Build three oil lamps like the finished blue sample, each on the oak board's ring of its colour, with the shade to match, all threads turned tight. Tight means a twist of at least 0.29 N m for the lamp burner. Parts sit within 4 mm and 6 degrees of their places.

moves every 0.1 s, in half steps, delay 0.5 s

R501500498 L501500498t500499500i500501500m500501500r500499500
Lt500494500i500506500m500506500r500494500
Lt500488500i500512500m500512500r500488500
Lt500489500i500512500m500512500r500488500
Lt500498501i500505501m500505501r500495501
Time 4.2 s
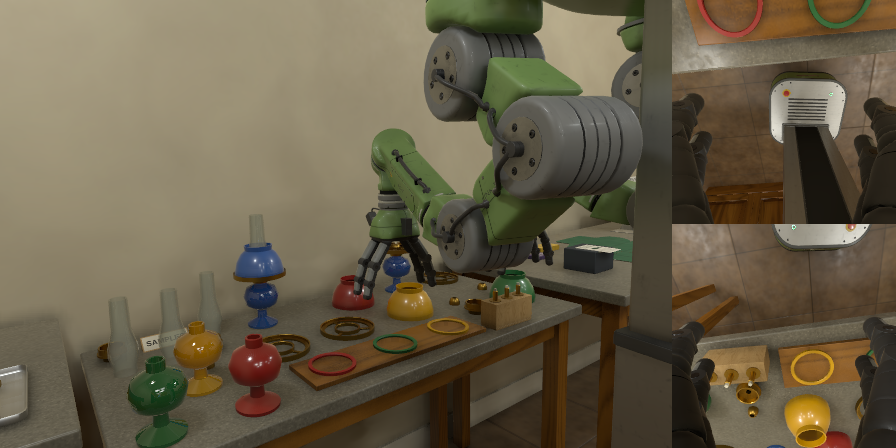C508 R598560502500600500411500454126t518426647i518574647m482574647r482426647e636525441 L525560468500600500589500546126t518574647i518426647m482426647r482574647e546525399

Lt500489502i500518503m500518503r500482503
Lt500501500i500501500m500501500r500499500
Lt500500498
Lt500502499i500499499m500499499r500501499
Lt500487501i500520500m500520500r500480500
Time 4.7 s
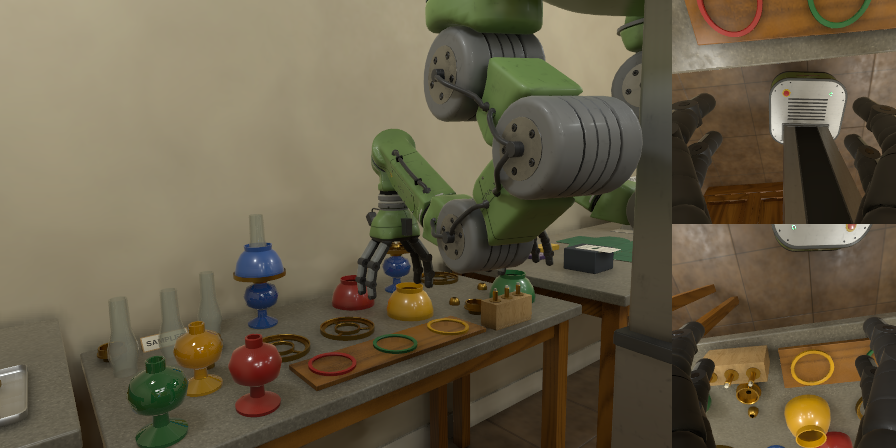C508 R598560502500600500411500454126t518426647i518574647m482574647r482426647e636525441 L525560468500600500589500546110t518563647i518437647m482437647r482563647e546525399

Lt500498500i500498499m500498499r500502499
Lt500502499
hold
Lt500503499
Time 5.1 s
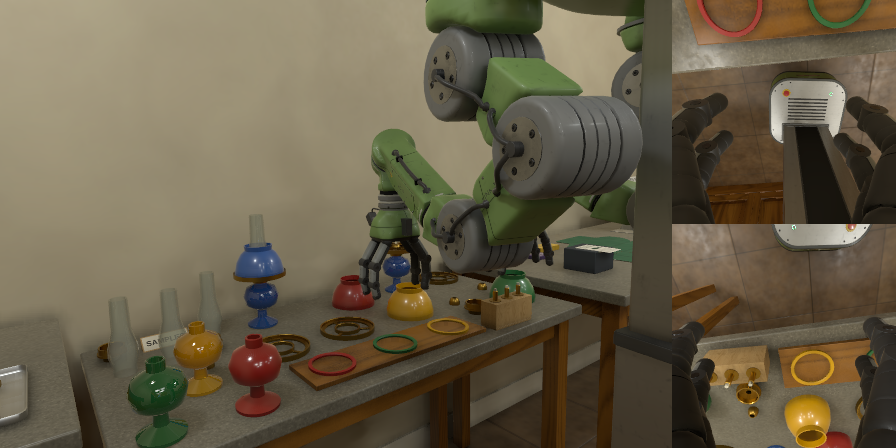C508 R598560502500600500411500454126t518426647i518574647m482574647r482426647e636525441 L525560468500600500589500546102t518561647i518443648m482443648r482557648e546525399

hold
hold
hold
hold
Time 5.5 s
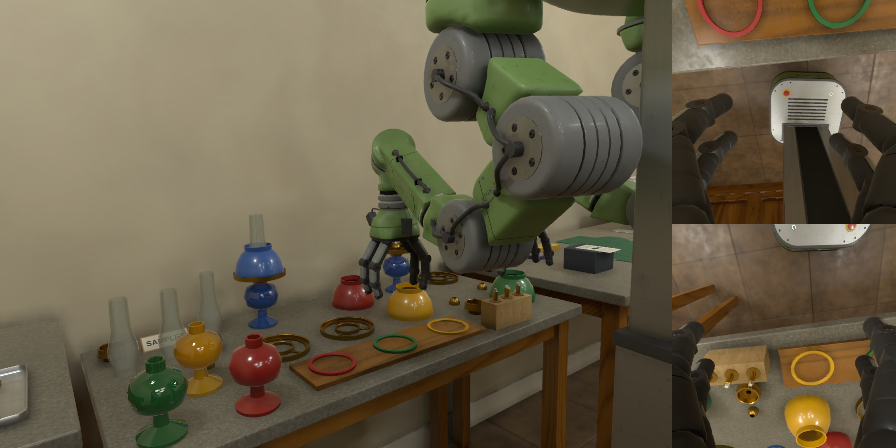C508 R598560502500600500411500454126t518426647i518574647m482574647r482426647e636525441 L525560468500600500589500546095t518557647i518446648m482446648r482554648e546525399

L501498498
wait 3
R500492500 L500494497
R500478500e500480500 L500480497e500482500
R500464497e500466500 L501462498e499466502
R500454497e500458500 L500452500e499460502
R501454498e500458500 L500454500e499460502
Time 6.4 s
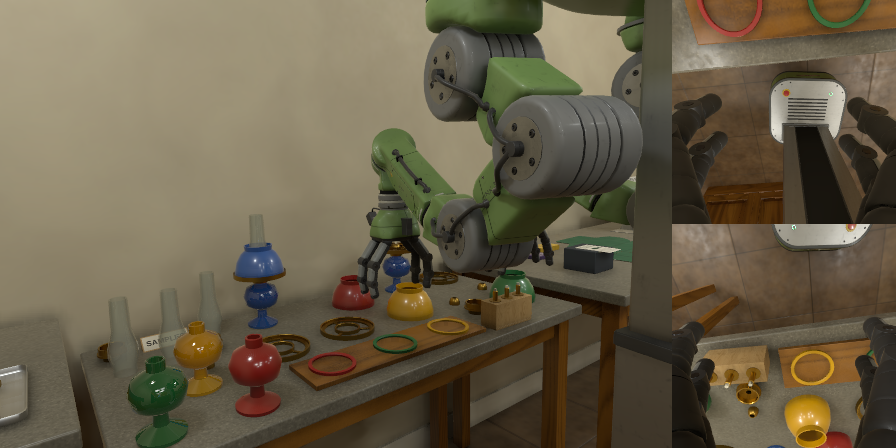C508 R598560502500600500411500454126t518426647i518574647m482574647r482426647e636525441 L525560468500600500589500546103t518560646i518440647m482440647r482560647e546525399

R501460498e500460500 L501460498e500458500
R501474498e501470498 L501472498e500466497
hold
hold
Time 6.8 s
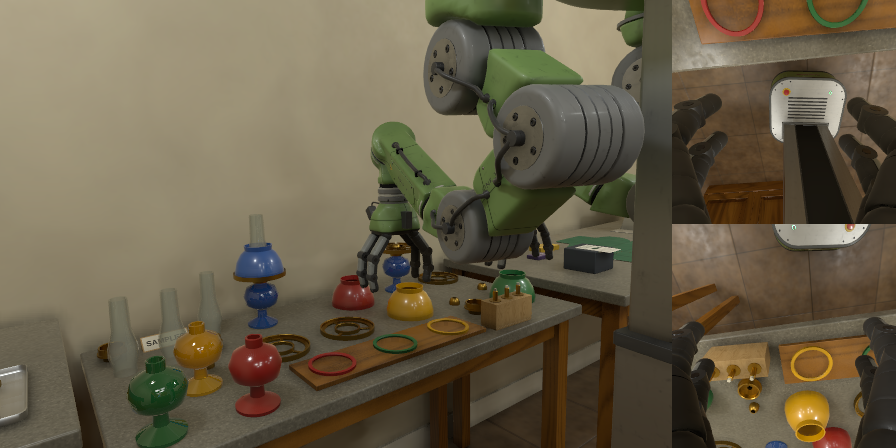C508 R598556502500600500411500454126t518426647i518574647m482574647r482426647e636521441 L525556468500600500589500546103t518560646i518440647m482440647r482560647e546521399

R500498500
hold
hold
B501502503
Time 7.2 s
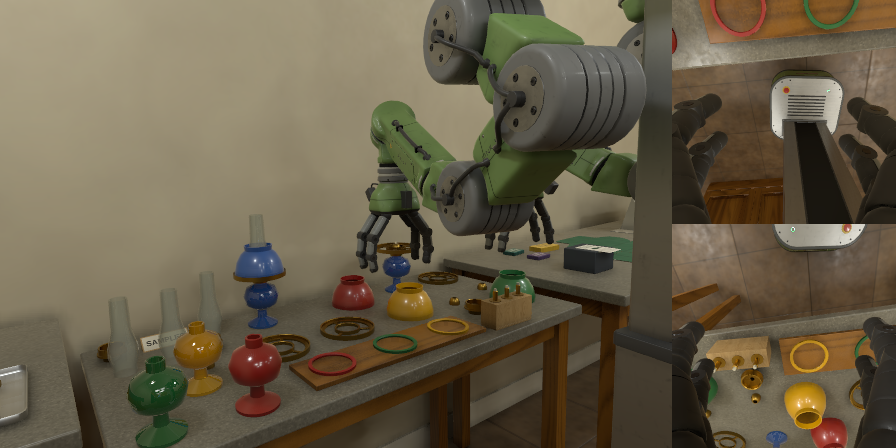C508 R598547502500600500411500454126t518426647i518574647m482574647r482426647e636512441 L525547468500600500589500546103t518560646i518440647m482440647r482560647e546512399

B503509514
B506519530
B509526540
B508524536
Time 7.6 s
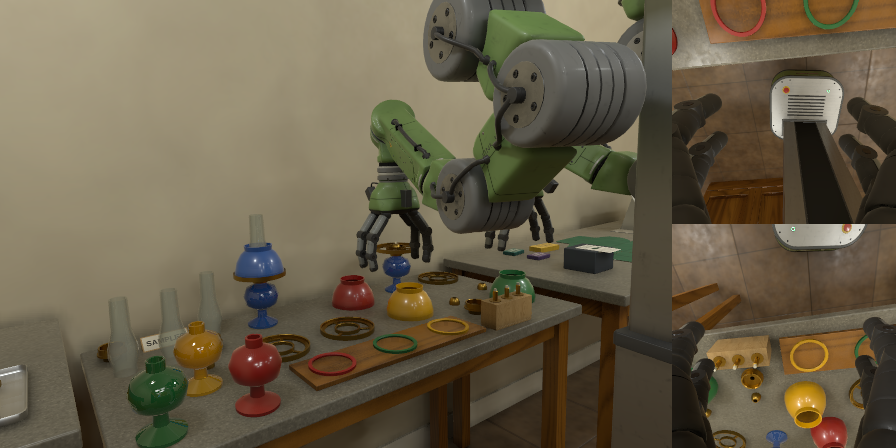C508 R598547502500600500411500454126t518426647i518574647m482574647r482426647e636512441 L525547468500600500589500546103t518560646i518440647m482440647r482560647e546512399

B505514521
hold
hold
hold
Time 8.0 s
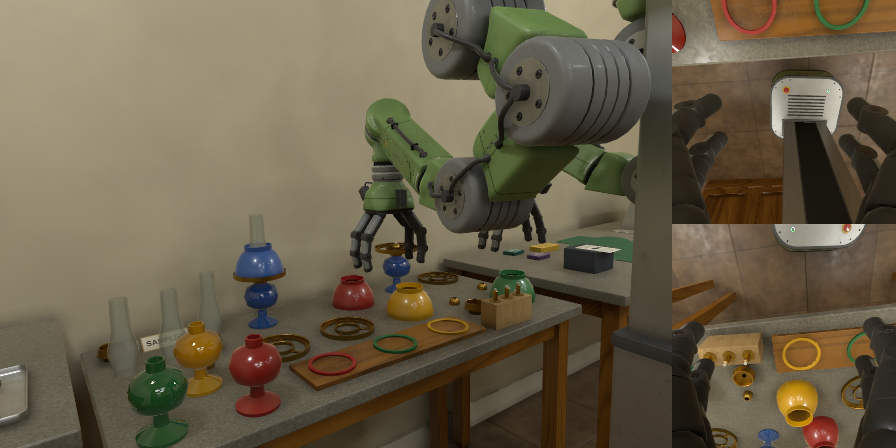C508 R592547502499600500413499451126t518426647i518574647m482574647r482426647e630512442 L520547464499600500587501550103t518560646i518440647m482440647r482560647e542512396

hold
hold
hold
hold
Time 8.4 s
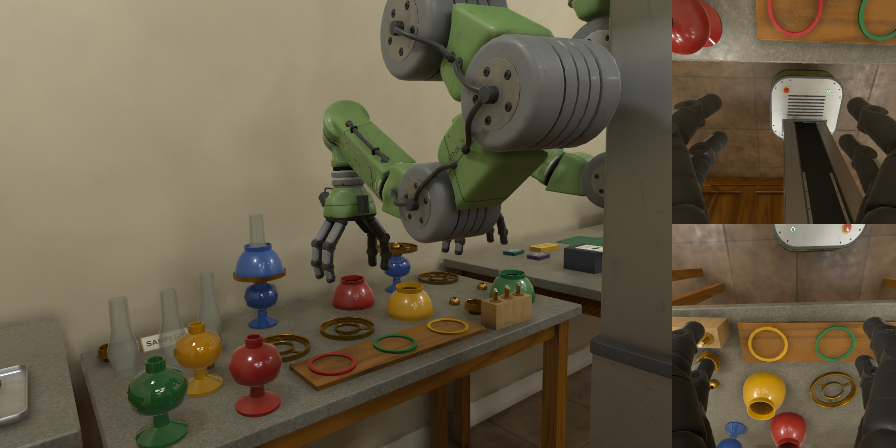C508 R573547499501600500417501444126t518426647i518574647m482574647r482426647e620512443 L504548456501600500583499556103t518560646i518440647m482440647r482560647e535512391

hold
hold
L493502499497486503500
L473508496496468504500
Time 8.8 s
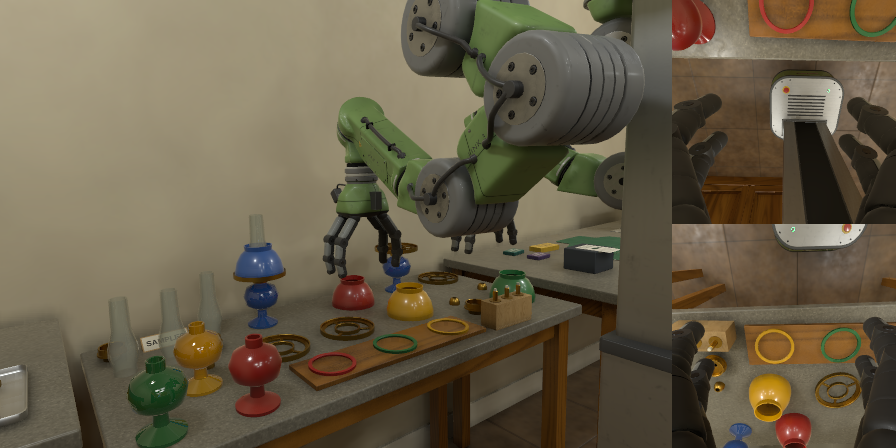C508 R578547500500600500417499445126t518426647i518574647m482574647r482426647e621512443 L509547458500600500583500555103t518560646i518440647m482440647r482560647e536512391

L448516494495446509500
L428522491492428511500
L418524487489418514500
L415522485489414514500
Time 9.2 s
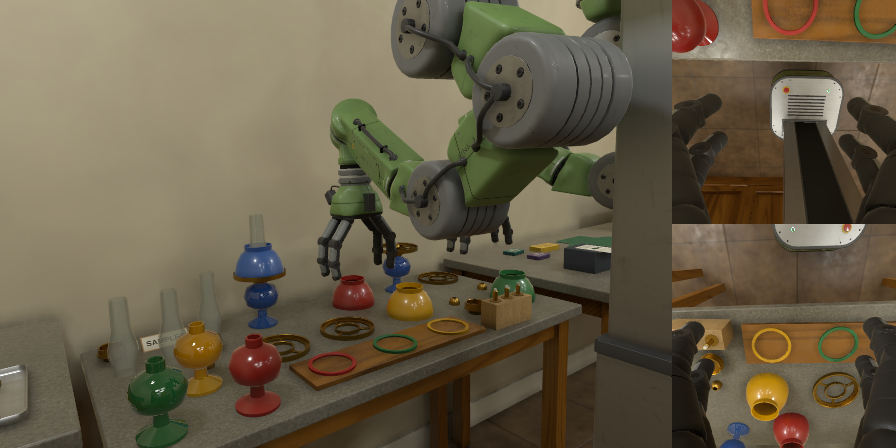C508 R576547499500600500417500445126t518426647i518574647m482574647r482426647e621512443 L507547457500600500583500556103t518560646i518440647m482440647r482560647e536512391

L416518483490412513500
L416516480495410514500
L415514473500410514500
L413512466504412513500e464508515
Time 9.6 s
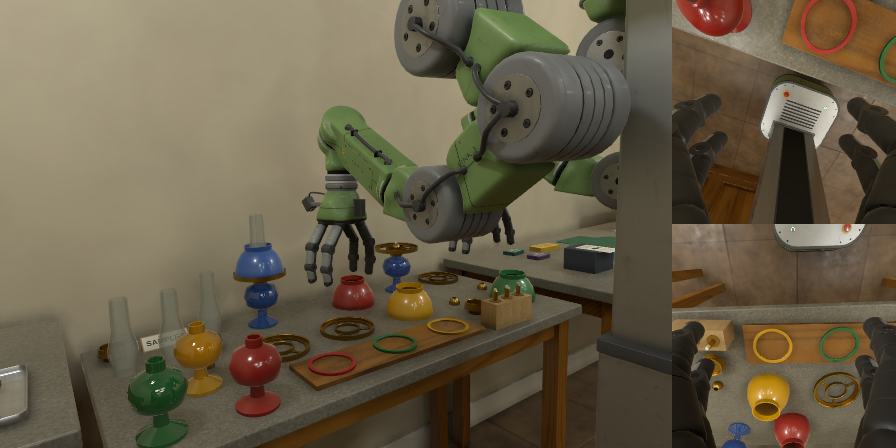C508 R576547500500600500417500445126t518426647i518574647m482574647r482426647e621512443 L496550456496600495556507582104t518560646i518440647m482440647r482560647e533514396

L414510462510412513500e465504508
L414510462513410512500e465502502
L417510462512410511500e462498502
L417508462512412511500e456502502
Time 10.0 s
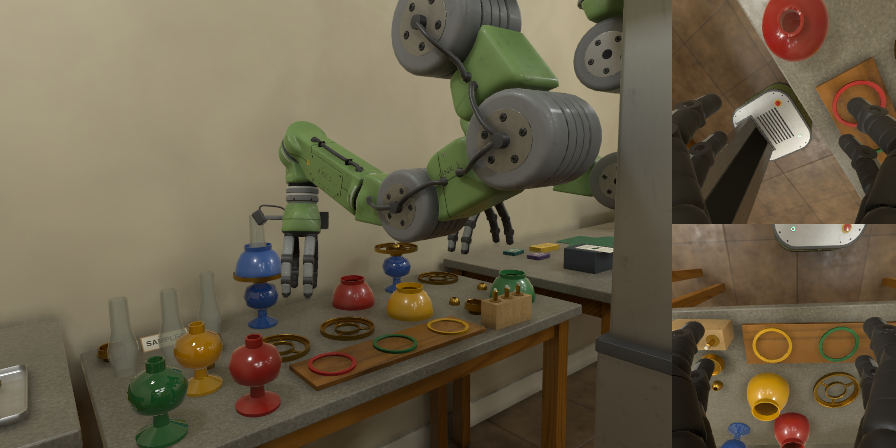C508 R576547500500600500417500445126t518426647i518574647m482574647r482426647e621512443 L477555452494598483492516598104t518560646i518440647m482440647r482560647e526515404

L417510462511412508500
L414512462511410505500
L416514463511410505500
L417520462509412505500
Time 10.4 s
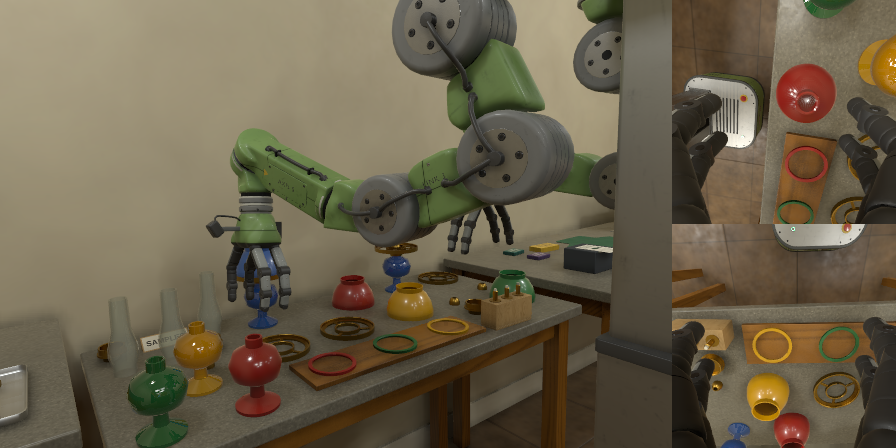C508 R576547500500600500417500445126t518426647i518574647m482574647r482426647e621512443 L458558445497599486431508572104t518560646i518440647m482440647r482560647e518516407

L426526465507420504500
L437532470507432501500
L460538481504454501500
L483540492503478503500
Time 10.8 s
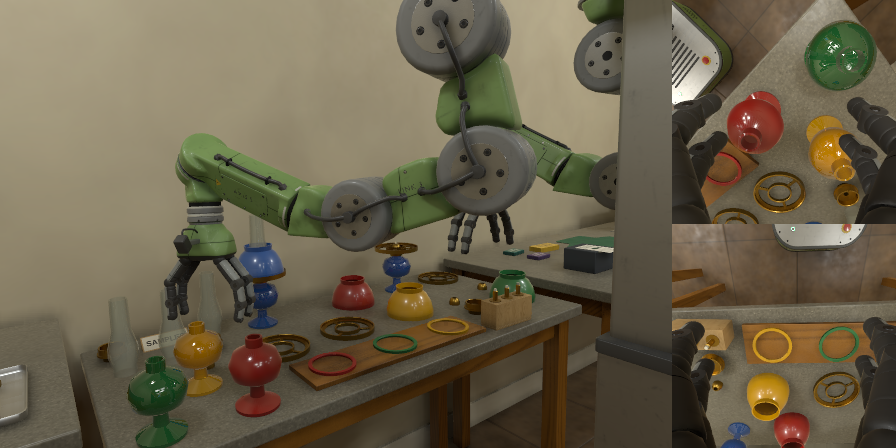C508 R576547500500600500417500445126t518426647i518574647m482574647r482426647e621512443 L440560437500600493401501512104t518560646i518440647m482440647r482560647e506518407

L497524497
L503506500501498501500
hold
hold
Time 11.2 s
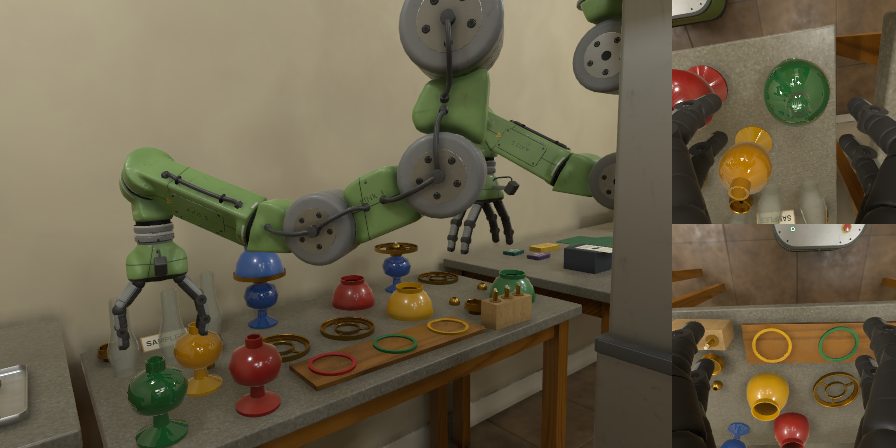C508 R576547499500600500417500445126t518426647i518574647m482574647r482426647e621512443 L423567430501600499411500454104t518560646i518440647m482440647r482560647e494521407

L503522500t500493500i500503500m500503500r500497500
L503548500499502501500t500491500i500505500m500505500r500495500
L503560500t500493500
L503560500t500499500i500505500m500505500r500495500
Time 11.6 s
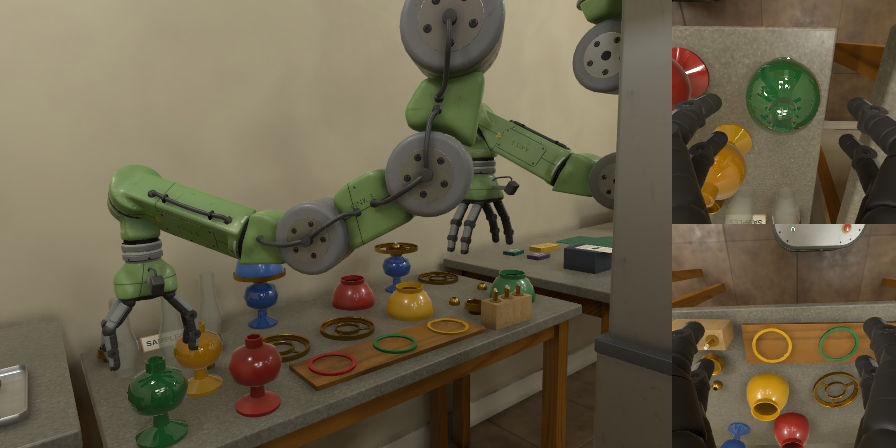C508 R576547500500600500417500445126t518426647i518574647m482574647r482426647e621512443 L420572429501600500417501445104t518560646i518440647m482440647r482560647e492524406

L503550500i500505500m500505500r500495500
L503534500t500501500i500505500m500505500r500495500
L503516500t500498500i500505500m500505500r500495500
L503504500501500501500t500497500i500505500m500501500r500499500
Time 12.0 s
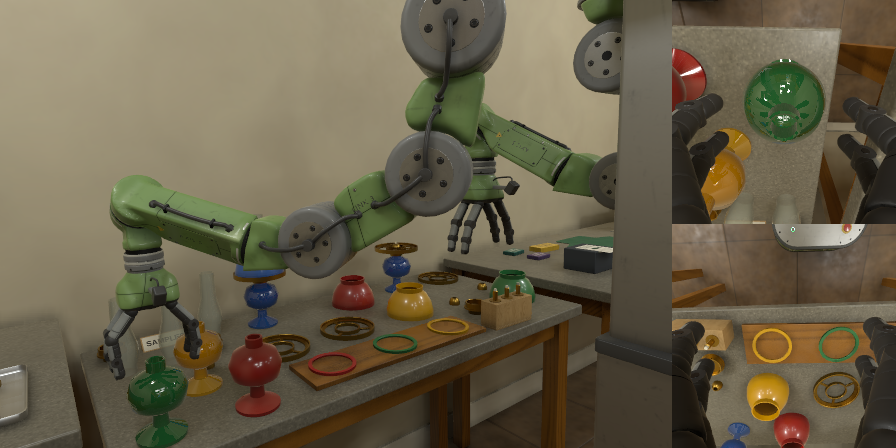C508 R576547499500600500417500445126t518426647i518574647m482574647r482426647e621512443 L421578429501600500416500445096t518554646i518443647m482443647r482557647e493526406

Lt500496500i500505500m500499500
Lt500496500i500499500
Li500508500m500509500r500491500
Lt500485500i500525498m500526498r500474498
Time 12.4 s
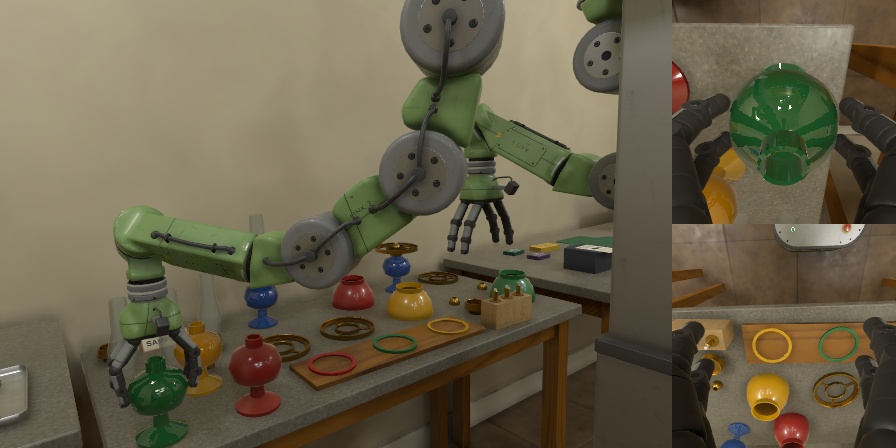C508 R576547500500600500417500445126t518426647i518574647m482574647r482426647e621512443 L420589429501600499416500445089t518553646i518448647m482448647r482552647e494529406

Lt500474497i500541492m500541493r500459493
Lt500470496i500544490m500543491r500456491
Lt500471496
hold
L503496497
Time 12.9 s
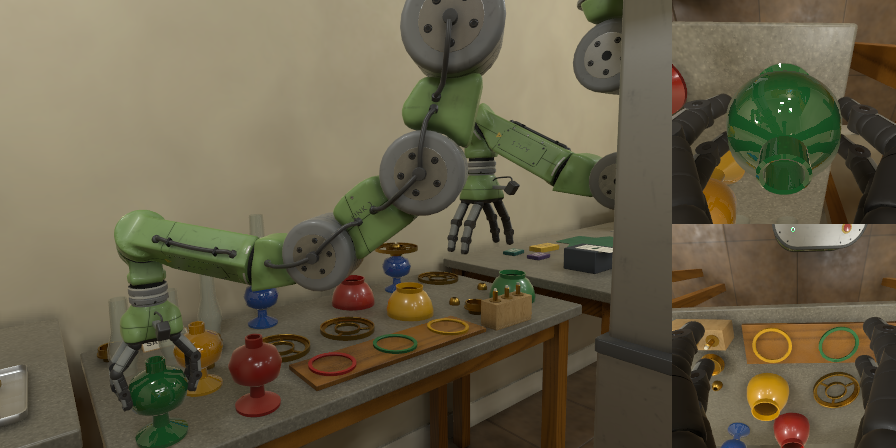C508 R576547499500600500417500445126t518426647i518574647m482574647r482426647e621512443 L420590429500600500416500445083t518550646i518450646m482449647r482551646e494529406

L503494497
hold
hold
Rt500503500i500497500m500497500r500503500 L503476500
Rt500508500i500492500m500492500r500508500 L507452504
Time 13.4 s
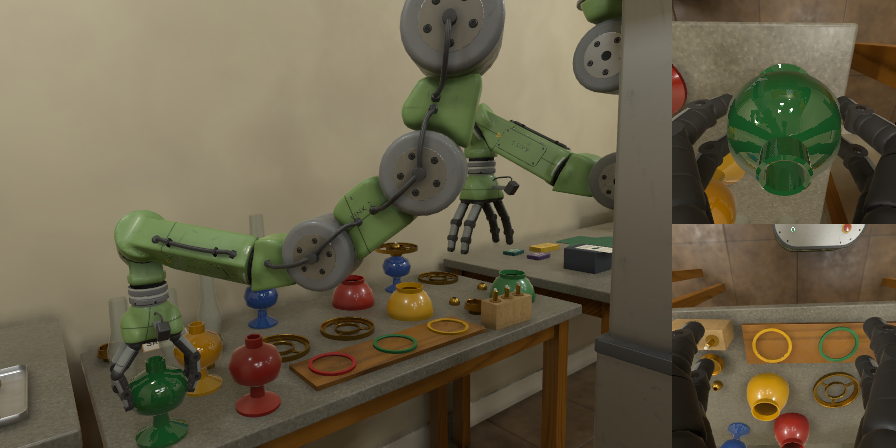C508 R576547499500600500417500445126t518426647i518574647m482574647r482426647e621512443 L420590429500600500416500445079t519548646i518453646m482452646r482548646e494529406

Rt500512500i500488500m500488500r500512500 L519428518503506506500
Rt500510500i500489500m500489500r500511500 L535410533504512513500
Rt500508500i500489500m500489500r500511500 L552402550506516517500
Rt500506500i500489500m500489500r500511500 L565406562509520520500
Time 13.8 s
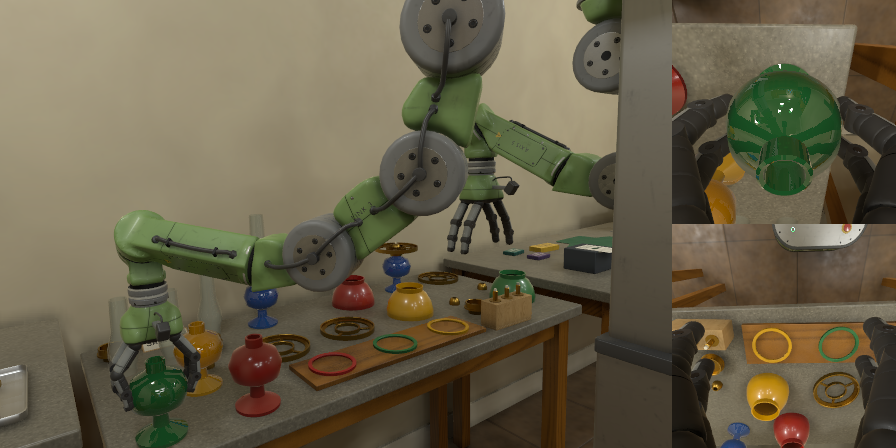C508 R576547499500600500417500445126t518426647i518574647m482574647r482426647e621512443 L421589429500600500416500445079t519548646i518453646m482452646r482548646e494529405

Rt500505500i500489500m500489500r500511500 L569418572509524520500
Rt500506500i500489500m500489500r500511500 L574432579510524518500
Rt500507500i500489500m500489500r500511500 L579452588510524515500
Rt500508500i500489500m500489500r500511500 L587470589507524513500
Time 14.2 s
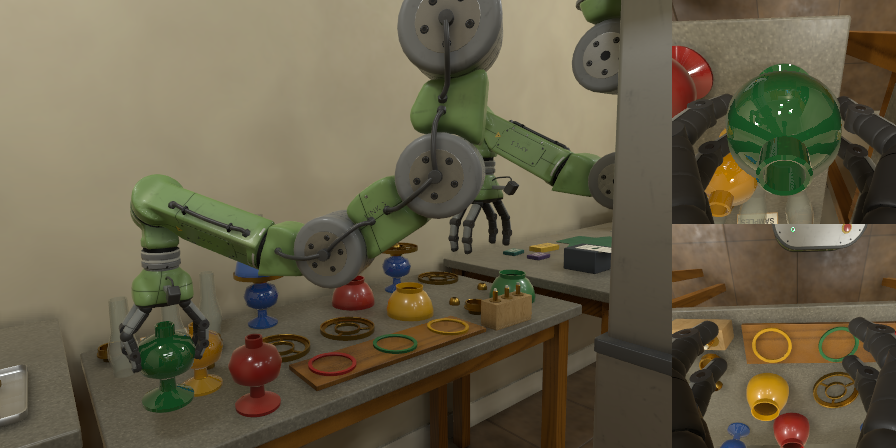C508 R576547499500600500417500445105t518439647i518560647m482560647r482440647e621512443 L425573434493600502414496450079t519548646i518453646m482452646r482548646e498528406

Rt500508500i500489500m500489500r500511500 L594488585503524506500
Rt500509500i500488500m500488500r500512500 L601502580497524500500
Rt500509500i500488500m500488500r500512500 L606510574494524497500
Rt500509500i500487500m500487500r500513500 L609516569491524495500
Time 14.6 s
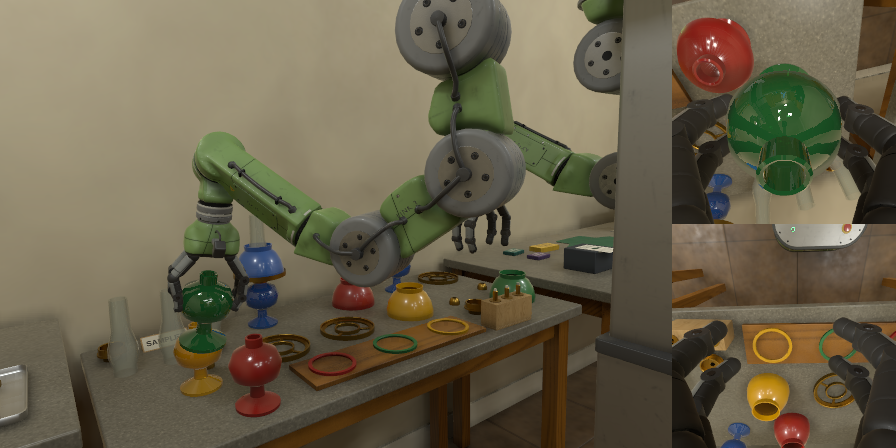C508 R576547500500600500417500445084t518447647i518547647m482547647r482453647e621512443 L440557451480597512408485464079t519548646i518453646m482452646r482548646e510529407

Rt500512499i500488499m500488499r500512499 L609520563491524492500
Rt500512499i500494499m500494499r500506499 L609520563490524490500
Rt500512500i500496500m500496500r500504500 L609522560490526490500
Rt500502500i500498500m500498500r500502500 L609522560490524490500
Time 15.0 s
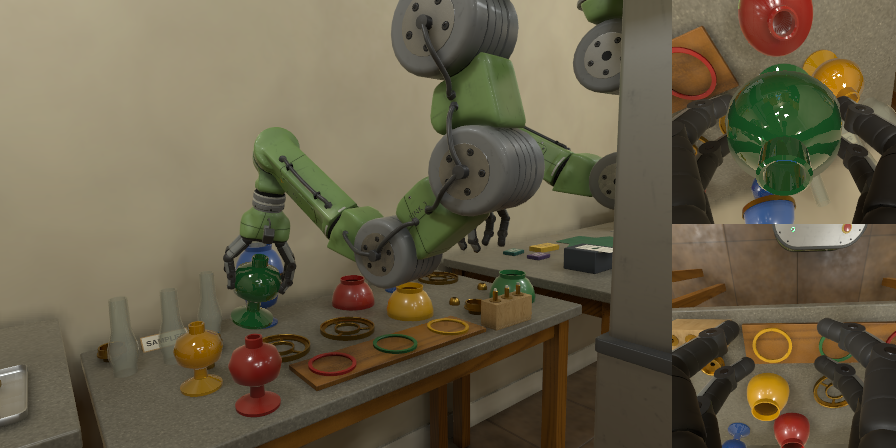C508 R576547500500600500417500445060t518457647i518534647m482534647r482466647e621512443 L460556469478596515404481481079t519548646i518453646m482452646r482548646e519531409

Rt500507498i500485496m500485496r500515496 L610524559490524490500
Rt500502500i500499500m500499500r500501500 L610526559491524492500
Rt500504501 L609530557493524490500e519492543
Rt500502501 L604534556493524490500e522488543
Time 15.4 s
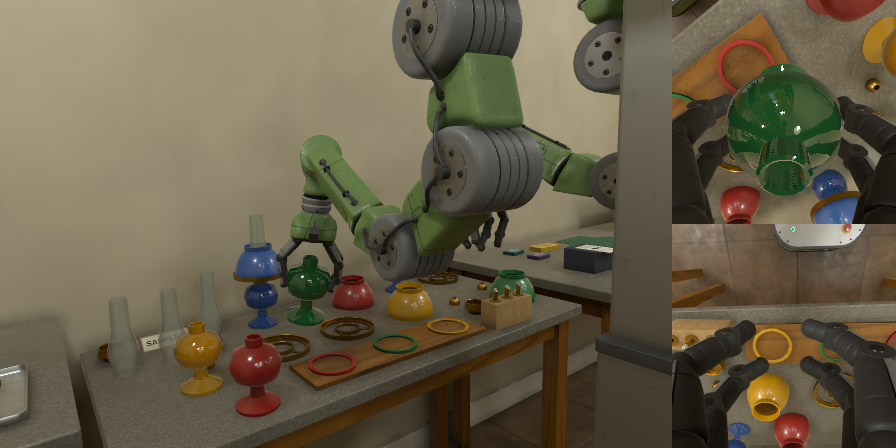C508 R576547500500600500417500445034t518471646i518522646m482522646r482478646e621512443 L484561483486598510401486500079t519548646i518453646m482452646r482548646e524530413

Rt500507498i500490497m500490497r500510497 L596538551494520492500e521494545
Rt500502500i500501500m500501500r500499500 L580542541496516493500
L550542526498512493500
Rt500498501 L524536512
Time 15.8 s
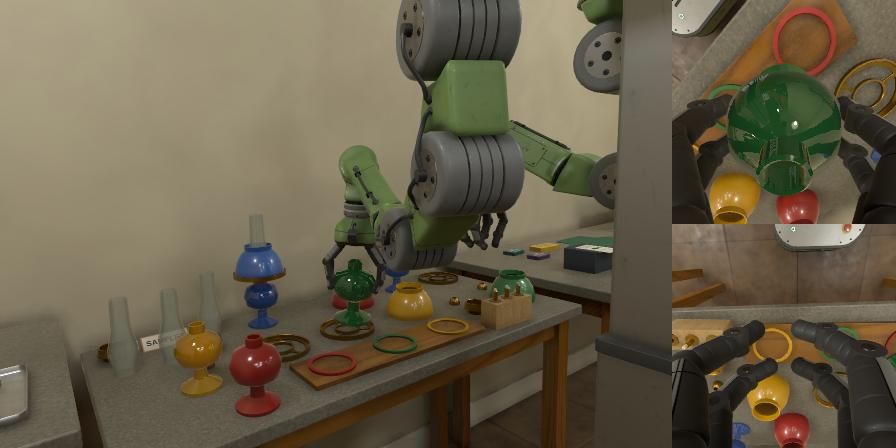C508 R576547500500600500417500445022t518477646i518515645m482515645r482485645e621512443 L508567497493600504402492519079t519548646i518453646m482452646r482548646e528529421

L509522503
hold
hold
hold
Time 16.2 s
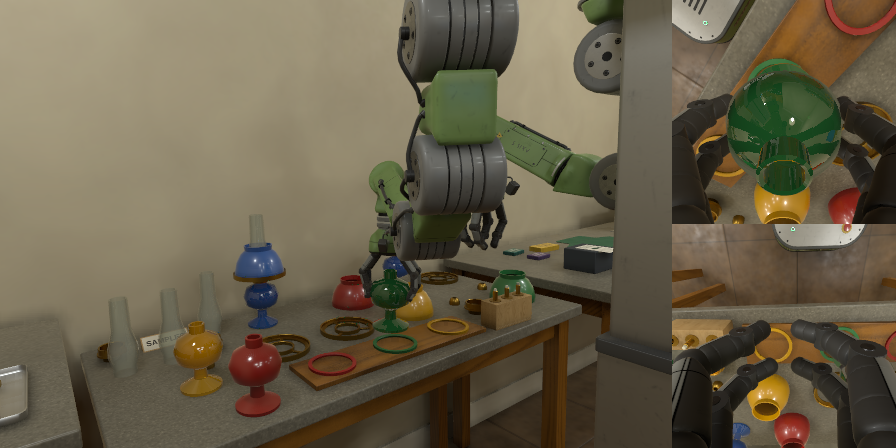C508 R576547500500600500417500445017t518481646i518515645m482515645r482485645e621512443 L527576507499600499406499533079t519548646i518453646m482452646r482548647e533528431

hold
hold
L497498497
R500498494 L497500497
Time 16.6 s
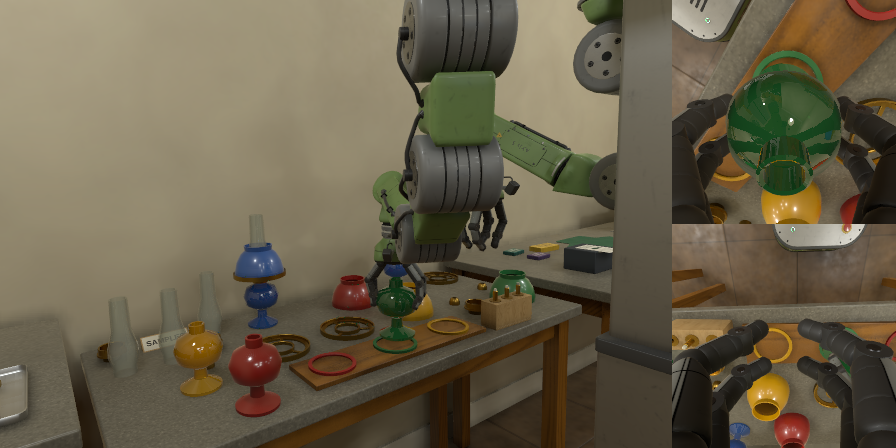C508 R576547500500600500417500445023t518480647i518519646m482519646r482481646e621512443 L529581508500600500406500534079t519548646i518453646m482452646r482548646e533529432

hold
L500496497
hold
hold
L499510499
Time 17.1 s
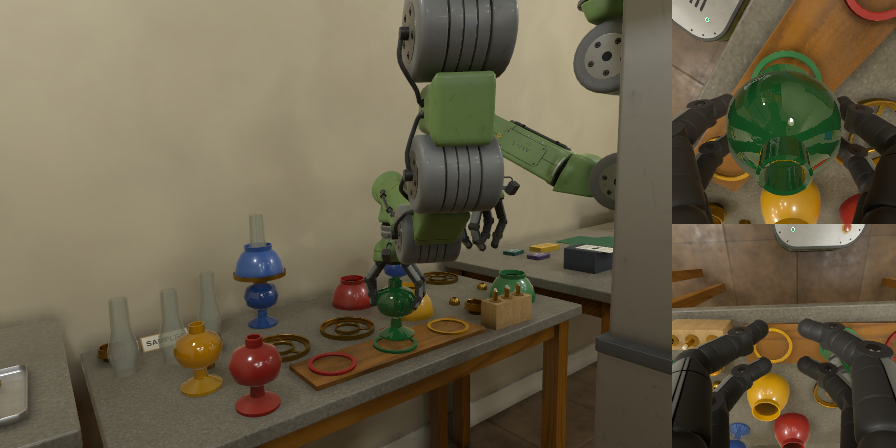C508 R576547500500600500417500445023t518480647i518519646m482519646r482481646e621512443 L529581508500600500406500534079t519548646i518453646m482452646r482548646e533529432

L496522499
L496526499499502501500
L499522499
L501512499
hold
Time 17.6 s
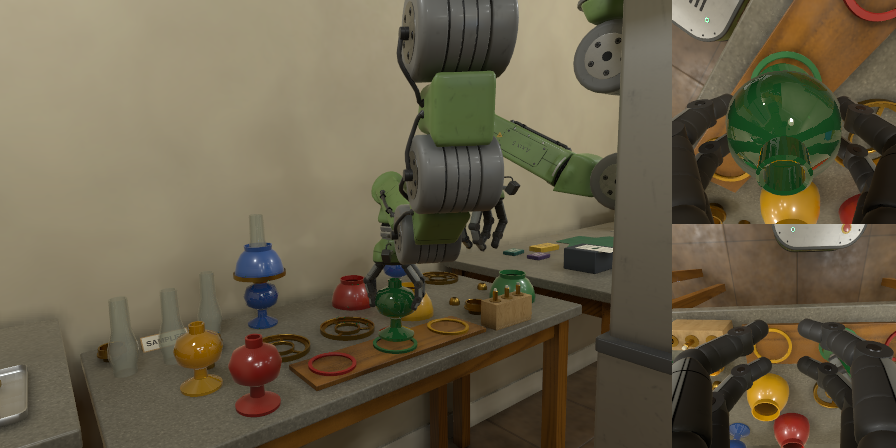C508 R576547499500600500417500445023t518480647i518519646m482519646r482481646e621512443 L529581508500600500406500534079t519548646i518453646m482452646r482548646e533529432

L501502496
hold
Lt499479498i501533494m501532495r501467495
Lt500493500i500512500m500511500r500488500
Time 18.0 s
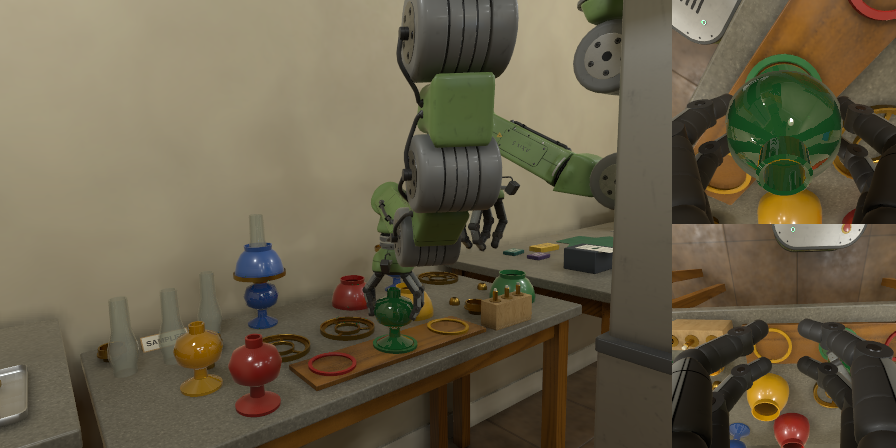C508 R576547499500600500417500445023t518480647i518519646m482519646r482481646e621512443 L528587508499600499406500535079t519548646i518453646m482452646r482548646e533531432

Lt500501500i500499500m500499500r500501500
Lt500501500i500499500m500499500r500501500
L500500497t500501500i500498500m500498500r500501500
L500500497t500501500i500498500m500498500r500501500
L500496497t500505500i500495500m500495500r500505500
L500478497t500510500i500489500m500490500r500510500
L500456497t500508500i500491500m500492500r500508500
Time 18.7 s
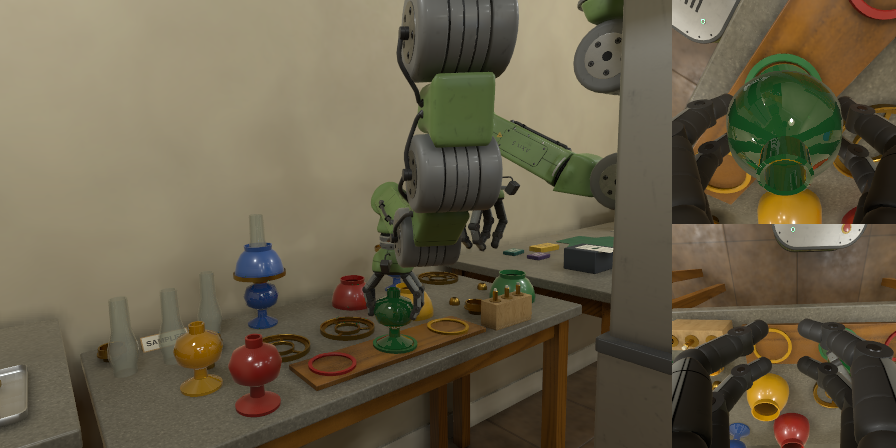C508 R576547499500600500417500445023t518480647i518519646m482519646r482481646e621512443 L528587508500600499406500535083t519550646i518452646m482451646r482551646e533531432

L499434496501498499500r500504500
L493422493500496500500
L474430475500490500500
L451448456499482499500
L425464436499474499500
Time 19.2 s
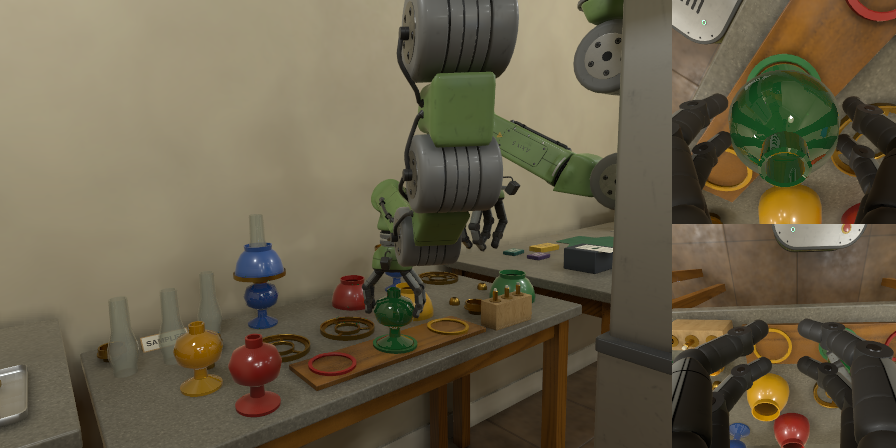C508 R576547499500600500417500445023t518480647i518519646m482519646r482481646e621512443 L528584508499600499406500535099t519558646i518443647m482443647r482558647e533530432

L407472424500466500500
L399480417499462501500
L397486414497462500500
L397490414497462500500
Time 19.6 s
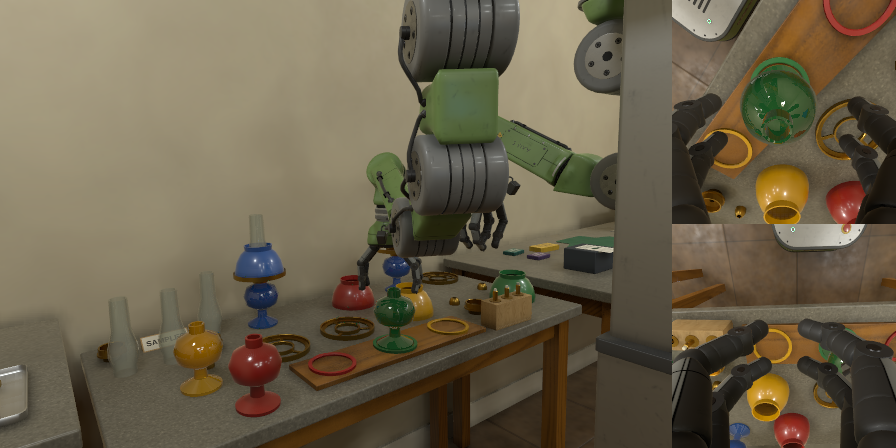C508 R576547499500600500417500445023t518480647i518519646m482519646r482481646e621512443 L524569504500600500405500530104t519560646i518440647m482440647r482560647e532526431

L397492417499460501500
L395496416499460501500
L397498414499460501500
L397502414497462503500
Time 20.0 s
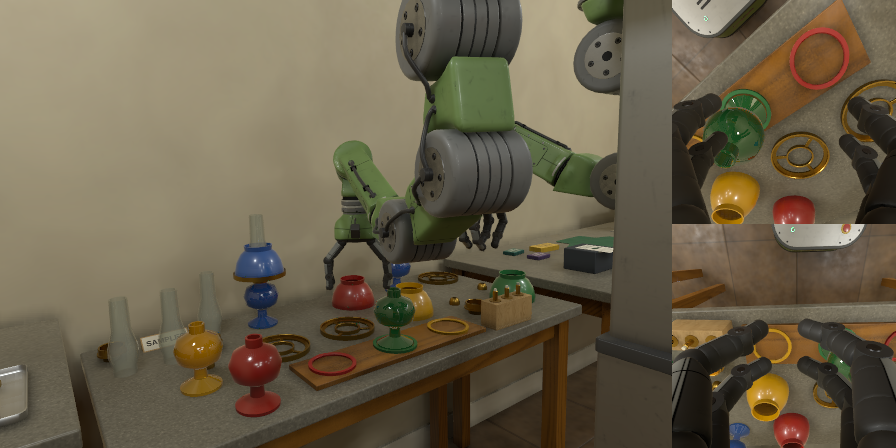C508 R576547499500600500417500445023t518480647i518519646m482519646r482481646e621512443 L504564488500600500400500505104t519560646i518440647m482440646r482560647e527526420

L398508416497462503500
L411516425499466501500
L428524439499472501500
L454532461499482501500
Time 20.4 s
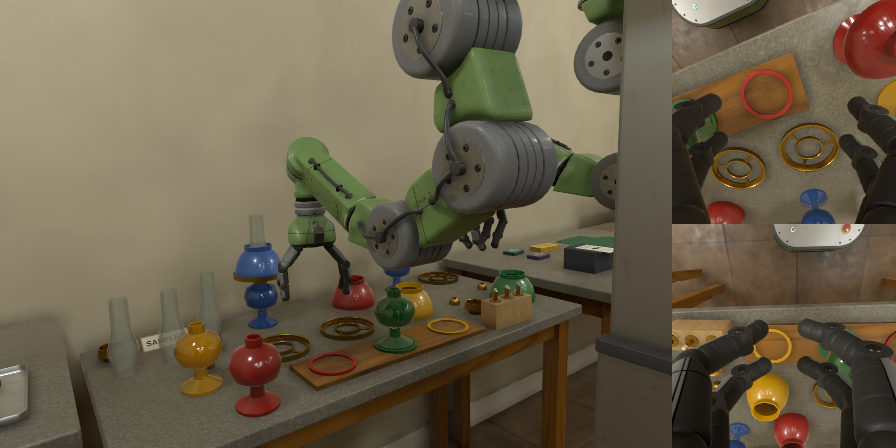C508 R576547499500600500417500445023t518480647i518519646m482519646r482481646e621512443 L482562471501600501403501476104t519560646i518440647m482440646r482560647e523526411

L478534479499492501500
L494522492499496501500
hold
L501498499
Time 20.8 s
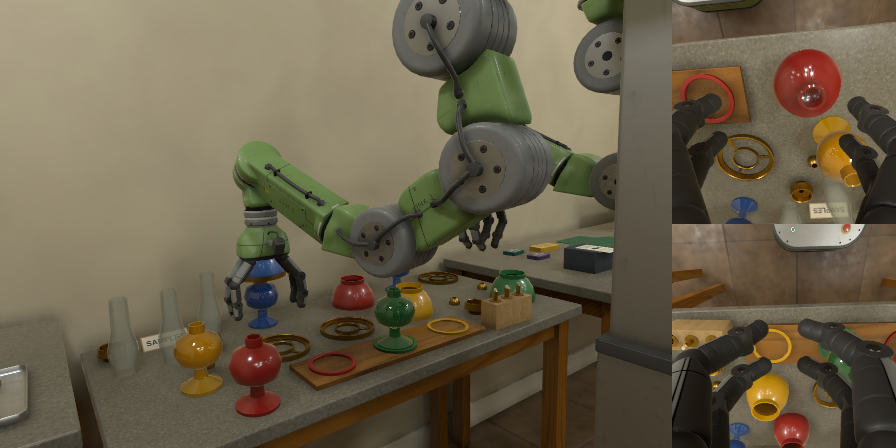C508 R576547499500600500417500445023t518480647i518519646m482519646r482481646e621512443 L462565454501600501413501451104t519560646i518440647m482440646r482560647e518527408

hold
R501502499501500501500 L501504499t499493500i500503500m500503500r500497500
L503526500t499491500i500505500m500505500r500495500
L506550500t500493500i500505500m500505500r500495500
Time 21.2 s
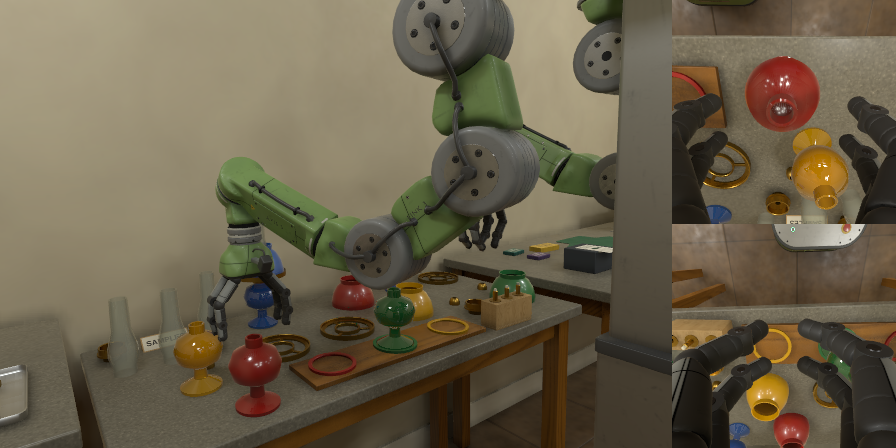C508 R576547499500600500417500445023t518480647i518519646m482519646r482481646e621512443 L457570450501600500416501446104t519560646i518440647m482440646r482560647e516530407

L504566499t500498500i500505500m500505500r500495500
L501568499501500501500t500501500i500505500m500505500r500495500
L503556497t500501500i500505500m500505500r500495500
L503540497t500499500i500505500m500506500r500495500
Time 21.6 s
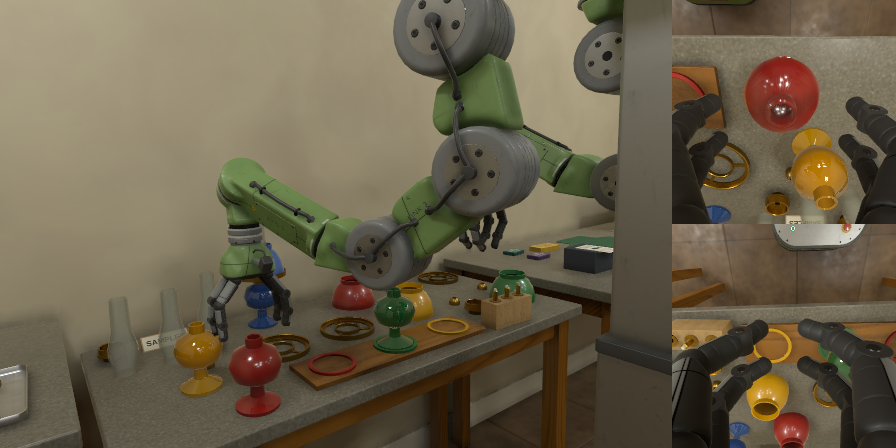C508 R576547499500600500417500445023t518480647i518519646m482519646r482481646e621513443 L457571450500600500416500446099t518556646i518442647m482442646r482558647e516530407

L501522499t500497500i500505500m500501500r500495500
Lt500496500i500501500r500499500
L501498499t500496500
Lt500496500i500508500m500509500r500492500
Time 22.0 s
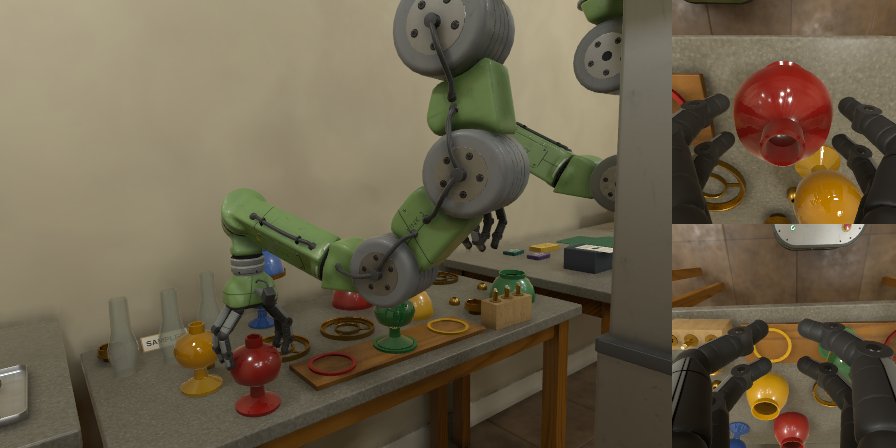C508 R576547499500600500417500445023t518480647i518519646m482519646r482481646e621513443 L457586450501600500416500446089t518553646i518448646m482448646r482552646e518536406

Lt500485500i500526498m500526498r500474498
Lt500474497i500541492m500541493r500459493
Lt500470496i500544490m500544491r500455490
hold
hold
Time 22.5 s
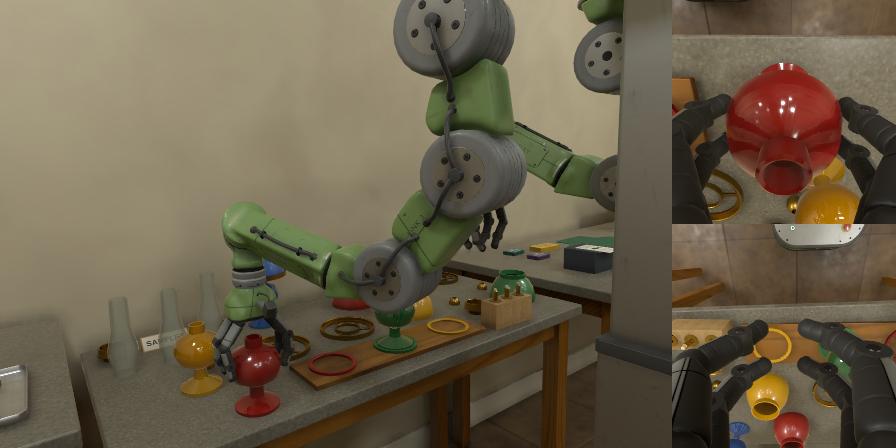C508 R576548499500600500417500445023t518480647i518519646m482519646r482481646e621513443 L457590450500600500416500446084t518550646i518450646m482449646r482551646e519538405

hold
L503496500
hold
L503494500
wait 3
L503478500
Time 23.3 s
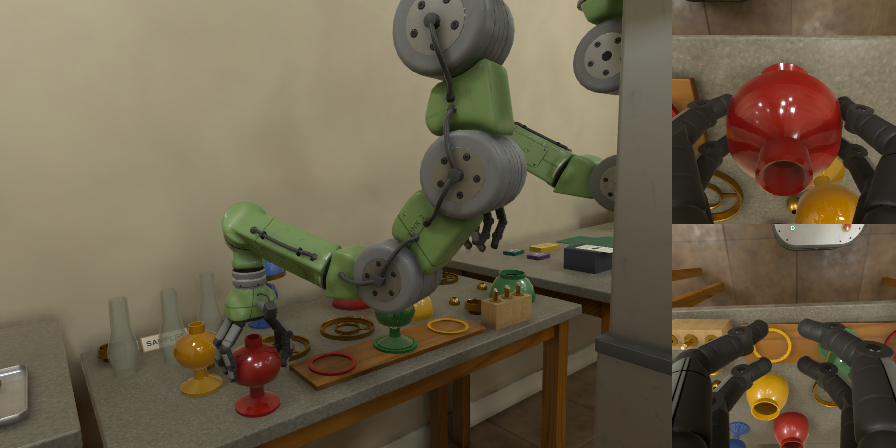C508 R576547499500600500417500445023t518480647i518519646m482519646r482481646e621513443 L457590450500600500416500446079t519548646i518453646m482452646r482548646e519538405

L507460504500502500500
L524454521500510500500
L546454542500518500500
L565458565499526501500
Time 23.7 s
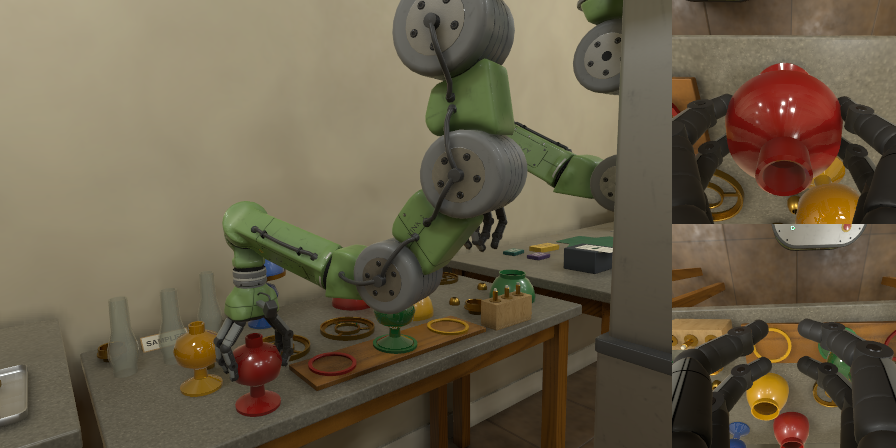C508 R576547499500600500417500445023t518480647i518519646m482519646r482481646e621513443 L457590450500600500416500446079t519548646i518453646m482452646r482548646e519538405

L581468581500534500500
L589476586501536499500
L589484586501536499500
L581498578501534499500
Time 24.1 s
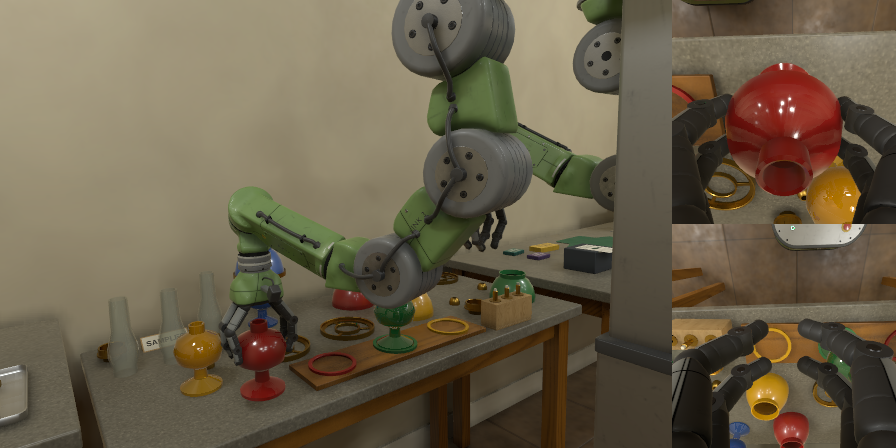C508 R576547499500600500417500445023t518480647i518519646m482519646r482481646e621513443 L461582454500600500413500450079t519548646i518453646m482452646r482548646e519536405

L568508565501528499500
L546518544501518499500
L524524524501510499500
L511516508
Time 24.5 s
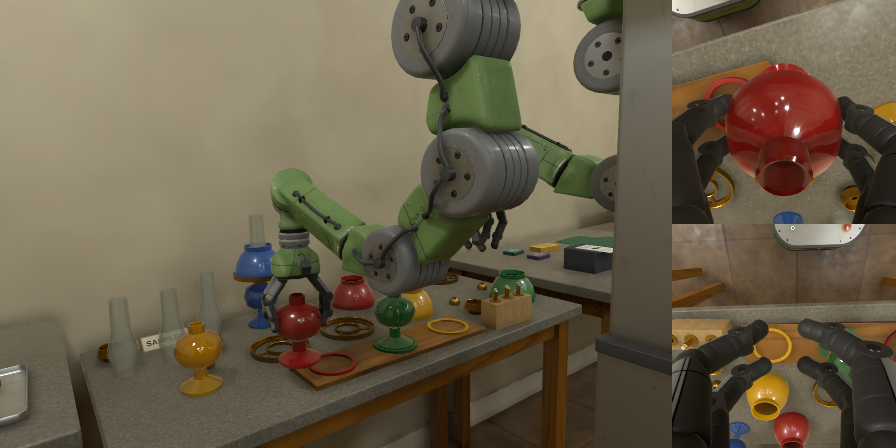C508 R576548499500600500417500445023t518480647i518519646m482519646r482481646e621513443 L478576471499600500404499473079t519548646i518453646m482452646r482548646e522534410

hold
hold
hold
hold
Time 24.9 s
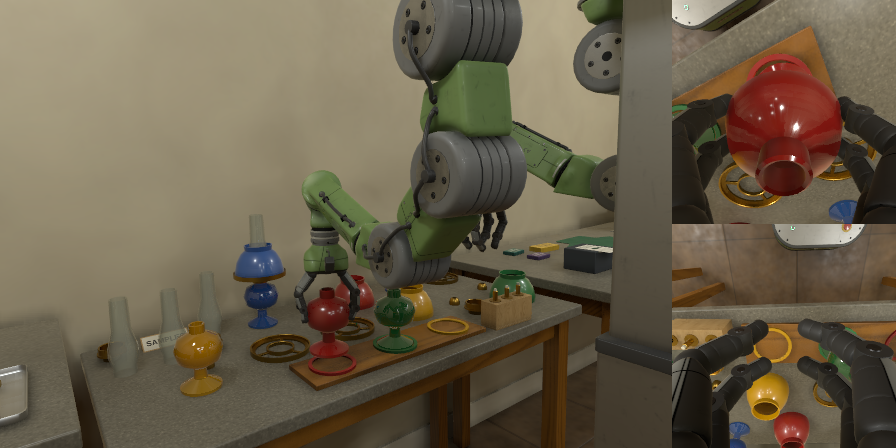C508 R576548499500600500417500445023t518480647i518519646m482519646r482481646e621513443 L491579484500600499400500491079t519548646i518453646m482452646r482548646e524534416

hold
L500500497
hold
hold
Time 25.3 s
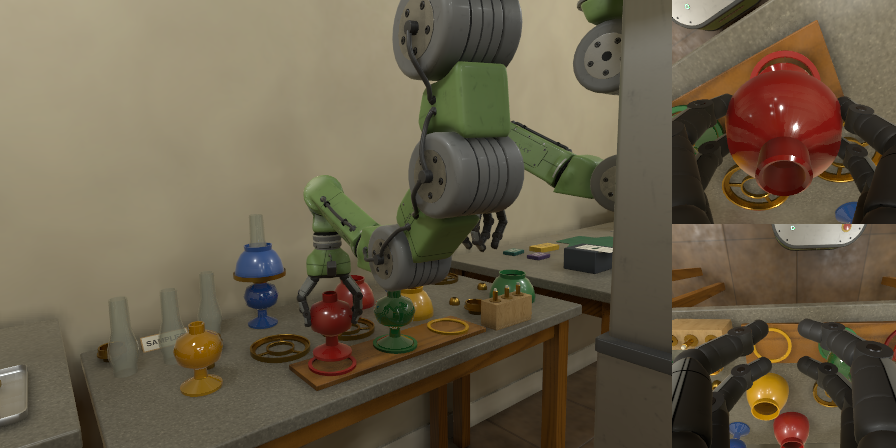C508 R576547499500600500417500445023t518480647i518519646m482519646r482481646e621513443 L492581484500600500400500492079t519548646i518453646m482452646r482548646e524535416

hold
L500506497506502500500
L500516497510502501500
L500522497507500501500
L501520499504498501500
L501512499
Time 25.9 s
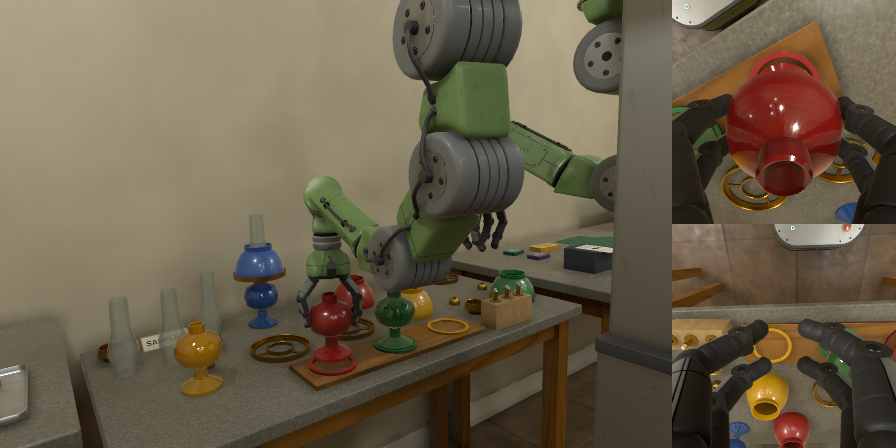C508 R576548499500600500417500445023t518480647i518519646m482519646r482481646e621513443 L492581484500600500400500492079t519548646i518453646m482452646r482548646e524535416

hold
hold
hold
R505500515503504497500 Lt500478498i501533495m501533495r501467495
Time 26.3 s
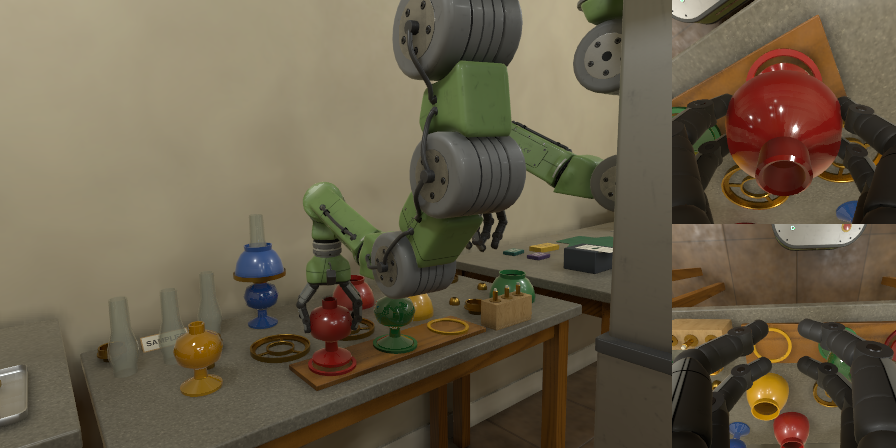C508 R576547499500600500417500445023t518480647i518519646m482519646r482481646e621513443 L491585484500600504400500492079t519548646i518453646m482452646r482548646e525537414

R509500534507510493500 Lt500493500i500512500m500512500r500488500
R517498558511516486500 Lt500501500i500499500m500499500r500501500
R523498580515522481500 Lt500501500i500499500m500499500r500501500
R532498597512526481500 Lt500501500i500499500m500499500r500501500
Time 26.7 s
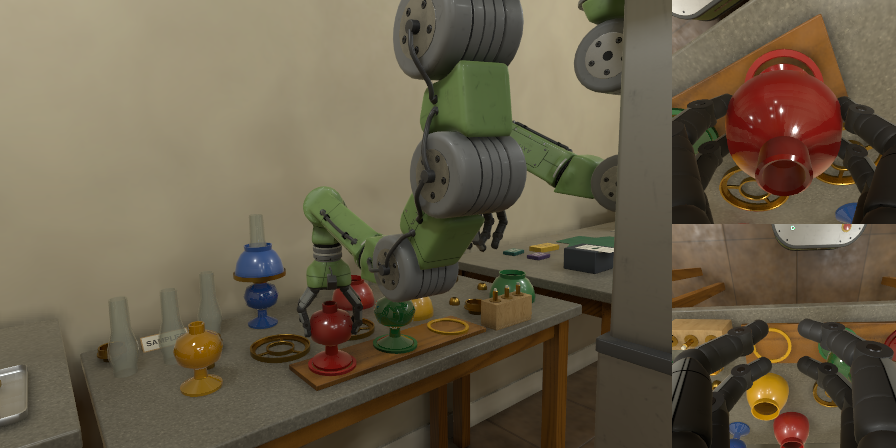C508 R576547499500600500417500445023t518480647i518519646m482519646r482481646e621513443 L491586484500600506400500492079t519548646i518453646m482452646r482548646e525538413

R543500605508530486500 L500496500t500502500i500499500m500498500r500501500
R560502602503534497500 L500476500t500505500i500495500m500495500r500505500
R574502596499534510500 L501454499t500511500i500488500m500489500r500510500
R578502581498532520500 L500432497t500508500i500488499m500492500
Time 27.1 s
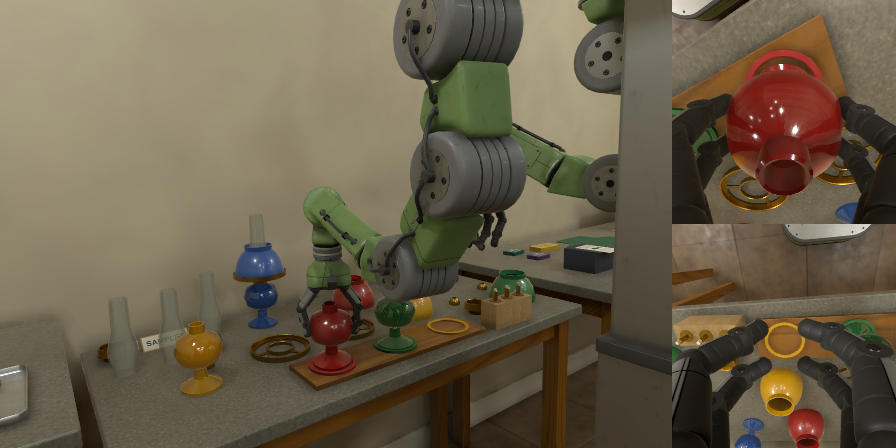C508 R578548507506600505413507451023t518480647i518519646m482519646r482481646e618513447 L491586484500600506400500492082t519550646i518452647m482451646r482549646e525538413

R573502565499528524500 L491422495499496499500t499504500i500494500
R556500548498520520500e516500541 L460426489499488496500i500499500e489482514
R535500530497512511500 L426442482498478493500
R514500514500506506500 L395458477496470493500i500501500
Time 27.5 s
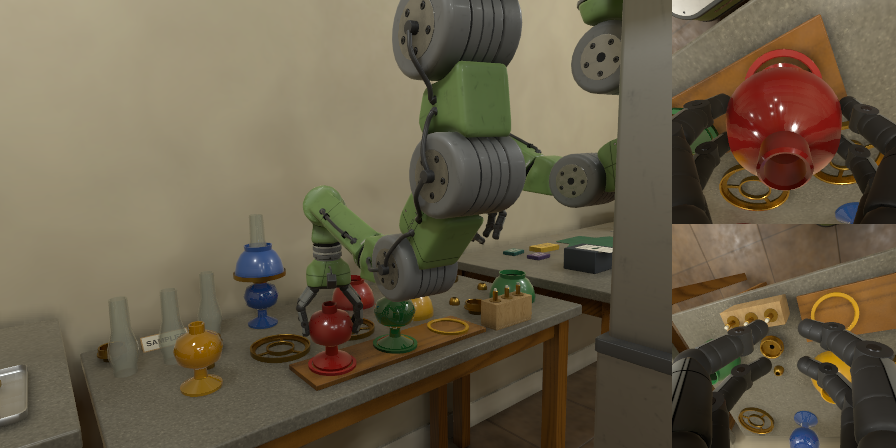C508 R587548529516598506406518472023t518480647i518519646m482519646r482481646e611512460 L491584484500600505400500492089t519553646i518448647m482448646r482552646e525537413

L376472473494466497500
R500498497 L369484471494462500500
L368492470496462501500
L368500470497462503500
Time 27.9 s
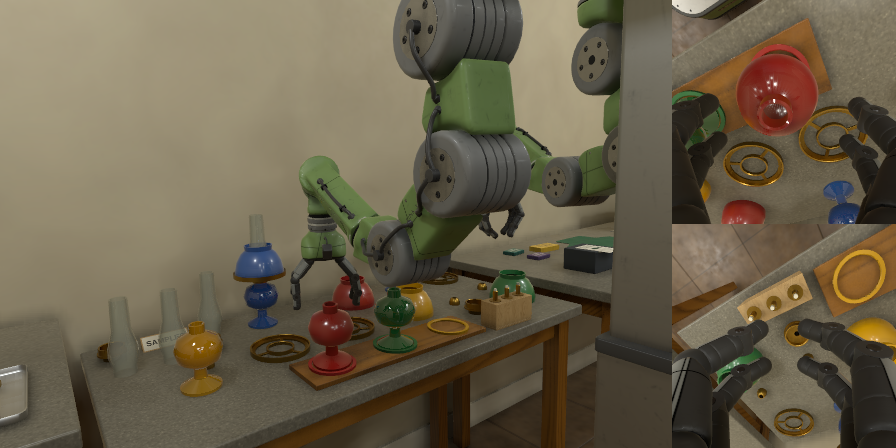C508 R602549544502600501400502491023t518480647i518519646m482519646r482481646e613513472 L488569483500600506401501488106t518560646i518439646m482440646r482560646e522533416

L372506471496462504500
L384516474496466504500
L402524478499472504500
L435532484500480506500
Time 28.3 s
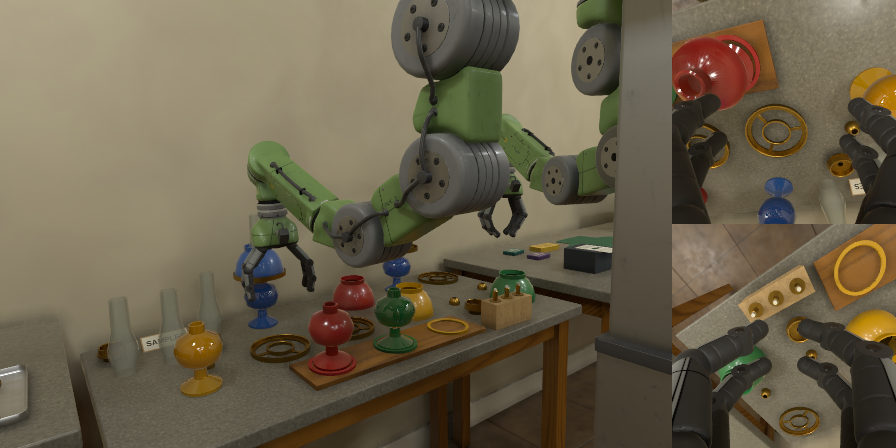C508 R604549546499600500400499494023t518480647i518519646m482519646r482481646e614513474 L462563478503600503407504463105t518561646i518440646m482440646r482560646e509526422

L466534492501488504500
L491522497
hold
hold
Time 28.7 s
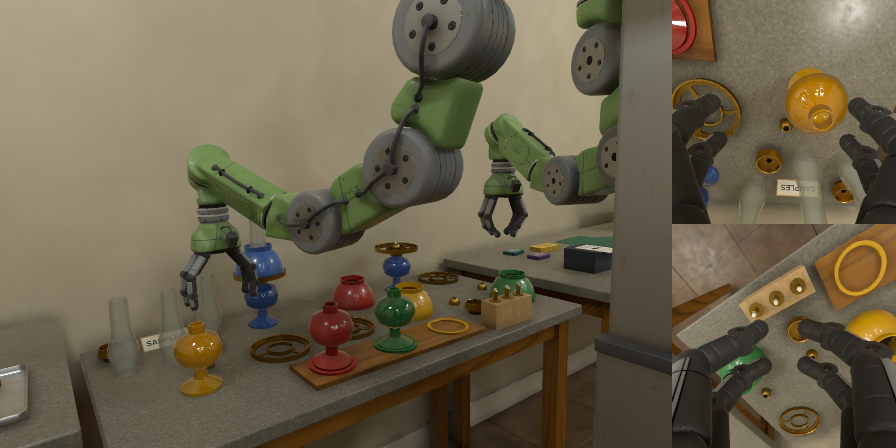C508 R604549546499600501400499494023t518480647i518519646m482519646r482481646e614513474 L435564472502600500421501439105t518561646i518440646m482440646r482560646e492521426

hold
Le499478501
Le499478501
hold
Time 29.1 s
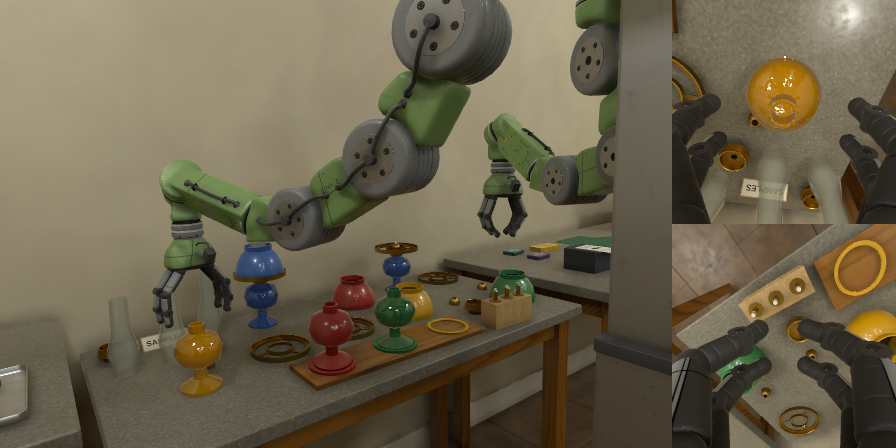C508 R604549546499600501400500494023t518480647i518519646m482519646r482481646e614513473 L425570470500600500427501431105t518561646i518440646m482440646r482560646e487520426

L501498499
L501512499t500495500i500505500m500506500r500494500
L500538497
L500558497i500506500m500506500r500494500
L501568499499500501500t500497500i500506500m500506500r500494500
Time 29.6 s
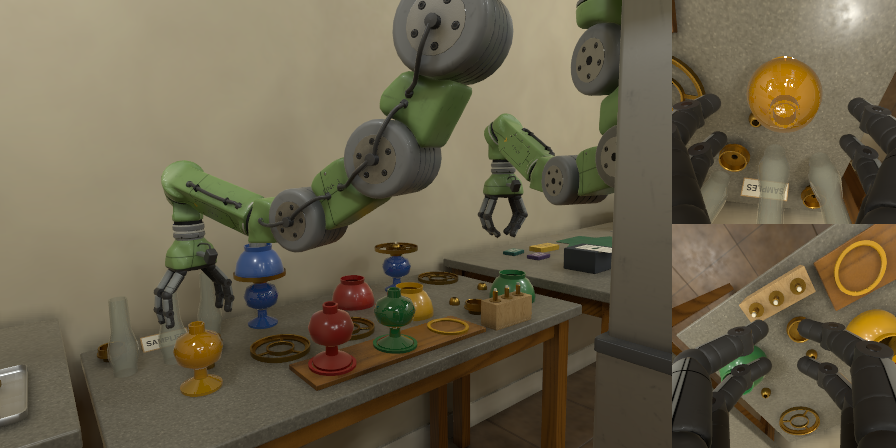C508 R604549546499600501400500494023t518480647i518519646m482519646r482481646e614513474 L425571470500600500427500431105t518561646i518440646m482440646r482560646e488520426

L501562499i500506500m500506500r500494500
L501548499t500498500i500506500m500506500r500494500
L501528499t500497500i500506500m500501500r500494500
L503514497t500496500i500501500r500499500
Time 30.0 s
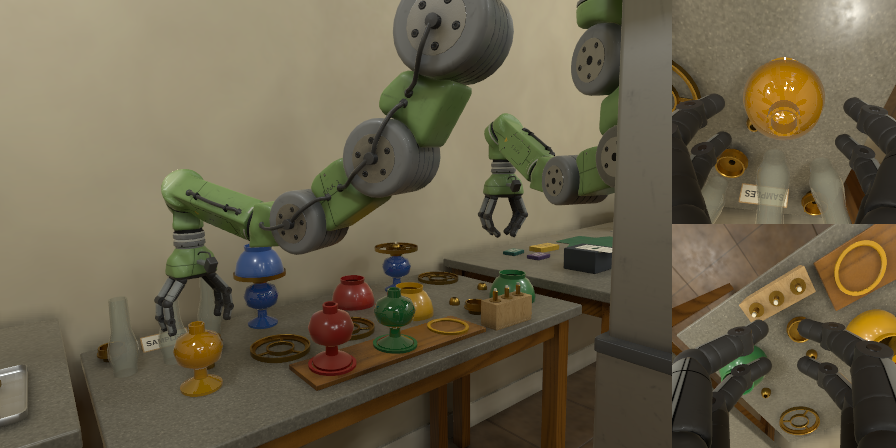C508 R604549546499600501400499494023t518480647i518519646m482519646r482481646e614513474 L425577470500600500427500431097t518556646i518444646m482445646r482555646e488521426

Lt500495501i500508501m500510501r500491501
Lt500484500i500525498m500527498r500474498
Lt500473498i500540493m500542493r500459493
Lt500470496i500543490m500545490r500456490
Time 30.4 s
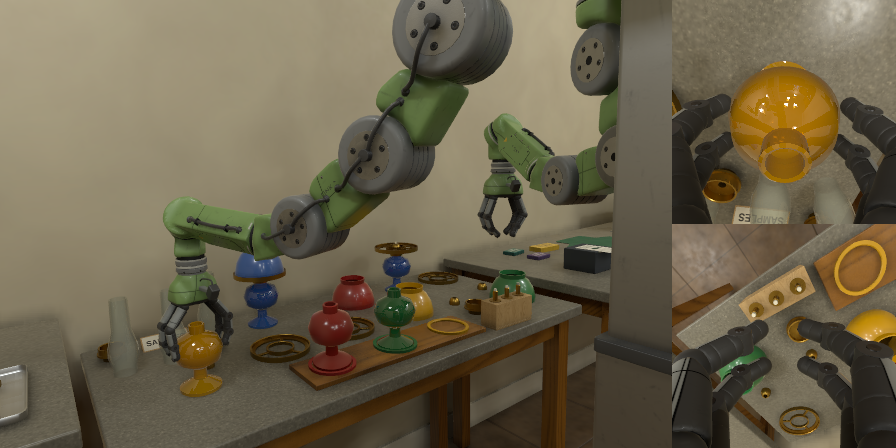C508 R604549546499600501400500494023t518480647i518519646m482519646r482481646e614513474 L424588471500600500427499432089t518554646i518449646m482449646r482551646e488523426

hold
hold
Lt500472497
hold
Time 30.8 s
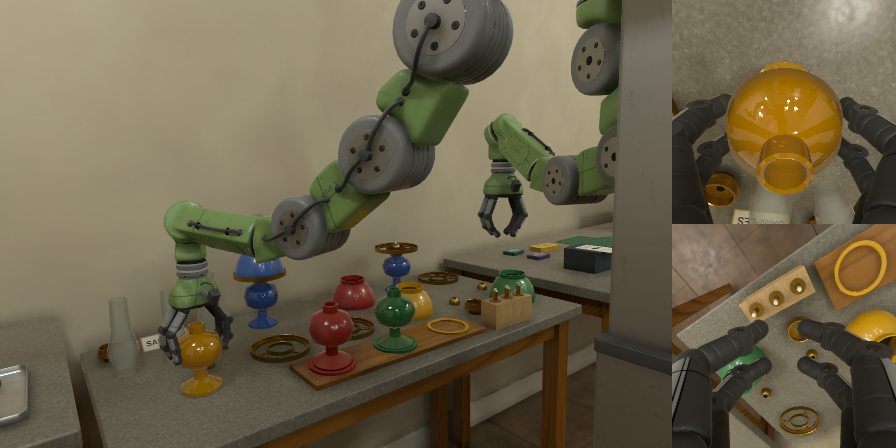C508 R604549546499600501400500494023t518480647i518519646m482519646r482481646e614513474 L425590471499600500427499431082t518551647i518453647m482451646r482548646e488523426

hold
L504496499
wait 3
L503476500
L507458504500502500500
L526450516503506500500
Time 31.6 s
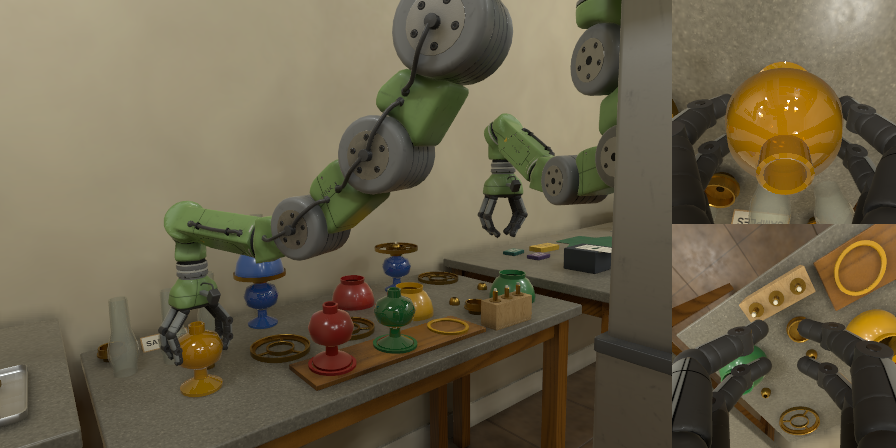C508 R604549546499600501400500494023t518480647i518519646m482519646r482481646e614513474 L425590470500600500427499431081t519550646i518453646m482452646r482548646e488523426

L550452532503510500500
L576458551503516500500
L593468565504522501500
L603476572506524503500
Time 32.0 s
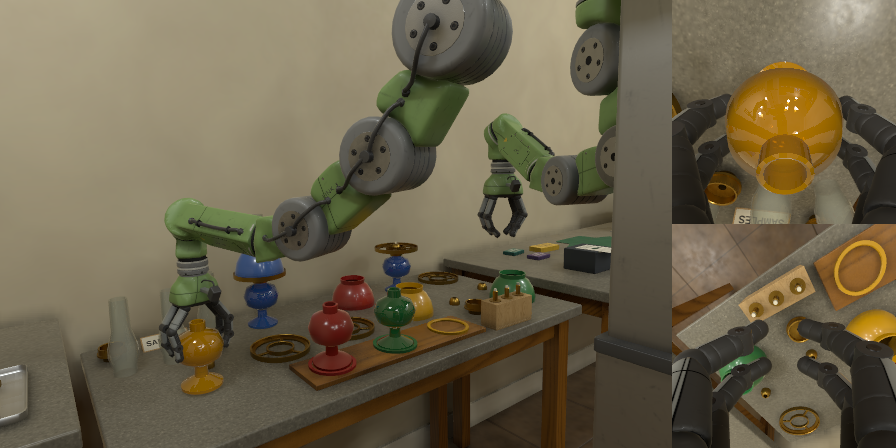C508 R604549546500600501400500494023t518480647i518519646m482519646r482481646e614513474 L425587471500600500427499432081t519550646i518453646m482452646r482548646e489524426

L605480573506524503500
L605482573504524501500
L606484572504524501500
L606484569506522503500
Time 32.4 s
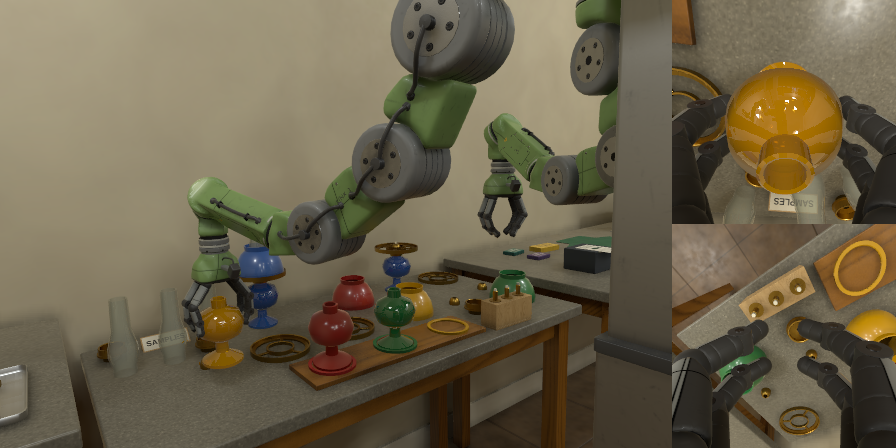C508 R604549546500600501400500494023t518480647i518519646m482519646r482481646e614513473 L437578479499600502421501439081t519550646i518453646m482452646r482548646e494525427

L605486567507522501500
L606486569507524501500t499472497i501542491m501544491r501457491
L607486567506524503500i501542491m501544491r501457491
L606488566507524504500i501542490m501544490r501457490
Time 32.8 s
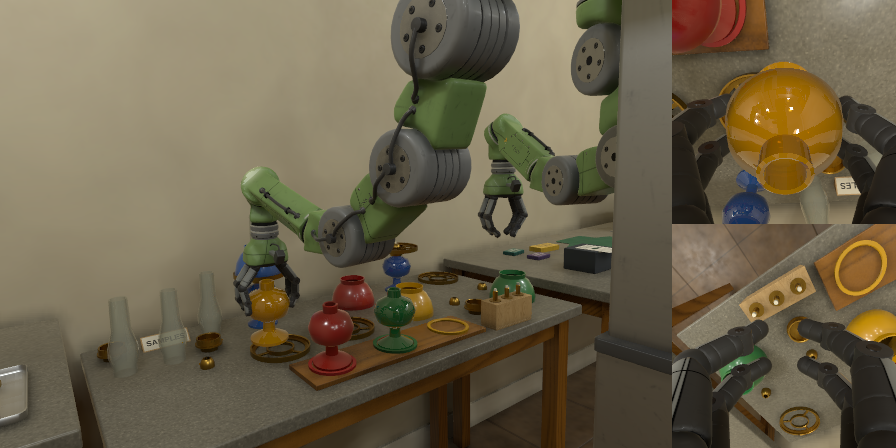C508 R604549546500600501400500494023t518480647i518519646m482519646r482481646e614513474 L460575496497600506411500454081t519550646i518453646m482452646r482548646e505528431

R500498497 L607488564507524504500i501542490m501544490r501457490
L611490560506524503500i501542490m501544490r501457490
L614490554504524504500i502542491m502544491r502457491
L617492546503524503500i502542491m502544491r502457491
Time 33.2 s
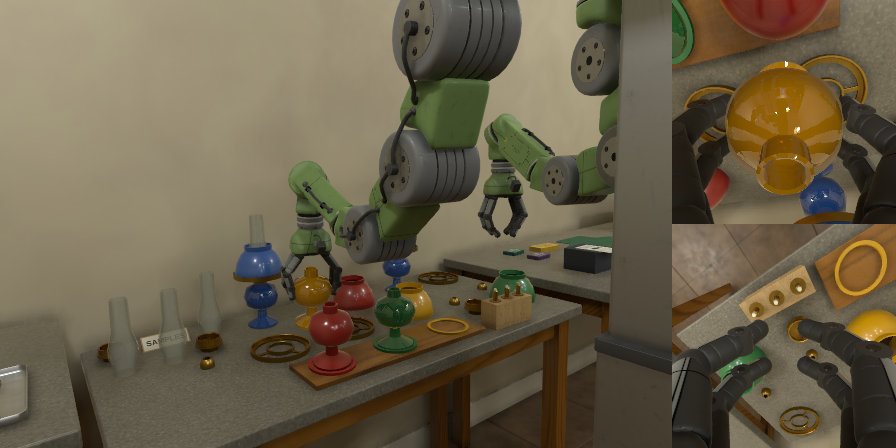C508 R604549546500600501400500494023t518480647i518519646m482519646r482481646e614513474 L483572511497599510404500471081t519550646i518453646m482452646r482548646e515529435

L620494537499524501500i502542490m502544490r502457490
L622500523494524500500i502542490m502544490r502457490
L623504513492524500500i502542490m502544490r502457490
L624508500490524499500i502542490m502544490r502457490
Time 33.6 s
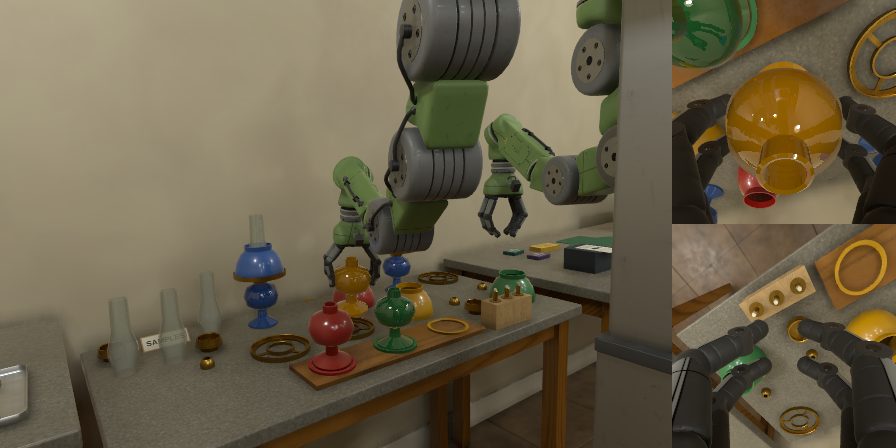C508 R604549546499600501400500494023t518480647i518519646m482519646r482481646e614513474 L508571526495599514401497488081t519550646i518453646m482452646r482548646e524527442

L621510492487522499500i502542490m502544490r502457490
L610520489486520497500i502542491m502544491r502457491
L592524491489518497500i502542490m502544490r502457490
L558530492493512496500i502542490m502544490r502457490
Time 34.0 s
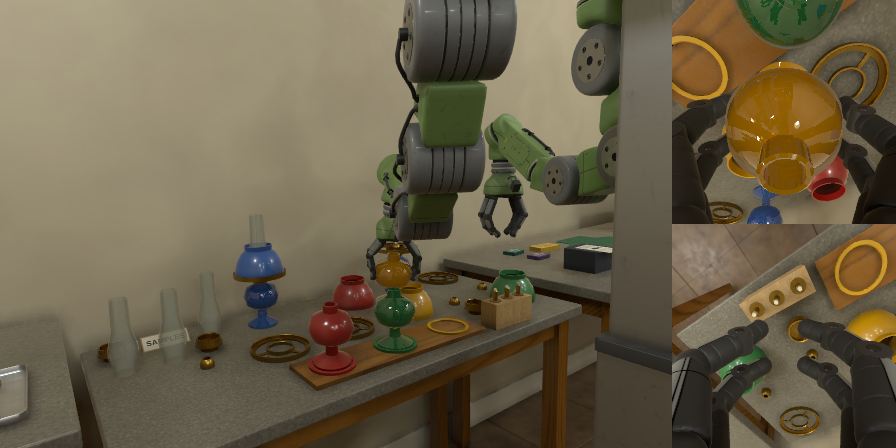C508 R604549546499600501400499494023t518480647i518519646m482519646r482481646e614513474 L534571533496599512400495507081t519550646i518453646m482452646r482547646e535523449

L527532495497506497500i502542490m502544490r502457490
L507520496i502542490m502544490r502457490
Li502542490m502544490r502457490
Li502542490m502544490r502457490
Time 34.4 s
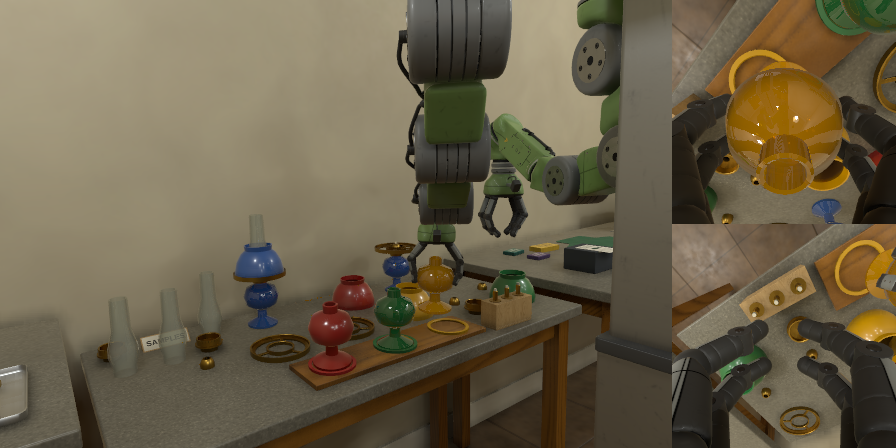C508 R604549546499600501400499494023t518480647i518519646m482519646r482481646e614513473 L560575533497600502403497523081t519550646i518453646m482452646r482547646e546517454

Li502542490m502544490r502457490
Li502542490m502544490r502457490
Li502542490m502544490r502457490
L497496497i502542490m502544490r502457490
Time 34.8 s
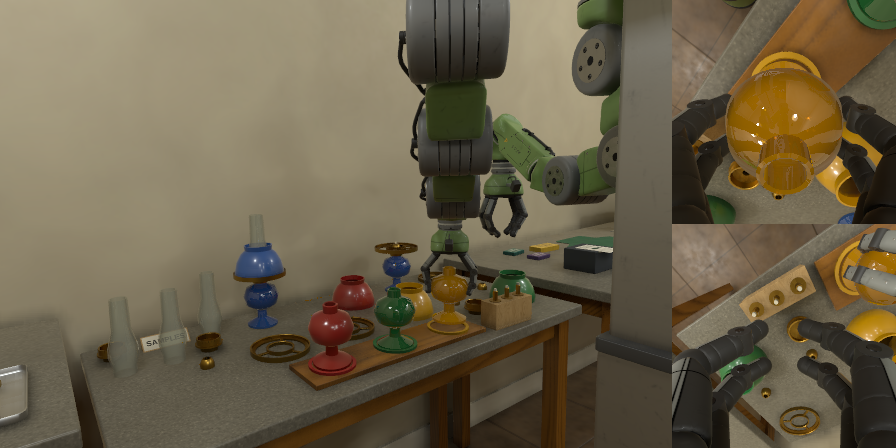C508 R604549546499600501400499494023t518480647i518519646m482519646r482481646e614513473 L566581532499600500404499528081t519550646i518453646m482452646r482548646e550515456

L496496496i503542490m503544490r503457490
Li503542490m503544490r503457490
Li503542490m503544490r503457490
L500496497i503542490m503544490r503457490
Li503542490m503544490r503457490
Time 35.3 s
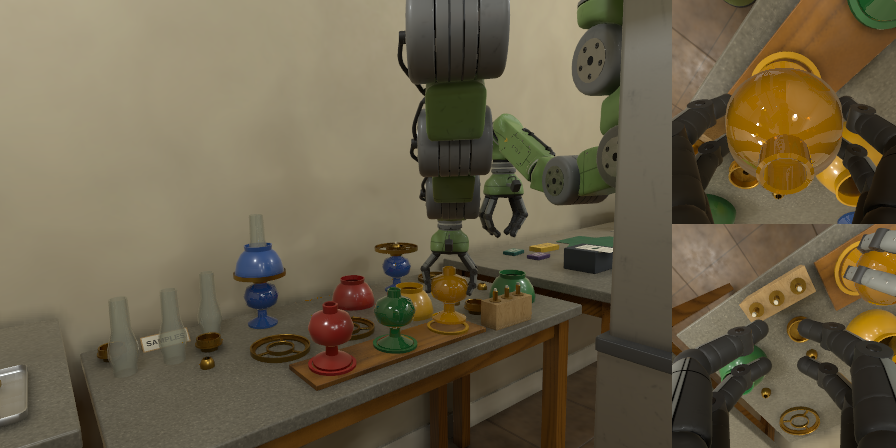C508 R604549546499600501400499494023t518480647i518519646m482519646r482481646e614513473 L566581532499600500404499527081t519550646i518453646m482452646r482548646e550515456

L499502499i503542490m503544490r503457490
L499514501i503542490m503544490r503457490
L499524501i503542490m503544490r503457490
L499526499i503542490m503544490r503457490
L499518496i503542490m503544490r503457490
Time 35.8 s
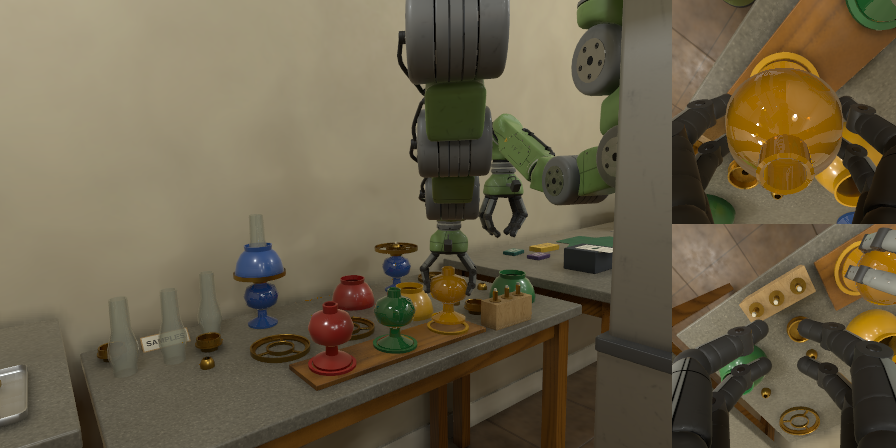C508 R604549546499600501400499494023t518480647i518519646m482519646r482481646e614513473 L565581532499600500404499527081t519550646i518453646m482452646r482548646e549516456

L500504497i503542490m503544490r503457490
Lt498472497i503542491m503543491r503457491
Li503542491m503543491r503457491
Li503542491m503543491r503457491
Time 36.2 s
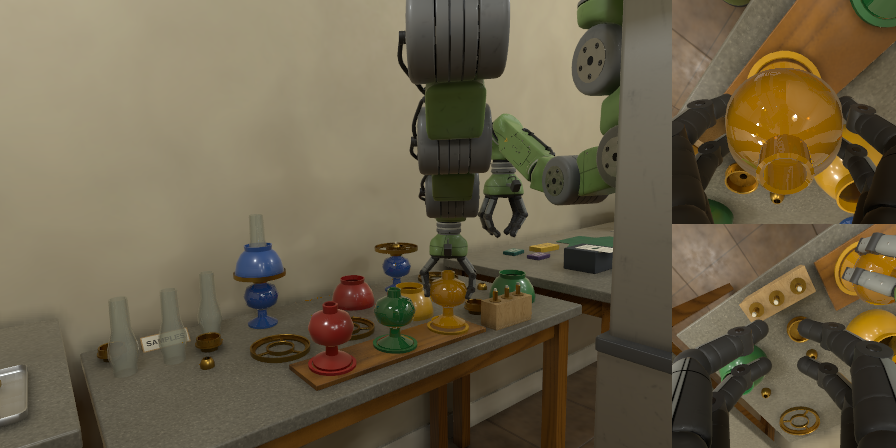C508 R604549546499600501400499494023t518480647i518519646m482519646r482481646e614513473 L565585533499600500404499528081t519550646i518453646m482452646r482547646e550515457

Li503542491m503543491r503457491
R501500499500502500500 L499504496t499477498i503535494m503536494r503465494
R509510503500512500500 L499502496t500491500i501514500m501514500r501486500
R520526508500524500500e506514506 Lt500501500i500499500m500500501r500500501
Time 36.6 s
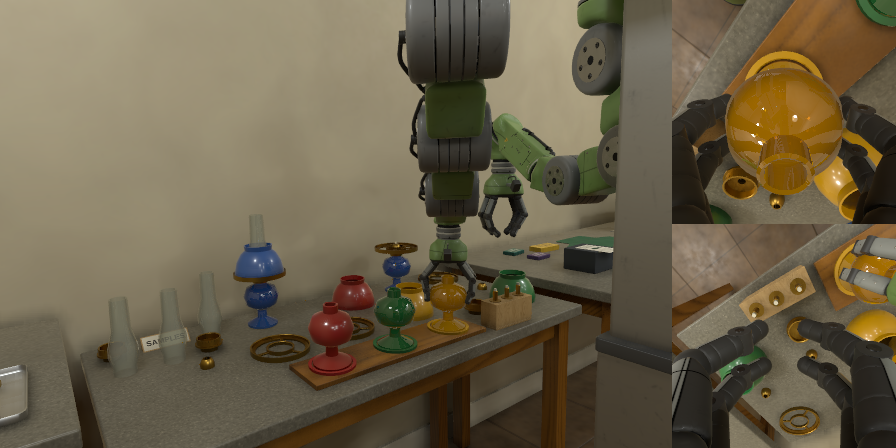C508 R604549546499600501400499494023t518480647i518519646m482519646r482481646e614513473 L565587533499600500404499527081t519550646i518453646m482452646r482548646e550514457

R537554516500540500500e510524507 Lt500501500i500499500m500499500r500501500e501498501
R550574523500556500500e513540512 Lt500501500i500499500m500499500r500501500e501496501
R554586527500562500500 L500500497t500502500i500499500m500499500r500502500
R553588526501558499500 L500496497t500504500i500495500m500496500r500505500
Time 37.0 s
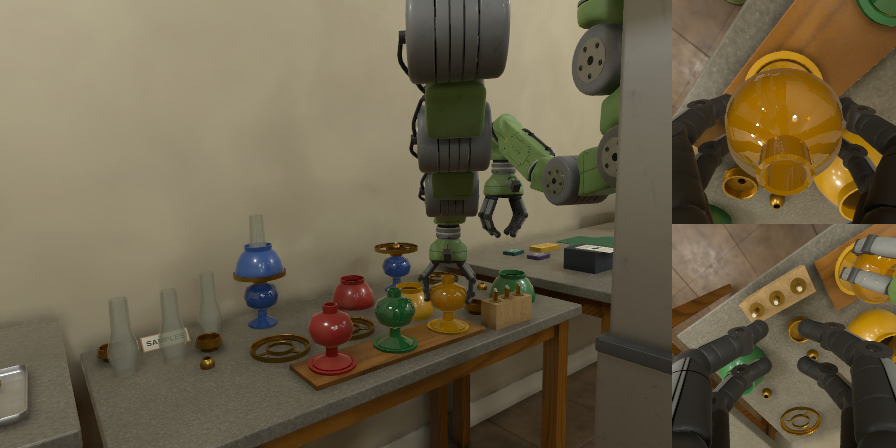C508 R604550546499600501400499496023t518480647i518519646m482519646r482481646e614513474 L565587533499600500404499527081t518550646i518453646m482452646r482548646e550515457

R537574516503542500500 L500478497t500510500i500488500m500490500r500510500
R520554505503524500500 L499456496t500507500i500490500m500492500
R507528498 L496432493t500503500i500494500
R501506496501504499500 L491420489500498500500
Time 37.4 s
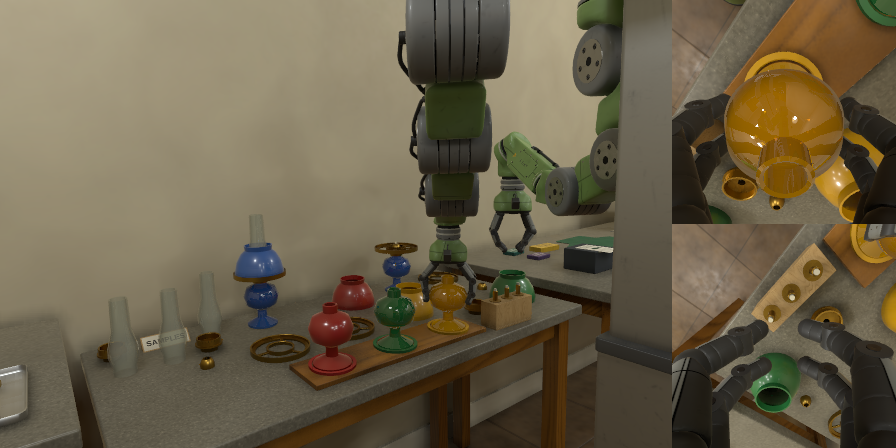C508 R613563551500600500404500529023t518480647i518519646m482519646r482481646e616519476 L565587533499600500404499528086t518553646i518451646m482449647r482550647e550514457

L471426472499490499500
L445442453499484499500
L420458434499476499500e461540451
R499498499 L402468423499470499500e455544443
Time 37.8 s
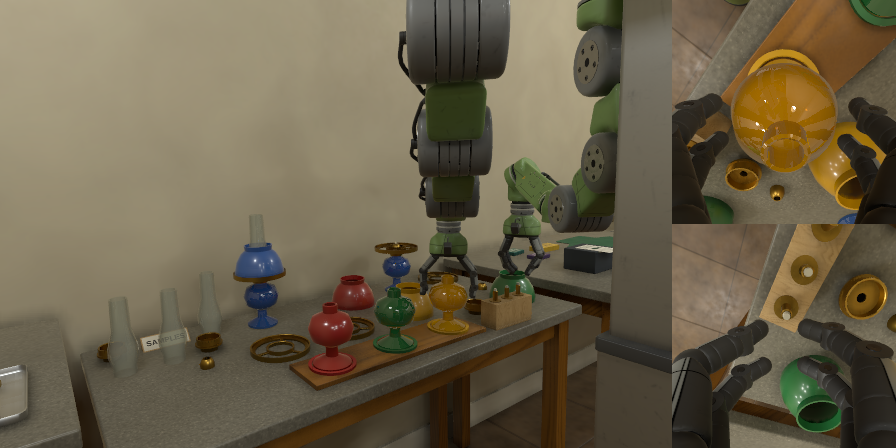C508 R620578554500600500416500554023t518480647i518519646m482519646r482481646e618527478 L565581533499600500404499528105t518561646i518440647m482441647r482559647e549515457

L394474417499468499500
L392478416497468500500
L392482416496468501500
L392484416496466501500
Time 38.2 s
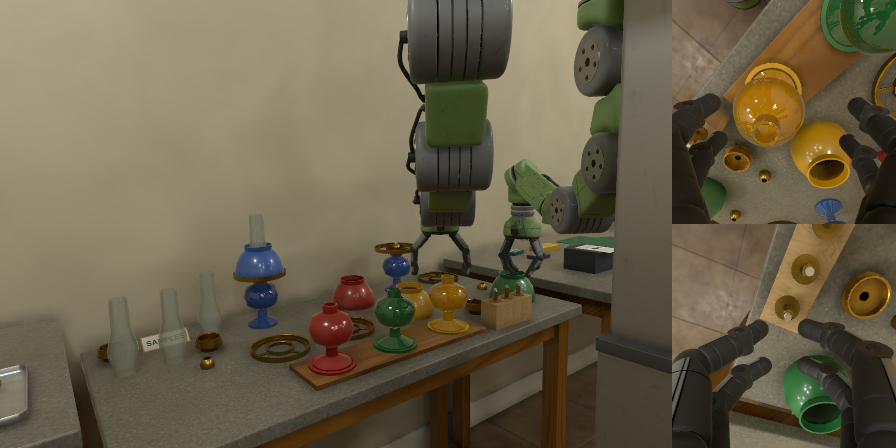C508 R620578554500600500416500555023t518480647i518519646m482519646r482481646e618528478 L557567526500600501402500519105t518560646i518440647m482441647r482560647e546518451

L391486417497466500500
L390484416497466500500
L390484416497466503500
L389486416497466503500
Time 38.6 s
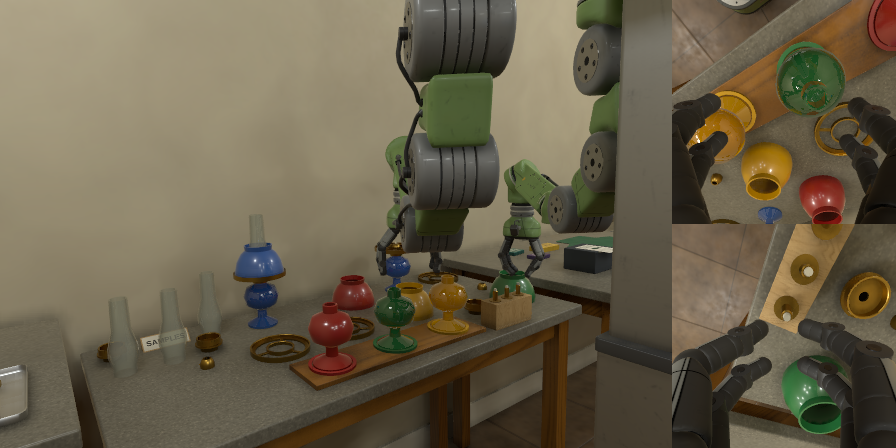C508 R620578554500600500416500554023t518480647i518519646m482519646r482481646e618528478 L534561508501600501400501495105t518560646i518440647m482441647r482560647e536526437

L391486417499466501500
L392484416499466501500
L391484414496468501500
L391484417496468501500
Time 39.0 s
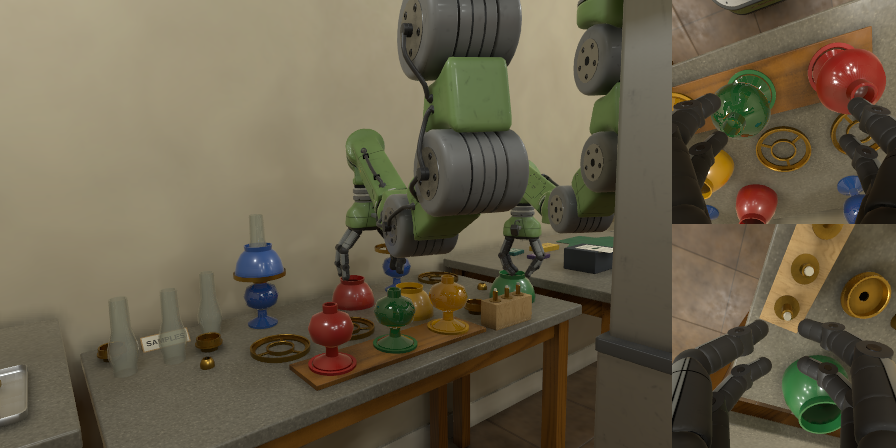C508 R620578554500600500416500554023t518480647i518519646m482519646r482481646e618528478 L511558491501600501405502470105t518560646i518440647m482441647r482560647e529524422

L391484417499466501500
L392486416499466501500
L397486417497468503500
L404486424497470503500
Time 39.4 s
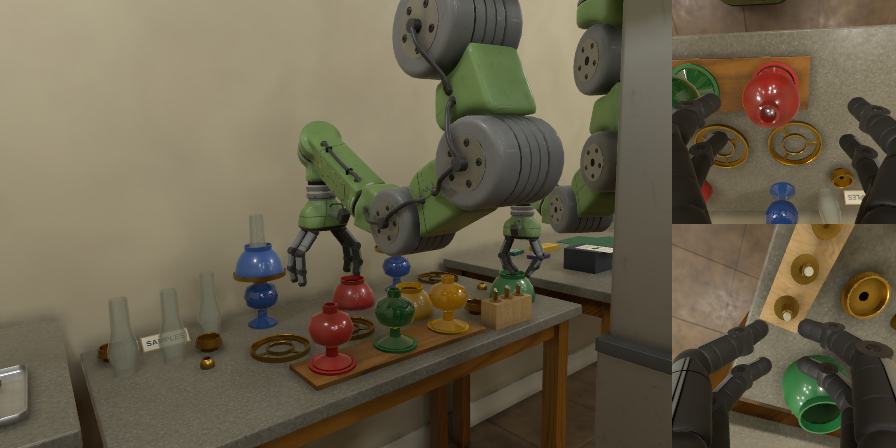C508 R620578554500600500416500554023t518480647i518519646m482519646r482481646e618528478 L488554473501600501415501447105t518560646i518440647m482441647r482560647e525521412

L425490442499476501500
L450492460499484501500
L474494478499492501500
hold
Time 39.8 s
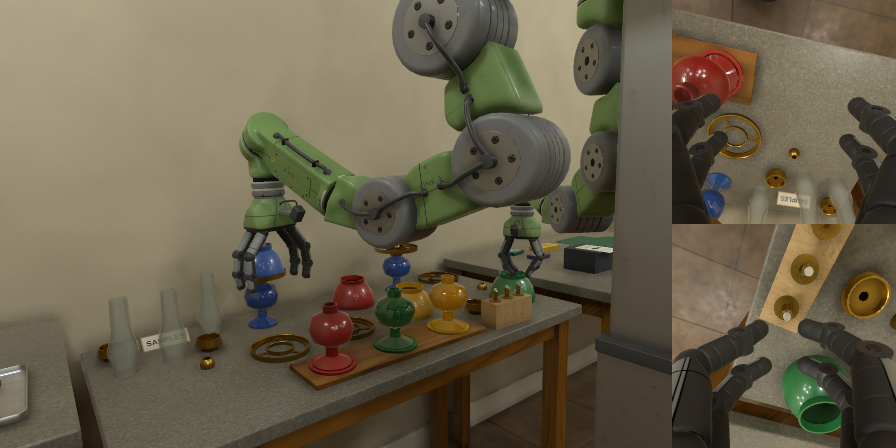C508 R620578554500600500416500554023t518480647i518519646m482519646r482481646e618528478 L464551456501600501430501428105t518560646i518440647m482441647r482560647e519517408

hold
L503500497
R500502497
R497520497
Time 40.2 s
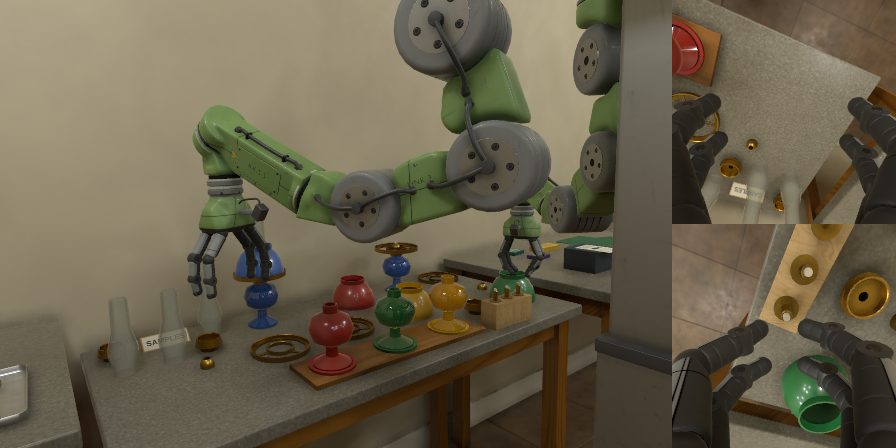C508 R620578554500600500416500554023t518480647i518519646m482519646r482481646e618528478 L450549445500600500442500418105t518560646i518440647m482441647r482560647e512514407

R496538499
R497542500
R499534499
R500520497
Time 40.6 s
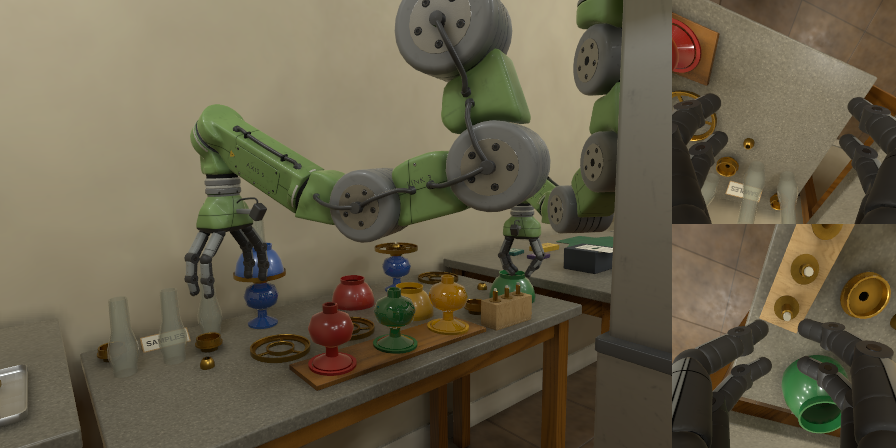C508 R620578554500600500416500554023t518480647i518519646m482519646r482481646e618528478 L450549445500600500443500418105t518560646i518440647m482441647r482560647e511514407

hold
hold
Rt500502500i500498500m500498500r500502500
Rt500505500i500496500m500496500r500504500
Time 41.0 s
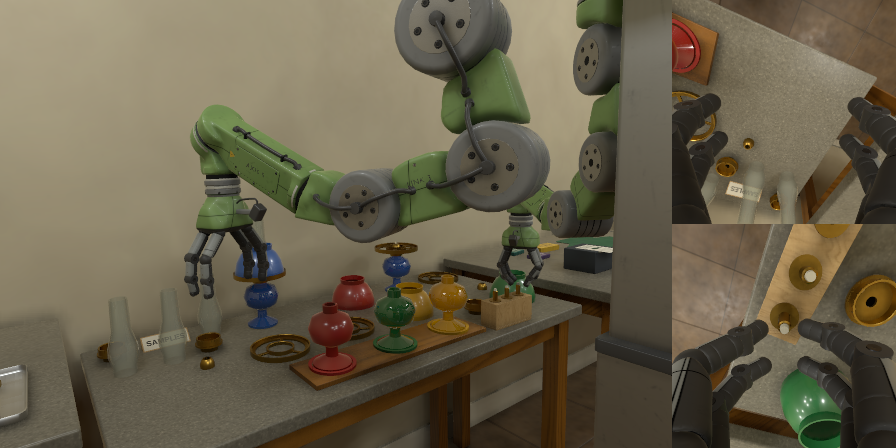C508 R619586554500600500416500555023t518480647i518519646m482519646r482481646e618530478 L450549445500600500443500418105t518560646i518440647m482441647r482560647e511514407

Ri500496500m500496500r500504500
Rt500505500i500496500m500496500r500504500
Rt500505500i500496500m500496500r500504500
Rt500505500i500496500m500496500r500504500
Rt500505500i500496500m500496500r500504500
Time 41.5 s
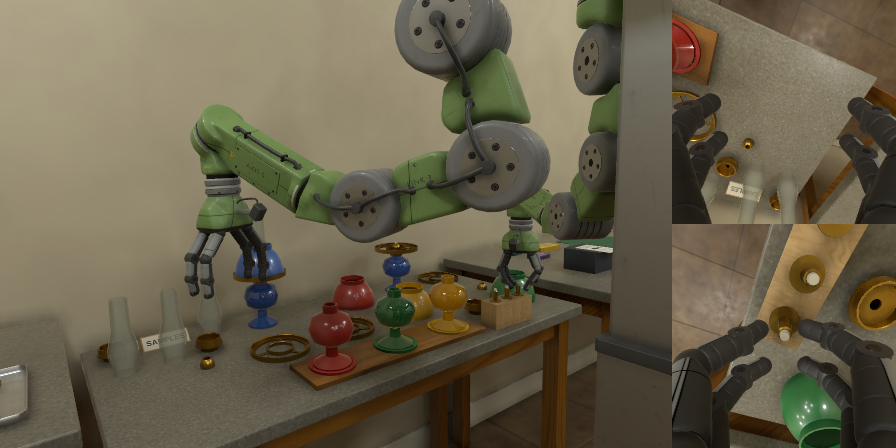C508 R619587554500600500416500554023t518480647i518519646m482519646r482481646e618531477 L450549444500600500443500418105t518560646i518440647m482441647r482560647e511514407

Rt500499500i500501500m500496500r500504500
Rm500496500r500505500
Rt500499499i500500499m500495500r500505500
Rm500495500r500505500
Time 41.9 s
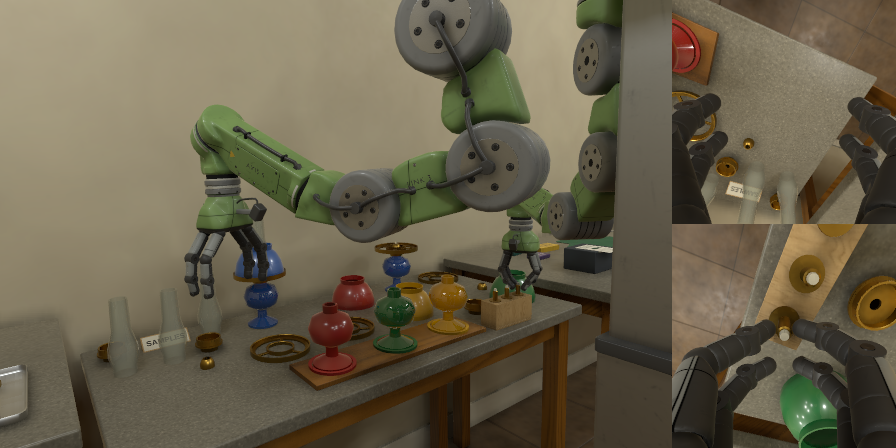C508 R619587554500600500416500554011t518487647i518515646m482515646r482485646e618531477 L450549445500600500442500418105t518560646i518440647m482441647r482560647e511514407

Rm500495500r500504500
Rt500504499i500495499m500496498r500504498
Rt500505499i500493498m500494497r500506497
Ri500493498
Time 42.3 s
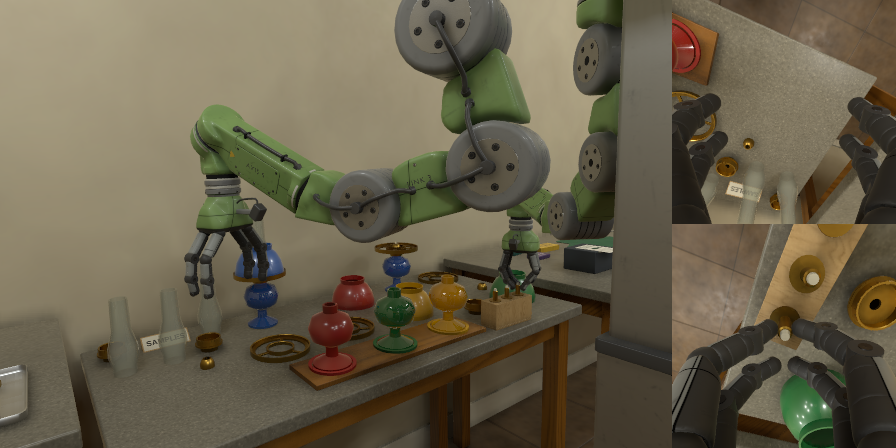C508 R619587554500600500416500554011t518488647i518515647m482510646r482490646e618531477 L450549444500600500443500418105t518560646i518440647m482441647r482560647e511514407

Rt500505498r500506497
Ri500493498
hold
hold
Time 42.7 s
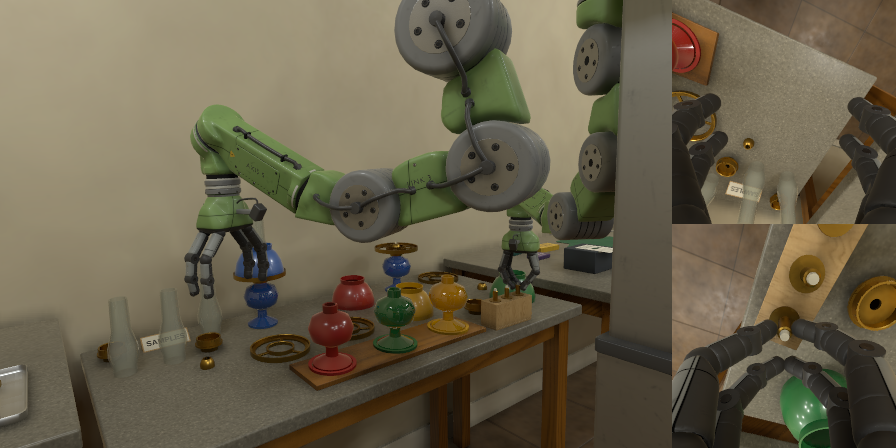C508 R619587554500600500416500554010t518488646i518514646m482507647r482493647e618531477 L450549445500600500442500418105t518560646i518440647m482441647r482560647e511514407

R501476499 Lt500494500i500505500m500505500r500495500
R501452499 Lt500488500i500510500m500510500r500490500
R500430497 Lt500488500i500512500m500512500r500488500
R499416496500498500500 Lt500492500i500512500m500512500r500488500
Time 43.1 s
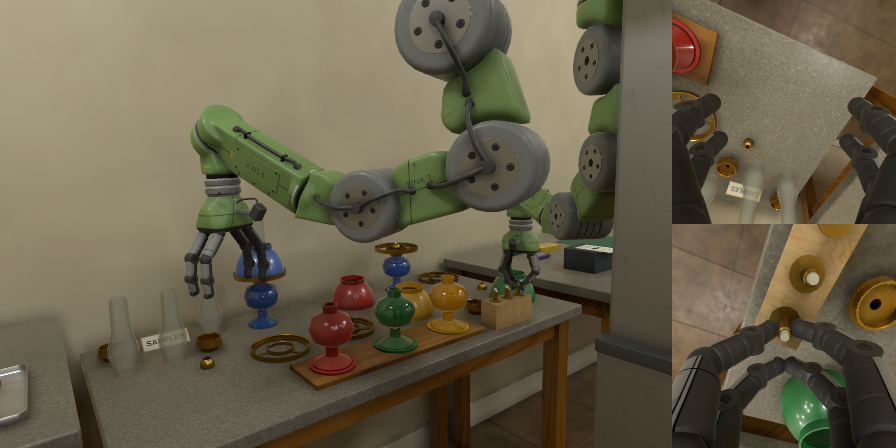C508 R619587554500600500416500554008t518489646i518513646m482506646r482494646e618531477 L450549445500600500442500418105t518560646i518440647m482441647r482560647e511514407

R491412497500496500500 Lt500496500i500511500m500510500r500489500
R476416493500492500500 Lt500497500i500505500m500505500r500495500
R445424485499482499500 Lt500495500i500504500m500504500r500496500
R413432478499470499500 Lt500503500i500504500m500504500r500496500
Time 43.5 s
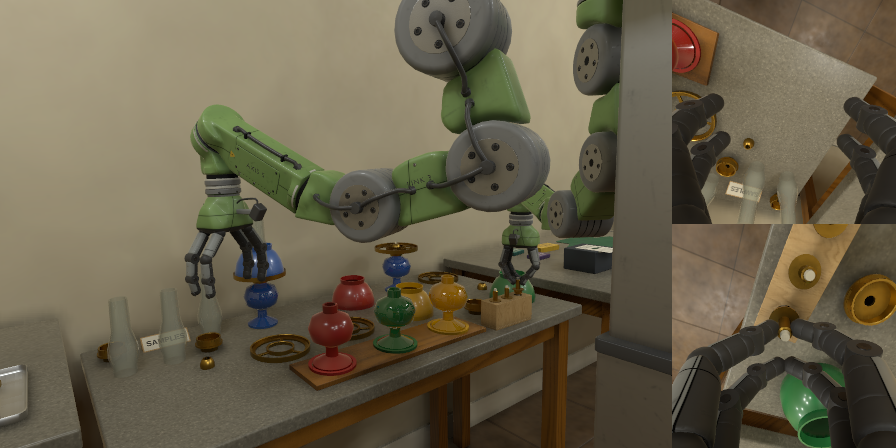C508 R619582555500600501416500554007t518489646i518513646m482506646r482494646e618530478 L450549445500600500442500418094t518555647i518444647m482445647r482556647e511514407

R391440472500464500500 Lt500499500i500509499m500509499r500491499
R379448467499460501500 Li500501500m500501500r500499500
R376458464499458501500 Lt500494500i500504500m500504500r500496500
R376466464499458501500 Lt500496500i500496500m500496500r500504500
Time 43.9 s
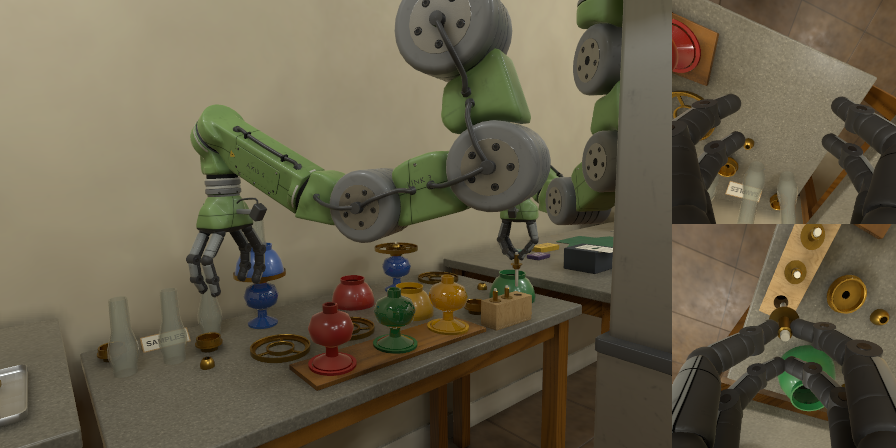C508 R617564554500600502414499552007t518489646i518513646m482506646r482494646e617523479 L450549444500600500443500418073t518546646i518457647m482457647r482543647e511514407

R388480470499464501500 Li500497500r500503500
R405494475499470501500
R437512481499478501500
R467524488499488501500
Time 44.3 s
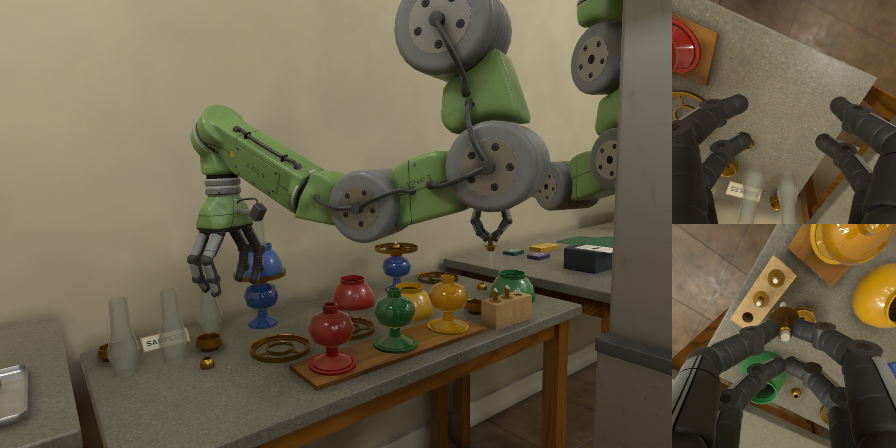C508 R594551549501600501404500528007t518489646i518513646m482506646r482494646e611515477 L450549444500600500443500418066t518545647i518463646m482463646r482537646e511514407

R489516495
R499504499500498503500
hold
L501498499
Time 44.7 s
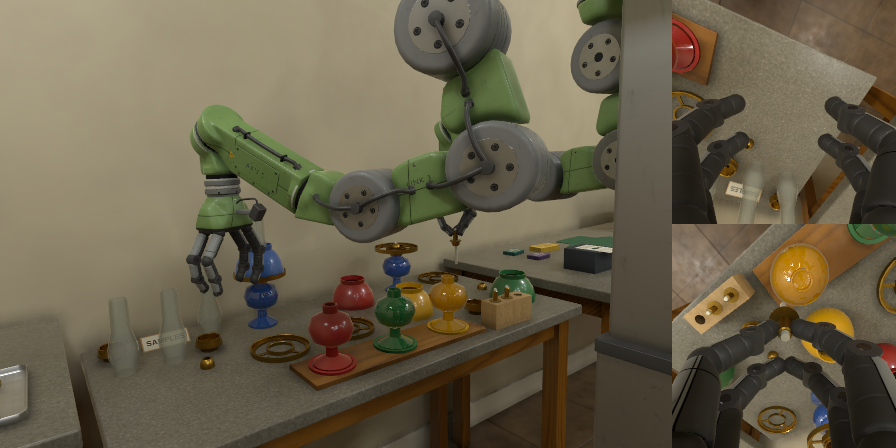C508 R570547542501600501400501501007t518489646i518513646m482506646r482494646e602511477 L450549444500600500442500418065t518541647i518460646m482460646r482540646e511514407

hold
hold
L503500500
hold
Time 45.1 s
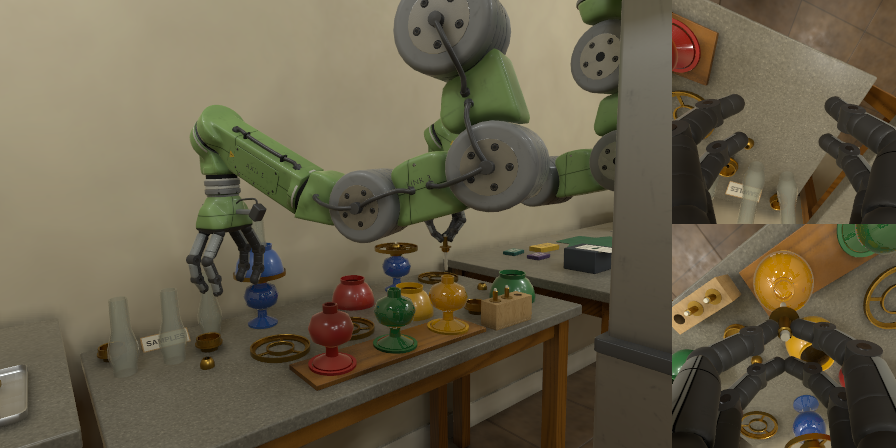C508 R565550541500600500400500495007t518489646i518513646m482506646r482494646e601513477 L450549444500600500442500418066t518541647i518459646m482460646r482541646e511514407

hold
hold
R504504482
R505514469e509506476
R504538476e508514477
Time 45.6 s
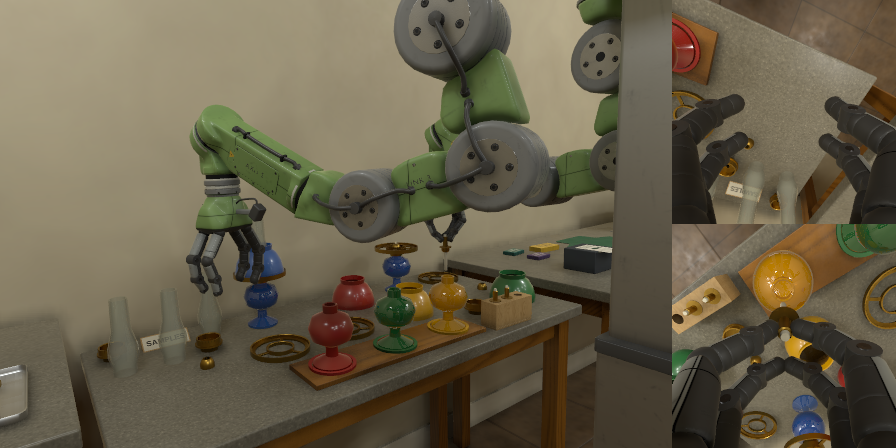C508 R565550541500600500400500495007t518489646i518513646m482506646r482494646e601513477 L450549445500600500443500418066t518541647i518459646m482460646r482541646e511514407

R503558491e507522487
R501562499e503530494 Le499500501
R501554501
R503540500500500500500
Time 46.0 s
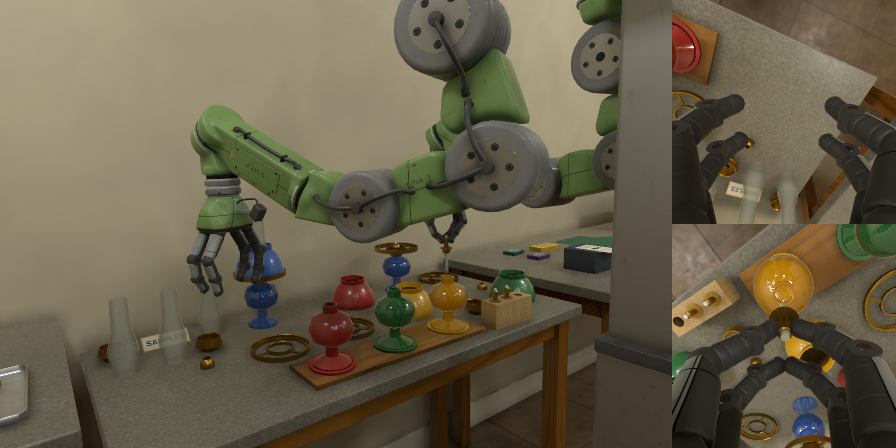C508 R565551538500600500400500495007t518489646i518513646m482506646r482494646e601514476 L450549445500600500442500418066t518541647i518459646m482460646r482541646e511514407

R503528500
R501514499
R503502497
hold
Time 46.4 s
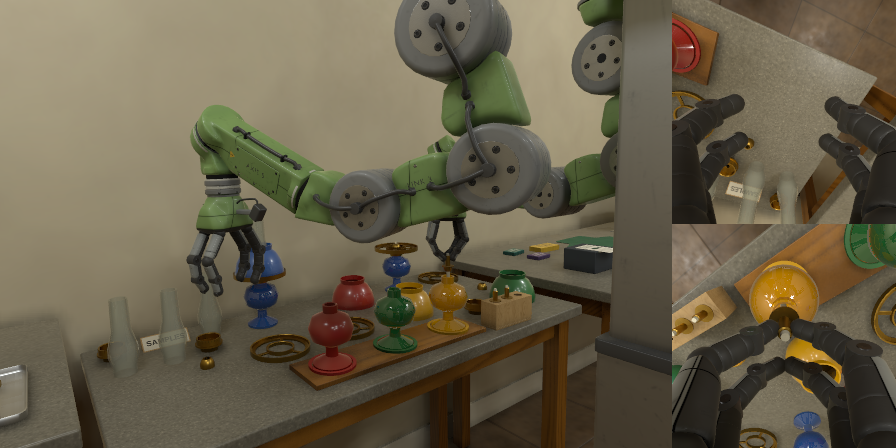C508 R565563536500600500400500495007t518489646i518513646m482506646r482494646e603518472 L450549445500600500443500418066t518541647i518459646m482460646r482541646e511514407

hold
hold
hold
R503502500
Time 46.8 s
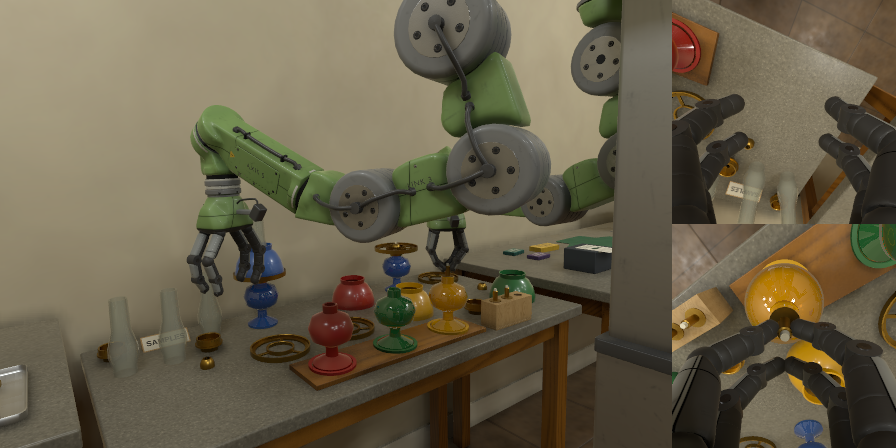C508 R565568537500600500400500495007t518489646i518513646m482506646r482494646e603522472 L450549445500600500442500418066t518541647i518459646m482460646r482541646e511514407

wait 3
R501500499t500502500i500496499m500497499r500503499
R501498499t500499500i500499500m500499500r500501500
Ri500501500m500501500r500499500
Rt500499500i500502500m500502500r500498500
Rt500498500i500503500m500502500r500498500
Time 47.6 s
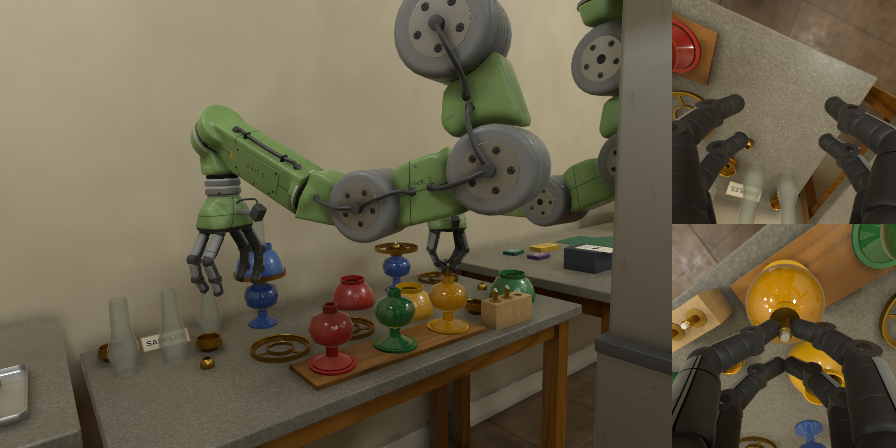C508 R566568537500600500400500495007t518490646i518513646m482506646r482494646e603522471 L450549445500600500443500418066t518541647i518459646m482460646r482541646e511514407

R501496499t500497500i500503500m500503500r500497500
R501480499t500492500i500507500m500511500r500489500
R503464500t500494500i500505500m500511500r500489500
R510456501500504500500i500503500
R521456504500508500500
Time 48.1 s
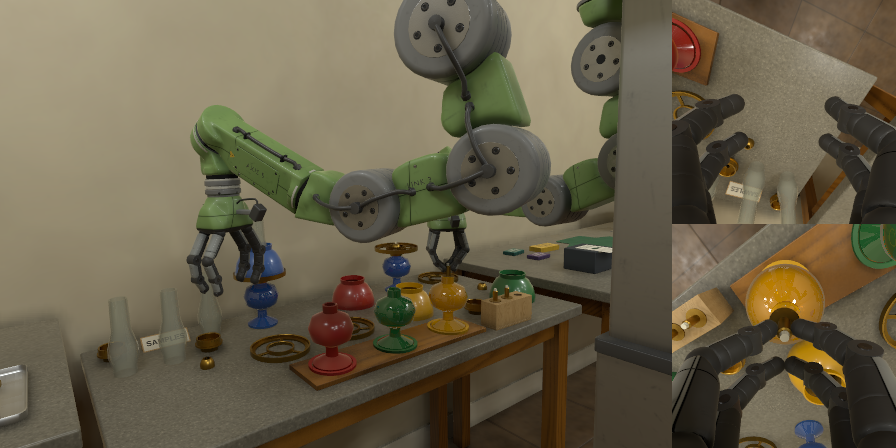C508 R565568537500600500400500495010t518488646i518514647m482508647r482492647e603522471 L450549445500600500442500418066t518541647i518459646m482460646r482541646e511514407

R545472510500514500500
R571490518500522500500
R594510527500532500500
R605528529500536500500
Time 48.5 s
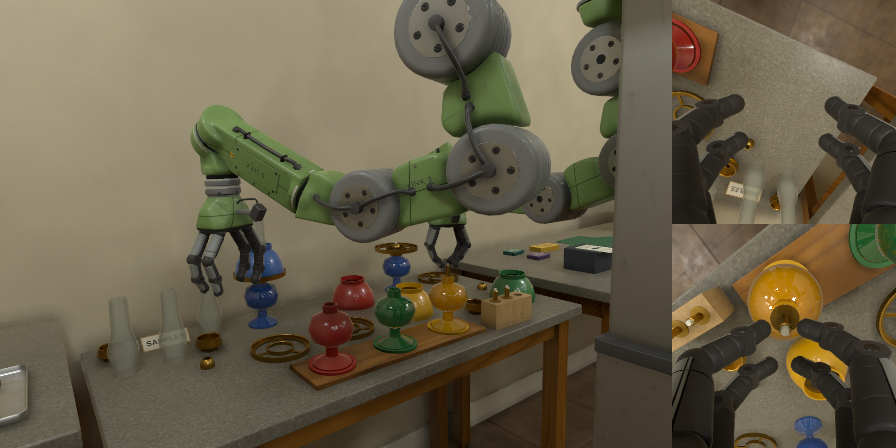C508 R566564537500600500400500495023t518481647i518520647m482516647r482484646e603520472 L450549445500600500443500418066t518541647i518459646m482460646r482541646e511514407

R608540529500538500500
R605548526499536499500
R594554524500532497500
R575554520501526499500
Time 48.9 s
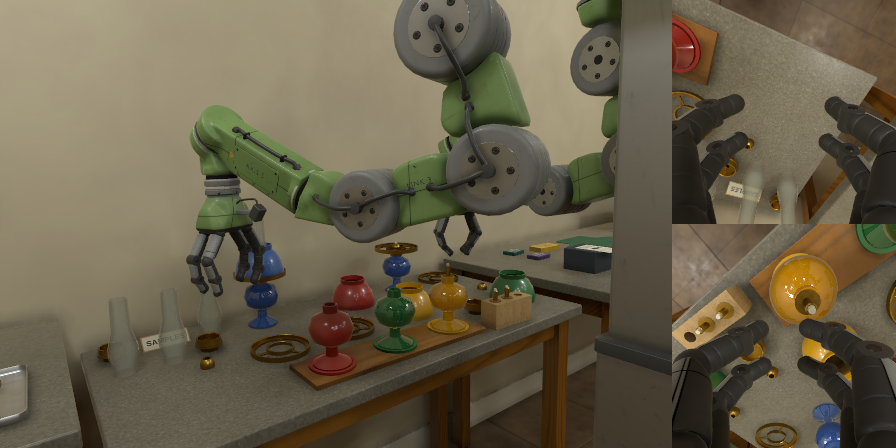C508 R575558539500600501400500506024t518480646i518520647m482520647r482480647e606518472 L450549445500600500442500418066t518541647i518459646m482460646r482541646e511514407

R548548510501518499500e511514500
R524538504501508499500e506510497 Le499498501
R508522500
hold
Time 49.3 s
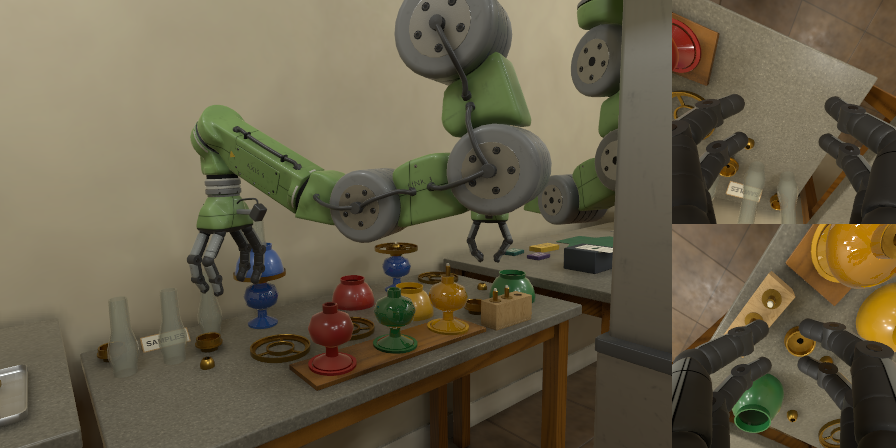C508 R598567546499600499406499533024t518480646i518520647m482520647r482480647e613523473 L450549445500600500443500418066t518541647i518459646m482460646r482541646e511514407

hold
hold
hold
hold
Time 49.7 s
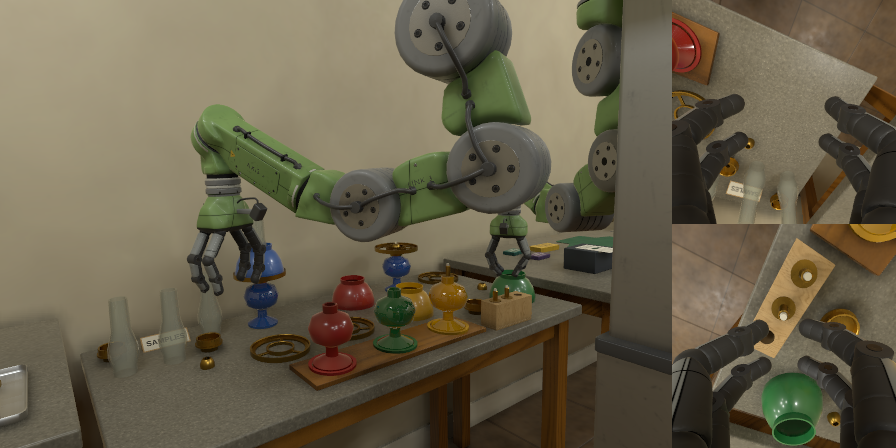C508 R609577549500600499411500546024t518480646i518520647m482520647r482480647e616527473 L450549445500600500442500418066t518541647i518459646m482460646r482541646e511514407

hold
hold
hold
R499520499500502500500
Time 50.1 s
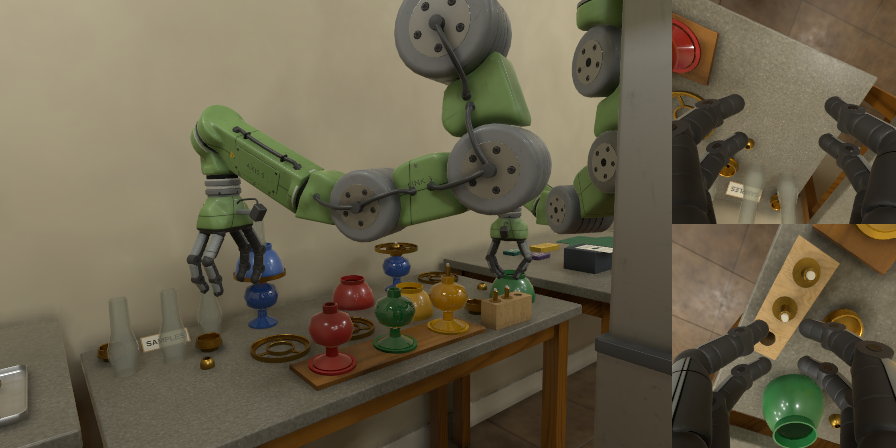C508 R609578549500600500411500546024t518480646i518520647m482520647r482480647e616527473 L450549445500600500442500418066t518541647i518459646m482460646r482541646e511514407

R497542497
R499544499
R501532499
R500518497
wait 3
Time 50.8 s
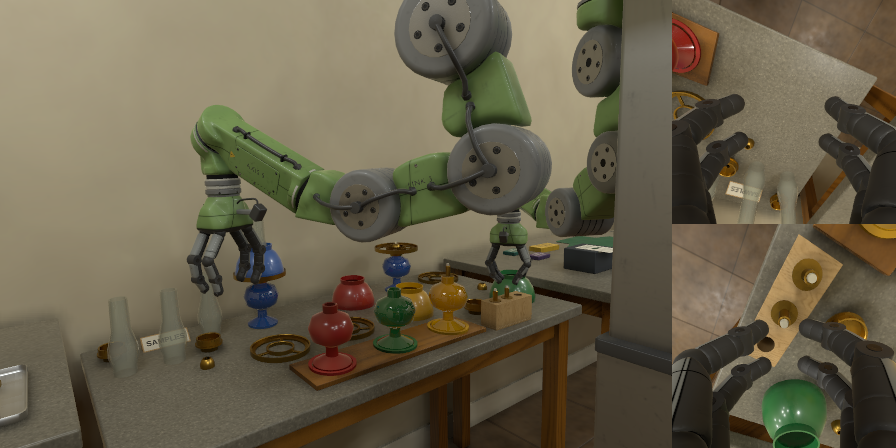C508 R609583549500600500411500546024t518480646i518520647m482520647r482480647e615529473 L450549445500600500442500418066t518541647i518459646m482460646r482541646e511514407

R501498499t500503500i500497500m500497500r500503500
Rt500505500i500495500m500495500r500505500
R504498499i500495500m500495500r500505500
Rt500505500i500494500m500494500r500505500
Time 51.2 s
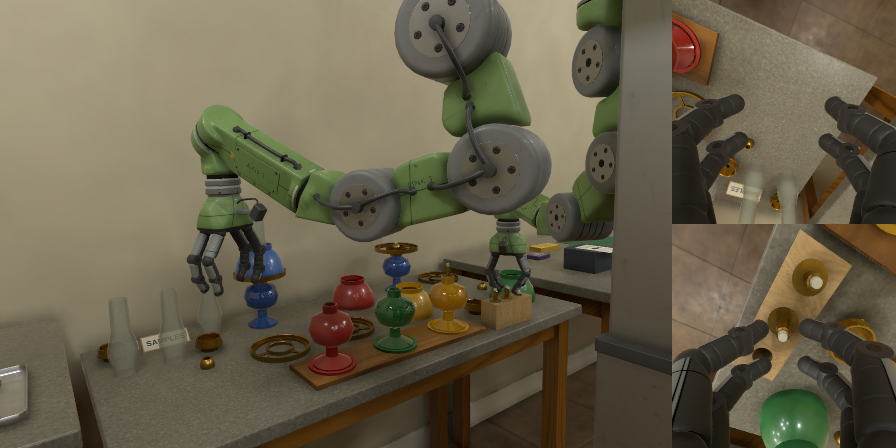C508 R609587549500600500411500546024t518480646i518520647m482520647r482480647e615531472 L450549445500600500442500418066t518541647i518459646m482460646r482541646e511514407

Rt500505500i500494500m500494500r500505500
Rt500505500i500494500m500494500r500505500
Rt500500501i500499500m500494500r500505500
Rt500499500m500494500r500505500
Rm500495500r500505500
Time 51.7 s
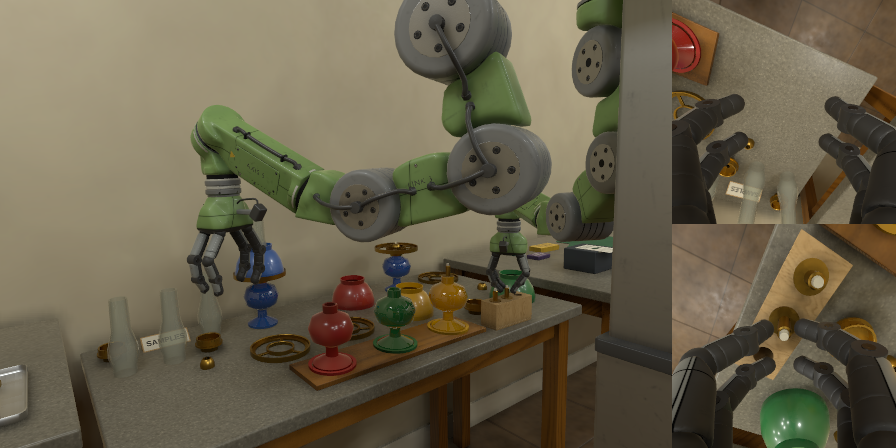C508 R609587549500600500411500546015t518485646i518516647m482515647r482485647e616531472 L450549445500600500442500418066t518541647i518459646m482460646r482541646e511514407

Rt500503499i500497499m500498499r500501499
Rt500507498i500492497m500494497r500505497
Ri500491497r500506497
Rm500494497
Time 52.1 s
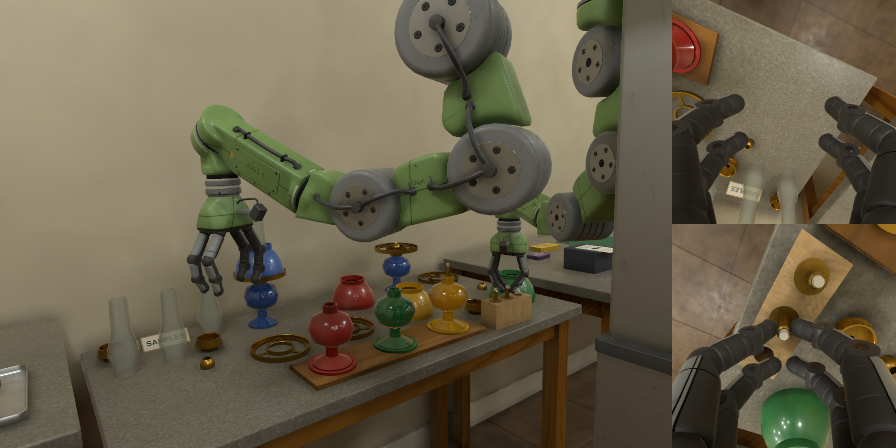C508 R609587549500600500411500546010t518487647i518513648m482509647r482490647e616531472 L450549445500600500442500418066t518541647i518459646m482460646r482541646e511514407

Ri500491497
hold
hold
hold
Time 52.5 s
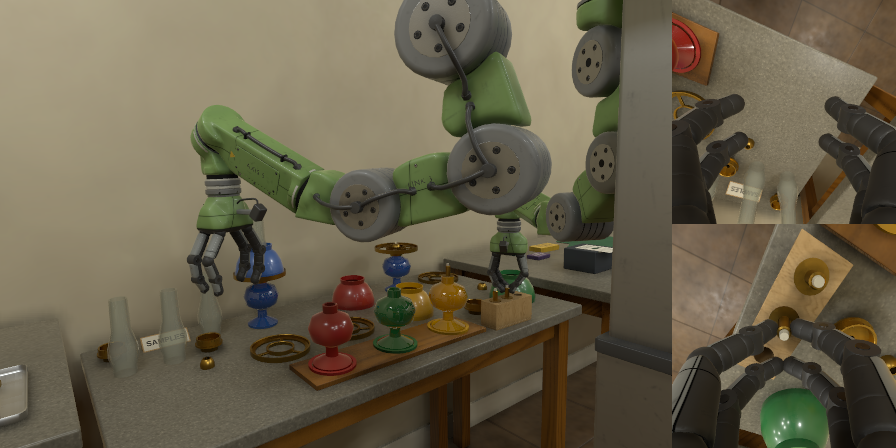C508 R609587549500600500411500546008t518489647i518513647m482506646r482493646e616531472 L450549445500600500442500418066t518541647i518459646m482460646r482541646e511514407

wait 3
R500478500
R500456500
R500434497
R500418497
R494412497501498501500
R484418496501494501500
R453428494504486501500
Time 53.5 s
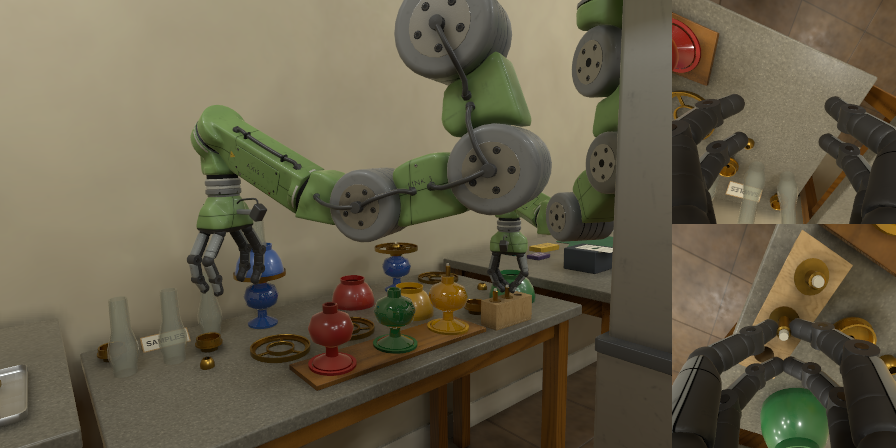C508 R609586549500600500411500546007t518489647i518512647m482505646r482493646e616530472 L450549445500600500442500418066t518541647i518459646m482460646r482541646e511514407

R422440489509478503500
R398448485513470501500
R384454482514464503500
R378458480514462503500
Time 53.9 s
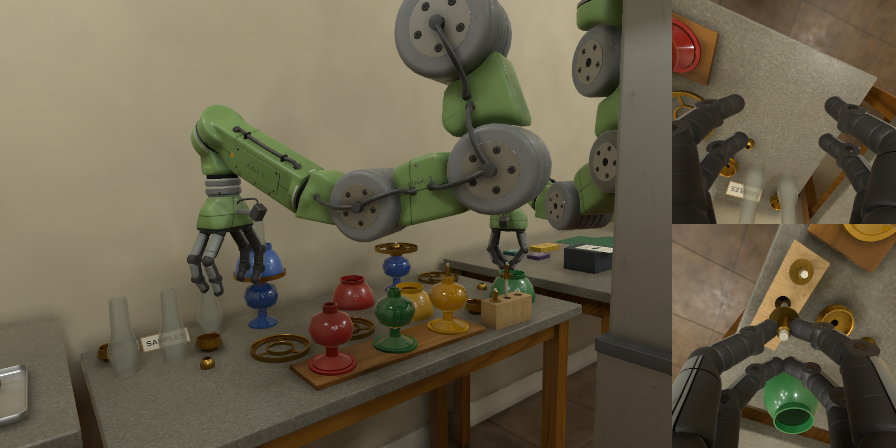C508 R609569549500600501411499546007t518489647i518512647m482505646r482493646e615524473 L450549445500600500442500418066t518541647i518459646m482460646r482541646e511514407

R378464474513464501500
R379468464507462498500e462480499
R382472456501460496500e458474504
R387478444496460496500
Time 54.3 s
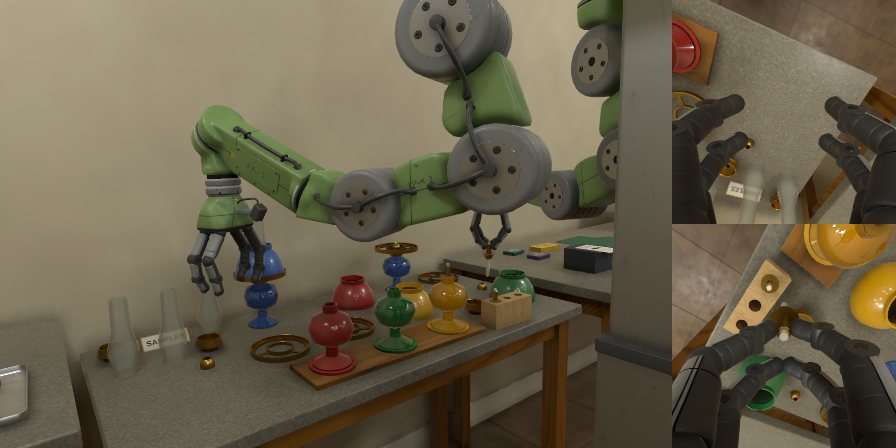C508 R593556547498600507405496531007t518489647i518512647m482505646r482493646e611520472 L450549445500600500442500418066t518541647i518459646m482460646r482541646e511514407

R390484433491460495500
R394486428489460495500
R397492428487460493500
R411502434487466496500
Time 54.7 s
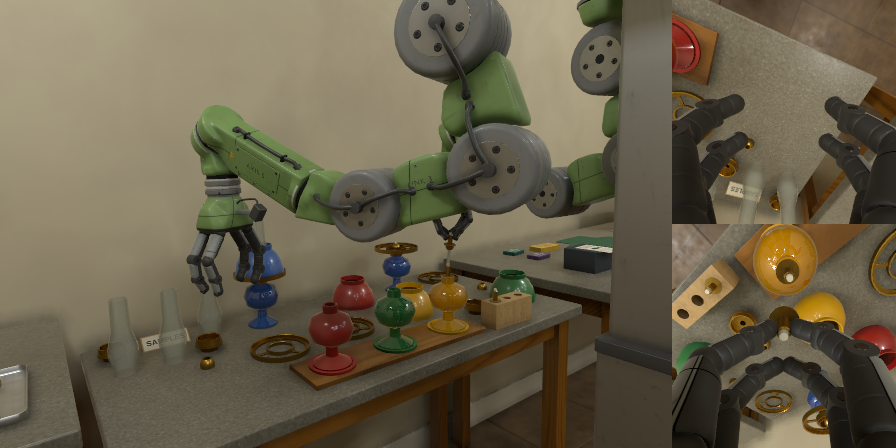C508 R566548542496599515400495502007t518489647i518512647m482505646r482493646e604517471 L450549445500600500442500418066t518541647i518459646m482460646r482541646e511514407

R430512446489472497500
R456526465493482499500
R480532483497492500500
R496522493
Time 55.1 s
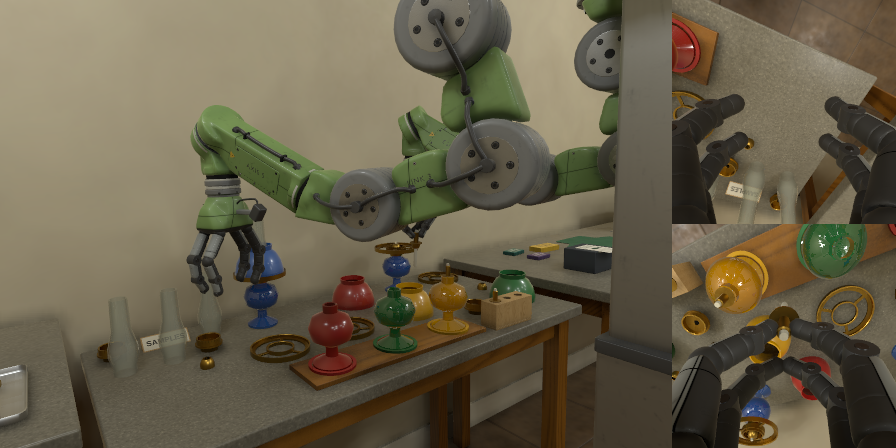C508 R541544528497600509404500473007t518489647i518512647m482505646r482493646e593511472 L450549445500600500443500418066t518541647i518459646m482460646r482541646e511514407

R504506499499498501500
R506500500499500501500
hold
R504500499
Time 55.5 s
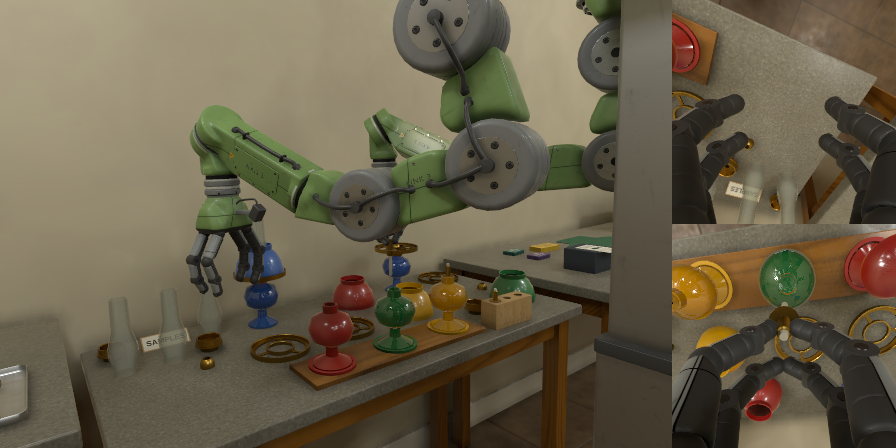C508 R525547516500600501412501453007t518489647i518512647m482505646r482493646e584508472 L450549444500600500442500418066t518541647i518459646m482460646r482541646e511514407

R511504486
R518514476
R515538481
R507558493
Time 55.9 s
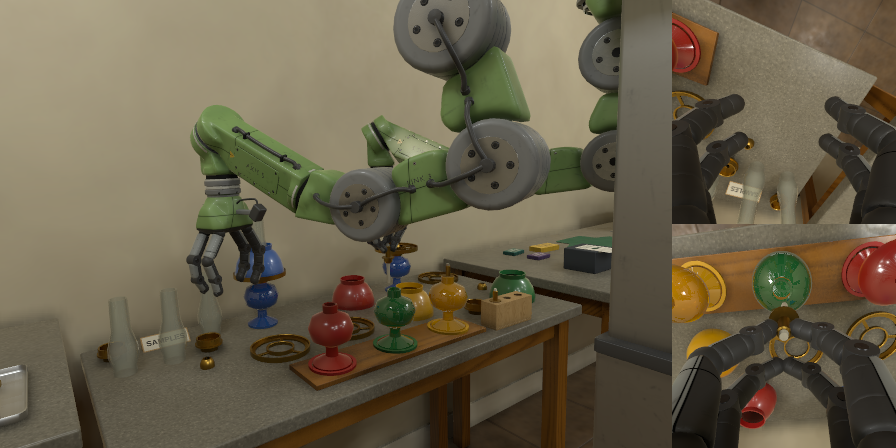C508 R524550515500600500412500452007t518489647i518512647m482505646r482493646e583510472 L450549445500600500442500418066t518541647i518459646m482460646r482541646e511514407

R503562500
R500552503
R500540500
R501530499
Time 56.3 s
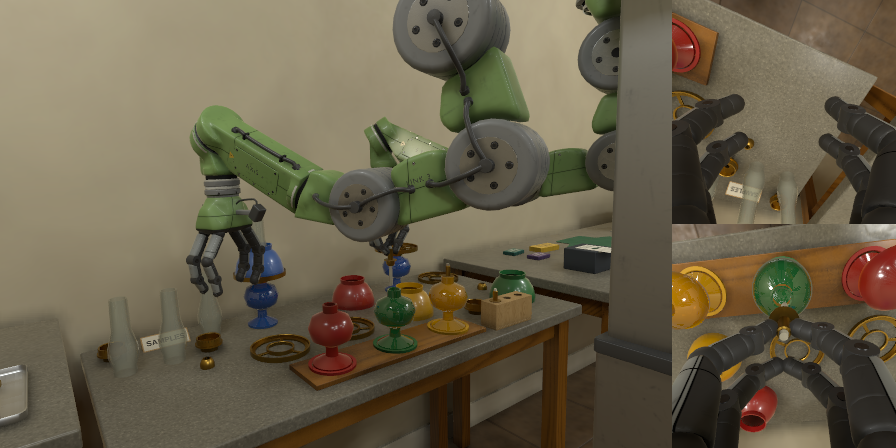C508 R526551513500600500412500452007t518489647i518512647m482505646r482493646e586512470 L450549445500600500442500418066t518541647i518459646m482460646r482541646e511514407

R504514499
R504502499
hold
hold
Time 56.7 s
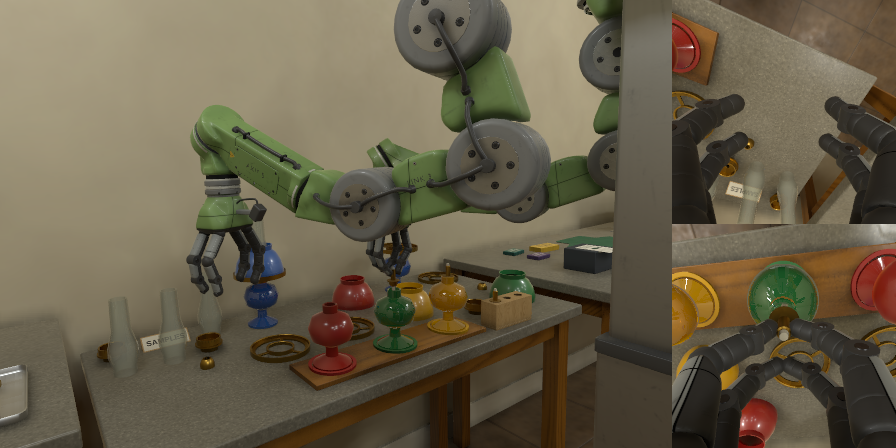C508 R526564512500600500412500452007t518489647i518512647m482505646r482493646e587520469 L450549445500600500443500418066t518541647i518459646m482460646r482541646e511514407

hold
hold
Rt500503499i500496499m500497499r500503499
R501498499t500501500i500499500m500499500r500501500
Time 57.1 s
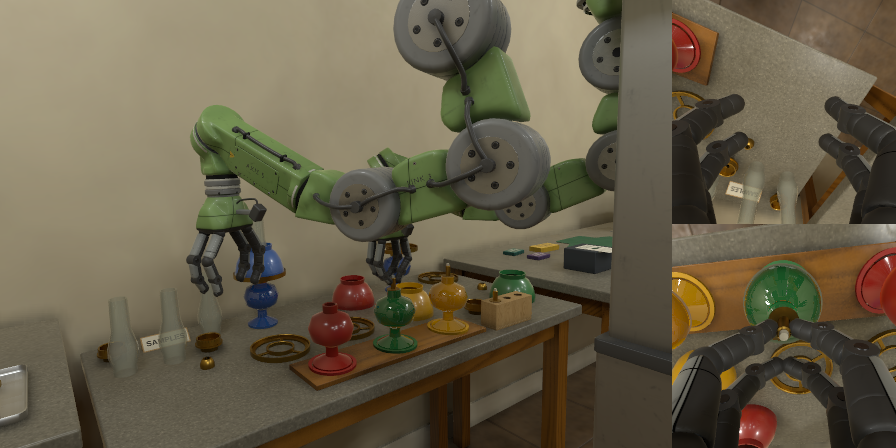C508 R526568512500600500412500452007t518489647i518512647m482505646r482493646e588522468 L450549444500600500442500418066t518541647i518459646m482460646r482541646e511514407

Rt500499500i500501500m500501500r500499500
Rt500498500i500502500m500502500r500498500
Rt500498500i500502500m500502500r500497500
R503496500t500497500i500503500m500503500r500497500
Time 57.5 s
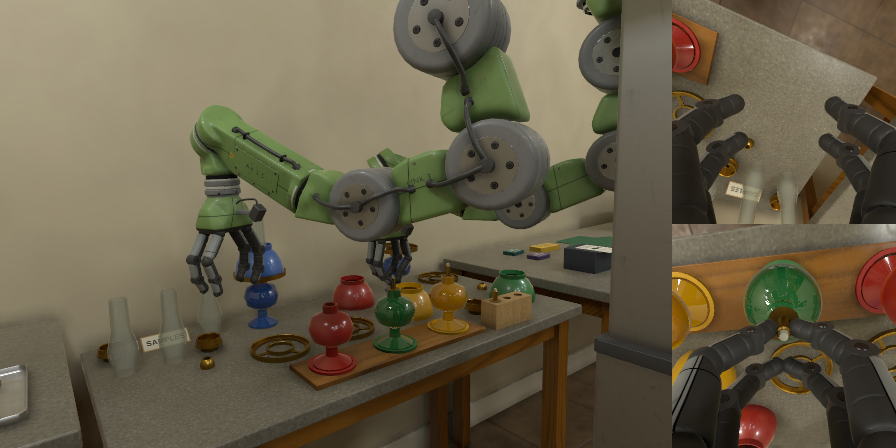C508 R526568512500600500412500452008t518488647i518512647m482505646r482493646e588522468 L450549445500600500442500418066t518541647i518459646m482460646r482541646e511514407

R503478500t500493499i500507499m500512500r500491500
R506460500t500494499i500506499r500491500
R514448503500502500500m500509500r500492500
R527446509500506500500t500499500i500501500
R556458523500514503500m500502500
R584474534500522503500
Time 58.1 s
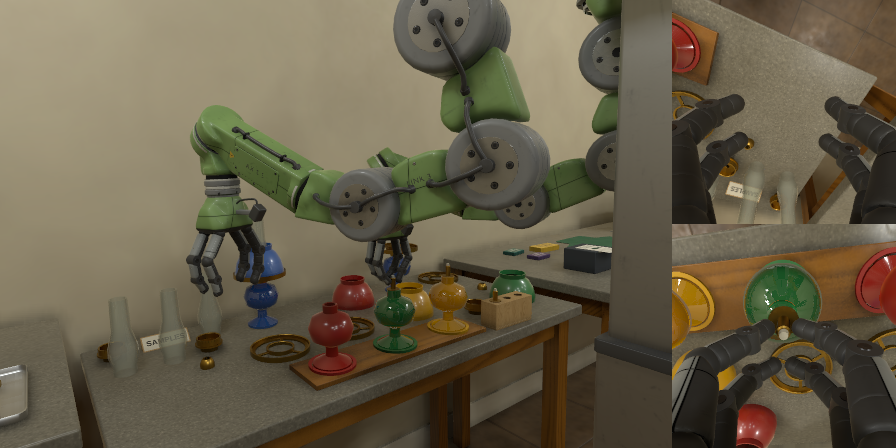C508 R526567512500600500412500452015t518485647i518515647m482509647r482489646e587522468 L450549445500600500442500418066t518541647i518459646m482460646r482541646e511514407

R605488543499526501500
R616498550500530500500
R620506552500532500500
R620512551500532500500
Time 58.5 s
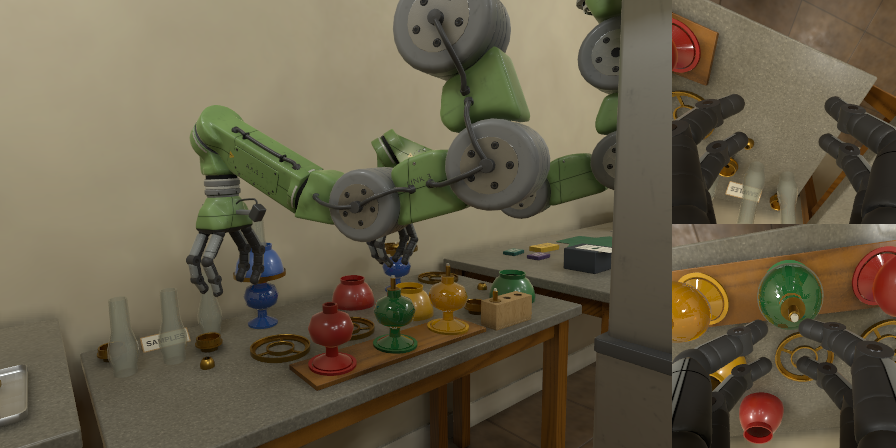C508 R530556514499600500411500455024t518480647i518520647m482519647r482480646e588517469 L450549444500600500443500418066t518541647i518459646m482460646r482541646e511514407

R618520550500532500500
R617530549500532497500
R613544547500530497500
R608554546500530497500
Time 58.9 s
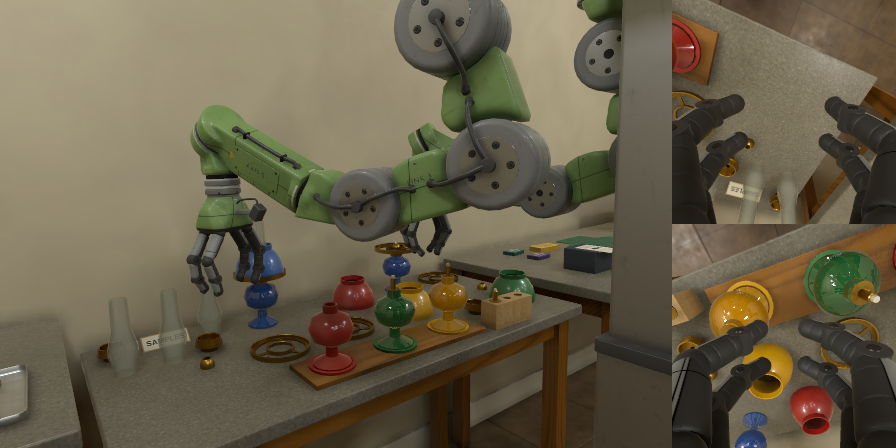C508 R553554524497600501403497475024t518480647i518520647m482520647r482480646e599518468 L450549445500600500442500418066t518541647i518459646m482460646r482541646e511514407

R596562539499528496500
R578566534500522494500
R551560522501514496500
R524544509501508499500
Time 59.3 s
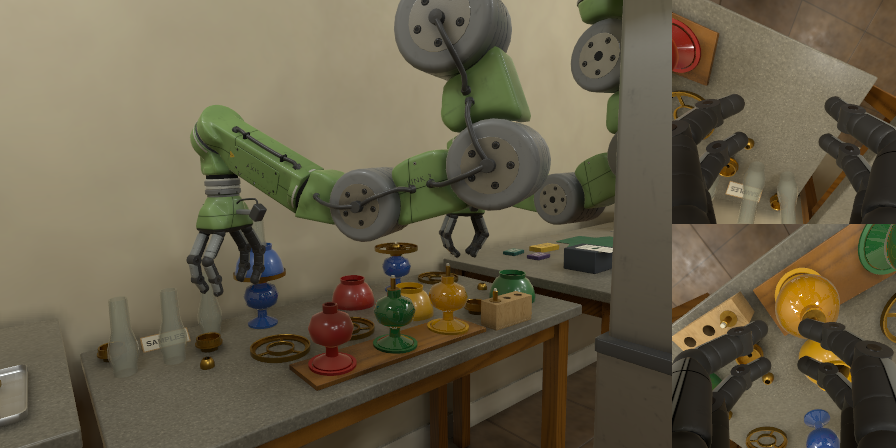C508 R578560535497600501400497498024t518480647i518520647m482520647r482480646e608521467 L450549445500600500443500418066t518541647i518459646m482460646r482541646e511514407

R507524501
R501508499
R501500499
hold
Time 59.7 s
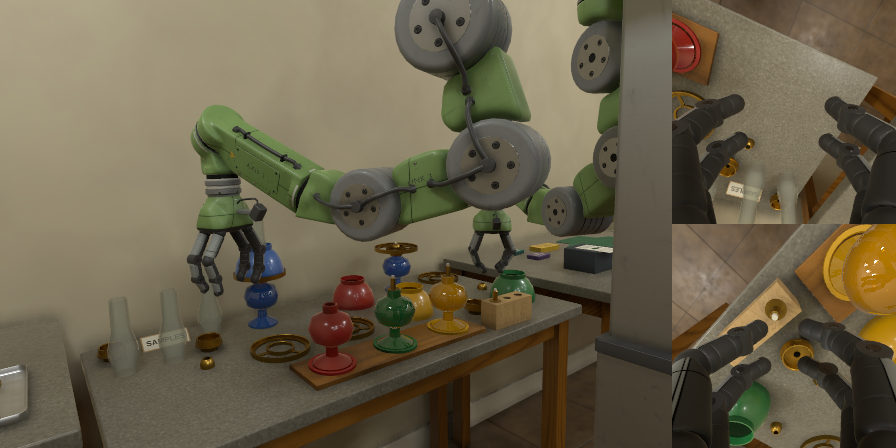C508 R597573543499600499401499516024t518480647i518520647m482520647r482480646e613528470 L450549445500600500443500418066t518541647i518459646m482460646r482541646e511514407

R501502499
R500522497
R500542497501500499500
R500542497
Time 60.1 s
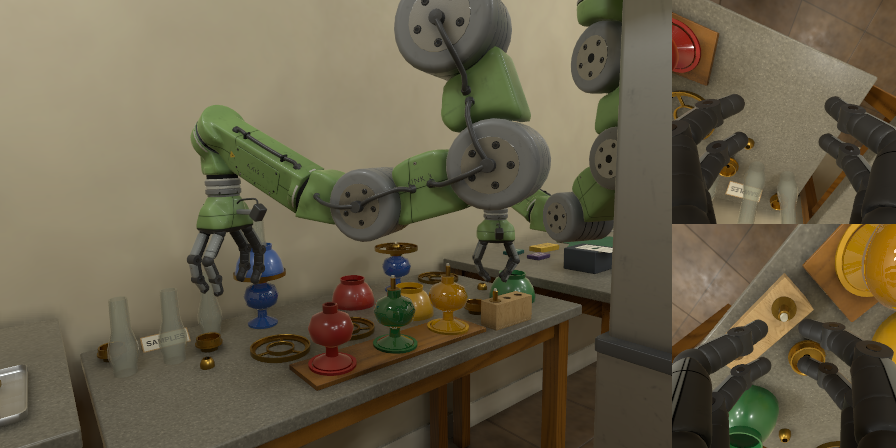C508 R599578544499600500402500519024t518480647i518520647m482520647r482480646e613530470 L450549445500600500442500418066t518541647i518459646m482460646r482541646e511514407

R500534497
R501518499
R501504499
hold
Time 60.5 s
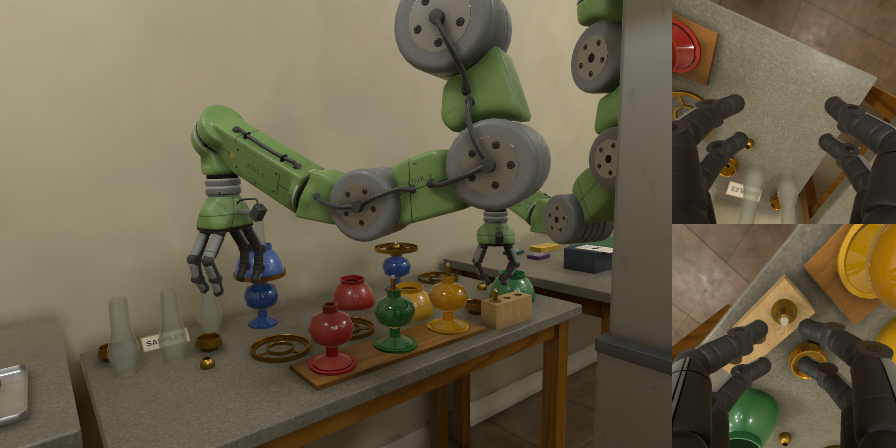C508 R598581543500600500402500519024t518480647i518520647m482520647r482480646e613531469 L450549445500600500442500418066t518541647i518459646m482460646r482541646e511514407

hold
Rt500505500i500495500m500495500r500505500
hold
Rt500505500i500495500m500495500
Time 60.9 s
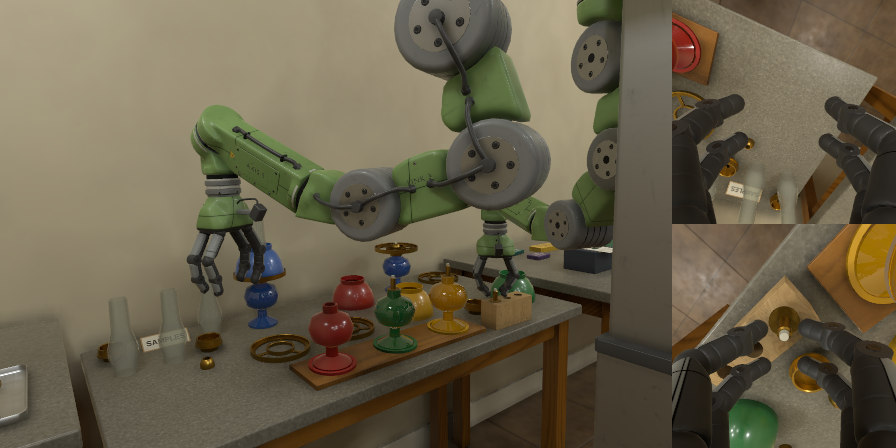C508 R598588543500600500402500519024t518480647i518520647m482520647r482480646e613534468 L450549445500600500442500418066t518541647i518459646m482460646r482541646e511514407

Rt500505500i500495500m500495500r500505500
Rt500505500i500495500m500495500r500505500
Rt500505500i500495500m500495500r500505500
Rt500501500i500499500m500495500r500505500
Rm500495500r500505500
Rt500500499m500495500r500505500
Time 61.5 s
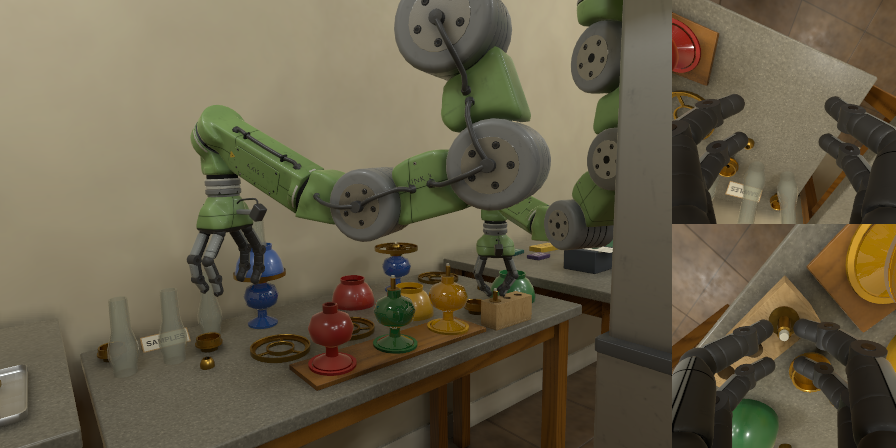C508 R598588543500600500402500519015t518485647i518515647m482515647r482484646e613534468 L450549445500600500442500418066t518541647i518459646m482460646r482541646e511514407

Rm500496500r500505500
Rt500505498i500493497m500496498r500504498
Rm500496497
hold
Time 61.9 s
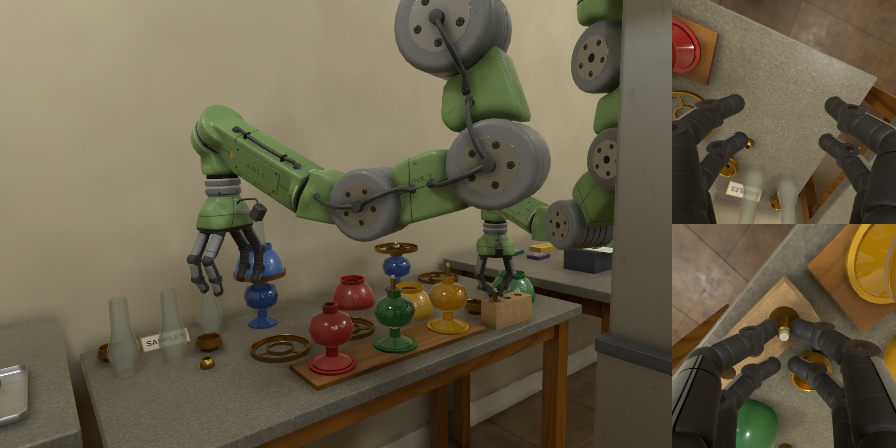C508 R598587543500600501402500519009t518488647i518513647m482510647r482490647e613534468 L450549445500600500442500418066t518541647i518459646m482460646r482541646e511514407

hold
hold
hold
hold
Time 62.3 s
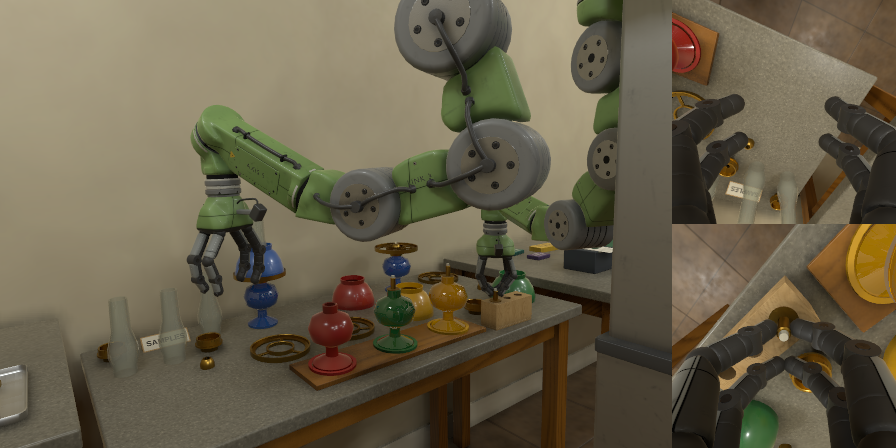C508 R598588543500600500402500519008t518488647i518512647m482506647r482493647e613534468 L450549445500600500442500418066t518541647i518459646m482460646r482541646e511514407

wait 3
R500478497
R500454497
R501430499
R500416497
R494412494499498501500t500505498i500493498m500496498r500504498
R483420489497494500500m500495498r500505498
R456434474497484500500t500506498i500492497
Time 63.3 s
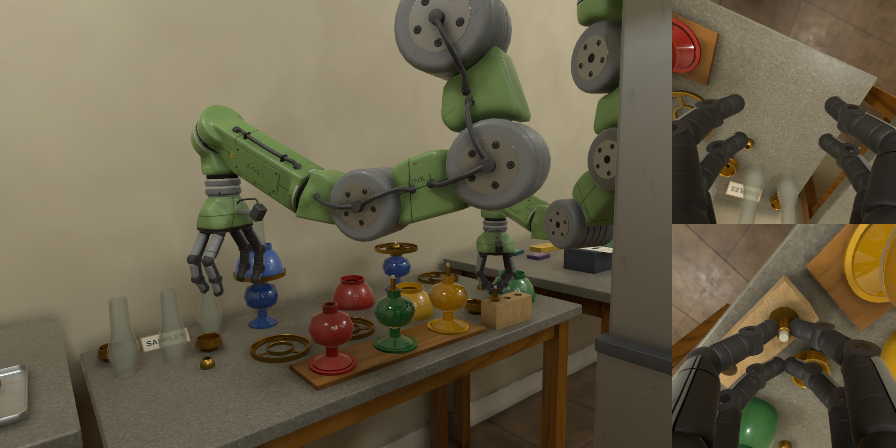C508 R598584543500600501402500519008t518488647i518512647m482506646r482493646e613533468 L450549445500600500442500418066t518541647i518459646m482460646r482541646e511514407

R426446459497474500500
R403458445496468499500
R391464437496464499500
R387470436497462500500
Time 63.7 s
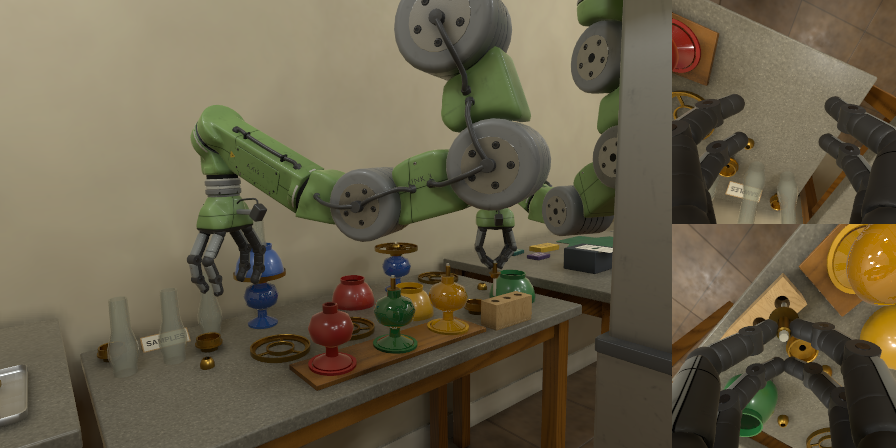C508 R597567543500600501402500517008t518488646i518512647m482506646r482493646e613527470 L450549445500600500442500418066t518541647i518459646m482460646r482541646e511514407

R386474437497462503500
R383478437496462504500
R383478437497462503500
R383478440497462503500
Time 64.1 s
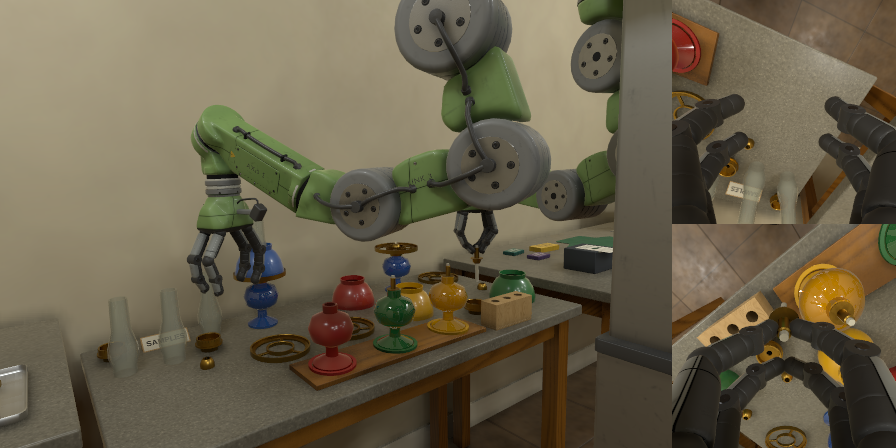C508 R580556533501600499400501497007t518489647i518512647m482506646r482494646e609520468 L450549445500600500443500418066t518541647i518459646m482460646r482541646e511514407

R383480440497462503500
R381480441497462503500
R380480443500462503500
R379482444501462504500
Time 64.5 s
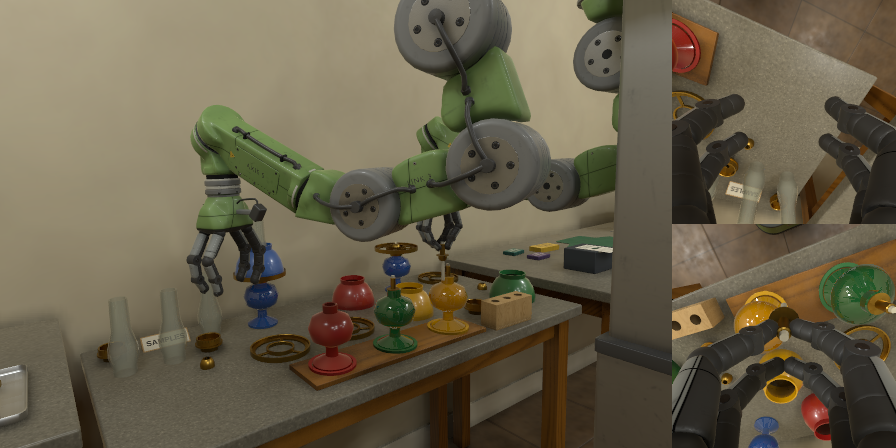C508 R554551519501600497405500469007t518489647i518512647m482506646r482494646e602514466 L450549445500600500442500418066t518541647i518459646m482460646r482541646e511514407

R379484447501462504500
R377488449503462506500
R379494450503462506500
R392502457503466506500
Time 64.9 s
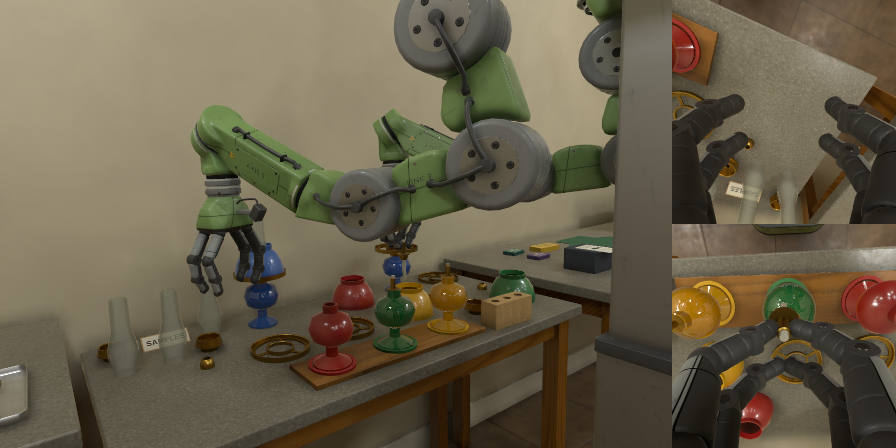C508 R528546507502600496418499443007t518489647i518512647m482506646r482494646e589510468 L450549445500600500443500418066t518541647i518459646m482460646r482541646e511514407

R413512466501472504500
R446524478501484504500
R476532491501492504500
R494522497
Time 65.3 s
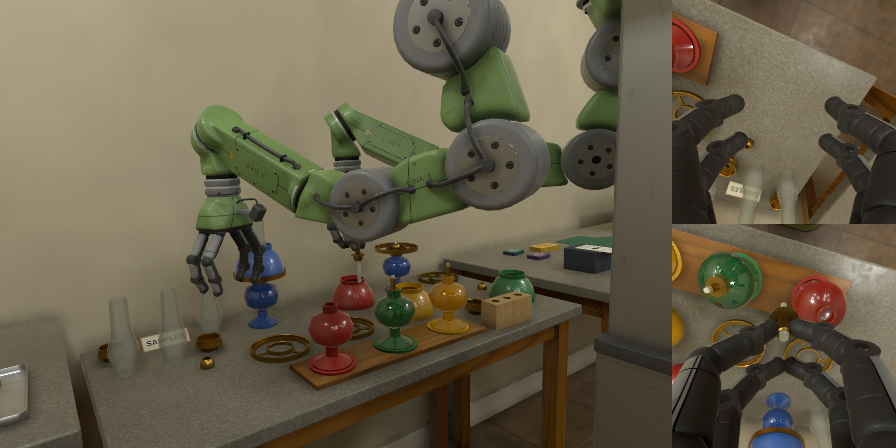C508 R501544495502600498438500422007t518489647i518512647m482506646r482494646e570506468 L450549445500600500442500418066t518541647i518459646m482460646r482541646e511514407

hold
hold
R503500500
R504500499
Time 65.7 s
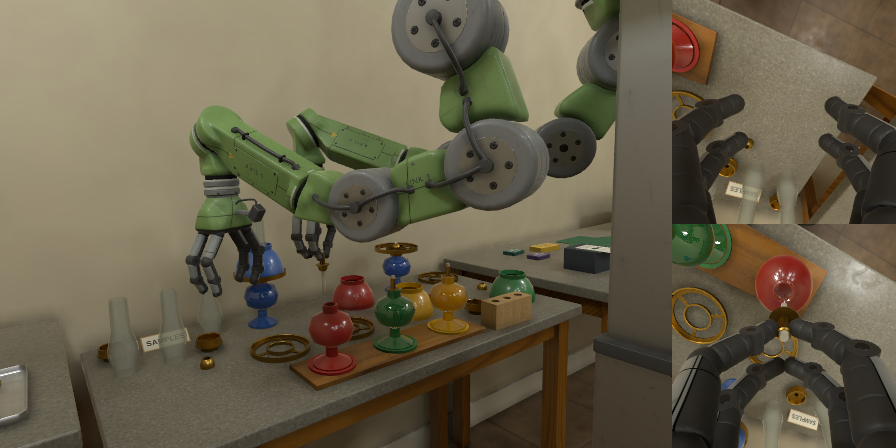C508 R484548488501600500452500412007t518489647i518512647m482506646r482494646e556504466 L449549444500600500442500418066t518541647i518459646m482460646r482541646e512514407

R517504494
R530514490
R522538491
R510558496
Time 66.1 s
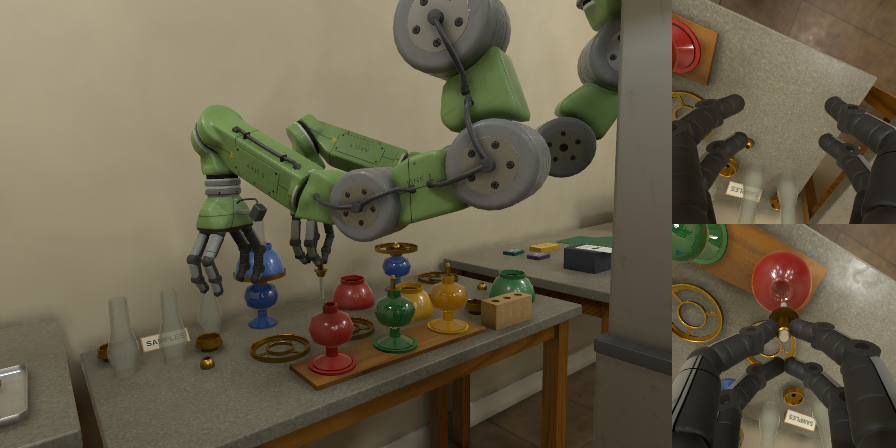C508 R484550488500600500453500412007t518489647i518512647m482506646r482494646e556505466 L450549445500600500442500418066t518541647i518459646m482460646r482541646e512514407

R504560499
R501552501
R500540500
R503530500
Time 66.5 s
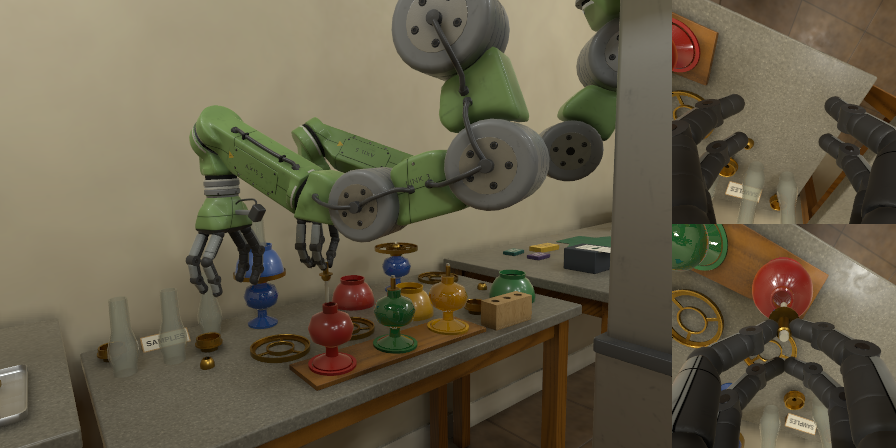C508 R487553487500600500453500412007t518489647i518512647m482506646r482494646e559508465 L450549444500600500443500418066t518541647i518459646m482460646r482541646e511514407

R504514499
hold
hold
hold
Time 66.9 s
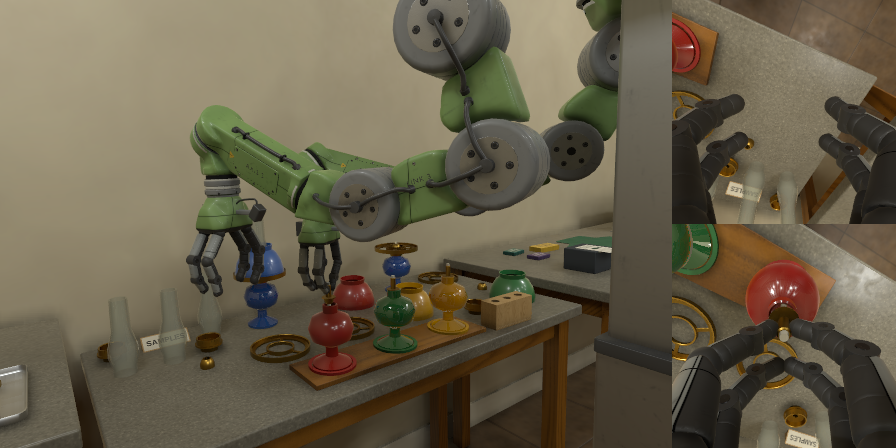C508 R487566487500600500453500412007t518489647i518512647m482506646r482494646e560514464 L450549445500600500442500418066t518541647i518459646m482460646r482541646e511514407

Rt500504499i500494498m500496499r500504499
R503498500t500501500i500498500m500499500r500501500
Rt500499500i500501500m500501500r500499500
Ri500501500r500499500
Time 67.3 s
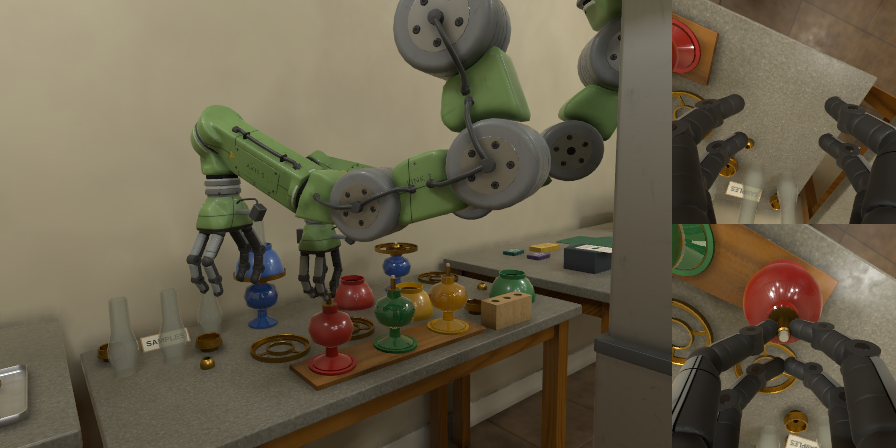C508 R488568487500600500453500412007t518489647i518512647m482506646r482494646e561516464 L450549444500600500442500418066t518541647i518459646m482460646r482541646e512514407

Rt500498499i500502499m500502499r500498499
R503494500t500498500i500502500m500503500r500497500
R503478500t500494500i500506500m500508500r500492500
R503460500t500490500i500511500m500514501r500486501
R510446507t500486500i500515500m500518501r500482501
R524444518500502500500t500484500i500517500m500520501r500481501
R546462542497504500500t500483500i500518500m500519500r500481500
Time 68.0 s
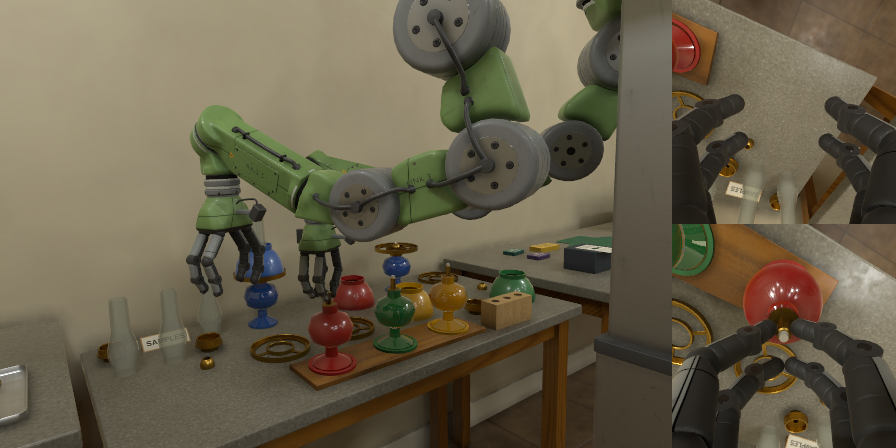C508 R488568487500600500453500412011t518486647i518514647m482508646r482492646e561516464 L450549445500600500443500418066t518541647i518459646m482460646r482541646e511514407

R566482564497504500500t500488500m500514500r500485500
R582496579497506500500i500507500
R591502587497508500500m500504500
R594508590496506499500
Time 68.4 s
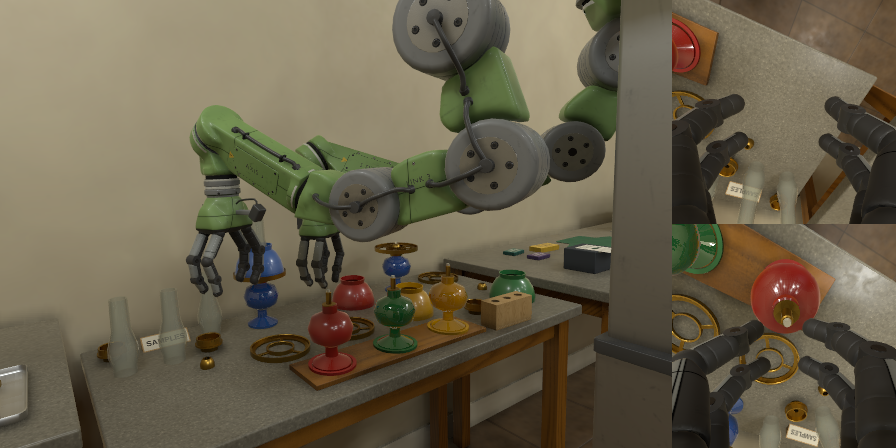C508 R489559488499600500453500412036t518474647i518526647m482523647r482476647e561514465 L450549444500600500442500418066t518541647i518459646m482460646r482541646e511514407

R595512589496506499500
R596516587497506500500
R595520586499506499500
R596522584499506499500
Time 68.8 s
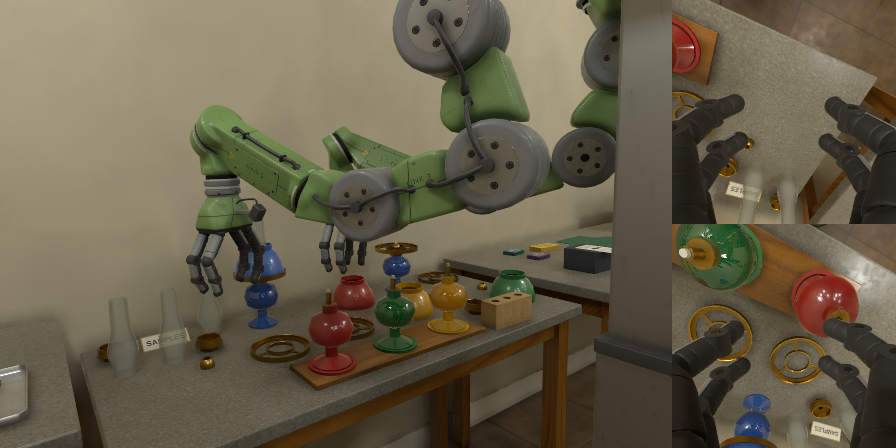C508 R503556502499600498449498414064t518460647i518540647m482539647r482460647e569515470 L450549445500600500442500418066t518541647i518459646m482460646r482541646e511514407

R598524583499506499500
R599526579
R599528576500504500500
R600530574501504499500
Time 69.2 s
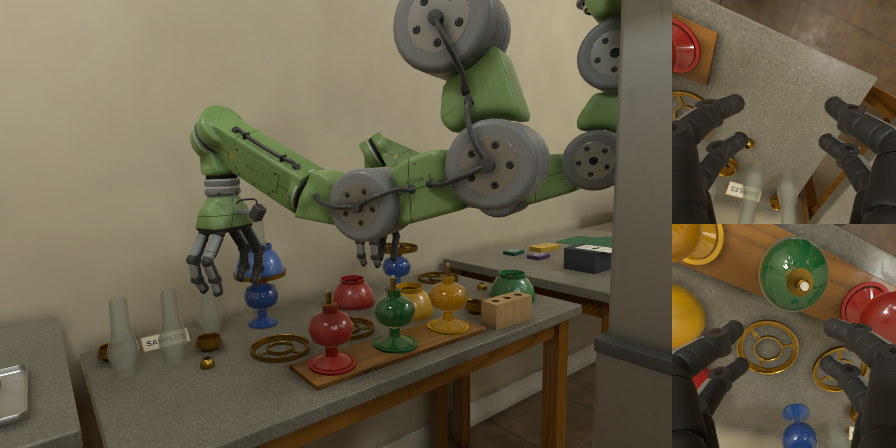C508 R524559522498600495445495417065t518460647i518541647m482540647r482459647e581517476 L450549445500600500443500418066t518541647i518459646m482460646r482541646e511514407

R602530570
R604536565
R606542557504500499500e537508519
R606550549507498498500e540510511
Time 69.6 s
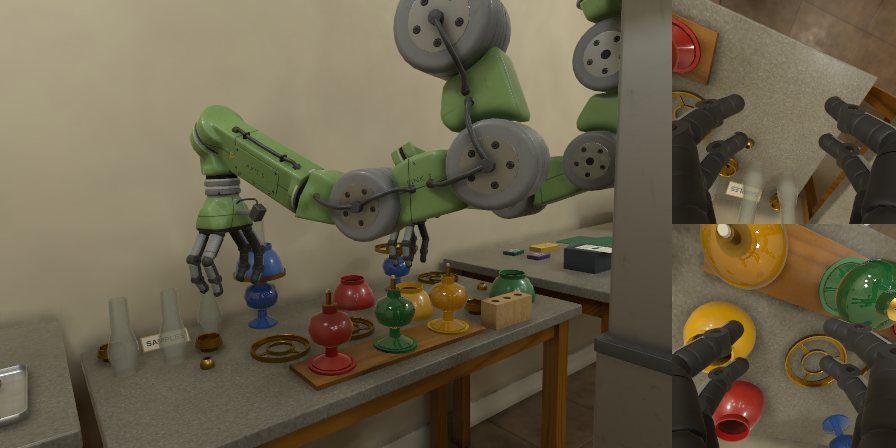C508 R545565540498600493442493419065t518459647i518541647m482540647r482459647e590519483 L450549445500600500442500418066t518541647i518459646m482460646r482541646e511514407

R604556542507498498500
R595562534508496497500
R580564527508496497500
R550558515507498498500
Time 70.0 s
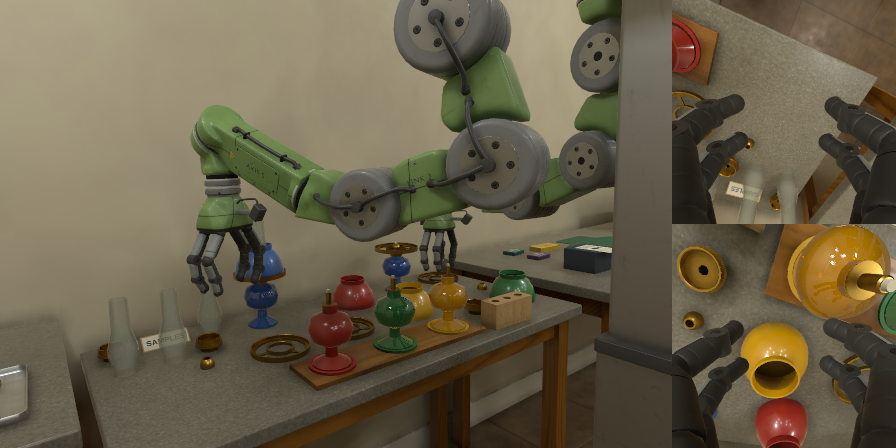C508 R567573555498600493441494419065t518459647i518541647m482540647r482459647e598521489 L450549445500600500442500418066t518541647i518459646m482460646r482541646e511514407

R523546505
R506524500
hold
hold
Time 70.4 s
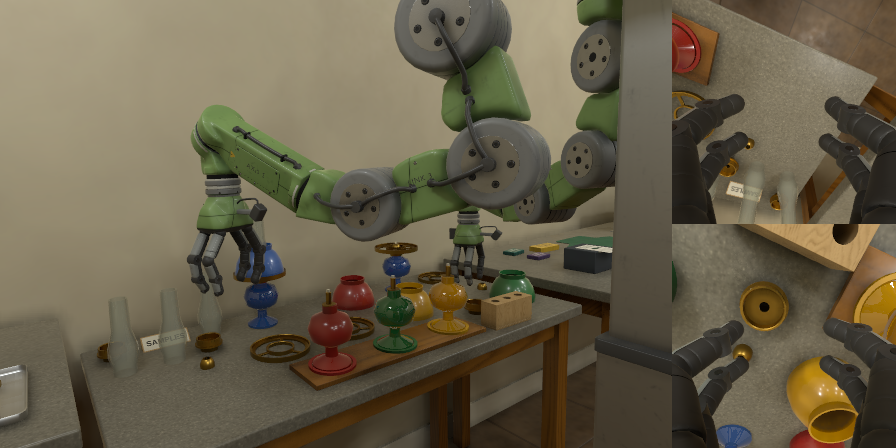C508 R589585564499600498443498418065t518459647i518541647m482540647r482459647e607524490 L450549445500600500443500418066t518541647i518459646m482460646r482541646e511514407

hold
R499520501t500503500i500497500m500497500r500503500
R494540503t500505500i500495500m500495500r500505500
R496542501t500505500
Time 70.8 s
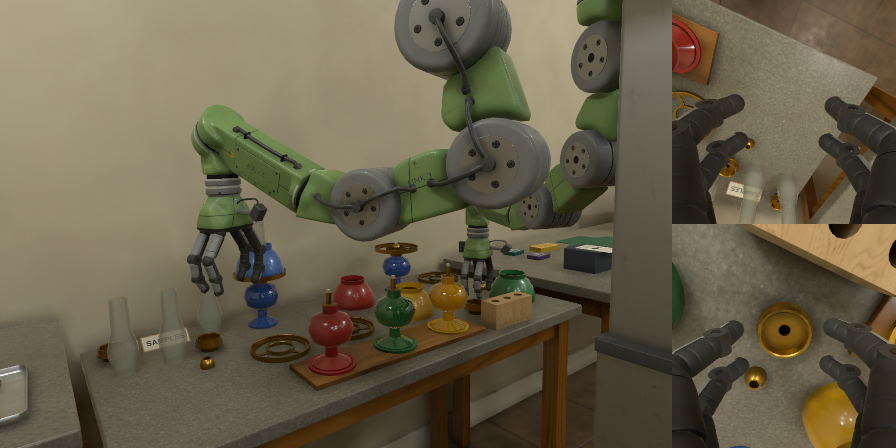C508 R594594566500600500443500418065t518459647i518541647m482540647r482459647e609527490 L450549445500600500443500418066t518541647i518459646m482460646r482541646e511514407

R499530499t500505500i500495500m500495500r500505500
R501516499t500505500i500495500m500495500r500505500
Rt500505500i500495500m500495500r500506500
Rt500506500i500495500m500494500r500506500
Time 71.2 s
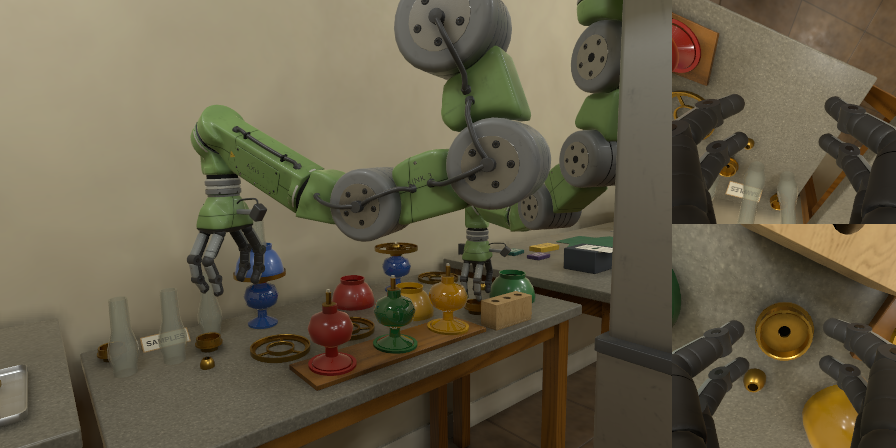C508 R593597566500600500443500418063t518461647i518540647m482539647r482460647e609527490 L450549445500600500442500418066t518541647i518459646m482460646r482541646e511514407

Rt500506500i500495500m500494500r500506500
Rt500501500i500494500m500494500r500506500
Rt500506498i500491498m500491498r500509498
Rt500520493i500473490m500472490r500527490
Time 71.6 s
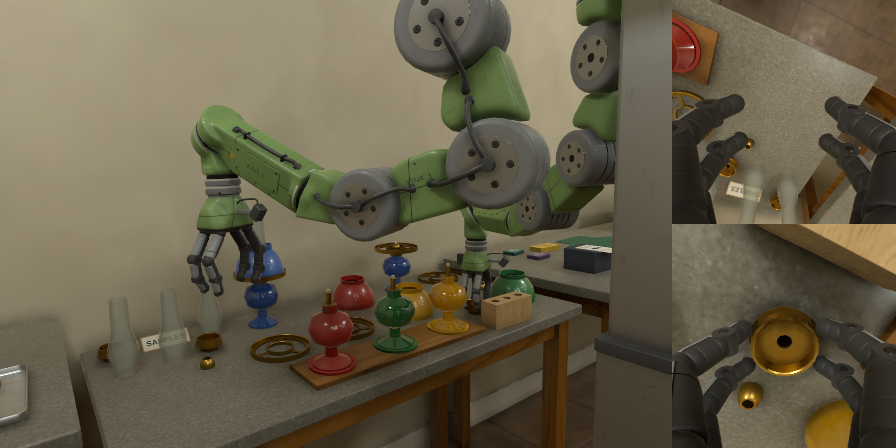C508 R593603567500600500443500418050t518467647i518534647m482533647r482466647e609528492 L450549445500600500442500418066t518541647i518459646m482460646r482541646e511514407

Rt500532486i500458480m500458479r500543479
Rt500535484i500454476m500453475r500547475
Rm500454476r500545476
R500494497t499533485
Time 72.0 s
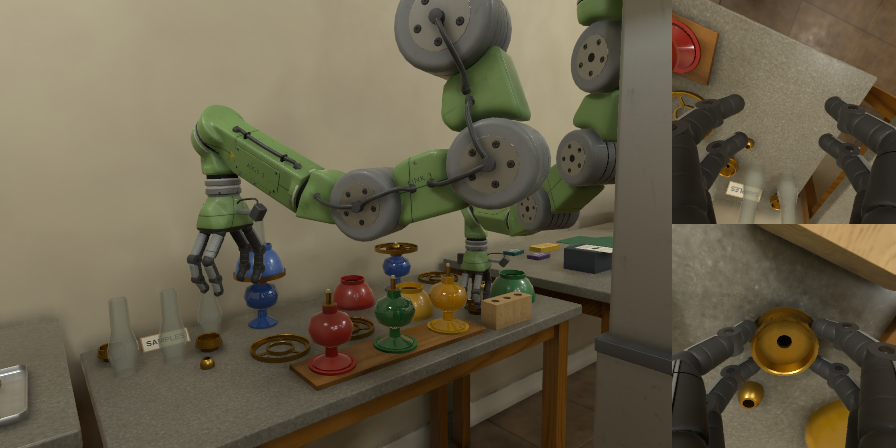C508 R593603567500600500443500418044t518470647i518530647m482530647r482470647e609528492 L450549445500600500443500418066t518541647i518459646m482460646r482541646e511514407

R500478497
R498456493500496500500
R494436472500482497500
R486422448500464494500
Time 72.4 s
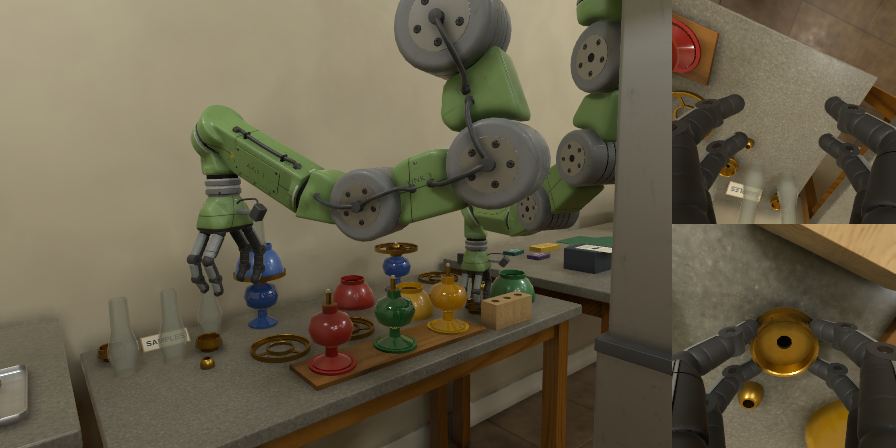C508 R593603567500600500443500418039t520473646i518528646m482527646r482473646e609528492 L450549445500600500442500418066t518541647i518459646m482460646r482541646e511514407

R480416423498448493500
R476416404496436490500
R473420396494430489500
R471426394494428489500
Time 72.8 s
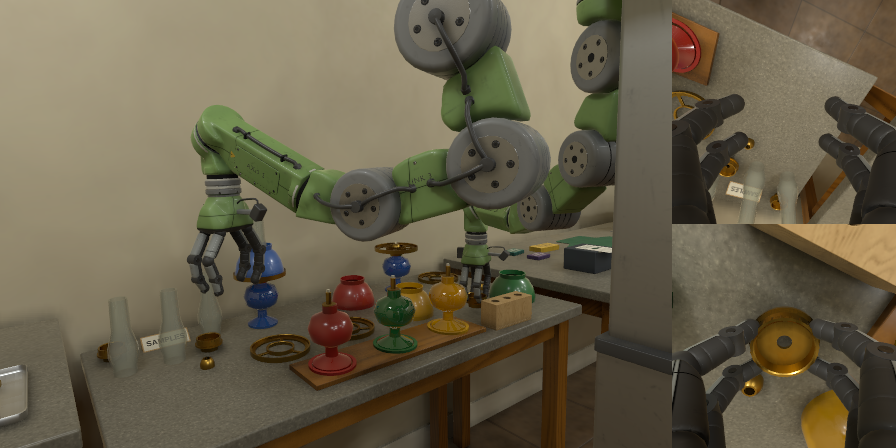C508 R593596566500600500446500416039t520474646i518528646m482527646r482474646e609528490 L450549445500600500443500418066t518541647i518459646m482460646r482541646e511514407

R468432392491424489500
R463434389490422490500
R456440391490420496500
R450444391490416502500
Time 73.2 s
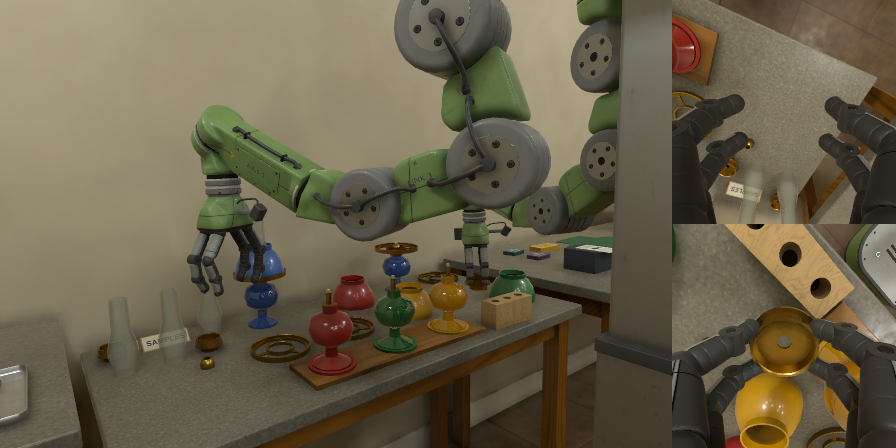C508 R588578548506600501484502401039t520474646i518528646m482527646r482474646e608528477 L450549445500600500443500418066t518541647i518459646m482460646r482541646e511514407

R447450393493416510500e530476446
R447454396496416516500e533494451
R453458408500422517500e532506464 Le500498500
R457464420502432516500e528502474
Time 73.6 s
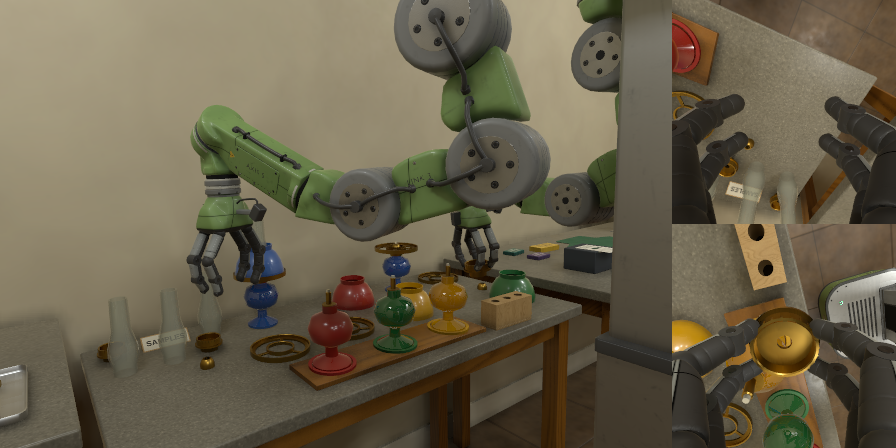C508 R580563525512599503540498408039t520474646i518528646m482527646r482474646e610521460 L450549445500600500443500418066t518541647i518459646m482460646r482541646e511514407

R469474440500450511500e521498484
R481482459500466508500
R491492478499482504500
Rt498532486i501454477m501455476r501544477
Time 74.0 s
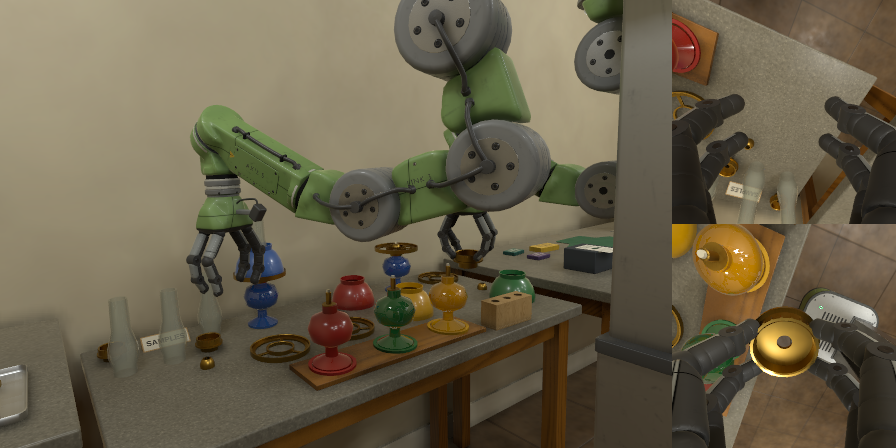C508 R569552503502600506586501449039t520474646i518528646m482527646r482474646e617516448 L450549444500600500442500418066t518541647i518459646m482460646r482541646e511514407

Ri501454477m501455476r501544477
R501500499i501454477m501454476r501544477
Ri501455477m501454476r501544477
Ri501455477m501455476r501544477 B504496500
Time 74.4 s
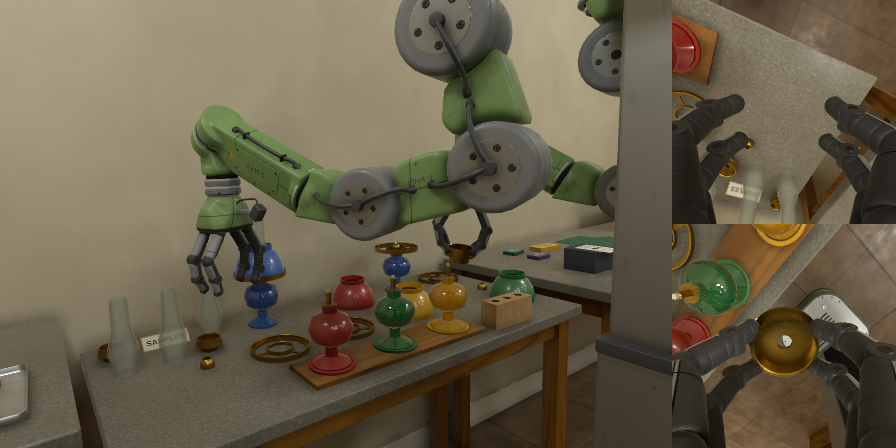C508 R562547491492599506598509480039t520474646i518528646m482527646r482474646e622516444 L450549445500600500442500418066t518541647i518459646m482460646r482541646e511514407

Ri501455477m501455476r501544477 B510489500
Ri502454477m501454476r502544477 B517482500
Ri502454477m502454476r502544477 B523474500
Ri502455477m502454476r502544477 B529467500
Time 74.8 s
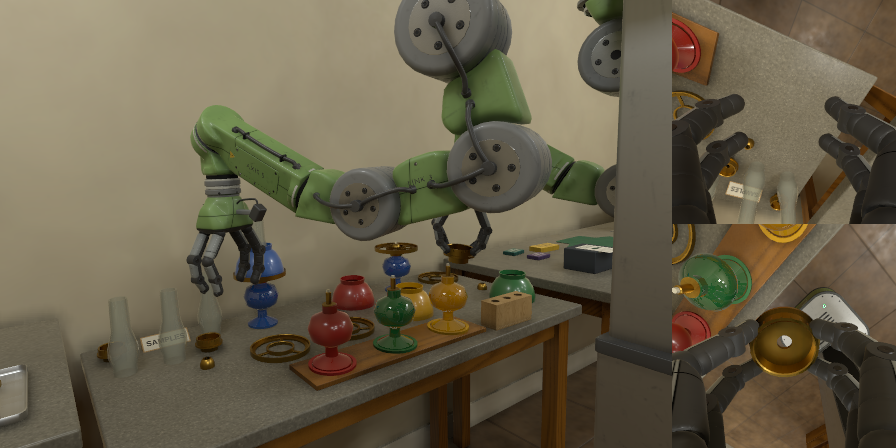C508 R562547491492600506598509481039t519473646i518528646m482527646r482474646e622516444 L450549445500600500442500418066t518541647i518459646m482460646r482541646e511514407

Ri502455477m502455476r502544477 B534461500
Ri502455477m502454476r502544477 B538458500
Ri502454477m502454476r502544477 B541454500
Ri502454477m502454476r502544477 B544452500
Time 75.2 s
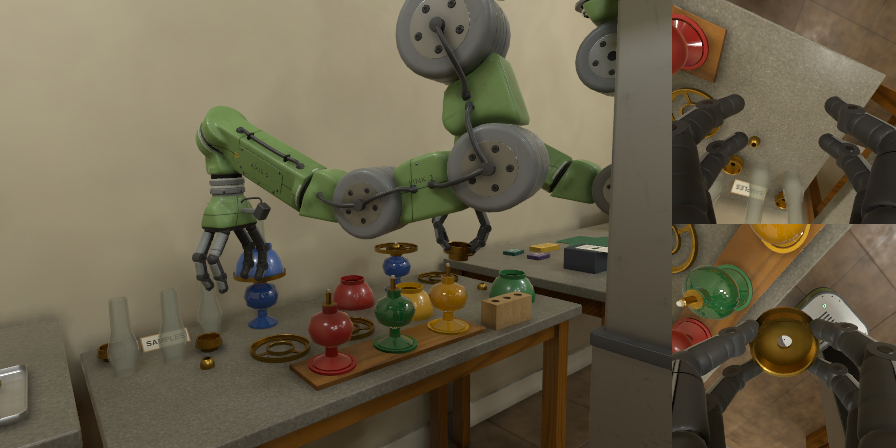C508 R563547497492600506598509481039t519473646i518528646m482527646r482474646e623516449 L451549451500600500443500418066t518541647i518459646m482460646r482541646e513514413

Ri502455477m502454476r502544477 B545451500
Ri502455477m502454476r502544477 B544451500
Ri502454477m502454476r502544477 B543452499
Ri502454477m502454476r502544477 B541454499
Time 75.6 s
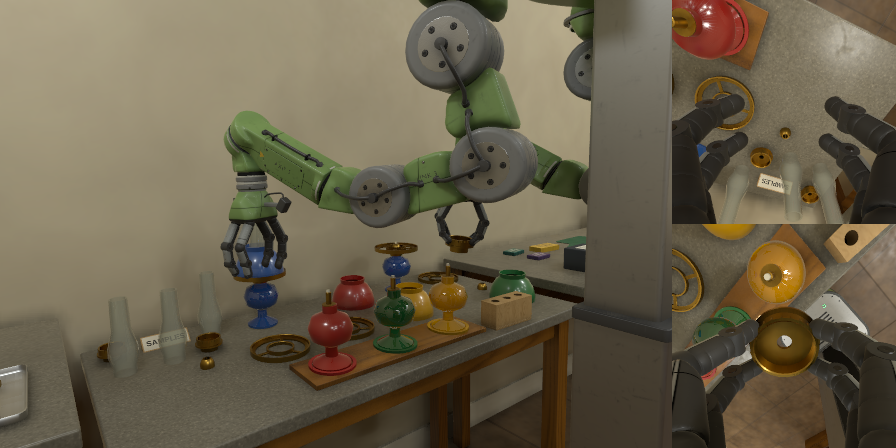C508 R570547521492600506598509481039t519473646i518528646m482527646r482474646e629516470 L458549475500600500442500418066t518541647i518459646m482460646r482541646e518514434

Ri502454477m502454476r502544477 B538457500
Ri502455477m502454476r502544477 B533462500
Ri502455477m502454476r502544477 B529468500
Ri502454477m502454476r502544477 B523475500
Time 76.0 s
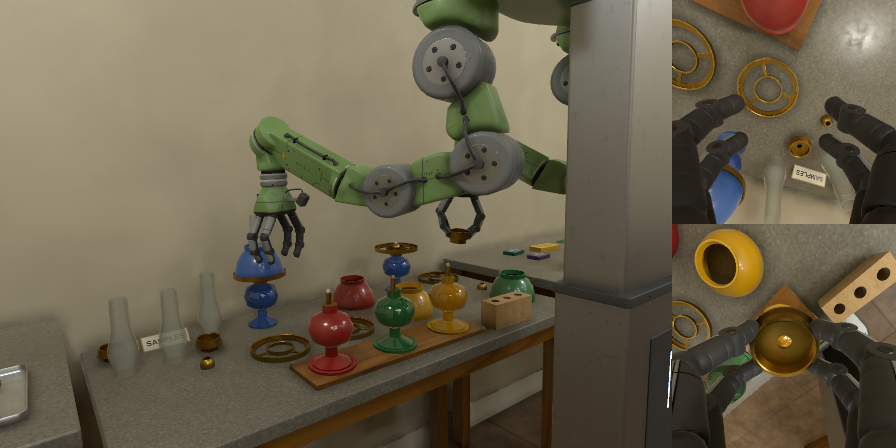C508 R577548550492600505598509481039t519473646i518528646m482527646r482474646e636516499 L465549503500600500443500418066t518541647i518459646m482460646r482541646e525514462

Ri502454477m502454476r502544477 B516482500
Ri502454477m502454476r502544477 B509489500
Ri502454477m502454476r502544477
Ri502454476m502454476r502544477
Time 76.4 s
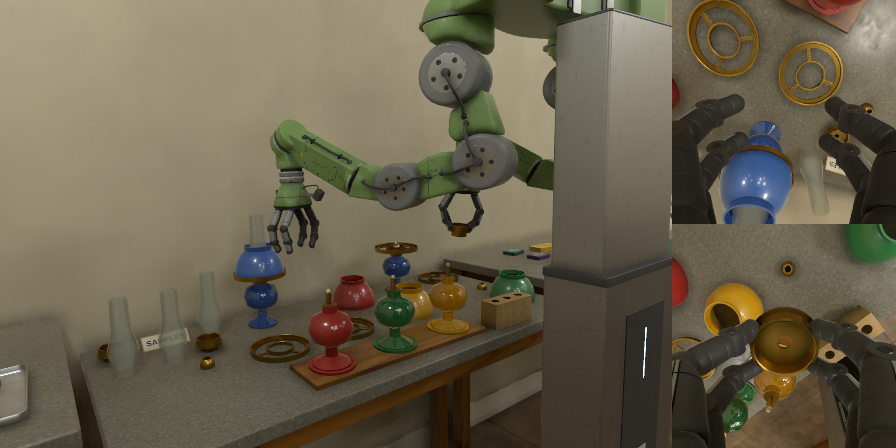C508 R584548573492600505598509481039t519473646i518528646m482527646r482474646e643516523 L471549527500600499442499418066t518541647i518459646m482460646r482541646e532513486

Ri502454476m502454476r502544477
Ri502455477m502454476r502544477
Ri502455477m502454476r502544477
Ri502454477m502454476r502544477
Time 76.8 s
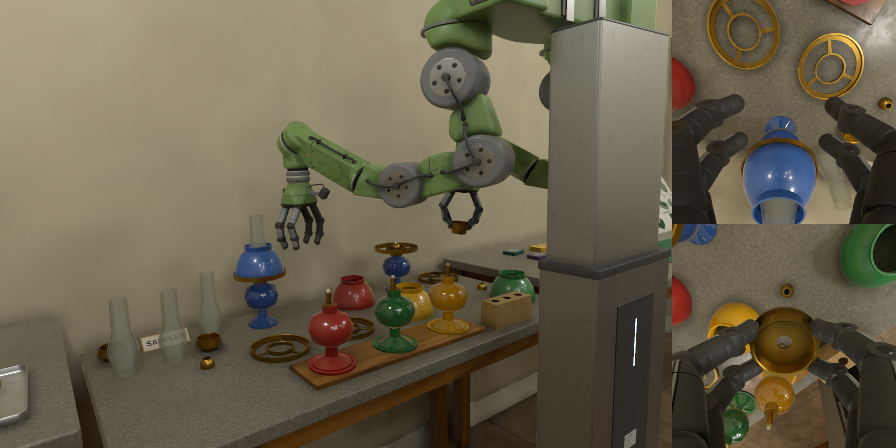C508 R586548583492600505598509481039t519473646i518528646m482527646r482474646e646516534 L474549536500600499442499418066t518541647i518459646m482460646r482541646e535513497

Ri502454476m502454476r502544477
Ri502454476m502454476r502544477
Ri502454476m502454476r502544477
Ri502455476m502454475r502544477
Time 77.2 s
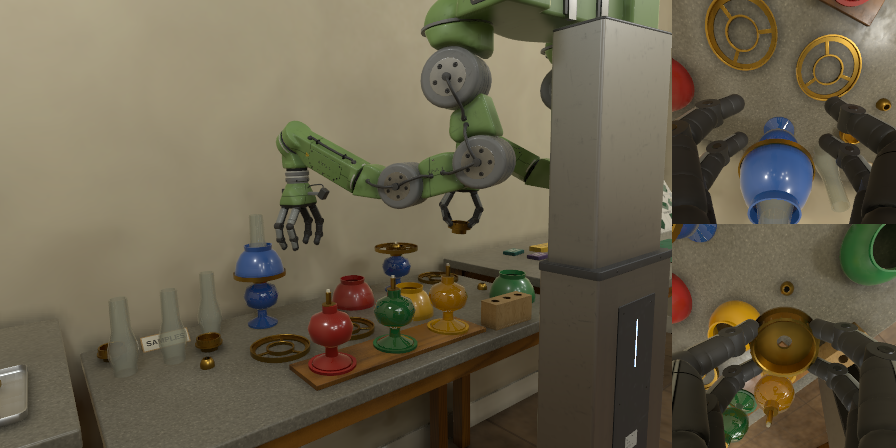C508 R585547581492600506598509481039t519473646i518528646m482527646r482474646e645516534 L473549534500600500442500418066t518541647i518459646m482460646r482541646e535514497

R500500494500496500500i502455476m502454475r502544477
R498500487500484500500i503455476m502454476r503544477
R495502473503466500500i503455477m503454476r503544477e510508496
R492504453504446501500i503455477m503454476r503544477e518512493 Le500500500
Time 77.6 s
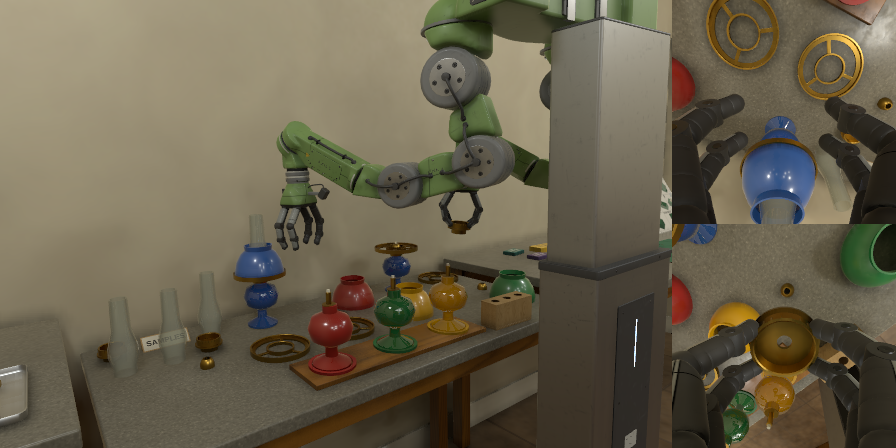C508 R585547582492600506598509481039t519473646i518528646m482527646r482474646e645516534 L473549535500600500442500418066t518541647i518459646m482460646r482541646e535514498

R489504437506428500500i503455476m503454475r503544477
R486504431506420500500i503454476m503454475r503544477
R486506431506418500500i503455476m503454475r503544477
R487508430506418500500i503455476m503454475r503544477
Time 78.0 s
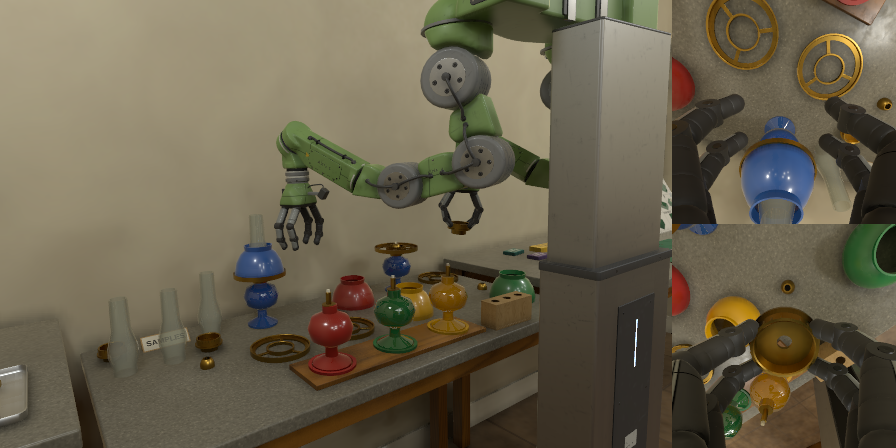C508 R585548580492600505599509490039t519473646i518528646m482527646r482474646e646516534 L473549535500600500442500418066t518541647i518459646m482460646r482541646e535514498

R486506428506418500500i503455476m503454475r503544477
R486504428506418497500i503455476m503454475r503544477
R486504431506418497500i503455476m503454475r503544477
R486508431503416497500i503455476m503454475r503544477
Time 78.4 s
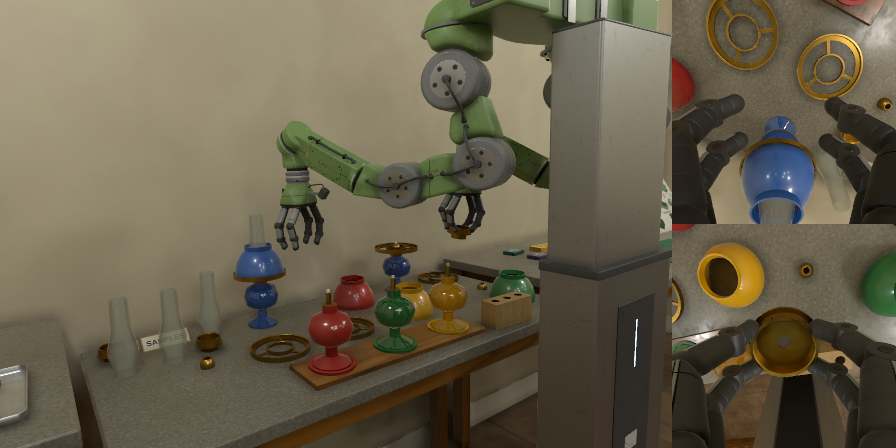C508 R582549566489599505590508543039t519473646i518528646m482527646r482474646e651517532 L473549535500600500442500418066t518541647i518459646m482460646r482541646e535513498

R484510432503420494500i503455476m503454475r503544477
R486504439503428489500i503455476m503454475r503544477
R488500452500444486500i503455476m503454475r503544477
R491510469500464489500i503455476m503454475r503544477
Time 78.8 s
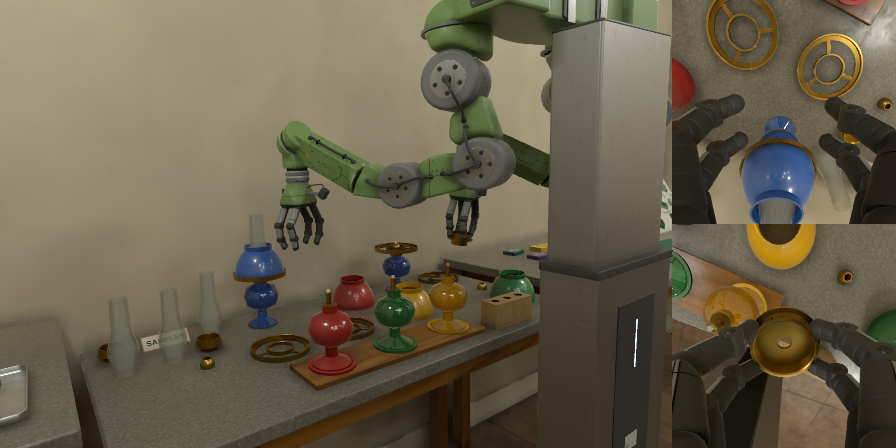C508 R578550551489599503547503588039t519473646i518528646m482527646r482474646e656516534 L473549535500600500442500418066t518541647i518459646m482460646r482541646e535514498

R495518485498482493500i503455476m503454475r503544477
R501512493i503455476m503454475r503544477
Ri503455476m503454475r503544477
Ri503455476m503454475r503544477
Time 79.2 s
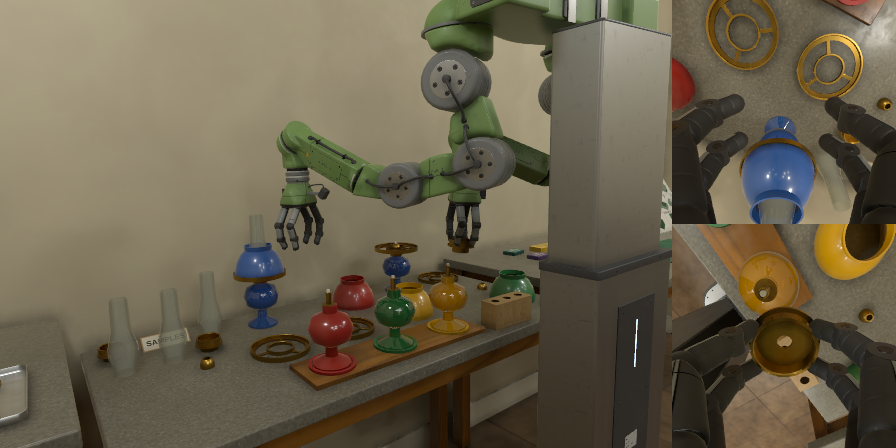C508 R575552537495600500491499600039t519473646i518528646m482527646r482473646e653513537 L473549535500600500442500418066t518541647i518459646m482460646r482541646e535514498

Ri503455476m503454475r503544477
Ri503455476m503454475r503544477
Ri503455476m503454475r503544477
R503500500t498532486i503455476m503454475r503544477
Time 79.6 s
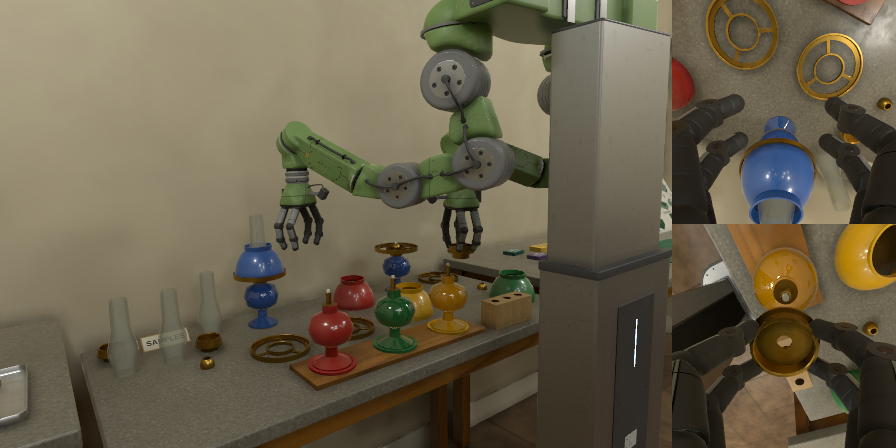C508 R574555534500600499479501598039t519473646i518528646m482527646r482474646e648513538 L473549535500600500442500418066t518541647i518459646m482460646r482541646e535514498

Ri503455476m503454475r503544477
Ri503455476m503454475r503544477
Ri503455476m503454475r503544477
Ri503455476m503454475r503544477
Ri503455476m503454475r503544477
R491500497i503455476m503454475r503544477
R477502495501498499500i503455476m503454475r503544477
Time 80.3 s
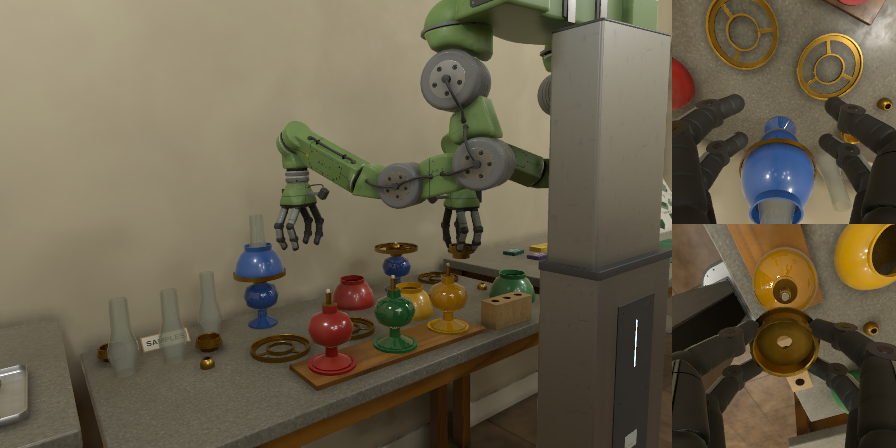C508 R574555534500600499479501598039t519473646i518528646m482528646r482474646e648513538 L473549535500600500442500418066t518541647i518459646m482460646r482541646e535514498

R466506492i503455476m503454475r504544477
R459514491i503455476m503454475r504544477
R470522494i504455476m503454475r504544477
R489530497i504455476m503454475r504544477
R501530499i504455476m503454475r504544477
R506526500i504455476m504454475r504544477
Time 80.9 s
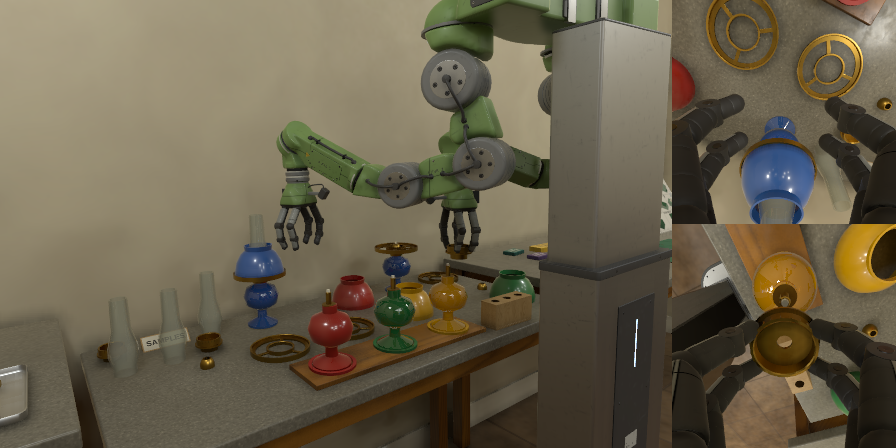C508 R572555534501600500479500598039t519473646i518528646m482528646r482474646e645513538 L473549535500600500442500418066t518541647i518459646m482460646r482541646e535514498

R504516499i504455476m504454475r504544477
Ri504455476m504454475r504544477
Ri504455476m504454475r504544477
Ri504455476m504454475r504544477
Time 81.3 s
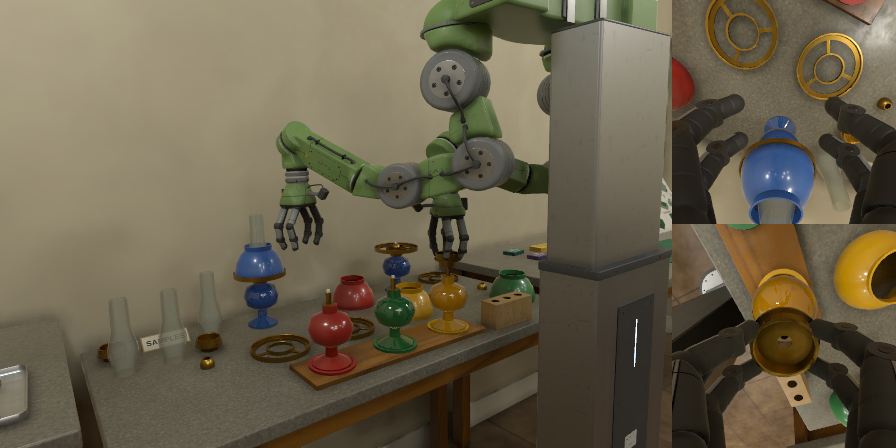C508 R565560533501600500478500598039t519473646i518528646m482528646r482474646e639516537 L473549535500600500442500418066t518541647i518459646m482460646r482541646e535514498

Ri504455476m504454475r504544477
R503504500i504455476m504454475r504544477
R503512500i504455476m504454475r504544477
R503516500i504455476m504454475r504544477
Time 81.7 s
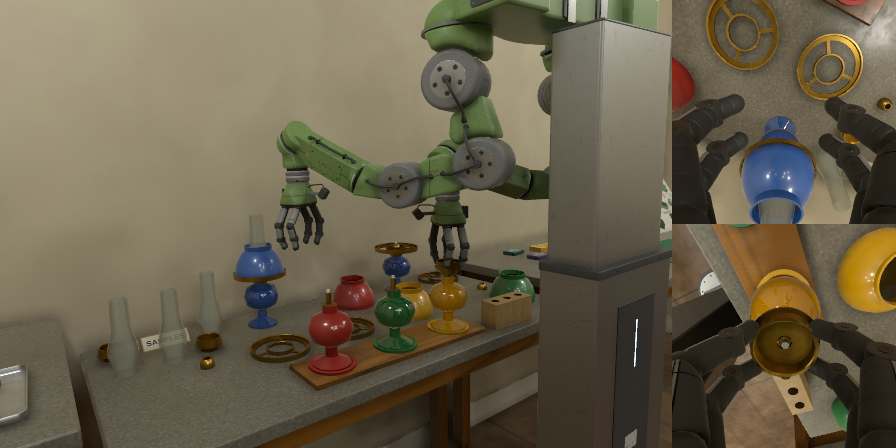C508 R566564532501600500478500598039t519473646i518528646m482528646r482474646e640519537 L473549535500600500442500418066t518541647i518459646m482460646r482541646e535514498

R504518499500502500500i504455476m504454475r504544477
R501512499501520501500i504455476m504454475r504544477
R501506499500544500500i504455476m504454475r504544477
R504502499500570500500i504455476m504454475r504544477
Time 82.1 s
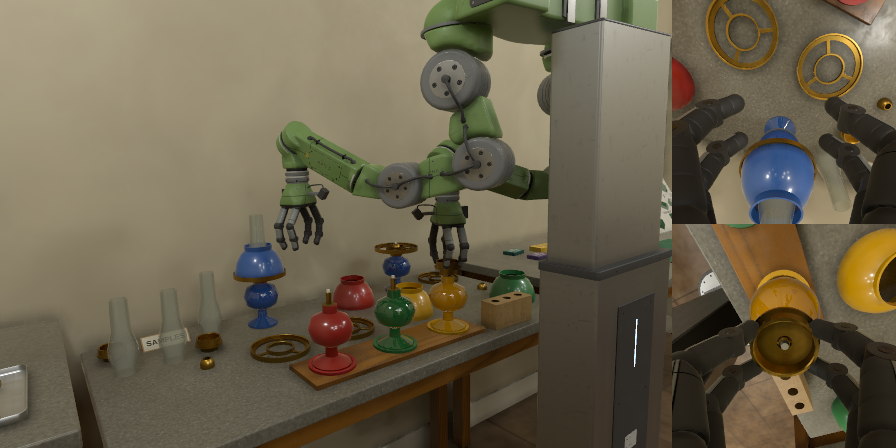C508 R565565533501600500478500598039t519473646i518528646m482528646r482474646e640519537 L473549535500600500442500418066t518541647i518459646m482460646r482541646e535514498

R504502499500592500500i504455476m504454475r504544477
R503502500500602500500i504455476m504454475r504544477
R503502500500606500500i504455476m504454475r504544477
R504502499500606500500i504455476m504454475r504544477
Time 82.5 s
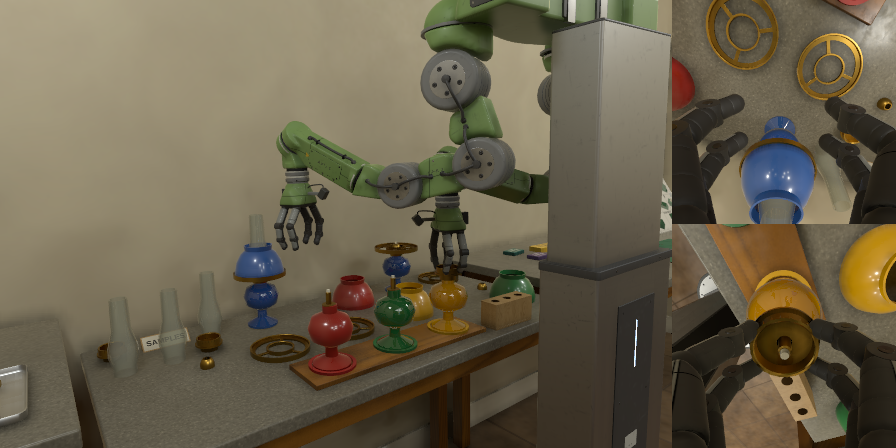C508 R565568533500600500484500599039t519473646i518528646m482527646r482473646e640521537 L473549535500600500442500418066t518541647i518459646m482460646r482541646e535514498

R506502500499604499500i504455476m504454475r504544477e497508500
R504502501499604499500i504455476m504454475r504544477
R503502500500604500500i504455476m504454475r504544477e500504500
R504502499500604500500i504455476m504454475r504544477e503498500
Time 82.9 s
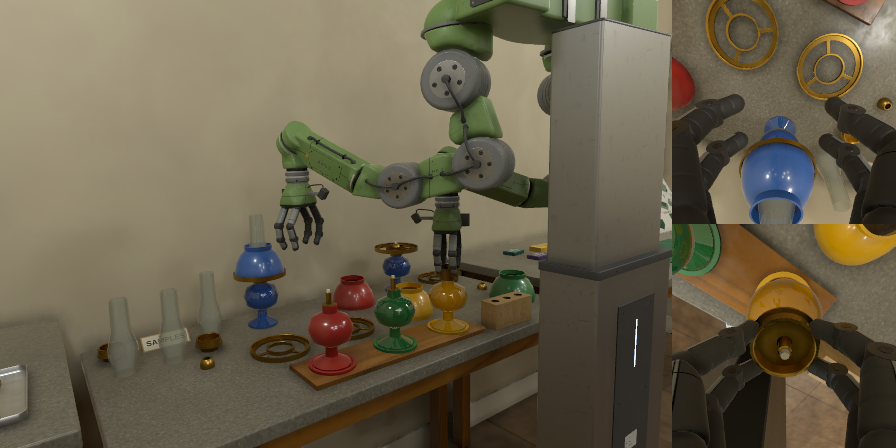C508 R565568533500600500546500589039t519473646i518528646m482527646r482473646e640525537 L473549535500600500442500418066t518541647i518459646m482460646r482541646e535514498

R506502500500604500500i504455476m504454475r504544477
R506502500500604500500i504455477m504454475r504544477e500506500
R503502500499604499500i504455476m504454475r504544477e500500500
R503502500499606499500i504455476m504454475r504544477
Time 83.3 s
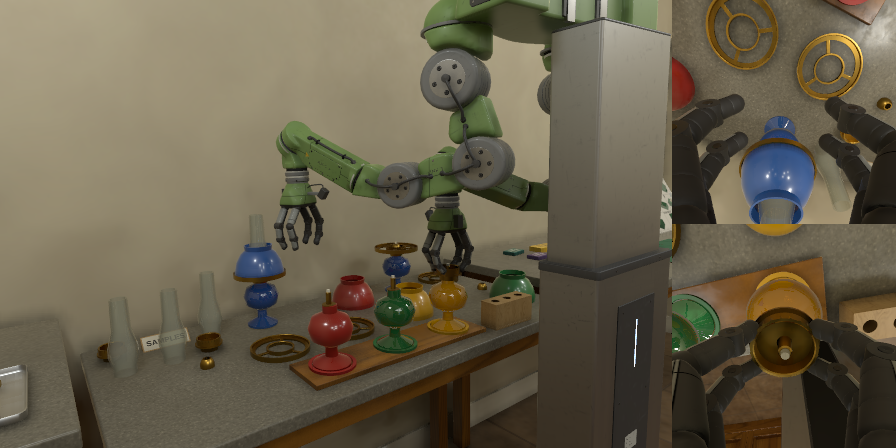C508 R565568533500600499596500529039t519473646i518528646m482527646r482473646e639528537 L473549535500600500442500418066t518541647i518459646m482460646r482541646e535513498

R504502499500606500500i504455476m504454475r504544477e500506500
R504502499500604500500i504455476m504454475r504544477e503500500
R506502500500604500500i504455476m504454475r504544477e503498500
R506502500499604499500i504455476m504454475r504544477
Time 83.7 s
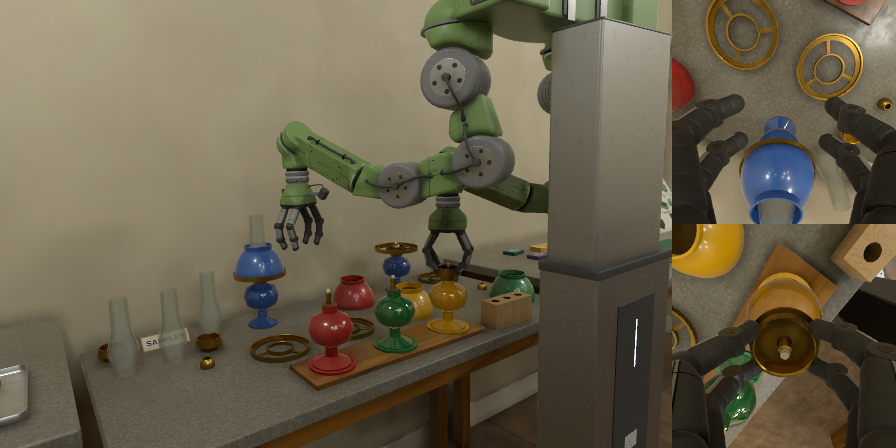C508 R565568533499600499589500454039t519473646i518528646m482527646r482473646e639528537 L473549535500600500442500418066t518541647i518459646m482460646r482541646e535513498

R504502499499604499500i504455476m504454475r504544477e500502500 Le500502500
R503502500500604500500i504455476m504454475r504544477e500498500
R504502499500604500500i504455476m504454475r504544477e503500500
R504502499500604500500i504455476m504454475r504544477e500502500
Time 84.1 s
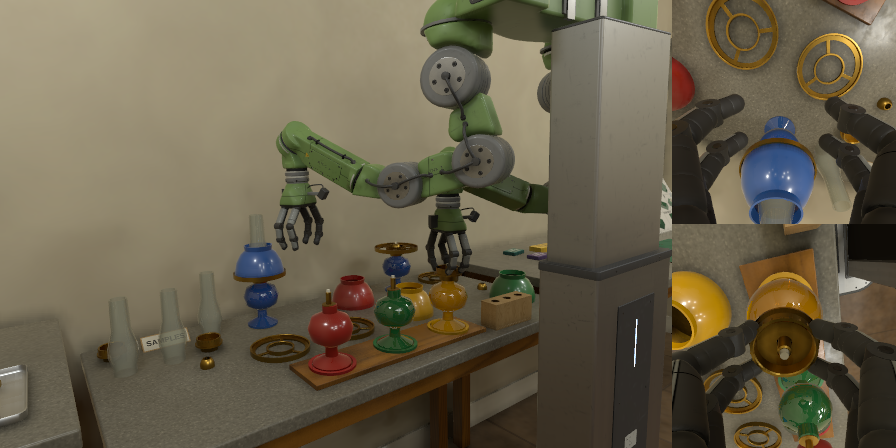C508 R565568533499600500529500404039t519473646i518528646m482527646r482473646e639529537 L473549535500600500442500418066t518541647i518459646m482460646r482541646e535513498

R504502499500604500500i504455476m504454475r504544477e500498500 Le500502500
R504502499500604500500i504455476m504454475r504544477e500498500
R504502499500604500500i504455476m504454475r504544477e500502500
R504502499500604500500i504455476m504454475r504544477e500504500
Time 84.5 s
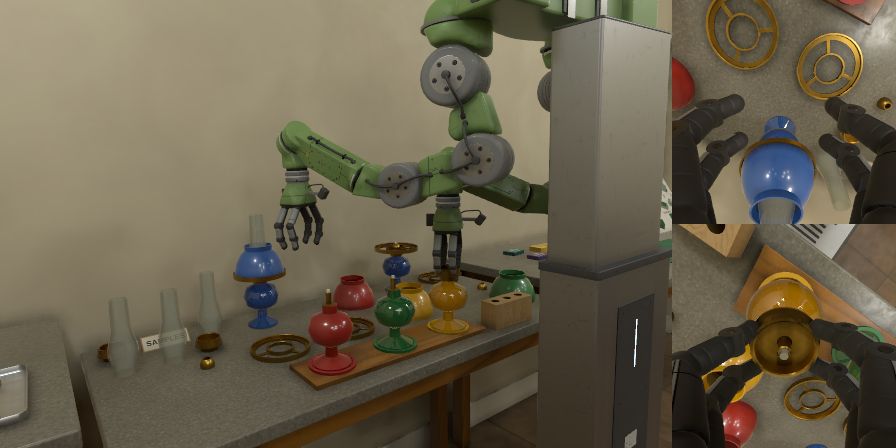C508 R565568533499600500453500412039t519473646i518528646m482528646r482473646e639529537 L473549535500600500442500418066t518541647i518459646m482460646r482541646e535513498

R503502500500604500500i504455476m504454475r504544477
R503502500500592500500i504455476m504454475r504544477
R504502499500574500500i504455476m504454475r504544477
R504502499500546500500i504455476m504454475r504544477
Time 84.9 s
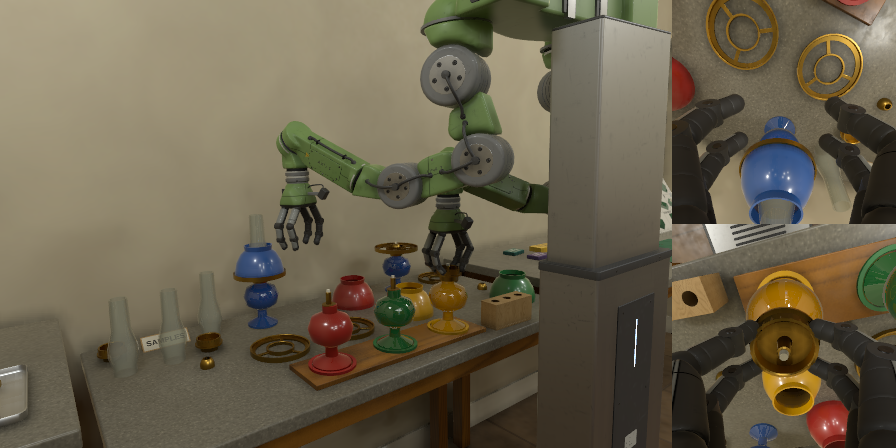C508 R565569533500600501404500472039t519473646i518528646m482528646r482473646e639529537 L473549535500600500442500418066t518541647i518459646m482460646r482541646e535514498

R504502499500518500500i504455476m504454475r504544477
R504502499500504500500i504455476m504454475r504544477
Ri504455476m504454475r504544477
Rt499529488i503458480m503458479r503540480
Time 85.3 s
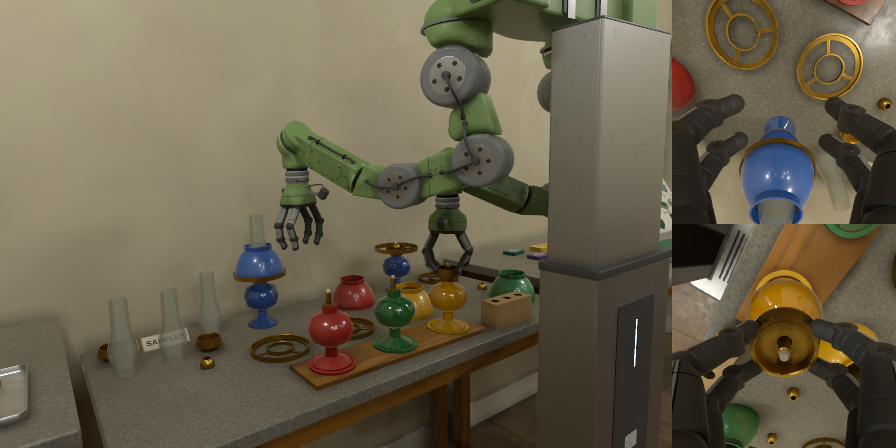C508 R565569533500600501411500545039t519473646i518528646m482528646r482474646e638531537 L473549535500600500442500418066t518541647i518459646m482460646r482541646e535514498

R503500500t499514496i502479494m502479493r502520494
R503498500499498501500t500499500i500500501m500500501r500500501
R504496499i500501500m500501500r500499500
Rt500499500i500501500m500501500r500499500
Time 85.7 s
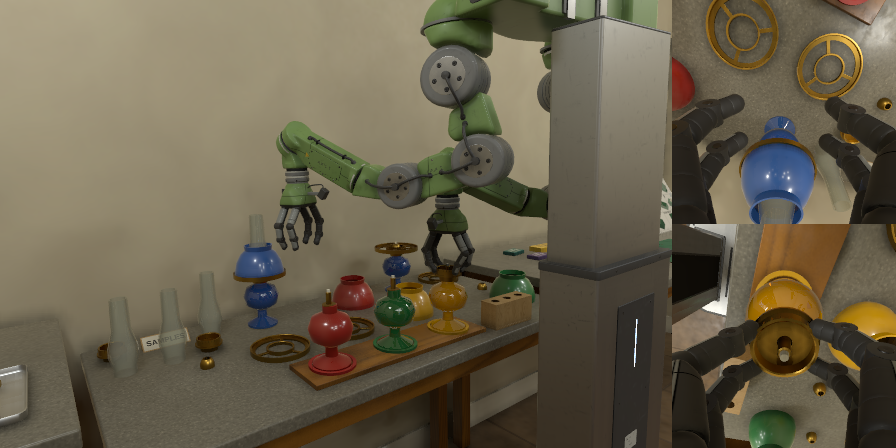C508 R565569533500600501422500563039t519473646i518528646m482528646r482474646e638532537 L473549535500600500442500418066t518541647i518459646m482460646r482541646e535514498

R503498500500480500500t500499499i500500499m500501499r500499499
R503498500500454500500t500497500i500502500m500502500r500497500
R501500499500430500500t500491501i500507500m500508500r500491500
R501500499500410500500t499490501i500508500m500509500
R503498500500400500500t499494500i500505500
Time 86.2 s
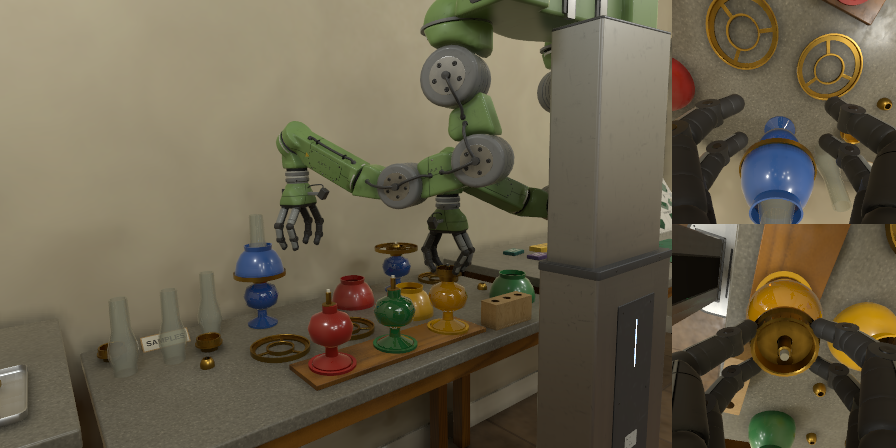C508 R565568533500600500422500562044t519471646i518531647m482530647r482472647e638532537 L473549535500600500442500418066t518541647i518459646m482460646r482541646e535514498

R503498500500398500500t500499500i500501500m500502500
R503500500500396500500t500501500
R501500499500396500500m500499500
R501498499499398501500
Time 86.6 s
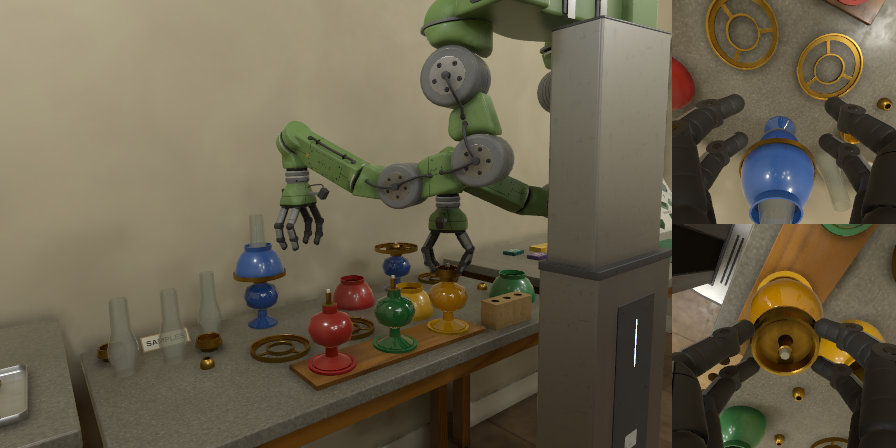C508 R565568533500600500406500535051t519467646i518534646m482533646r482468646e638531537 L473549535500600500442500418066t518541647i518459646m482460646r482541646e535514498

R501498499499398501500
R503498500501396501500
R503500500501396501500
R503500500500398500500
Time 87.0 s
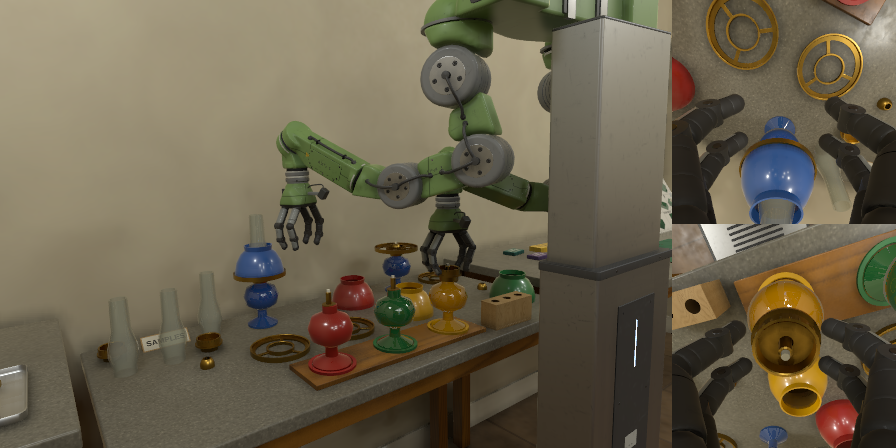C508 R566568533500600500409500459061t519462646i518539646m482539646r482462646e639527537 L473549535500600500442500418066t518541647i518459646m482460646r482541646e535514498

R501498499500396500500
R501498499500396500500
R503500500501396501500
R504500499501398501500e503498500
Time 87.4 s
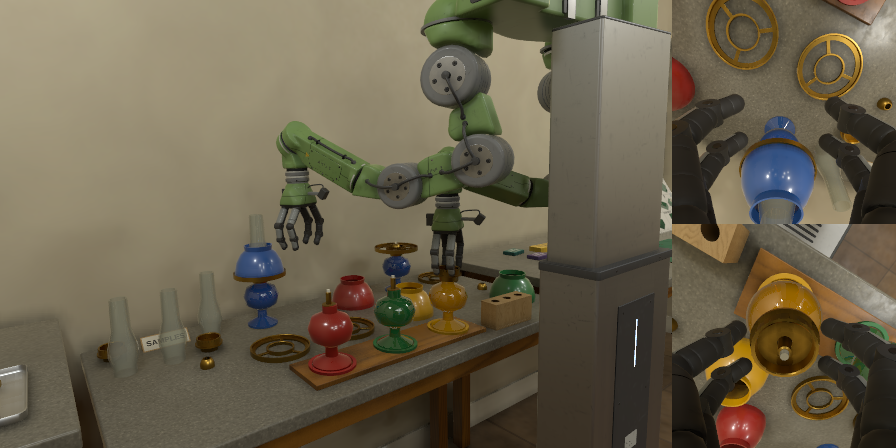C508 R565568533500600500464500407060t518462646i518538646m482539646r482462646e640523537 L473549535500600500442500418066t518541647i518459646m482460646r482541646e535514498

R504500499500398500500e500506500
R501498499500396500500
R501498499500396500500e500498500
R503500500500396500500
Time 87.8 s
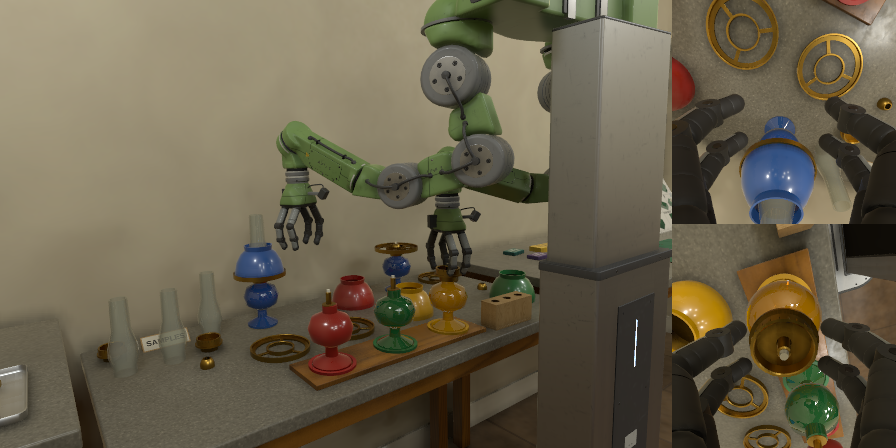C508 R565568533501600500541499409060t518462646i518538646m482539646r482462646e641520537 L473549535500600500442500418066t518541647i518459646m482460646r482541646e535514498

R501498499500398500500e500504500 Le500498500
R501498499500398500500
R503500500500396500500
R503500500500396500500
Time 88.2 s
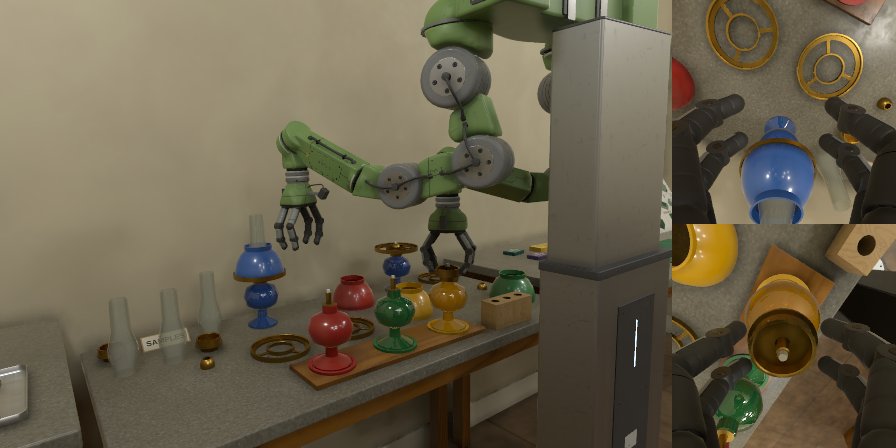C508 R565568533500600500593500464060t518462646i518538646m482539646r482462646e641519537 L473549535500600500442500418066t518541647i518459646m482460646r482541646e535514498

R503498497499398501500
R501498499499398501500
R503500500501396501500
R503500500501408501500
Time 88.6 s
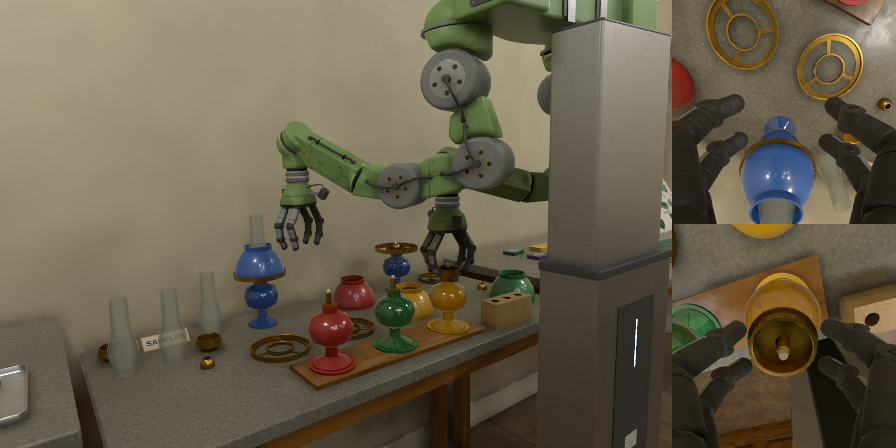C508 R565568533501600500592499540060t518462646i518538646m482539646r482462646e641519537 L473549535500600500442500418066t518541647i518459646m482460646r482541646e535514498

R503498497500426500500
R503498500500454500500
R503500500
hold
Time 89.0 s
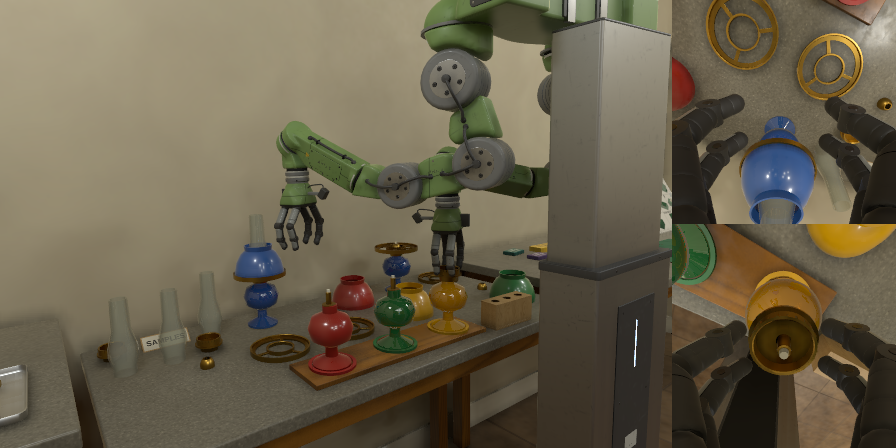C508 R565568533500600500537500593060t518462646i518538646m482539646r482462646e641515538 L473549535500600500442500418066t518541647i518459646m482460646r482541646e535514498

hold
Rt500501500i500499500m500499500r500501500
Rt500507500i500493500m500493500r500507500
R501500499t500512500i500488500m500488500r500512500e497510500
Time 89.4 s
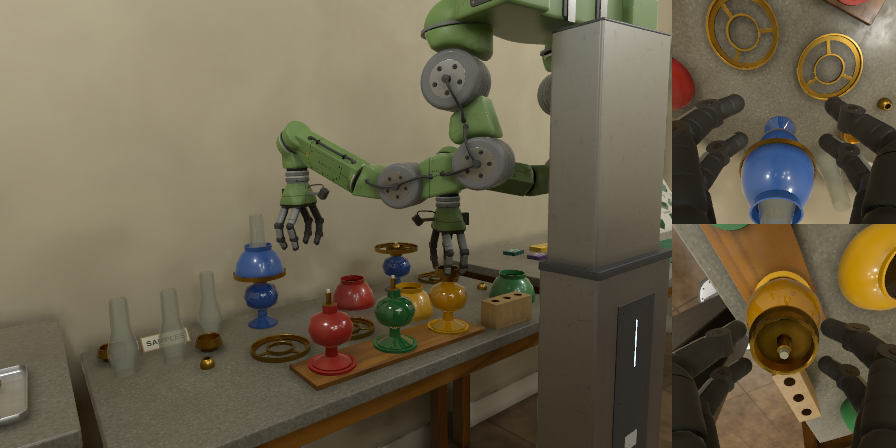C508 R565568533500600500482500598060t518462646i518538646m482539646r482462646e642513538 L473549535500600500442500418066t518541647i518459646m482460646r482541646e535514498

Rt500512500i500488500m500488500r500512500e497514500 Le500500500
Rt500507500i500489500m500489500r500510500
Rt500508497i500487496m500489497r500511497
Rt500521492i500469488m500472489r500529489
Rt500531487i500458480m500461481r500540480
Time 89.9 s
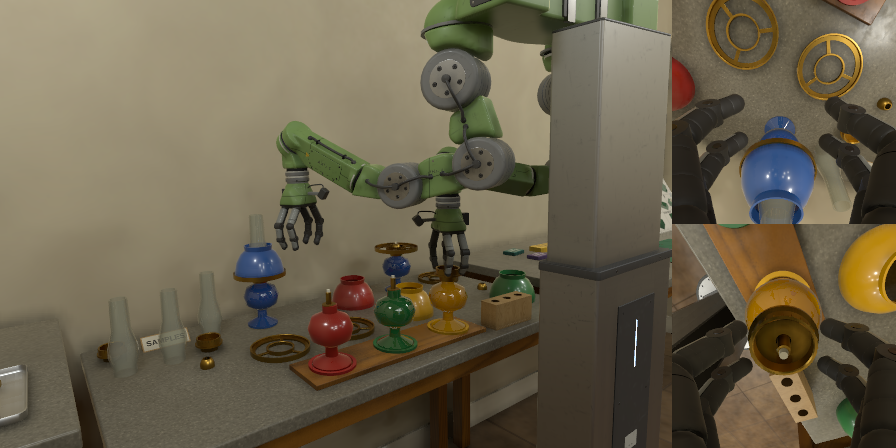C508 R566568533500600500481500598057t518464647i518537647m482537646r482464646e642513538 L473549535500600500442500418066t518541647i518459646m482460646r482541646e535514498

Rt500533485i500456477m500458478r500543477
Ri500456477
Rt499531486
R503500500500518500500i500455477
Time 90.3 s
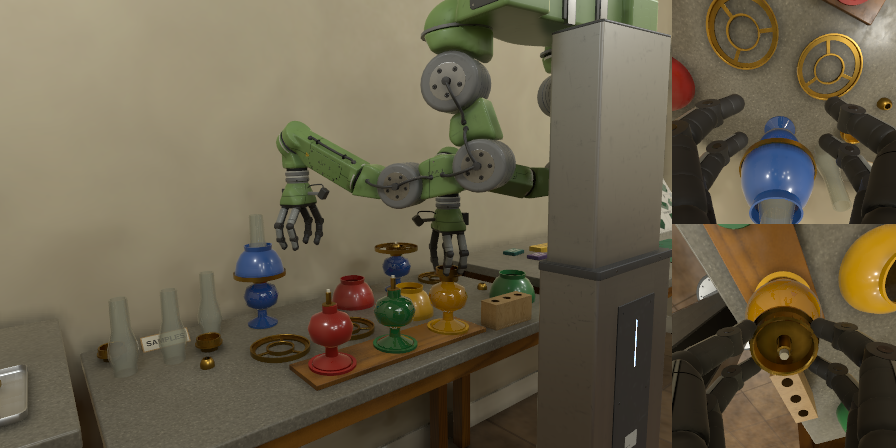C508 R565568533500600500481500598043t518470647i518530647m482529647r482472647e642515538 L473549535500600500442500418066t518541647i518459646m482460646r482541646e535514498

R503502500500546500500
R504502499500574500500
R504502499500594500500
R503502500500606500500
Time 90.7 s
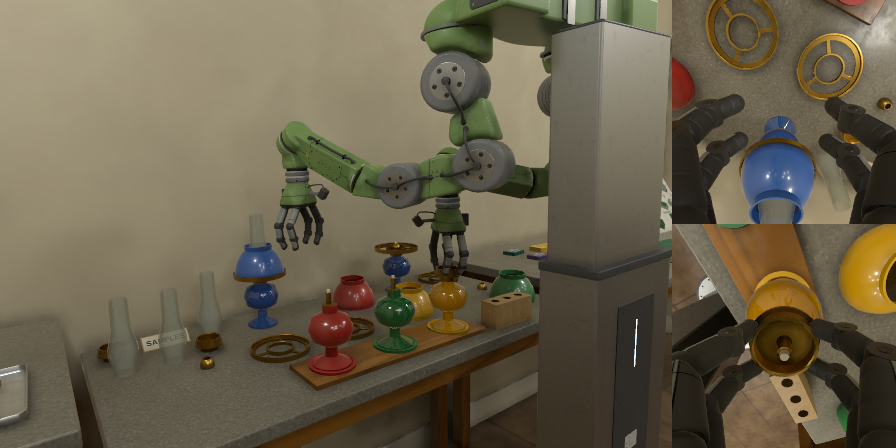C508 R565569533500600500482500598039t520473646i518528646m482527646r482474646e642515538 L473549535500600500442500418066t518541647i518459646m482460646r482541646e535514498

R503502500499608501500
R503502500500608500500
R503502500499608499500
R503502500500608500500
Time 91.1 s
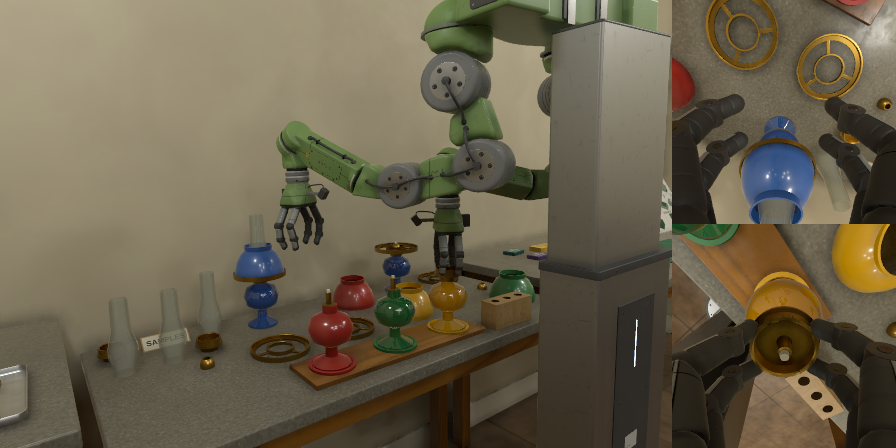C508 R565569533500600501513499599039t519473645i518528646m482527646r482474646e642517538 L473549535500600500442500418066t518541647i518459646m482460646r482541646e535514498

R503502500500608500500
R504502499500608500500
R506502500500608500500
R504502501500608500500
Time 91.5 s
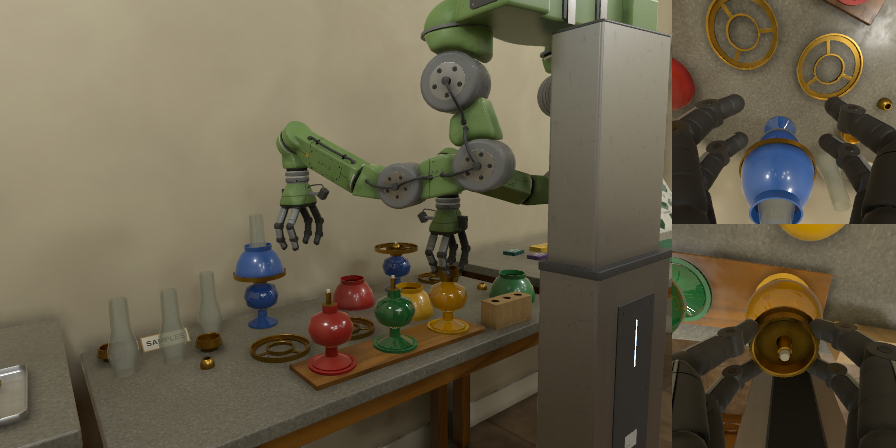C508 R565569533500600500581500559039t519473645i518528646m482527646r482474645e641522537 L473549535500600500442500418066t518541647i518459646m482460646r482541646e535514498

R503504500500610500500e499506499
R503504500500608500500
R506502500500608500500e500502500
R506502500500608500500e503500500
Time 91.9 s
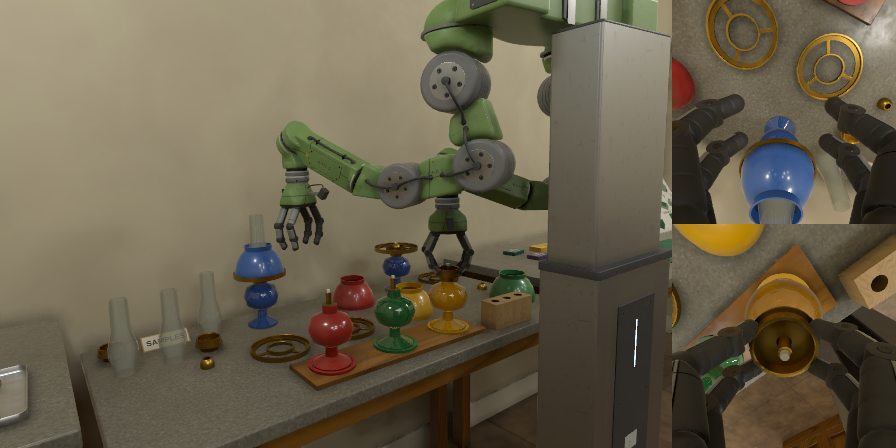C508 R565569532500600500598500481039t519473645i518528646m482527646r482474645e639527537 L473549535500600500442500418066t518541647i518459646m482460646r482541646e535514498

R504504499500606500500e500502500
R504504499500608500500e500502500
R504502499500608500500e500500500
R506502500500608500500e500500500
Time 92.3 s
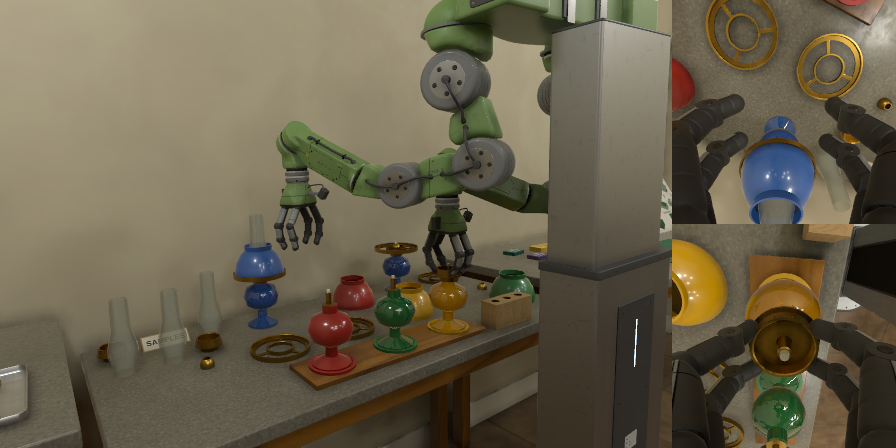C508 R565569533500600500553500415039t519473645i518528646m482527645r482474645e639529537 L473549535500600500442500418066t518541647i518459646m482460646r482541646e535514498

R504504499500608500500e500502500
R504504499500608500500i501456477m501458479r501542479e500500500
R504502499499608499500
R504502499499606499500i501456477m501458479r501542479e500504500
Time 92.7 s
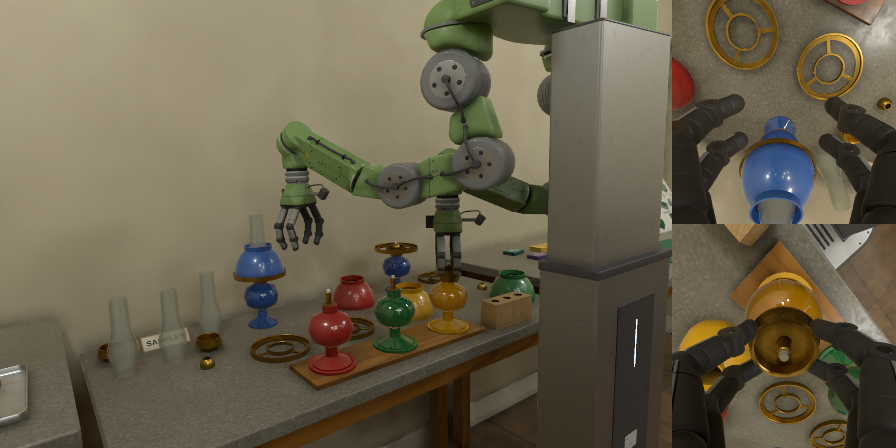C508 R565569533500600500475500403039t519473645i518528646m482527645r482474645e639529537 L473549535500600500442500418066t518541647i518459646m482460646r482541646e535514498

R504502499500606500500i501455477m501458479r501542479e500500500
R504502499500594500500i501455477m501458479r501542479
R504502499500576500500i501456477m501458479r501542479
R504502499500548500500i501456477m501458479r501542479
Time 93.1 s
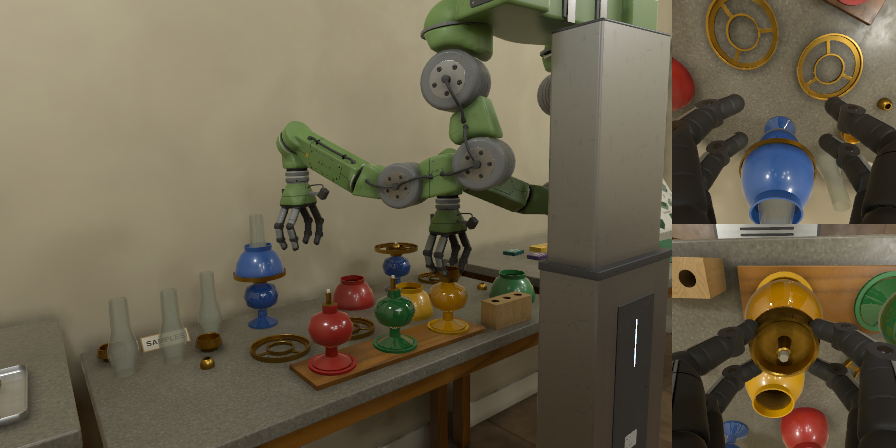C508 R565569533499600500412500453039t519473645i518528646m482527646r482474645e639529537 L473549535500600500442500418066t518541647i518459646m482460646r482541646e535514498

R503502497499520499500i501456477m501458479r501542479
Ri501456477m502458479r502542479
Ri502456477m502458479r502542479
Rt499528489i501459480m502462482r502538482
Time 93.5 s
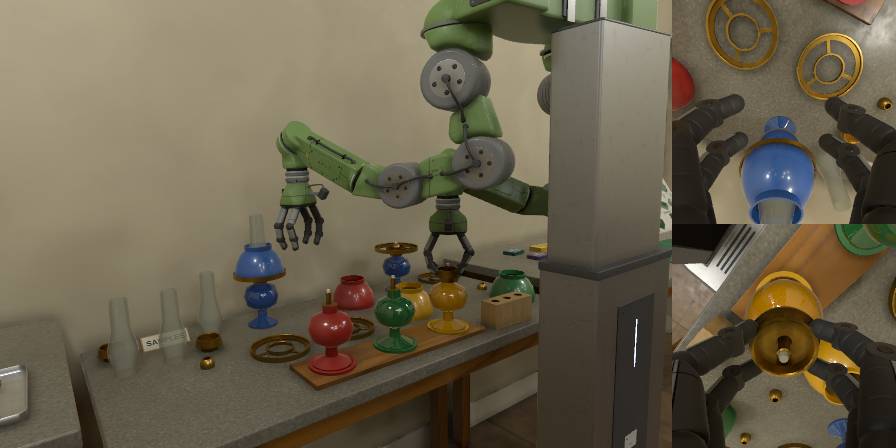C508 R565569533499600500404499527039t519473645i518528646m482527646r482474646e639531537 L473549535500600500442500418066t518541647i518459646m482460646r482541646e535514498

R504500499t499513496i501480494m501481494r501519494
R504496499t500499500i500500501m500500501r500500501
Ri500501500m500501500r500499500
R501496499500498500500t500499500i500501500m500501500r500499500
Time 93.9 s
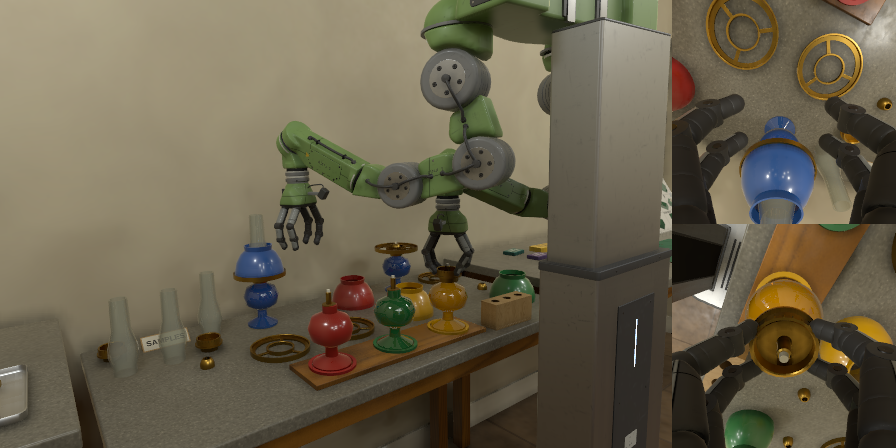C508 R565570533500600500413500549039t519473645i518528646m482527646r482474646e638532537 L473549535500600500442500418066t518541647i518459646m482460646r482541646e535513498

R501498499500482500500t500499499i500501499m500501499r500499499
R501498499500458500500t500497500i500502500m500502500r500497500
R501498499500432500500t499491501i500507500m500508500r500491500
R503498500500414500500t499491501m500509500r500491500
R503500500500406500500t499495500i500504500m500506500r500494500
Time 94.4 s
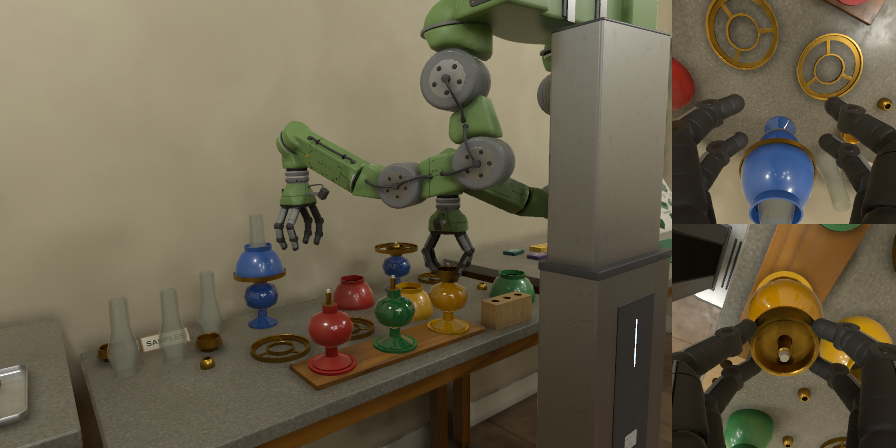C508 R566569533500600500412500548044t519471646i518531647m482530646r482472646e638532537 L473549535500600500442500418066t518541647i518459646m482460646r482541646e535513498

R503500500501404501500t500499500
R501498499501402501500
R501500499500402500500
R503500500500402500500
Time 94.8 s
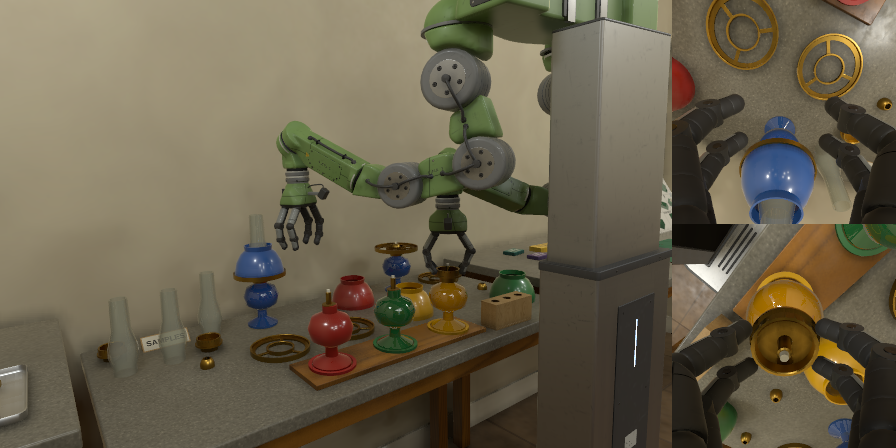C508 R565569533500600500401500511055t519465646i518535647m482534646r482466646e639530537 L473549535500600500442500418066t518541647i518459646m482460646r482541646e535513498

R503498500500404500500
R501498499500404500500
R501500499500402500500
R504500499500402500500
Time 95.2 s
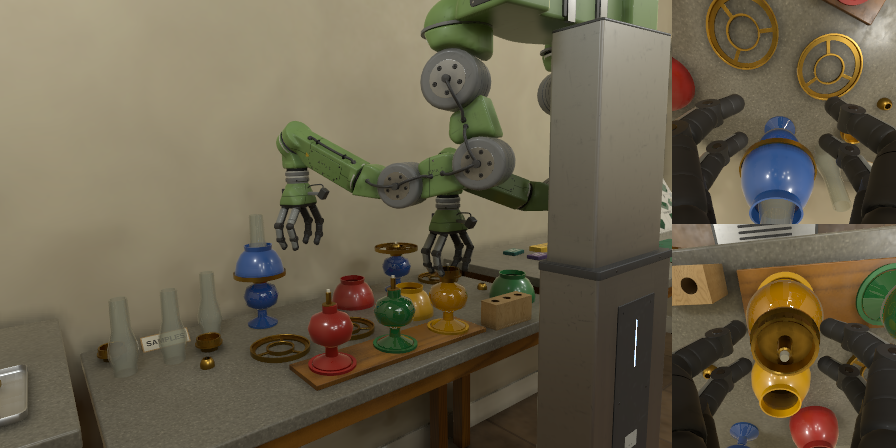C508 R565569533500600500419500442060t519462646i518538646m482538646r482462646e640527537 L473549535500600500442500418066t518541647i518459646m482460646r482541646e535513498

R504498499500402500500
R503498500501402501500
R501498499499404501500e503496500
R501500499500404500500e500502500
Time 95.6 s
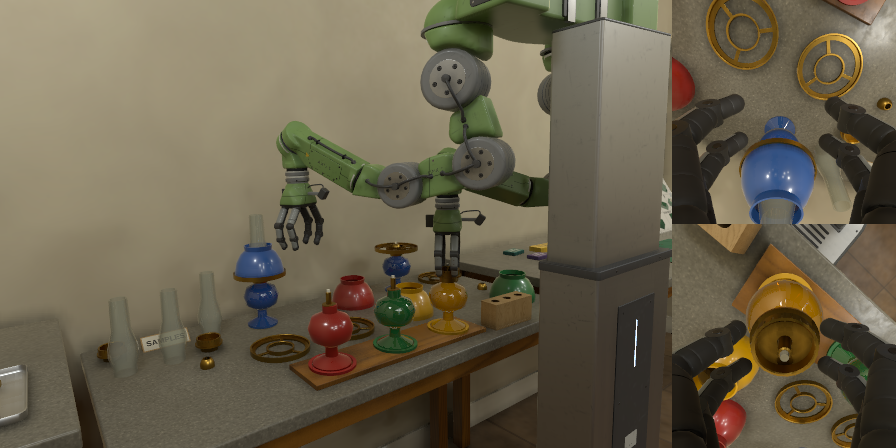C508 R565569533500600500479500402060t519462646i518538646m482538646r482462646e640523537 L473549535500600500442500418066t518541647i518459646m482460646r482541646e535513498

R501500499500404500500e500504500
R503498500500414500500
R503498500500430500500e500500500
R501500499501456501500
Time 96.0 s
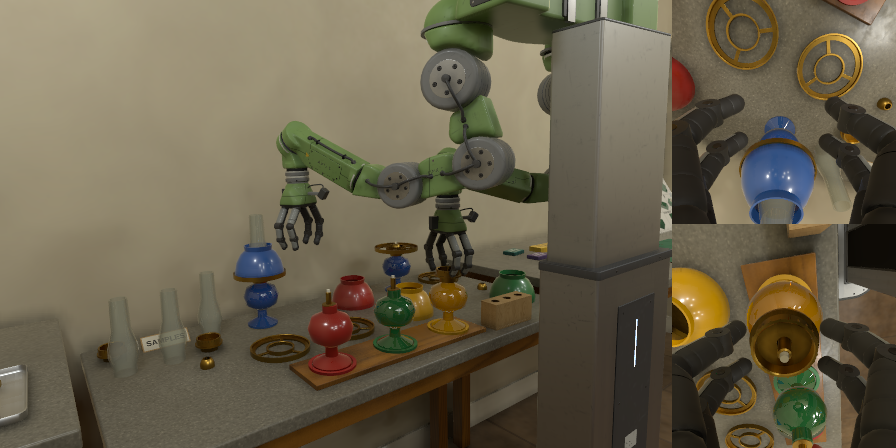C508 R566569533500600500551500414060t519462646i518538646m482538646r482462646e641520537 L473549535500600500442500418066t518541647i518459646m482460646r482541646e535513498

R501500499
hold
R504498499500500500500
hold
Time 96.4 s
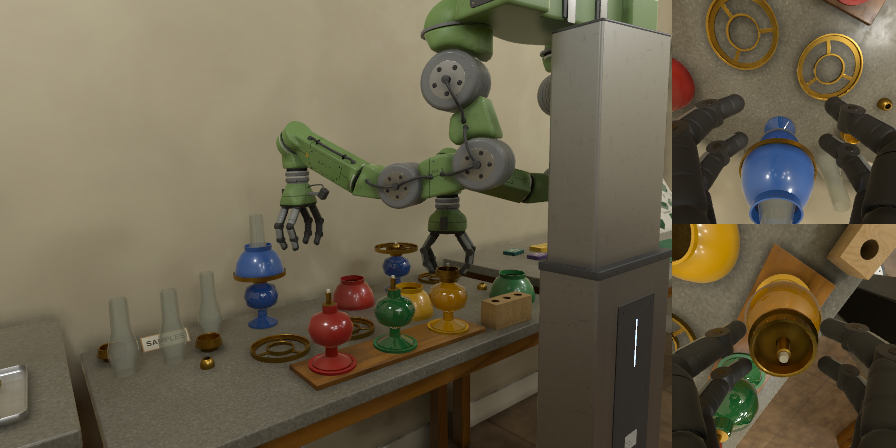C508 R565569533501600500593499464060t519462646i518538646m482538646r482462646e641520537 L473549535500600500442500418066t518541647i518459646m482460646r482541646e535514498

Rt500501500i500499500m500499500r500501500
R501500499t500507500i500493500m500493500r500507500
Rt500512500i500488500m500488500r500512500
Rt500512500i500488500m500488500r500512500
R503500500t500510500i500490500m500489500r500507500
Rt500507498i500488497m500489498r500513497
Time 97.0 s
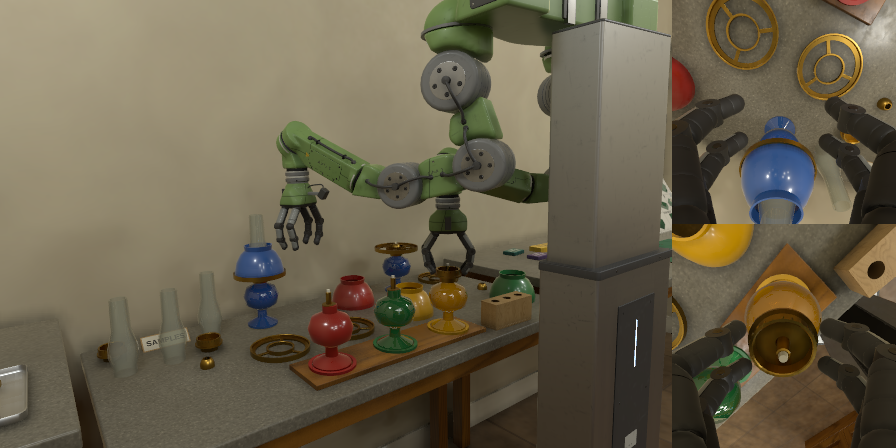C508 R566569533500600500597500478060t519462646i518538646m482538646r482462646e641520537 L473549535500600500442500418066t518541647i518459646m482460646r482541646e535514498

Rt500520492i500470488m500471489r500531488
Rt500532485i500456476m500456477r500546477
Ri500456476m500456477r500546476
Rt499531486i500457477m500457478r500545477
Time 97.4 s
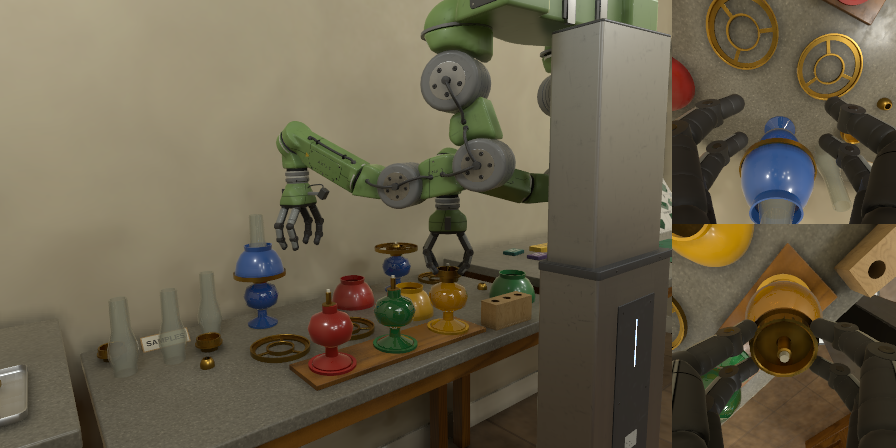C508 R565569533500600500597500477042t519471647i518529647m482530647r482470647e641520537 L473549535500600500442500418066t518541647i518459646m482460646r482541646e535514498

Rr500544478
R503502500500518500500
R503504500500542500500
R504504499500568500500
R504504499500586500500
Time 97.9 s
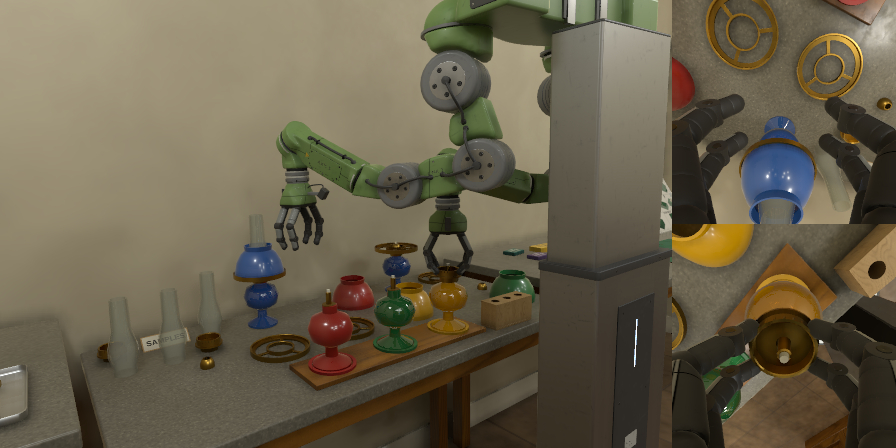C508 R565569533500600500597500478037t520473646i518527646m482527646r482472646e641520537 L473549535500600500442500418066t518541647i518459646m482460646r482541646e535514498

R503504500500596500500
R504504499500598500500
R504506499500598500500
R503510500499600499500
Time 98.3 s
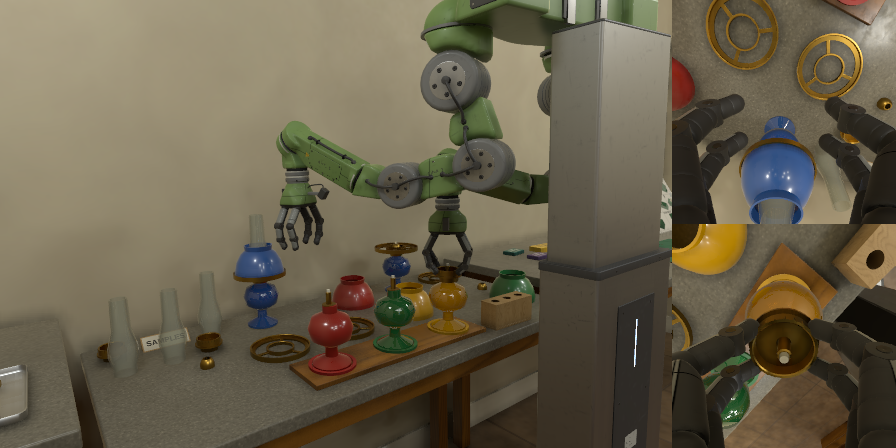C508 R565569533500600500593500463037t520473646i518527646m482527646r482472646e641521537 L473549535500600500442500418066t518541647i518459646m482460646r482541646e535514498

R503516500499598499500
R504520499500598500500
R506524500500598500500
R504528501500598497500
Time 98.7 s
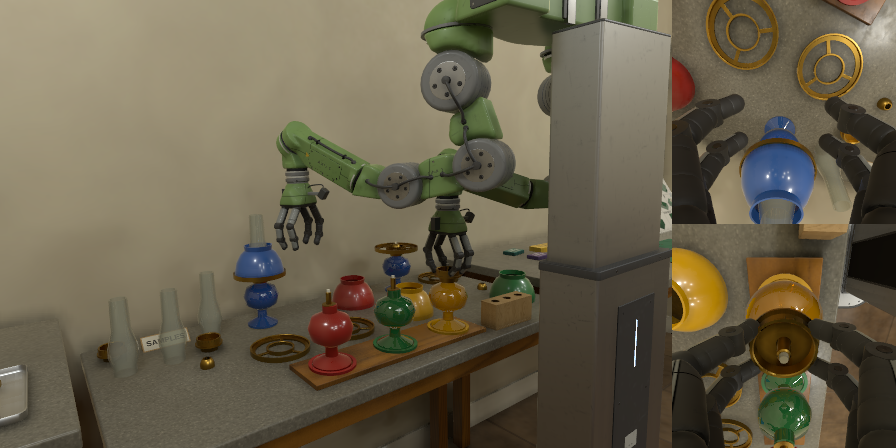C508 R565569533500600500549500413037t520473646i518527646m482527646r482472646e640525537 L473549535500600500442500418066t518541647i518459646m482460646r482541646e535514498

R504528501499600496500e501516501
R504530501499600499500e506512500
R504528501499600499500e507514501
R507528501499600496500e506516500
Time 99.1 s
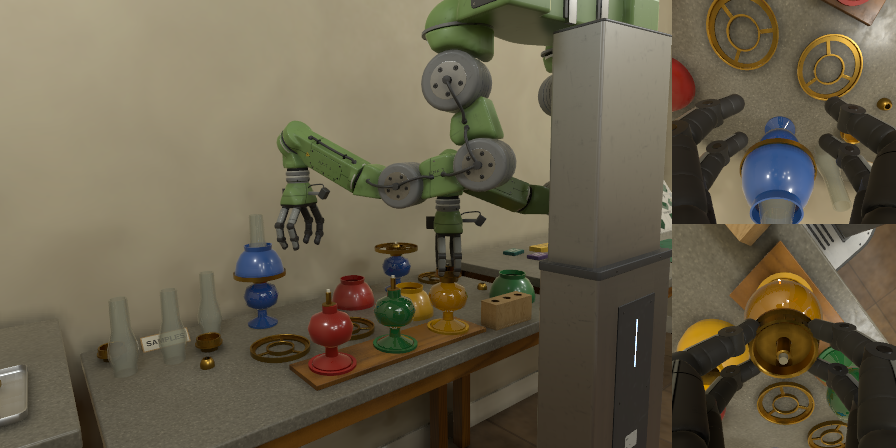C508 R565570532499600500477500403037t520473645i518527645m482527645r482472645e639530537 L474549535500600500442500418066t518541647i518459646m482460646r482541646e535514498

R509528503499602496500e506514500
R509528503499602499500e508512500
R509528503499590499500e508516500 Le500498500
R509528503499574499500
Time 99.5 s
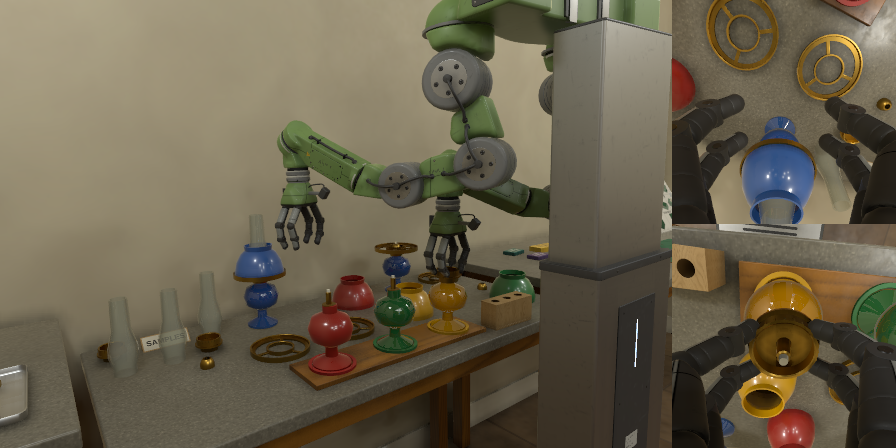C508 R565570532498600500418499443037t520474645i518527645m482527645r482472645e638532537 L474549535500600500442500418066t518541647i518459646m482460646r482541646e535514498

R509528503499548499500
R507528501500522497500
hold
hold
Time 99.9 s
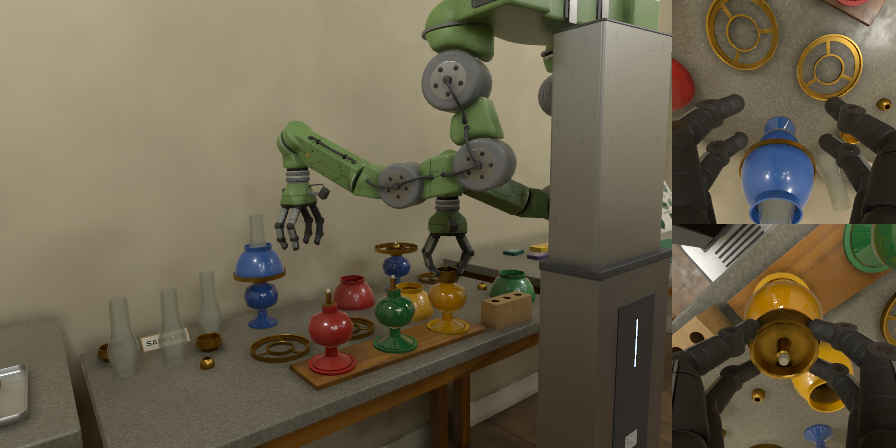C508 R565570532499600500401499512037t520474645i518527645m482528645r482473645e638532537 L473549535500600500442500418066t518541647i518459646m482460646r482541646e535514498

R509514503t499520493i500470489m500470489r500529490
R509502503t500505499i500492499m500492499r500508499
R507500501499504499500t500499500i500500501m500500501r500499500
Rt500498500i500501500m500501500
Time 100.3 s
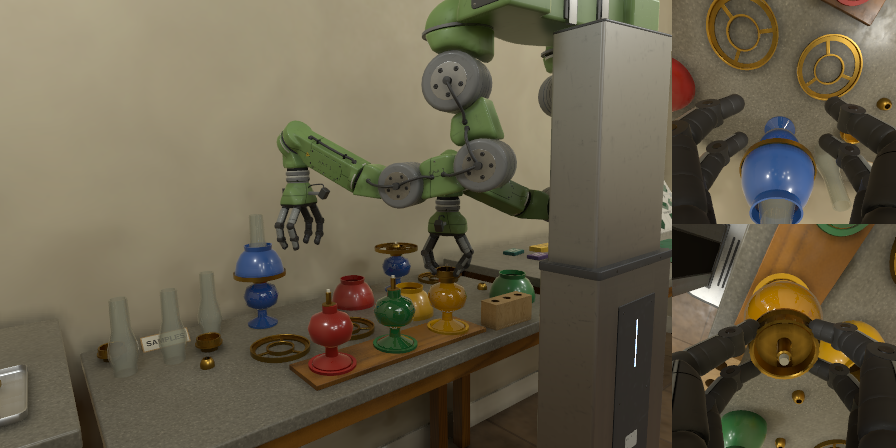C508 R565570532499600501411499545037t520474645i518527645m482528645r482473644e638533537 L473549535500600500442500418066t518541647i518459646m482460646r482541646e535514498

Rt500498500m500501500r500499500
R506498500t500498500i500501500m500501500r500499500
R504480499t499493500i500506500m500506500r500493500
R503462500t499493501i500507500m500507500r500491501e500464500 Le500502500
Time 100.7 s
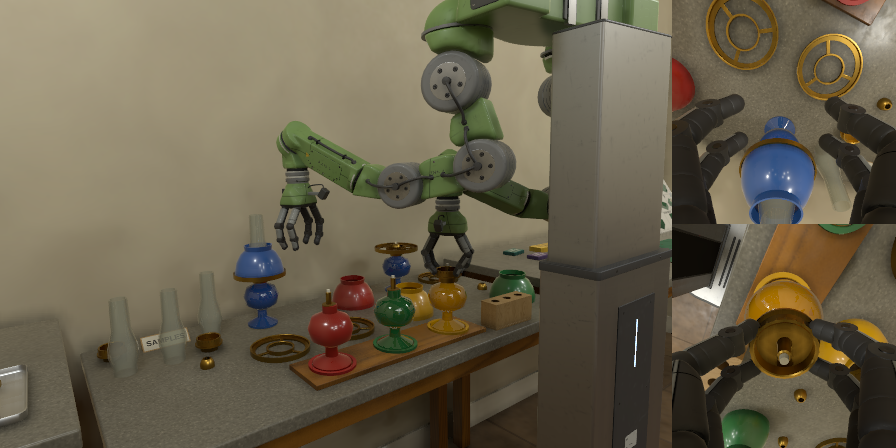C508 R565570533500600501411499546039t520473645i518528646m482529645r482472645e638533537 L473549535500600500442500418066t518541647i518459646m482460646r482541646e535514498

R506452508t499494501i500507500r500493501
R513452521500498500500t499497501i500503501
R528474546500494500500
R541498573500492500500
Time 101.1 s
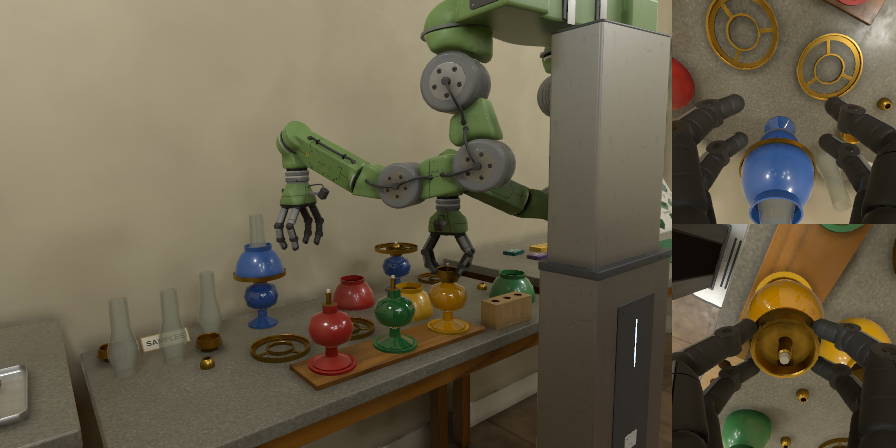C508 R566570533500600500412500547045t520470645i518531646m482531646r482470645e638533537 L473549535500600500442500418066t518541647i518459646m482460646r482541646e535513498

R551518594501490499500t500499500m500500501
R559528606501488499500
R560534611501488501500
R560538611503488500500
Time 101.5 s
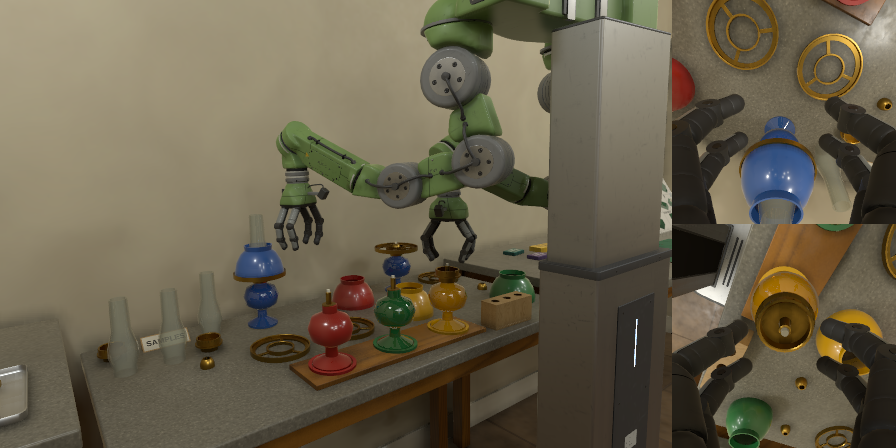C508 R567560535500600500411500547059t519463646i518539646m482538646r482462646e639525537 L473549535500600500442500418066t518541647i518459646m482460646r482541646e535514498

R560540611501488499500
R560540611501488499500
R560542611503488500500
R559542609504488499500
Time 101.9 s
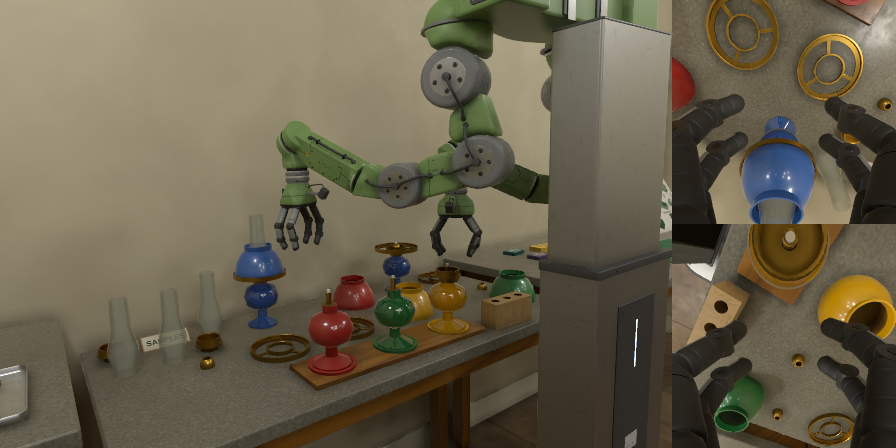C508 R577563554500600499408500540060t519462647i518538647m482538647r482462646e647524536 L473549535500600500442500418066t518541647i518459646m482460646r482541646e535514498

R560542611504490499500
R559544609503490500500
R559546609503488500500
R559548606504488499500
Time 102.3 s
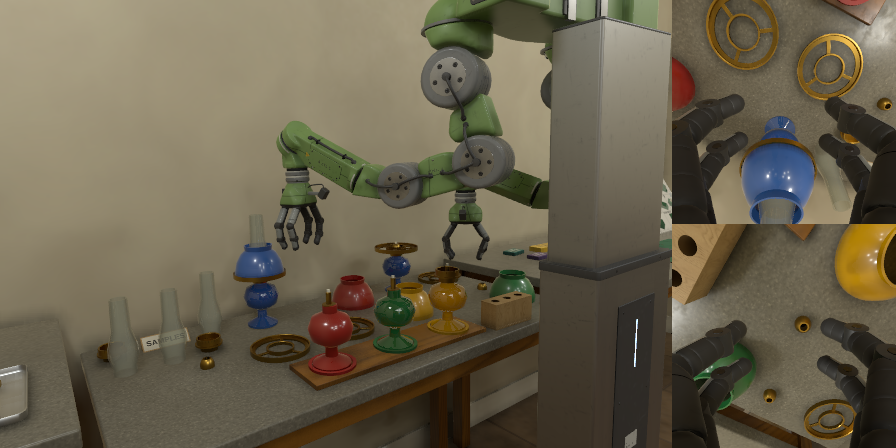C508 R590571578500600498405500531060t519462647i518538647m482538647r482462646e648527532 L473549535500600500442500418066t518541647i518459646m482460646r482541646e535514498

R556552598503490500500
R547556584503492500500
R531552555503494500500
R515542525
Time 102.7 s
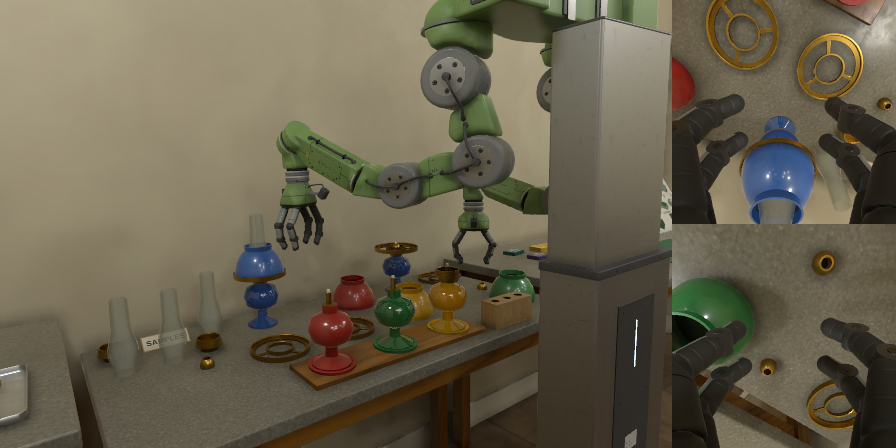C508 R602581602499600499403500523060t519462647i518538647m482538647r482462646e641530537 L473549535500600500442500418066t518541647i518459646m482460646r482541646e535514498

R506524508
R501508501
hold
hold
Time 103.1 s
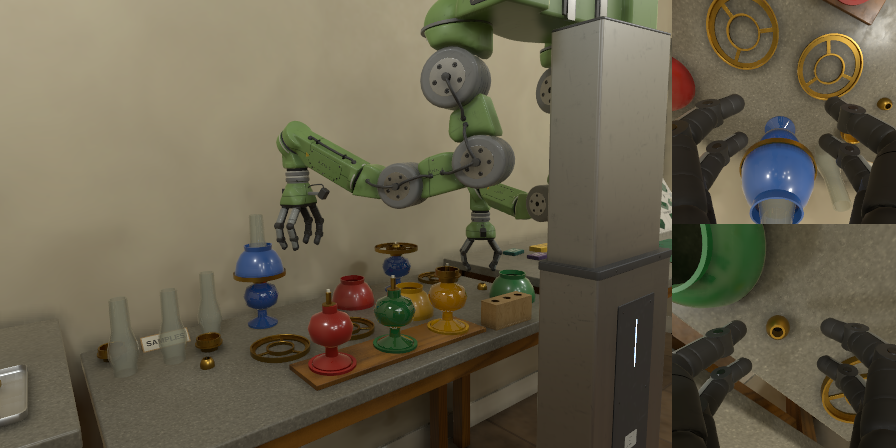C508 R614592623499600499401500516060t519462647i518538647m482538647r482462646e637533550 L473549535500600500442500418066t518541647i518459646m482460646r482541646e535514498

hold
hold
R501522504t500505500i500495500m500495500r500505500
R503544506501500499500
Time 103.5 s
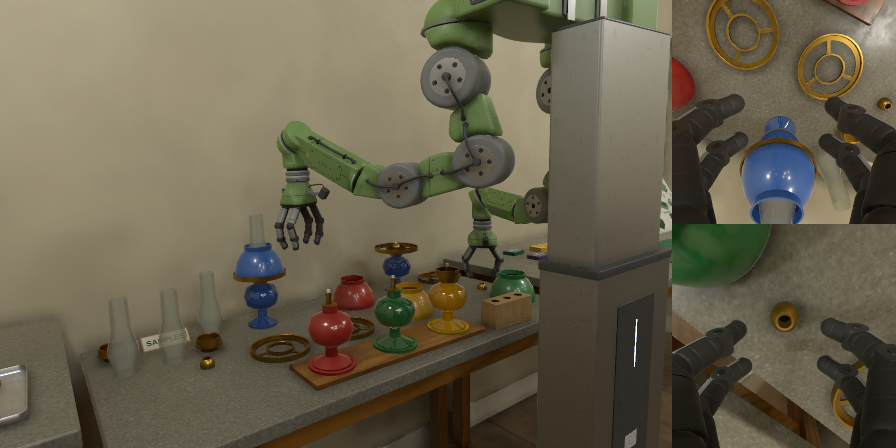C508 R616598627500600499401500515060t519462647i518538647m482538647r482462646e637534553 L473549535500600500442500418066t518541647i518459646m482460646r482541646e535514497

R503544503t500505500i500495499m500495499
R500534500t500505500i500495499m500495499r500505500
R501518499i500495500m500495500r500505500
Ri500495500m500495500
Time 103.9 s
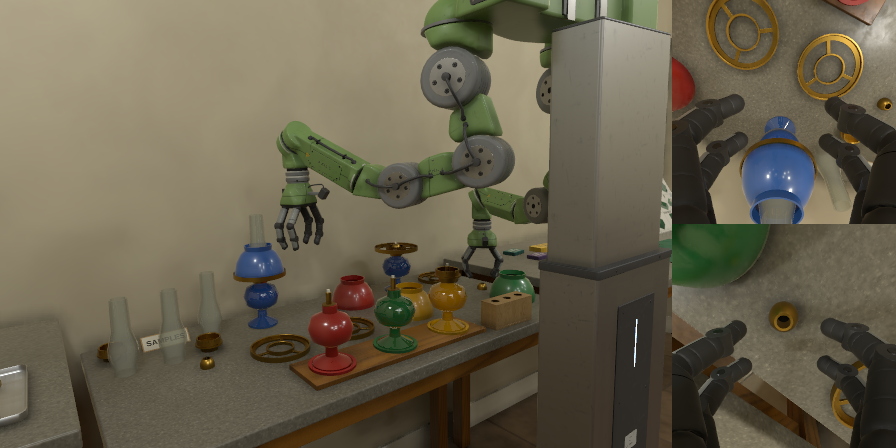C508 R615599627499600500401500515060t519462647i518538647m482538647r482462646e637534553 L473549535500600500442500418066t518541647i518459646m482460646r482541646e535514498

Rt500506499i500491499m500491499r500509499
Rt500507498i500491498m500491498r500509498
Rt500499500i500501500m500502500r500499500
R500500500t500497501
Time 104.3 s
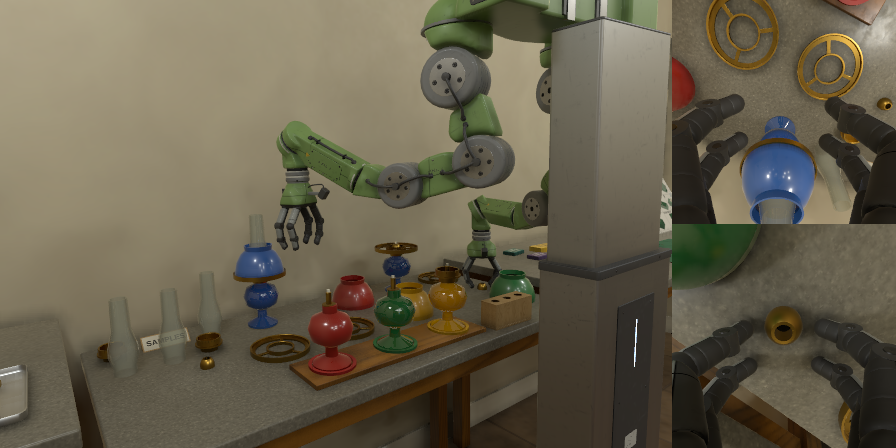C508 R616608628500600500401500515047t519469647i518532646m482532646r482468646e636536554 L473549535500600500442500418066t518541647i518459646m482460646r482541646e535514498

R500500500t500496501
R501502499i500503501m500503501
R501504499i500503502
Rt500498501r500499501
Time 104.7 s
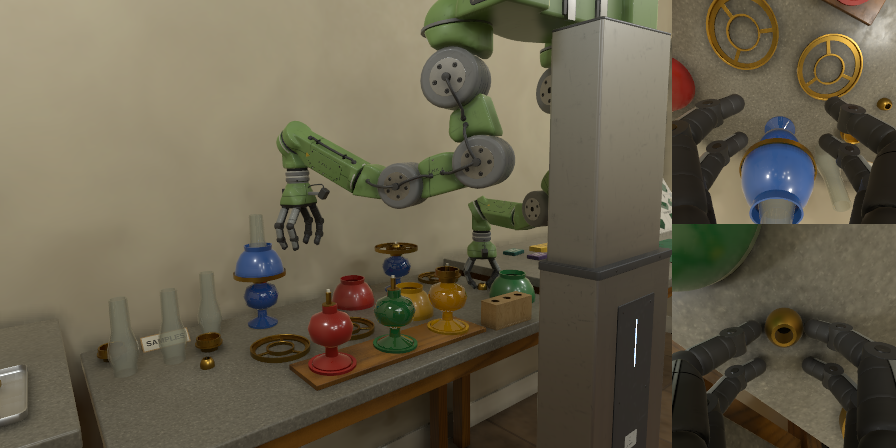C508 R616608628500600500401500515032t519475645i518524645m482523645r482477645e637536554 L473549535500600500442500418066t518541647i518459646m482460646r482541646e535514497

hold
Rt500500501i500504501
Rt499500500
R503504497t500506499i500495500m500495500r500505500
R503502497t500511500i500489500m500489500r500511500
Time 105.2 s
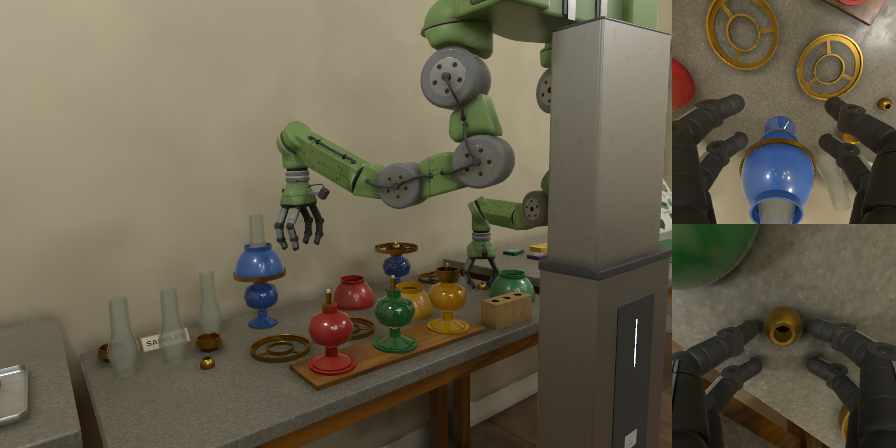C508 R616608628500600500401500515040t519472646i518527646m482528646r482472646e636536554 L473549535500600500442500418066t518541647i518459646m482460646r482541646e535514498

Rt500512500i500488500m500488500r500512500
R503502497t500502499i500496499m500496499r500504499
Rt500504497i500492497m500494497r500506497
R503502497
Rt500507498i500491497m500494498r500506498
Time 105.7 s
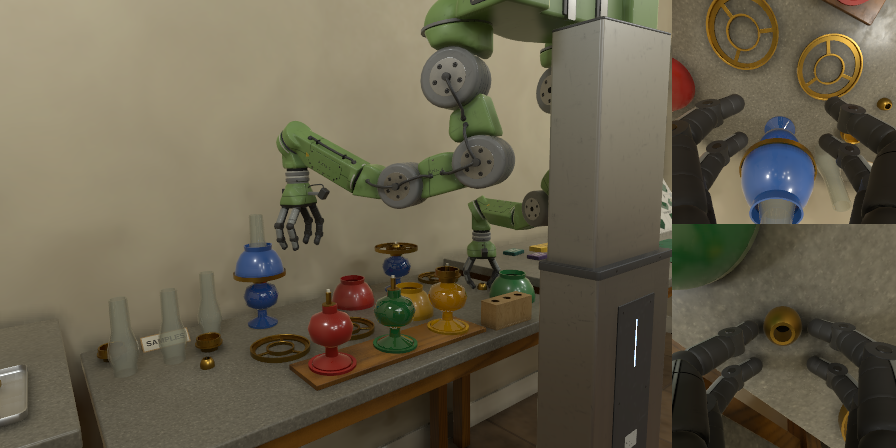C508 R616607628500600500401500515036t518474647i518526647m482527647r482473647e636536554 L473549535500600500442500418066t518541647i518459646m482460646r482541646e535514498

R503490497500498500500t500507499i500492498
R501470496m500498500r500502500
R490452485500494500500
R475440462500484500500
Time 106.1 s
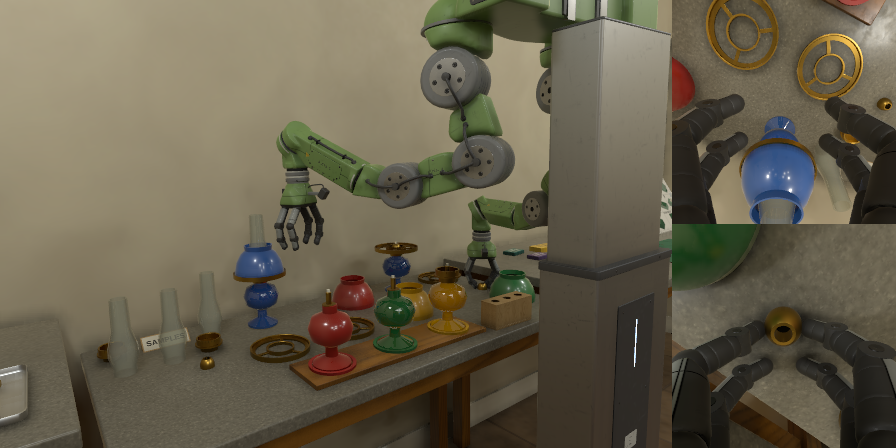C508 R616608628500600500401500515026t518479646i518521646m482517645r482483645e636536554 L473549535500600500442500418066t518541647i518459646m482460646r482541646e535514498

R461438437499472499500
R447440416499462499500
R440444404499456499500
R436444399499456499500
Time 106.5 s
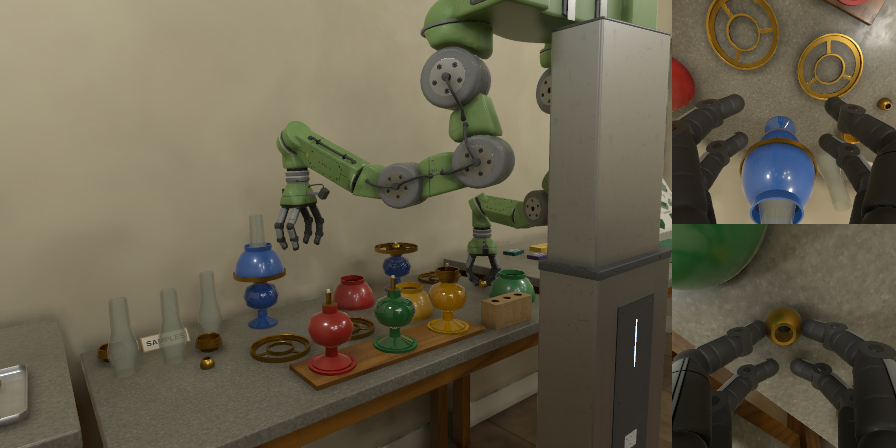C508 R616603627500600500401500513026t518479646i518521646m482513644r482487644e637536553 L473549535500600500442500418066t518541647i518459646m482460646r482541646e535514498

R436446399497456500500
R437450398497454500500
R437450398497454500500
R437450398496454501500
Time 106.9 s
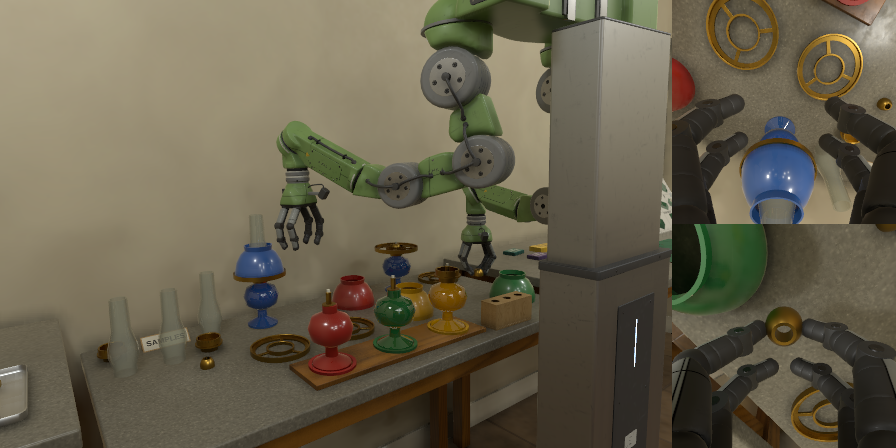C508 R606590612501600500400501490026t518480647i518521646m482513644r482487644e638533544 L473549535500600500442500418066t518541647i518459646m482460646r482541646e535514497

R439450397497454503500
R439450397497454503500
R439450397496454501500
R437452395497454500500
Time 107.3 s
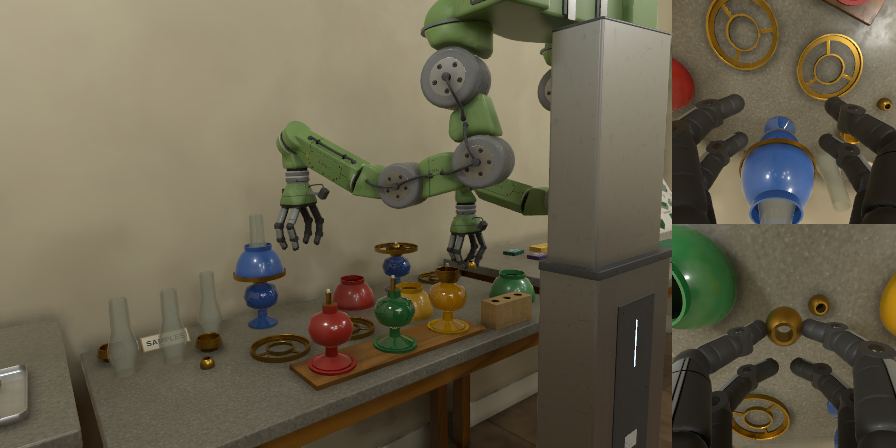C508 R592579590502600501409502458026t518480647i518521646m482513644r482487644e643529535 L473549535500600500442500418066t518541647i518459646m482460646r482541646e535514498

R437454395499454501500
R437454395497454503500
R443464404497456503500
R450476416499462501500
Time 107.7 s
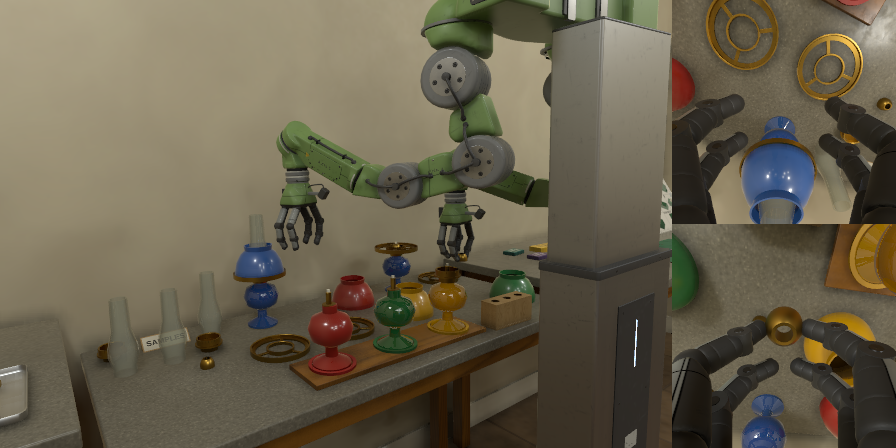C508 R578568568501600501429501430026t518480647i518521646m482513644r482487644e645525535 L473549535500600500442500418066t518541647i518459646m482460646r482541646e535514498

R465494438499474501500e469488495
R479516464499484501500e484500496
R491522483499492501500
hold
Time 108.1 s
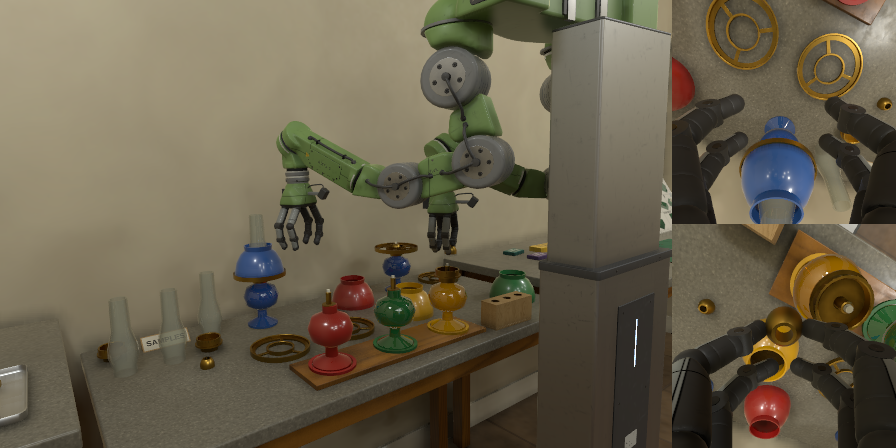C508 R565558546501600501456501410026t518480647i518521646m482513644r482487644e639520538 L473549535500600500442500418066t518541647i518459646m482460646r482541646e535514498

R501500499
R504500499499500501500
hold
hold
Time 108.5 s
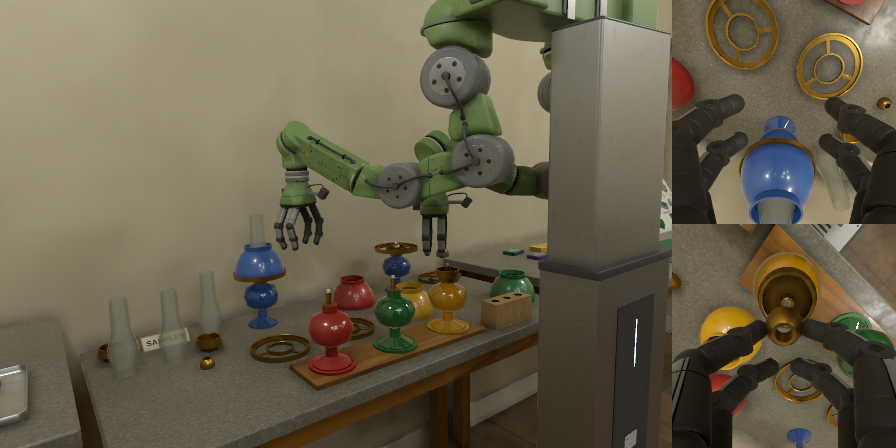C508 R558559535501600501473501404026t518480647i518521646m482513644r482487644e632517537 L473549535500600500442500418066t518541647i518459646m482460646r482541646e535514498

R513504496
R521510493
R517516494
R508522497
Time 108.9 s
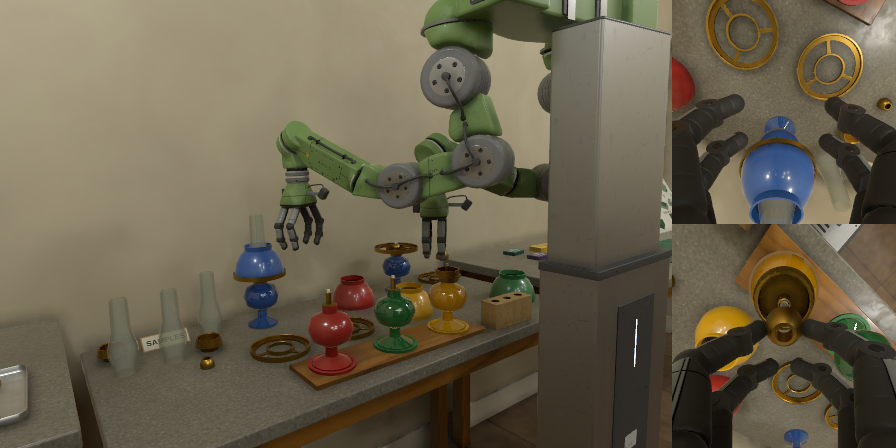C508 R558560535500600500473500404026t518480647i518521646m482513644r482487644e632518537 L473549535500600500442500418066t518541647i518459646m482460646r482541646e535514498

R504526499499500499500
R501522499
R501512499
hold
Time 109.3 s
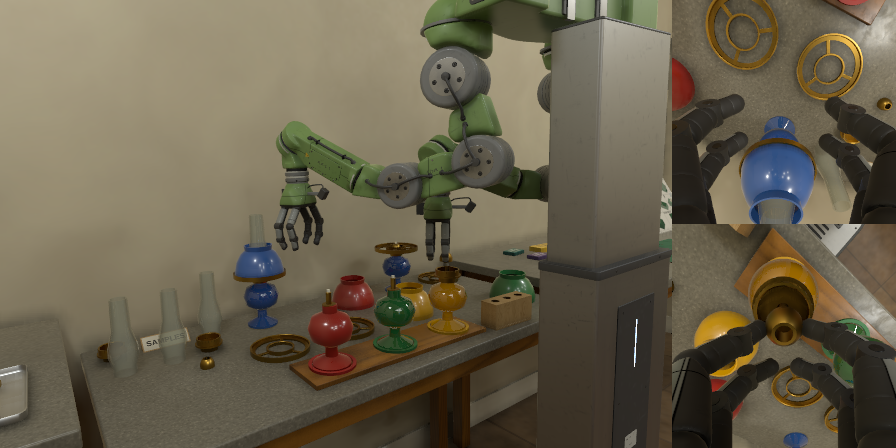C508 R560561534500600500473500404026t518480647i518521646m482513644r482487644e634519537 L473549535500600500442500418066t518541647i518459646m482460646r482541646e535514498

R503500500
hold
hold
hold
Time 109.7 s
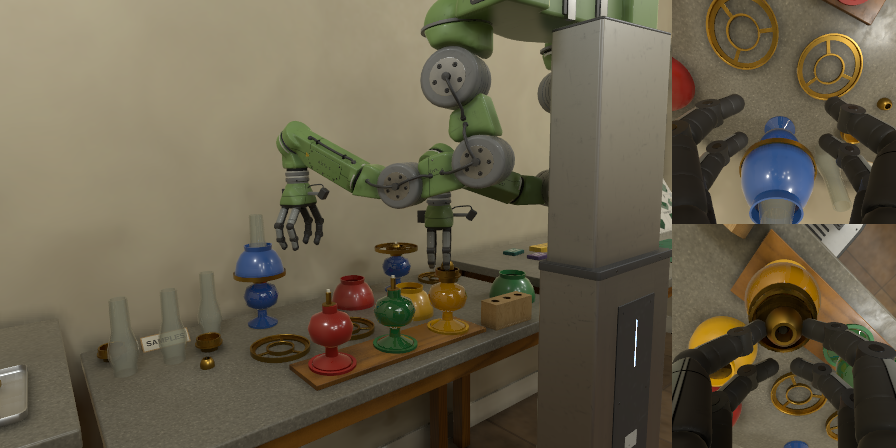C508 R560566534500600500473500404026t518480647i518521646m482513644r482487644e635522537 L473549535500600500442500418066t518541647i518459646m482460646r482541646e535514498

R503498500t500503499i500495499
R503496500t500499500i500499500
Ri500501500m500501500r500499500
Rt500499500i500502500m500502500r500498500
Rt500498500i500503500m500503500r500497500
R501496499t500497500i500503500m500504500r500496500
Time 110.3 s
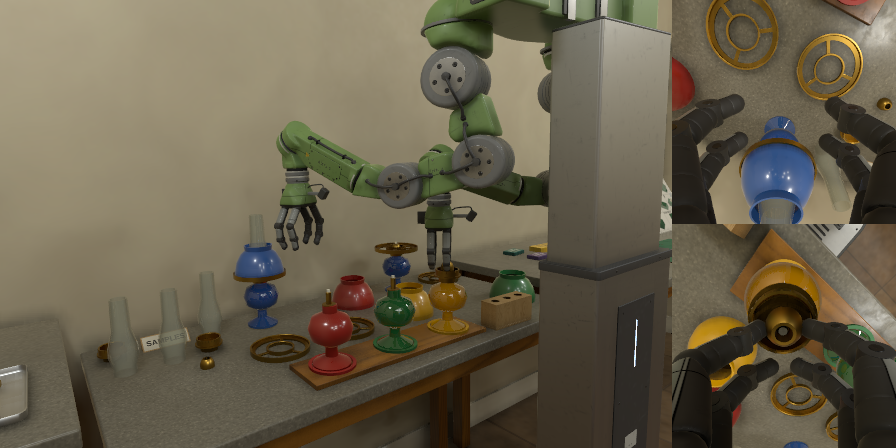C508 R560567534500600500473500404026t518479647i518521646m482513644r482487644e635523537 L473549535500600500442500418066t518541647i518459646m482460646r482541646e535514498

R501478499t500492500i500508500m500512502r500488502
R504458501t500488500i500513500m500518502r500482502
R509454517500504500500t500484500i500517500m500522502r500478502
R513460538500510500500t500483500i500518500m500522501r500478501
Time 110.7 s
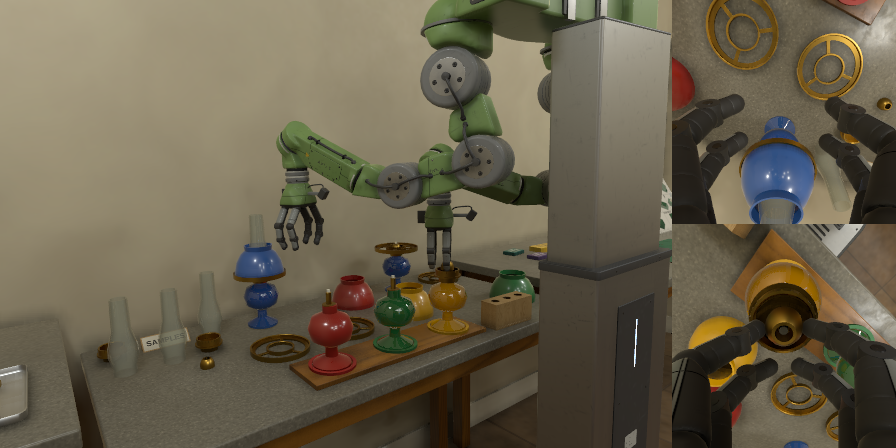C508 R560566534500600500473500404029t518478647i518523647m482514644r482486644e635523537 L473549535500600500442500418066t518541647i518459646m482460646r482541646e535514498

R523482569500516500500t500482500i500519500m500521501r500479501
R532506597500522500500t500482500i500519500m500520500r500480500
R539522615500526500500t500482500i500519500m500519500r500481500
R542532621503528500500t500482499i500518499m500519499r500481499
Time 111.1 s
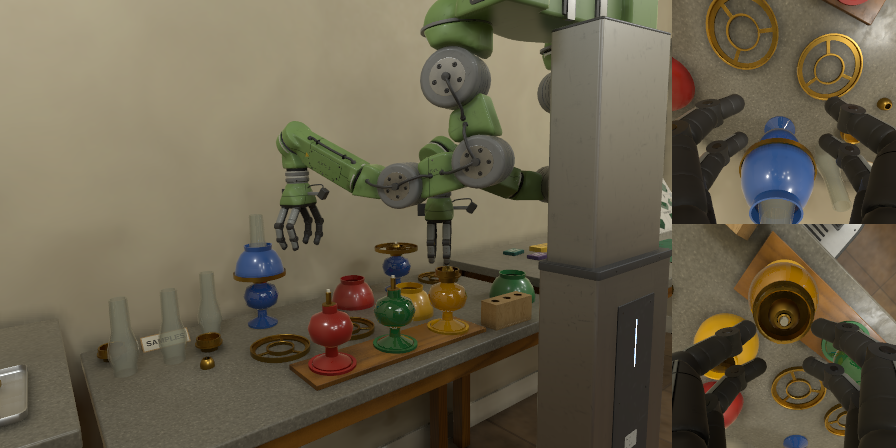C508 R561560534500600500473500404049t518467647i518533647m482528646r482472646e635520537 L473549535500600500442500418066t518541647i518459646m482460646r482541646e535514498

R541538622503530500500t500486500i500515499m500518499r500482499
R539540624503530500500
R541540625503530500500t500494500e486514514
R541542625503530500500t500498499e481510523
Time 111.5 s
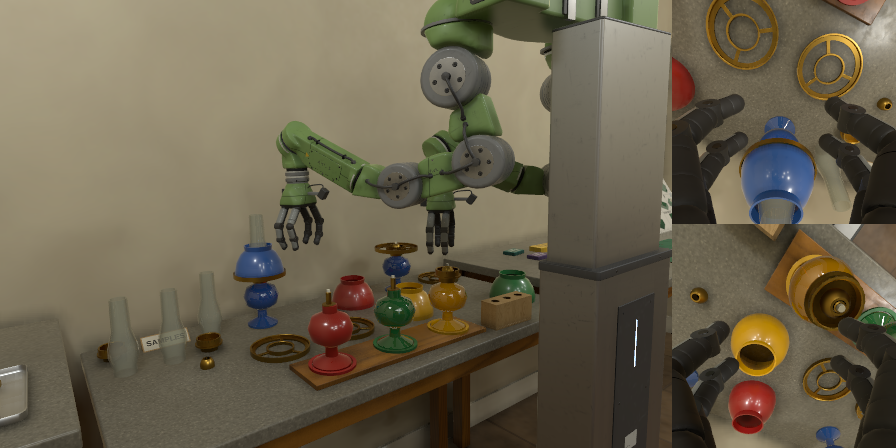C508 R566558551500600499460499408096t518444647i518556647m482553647r482447647e638517538 L473549535500600500442500418066t518541647i518459646m482460646r482541646e535514498

R539542624506528500500
R539542624506528500500t500501500
R538542625504530501500
R535542625503532500500
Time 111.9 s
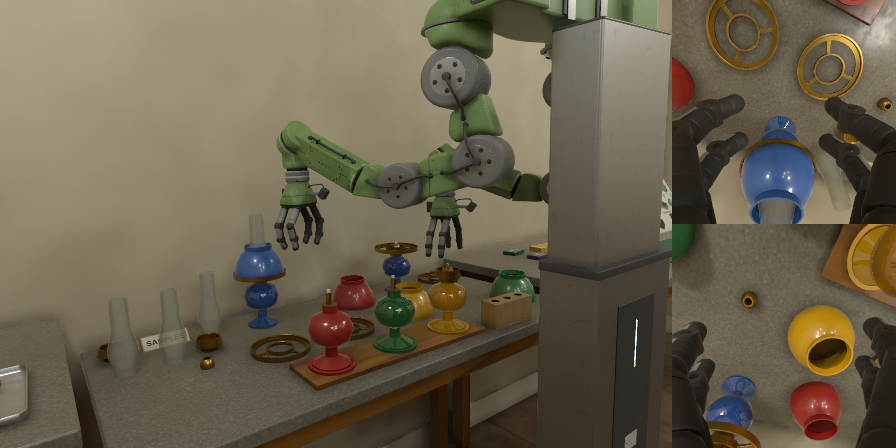C508 R574566578499600499441499419126t518427647i518574646m482574646r482426646e639522539 L473549535500600500442500418066t518541647i518459646m482460646r482541646e535514498

R528542627503532500500
R521540628503532500500
R511540630503536500500
R498540626503538500500
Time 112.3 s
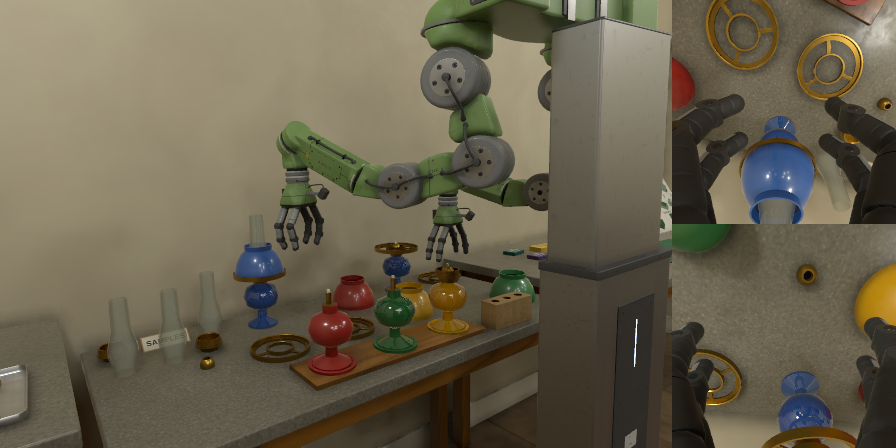C508 R583576605499600500425499434126t518426646i518574646m482574646r482426646e633524546 L473549535500600500442500418066t518541647i518459646m482460646r482541646e535514498

R488542616503534500500
R486544601503530500500
R490544562503520500500
R494538530503510500500
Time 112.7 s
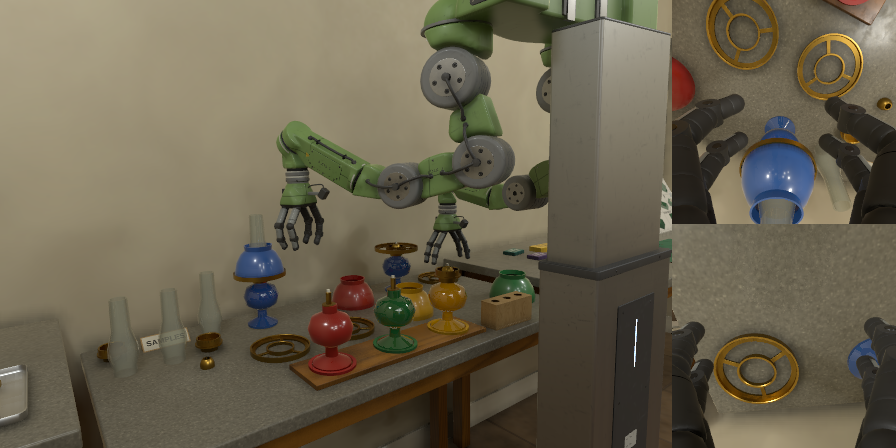C508 R588585633500600499411499454126t518426647i518574646m482574646r482426646e626526563 L473549535500600500442500418066t518541647i518459646m482460646r482541646e535514497

R497524509
hold
hold
R499498499501500501500
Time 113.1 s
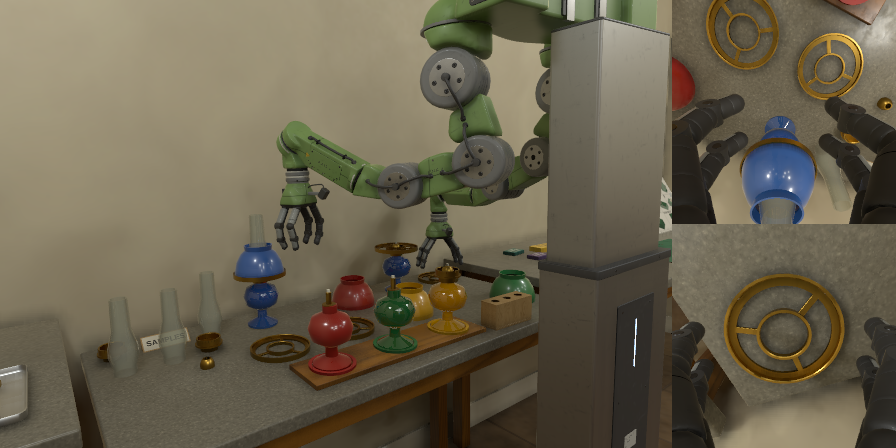C508 R586595657500600499403500477126t518426647i518574646m482574646r482426646e619520586 L473549535500600500442500418066t518541647i518459646m482460646r482541646e535514497

R499498499
Rt500499500
Rt500495497i500504498m500504498r500496498
Rt500486492i500514493m500514493r500486493
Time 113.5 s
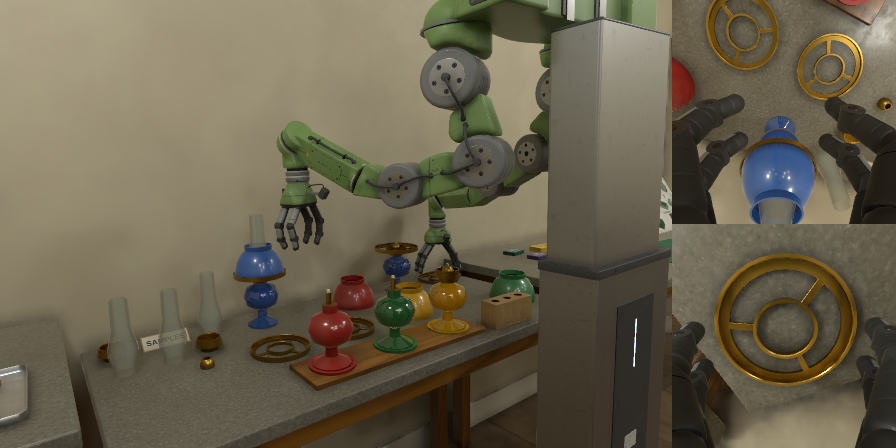C508 R586600659501600500402500479126t518426647i518574646m482574646r482426646e617519591 L473549535500600500442500418066t518541647i518459646m482460646r482541646e535514497

Rt500479486i500523487m500523487r500477487
Rt500478484i500523485m500523485r500477485
Rt500486488i500516488m500515488r500484488
hold
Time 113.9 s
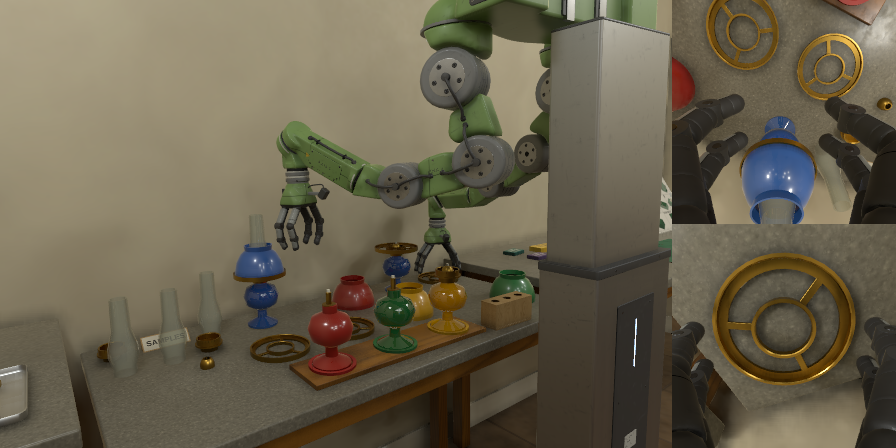C508 R585600659500600500402500479126t518426647i518574646m482575646r482426646e617519590 L473549535500600500442500418066t518541647i518459646m482460646r482541646e535514497

Ri500503497r500497497
hold
R501502499t500503502i500497502m500497502r500503502
R503518497t500505504i500494503m500494503r500506504
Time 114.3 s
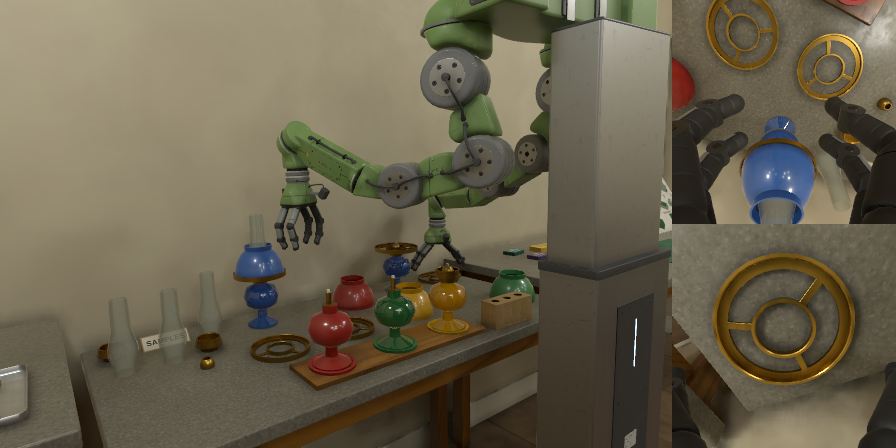C508 R585600659500600500402500479126t518402631i518597633m482597633r482403633e617519590 L473549535500600500442500418066t518541647i518459646m482460646r482541646e535514497

R501532496i500495503m500494503r500506504
R501536496t500505504i500494503m500494503r500506503
R501526499t500505505i500494504m500494504r500505503
R501514499t500505504m500495504r500505503
Rt500505504i500495503r500505503
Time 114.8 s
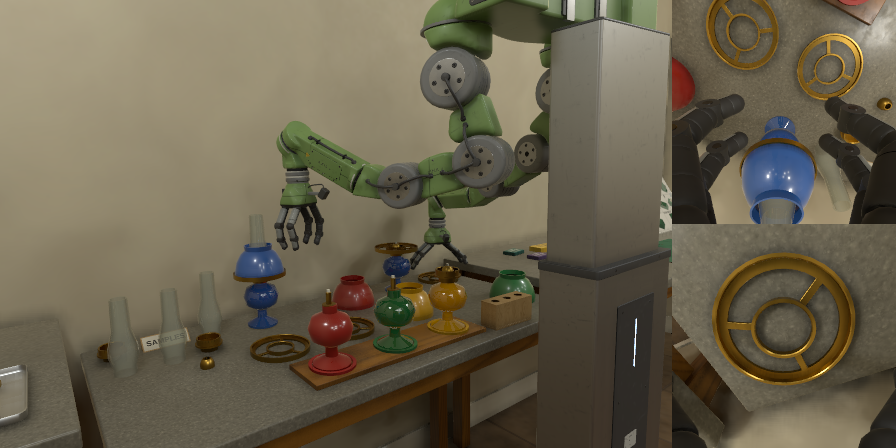C508 R585600659500600500402500479126t518400627i518601629m482599631r482399629e617519590 L473549535500600500442500418066t518541647i518459646m482460646r482541646e535514497

R501498496t500506504i500495503m500496503r500504503
Ri500494504m500495504r500505504
Rt500504503i500496503m500495503r500505503
Rt500503503i500496503m500495504r500506504
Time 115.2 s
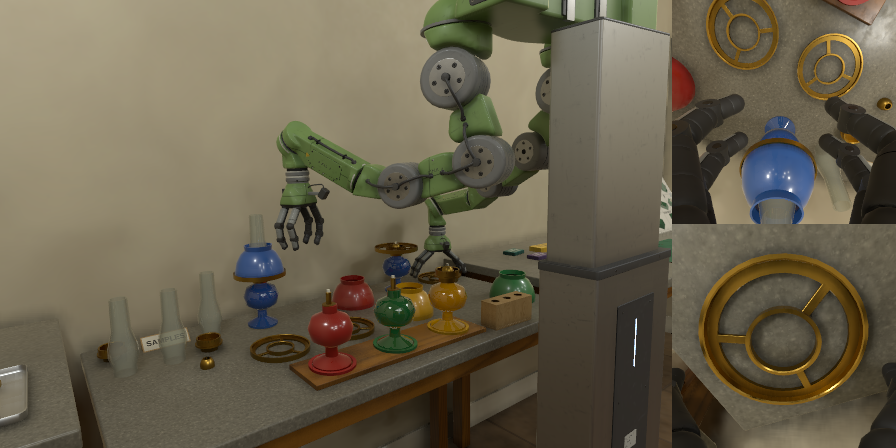C508 R585607659500600500402500479126t518406633i518593634m482591635r482406634e616519592 L473549535500600500442500418066t518541647i518459646m482460646r482541646e535514497

Rt500503503i500496503m500494504r500505504
Rt500504503i500496503m500495503r500504503
Rt500506503i500496503m500493504r500505503
Rt500505503i500495503m500493503r500507504
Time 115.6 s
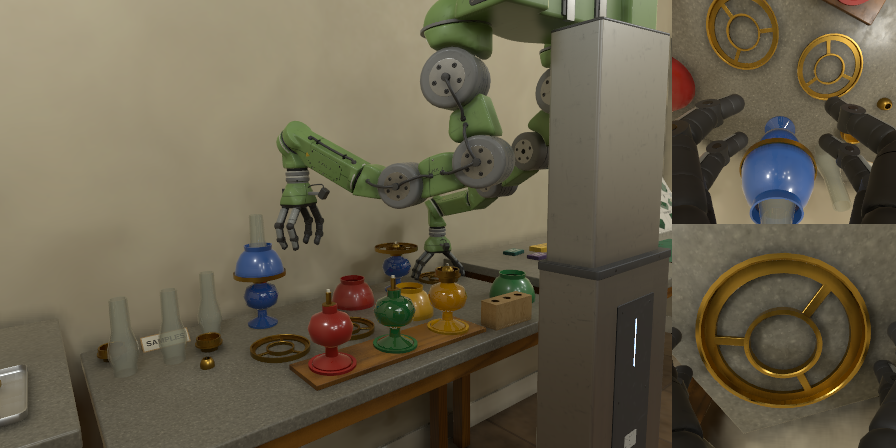C508 R585608658500600500402500479126t518413638i518587638m482586639r482411637e616519592 L473549535500600500442500418066t518541647i518459646m482460646r482541646e535514497

Rt500504502i500494503m500494502
Rt500503502i500494503m500499501r500505503
Rt500498499i500495502r500501500
Ri500496502m500501500
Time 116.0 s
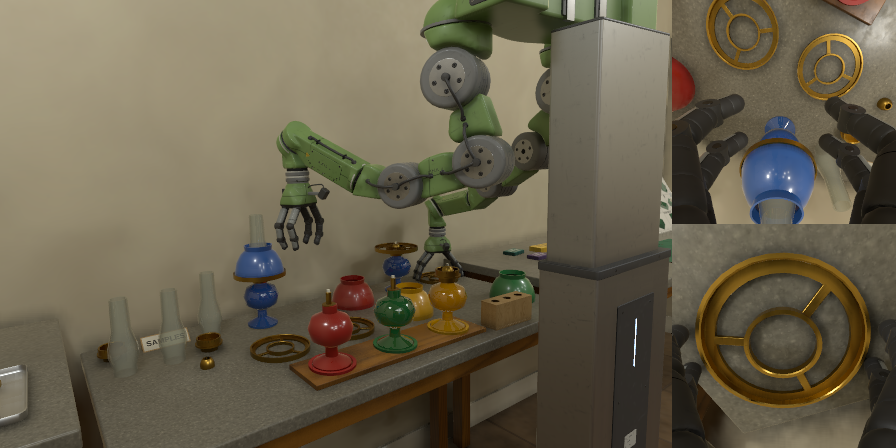C508 R585608658500600500402500479126t518417642i518583642m482580644r482417642e616519592 L473549535500600500442500418066t518541647i518459646m482460646r482541646e535514497

Rt500504501i500495502m500493502r500507503
Rt500511504i500487505m500484505r500517506
Rt500516505i500478506m500476506r500526507
Rt500515505i500477506m500476506r500526507
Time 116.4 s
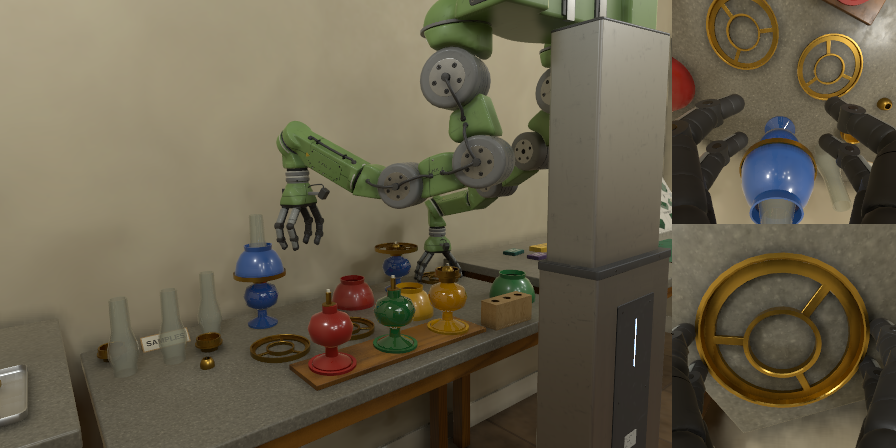C508 R585608658500600500402500479126t518421644i518577645m482576646r482422645e616519592 L473549535500600500442500418066t518541647i518459646m482460646r482541646e535514497

R501496499i500477506m500476506
R503480497
R503460491501498501500i500477506m500476506
R504446467500490503500
R507438438500480503500
R509440406500470503500
R509446384500462503500
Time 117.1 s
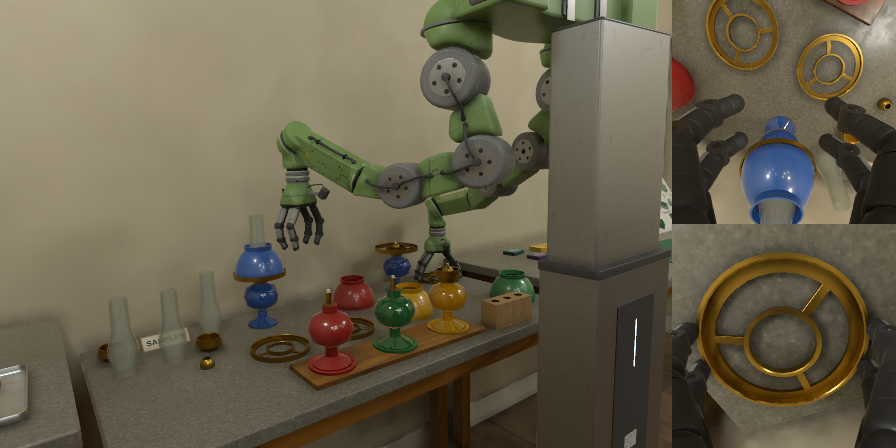C508 R585607658500600500402500479126t519423645i518574646m482574646r482424646e616519592 L473549535500600500442500418066t518541647i518459646m482460646r482541646e535514497

R503450375499460501500
R495452376497462500500
R483454376497462500500
R478454376497464500500
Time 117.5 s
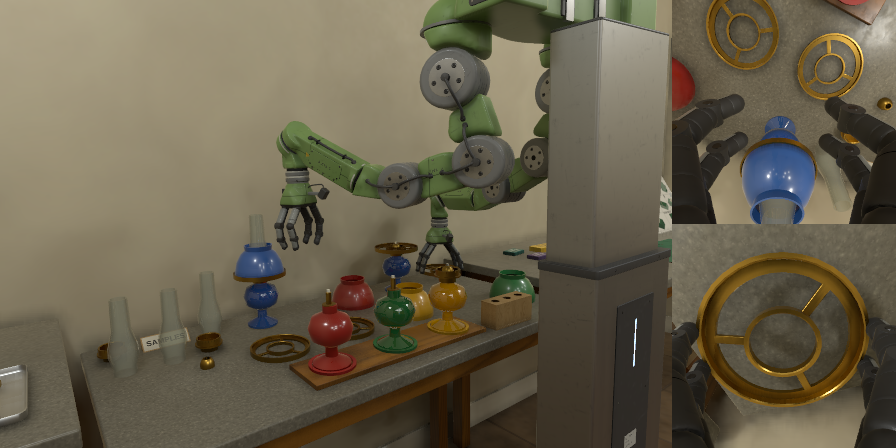C508 R586597652498600501404499472126t519423645i518574646m482574646r482424646e620524582 L473549535500600500442500418066t518541647i518459646m482460646r482541646e535514497

R476452377496464499500
R474452377496464499500
R471452378496464499500
R471452378494466500500
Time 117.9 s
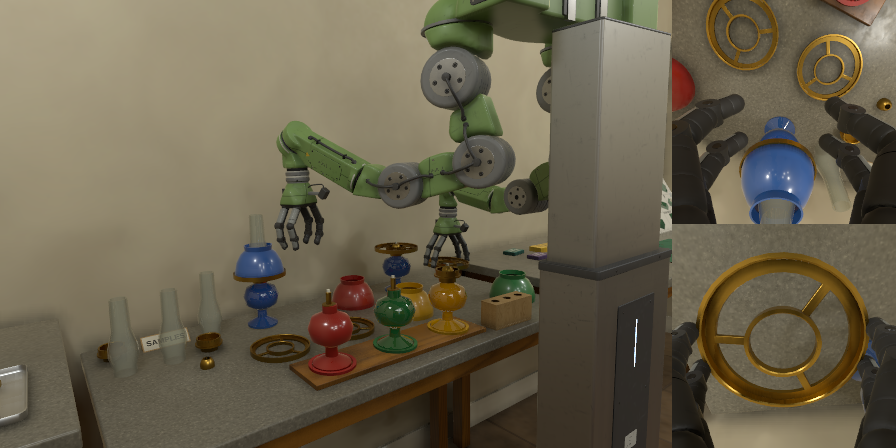C508 R587586626497600501416498446126t519423645i518574646m482574646r482424646e628529559 L473549535500600500442500418066t518541647i518459646m482460646r482541646e535514497

R472452379496466501500
R472452379497466500500t499513504i500476506m500475506
R471454375497464500500
R471458375496464499500
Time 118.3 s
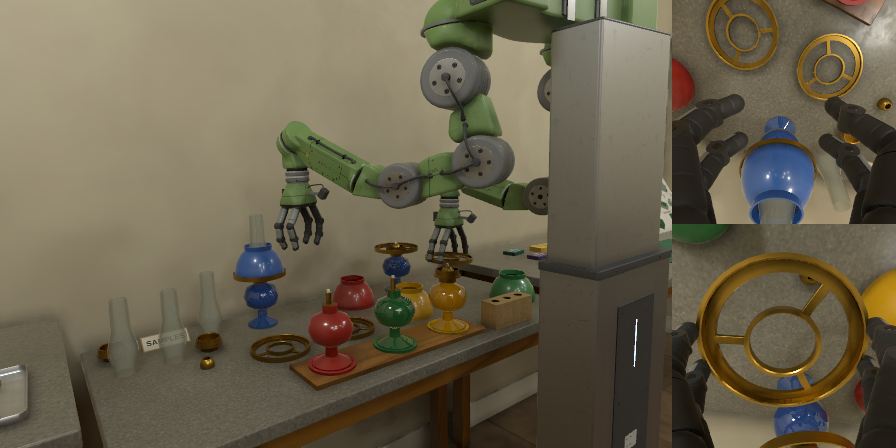C508 R581575599497600499433498426126t519423645i518574646m482574646r482424646e635527544 L473549535500600500442500418066t518541647i518459646m482460646r482541646e535514498

R469466373497464500500
R471476375500466500500
R472490387501470499500
R478504407501476499500
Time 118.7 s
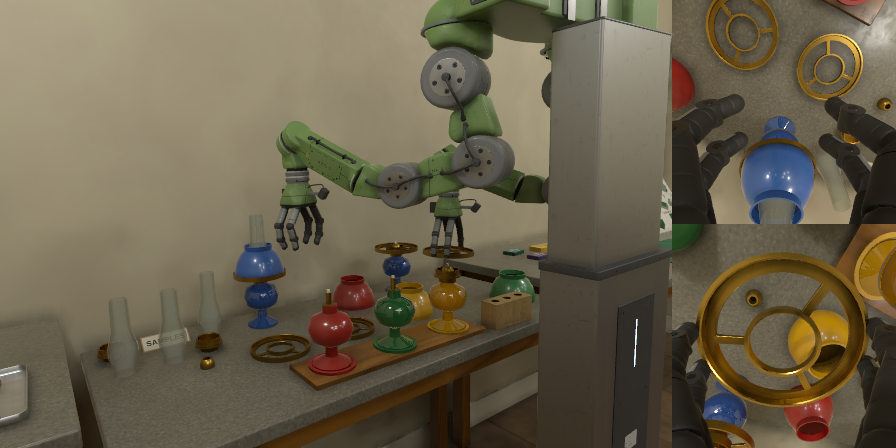C508 R575565573498600498454497411126t519423645i518574646m482574646r482424646e641522538 L473549535500600500442500418066t518541647i518459646m482460646r482541646e535514498

R486522439503484500500e490506499
R494532469500492500500
R498524487
hold
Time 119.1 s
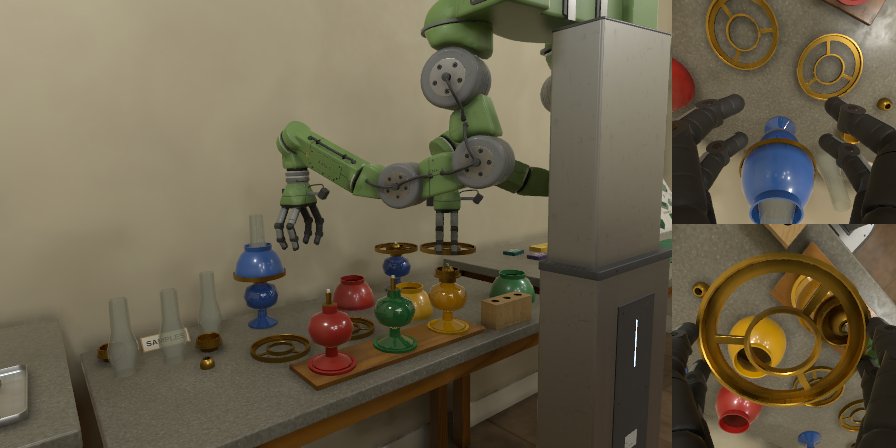C508 R568557546499600498479498402126t518423645i518574646m482574646r482424645e641519537 L473549535500600500442500418066t518541647i518459646m482460646r482541646e535514498

R504500499i501476506r501524507
hold
R503502500
R504514499
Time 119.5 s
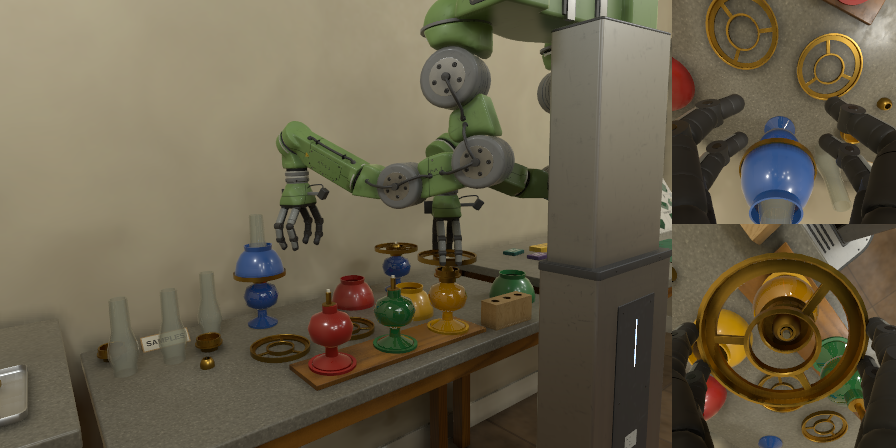C508 R564561533500600500491500400126t518423645i518574646m482574646r482424645e638520537 L473549535500600500442500418066t518541647i518459646m482460646r482541646e535514498

R506526497500500503500
R506532497
R503530500
R503520500
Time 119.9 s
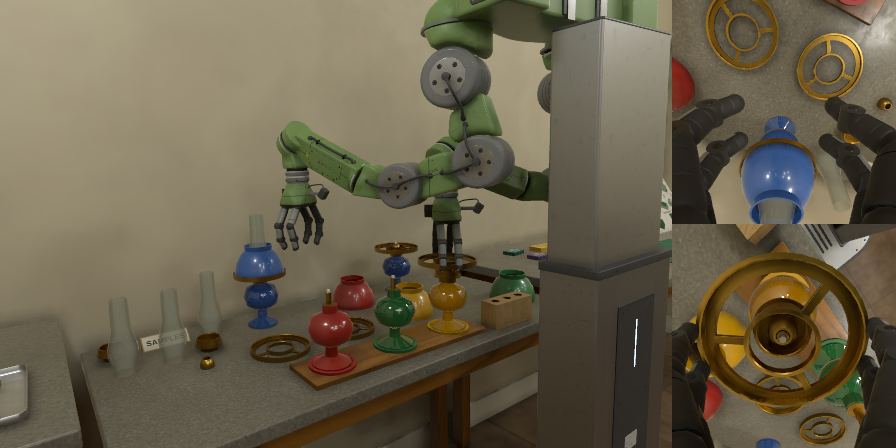C508 R564562532500600499491499400126t518423645i518574646m482574646r482424646e638521537 L473549535500600500442500418066t518541647i518459646m482460646r482541646e535514498

hold
hold
Rt499510503i501482505m501481505r501518505
R501500499t500503501i500494502m500494502r500506502
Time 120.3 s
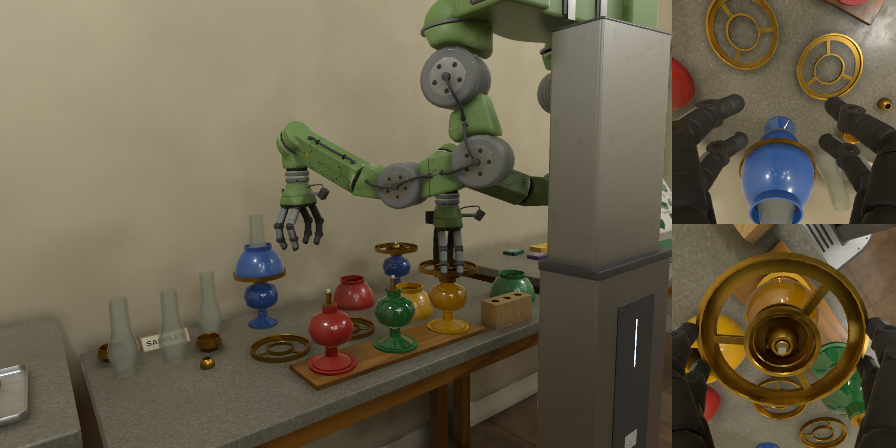C508 R565567532499600499491499400126t518423645i518574646m482574646r482424646e640524537 L473549535500600500442500418066t518541647i518459646m482460646r482541646e535514498

Rt500499500i500501500m500501500r500499500
Rt500499500r500499499
Rt500499500i500502499m500502499r500499499
Rt500498499i500502499m500502499r500498499
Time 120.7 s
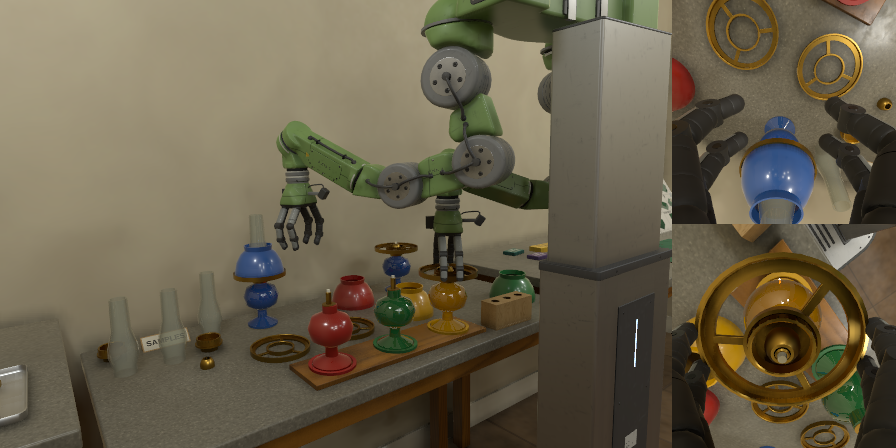C508 R565570532499600500491500400126t518423644i518574646m482573647r482424646e640525537 L473549535500600500442500418066t518541647i518459646m482460646r482541646e535514498

Rt500495497i500506497m500505497r500495497
R503496500t500492494i500510493m500510493r500490493
R503478500i500510493m500511493
R504460501r500495497
R507452510500504500500r500498499
R513454524500510500500m500501499
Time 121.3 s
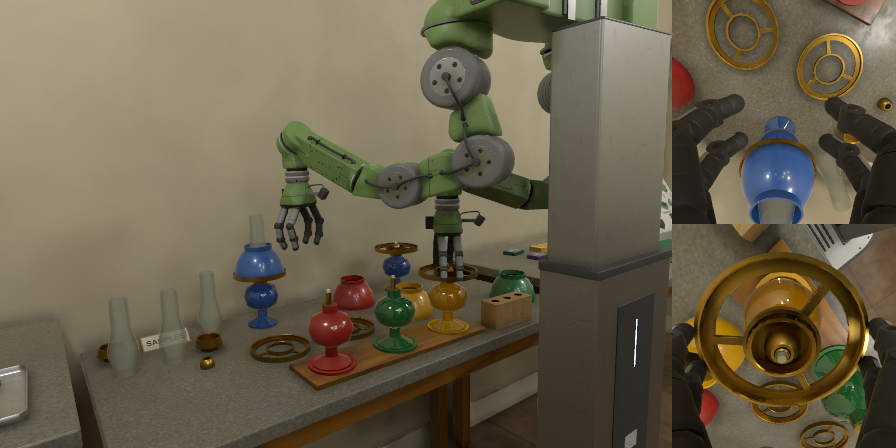C508 R565570532499600499491499400126t519419643i518577645m482577645r482420644e640525537 L473549535500600500442500418066t518541647i518459646m482460646r482541646e535514498

R522470552497520500500
R534490580494530500500
R542506601494538500500
R546518614494544500500
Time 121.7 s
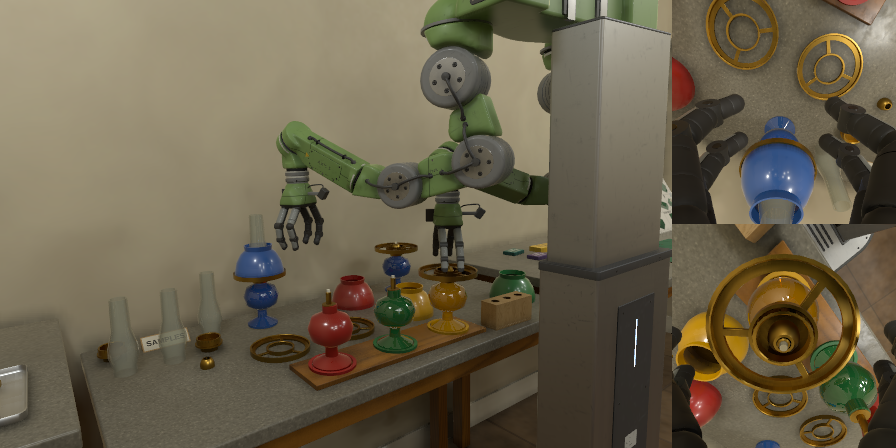C508 R565564533499600499491499400126t519412638i518587638m482587639r482412638e640523537 L473549535500600500442500418066t518541647i518459646m482460646r482541646e535514498

R546526616494546500500
R548532615496546499500e494510494
R546538614499544496500e484510502
R545544612503546494500e479514510
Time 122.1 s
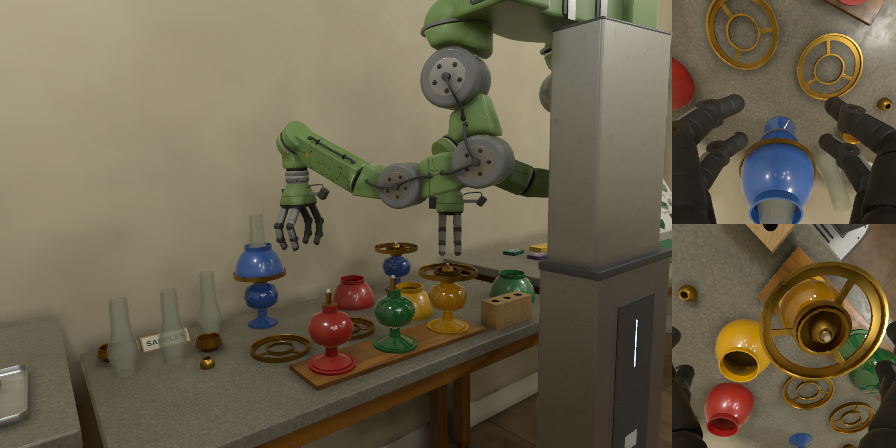C508 R570559546498600496474496404126t519411637i518588638m482588638r482412638e643520537 L473549535500600500442500418066t518541647i518459646m482460646r482541646e535514498

R543550611507546493500
R543552608508544494500
R540550600510542496500
R537546588510538496500
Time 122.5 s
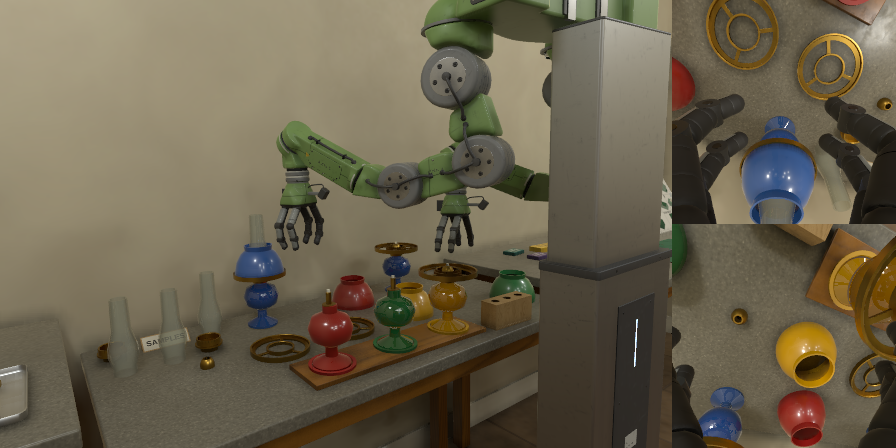C508 R580565571496600492443491418126t519411637i518588638m482588638r482412638e645522535 L473549535500600500442500418066t518541647i518459646m482460646r482541646e535514498

R527536567508528497500
R516522544507518498500
R509510520
R503502506503504500500
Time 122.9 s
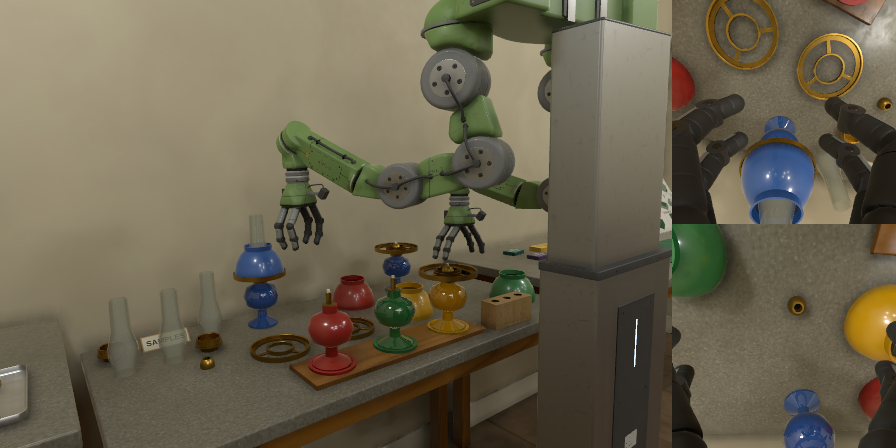C508 R589576595498600495419496442126t519411637i518588638m482588638r482412638e640526539 L473549535500600500442500418066t518541647i518459646m482460646r482541646e535514498

hold
R501500499
hold
R501490499e499488501 L503490500e499490501
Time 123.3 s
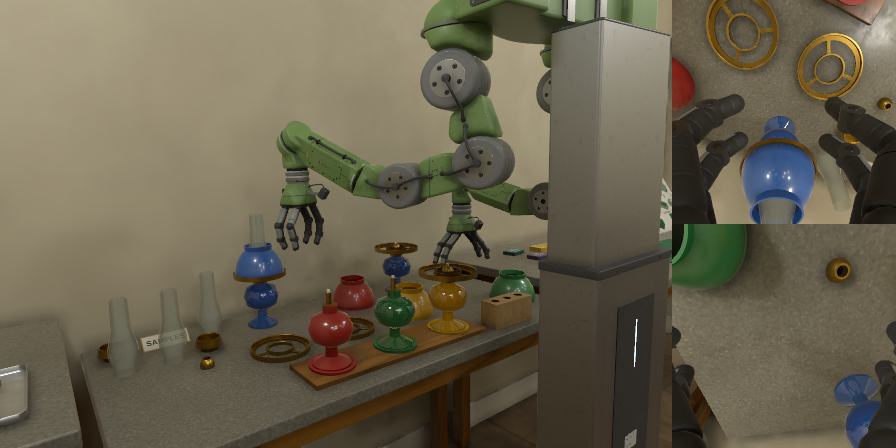C508 R594582608500600499410499457126t519411637i518588638m482588638r482412638e637530544 L473549535500600500442500418066t518541647i518459646m482460646r482541646e535514498

R501474499e499472501 L501474499e499474501
R501460499e499462501 L501458499e499460501
R501450499e499458501 L503448497e499452501
R503448500e499456501 L503448497e499452501
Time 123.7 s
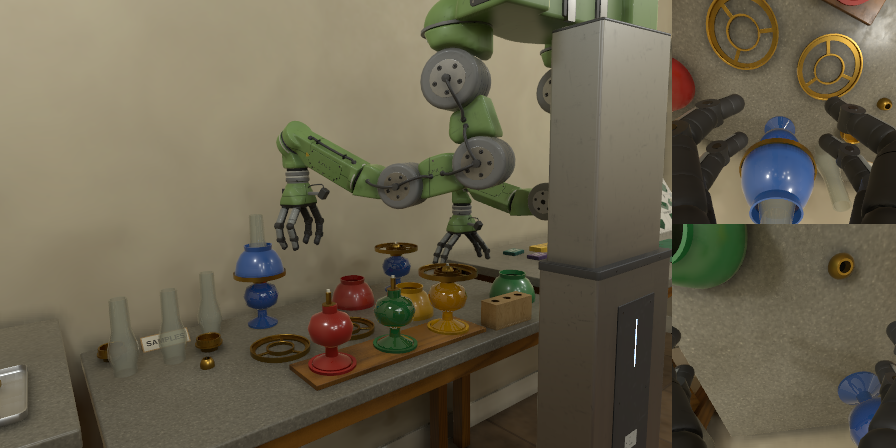C508 R594583608500600500409500458126t519411637i518588638m482588638r482412638e636530544 L473549535500600500442500418066t518541647i518459646m482460646r482541646e535514498

R503454500e499456501 L501454499e499454501
R501456499e499456501 L503456500e499456501
R501462499e499458501 L503460500e499462501
R501476499e500466500 L501474499e500474500
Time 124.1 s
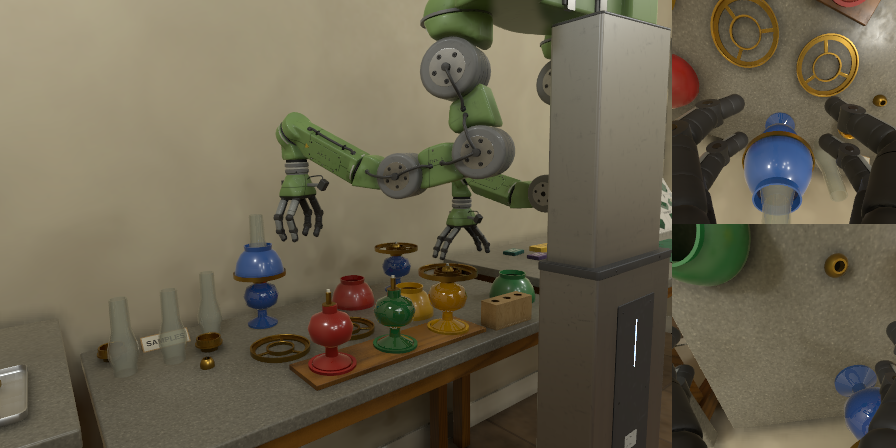C508 R594576608500600500409500458126t519411637i518588638m482588638r482412638e637525544 L473542535500600500442500418066t518541647i518459646m482460646r482541646e535508498

hold
hold
R501498499
hold
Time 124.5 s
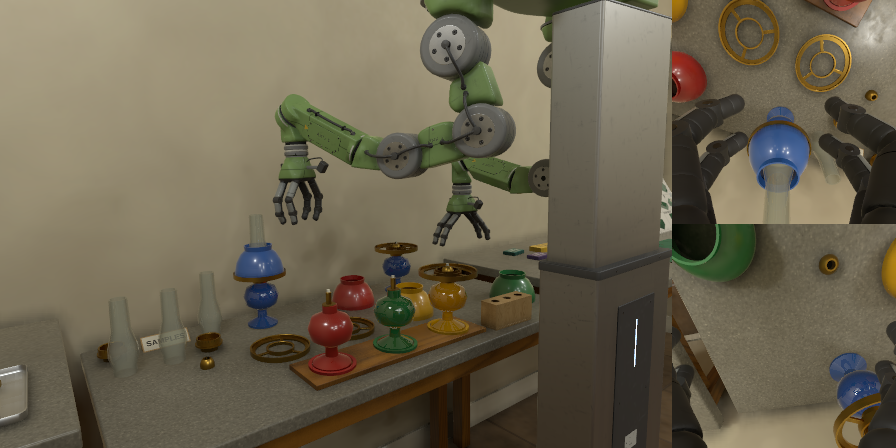C508 R594566608500600500409500458126t519411637i518588638m482588638r482412638e636516545 L473532535500600500442500418066t518541647i518459646m482460646r482541646e535498498

hold
B500501500
B501505500
B501513500
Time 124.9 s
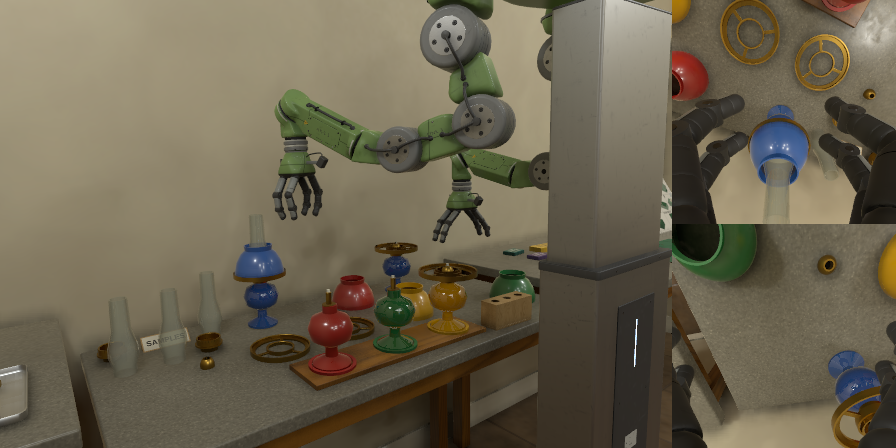C508 R594564608500600500409500458126t519411637i518588638m482588638r482412638e637511544 L473530535500600500442500418066t518541647i518459646m482460646r482541646e535495498

B502521499
B502528499
B503535500
B503541500
B504546499
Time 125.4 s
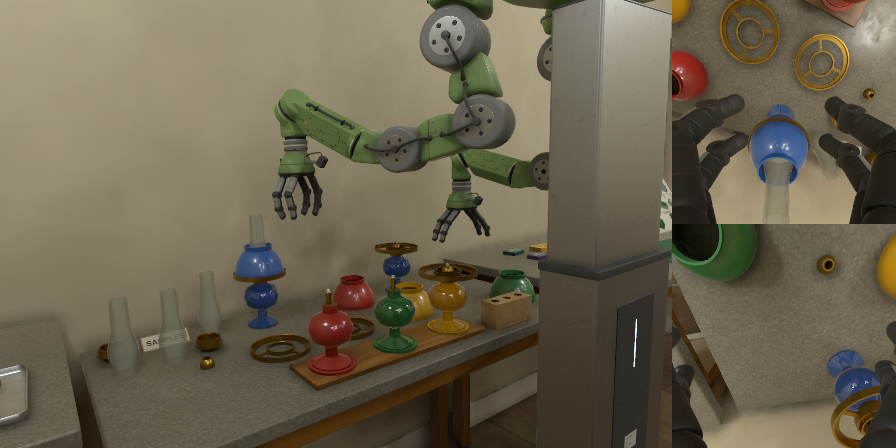C508 R594564608500600500409500458126t519412637i518588638m482588638r482412638e636511544 L473530535500600500442500418066t518541647i518459646m482460646r482541646e534495497

B504551499
B505555499
B505557499
B505560499
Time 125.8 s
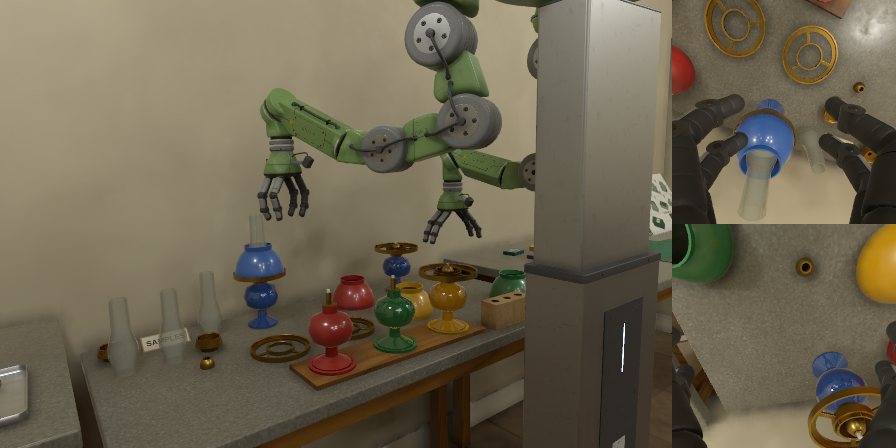C508 R584564603499600500409500458126t519412637i518588638m482588638r482412638e626511538 L463530530500600500442500418066t518541647i518459646m482460646r482541646e524495492

B505562499
B506563499
B506563499
B505561499
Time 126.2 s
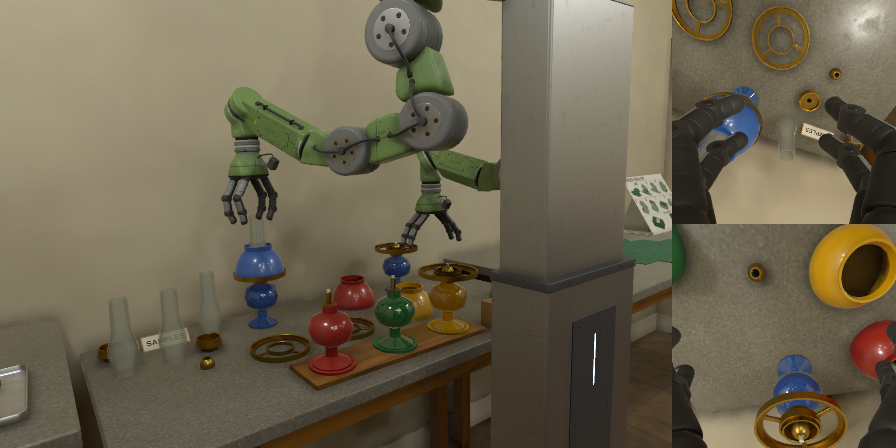C508 R564564592500600500409500459126t519411637i518588638m482588638r482412638e606511528 L443530519500600500442500418066t518541647i518459646m482460646r482541646e505495481

B505558499
B505555499
B504551499
B503546499
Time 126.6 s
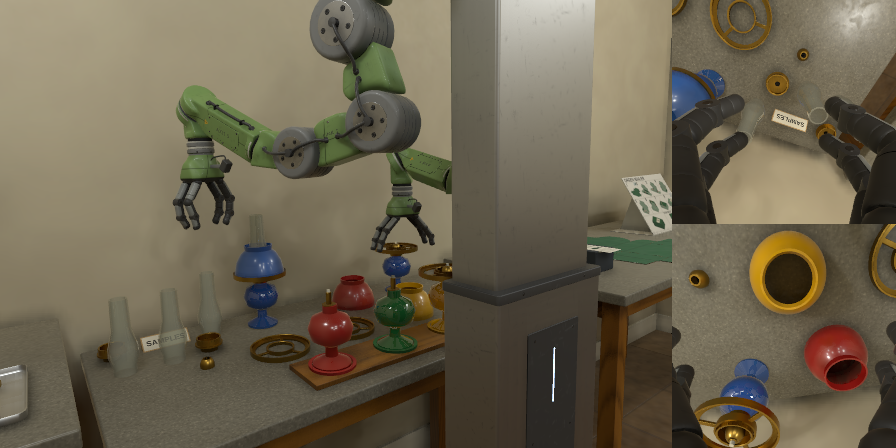C508 R541564579500600500409500459126t519412637i518588638m482588638r482412638e583511515 L420530507500600500442500419066t518541647i518459646m482460646r482541646e481495469

B503540500
B503534500
B503528499
B502521499
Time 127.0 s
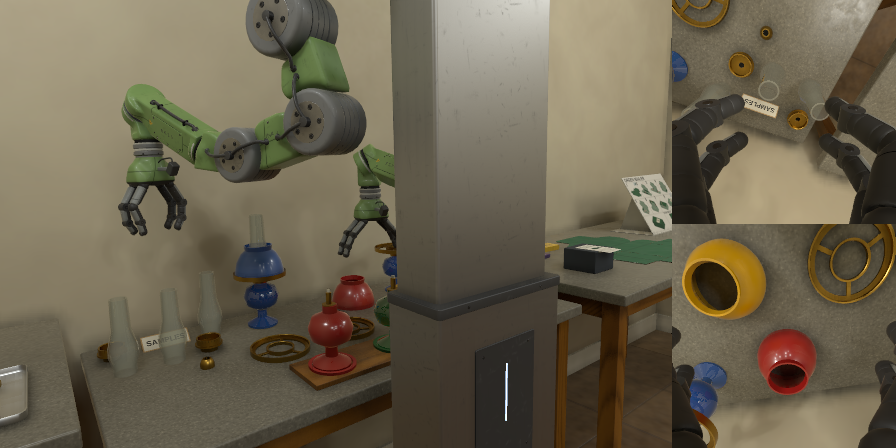C508 R518564567500600501409500459126t519412637i518588638m482588638r482412638e560511502 L396530495500600500442500419066t518541647i518459646m482460646r482541646e458495457

B501514500
hold
hold
hold
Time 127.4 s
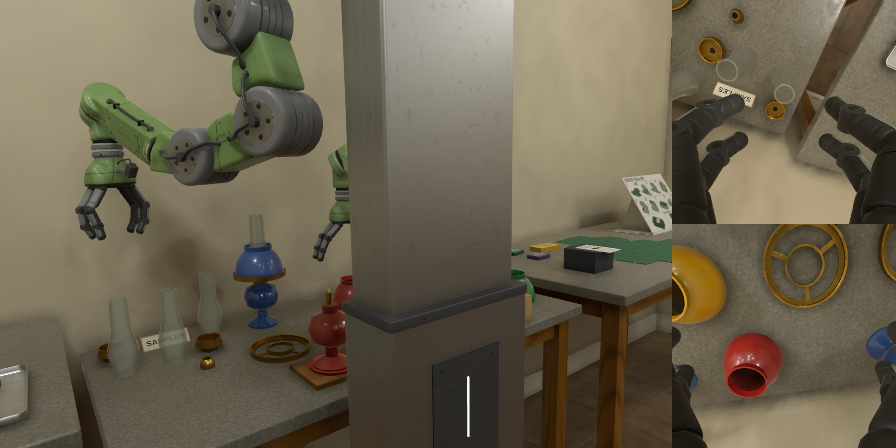C508 R502564558500600501409500459126t519412637i518588638m482588638r482412638e544511494 L380530486500600500441500419066t518541647i518459646m482460646r482541646e442495448

hold
hold
hold
L493514507500498500500
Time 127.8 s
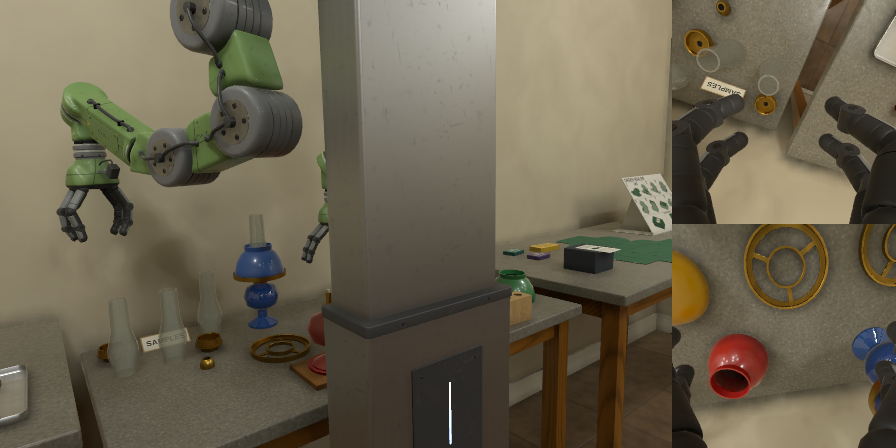C508 R496564555500600501409500460126t519412637i518588638m482588638r482412638e538511491 L374530483500600500441500419066t518541647i518459646m482460646r482541646e436495445

L489532520499494501500e492514512
Re500498500 L486552536497488503500e485524519
L480570550497486506500
L475586559497482506500
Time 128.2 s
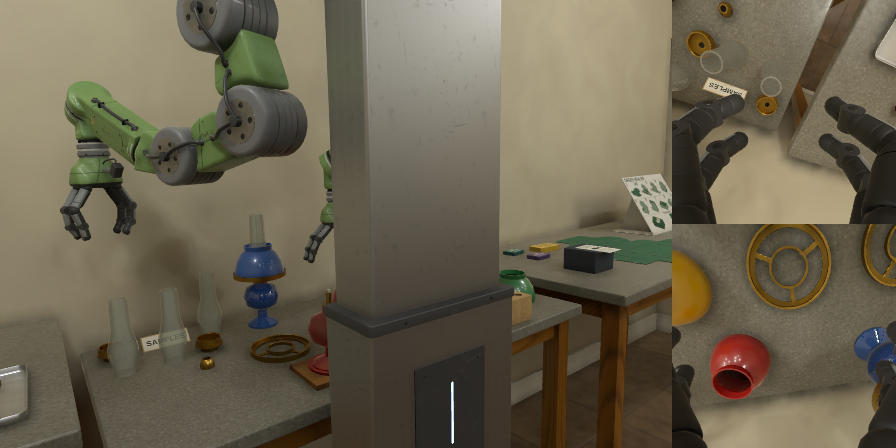C508 R497564555500600500409500460126t519411637i518588638m482588638r482412638e538511491 L376530484500600500441500419066t518541647i518459646m482460646r482541646e436495445

L469594562497480506500
L468602558500480506500
L471606552503478506500
L476610540504474501500
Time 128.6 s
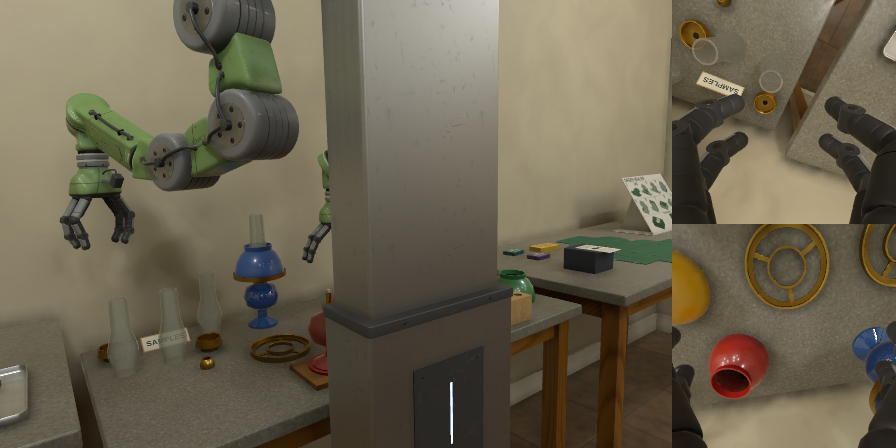C508 R496564555500600501409500459126t519412637i518588638m482588638r482412638e538511491 L373537488499600498445498416066t518541647i518459646m482460646r482541646e434498448

L481612529506472500500
L486606517508476500500
L490598507510480498500e478494509
L494574500507486498500e479490508
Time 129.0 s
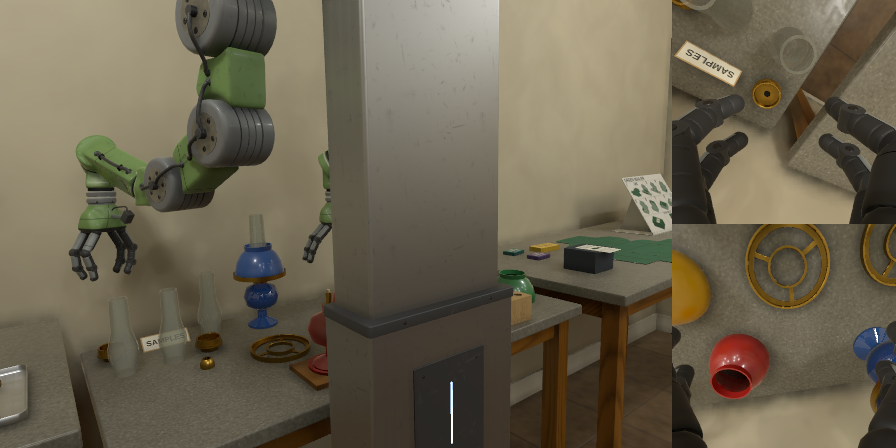C508 R497564555500600500409500460126t519412637i518588638m482588638r482412638e538511491 L366558501497600495458494410066t518541647i518459646m482459646r482541646e427507456

L499550499
L501524499503498500500
L501506499
L503500497501500501500
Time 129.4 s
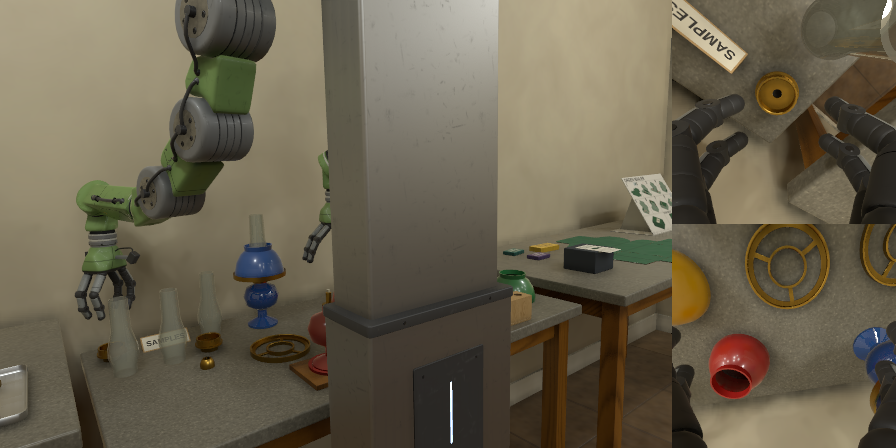C508 R497564555500600500409500460126t519412637i518588638m482588638r482412638e538511490 L361582508499600497475497403066t518541647i518459646m482459646r482541646e421510461

hold
hold
hold
hold
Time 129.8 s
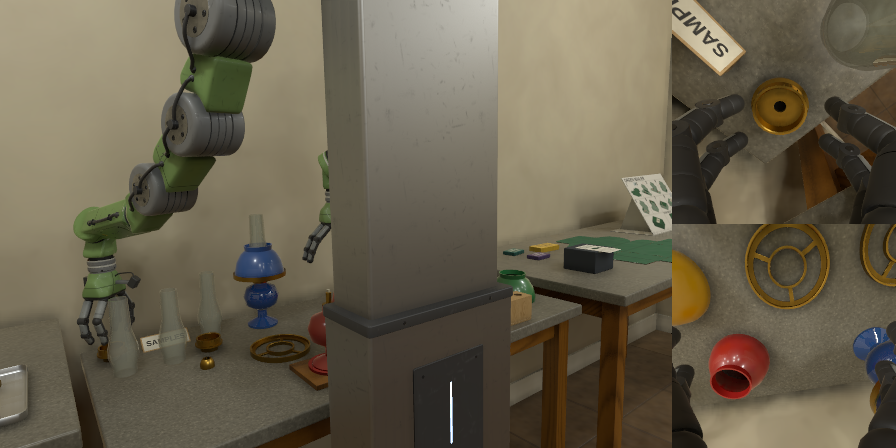C508 R497564555500600500409500460126t519412637i518588638m482588638r482412638e538511490 L360594509501600500482500402066t518541647i518459646m482459646r482541646e418508463

L503498500
hold
hold
hold
L500518503t500495500i500505500m500505500r500495500
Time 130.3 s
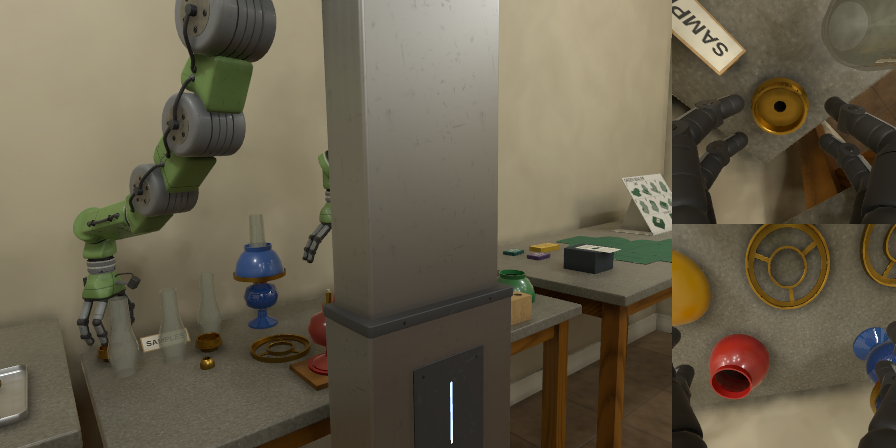C508 R497564555500600500409500460126t519412637i518588638m482588638r482412638e538511490 L360594508500600500482500402066t518541647i518459646m482459646r482541646e418509463

L497538506
L497538506t500495500i500505500m500505500r500495500
L500528503t500495500i500505500m500505500r500495500
L503514500t500495500i500505500m500505500r500495500
L503502497t500495500i500505500m500505500r500495500
Lt500495500i500505500m500505500r500495500
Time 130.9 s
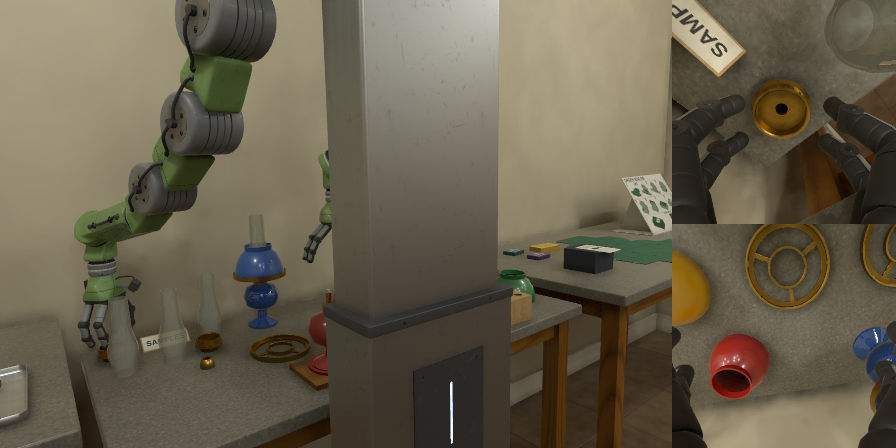C508 R497564555500600500409500460126t519412637i518588638m482588638r482412638e538511490 L360597509500600500482500402061t518538647i518461646m482461646r482539646e417508464

Lt500495500i500505500m500505500r500495500
Lt500501500i500499500m500505500r500495500
Lt500493498i500510498m500510498r500490498
Lt500480493i500529490m500528490r500472490
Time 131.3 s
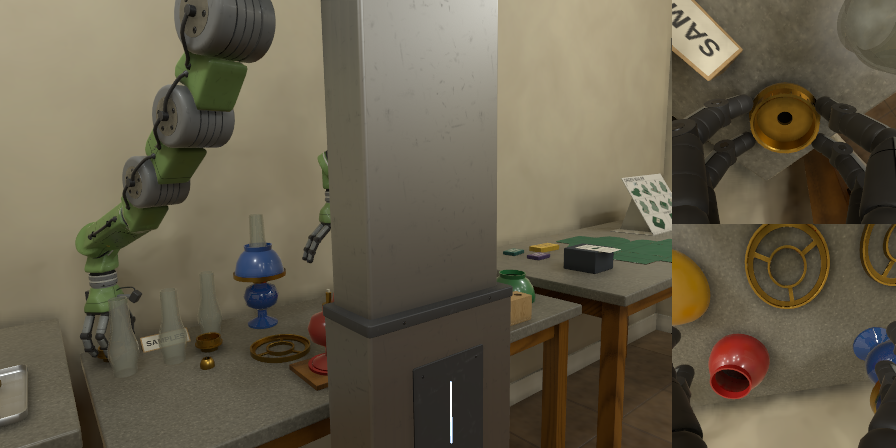C508 R496564555500600500409500460126t519412637i518588638m482588638r482412638e538511490 L359603510500600500482500402049t518532647i518467646m482467646r482533646e413505467

Lt500468486i500544479m500542479r500457479
Lt500467485i500547475m500545476r500453475
Li500545477m500544477
Lt499468486i500544478m500544478
hold
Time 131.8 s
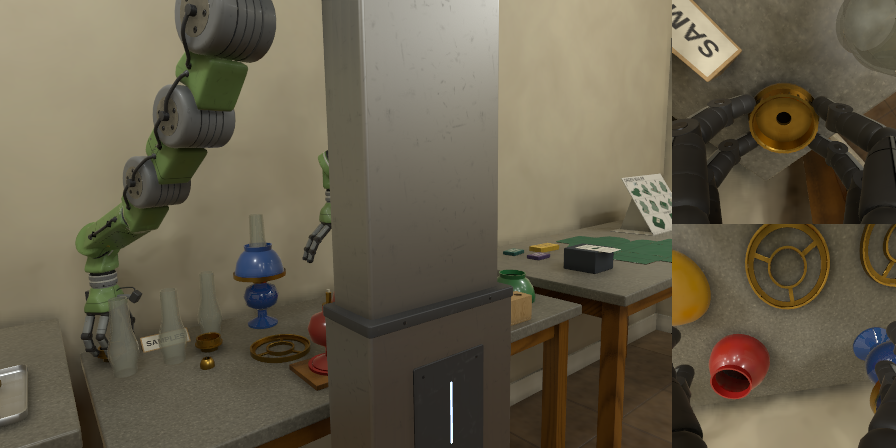C508 R497564555500600500409500460126t519411637i518588638m482588638r482412638e538511490 L359603510500600500482500402045t518530647i518469647m482471647r482529647e414505467

Rt500506504i500495504m500495504r500507505 L503488500
Rt500512508i500489507m500489507r500513508 L503468500
Rt500512508i500488508m500488508r500514508 L511444505497500500500
Rt500510506i500487506m500487506r500514505 L530418515496500499500
Rt500508502i500488503m500487503r500513502 L550404525494502497500
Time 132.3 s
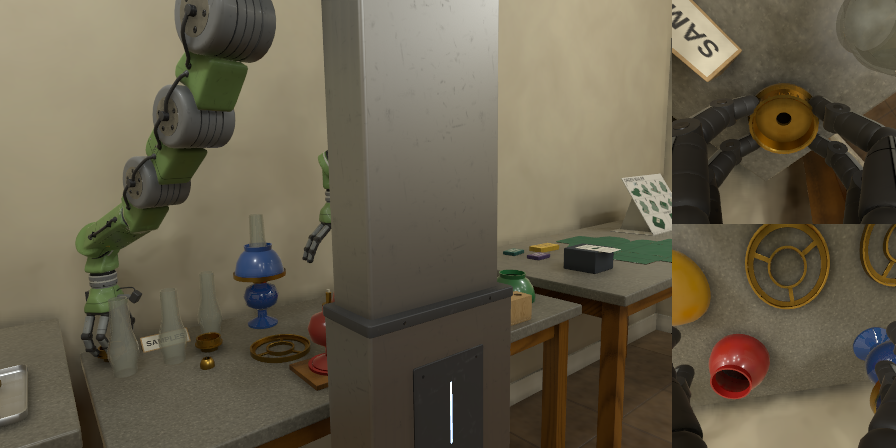C508 R497564555500600500409500460126t519412637i518588638m482588638r482412638e538511490 L359603510500600500482500402039t519527646i518472645m482473645r482529647e414505467

Rt500508501i500488501m500487501r500511501 L566400529493502496500
Ri500488500m500488500r500512500 L579402527494500497500
Rt500504500i500489500m500489500r500511500 L588404523496500499500
Rt500506500i500489500m500489500r500511500 L595412515
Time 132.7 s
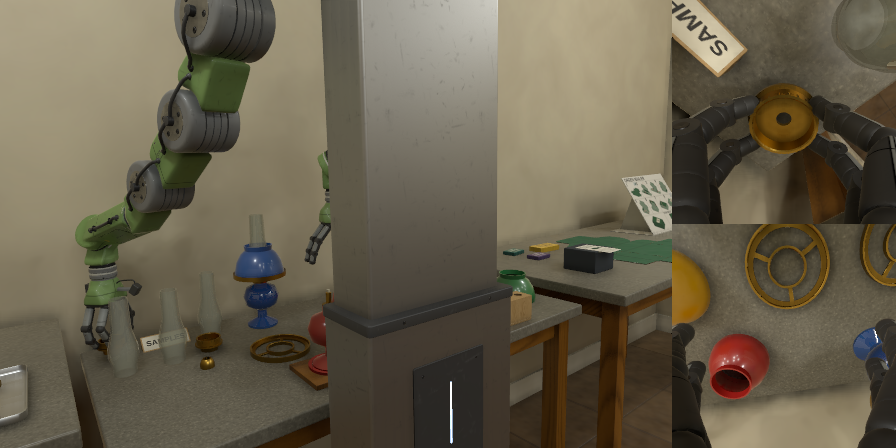C508 R496564555500600500409500460126t519422644i518580644m482579644r482422644e538511490 L360597510500600500482500402039t519527646i518472645m482473645r482529647e417507465

Rt500509500i500488500m500489500r500511500 L602422505497498497500
Rt500510500i500488500m500489500r500511500 L609434492499496499500
Rt500510500i500488500m500489500r500511500 L614446481
Rt500509500i500488500m500489500r500512500 L621460471501498499500
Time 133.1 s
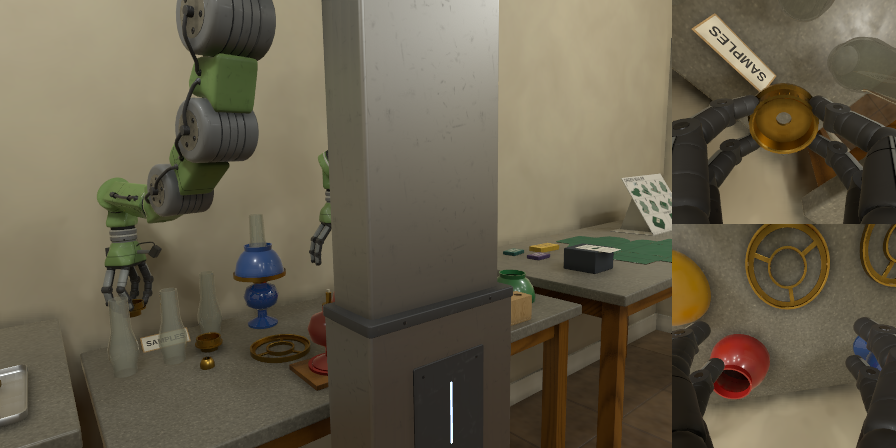C508 R497564555500600500409500460116t519432647i518564647m482563647r482437647e538511491 L373576516501600496481496402039t519527646i518472645m482473645r482529647e427509463

Rt500509500i500488500m500489500r500512500 L622472463501496499500
Rt500509500i500488500m500488500r500512500e499502501 L620480456501496499500e557490430
Rt500510500i500494500m500489500r500505500 L620484454501496499500
Rt500510500i500495500m500495500r500505500 L619486452
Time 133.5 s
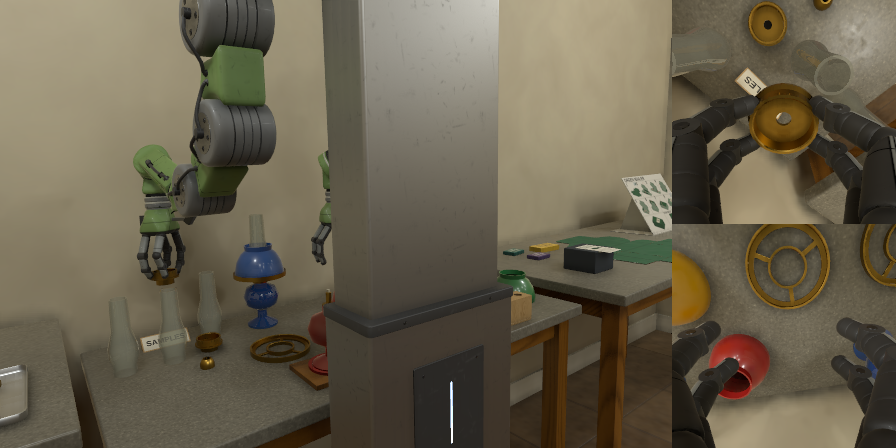C508 R497564555500600500409500460092t518442647i518550647m482550647r482451647e538511491 L395559517501600495482496402039t519527646i518472645m482473645r482529647e439510458

Rt500510500i500496500m500496500r500504500 L619488452499496499500i501544479m501544478r501453474
Rt500508500i500499500m500499500r500501500 L620490451501496499500
Rt500508498i500486497m500485497r500514497 L621492449501496499500
Rt500502500i500498500m500499500r500501500 L621496449501496499500
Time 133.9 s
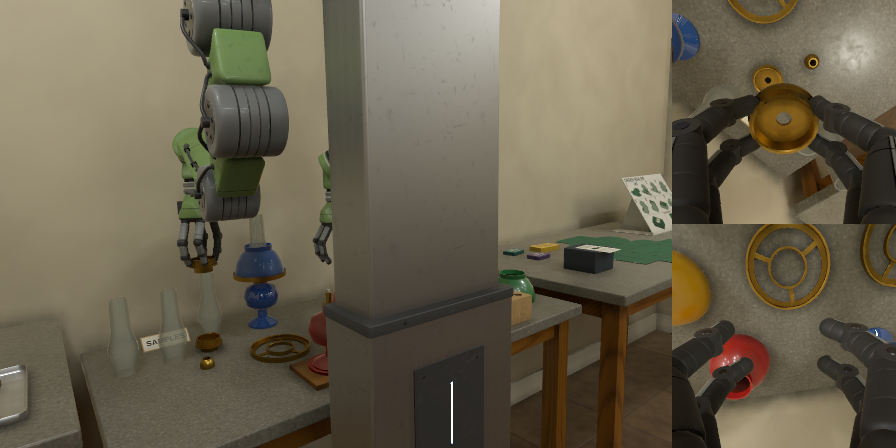C508 R497564555500600500409500460066t518453647i518536647m482536647r482465647e538511491 L421552510500600498485498401039t519527646i518472645m482473645r482529647e453510445

Rt500504499i500495499m500496499r500504499 L620500451501496499500
Rt500502500i500505501m500506501r500495501 L610506453
Rt500502500 L596514459499498499500
L573526469500498497500
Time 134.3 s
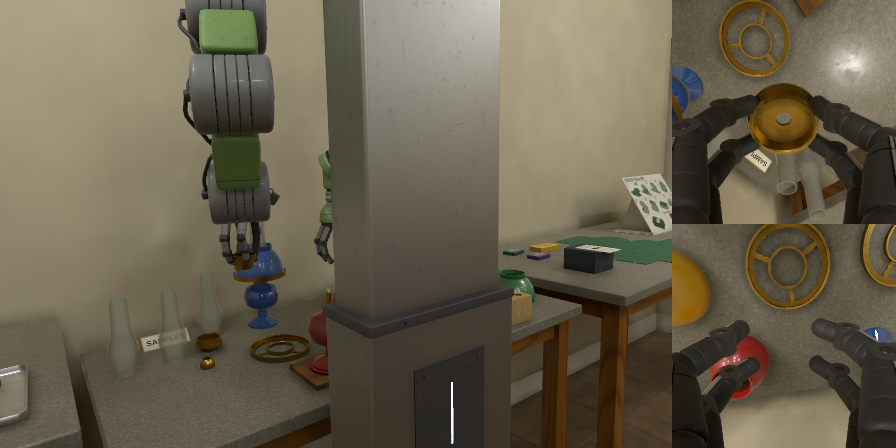C508 R497564555500600500409500460049t518465647i518531647m482530647r482470647e538511491 L447549500500600499487499401039t519527646i518472645m482473645r482529647e460510429

L540534483500498497500
L518530492
hold
hold
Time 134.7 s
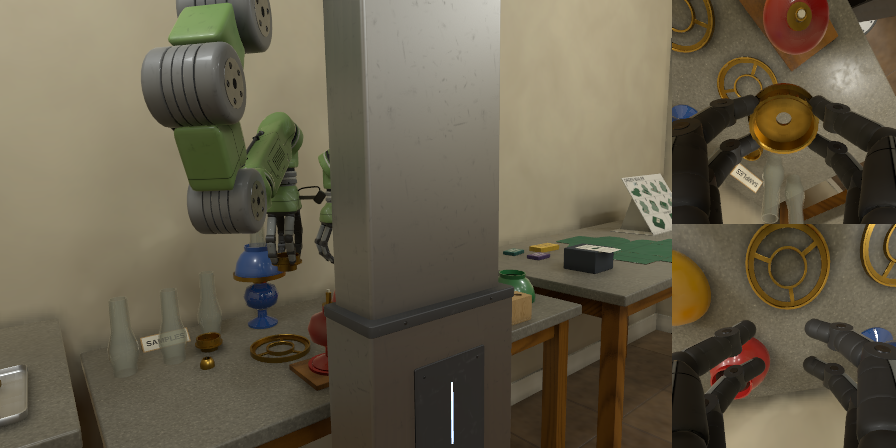C508 R497564555500600500409500460039t518470646i518525646m482525646r482474646e538511491 L472548490499600501490500401039t519527646i518472645m482473645r482529647e457513419

hold
L515502495i501544479m501544478r501453473
L532504495e497500509
L539510496e498500511
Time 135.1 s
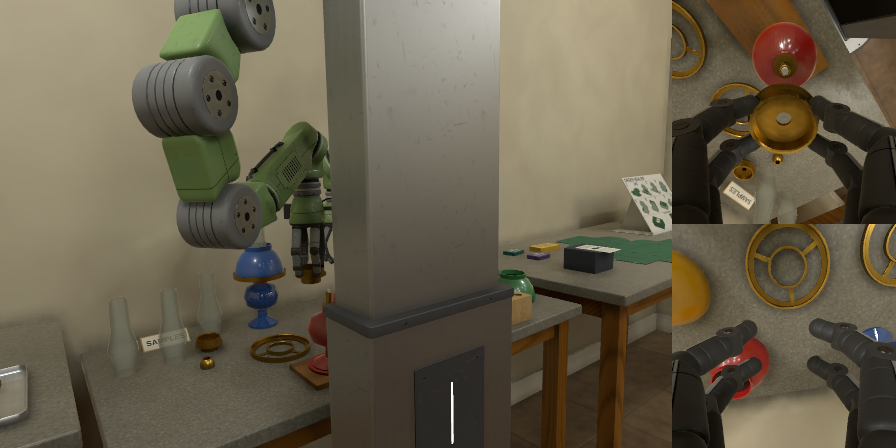C508 R497564555500600500409500460042t518471647i518529646m482529647r482471647e538511491 L482554485500600500491500400039t519527646i518472645m482473645r482529647e455518418

L539520496i501544479m501544478r501453473e498502511
L525528496i501544479m501544478r501453473e499508504
L507530498i501544479m501544478r501453473e497508497
L501528499i501544479m501544478r501453473e497510494
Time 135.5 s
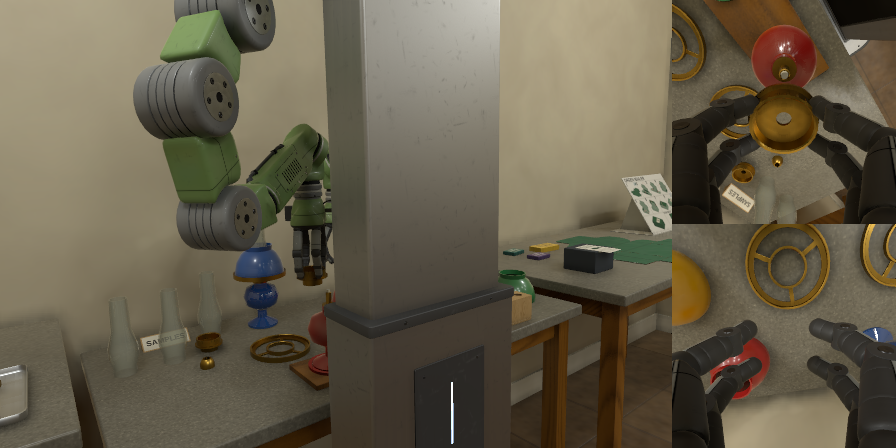C508 R497564555500600500409500460042t518471647i518529646m482529647r482471647e538511491 L484555485500600500491500400039t519527646i518472645m482473645r482529647e455519419

L500524497i501544480m501544478r501453473
L500514497i501544480m501544478r501453473
Li501544480m501544478r501453473
Li501544480m501544478r501453473
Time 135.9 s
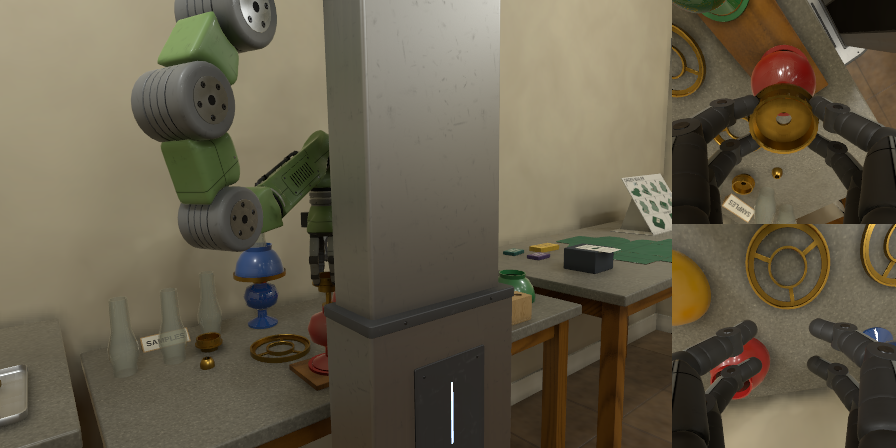C508 R497564555500600500409500460042t518471647i518529646m482529647r482471647e538511491 L491559485500600500491500400039t519527646i518472645m482473645r482529647e454519421

Li502544480m501544478r501453473
Li502544480m502544478r501453473
Li502544480m502544478r501453473
Li502544480m502544478r502453473
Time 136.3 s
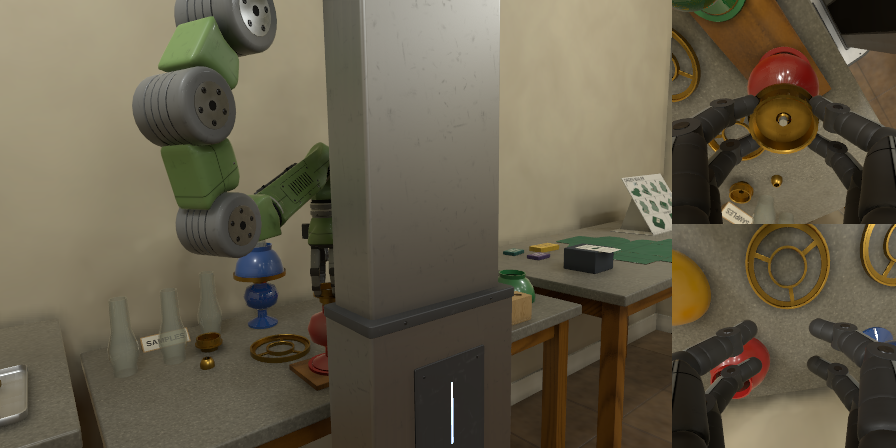C508 R497564555500600500409500460042t518471647i518529646m482529647r482471647e538512491 L491564485500600500491500400039t519527646i518472645m482473645r482529647e454521420

L499500499t499469487i502544480m502544478r502453473
Li502544480m502544478r502453473
L500500497i502544480m502544478r502452473
Li502544480m502544478r502452473
Li502544480m502544478r502452473
L501502499i502544480m502544478r502452473
L501510499i502544480m502544478r502452473
L500516497i502544480m502544478r502452473
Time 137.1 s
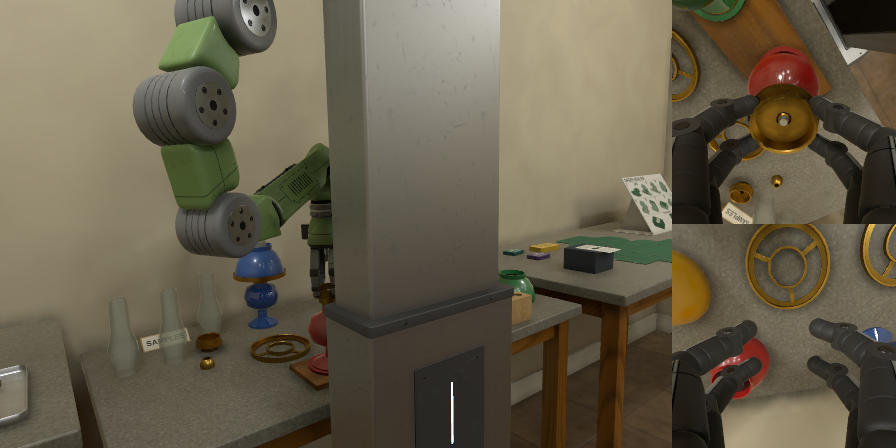C508 R497564555500600500409500460042t518471647i518529646m482529647r482471647e538512491 L491565485500600500491500400039t519527646i518472645m482473645r482529647e454521420

L500518497i502544480m502544478r502452473
L500514497500514500500i502544480m502544478r502452473
L499506499500538500500i502544479m502544478r502456475
L499504499500564500500i502544479m502544478r502456475
L500504497501586501500i502544479m502544478r502456475
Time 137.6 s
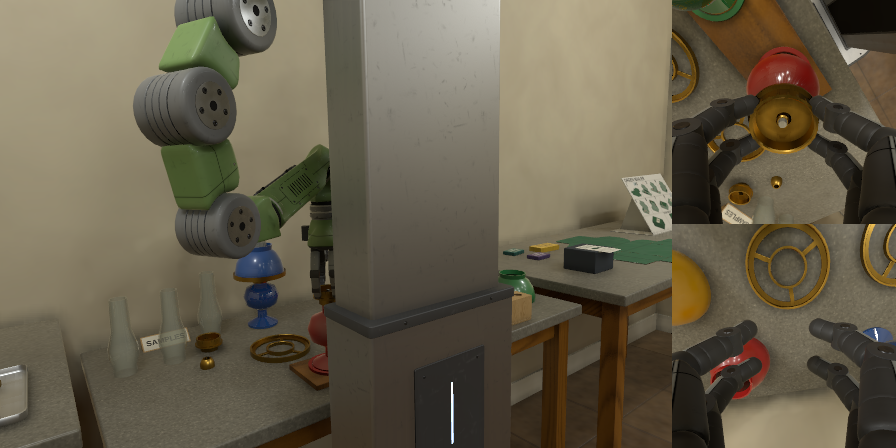C508 R497564555500600500409500460042t518471647i518529646m482529647r482471647e538512491 L491566484500600500491500400039t519527646i518472645m482473646r482529647e454521419

L500504497501600501500i502544479m502544478r502456475
L499504499499604501500i502544479m502544478r502456475
L499504499499602501500i502544479m502544478r502456476
L498504496500602500500i502544479m502544478r502456475
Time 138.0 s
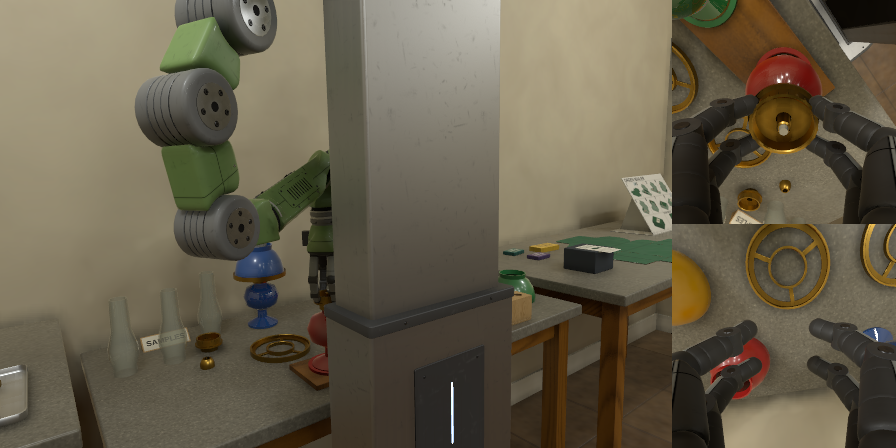C508 R497564555500600500409500460042t518471647i518529646m482529647r482471647e538512491 L491568484501600500478500402039t519527646i518472646m482473645r482527645e453522419

L498504496500604500500i502544479m502544478r502456475
L498504496500604500500i502544479m502544478r502456476
L498504496501602501500i502544479m502544478r502456476
L497504497501604501500i502544479m502544478r502456476
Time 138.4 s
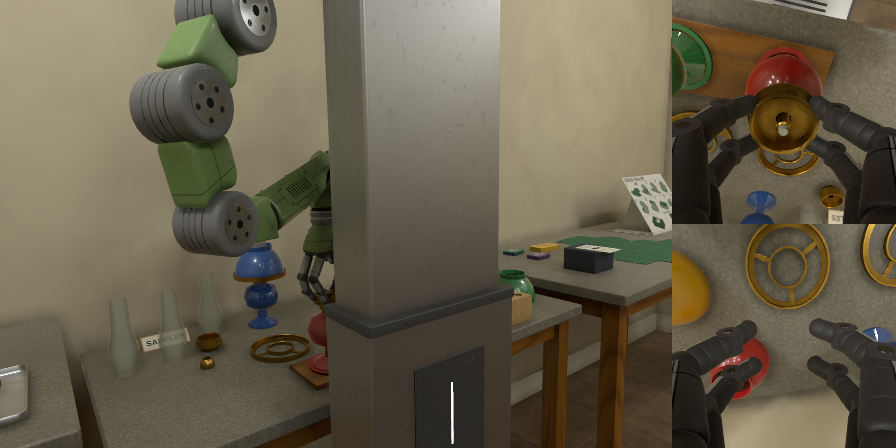C508 R497564555500600500409500460042t518471647i518529646m482529647r482471647e538512491 L491568485500600500420501440039t519527646i518472646m482473646r482526645e453520419

L499504499499604501500i502544479m502544478r502456476
L497506497499604501500t498469487i503544479m502544478r502456476
L497504497501602501500i503544479m503544478r502456476
L497504497501602501500i503544479m503544478r502456476
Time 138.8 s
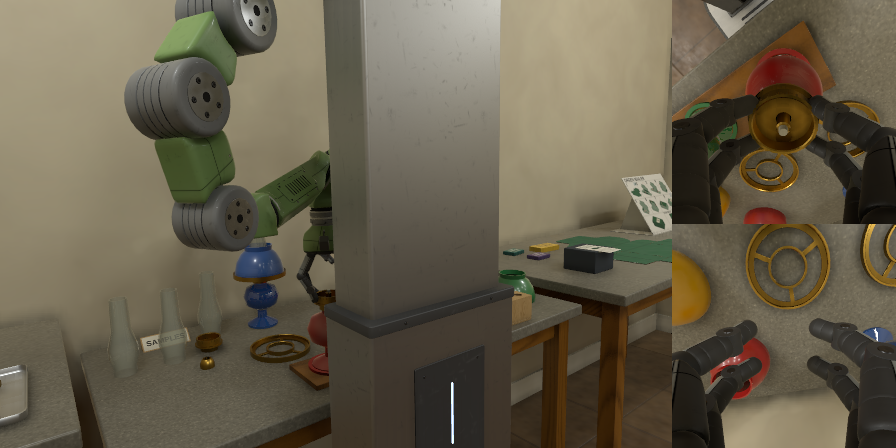C508 R497564555500600500409500460042t518471647i518529646m482529647r482471647e538512491 L491568484501600500401501512039t519527645i518472646m482473646r482526645e453518418

L497506497500604500500i503544479m503544478r503456476
L497506497500604500500i503544479m503544478r503457476
L497504497500604500500i503544479m503544478r503456476
L496504499501604501500i503544479m503544478r503456476
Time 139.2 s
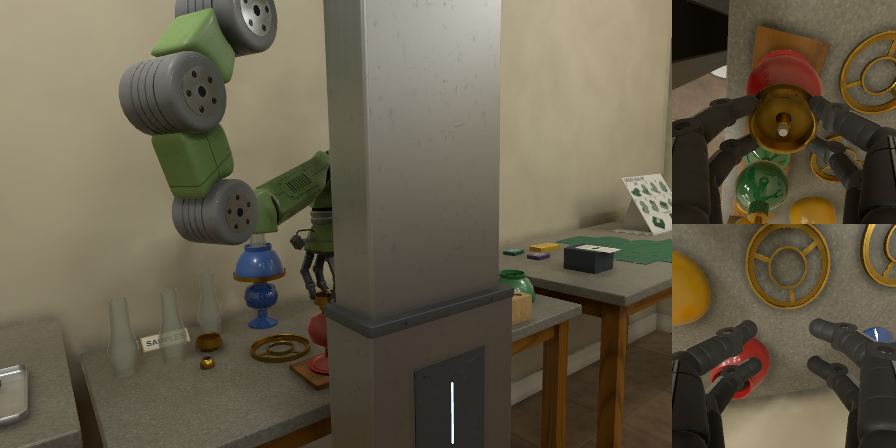C508 R497564555500600500409500460042t518471647i518529646m482529647r482471647e538512491 L491568484501600499437501578039t519527646i518472646m482473645r482526645e453516419

L496504499500604500500i503544479m503544478r503456476
L497506497500602500500i503544479m503544478r503456476
L499506499500602500500i503544479m503544478r503456476
L499506499501604501500i503544479m503544478r503456476
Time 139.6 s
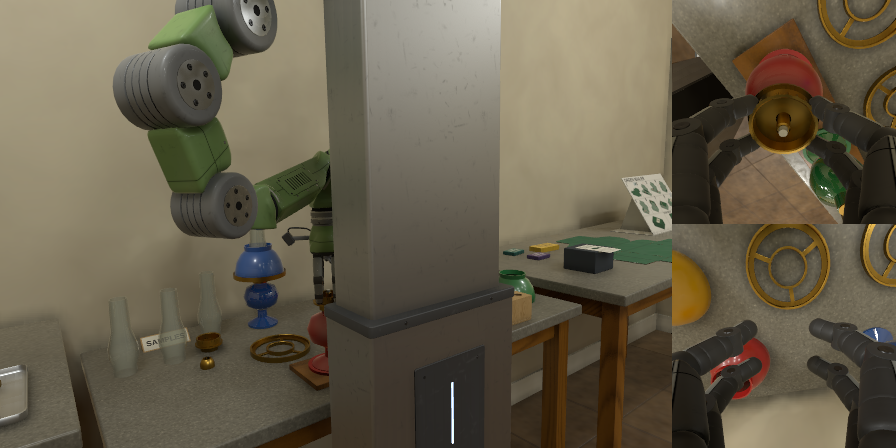C508 R497564555500600500409500460042t518471647i518529646m482529647r482471647e538512491 L491569484500600499509501600039t519527646i518472646m482473645r482526645e453513418

L497506497500604500500i503544479m503544478r503456476
L496506499500604500500i503544479m503544478r503456476
L497504500500602500500i503544479m503544478r503456476
L497506500500604500500i503544479m503544478r503456476
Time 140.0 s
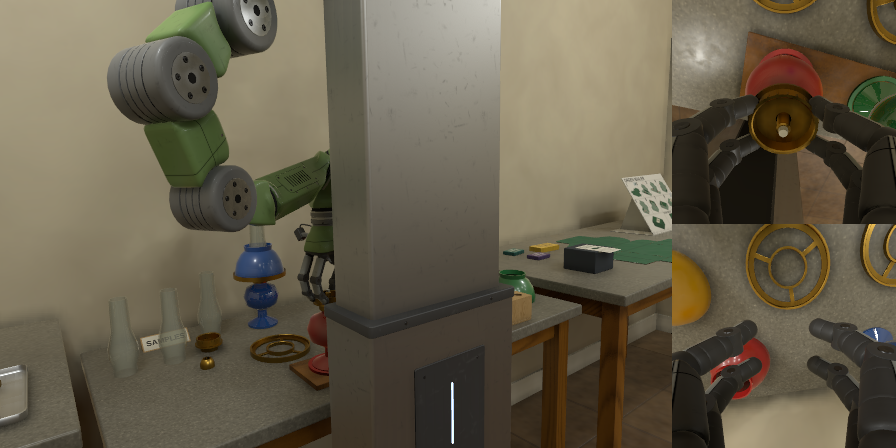C508 R497564555500600500409500460042t518471647i518529646m482529647r482471647e538512491 L491569484500600499576500565039t519527646i518472646m482473645r482526645e453511418

L497506500500594500500i503544479m503544478r503456476
L499504499500578500500i503544479m503544478r503456476
L499504499500552500500i503544479m503544478r503456476
L497504500500524500500i503544479m503544478r503456476
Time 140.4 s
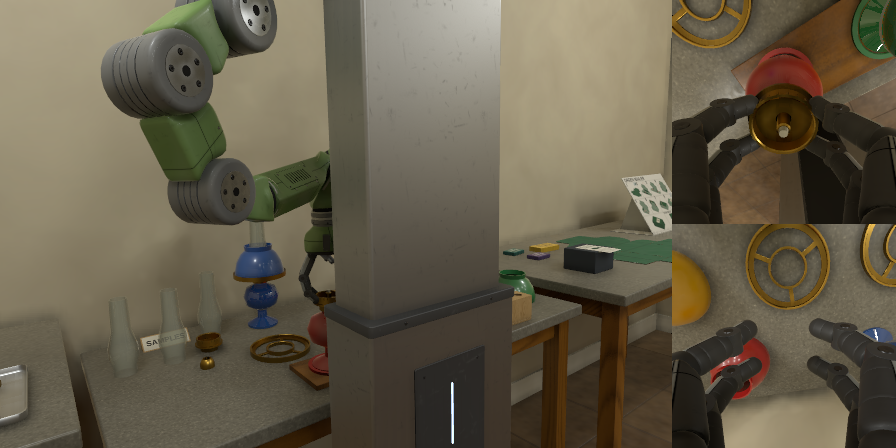C508 R497564555500600500409500460042t518471647i518529646m482529647r482471647e538512491 L491569484500600500600500494039t519527646i518472646m482473645r482526645e453508418

Li503544479m503544478r503456476
Li503544479m503544478r503456476
Li503544479m503544478r503456476
Lt499484495i502524493m502524492r502475491
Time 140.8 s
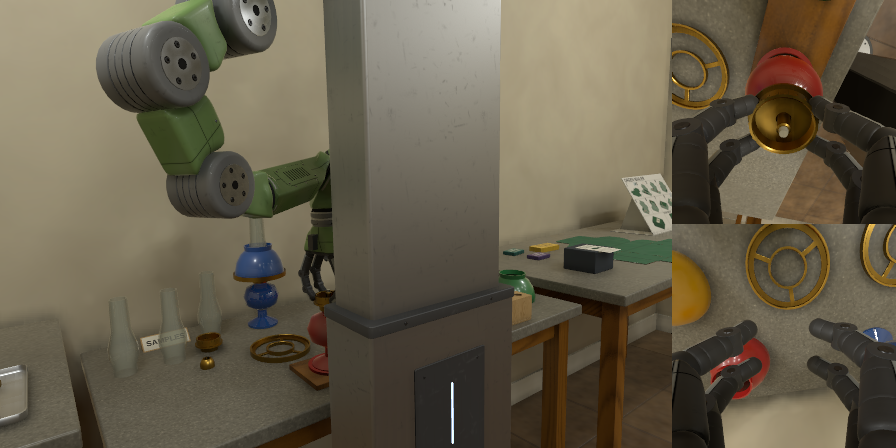C508 R497564555500600500409500460042t518471647i518529646m482529647r482471647e538512491 L491569484500600500573500432039t519527646i518472646m482473645r482526645e453506418

L499500499t501500500i500501500m500501500r500499500
Lt500501500i500499500m500499500r500501500
Lt500501500i500499500m500499500r500501500
L499500499499486501500t499501500i500499500m500498500
L499500499500462500500t499502500i500498500m500498500r500501500
L500500500500436500500t499508500i500492500m500492500r500508500
L500498500500414500500t499508500i500492500r500510500
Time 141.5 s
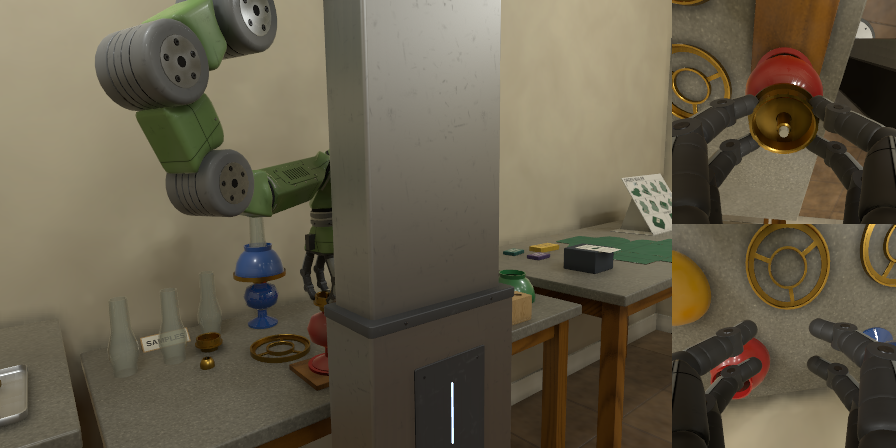C508 R497564555500600500409500460042t518471647i518529646m482529647r482471647e538512491 L491569484500600500566500425041t519528646i518471646m482472646r482528646e452505417

L501498499500402500500i500494500
L501500499500398500500t500502501i500498501m500497501r500503501
L501500499501398501500
L501500499500398500500t500499500i500501500
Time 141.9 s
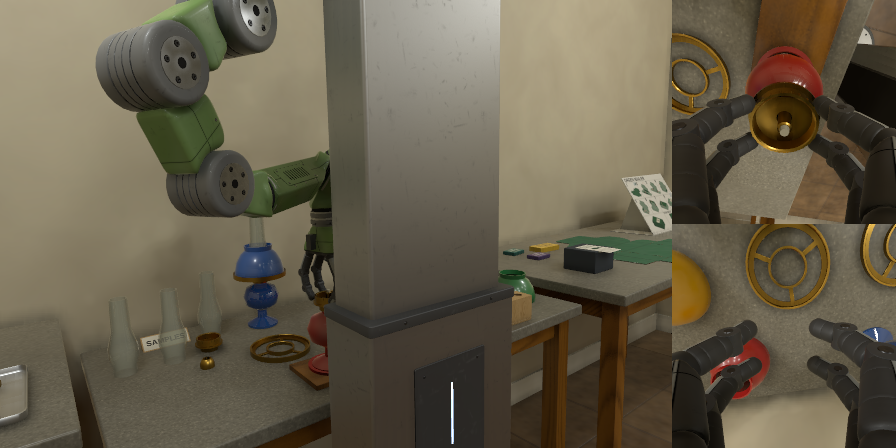C508 R497564555500600500409500460042t518471647i518529646m482529647r482471647e538512491 L491569484500600500575500434047t519531646i518468646m482469646r482530646e452506417

L501500499500398500500
L500500500500398500500
L499500499500398500500
L500500497500398500500
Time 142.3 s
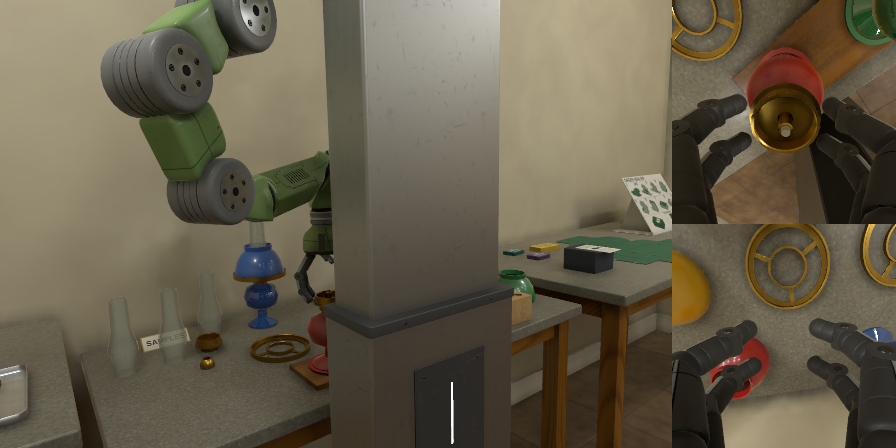C508 R497564555500600500409500460042t518471647i518529646m482529647r482471647e538512491 L491569484500600500600500498062t518539646i518461646m482462646r482539646e453509418

L501498499500398500500
L501498499500398500500
L501500499499398501500
L501500499499398501500
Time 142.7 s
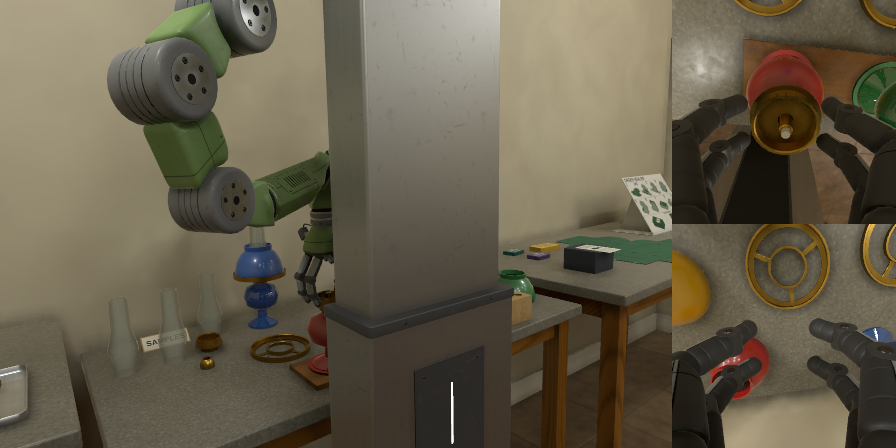C508 R497564555500600500409500460042t518471647i518529646m482529647r482471647e538512491 L491569484500600500573500569060t518538646i518462646m482462647r482538647e453512418

L500500500500398500500
L500500497500398500500
L500500497500398500500
L501500499500398500500
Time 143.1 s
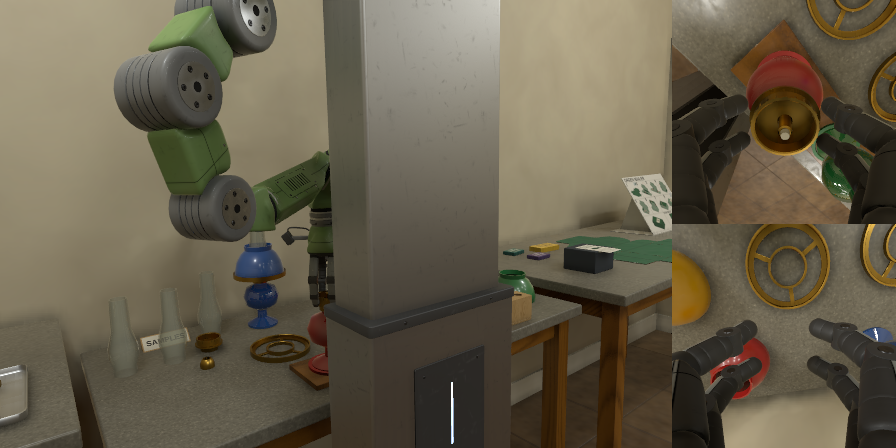C508 R497564555500600500409500460042t518471647i518529646m482529647r482471647e538512491 L491569484500600500503500600060t518538646i518462646m482462647r482538647e453515418

L501500499500398500500
L501500499500398500500
L500500500500398500500
L500500497500398500500
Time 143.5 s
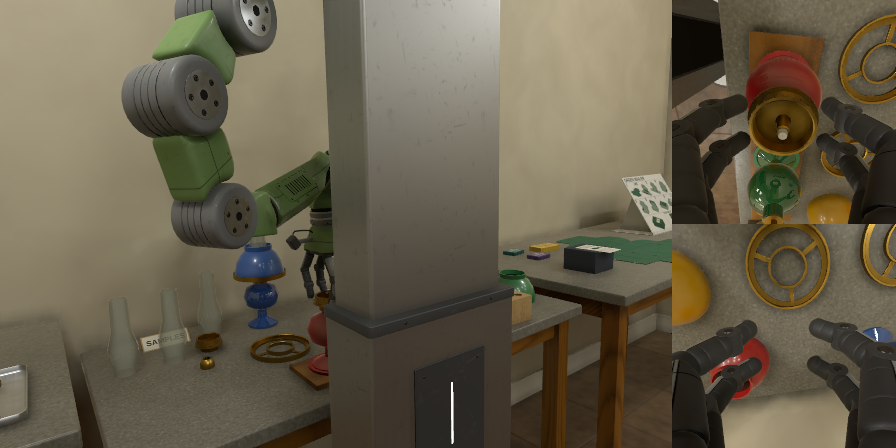C508 R497564555500600500409500460042t518471647i518529646m482529647r482471647e538512491 L491569484500600500433500574060t518538646i518462646m482462647r482538647e453518418

L501500499500398500500
L500500497500398500500
L500498500500398500500
L501498499500398500500
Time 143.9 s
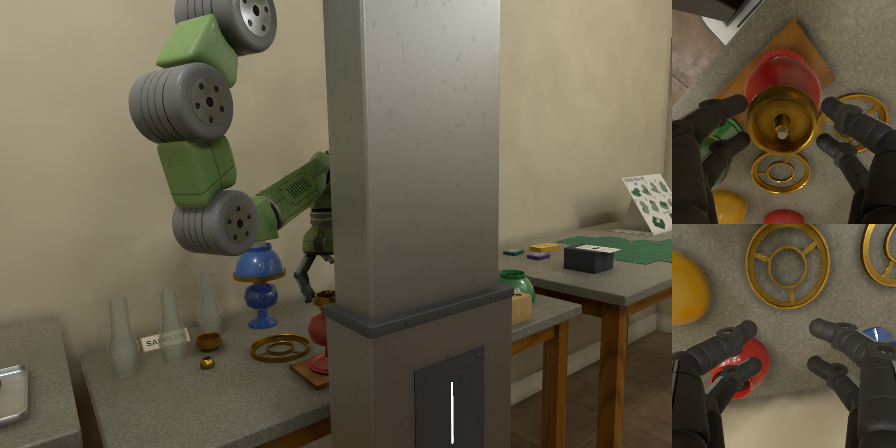C508 R497564555500600500409500460042t518471647i518529646m482529647r482471647e538512491 L491569484500600500400500506060t518538646i518462646m482462647r482538647e453520419

L500500497500408500500
L500500497500424500500
L501500499500448500500
L501500499500478500500
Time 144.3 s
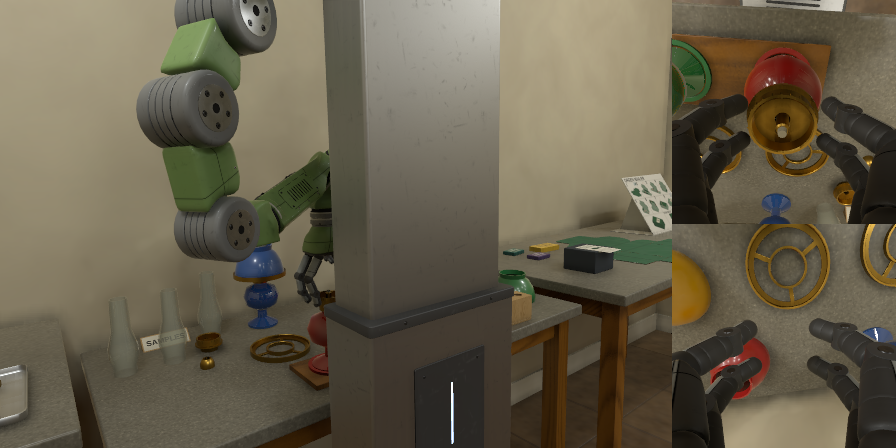C508 R497564555500600500409500460042t518471647i518529646m482529647r482471647e538512491 L491569484500600500424500434060t518538646i518462646m482462647r482538647e453523419

hold
hold
Lt500495500i500505500m500506500r500494500
Lt500489500i500511500m500511500r500489500
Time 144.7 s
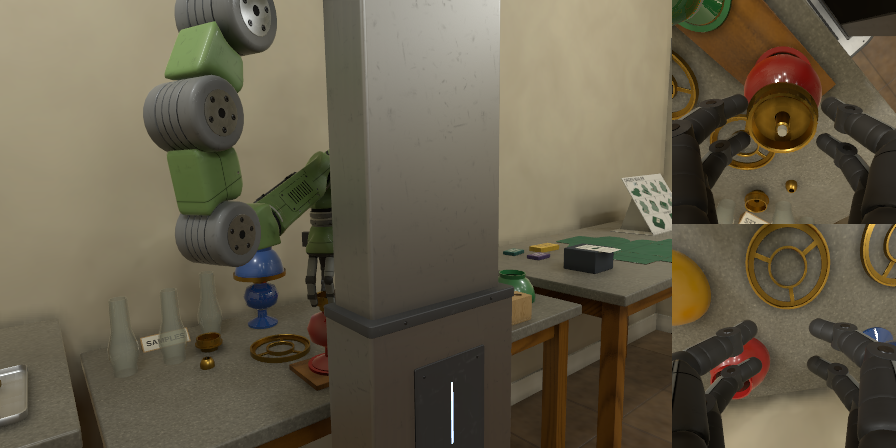C508 R497564555500600500409500460042t518471647i518529646m482529647r482471647e538512491 L491569484500600500483500401060t518538646i518462646m482462647r482538647e454524419

Lt500488500i500512500m500512500r500488500
L500500500t500489500i500512500m500512500r500488500
Lt500493498i500512497m500512497r500489497
Lt500480493i500530489m500530488r500472489
L500502497t500472488i500540481m500540480r500461481
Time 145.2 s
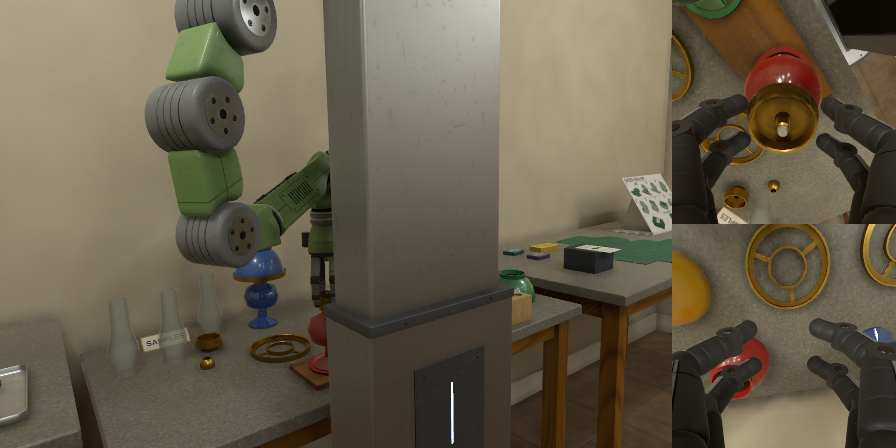C508 R497564555500600500409500460042t518471647i518529646m482529647r482471647e538512491 L491569484500600500493500400058t518537646i518463646m482463647r482537647e454524419

Lt500476491i500535485m500536484r500465485
Lt500474489i500540482m500540481r500461481
Lt500471487i500544478m500544477r500457478
L500504497500514500500t499470486i500545476m500546475r500455476
L500506497500538500500
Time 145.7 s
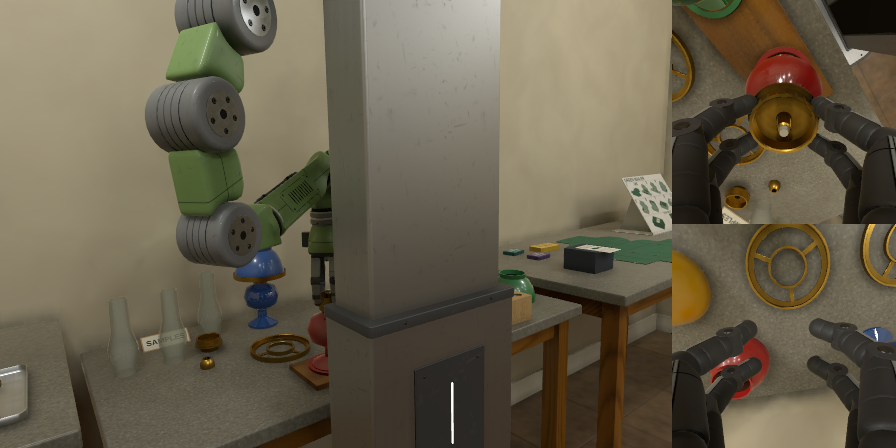C508 R497564555500600500409500460042t518471647i518529646m482529647r482471647e538512491 L491569485500600500493500400042t519528646i518470647m482471647r482529647e454524420

L500506497499564499500
L500506497497588500500
L500506497497600500500
L500506497497604500500
L500506497497604500500
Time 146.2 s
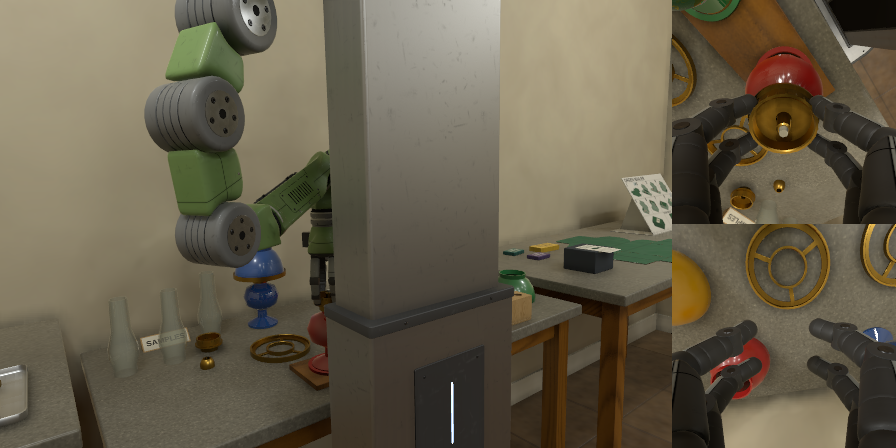C508 R497564555500600500409500460042t518471647i518529646m482529647r482471647e538512491 L491569484500600501485501401041t519527646i518470647m482470647r482529647e453524419

L498506496499604501500
L498506496499604501500
L498506496499604501500
L498506496499604501500
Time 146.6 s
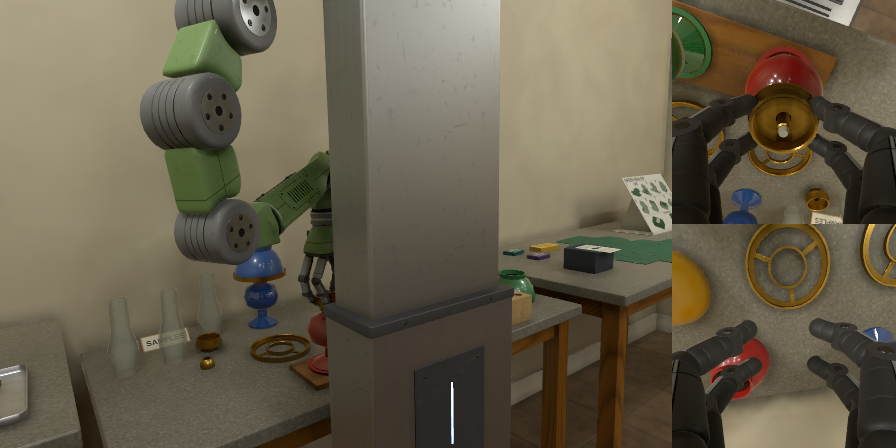C508 R497564555500600500409500460042t518471647i518529646m482529647r482471647e538512491 L491569485500600501428501431041t519527645i518470647m482470647r482529647e453523419

L498506496497604503500
L498506496497604503500
L498506496500602503500
L497506494500604503500
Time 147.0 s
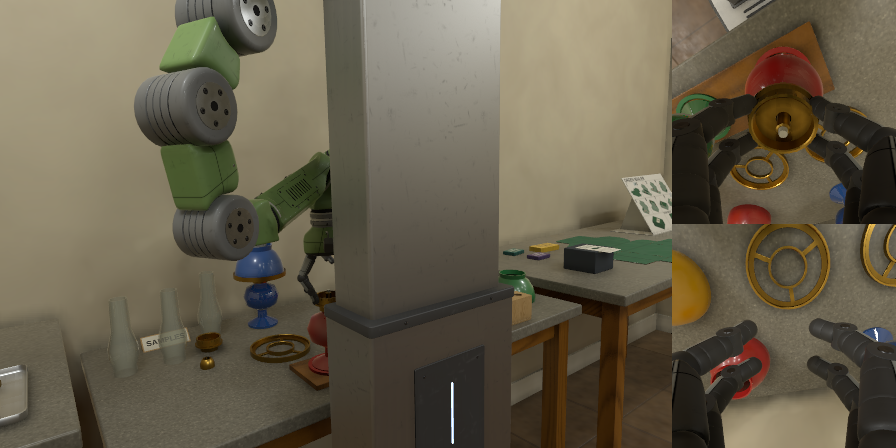C508 R497564555500600500409500460042t518471647i518529646m482529647r482471647e538512491 L491569485501600501400501502041t519527645i518470647m482470647r482529647e453522418

L496506496500604503500e499484499
L497506497500604503500
L497506497500602503500
L496506496500604503500
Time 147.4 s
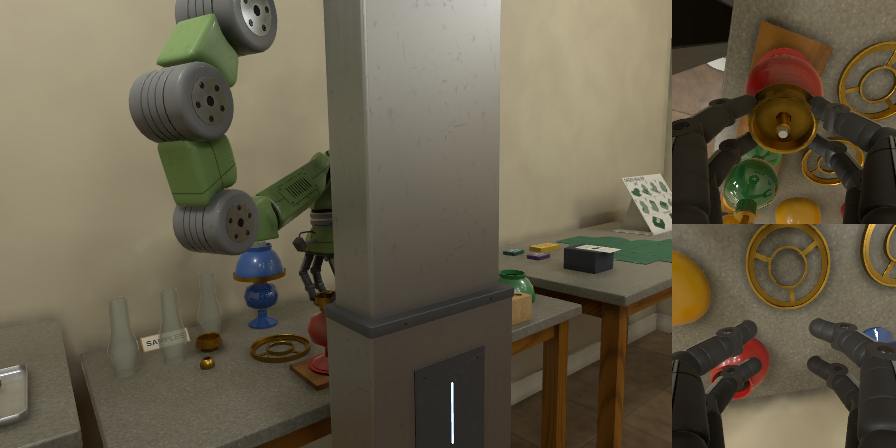C508 R497564555500600500409500460042t518471647i518529646m482529647r482471647e538512491 L491569485501600500430501571041t519527645i518470647m482470647r482529647e453520419

L497506497501604501500
L497506497501604501500
L497506497501604501500
L496506499501604501500
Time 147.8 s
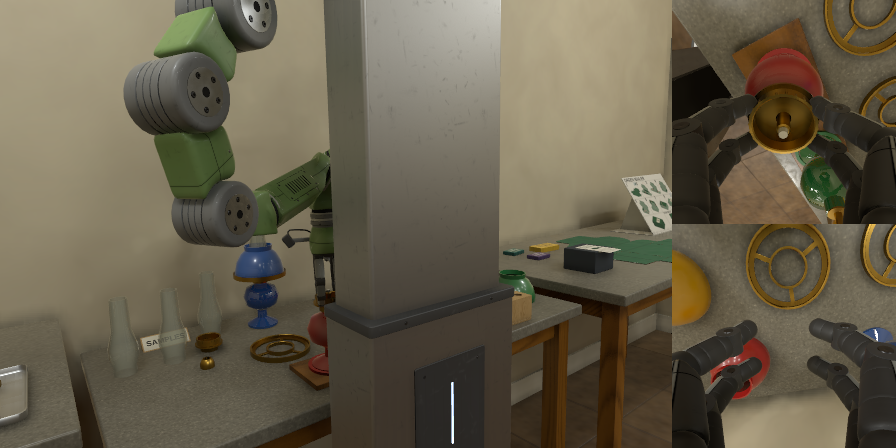C508 R497564555500600500409500459042t518471647i518529646m482529647r482471647e538511491 L491569485501600499500501600041t519527645i518470647m482470647r482529647e453517418

L496506499503604500500
L497506497503604500500
L499506499503604500500
L497506500500604500500
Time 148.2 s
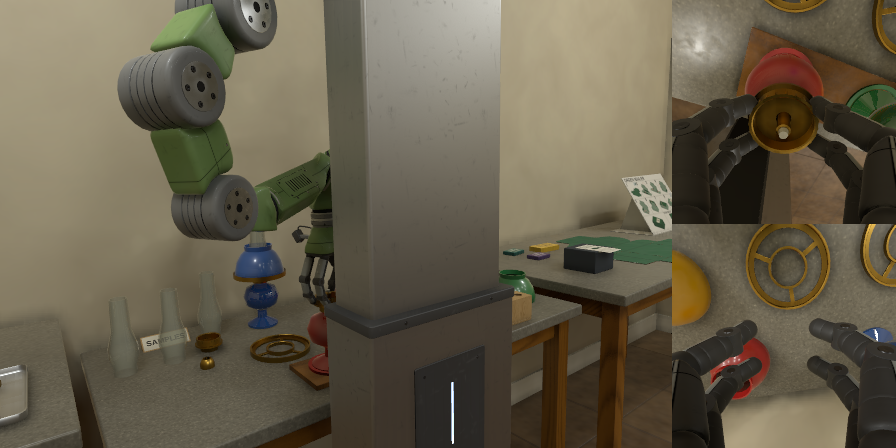C508 R497564555500600500409500460042t518471647i518529646m482529647r482471647e538511491 L491569484500600499570500572041t519527645i518470647m482470647r482529647e453514418

L497506500500604500500
L499506499501594499500
L499506499501578499500
L499506499501552499500
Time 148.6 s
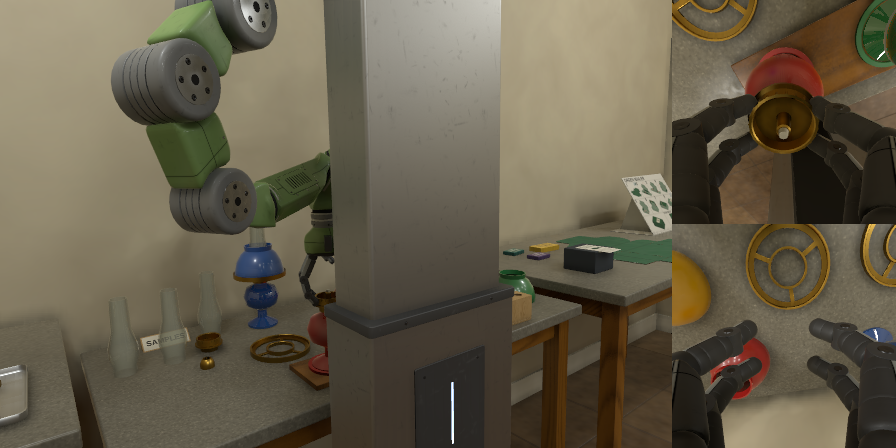C508 R497564555500600500409500460042t518471647i518529646m482529647r482471647e538511491 L491569484500600499600500502041t519527645i518470647m482470647r482529647e453512418

L499506499501524499500
hold
hold
L499502499t499471487i500545477m500545476r500456477
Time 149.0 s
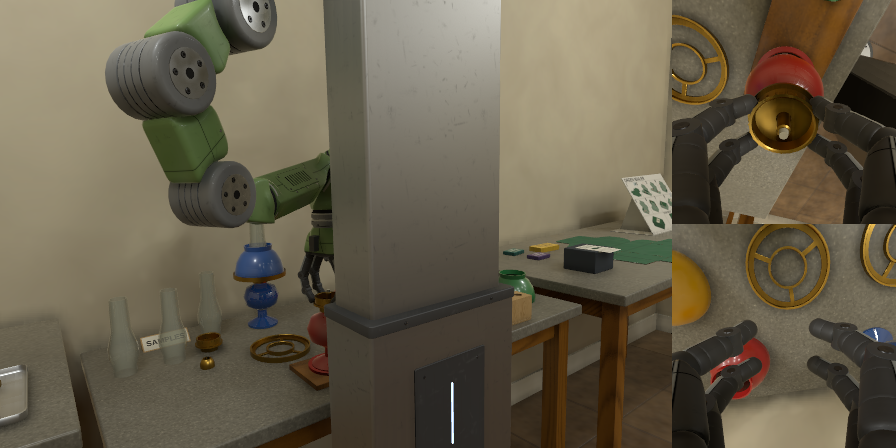C508 R497564555500600500409500460042t518471647i518529646m482529647r482471647e538511491 L491569484499600500577500436041t519527645i518470647m482470647r482529647e453510418

L499500499t499479493i500535486m500535485r500466486
Lt500497499i500512497m500512496r500489497
L500500500500496497500t500509501i500494500m500494499r500507500
L500500500500476500500t499511501i500491500m500491499r500510500
L500498500500450500500t499510501i500490500m500489500r500511500
L501498499500424500500t500505500m500494500r500507500
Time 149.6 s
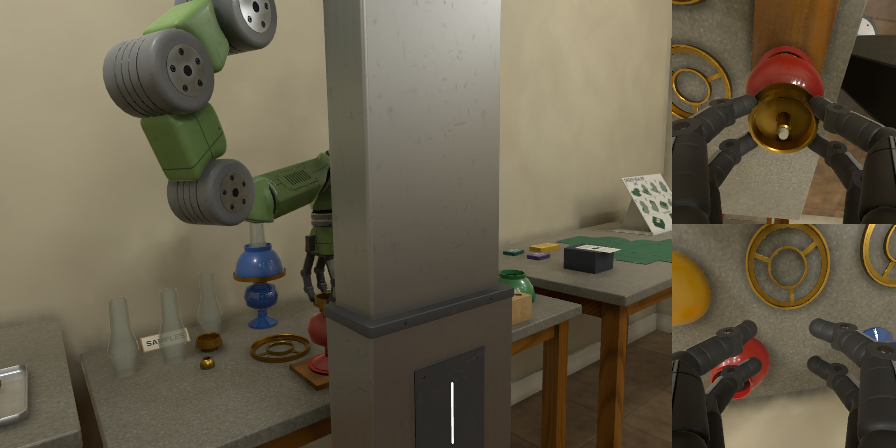C508 R497564555500600500409500460042t518471647i518529646m482529647r482471647e538511491 L491569484499600500565501424041t519527645i518470647m482470647r482529647e453509418

L500500497500408500500t500501500i500498500r500502500
L501498499500402500500t500499500r500499500
L501500499500400500500i500501500m500501500
L501500499501400501500t500499500
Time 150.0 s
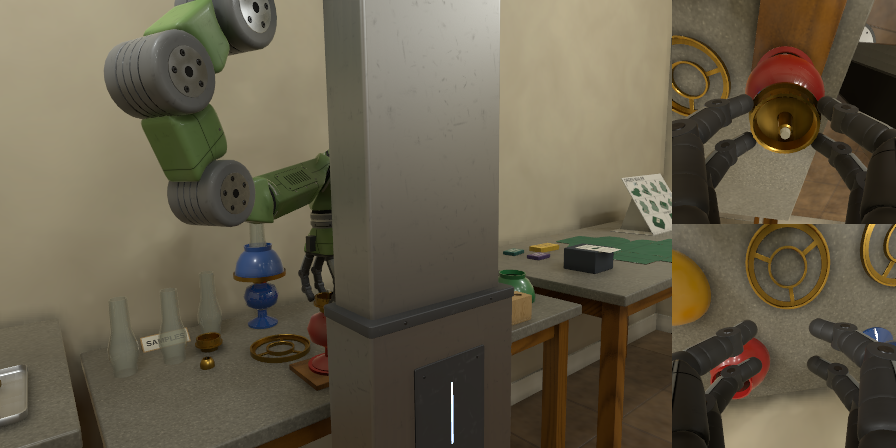C508 R497564555500600500409500460042t518471647i518529646m482529647r482471647e538511491 L491570484499600500574500433056t518537647i518465647m482465646r482535647e453509418

L500500497501400501500
L501500499500398500500
L500500500500398500500
L500500500500400500500
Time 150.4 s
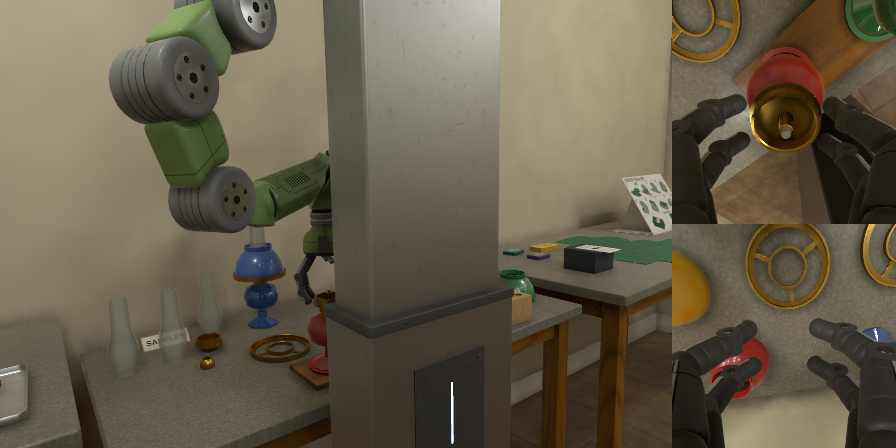C508 R497564555500600500409500460042t518471647i518529646m482529647r482471647e538511491 L491569484500600499600500496062t518539647i518461647m482461646r482539647e453511418

L500500497500400500500
L501498499500400500500
L501500499500400500500
L501500499500400500500
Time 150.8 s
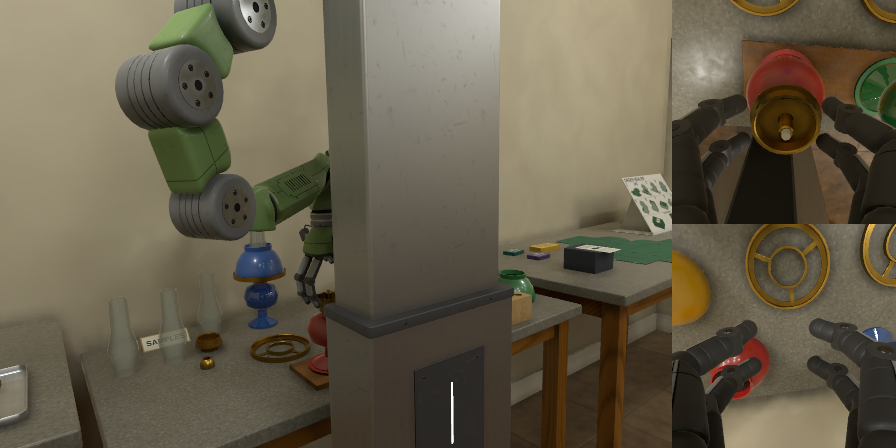C508 R497564555500600500409500460042t518471647i518529646m482529647r482471647e538511491 L491569484500600500575500566061t518538647i518462647m482462646r482538647e453514418

L500500497500400500500
L501500499500400500500
L501500499500402500500
L500498500500416500500
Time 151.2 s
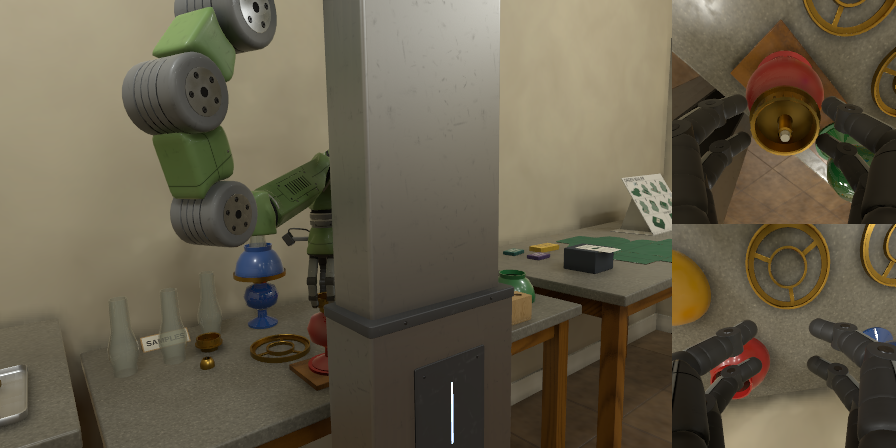C508 R497564555500600500409500460042t518471647i518529646m482529647r482471647e538511491 L491569484500600500509500600061t518538647i518462647m482462646r482538647e453517418

L500500497499436501500
L501500499500464500500
hold
hold
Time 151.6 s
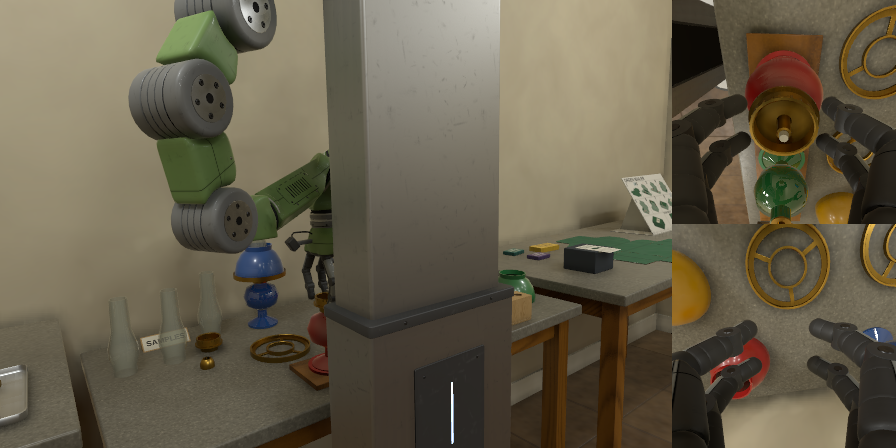C508 R497564555500600500409500460042t518471647i518529646m482529647r482471647e538511491 L491569484500600500438500578061t518538647i518462647m482462646r482538647e453519418

hold
Lt500494500i500506500m500506500r500494500
Lt500489500i500511500m500511500r500489500
Lt500488500i500512500m500512500r500488500
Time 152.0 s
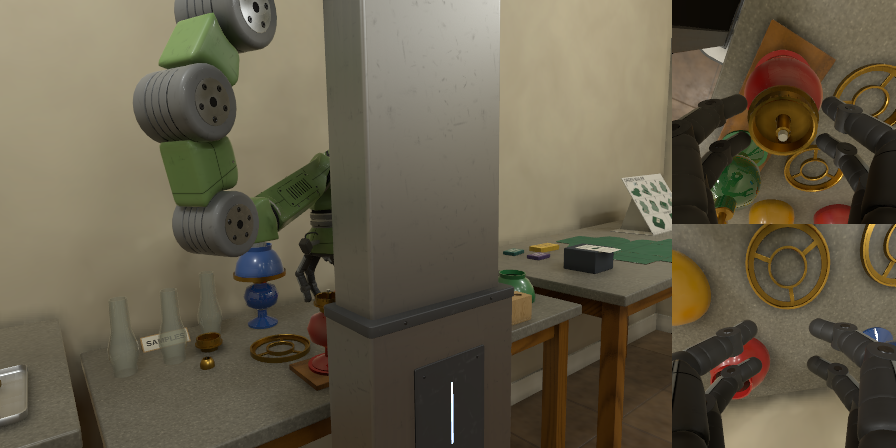C508 R497564555500600500409500460042t518471647i518529646m482529647r482471647e538511491 L491569484500600500412500548061t518538647i518462647m482462646r482538647e453520419

Lt500489500i500512500m500511500r500488500
Lt500493498i500512497m500513497r500488497
Lt500481492i500530488m500531488r500470488
Lt500473488i500541480m500541480r500459480
Lt500478492i500533486m500534486r500465486
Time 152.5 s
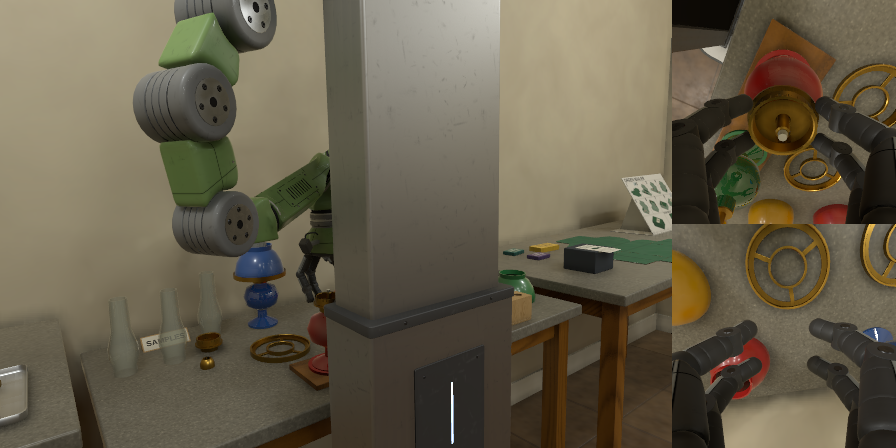C508 R497564555500600500409500460042t518471647i518529646m482529647r482471647e538511491 L491569484500600500412500548046t518531647i518468647m482468647r482531647e453520418

L499500499t500476490i500538483m500538483r500461482
L499502499t499473488i500542479m500542479r500457479
L499504499499512501500t499470486i500546476m500546476r500453475
L499504499499536501500
L499506499500562503500
L500506497501584501500e499486499
L500506497499596501500
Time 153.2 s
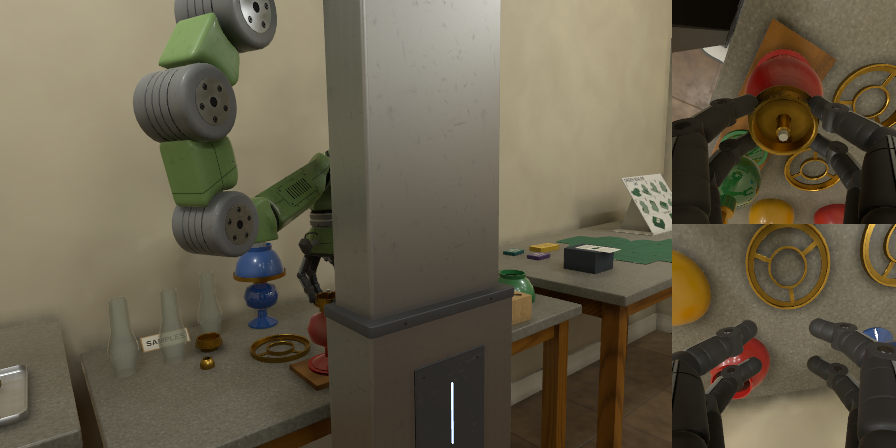C508 R497564555500600500409500460042t518471647i518529646m482529647r482471647e538511491 L491569484501600500413501548040t519526646i518471647m482470647r482530647e453520418

L499506499500598503500
L500508497501600501500
L500512497501600501500
L500518497501600501500
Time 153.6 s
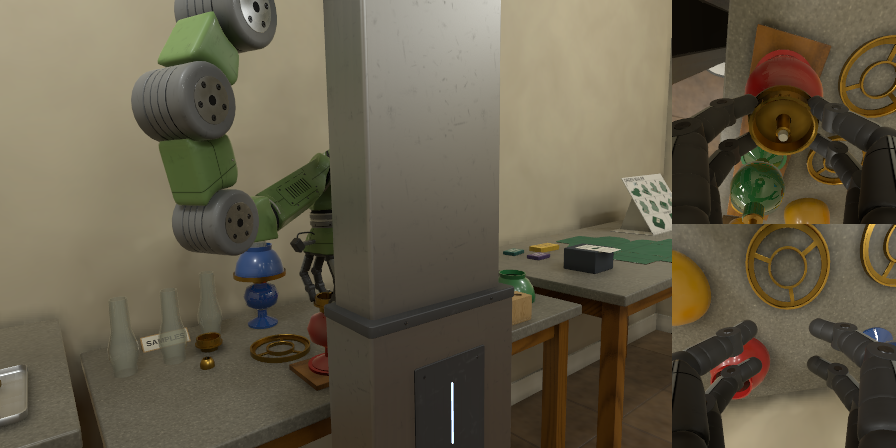C508 R497564555500600500409500460042t518471647i518529646m482529647r482471647e538511491 L491570484501600500433500575040t519526646i518471647m482470647r482530647e453520418

L498522496501598501500
L498526496501600501500
L498532496501600501500
L497534494501600501500
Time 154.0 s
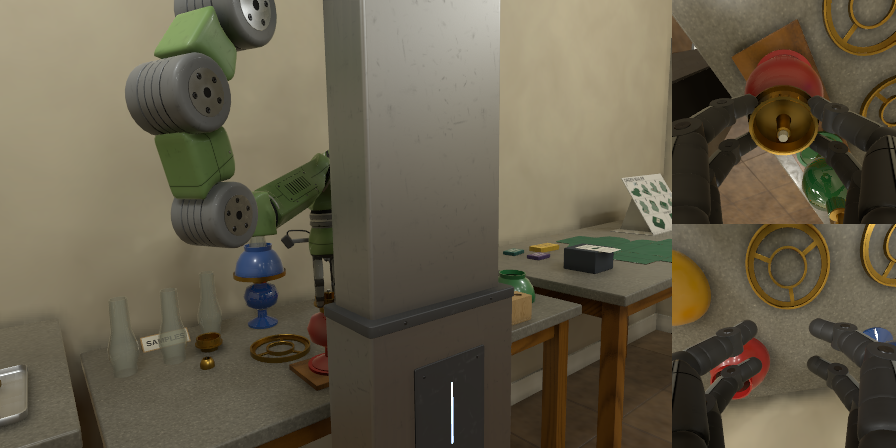C508 R497564555500600500409500460042t518471647i518529646m482529647r482471647e538510491 L491570485501600500501500600040t519526646i518470647m482470647r482530647e453517418

L496534493501598501500
L496534493501600501500
L494532495501602499500
L494532495501604499500
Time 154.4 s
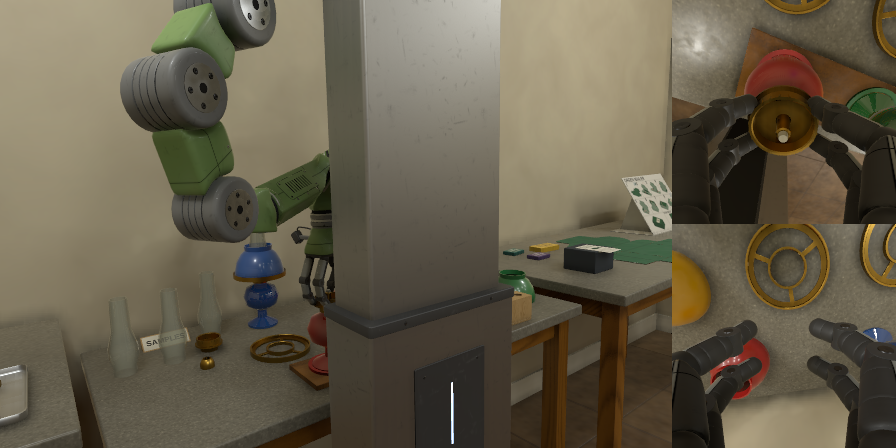C508 R497564555500600501409500460042t518471647i518529646m482529647r482471647e538510491 L491570485500600499568500573040t519525645i518470647m482470647r482530647e453515419

L496532496500604497500
L496532496499596499500
L494532495499580499500
L496532496497556497500
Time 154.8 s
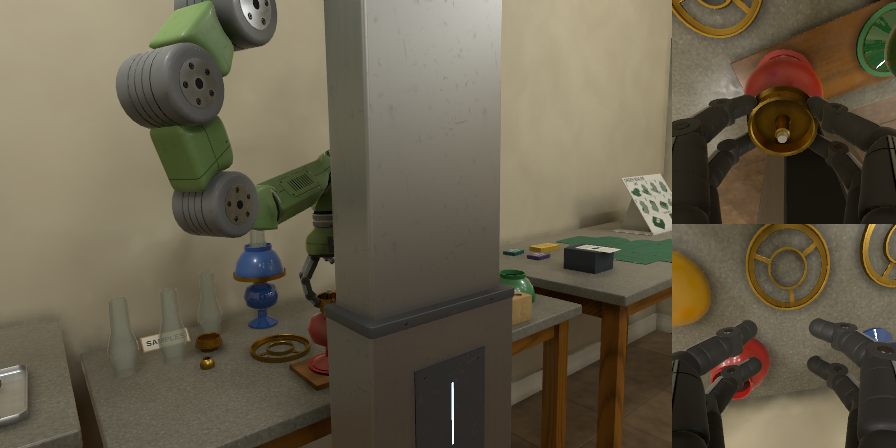C508 R497564555500600501409500460042t518471647i518529646m482529647r482471647e538510491 L492570485499600500599501510039t519525645i518470647m482470646r482529646e453513419

L496532496497528497500
L496532496499512499500
hold
hold
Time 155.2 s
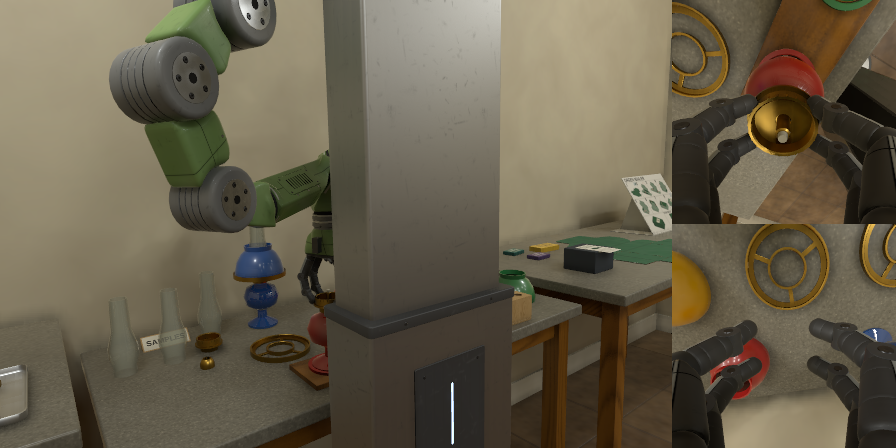C508 R497564555500600501409500460042t518471647i518529646m482529647r482471647e538510491 L491570485499600501583502445039t520525645i518470647m482470646r482529646e453511419

L496516496t499475490i500542480m500542481r500458481
L496504496t499489496i500524491m500524492r500476492
L497502497t499506501i500501499m500501499r500500499
Lt499512502i500492500m500492500r500509500
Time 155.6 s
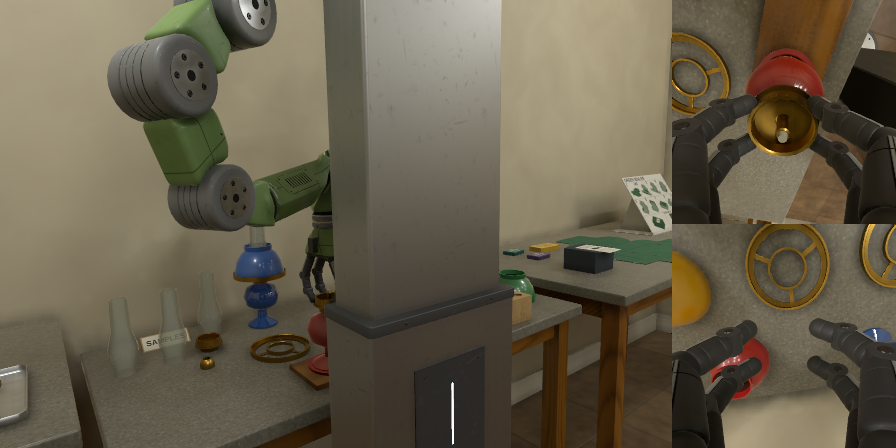C508 R497564555500600501409500460042t518471647i518529646m482529647r482471647e538510491 L491570485499600502573502432039t520525645i518470647m482470646r482529646e453511418

Lt499513502i500490500m500489501r500509500
L498496496t498511501i500489501m500489501r500509501
L501480499t499503500i500496500m500496500r500503500
L500462500t500499500e501480501
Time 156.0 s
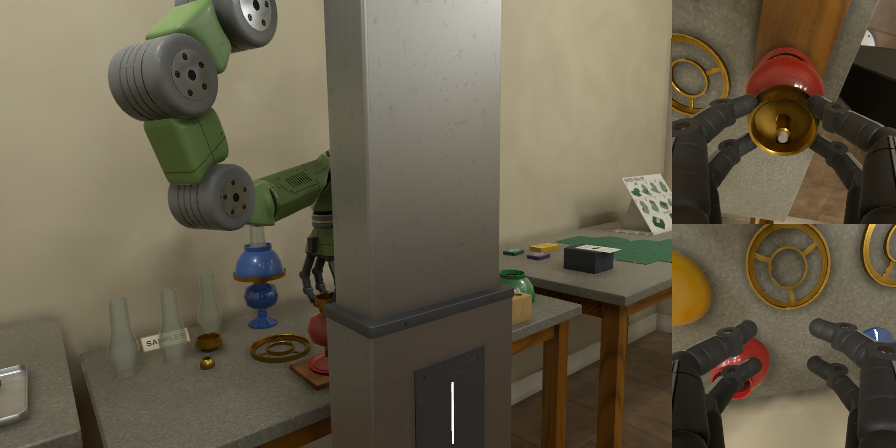C508 R497564555500600500409500460042t518471647i518529646m482529647r482471647e538511491 L491570484499600501572501431040t520526645i518470647m482471646r482530646e453511418

L493448502499496499500i500501500m500502500r500499500
L479446502499490499500m500501500
L455462504498478496500
L427486508498466496500
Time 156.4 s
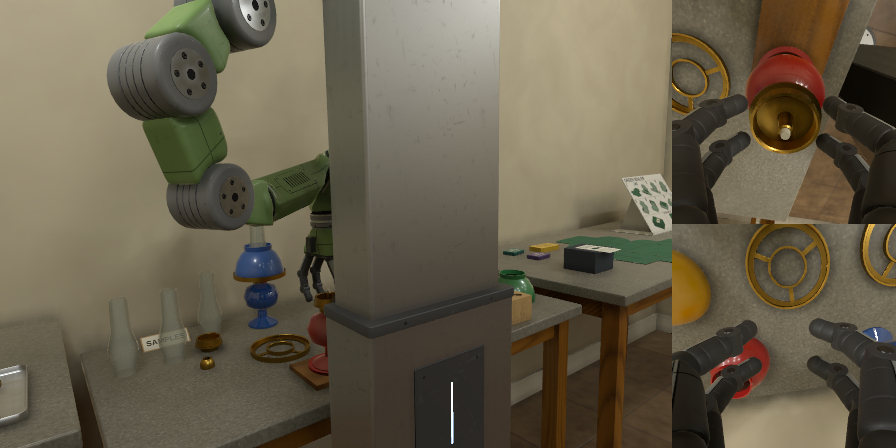C508 R497564555500600500409500460042t518471647i518529646m482529647r482471647e538510491 L491569484500600500572500430064t518540647i518461647m482461647r482539647e452510418

L403514510498456496500e523512472
Re500506500 L389534511499448499500e532522481
L386550508497444503500
L388560508497446506500
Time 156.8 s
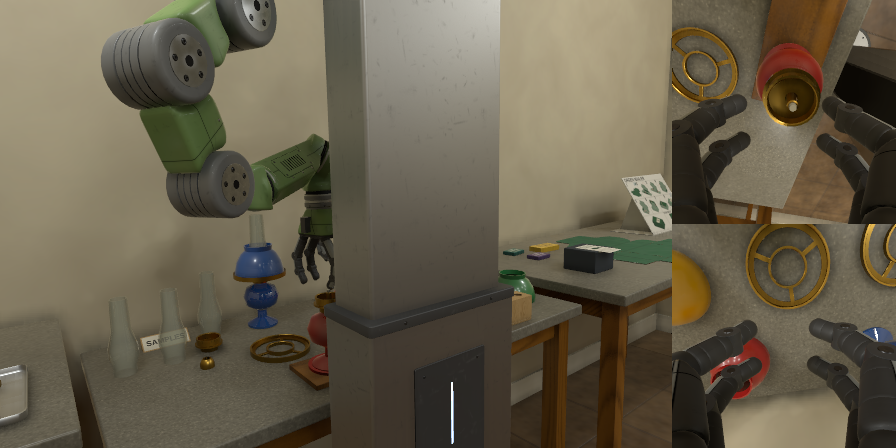C508 R497564555500600500409500460042t518471647i518529646m482529647r482471647e538510491 L487559485501600500575499434061t519539647i518461647m482462647r482538647e453506417

L391568508500448506500
L393570506500448506500
L395574503500448506500
L401578503500450506500
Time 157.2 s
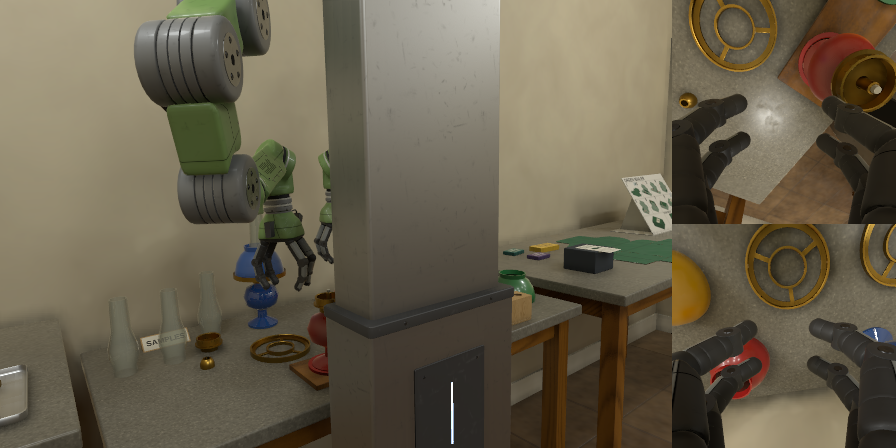C508 R497564555500600500409500460042t518471647i518529646m482529647r482471647e538511491 L466563487505600499593495465061t519539647i518462647m482462647r482538647e458507411

L412578503500456506500
L427574502500464506500
L453562500500478506500
L479548499502490504500
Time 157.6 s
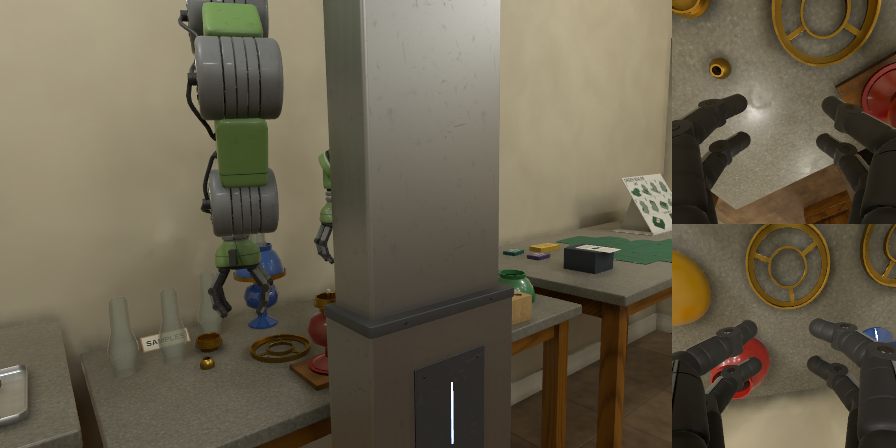C508 R497564555500600500409500460042t518471647i518529646m482529647r482471647e538511491 L442577489503600499600497504061t519539647i518462647m482462647r482538647e464512415

L494526500
L500508500
hold
hold
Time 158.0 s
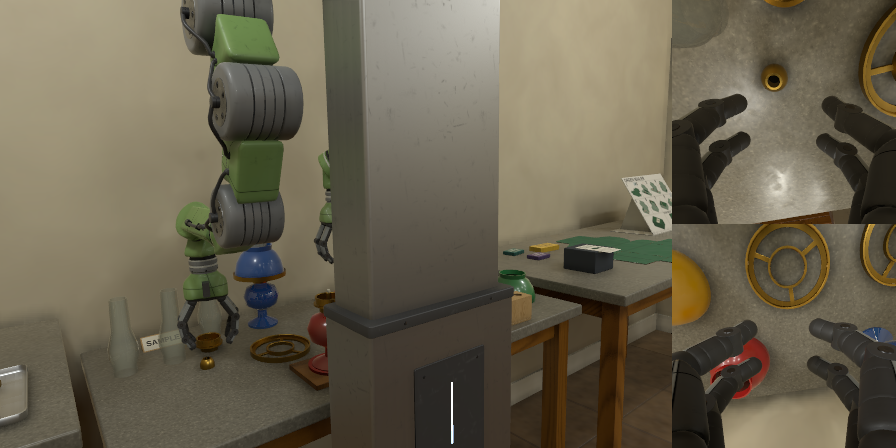C508 R497564555500600500409500460042t518471647i518529646m482529647r482471647e538511491 L424594489501600499594499534061t519539647i518462647m482462647r482538647e463518424

hold
hold
L501522499t500495500i500505500m500505500r500495500
L501542499
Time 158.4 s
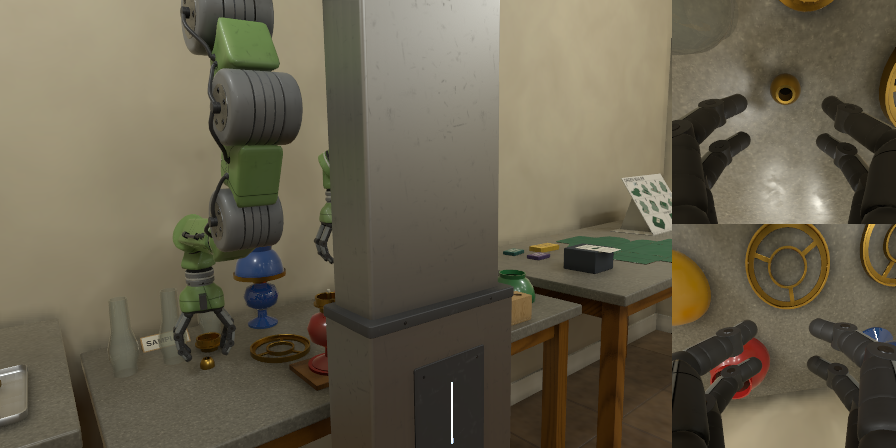C508 R497564555500600500409500460042t518471647i518529646m482529647r482471647e538511491 L422599490500600500593500536061t519539647i518462647m482462647r482538647e463520426

L501542499t500495500i500505500m500505500r500495500
L501534499t500495500i500505500m500505500r500495500
L501518499t500495500i500505500m500505500r500495500
Lt500496499i500506499m500506499r500494499
Lt500493498i500510498m500510498r500490498
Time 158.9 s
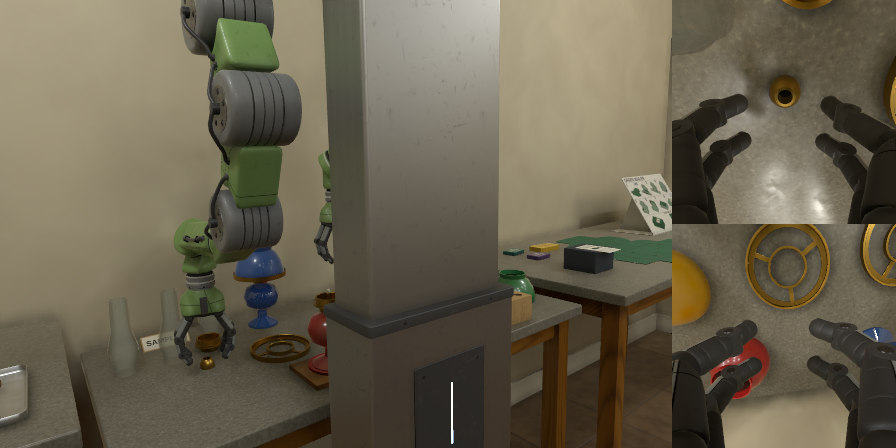C508 R497564555500600500409500460042t518471647i518529646m482529647r482471647e538511491 L423602489500600500593500536057t519536647i518464647m482464647r482536647e462520426

Lt500494498i500510498r500490498
Lt500495499m500507499r500492499
Lt500496500i500505500m500505500r500495500
Lt500496500i500504500m500504500r500496500
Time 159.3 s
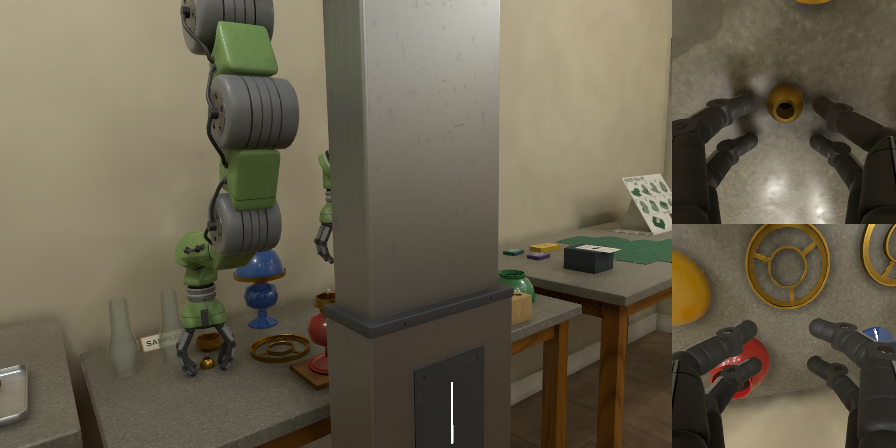C508 R497564555500600500409500460042t518471647i518529646m482529647r482471647e538511491 L422607490500600500593500536046t519530647i518469647m482469647r482532647e462521428

L500498497t500496500i500504500m500503500r500497500
Lt500495499i500505499m500503499r500496499
Lm500503500
Lt500495500i500506499m500503500r500497500
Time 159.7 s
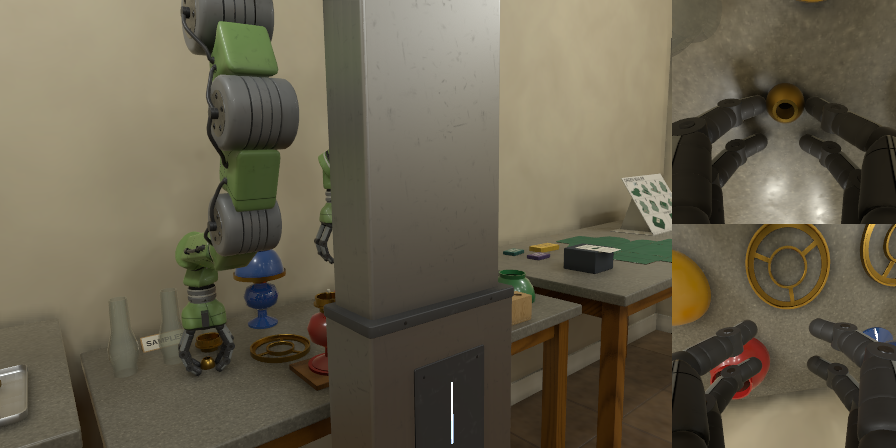C508 R497564555500600500409500460042t518471647i518529646m482529647r482471647e538511491 L423608490500600500593500536030t519524645i518478645m482478645r482521645e462522427

L501496499
L503480500500498500500t500495499r500498500
L507458498500496500500t500494499i500508498m500503500r500497500
L528436499500488500500
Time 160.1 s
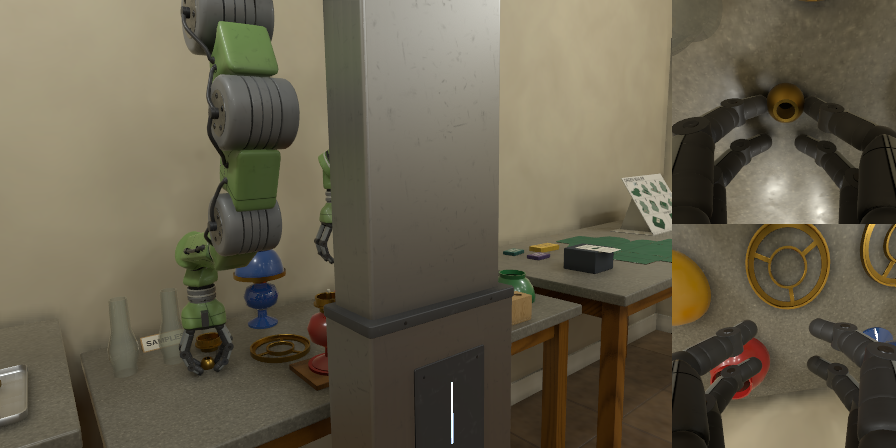C508 R497564555500600500409500460042t518471647i518529646m482529647r482471647e538511491 L423608490500600500593500536026t519522645i518480645m482482644r482517644e462521427

L554422498500476500500
L578416496500464500500
L595416498499456499500
L603420498500452497500
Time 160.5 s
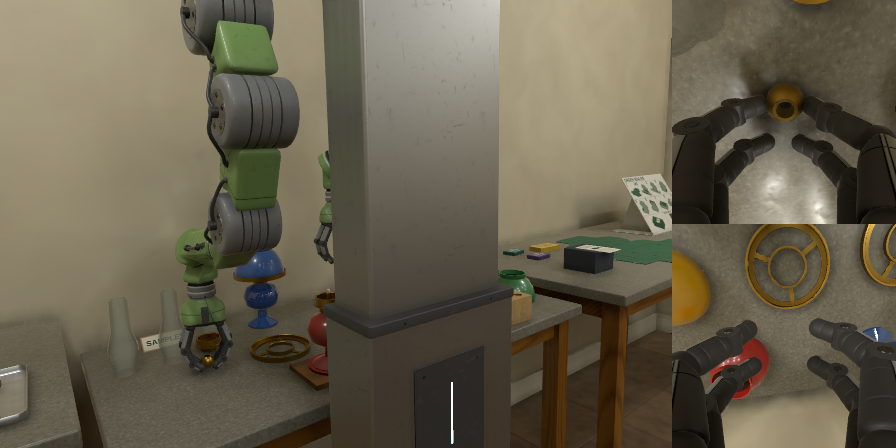C508 R497564555500600500409500460042t518471647i518529646m482529647r482471647e538511491 L423605490500600500593500537026t519521646i518479646m482485645r482515644e462521427

L607424496500450497500
L609428495500448497500
L610430494500448497500
L614432492498450496500
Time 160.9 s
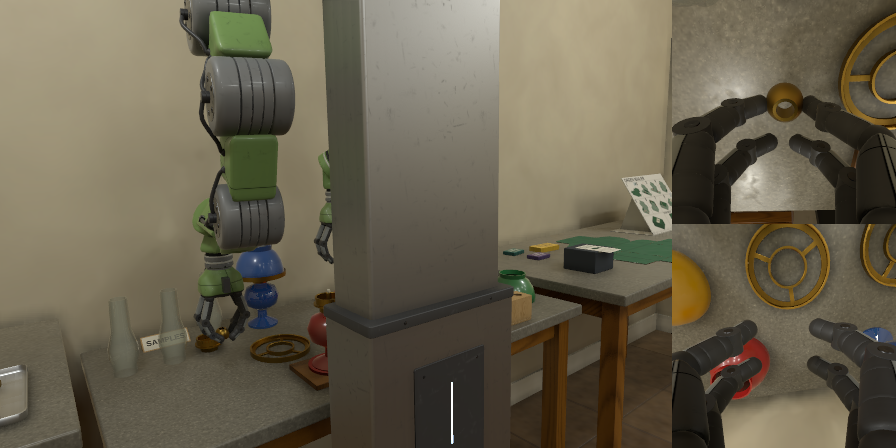C508 R497564555500600500409500460042t518471647i518529646m482529647r482471647e538511491 L436588489499600500584500555026t519521647i518480646m482487645r482513644e465518419

L617436489498450496500
L617446486499448499500
L616456485499450499500
L601474485499458499500
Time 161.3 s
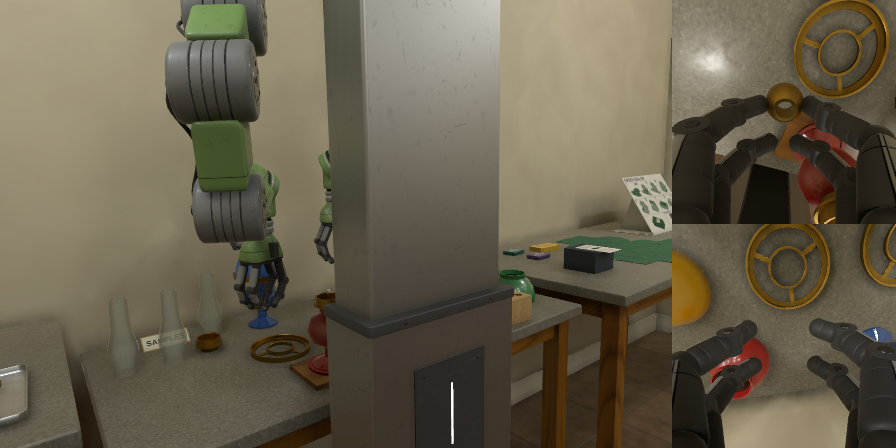C508 R497564555500600500409500460042t518471647i518529646m482529647r482471647e538511491 L459571489499600501557499582026t519521647i518480646m482487645r482513644e461514412

L580490487499468499500
L552512491497480497500
L527526495499490499500
L511520497
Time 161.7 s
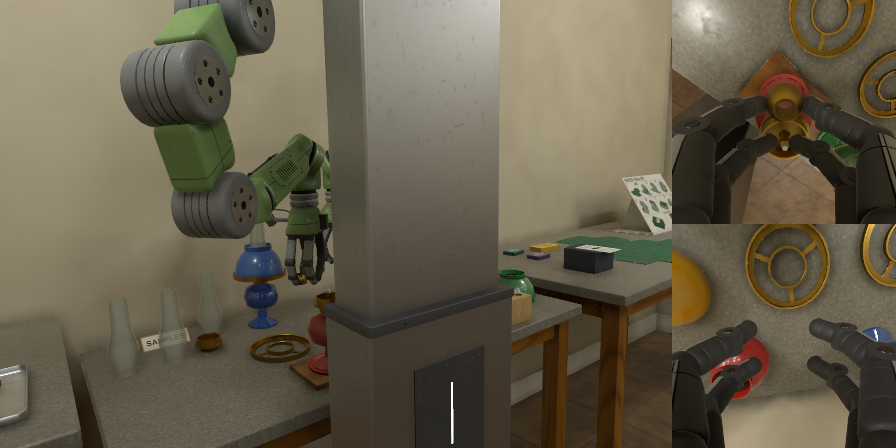C508 R497564555500600500409500460042t518471647i518529646m482529647r482471647e538511491 L484558487499600501523499597026t519521647i518480646m482487645r482513644e454513416

hold
hold
hold
L489504498
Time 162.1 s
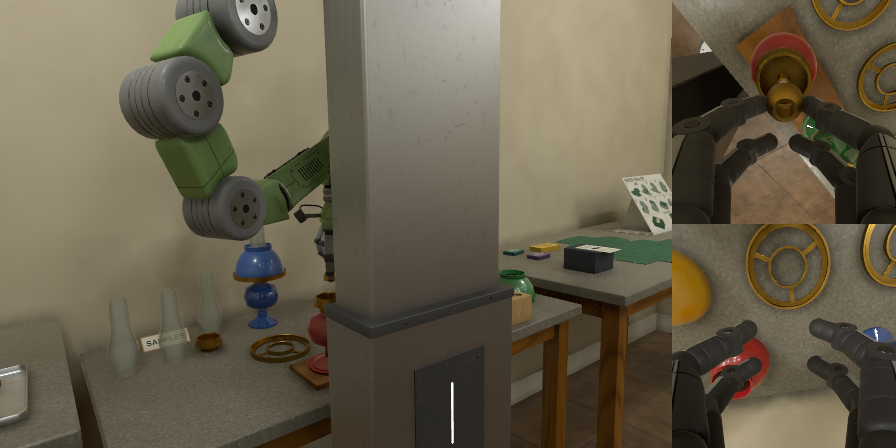C508 R497564555500600500409500460042t518471647i518529646m482529647r482471647e538511491 L498558484499600500502500600026t519521647i518480646m482487645r482513644e455515424

L479510496
L484518496
L494524497
L500524500t500493498
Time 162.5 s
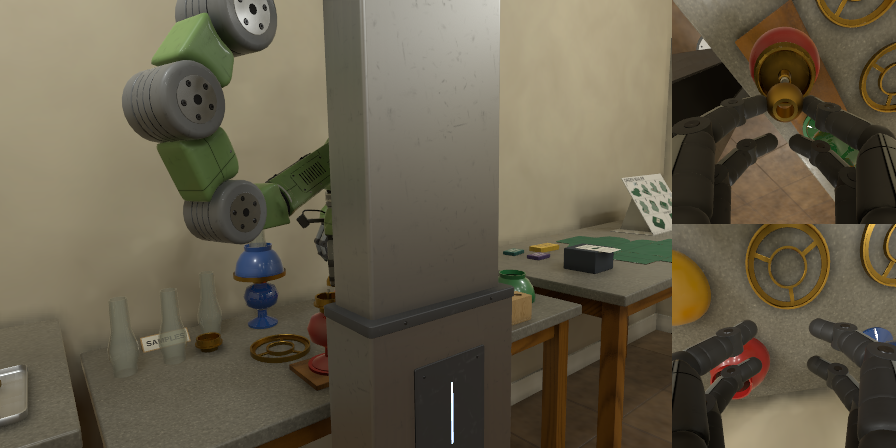C508 R497564555500600500409500460042t518471647i518529646m482529647r482471647e538511491 L499560484500600500501500600026t519521647i518480646m482487645r482513644e455517424

L501520499
L501512499
L501504499
hold
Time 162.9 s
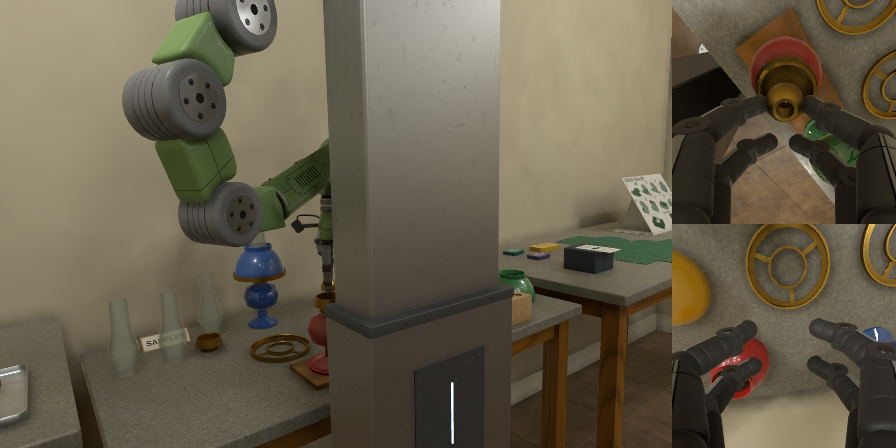C508 R497564555500600500409500460042t518471647i518529646m482529647r482471647e538511491 L496563484500600500502500600026t519521647i518480646m482487645r482513644e454517422

hold
Lt500495499i500507499
L500498497t500498500i500502500
Lt500501500i500499500m500499500r500501500
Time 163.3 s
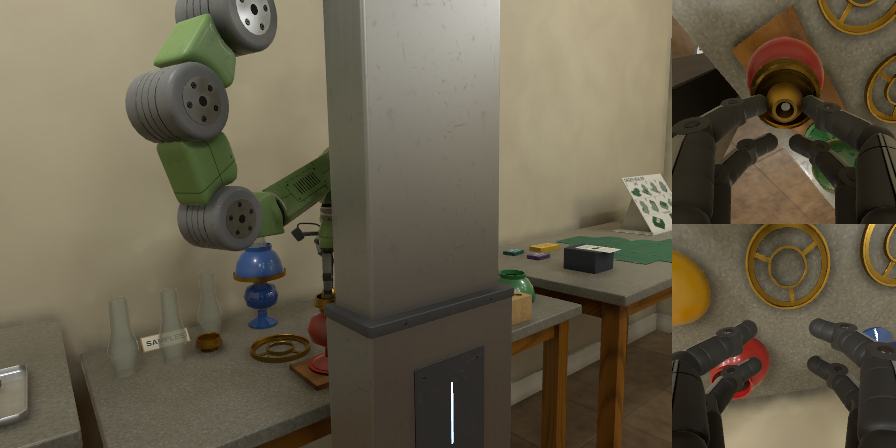C508 R497564555500600500409500460042t518471647i518529646m482529647r482471647e538511491 L496567484500600500502500600025t519521647i518479646m482487645r482513644e454519422

L500498500m500498500r500502500
Lt500502499i500498499m500497500r500503500
L501496499t500502499i500498499m500497500r500503500
L500480497t500505500i500494500m500492501r500508501
L499462499500498500500t500510500i500489500m500485501r500515501
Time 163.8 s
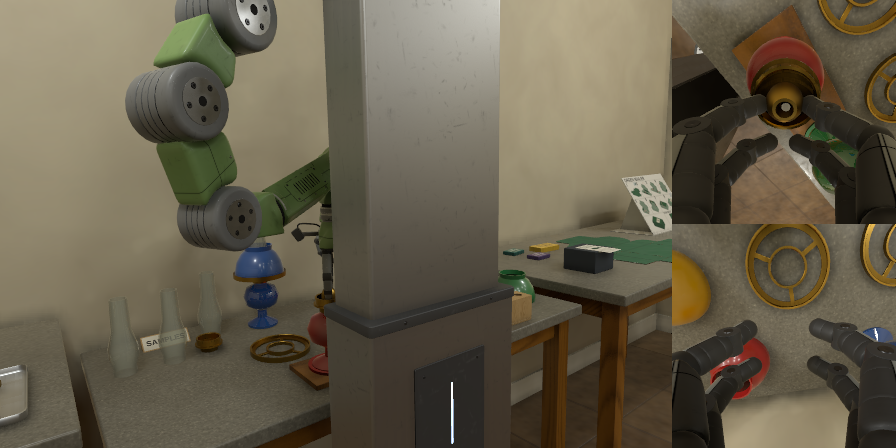C508 R497564555500600500409500460042t518471647i518529646m482529647r482471647e538511491 L496567484500600500502500600026t519521647i518479647m482487645r482513644e454519421

L490456507500490500500t500514501i500484501m500480502r500520502
L478460521499478499500t500517500i500482500m500478501r500522501
L459478538496460496500t500517500i500481501m500479501r500521501
L440498556494444495500t500518499i500481500m500480500r500520500
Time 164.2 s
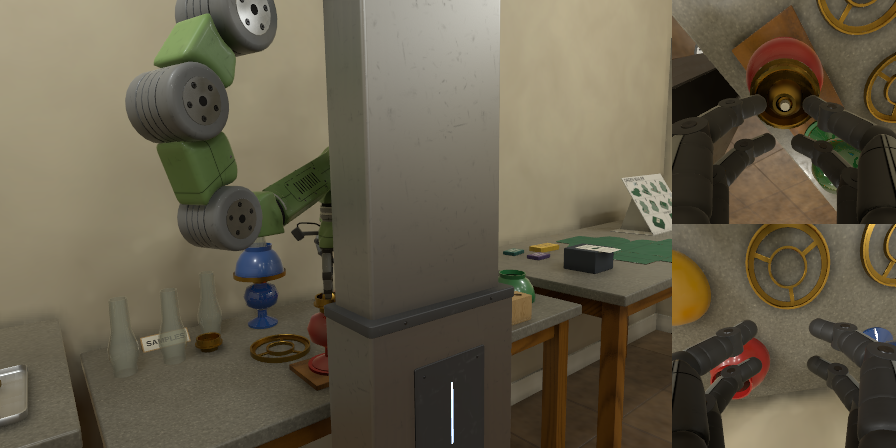C508 R497564555500600500409500460042t518471647i518529646m482529647r482471647e538511491 L496566484500600500502500600030t519523646i518477646m482485645r482515644e454518422

L426520568493430496500t500518500i500481500m500481500r500519500
L419540572493420499500t500515500i500482500m500481500r500519500
L420564565494416503500t500517500i500482500m500482500r500519500
L428584553499416507500t500512500i500488499m500485499r500515499
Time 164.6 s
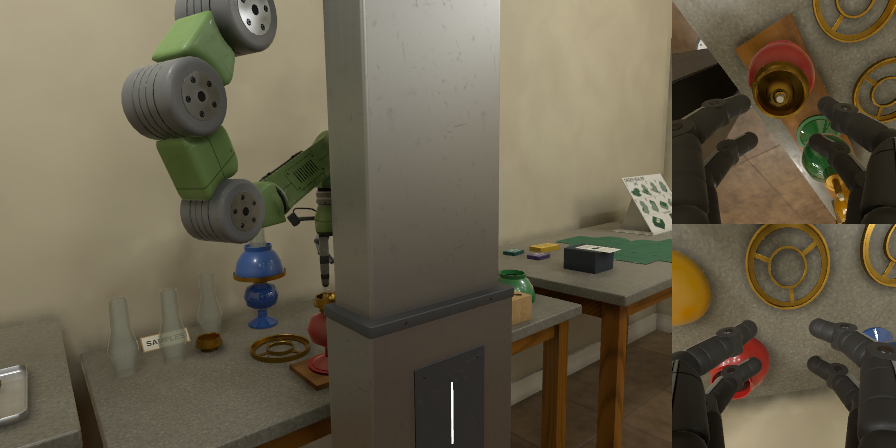C508 R497564555500600500409500460042t518471647i518529646m482529647r482471647e538511491 L493558486500600500493500600060t519538647i518462647m482465647r482534646e455516423

L438600540503416508500
L449606531505420510500t500504500r500503500e499518507
L460604523506432508500t500502500i500499500
L471594517506448505500
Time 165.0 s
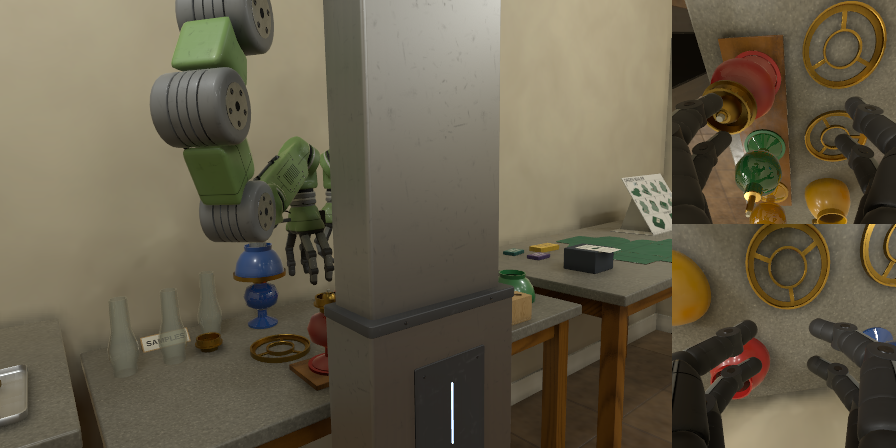C508 R497564555500600500409500460042t518471647i518529646m482529647r482471647e538511491 L478561500505600495446507584106t519560647i518438647m482441647r482559647e460518430

L483574509504468504500
L493552504506484503500
L500526500504494501500
L501508496
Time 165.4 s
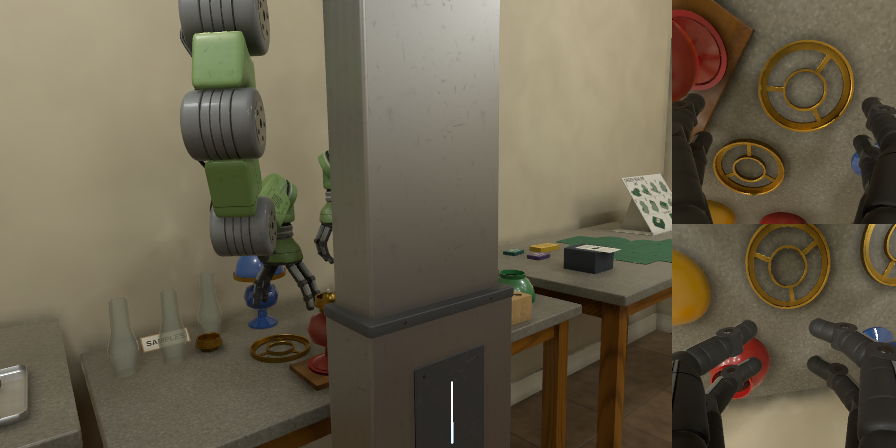C508 R497564555500600500409500460042t518471647i518529646m482529647r482471647e538511491 L464582510503600497407504536126t519573647i518427646m482426646r482574646e460524435

hold
hold
hold
Lt500504497i500496498m500495498r500505498
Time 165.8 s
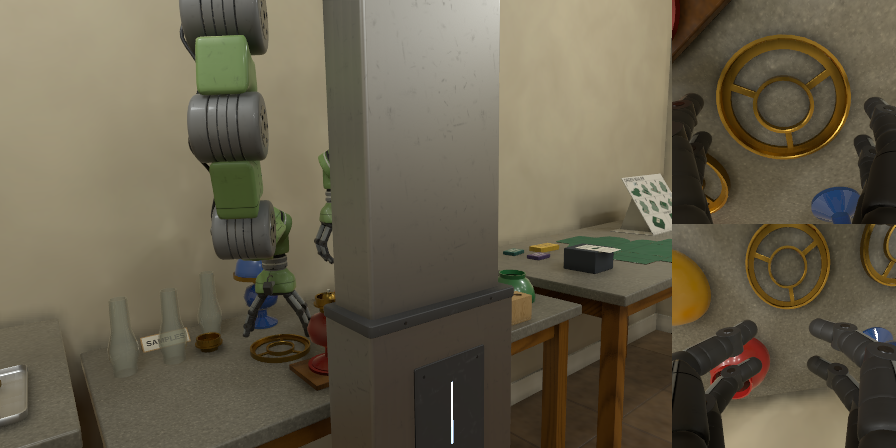C508 R497564555500600500409500460042t518471647i518529646m482529647r482471647e538511491 L459599513500600500400501510126t519574647i518426646m482426646r482574647e460526437

Lt500514492i500486493m500486493r500514493
Lt500522485i500477486m500478487r500523486
Lt500522483i500477484m500477484r500523484
Li500484488r500516488
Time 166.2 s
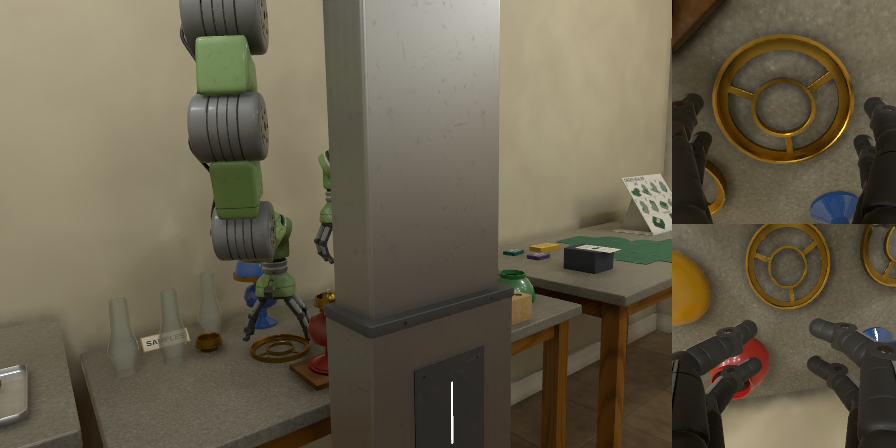C508 R497564555500600500409500460042t518471647i518529646m482529647r482471647e538511491 L459600513500600500400500509126t519574647i518426647m482426646r482574647e460526436

hold
hold
hold
L501518501t500497502i500503502m500503502r500497502
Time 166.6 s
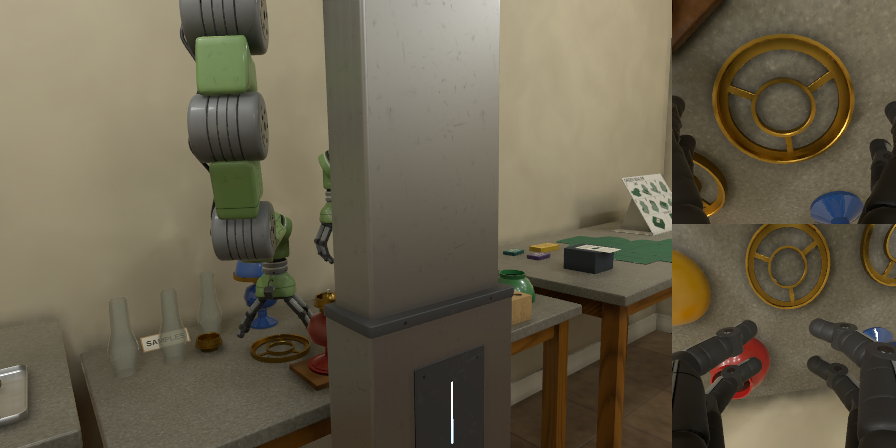C508 R497564555500600500409500460042t518471647i518529646m482529647r482471647e538511491 L459600513500600500400500509126t519592636i518409638m482410638r482590638e460526436

L503536503t500495504i500506503m500506503r500495503
L501536501i500505503m500506503r500495503
L500526500t500495504i500506503m500506503r500495503
L500514497t500495504i500506503m500505504r500494503
L500504497t500495504i500505503m500506504r500495503
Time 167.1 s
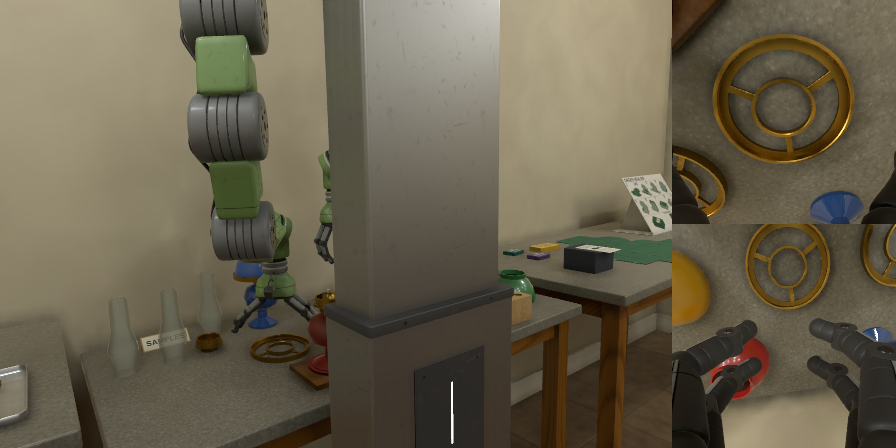C508 R497564555500600500409500460042t518471647i518529646m482529647r482471647e538511491 L459600513500600500400500509126t519601627i518398629m482400630r482602629e460526436

Lt500496504i500506504m500505504r500495503
Lt500496503m500506504r500495504
Lt500496503i500504503r500495504
Lt500495504i500504503m500505504r500495504
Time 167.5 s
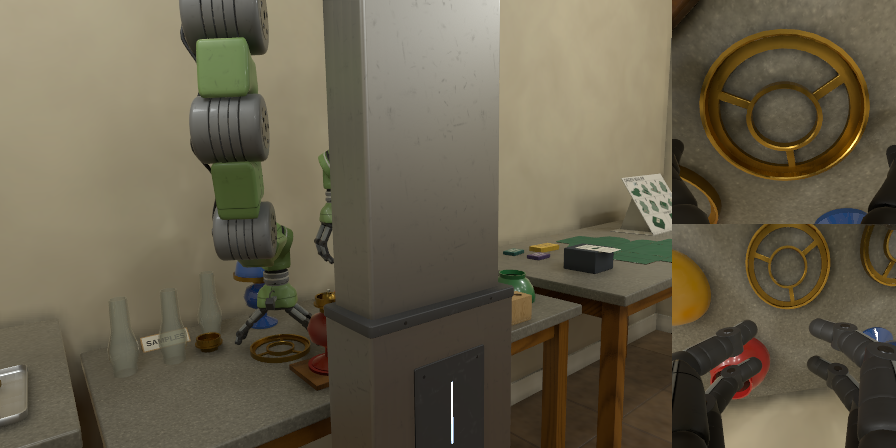C508 R497564555500600500409500460042t518471647i518529646m482529647r482471647e538511491 L460607514500600500400500509126t519596631i518405633m482407634r482596632e460527439

Lm500504503r500494504
Lt500496503i500504503m500505503r500494504
Lt500495503i500504503m500507504r500494504
Lt500495503i500504503r500494503
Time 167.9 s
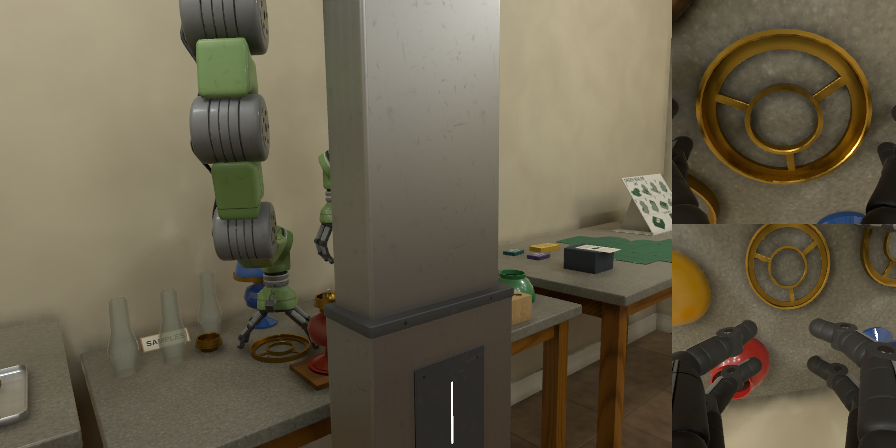C508 R497564555500600500409500460042t518471647i518529646m482529647r482471647e538511491 L460608514500600500400500509126t519590636i518412637m482413639r482590636e460527439

Lt500496503i500505503m500505503r500494504
Lt500497502i500505503m500505502r500494503
Lt500496502i500505503m500501501
Lt500496502i500505503m500501500r500499500
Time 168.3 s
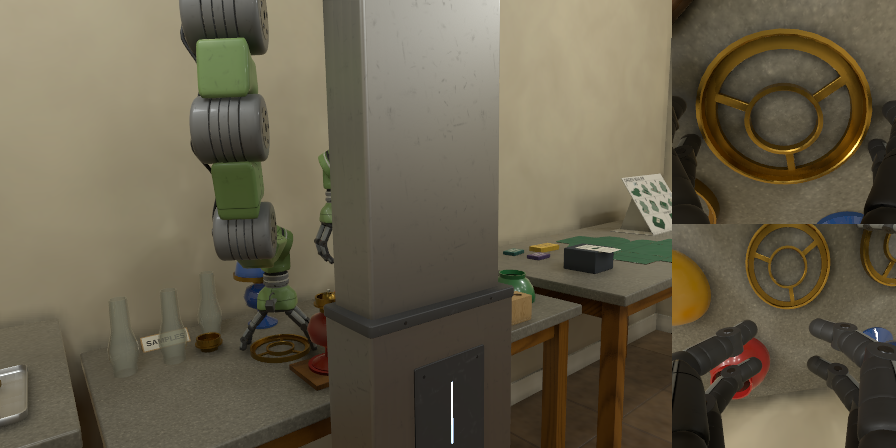C508 R497564555500600500409500460042t518471647i518529646m482529647r482471647e538511491 L460608514500600500400500509126t519585640i518415640m482418642r482583641e460527438

Lt500496502i500505502
Lt500496502i500501500
Lt500496501i500509503m500510504r500490504
Lt500491503i500518506m500519506r500481506
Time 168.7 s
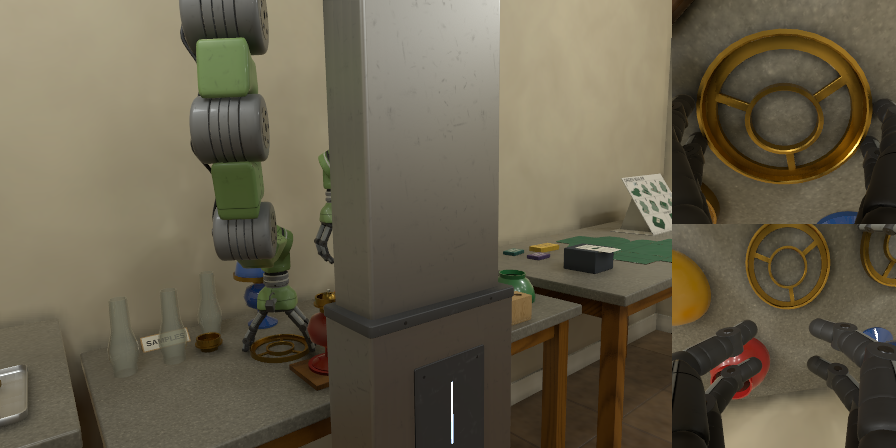C508 R497564555500600500409500460042t518471647i518529646m482529647r482471647e538511491 L460608514500600500400500509126t519580644i518421644m482423645r482578645e460527438

L501496499t500486504i500526507m500526507r500474507
L501478499
L503454497499502499500i500523506
L510420495496506496500t499486504m500523506
L521394492491510492500
L532378486490516488500
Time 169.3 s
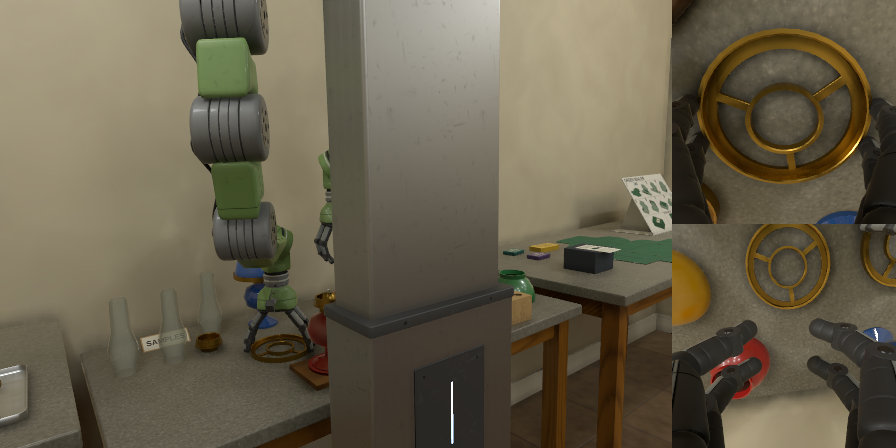C508 R497564555500600500409500460042t518471647i518529646m482529647r482471647e538511491 L460607514500600500400500509126t519576645i518424645m482425646r482576645e460527439

L539376479488520486500
L548380466491526486500
L558390453495532490500
L571412433503536497500e500462456
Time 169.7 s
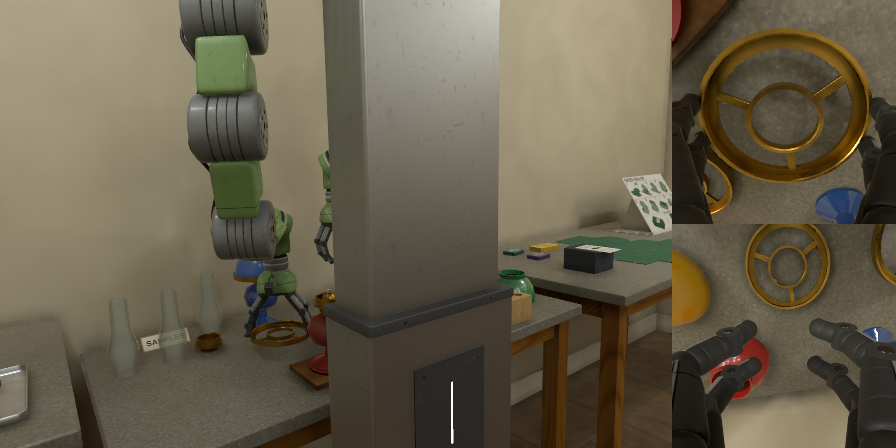C508 R497564555500600500409500460042t518471647i518529646m482529647r482471647e538511491 L461595513502600498401503512126t519576645i518425646m482426646r482576645e460526437

Re500502500 L581438417507540504500e492458432
L578470411513540509500e478472430
L570498420515536511500e468496443
L548518446509524508500e473506467
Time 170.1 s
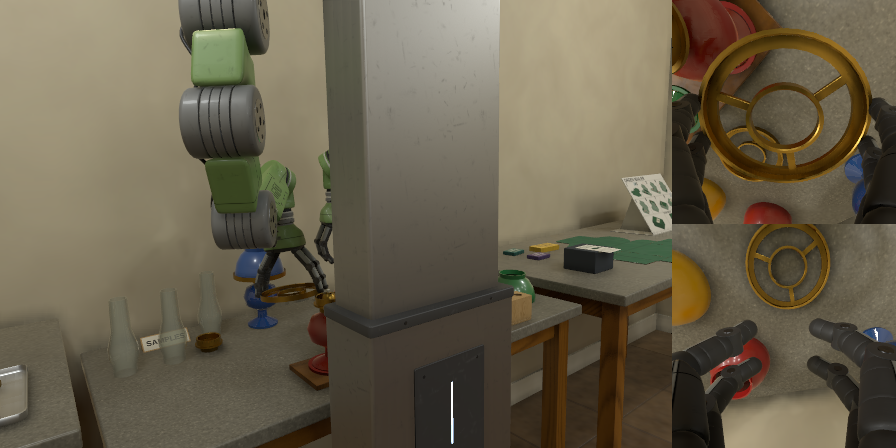C508 R497564555500600500409500460042t518471647i518529646m482529647r482471647e538511491 L471569507511599491405513528126t519576645i518425646m482426646r482576645e460522437

L525530471504512504500
L511522488
L504508496500502500500
hold
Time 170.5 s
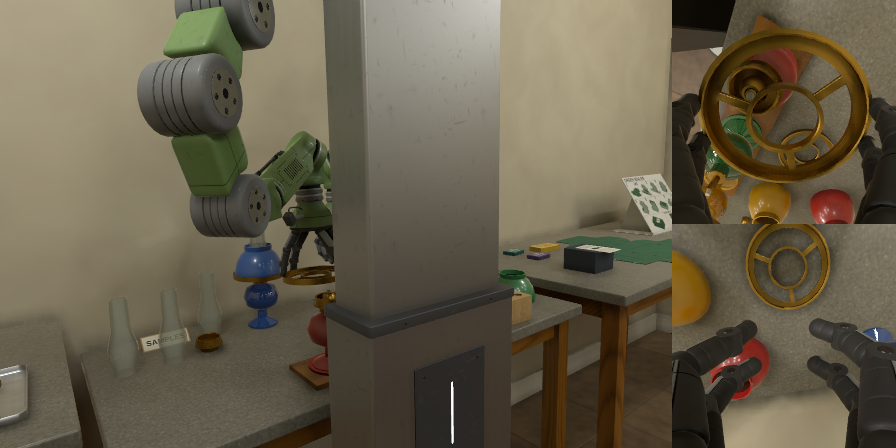C508 R497564555500600500409500460042t518471647i518529646m482529647r482471647e538511491 L487558490504600497416505555126t519576645i518425646m482426646r482576645e458515424

hold
L501514496500500497500
L501528496
L501532499
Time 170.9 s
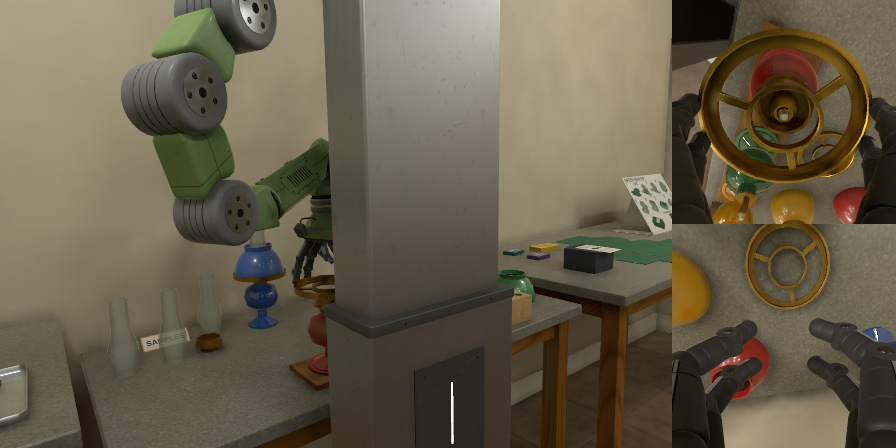C508 R497564555500600500409500460042t518471647i518529646m482529647r482471647e538512491 L491562485500600501421500562126t519576645i518425646m482426646r482576645e454516419

L501530499
L501518499
L500506497
L500502497
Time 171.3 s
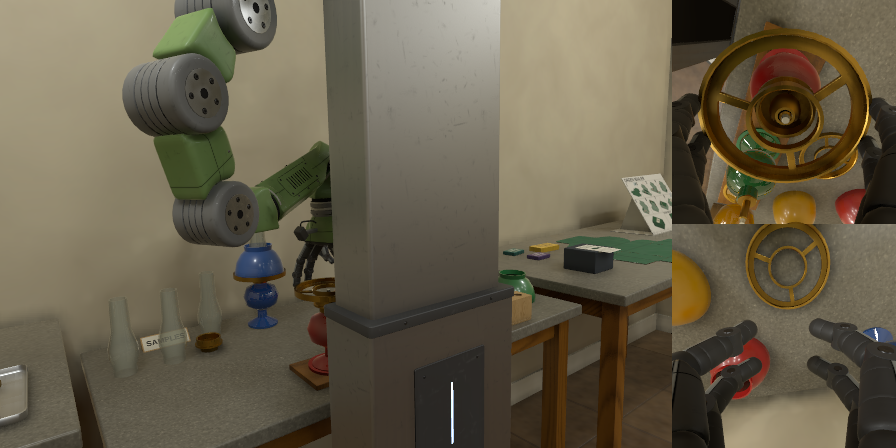C508 R497564555500600500409500460042t518471647i518529646m482529647r482471647e538512491 L492565484501600500421501562126t519576645i518425646m482426646r482576645e453517419

hold
Lt500489504i500517505m500517505r500481506
Lt500496501i500506502m500505502r500494502
L500500497t500501500i500499500m500499500r500501500
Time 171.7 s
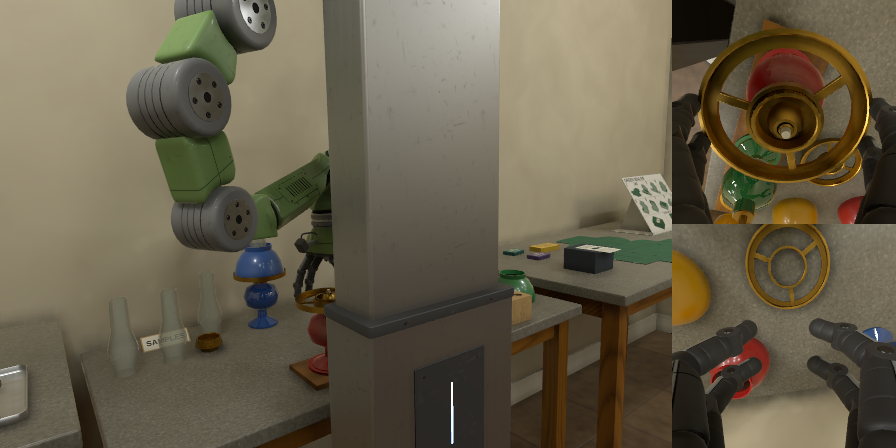C508 R497564555500600500409500460042t518471647i518529646m482529647r482471647e538512491 L492570485501600500421501562126t519576645i518425646m482426646r482576645e453518418

Lt500501500i500499500m500499500r500501499
Lt500502499i500499499m500499499r500502499
Lt500502499i500498499m500498499r500502499
Lt500506496i500494496m500495496r500506496
Lt500509494i500490494m500490494r500511493
L500498500t500508494i500491494m500490493r500510493
L500488500r500505496
L500478497r500500499
L500474497t499500500r500499501
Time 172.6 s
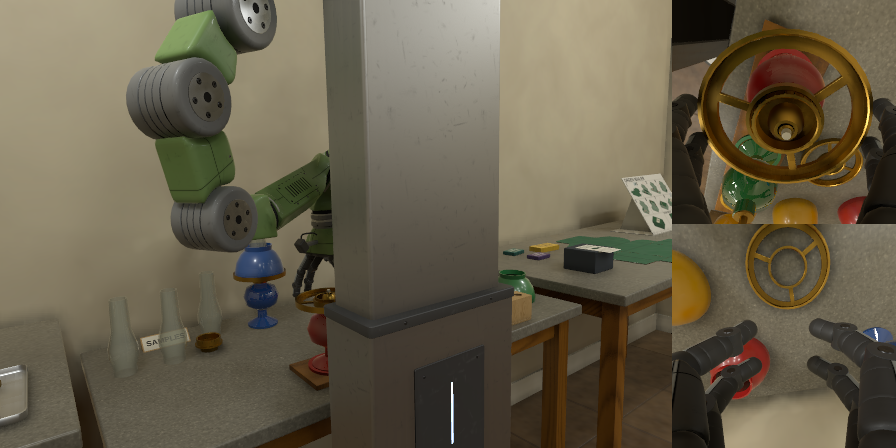C508 R497564555500600500409500460042t518471647i518529646m482529647r482471647e538512491 L492570484501600500421501562126t519579644i518422644m482423645r482580644e453518418

L501476499
L501486499
hold
hold
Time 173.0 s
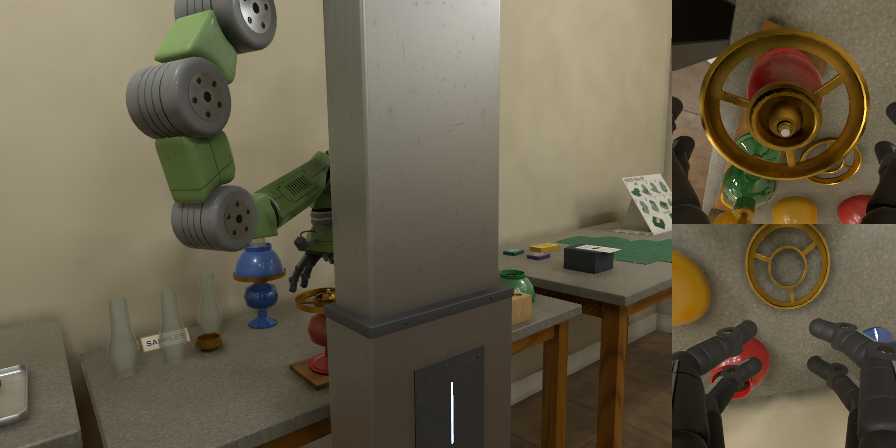C508 R497564555500600500409500460042t518471647i518529646m482529647r482471647e538512491 L492568484501600500421501562126t519588637i518412638m482413638r482589637e453518418

L485494510499496499500t500498502i500504503m500502502r500496503
L465488522497492497500t500493505i500509506m500507505r500490506
L440484537497486497500t500489507i500513508m500511507r500487508
L418480552497480497500t500489507i500513506m500512507r500487506
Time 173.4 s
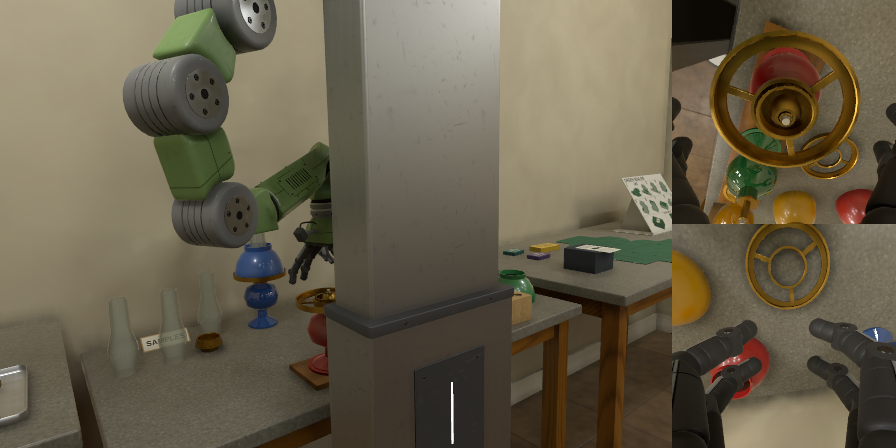C508 R497564555500600500409500460042t518471647i518529646m482529647r482471647e538512491 L492564484501600500421501562126t518588638i518412638m482412638r482588638e453517419

L404480564496476499500t500491504i500513504m500512505r500488503
L398482568497474500500t500493502i500511502m500511503r500489501
L393486573500472503500t500493500i500511500m500510501r500489500
L392488574502472504500t500495500i500512500m500512500r500488500
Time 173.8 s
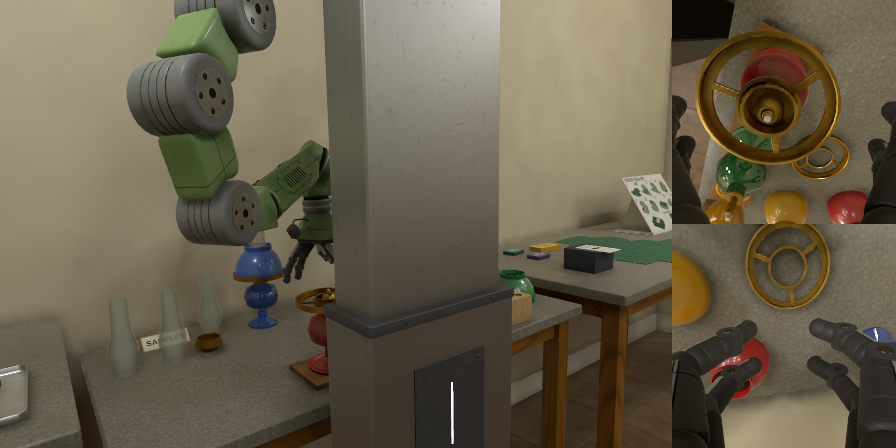C508 R497564555500600500409500460042t518471647i518529646m482529647r482471647e538512491 L486563488503600499419503559126t518583641i518417641m482416640r482582642e455517419

L395490574500472506500t500495500i500511500m500512500r500488500
L396490573502470507500t500491500i500512500m500512500r500487500
L395490574503470506500t500490500i500512500m500512500r500487500
L395490574502472504500t500490500i500512500m500512500r500487500
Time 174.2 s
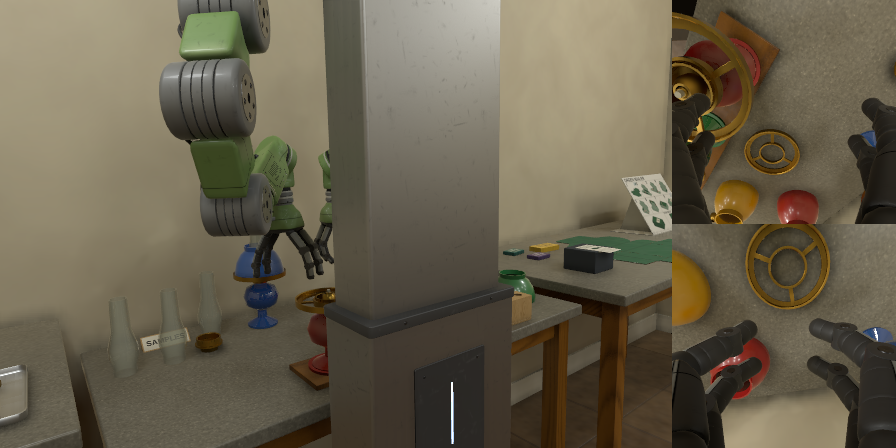C508 R497564555500600500409500460042t518471647i518529646m482529647r482471647e538512491 L465559502506600497410506543123t518571647i518433647m482430647r482567646e460515427

L395492574503472506500t500491500i500512500m500512500r500488500
L395494574503470506500t500491500i500512500m500512500r500488500
L395496574503470506500t500491500i500512500m500512500r500489500
L398498574504472504500t500490500i500505500m500511500r500495500
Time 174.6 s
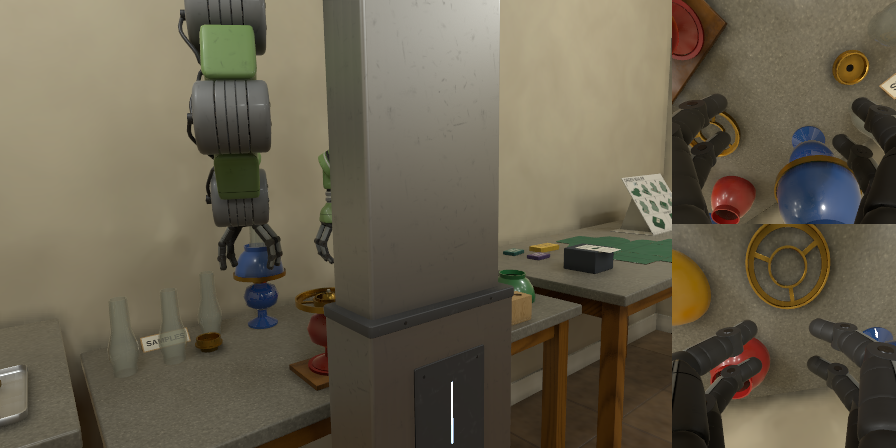C508 R497564555500600500409500460042t518471647i518529646m482529647r482471647e538512491 L442557518504600498402504522099t518562647i518447647m482445647r482551646e457513444

L409506565503474503500t500490500i500505500m500505500r500496500
L424516555502478504500t500490500i500504500m500504500
L453526535503486503500t500493500i500501500m500501500r500499500
L479530519503494503500t500497500i500507499m500508499r500493499
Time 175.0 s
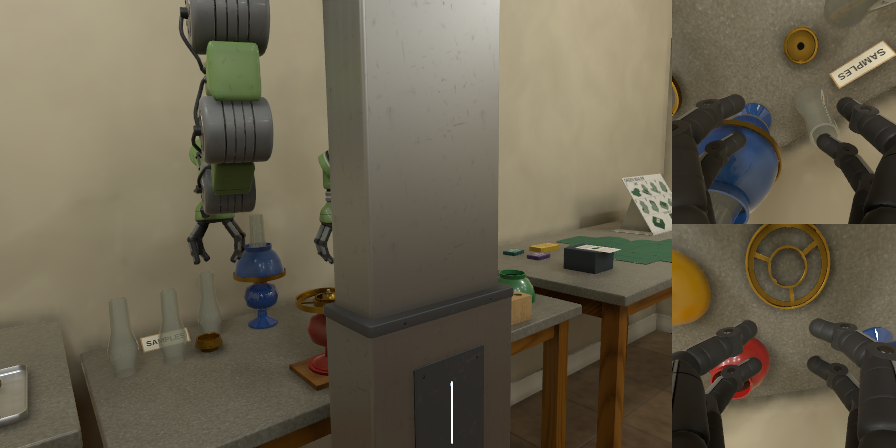C508 R497564555500600500409500460042t518471647i518529646m482529647r482471647e538512491 L419556535502600499400502500072t518550647i518462647m482459647r482537646e447509463

L496520504t500498500i500501500m500502500r500499500
Li500501500
Lt500494499i500505499m500504499r500496499
Lt500498500i500499500m500499500r500501500
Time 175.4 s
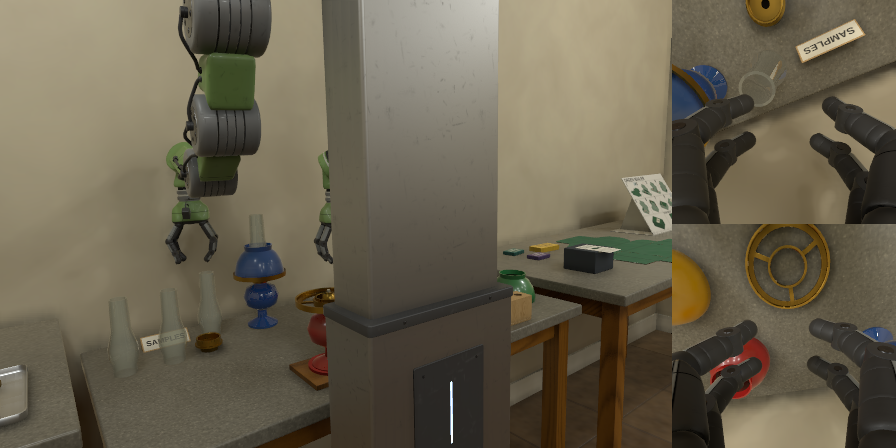C508 R497564555500600500409500460042t518471647i518529646m482529647r482471647e538512491 L400559548501600499401501483054t518537647i518468647m482467647r482532647e436502479

L500498500t500498500i500501500m500501500r500498500
Li500497501m500497501r500503501
L504494498501506499500t500499500
L513488495503518500500i500498500m500498500
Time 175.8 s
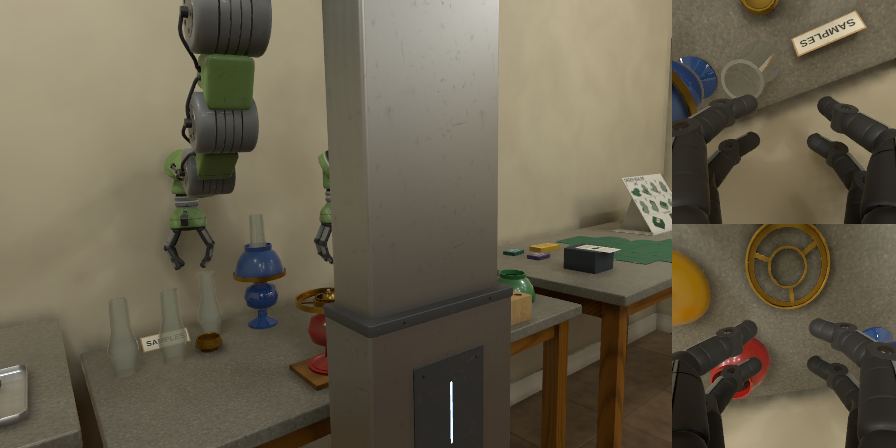C508 R497564555500600500409500460042t518471647i518529646m482529647r482471647e538512490 L399562549500600500402500482049t518535647i518470646m482470647r482530646e434502481

L522480491503534500500
L533478485504554498500
L539484479501566499500
L537500472499570501500
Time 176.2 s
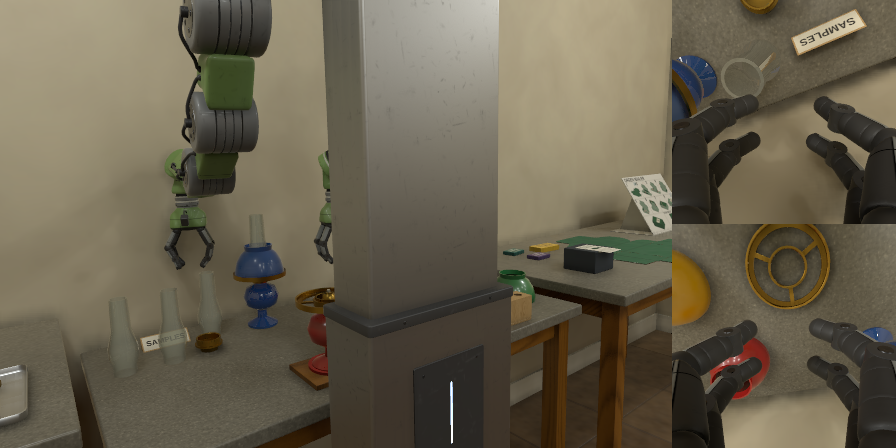C508 R497564555500600500409500460042t518471647i518529646m482529647r482471647e538512491 L399562550500600500402500482045t518532647i518471647m482470647r482529646e434502481

L529512475497558503500
L518522481497538503500
L510518490497520500500
L504510496499508499500
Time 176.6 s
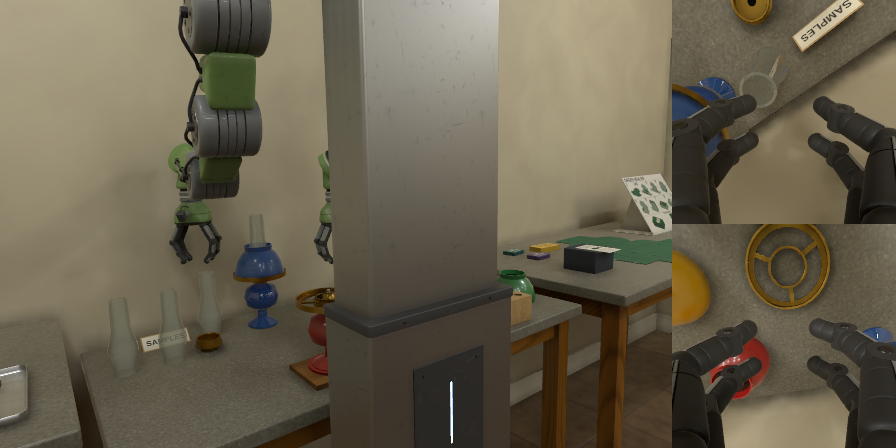C508 R497564555500600500409500460042t518471647i518529646m482529647r482471647e538512491 L404559548501600503401501514046t518531647i518469646m482469647r482530647e437503477

L501502499500502500500
hold
hold
hold
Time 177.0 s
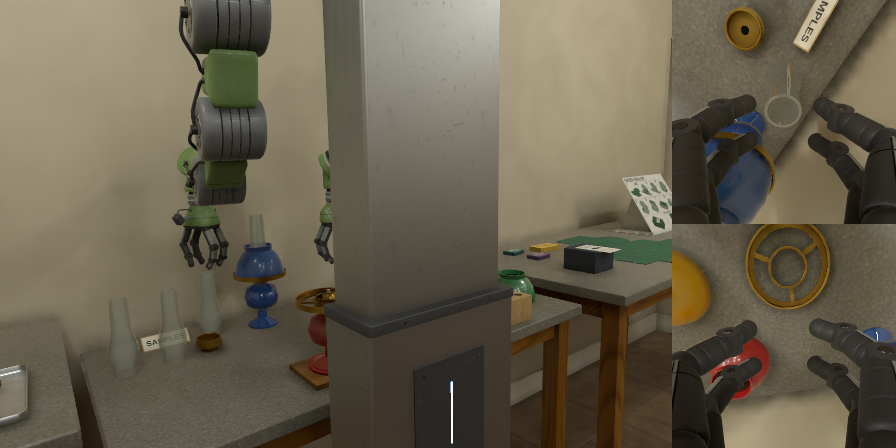C508 R497564555500600500409500460042t518471647i518529646m482529647r482471647e538512491 L409562543500600501413500549046t518531647i518469646m482469647r482530647e441506473

hold
L501496499
hold
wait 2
L500526497t500495500i500505500m500505500r500495500
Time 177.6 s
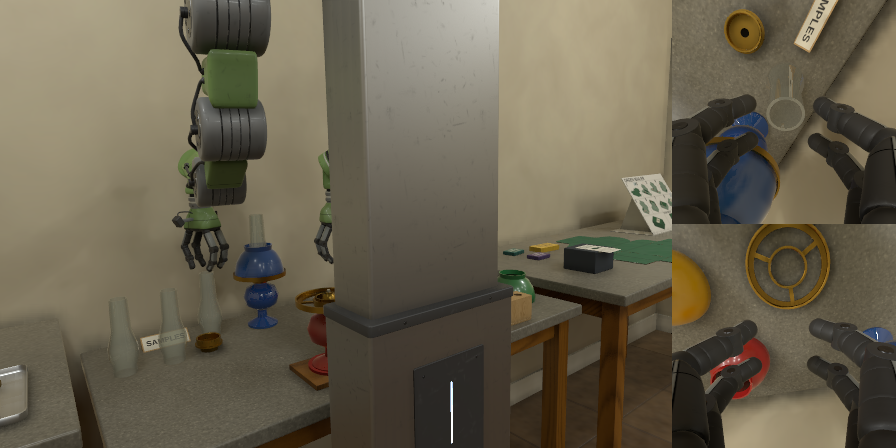C508 R497564555500600500409500460042t518471647i518529646m482529647r482471647e538512491 L410562543500600500414500551046t518531647i518469646m482469647r482530647e441506472

L499552499
L499566499t500495500i500505500m500505500r500495500
L499566499t500495500i500505500m500505500r500495500
L501558496t500495500i500505500m500505500r500495500
L503542497t500495500i500505500m500505500r500495500
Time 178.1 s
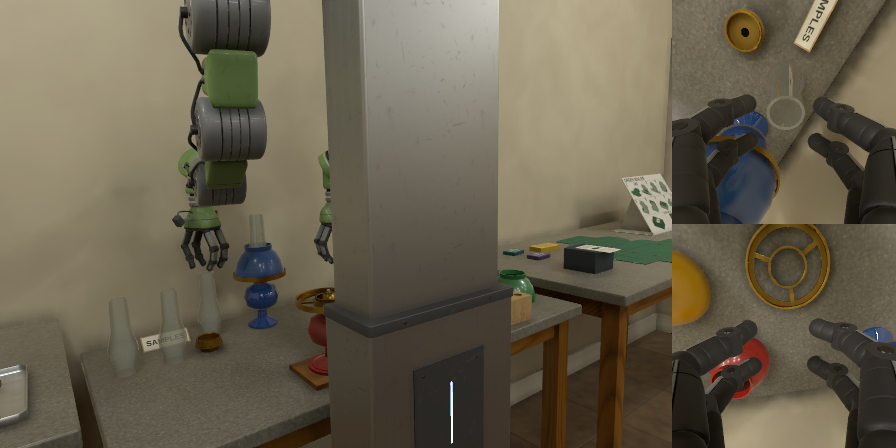C508 R497564555500600500409500460042t518471647i518529646m482529647r482471647e538512491 L410562543500600500414500551046t518531647i518469646m482469647r482530647e441506473

L503522497t500495500i500505500m500505500r500495500
L501504499t500495500i500505500m500505500r500495500
Lt500495500i500505500m500505500r500495500
Lt500499499i500502499m500503499r500497499
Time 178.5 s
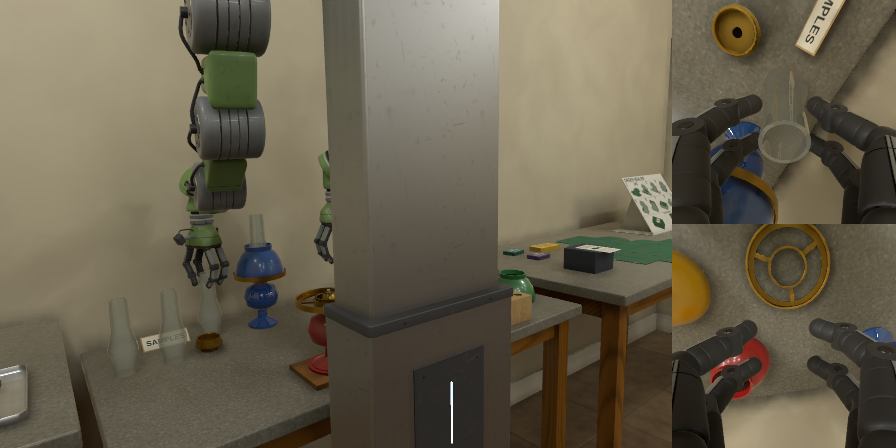C508 R497564555500600500409500460042t518471647i518529646m482529647r482471647e538512491 L409576543501600500414501551034t518525647i518475646m482475646r482525647e441509473

Lt500496498i500507497m500508497r500492497
Lt500492497i500512495m500512495r500487495
Lt500491497i500513496m500513496r500486495
Li500512496m500512496r500487495
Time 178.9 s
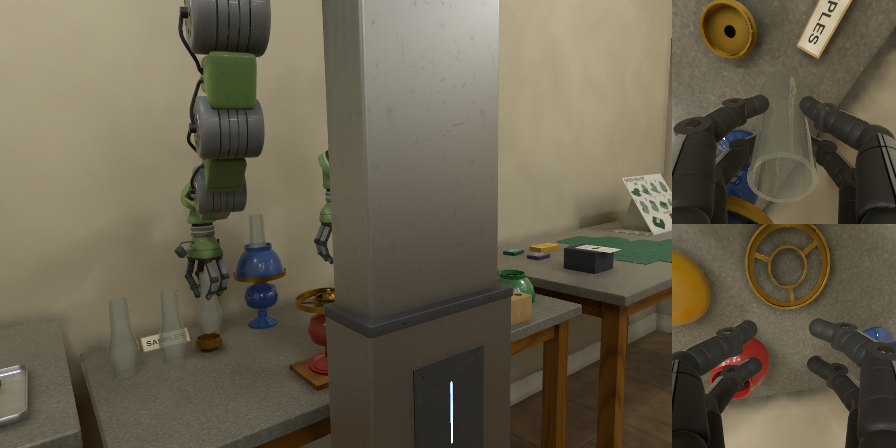C508 R497564555500600500409500460042t518471647i518529646m482529647r482471647e538512491 L410581543500600500414500551023t518519647i518480647m482480647r482520647e441510473

L500494497
L503476497
L507456493
L527438474
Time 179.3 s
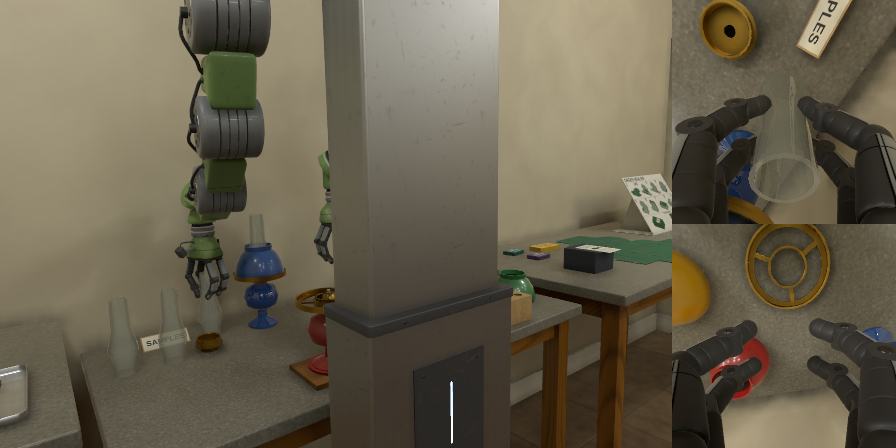C508 R497564555500600500409500460042t518471647i518529646m482529647r482471647e538512491 L410582543500600500414500551020t518518646i518482646m482482646r482518646e441510473

L551428452501502499500
L571426435501504499500e542506432
L585430426501504499500e544502424
L592436422503502497500e544500421
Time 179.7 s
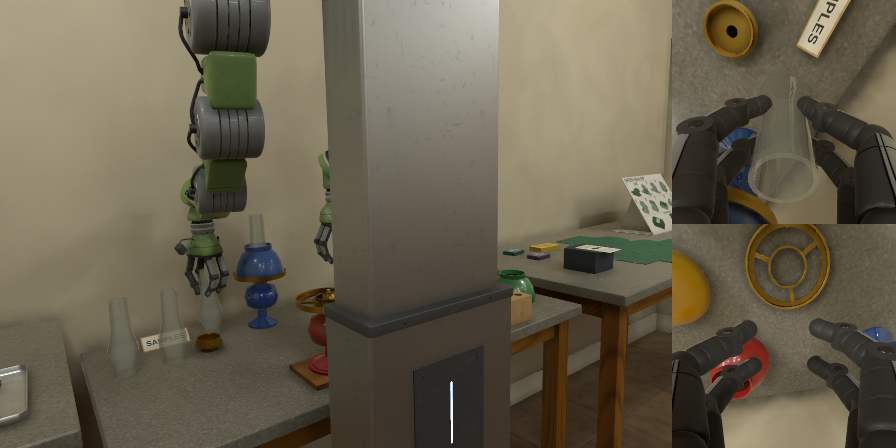C508 R497564555500600500409500460042t518471647i518529646m482529647r482471647e538512491 L410578543500600500414500551020t519518646i518482646m482482646r482518646e441510472

L597440423504502496500
L597440423504504496500
L597442423503504494500
L597444423503502494500e523476417
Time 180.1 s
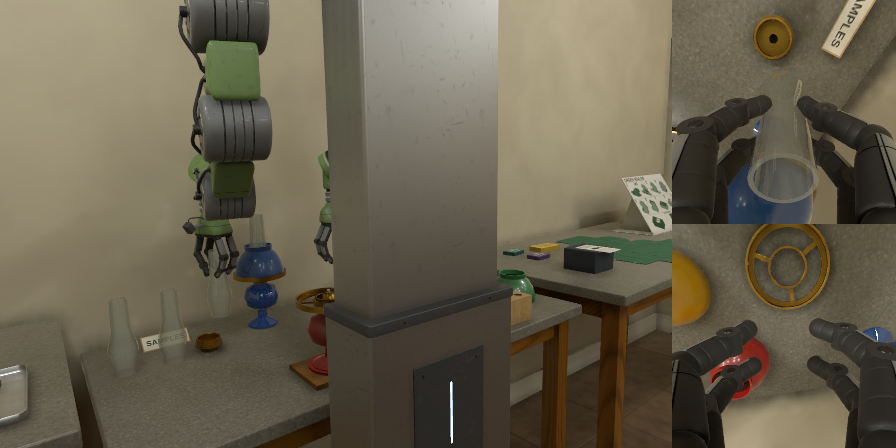C508 R497564555500600500409500460042t518471647i518529646m482529647r482471647e538511491 L422563532500600502415499552020t519518646i518482646m482482646r482518646e447512462

L598446422504502496500e516466413
L599446420504504496500e504468414
L601448422505504494500e492478424
L601454422507504493500e478488433
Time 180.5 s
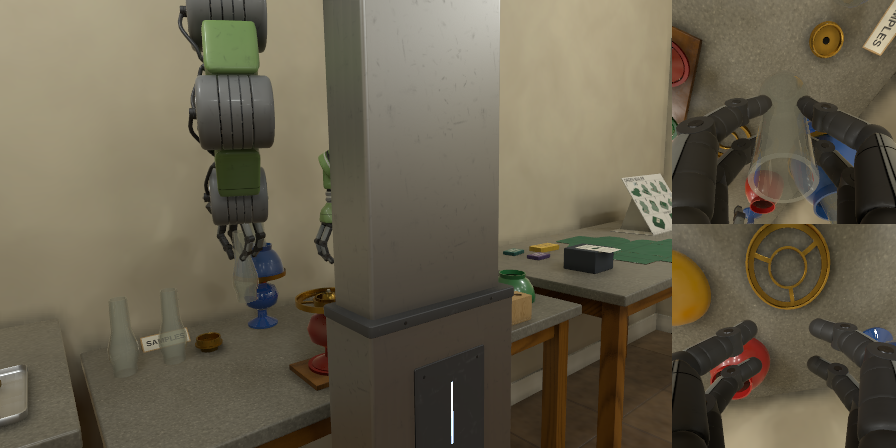C508 R497564555500600500409500460042t518471647i518529646m482529647r482471647e538511491 L442550516502600507416498554020t519518646i518482646m482482646r482518646e457512443

L599460420507504493500
L588472429504502493500
L573488440503502494500
L550510459501502496500
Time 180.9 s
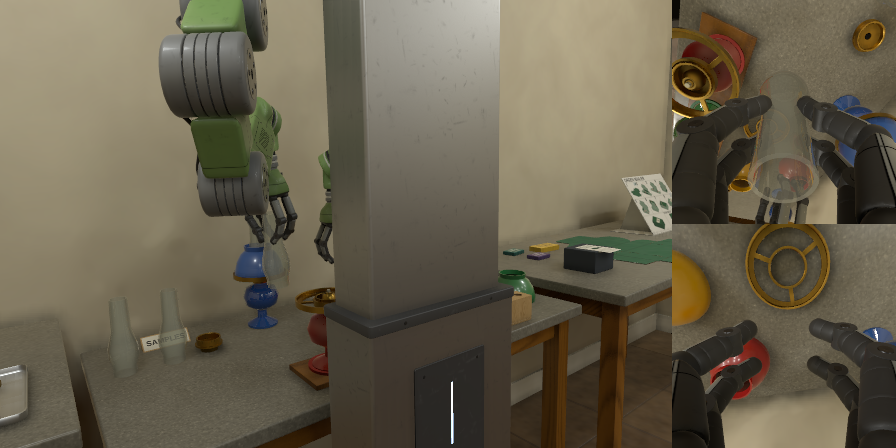C508 R497564555500600500409500460042t518471647i518529646m482529647r482471647e538511491 L464538499505599511417497555020t519518646i518482646m482482646r482518646e460506424

L526524478501502496500
L512520490
hold
hold
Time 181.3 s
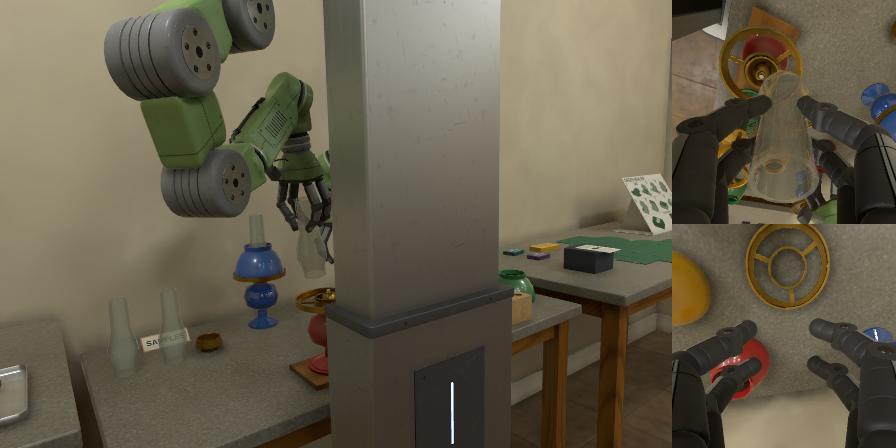C508 R497564555500600500409500460042t518471647i518529646m482529647r482471647e538511491 L484530484509598517418498557020t519518646i518482646m482482646r482518646e453505412

hold
hold
L500500500
L500502500
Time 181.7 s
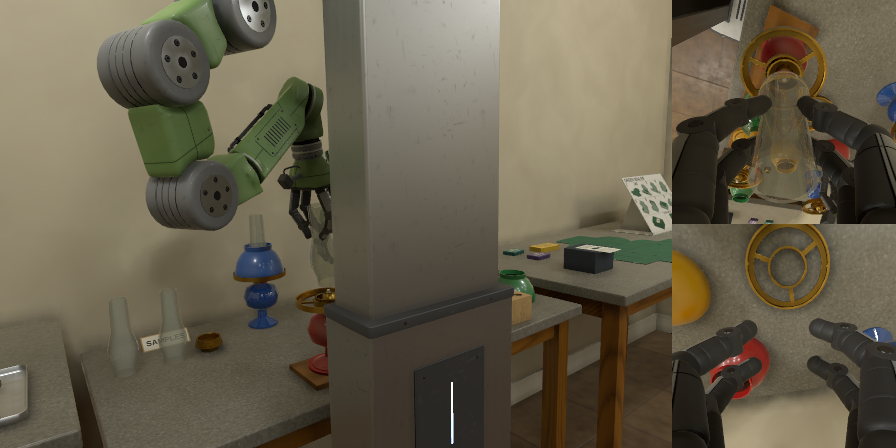C508 R497564555500600500409500460042t518471647i518529646m482529647r482471647e538511491 L489534480511598518418499558020t519518646i518482646m482482646r482518646e448509410

hold
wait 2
L501512499
L501524499
L501526499
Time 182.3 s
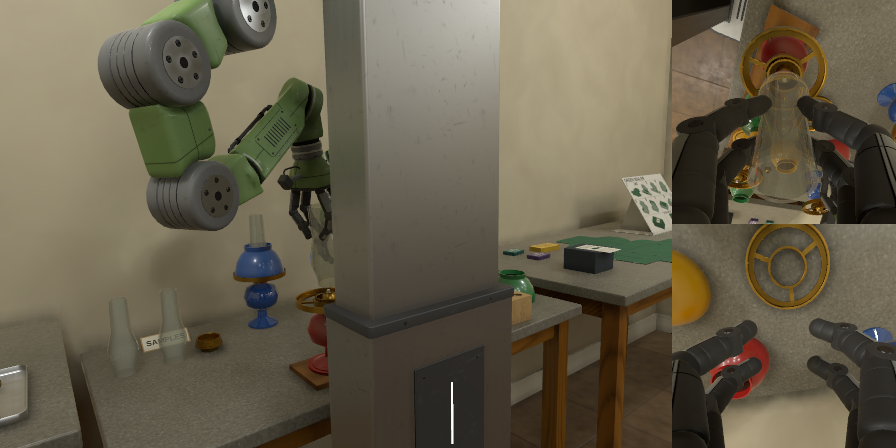C508 R497564555500600500409500460042t518471647i518529646m482529647r482471647e538511491 L489534480511598517418499558020t519518646i518482646m482482646r482518646e448509410

L503526500497500503500
L507524510489500509500
L512518519479500513500
L515514522478500512500
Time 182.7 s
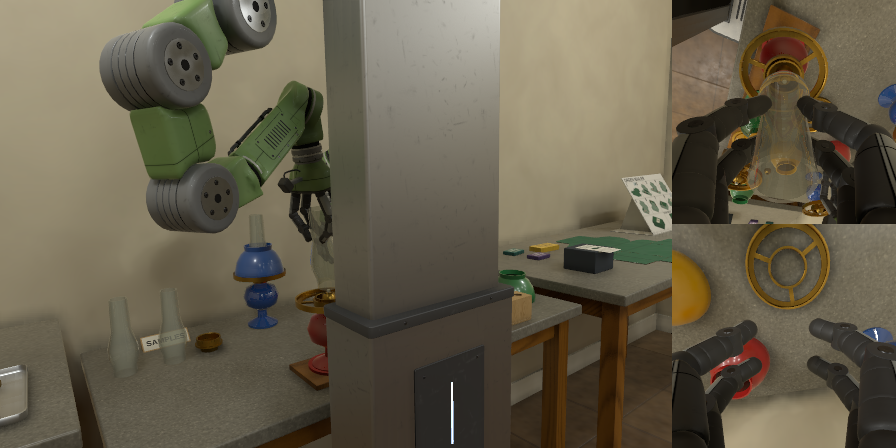C508 R497564555500600500409500460042t518471647i518529646m482529647r482471647e538511491 L489536480511598517418499558020t519518646i518482646m482482646r482518646e448510410

L515514519482500510500
L509508511
hold
L498500496500500500500
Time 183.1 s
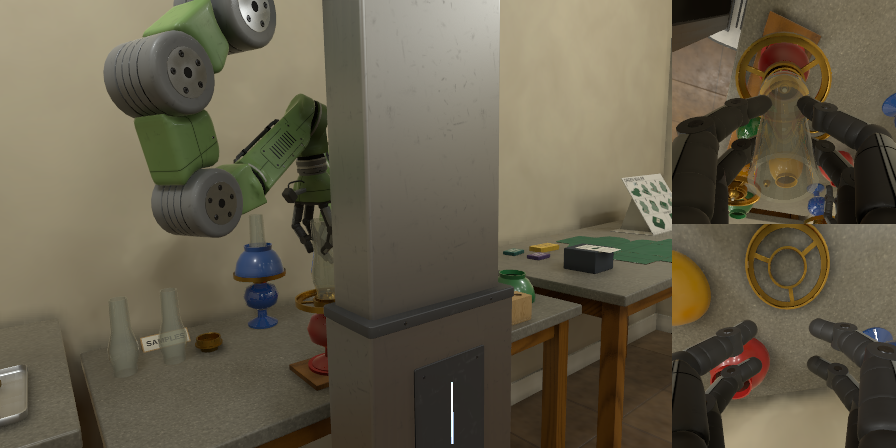C508 R497564555500600500409500460042t518471647i518529646m482529647r482471647e538511491 L490542481506599511418499558020t519518646i518482646m482482646r482518646e449512412

hold
hold
Lt500494498i501508498m501509497r501491497
Lt500498499i500503499m500503499r500497499
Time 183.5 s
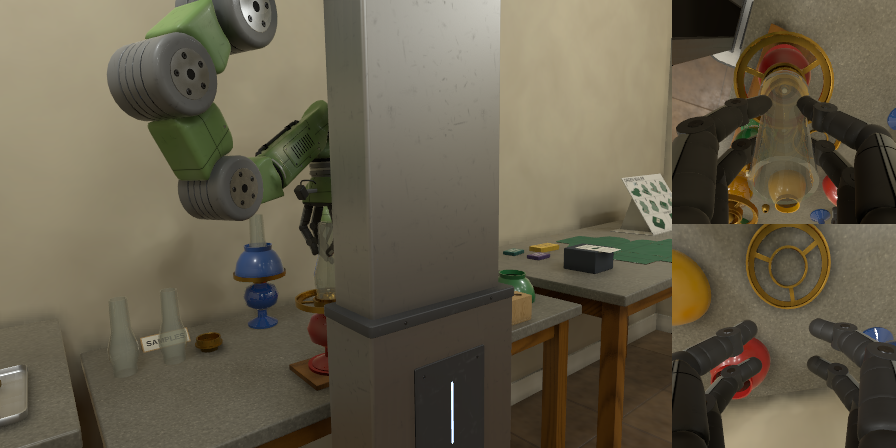C508 R497564555500600500409500460042t518471647i518529646m482529647r482471647e538511491 L492544485500600500419500558019t519518646i518482646m482482646r482518646e455508422

Lt500501500i500499500m500499500r500501500
Lt500501500i500499500m500499500r500501500
Lt500502500i500498500m500498500r500501500
Lt500502500i500498500m500497500r500502500
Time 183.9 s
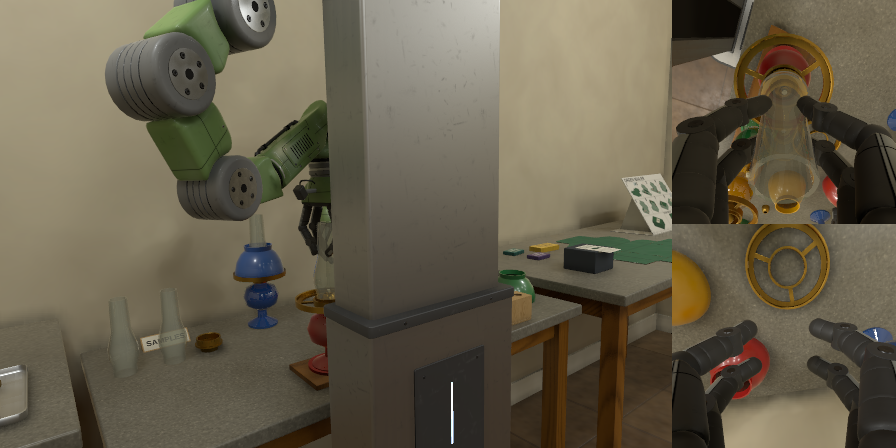C508 R497564555500600500409500460042t518471647i518529646m482529647r482471647e538511491 L491544484500600500419500558019t519518646i518482646m482482646r482518646e455508422

Lt500506500i500494500m500494500r500506500
L503496500t500512500i500488500m500489500r500513500
L504482504t500515500i500484500m500485500r500517500
L510470512t500515500i500484500m500484500r500516500e509468514
L527470536r500510500e521460536
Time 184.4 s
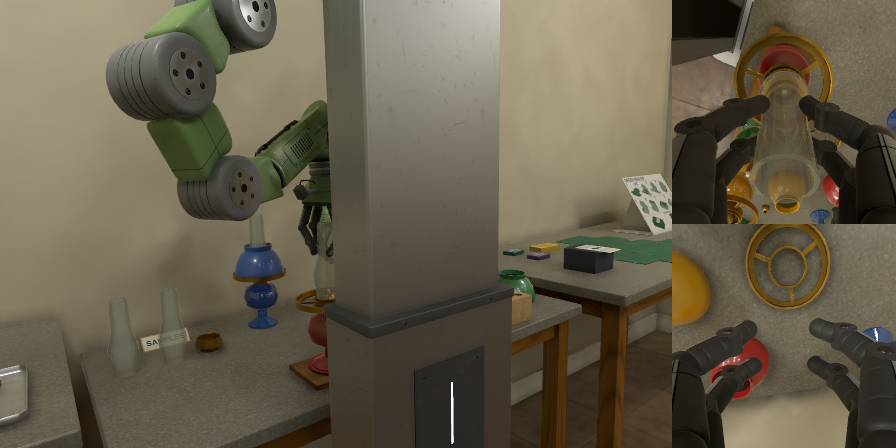C508 R497564555500600500409500460042t518471647i518529646m482529647r482471647e538511491 L491544484500600500419500558023t519520646i518480646m482480646r482520647e455508422

L543478557e534468557
L547482564
L540484560503498497500
L508492544507492493500
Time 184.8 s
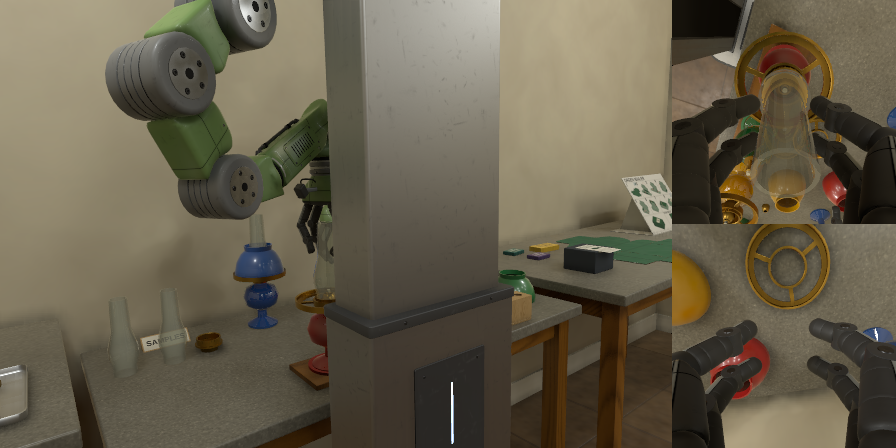C508 R497564555500600500409500460042t518471647i518529646m482529647r482471647e538511491 L492542485500600500419500558046t519531646i518470646m482470646r482531647e455507422

L474500525510482490500e491516492
L440508515508464488500e482518475
L417516513504448490500
L400520513498432496500
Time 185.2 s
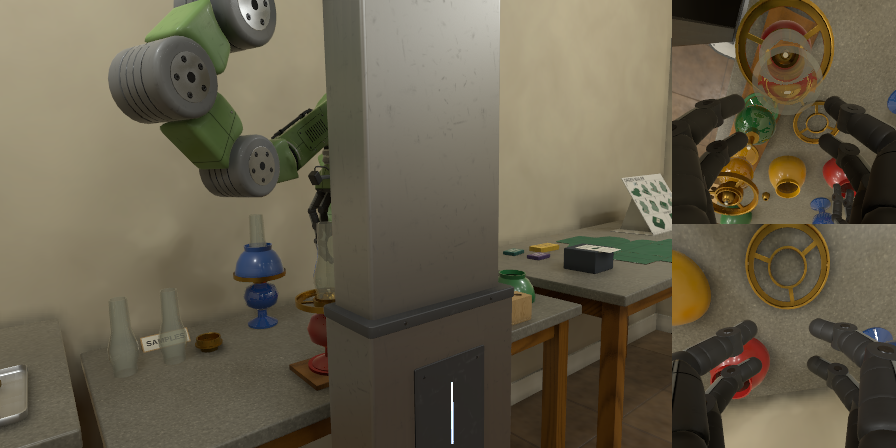C508 R497564555500600500409500460042t518471647i518529646m482529647r482471647e538511491 L499537495500600500419500558065t519541646i518460646m482459646r482541647e462500433

L389522514493420502500
L383526511490416505500e497500494
L387526509490416505500e499498501
L395522506492422506500
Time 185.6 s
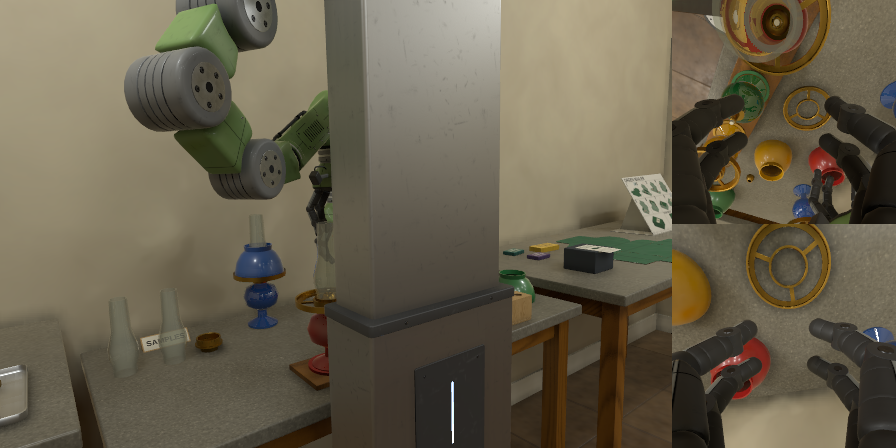C508 R497564555500600500409500460042t518471647i518529646m482529647r482471647e538512491 L495537503506600505411503545066t519541646i518459646m482459646r482541647e462502434

L410518503493434507500
L432514502495452506500
L455508501499468504500
L480504498500484503500
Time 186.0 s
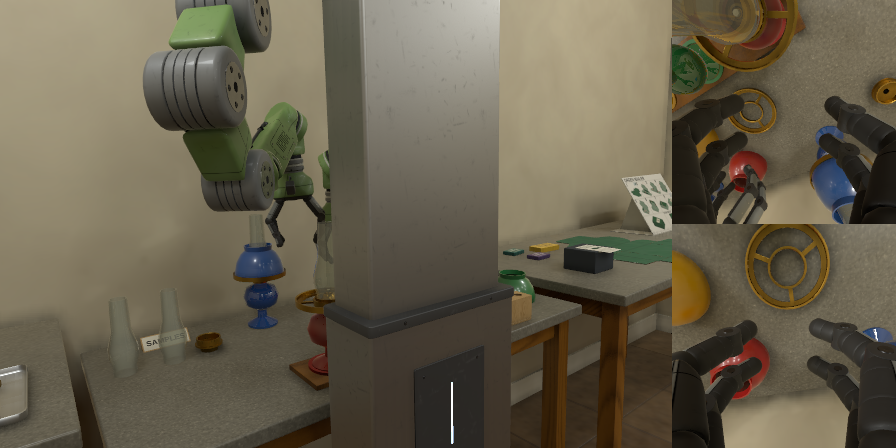C508 R497564555500600500409500460042t518471647i518529646m482529647r482471647e538511491 L472542506505600504401505490066t519541646i518459646m482459646r482541647e460505432

hold
L501498499
hold
hold
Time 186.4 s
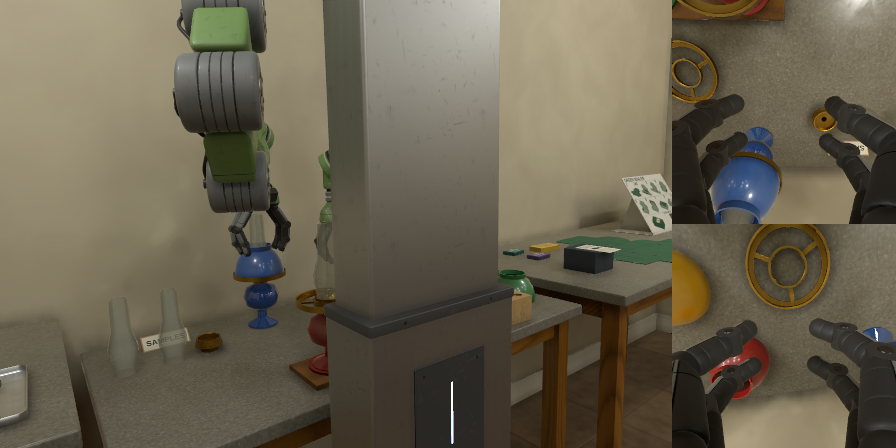C508 R497564555500600500409500460042t518471647i518529646m482529647r482471647e538511491 L452546508501600500417501444066t519541646i518459646m482459646r482541647e459506434

hold
B499496500
B495487500
B489475501
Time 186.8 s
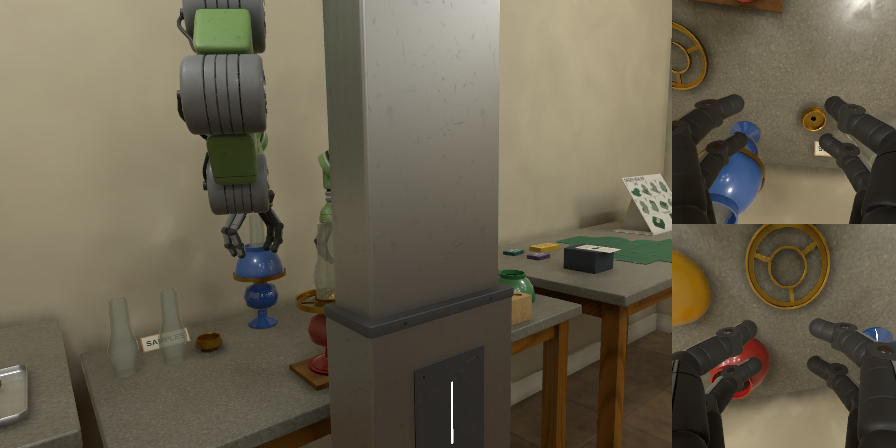C508 R497564555500600500409500460042t518471647i518529646m482529647r482471647e538511491 L449547508500600500422500438066t519541646i518459646m482459646r482541647e459507435

B483462502
B479453502
B477448502
B478447502
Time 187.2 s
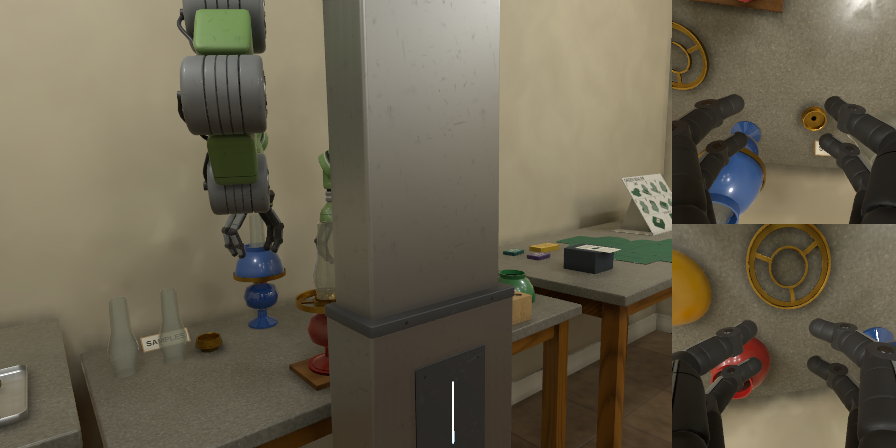C508 R497564555500600500409500460042t518471647i518529646m482529647r482471647e539511491 L449547508501600500422500438066t519541646i518459646m482459646r482541647e460507435

B479450502
B482458502
B486468502
B492480501
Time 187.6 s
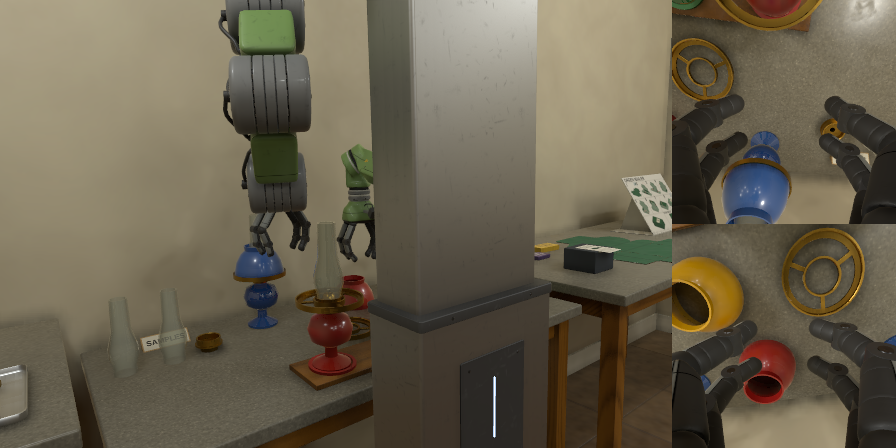C508 R516564558500600500409500459042t518471647i518529646m482529647r482471647e555511493 L468547510500600500422500438066t519541646i518459646m482459646r482541647e476507437

hold
hold
hold
hold
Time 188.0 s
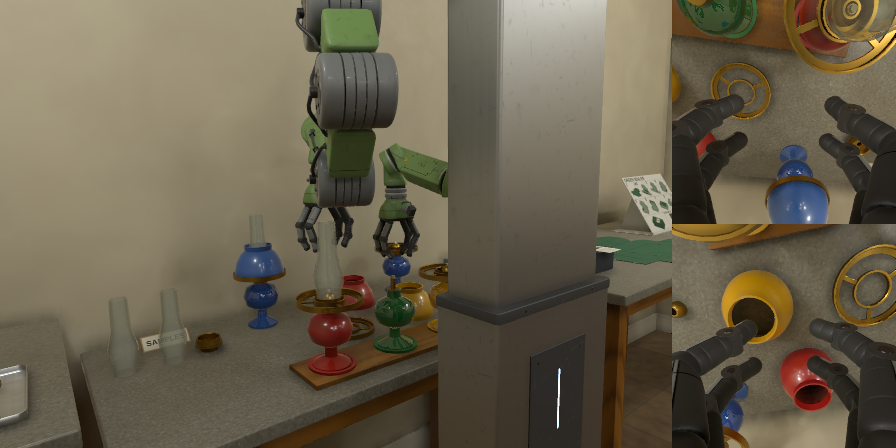C508 R539564563499600500409499459042t518471647i518529646m482529647r482471647e578511498 L491547515500600500422500437066t519541646i518459646m482459646r482541647e499507441

hold
hold
hold
hold
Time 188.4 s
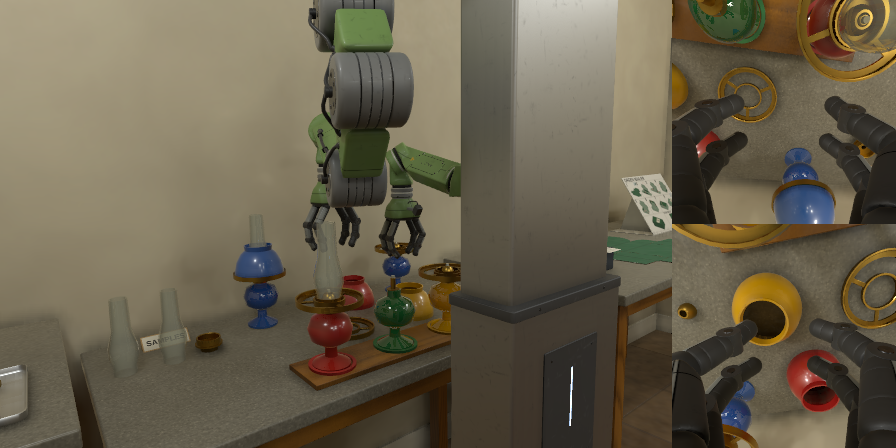C508 R541564563500600500409500458042t518471647i518529646m482529647r482471647e583511499 L493547515500600500422500437066t519541646i518459646m482459646r482541647e505507442

hold
hold
L480504498501492499500
L459512497504482498500
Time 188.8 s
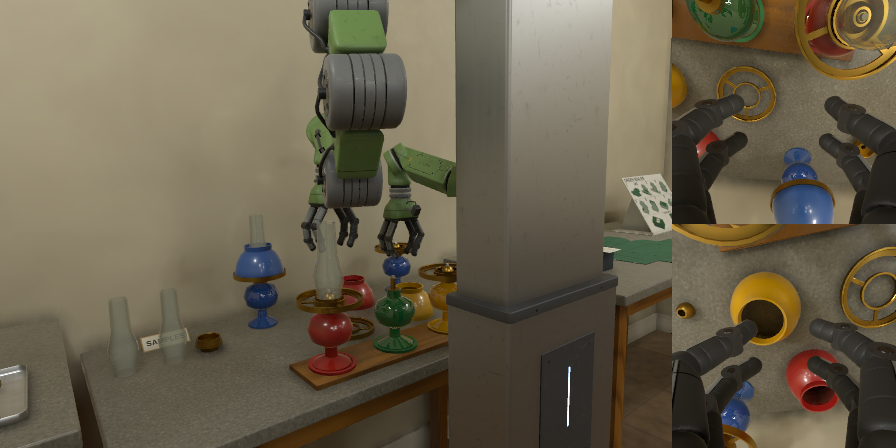C508 R541564563500600500409500458042t518471647i518529646m482529647r482471647e583511499 L493547515500600500422500437066t519541646i518459646m482459646r482541647e504507442

L432522496504468498500
L408532495506456497500
L388540495507446496500
L375544497508442494500
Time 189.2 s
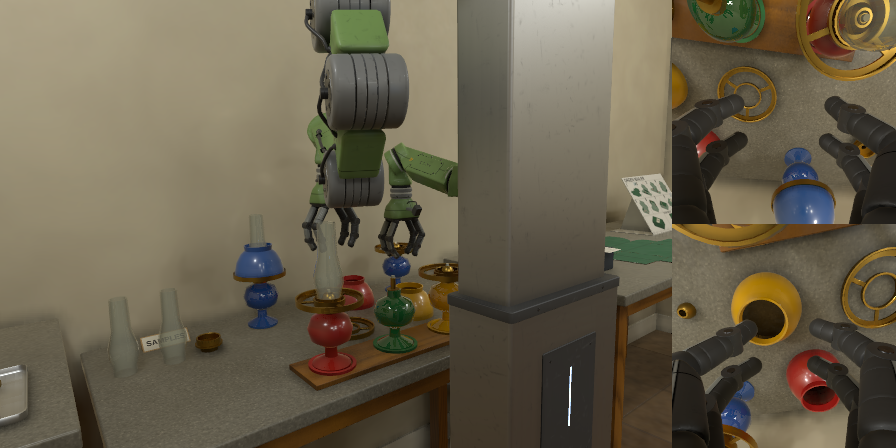C508 R541564563500600500409500458042t518471647i518529646m482529647r482471647e583511499 L493547515500600500423500437066t519541646i518459646m482459646r482541647e505507442

L373548497506442494500
L373550497504442496500
L378556500503442497500
L383562504497442500500
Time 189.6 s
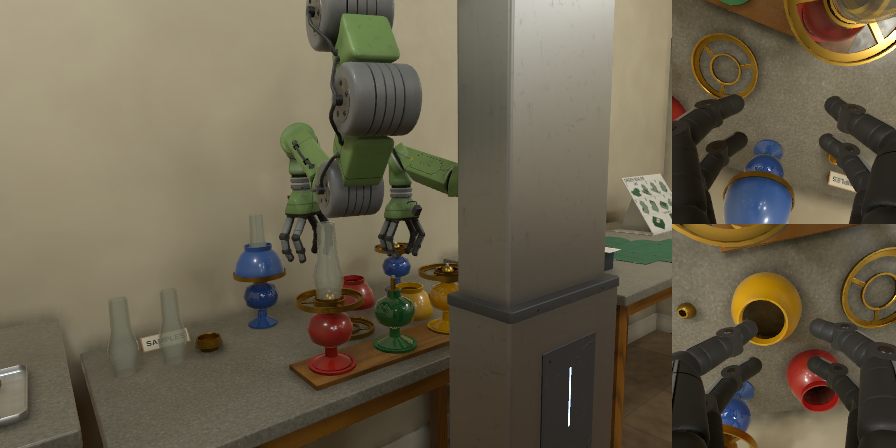C508 R541564563500600500409500458042t518471647i518529646m482529647r482471647e583511499 L476553515503600504443505418066t519541646i518459646m482459646r482541647e503511443

L387568508493444502500
L391576512489448503500
L406580515489452506500
L424578513492460506500
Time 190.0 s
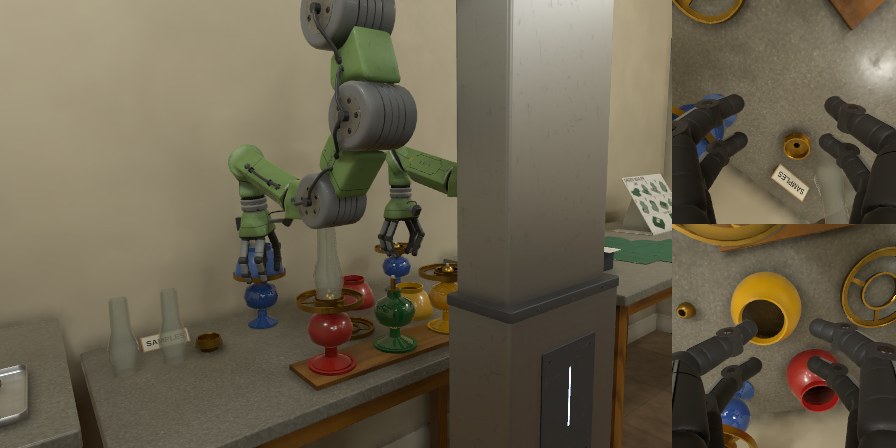C508 R540564563500600500409500458042t518471647i518529646m482529647r482471647e583511499 L449564515505599509483510402066t519541646i518459646m482459646r482541647e496516450

L453566505496476504500
L482548502499490504500
L497526500500496503500
hold
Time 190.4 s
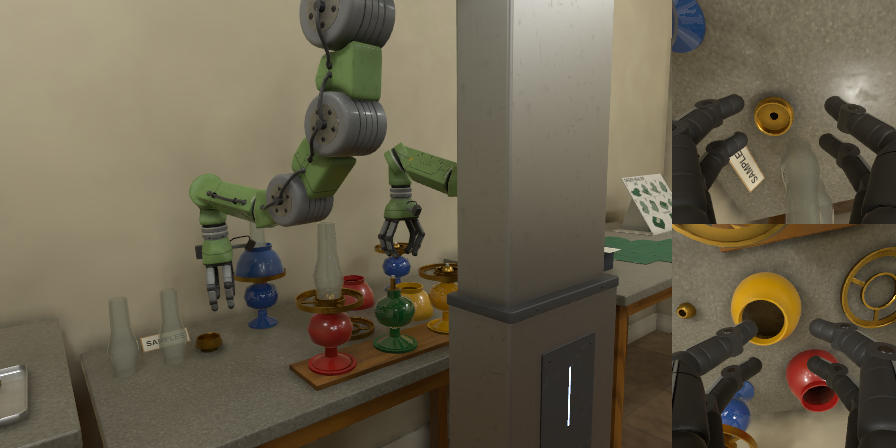C508 R541564563500600500409500458042t518471647i518529646m482529647r482471647e583511499 L424580517503600504524503403066t519541646i518459646m482459646r482541647e481516460

hold
hold
hold
hold
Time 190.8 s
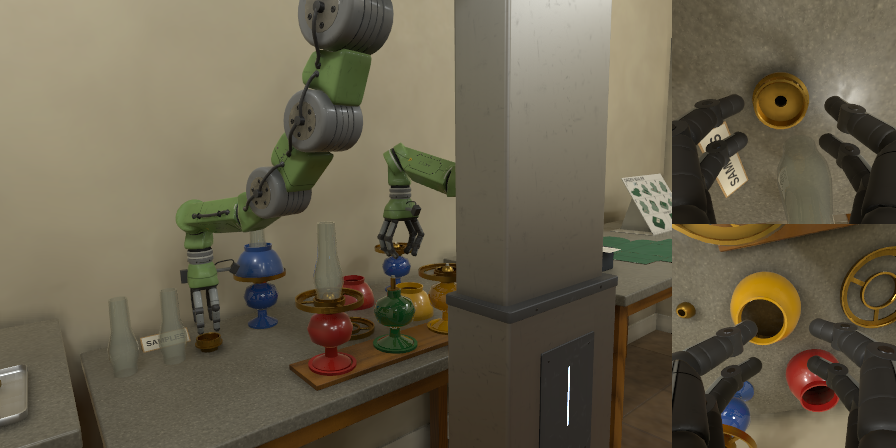C508 R540564563500600500409500458042t518471647i518529646m482529647r482471647e583511499 L415594518501600500539500408066t519541646i518459646m482459646r482541647e471512468

L500520503t500495500i500505500m500505500r500495500
L500540506499500501500
L502542504t500495500i500505500m500505500r500495500
L501530501t500495500i500505500m500505500r500495500
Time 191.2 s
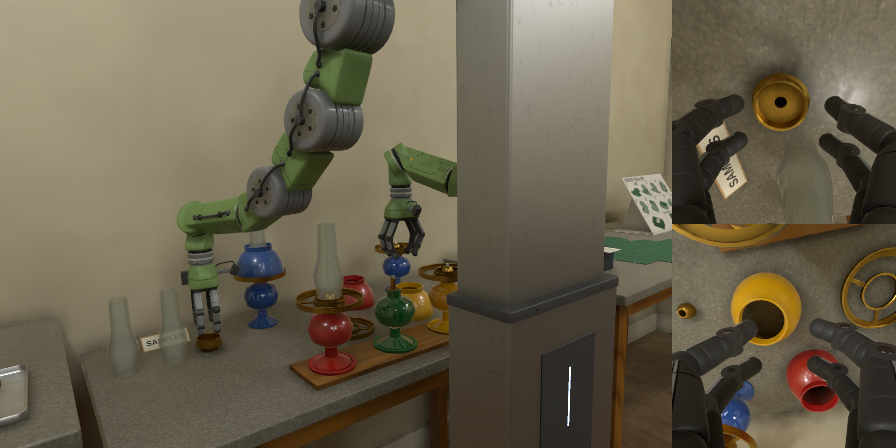C508 R541564563500600500409500458042t518471647i518529646m482529647r482471647e583511499 L415594518500600500539500408066t519541646i518459646m482459646r482541647e471512468

L501516499t500495500i500505500m500505500r500495500
L503504497t500495500i500505500m500505500r500495500
Lt500495500i500505500m500505500r500495500
Lt500495500i500505500m500505500r500495500
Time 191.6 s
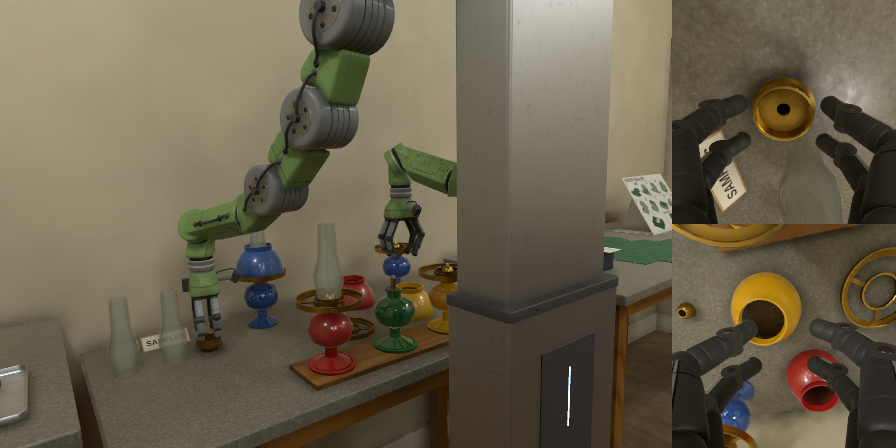C508 R541564563500600500409500458042t518471647i518529647m482529647r482471647e583511499 L415600519500600500539499408058t519537646i518463646m482463646r482537647e469511470

Lt499500500i500501500m500505500r500495500
Lt500499500m500501500r500499500
Lt500486496i500519495m500519495r500481494
Lt500473491i500536486m500536486r500464485
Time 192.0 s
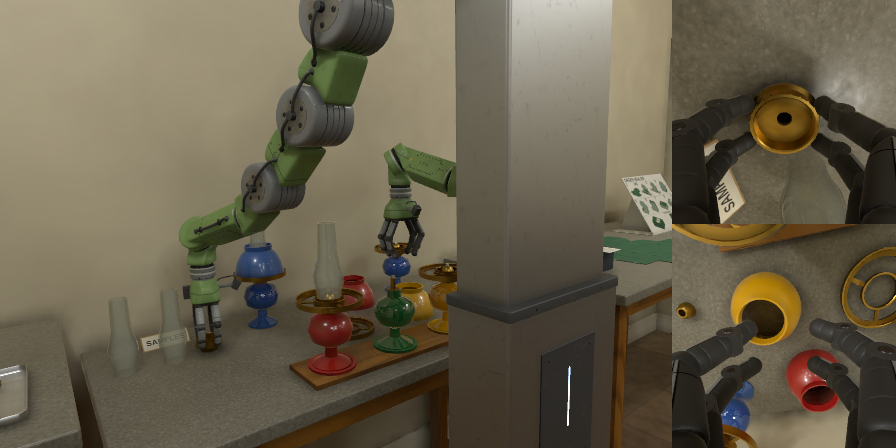C508 R540564563500600500409500458042t518471647i518529646m482529647r482471647e583511499 L415603519500600500539500408047t519531646i518468646m482468646r482532647e468510471

Lt500466484i500547476m500548475r500453475
hold
L501494499t499468485
L503480497
L507460498t499469486
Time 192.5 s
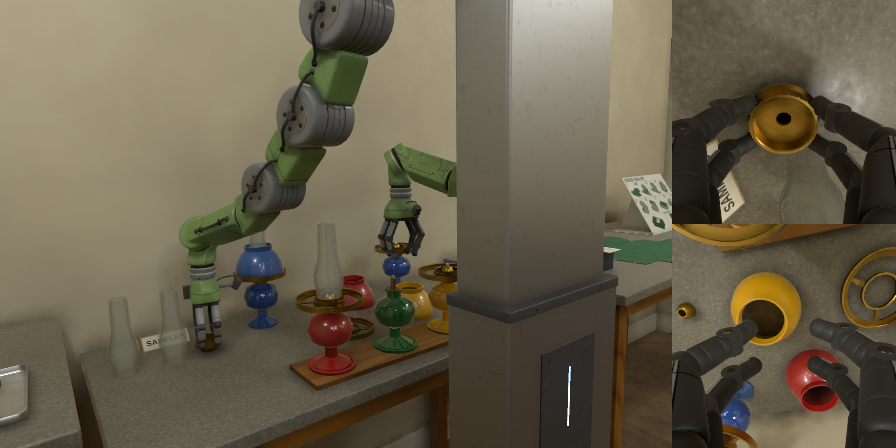C508 R540564563500600500409500458042t518471647i518529646m482529647r482471647e583511499 L415603519500600500539500408042t519528646i518470646m482470647r482529647e468510471

L530440495504502498500
L555424489510506496500
L580420483511508494500
L596422481513510493500
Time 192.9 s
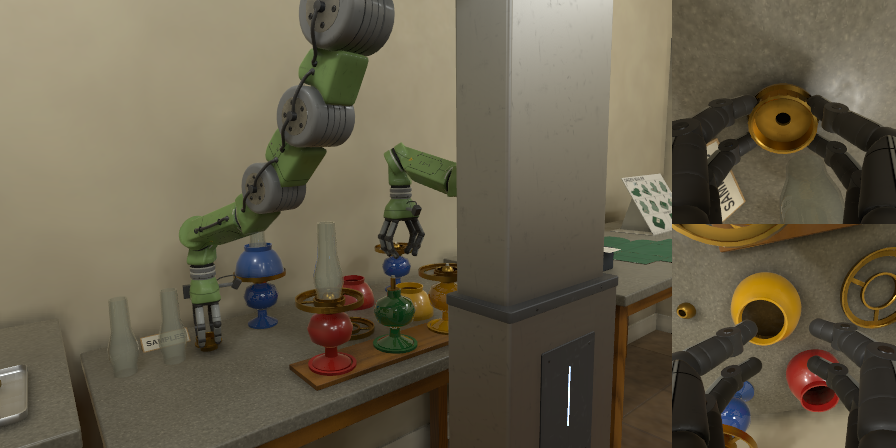C508 R540564563500600500409500458042t518471647i518529646m482529647r482471647e583511499 L415602519500600500539500408040t520526645i518470646m482470647r482528647e468510471

L604426481513510493500
L604432484511510494500
L609438485508510497500
L611444488504510498500
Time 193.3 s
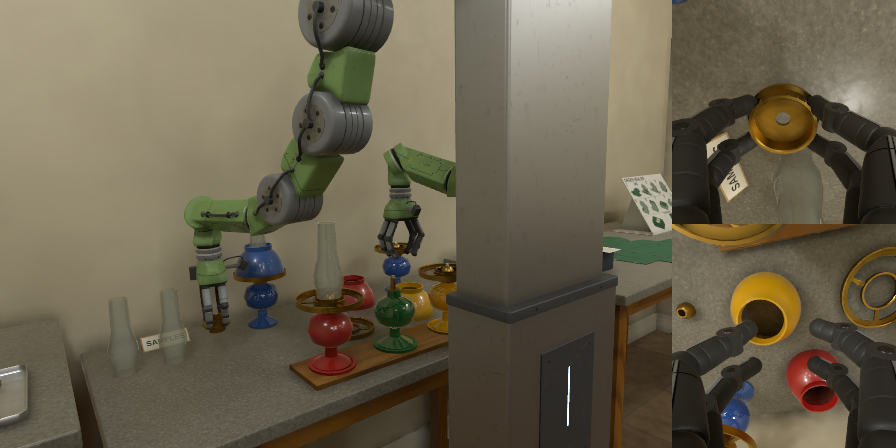C508 R540564563500600500409500458042t518471647i518529646m482529647r482471647e583511499 L423588518501600505537504407040t520526645i518470646m482470647r482528647e476515464

L616448492500512500500e547488457
L619452495496512502500
L620458499492512503500
L622462500489512503500
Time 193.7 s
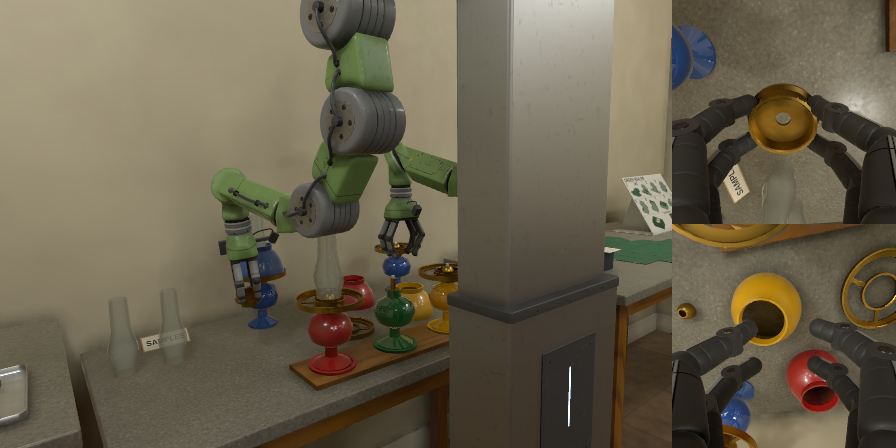C508 R541564563500600500409500458042t518471647i518529646m482529647r482471647e583511499 L445573514505599514530512405040t520526645i518470646m482470647r482528647e492520451

L622464498487510502500
L623466493489510503500
L623468488492510503500
L621474483493510502500e498478493
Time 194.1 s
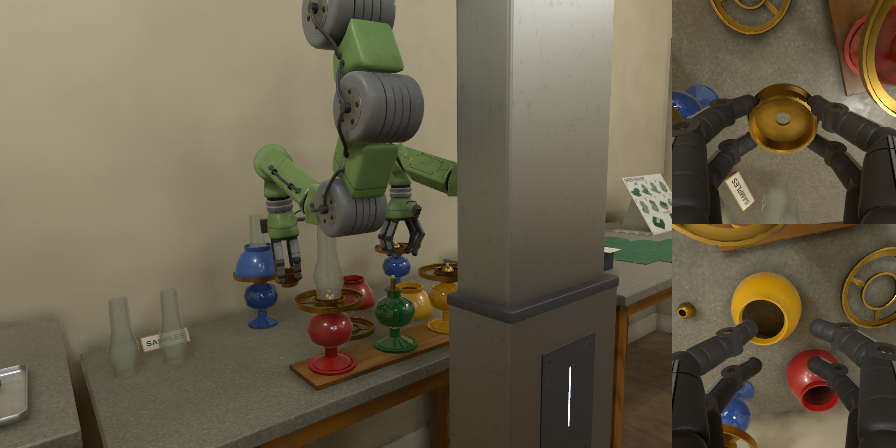C508 R541564563500600500409500458042t518471647i518529646m482529647r482471647e583511499 L470562513504599512522511403040t520526645i518470646m482470647r482528647e503518440

L607484481493510502500e497478497
L584498481494508500500e499484499
L553516488e498496496
L527526492499502499500
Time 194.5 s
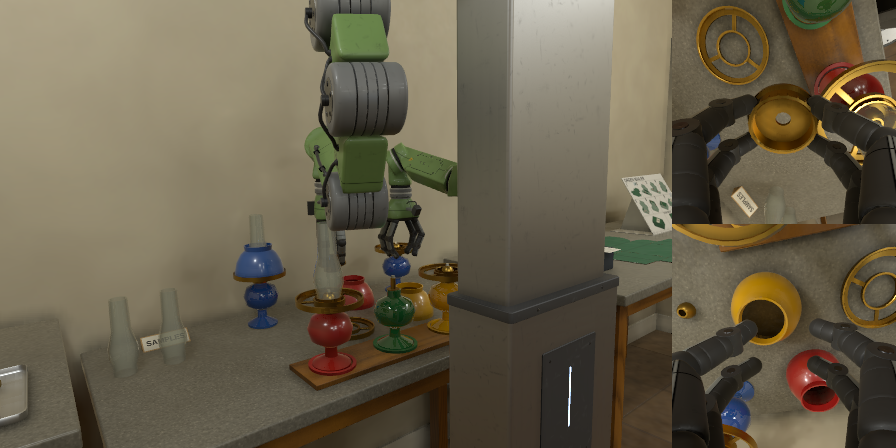C508 R541564563500600500409500458042t518471647i518529646m482529647r482471647e583511499 L496554512501600504514504401040t520526645i518470646m482470647r482528647e505515437

L511518497
L504506498
hold
hold
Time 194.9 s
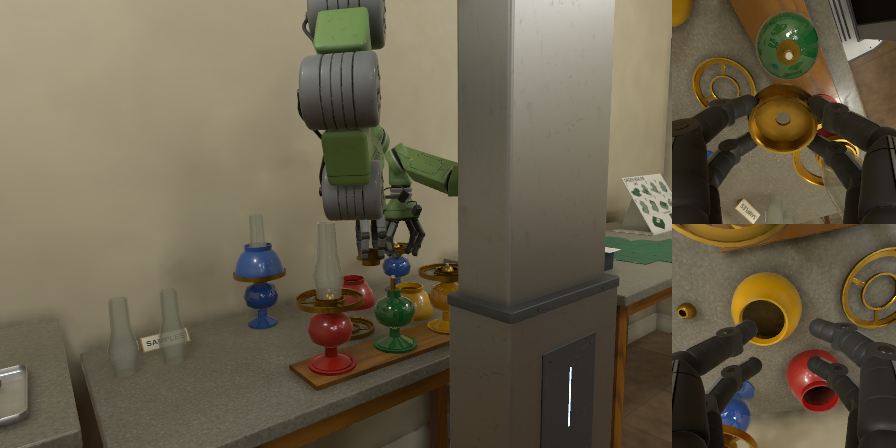C508 R541564563500600500409500458042t518471647i518529646m482529647r482471647e583511499 L517552508499600500508500400040t520526645i518470646m482470647r482528647e505511436

L516500498
L531504499
L541512501
L541518501
L527526501
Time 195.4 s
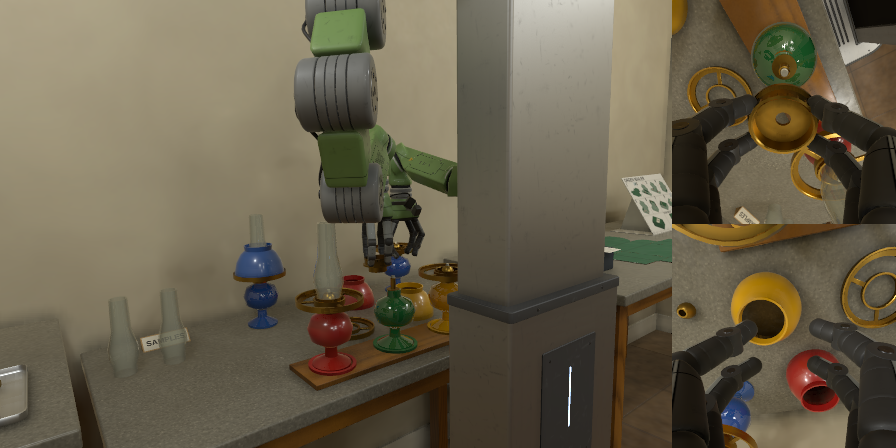C508 R541564563500600500409500458042t518471647i518529646m482529647r482471647e583511499 L519555508499600500507500400040t520526645i518470646m482470647r482528647e505513435

L510530498
L500530497
L500524497
L500512497
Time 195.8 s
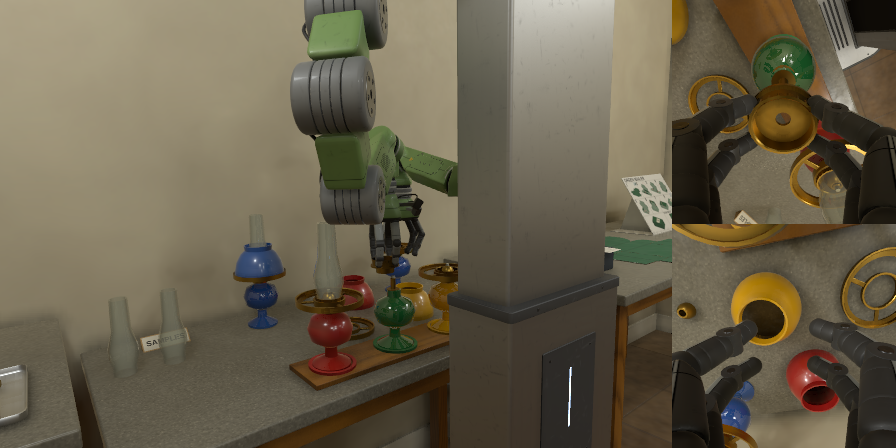C508 R541564563500600500409500458042t518471647i518529646m482529647r482471647e583511499 L525556508499600499507500400040t520526645i518470646m482470647r482528647e505514437

hold
hold
L501508499501500501500
L501516499
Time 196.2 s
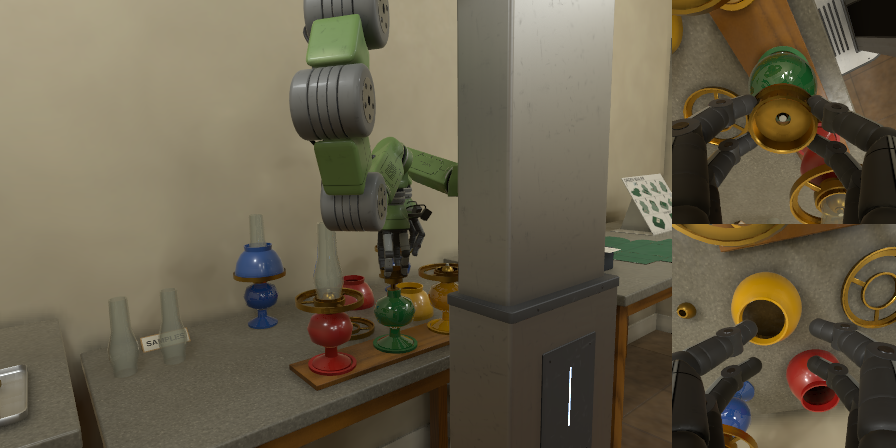C508 R541564563500600500409500458042t518471647i518529646m482529647r482471647e583511499 L528563508499600499507499400040t520526645i518470646m482470647r482528647e505517437

L500516497
L500514497500504500500
L500510497500526500500
L500504497500552500500m500545477
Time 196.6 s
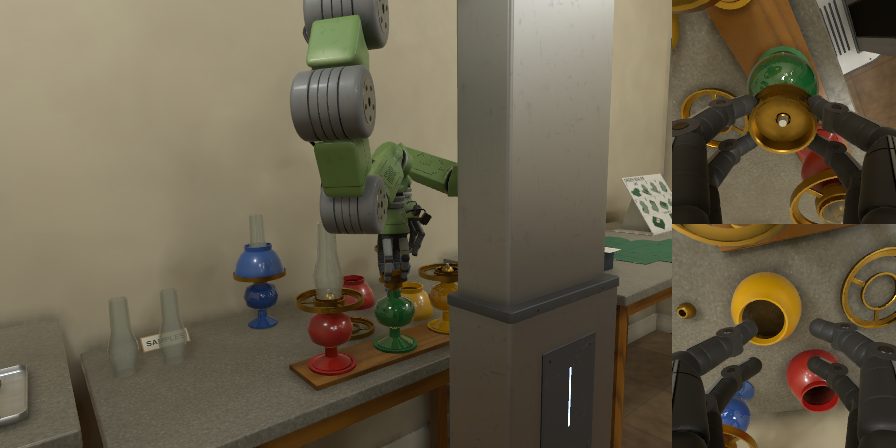C508 R541564563500600500409500458042t518471647i518529646m482529647r482471647e583511499 L528565508500600499507499400040t520526645i518470646m482470647r482528647e505517437

L500504497500578500500
L500504497499594499500
L500504497497602500500
L500504497497604500500
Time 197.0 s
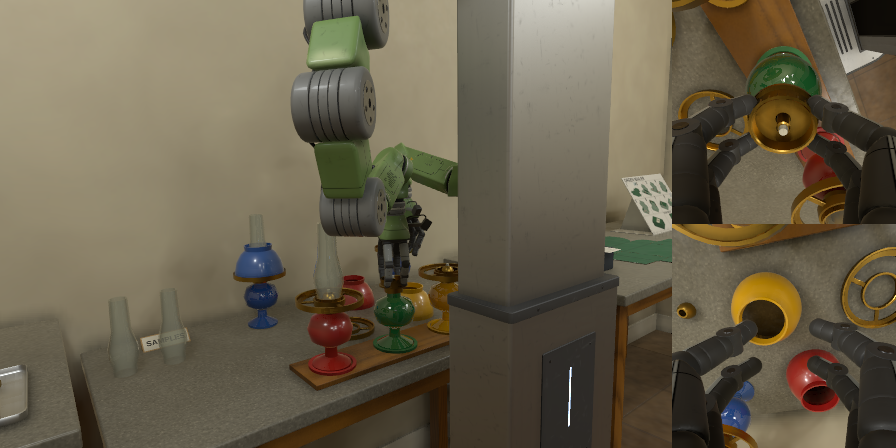C508 R541564563500600500409500458042t518471647i518529646m482529647r482471647e583511499 L528568508499600500506500400040t520526645i518470646m482472646r482528647e505518436

L498504496497604500500e498484496
L498504496499602501500
L500504497499604501500
L500504497499604501500
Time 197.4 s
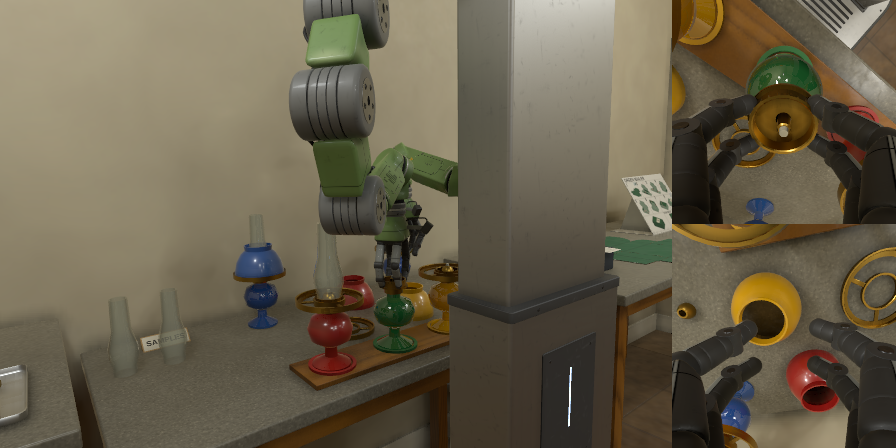C508 R541564563500600500409500458042t518471647i518529646m482529647r482471647e583511499 L528568508499600501455501411040t520526645i518470646m482472646r482528647e505517435

L498504496499604501500
L500504497499602501500
L500504497499602501500
L500504497500602503500
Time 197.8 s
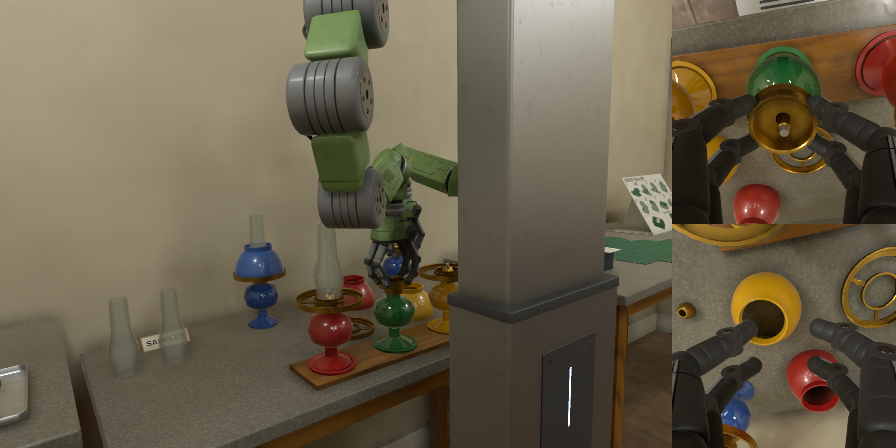C508 R541564563500600500409500458042t518471647i518529646m482529647r482471647e583511499 L528568508500600502405501468040t520526645i518470646m482472646r482528647e504514434

L500504497500604503500
L500504497500604503500e501482501
L497504497500604503500
L497504497501604501500
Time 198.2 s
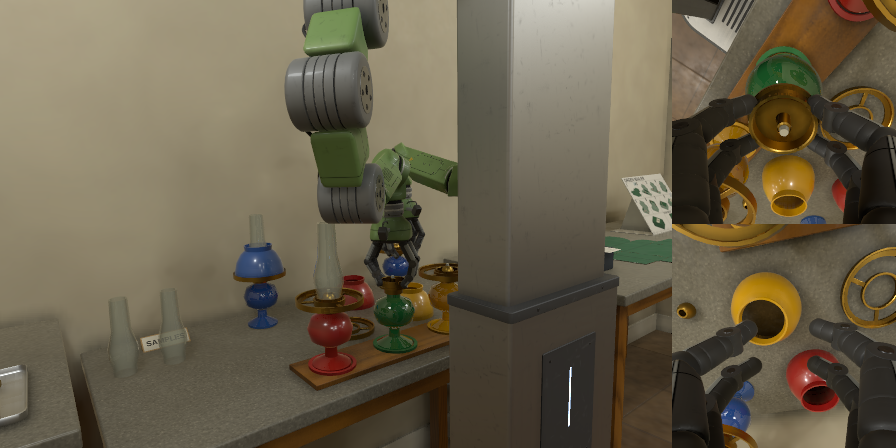C508 R541564563500600500409500458042t518471647i518529646m482529647r482471647e583511499 L528568509502600501410501543040t520526645i518470646m482472646r482528647e504512434

L500504497501602501500
L500504497501602501500
L500504497501604501500
L500504497501604501500
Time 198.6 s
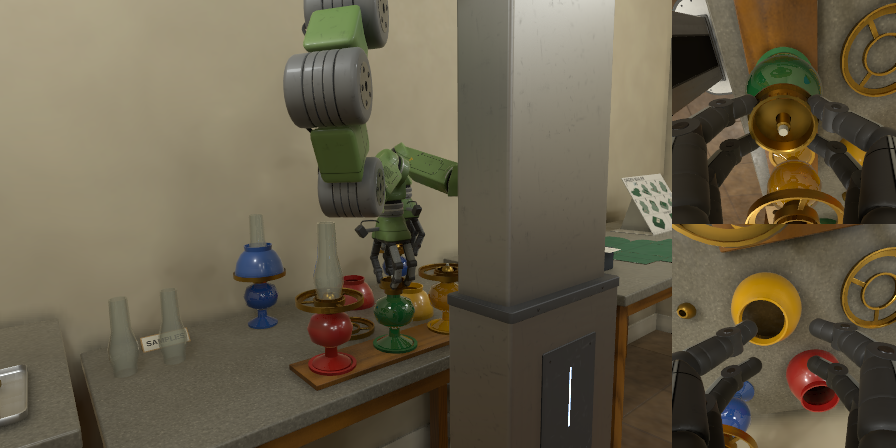C508 R541564563500600500409500458042t518471647i518529646m482529647r482471647e583511499 L528568509502600500466501594040t520526645i518470646m482472646r482528647e504509435

L500504497503604500500
L500504497503602500500
L500504497503604500500m500544478e500482497
L500504497501604499500
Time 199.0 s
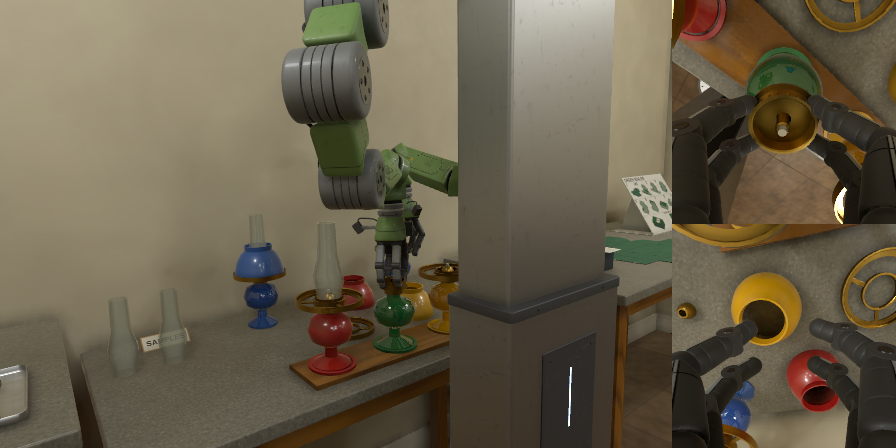C508 R541564563500600500409500458042t518471647i518529646m482529647r482471647e583511499 L528569509502600499541501591040t520526645i518470646m482472646r482528647e505507436

L500504497501604499500
L500504497501600499500
L500504497501586499500
L500504497501566499500
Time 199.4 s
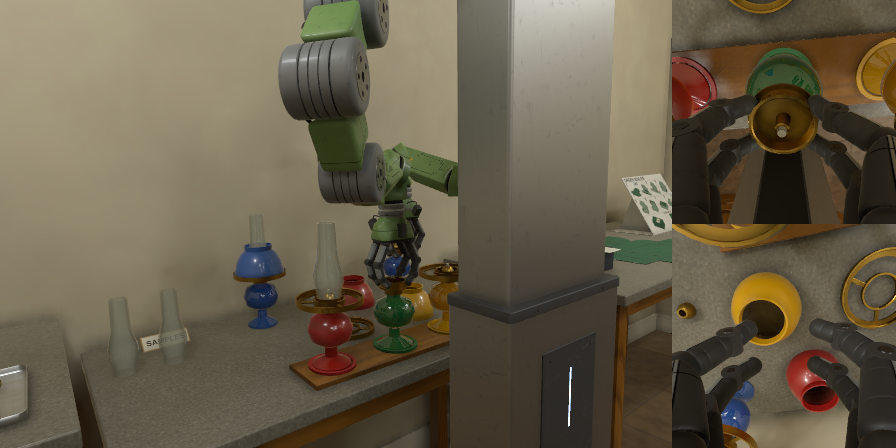C508 R541564563500600500409500458042t518471647i518529646m482529647r482471647e583511499 L528569509500600499593500537040t520526645i518470646m482472646r482528647e505504436

L500504497500538497500
L500504497499514499500
hold
hold
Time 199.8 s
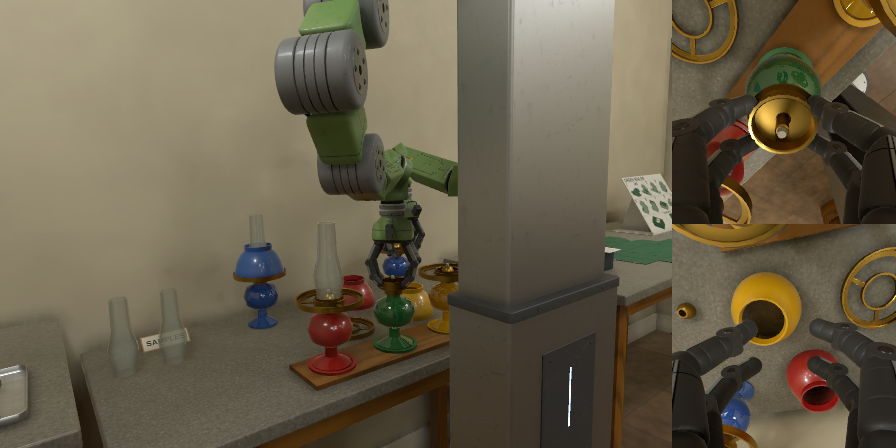C508 R541564563500600500409500458042t518471647i518529646m482529647r482471647e583511499 L528569508499600499592500462040t520526645i518470646m482472646r482528647e505501436

L500502497501500499500t499476490i500537484m500535486r500463483
L497498497503500497500t499491498i500514497m500513497r500486497
Lt500501500i500499500m500500501r500501500
L500500500501496499500t500501500m500499500
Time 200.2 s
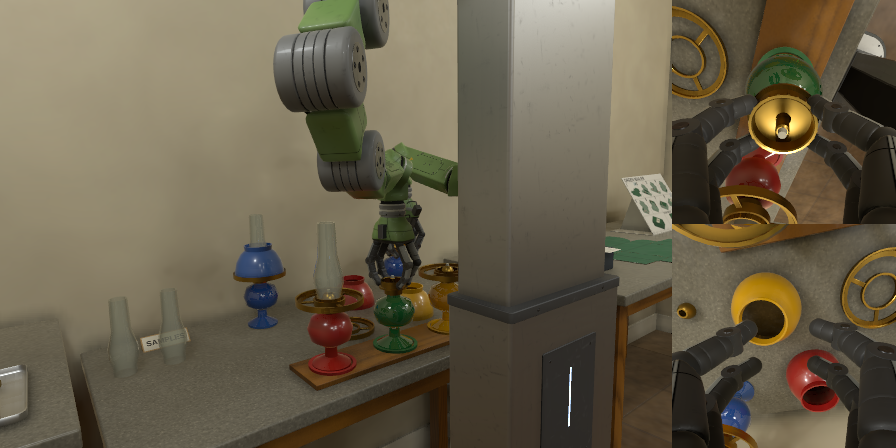C508 R541564563500600500409500458042t518471647i518529646m482529647r482471647e583511499 L528569508499600499576500435040t520526645i518470646m482472646r482528647e505500436

L501500499500474500500t500501500i500498500m500499500r500502500
L500500497500448500500t500501500i500497500m500498500r500502500
L500500497501424499500t500505500i500494500m500495500r500506500
L500500497501406499500t499509500i500491500m500491500r500509500
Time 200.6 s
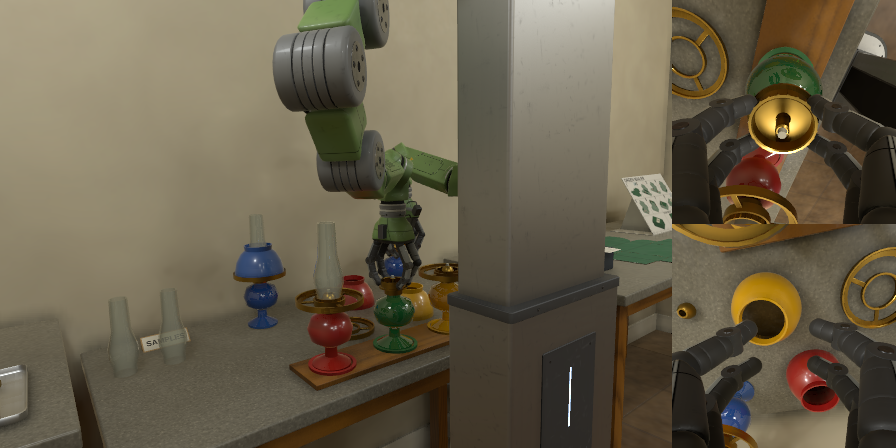C508 R541564563500600500409500458042t518471647i518529646m482529647r482471647e583511499 L528569508499600500576501435040t520526646i518470646m482472646r482528647e505500435

L501498499500400500500t498508500i500495500m500493500r500507500
L500498500500398500500t499504500i500498500m500496500r500503500
L499500499500398500500
L501500499500398500500
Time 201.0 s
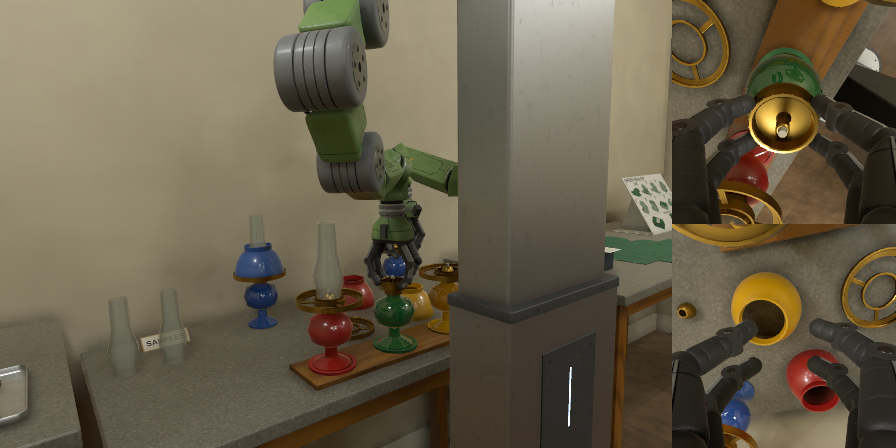C508 R541564563500600500409500458042t518471647i518529646m482529647r482471647e583511499 L528569508499600500587501451046t520530646i518468647m482469646r482531647e505501435

L501500499500398500500
L500498497500398500500
L500500497500398500500
L501500499500398500500
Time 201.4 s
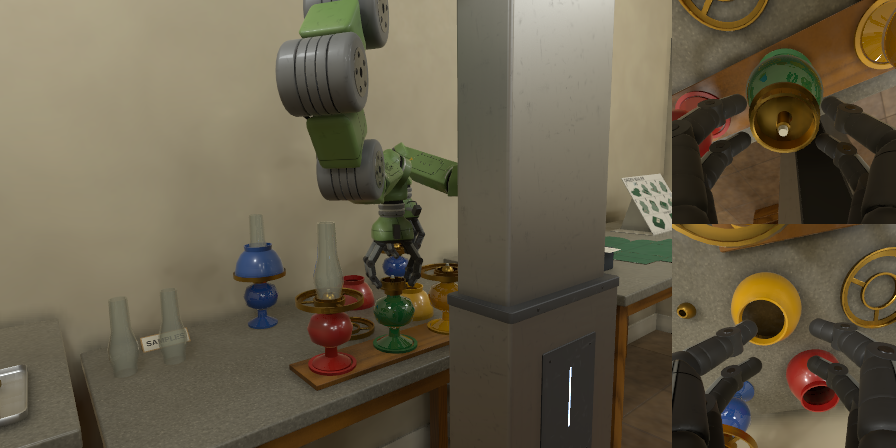C508 R541564563500600500409500458042t518471647i518529646m482529647r482471647e583511499 L528569508500600500597500523061t519538646i518461647m482462646r482538647e504504435

L501498499500396500500
L501498499500396500500
L501500499500398500500
L500500497500398500500
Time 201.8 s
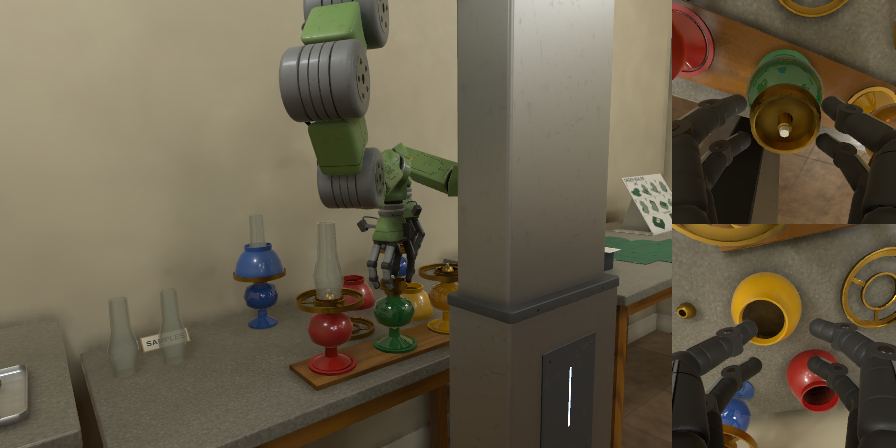C508 R541564563500600500409500458042t518471647i518529646m482529647r482471647e583511499 L528569508500600500554500584061t519538646i518461647m482462646r482538647e504507435

L500500497500398500500
L501500499500398500500
L501500499500398500500
L500498500500398500500
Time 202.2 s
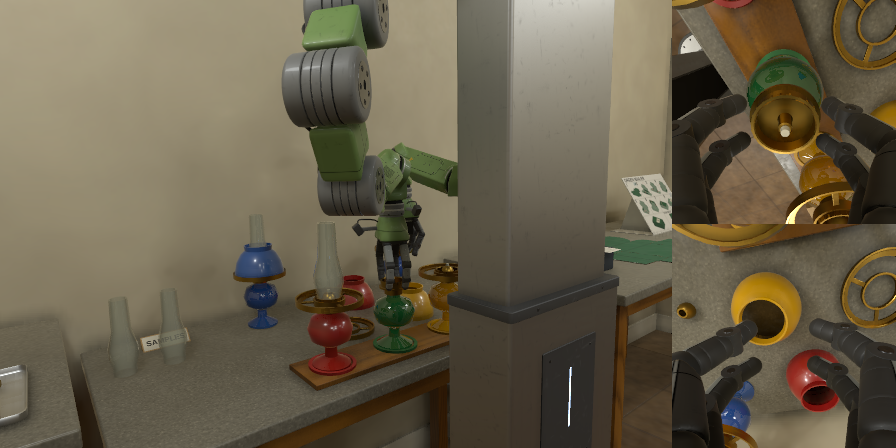C508 R541564563500600500409500458042t518471647i518529646m482529647r482471647e583511499 L528569508500600500479500598061t519538646i518461647m482462646r482538647e504510435

L500498497500398500500
L500500497500398500500
L500500497500398500500
L501498499500398500500e500504503
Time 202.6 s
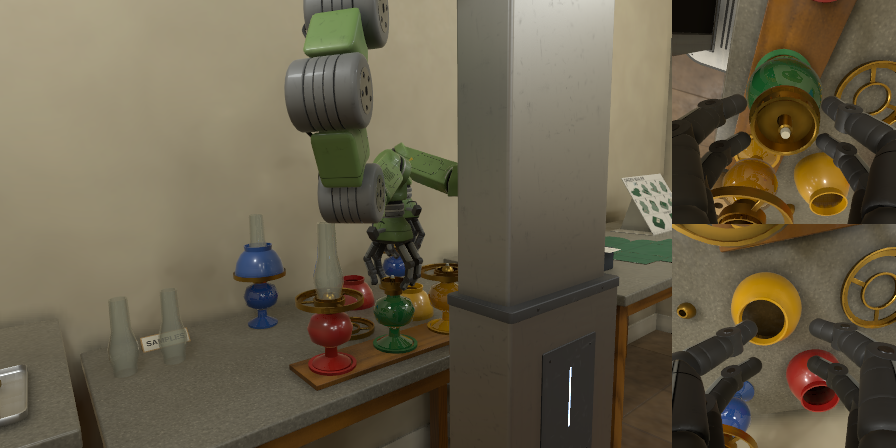C508 R541564563500600500409500458042t518471647i518529646m482529647r482471647e583511499 L528569508500600500416500555061t519538646i518461647m482462646r482538647e504513435

L501500499500398500500
L501500499500400500500
L501498499500398500500
L500500497500400500500
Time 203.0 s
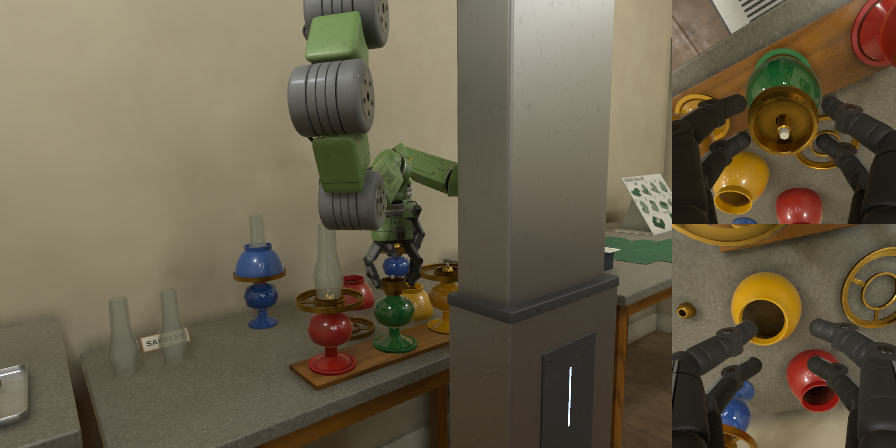C508 R541564563500600500409500458042t518471647i518529646m482529647r482471647e583511499 L528569508500600500402500480061t519538646i518461647m482462646r482538647e505516435

L500500497500416500500
L500500497500436500500
L500498500501464499500
L500500497500488500500
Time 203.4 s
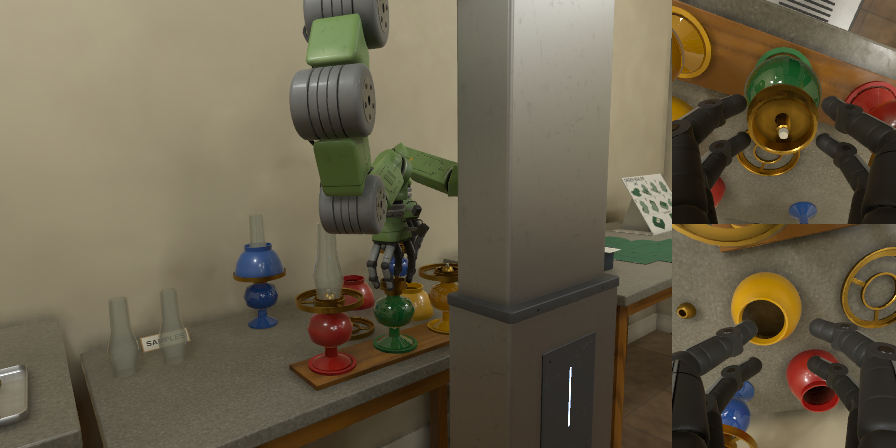C508 R541564563500600500409500458042t518471647i518529646m482529647r482471647e583511499 L528569508500600500443500418061t519538646i518461647m482462646r482538647e505517436

L500498497500498500500
L501498499
L501500499t500497500i500503500m500503500r500497500
Lt500492500i500508500m500508500r500491500
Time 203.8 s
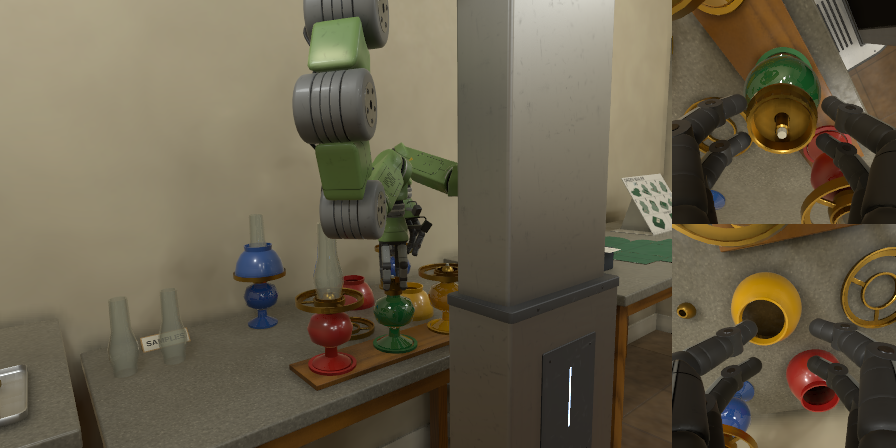C508 R541564563500600500409500458042t518471647i518529646m482529647r482471647e583511499 L528569508500600500503500400061t519538646i518461647m482462646r482538647e505519436

Lt500488500i500512500m500512500r500488500
Lt500489500i500512500m500512500r500488500
Lt500498500i500504499m500504499r500496499
L500500497t500488496i500521493m500521493r500480493
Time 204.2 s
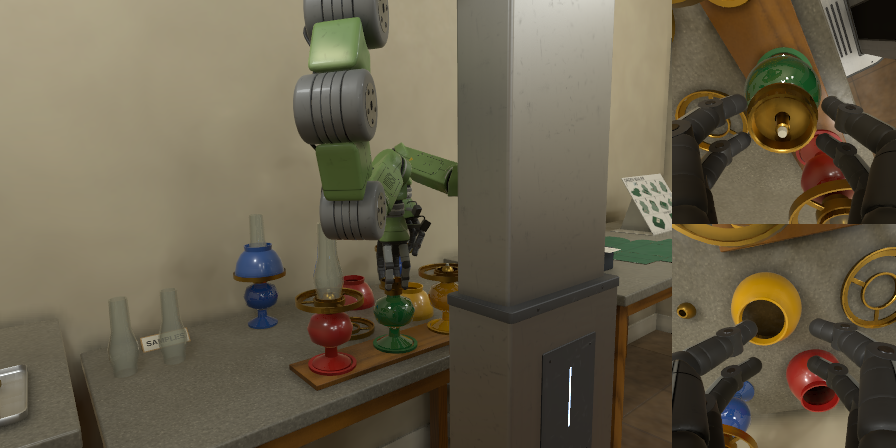C508 R541564563500600500409500458042t518471647i518529646m482529647r482471647e583511499 L528569508500600500509500400061t519538646i518461647m482462646r482538647e505520436

Lt499475490i500538483m500538483r500463483
Lt499468486i500546477m500545477r500454476
hold
hold
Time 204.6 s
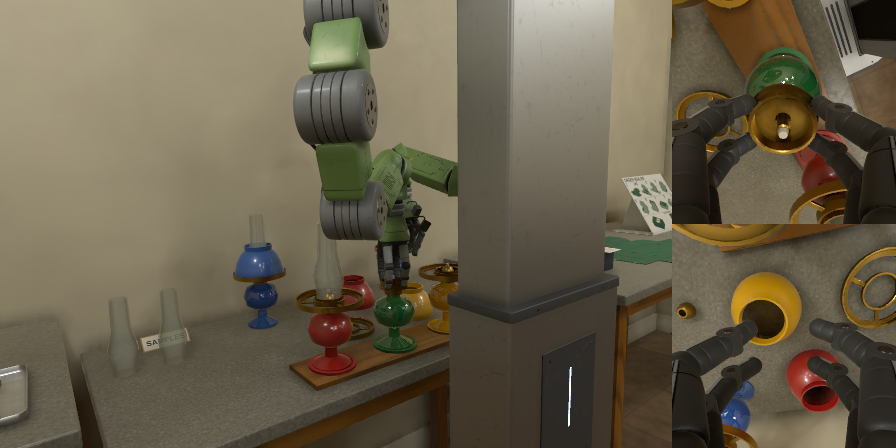C508 R541564563500600500409500458042t518471647i518529646m482529647r482471647e583511499 L528569508500600500509500400043t519529647i518469647m482470647r482529647e505520436

L500502497500504500500t499470487
L500504497500526500500
L500504497500552500500
L500506497500578500500
L500506497500594500500
L500506497499602499500
L500506497499604499500
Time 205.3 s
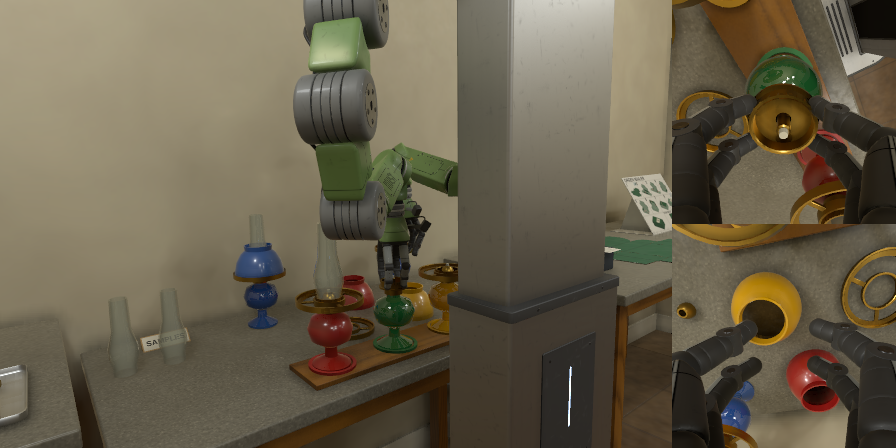C508 R541564563500600500409500458042t518471647i518529646m482529647r482471647e583511499 L528569508500600500507500400041t519527646i518470646m482471646r482529647e505520436

L500506497500606500500e498484496
L501506496500604500500
L501506496497604500500
L500506497497604500500
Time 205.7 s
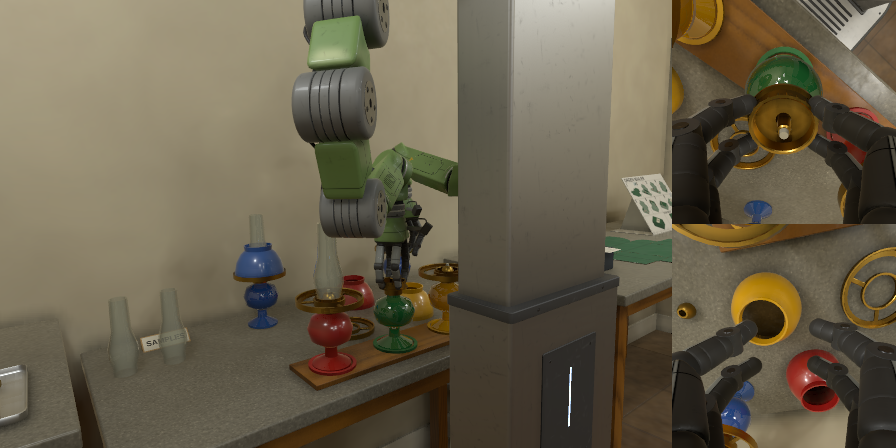C508 R541564563500600500409500458042t518471647i518529646m482529647r482471647e583511499 L528569509499600501456500410041t519527646i518470646m482471646r482529647e505518436

L501506496500604500500
L501506496500606500500
L501506496499606501500
L500506494499604501500
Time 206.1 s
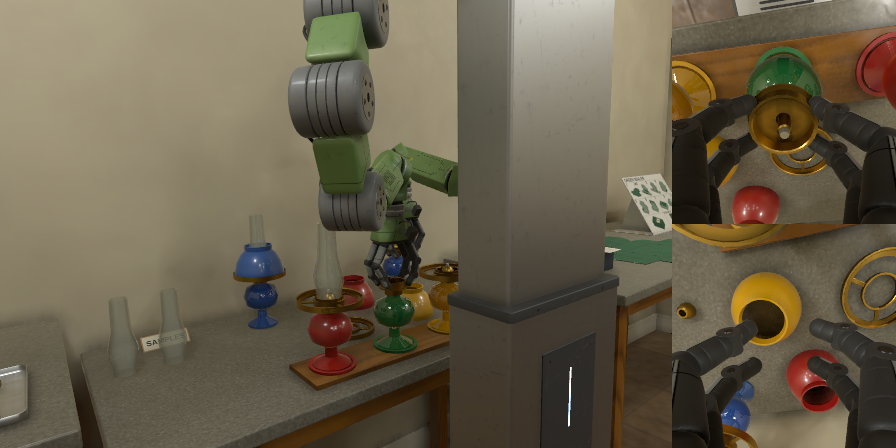C508 R541564563500600500409500458042t518471647i518529646m482529647r482471647e583511499 L528569509500600501406500467041t519527646i518470646m482471646r482529647e505516435

L500506494499604501500
L498506496499604501500
L498506496499604501500
L500506494500606500500e499482499
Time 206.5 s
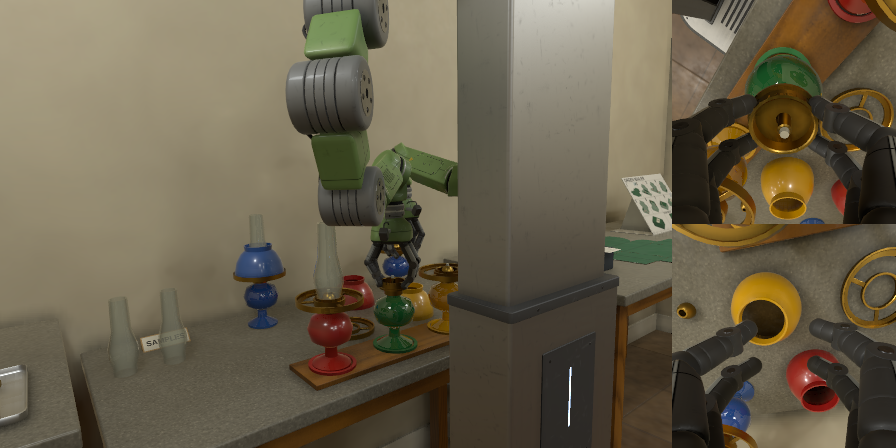C508 R541564563500600500409500458042t518471647i518529646m482529647r482471647e583511499 L528569509500600501410500543041t519527646i518470646m482471646r482529647e504514435

L500506494500606500500
L498506496499604501500
L498506496500604503500
L498506496501604501500
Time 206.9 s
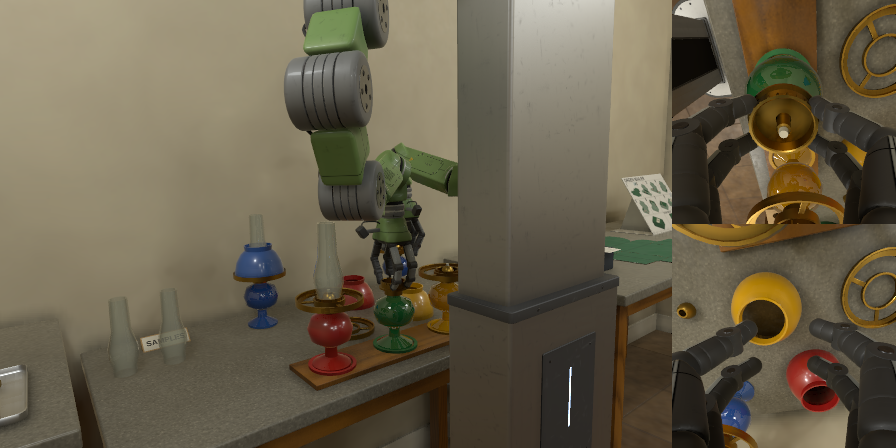C508 R541564563500600500409500458042t518471647i518529646m482529647r482471647e583511499 L528569509500600500466500594041t519527646i518470646m482471646r482529647e505511435

L498506496500604500500
L498506496500604500500
L498506496500604500500
L498506496500604500500
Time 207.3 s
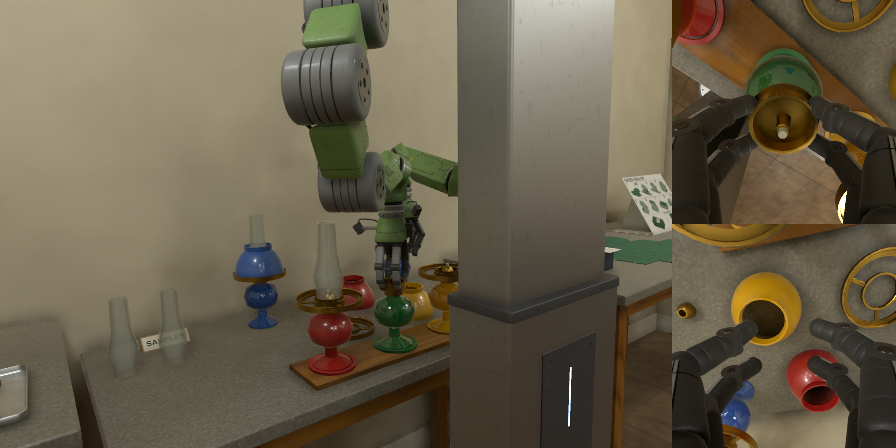C508 R541564563500600500409500458042t518471647i518529646m482529647r482471647e583511499 L528569509500600500543500590041t519527646i518470646m482471646r482529647e505508436

L498506496500604500500
L498506496500602500500
L498506496500588500500
L498506496501568499500
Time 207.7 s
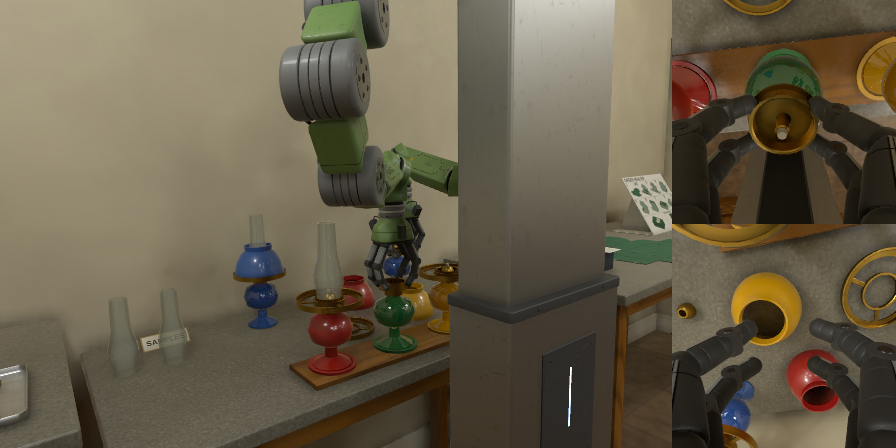C508 R541564563500600500409500458042t518471647i518529646m482529647r482471647e583511499 L528569509500600500594500535041t519527646i518470646m482471646r482529647e505505435

L500504497501538499500e500490497
L500504497500514500500
hold
hold
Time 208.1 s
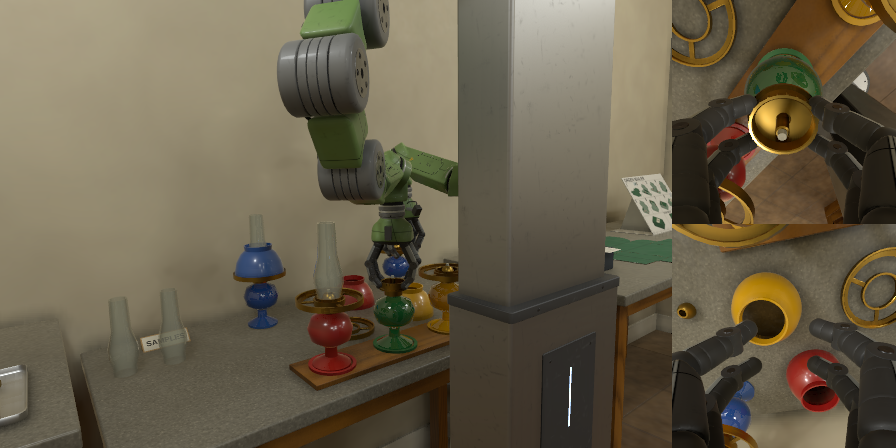C508 R541564563500600500409500458042t518471647i518529646m482529647r482471647e583511499 L528569509500600499591500459041t519527646i518470646m482471646r482529647e505503436

L500502497t499471487r500455476
L500498497t499480492i500535486m500535486r500465485
Lt499497499i500512497m500511497r500489497
L500498497500496500500t499510501i500494500m500494500r500507500
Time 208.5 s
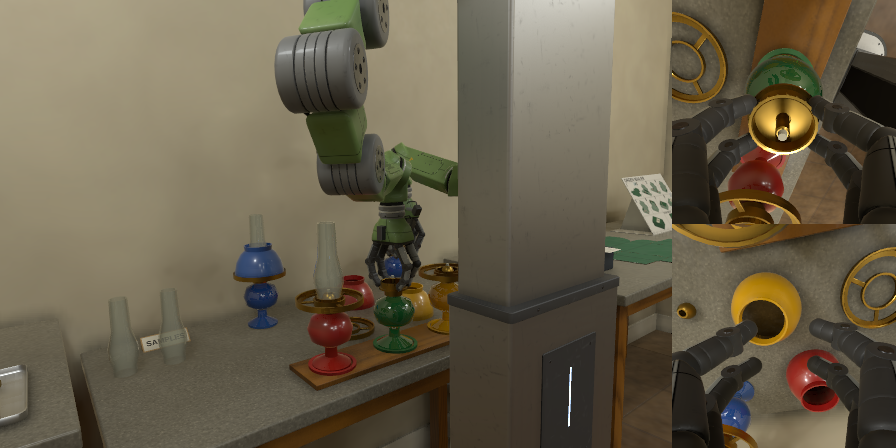C508 R541564563500600500409500458042t518471647i518529646m482529647r482471647e583511499 L528570508500600500574500433041t519527646i518470646m482471646r482529647e505501435

L500498497500474500500t499512501i500492500m500491500r500510500
L500498497501450499500t500511501i500490500m500489500r500511500
L501500499501426499500t500505500m500494500r500506500
L500500500500408500500t500501500i500498500m500498500
L500500500499402501500t500499500r500499500
L501498499500400500500i500501500
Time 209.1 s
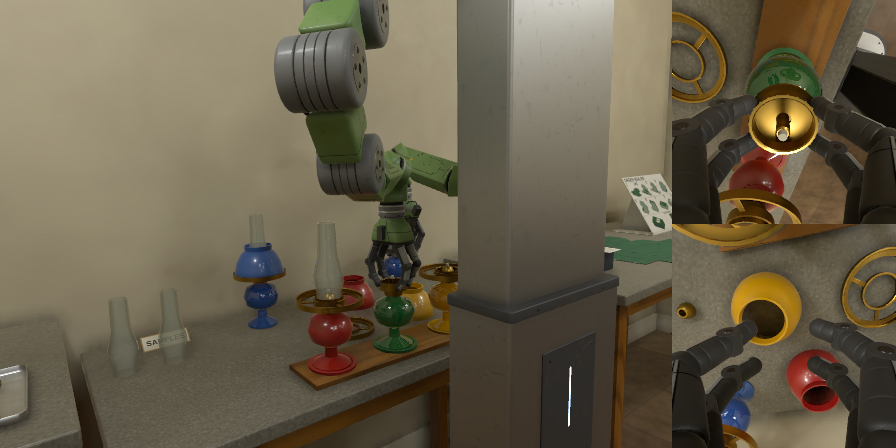C508 R541564563500600500409500458042t518471647i518529646m482529647r482471647e583511499 L528569508499600500574500433044t519530646i518470646m482470646r482530647e505501435

L501498499501400501500t500499500m500501500
L500500497500402500500
L500500497500402500500
L500500497500400500500
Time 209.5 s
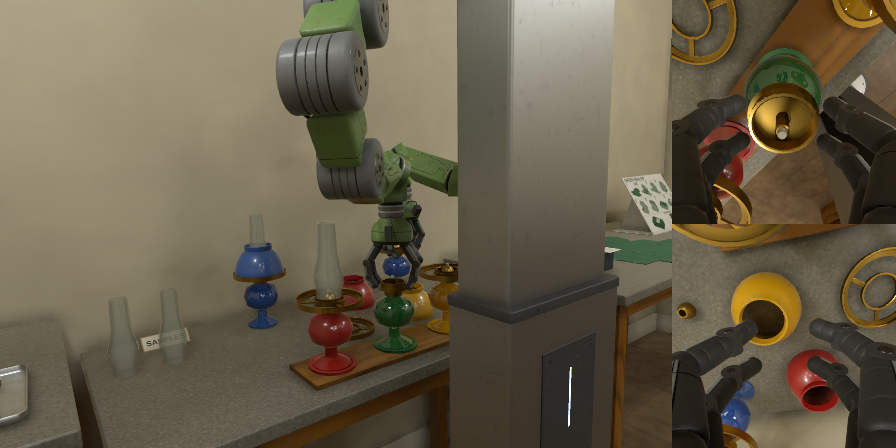C508 R541564563500600500409500458042t518471647i518529646m482529647r482471647e583511499 L528569508500600500598500479063t518540646i518461646m482461646r482539647e504503435

L501498499500400500500
L501500499500402500500
L500500500500402500500
L500500497500400500500
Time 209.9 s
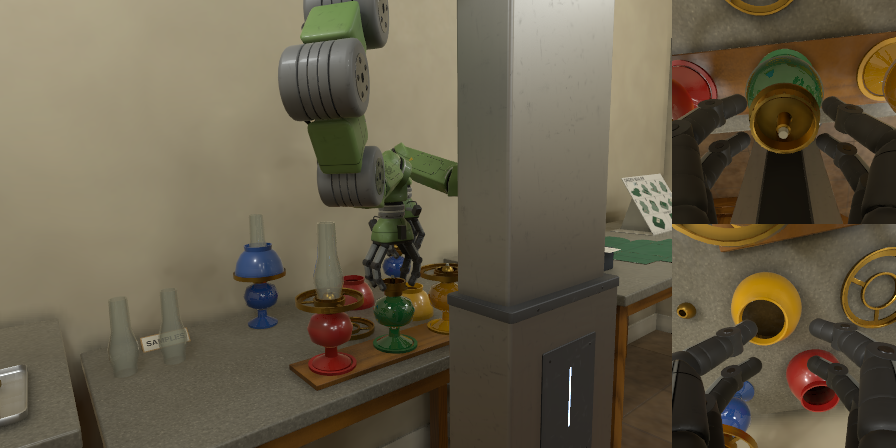C508 R541564563500600500409500458042t518471647i518529646m482529647r482471647e583511499 L528569508500600500585500552061t518539647i518462646m482462646r482538647e504506435

L500498497500400500500
L501498499500400500500e500504503
L501500499499402501500
L501500499500404500500
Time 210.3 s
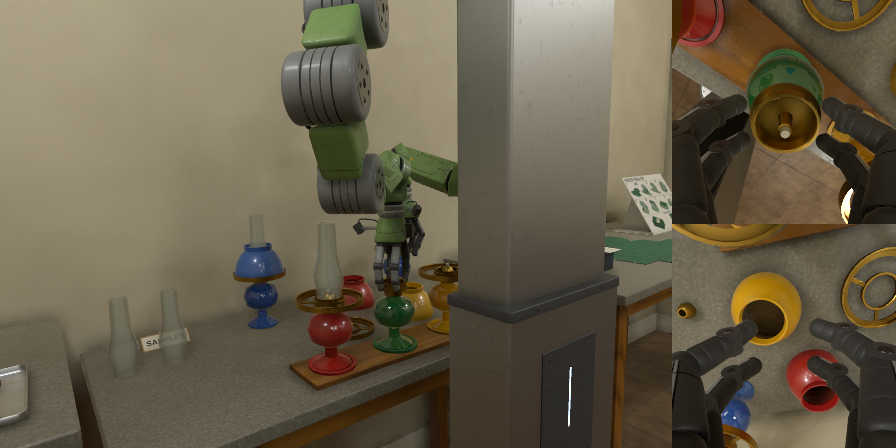C508 R541564563500600500409500458042t518471647i518529646m482529647r482471647e583511499 L528569508500600500527500596061t518539647i518462646m482462646r482538647e504509435

L500500500500418500500
L500500497500436500500
L500498497500464500500
hold
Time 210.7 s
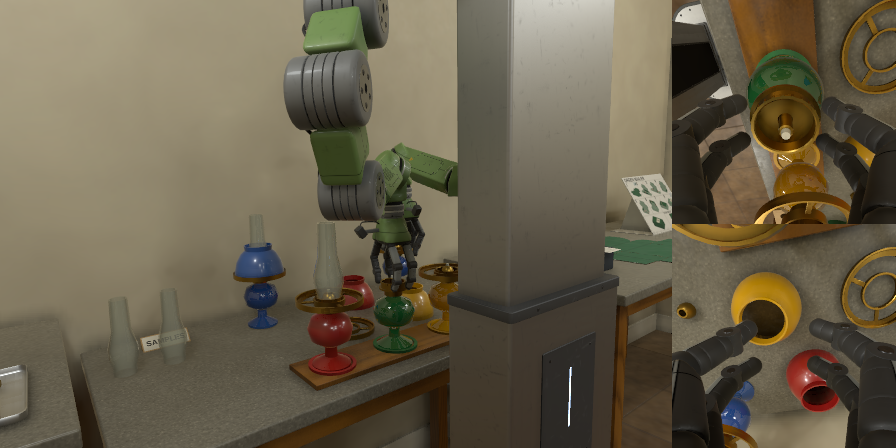C508 R541564563500600500409500458042t518471647i518529646m482529647r482471647e583511499 L528569508501600500453500588061t518538647i518462646m482462646r482538647e504511435

hold
L501500499500500500500
hold
Lt500494500i500506500m500506500r500494500
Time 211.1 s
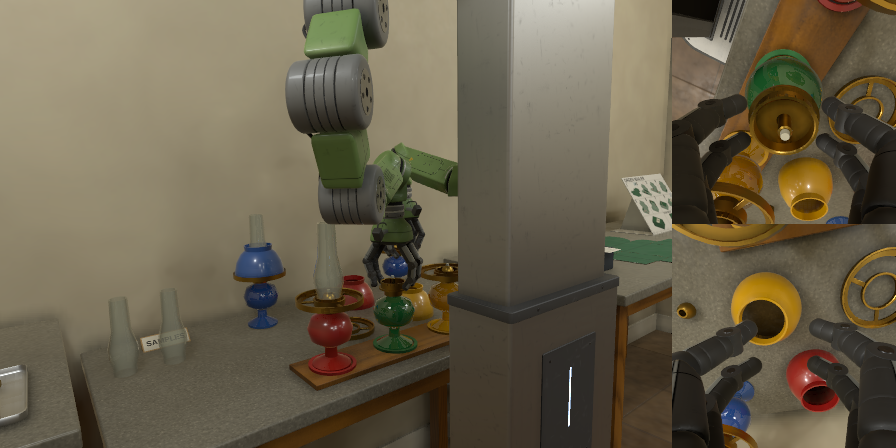C508 R541564563500600500409500458042t518471647i518529646m482529647r482471647e583511499 L528569508500600500411500545061t518538647i518462646m482462646r482538647e504513435

Lt500489500i500511500m500511500r500489500
Lt500488500i500512500m500512500r500488500
L500500497t500489500i500512500m500511500r500489500
Lt500493498i500510498m500512497r500488497
Lt500481492i500528489m500530488r500470488
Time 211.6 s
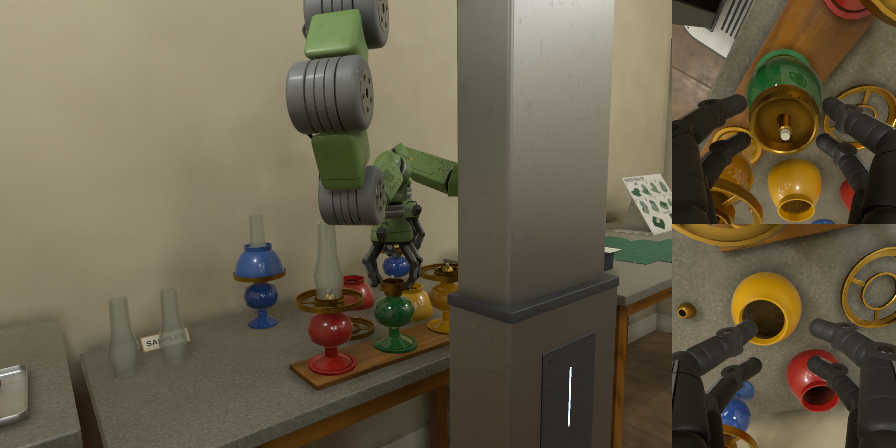C508 R541564563500600500409500458042t518471647i518529646m482529647r482471647e583511499 L528569508500600500408500540061t518538647i518462646m482462646r482538647e505513435

Lt500472488i500539481m500542480r500459480
Lt500472488i500540480m500543479r500457479
Lt500469486i500544477m500546476r500454476
L500502497
L500502497500514500500t499471487
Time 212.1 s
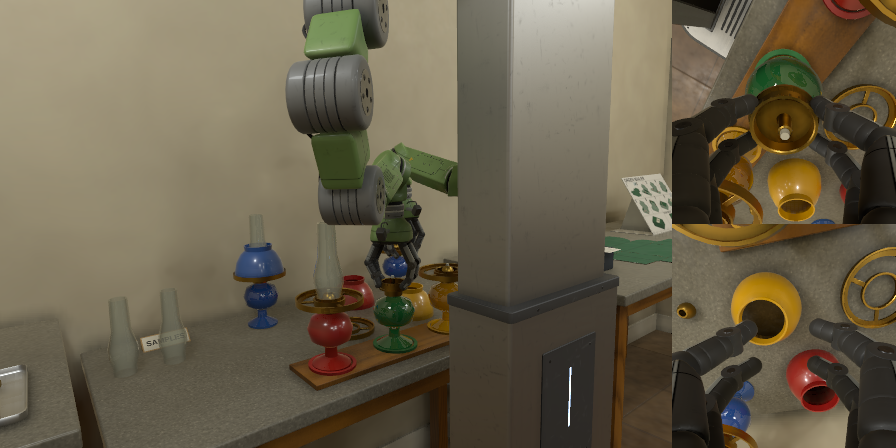C508 R541564563500600500409500458042t518471647i518529646m482529647r482471647e583511499 L528569508500600500408500540041t519528646i518471647m482470647r482530647e505513435

L500504497499536501500
L501506499500562503500
L500506497501582501500
L500506497500594500500
L501506499500598503500
L501508499500598503500
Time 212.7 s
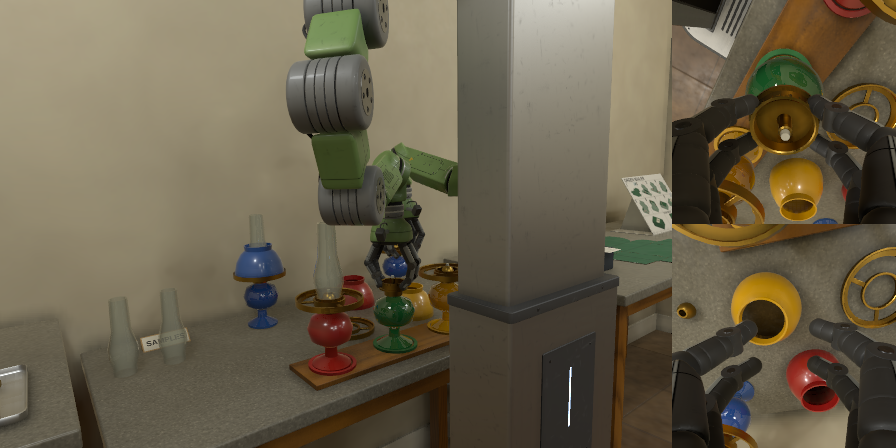C508 R541564563500600500409500458042t518471647i518529646m482529647r482471647e583511499 L528569508501600500410501544038t520526645i518472647m482470647r482530647e504513435

L500512497501598501500
L500518497501598501500
L501522496501598501500
L501526496501598501500e498490496
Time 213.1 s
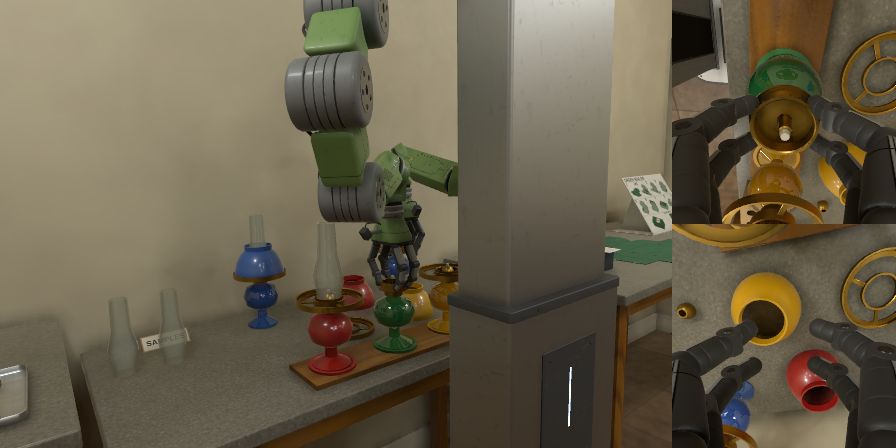C508 R541564563500600500409500458042t518471647i518529646m482529647r482471647e583511499 L528569508501600500448501585038t520526645i518472647m482470647r482530647e504512435

L501532496501598501500
L500534494500600500500
L498532493500598500500
L497532492500598500500
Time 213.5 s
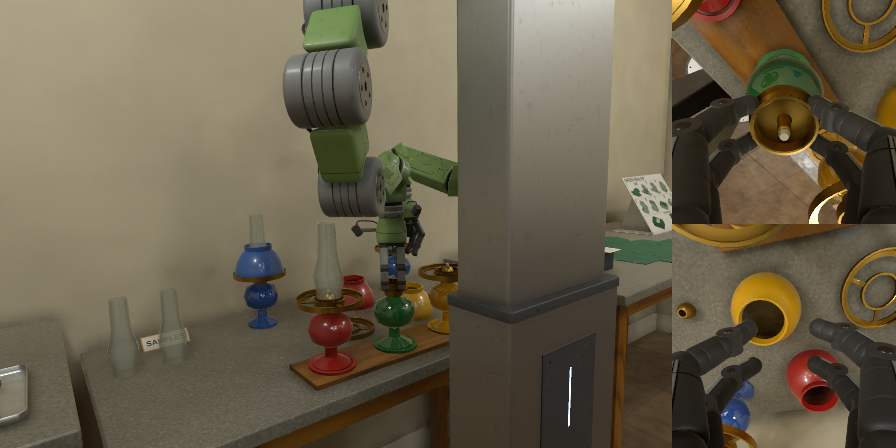C508 R541564563500600500409500458042t518471647i518529646m482529647r482471647e583511499 L528570509501600500518500598038t520526645i518471646m482470647r482530647e505510436

L496532493500600500500
L496532493500602500500
L496530493500602500500
L497530494499592499500
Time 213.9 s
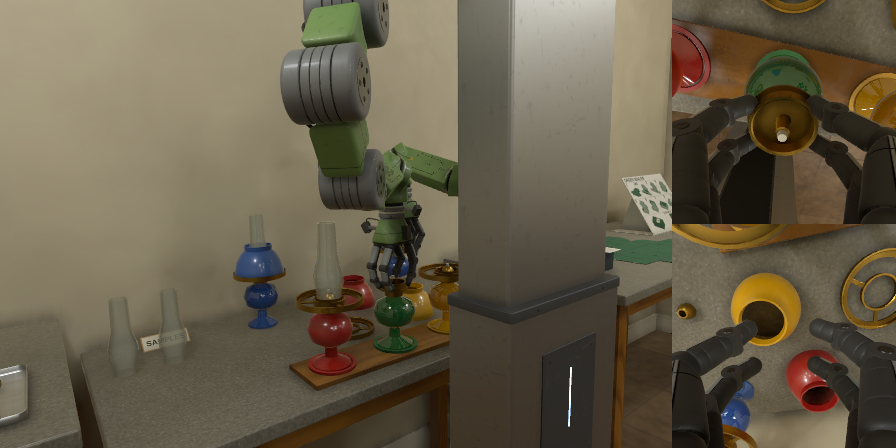C508 R541564562500600501409500458042t518471647i518529647m482529647r482471647e583511499 L528570509500600499579500562039t520525645i518470646m482469647r482529646e505507436

L497530494499578499500
L497530494500556500500
hold
L498530496499512499500
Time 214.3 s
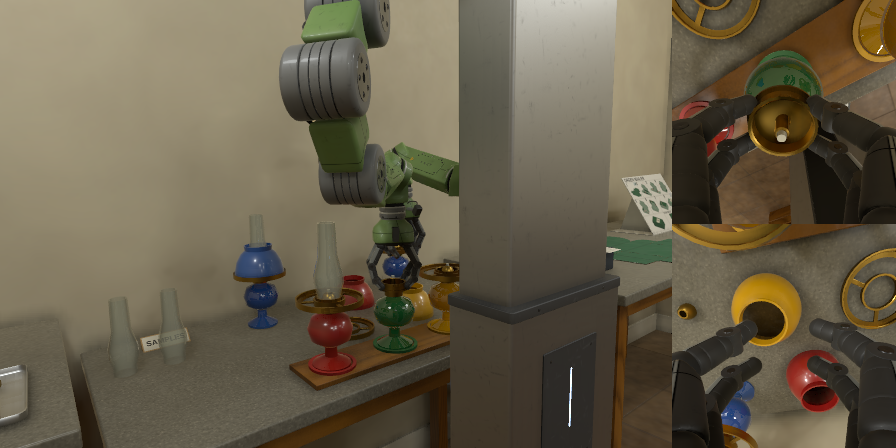C508 R541564562500600501409500458042t518471647i518529646m482529647r482471647e583511499 L528570509499600500600501494039t520525645i518470646m482469647r482529646e505505436

hold
hold
R514508511500504500500 L497516494t499476490i500541481m500543480r500459481
R533518523500510500500 L497502494t499490497i500524492m500525492r500477493
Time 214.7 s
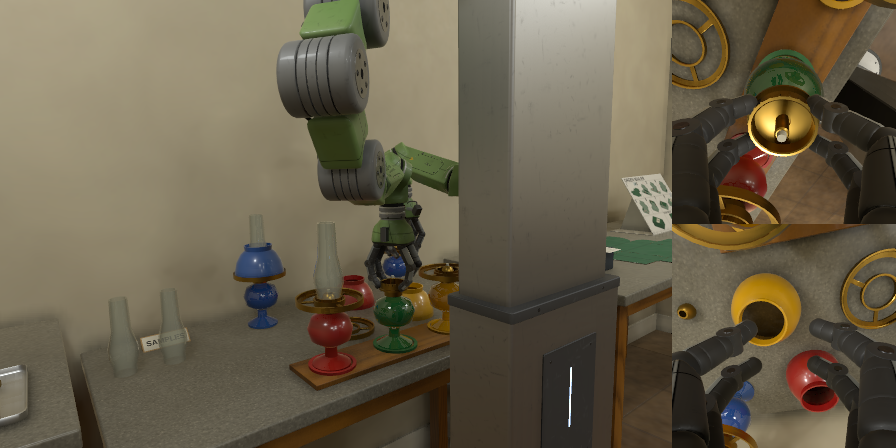C508 R541564562500600501409500458042t518471647i518529646m482529647r482471647e583511499 L528570509499600501583501444039t520525645i518470646m482469647r482529646e505503436

R555532538500516500500 L498500496t499507501i500500499m500502499r500500499
R572544549500522500500 Lt499513502i500491500m500492500r500509500
R587552556500526500500 L500500497500500500500t499513502i500489501m500491500r500510501
R595558557501528499500 L500496497t499509501i500490501m500490500r500510501
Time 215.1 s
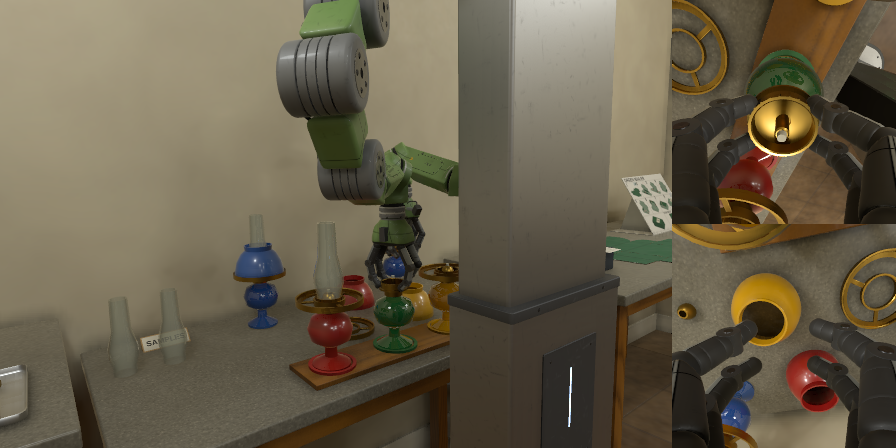C508 R541564562500600501409500458042t518471647i518529646m482529647r482471647e583511499 L528570509500600501581501442039t520525645i518470646m482469647r482529646e505503436

R595562560501528499500 L501478499t499502500i500497500m500496500r500504500
R592566560501528499500 L500460500m500499500r500500499
R582568553501524499500 L490448499499494499500m500501500r500499500
R572570544501520499500 L477446498496482499500t500499500r500499500
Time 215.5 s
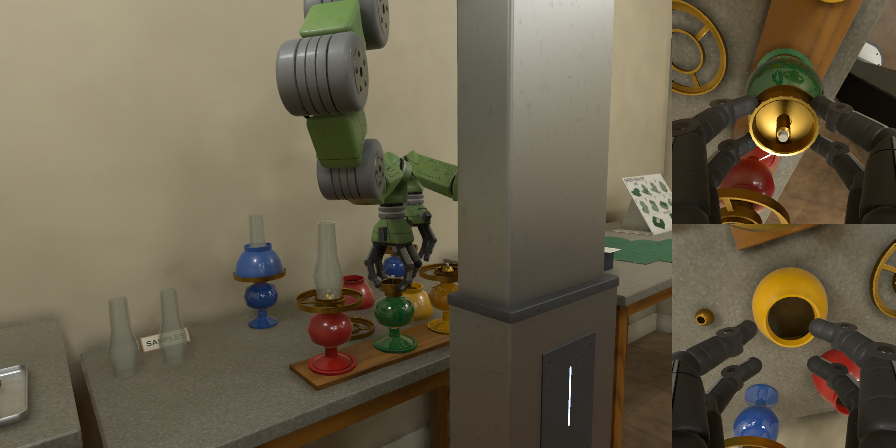C508 R552570571499600500405499469042t518471647i518529647m482529647r482471647e584513500 L528570508500600500580500440046t520531646i518469646m482469646r482531646e504503435

R546560527501514499500e506502523 L449462495493462499500e503500500
R520544511e503504517 L421480493490442496500e504510501
R506524503503502497500 L398492491486428497500e506504508
L387498488482418499500
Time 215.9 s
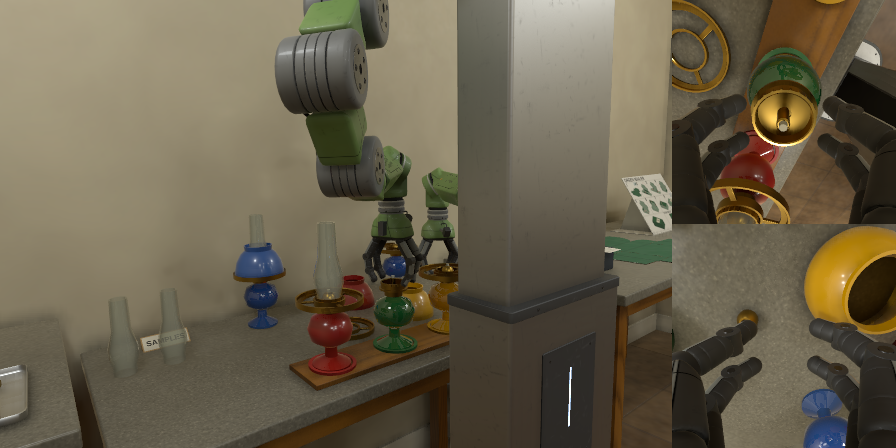C508 R572584584499600499401499490042t518471647i518529647m482529647r482471647e585516508 L528566508500600500580500440062t519539647i518461647m482461646r482539646e504501435

L388504487480414500500
L392506482479414505500
L402508475477414506500
L409510468476414508500
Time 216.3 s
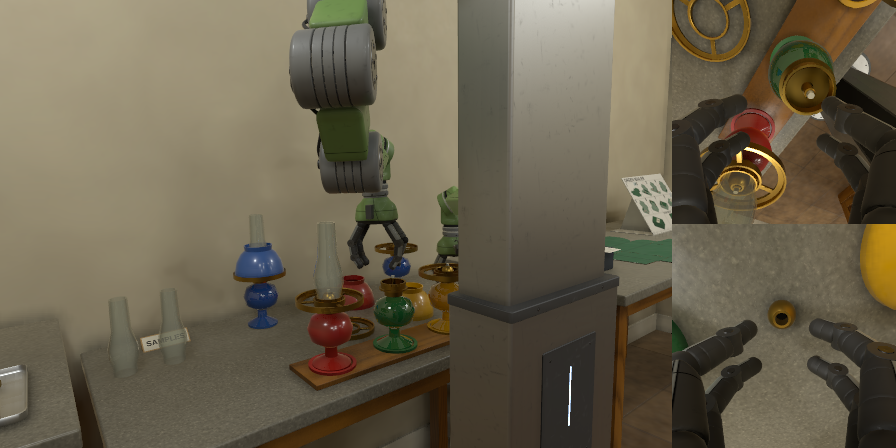C508 R583597591499600499400499500042t518471647i518529647m482529647r482471647e586517516 L517557508503600496593496464061t518538647i518462647m482461646r482538646e505500434

L416512464475416509500
L423512459473418510500
L427512455472418515500
L428510453471418516500
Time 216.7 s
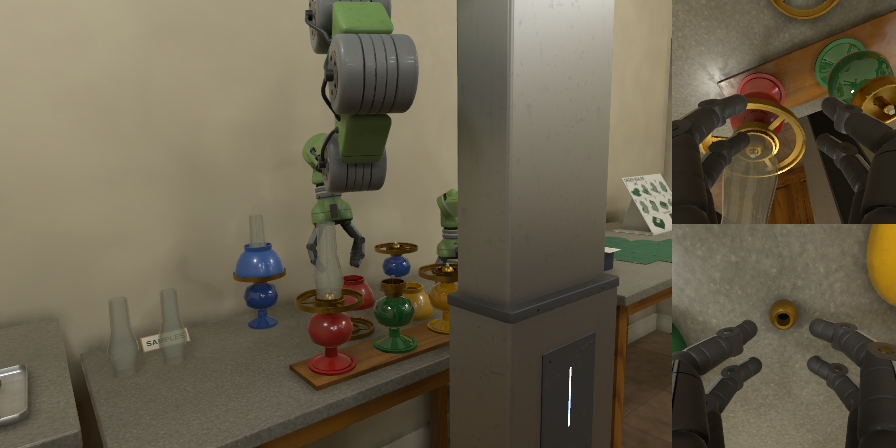C508 R583598591501600500400501501042t518471647i518529647m482529647r482471647e586518516 L494557505510598485596494527061t518538647i518462647m482461646r482538646e505500439

L431510450472418518500e474492519
L432510449474418519500e472492515
L434510448474420522500e473492510
L435508446475420523500e475498506
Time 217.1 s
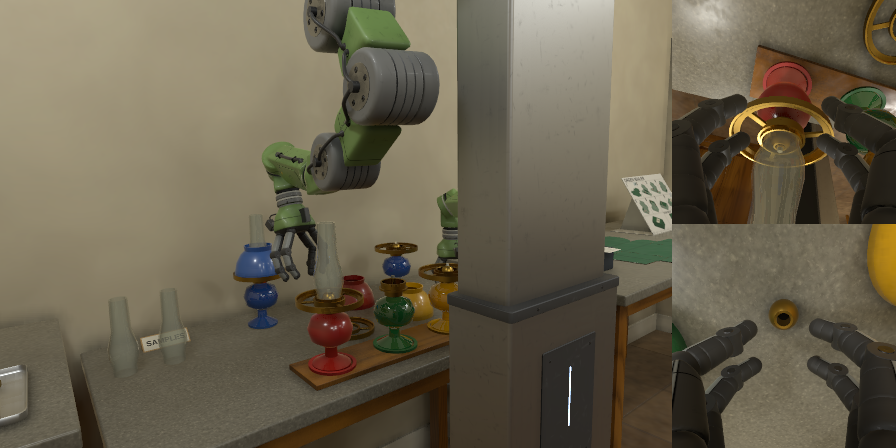C508 R583598591501600500400501501042t518471647i518529647m482529647r482471647e586518516 L475560498518595476561508579061t518538647i518462647m482461646r482538646e501499445

L437506445479420524500e479500499
L438504440482420527500e484502490
L442502439485420530500
L445502439489420531500
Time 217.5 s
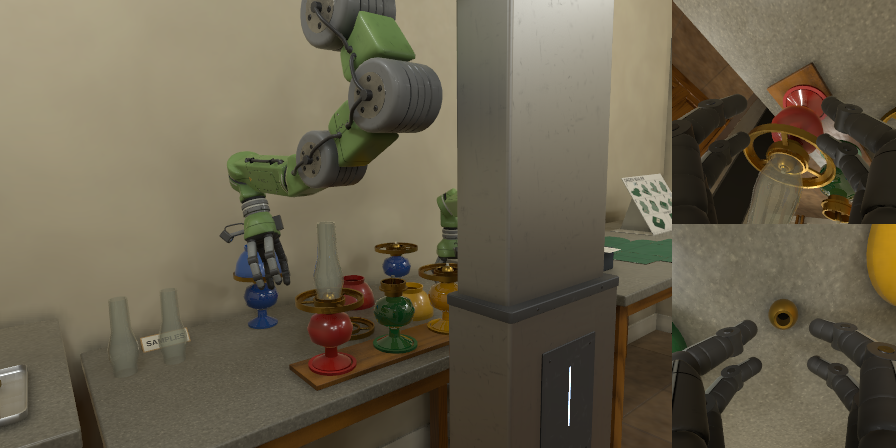C508 R583598591501600500400501501042t518471647i518529647m482529647r482471647e586517516 L460562487524592469502531595061t518538647i518462647m482461646r482538646e496498448

L446500437494420533500
L449498437496420533500
L452498437502420532500
L455498437505422532500
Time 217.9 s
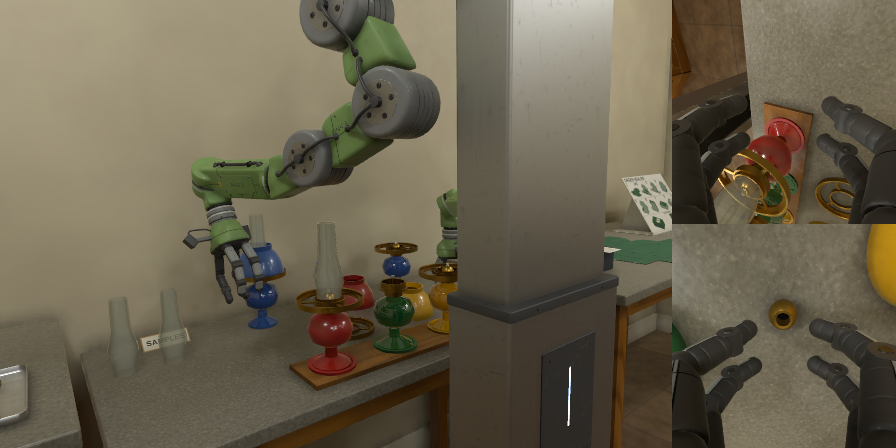C508 R583598591501600500400501501042t518471647i518529647m482529647r482471647e586517516 L446563475527592471442540571061t518538647i518462647m482461646r482538646e491498448

L458496437508422530500
L462494441510426527500
L471496455512442520500
L480498469509460514500
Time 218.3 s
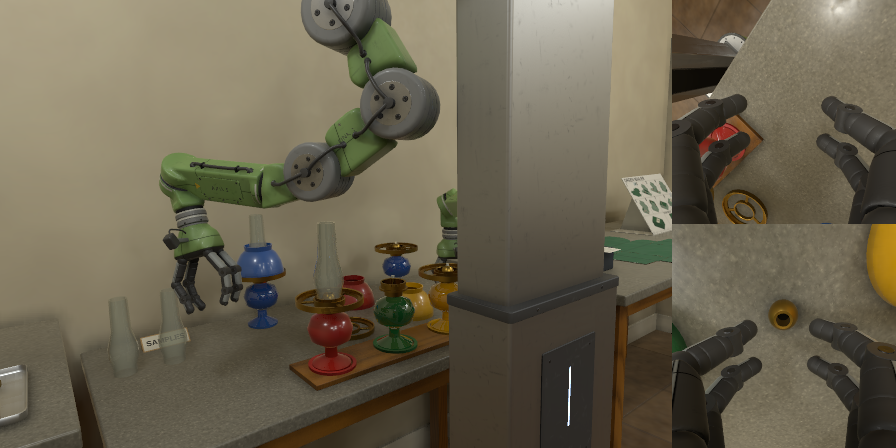C508 R583598591501600500400501501042t518471647i518529647m482529647r482471647e586517516 L434564462521596481405524519061t518538647i518462647m482461646r482538646e492504443

L490498485504480507500
hold
L501500499
hold
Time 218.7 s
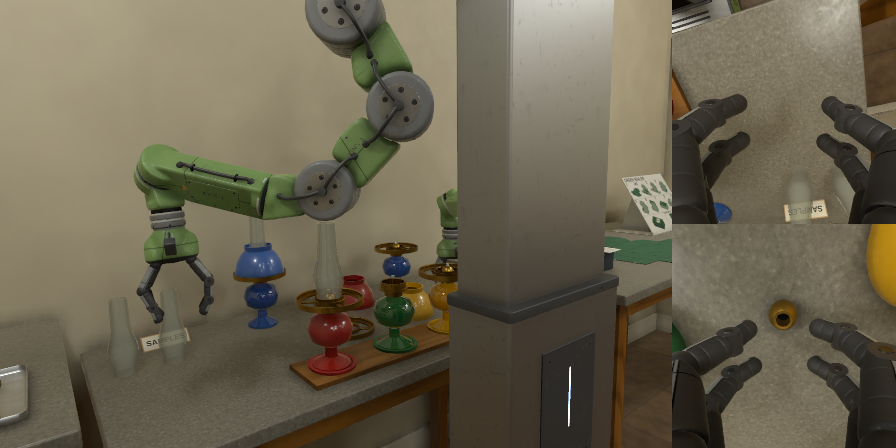C508 R583598591501600500400501501042t518471647i518529647m482529647r482471647e586517516 L424563449506600495407504463061t518538647i518462647m482461646r482538646e495511439

hold
hold
hold
R501500499
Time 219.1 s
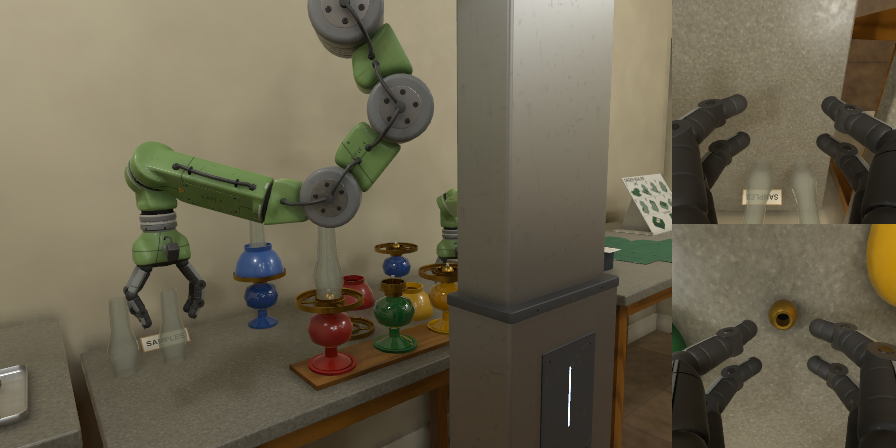C508 R583598591501600500400501501042t518471647i518529647m482529647r482471647e586517516 L421563446500600500416500446061t518538647i518462647m482461646r482538646e496513438

hold
R501500499
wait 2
R501522499
R501544501500500503500
R501544501
R501534501
R501518499
hold
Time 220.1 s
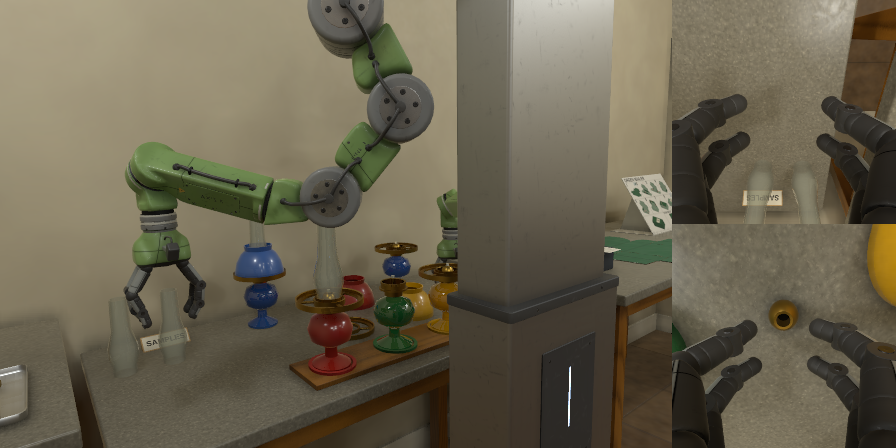C508 R583598591501600500400501501042t518471647i518529647m482529647r482471647e586517516 L421563446500600500416500447061t518538647i518462647m482461646r482538646e496513438

hold
Rt500505500i500495500m500494500r500505500
Rt500511500i500489500m500489500r500511500
Rt500512500i500488500m500488500r500512500
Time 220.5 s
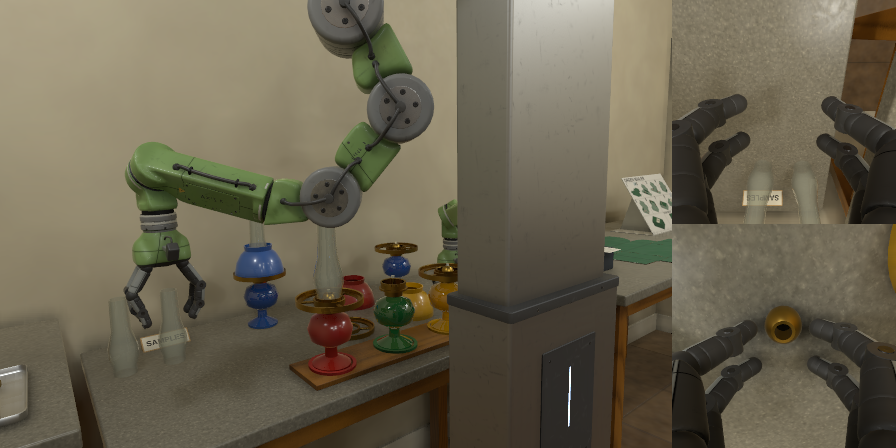C508 R583607591500600500400500501042t518471647i518529647m482529647r482471647e586518519 L421563446500600500416500447061t518538647i518462647m482461646r482538646e496513438

Rt500502499i500497499m500497499r500502499
Rt500503498i500493498m500495498r500504498
Rt500504498i500492497m500495498r500504498
R501500499t500506499i500491498r500506499
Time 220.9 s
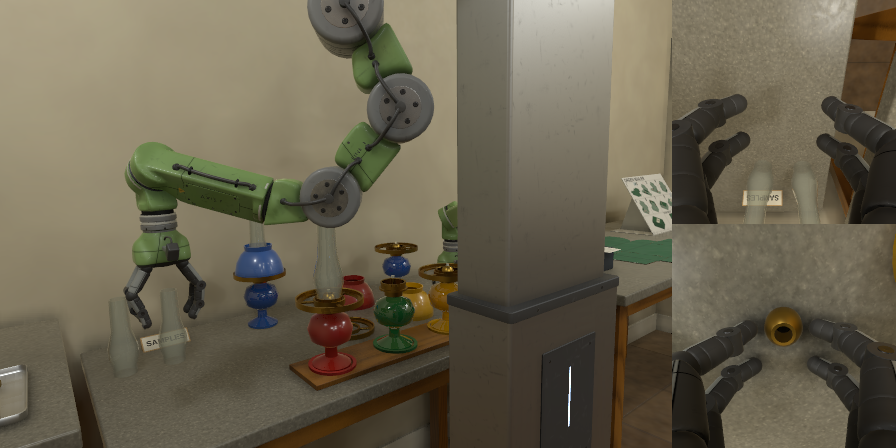C508 R583607591500600500400500501040t518472647i518528646m482528647r482472646e586518519 L421563445500600500416500447061t518538647i518462647m482461646r482538646e496513438

Ri500492498m500496499r500504499
hold
hold
R498478496t500506498r500501500 Lt500497500i500503500m500503500r500497500
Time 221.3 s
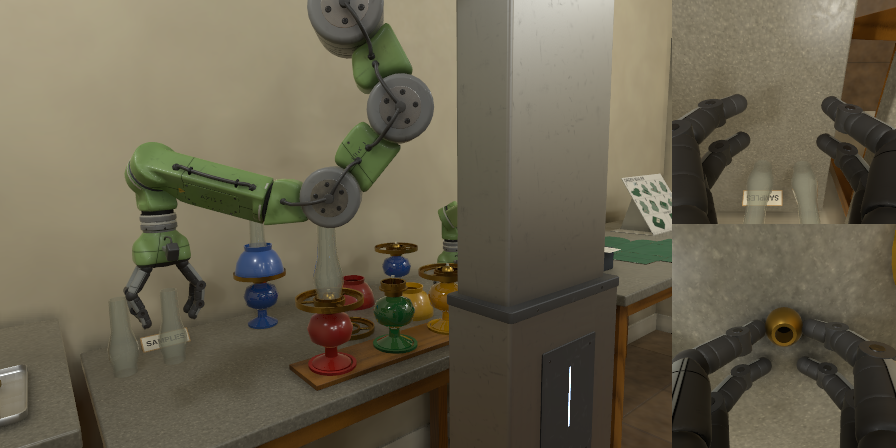C508 R583608591499600500400499501028t518478646i518522646m482519646r482480646e586518519 L421563446500600500416500447061t518538647i518462647m482461646r482538646e496513438

R494454492500498500500 Lt500495500i500505500m500505500r500495500
R474430478500486500500 Lt500495500i500505500m500505500r500495500
R452414457497474500500 Lt500495500i500505500m500505500r500495500
R434412439497466500500 Lt500497500
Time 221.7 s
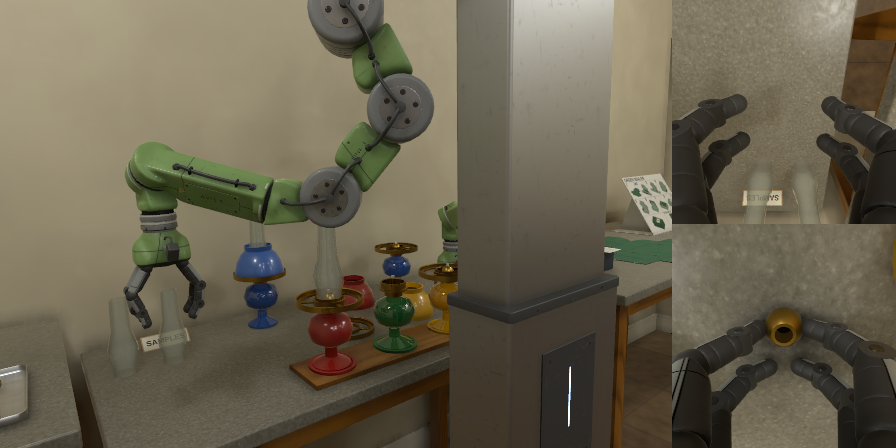C508 R583608591500600500400500501026t519479646i518521646m482513644r482486644e586518519 L421563446500600500415500447061t518538647i518462647m482461646r482538646e496513438

R419416428497460500500 Lt500494499i500509499m500509499r500491499
R412424424497458500500 Lt500499500i500502500m500502500r500499500
R409430424496458502500
R408436420496456502500
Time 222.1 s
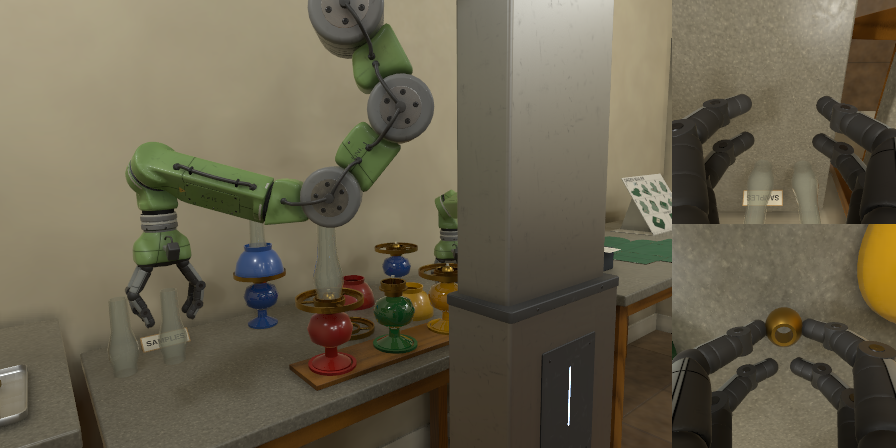C508 R579596588500600500400500494026t519479646i518521646m482513644r482487644e586518514 L421563446500600500416500447052t518533647i518466647m482466647r482534646e496513438

R411440414497456500500 Lt500501500i500498500m500498500
R416444406497456500500
R421448397497456503500
R430454388497456503500
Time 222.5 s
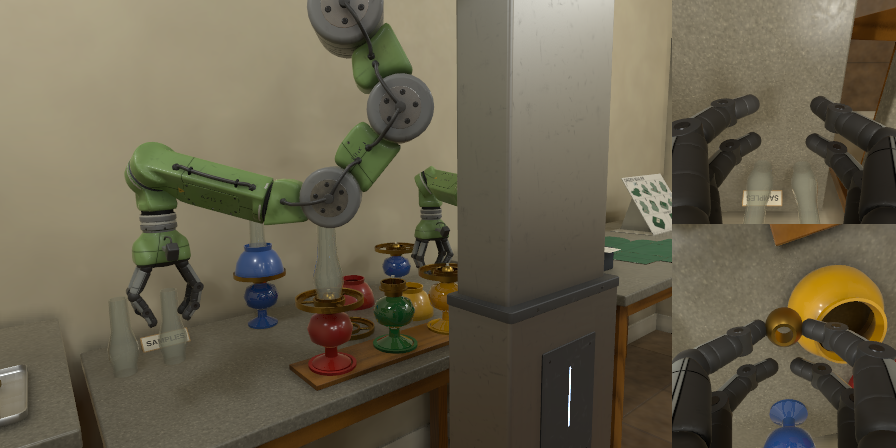C508 R561579573501600499406500465026t519479646i518521646m482513644r482487644e585515501 L421563445500600500416500447042t518529646i518471646m482471646r482529646e496513438

R435460383499454501500
R441466380500454503500
R445472378499454504500
R452480391497458503500
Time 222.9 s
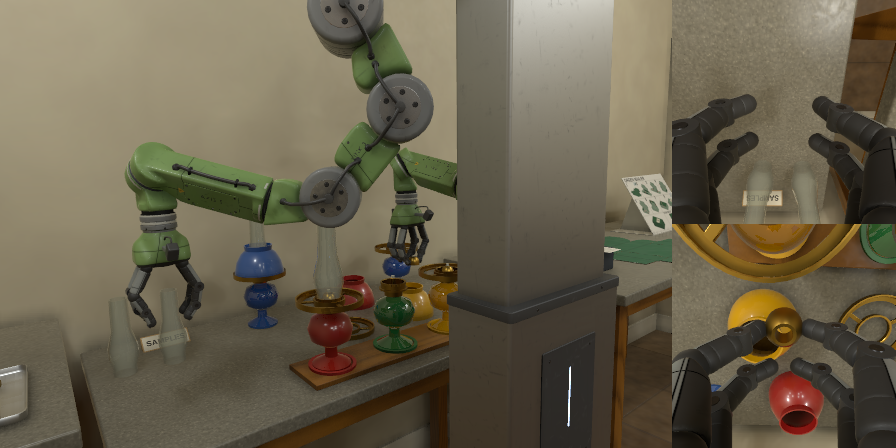C508 R542566554502600498423500437026t519479646i518521646m482513644r482487644e586512494 L421563446500600500415500447046t518531647i518469646m482469646r482531646e496513438

R461494407499466501500
R473512438499478501500
R487526468499488501500
R495520487
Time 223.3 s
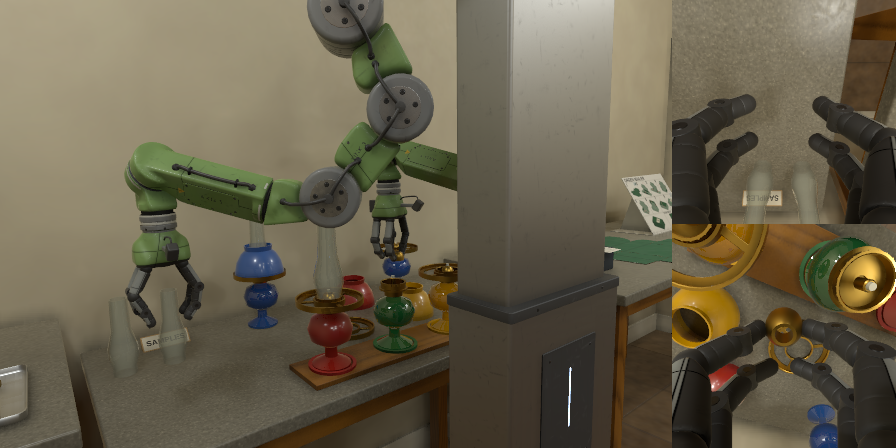C508 R528558528501600500448500415026t519479646i518521646m482513644r482487644e592509489 L421563445500600500415500447046t518531647i518469646m482469646r482531646e496513438

hold
R501500499
hold
R504500498
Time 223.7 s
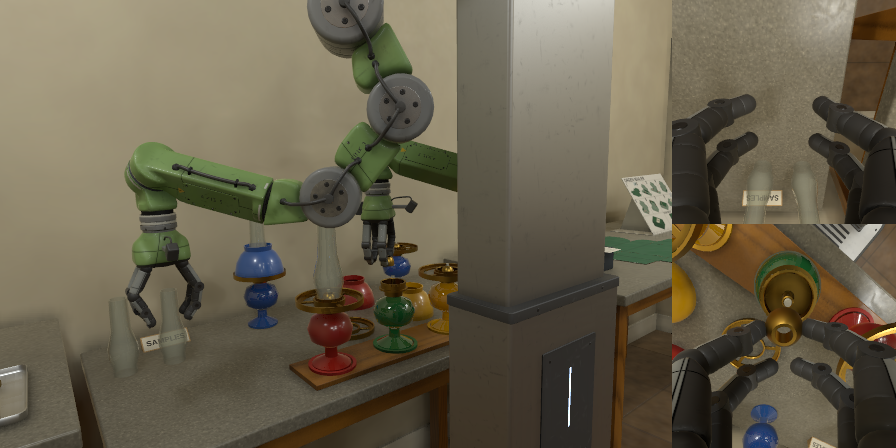C508 R521558512501600500468500405026t519479646i518521646m482513644r482487644e593509490 L421563445500600500415500447046t518531647i518469646m482469646r482531646e496513438

R515504495
R525508494
R521516495
R511524497497500500500
R506528500e504504498
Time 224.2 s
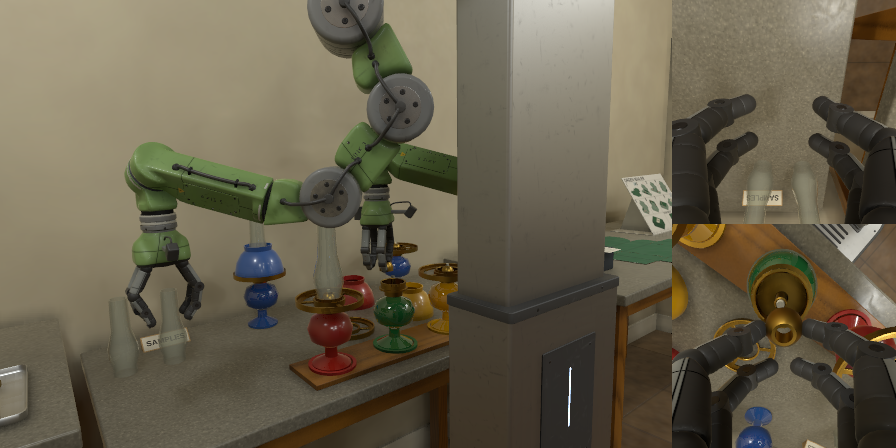C508 R520560511500600500469500405026t519479646i518521646m482513644r482487644e593510490 L421563445500600500416500447046t518531647i518469646m482469646r482531646e496513438

R501524501500500500500e503500500
R500514500
hold
hold
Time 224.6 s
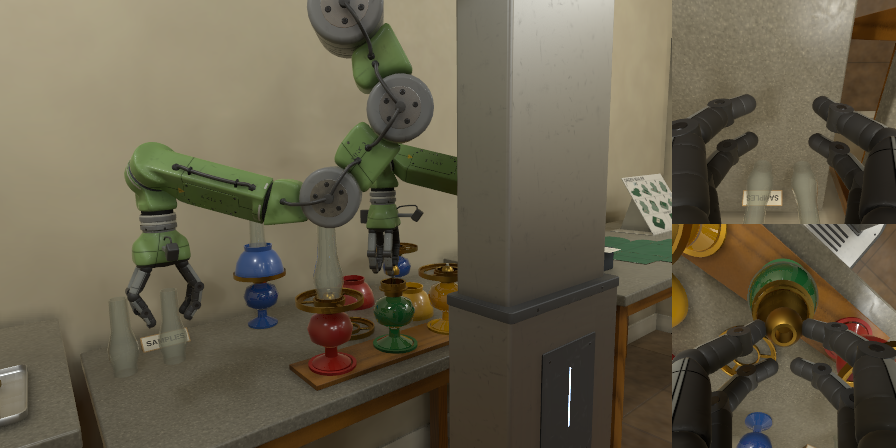C508 R524562510500600499469499405026t519479646i518521646m482513644r482487644e597511489 L421563445500600500416500447046t518531647i518469646m482469646r482531646e496513438

hold
Rt500503499i500496499
R503496500t501500500i500499500
Rt500499500i500501500m500501500r500499500
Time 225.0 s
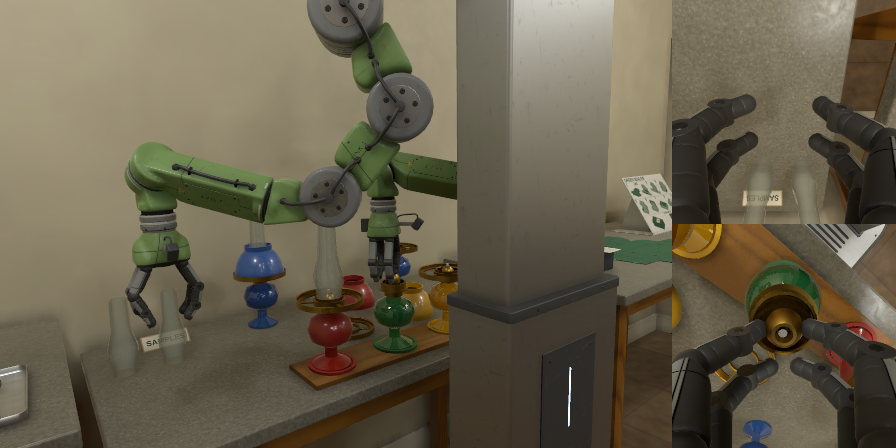C508 R524567510500600499469499405026t519479646i518521646m482513644r482487644e597511489 L421563446500600500415500447046t518531647i518469646m482469646r482531646e496513438

Rt500498500i500502500m500502500r500498500
R501500499t500498500i500502500m500503500r500497500
R501496499t500497500i500503500m500504500r500496500
R503478500t500492500i500508500m500513501r500487501
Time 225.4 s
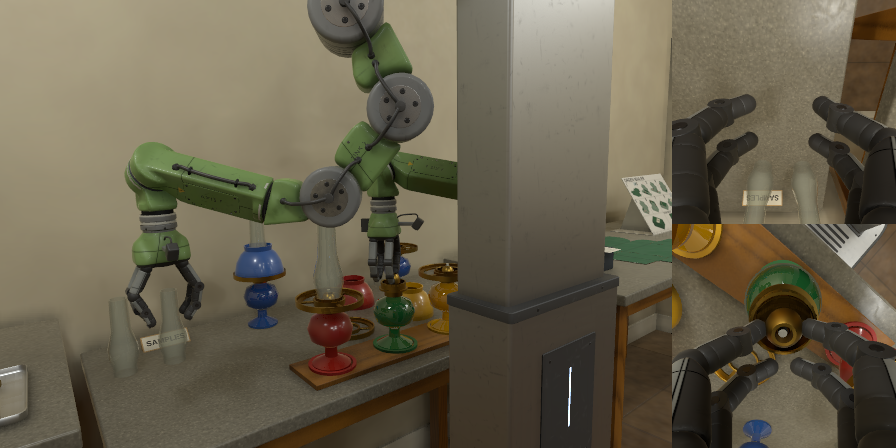C508 R524567510500600499469499405026t519479646i518522646m482513644r482487644e597512489 L421563445500600500415500447046t518531647i518469646m482469646r482531646e496513438

R503460503t500487500i500513500m500519502r500481502
R498454517500502500500t500484500i500517500m500522502r500478502
R492458540500508500500t500483500i500519500m500522501r500478501
R486476572500516500500t500486500i500515500m500518501r500483501
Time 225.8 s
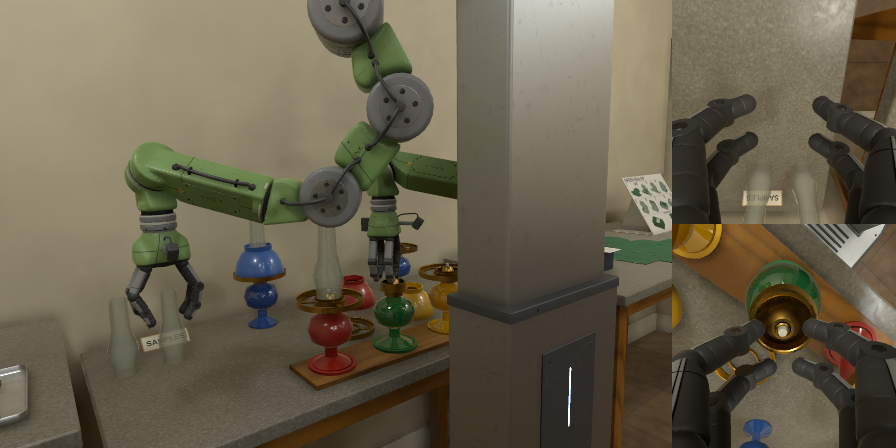C508 R524566510500600499469499405031t519477647i518524647m482515644r482485644e597511489 L421563445500600500416500447046t518531647i518469646m482469646r482531646e496513438

R481496604500520500500r500489500
R477512622501524499500m500506500
R476520629503526500500i500501500
R476524629503526500500
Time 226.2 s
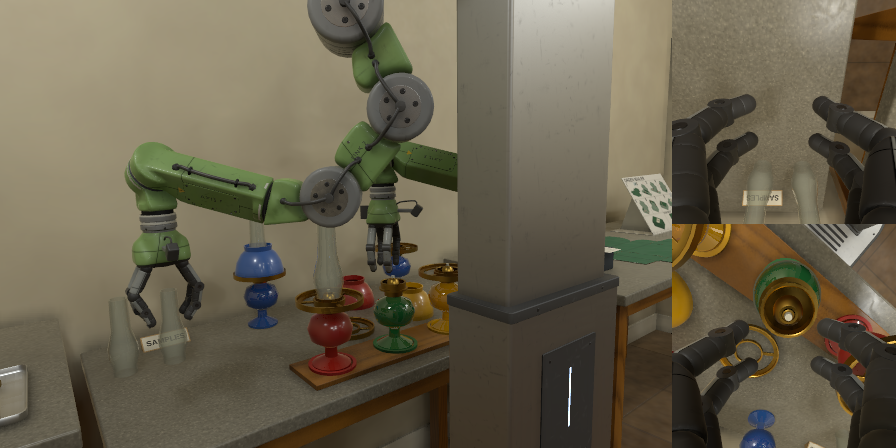C508 R523558512500600499467499406061t519461647i518538647m482535646r482464646e596509489 L421563445500600500415500447046t518531647i518469646m482469646r482531646e496513438

R476528632503528500500
R477530631501526501500
R476532629503526503500
R477536628504526501500
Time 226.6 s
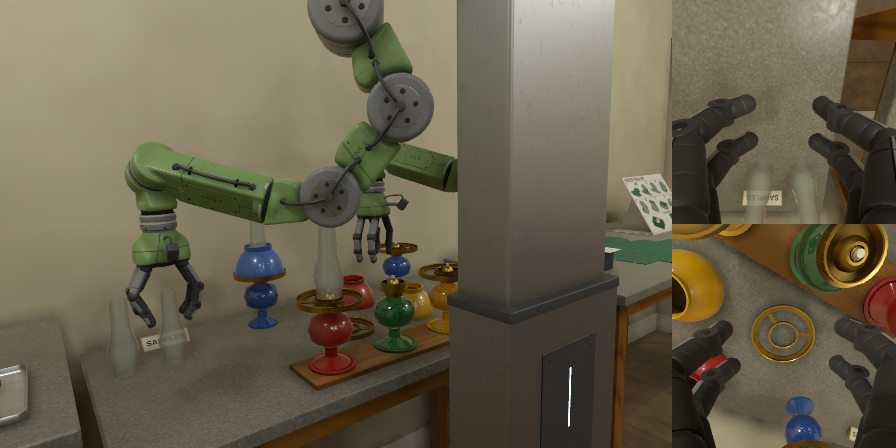C508 R519558535500600498452499412083t519450647i518550647m482549647r482451647e584509494 L421563445500600500416500447046t518531647i518469646m482469646r482531646e496513438

R477540625504526501500
R478544615504524501500
R481548598504520501500
R487550563503514503500
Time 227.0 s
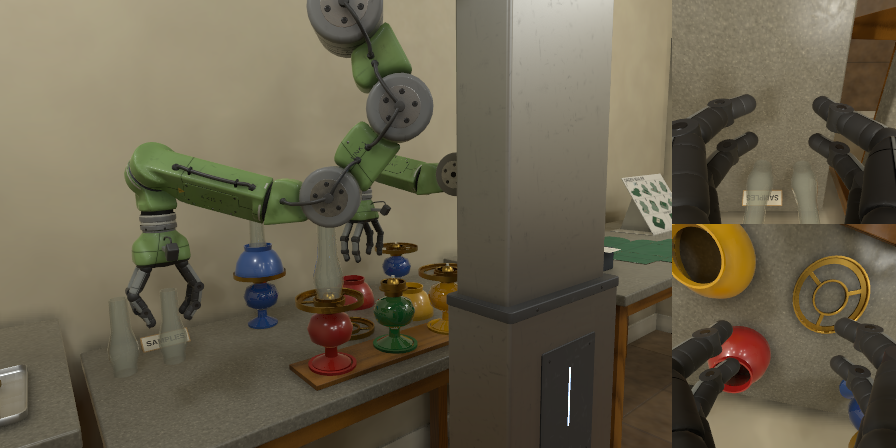C508 R513564564500600498436499423084t519450647i518550647m482550647r482450647e569509509 L421563446500600500415500447046t518531647i518469646m482469646r482531646e496513438

R495544528503508503500
R500526506
hold
hold
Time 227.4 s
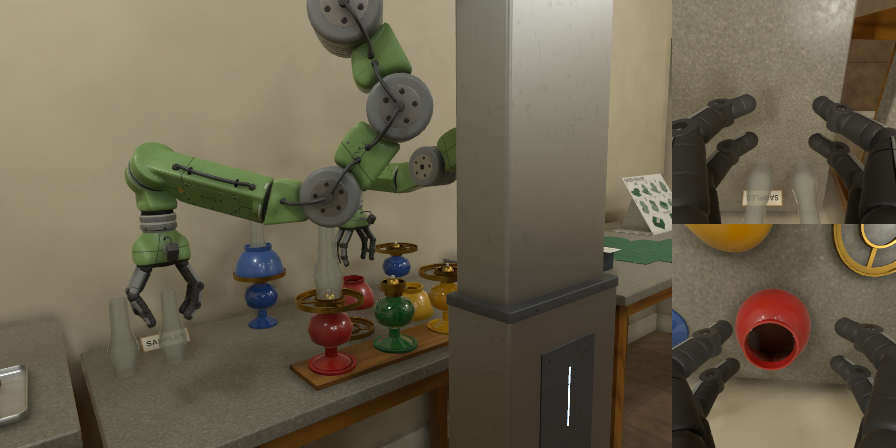C508 R508574590501600499423500436084t519450647i518550647m482550647r482450647e557505529 L421563446500600500415500447046t518531647i518469646m482469646r482531646e496513438

hold
R499522504t500504500i500498500m500498500r500503500
R497542509t500506500i500495500m500496500r500505500
R499542507m500496500r500505500
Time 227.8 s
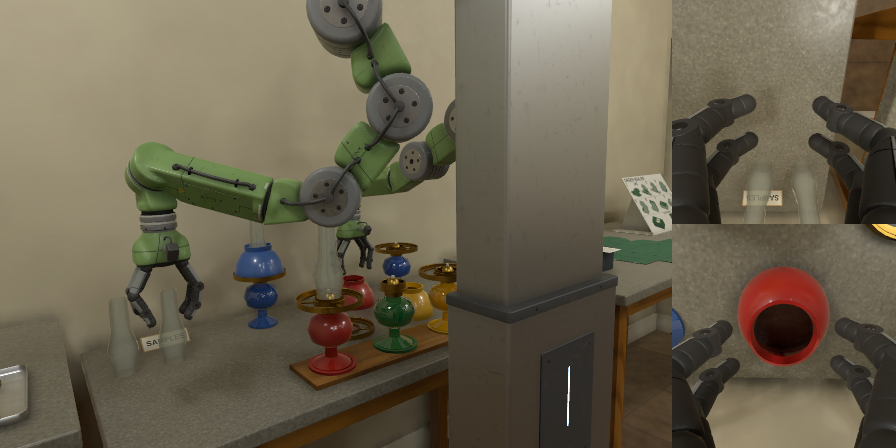C508 R507582596500600499420500440084t519450647i518550647m482550647r482450647e553501537 L421563446500600500415500447046t518531647i518469646m482469646r482531646e497513438

R501530501i500495500m500496500r500505500
R503516497i500495500m500496500r500505500
Ri500495500m500495500r500505500
Rt500504500i500495500m500495500r500505500
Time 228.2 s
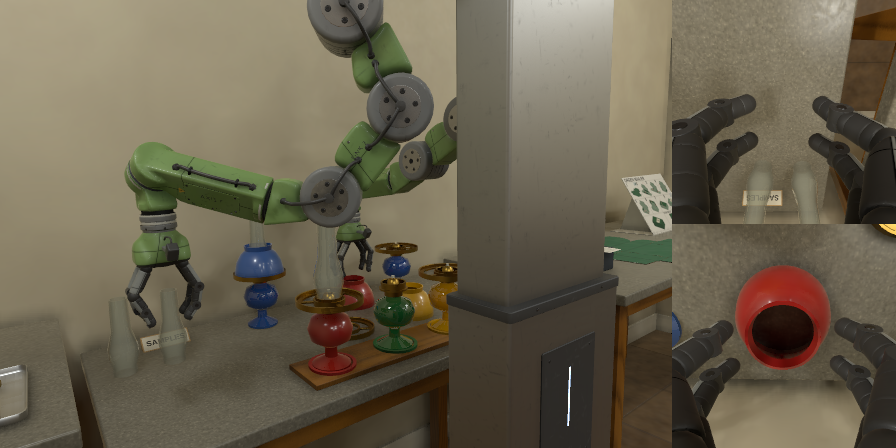C508 R506585597500600500420500440081t519452647i518549647m482549647r482452647e553501537 L421563445500600500416500447046t518531647i518469646m482469646r482531646e496513438

Ri500495500m500495500r500505500
Rt500505500i500500499m500495500r500499500
Rt500505500m500495500r500499500
Rt500503500i500495500r500506500
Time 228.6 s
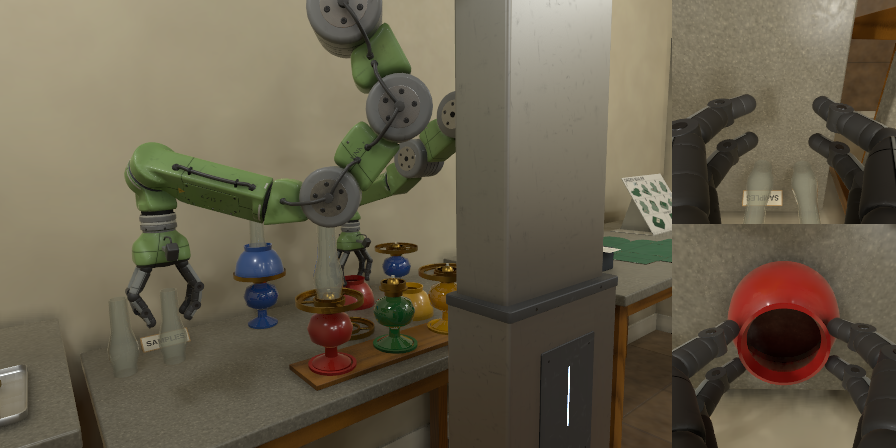C508 R506591598500600500420500440071t519456647i518543647m482545647r482458647e550500540 L421563446500600500415500447046t518531647i518469646m482469646r482531646e497513438

Rt500508499i500485499m500488498r500514498
Rt500514497i500477496m500480496r500522496
Rt499515497i500477496m500478496r500521496
R503496500m500480496r500521496
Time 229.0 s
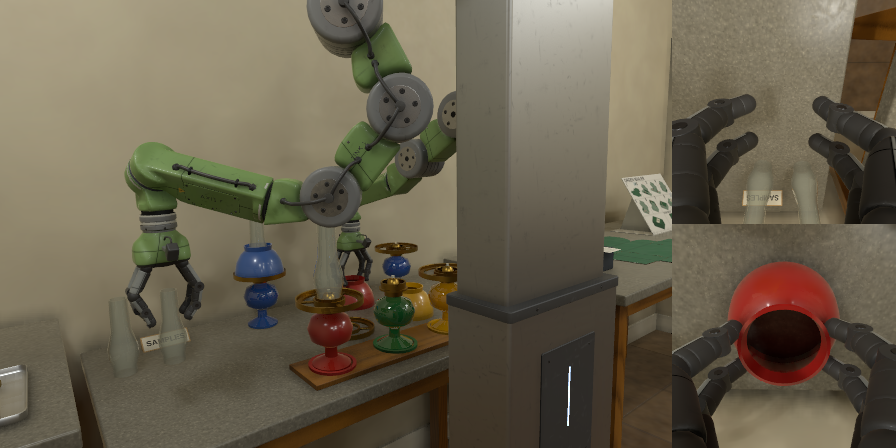C508 R506591597500600500420500440066t519459647i518541646m482540647r482459647e550500540 L421563446500600500416500447046t518531647i518469646m482469646r482531646e497513438

Rt499513498
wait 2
R503476497
R503452491500498500500
R502428469500490503500
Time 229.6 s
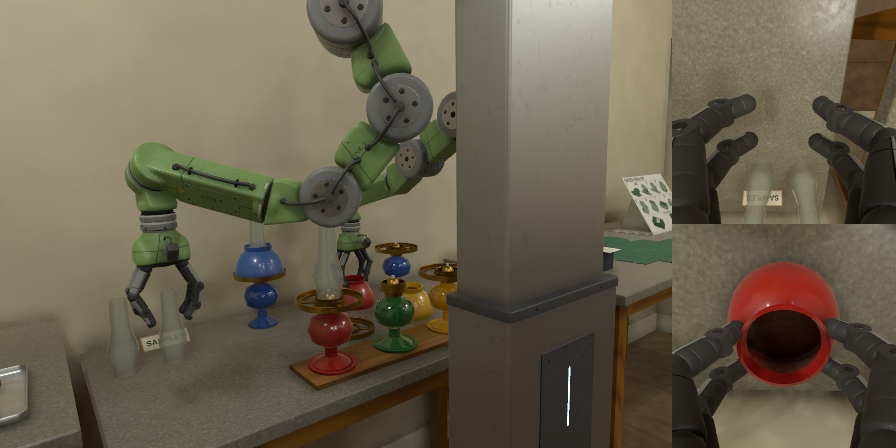C508 R506591598500600500420500440062t519461646i518539646m482538646r482461646e550500540 L421563446500600500416500447046t518531647i518469646m482469646r482531646e497513438

R503410442499482504500
R504404418499478507500e537516433
R502404402497472509500
R502410397497470509500
R499412397499470510500
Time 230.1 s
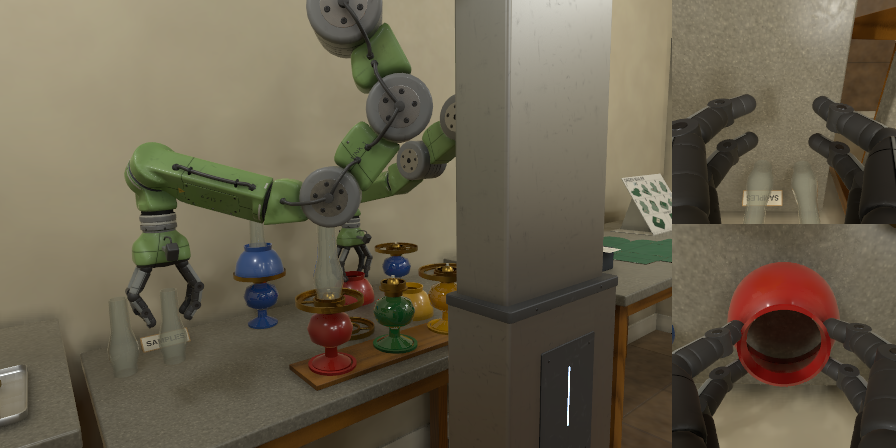C508 R506586597500600500420500440062t519461646i518539646m482538646r482461646e552501538 L421563446500600500415500447046t518531647i518469646m482469646r482531646e497513438

R499416397497470511500
R501416395497468511500
R502416394500468511500
R502416394500468511500
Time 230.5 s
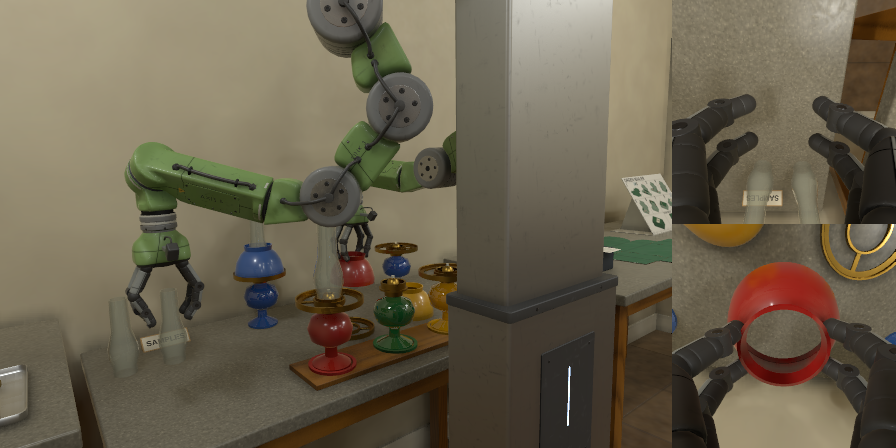C508 R507566581494600500431496428062t519461646i518539646m482538646r482461646e561506523 L421563445500600500416500447046t518531647i518469646m482469646r482531646e497513438

R503416392502468513500
R503416392502468516500
R501418392502468516500
R501418392502470516500
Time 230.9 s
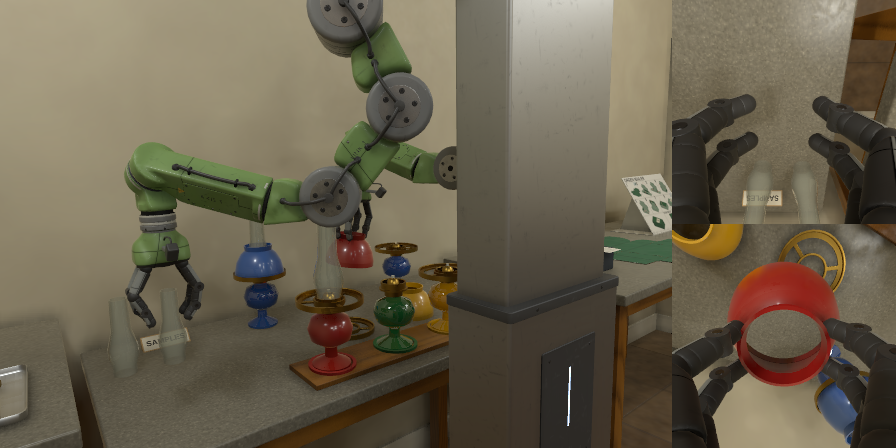C508 R506547558486599498450491414062t519461646i518539646m482538646r482461646e569506509 L421563446500600500415500447046t518531647i518469646m482469646r482531646e496513438

R499420391505470515500
R496424388506470517500
R491434383507470515500
R486446381509472514500
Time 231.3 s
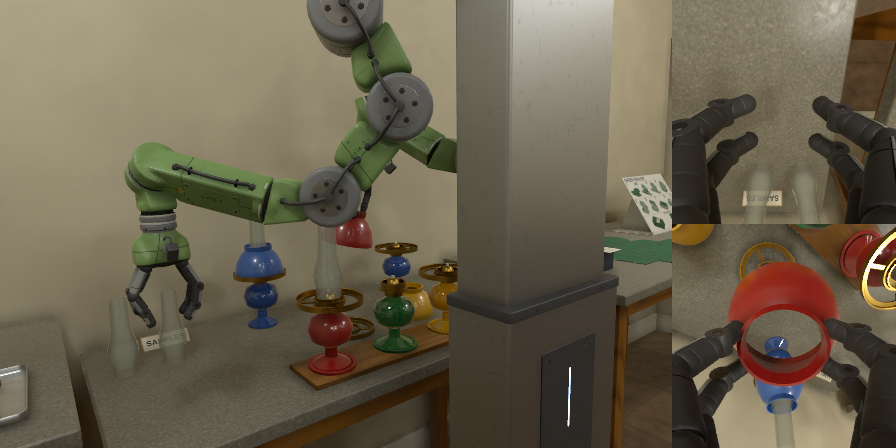C508 R506529535476597496472490404062t519461646i518539646m482538646r482461646e578502498 L421563445500600500415500447046t518531647i518469646m482469646r482531646e496513438

R482464394510476510500
R480484411510482504500
R475514440507488493500
R471542467504492482500
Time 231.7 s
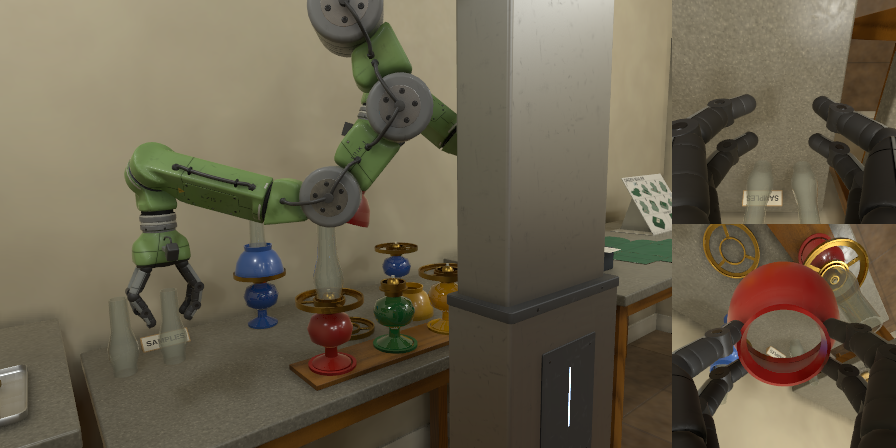C508 R505512512466594495495492400062t519461646i518539646m482538646r482461646e585498493 L421563445500600500415500447046t518531647i518469646m482469646r482531646e496513438

R467568485502496472500
R466582495501500467500
R470588499502500466500
R479592499504500467500
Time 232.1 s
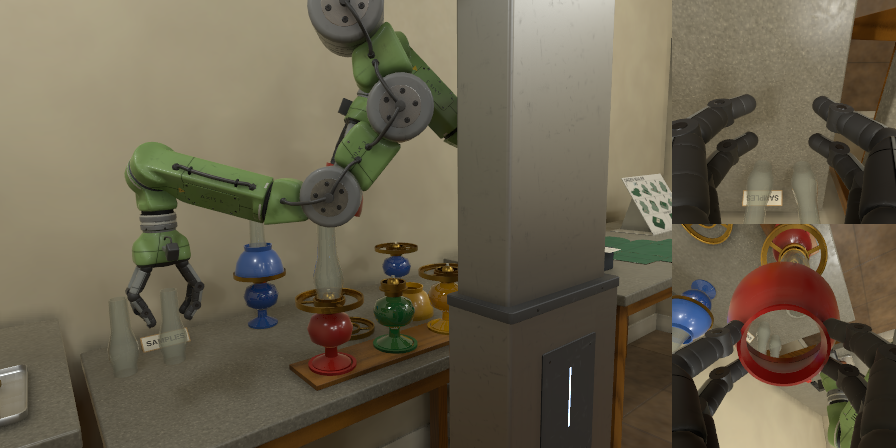C508 R501504489461592496512501401062t519461646i518539646m482538646r482461646e584497492 L421563445500600500415500447046t518531647i518469646m482469646r482531646e496513438

R489592500501500476500
R497590500501500484500
R503574500e497532500
R503556500
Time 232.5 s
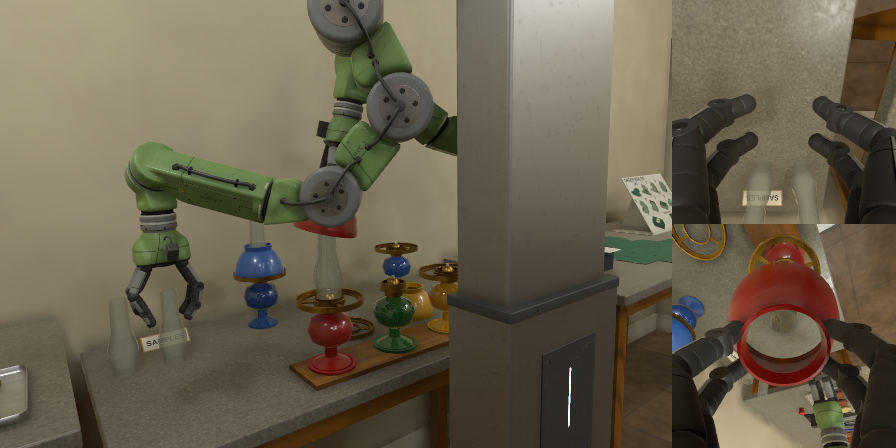C508 R494517484480598498516501401062t519461646i518539646m482538646r482461646e573495491 L421563445500600500415500447046t518531647i518469646m482469646r482531646e496513438

R503530500
R503506500
hold
hold
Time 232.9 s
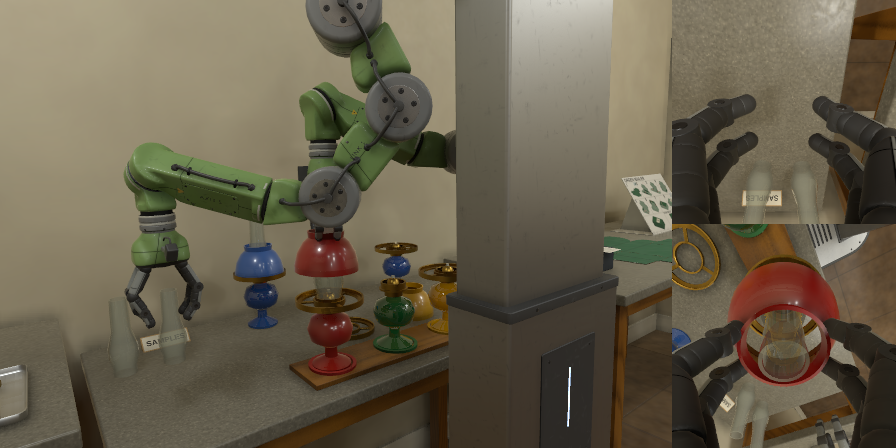C508 R491538484500600499516499401062t519461646i518539646m482538646r482461646e565498490 L420563445500600500416500447046t518531647i518469646m482469646r482531646e496513438

R503512500
R503526500
R503530500
R504528498
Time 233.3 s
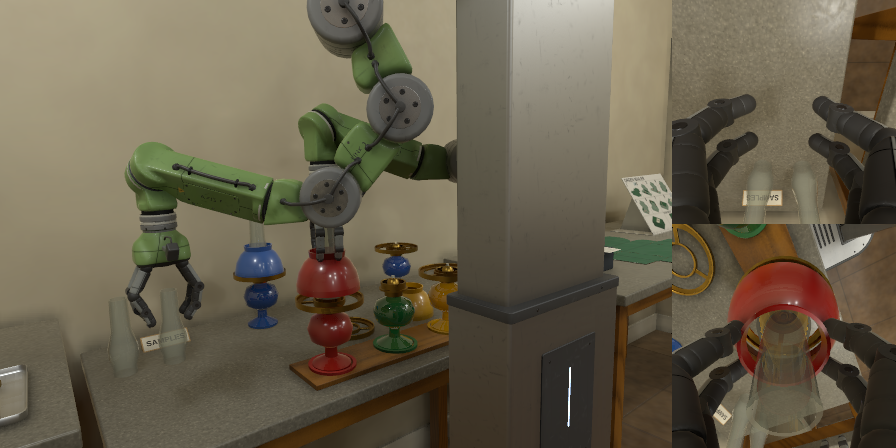C508 R491545484500600499516500401062t519461646i518539646m482538646r482461646e566502490 L421563446500600500416500447046t518531647i518469646m482469646r482531646e496513438

R504516498
hold
hold
Rt500507499i500489499m500490499r500511499
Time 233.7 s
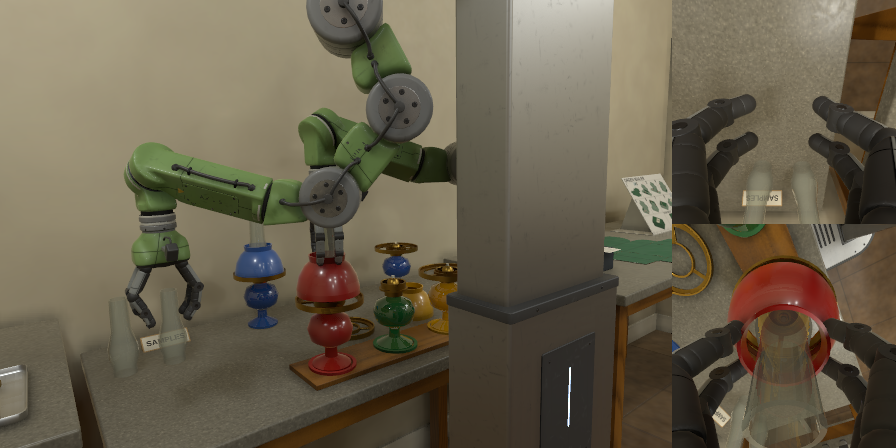C508 R491548484500600499516499401062t519461646i518539646m482538646r482461646e566504490 L421563445500600500416500447046t518531647i518469646m482469646r482531646e496513438

Rt500499500i500499500m500500501r500500501
Ri500501500m500501500r500499500
Rt500499500i500501500m500501500r500499500
Rt500498500i500502500m500502500r500499500
Rt500497500i500502500m500502500r500498500
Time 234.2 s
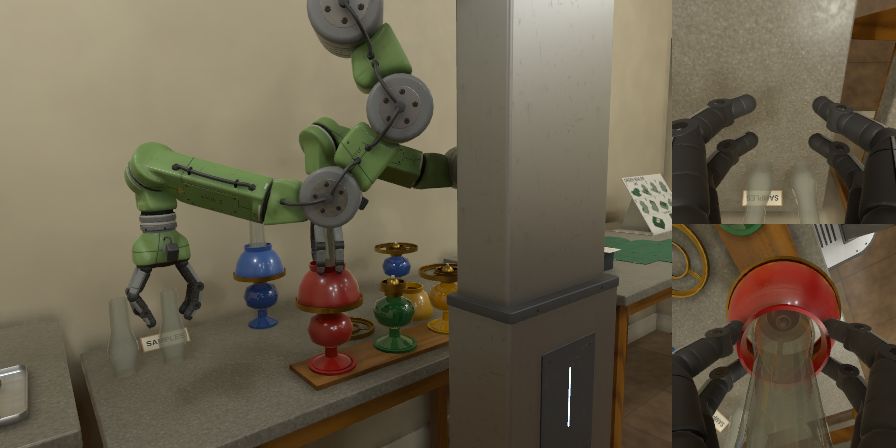C508 R491552484500600499516500401062t519461646i518539646m482538646r482461646e567506490 L421563445500600500415500447046t518531647i518469646m482469646r482531646e496513438

Rt500492500i500508500m500509500r500492500
R503494500t500488500i500513500m500513500r500487500
R510482501t500484500i500517500m500517500r500483500
R521470504t500483500i500518500m500517500r500482500
R548470507t500482500i500518500m500518500r500482500
R575476511t500485500i500518498m500518498r500482498
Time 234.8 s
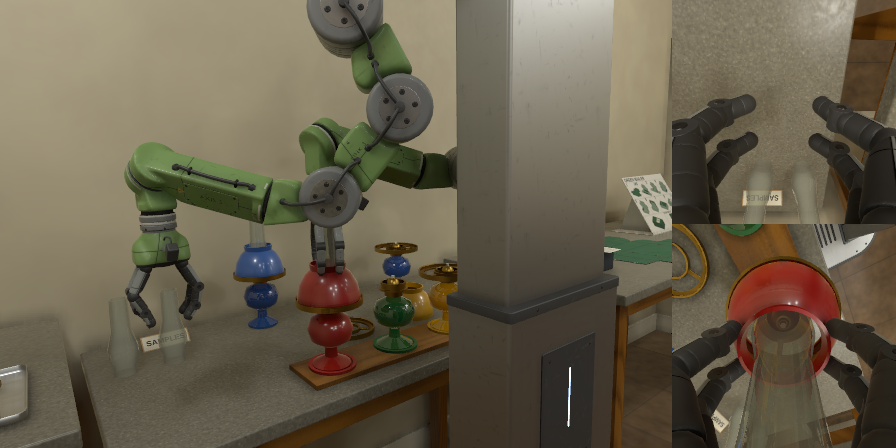C508 R491552484500600499516499401068t519458646i518542646m482541647r482458647e567506490 L421563445500600500415500447046t518531647i518469646m482469646r482531646e496513438

R588482515t500485496i500517494m500517494r500483494
R585488521500502500500t499487493i500517491m500517491r500483491
R566506538499508499500t499487492i500511493
R541526559499514499500
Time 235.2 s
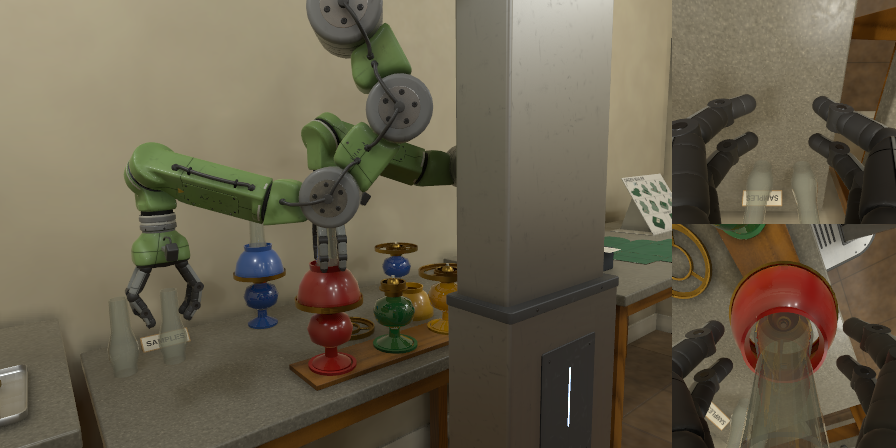C508 R493549485499600499516499401103t519440647i518560647m482559647r482441647e568505491 L421563445500600500416500447046t518531647i518469646m482469646r482531646e496513438

R522546584497522500500
R508560602496528499500
R498568606497530500500
R488574605499532501500e472522509
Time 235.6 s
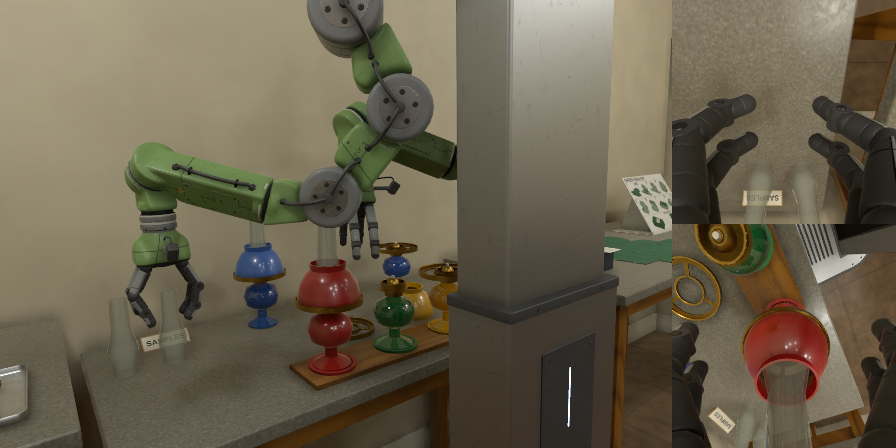C508 R510545488498600499515499401126t519420643i518581642m482580642r482419642e585504492 L421563445500600500415500447046t518531647i518469646m482469646r482531646e496513438

R478582598500536500500
R469588590503538497500
R462594580506540497500
R456598569507540498500
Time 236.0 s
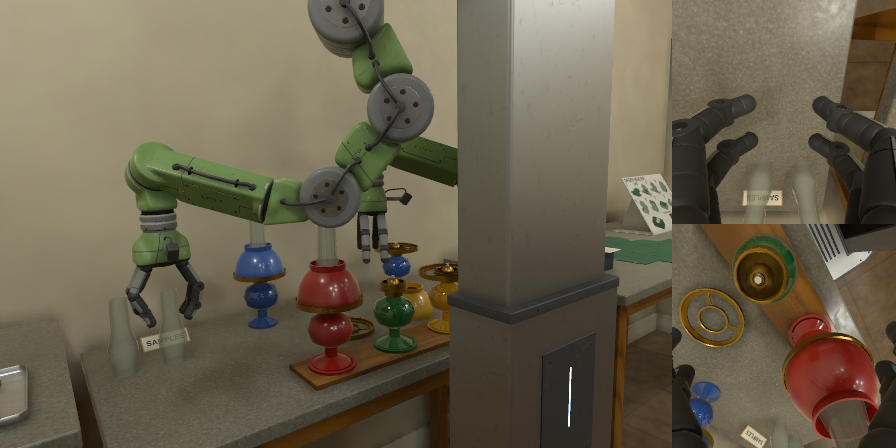C508 R515554505498600496500496400126t518412638i518587638m482588638r482412638e590508492 L421563445500600500416500447046t518531647i518469646m482469646r482531646e496513438

R460596556507534498500
R466590545506528500500
R479572527504518501500
R490550510504510501500
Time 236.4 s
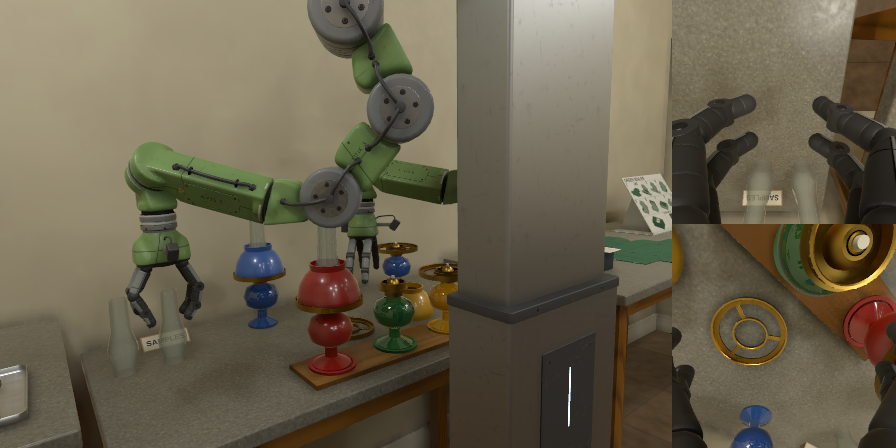C508 R511571527499600495474495404126t518412638i518587638m482588638r482412638e581513495 L421563445500600500416500447046t518531647i518469646m482469646r482531646e496513438

R499526501503504503500
hold
hold
hold
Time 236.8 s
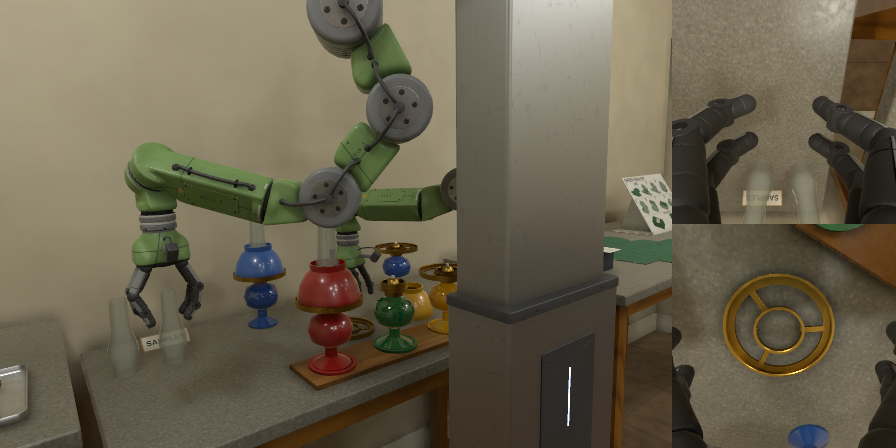C508 R502593540501600498450499413126t518412638i518588638m482588638r482412638e568517503 L421563446500600500415500447046t518531647i518469646m482469646r482531646e496513438

hold
hold
R500500500
R500500500
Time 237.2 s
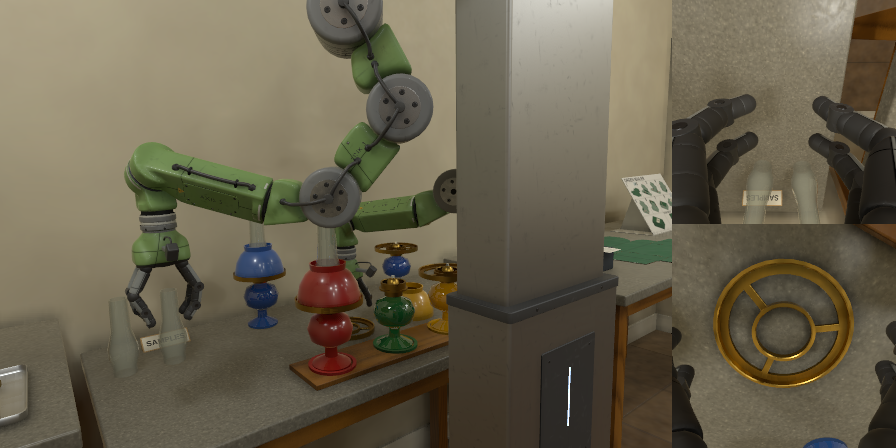C508 R501600541500600499446500416126t518412638i518588638m482588638r482412638e566518504 L421563445500600500416500447046t518531647i518469646m482469646r482531646e496513438

hold
hold
R501518501t500507504i500496503m500495503r500506504
R502536504
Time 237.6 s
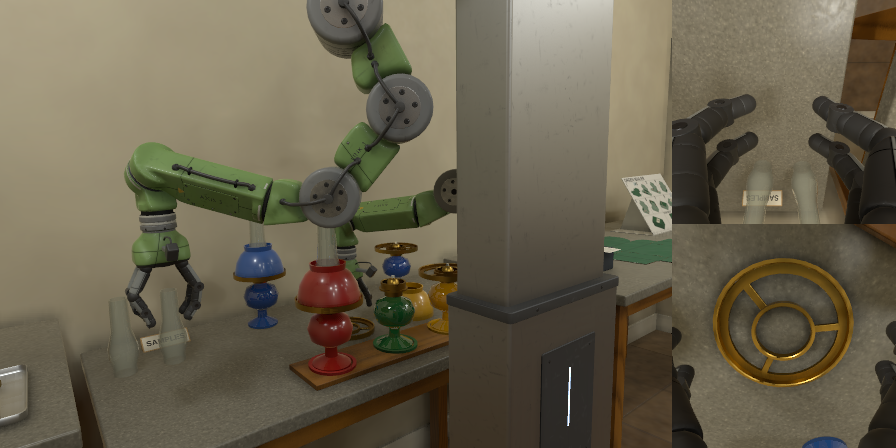C508 R501600541500600500446500416126t518412638i518588638m482588638r482412638e566518504 L421563446500600500416500447046t518531647i518469646m482469646r482531646e496513438

R502536504t500506504i500496503m500495503r500506504
R501528501t500503502i500495503m500496503r500505503
R501514499i500495503r500505503
R501502499t500503502i500495503m500496503r500505503
Ri500496503m500495503r500505503
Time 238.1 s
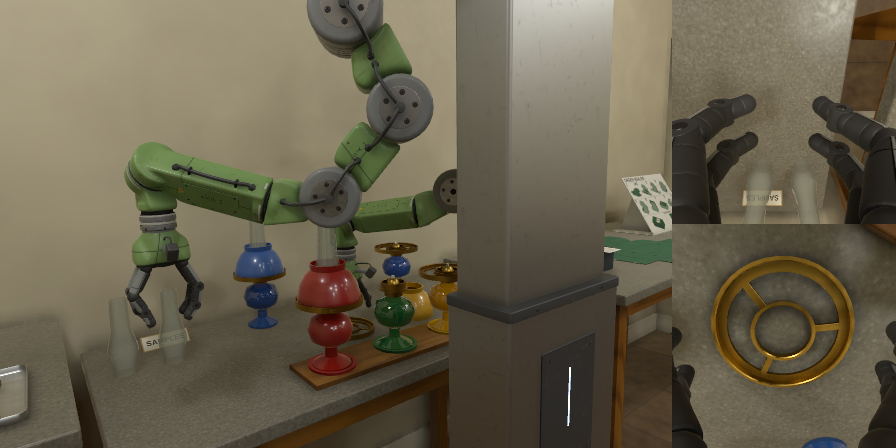C508 R501601541500600500446500416126t518413639i518587638m482587638r482413638e565518505 L421563445500600500416500447046t518531647i518469646m482469646r482531646e496513438

Rt500503502i500496503m500495503r500505503
Rt500503502i500495503m500494503r500505502
Rt500503502i500498501m500495502r500501500
Rt500504502m500499500
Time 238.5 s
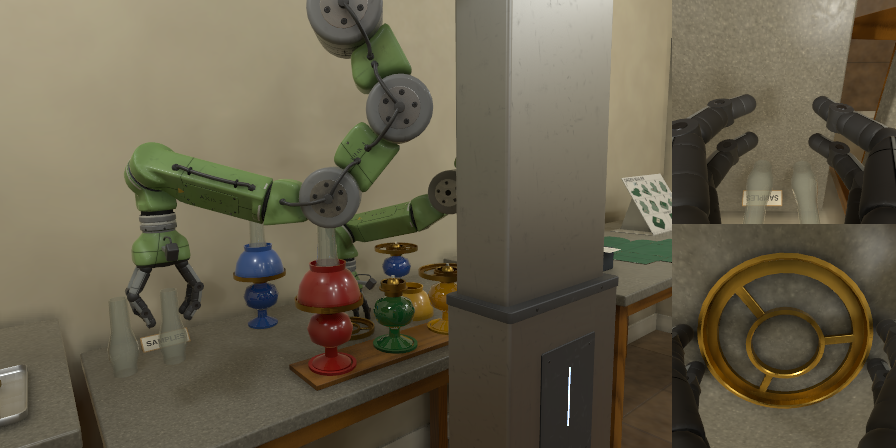C508 R500608542500600500446500416126t518419643i518581642m482582642r482420643e563519506 L421563446500600500415500447046t518531647i518469646m482469646r482531646e496513438

Rt500502500i500491503m500494502r500507502
R503496500t500508502i500482506m500486505r500517506
R504478498t500513504i500474507m500476507r500525507
R504454496500498500500t500515504i500474507m500476506r500526507
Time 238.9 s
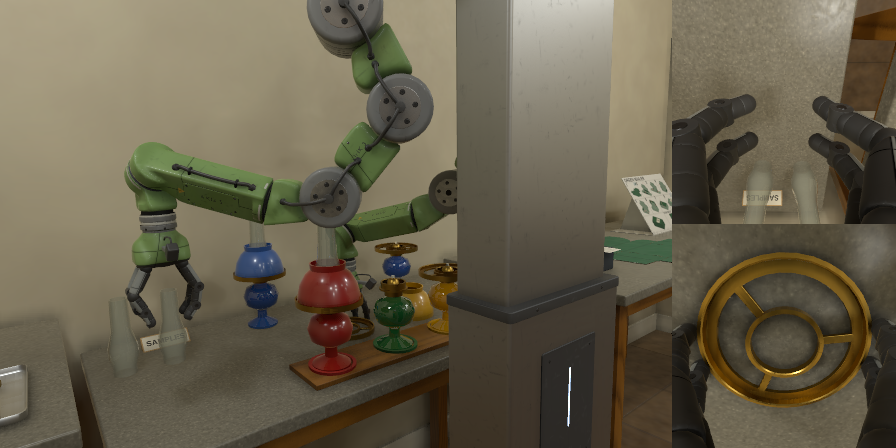C508 R500608542500600500446500416126t518423645i518578645m482577645r482424646e564519506 L421563445500600500416500447046t518531647i518469646m482469646r482531646e496513438

R510422490496492496500r500526507
R514396483491488492500m500478506
R519380474489484492500r500526507
R528376465487480490500
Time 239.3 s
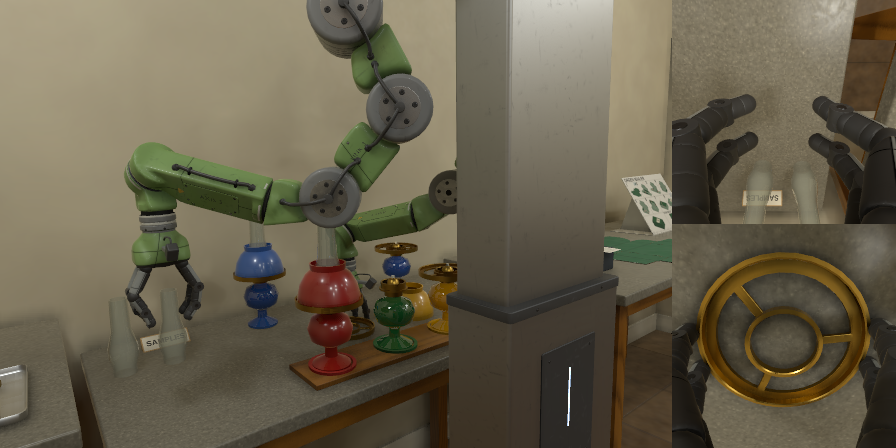C508 R501607542500600500446500416126t518424645i518576646m482575646r482424645e564519506 L421563446500600500415500447046t518531647i518469646m482469646r482531646e496513438

R536380454487478490500
R544388443489476495500e531456480
R559412427494474500500
R573438412503472506500
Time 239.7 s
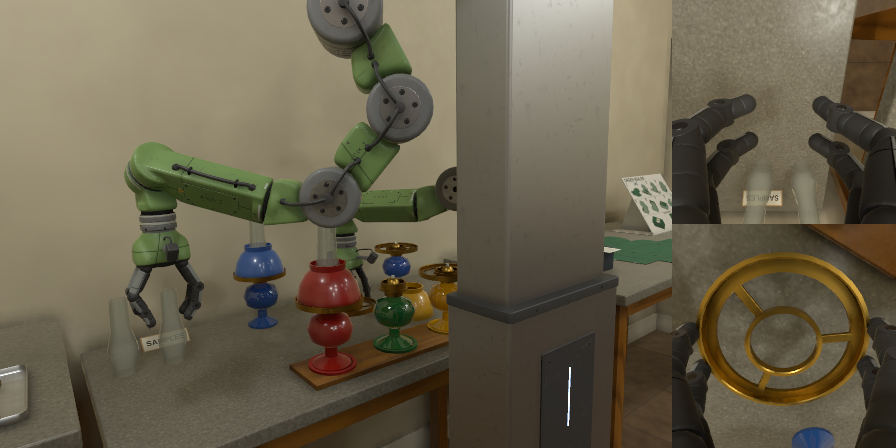C508 R503588539503600496452498412126t519425645i518575646m482574646r482425646e567517504 L421563445500600500416500447046t518531647i518469646m482469646r482531646e496513438

R577470411510474510500
R571498421512478511500
R551520447509486508500
R529530473504492504500
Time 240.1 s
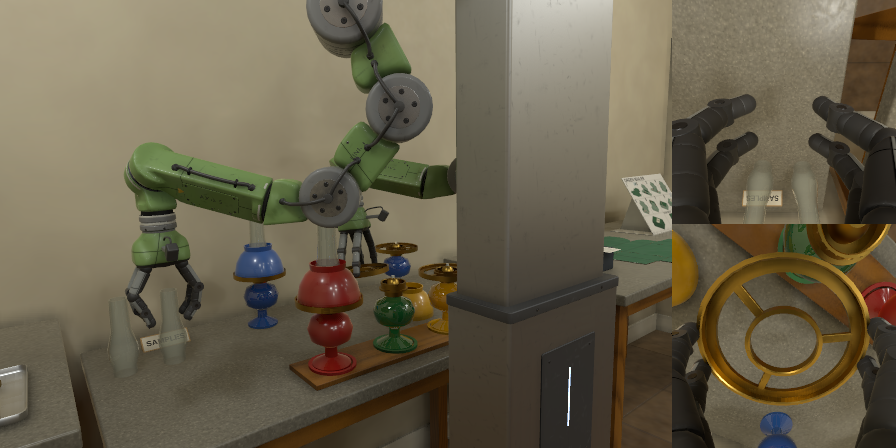C508 R511563528507599490467493406126t519425645i518575646m482574646r482425646e573510500 L421563446500600500415500447046t518531647i518469646m482469646r482531646e496513438

R510522490
hold
hold
hold
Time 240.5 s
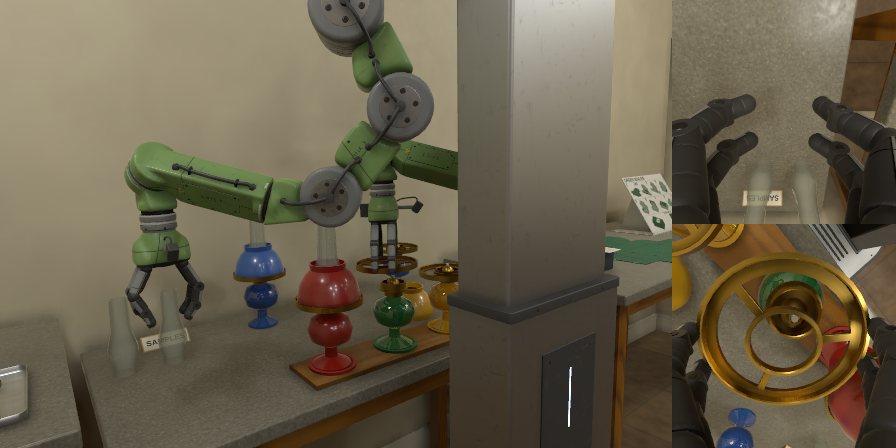C508 R526559511501600498485499401126t519425645i518575646m482574646r482425646e595508489 L421563445500600500416500447046t518531647i518469646m482469646r482531646e496513438

R504498498
hold
R504508498
R503522497
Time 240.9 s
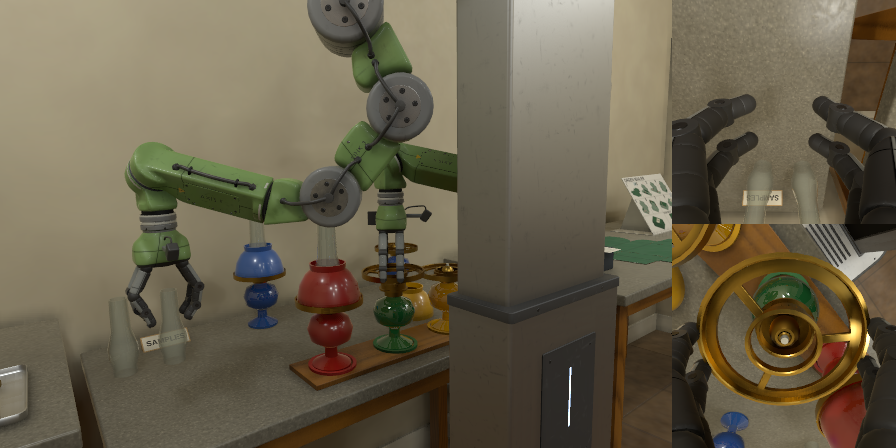C508 R528562509500600499487499401126t519425645i518575646m482574646r482425646e601510488 L421563446500600500415500447046t518531647i518469646m482469646r482531646e496513438

R503530497
R501534499501500501500
R503526500
hold
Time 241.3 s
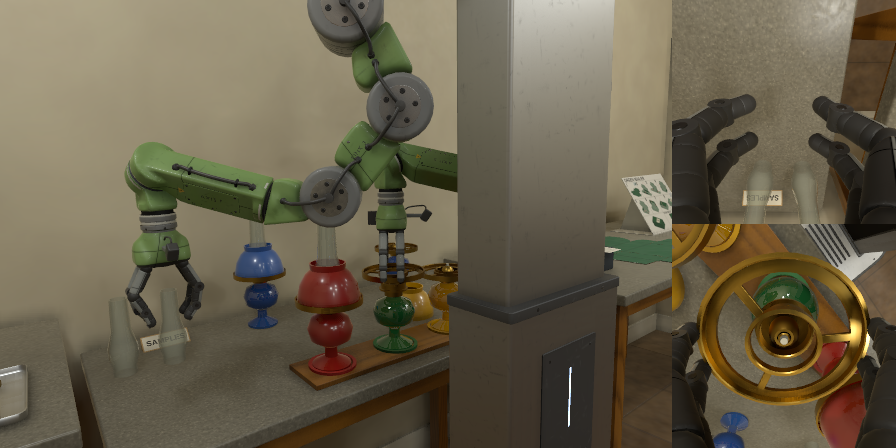C508 R528562509500600499487499401126t519425645i518575646m482574646r482425646e601510488 L421563445500600500415500447046t518531647i518469646m482469646r482531646e496513438

R503502500
Rt499515505i501475507m501479506r501526507
hold
Rt499507502i500488504m500489503r500513504 L493498507
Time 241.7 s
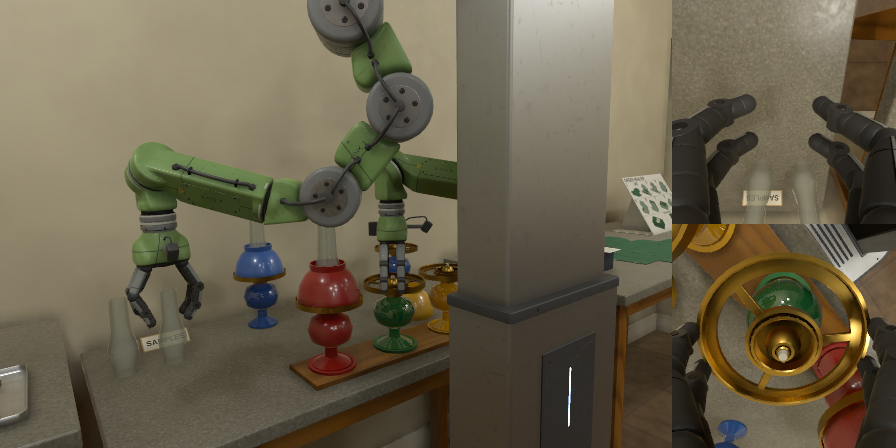C508 R528569508500600500487500401126t519425645i518575646m482574646r482425646e602512488 L421563445500600500416500447046t518531647i518469646m482469646r482531646e496513438

Rt500500499i500499500m500499500r500499500 L479494522500498500500
R501500499t500499500i500501500m500501500 L458490543
Rt500498500i500501499m500501500r500499499 L435486565500496500500
Rt500498500i500501499m500501500r500499499 L418482582500494500500
Rt500498499i500502498m500502499r500498498 L411480590501494501500
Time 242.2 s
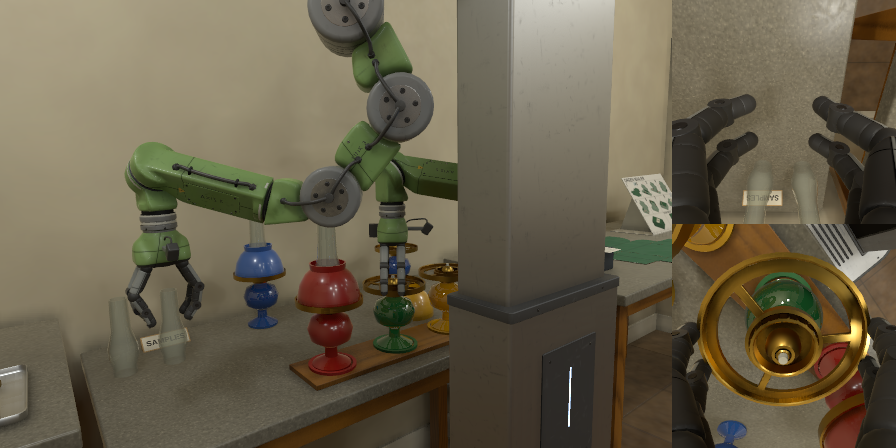C508 R528569508499600500487500401126t518425646i518576646m482575646r482425646e603512488 L421563445500600500415500447046t518531647i518469646m482469646r482531646e496513438

Rt500493495i500508494m500507495r500491494 L409482595501494501500
Rt500490493i500512492m500511493r500488492 L409484595501494501500
R503488500i500509495r500492495 L414490589501494501500
R503466500t500496497i500504498 L421500579502494504500
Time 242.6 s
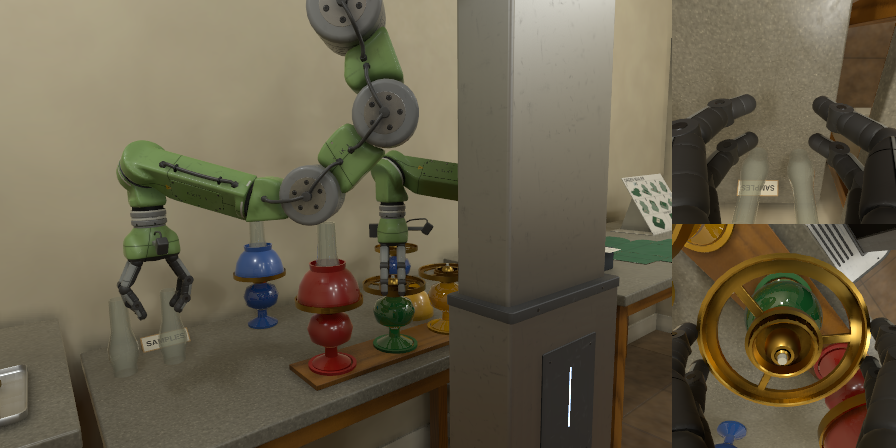C508 R528570508499600500487500401126t518422645i518578645m482577645r482423645e603512488 L412561454501600500417500445046t518531647i518469646m482469646r482531646e486512441

R507450507499504499500 L439512561502496504500
R515442522498510496500 L465524536
R525444552497520494500 L488524516
R539454584496532490500
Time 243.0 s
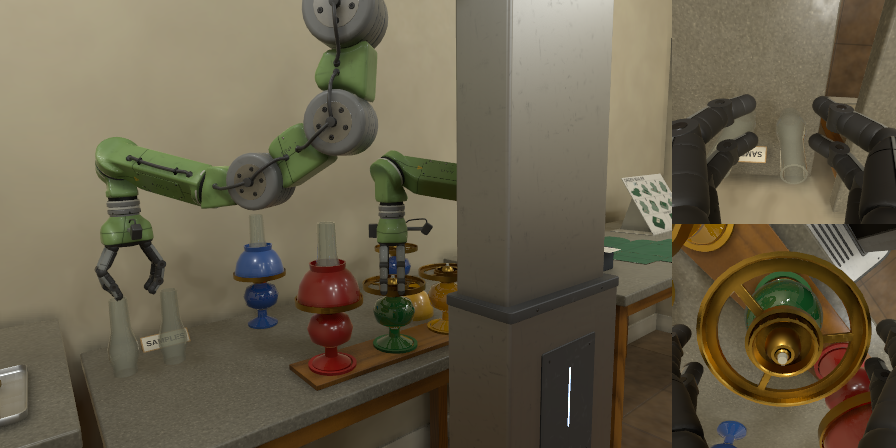C508 R528570508500600500487500401126t518416640i518584640m482583642r482416640e603512488 L391558475501600500419501441046t518531647i518469646m482469646r482531646e464505451

R552466608494540486500
R555474619494544483500e444462518
R556478623495546482500
R558480625498548482500
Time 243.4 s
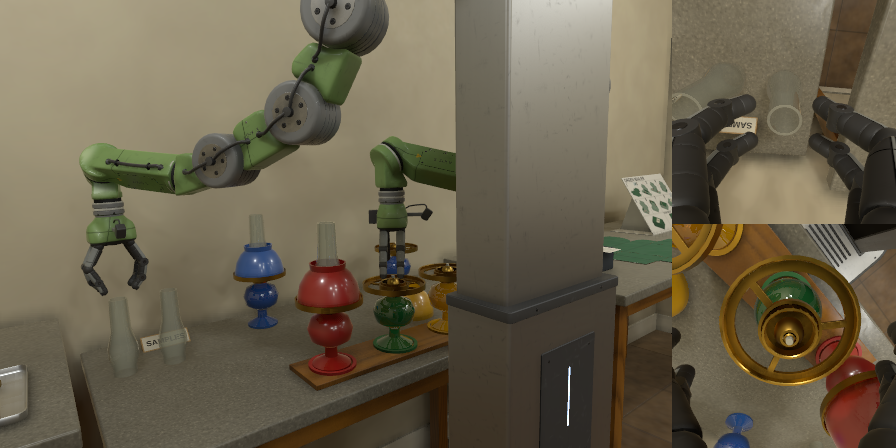C508 R529560511501600499484500401126t518411637i518588638m482588638r482412638e602509488 L378561488501600499421500439046t518531647i518469646m482469646r482531646e449497460

R561482625501548482500
R565480623504546484500
R572478619510546493500
R577474613517548502500
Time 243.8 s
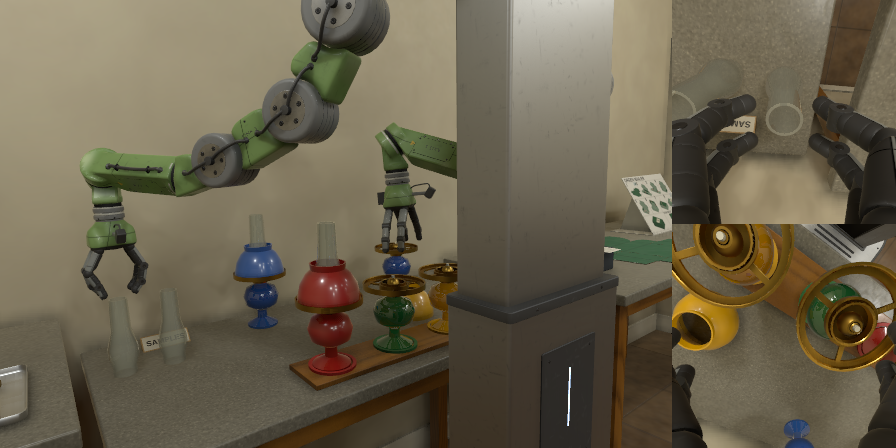C508 R539552532508599493457497410126t518411637i518588638m482588638r482412638e592502488 L378562489500600500421500439046t518531647i518469646m482469646r482531646e449497460

R579474606520546511500
R576474597522542515500
R565478579519536515500
R548484557513526512500
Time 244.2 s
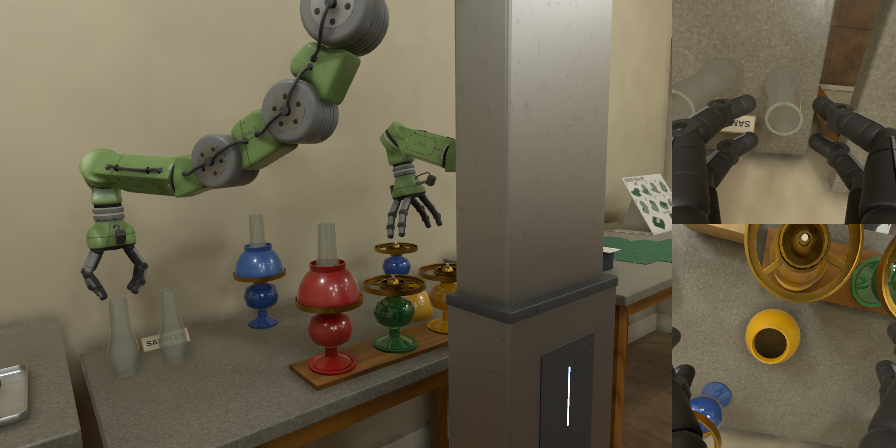C508 R551548559517598487428503431126t518411637i518588638m482588638r482412638e581496502 L377563489500600500421500439046t518531647i518469646m482469646r482531646e449497460

R529490533507514507500 L501500499
hold
hold
hold
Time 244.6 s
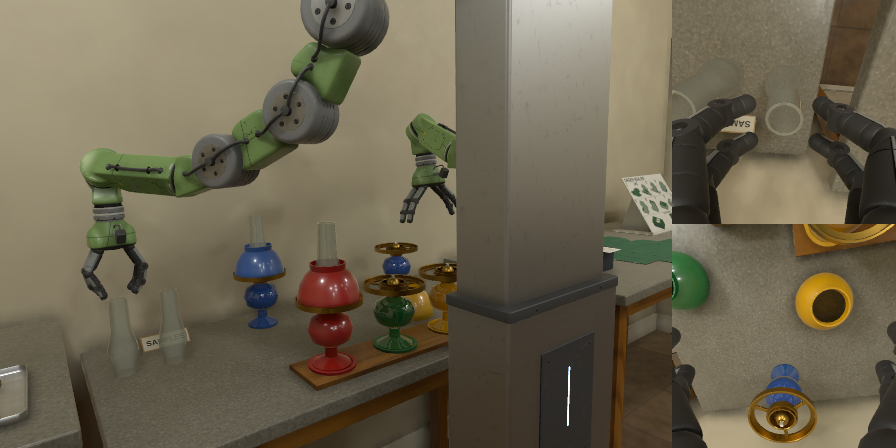C508 R567542582506600494409504460126t518411637i518588638m482588638r482412638e582498513 L377562489500600500421500439046t518531647i518469646m482469646r482531646e449497460

hold
R503500500 L499524504t500497500i500503500m500502500r500498500
L496550507500498500500t500495500i500505500m500505500r500495500
L497564506
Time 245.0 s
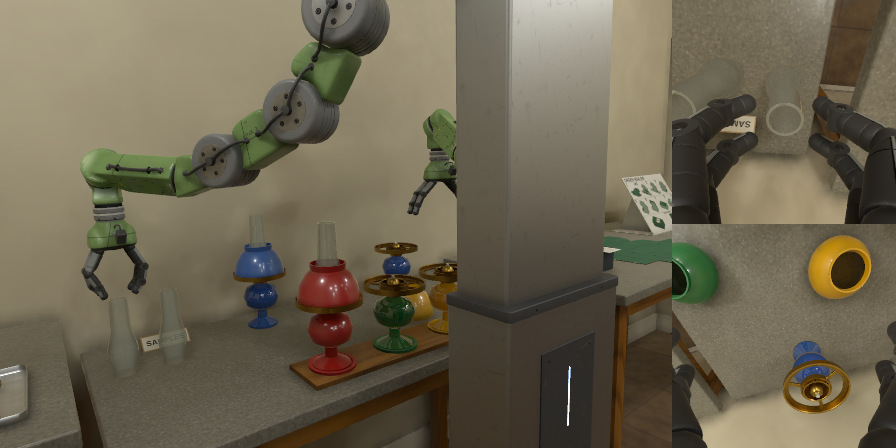C508 R573540591500600499404500472126t518411637i518588638m482588638r482412638e584499518 L378563489500600500421500439046t518531647i518469646m482469646r482531646e449497460

L499566501t500495500i500505500m500505500r500495500
L501556499t500495500i500505500m500505500r500495500
L504538498t500495500i500505500m500505500r500495500
L504518498t500495500i500505500m500505500r500495500
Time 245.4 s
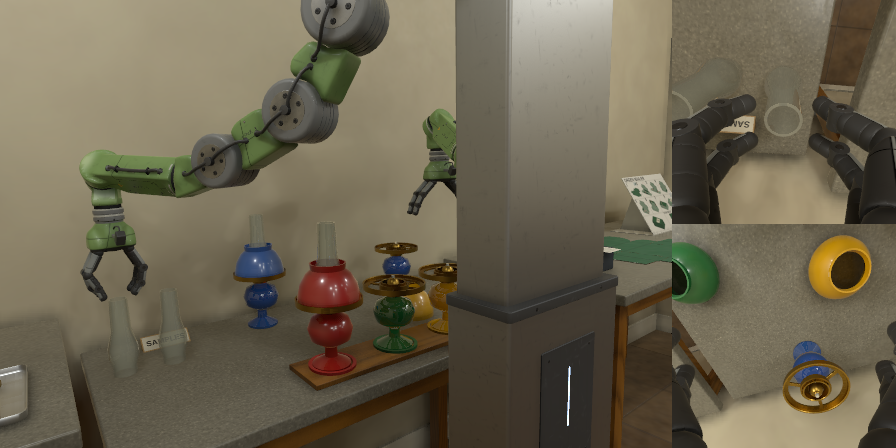C508 R573540591500600500404500471126t518411637i518588638m482588638r482412638e584500517 L377565489500600500421500439045t518530647i518469646m482469646r482531646e449497460

Lt500495500i500505500m500505500r500496500
Lt500495500i500505500m500505500r500496500
Lt500501500i500499500m500505500r500496500
Lt500499500i500501500m500501500r500499500
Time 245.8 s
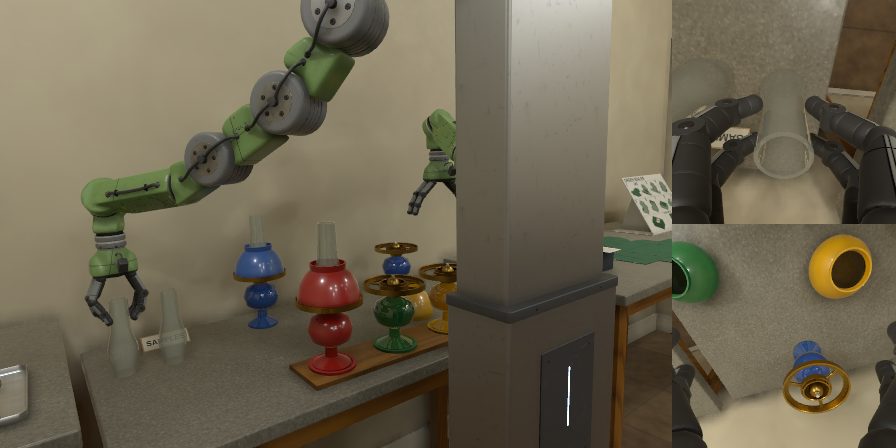C508 R573540591500600500404500471126t518411637i518588638m482588638r482412638e584500518 L376579490501600500421500438032t518524646i518475646m482475646r482525646e445496462

Lt500495498i500506498m500505498r500495498
Lt500491497i500511496m500509496r500491496
Lr500491497
Li500509497
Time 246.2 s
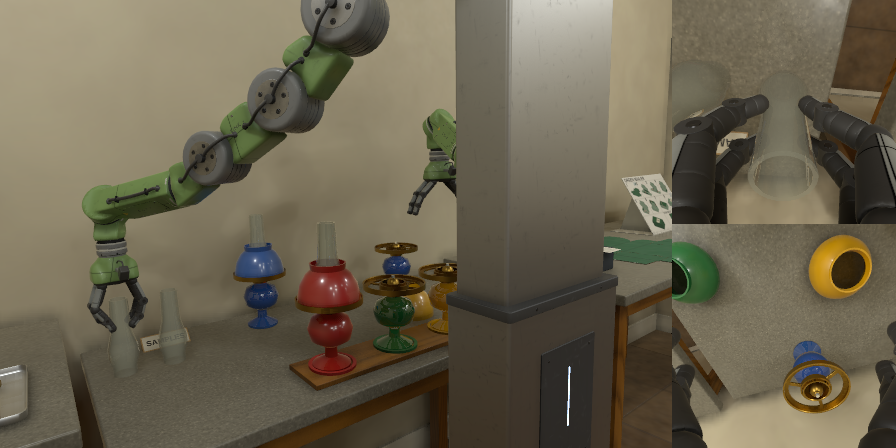C508 R573540591500600500404500471126t518411637i518588638m482588638r482412638e584500517 L376581490500600500421500438023t519519647i518480647m482480647r482520647e445496462

Lr500493498
Lm500508498
L504496498
hold
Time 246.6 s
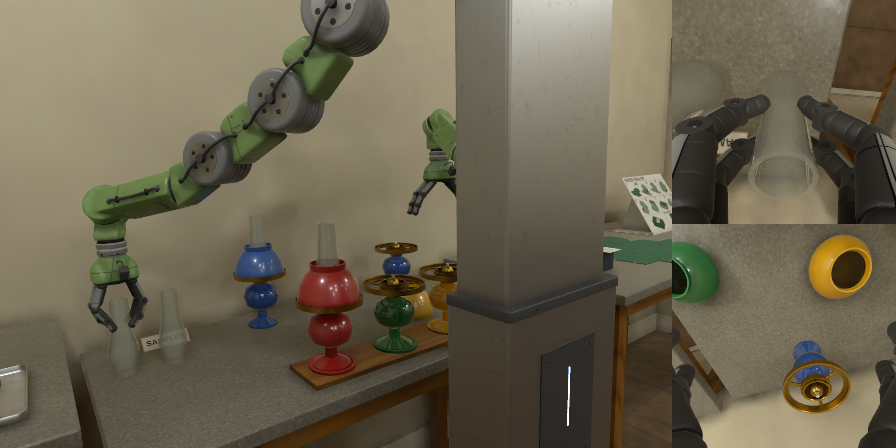C508 R573540591500600500404500471126t518411637i518588638m482588638r482412638e584500518 L376581490500600500421500438021t519518646i518481646m482481646r482518646e445496462

hold
hold
Rt500506504i500493505m500492505r500506504 L504478498
Rt500511508i500487508m500486508r500512508 L508456497500502500500
Rt500512508i500486508m500486508r500512508 L531438491497506500500
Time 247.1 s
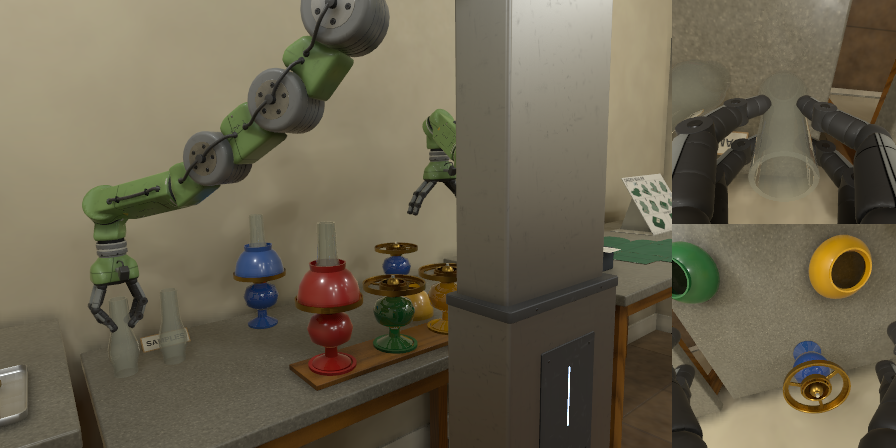C508 R573540591500600500404500471126t518411637i518588638m482588638r482412638e584500518 L376581490500600500421500438020t519517646i518482646m482482646r482518646e445496462

Rt500511505i500486505m500487504r500513505 L559428485493512499500i500510497m500510496r500491497
Rt500509502i500487502m500488502r500514502 L587428484491516497500t499492497i500511497m500511496r500490497
Rt500507501i500489501m500489501r500512501 L607436489491520497500t499491497i500513496m500512496r500489496
Rt500504500i500488500m500488500r500512500 L619446500491522497500i500512496
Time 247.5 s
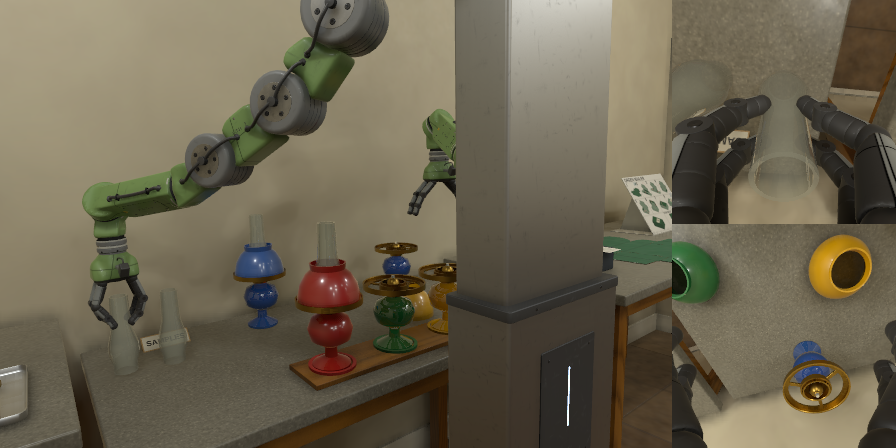C508 R573540591500600500404500471126t518415640i518585640m482585640r482415640e584500518 L377578490500600500421500438020t519517646i518482646m482482646r482518646e446497462

Rt500504500i500489500m500489500r500512500 L620454510493522499500
Rt500507500i500489500m500489500r500511500 L619460520496522499500
Rt500511500i500496500m500496500r500505500 L621464527499522499500
Rt500511500i500496500m500496500r500505500 L621466533500522497500
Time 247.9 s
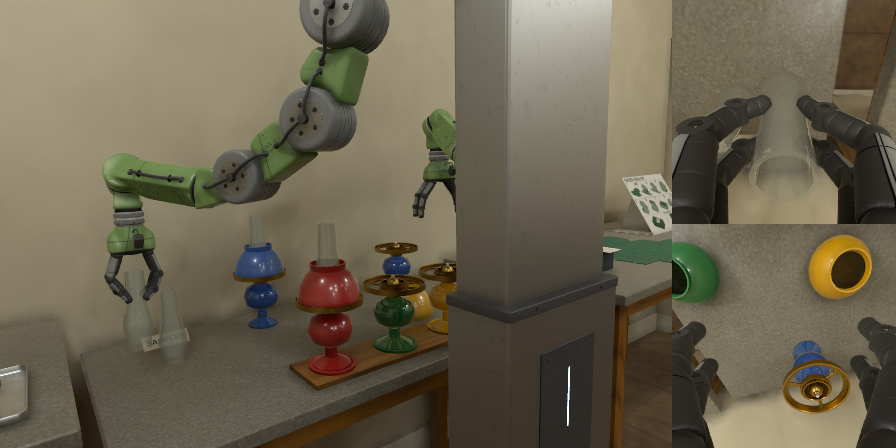C508 R573540591500600500404500471122t518429646i518567647m482567647r482432647e584500517 L391564487500600496416498446020t519517646i518482646m482482646r482518646e459504458

Rt500510500i500496500m500497500 L621466533500522497500e566484477
Rt500501500i500498500m500498500 L621466533503522497500e563474472
Rt500502500i500491500m500491500r500509500 L619466531504522498500e557468466
Ri500499500m500499500r500501500 L621466530510522498500e552476461
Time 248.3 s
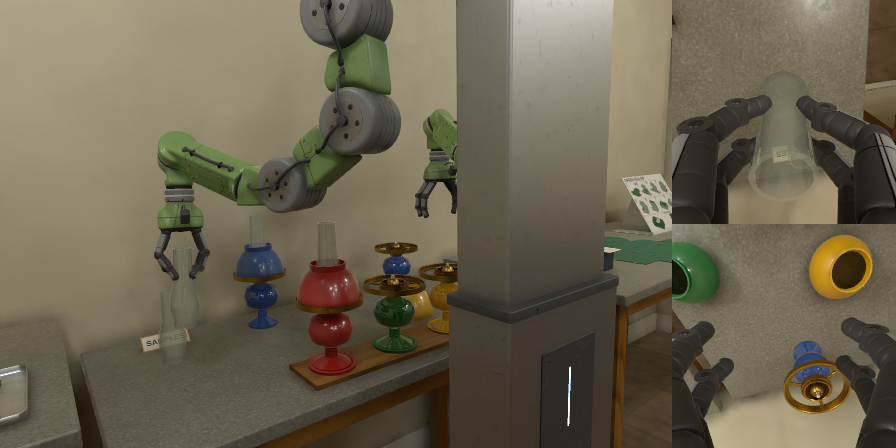C508 R573540591500600500404500471101t518436647i518554647m482554647r482446647e584500518 L417554490498600493408495461019t519517646i518482646m482482646r482518646e479509454

Ri500498500m500499500r500501500 L619464526513522498500e546482455
Rt500503500i500503500m500503500r500497500 L619464523516524498500e539490451
Rt500503500r500498500 L619464520518524498500e529498450
L622466514518522495500
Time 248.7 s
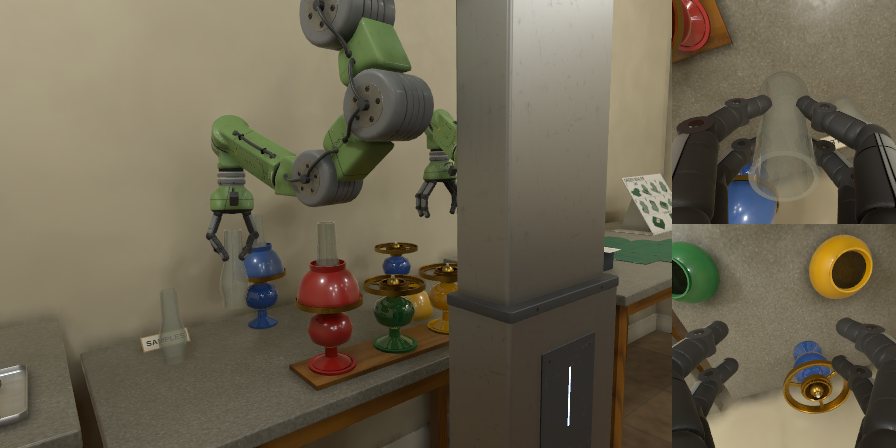C508 R573540591500600500404500471089t518446647i518551647m482551647r482449647e584500518 L443546498496600495403495477019t519517646i518482646m482482646r482518646e494506448

L625466509515522495500
L625470503513522495500
L624474497510522496500
L626480490506522494500
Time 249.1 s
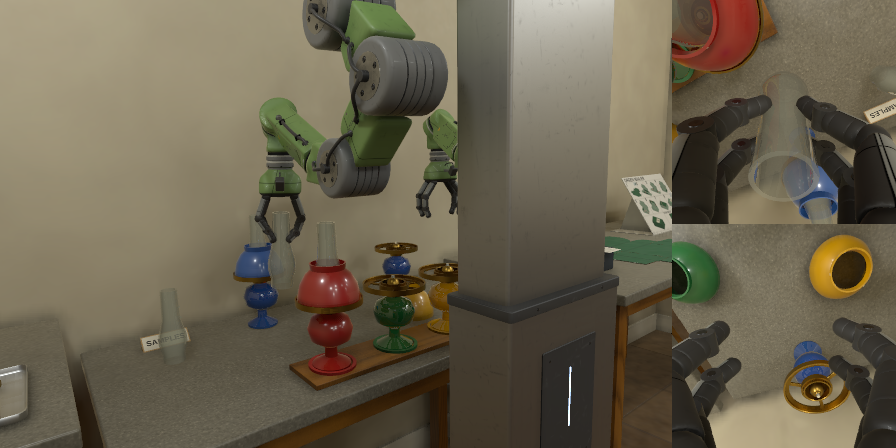C508 R574540591500600500404500471084t518448647i518549647m482549647r482451647e584500518 L469538504496600505400496493019t519517646i518482646m482482646r482518646e505502438

L624484486503522494500
L610494486501520493500
L592504488501516493500
L559520493501510496500
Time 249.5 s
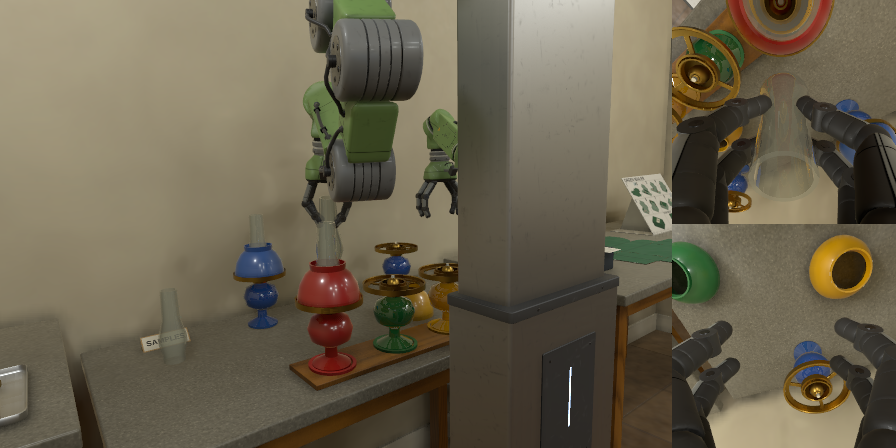C508 R574540591500600500404500471084t518450647i518550647m482550647r482451647e584500518 L495531506499599517400497509019t519517646i518482646m482482646r482518646e507503428

L531530497500506497500
L513520495
hold
L500500497
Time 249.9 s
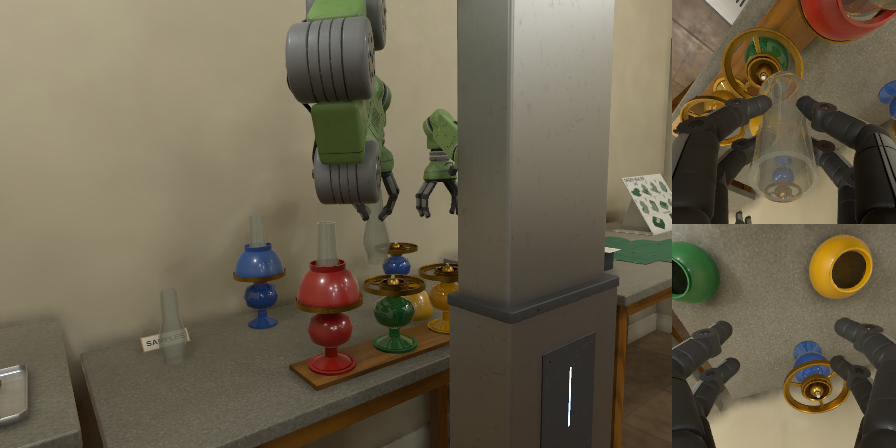C508 R573540591500600500404500471084t518450647i518550647m482550647r482451647e584500518 L520529504505598519403500524019t519517646i518482646m482482646r482518646e503504426

hold
hold
hold
R500498497 L500500497
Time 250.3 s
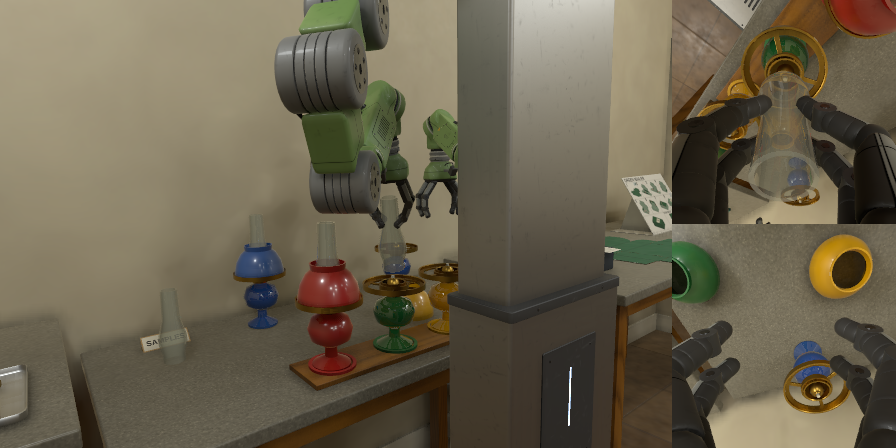C508 R573540591500600500404500471084t518450647i518550647m482550647r482451647e584500518 L527533504506598519404501527019t519517646i518482646m482482646r482518646e502508427

R498498496 L498502496
hold
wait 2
L500512497
L501524496501500501500
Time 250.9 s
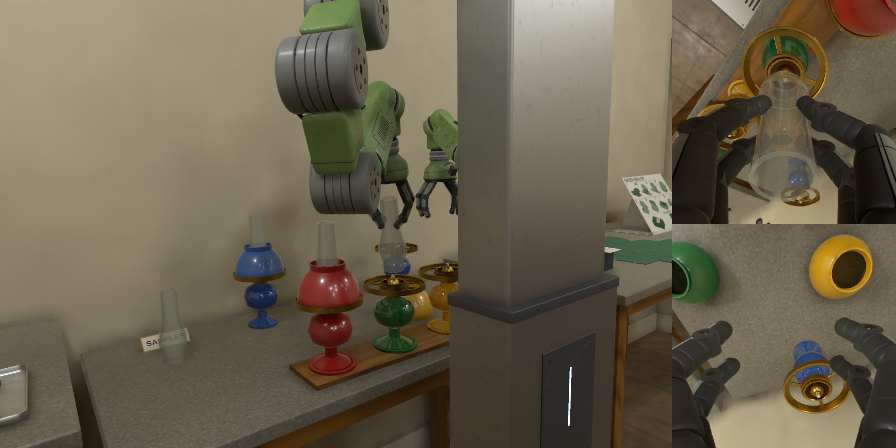C508 R573540591500600500404500471084t518450647i518550647m482550647r482451647e584500518 L527533504507598519404501528019t519517646i518482646m482482646r482518646e502508427

L503528497
L501526499499500501500
L504522510487500505500
L508518521476500508500
L509514525476500508500e520466560
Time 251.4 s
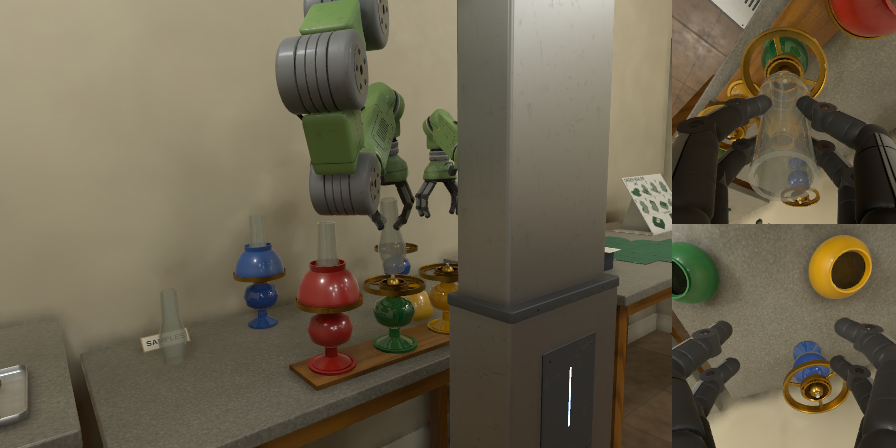C508 R573540591500600500404500471084t518450647i518550647m482550647r482451647e584500518 L526535503507598518404502527019t519517646i518482646m482482646r482518646e502509426

L508514521480500506500e515466545
L506508511e509480525
L501502501497500500500
hold
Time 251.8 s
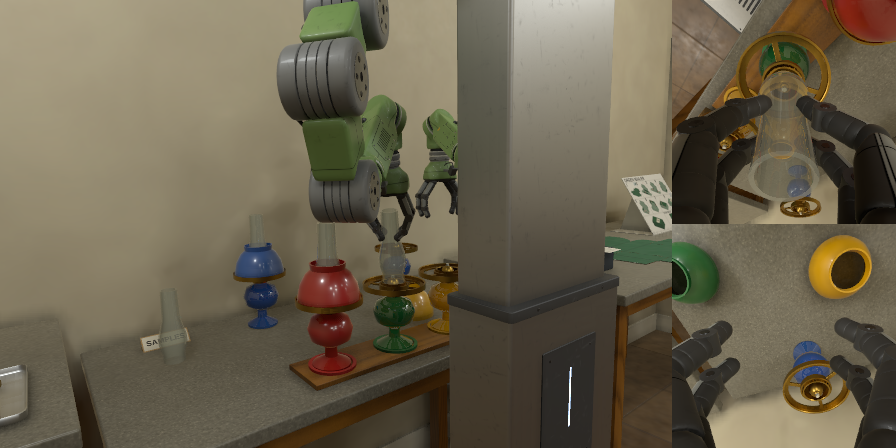C508 R573540591500600500404500471084t518450647i518550647m482550647r482451647e584500518 L527541504505599515404500527019t519517646i518482646m482482646r482518646e502511428

hold
hold
L500500497t500495498i500507498m500507498r500494498
Lt500499500i500501500m500501500r500499500
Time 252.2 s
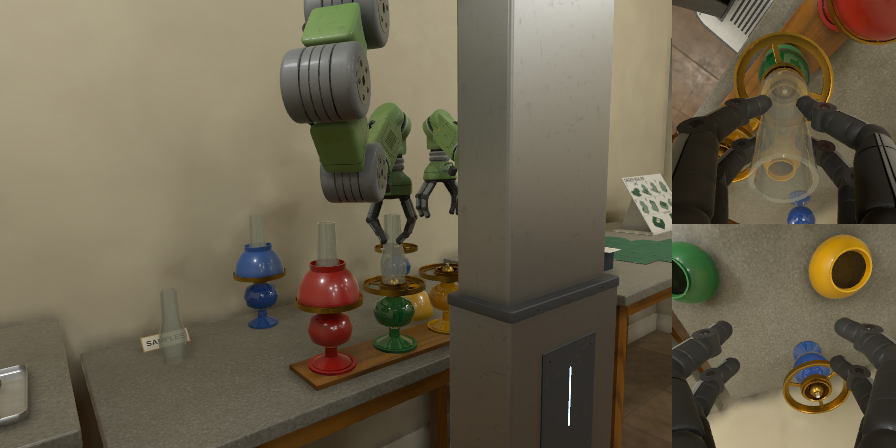C508 R573541591500600500404500471084t518450647i518550647m482550647r482451647e584500518 L528544509500600500404500527019t519517646i518482646m482482646r482518646e506504438

Lt500501500i500499500m500499500r500501500
L500500497t500502500i500499500m500498500r500501500
Lt500502500i500498500m500498500r500502500
Lt500503500i500497500m500497500r500503500
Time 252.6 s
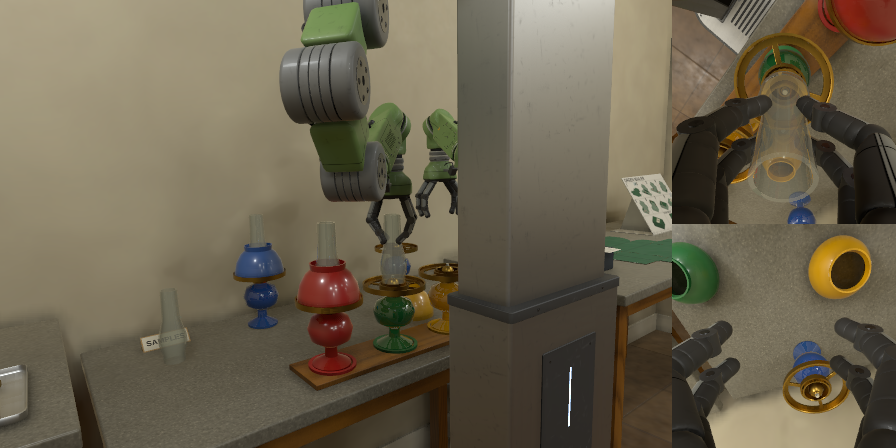C508 R573540590500600500404500471084t518450647i518550647m482550647r482451647e584500518 L528544508500600500404501527019t519517646i518482646m482482646r482518646e506504439

Lt500509500i500491500m500491500r500509500
L500494497t500513500i500486500m500487500r500515500
L500478497506500500500t500511500i500489500r500511500e497484492
L500458497510500498500
L500430494513500495500
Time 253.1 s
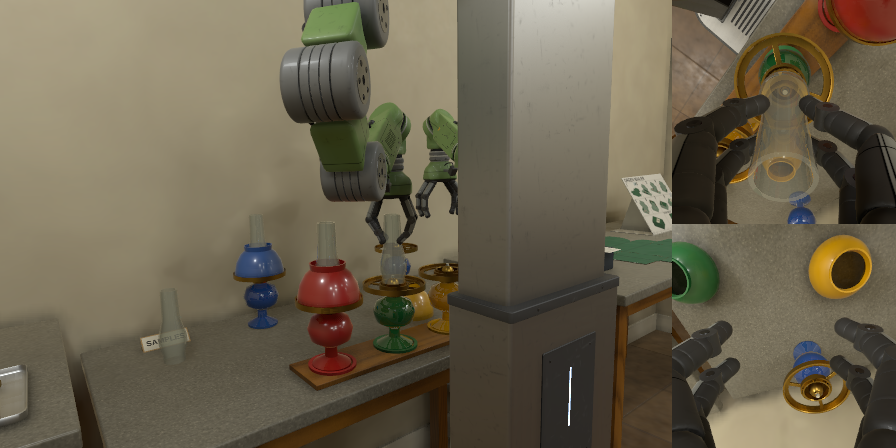C508 R573540591500600500404500471084t518450647i518550647m482550647r482451647e584500518 L528544508500600500404501527024t519520647i518480646m482480646r482520646e506504438

L500412494517500494500
L496414496518500493500
L487430496517498494500
L463460495511490494500e498500482
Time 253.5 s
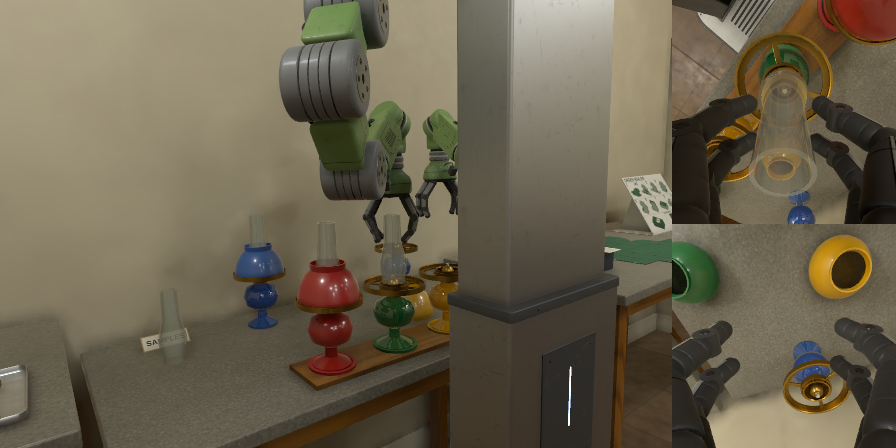C508 R573540591500600500404500471084t518450647i518550647m482550647r482451647e584500518 L528542509500600501404500527048t519532647i518468647m482469647r482532646e505503438

Re500494497 L438488496507482493500e502512480
L408510498500474494500e508510483
L388524498491470497500
L380532498487466502500
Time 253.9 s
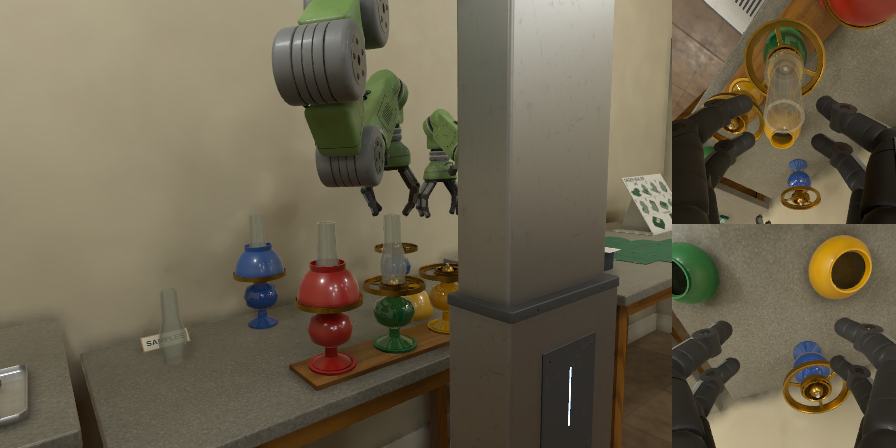C508 R573540591500600500404500471084t518450647i518550647m482550647r482451647e584500518 L528525508505599514404501528052t519534647i518466647m482466646r482534646e504497434

L376534500486464503500
L374538501486464503500
L374540501483466503500
L376538500483466503500
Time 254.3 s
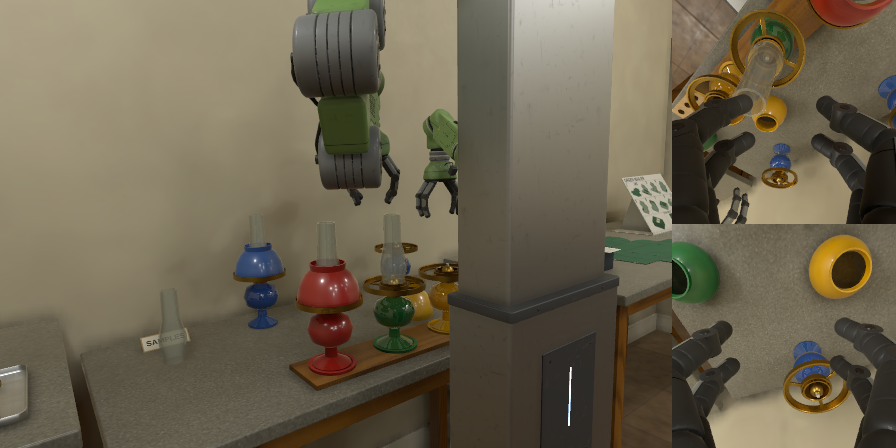C508 R573540591500600500404500471084t518450647i518550647m482550647r482451647e584499518 L515521508508598520401505515052t519534647i518466647m482466646r482534646e505498430

R500498497 L374536498485464505500
L374536496487464505500
L375536494492464506500
L374534493494464506500e449506542
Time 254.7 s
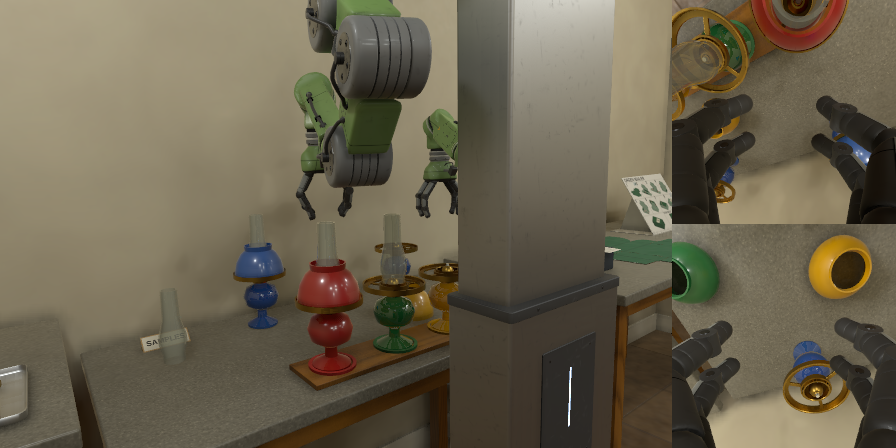C508 R573540591500600500404500471084t518450647i518550647m482550647r482451647e584499517 L488528508504599511401506489052t519534647i518466647m482466646r482534646e506498434

L375534491499466504500e443500539
L377534490500466503500
L375536488502464504500
L374536490502464504500
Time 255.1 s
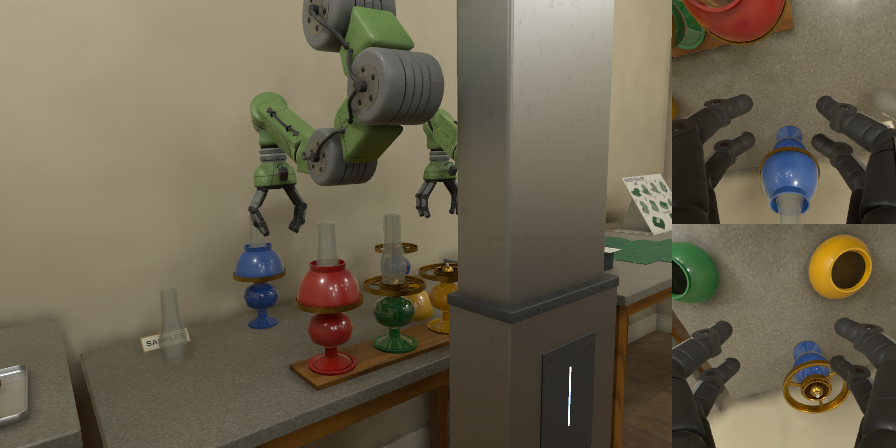C508 R573540591500600500404500471084t518450647i518550647m482550647r482451647e584499517 L460537508502600500407502463052t519534647i518466647m482466646r482534646e499498447

L377542490502466504500
L389546491504470504500
L411548492504474504500
L443546496502484504500
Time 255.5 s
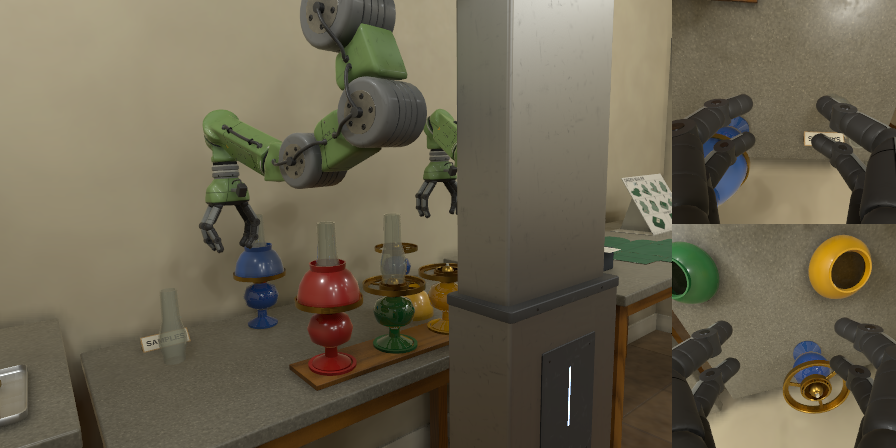C508 R573540591500600500404500471084t518450647i518550647m482550647r482451647e584499517 L433545506502600498420500440052t519534647i518466647m482466646r482534646e486499455

L474540498500492503500
L494524500
hold
hold
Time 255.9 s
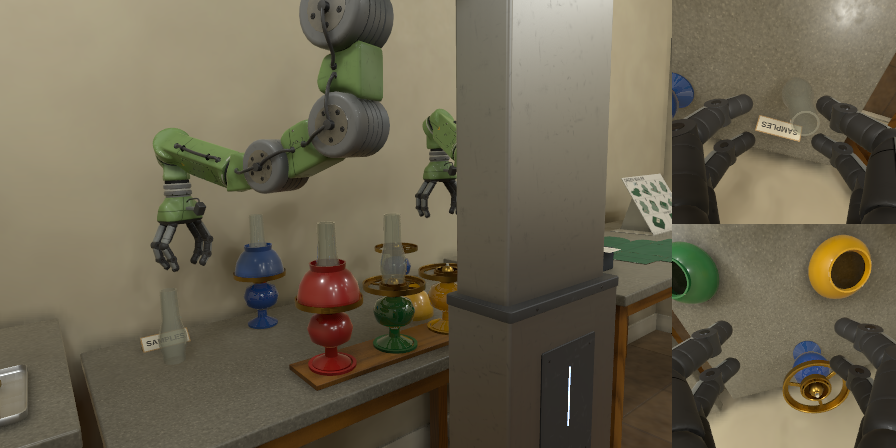C508 R573540591500600500404500471084t518450647i518550647m482550647r482451647e584499517 L407554504501600499437500422052t519534647i518466647m482466646r482534646e470500461

L503498500501500501500
hold
L501504499t500497500i500503500m500503500r500498500
L503526500t500495500i500505500m500505500r500496500
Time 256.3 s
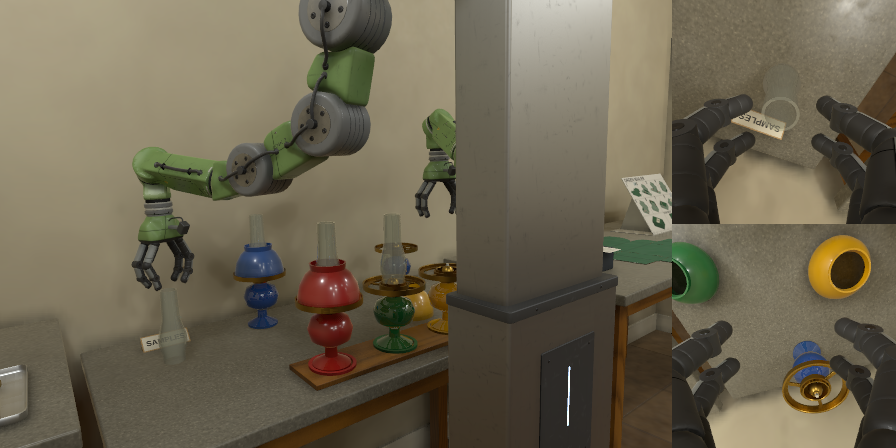C508 R573540590500600500404500471084t518450647i518550647m482550647r482451647e584499517 L398562503501600500444500417052t519534647i518466647m482466646r482534646e464501463

L501550501t500495500
L501564501t500495500i500505500m500505500r500496500
L503566500t500495500i500505500m500505500r500496500
L503556500t500495500i500505500m500505500r500496500
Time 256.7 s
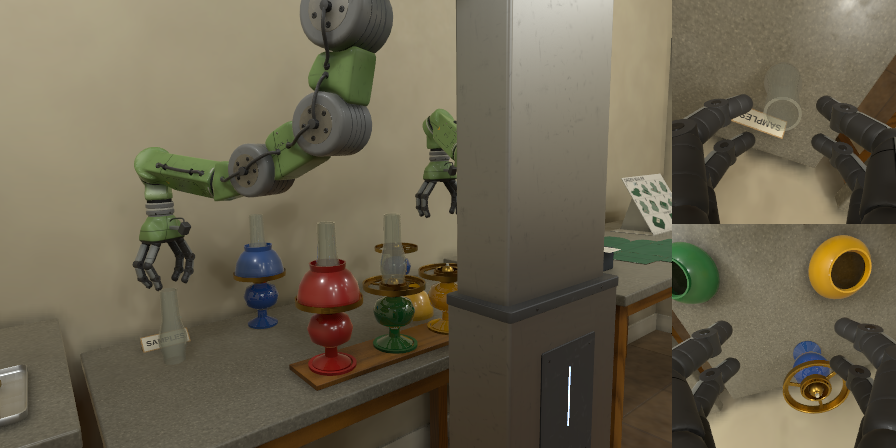C508 R573540591500600500404500471084t518450647i518550647m482550647r482451647e584499517 L399562504500600500444500417052t519534647i518466647m482466646r482534646e464502463

L501540499t500495500i500505500m500505500r500496500
L501518499t500495500i500505500m500505500r500496500
L503504497t500495500i500505500m500505500r500496500
Lt500495500i500505500m500505500r500496501
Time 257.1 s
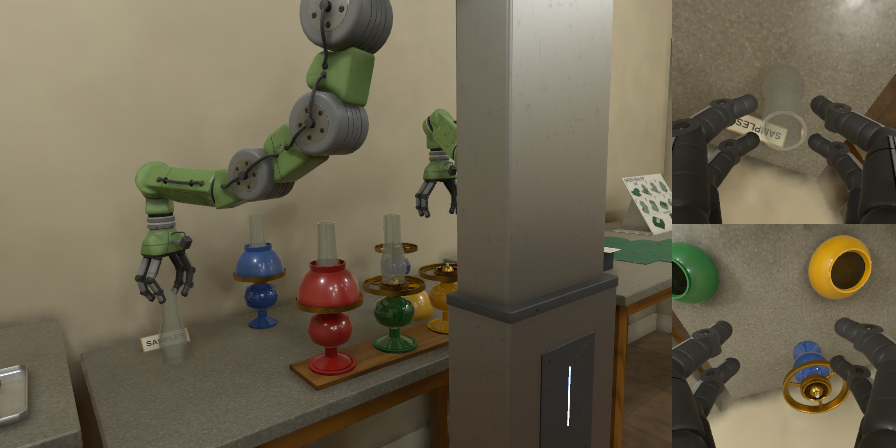C508 R573540591500600500404500471084t518450647i518550647m482550647r482451647e584499517 L399572504500600500444500417042t519528647i518471647m482471647r482530646e464504463

Lt500495500i500505500m500505500r500496501
Lt499500500i500505500m500499500r500496500
Li500500499m500499500r500494500
Li500499500r500494500
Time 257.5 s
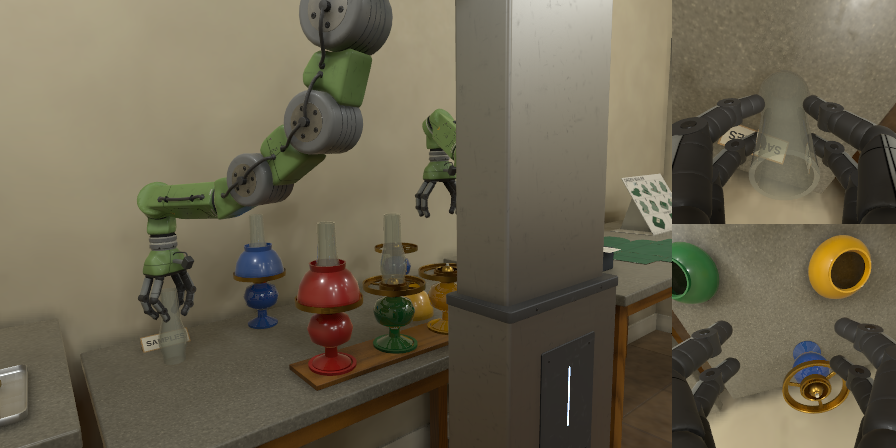C508 R573540591500600500404500471084t518450647i518550647m482550647r482451647e584499517 L399581504500600500444500417029t519522647i518477647m482477647r482525646e463506464

Lt500494498i500505498m500507498r500496498
Lt500491497i500512496m500513496r500493496
Li500513496r500493497
hold
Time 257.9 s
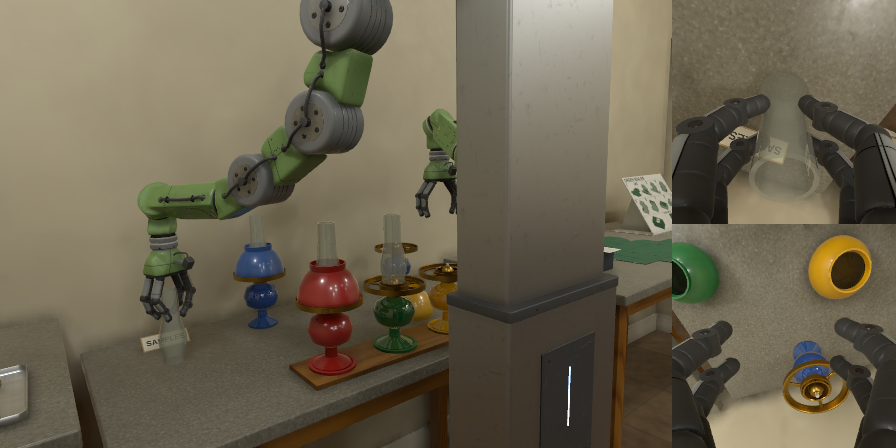C508 R573540590500600500404500471084t518450647i518550647m482550647r482451647e584499517 L399582504500600500444500417022t519519647i518481647m482480647r482521647e464506463

Li500510497m500509497r500492498
L501496499r500491497
hold
L501496501
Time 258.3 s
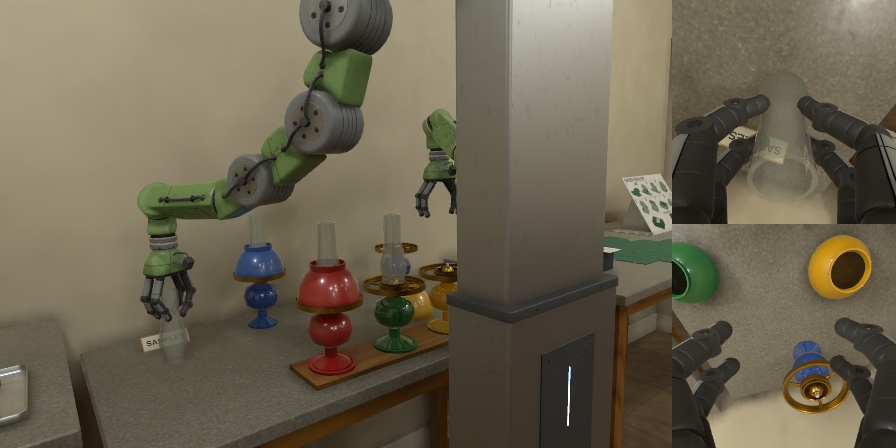C508 R573540591500600500404500471084t518450647i518550647m482550647r482451647e584499517 L399582504500600500444500417021t518518646i518481646m482480646r482519646e464506463

hold
L501496499
hold
L503488497
L504468498
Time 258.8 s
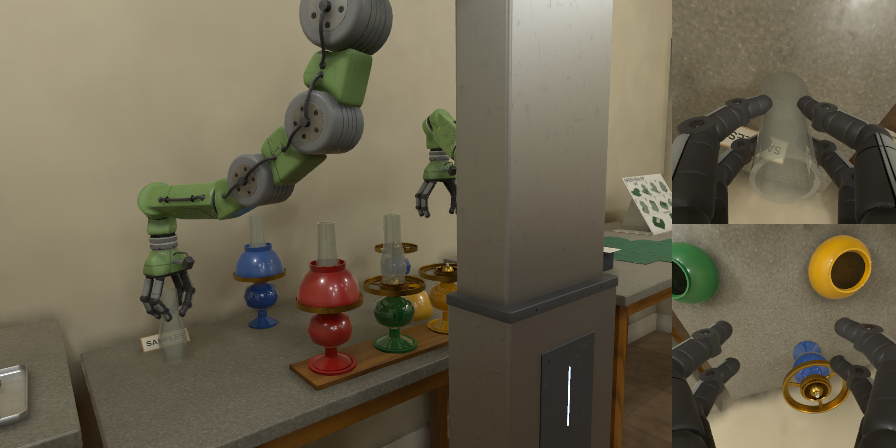C508 R573540591500600500404500471084t518450647i518550647m482550647r482451647e584499517 L399581504500600500444500417020t518518647i518482646m482481646r482519646e464506463

L518450504500506500500
L544440512500512500500
L573438523500518500500t500491497i500512496m500511496r500489496
L598440531500524500500t500490497i500513496m500512496r500488496
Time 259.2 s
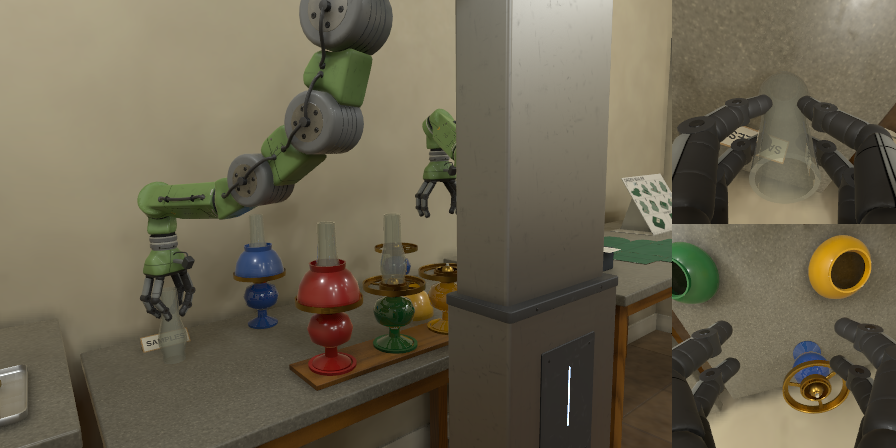C508 R573540591500600500404500471084t518450647i518550647m482550647r482451647e584499517 L399581504500600500444500417020t518518647i518482646m482481646r482519646e464506463

L614444534499530499500m500513496
L617450534499532499500r500488496
L617452537500530497500i500514495
L618454536500530497500
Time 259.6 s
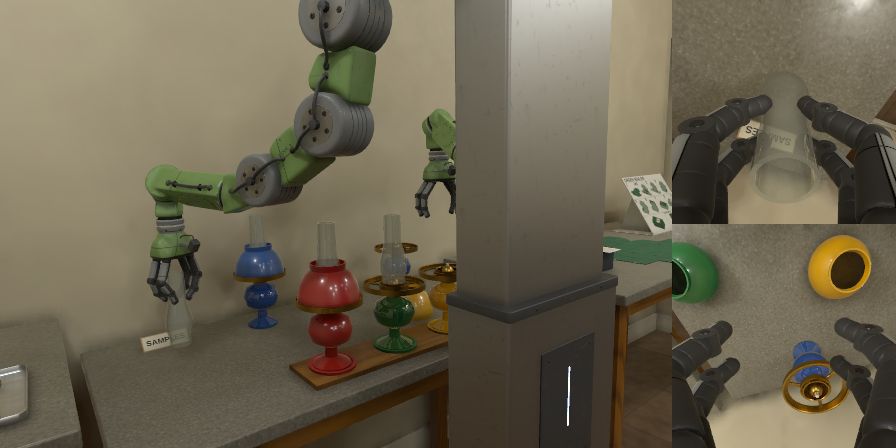C508 R573540590500600500404500471084t518450647i518550647m482550647r482451647e584499517 L405570506499600501439500420020t518518646i518482646m482481646r482519646e468506462

L618456536499532499500
L618456536499532499500
L618454536500530497500
L618456536500530497500
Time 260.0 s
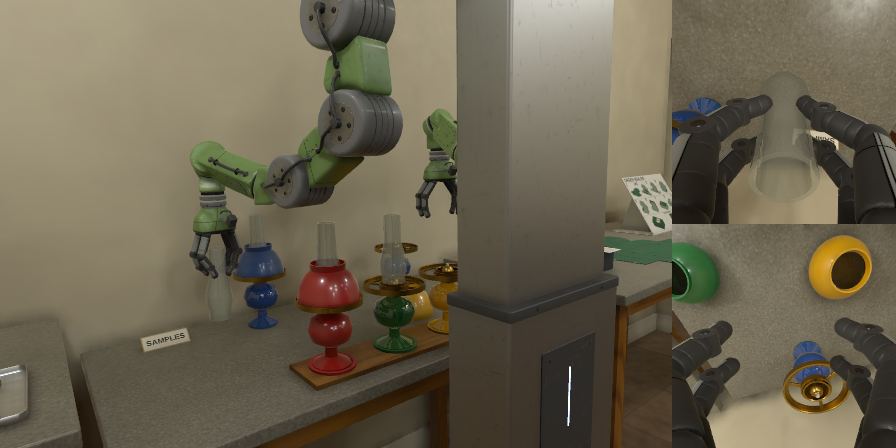C508 R573540591500600500404500471084t518450647i518550647m482550647r482451647e584499517 L429559514499600500424499435019t519517647i518483647m482482646r482519646e482507460

L618456536500532497500
L618456536500532497500
L614456534500530497500e524460512
L608460532499528499500e523458517
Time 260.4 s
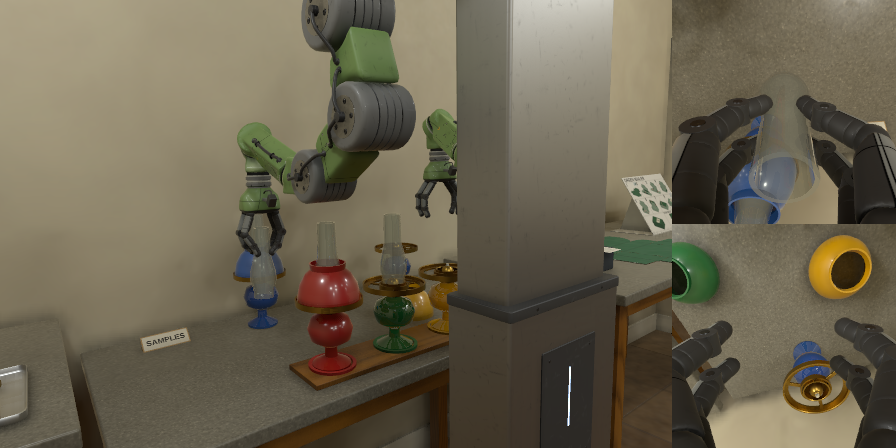C508 R573540591500600500404500471084t518450647i518550647m482550647r482451647e584499517 L454549522499600500411499455018t519517647i518483647m482482646r482519646e492506457

L590466525500524500500e519470518
L564476517501518499500
L536484509500510497500
L514492503
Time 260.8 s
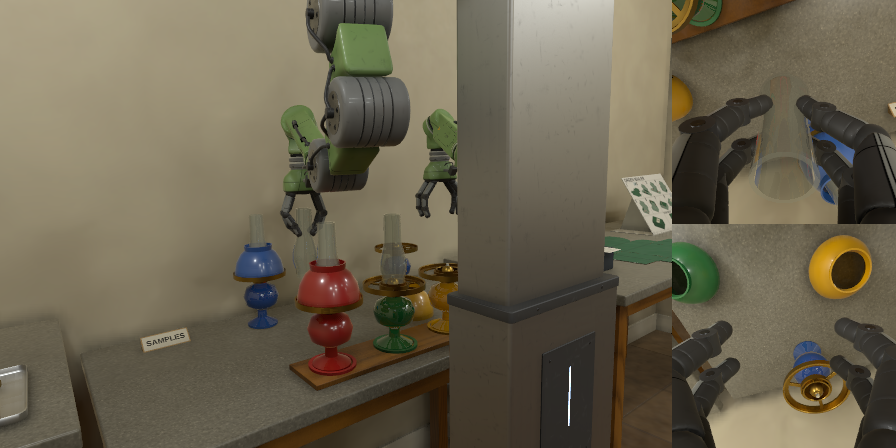C508 R573540591500600500404500471084t518450647i518550647m482550647r482451647e584499517 L480539530499600500403500476018t519517647i518483647m482482646r482519646e499501458

hold
L498498496501500499500
hold
hold
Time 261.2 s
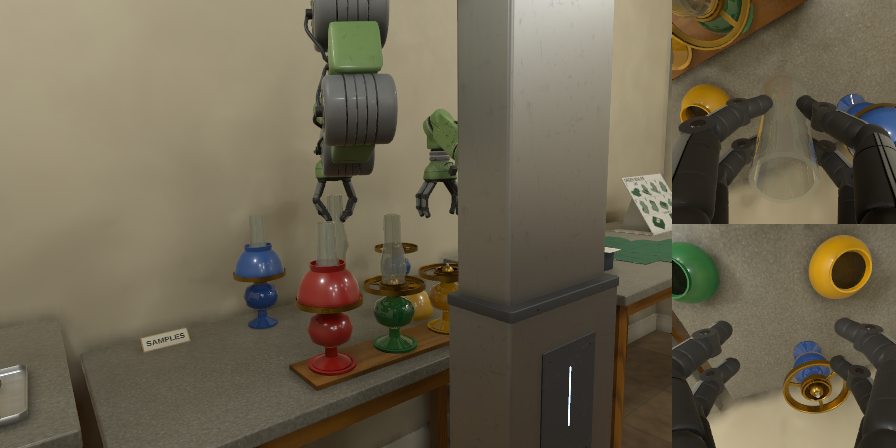C508 R573540591500600500404500471084t518450647i518550647m482550647r482451647e584499517 L497533535499600500400499492018t519517647i518483647m482482646r482519646e503494462

hold
L500500497
hold
L498500496
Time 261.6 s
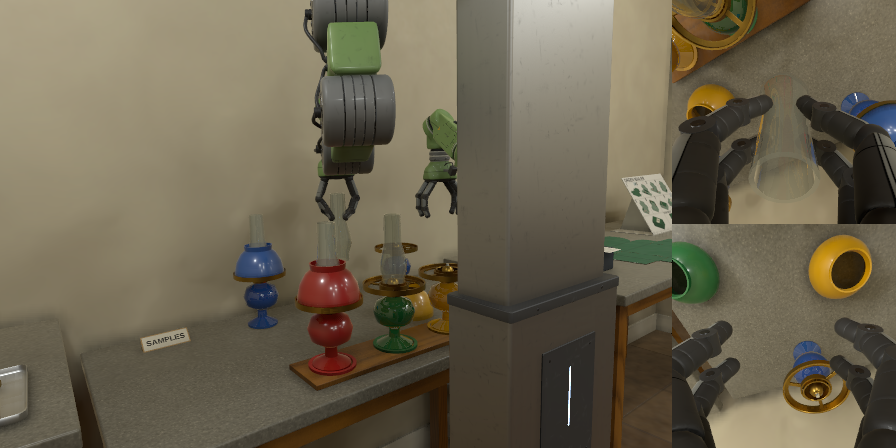C508 R573540591500600500404500471084t518450647i518550647m482550647r482451647e584499517 L497533536500600500400500493018t519517647i518483647m482482646r482519646e503494462

hold
hold
hold
B498497500
B493487500
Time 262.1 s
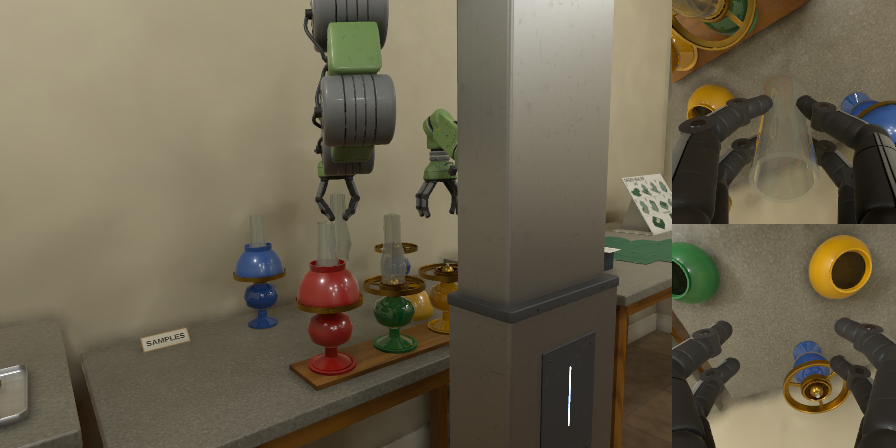C508 R573540591500600500404500471084t518450647i518550647m482550647r482451647e584499517 L498533536500600500400500493018t519517647i518483647m482482646r482519646e503494462

B486474500
B480462500
B476455499
B474451499
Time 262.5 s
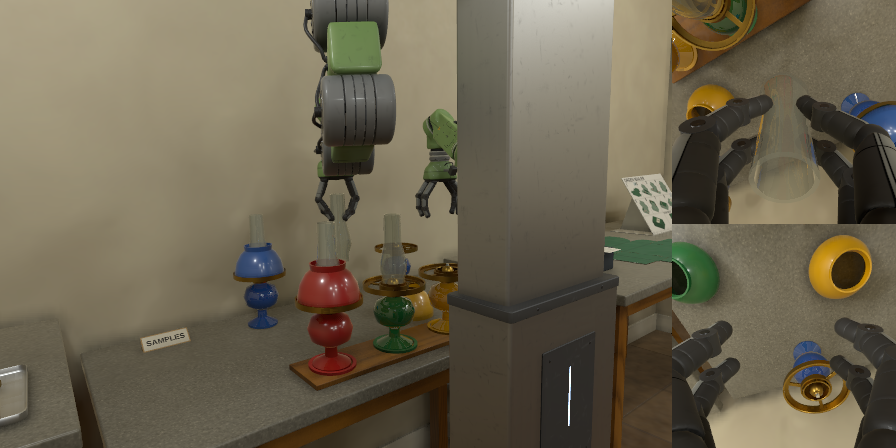C508 R573540591500600500404500471084t518450647i518550647m482550647r482451647e584499517 L497533536500600500400500493018t519517647i518483647m482482646r482519646e503494462

B475453499
B478459500
B484470500
B491483500
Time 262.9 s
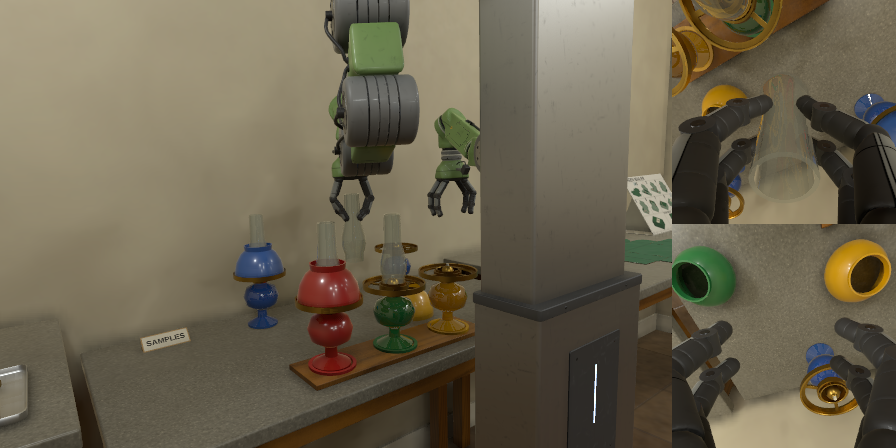C508 R586540592501600500404501471084t518450647i518550647m482550647r482451647e595499518 L510533536501600500400501493018t519517647i518483647m482482646r482519646e515494463

hold
hold
hold
hold
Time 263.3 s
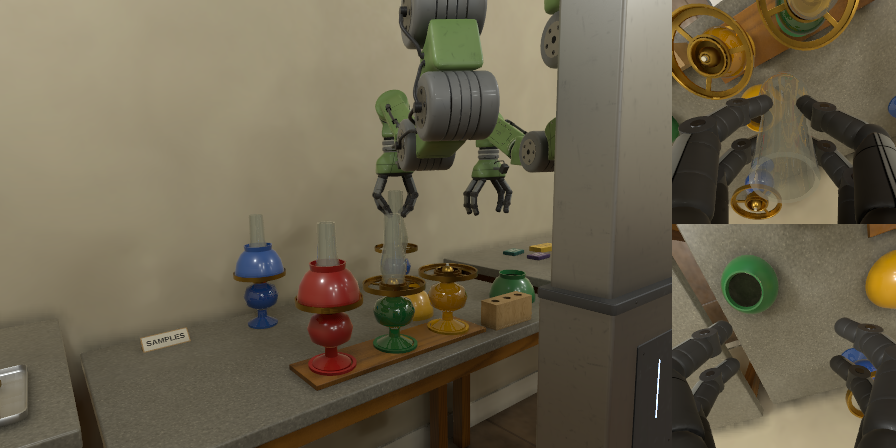C508 R612540594499600500404499472084t518450647i518550647m482550647r482450647e618499520 L536533539499600500400499493018t519517647i518483647m482482646r482519646e537494465

hold
hold
hold
hold
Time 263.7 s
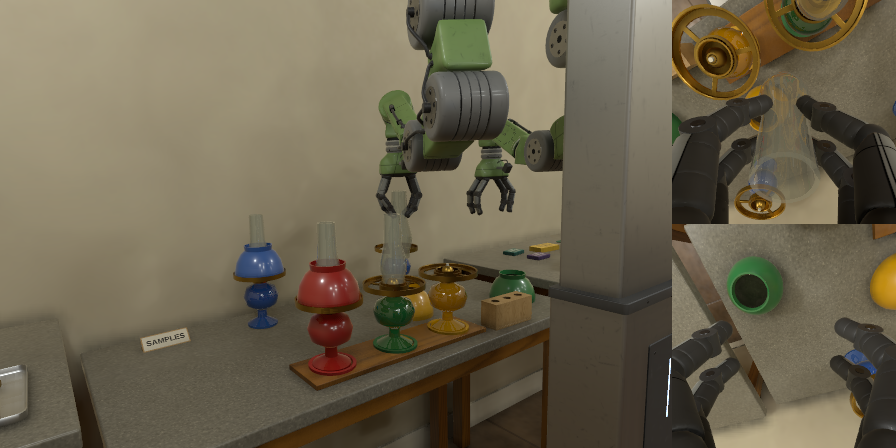C508 R612540594500600500404500471084t518450647i518550647m482550647r482450647e623499521 L536533539501600500400501493018t519517647i518483647m482482646r482519646e542494466

hold
hold
L514492488503506500500
L538486481507512498500
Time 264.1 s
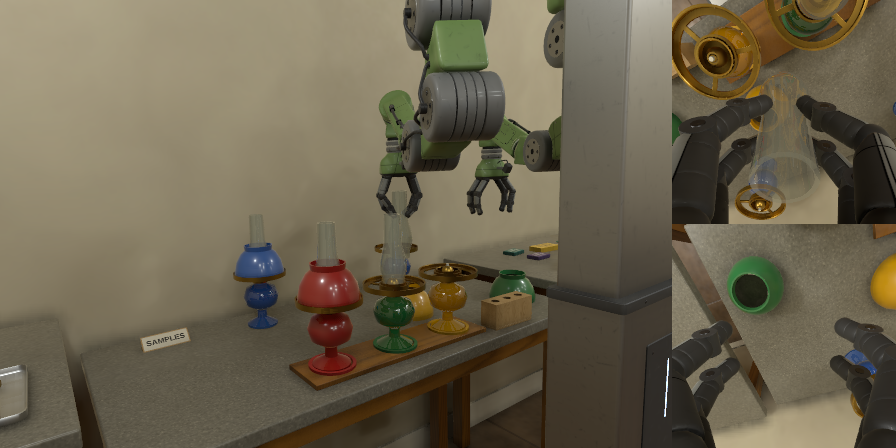C508 R613540594500600500404500472084t518450647i518550647m482550647r482450647e623499521 L537533539500600500400500493018t519517647i518483647m482482646r482519646e542494466

L564484467513518498500
L582486457516526498500
L589492453518530498500
L584500456518526498500
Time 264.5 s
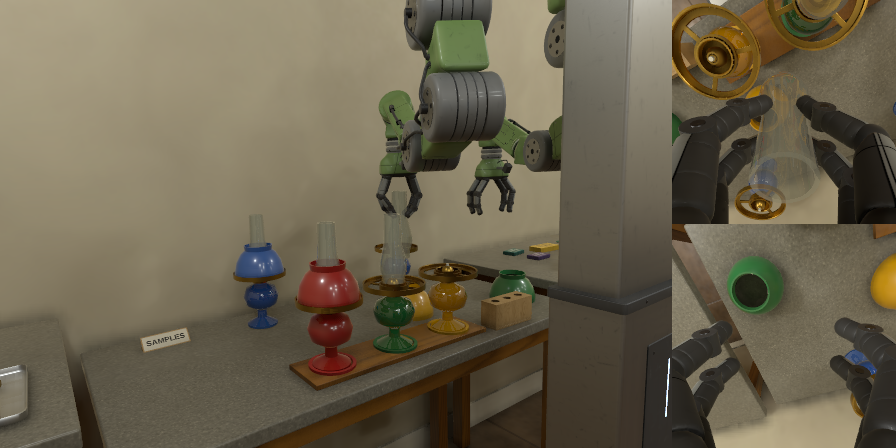C508 R612540594500600500404500472084t518450647i518550647m482550647r482450647e623499521 L537533539500600500400500493018t519517647i518483647m482482646r482519646e542494466

L559512468514518497500
L534520482508512497500
L514514494504506498500
L504504496
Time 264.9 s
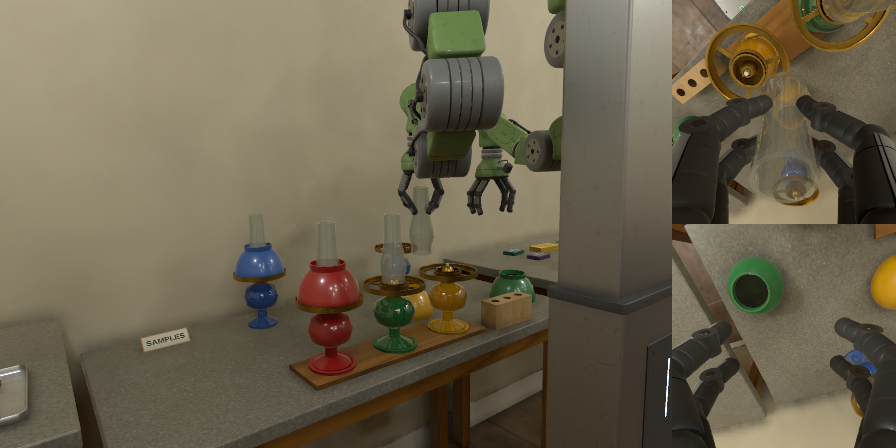C508 R613540594500600500404500472084t518450647i518550647m482550647r482450647e623499521 L552530532502599510400501510018t519517647i518483647m482482646r482519646e545497457

L501500496
hold
hold
hold
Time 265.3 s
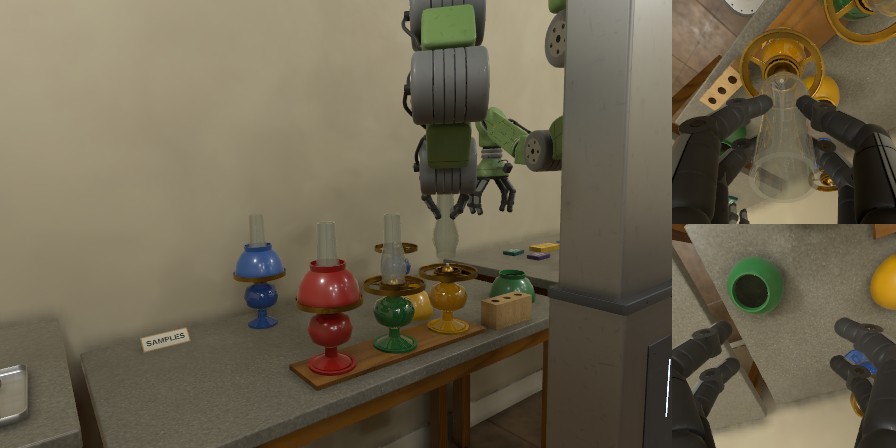C508 R613540594500600500404500472084t518450647i518550647m482550647r482450647e623499521 L563533527505598519403500522018t519517647i518483646m482482646r482519646e545503447

L499500499
hold
hold
L500500497
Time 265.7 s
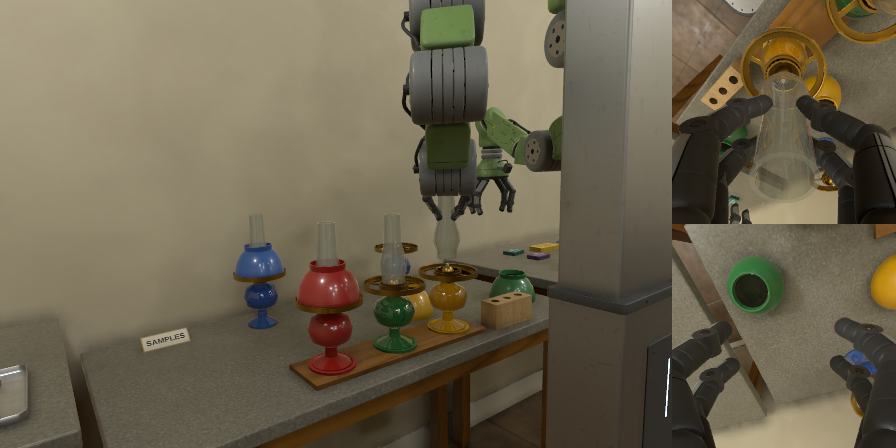C508 R613540594500600500404500472084t518450647i518550647m482550647r482450647e623499521 L563533527505598520403500522018t519517647i518483647m482482646r482519646e545504446

hold
hold
L503510497
L504524496
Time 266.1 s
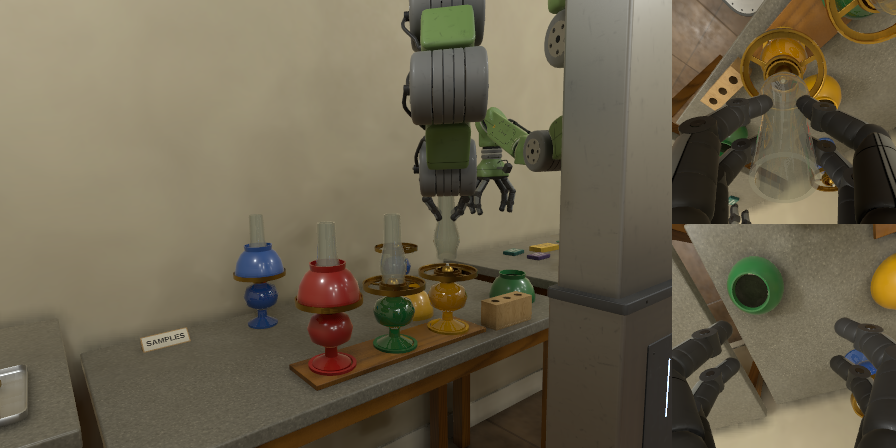C508 R613540594500600500404500472084t518450647i518550647m482550647r482450647e623499521 L563533527505598520403500522018t519517647i518483646m482482646r482519646e545504446

L503528497
L501526499499500501500
L502522510487500505500
L505520521476500505500
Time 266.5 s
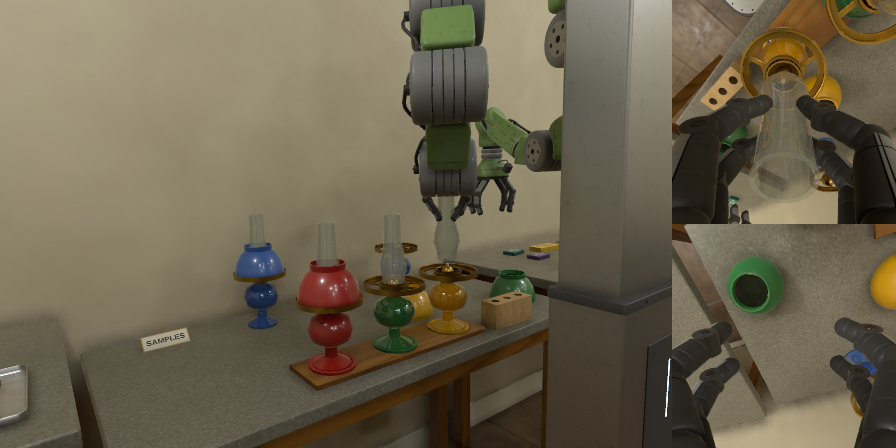C508 R613540594500600500404500472084t518450647i518550647m482550647r482450647e623499521 L563534527505598520403500522018t519517647i518483646m482482646r482519646e545504446

L508516527475500506500
L506512522479500505500
L504506510
L501500499497500500500
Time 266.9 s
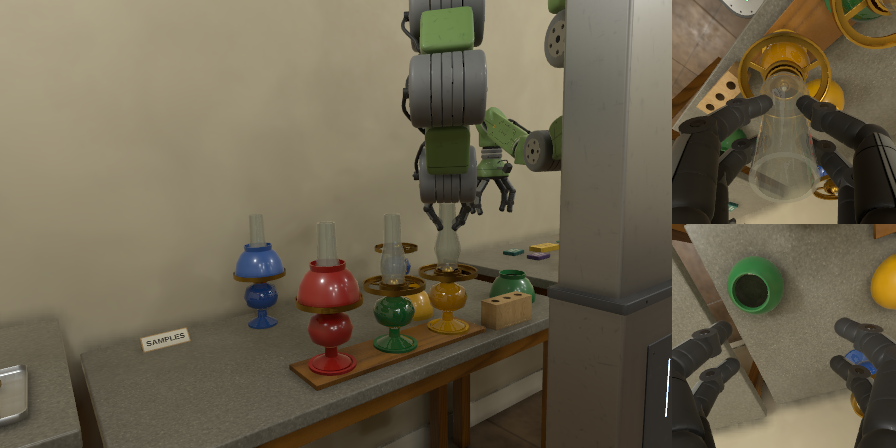C508 R613540594500600500404500472084t518450647i518550647m482550647r482450647e623499521 L564540527504598517403500522018t519517647i518483647m482482646r482519646e545507446

hold
hold
R500498497 Lt500493497i500511496m500510496r500491497
L499498499t500498499i500504499m500503499r500497499
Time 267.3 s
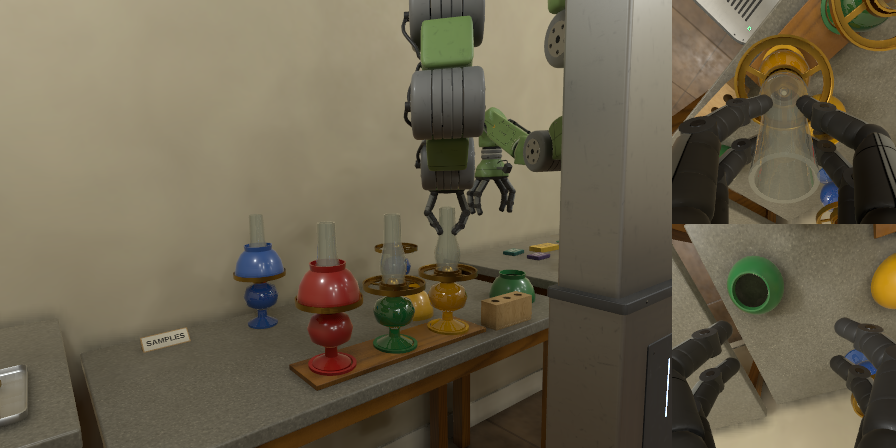C508 R613540595500600500404500472084t518450647i518550647m482550647r482450647e623499521 L565544533500600500403500522018t519517647i518483646m482482646r482519646e548502459

Lt500501500i500499500m500499500r500501500
Lt500501500m500499500r500501500
Lt500502500i500498500m500498500r500501500
Lt500502500i500498500m500498500r500502500
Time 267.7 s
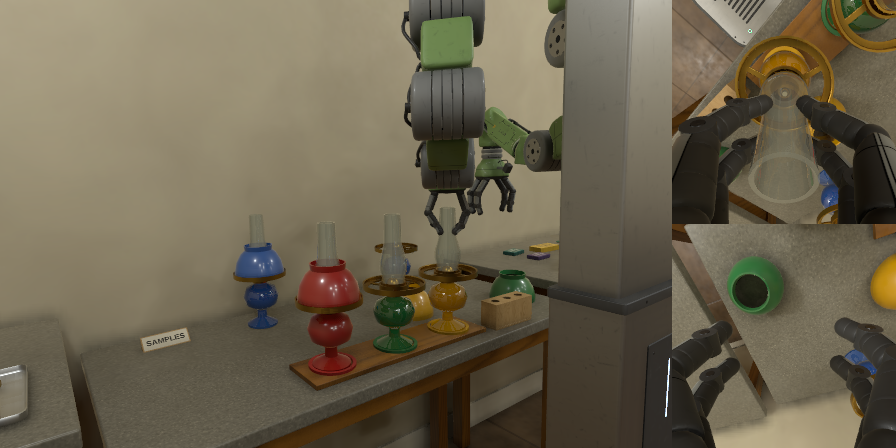C508 R613540594500600500404500472084t518450647i518550647m482550647r482450647e623499521 L565544532500600500403500522018t519517647i518483646m482482646r482519646e548502460

Lt500506500i500494500m500494500r500506500
L500496497t499511500i500488500m500488500r500512500
L502484504t499515500i500485500m500485500r500516500
L505470515t500517500i500483500m500483500r500518500
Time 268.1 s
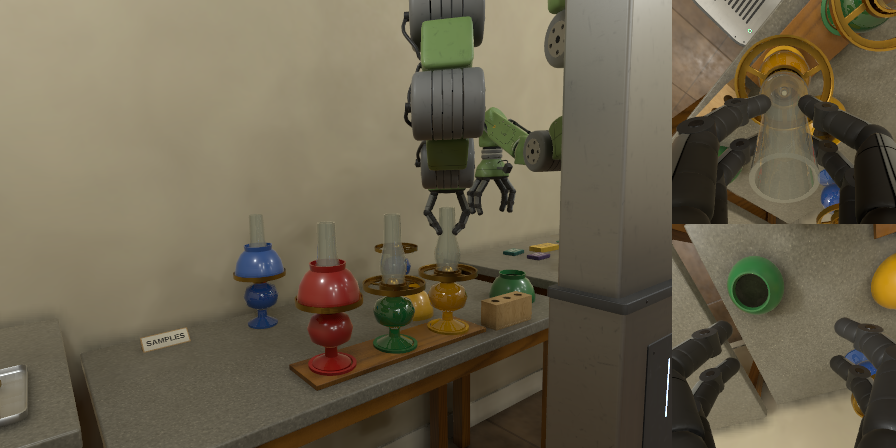C508 R613540594500600500404500472084t518450647i518550647m482550647r482450647e623499521 L565544532500600500403500522022t519519647i518481647m482480647r482521646e548502460

L511470544t500517500i500482500m500482500r500518500
L516478568t500514500i500484500m500485500r500514500
L517482580m500491500r500508500
L513488579
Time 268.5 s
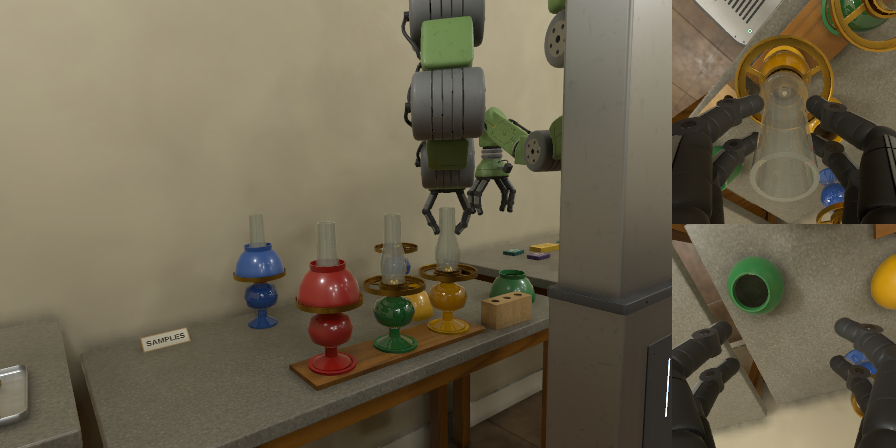C508 R613540594500600500404500472084t518450647i518550647m482550647r482450647e623499521 L565543532500600500402500522039t519528647i518473647m482472647r482529647e548502460

L496512568503494500500
L479542554503490500500
L457572545503486500500
L444592541503482500500e481528526
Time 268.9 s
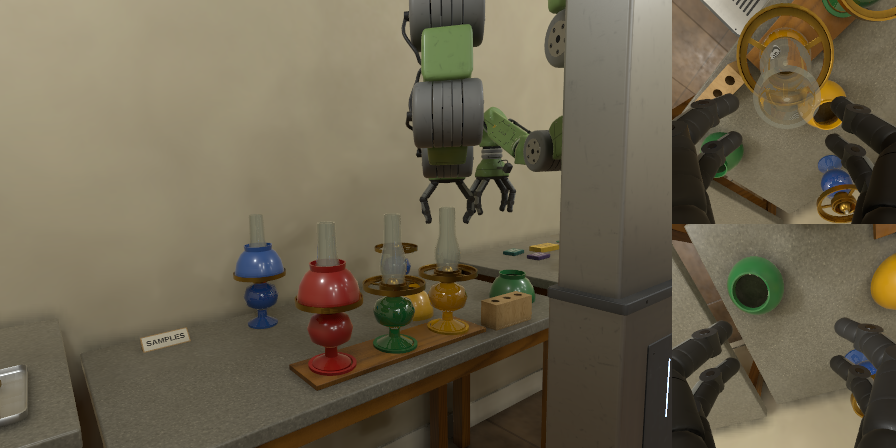C508 R613540594500600500404500472084t518450647i518550647m482550647r482450647e623499521 L568538544500600499403500522079t518548647i518453647m482452647r482548647e551497470

L439604535503480500500
L438610530503480500500
L445608525503482500500
L455600518503484500500
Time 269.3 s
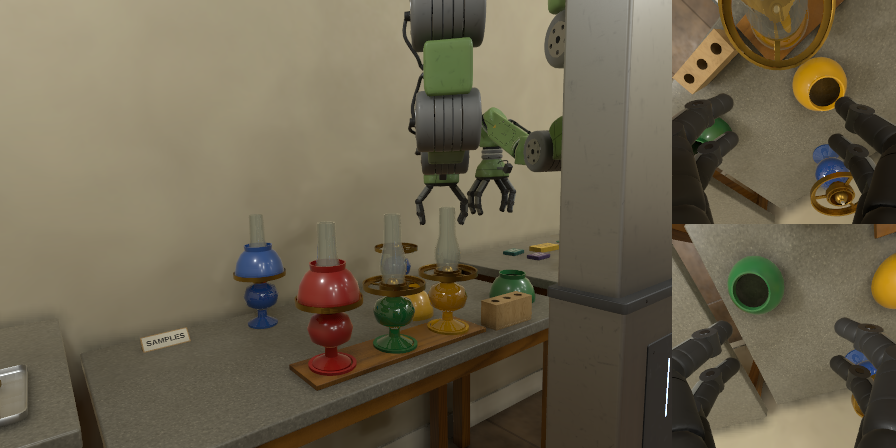C508 R613540595500600500404500472084t518450647i518550647m482550647r482450647e623499521 L566543558500600499402500518084t518550647i518450647m482450647r482550647e552496484

L470578508503490500500
L484554502
L494528497503498500500
hold
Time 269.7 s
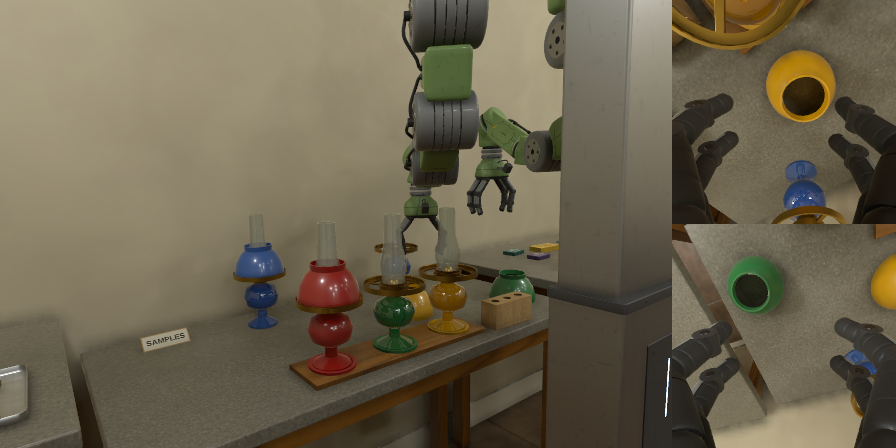C508 R613540594500600500404500472084t518450647i518550647m482550647r482450647e623499521 L553566566500600499400500503084t518550647i518450647m482450647r482550647e548502489

hold
hold
L494502503t500496500i500502500m500502500r500498500
L492508506t500494500i500504500m500504500r500495500
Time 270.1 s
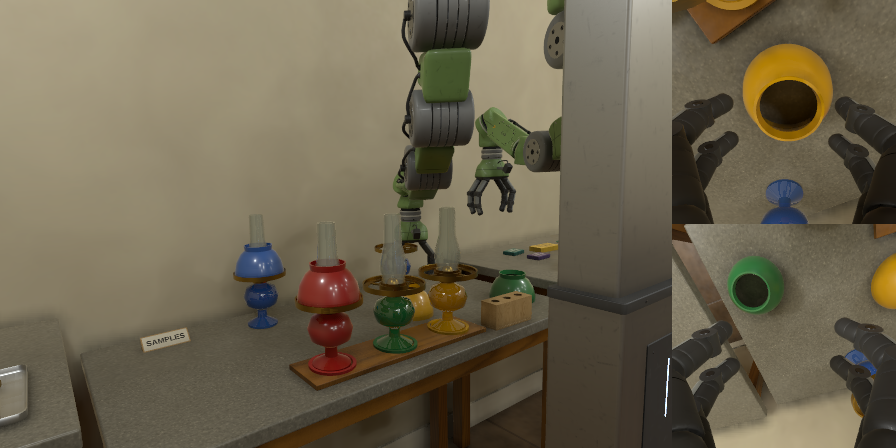C508 R613540594500600500404500472084t518450647i518550647m482550647r482450647e623499521 L548581569500600499400500497084t518550647i518450647m482450647r482550647e546504493

L493522504501500499500m500504500
L496534502i500504500m500504500r500495500
L497534497i500504500m500505500r500495500
L500528497i500504500r500495500
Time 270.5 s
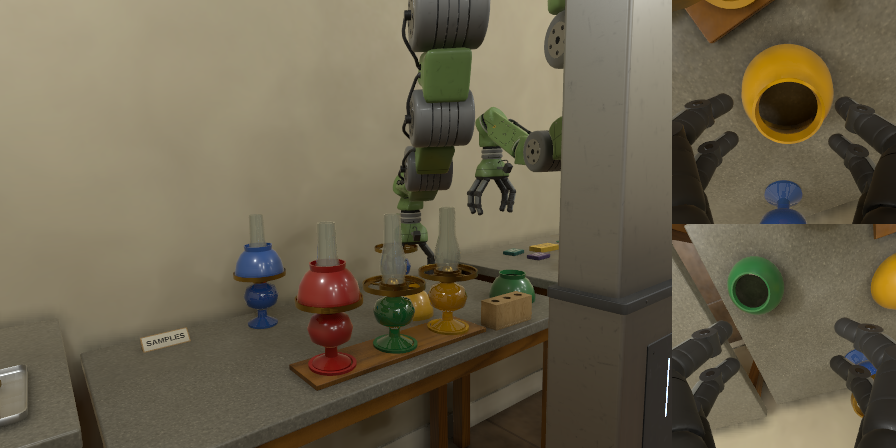C508 R613540594500600500404500472084t518450647i518550647m482550647r482450647e623499521 L548581569500600500400500497084t518550647i518450647m482450647r482550647e546505493

L500516497t500497500i500505500m500505500r500495500
Lt500496500i500505500m500505500r500495500
Lt500495500i500505500m500505500r500495500
Lt500495500i500505500m500500499r500500499
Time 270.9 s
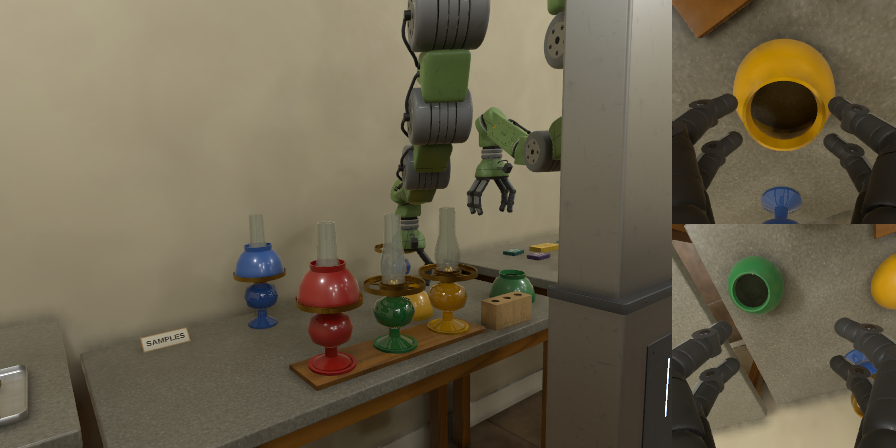C508 R613540594500600500404500472084t518450647i518550647m482550647r482450647e623499521 L546587570500600500400500497074t518544647i518454647m482455647r482545647e545504495

Lt500498499i500503499m500503499r500497499
Lt500493498i500511498m500512498r500488498
L500494497t500488498i500519497m500521497r500480497
L500476497501500501500t500485498i500522496m500522496r500478496
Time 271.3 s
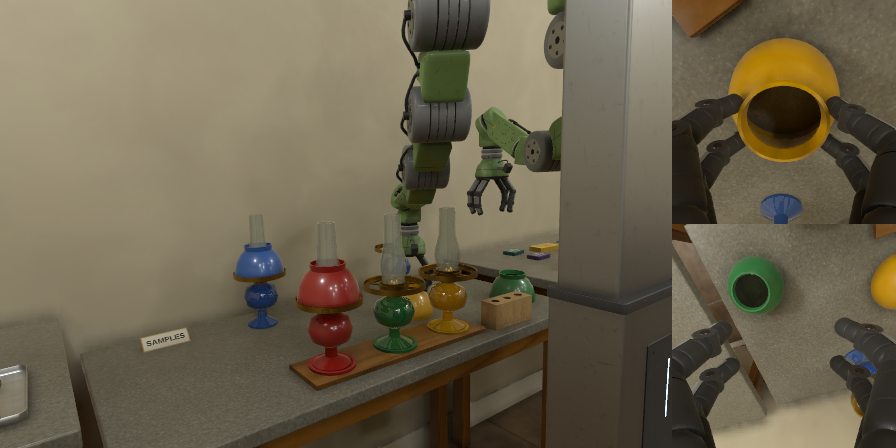C508 R613540594500600500404500472084t518450647i518550647m482550647r482450647e623499521 L546590570500600500400500497065t518541647i518459647m482460647r482540647e545504496

L498452496t500486498
L493422487507504504500i500520496
L488394478513508507500
L485378466516510510500
L485370461517512514500
L485372455517514514500
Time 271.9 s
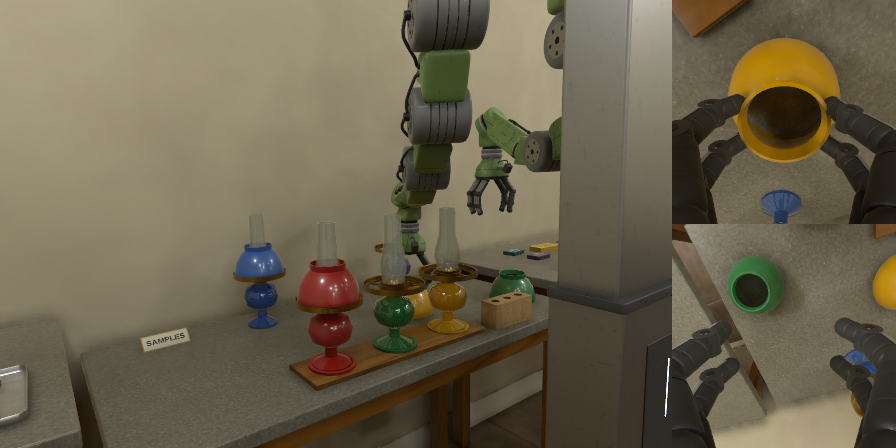C508 R613540595500600500404500472084t518450647i518550647m482550647r482450647e623499521 L546587570500600500400500497061t519539646i518461646m482462646r482539646e545505495

L488374452516514512500
L492376448514514511500
L496376444513514510500e502470449
L499378438513514507500e500464450
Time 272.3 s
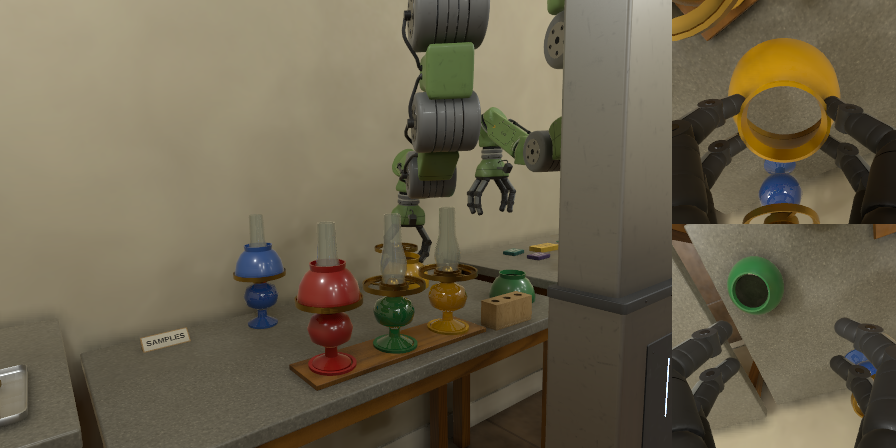C508 R613540594500600500404500472084t518450647i518550647m482550647r482450647e623499521 L544564566494599511400494503061t519539646i518461646m482462646r482539646e545508483

L503380433511512505500e500462450
L514384428511512503500e500462448
L527394426513514498500e499462443
L546414423511514488500
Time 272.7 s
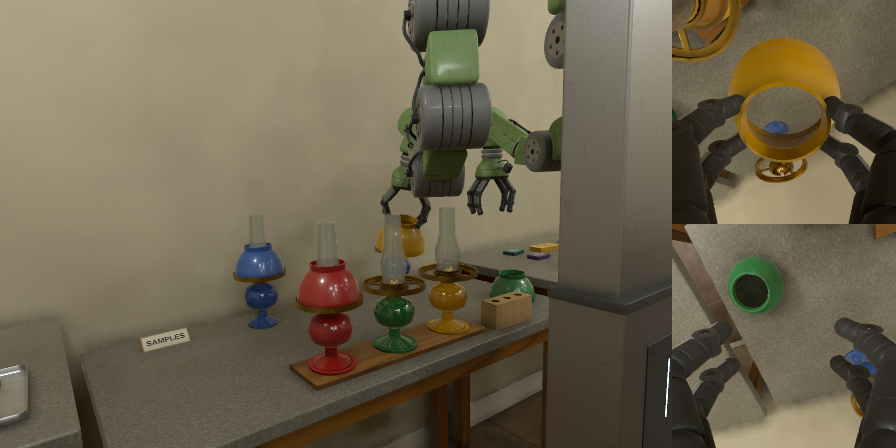C508 R613540594500600500404500472084t518450647i518550647m482550647r482450647e623499521 L541537555488596525402485512061t519539646i518461646m482462646r482539646e545506470

L563440422509512481500
L572474433505510477500
L571504452498508479500
L552534480488504486500
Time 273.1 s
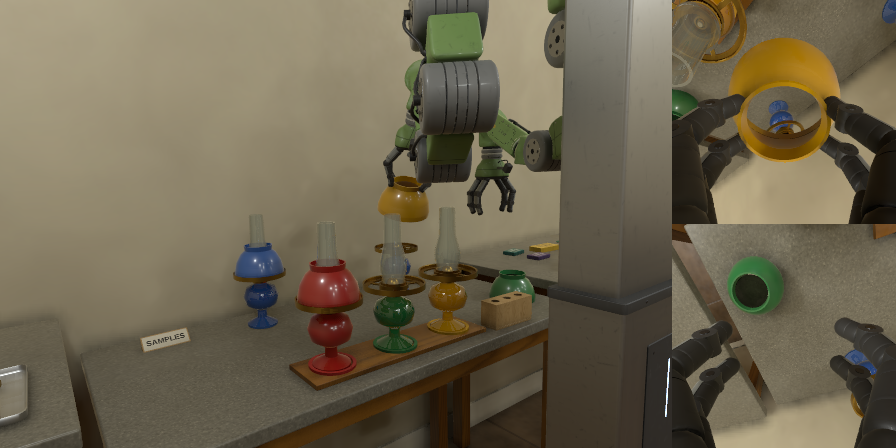C508 R613540594500600500404500472084t518450647i518550647m482550647r482450647e623499521 L543512541489593536404481520061t519539646i518461646m482462646r482539646e545499457

L533554506479502496500
L518570525470500502500
L511582532463500506500
L508586530462500508500
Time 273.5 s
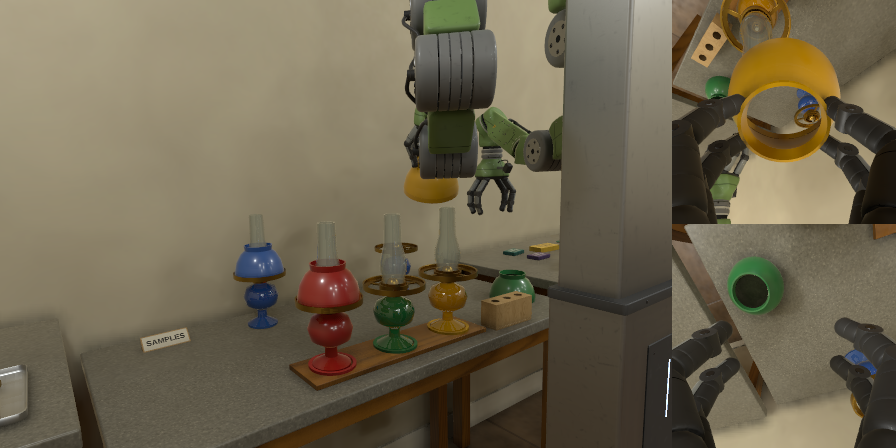C508 R613540594500600500404500472084t518450647i518550647m482550647r482450647e623499521 L557502527504590542404492527061t519539646i518461646m482462646r482539646e545497445

L506588522465500508500
L503590511475500506500e508510535
Re500498500 L502588504486500503500e505524515
L500574497496500502500
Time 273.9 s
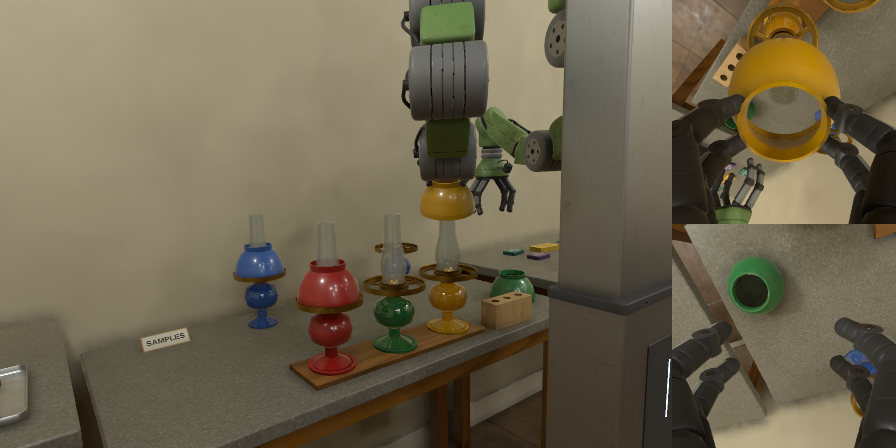C508 R613540594500600500404500472084t518450647i518550647m482550647r482450647e623499521 L564515529506597525404499528061t519539646i518461646m482462646r482539646e546497449

L498552496
L498528496
L500508497
hold
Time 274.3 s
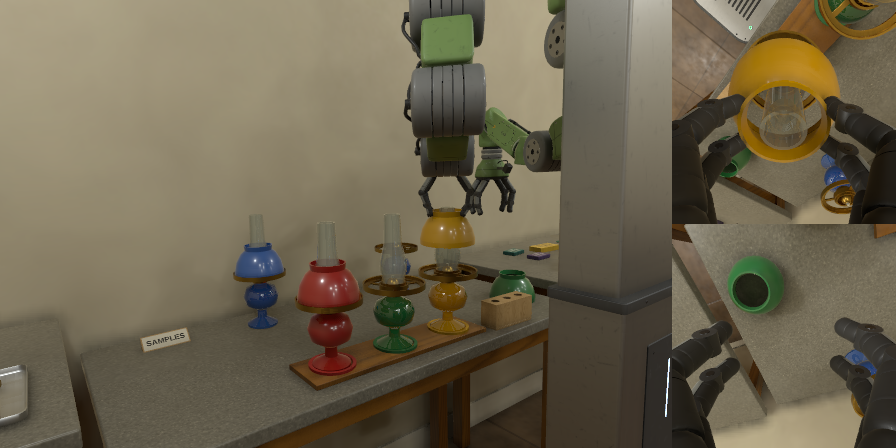C508 R613540595500600500404500472084t518450647i518550647m482550647r482450647e623499521 L565535533501600501404501528061t519539646i518461646m482462646r482539646e548496460

hold
L500512497
L500526494
L500530494
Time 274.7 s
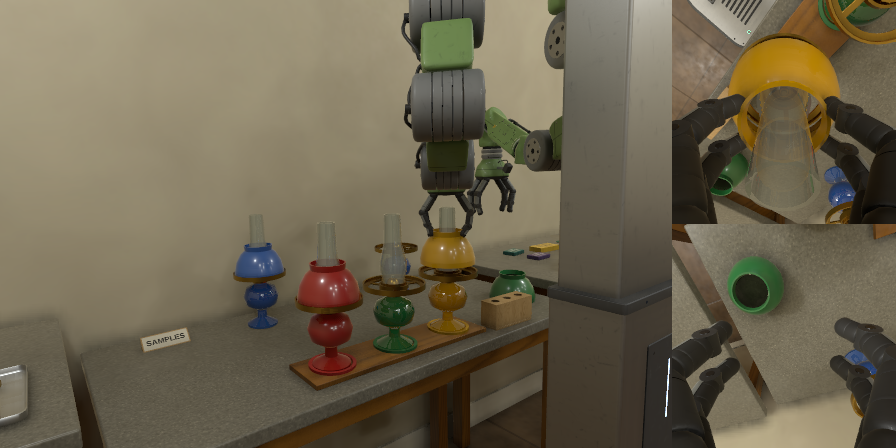C508 R613540594500600500404500472084t518450647i518550647m482550647r482450647e623498521 L565545533501600500404500528061t519539646i518461646m482462646r482539646e548502460

L498528496500500500500
L500516497
hold
hold
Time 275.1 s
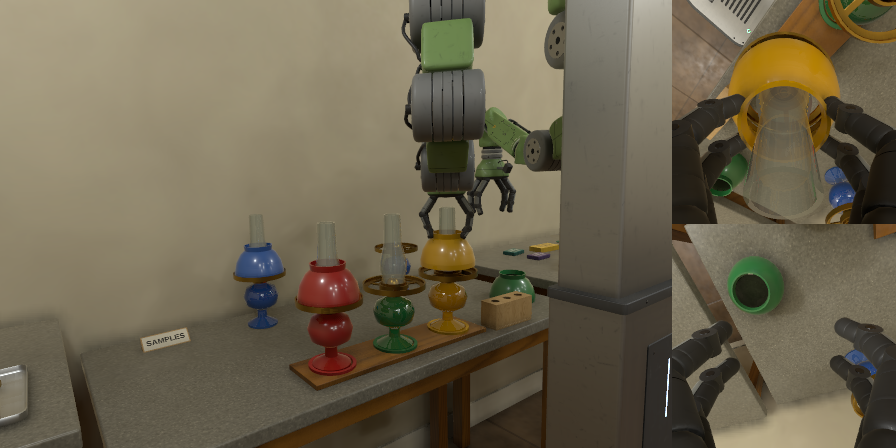C508 R613540594500600500404500472084t518450647i518550647m482550647r482450647e623498521 L565547533500600500404500528061t519539646i518461646m482462646r482539646e548503459

R507510498500504500500 Lt500490499i500515498m500515498r500484498
R517528497500510500500 Lt500497500i500505500m500505500r500494500
R528554497500516500500 Lt500501500i500499500m500499500r500501500
R537578496500522500500 Lt500501500i500499500m500499500r500501500
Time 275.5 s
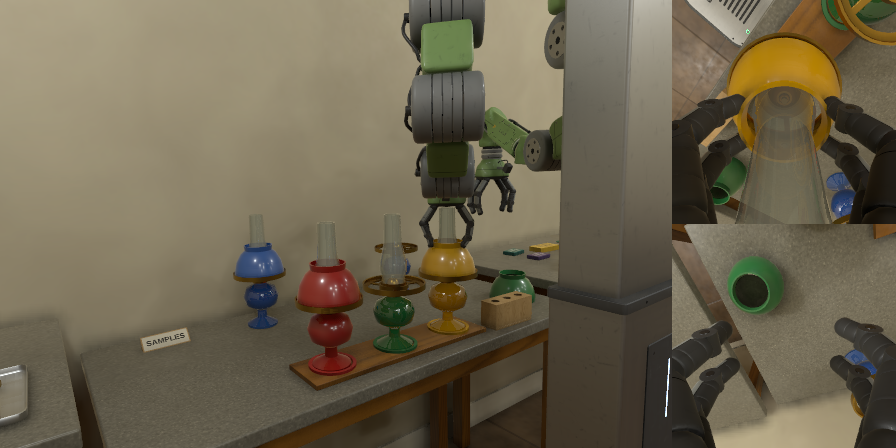C508 R613540594500600500404500472084t518450647i518550647m482550647r482450647e623498521 L565552533500600500404500528061t519539646i518462646m482462646r482539646e548506459

R542596496501526499500 Lt500502500i500499500m500499500r500502500
R545604496503526500500 Lt500502500i500498500m500498500r500502500
R540602496503522500500 Lt500506500i500494500m500494500r500505500
R531592496501518499500 L498496496t500510500i500490500m500490500r500510500
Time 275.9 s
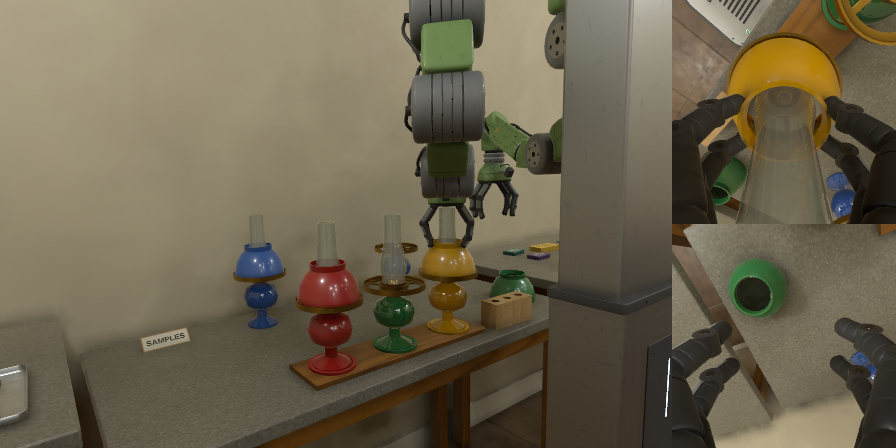C508 R615545594500600500403500476084t518450647i518550647m482550647r482450647e624500520 L565552533500600500404500528063t519539646i518461647m482461646r482539646e548506459

R518570498501512499500 L496482490
R508546497503506500500 L492468479r500505500
R501522496 L486470451r500502500
L478476424
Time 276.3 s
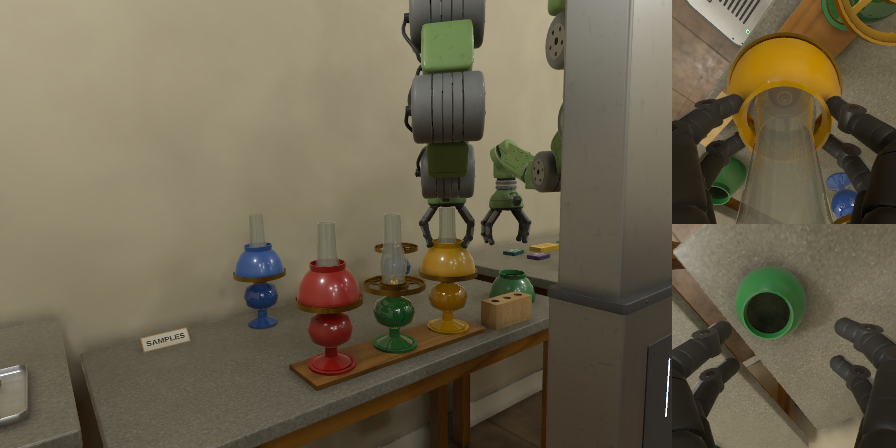C508 R625566594500600499400500495084t518450647i518550647m482550647r482450647e626511518 L565552533500600500404500528068t519542646i518459647m482459646r482542646e548506459

L474480414499502501500
L471482426
L468480464497508503500
R500500500 L458474504496512507500
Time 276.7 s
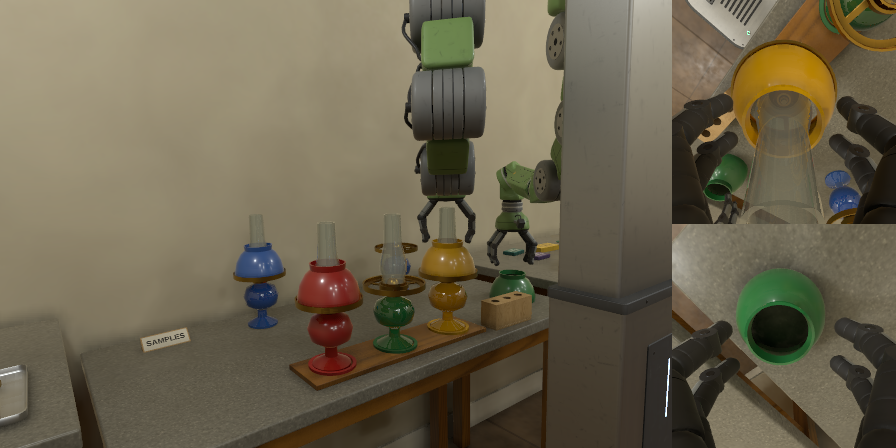C508 R628581594500600500400500503084t518450647i518550647m482550647r482450647e627516517 L564547530501600501404500528086t519551646i518450647m482450646r482550646e548505457

L434468534497506509500
L413464547502496507500
L393464539506476506500
L379464525509458505500
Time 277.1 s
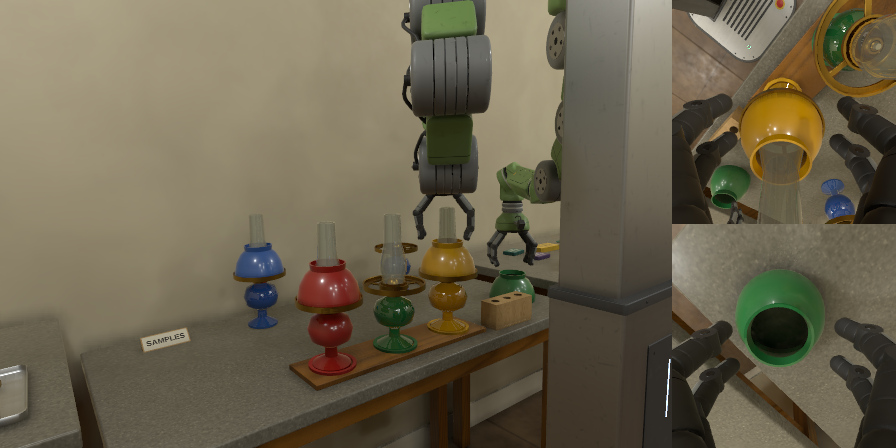C508 R628580594500600500400500503084t518450647i518550647m482550647r482450647e627516517 L558543514500600501404500529086t519551646i518449647m482450646r482551647e544503442

L372466510511444505500
L371466499513438504500
L370470486513438504500
L369472478510442504500
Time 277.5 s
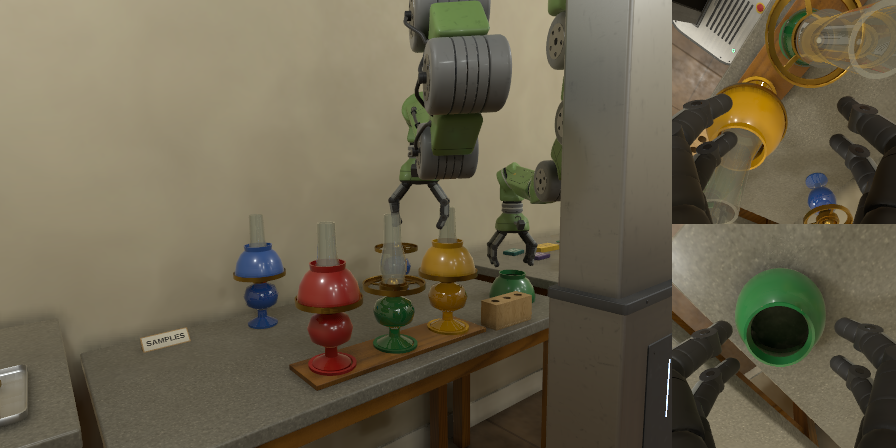C508 R628581594500600500400500502084t518450647i518550647m482550647r482450647e627516517 L542536521496600500405496530086t519551646i518449647m482450646r482551647e544497446

L372472469509444503500
L376470462509446503500
L384470459508452500500
L399472458508458497500
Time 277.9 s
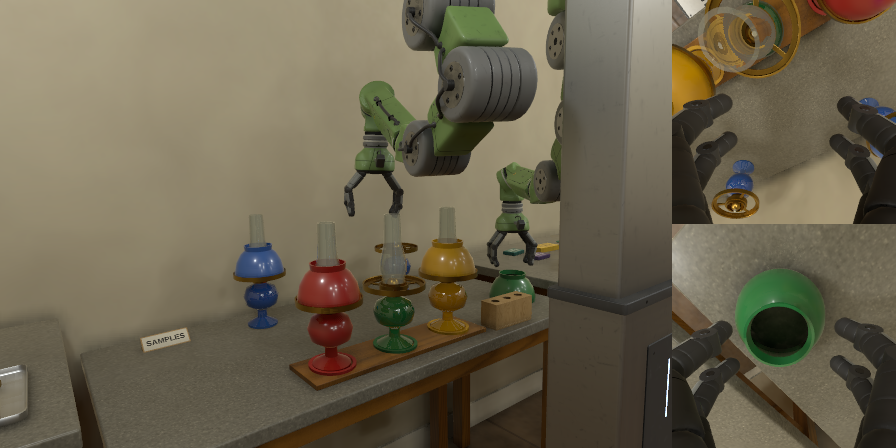C508 R628581594500600500400500503084t518450647i518550647m482550647r482450647e627516517 L515529524492600506401493489086t519551646i518449647m482450646r482551647e541495451

L424476466507468498500
L451482476504478498500
L477490486
hold
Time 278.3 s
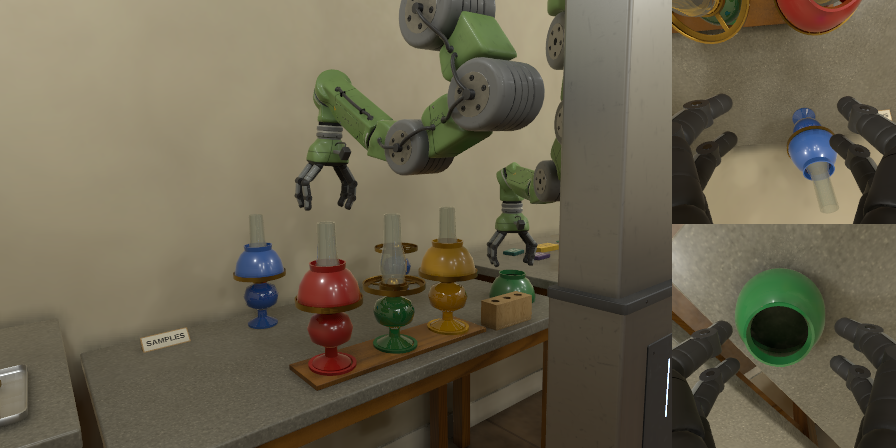C508 R628581594500600500400500503084t518450647i518550647m482550647r482450647e627516517 L487523517489599508414495450086t519551646i518449647m482450646r482551647e535495455

hold
hold
hold
hold
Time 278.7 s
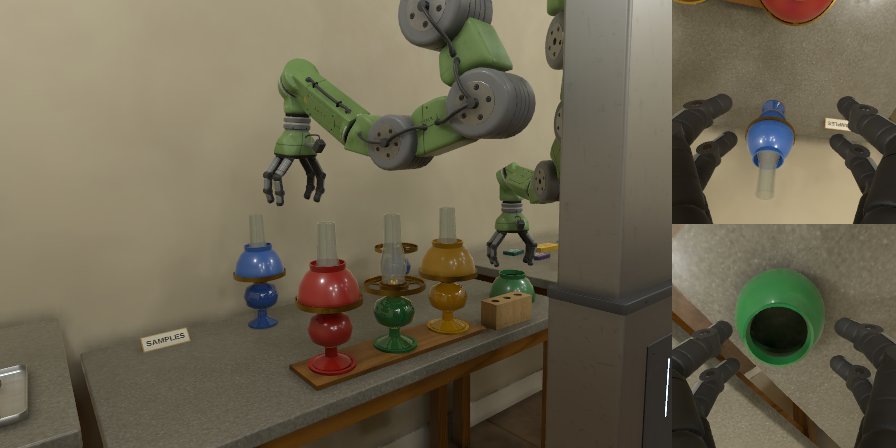C508 R628581594500600500400500503084t518450647i518550647m482550647r482450647e627516517 L472518511490599511426500433086t519551646i518449647m482450646r482551647e528492457

R501500499
hold
R501500499
hold
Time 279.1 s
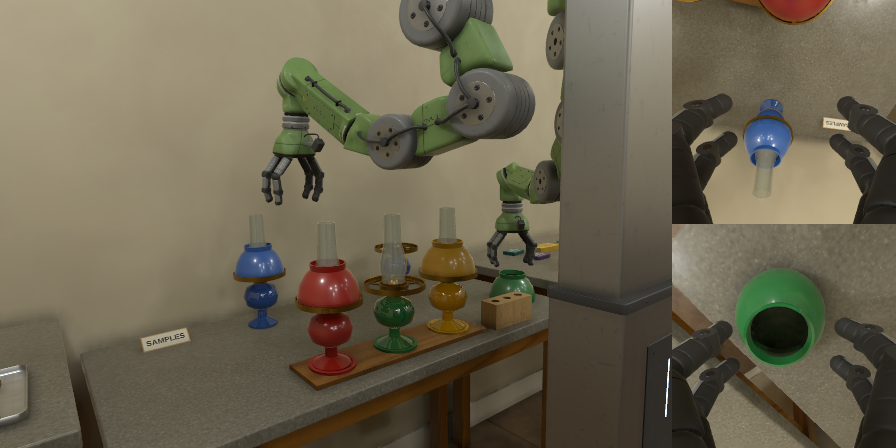C508 R628581594500600500400500502084t518450647i518550647m482550647r482450647e627516517 L472518511490599510426499433086t519551646i518449647m482450646r482551647e528492457

hold
R504502504t500503500i500498500m500498500r500502500
R509508508t500505500i500496500m500496500r500505500
R507524507t500505500i500496500m500496500
R503536503500500500500i500495500m500496500r500505500
R501536499i500495500m500495500r500505500
R501530499t500501500i500495500r500505500
R500518497t500503500i500495500m500495500r500505500
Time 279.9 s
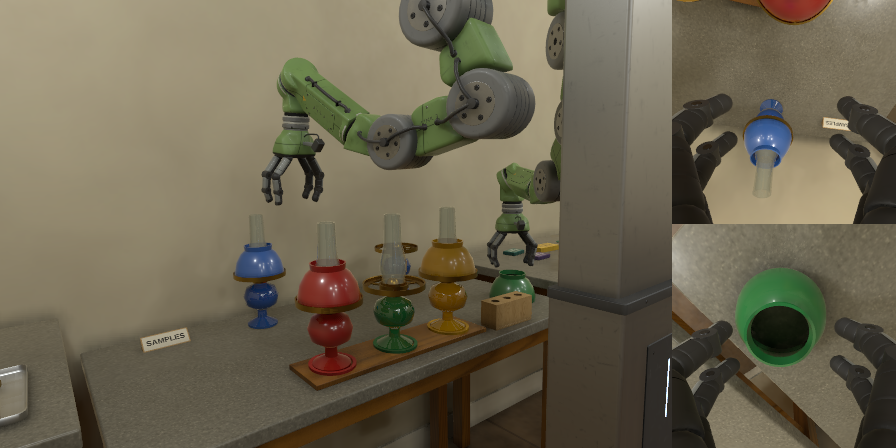C508 R629581595500600500400500502083t518451647i518550647m482550647r482451647e627516517 L472518511489599510426499433086t519551646i518449647m482450646r482551647e528492457

Rt500504500i500495500m500495500r500500499
Rt500505500i500495500m500495500r500499500
Rt500505500i500495500m500495500
Rt500502500i500497500m500497500r500504500
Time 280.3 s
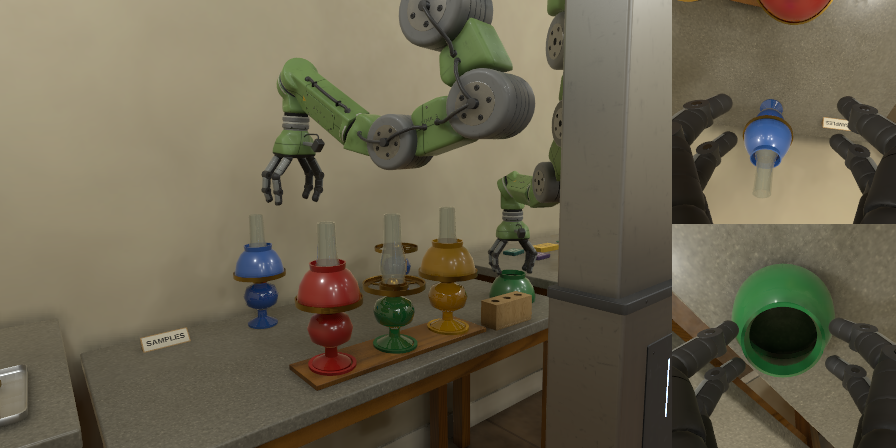C508 R629588596500600500400500502073t518455647i518544647m482545647r482457647e627517519 L472518511489599510426499433086t519551646i518449647m482450646r482551647e528492457

Rt500508499i500489498m500489498r500513499
Rt500513498i500481496m500481496r500520497
Rt500515498i500479496m500479496r500521497
R501494499
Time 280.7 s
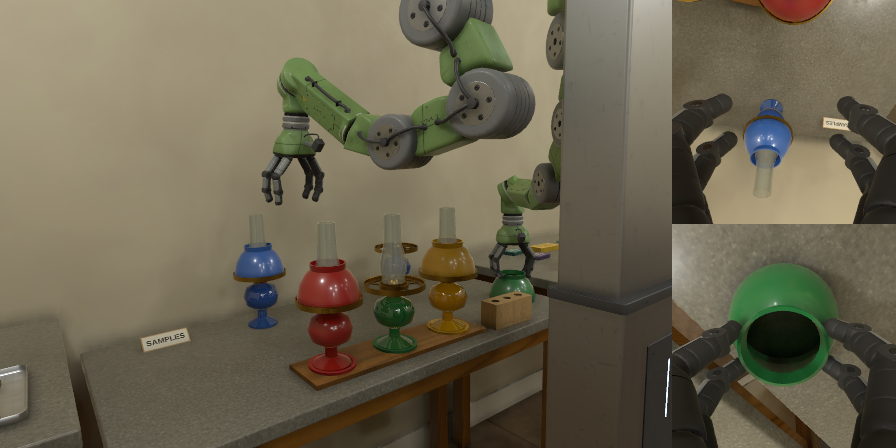C508 R629590596500600500400500503064t518459647i518539647m482540647r482457646e627517519 L472518511489599510426499433086t519551646i518449647m482450646r482551647e528492457

R500476497t500514498
R493454493500498500500
R467432482499488501500
R441416472500480503500
R418412461500472506500
R404414456500468506500
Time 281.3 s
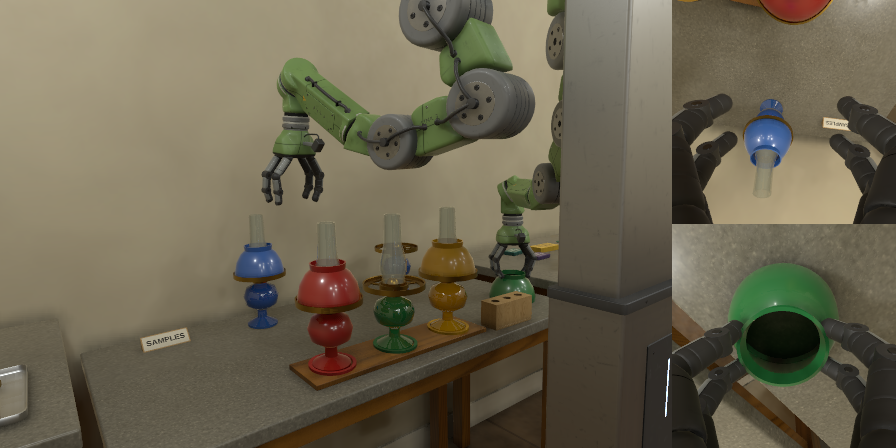C508 R629590596500600500400500502061t519461647i518537646m482538646r482460646e627517519 L472518511489599510426499433086t519551646i518449647m482450646r482551647e528492457

R398418453500466506500e487472476
R397420451499464507500
R397422449500464508500
R398422447504464510500
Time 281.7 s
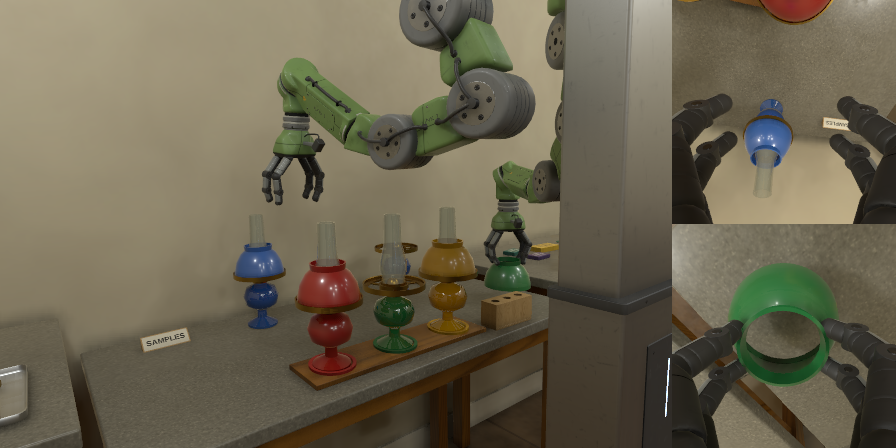C508 R623577593499600500400499495061t519461647i518537646m482538646r482460646e626515515 L472518511489599510426499433086t519551646i518449647m482450646r482551647e528492457

R401420444507464513500
R402420443510464515500
R407418438515464519500
R409418436519464521500
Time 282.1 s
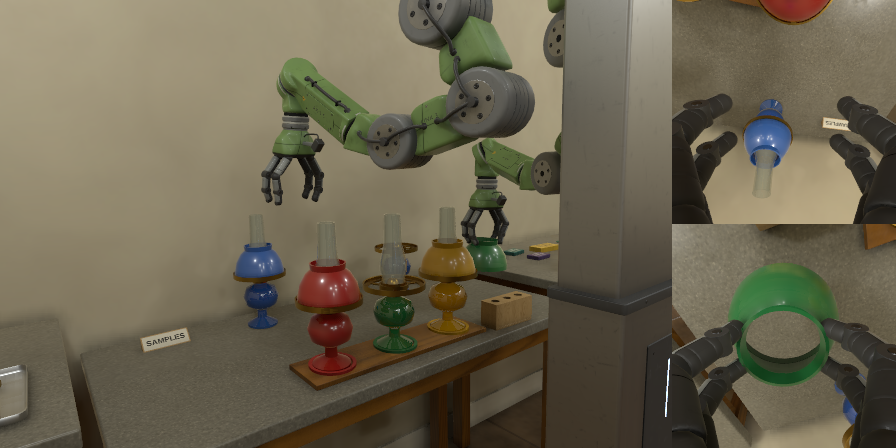C508 R601559583496600500405496470061t519461647i518537646m482538646r482460646e623510509 L472518511489599510426499433086t519551646i518449647m482450646r482551647e528492457

R415418430520466522500
R419420423517466522500
R424424414515466519500
R430426405515466517500
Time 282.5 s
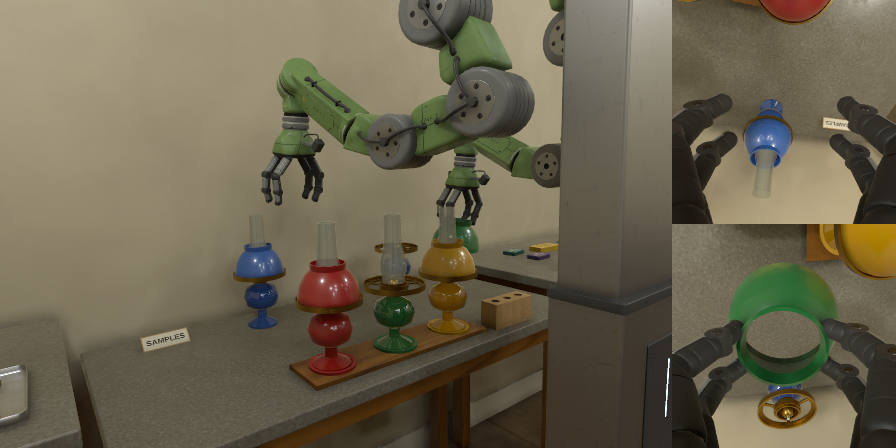C508 R579543572487599504417492446061t519461647i518537646m482538646r482460646e622506505 L472518511489599510426499433086t519551646i518449647m482450646r482551647e528492457

R441430397510466512500e505482489
R449434388506466508500e503472491
R456442381503468503500
R462450378504468498500
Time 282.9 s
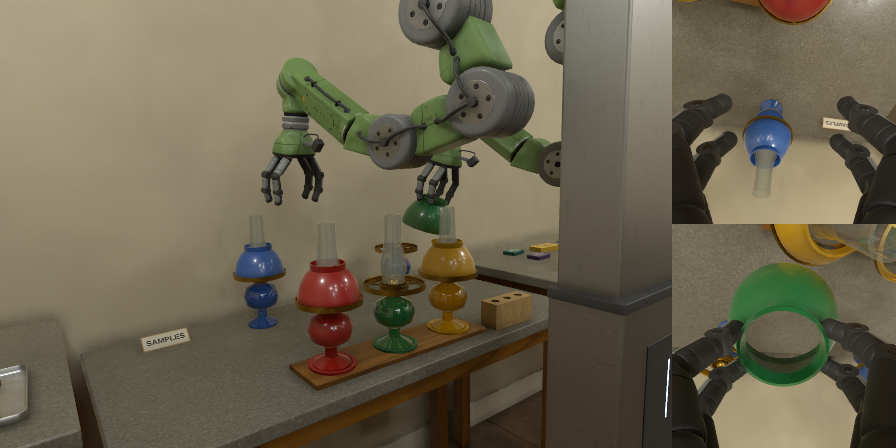C508 R560525557471595513435490425061t519461647i518537646m482538646r482460646e623506500 L472518511490599510426499433086t519551646i518449647m482450646r482551647e528492457

R465466386503470497500
R465486403500476494500
R466512434498484487500
R468538467497490480500
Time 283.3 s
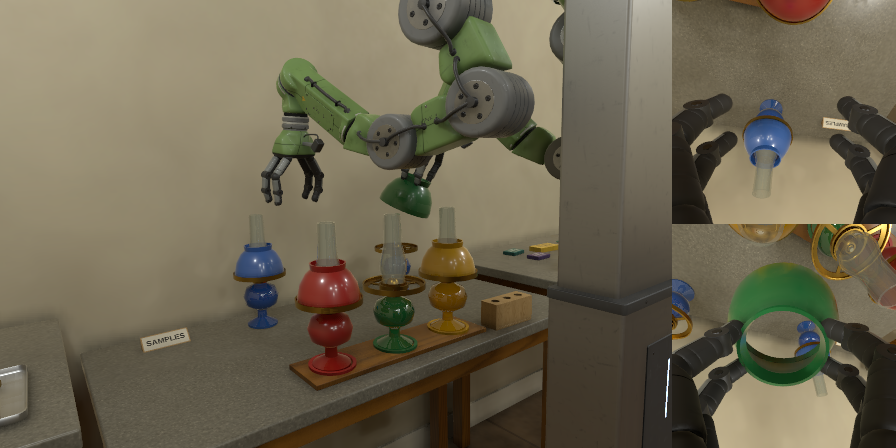C508 R546510536459591513456493411060t519461647i518537646m482538646r482460646e624502497 L472518511490599510426499433086t519551646i518449647m482450646r482551647e528492457

R467564488497494472500e448498505
R465582499495498465500e438498507
R468588502495500465500e441492507
R476590502495500468500e449496507
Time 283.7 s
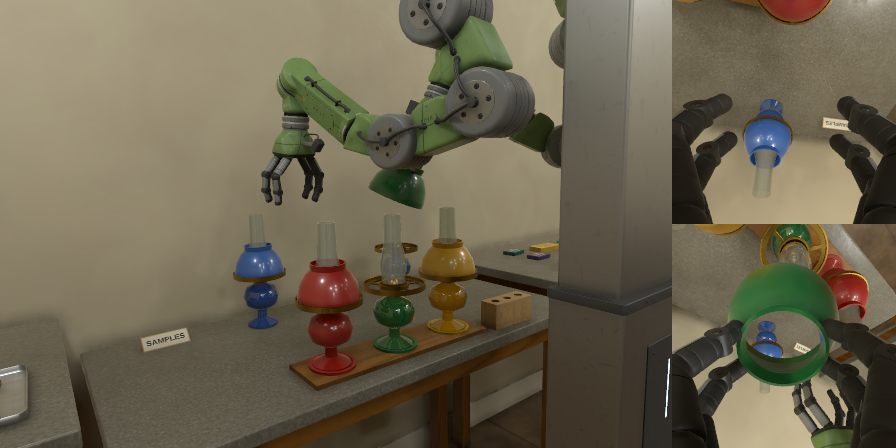C508 R538503512460592507475496403060t519461647i518537646m482538646r482460646e620496497 L472518511489599510426499433086t519551646i518449647m482450646r482551647e528492457

R489594500498500476500e468514505
R497590500498500487500
R504576498
R506554500
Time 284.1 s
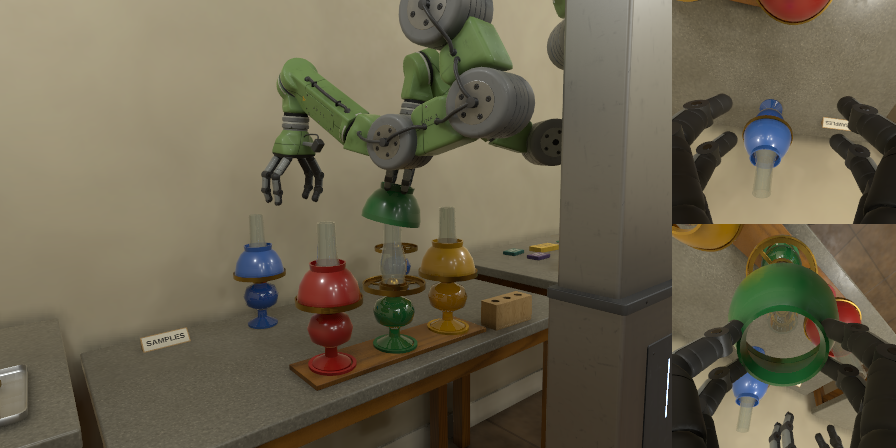C508 R531517508481598503479499402060t519461647i518537646m482538646r482460646e609494498 L472518511489599510426499433086t519551646i518449647m482450646r482551647e528492457

R504528498
hold
hold
R503498500
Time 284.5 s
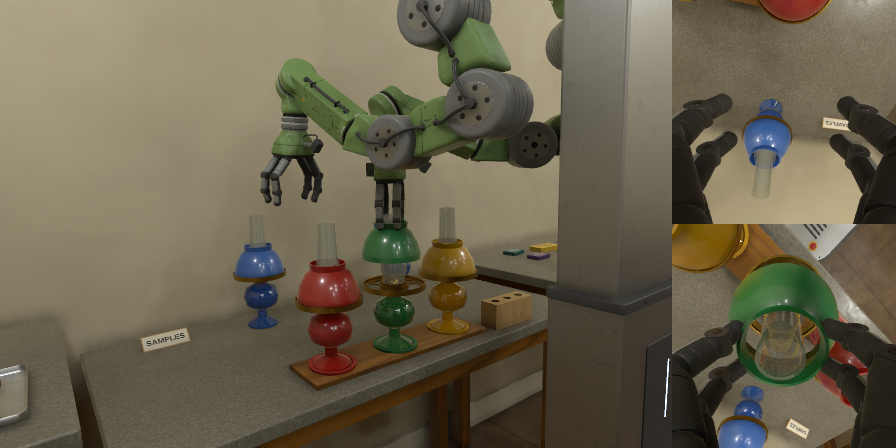C508 R527537508500600500479500402060t519461647i518537646m482538646r482460646e601497499 L472519511490599510426499433086t519551646i518449647m482450646r482551647e528492457

hold
R503498500 L503498500
R504498501
hold
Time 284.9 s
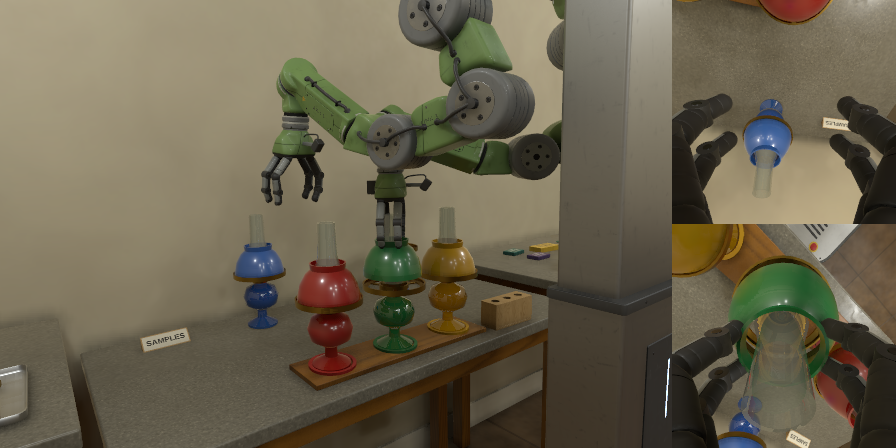C508 R528545508500600500478500402060t519461647i518537646m482538646r482460646e602501499 L472518511490599510426499433086t519551646i518449647m482450646r482551647e528492457

R504498501
hold
hold
hold
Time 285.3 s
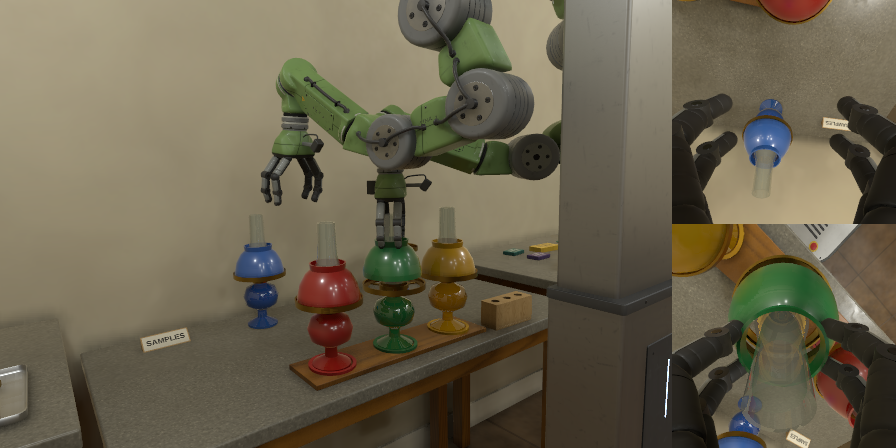C508 R528545508500600500479500402060t519461647i518537646m482538646r482460646e602502499 L472518511490599510426499433086t519551646i518449647m482450646r482551647e528492457

R503512497i501480496m501480496r501520496
R503526497501500499500
R503530497
R501526499
R504516498
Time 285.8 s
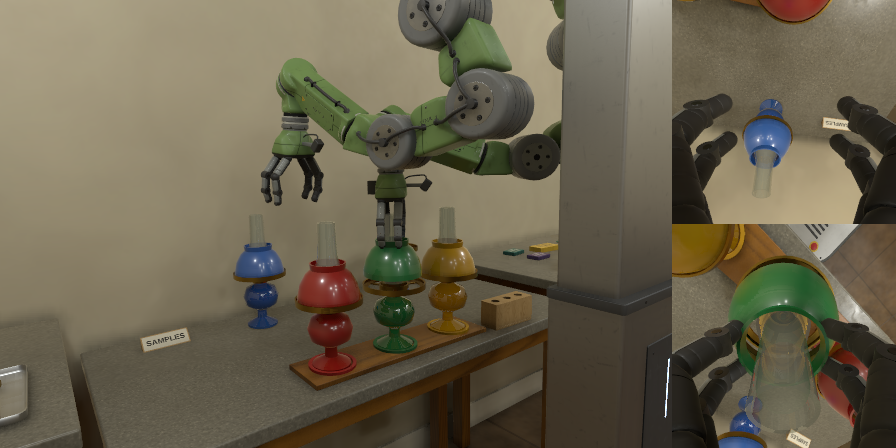C508 R528545508500600500479500402060t519461647i518537646m482538646r482460646e602502499 L472518511490599510426499433086t519551646i518449647m482450646r482551647e528492457

hold
Ri501480496m501480496r501520496
Ri501480497m501480497r501520497
Rt499511498i501485498m501485498r501515498
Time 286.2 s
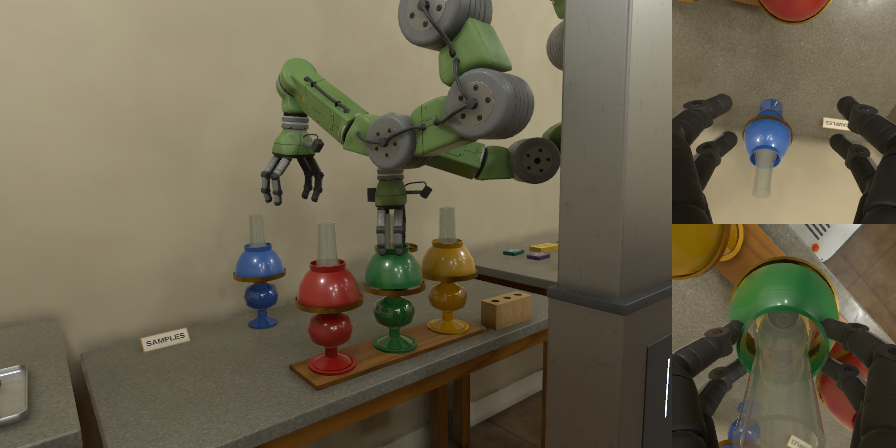C508 R528550508500600501479501402060t519461647i518537646m482538646r482460646e602504498 L472518511490599510426499433086t519551646i518449647m482450646r482551647e528492457

Rt500504500i500495500m500495500r500505500
Rt500499500i500501500m500501500r500499500
R501498499t500499500i500501500m500501500r500499500
Rt500498500i500501500m500501500r500498500
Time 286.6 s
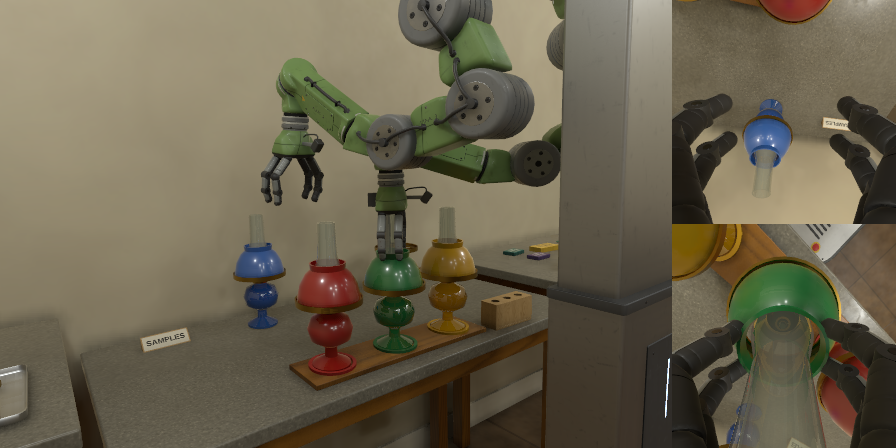C508 R528552508500600501479501402062t519460647i518538647m482539647r482460646e603505498 L472518511490599510426499433086t519551646i518449647m482450646r482551647e528492457

Rt500498500i500502500m500502500r500498500
R503500500t500494500i500507500m500506500r500495500
Rt500490500i500512500m500511500r500490500
R504496498t500492500i500509500m500509500r500493500
R510482498t500496500
R521470495r500499500
R549470489
R577476483
R593480475500498500500
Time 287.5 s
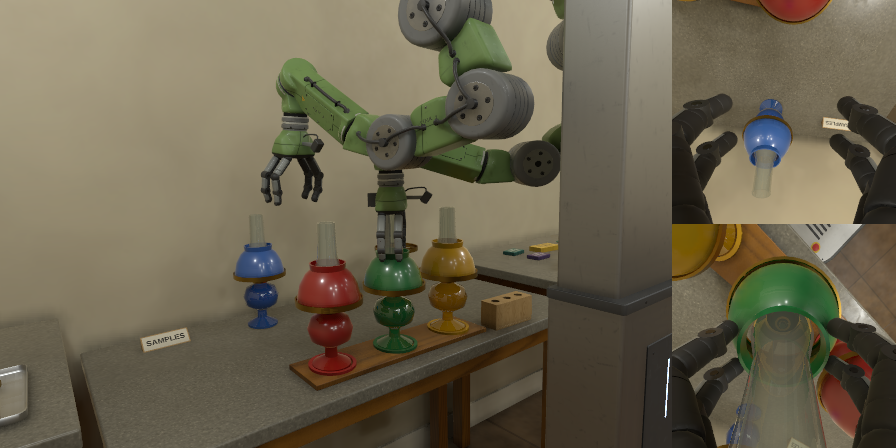C508 R528552508500600501479501402077t519453647i518546647m482546647r482453647e603505498 L472518511490599510426499433086t519551646i518449647m482450646r482551647e528492457

R598482467500494500500
R594486451499482499500
R582490440500474497500
R561494448500476497500
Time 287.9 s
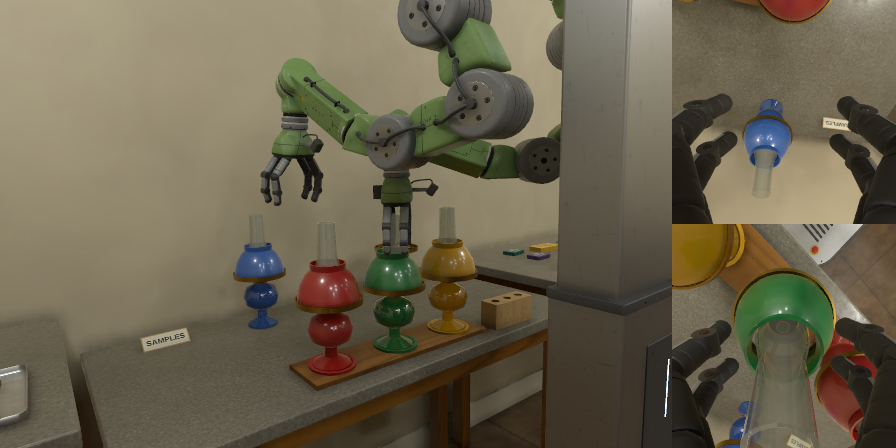C508 R533547507500600501478501402085t519449647i518550647m482551647r482449647e608503498 L472518511490599510426499433086t519551646i518449647m482450646r482551647e528492457

R540496461500482497500
R521498478
R507500493499498499500
hold
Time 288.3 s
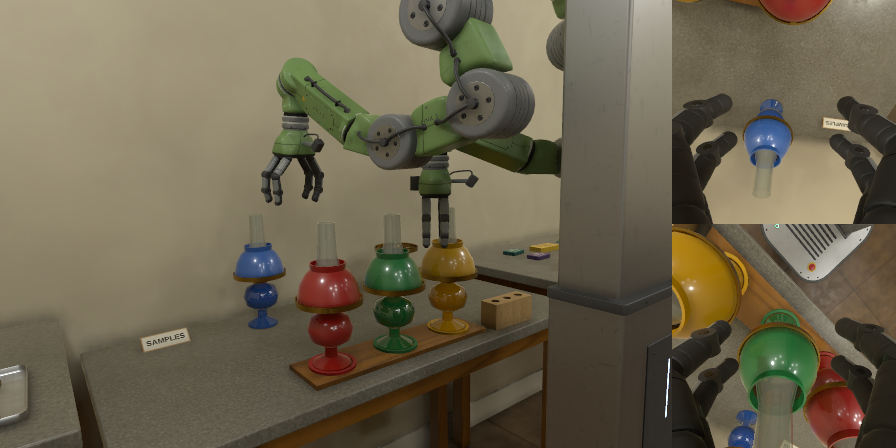C508 R553543499499600501485500401085t519449647i518550647m482551647r482449647e627503496 L472518511490599510426499433086t519551646i518449647m482450646r482551647e528492457

hold
hold
hold
R503500497
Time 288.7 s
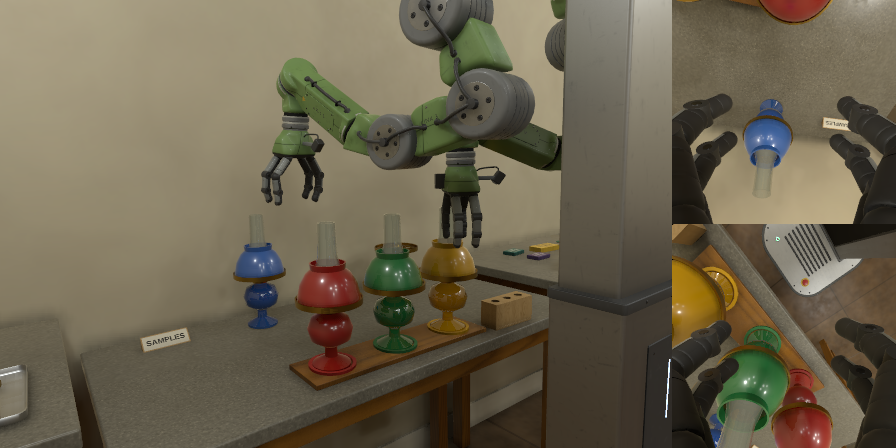C508 R562542491500600501498501400085t519449647i518550647m482551647r482449647e636501496 L472518511490599510426499433086t519551646i518449647m482450646r482551647e528492457

R501500496
hold
hold
hold
hold
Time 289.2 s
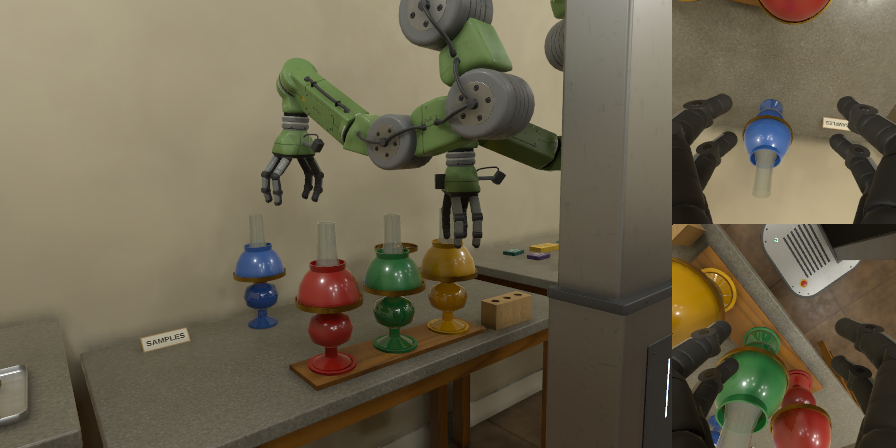C508 R563542491500600500498500400085t519449647i518550647m482551647r482449647e636501496 L472518511490599510426499433086t519551646i518449647m482450646r482551647e528492457

hold
hold
hold
hold
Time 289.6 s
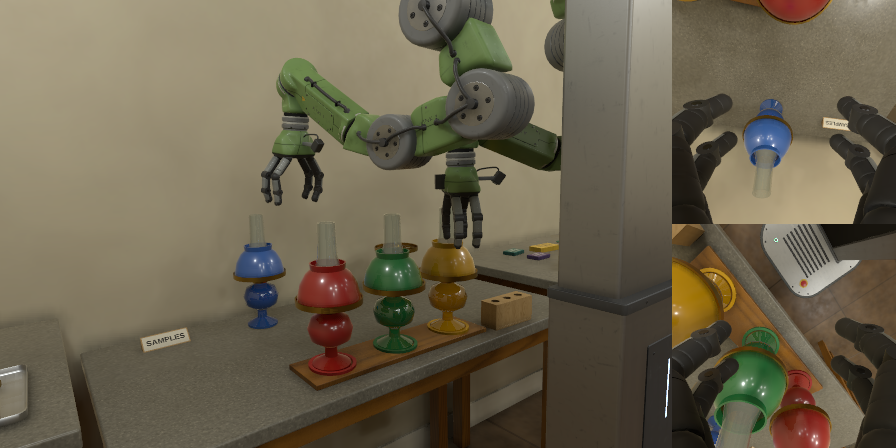C508 R562542491500600500498500400085t519449647i518550647m482551647r482449647e636501496 L472518511490599510426499433086t519551646i518449647m482450646r482551647e528492457

hold
hold
hold
hold
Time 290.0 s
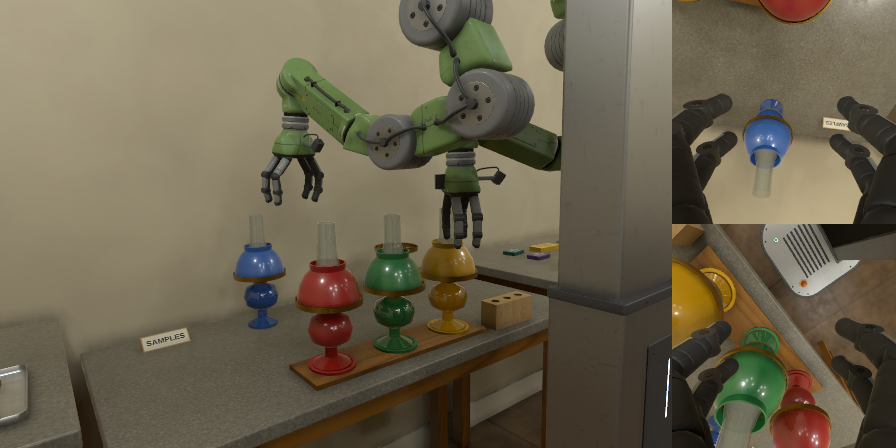C508 R562542491500600500498500400085t519449647i518550647m482551647r482449647e636501496 L472518511490599510426499433086t519551646i518449647m482450646r482551647e528492457

hold
hold
hold
hold
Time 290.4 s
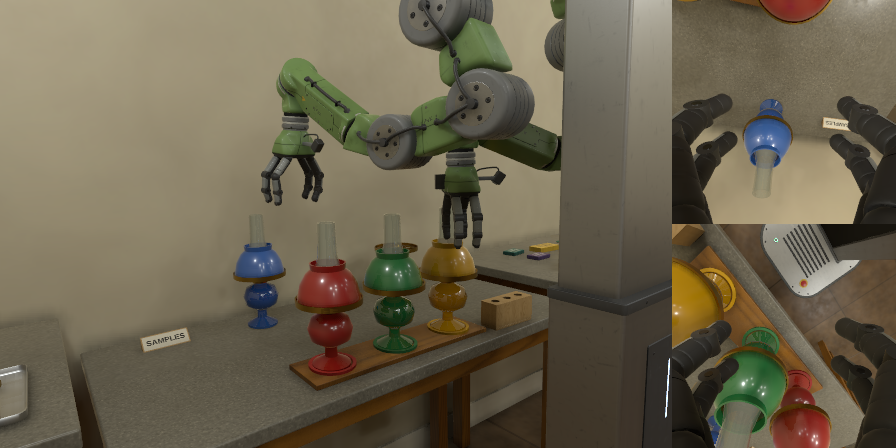C508 R562542491500600500498500400085t519449647i518550647m482551647r482449647e636501496 L472518511490599510426499433086t519551646i518449647m482450646r482551647e528492457

done
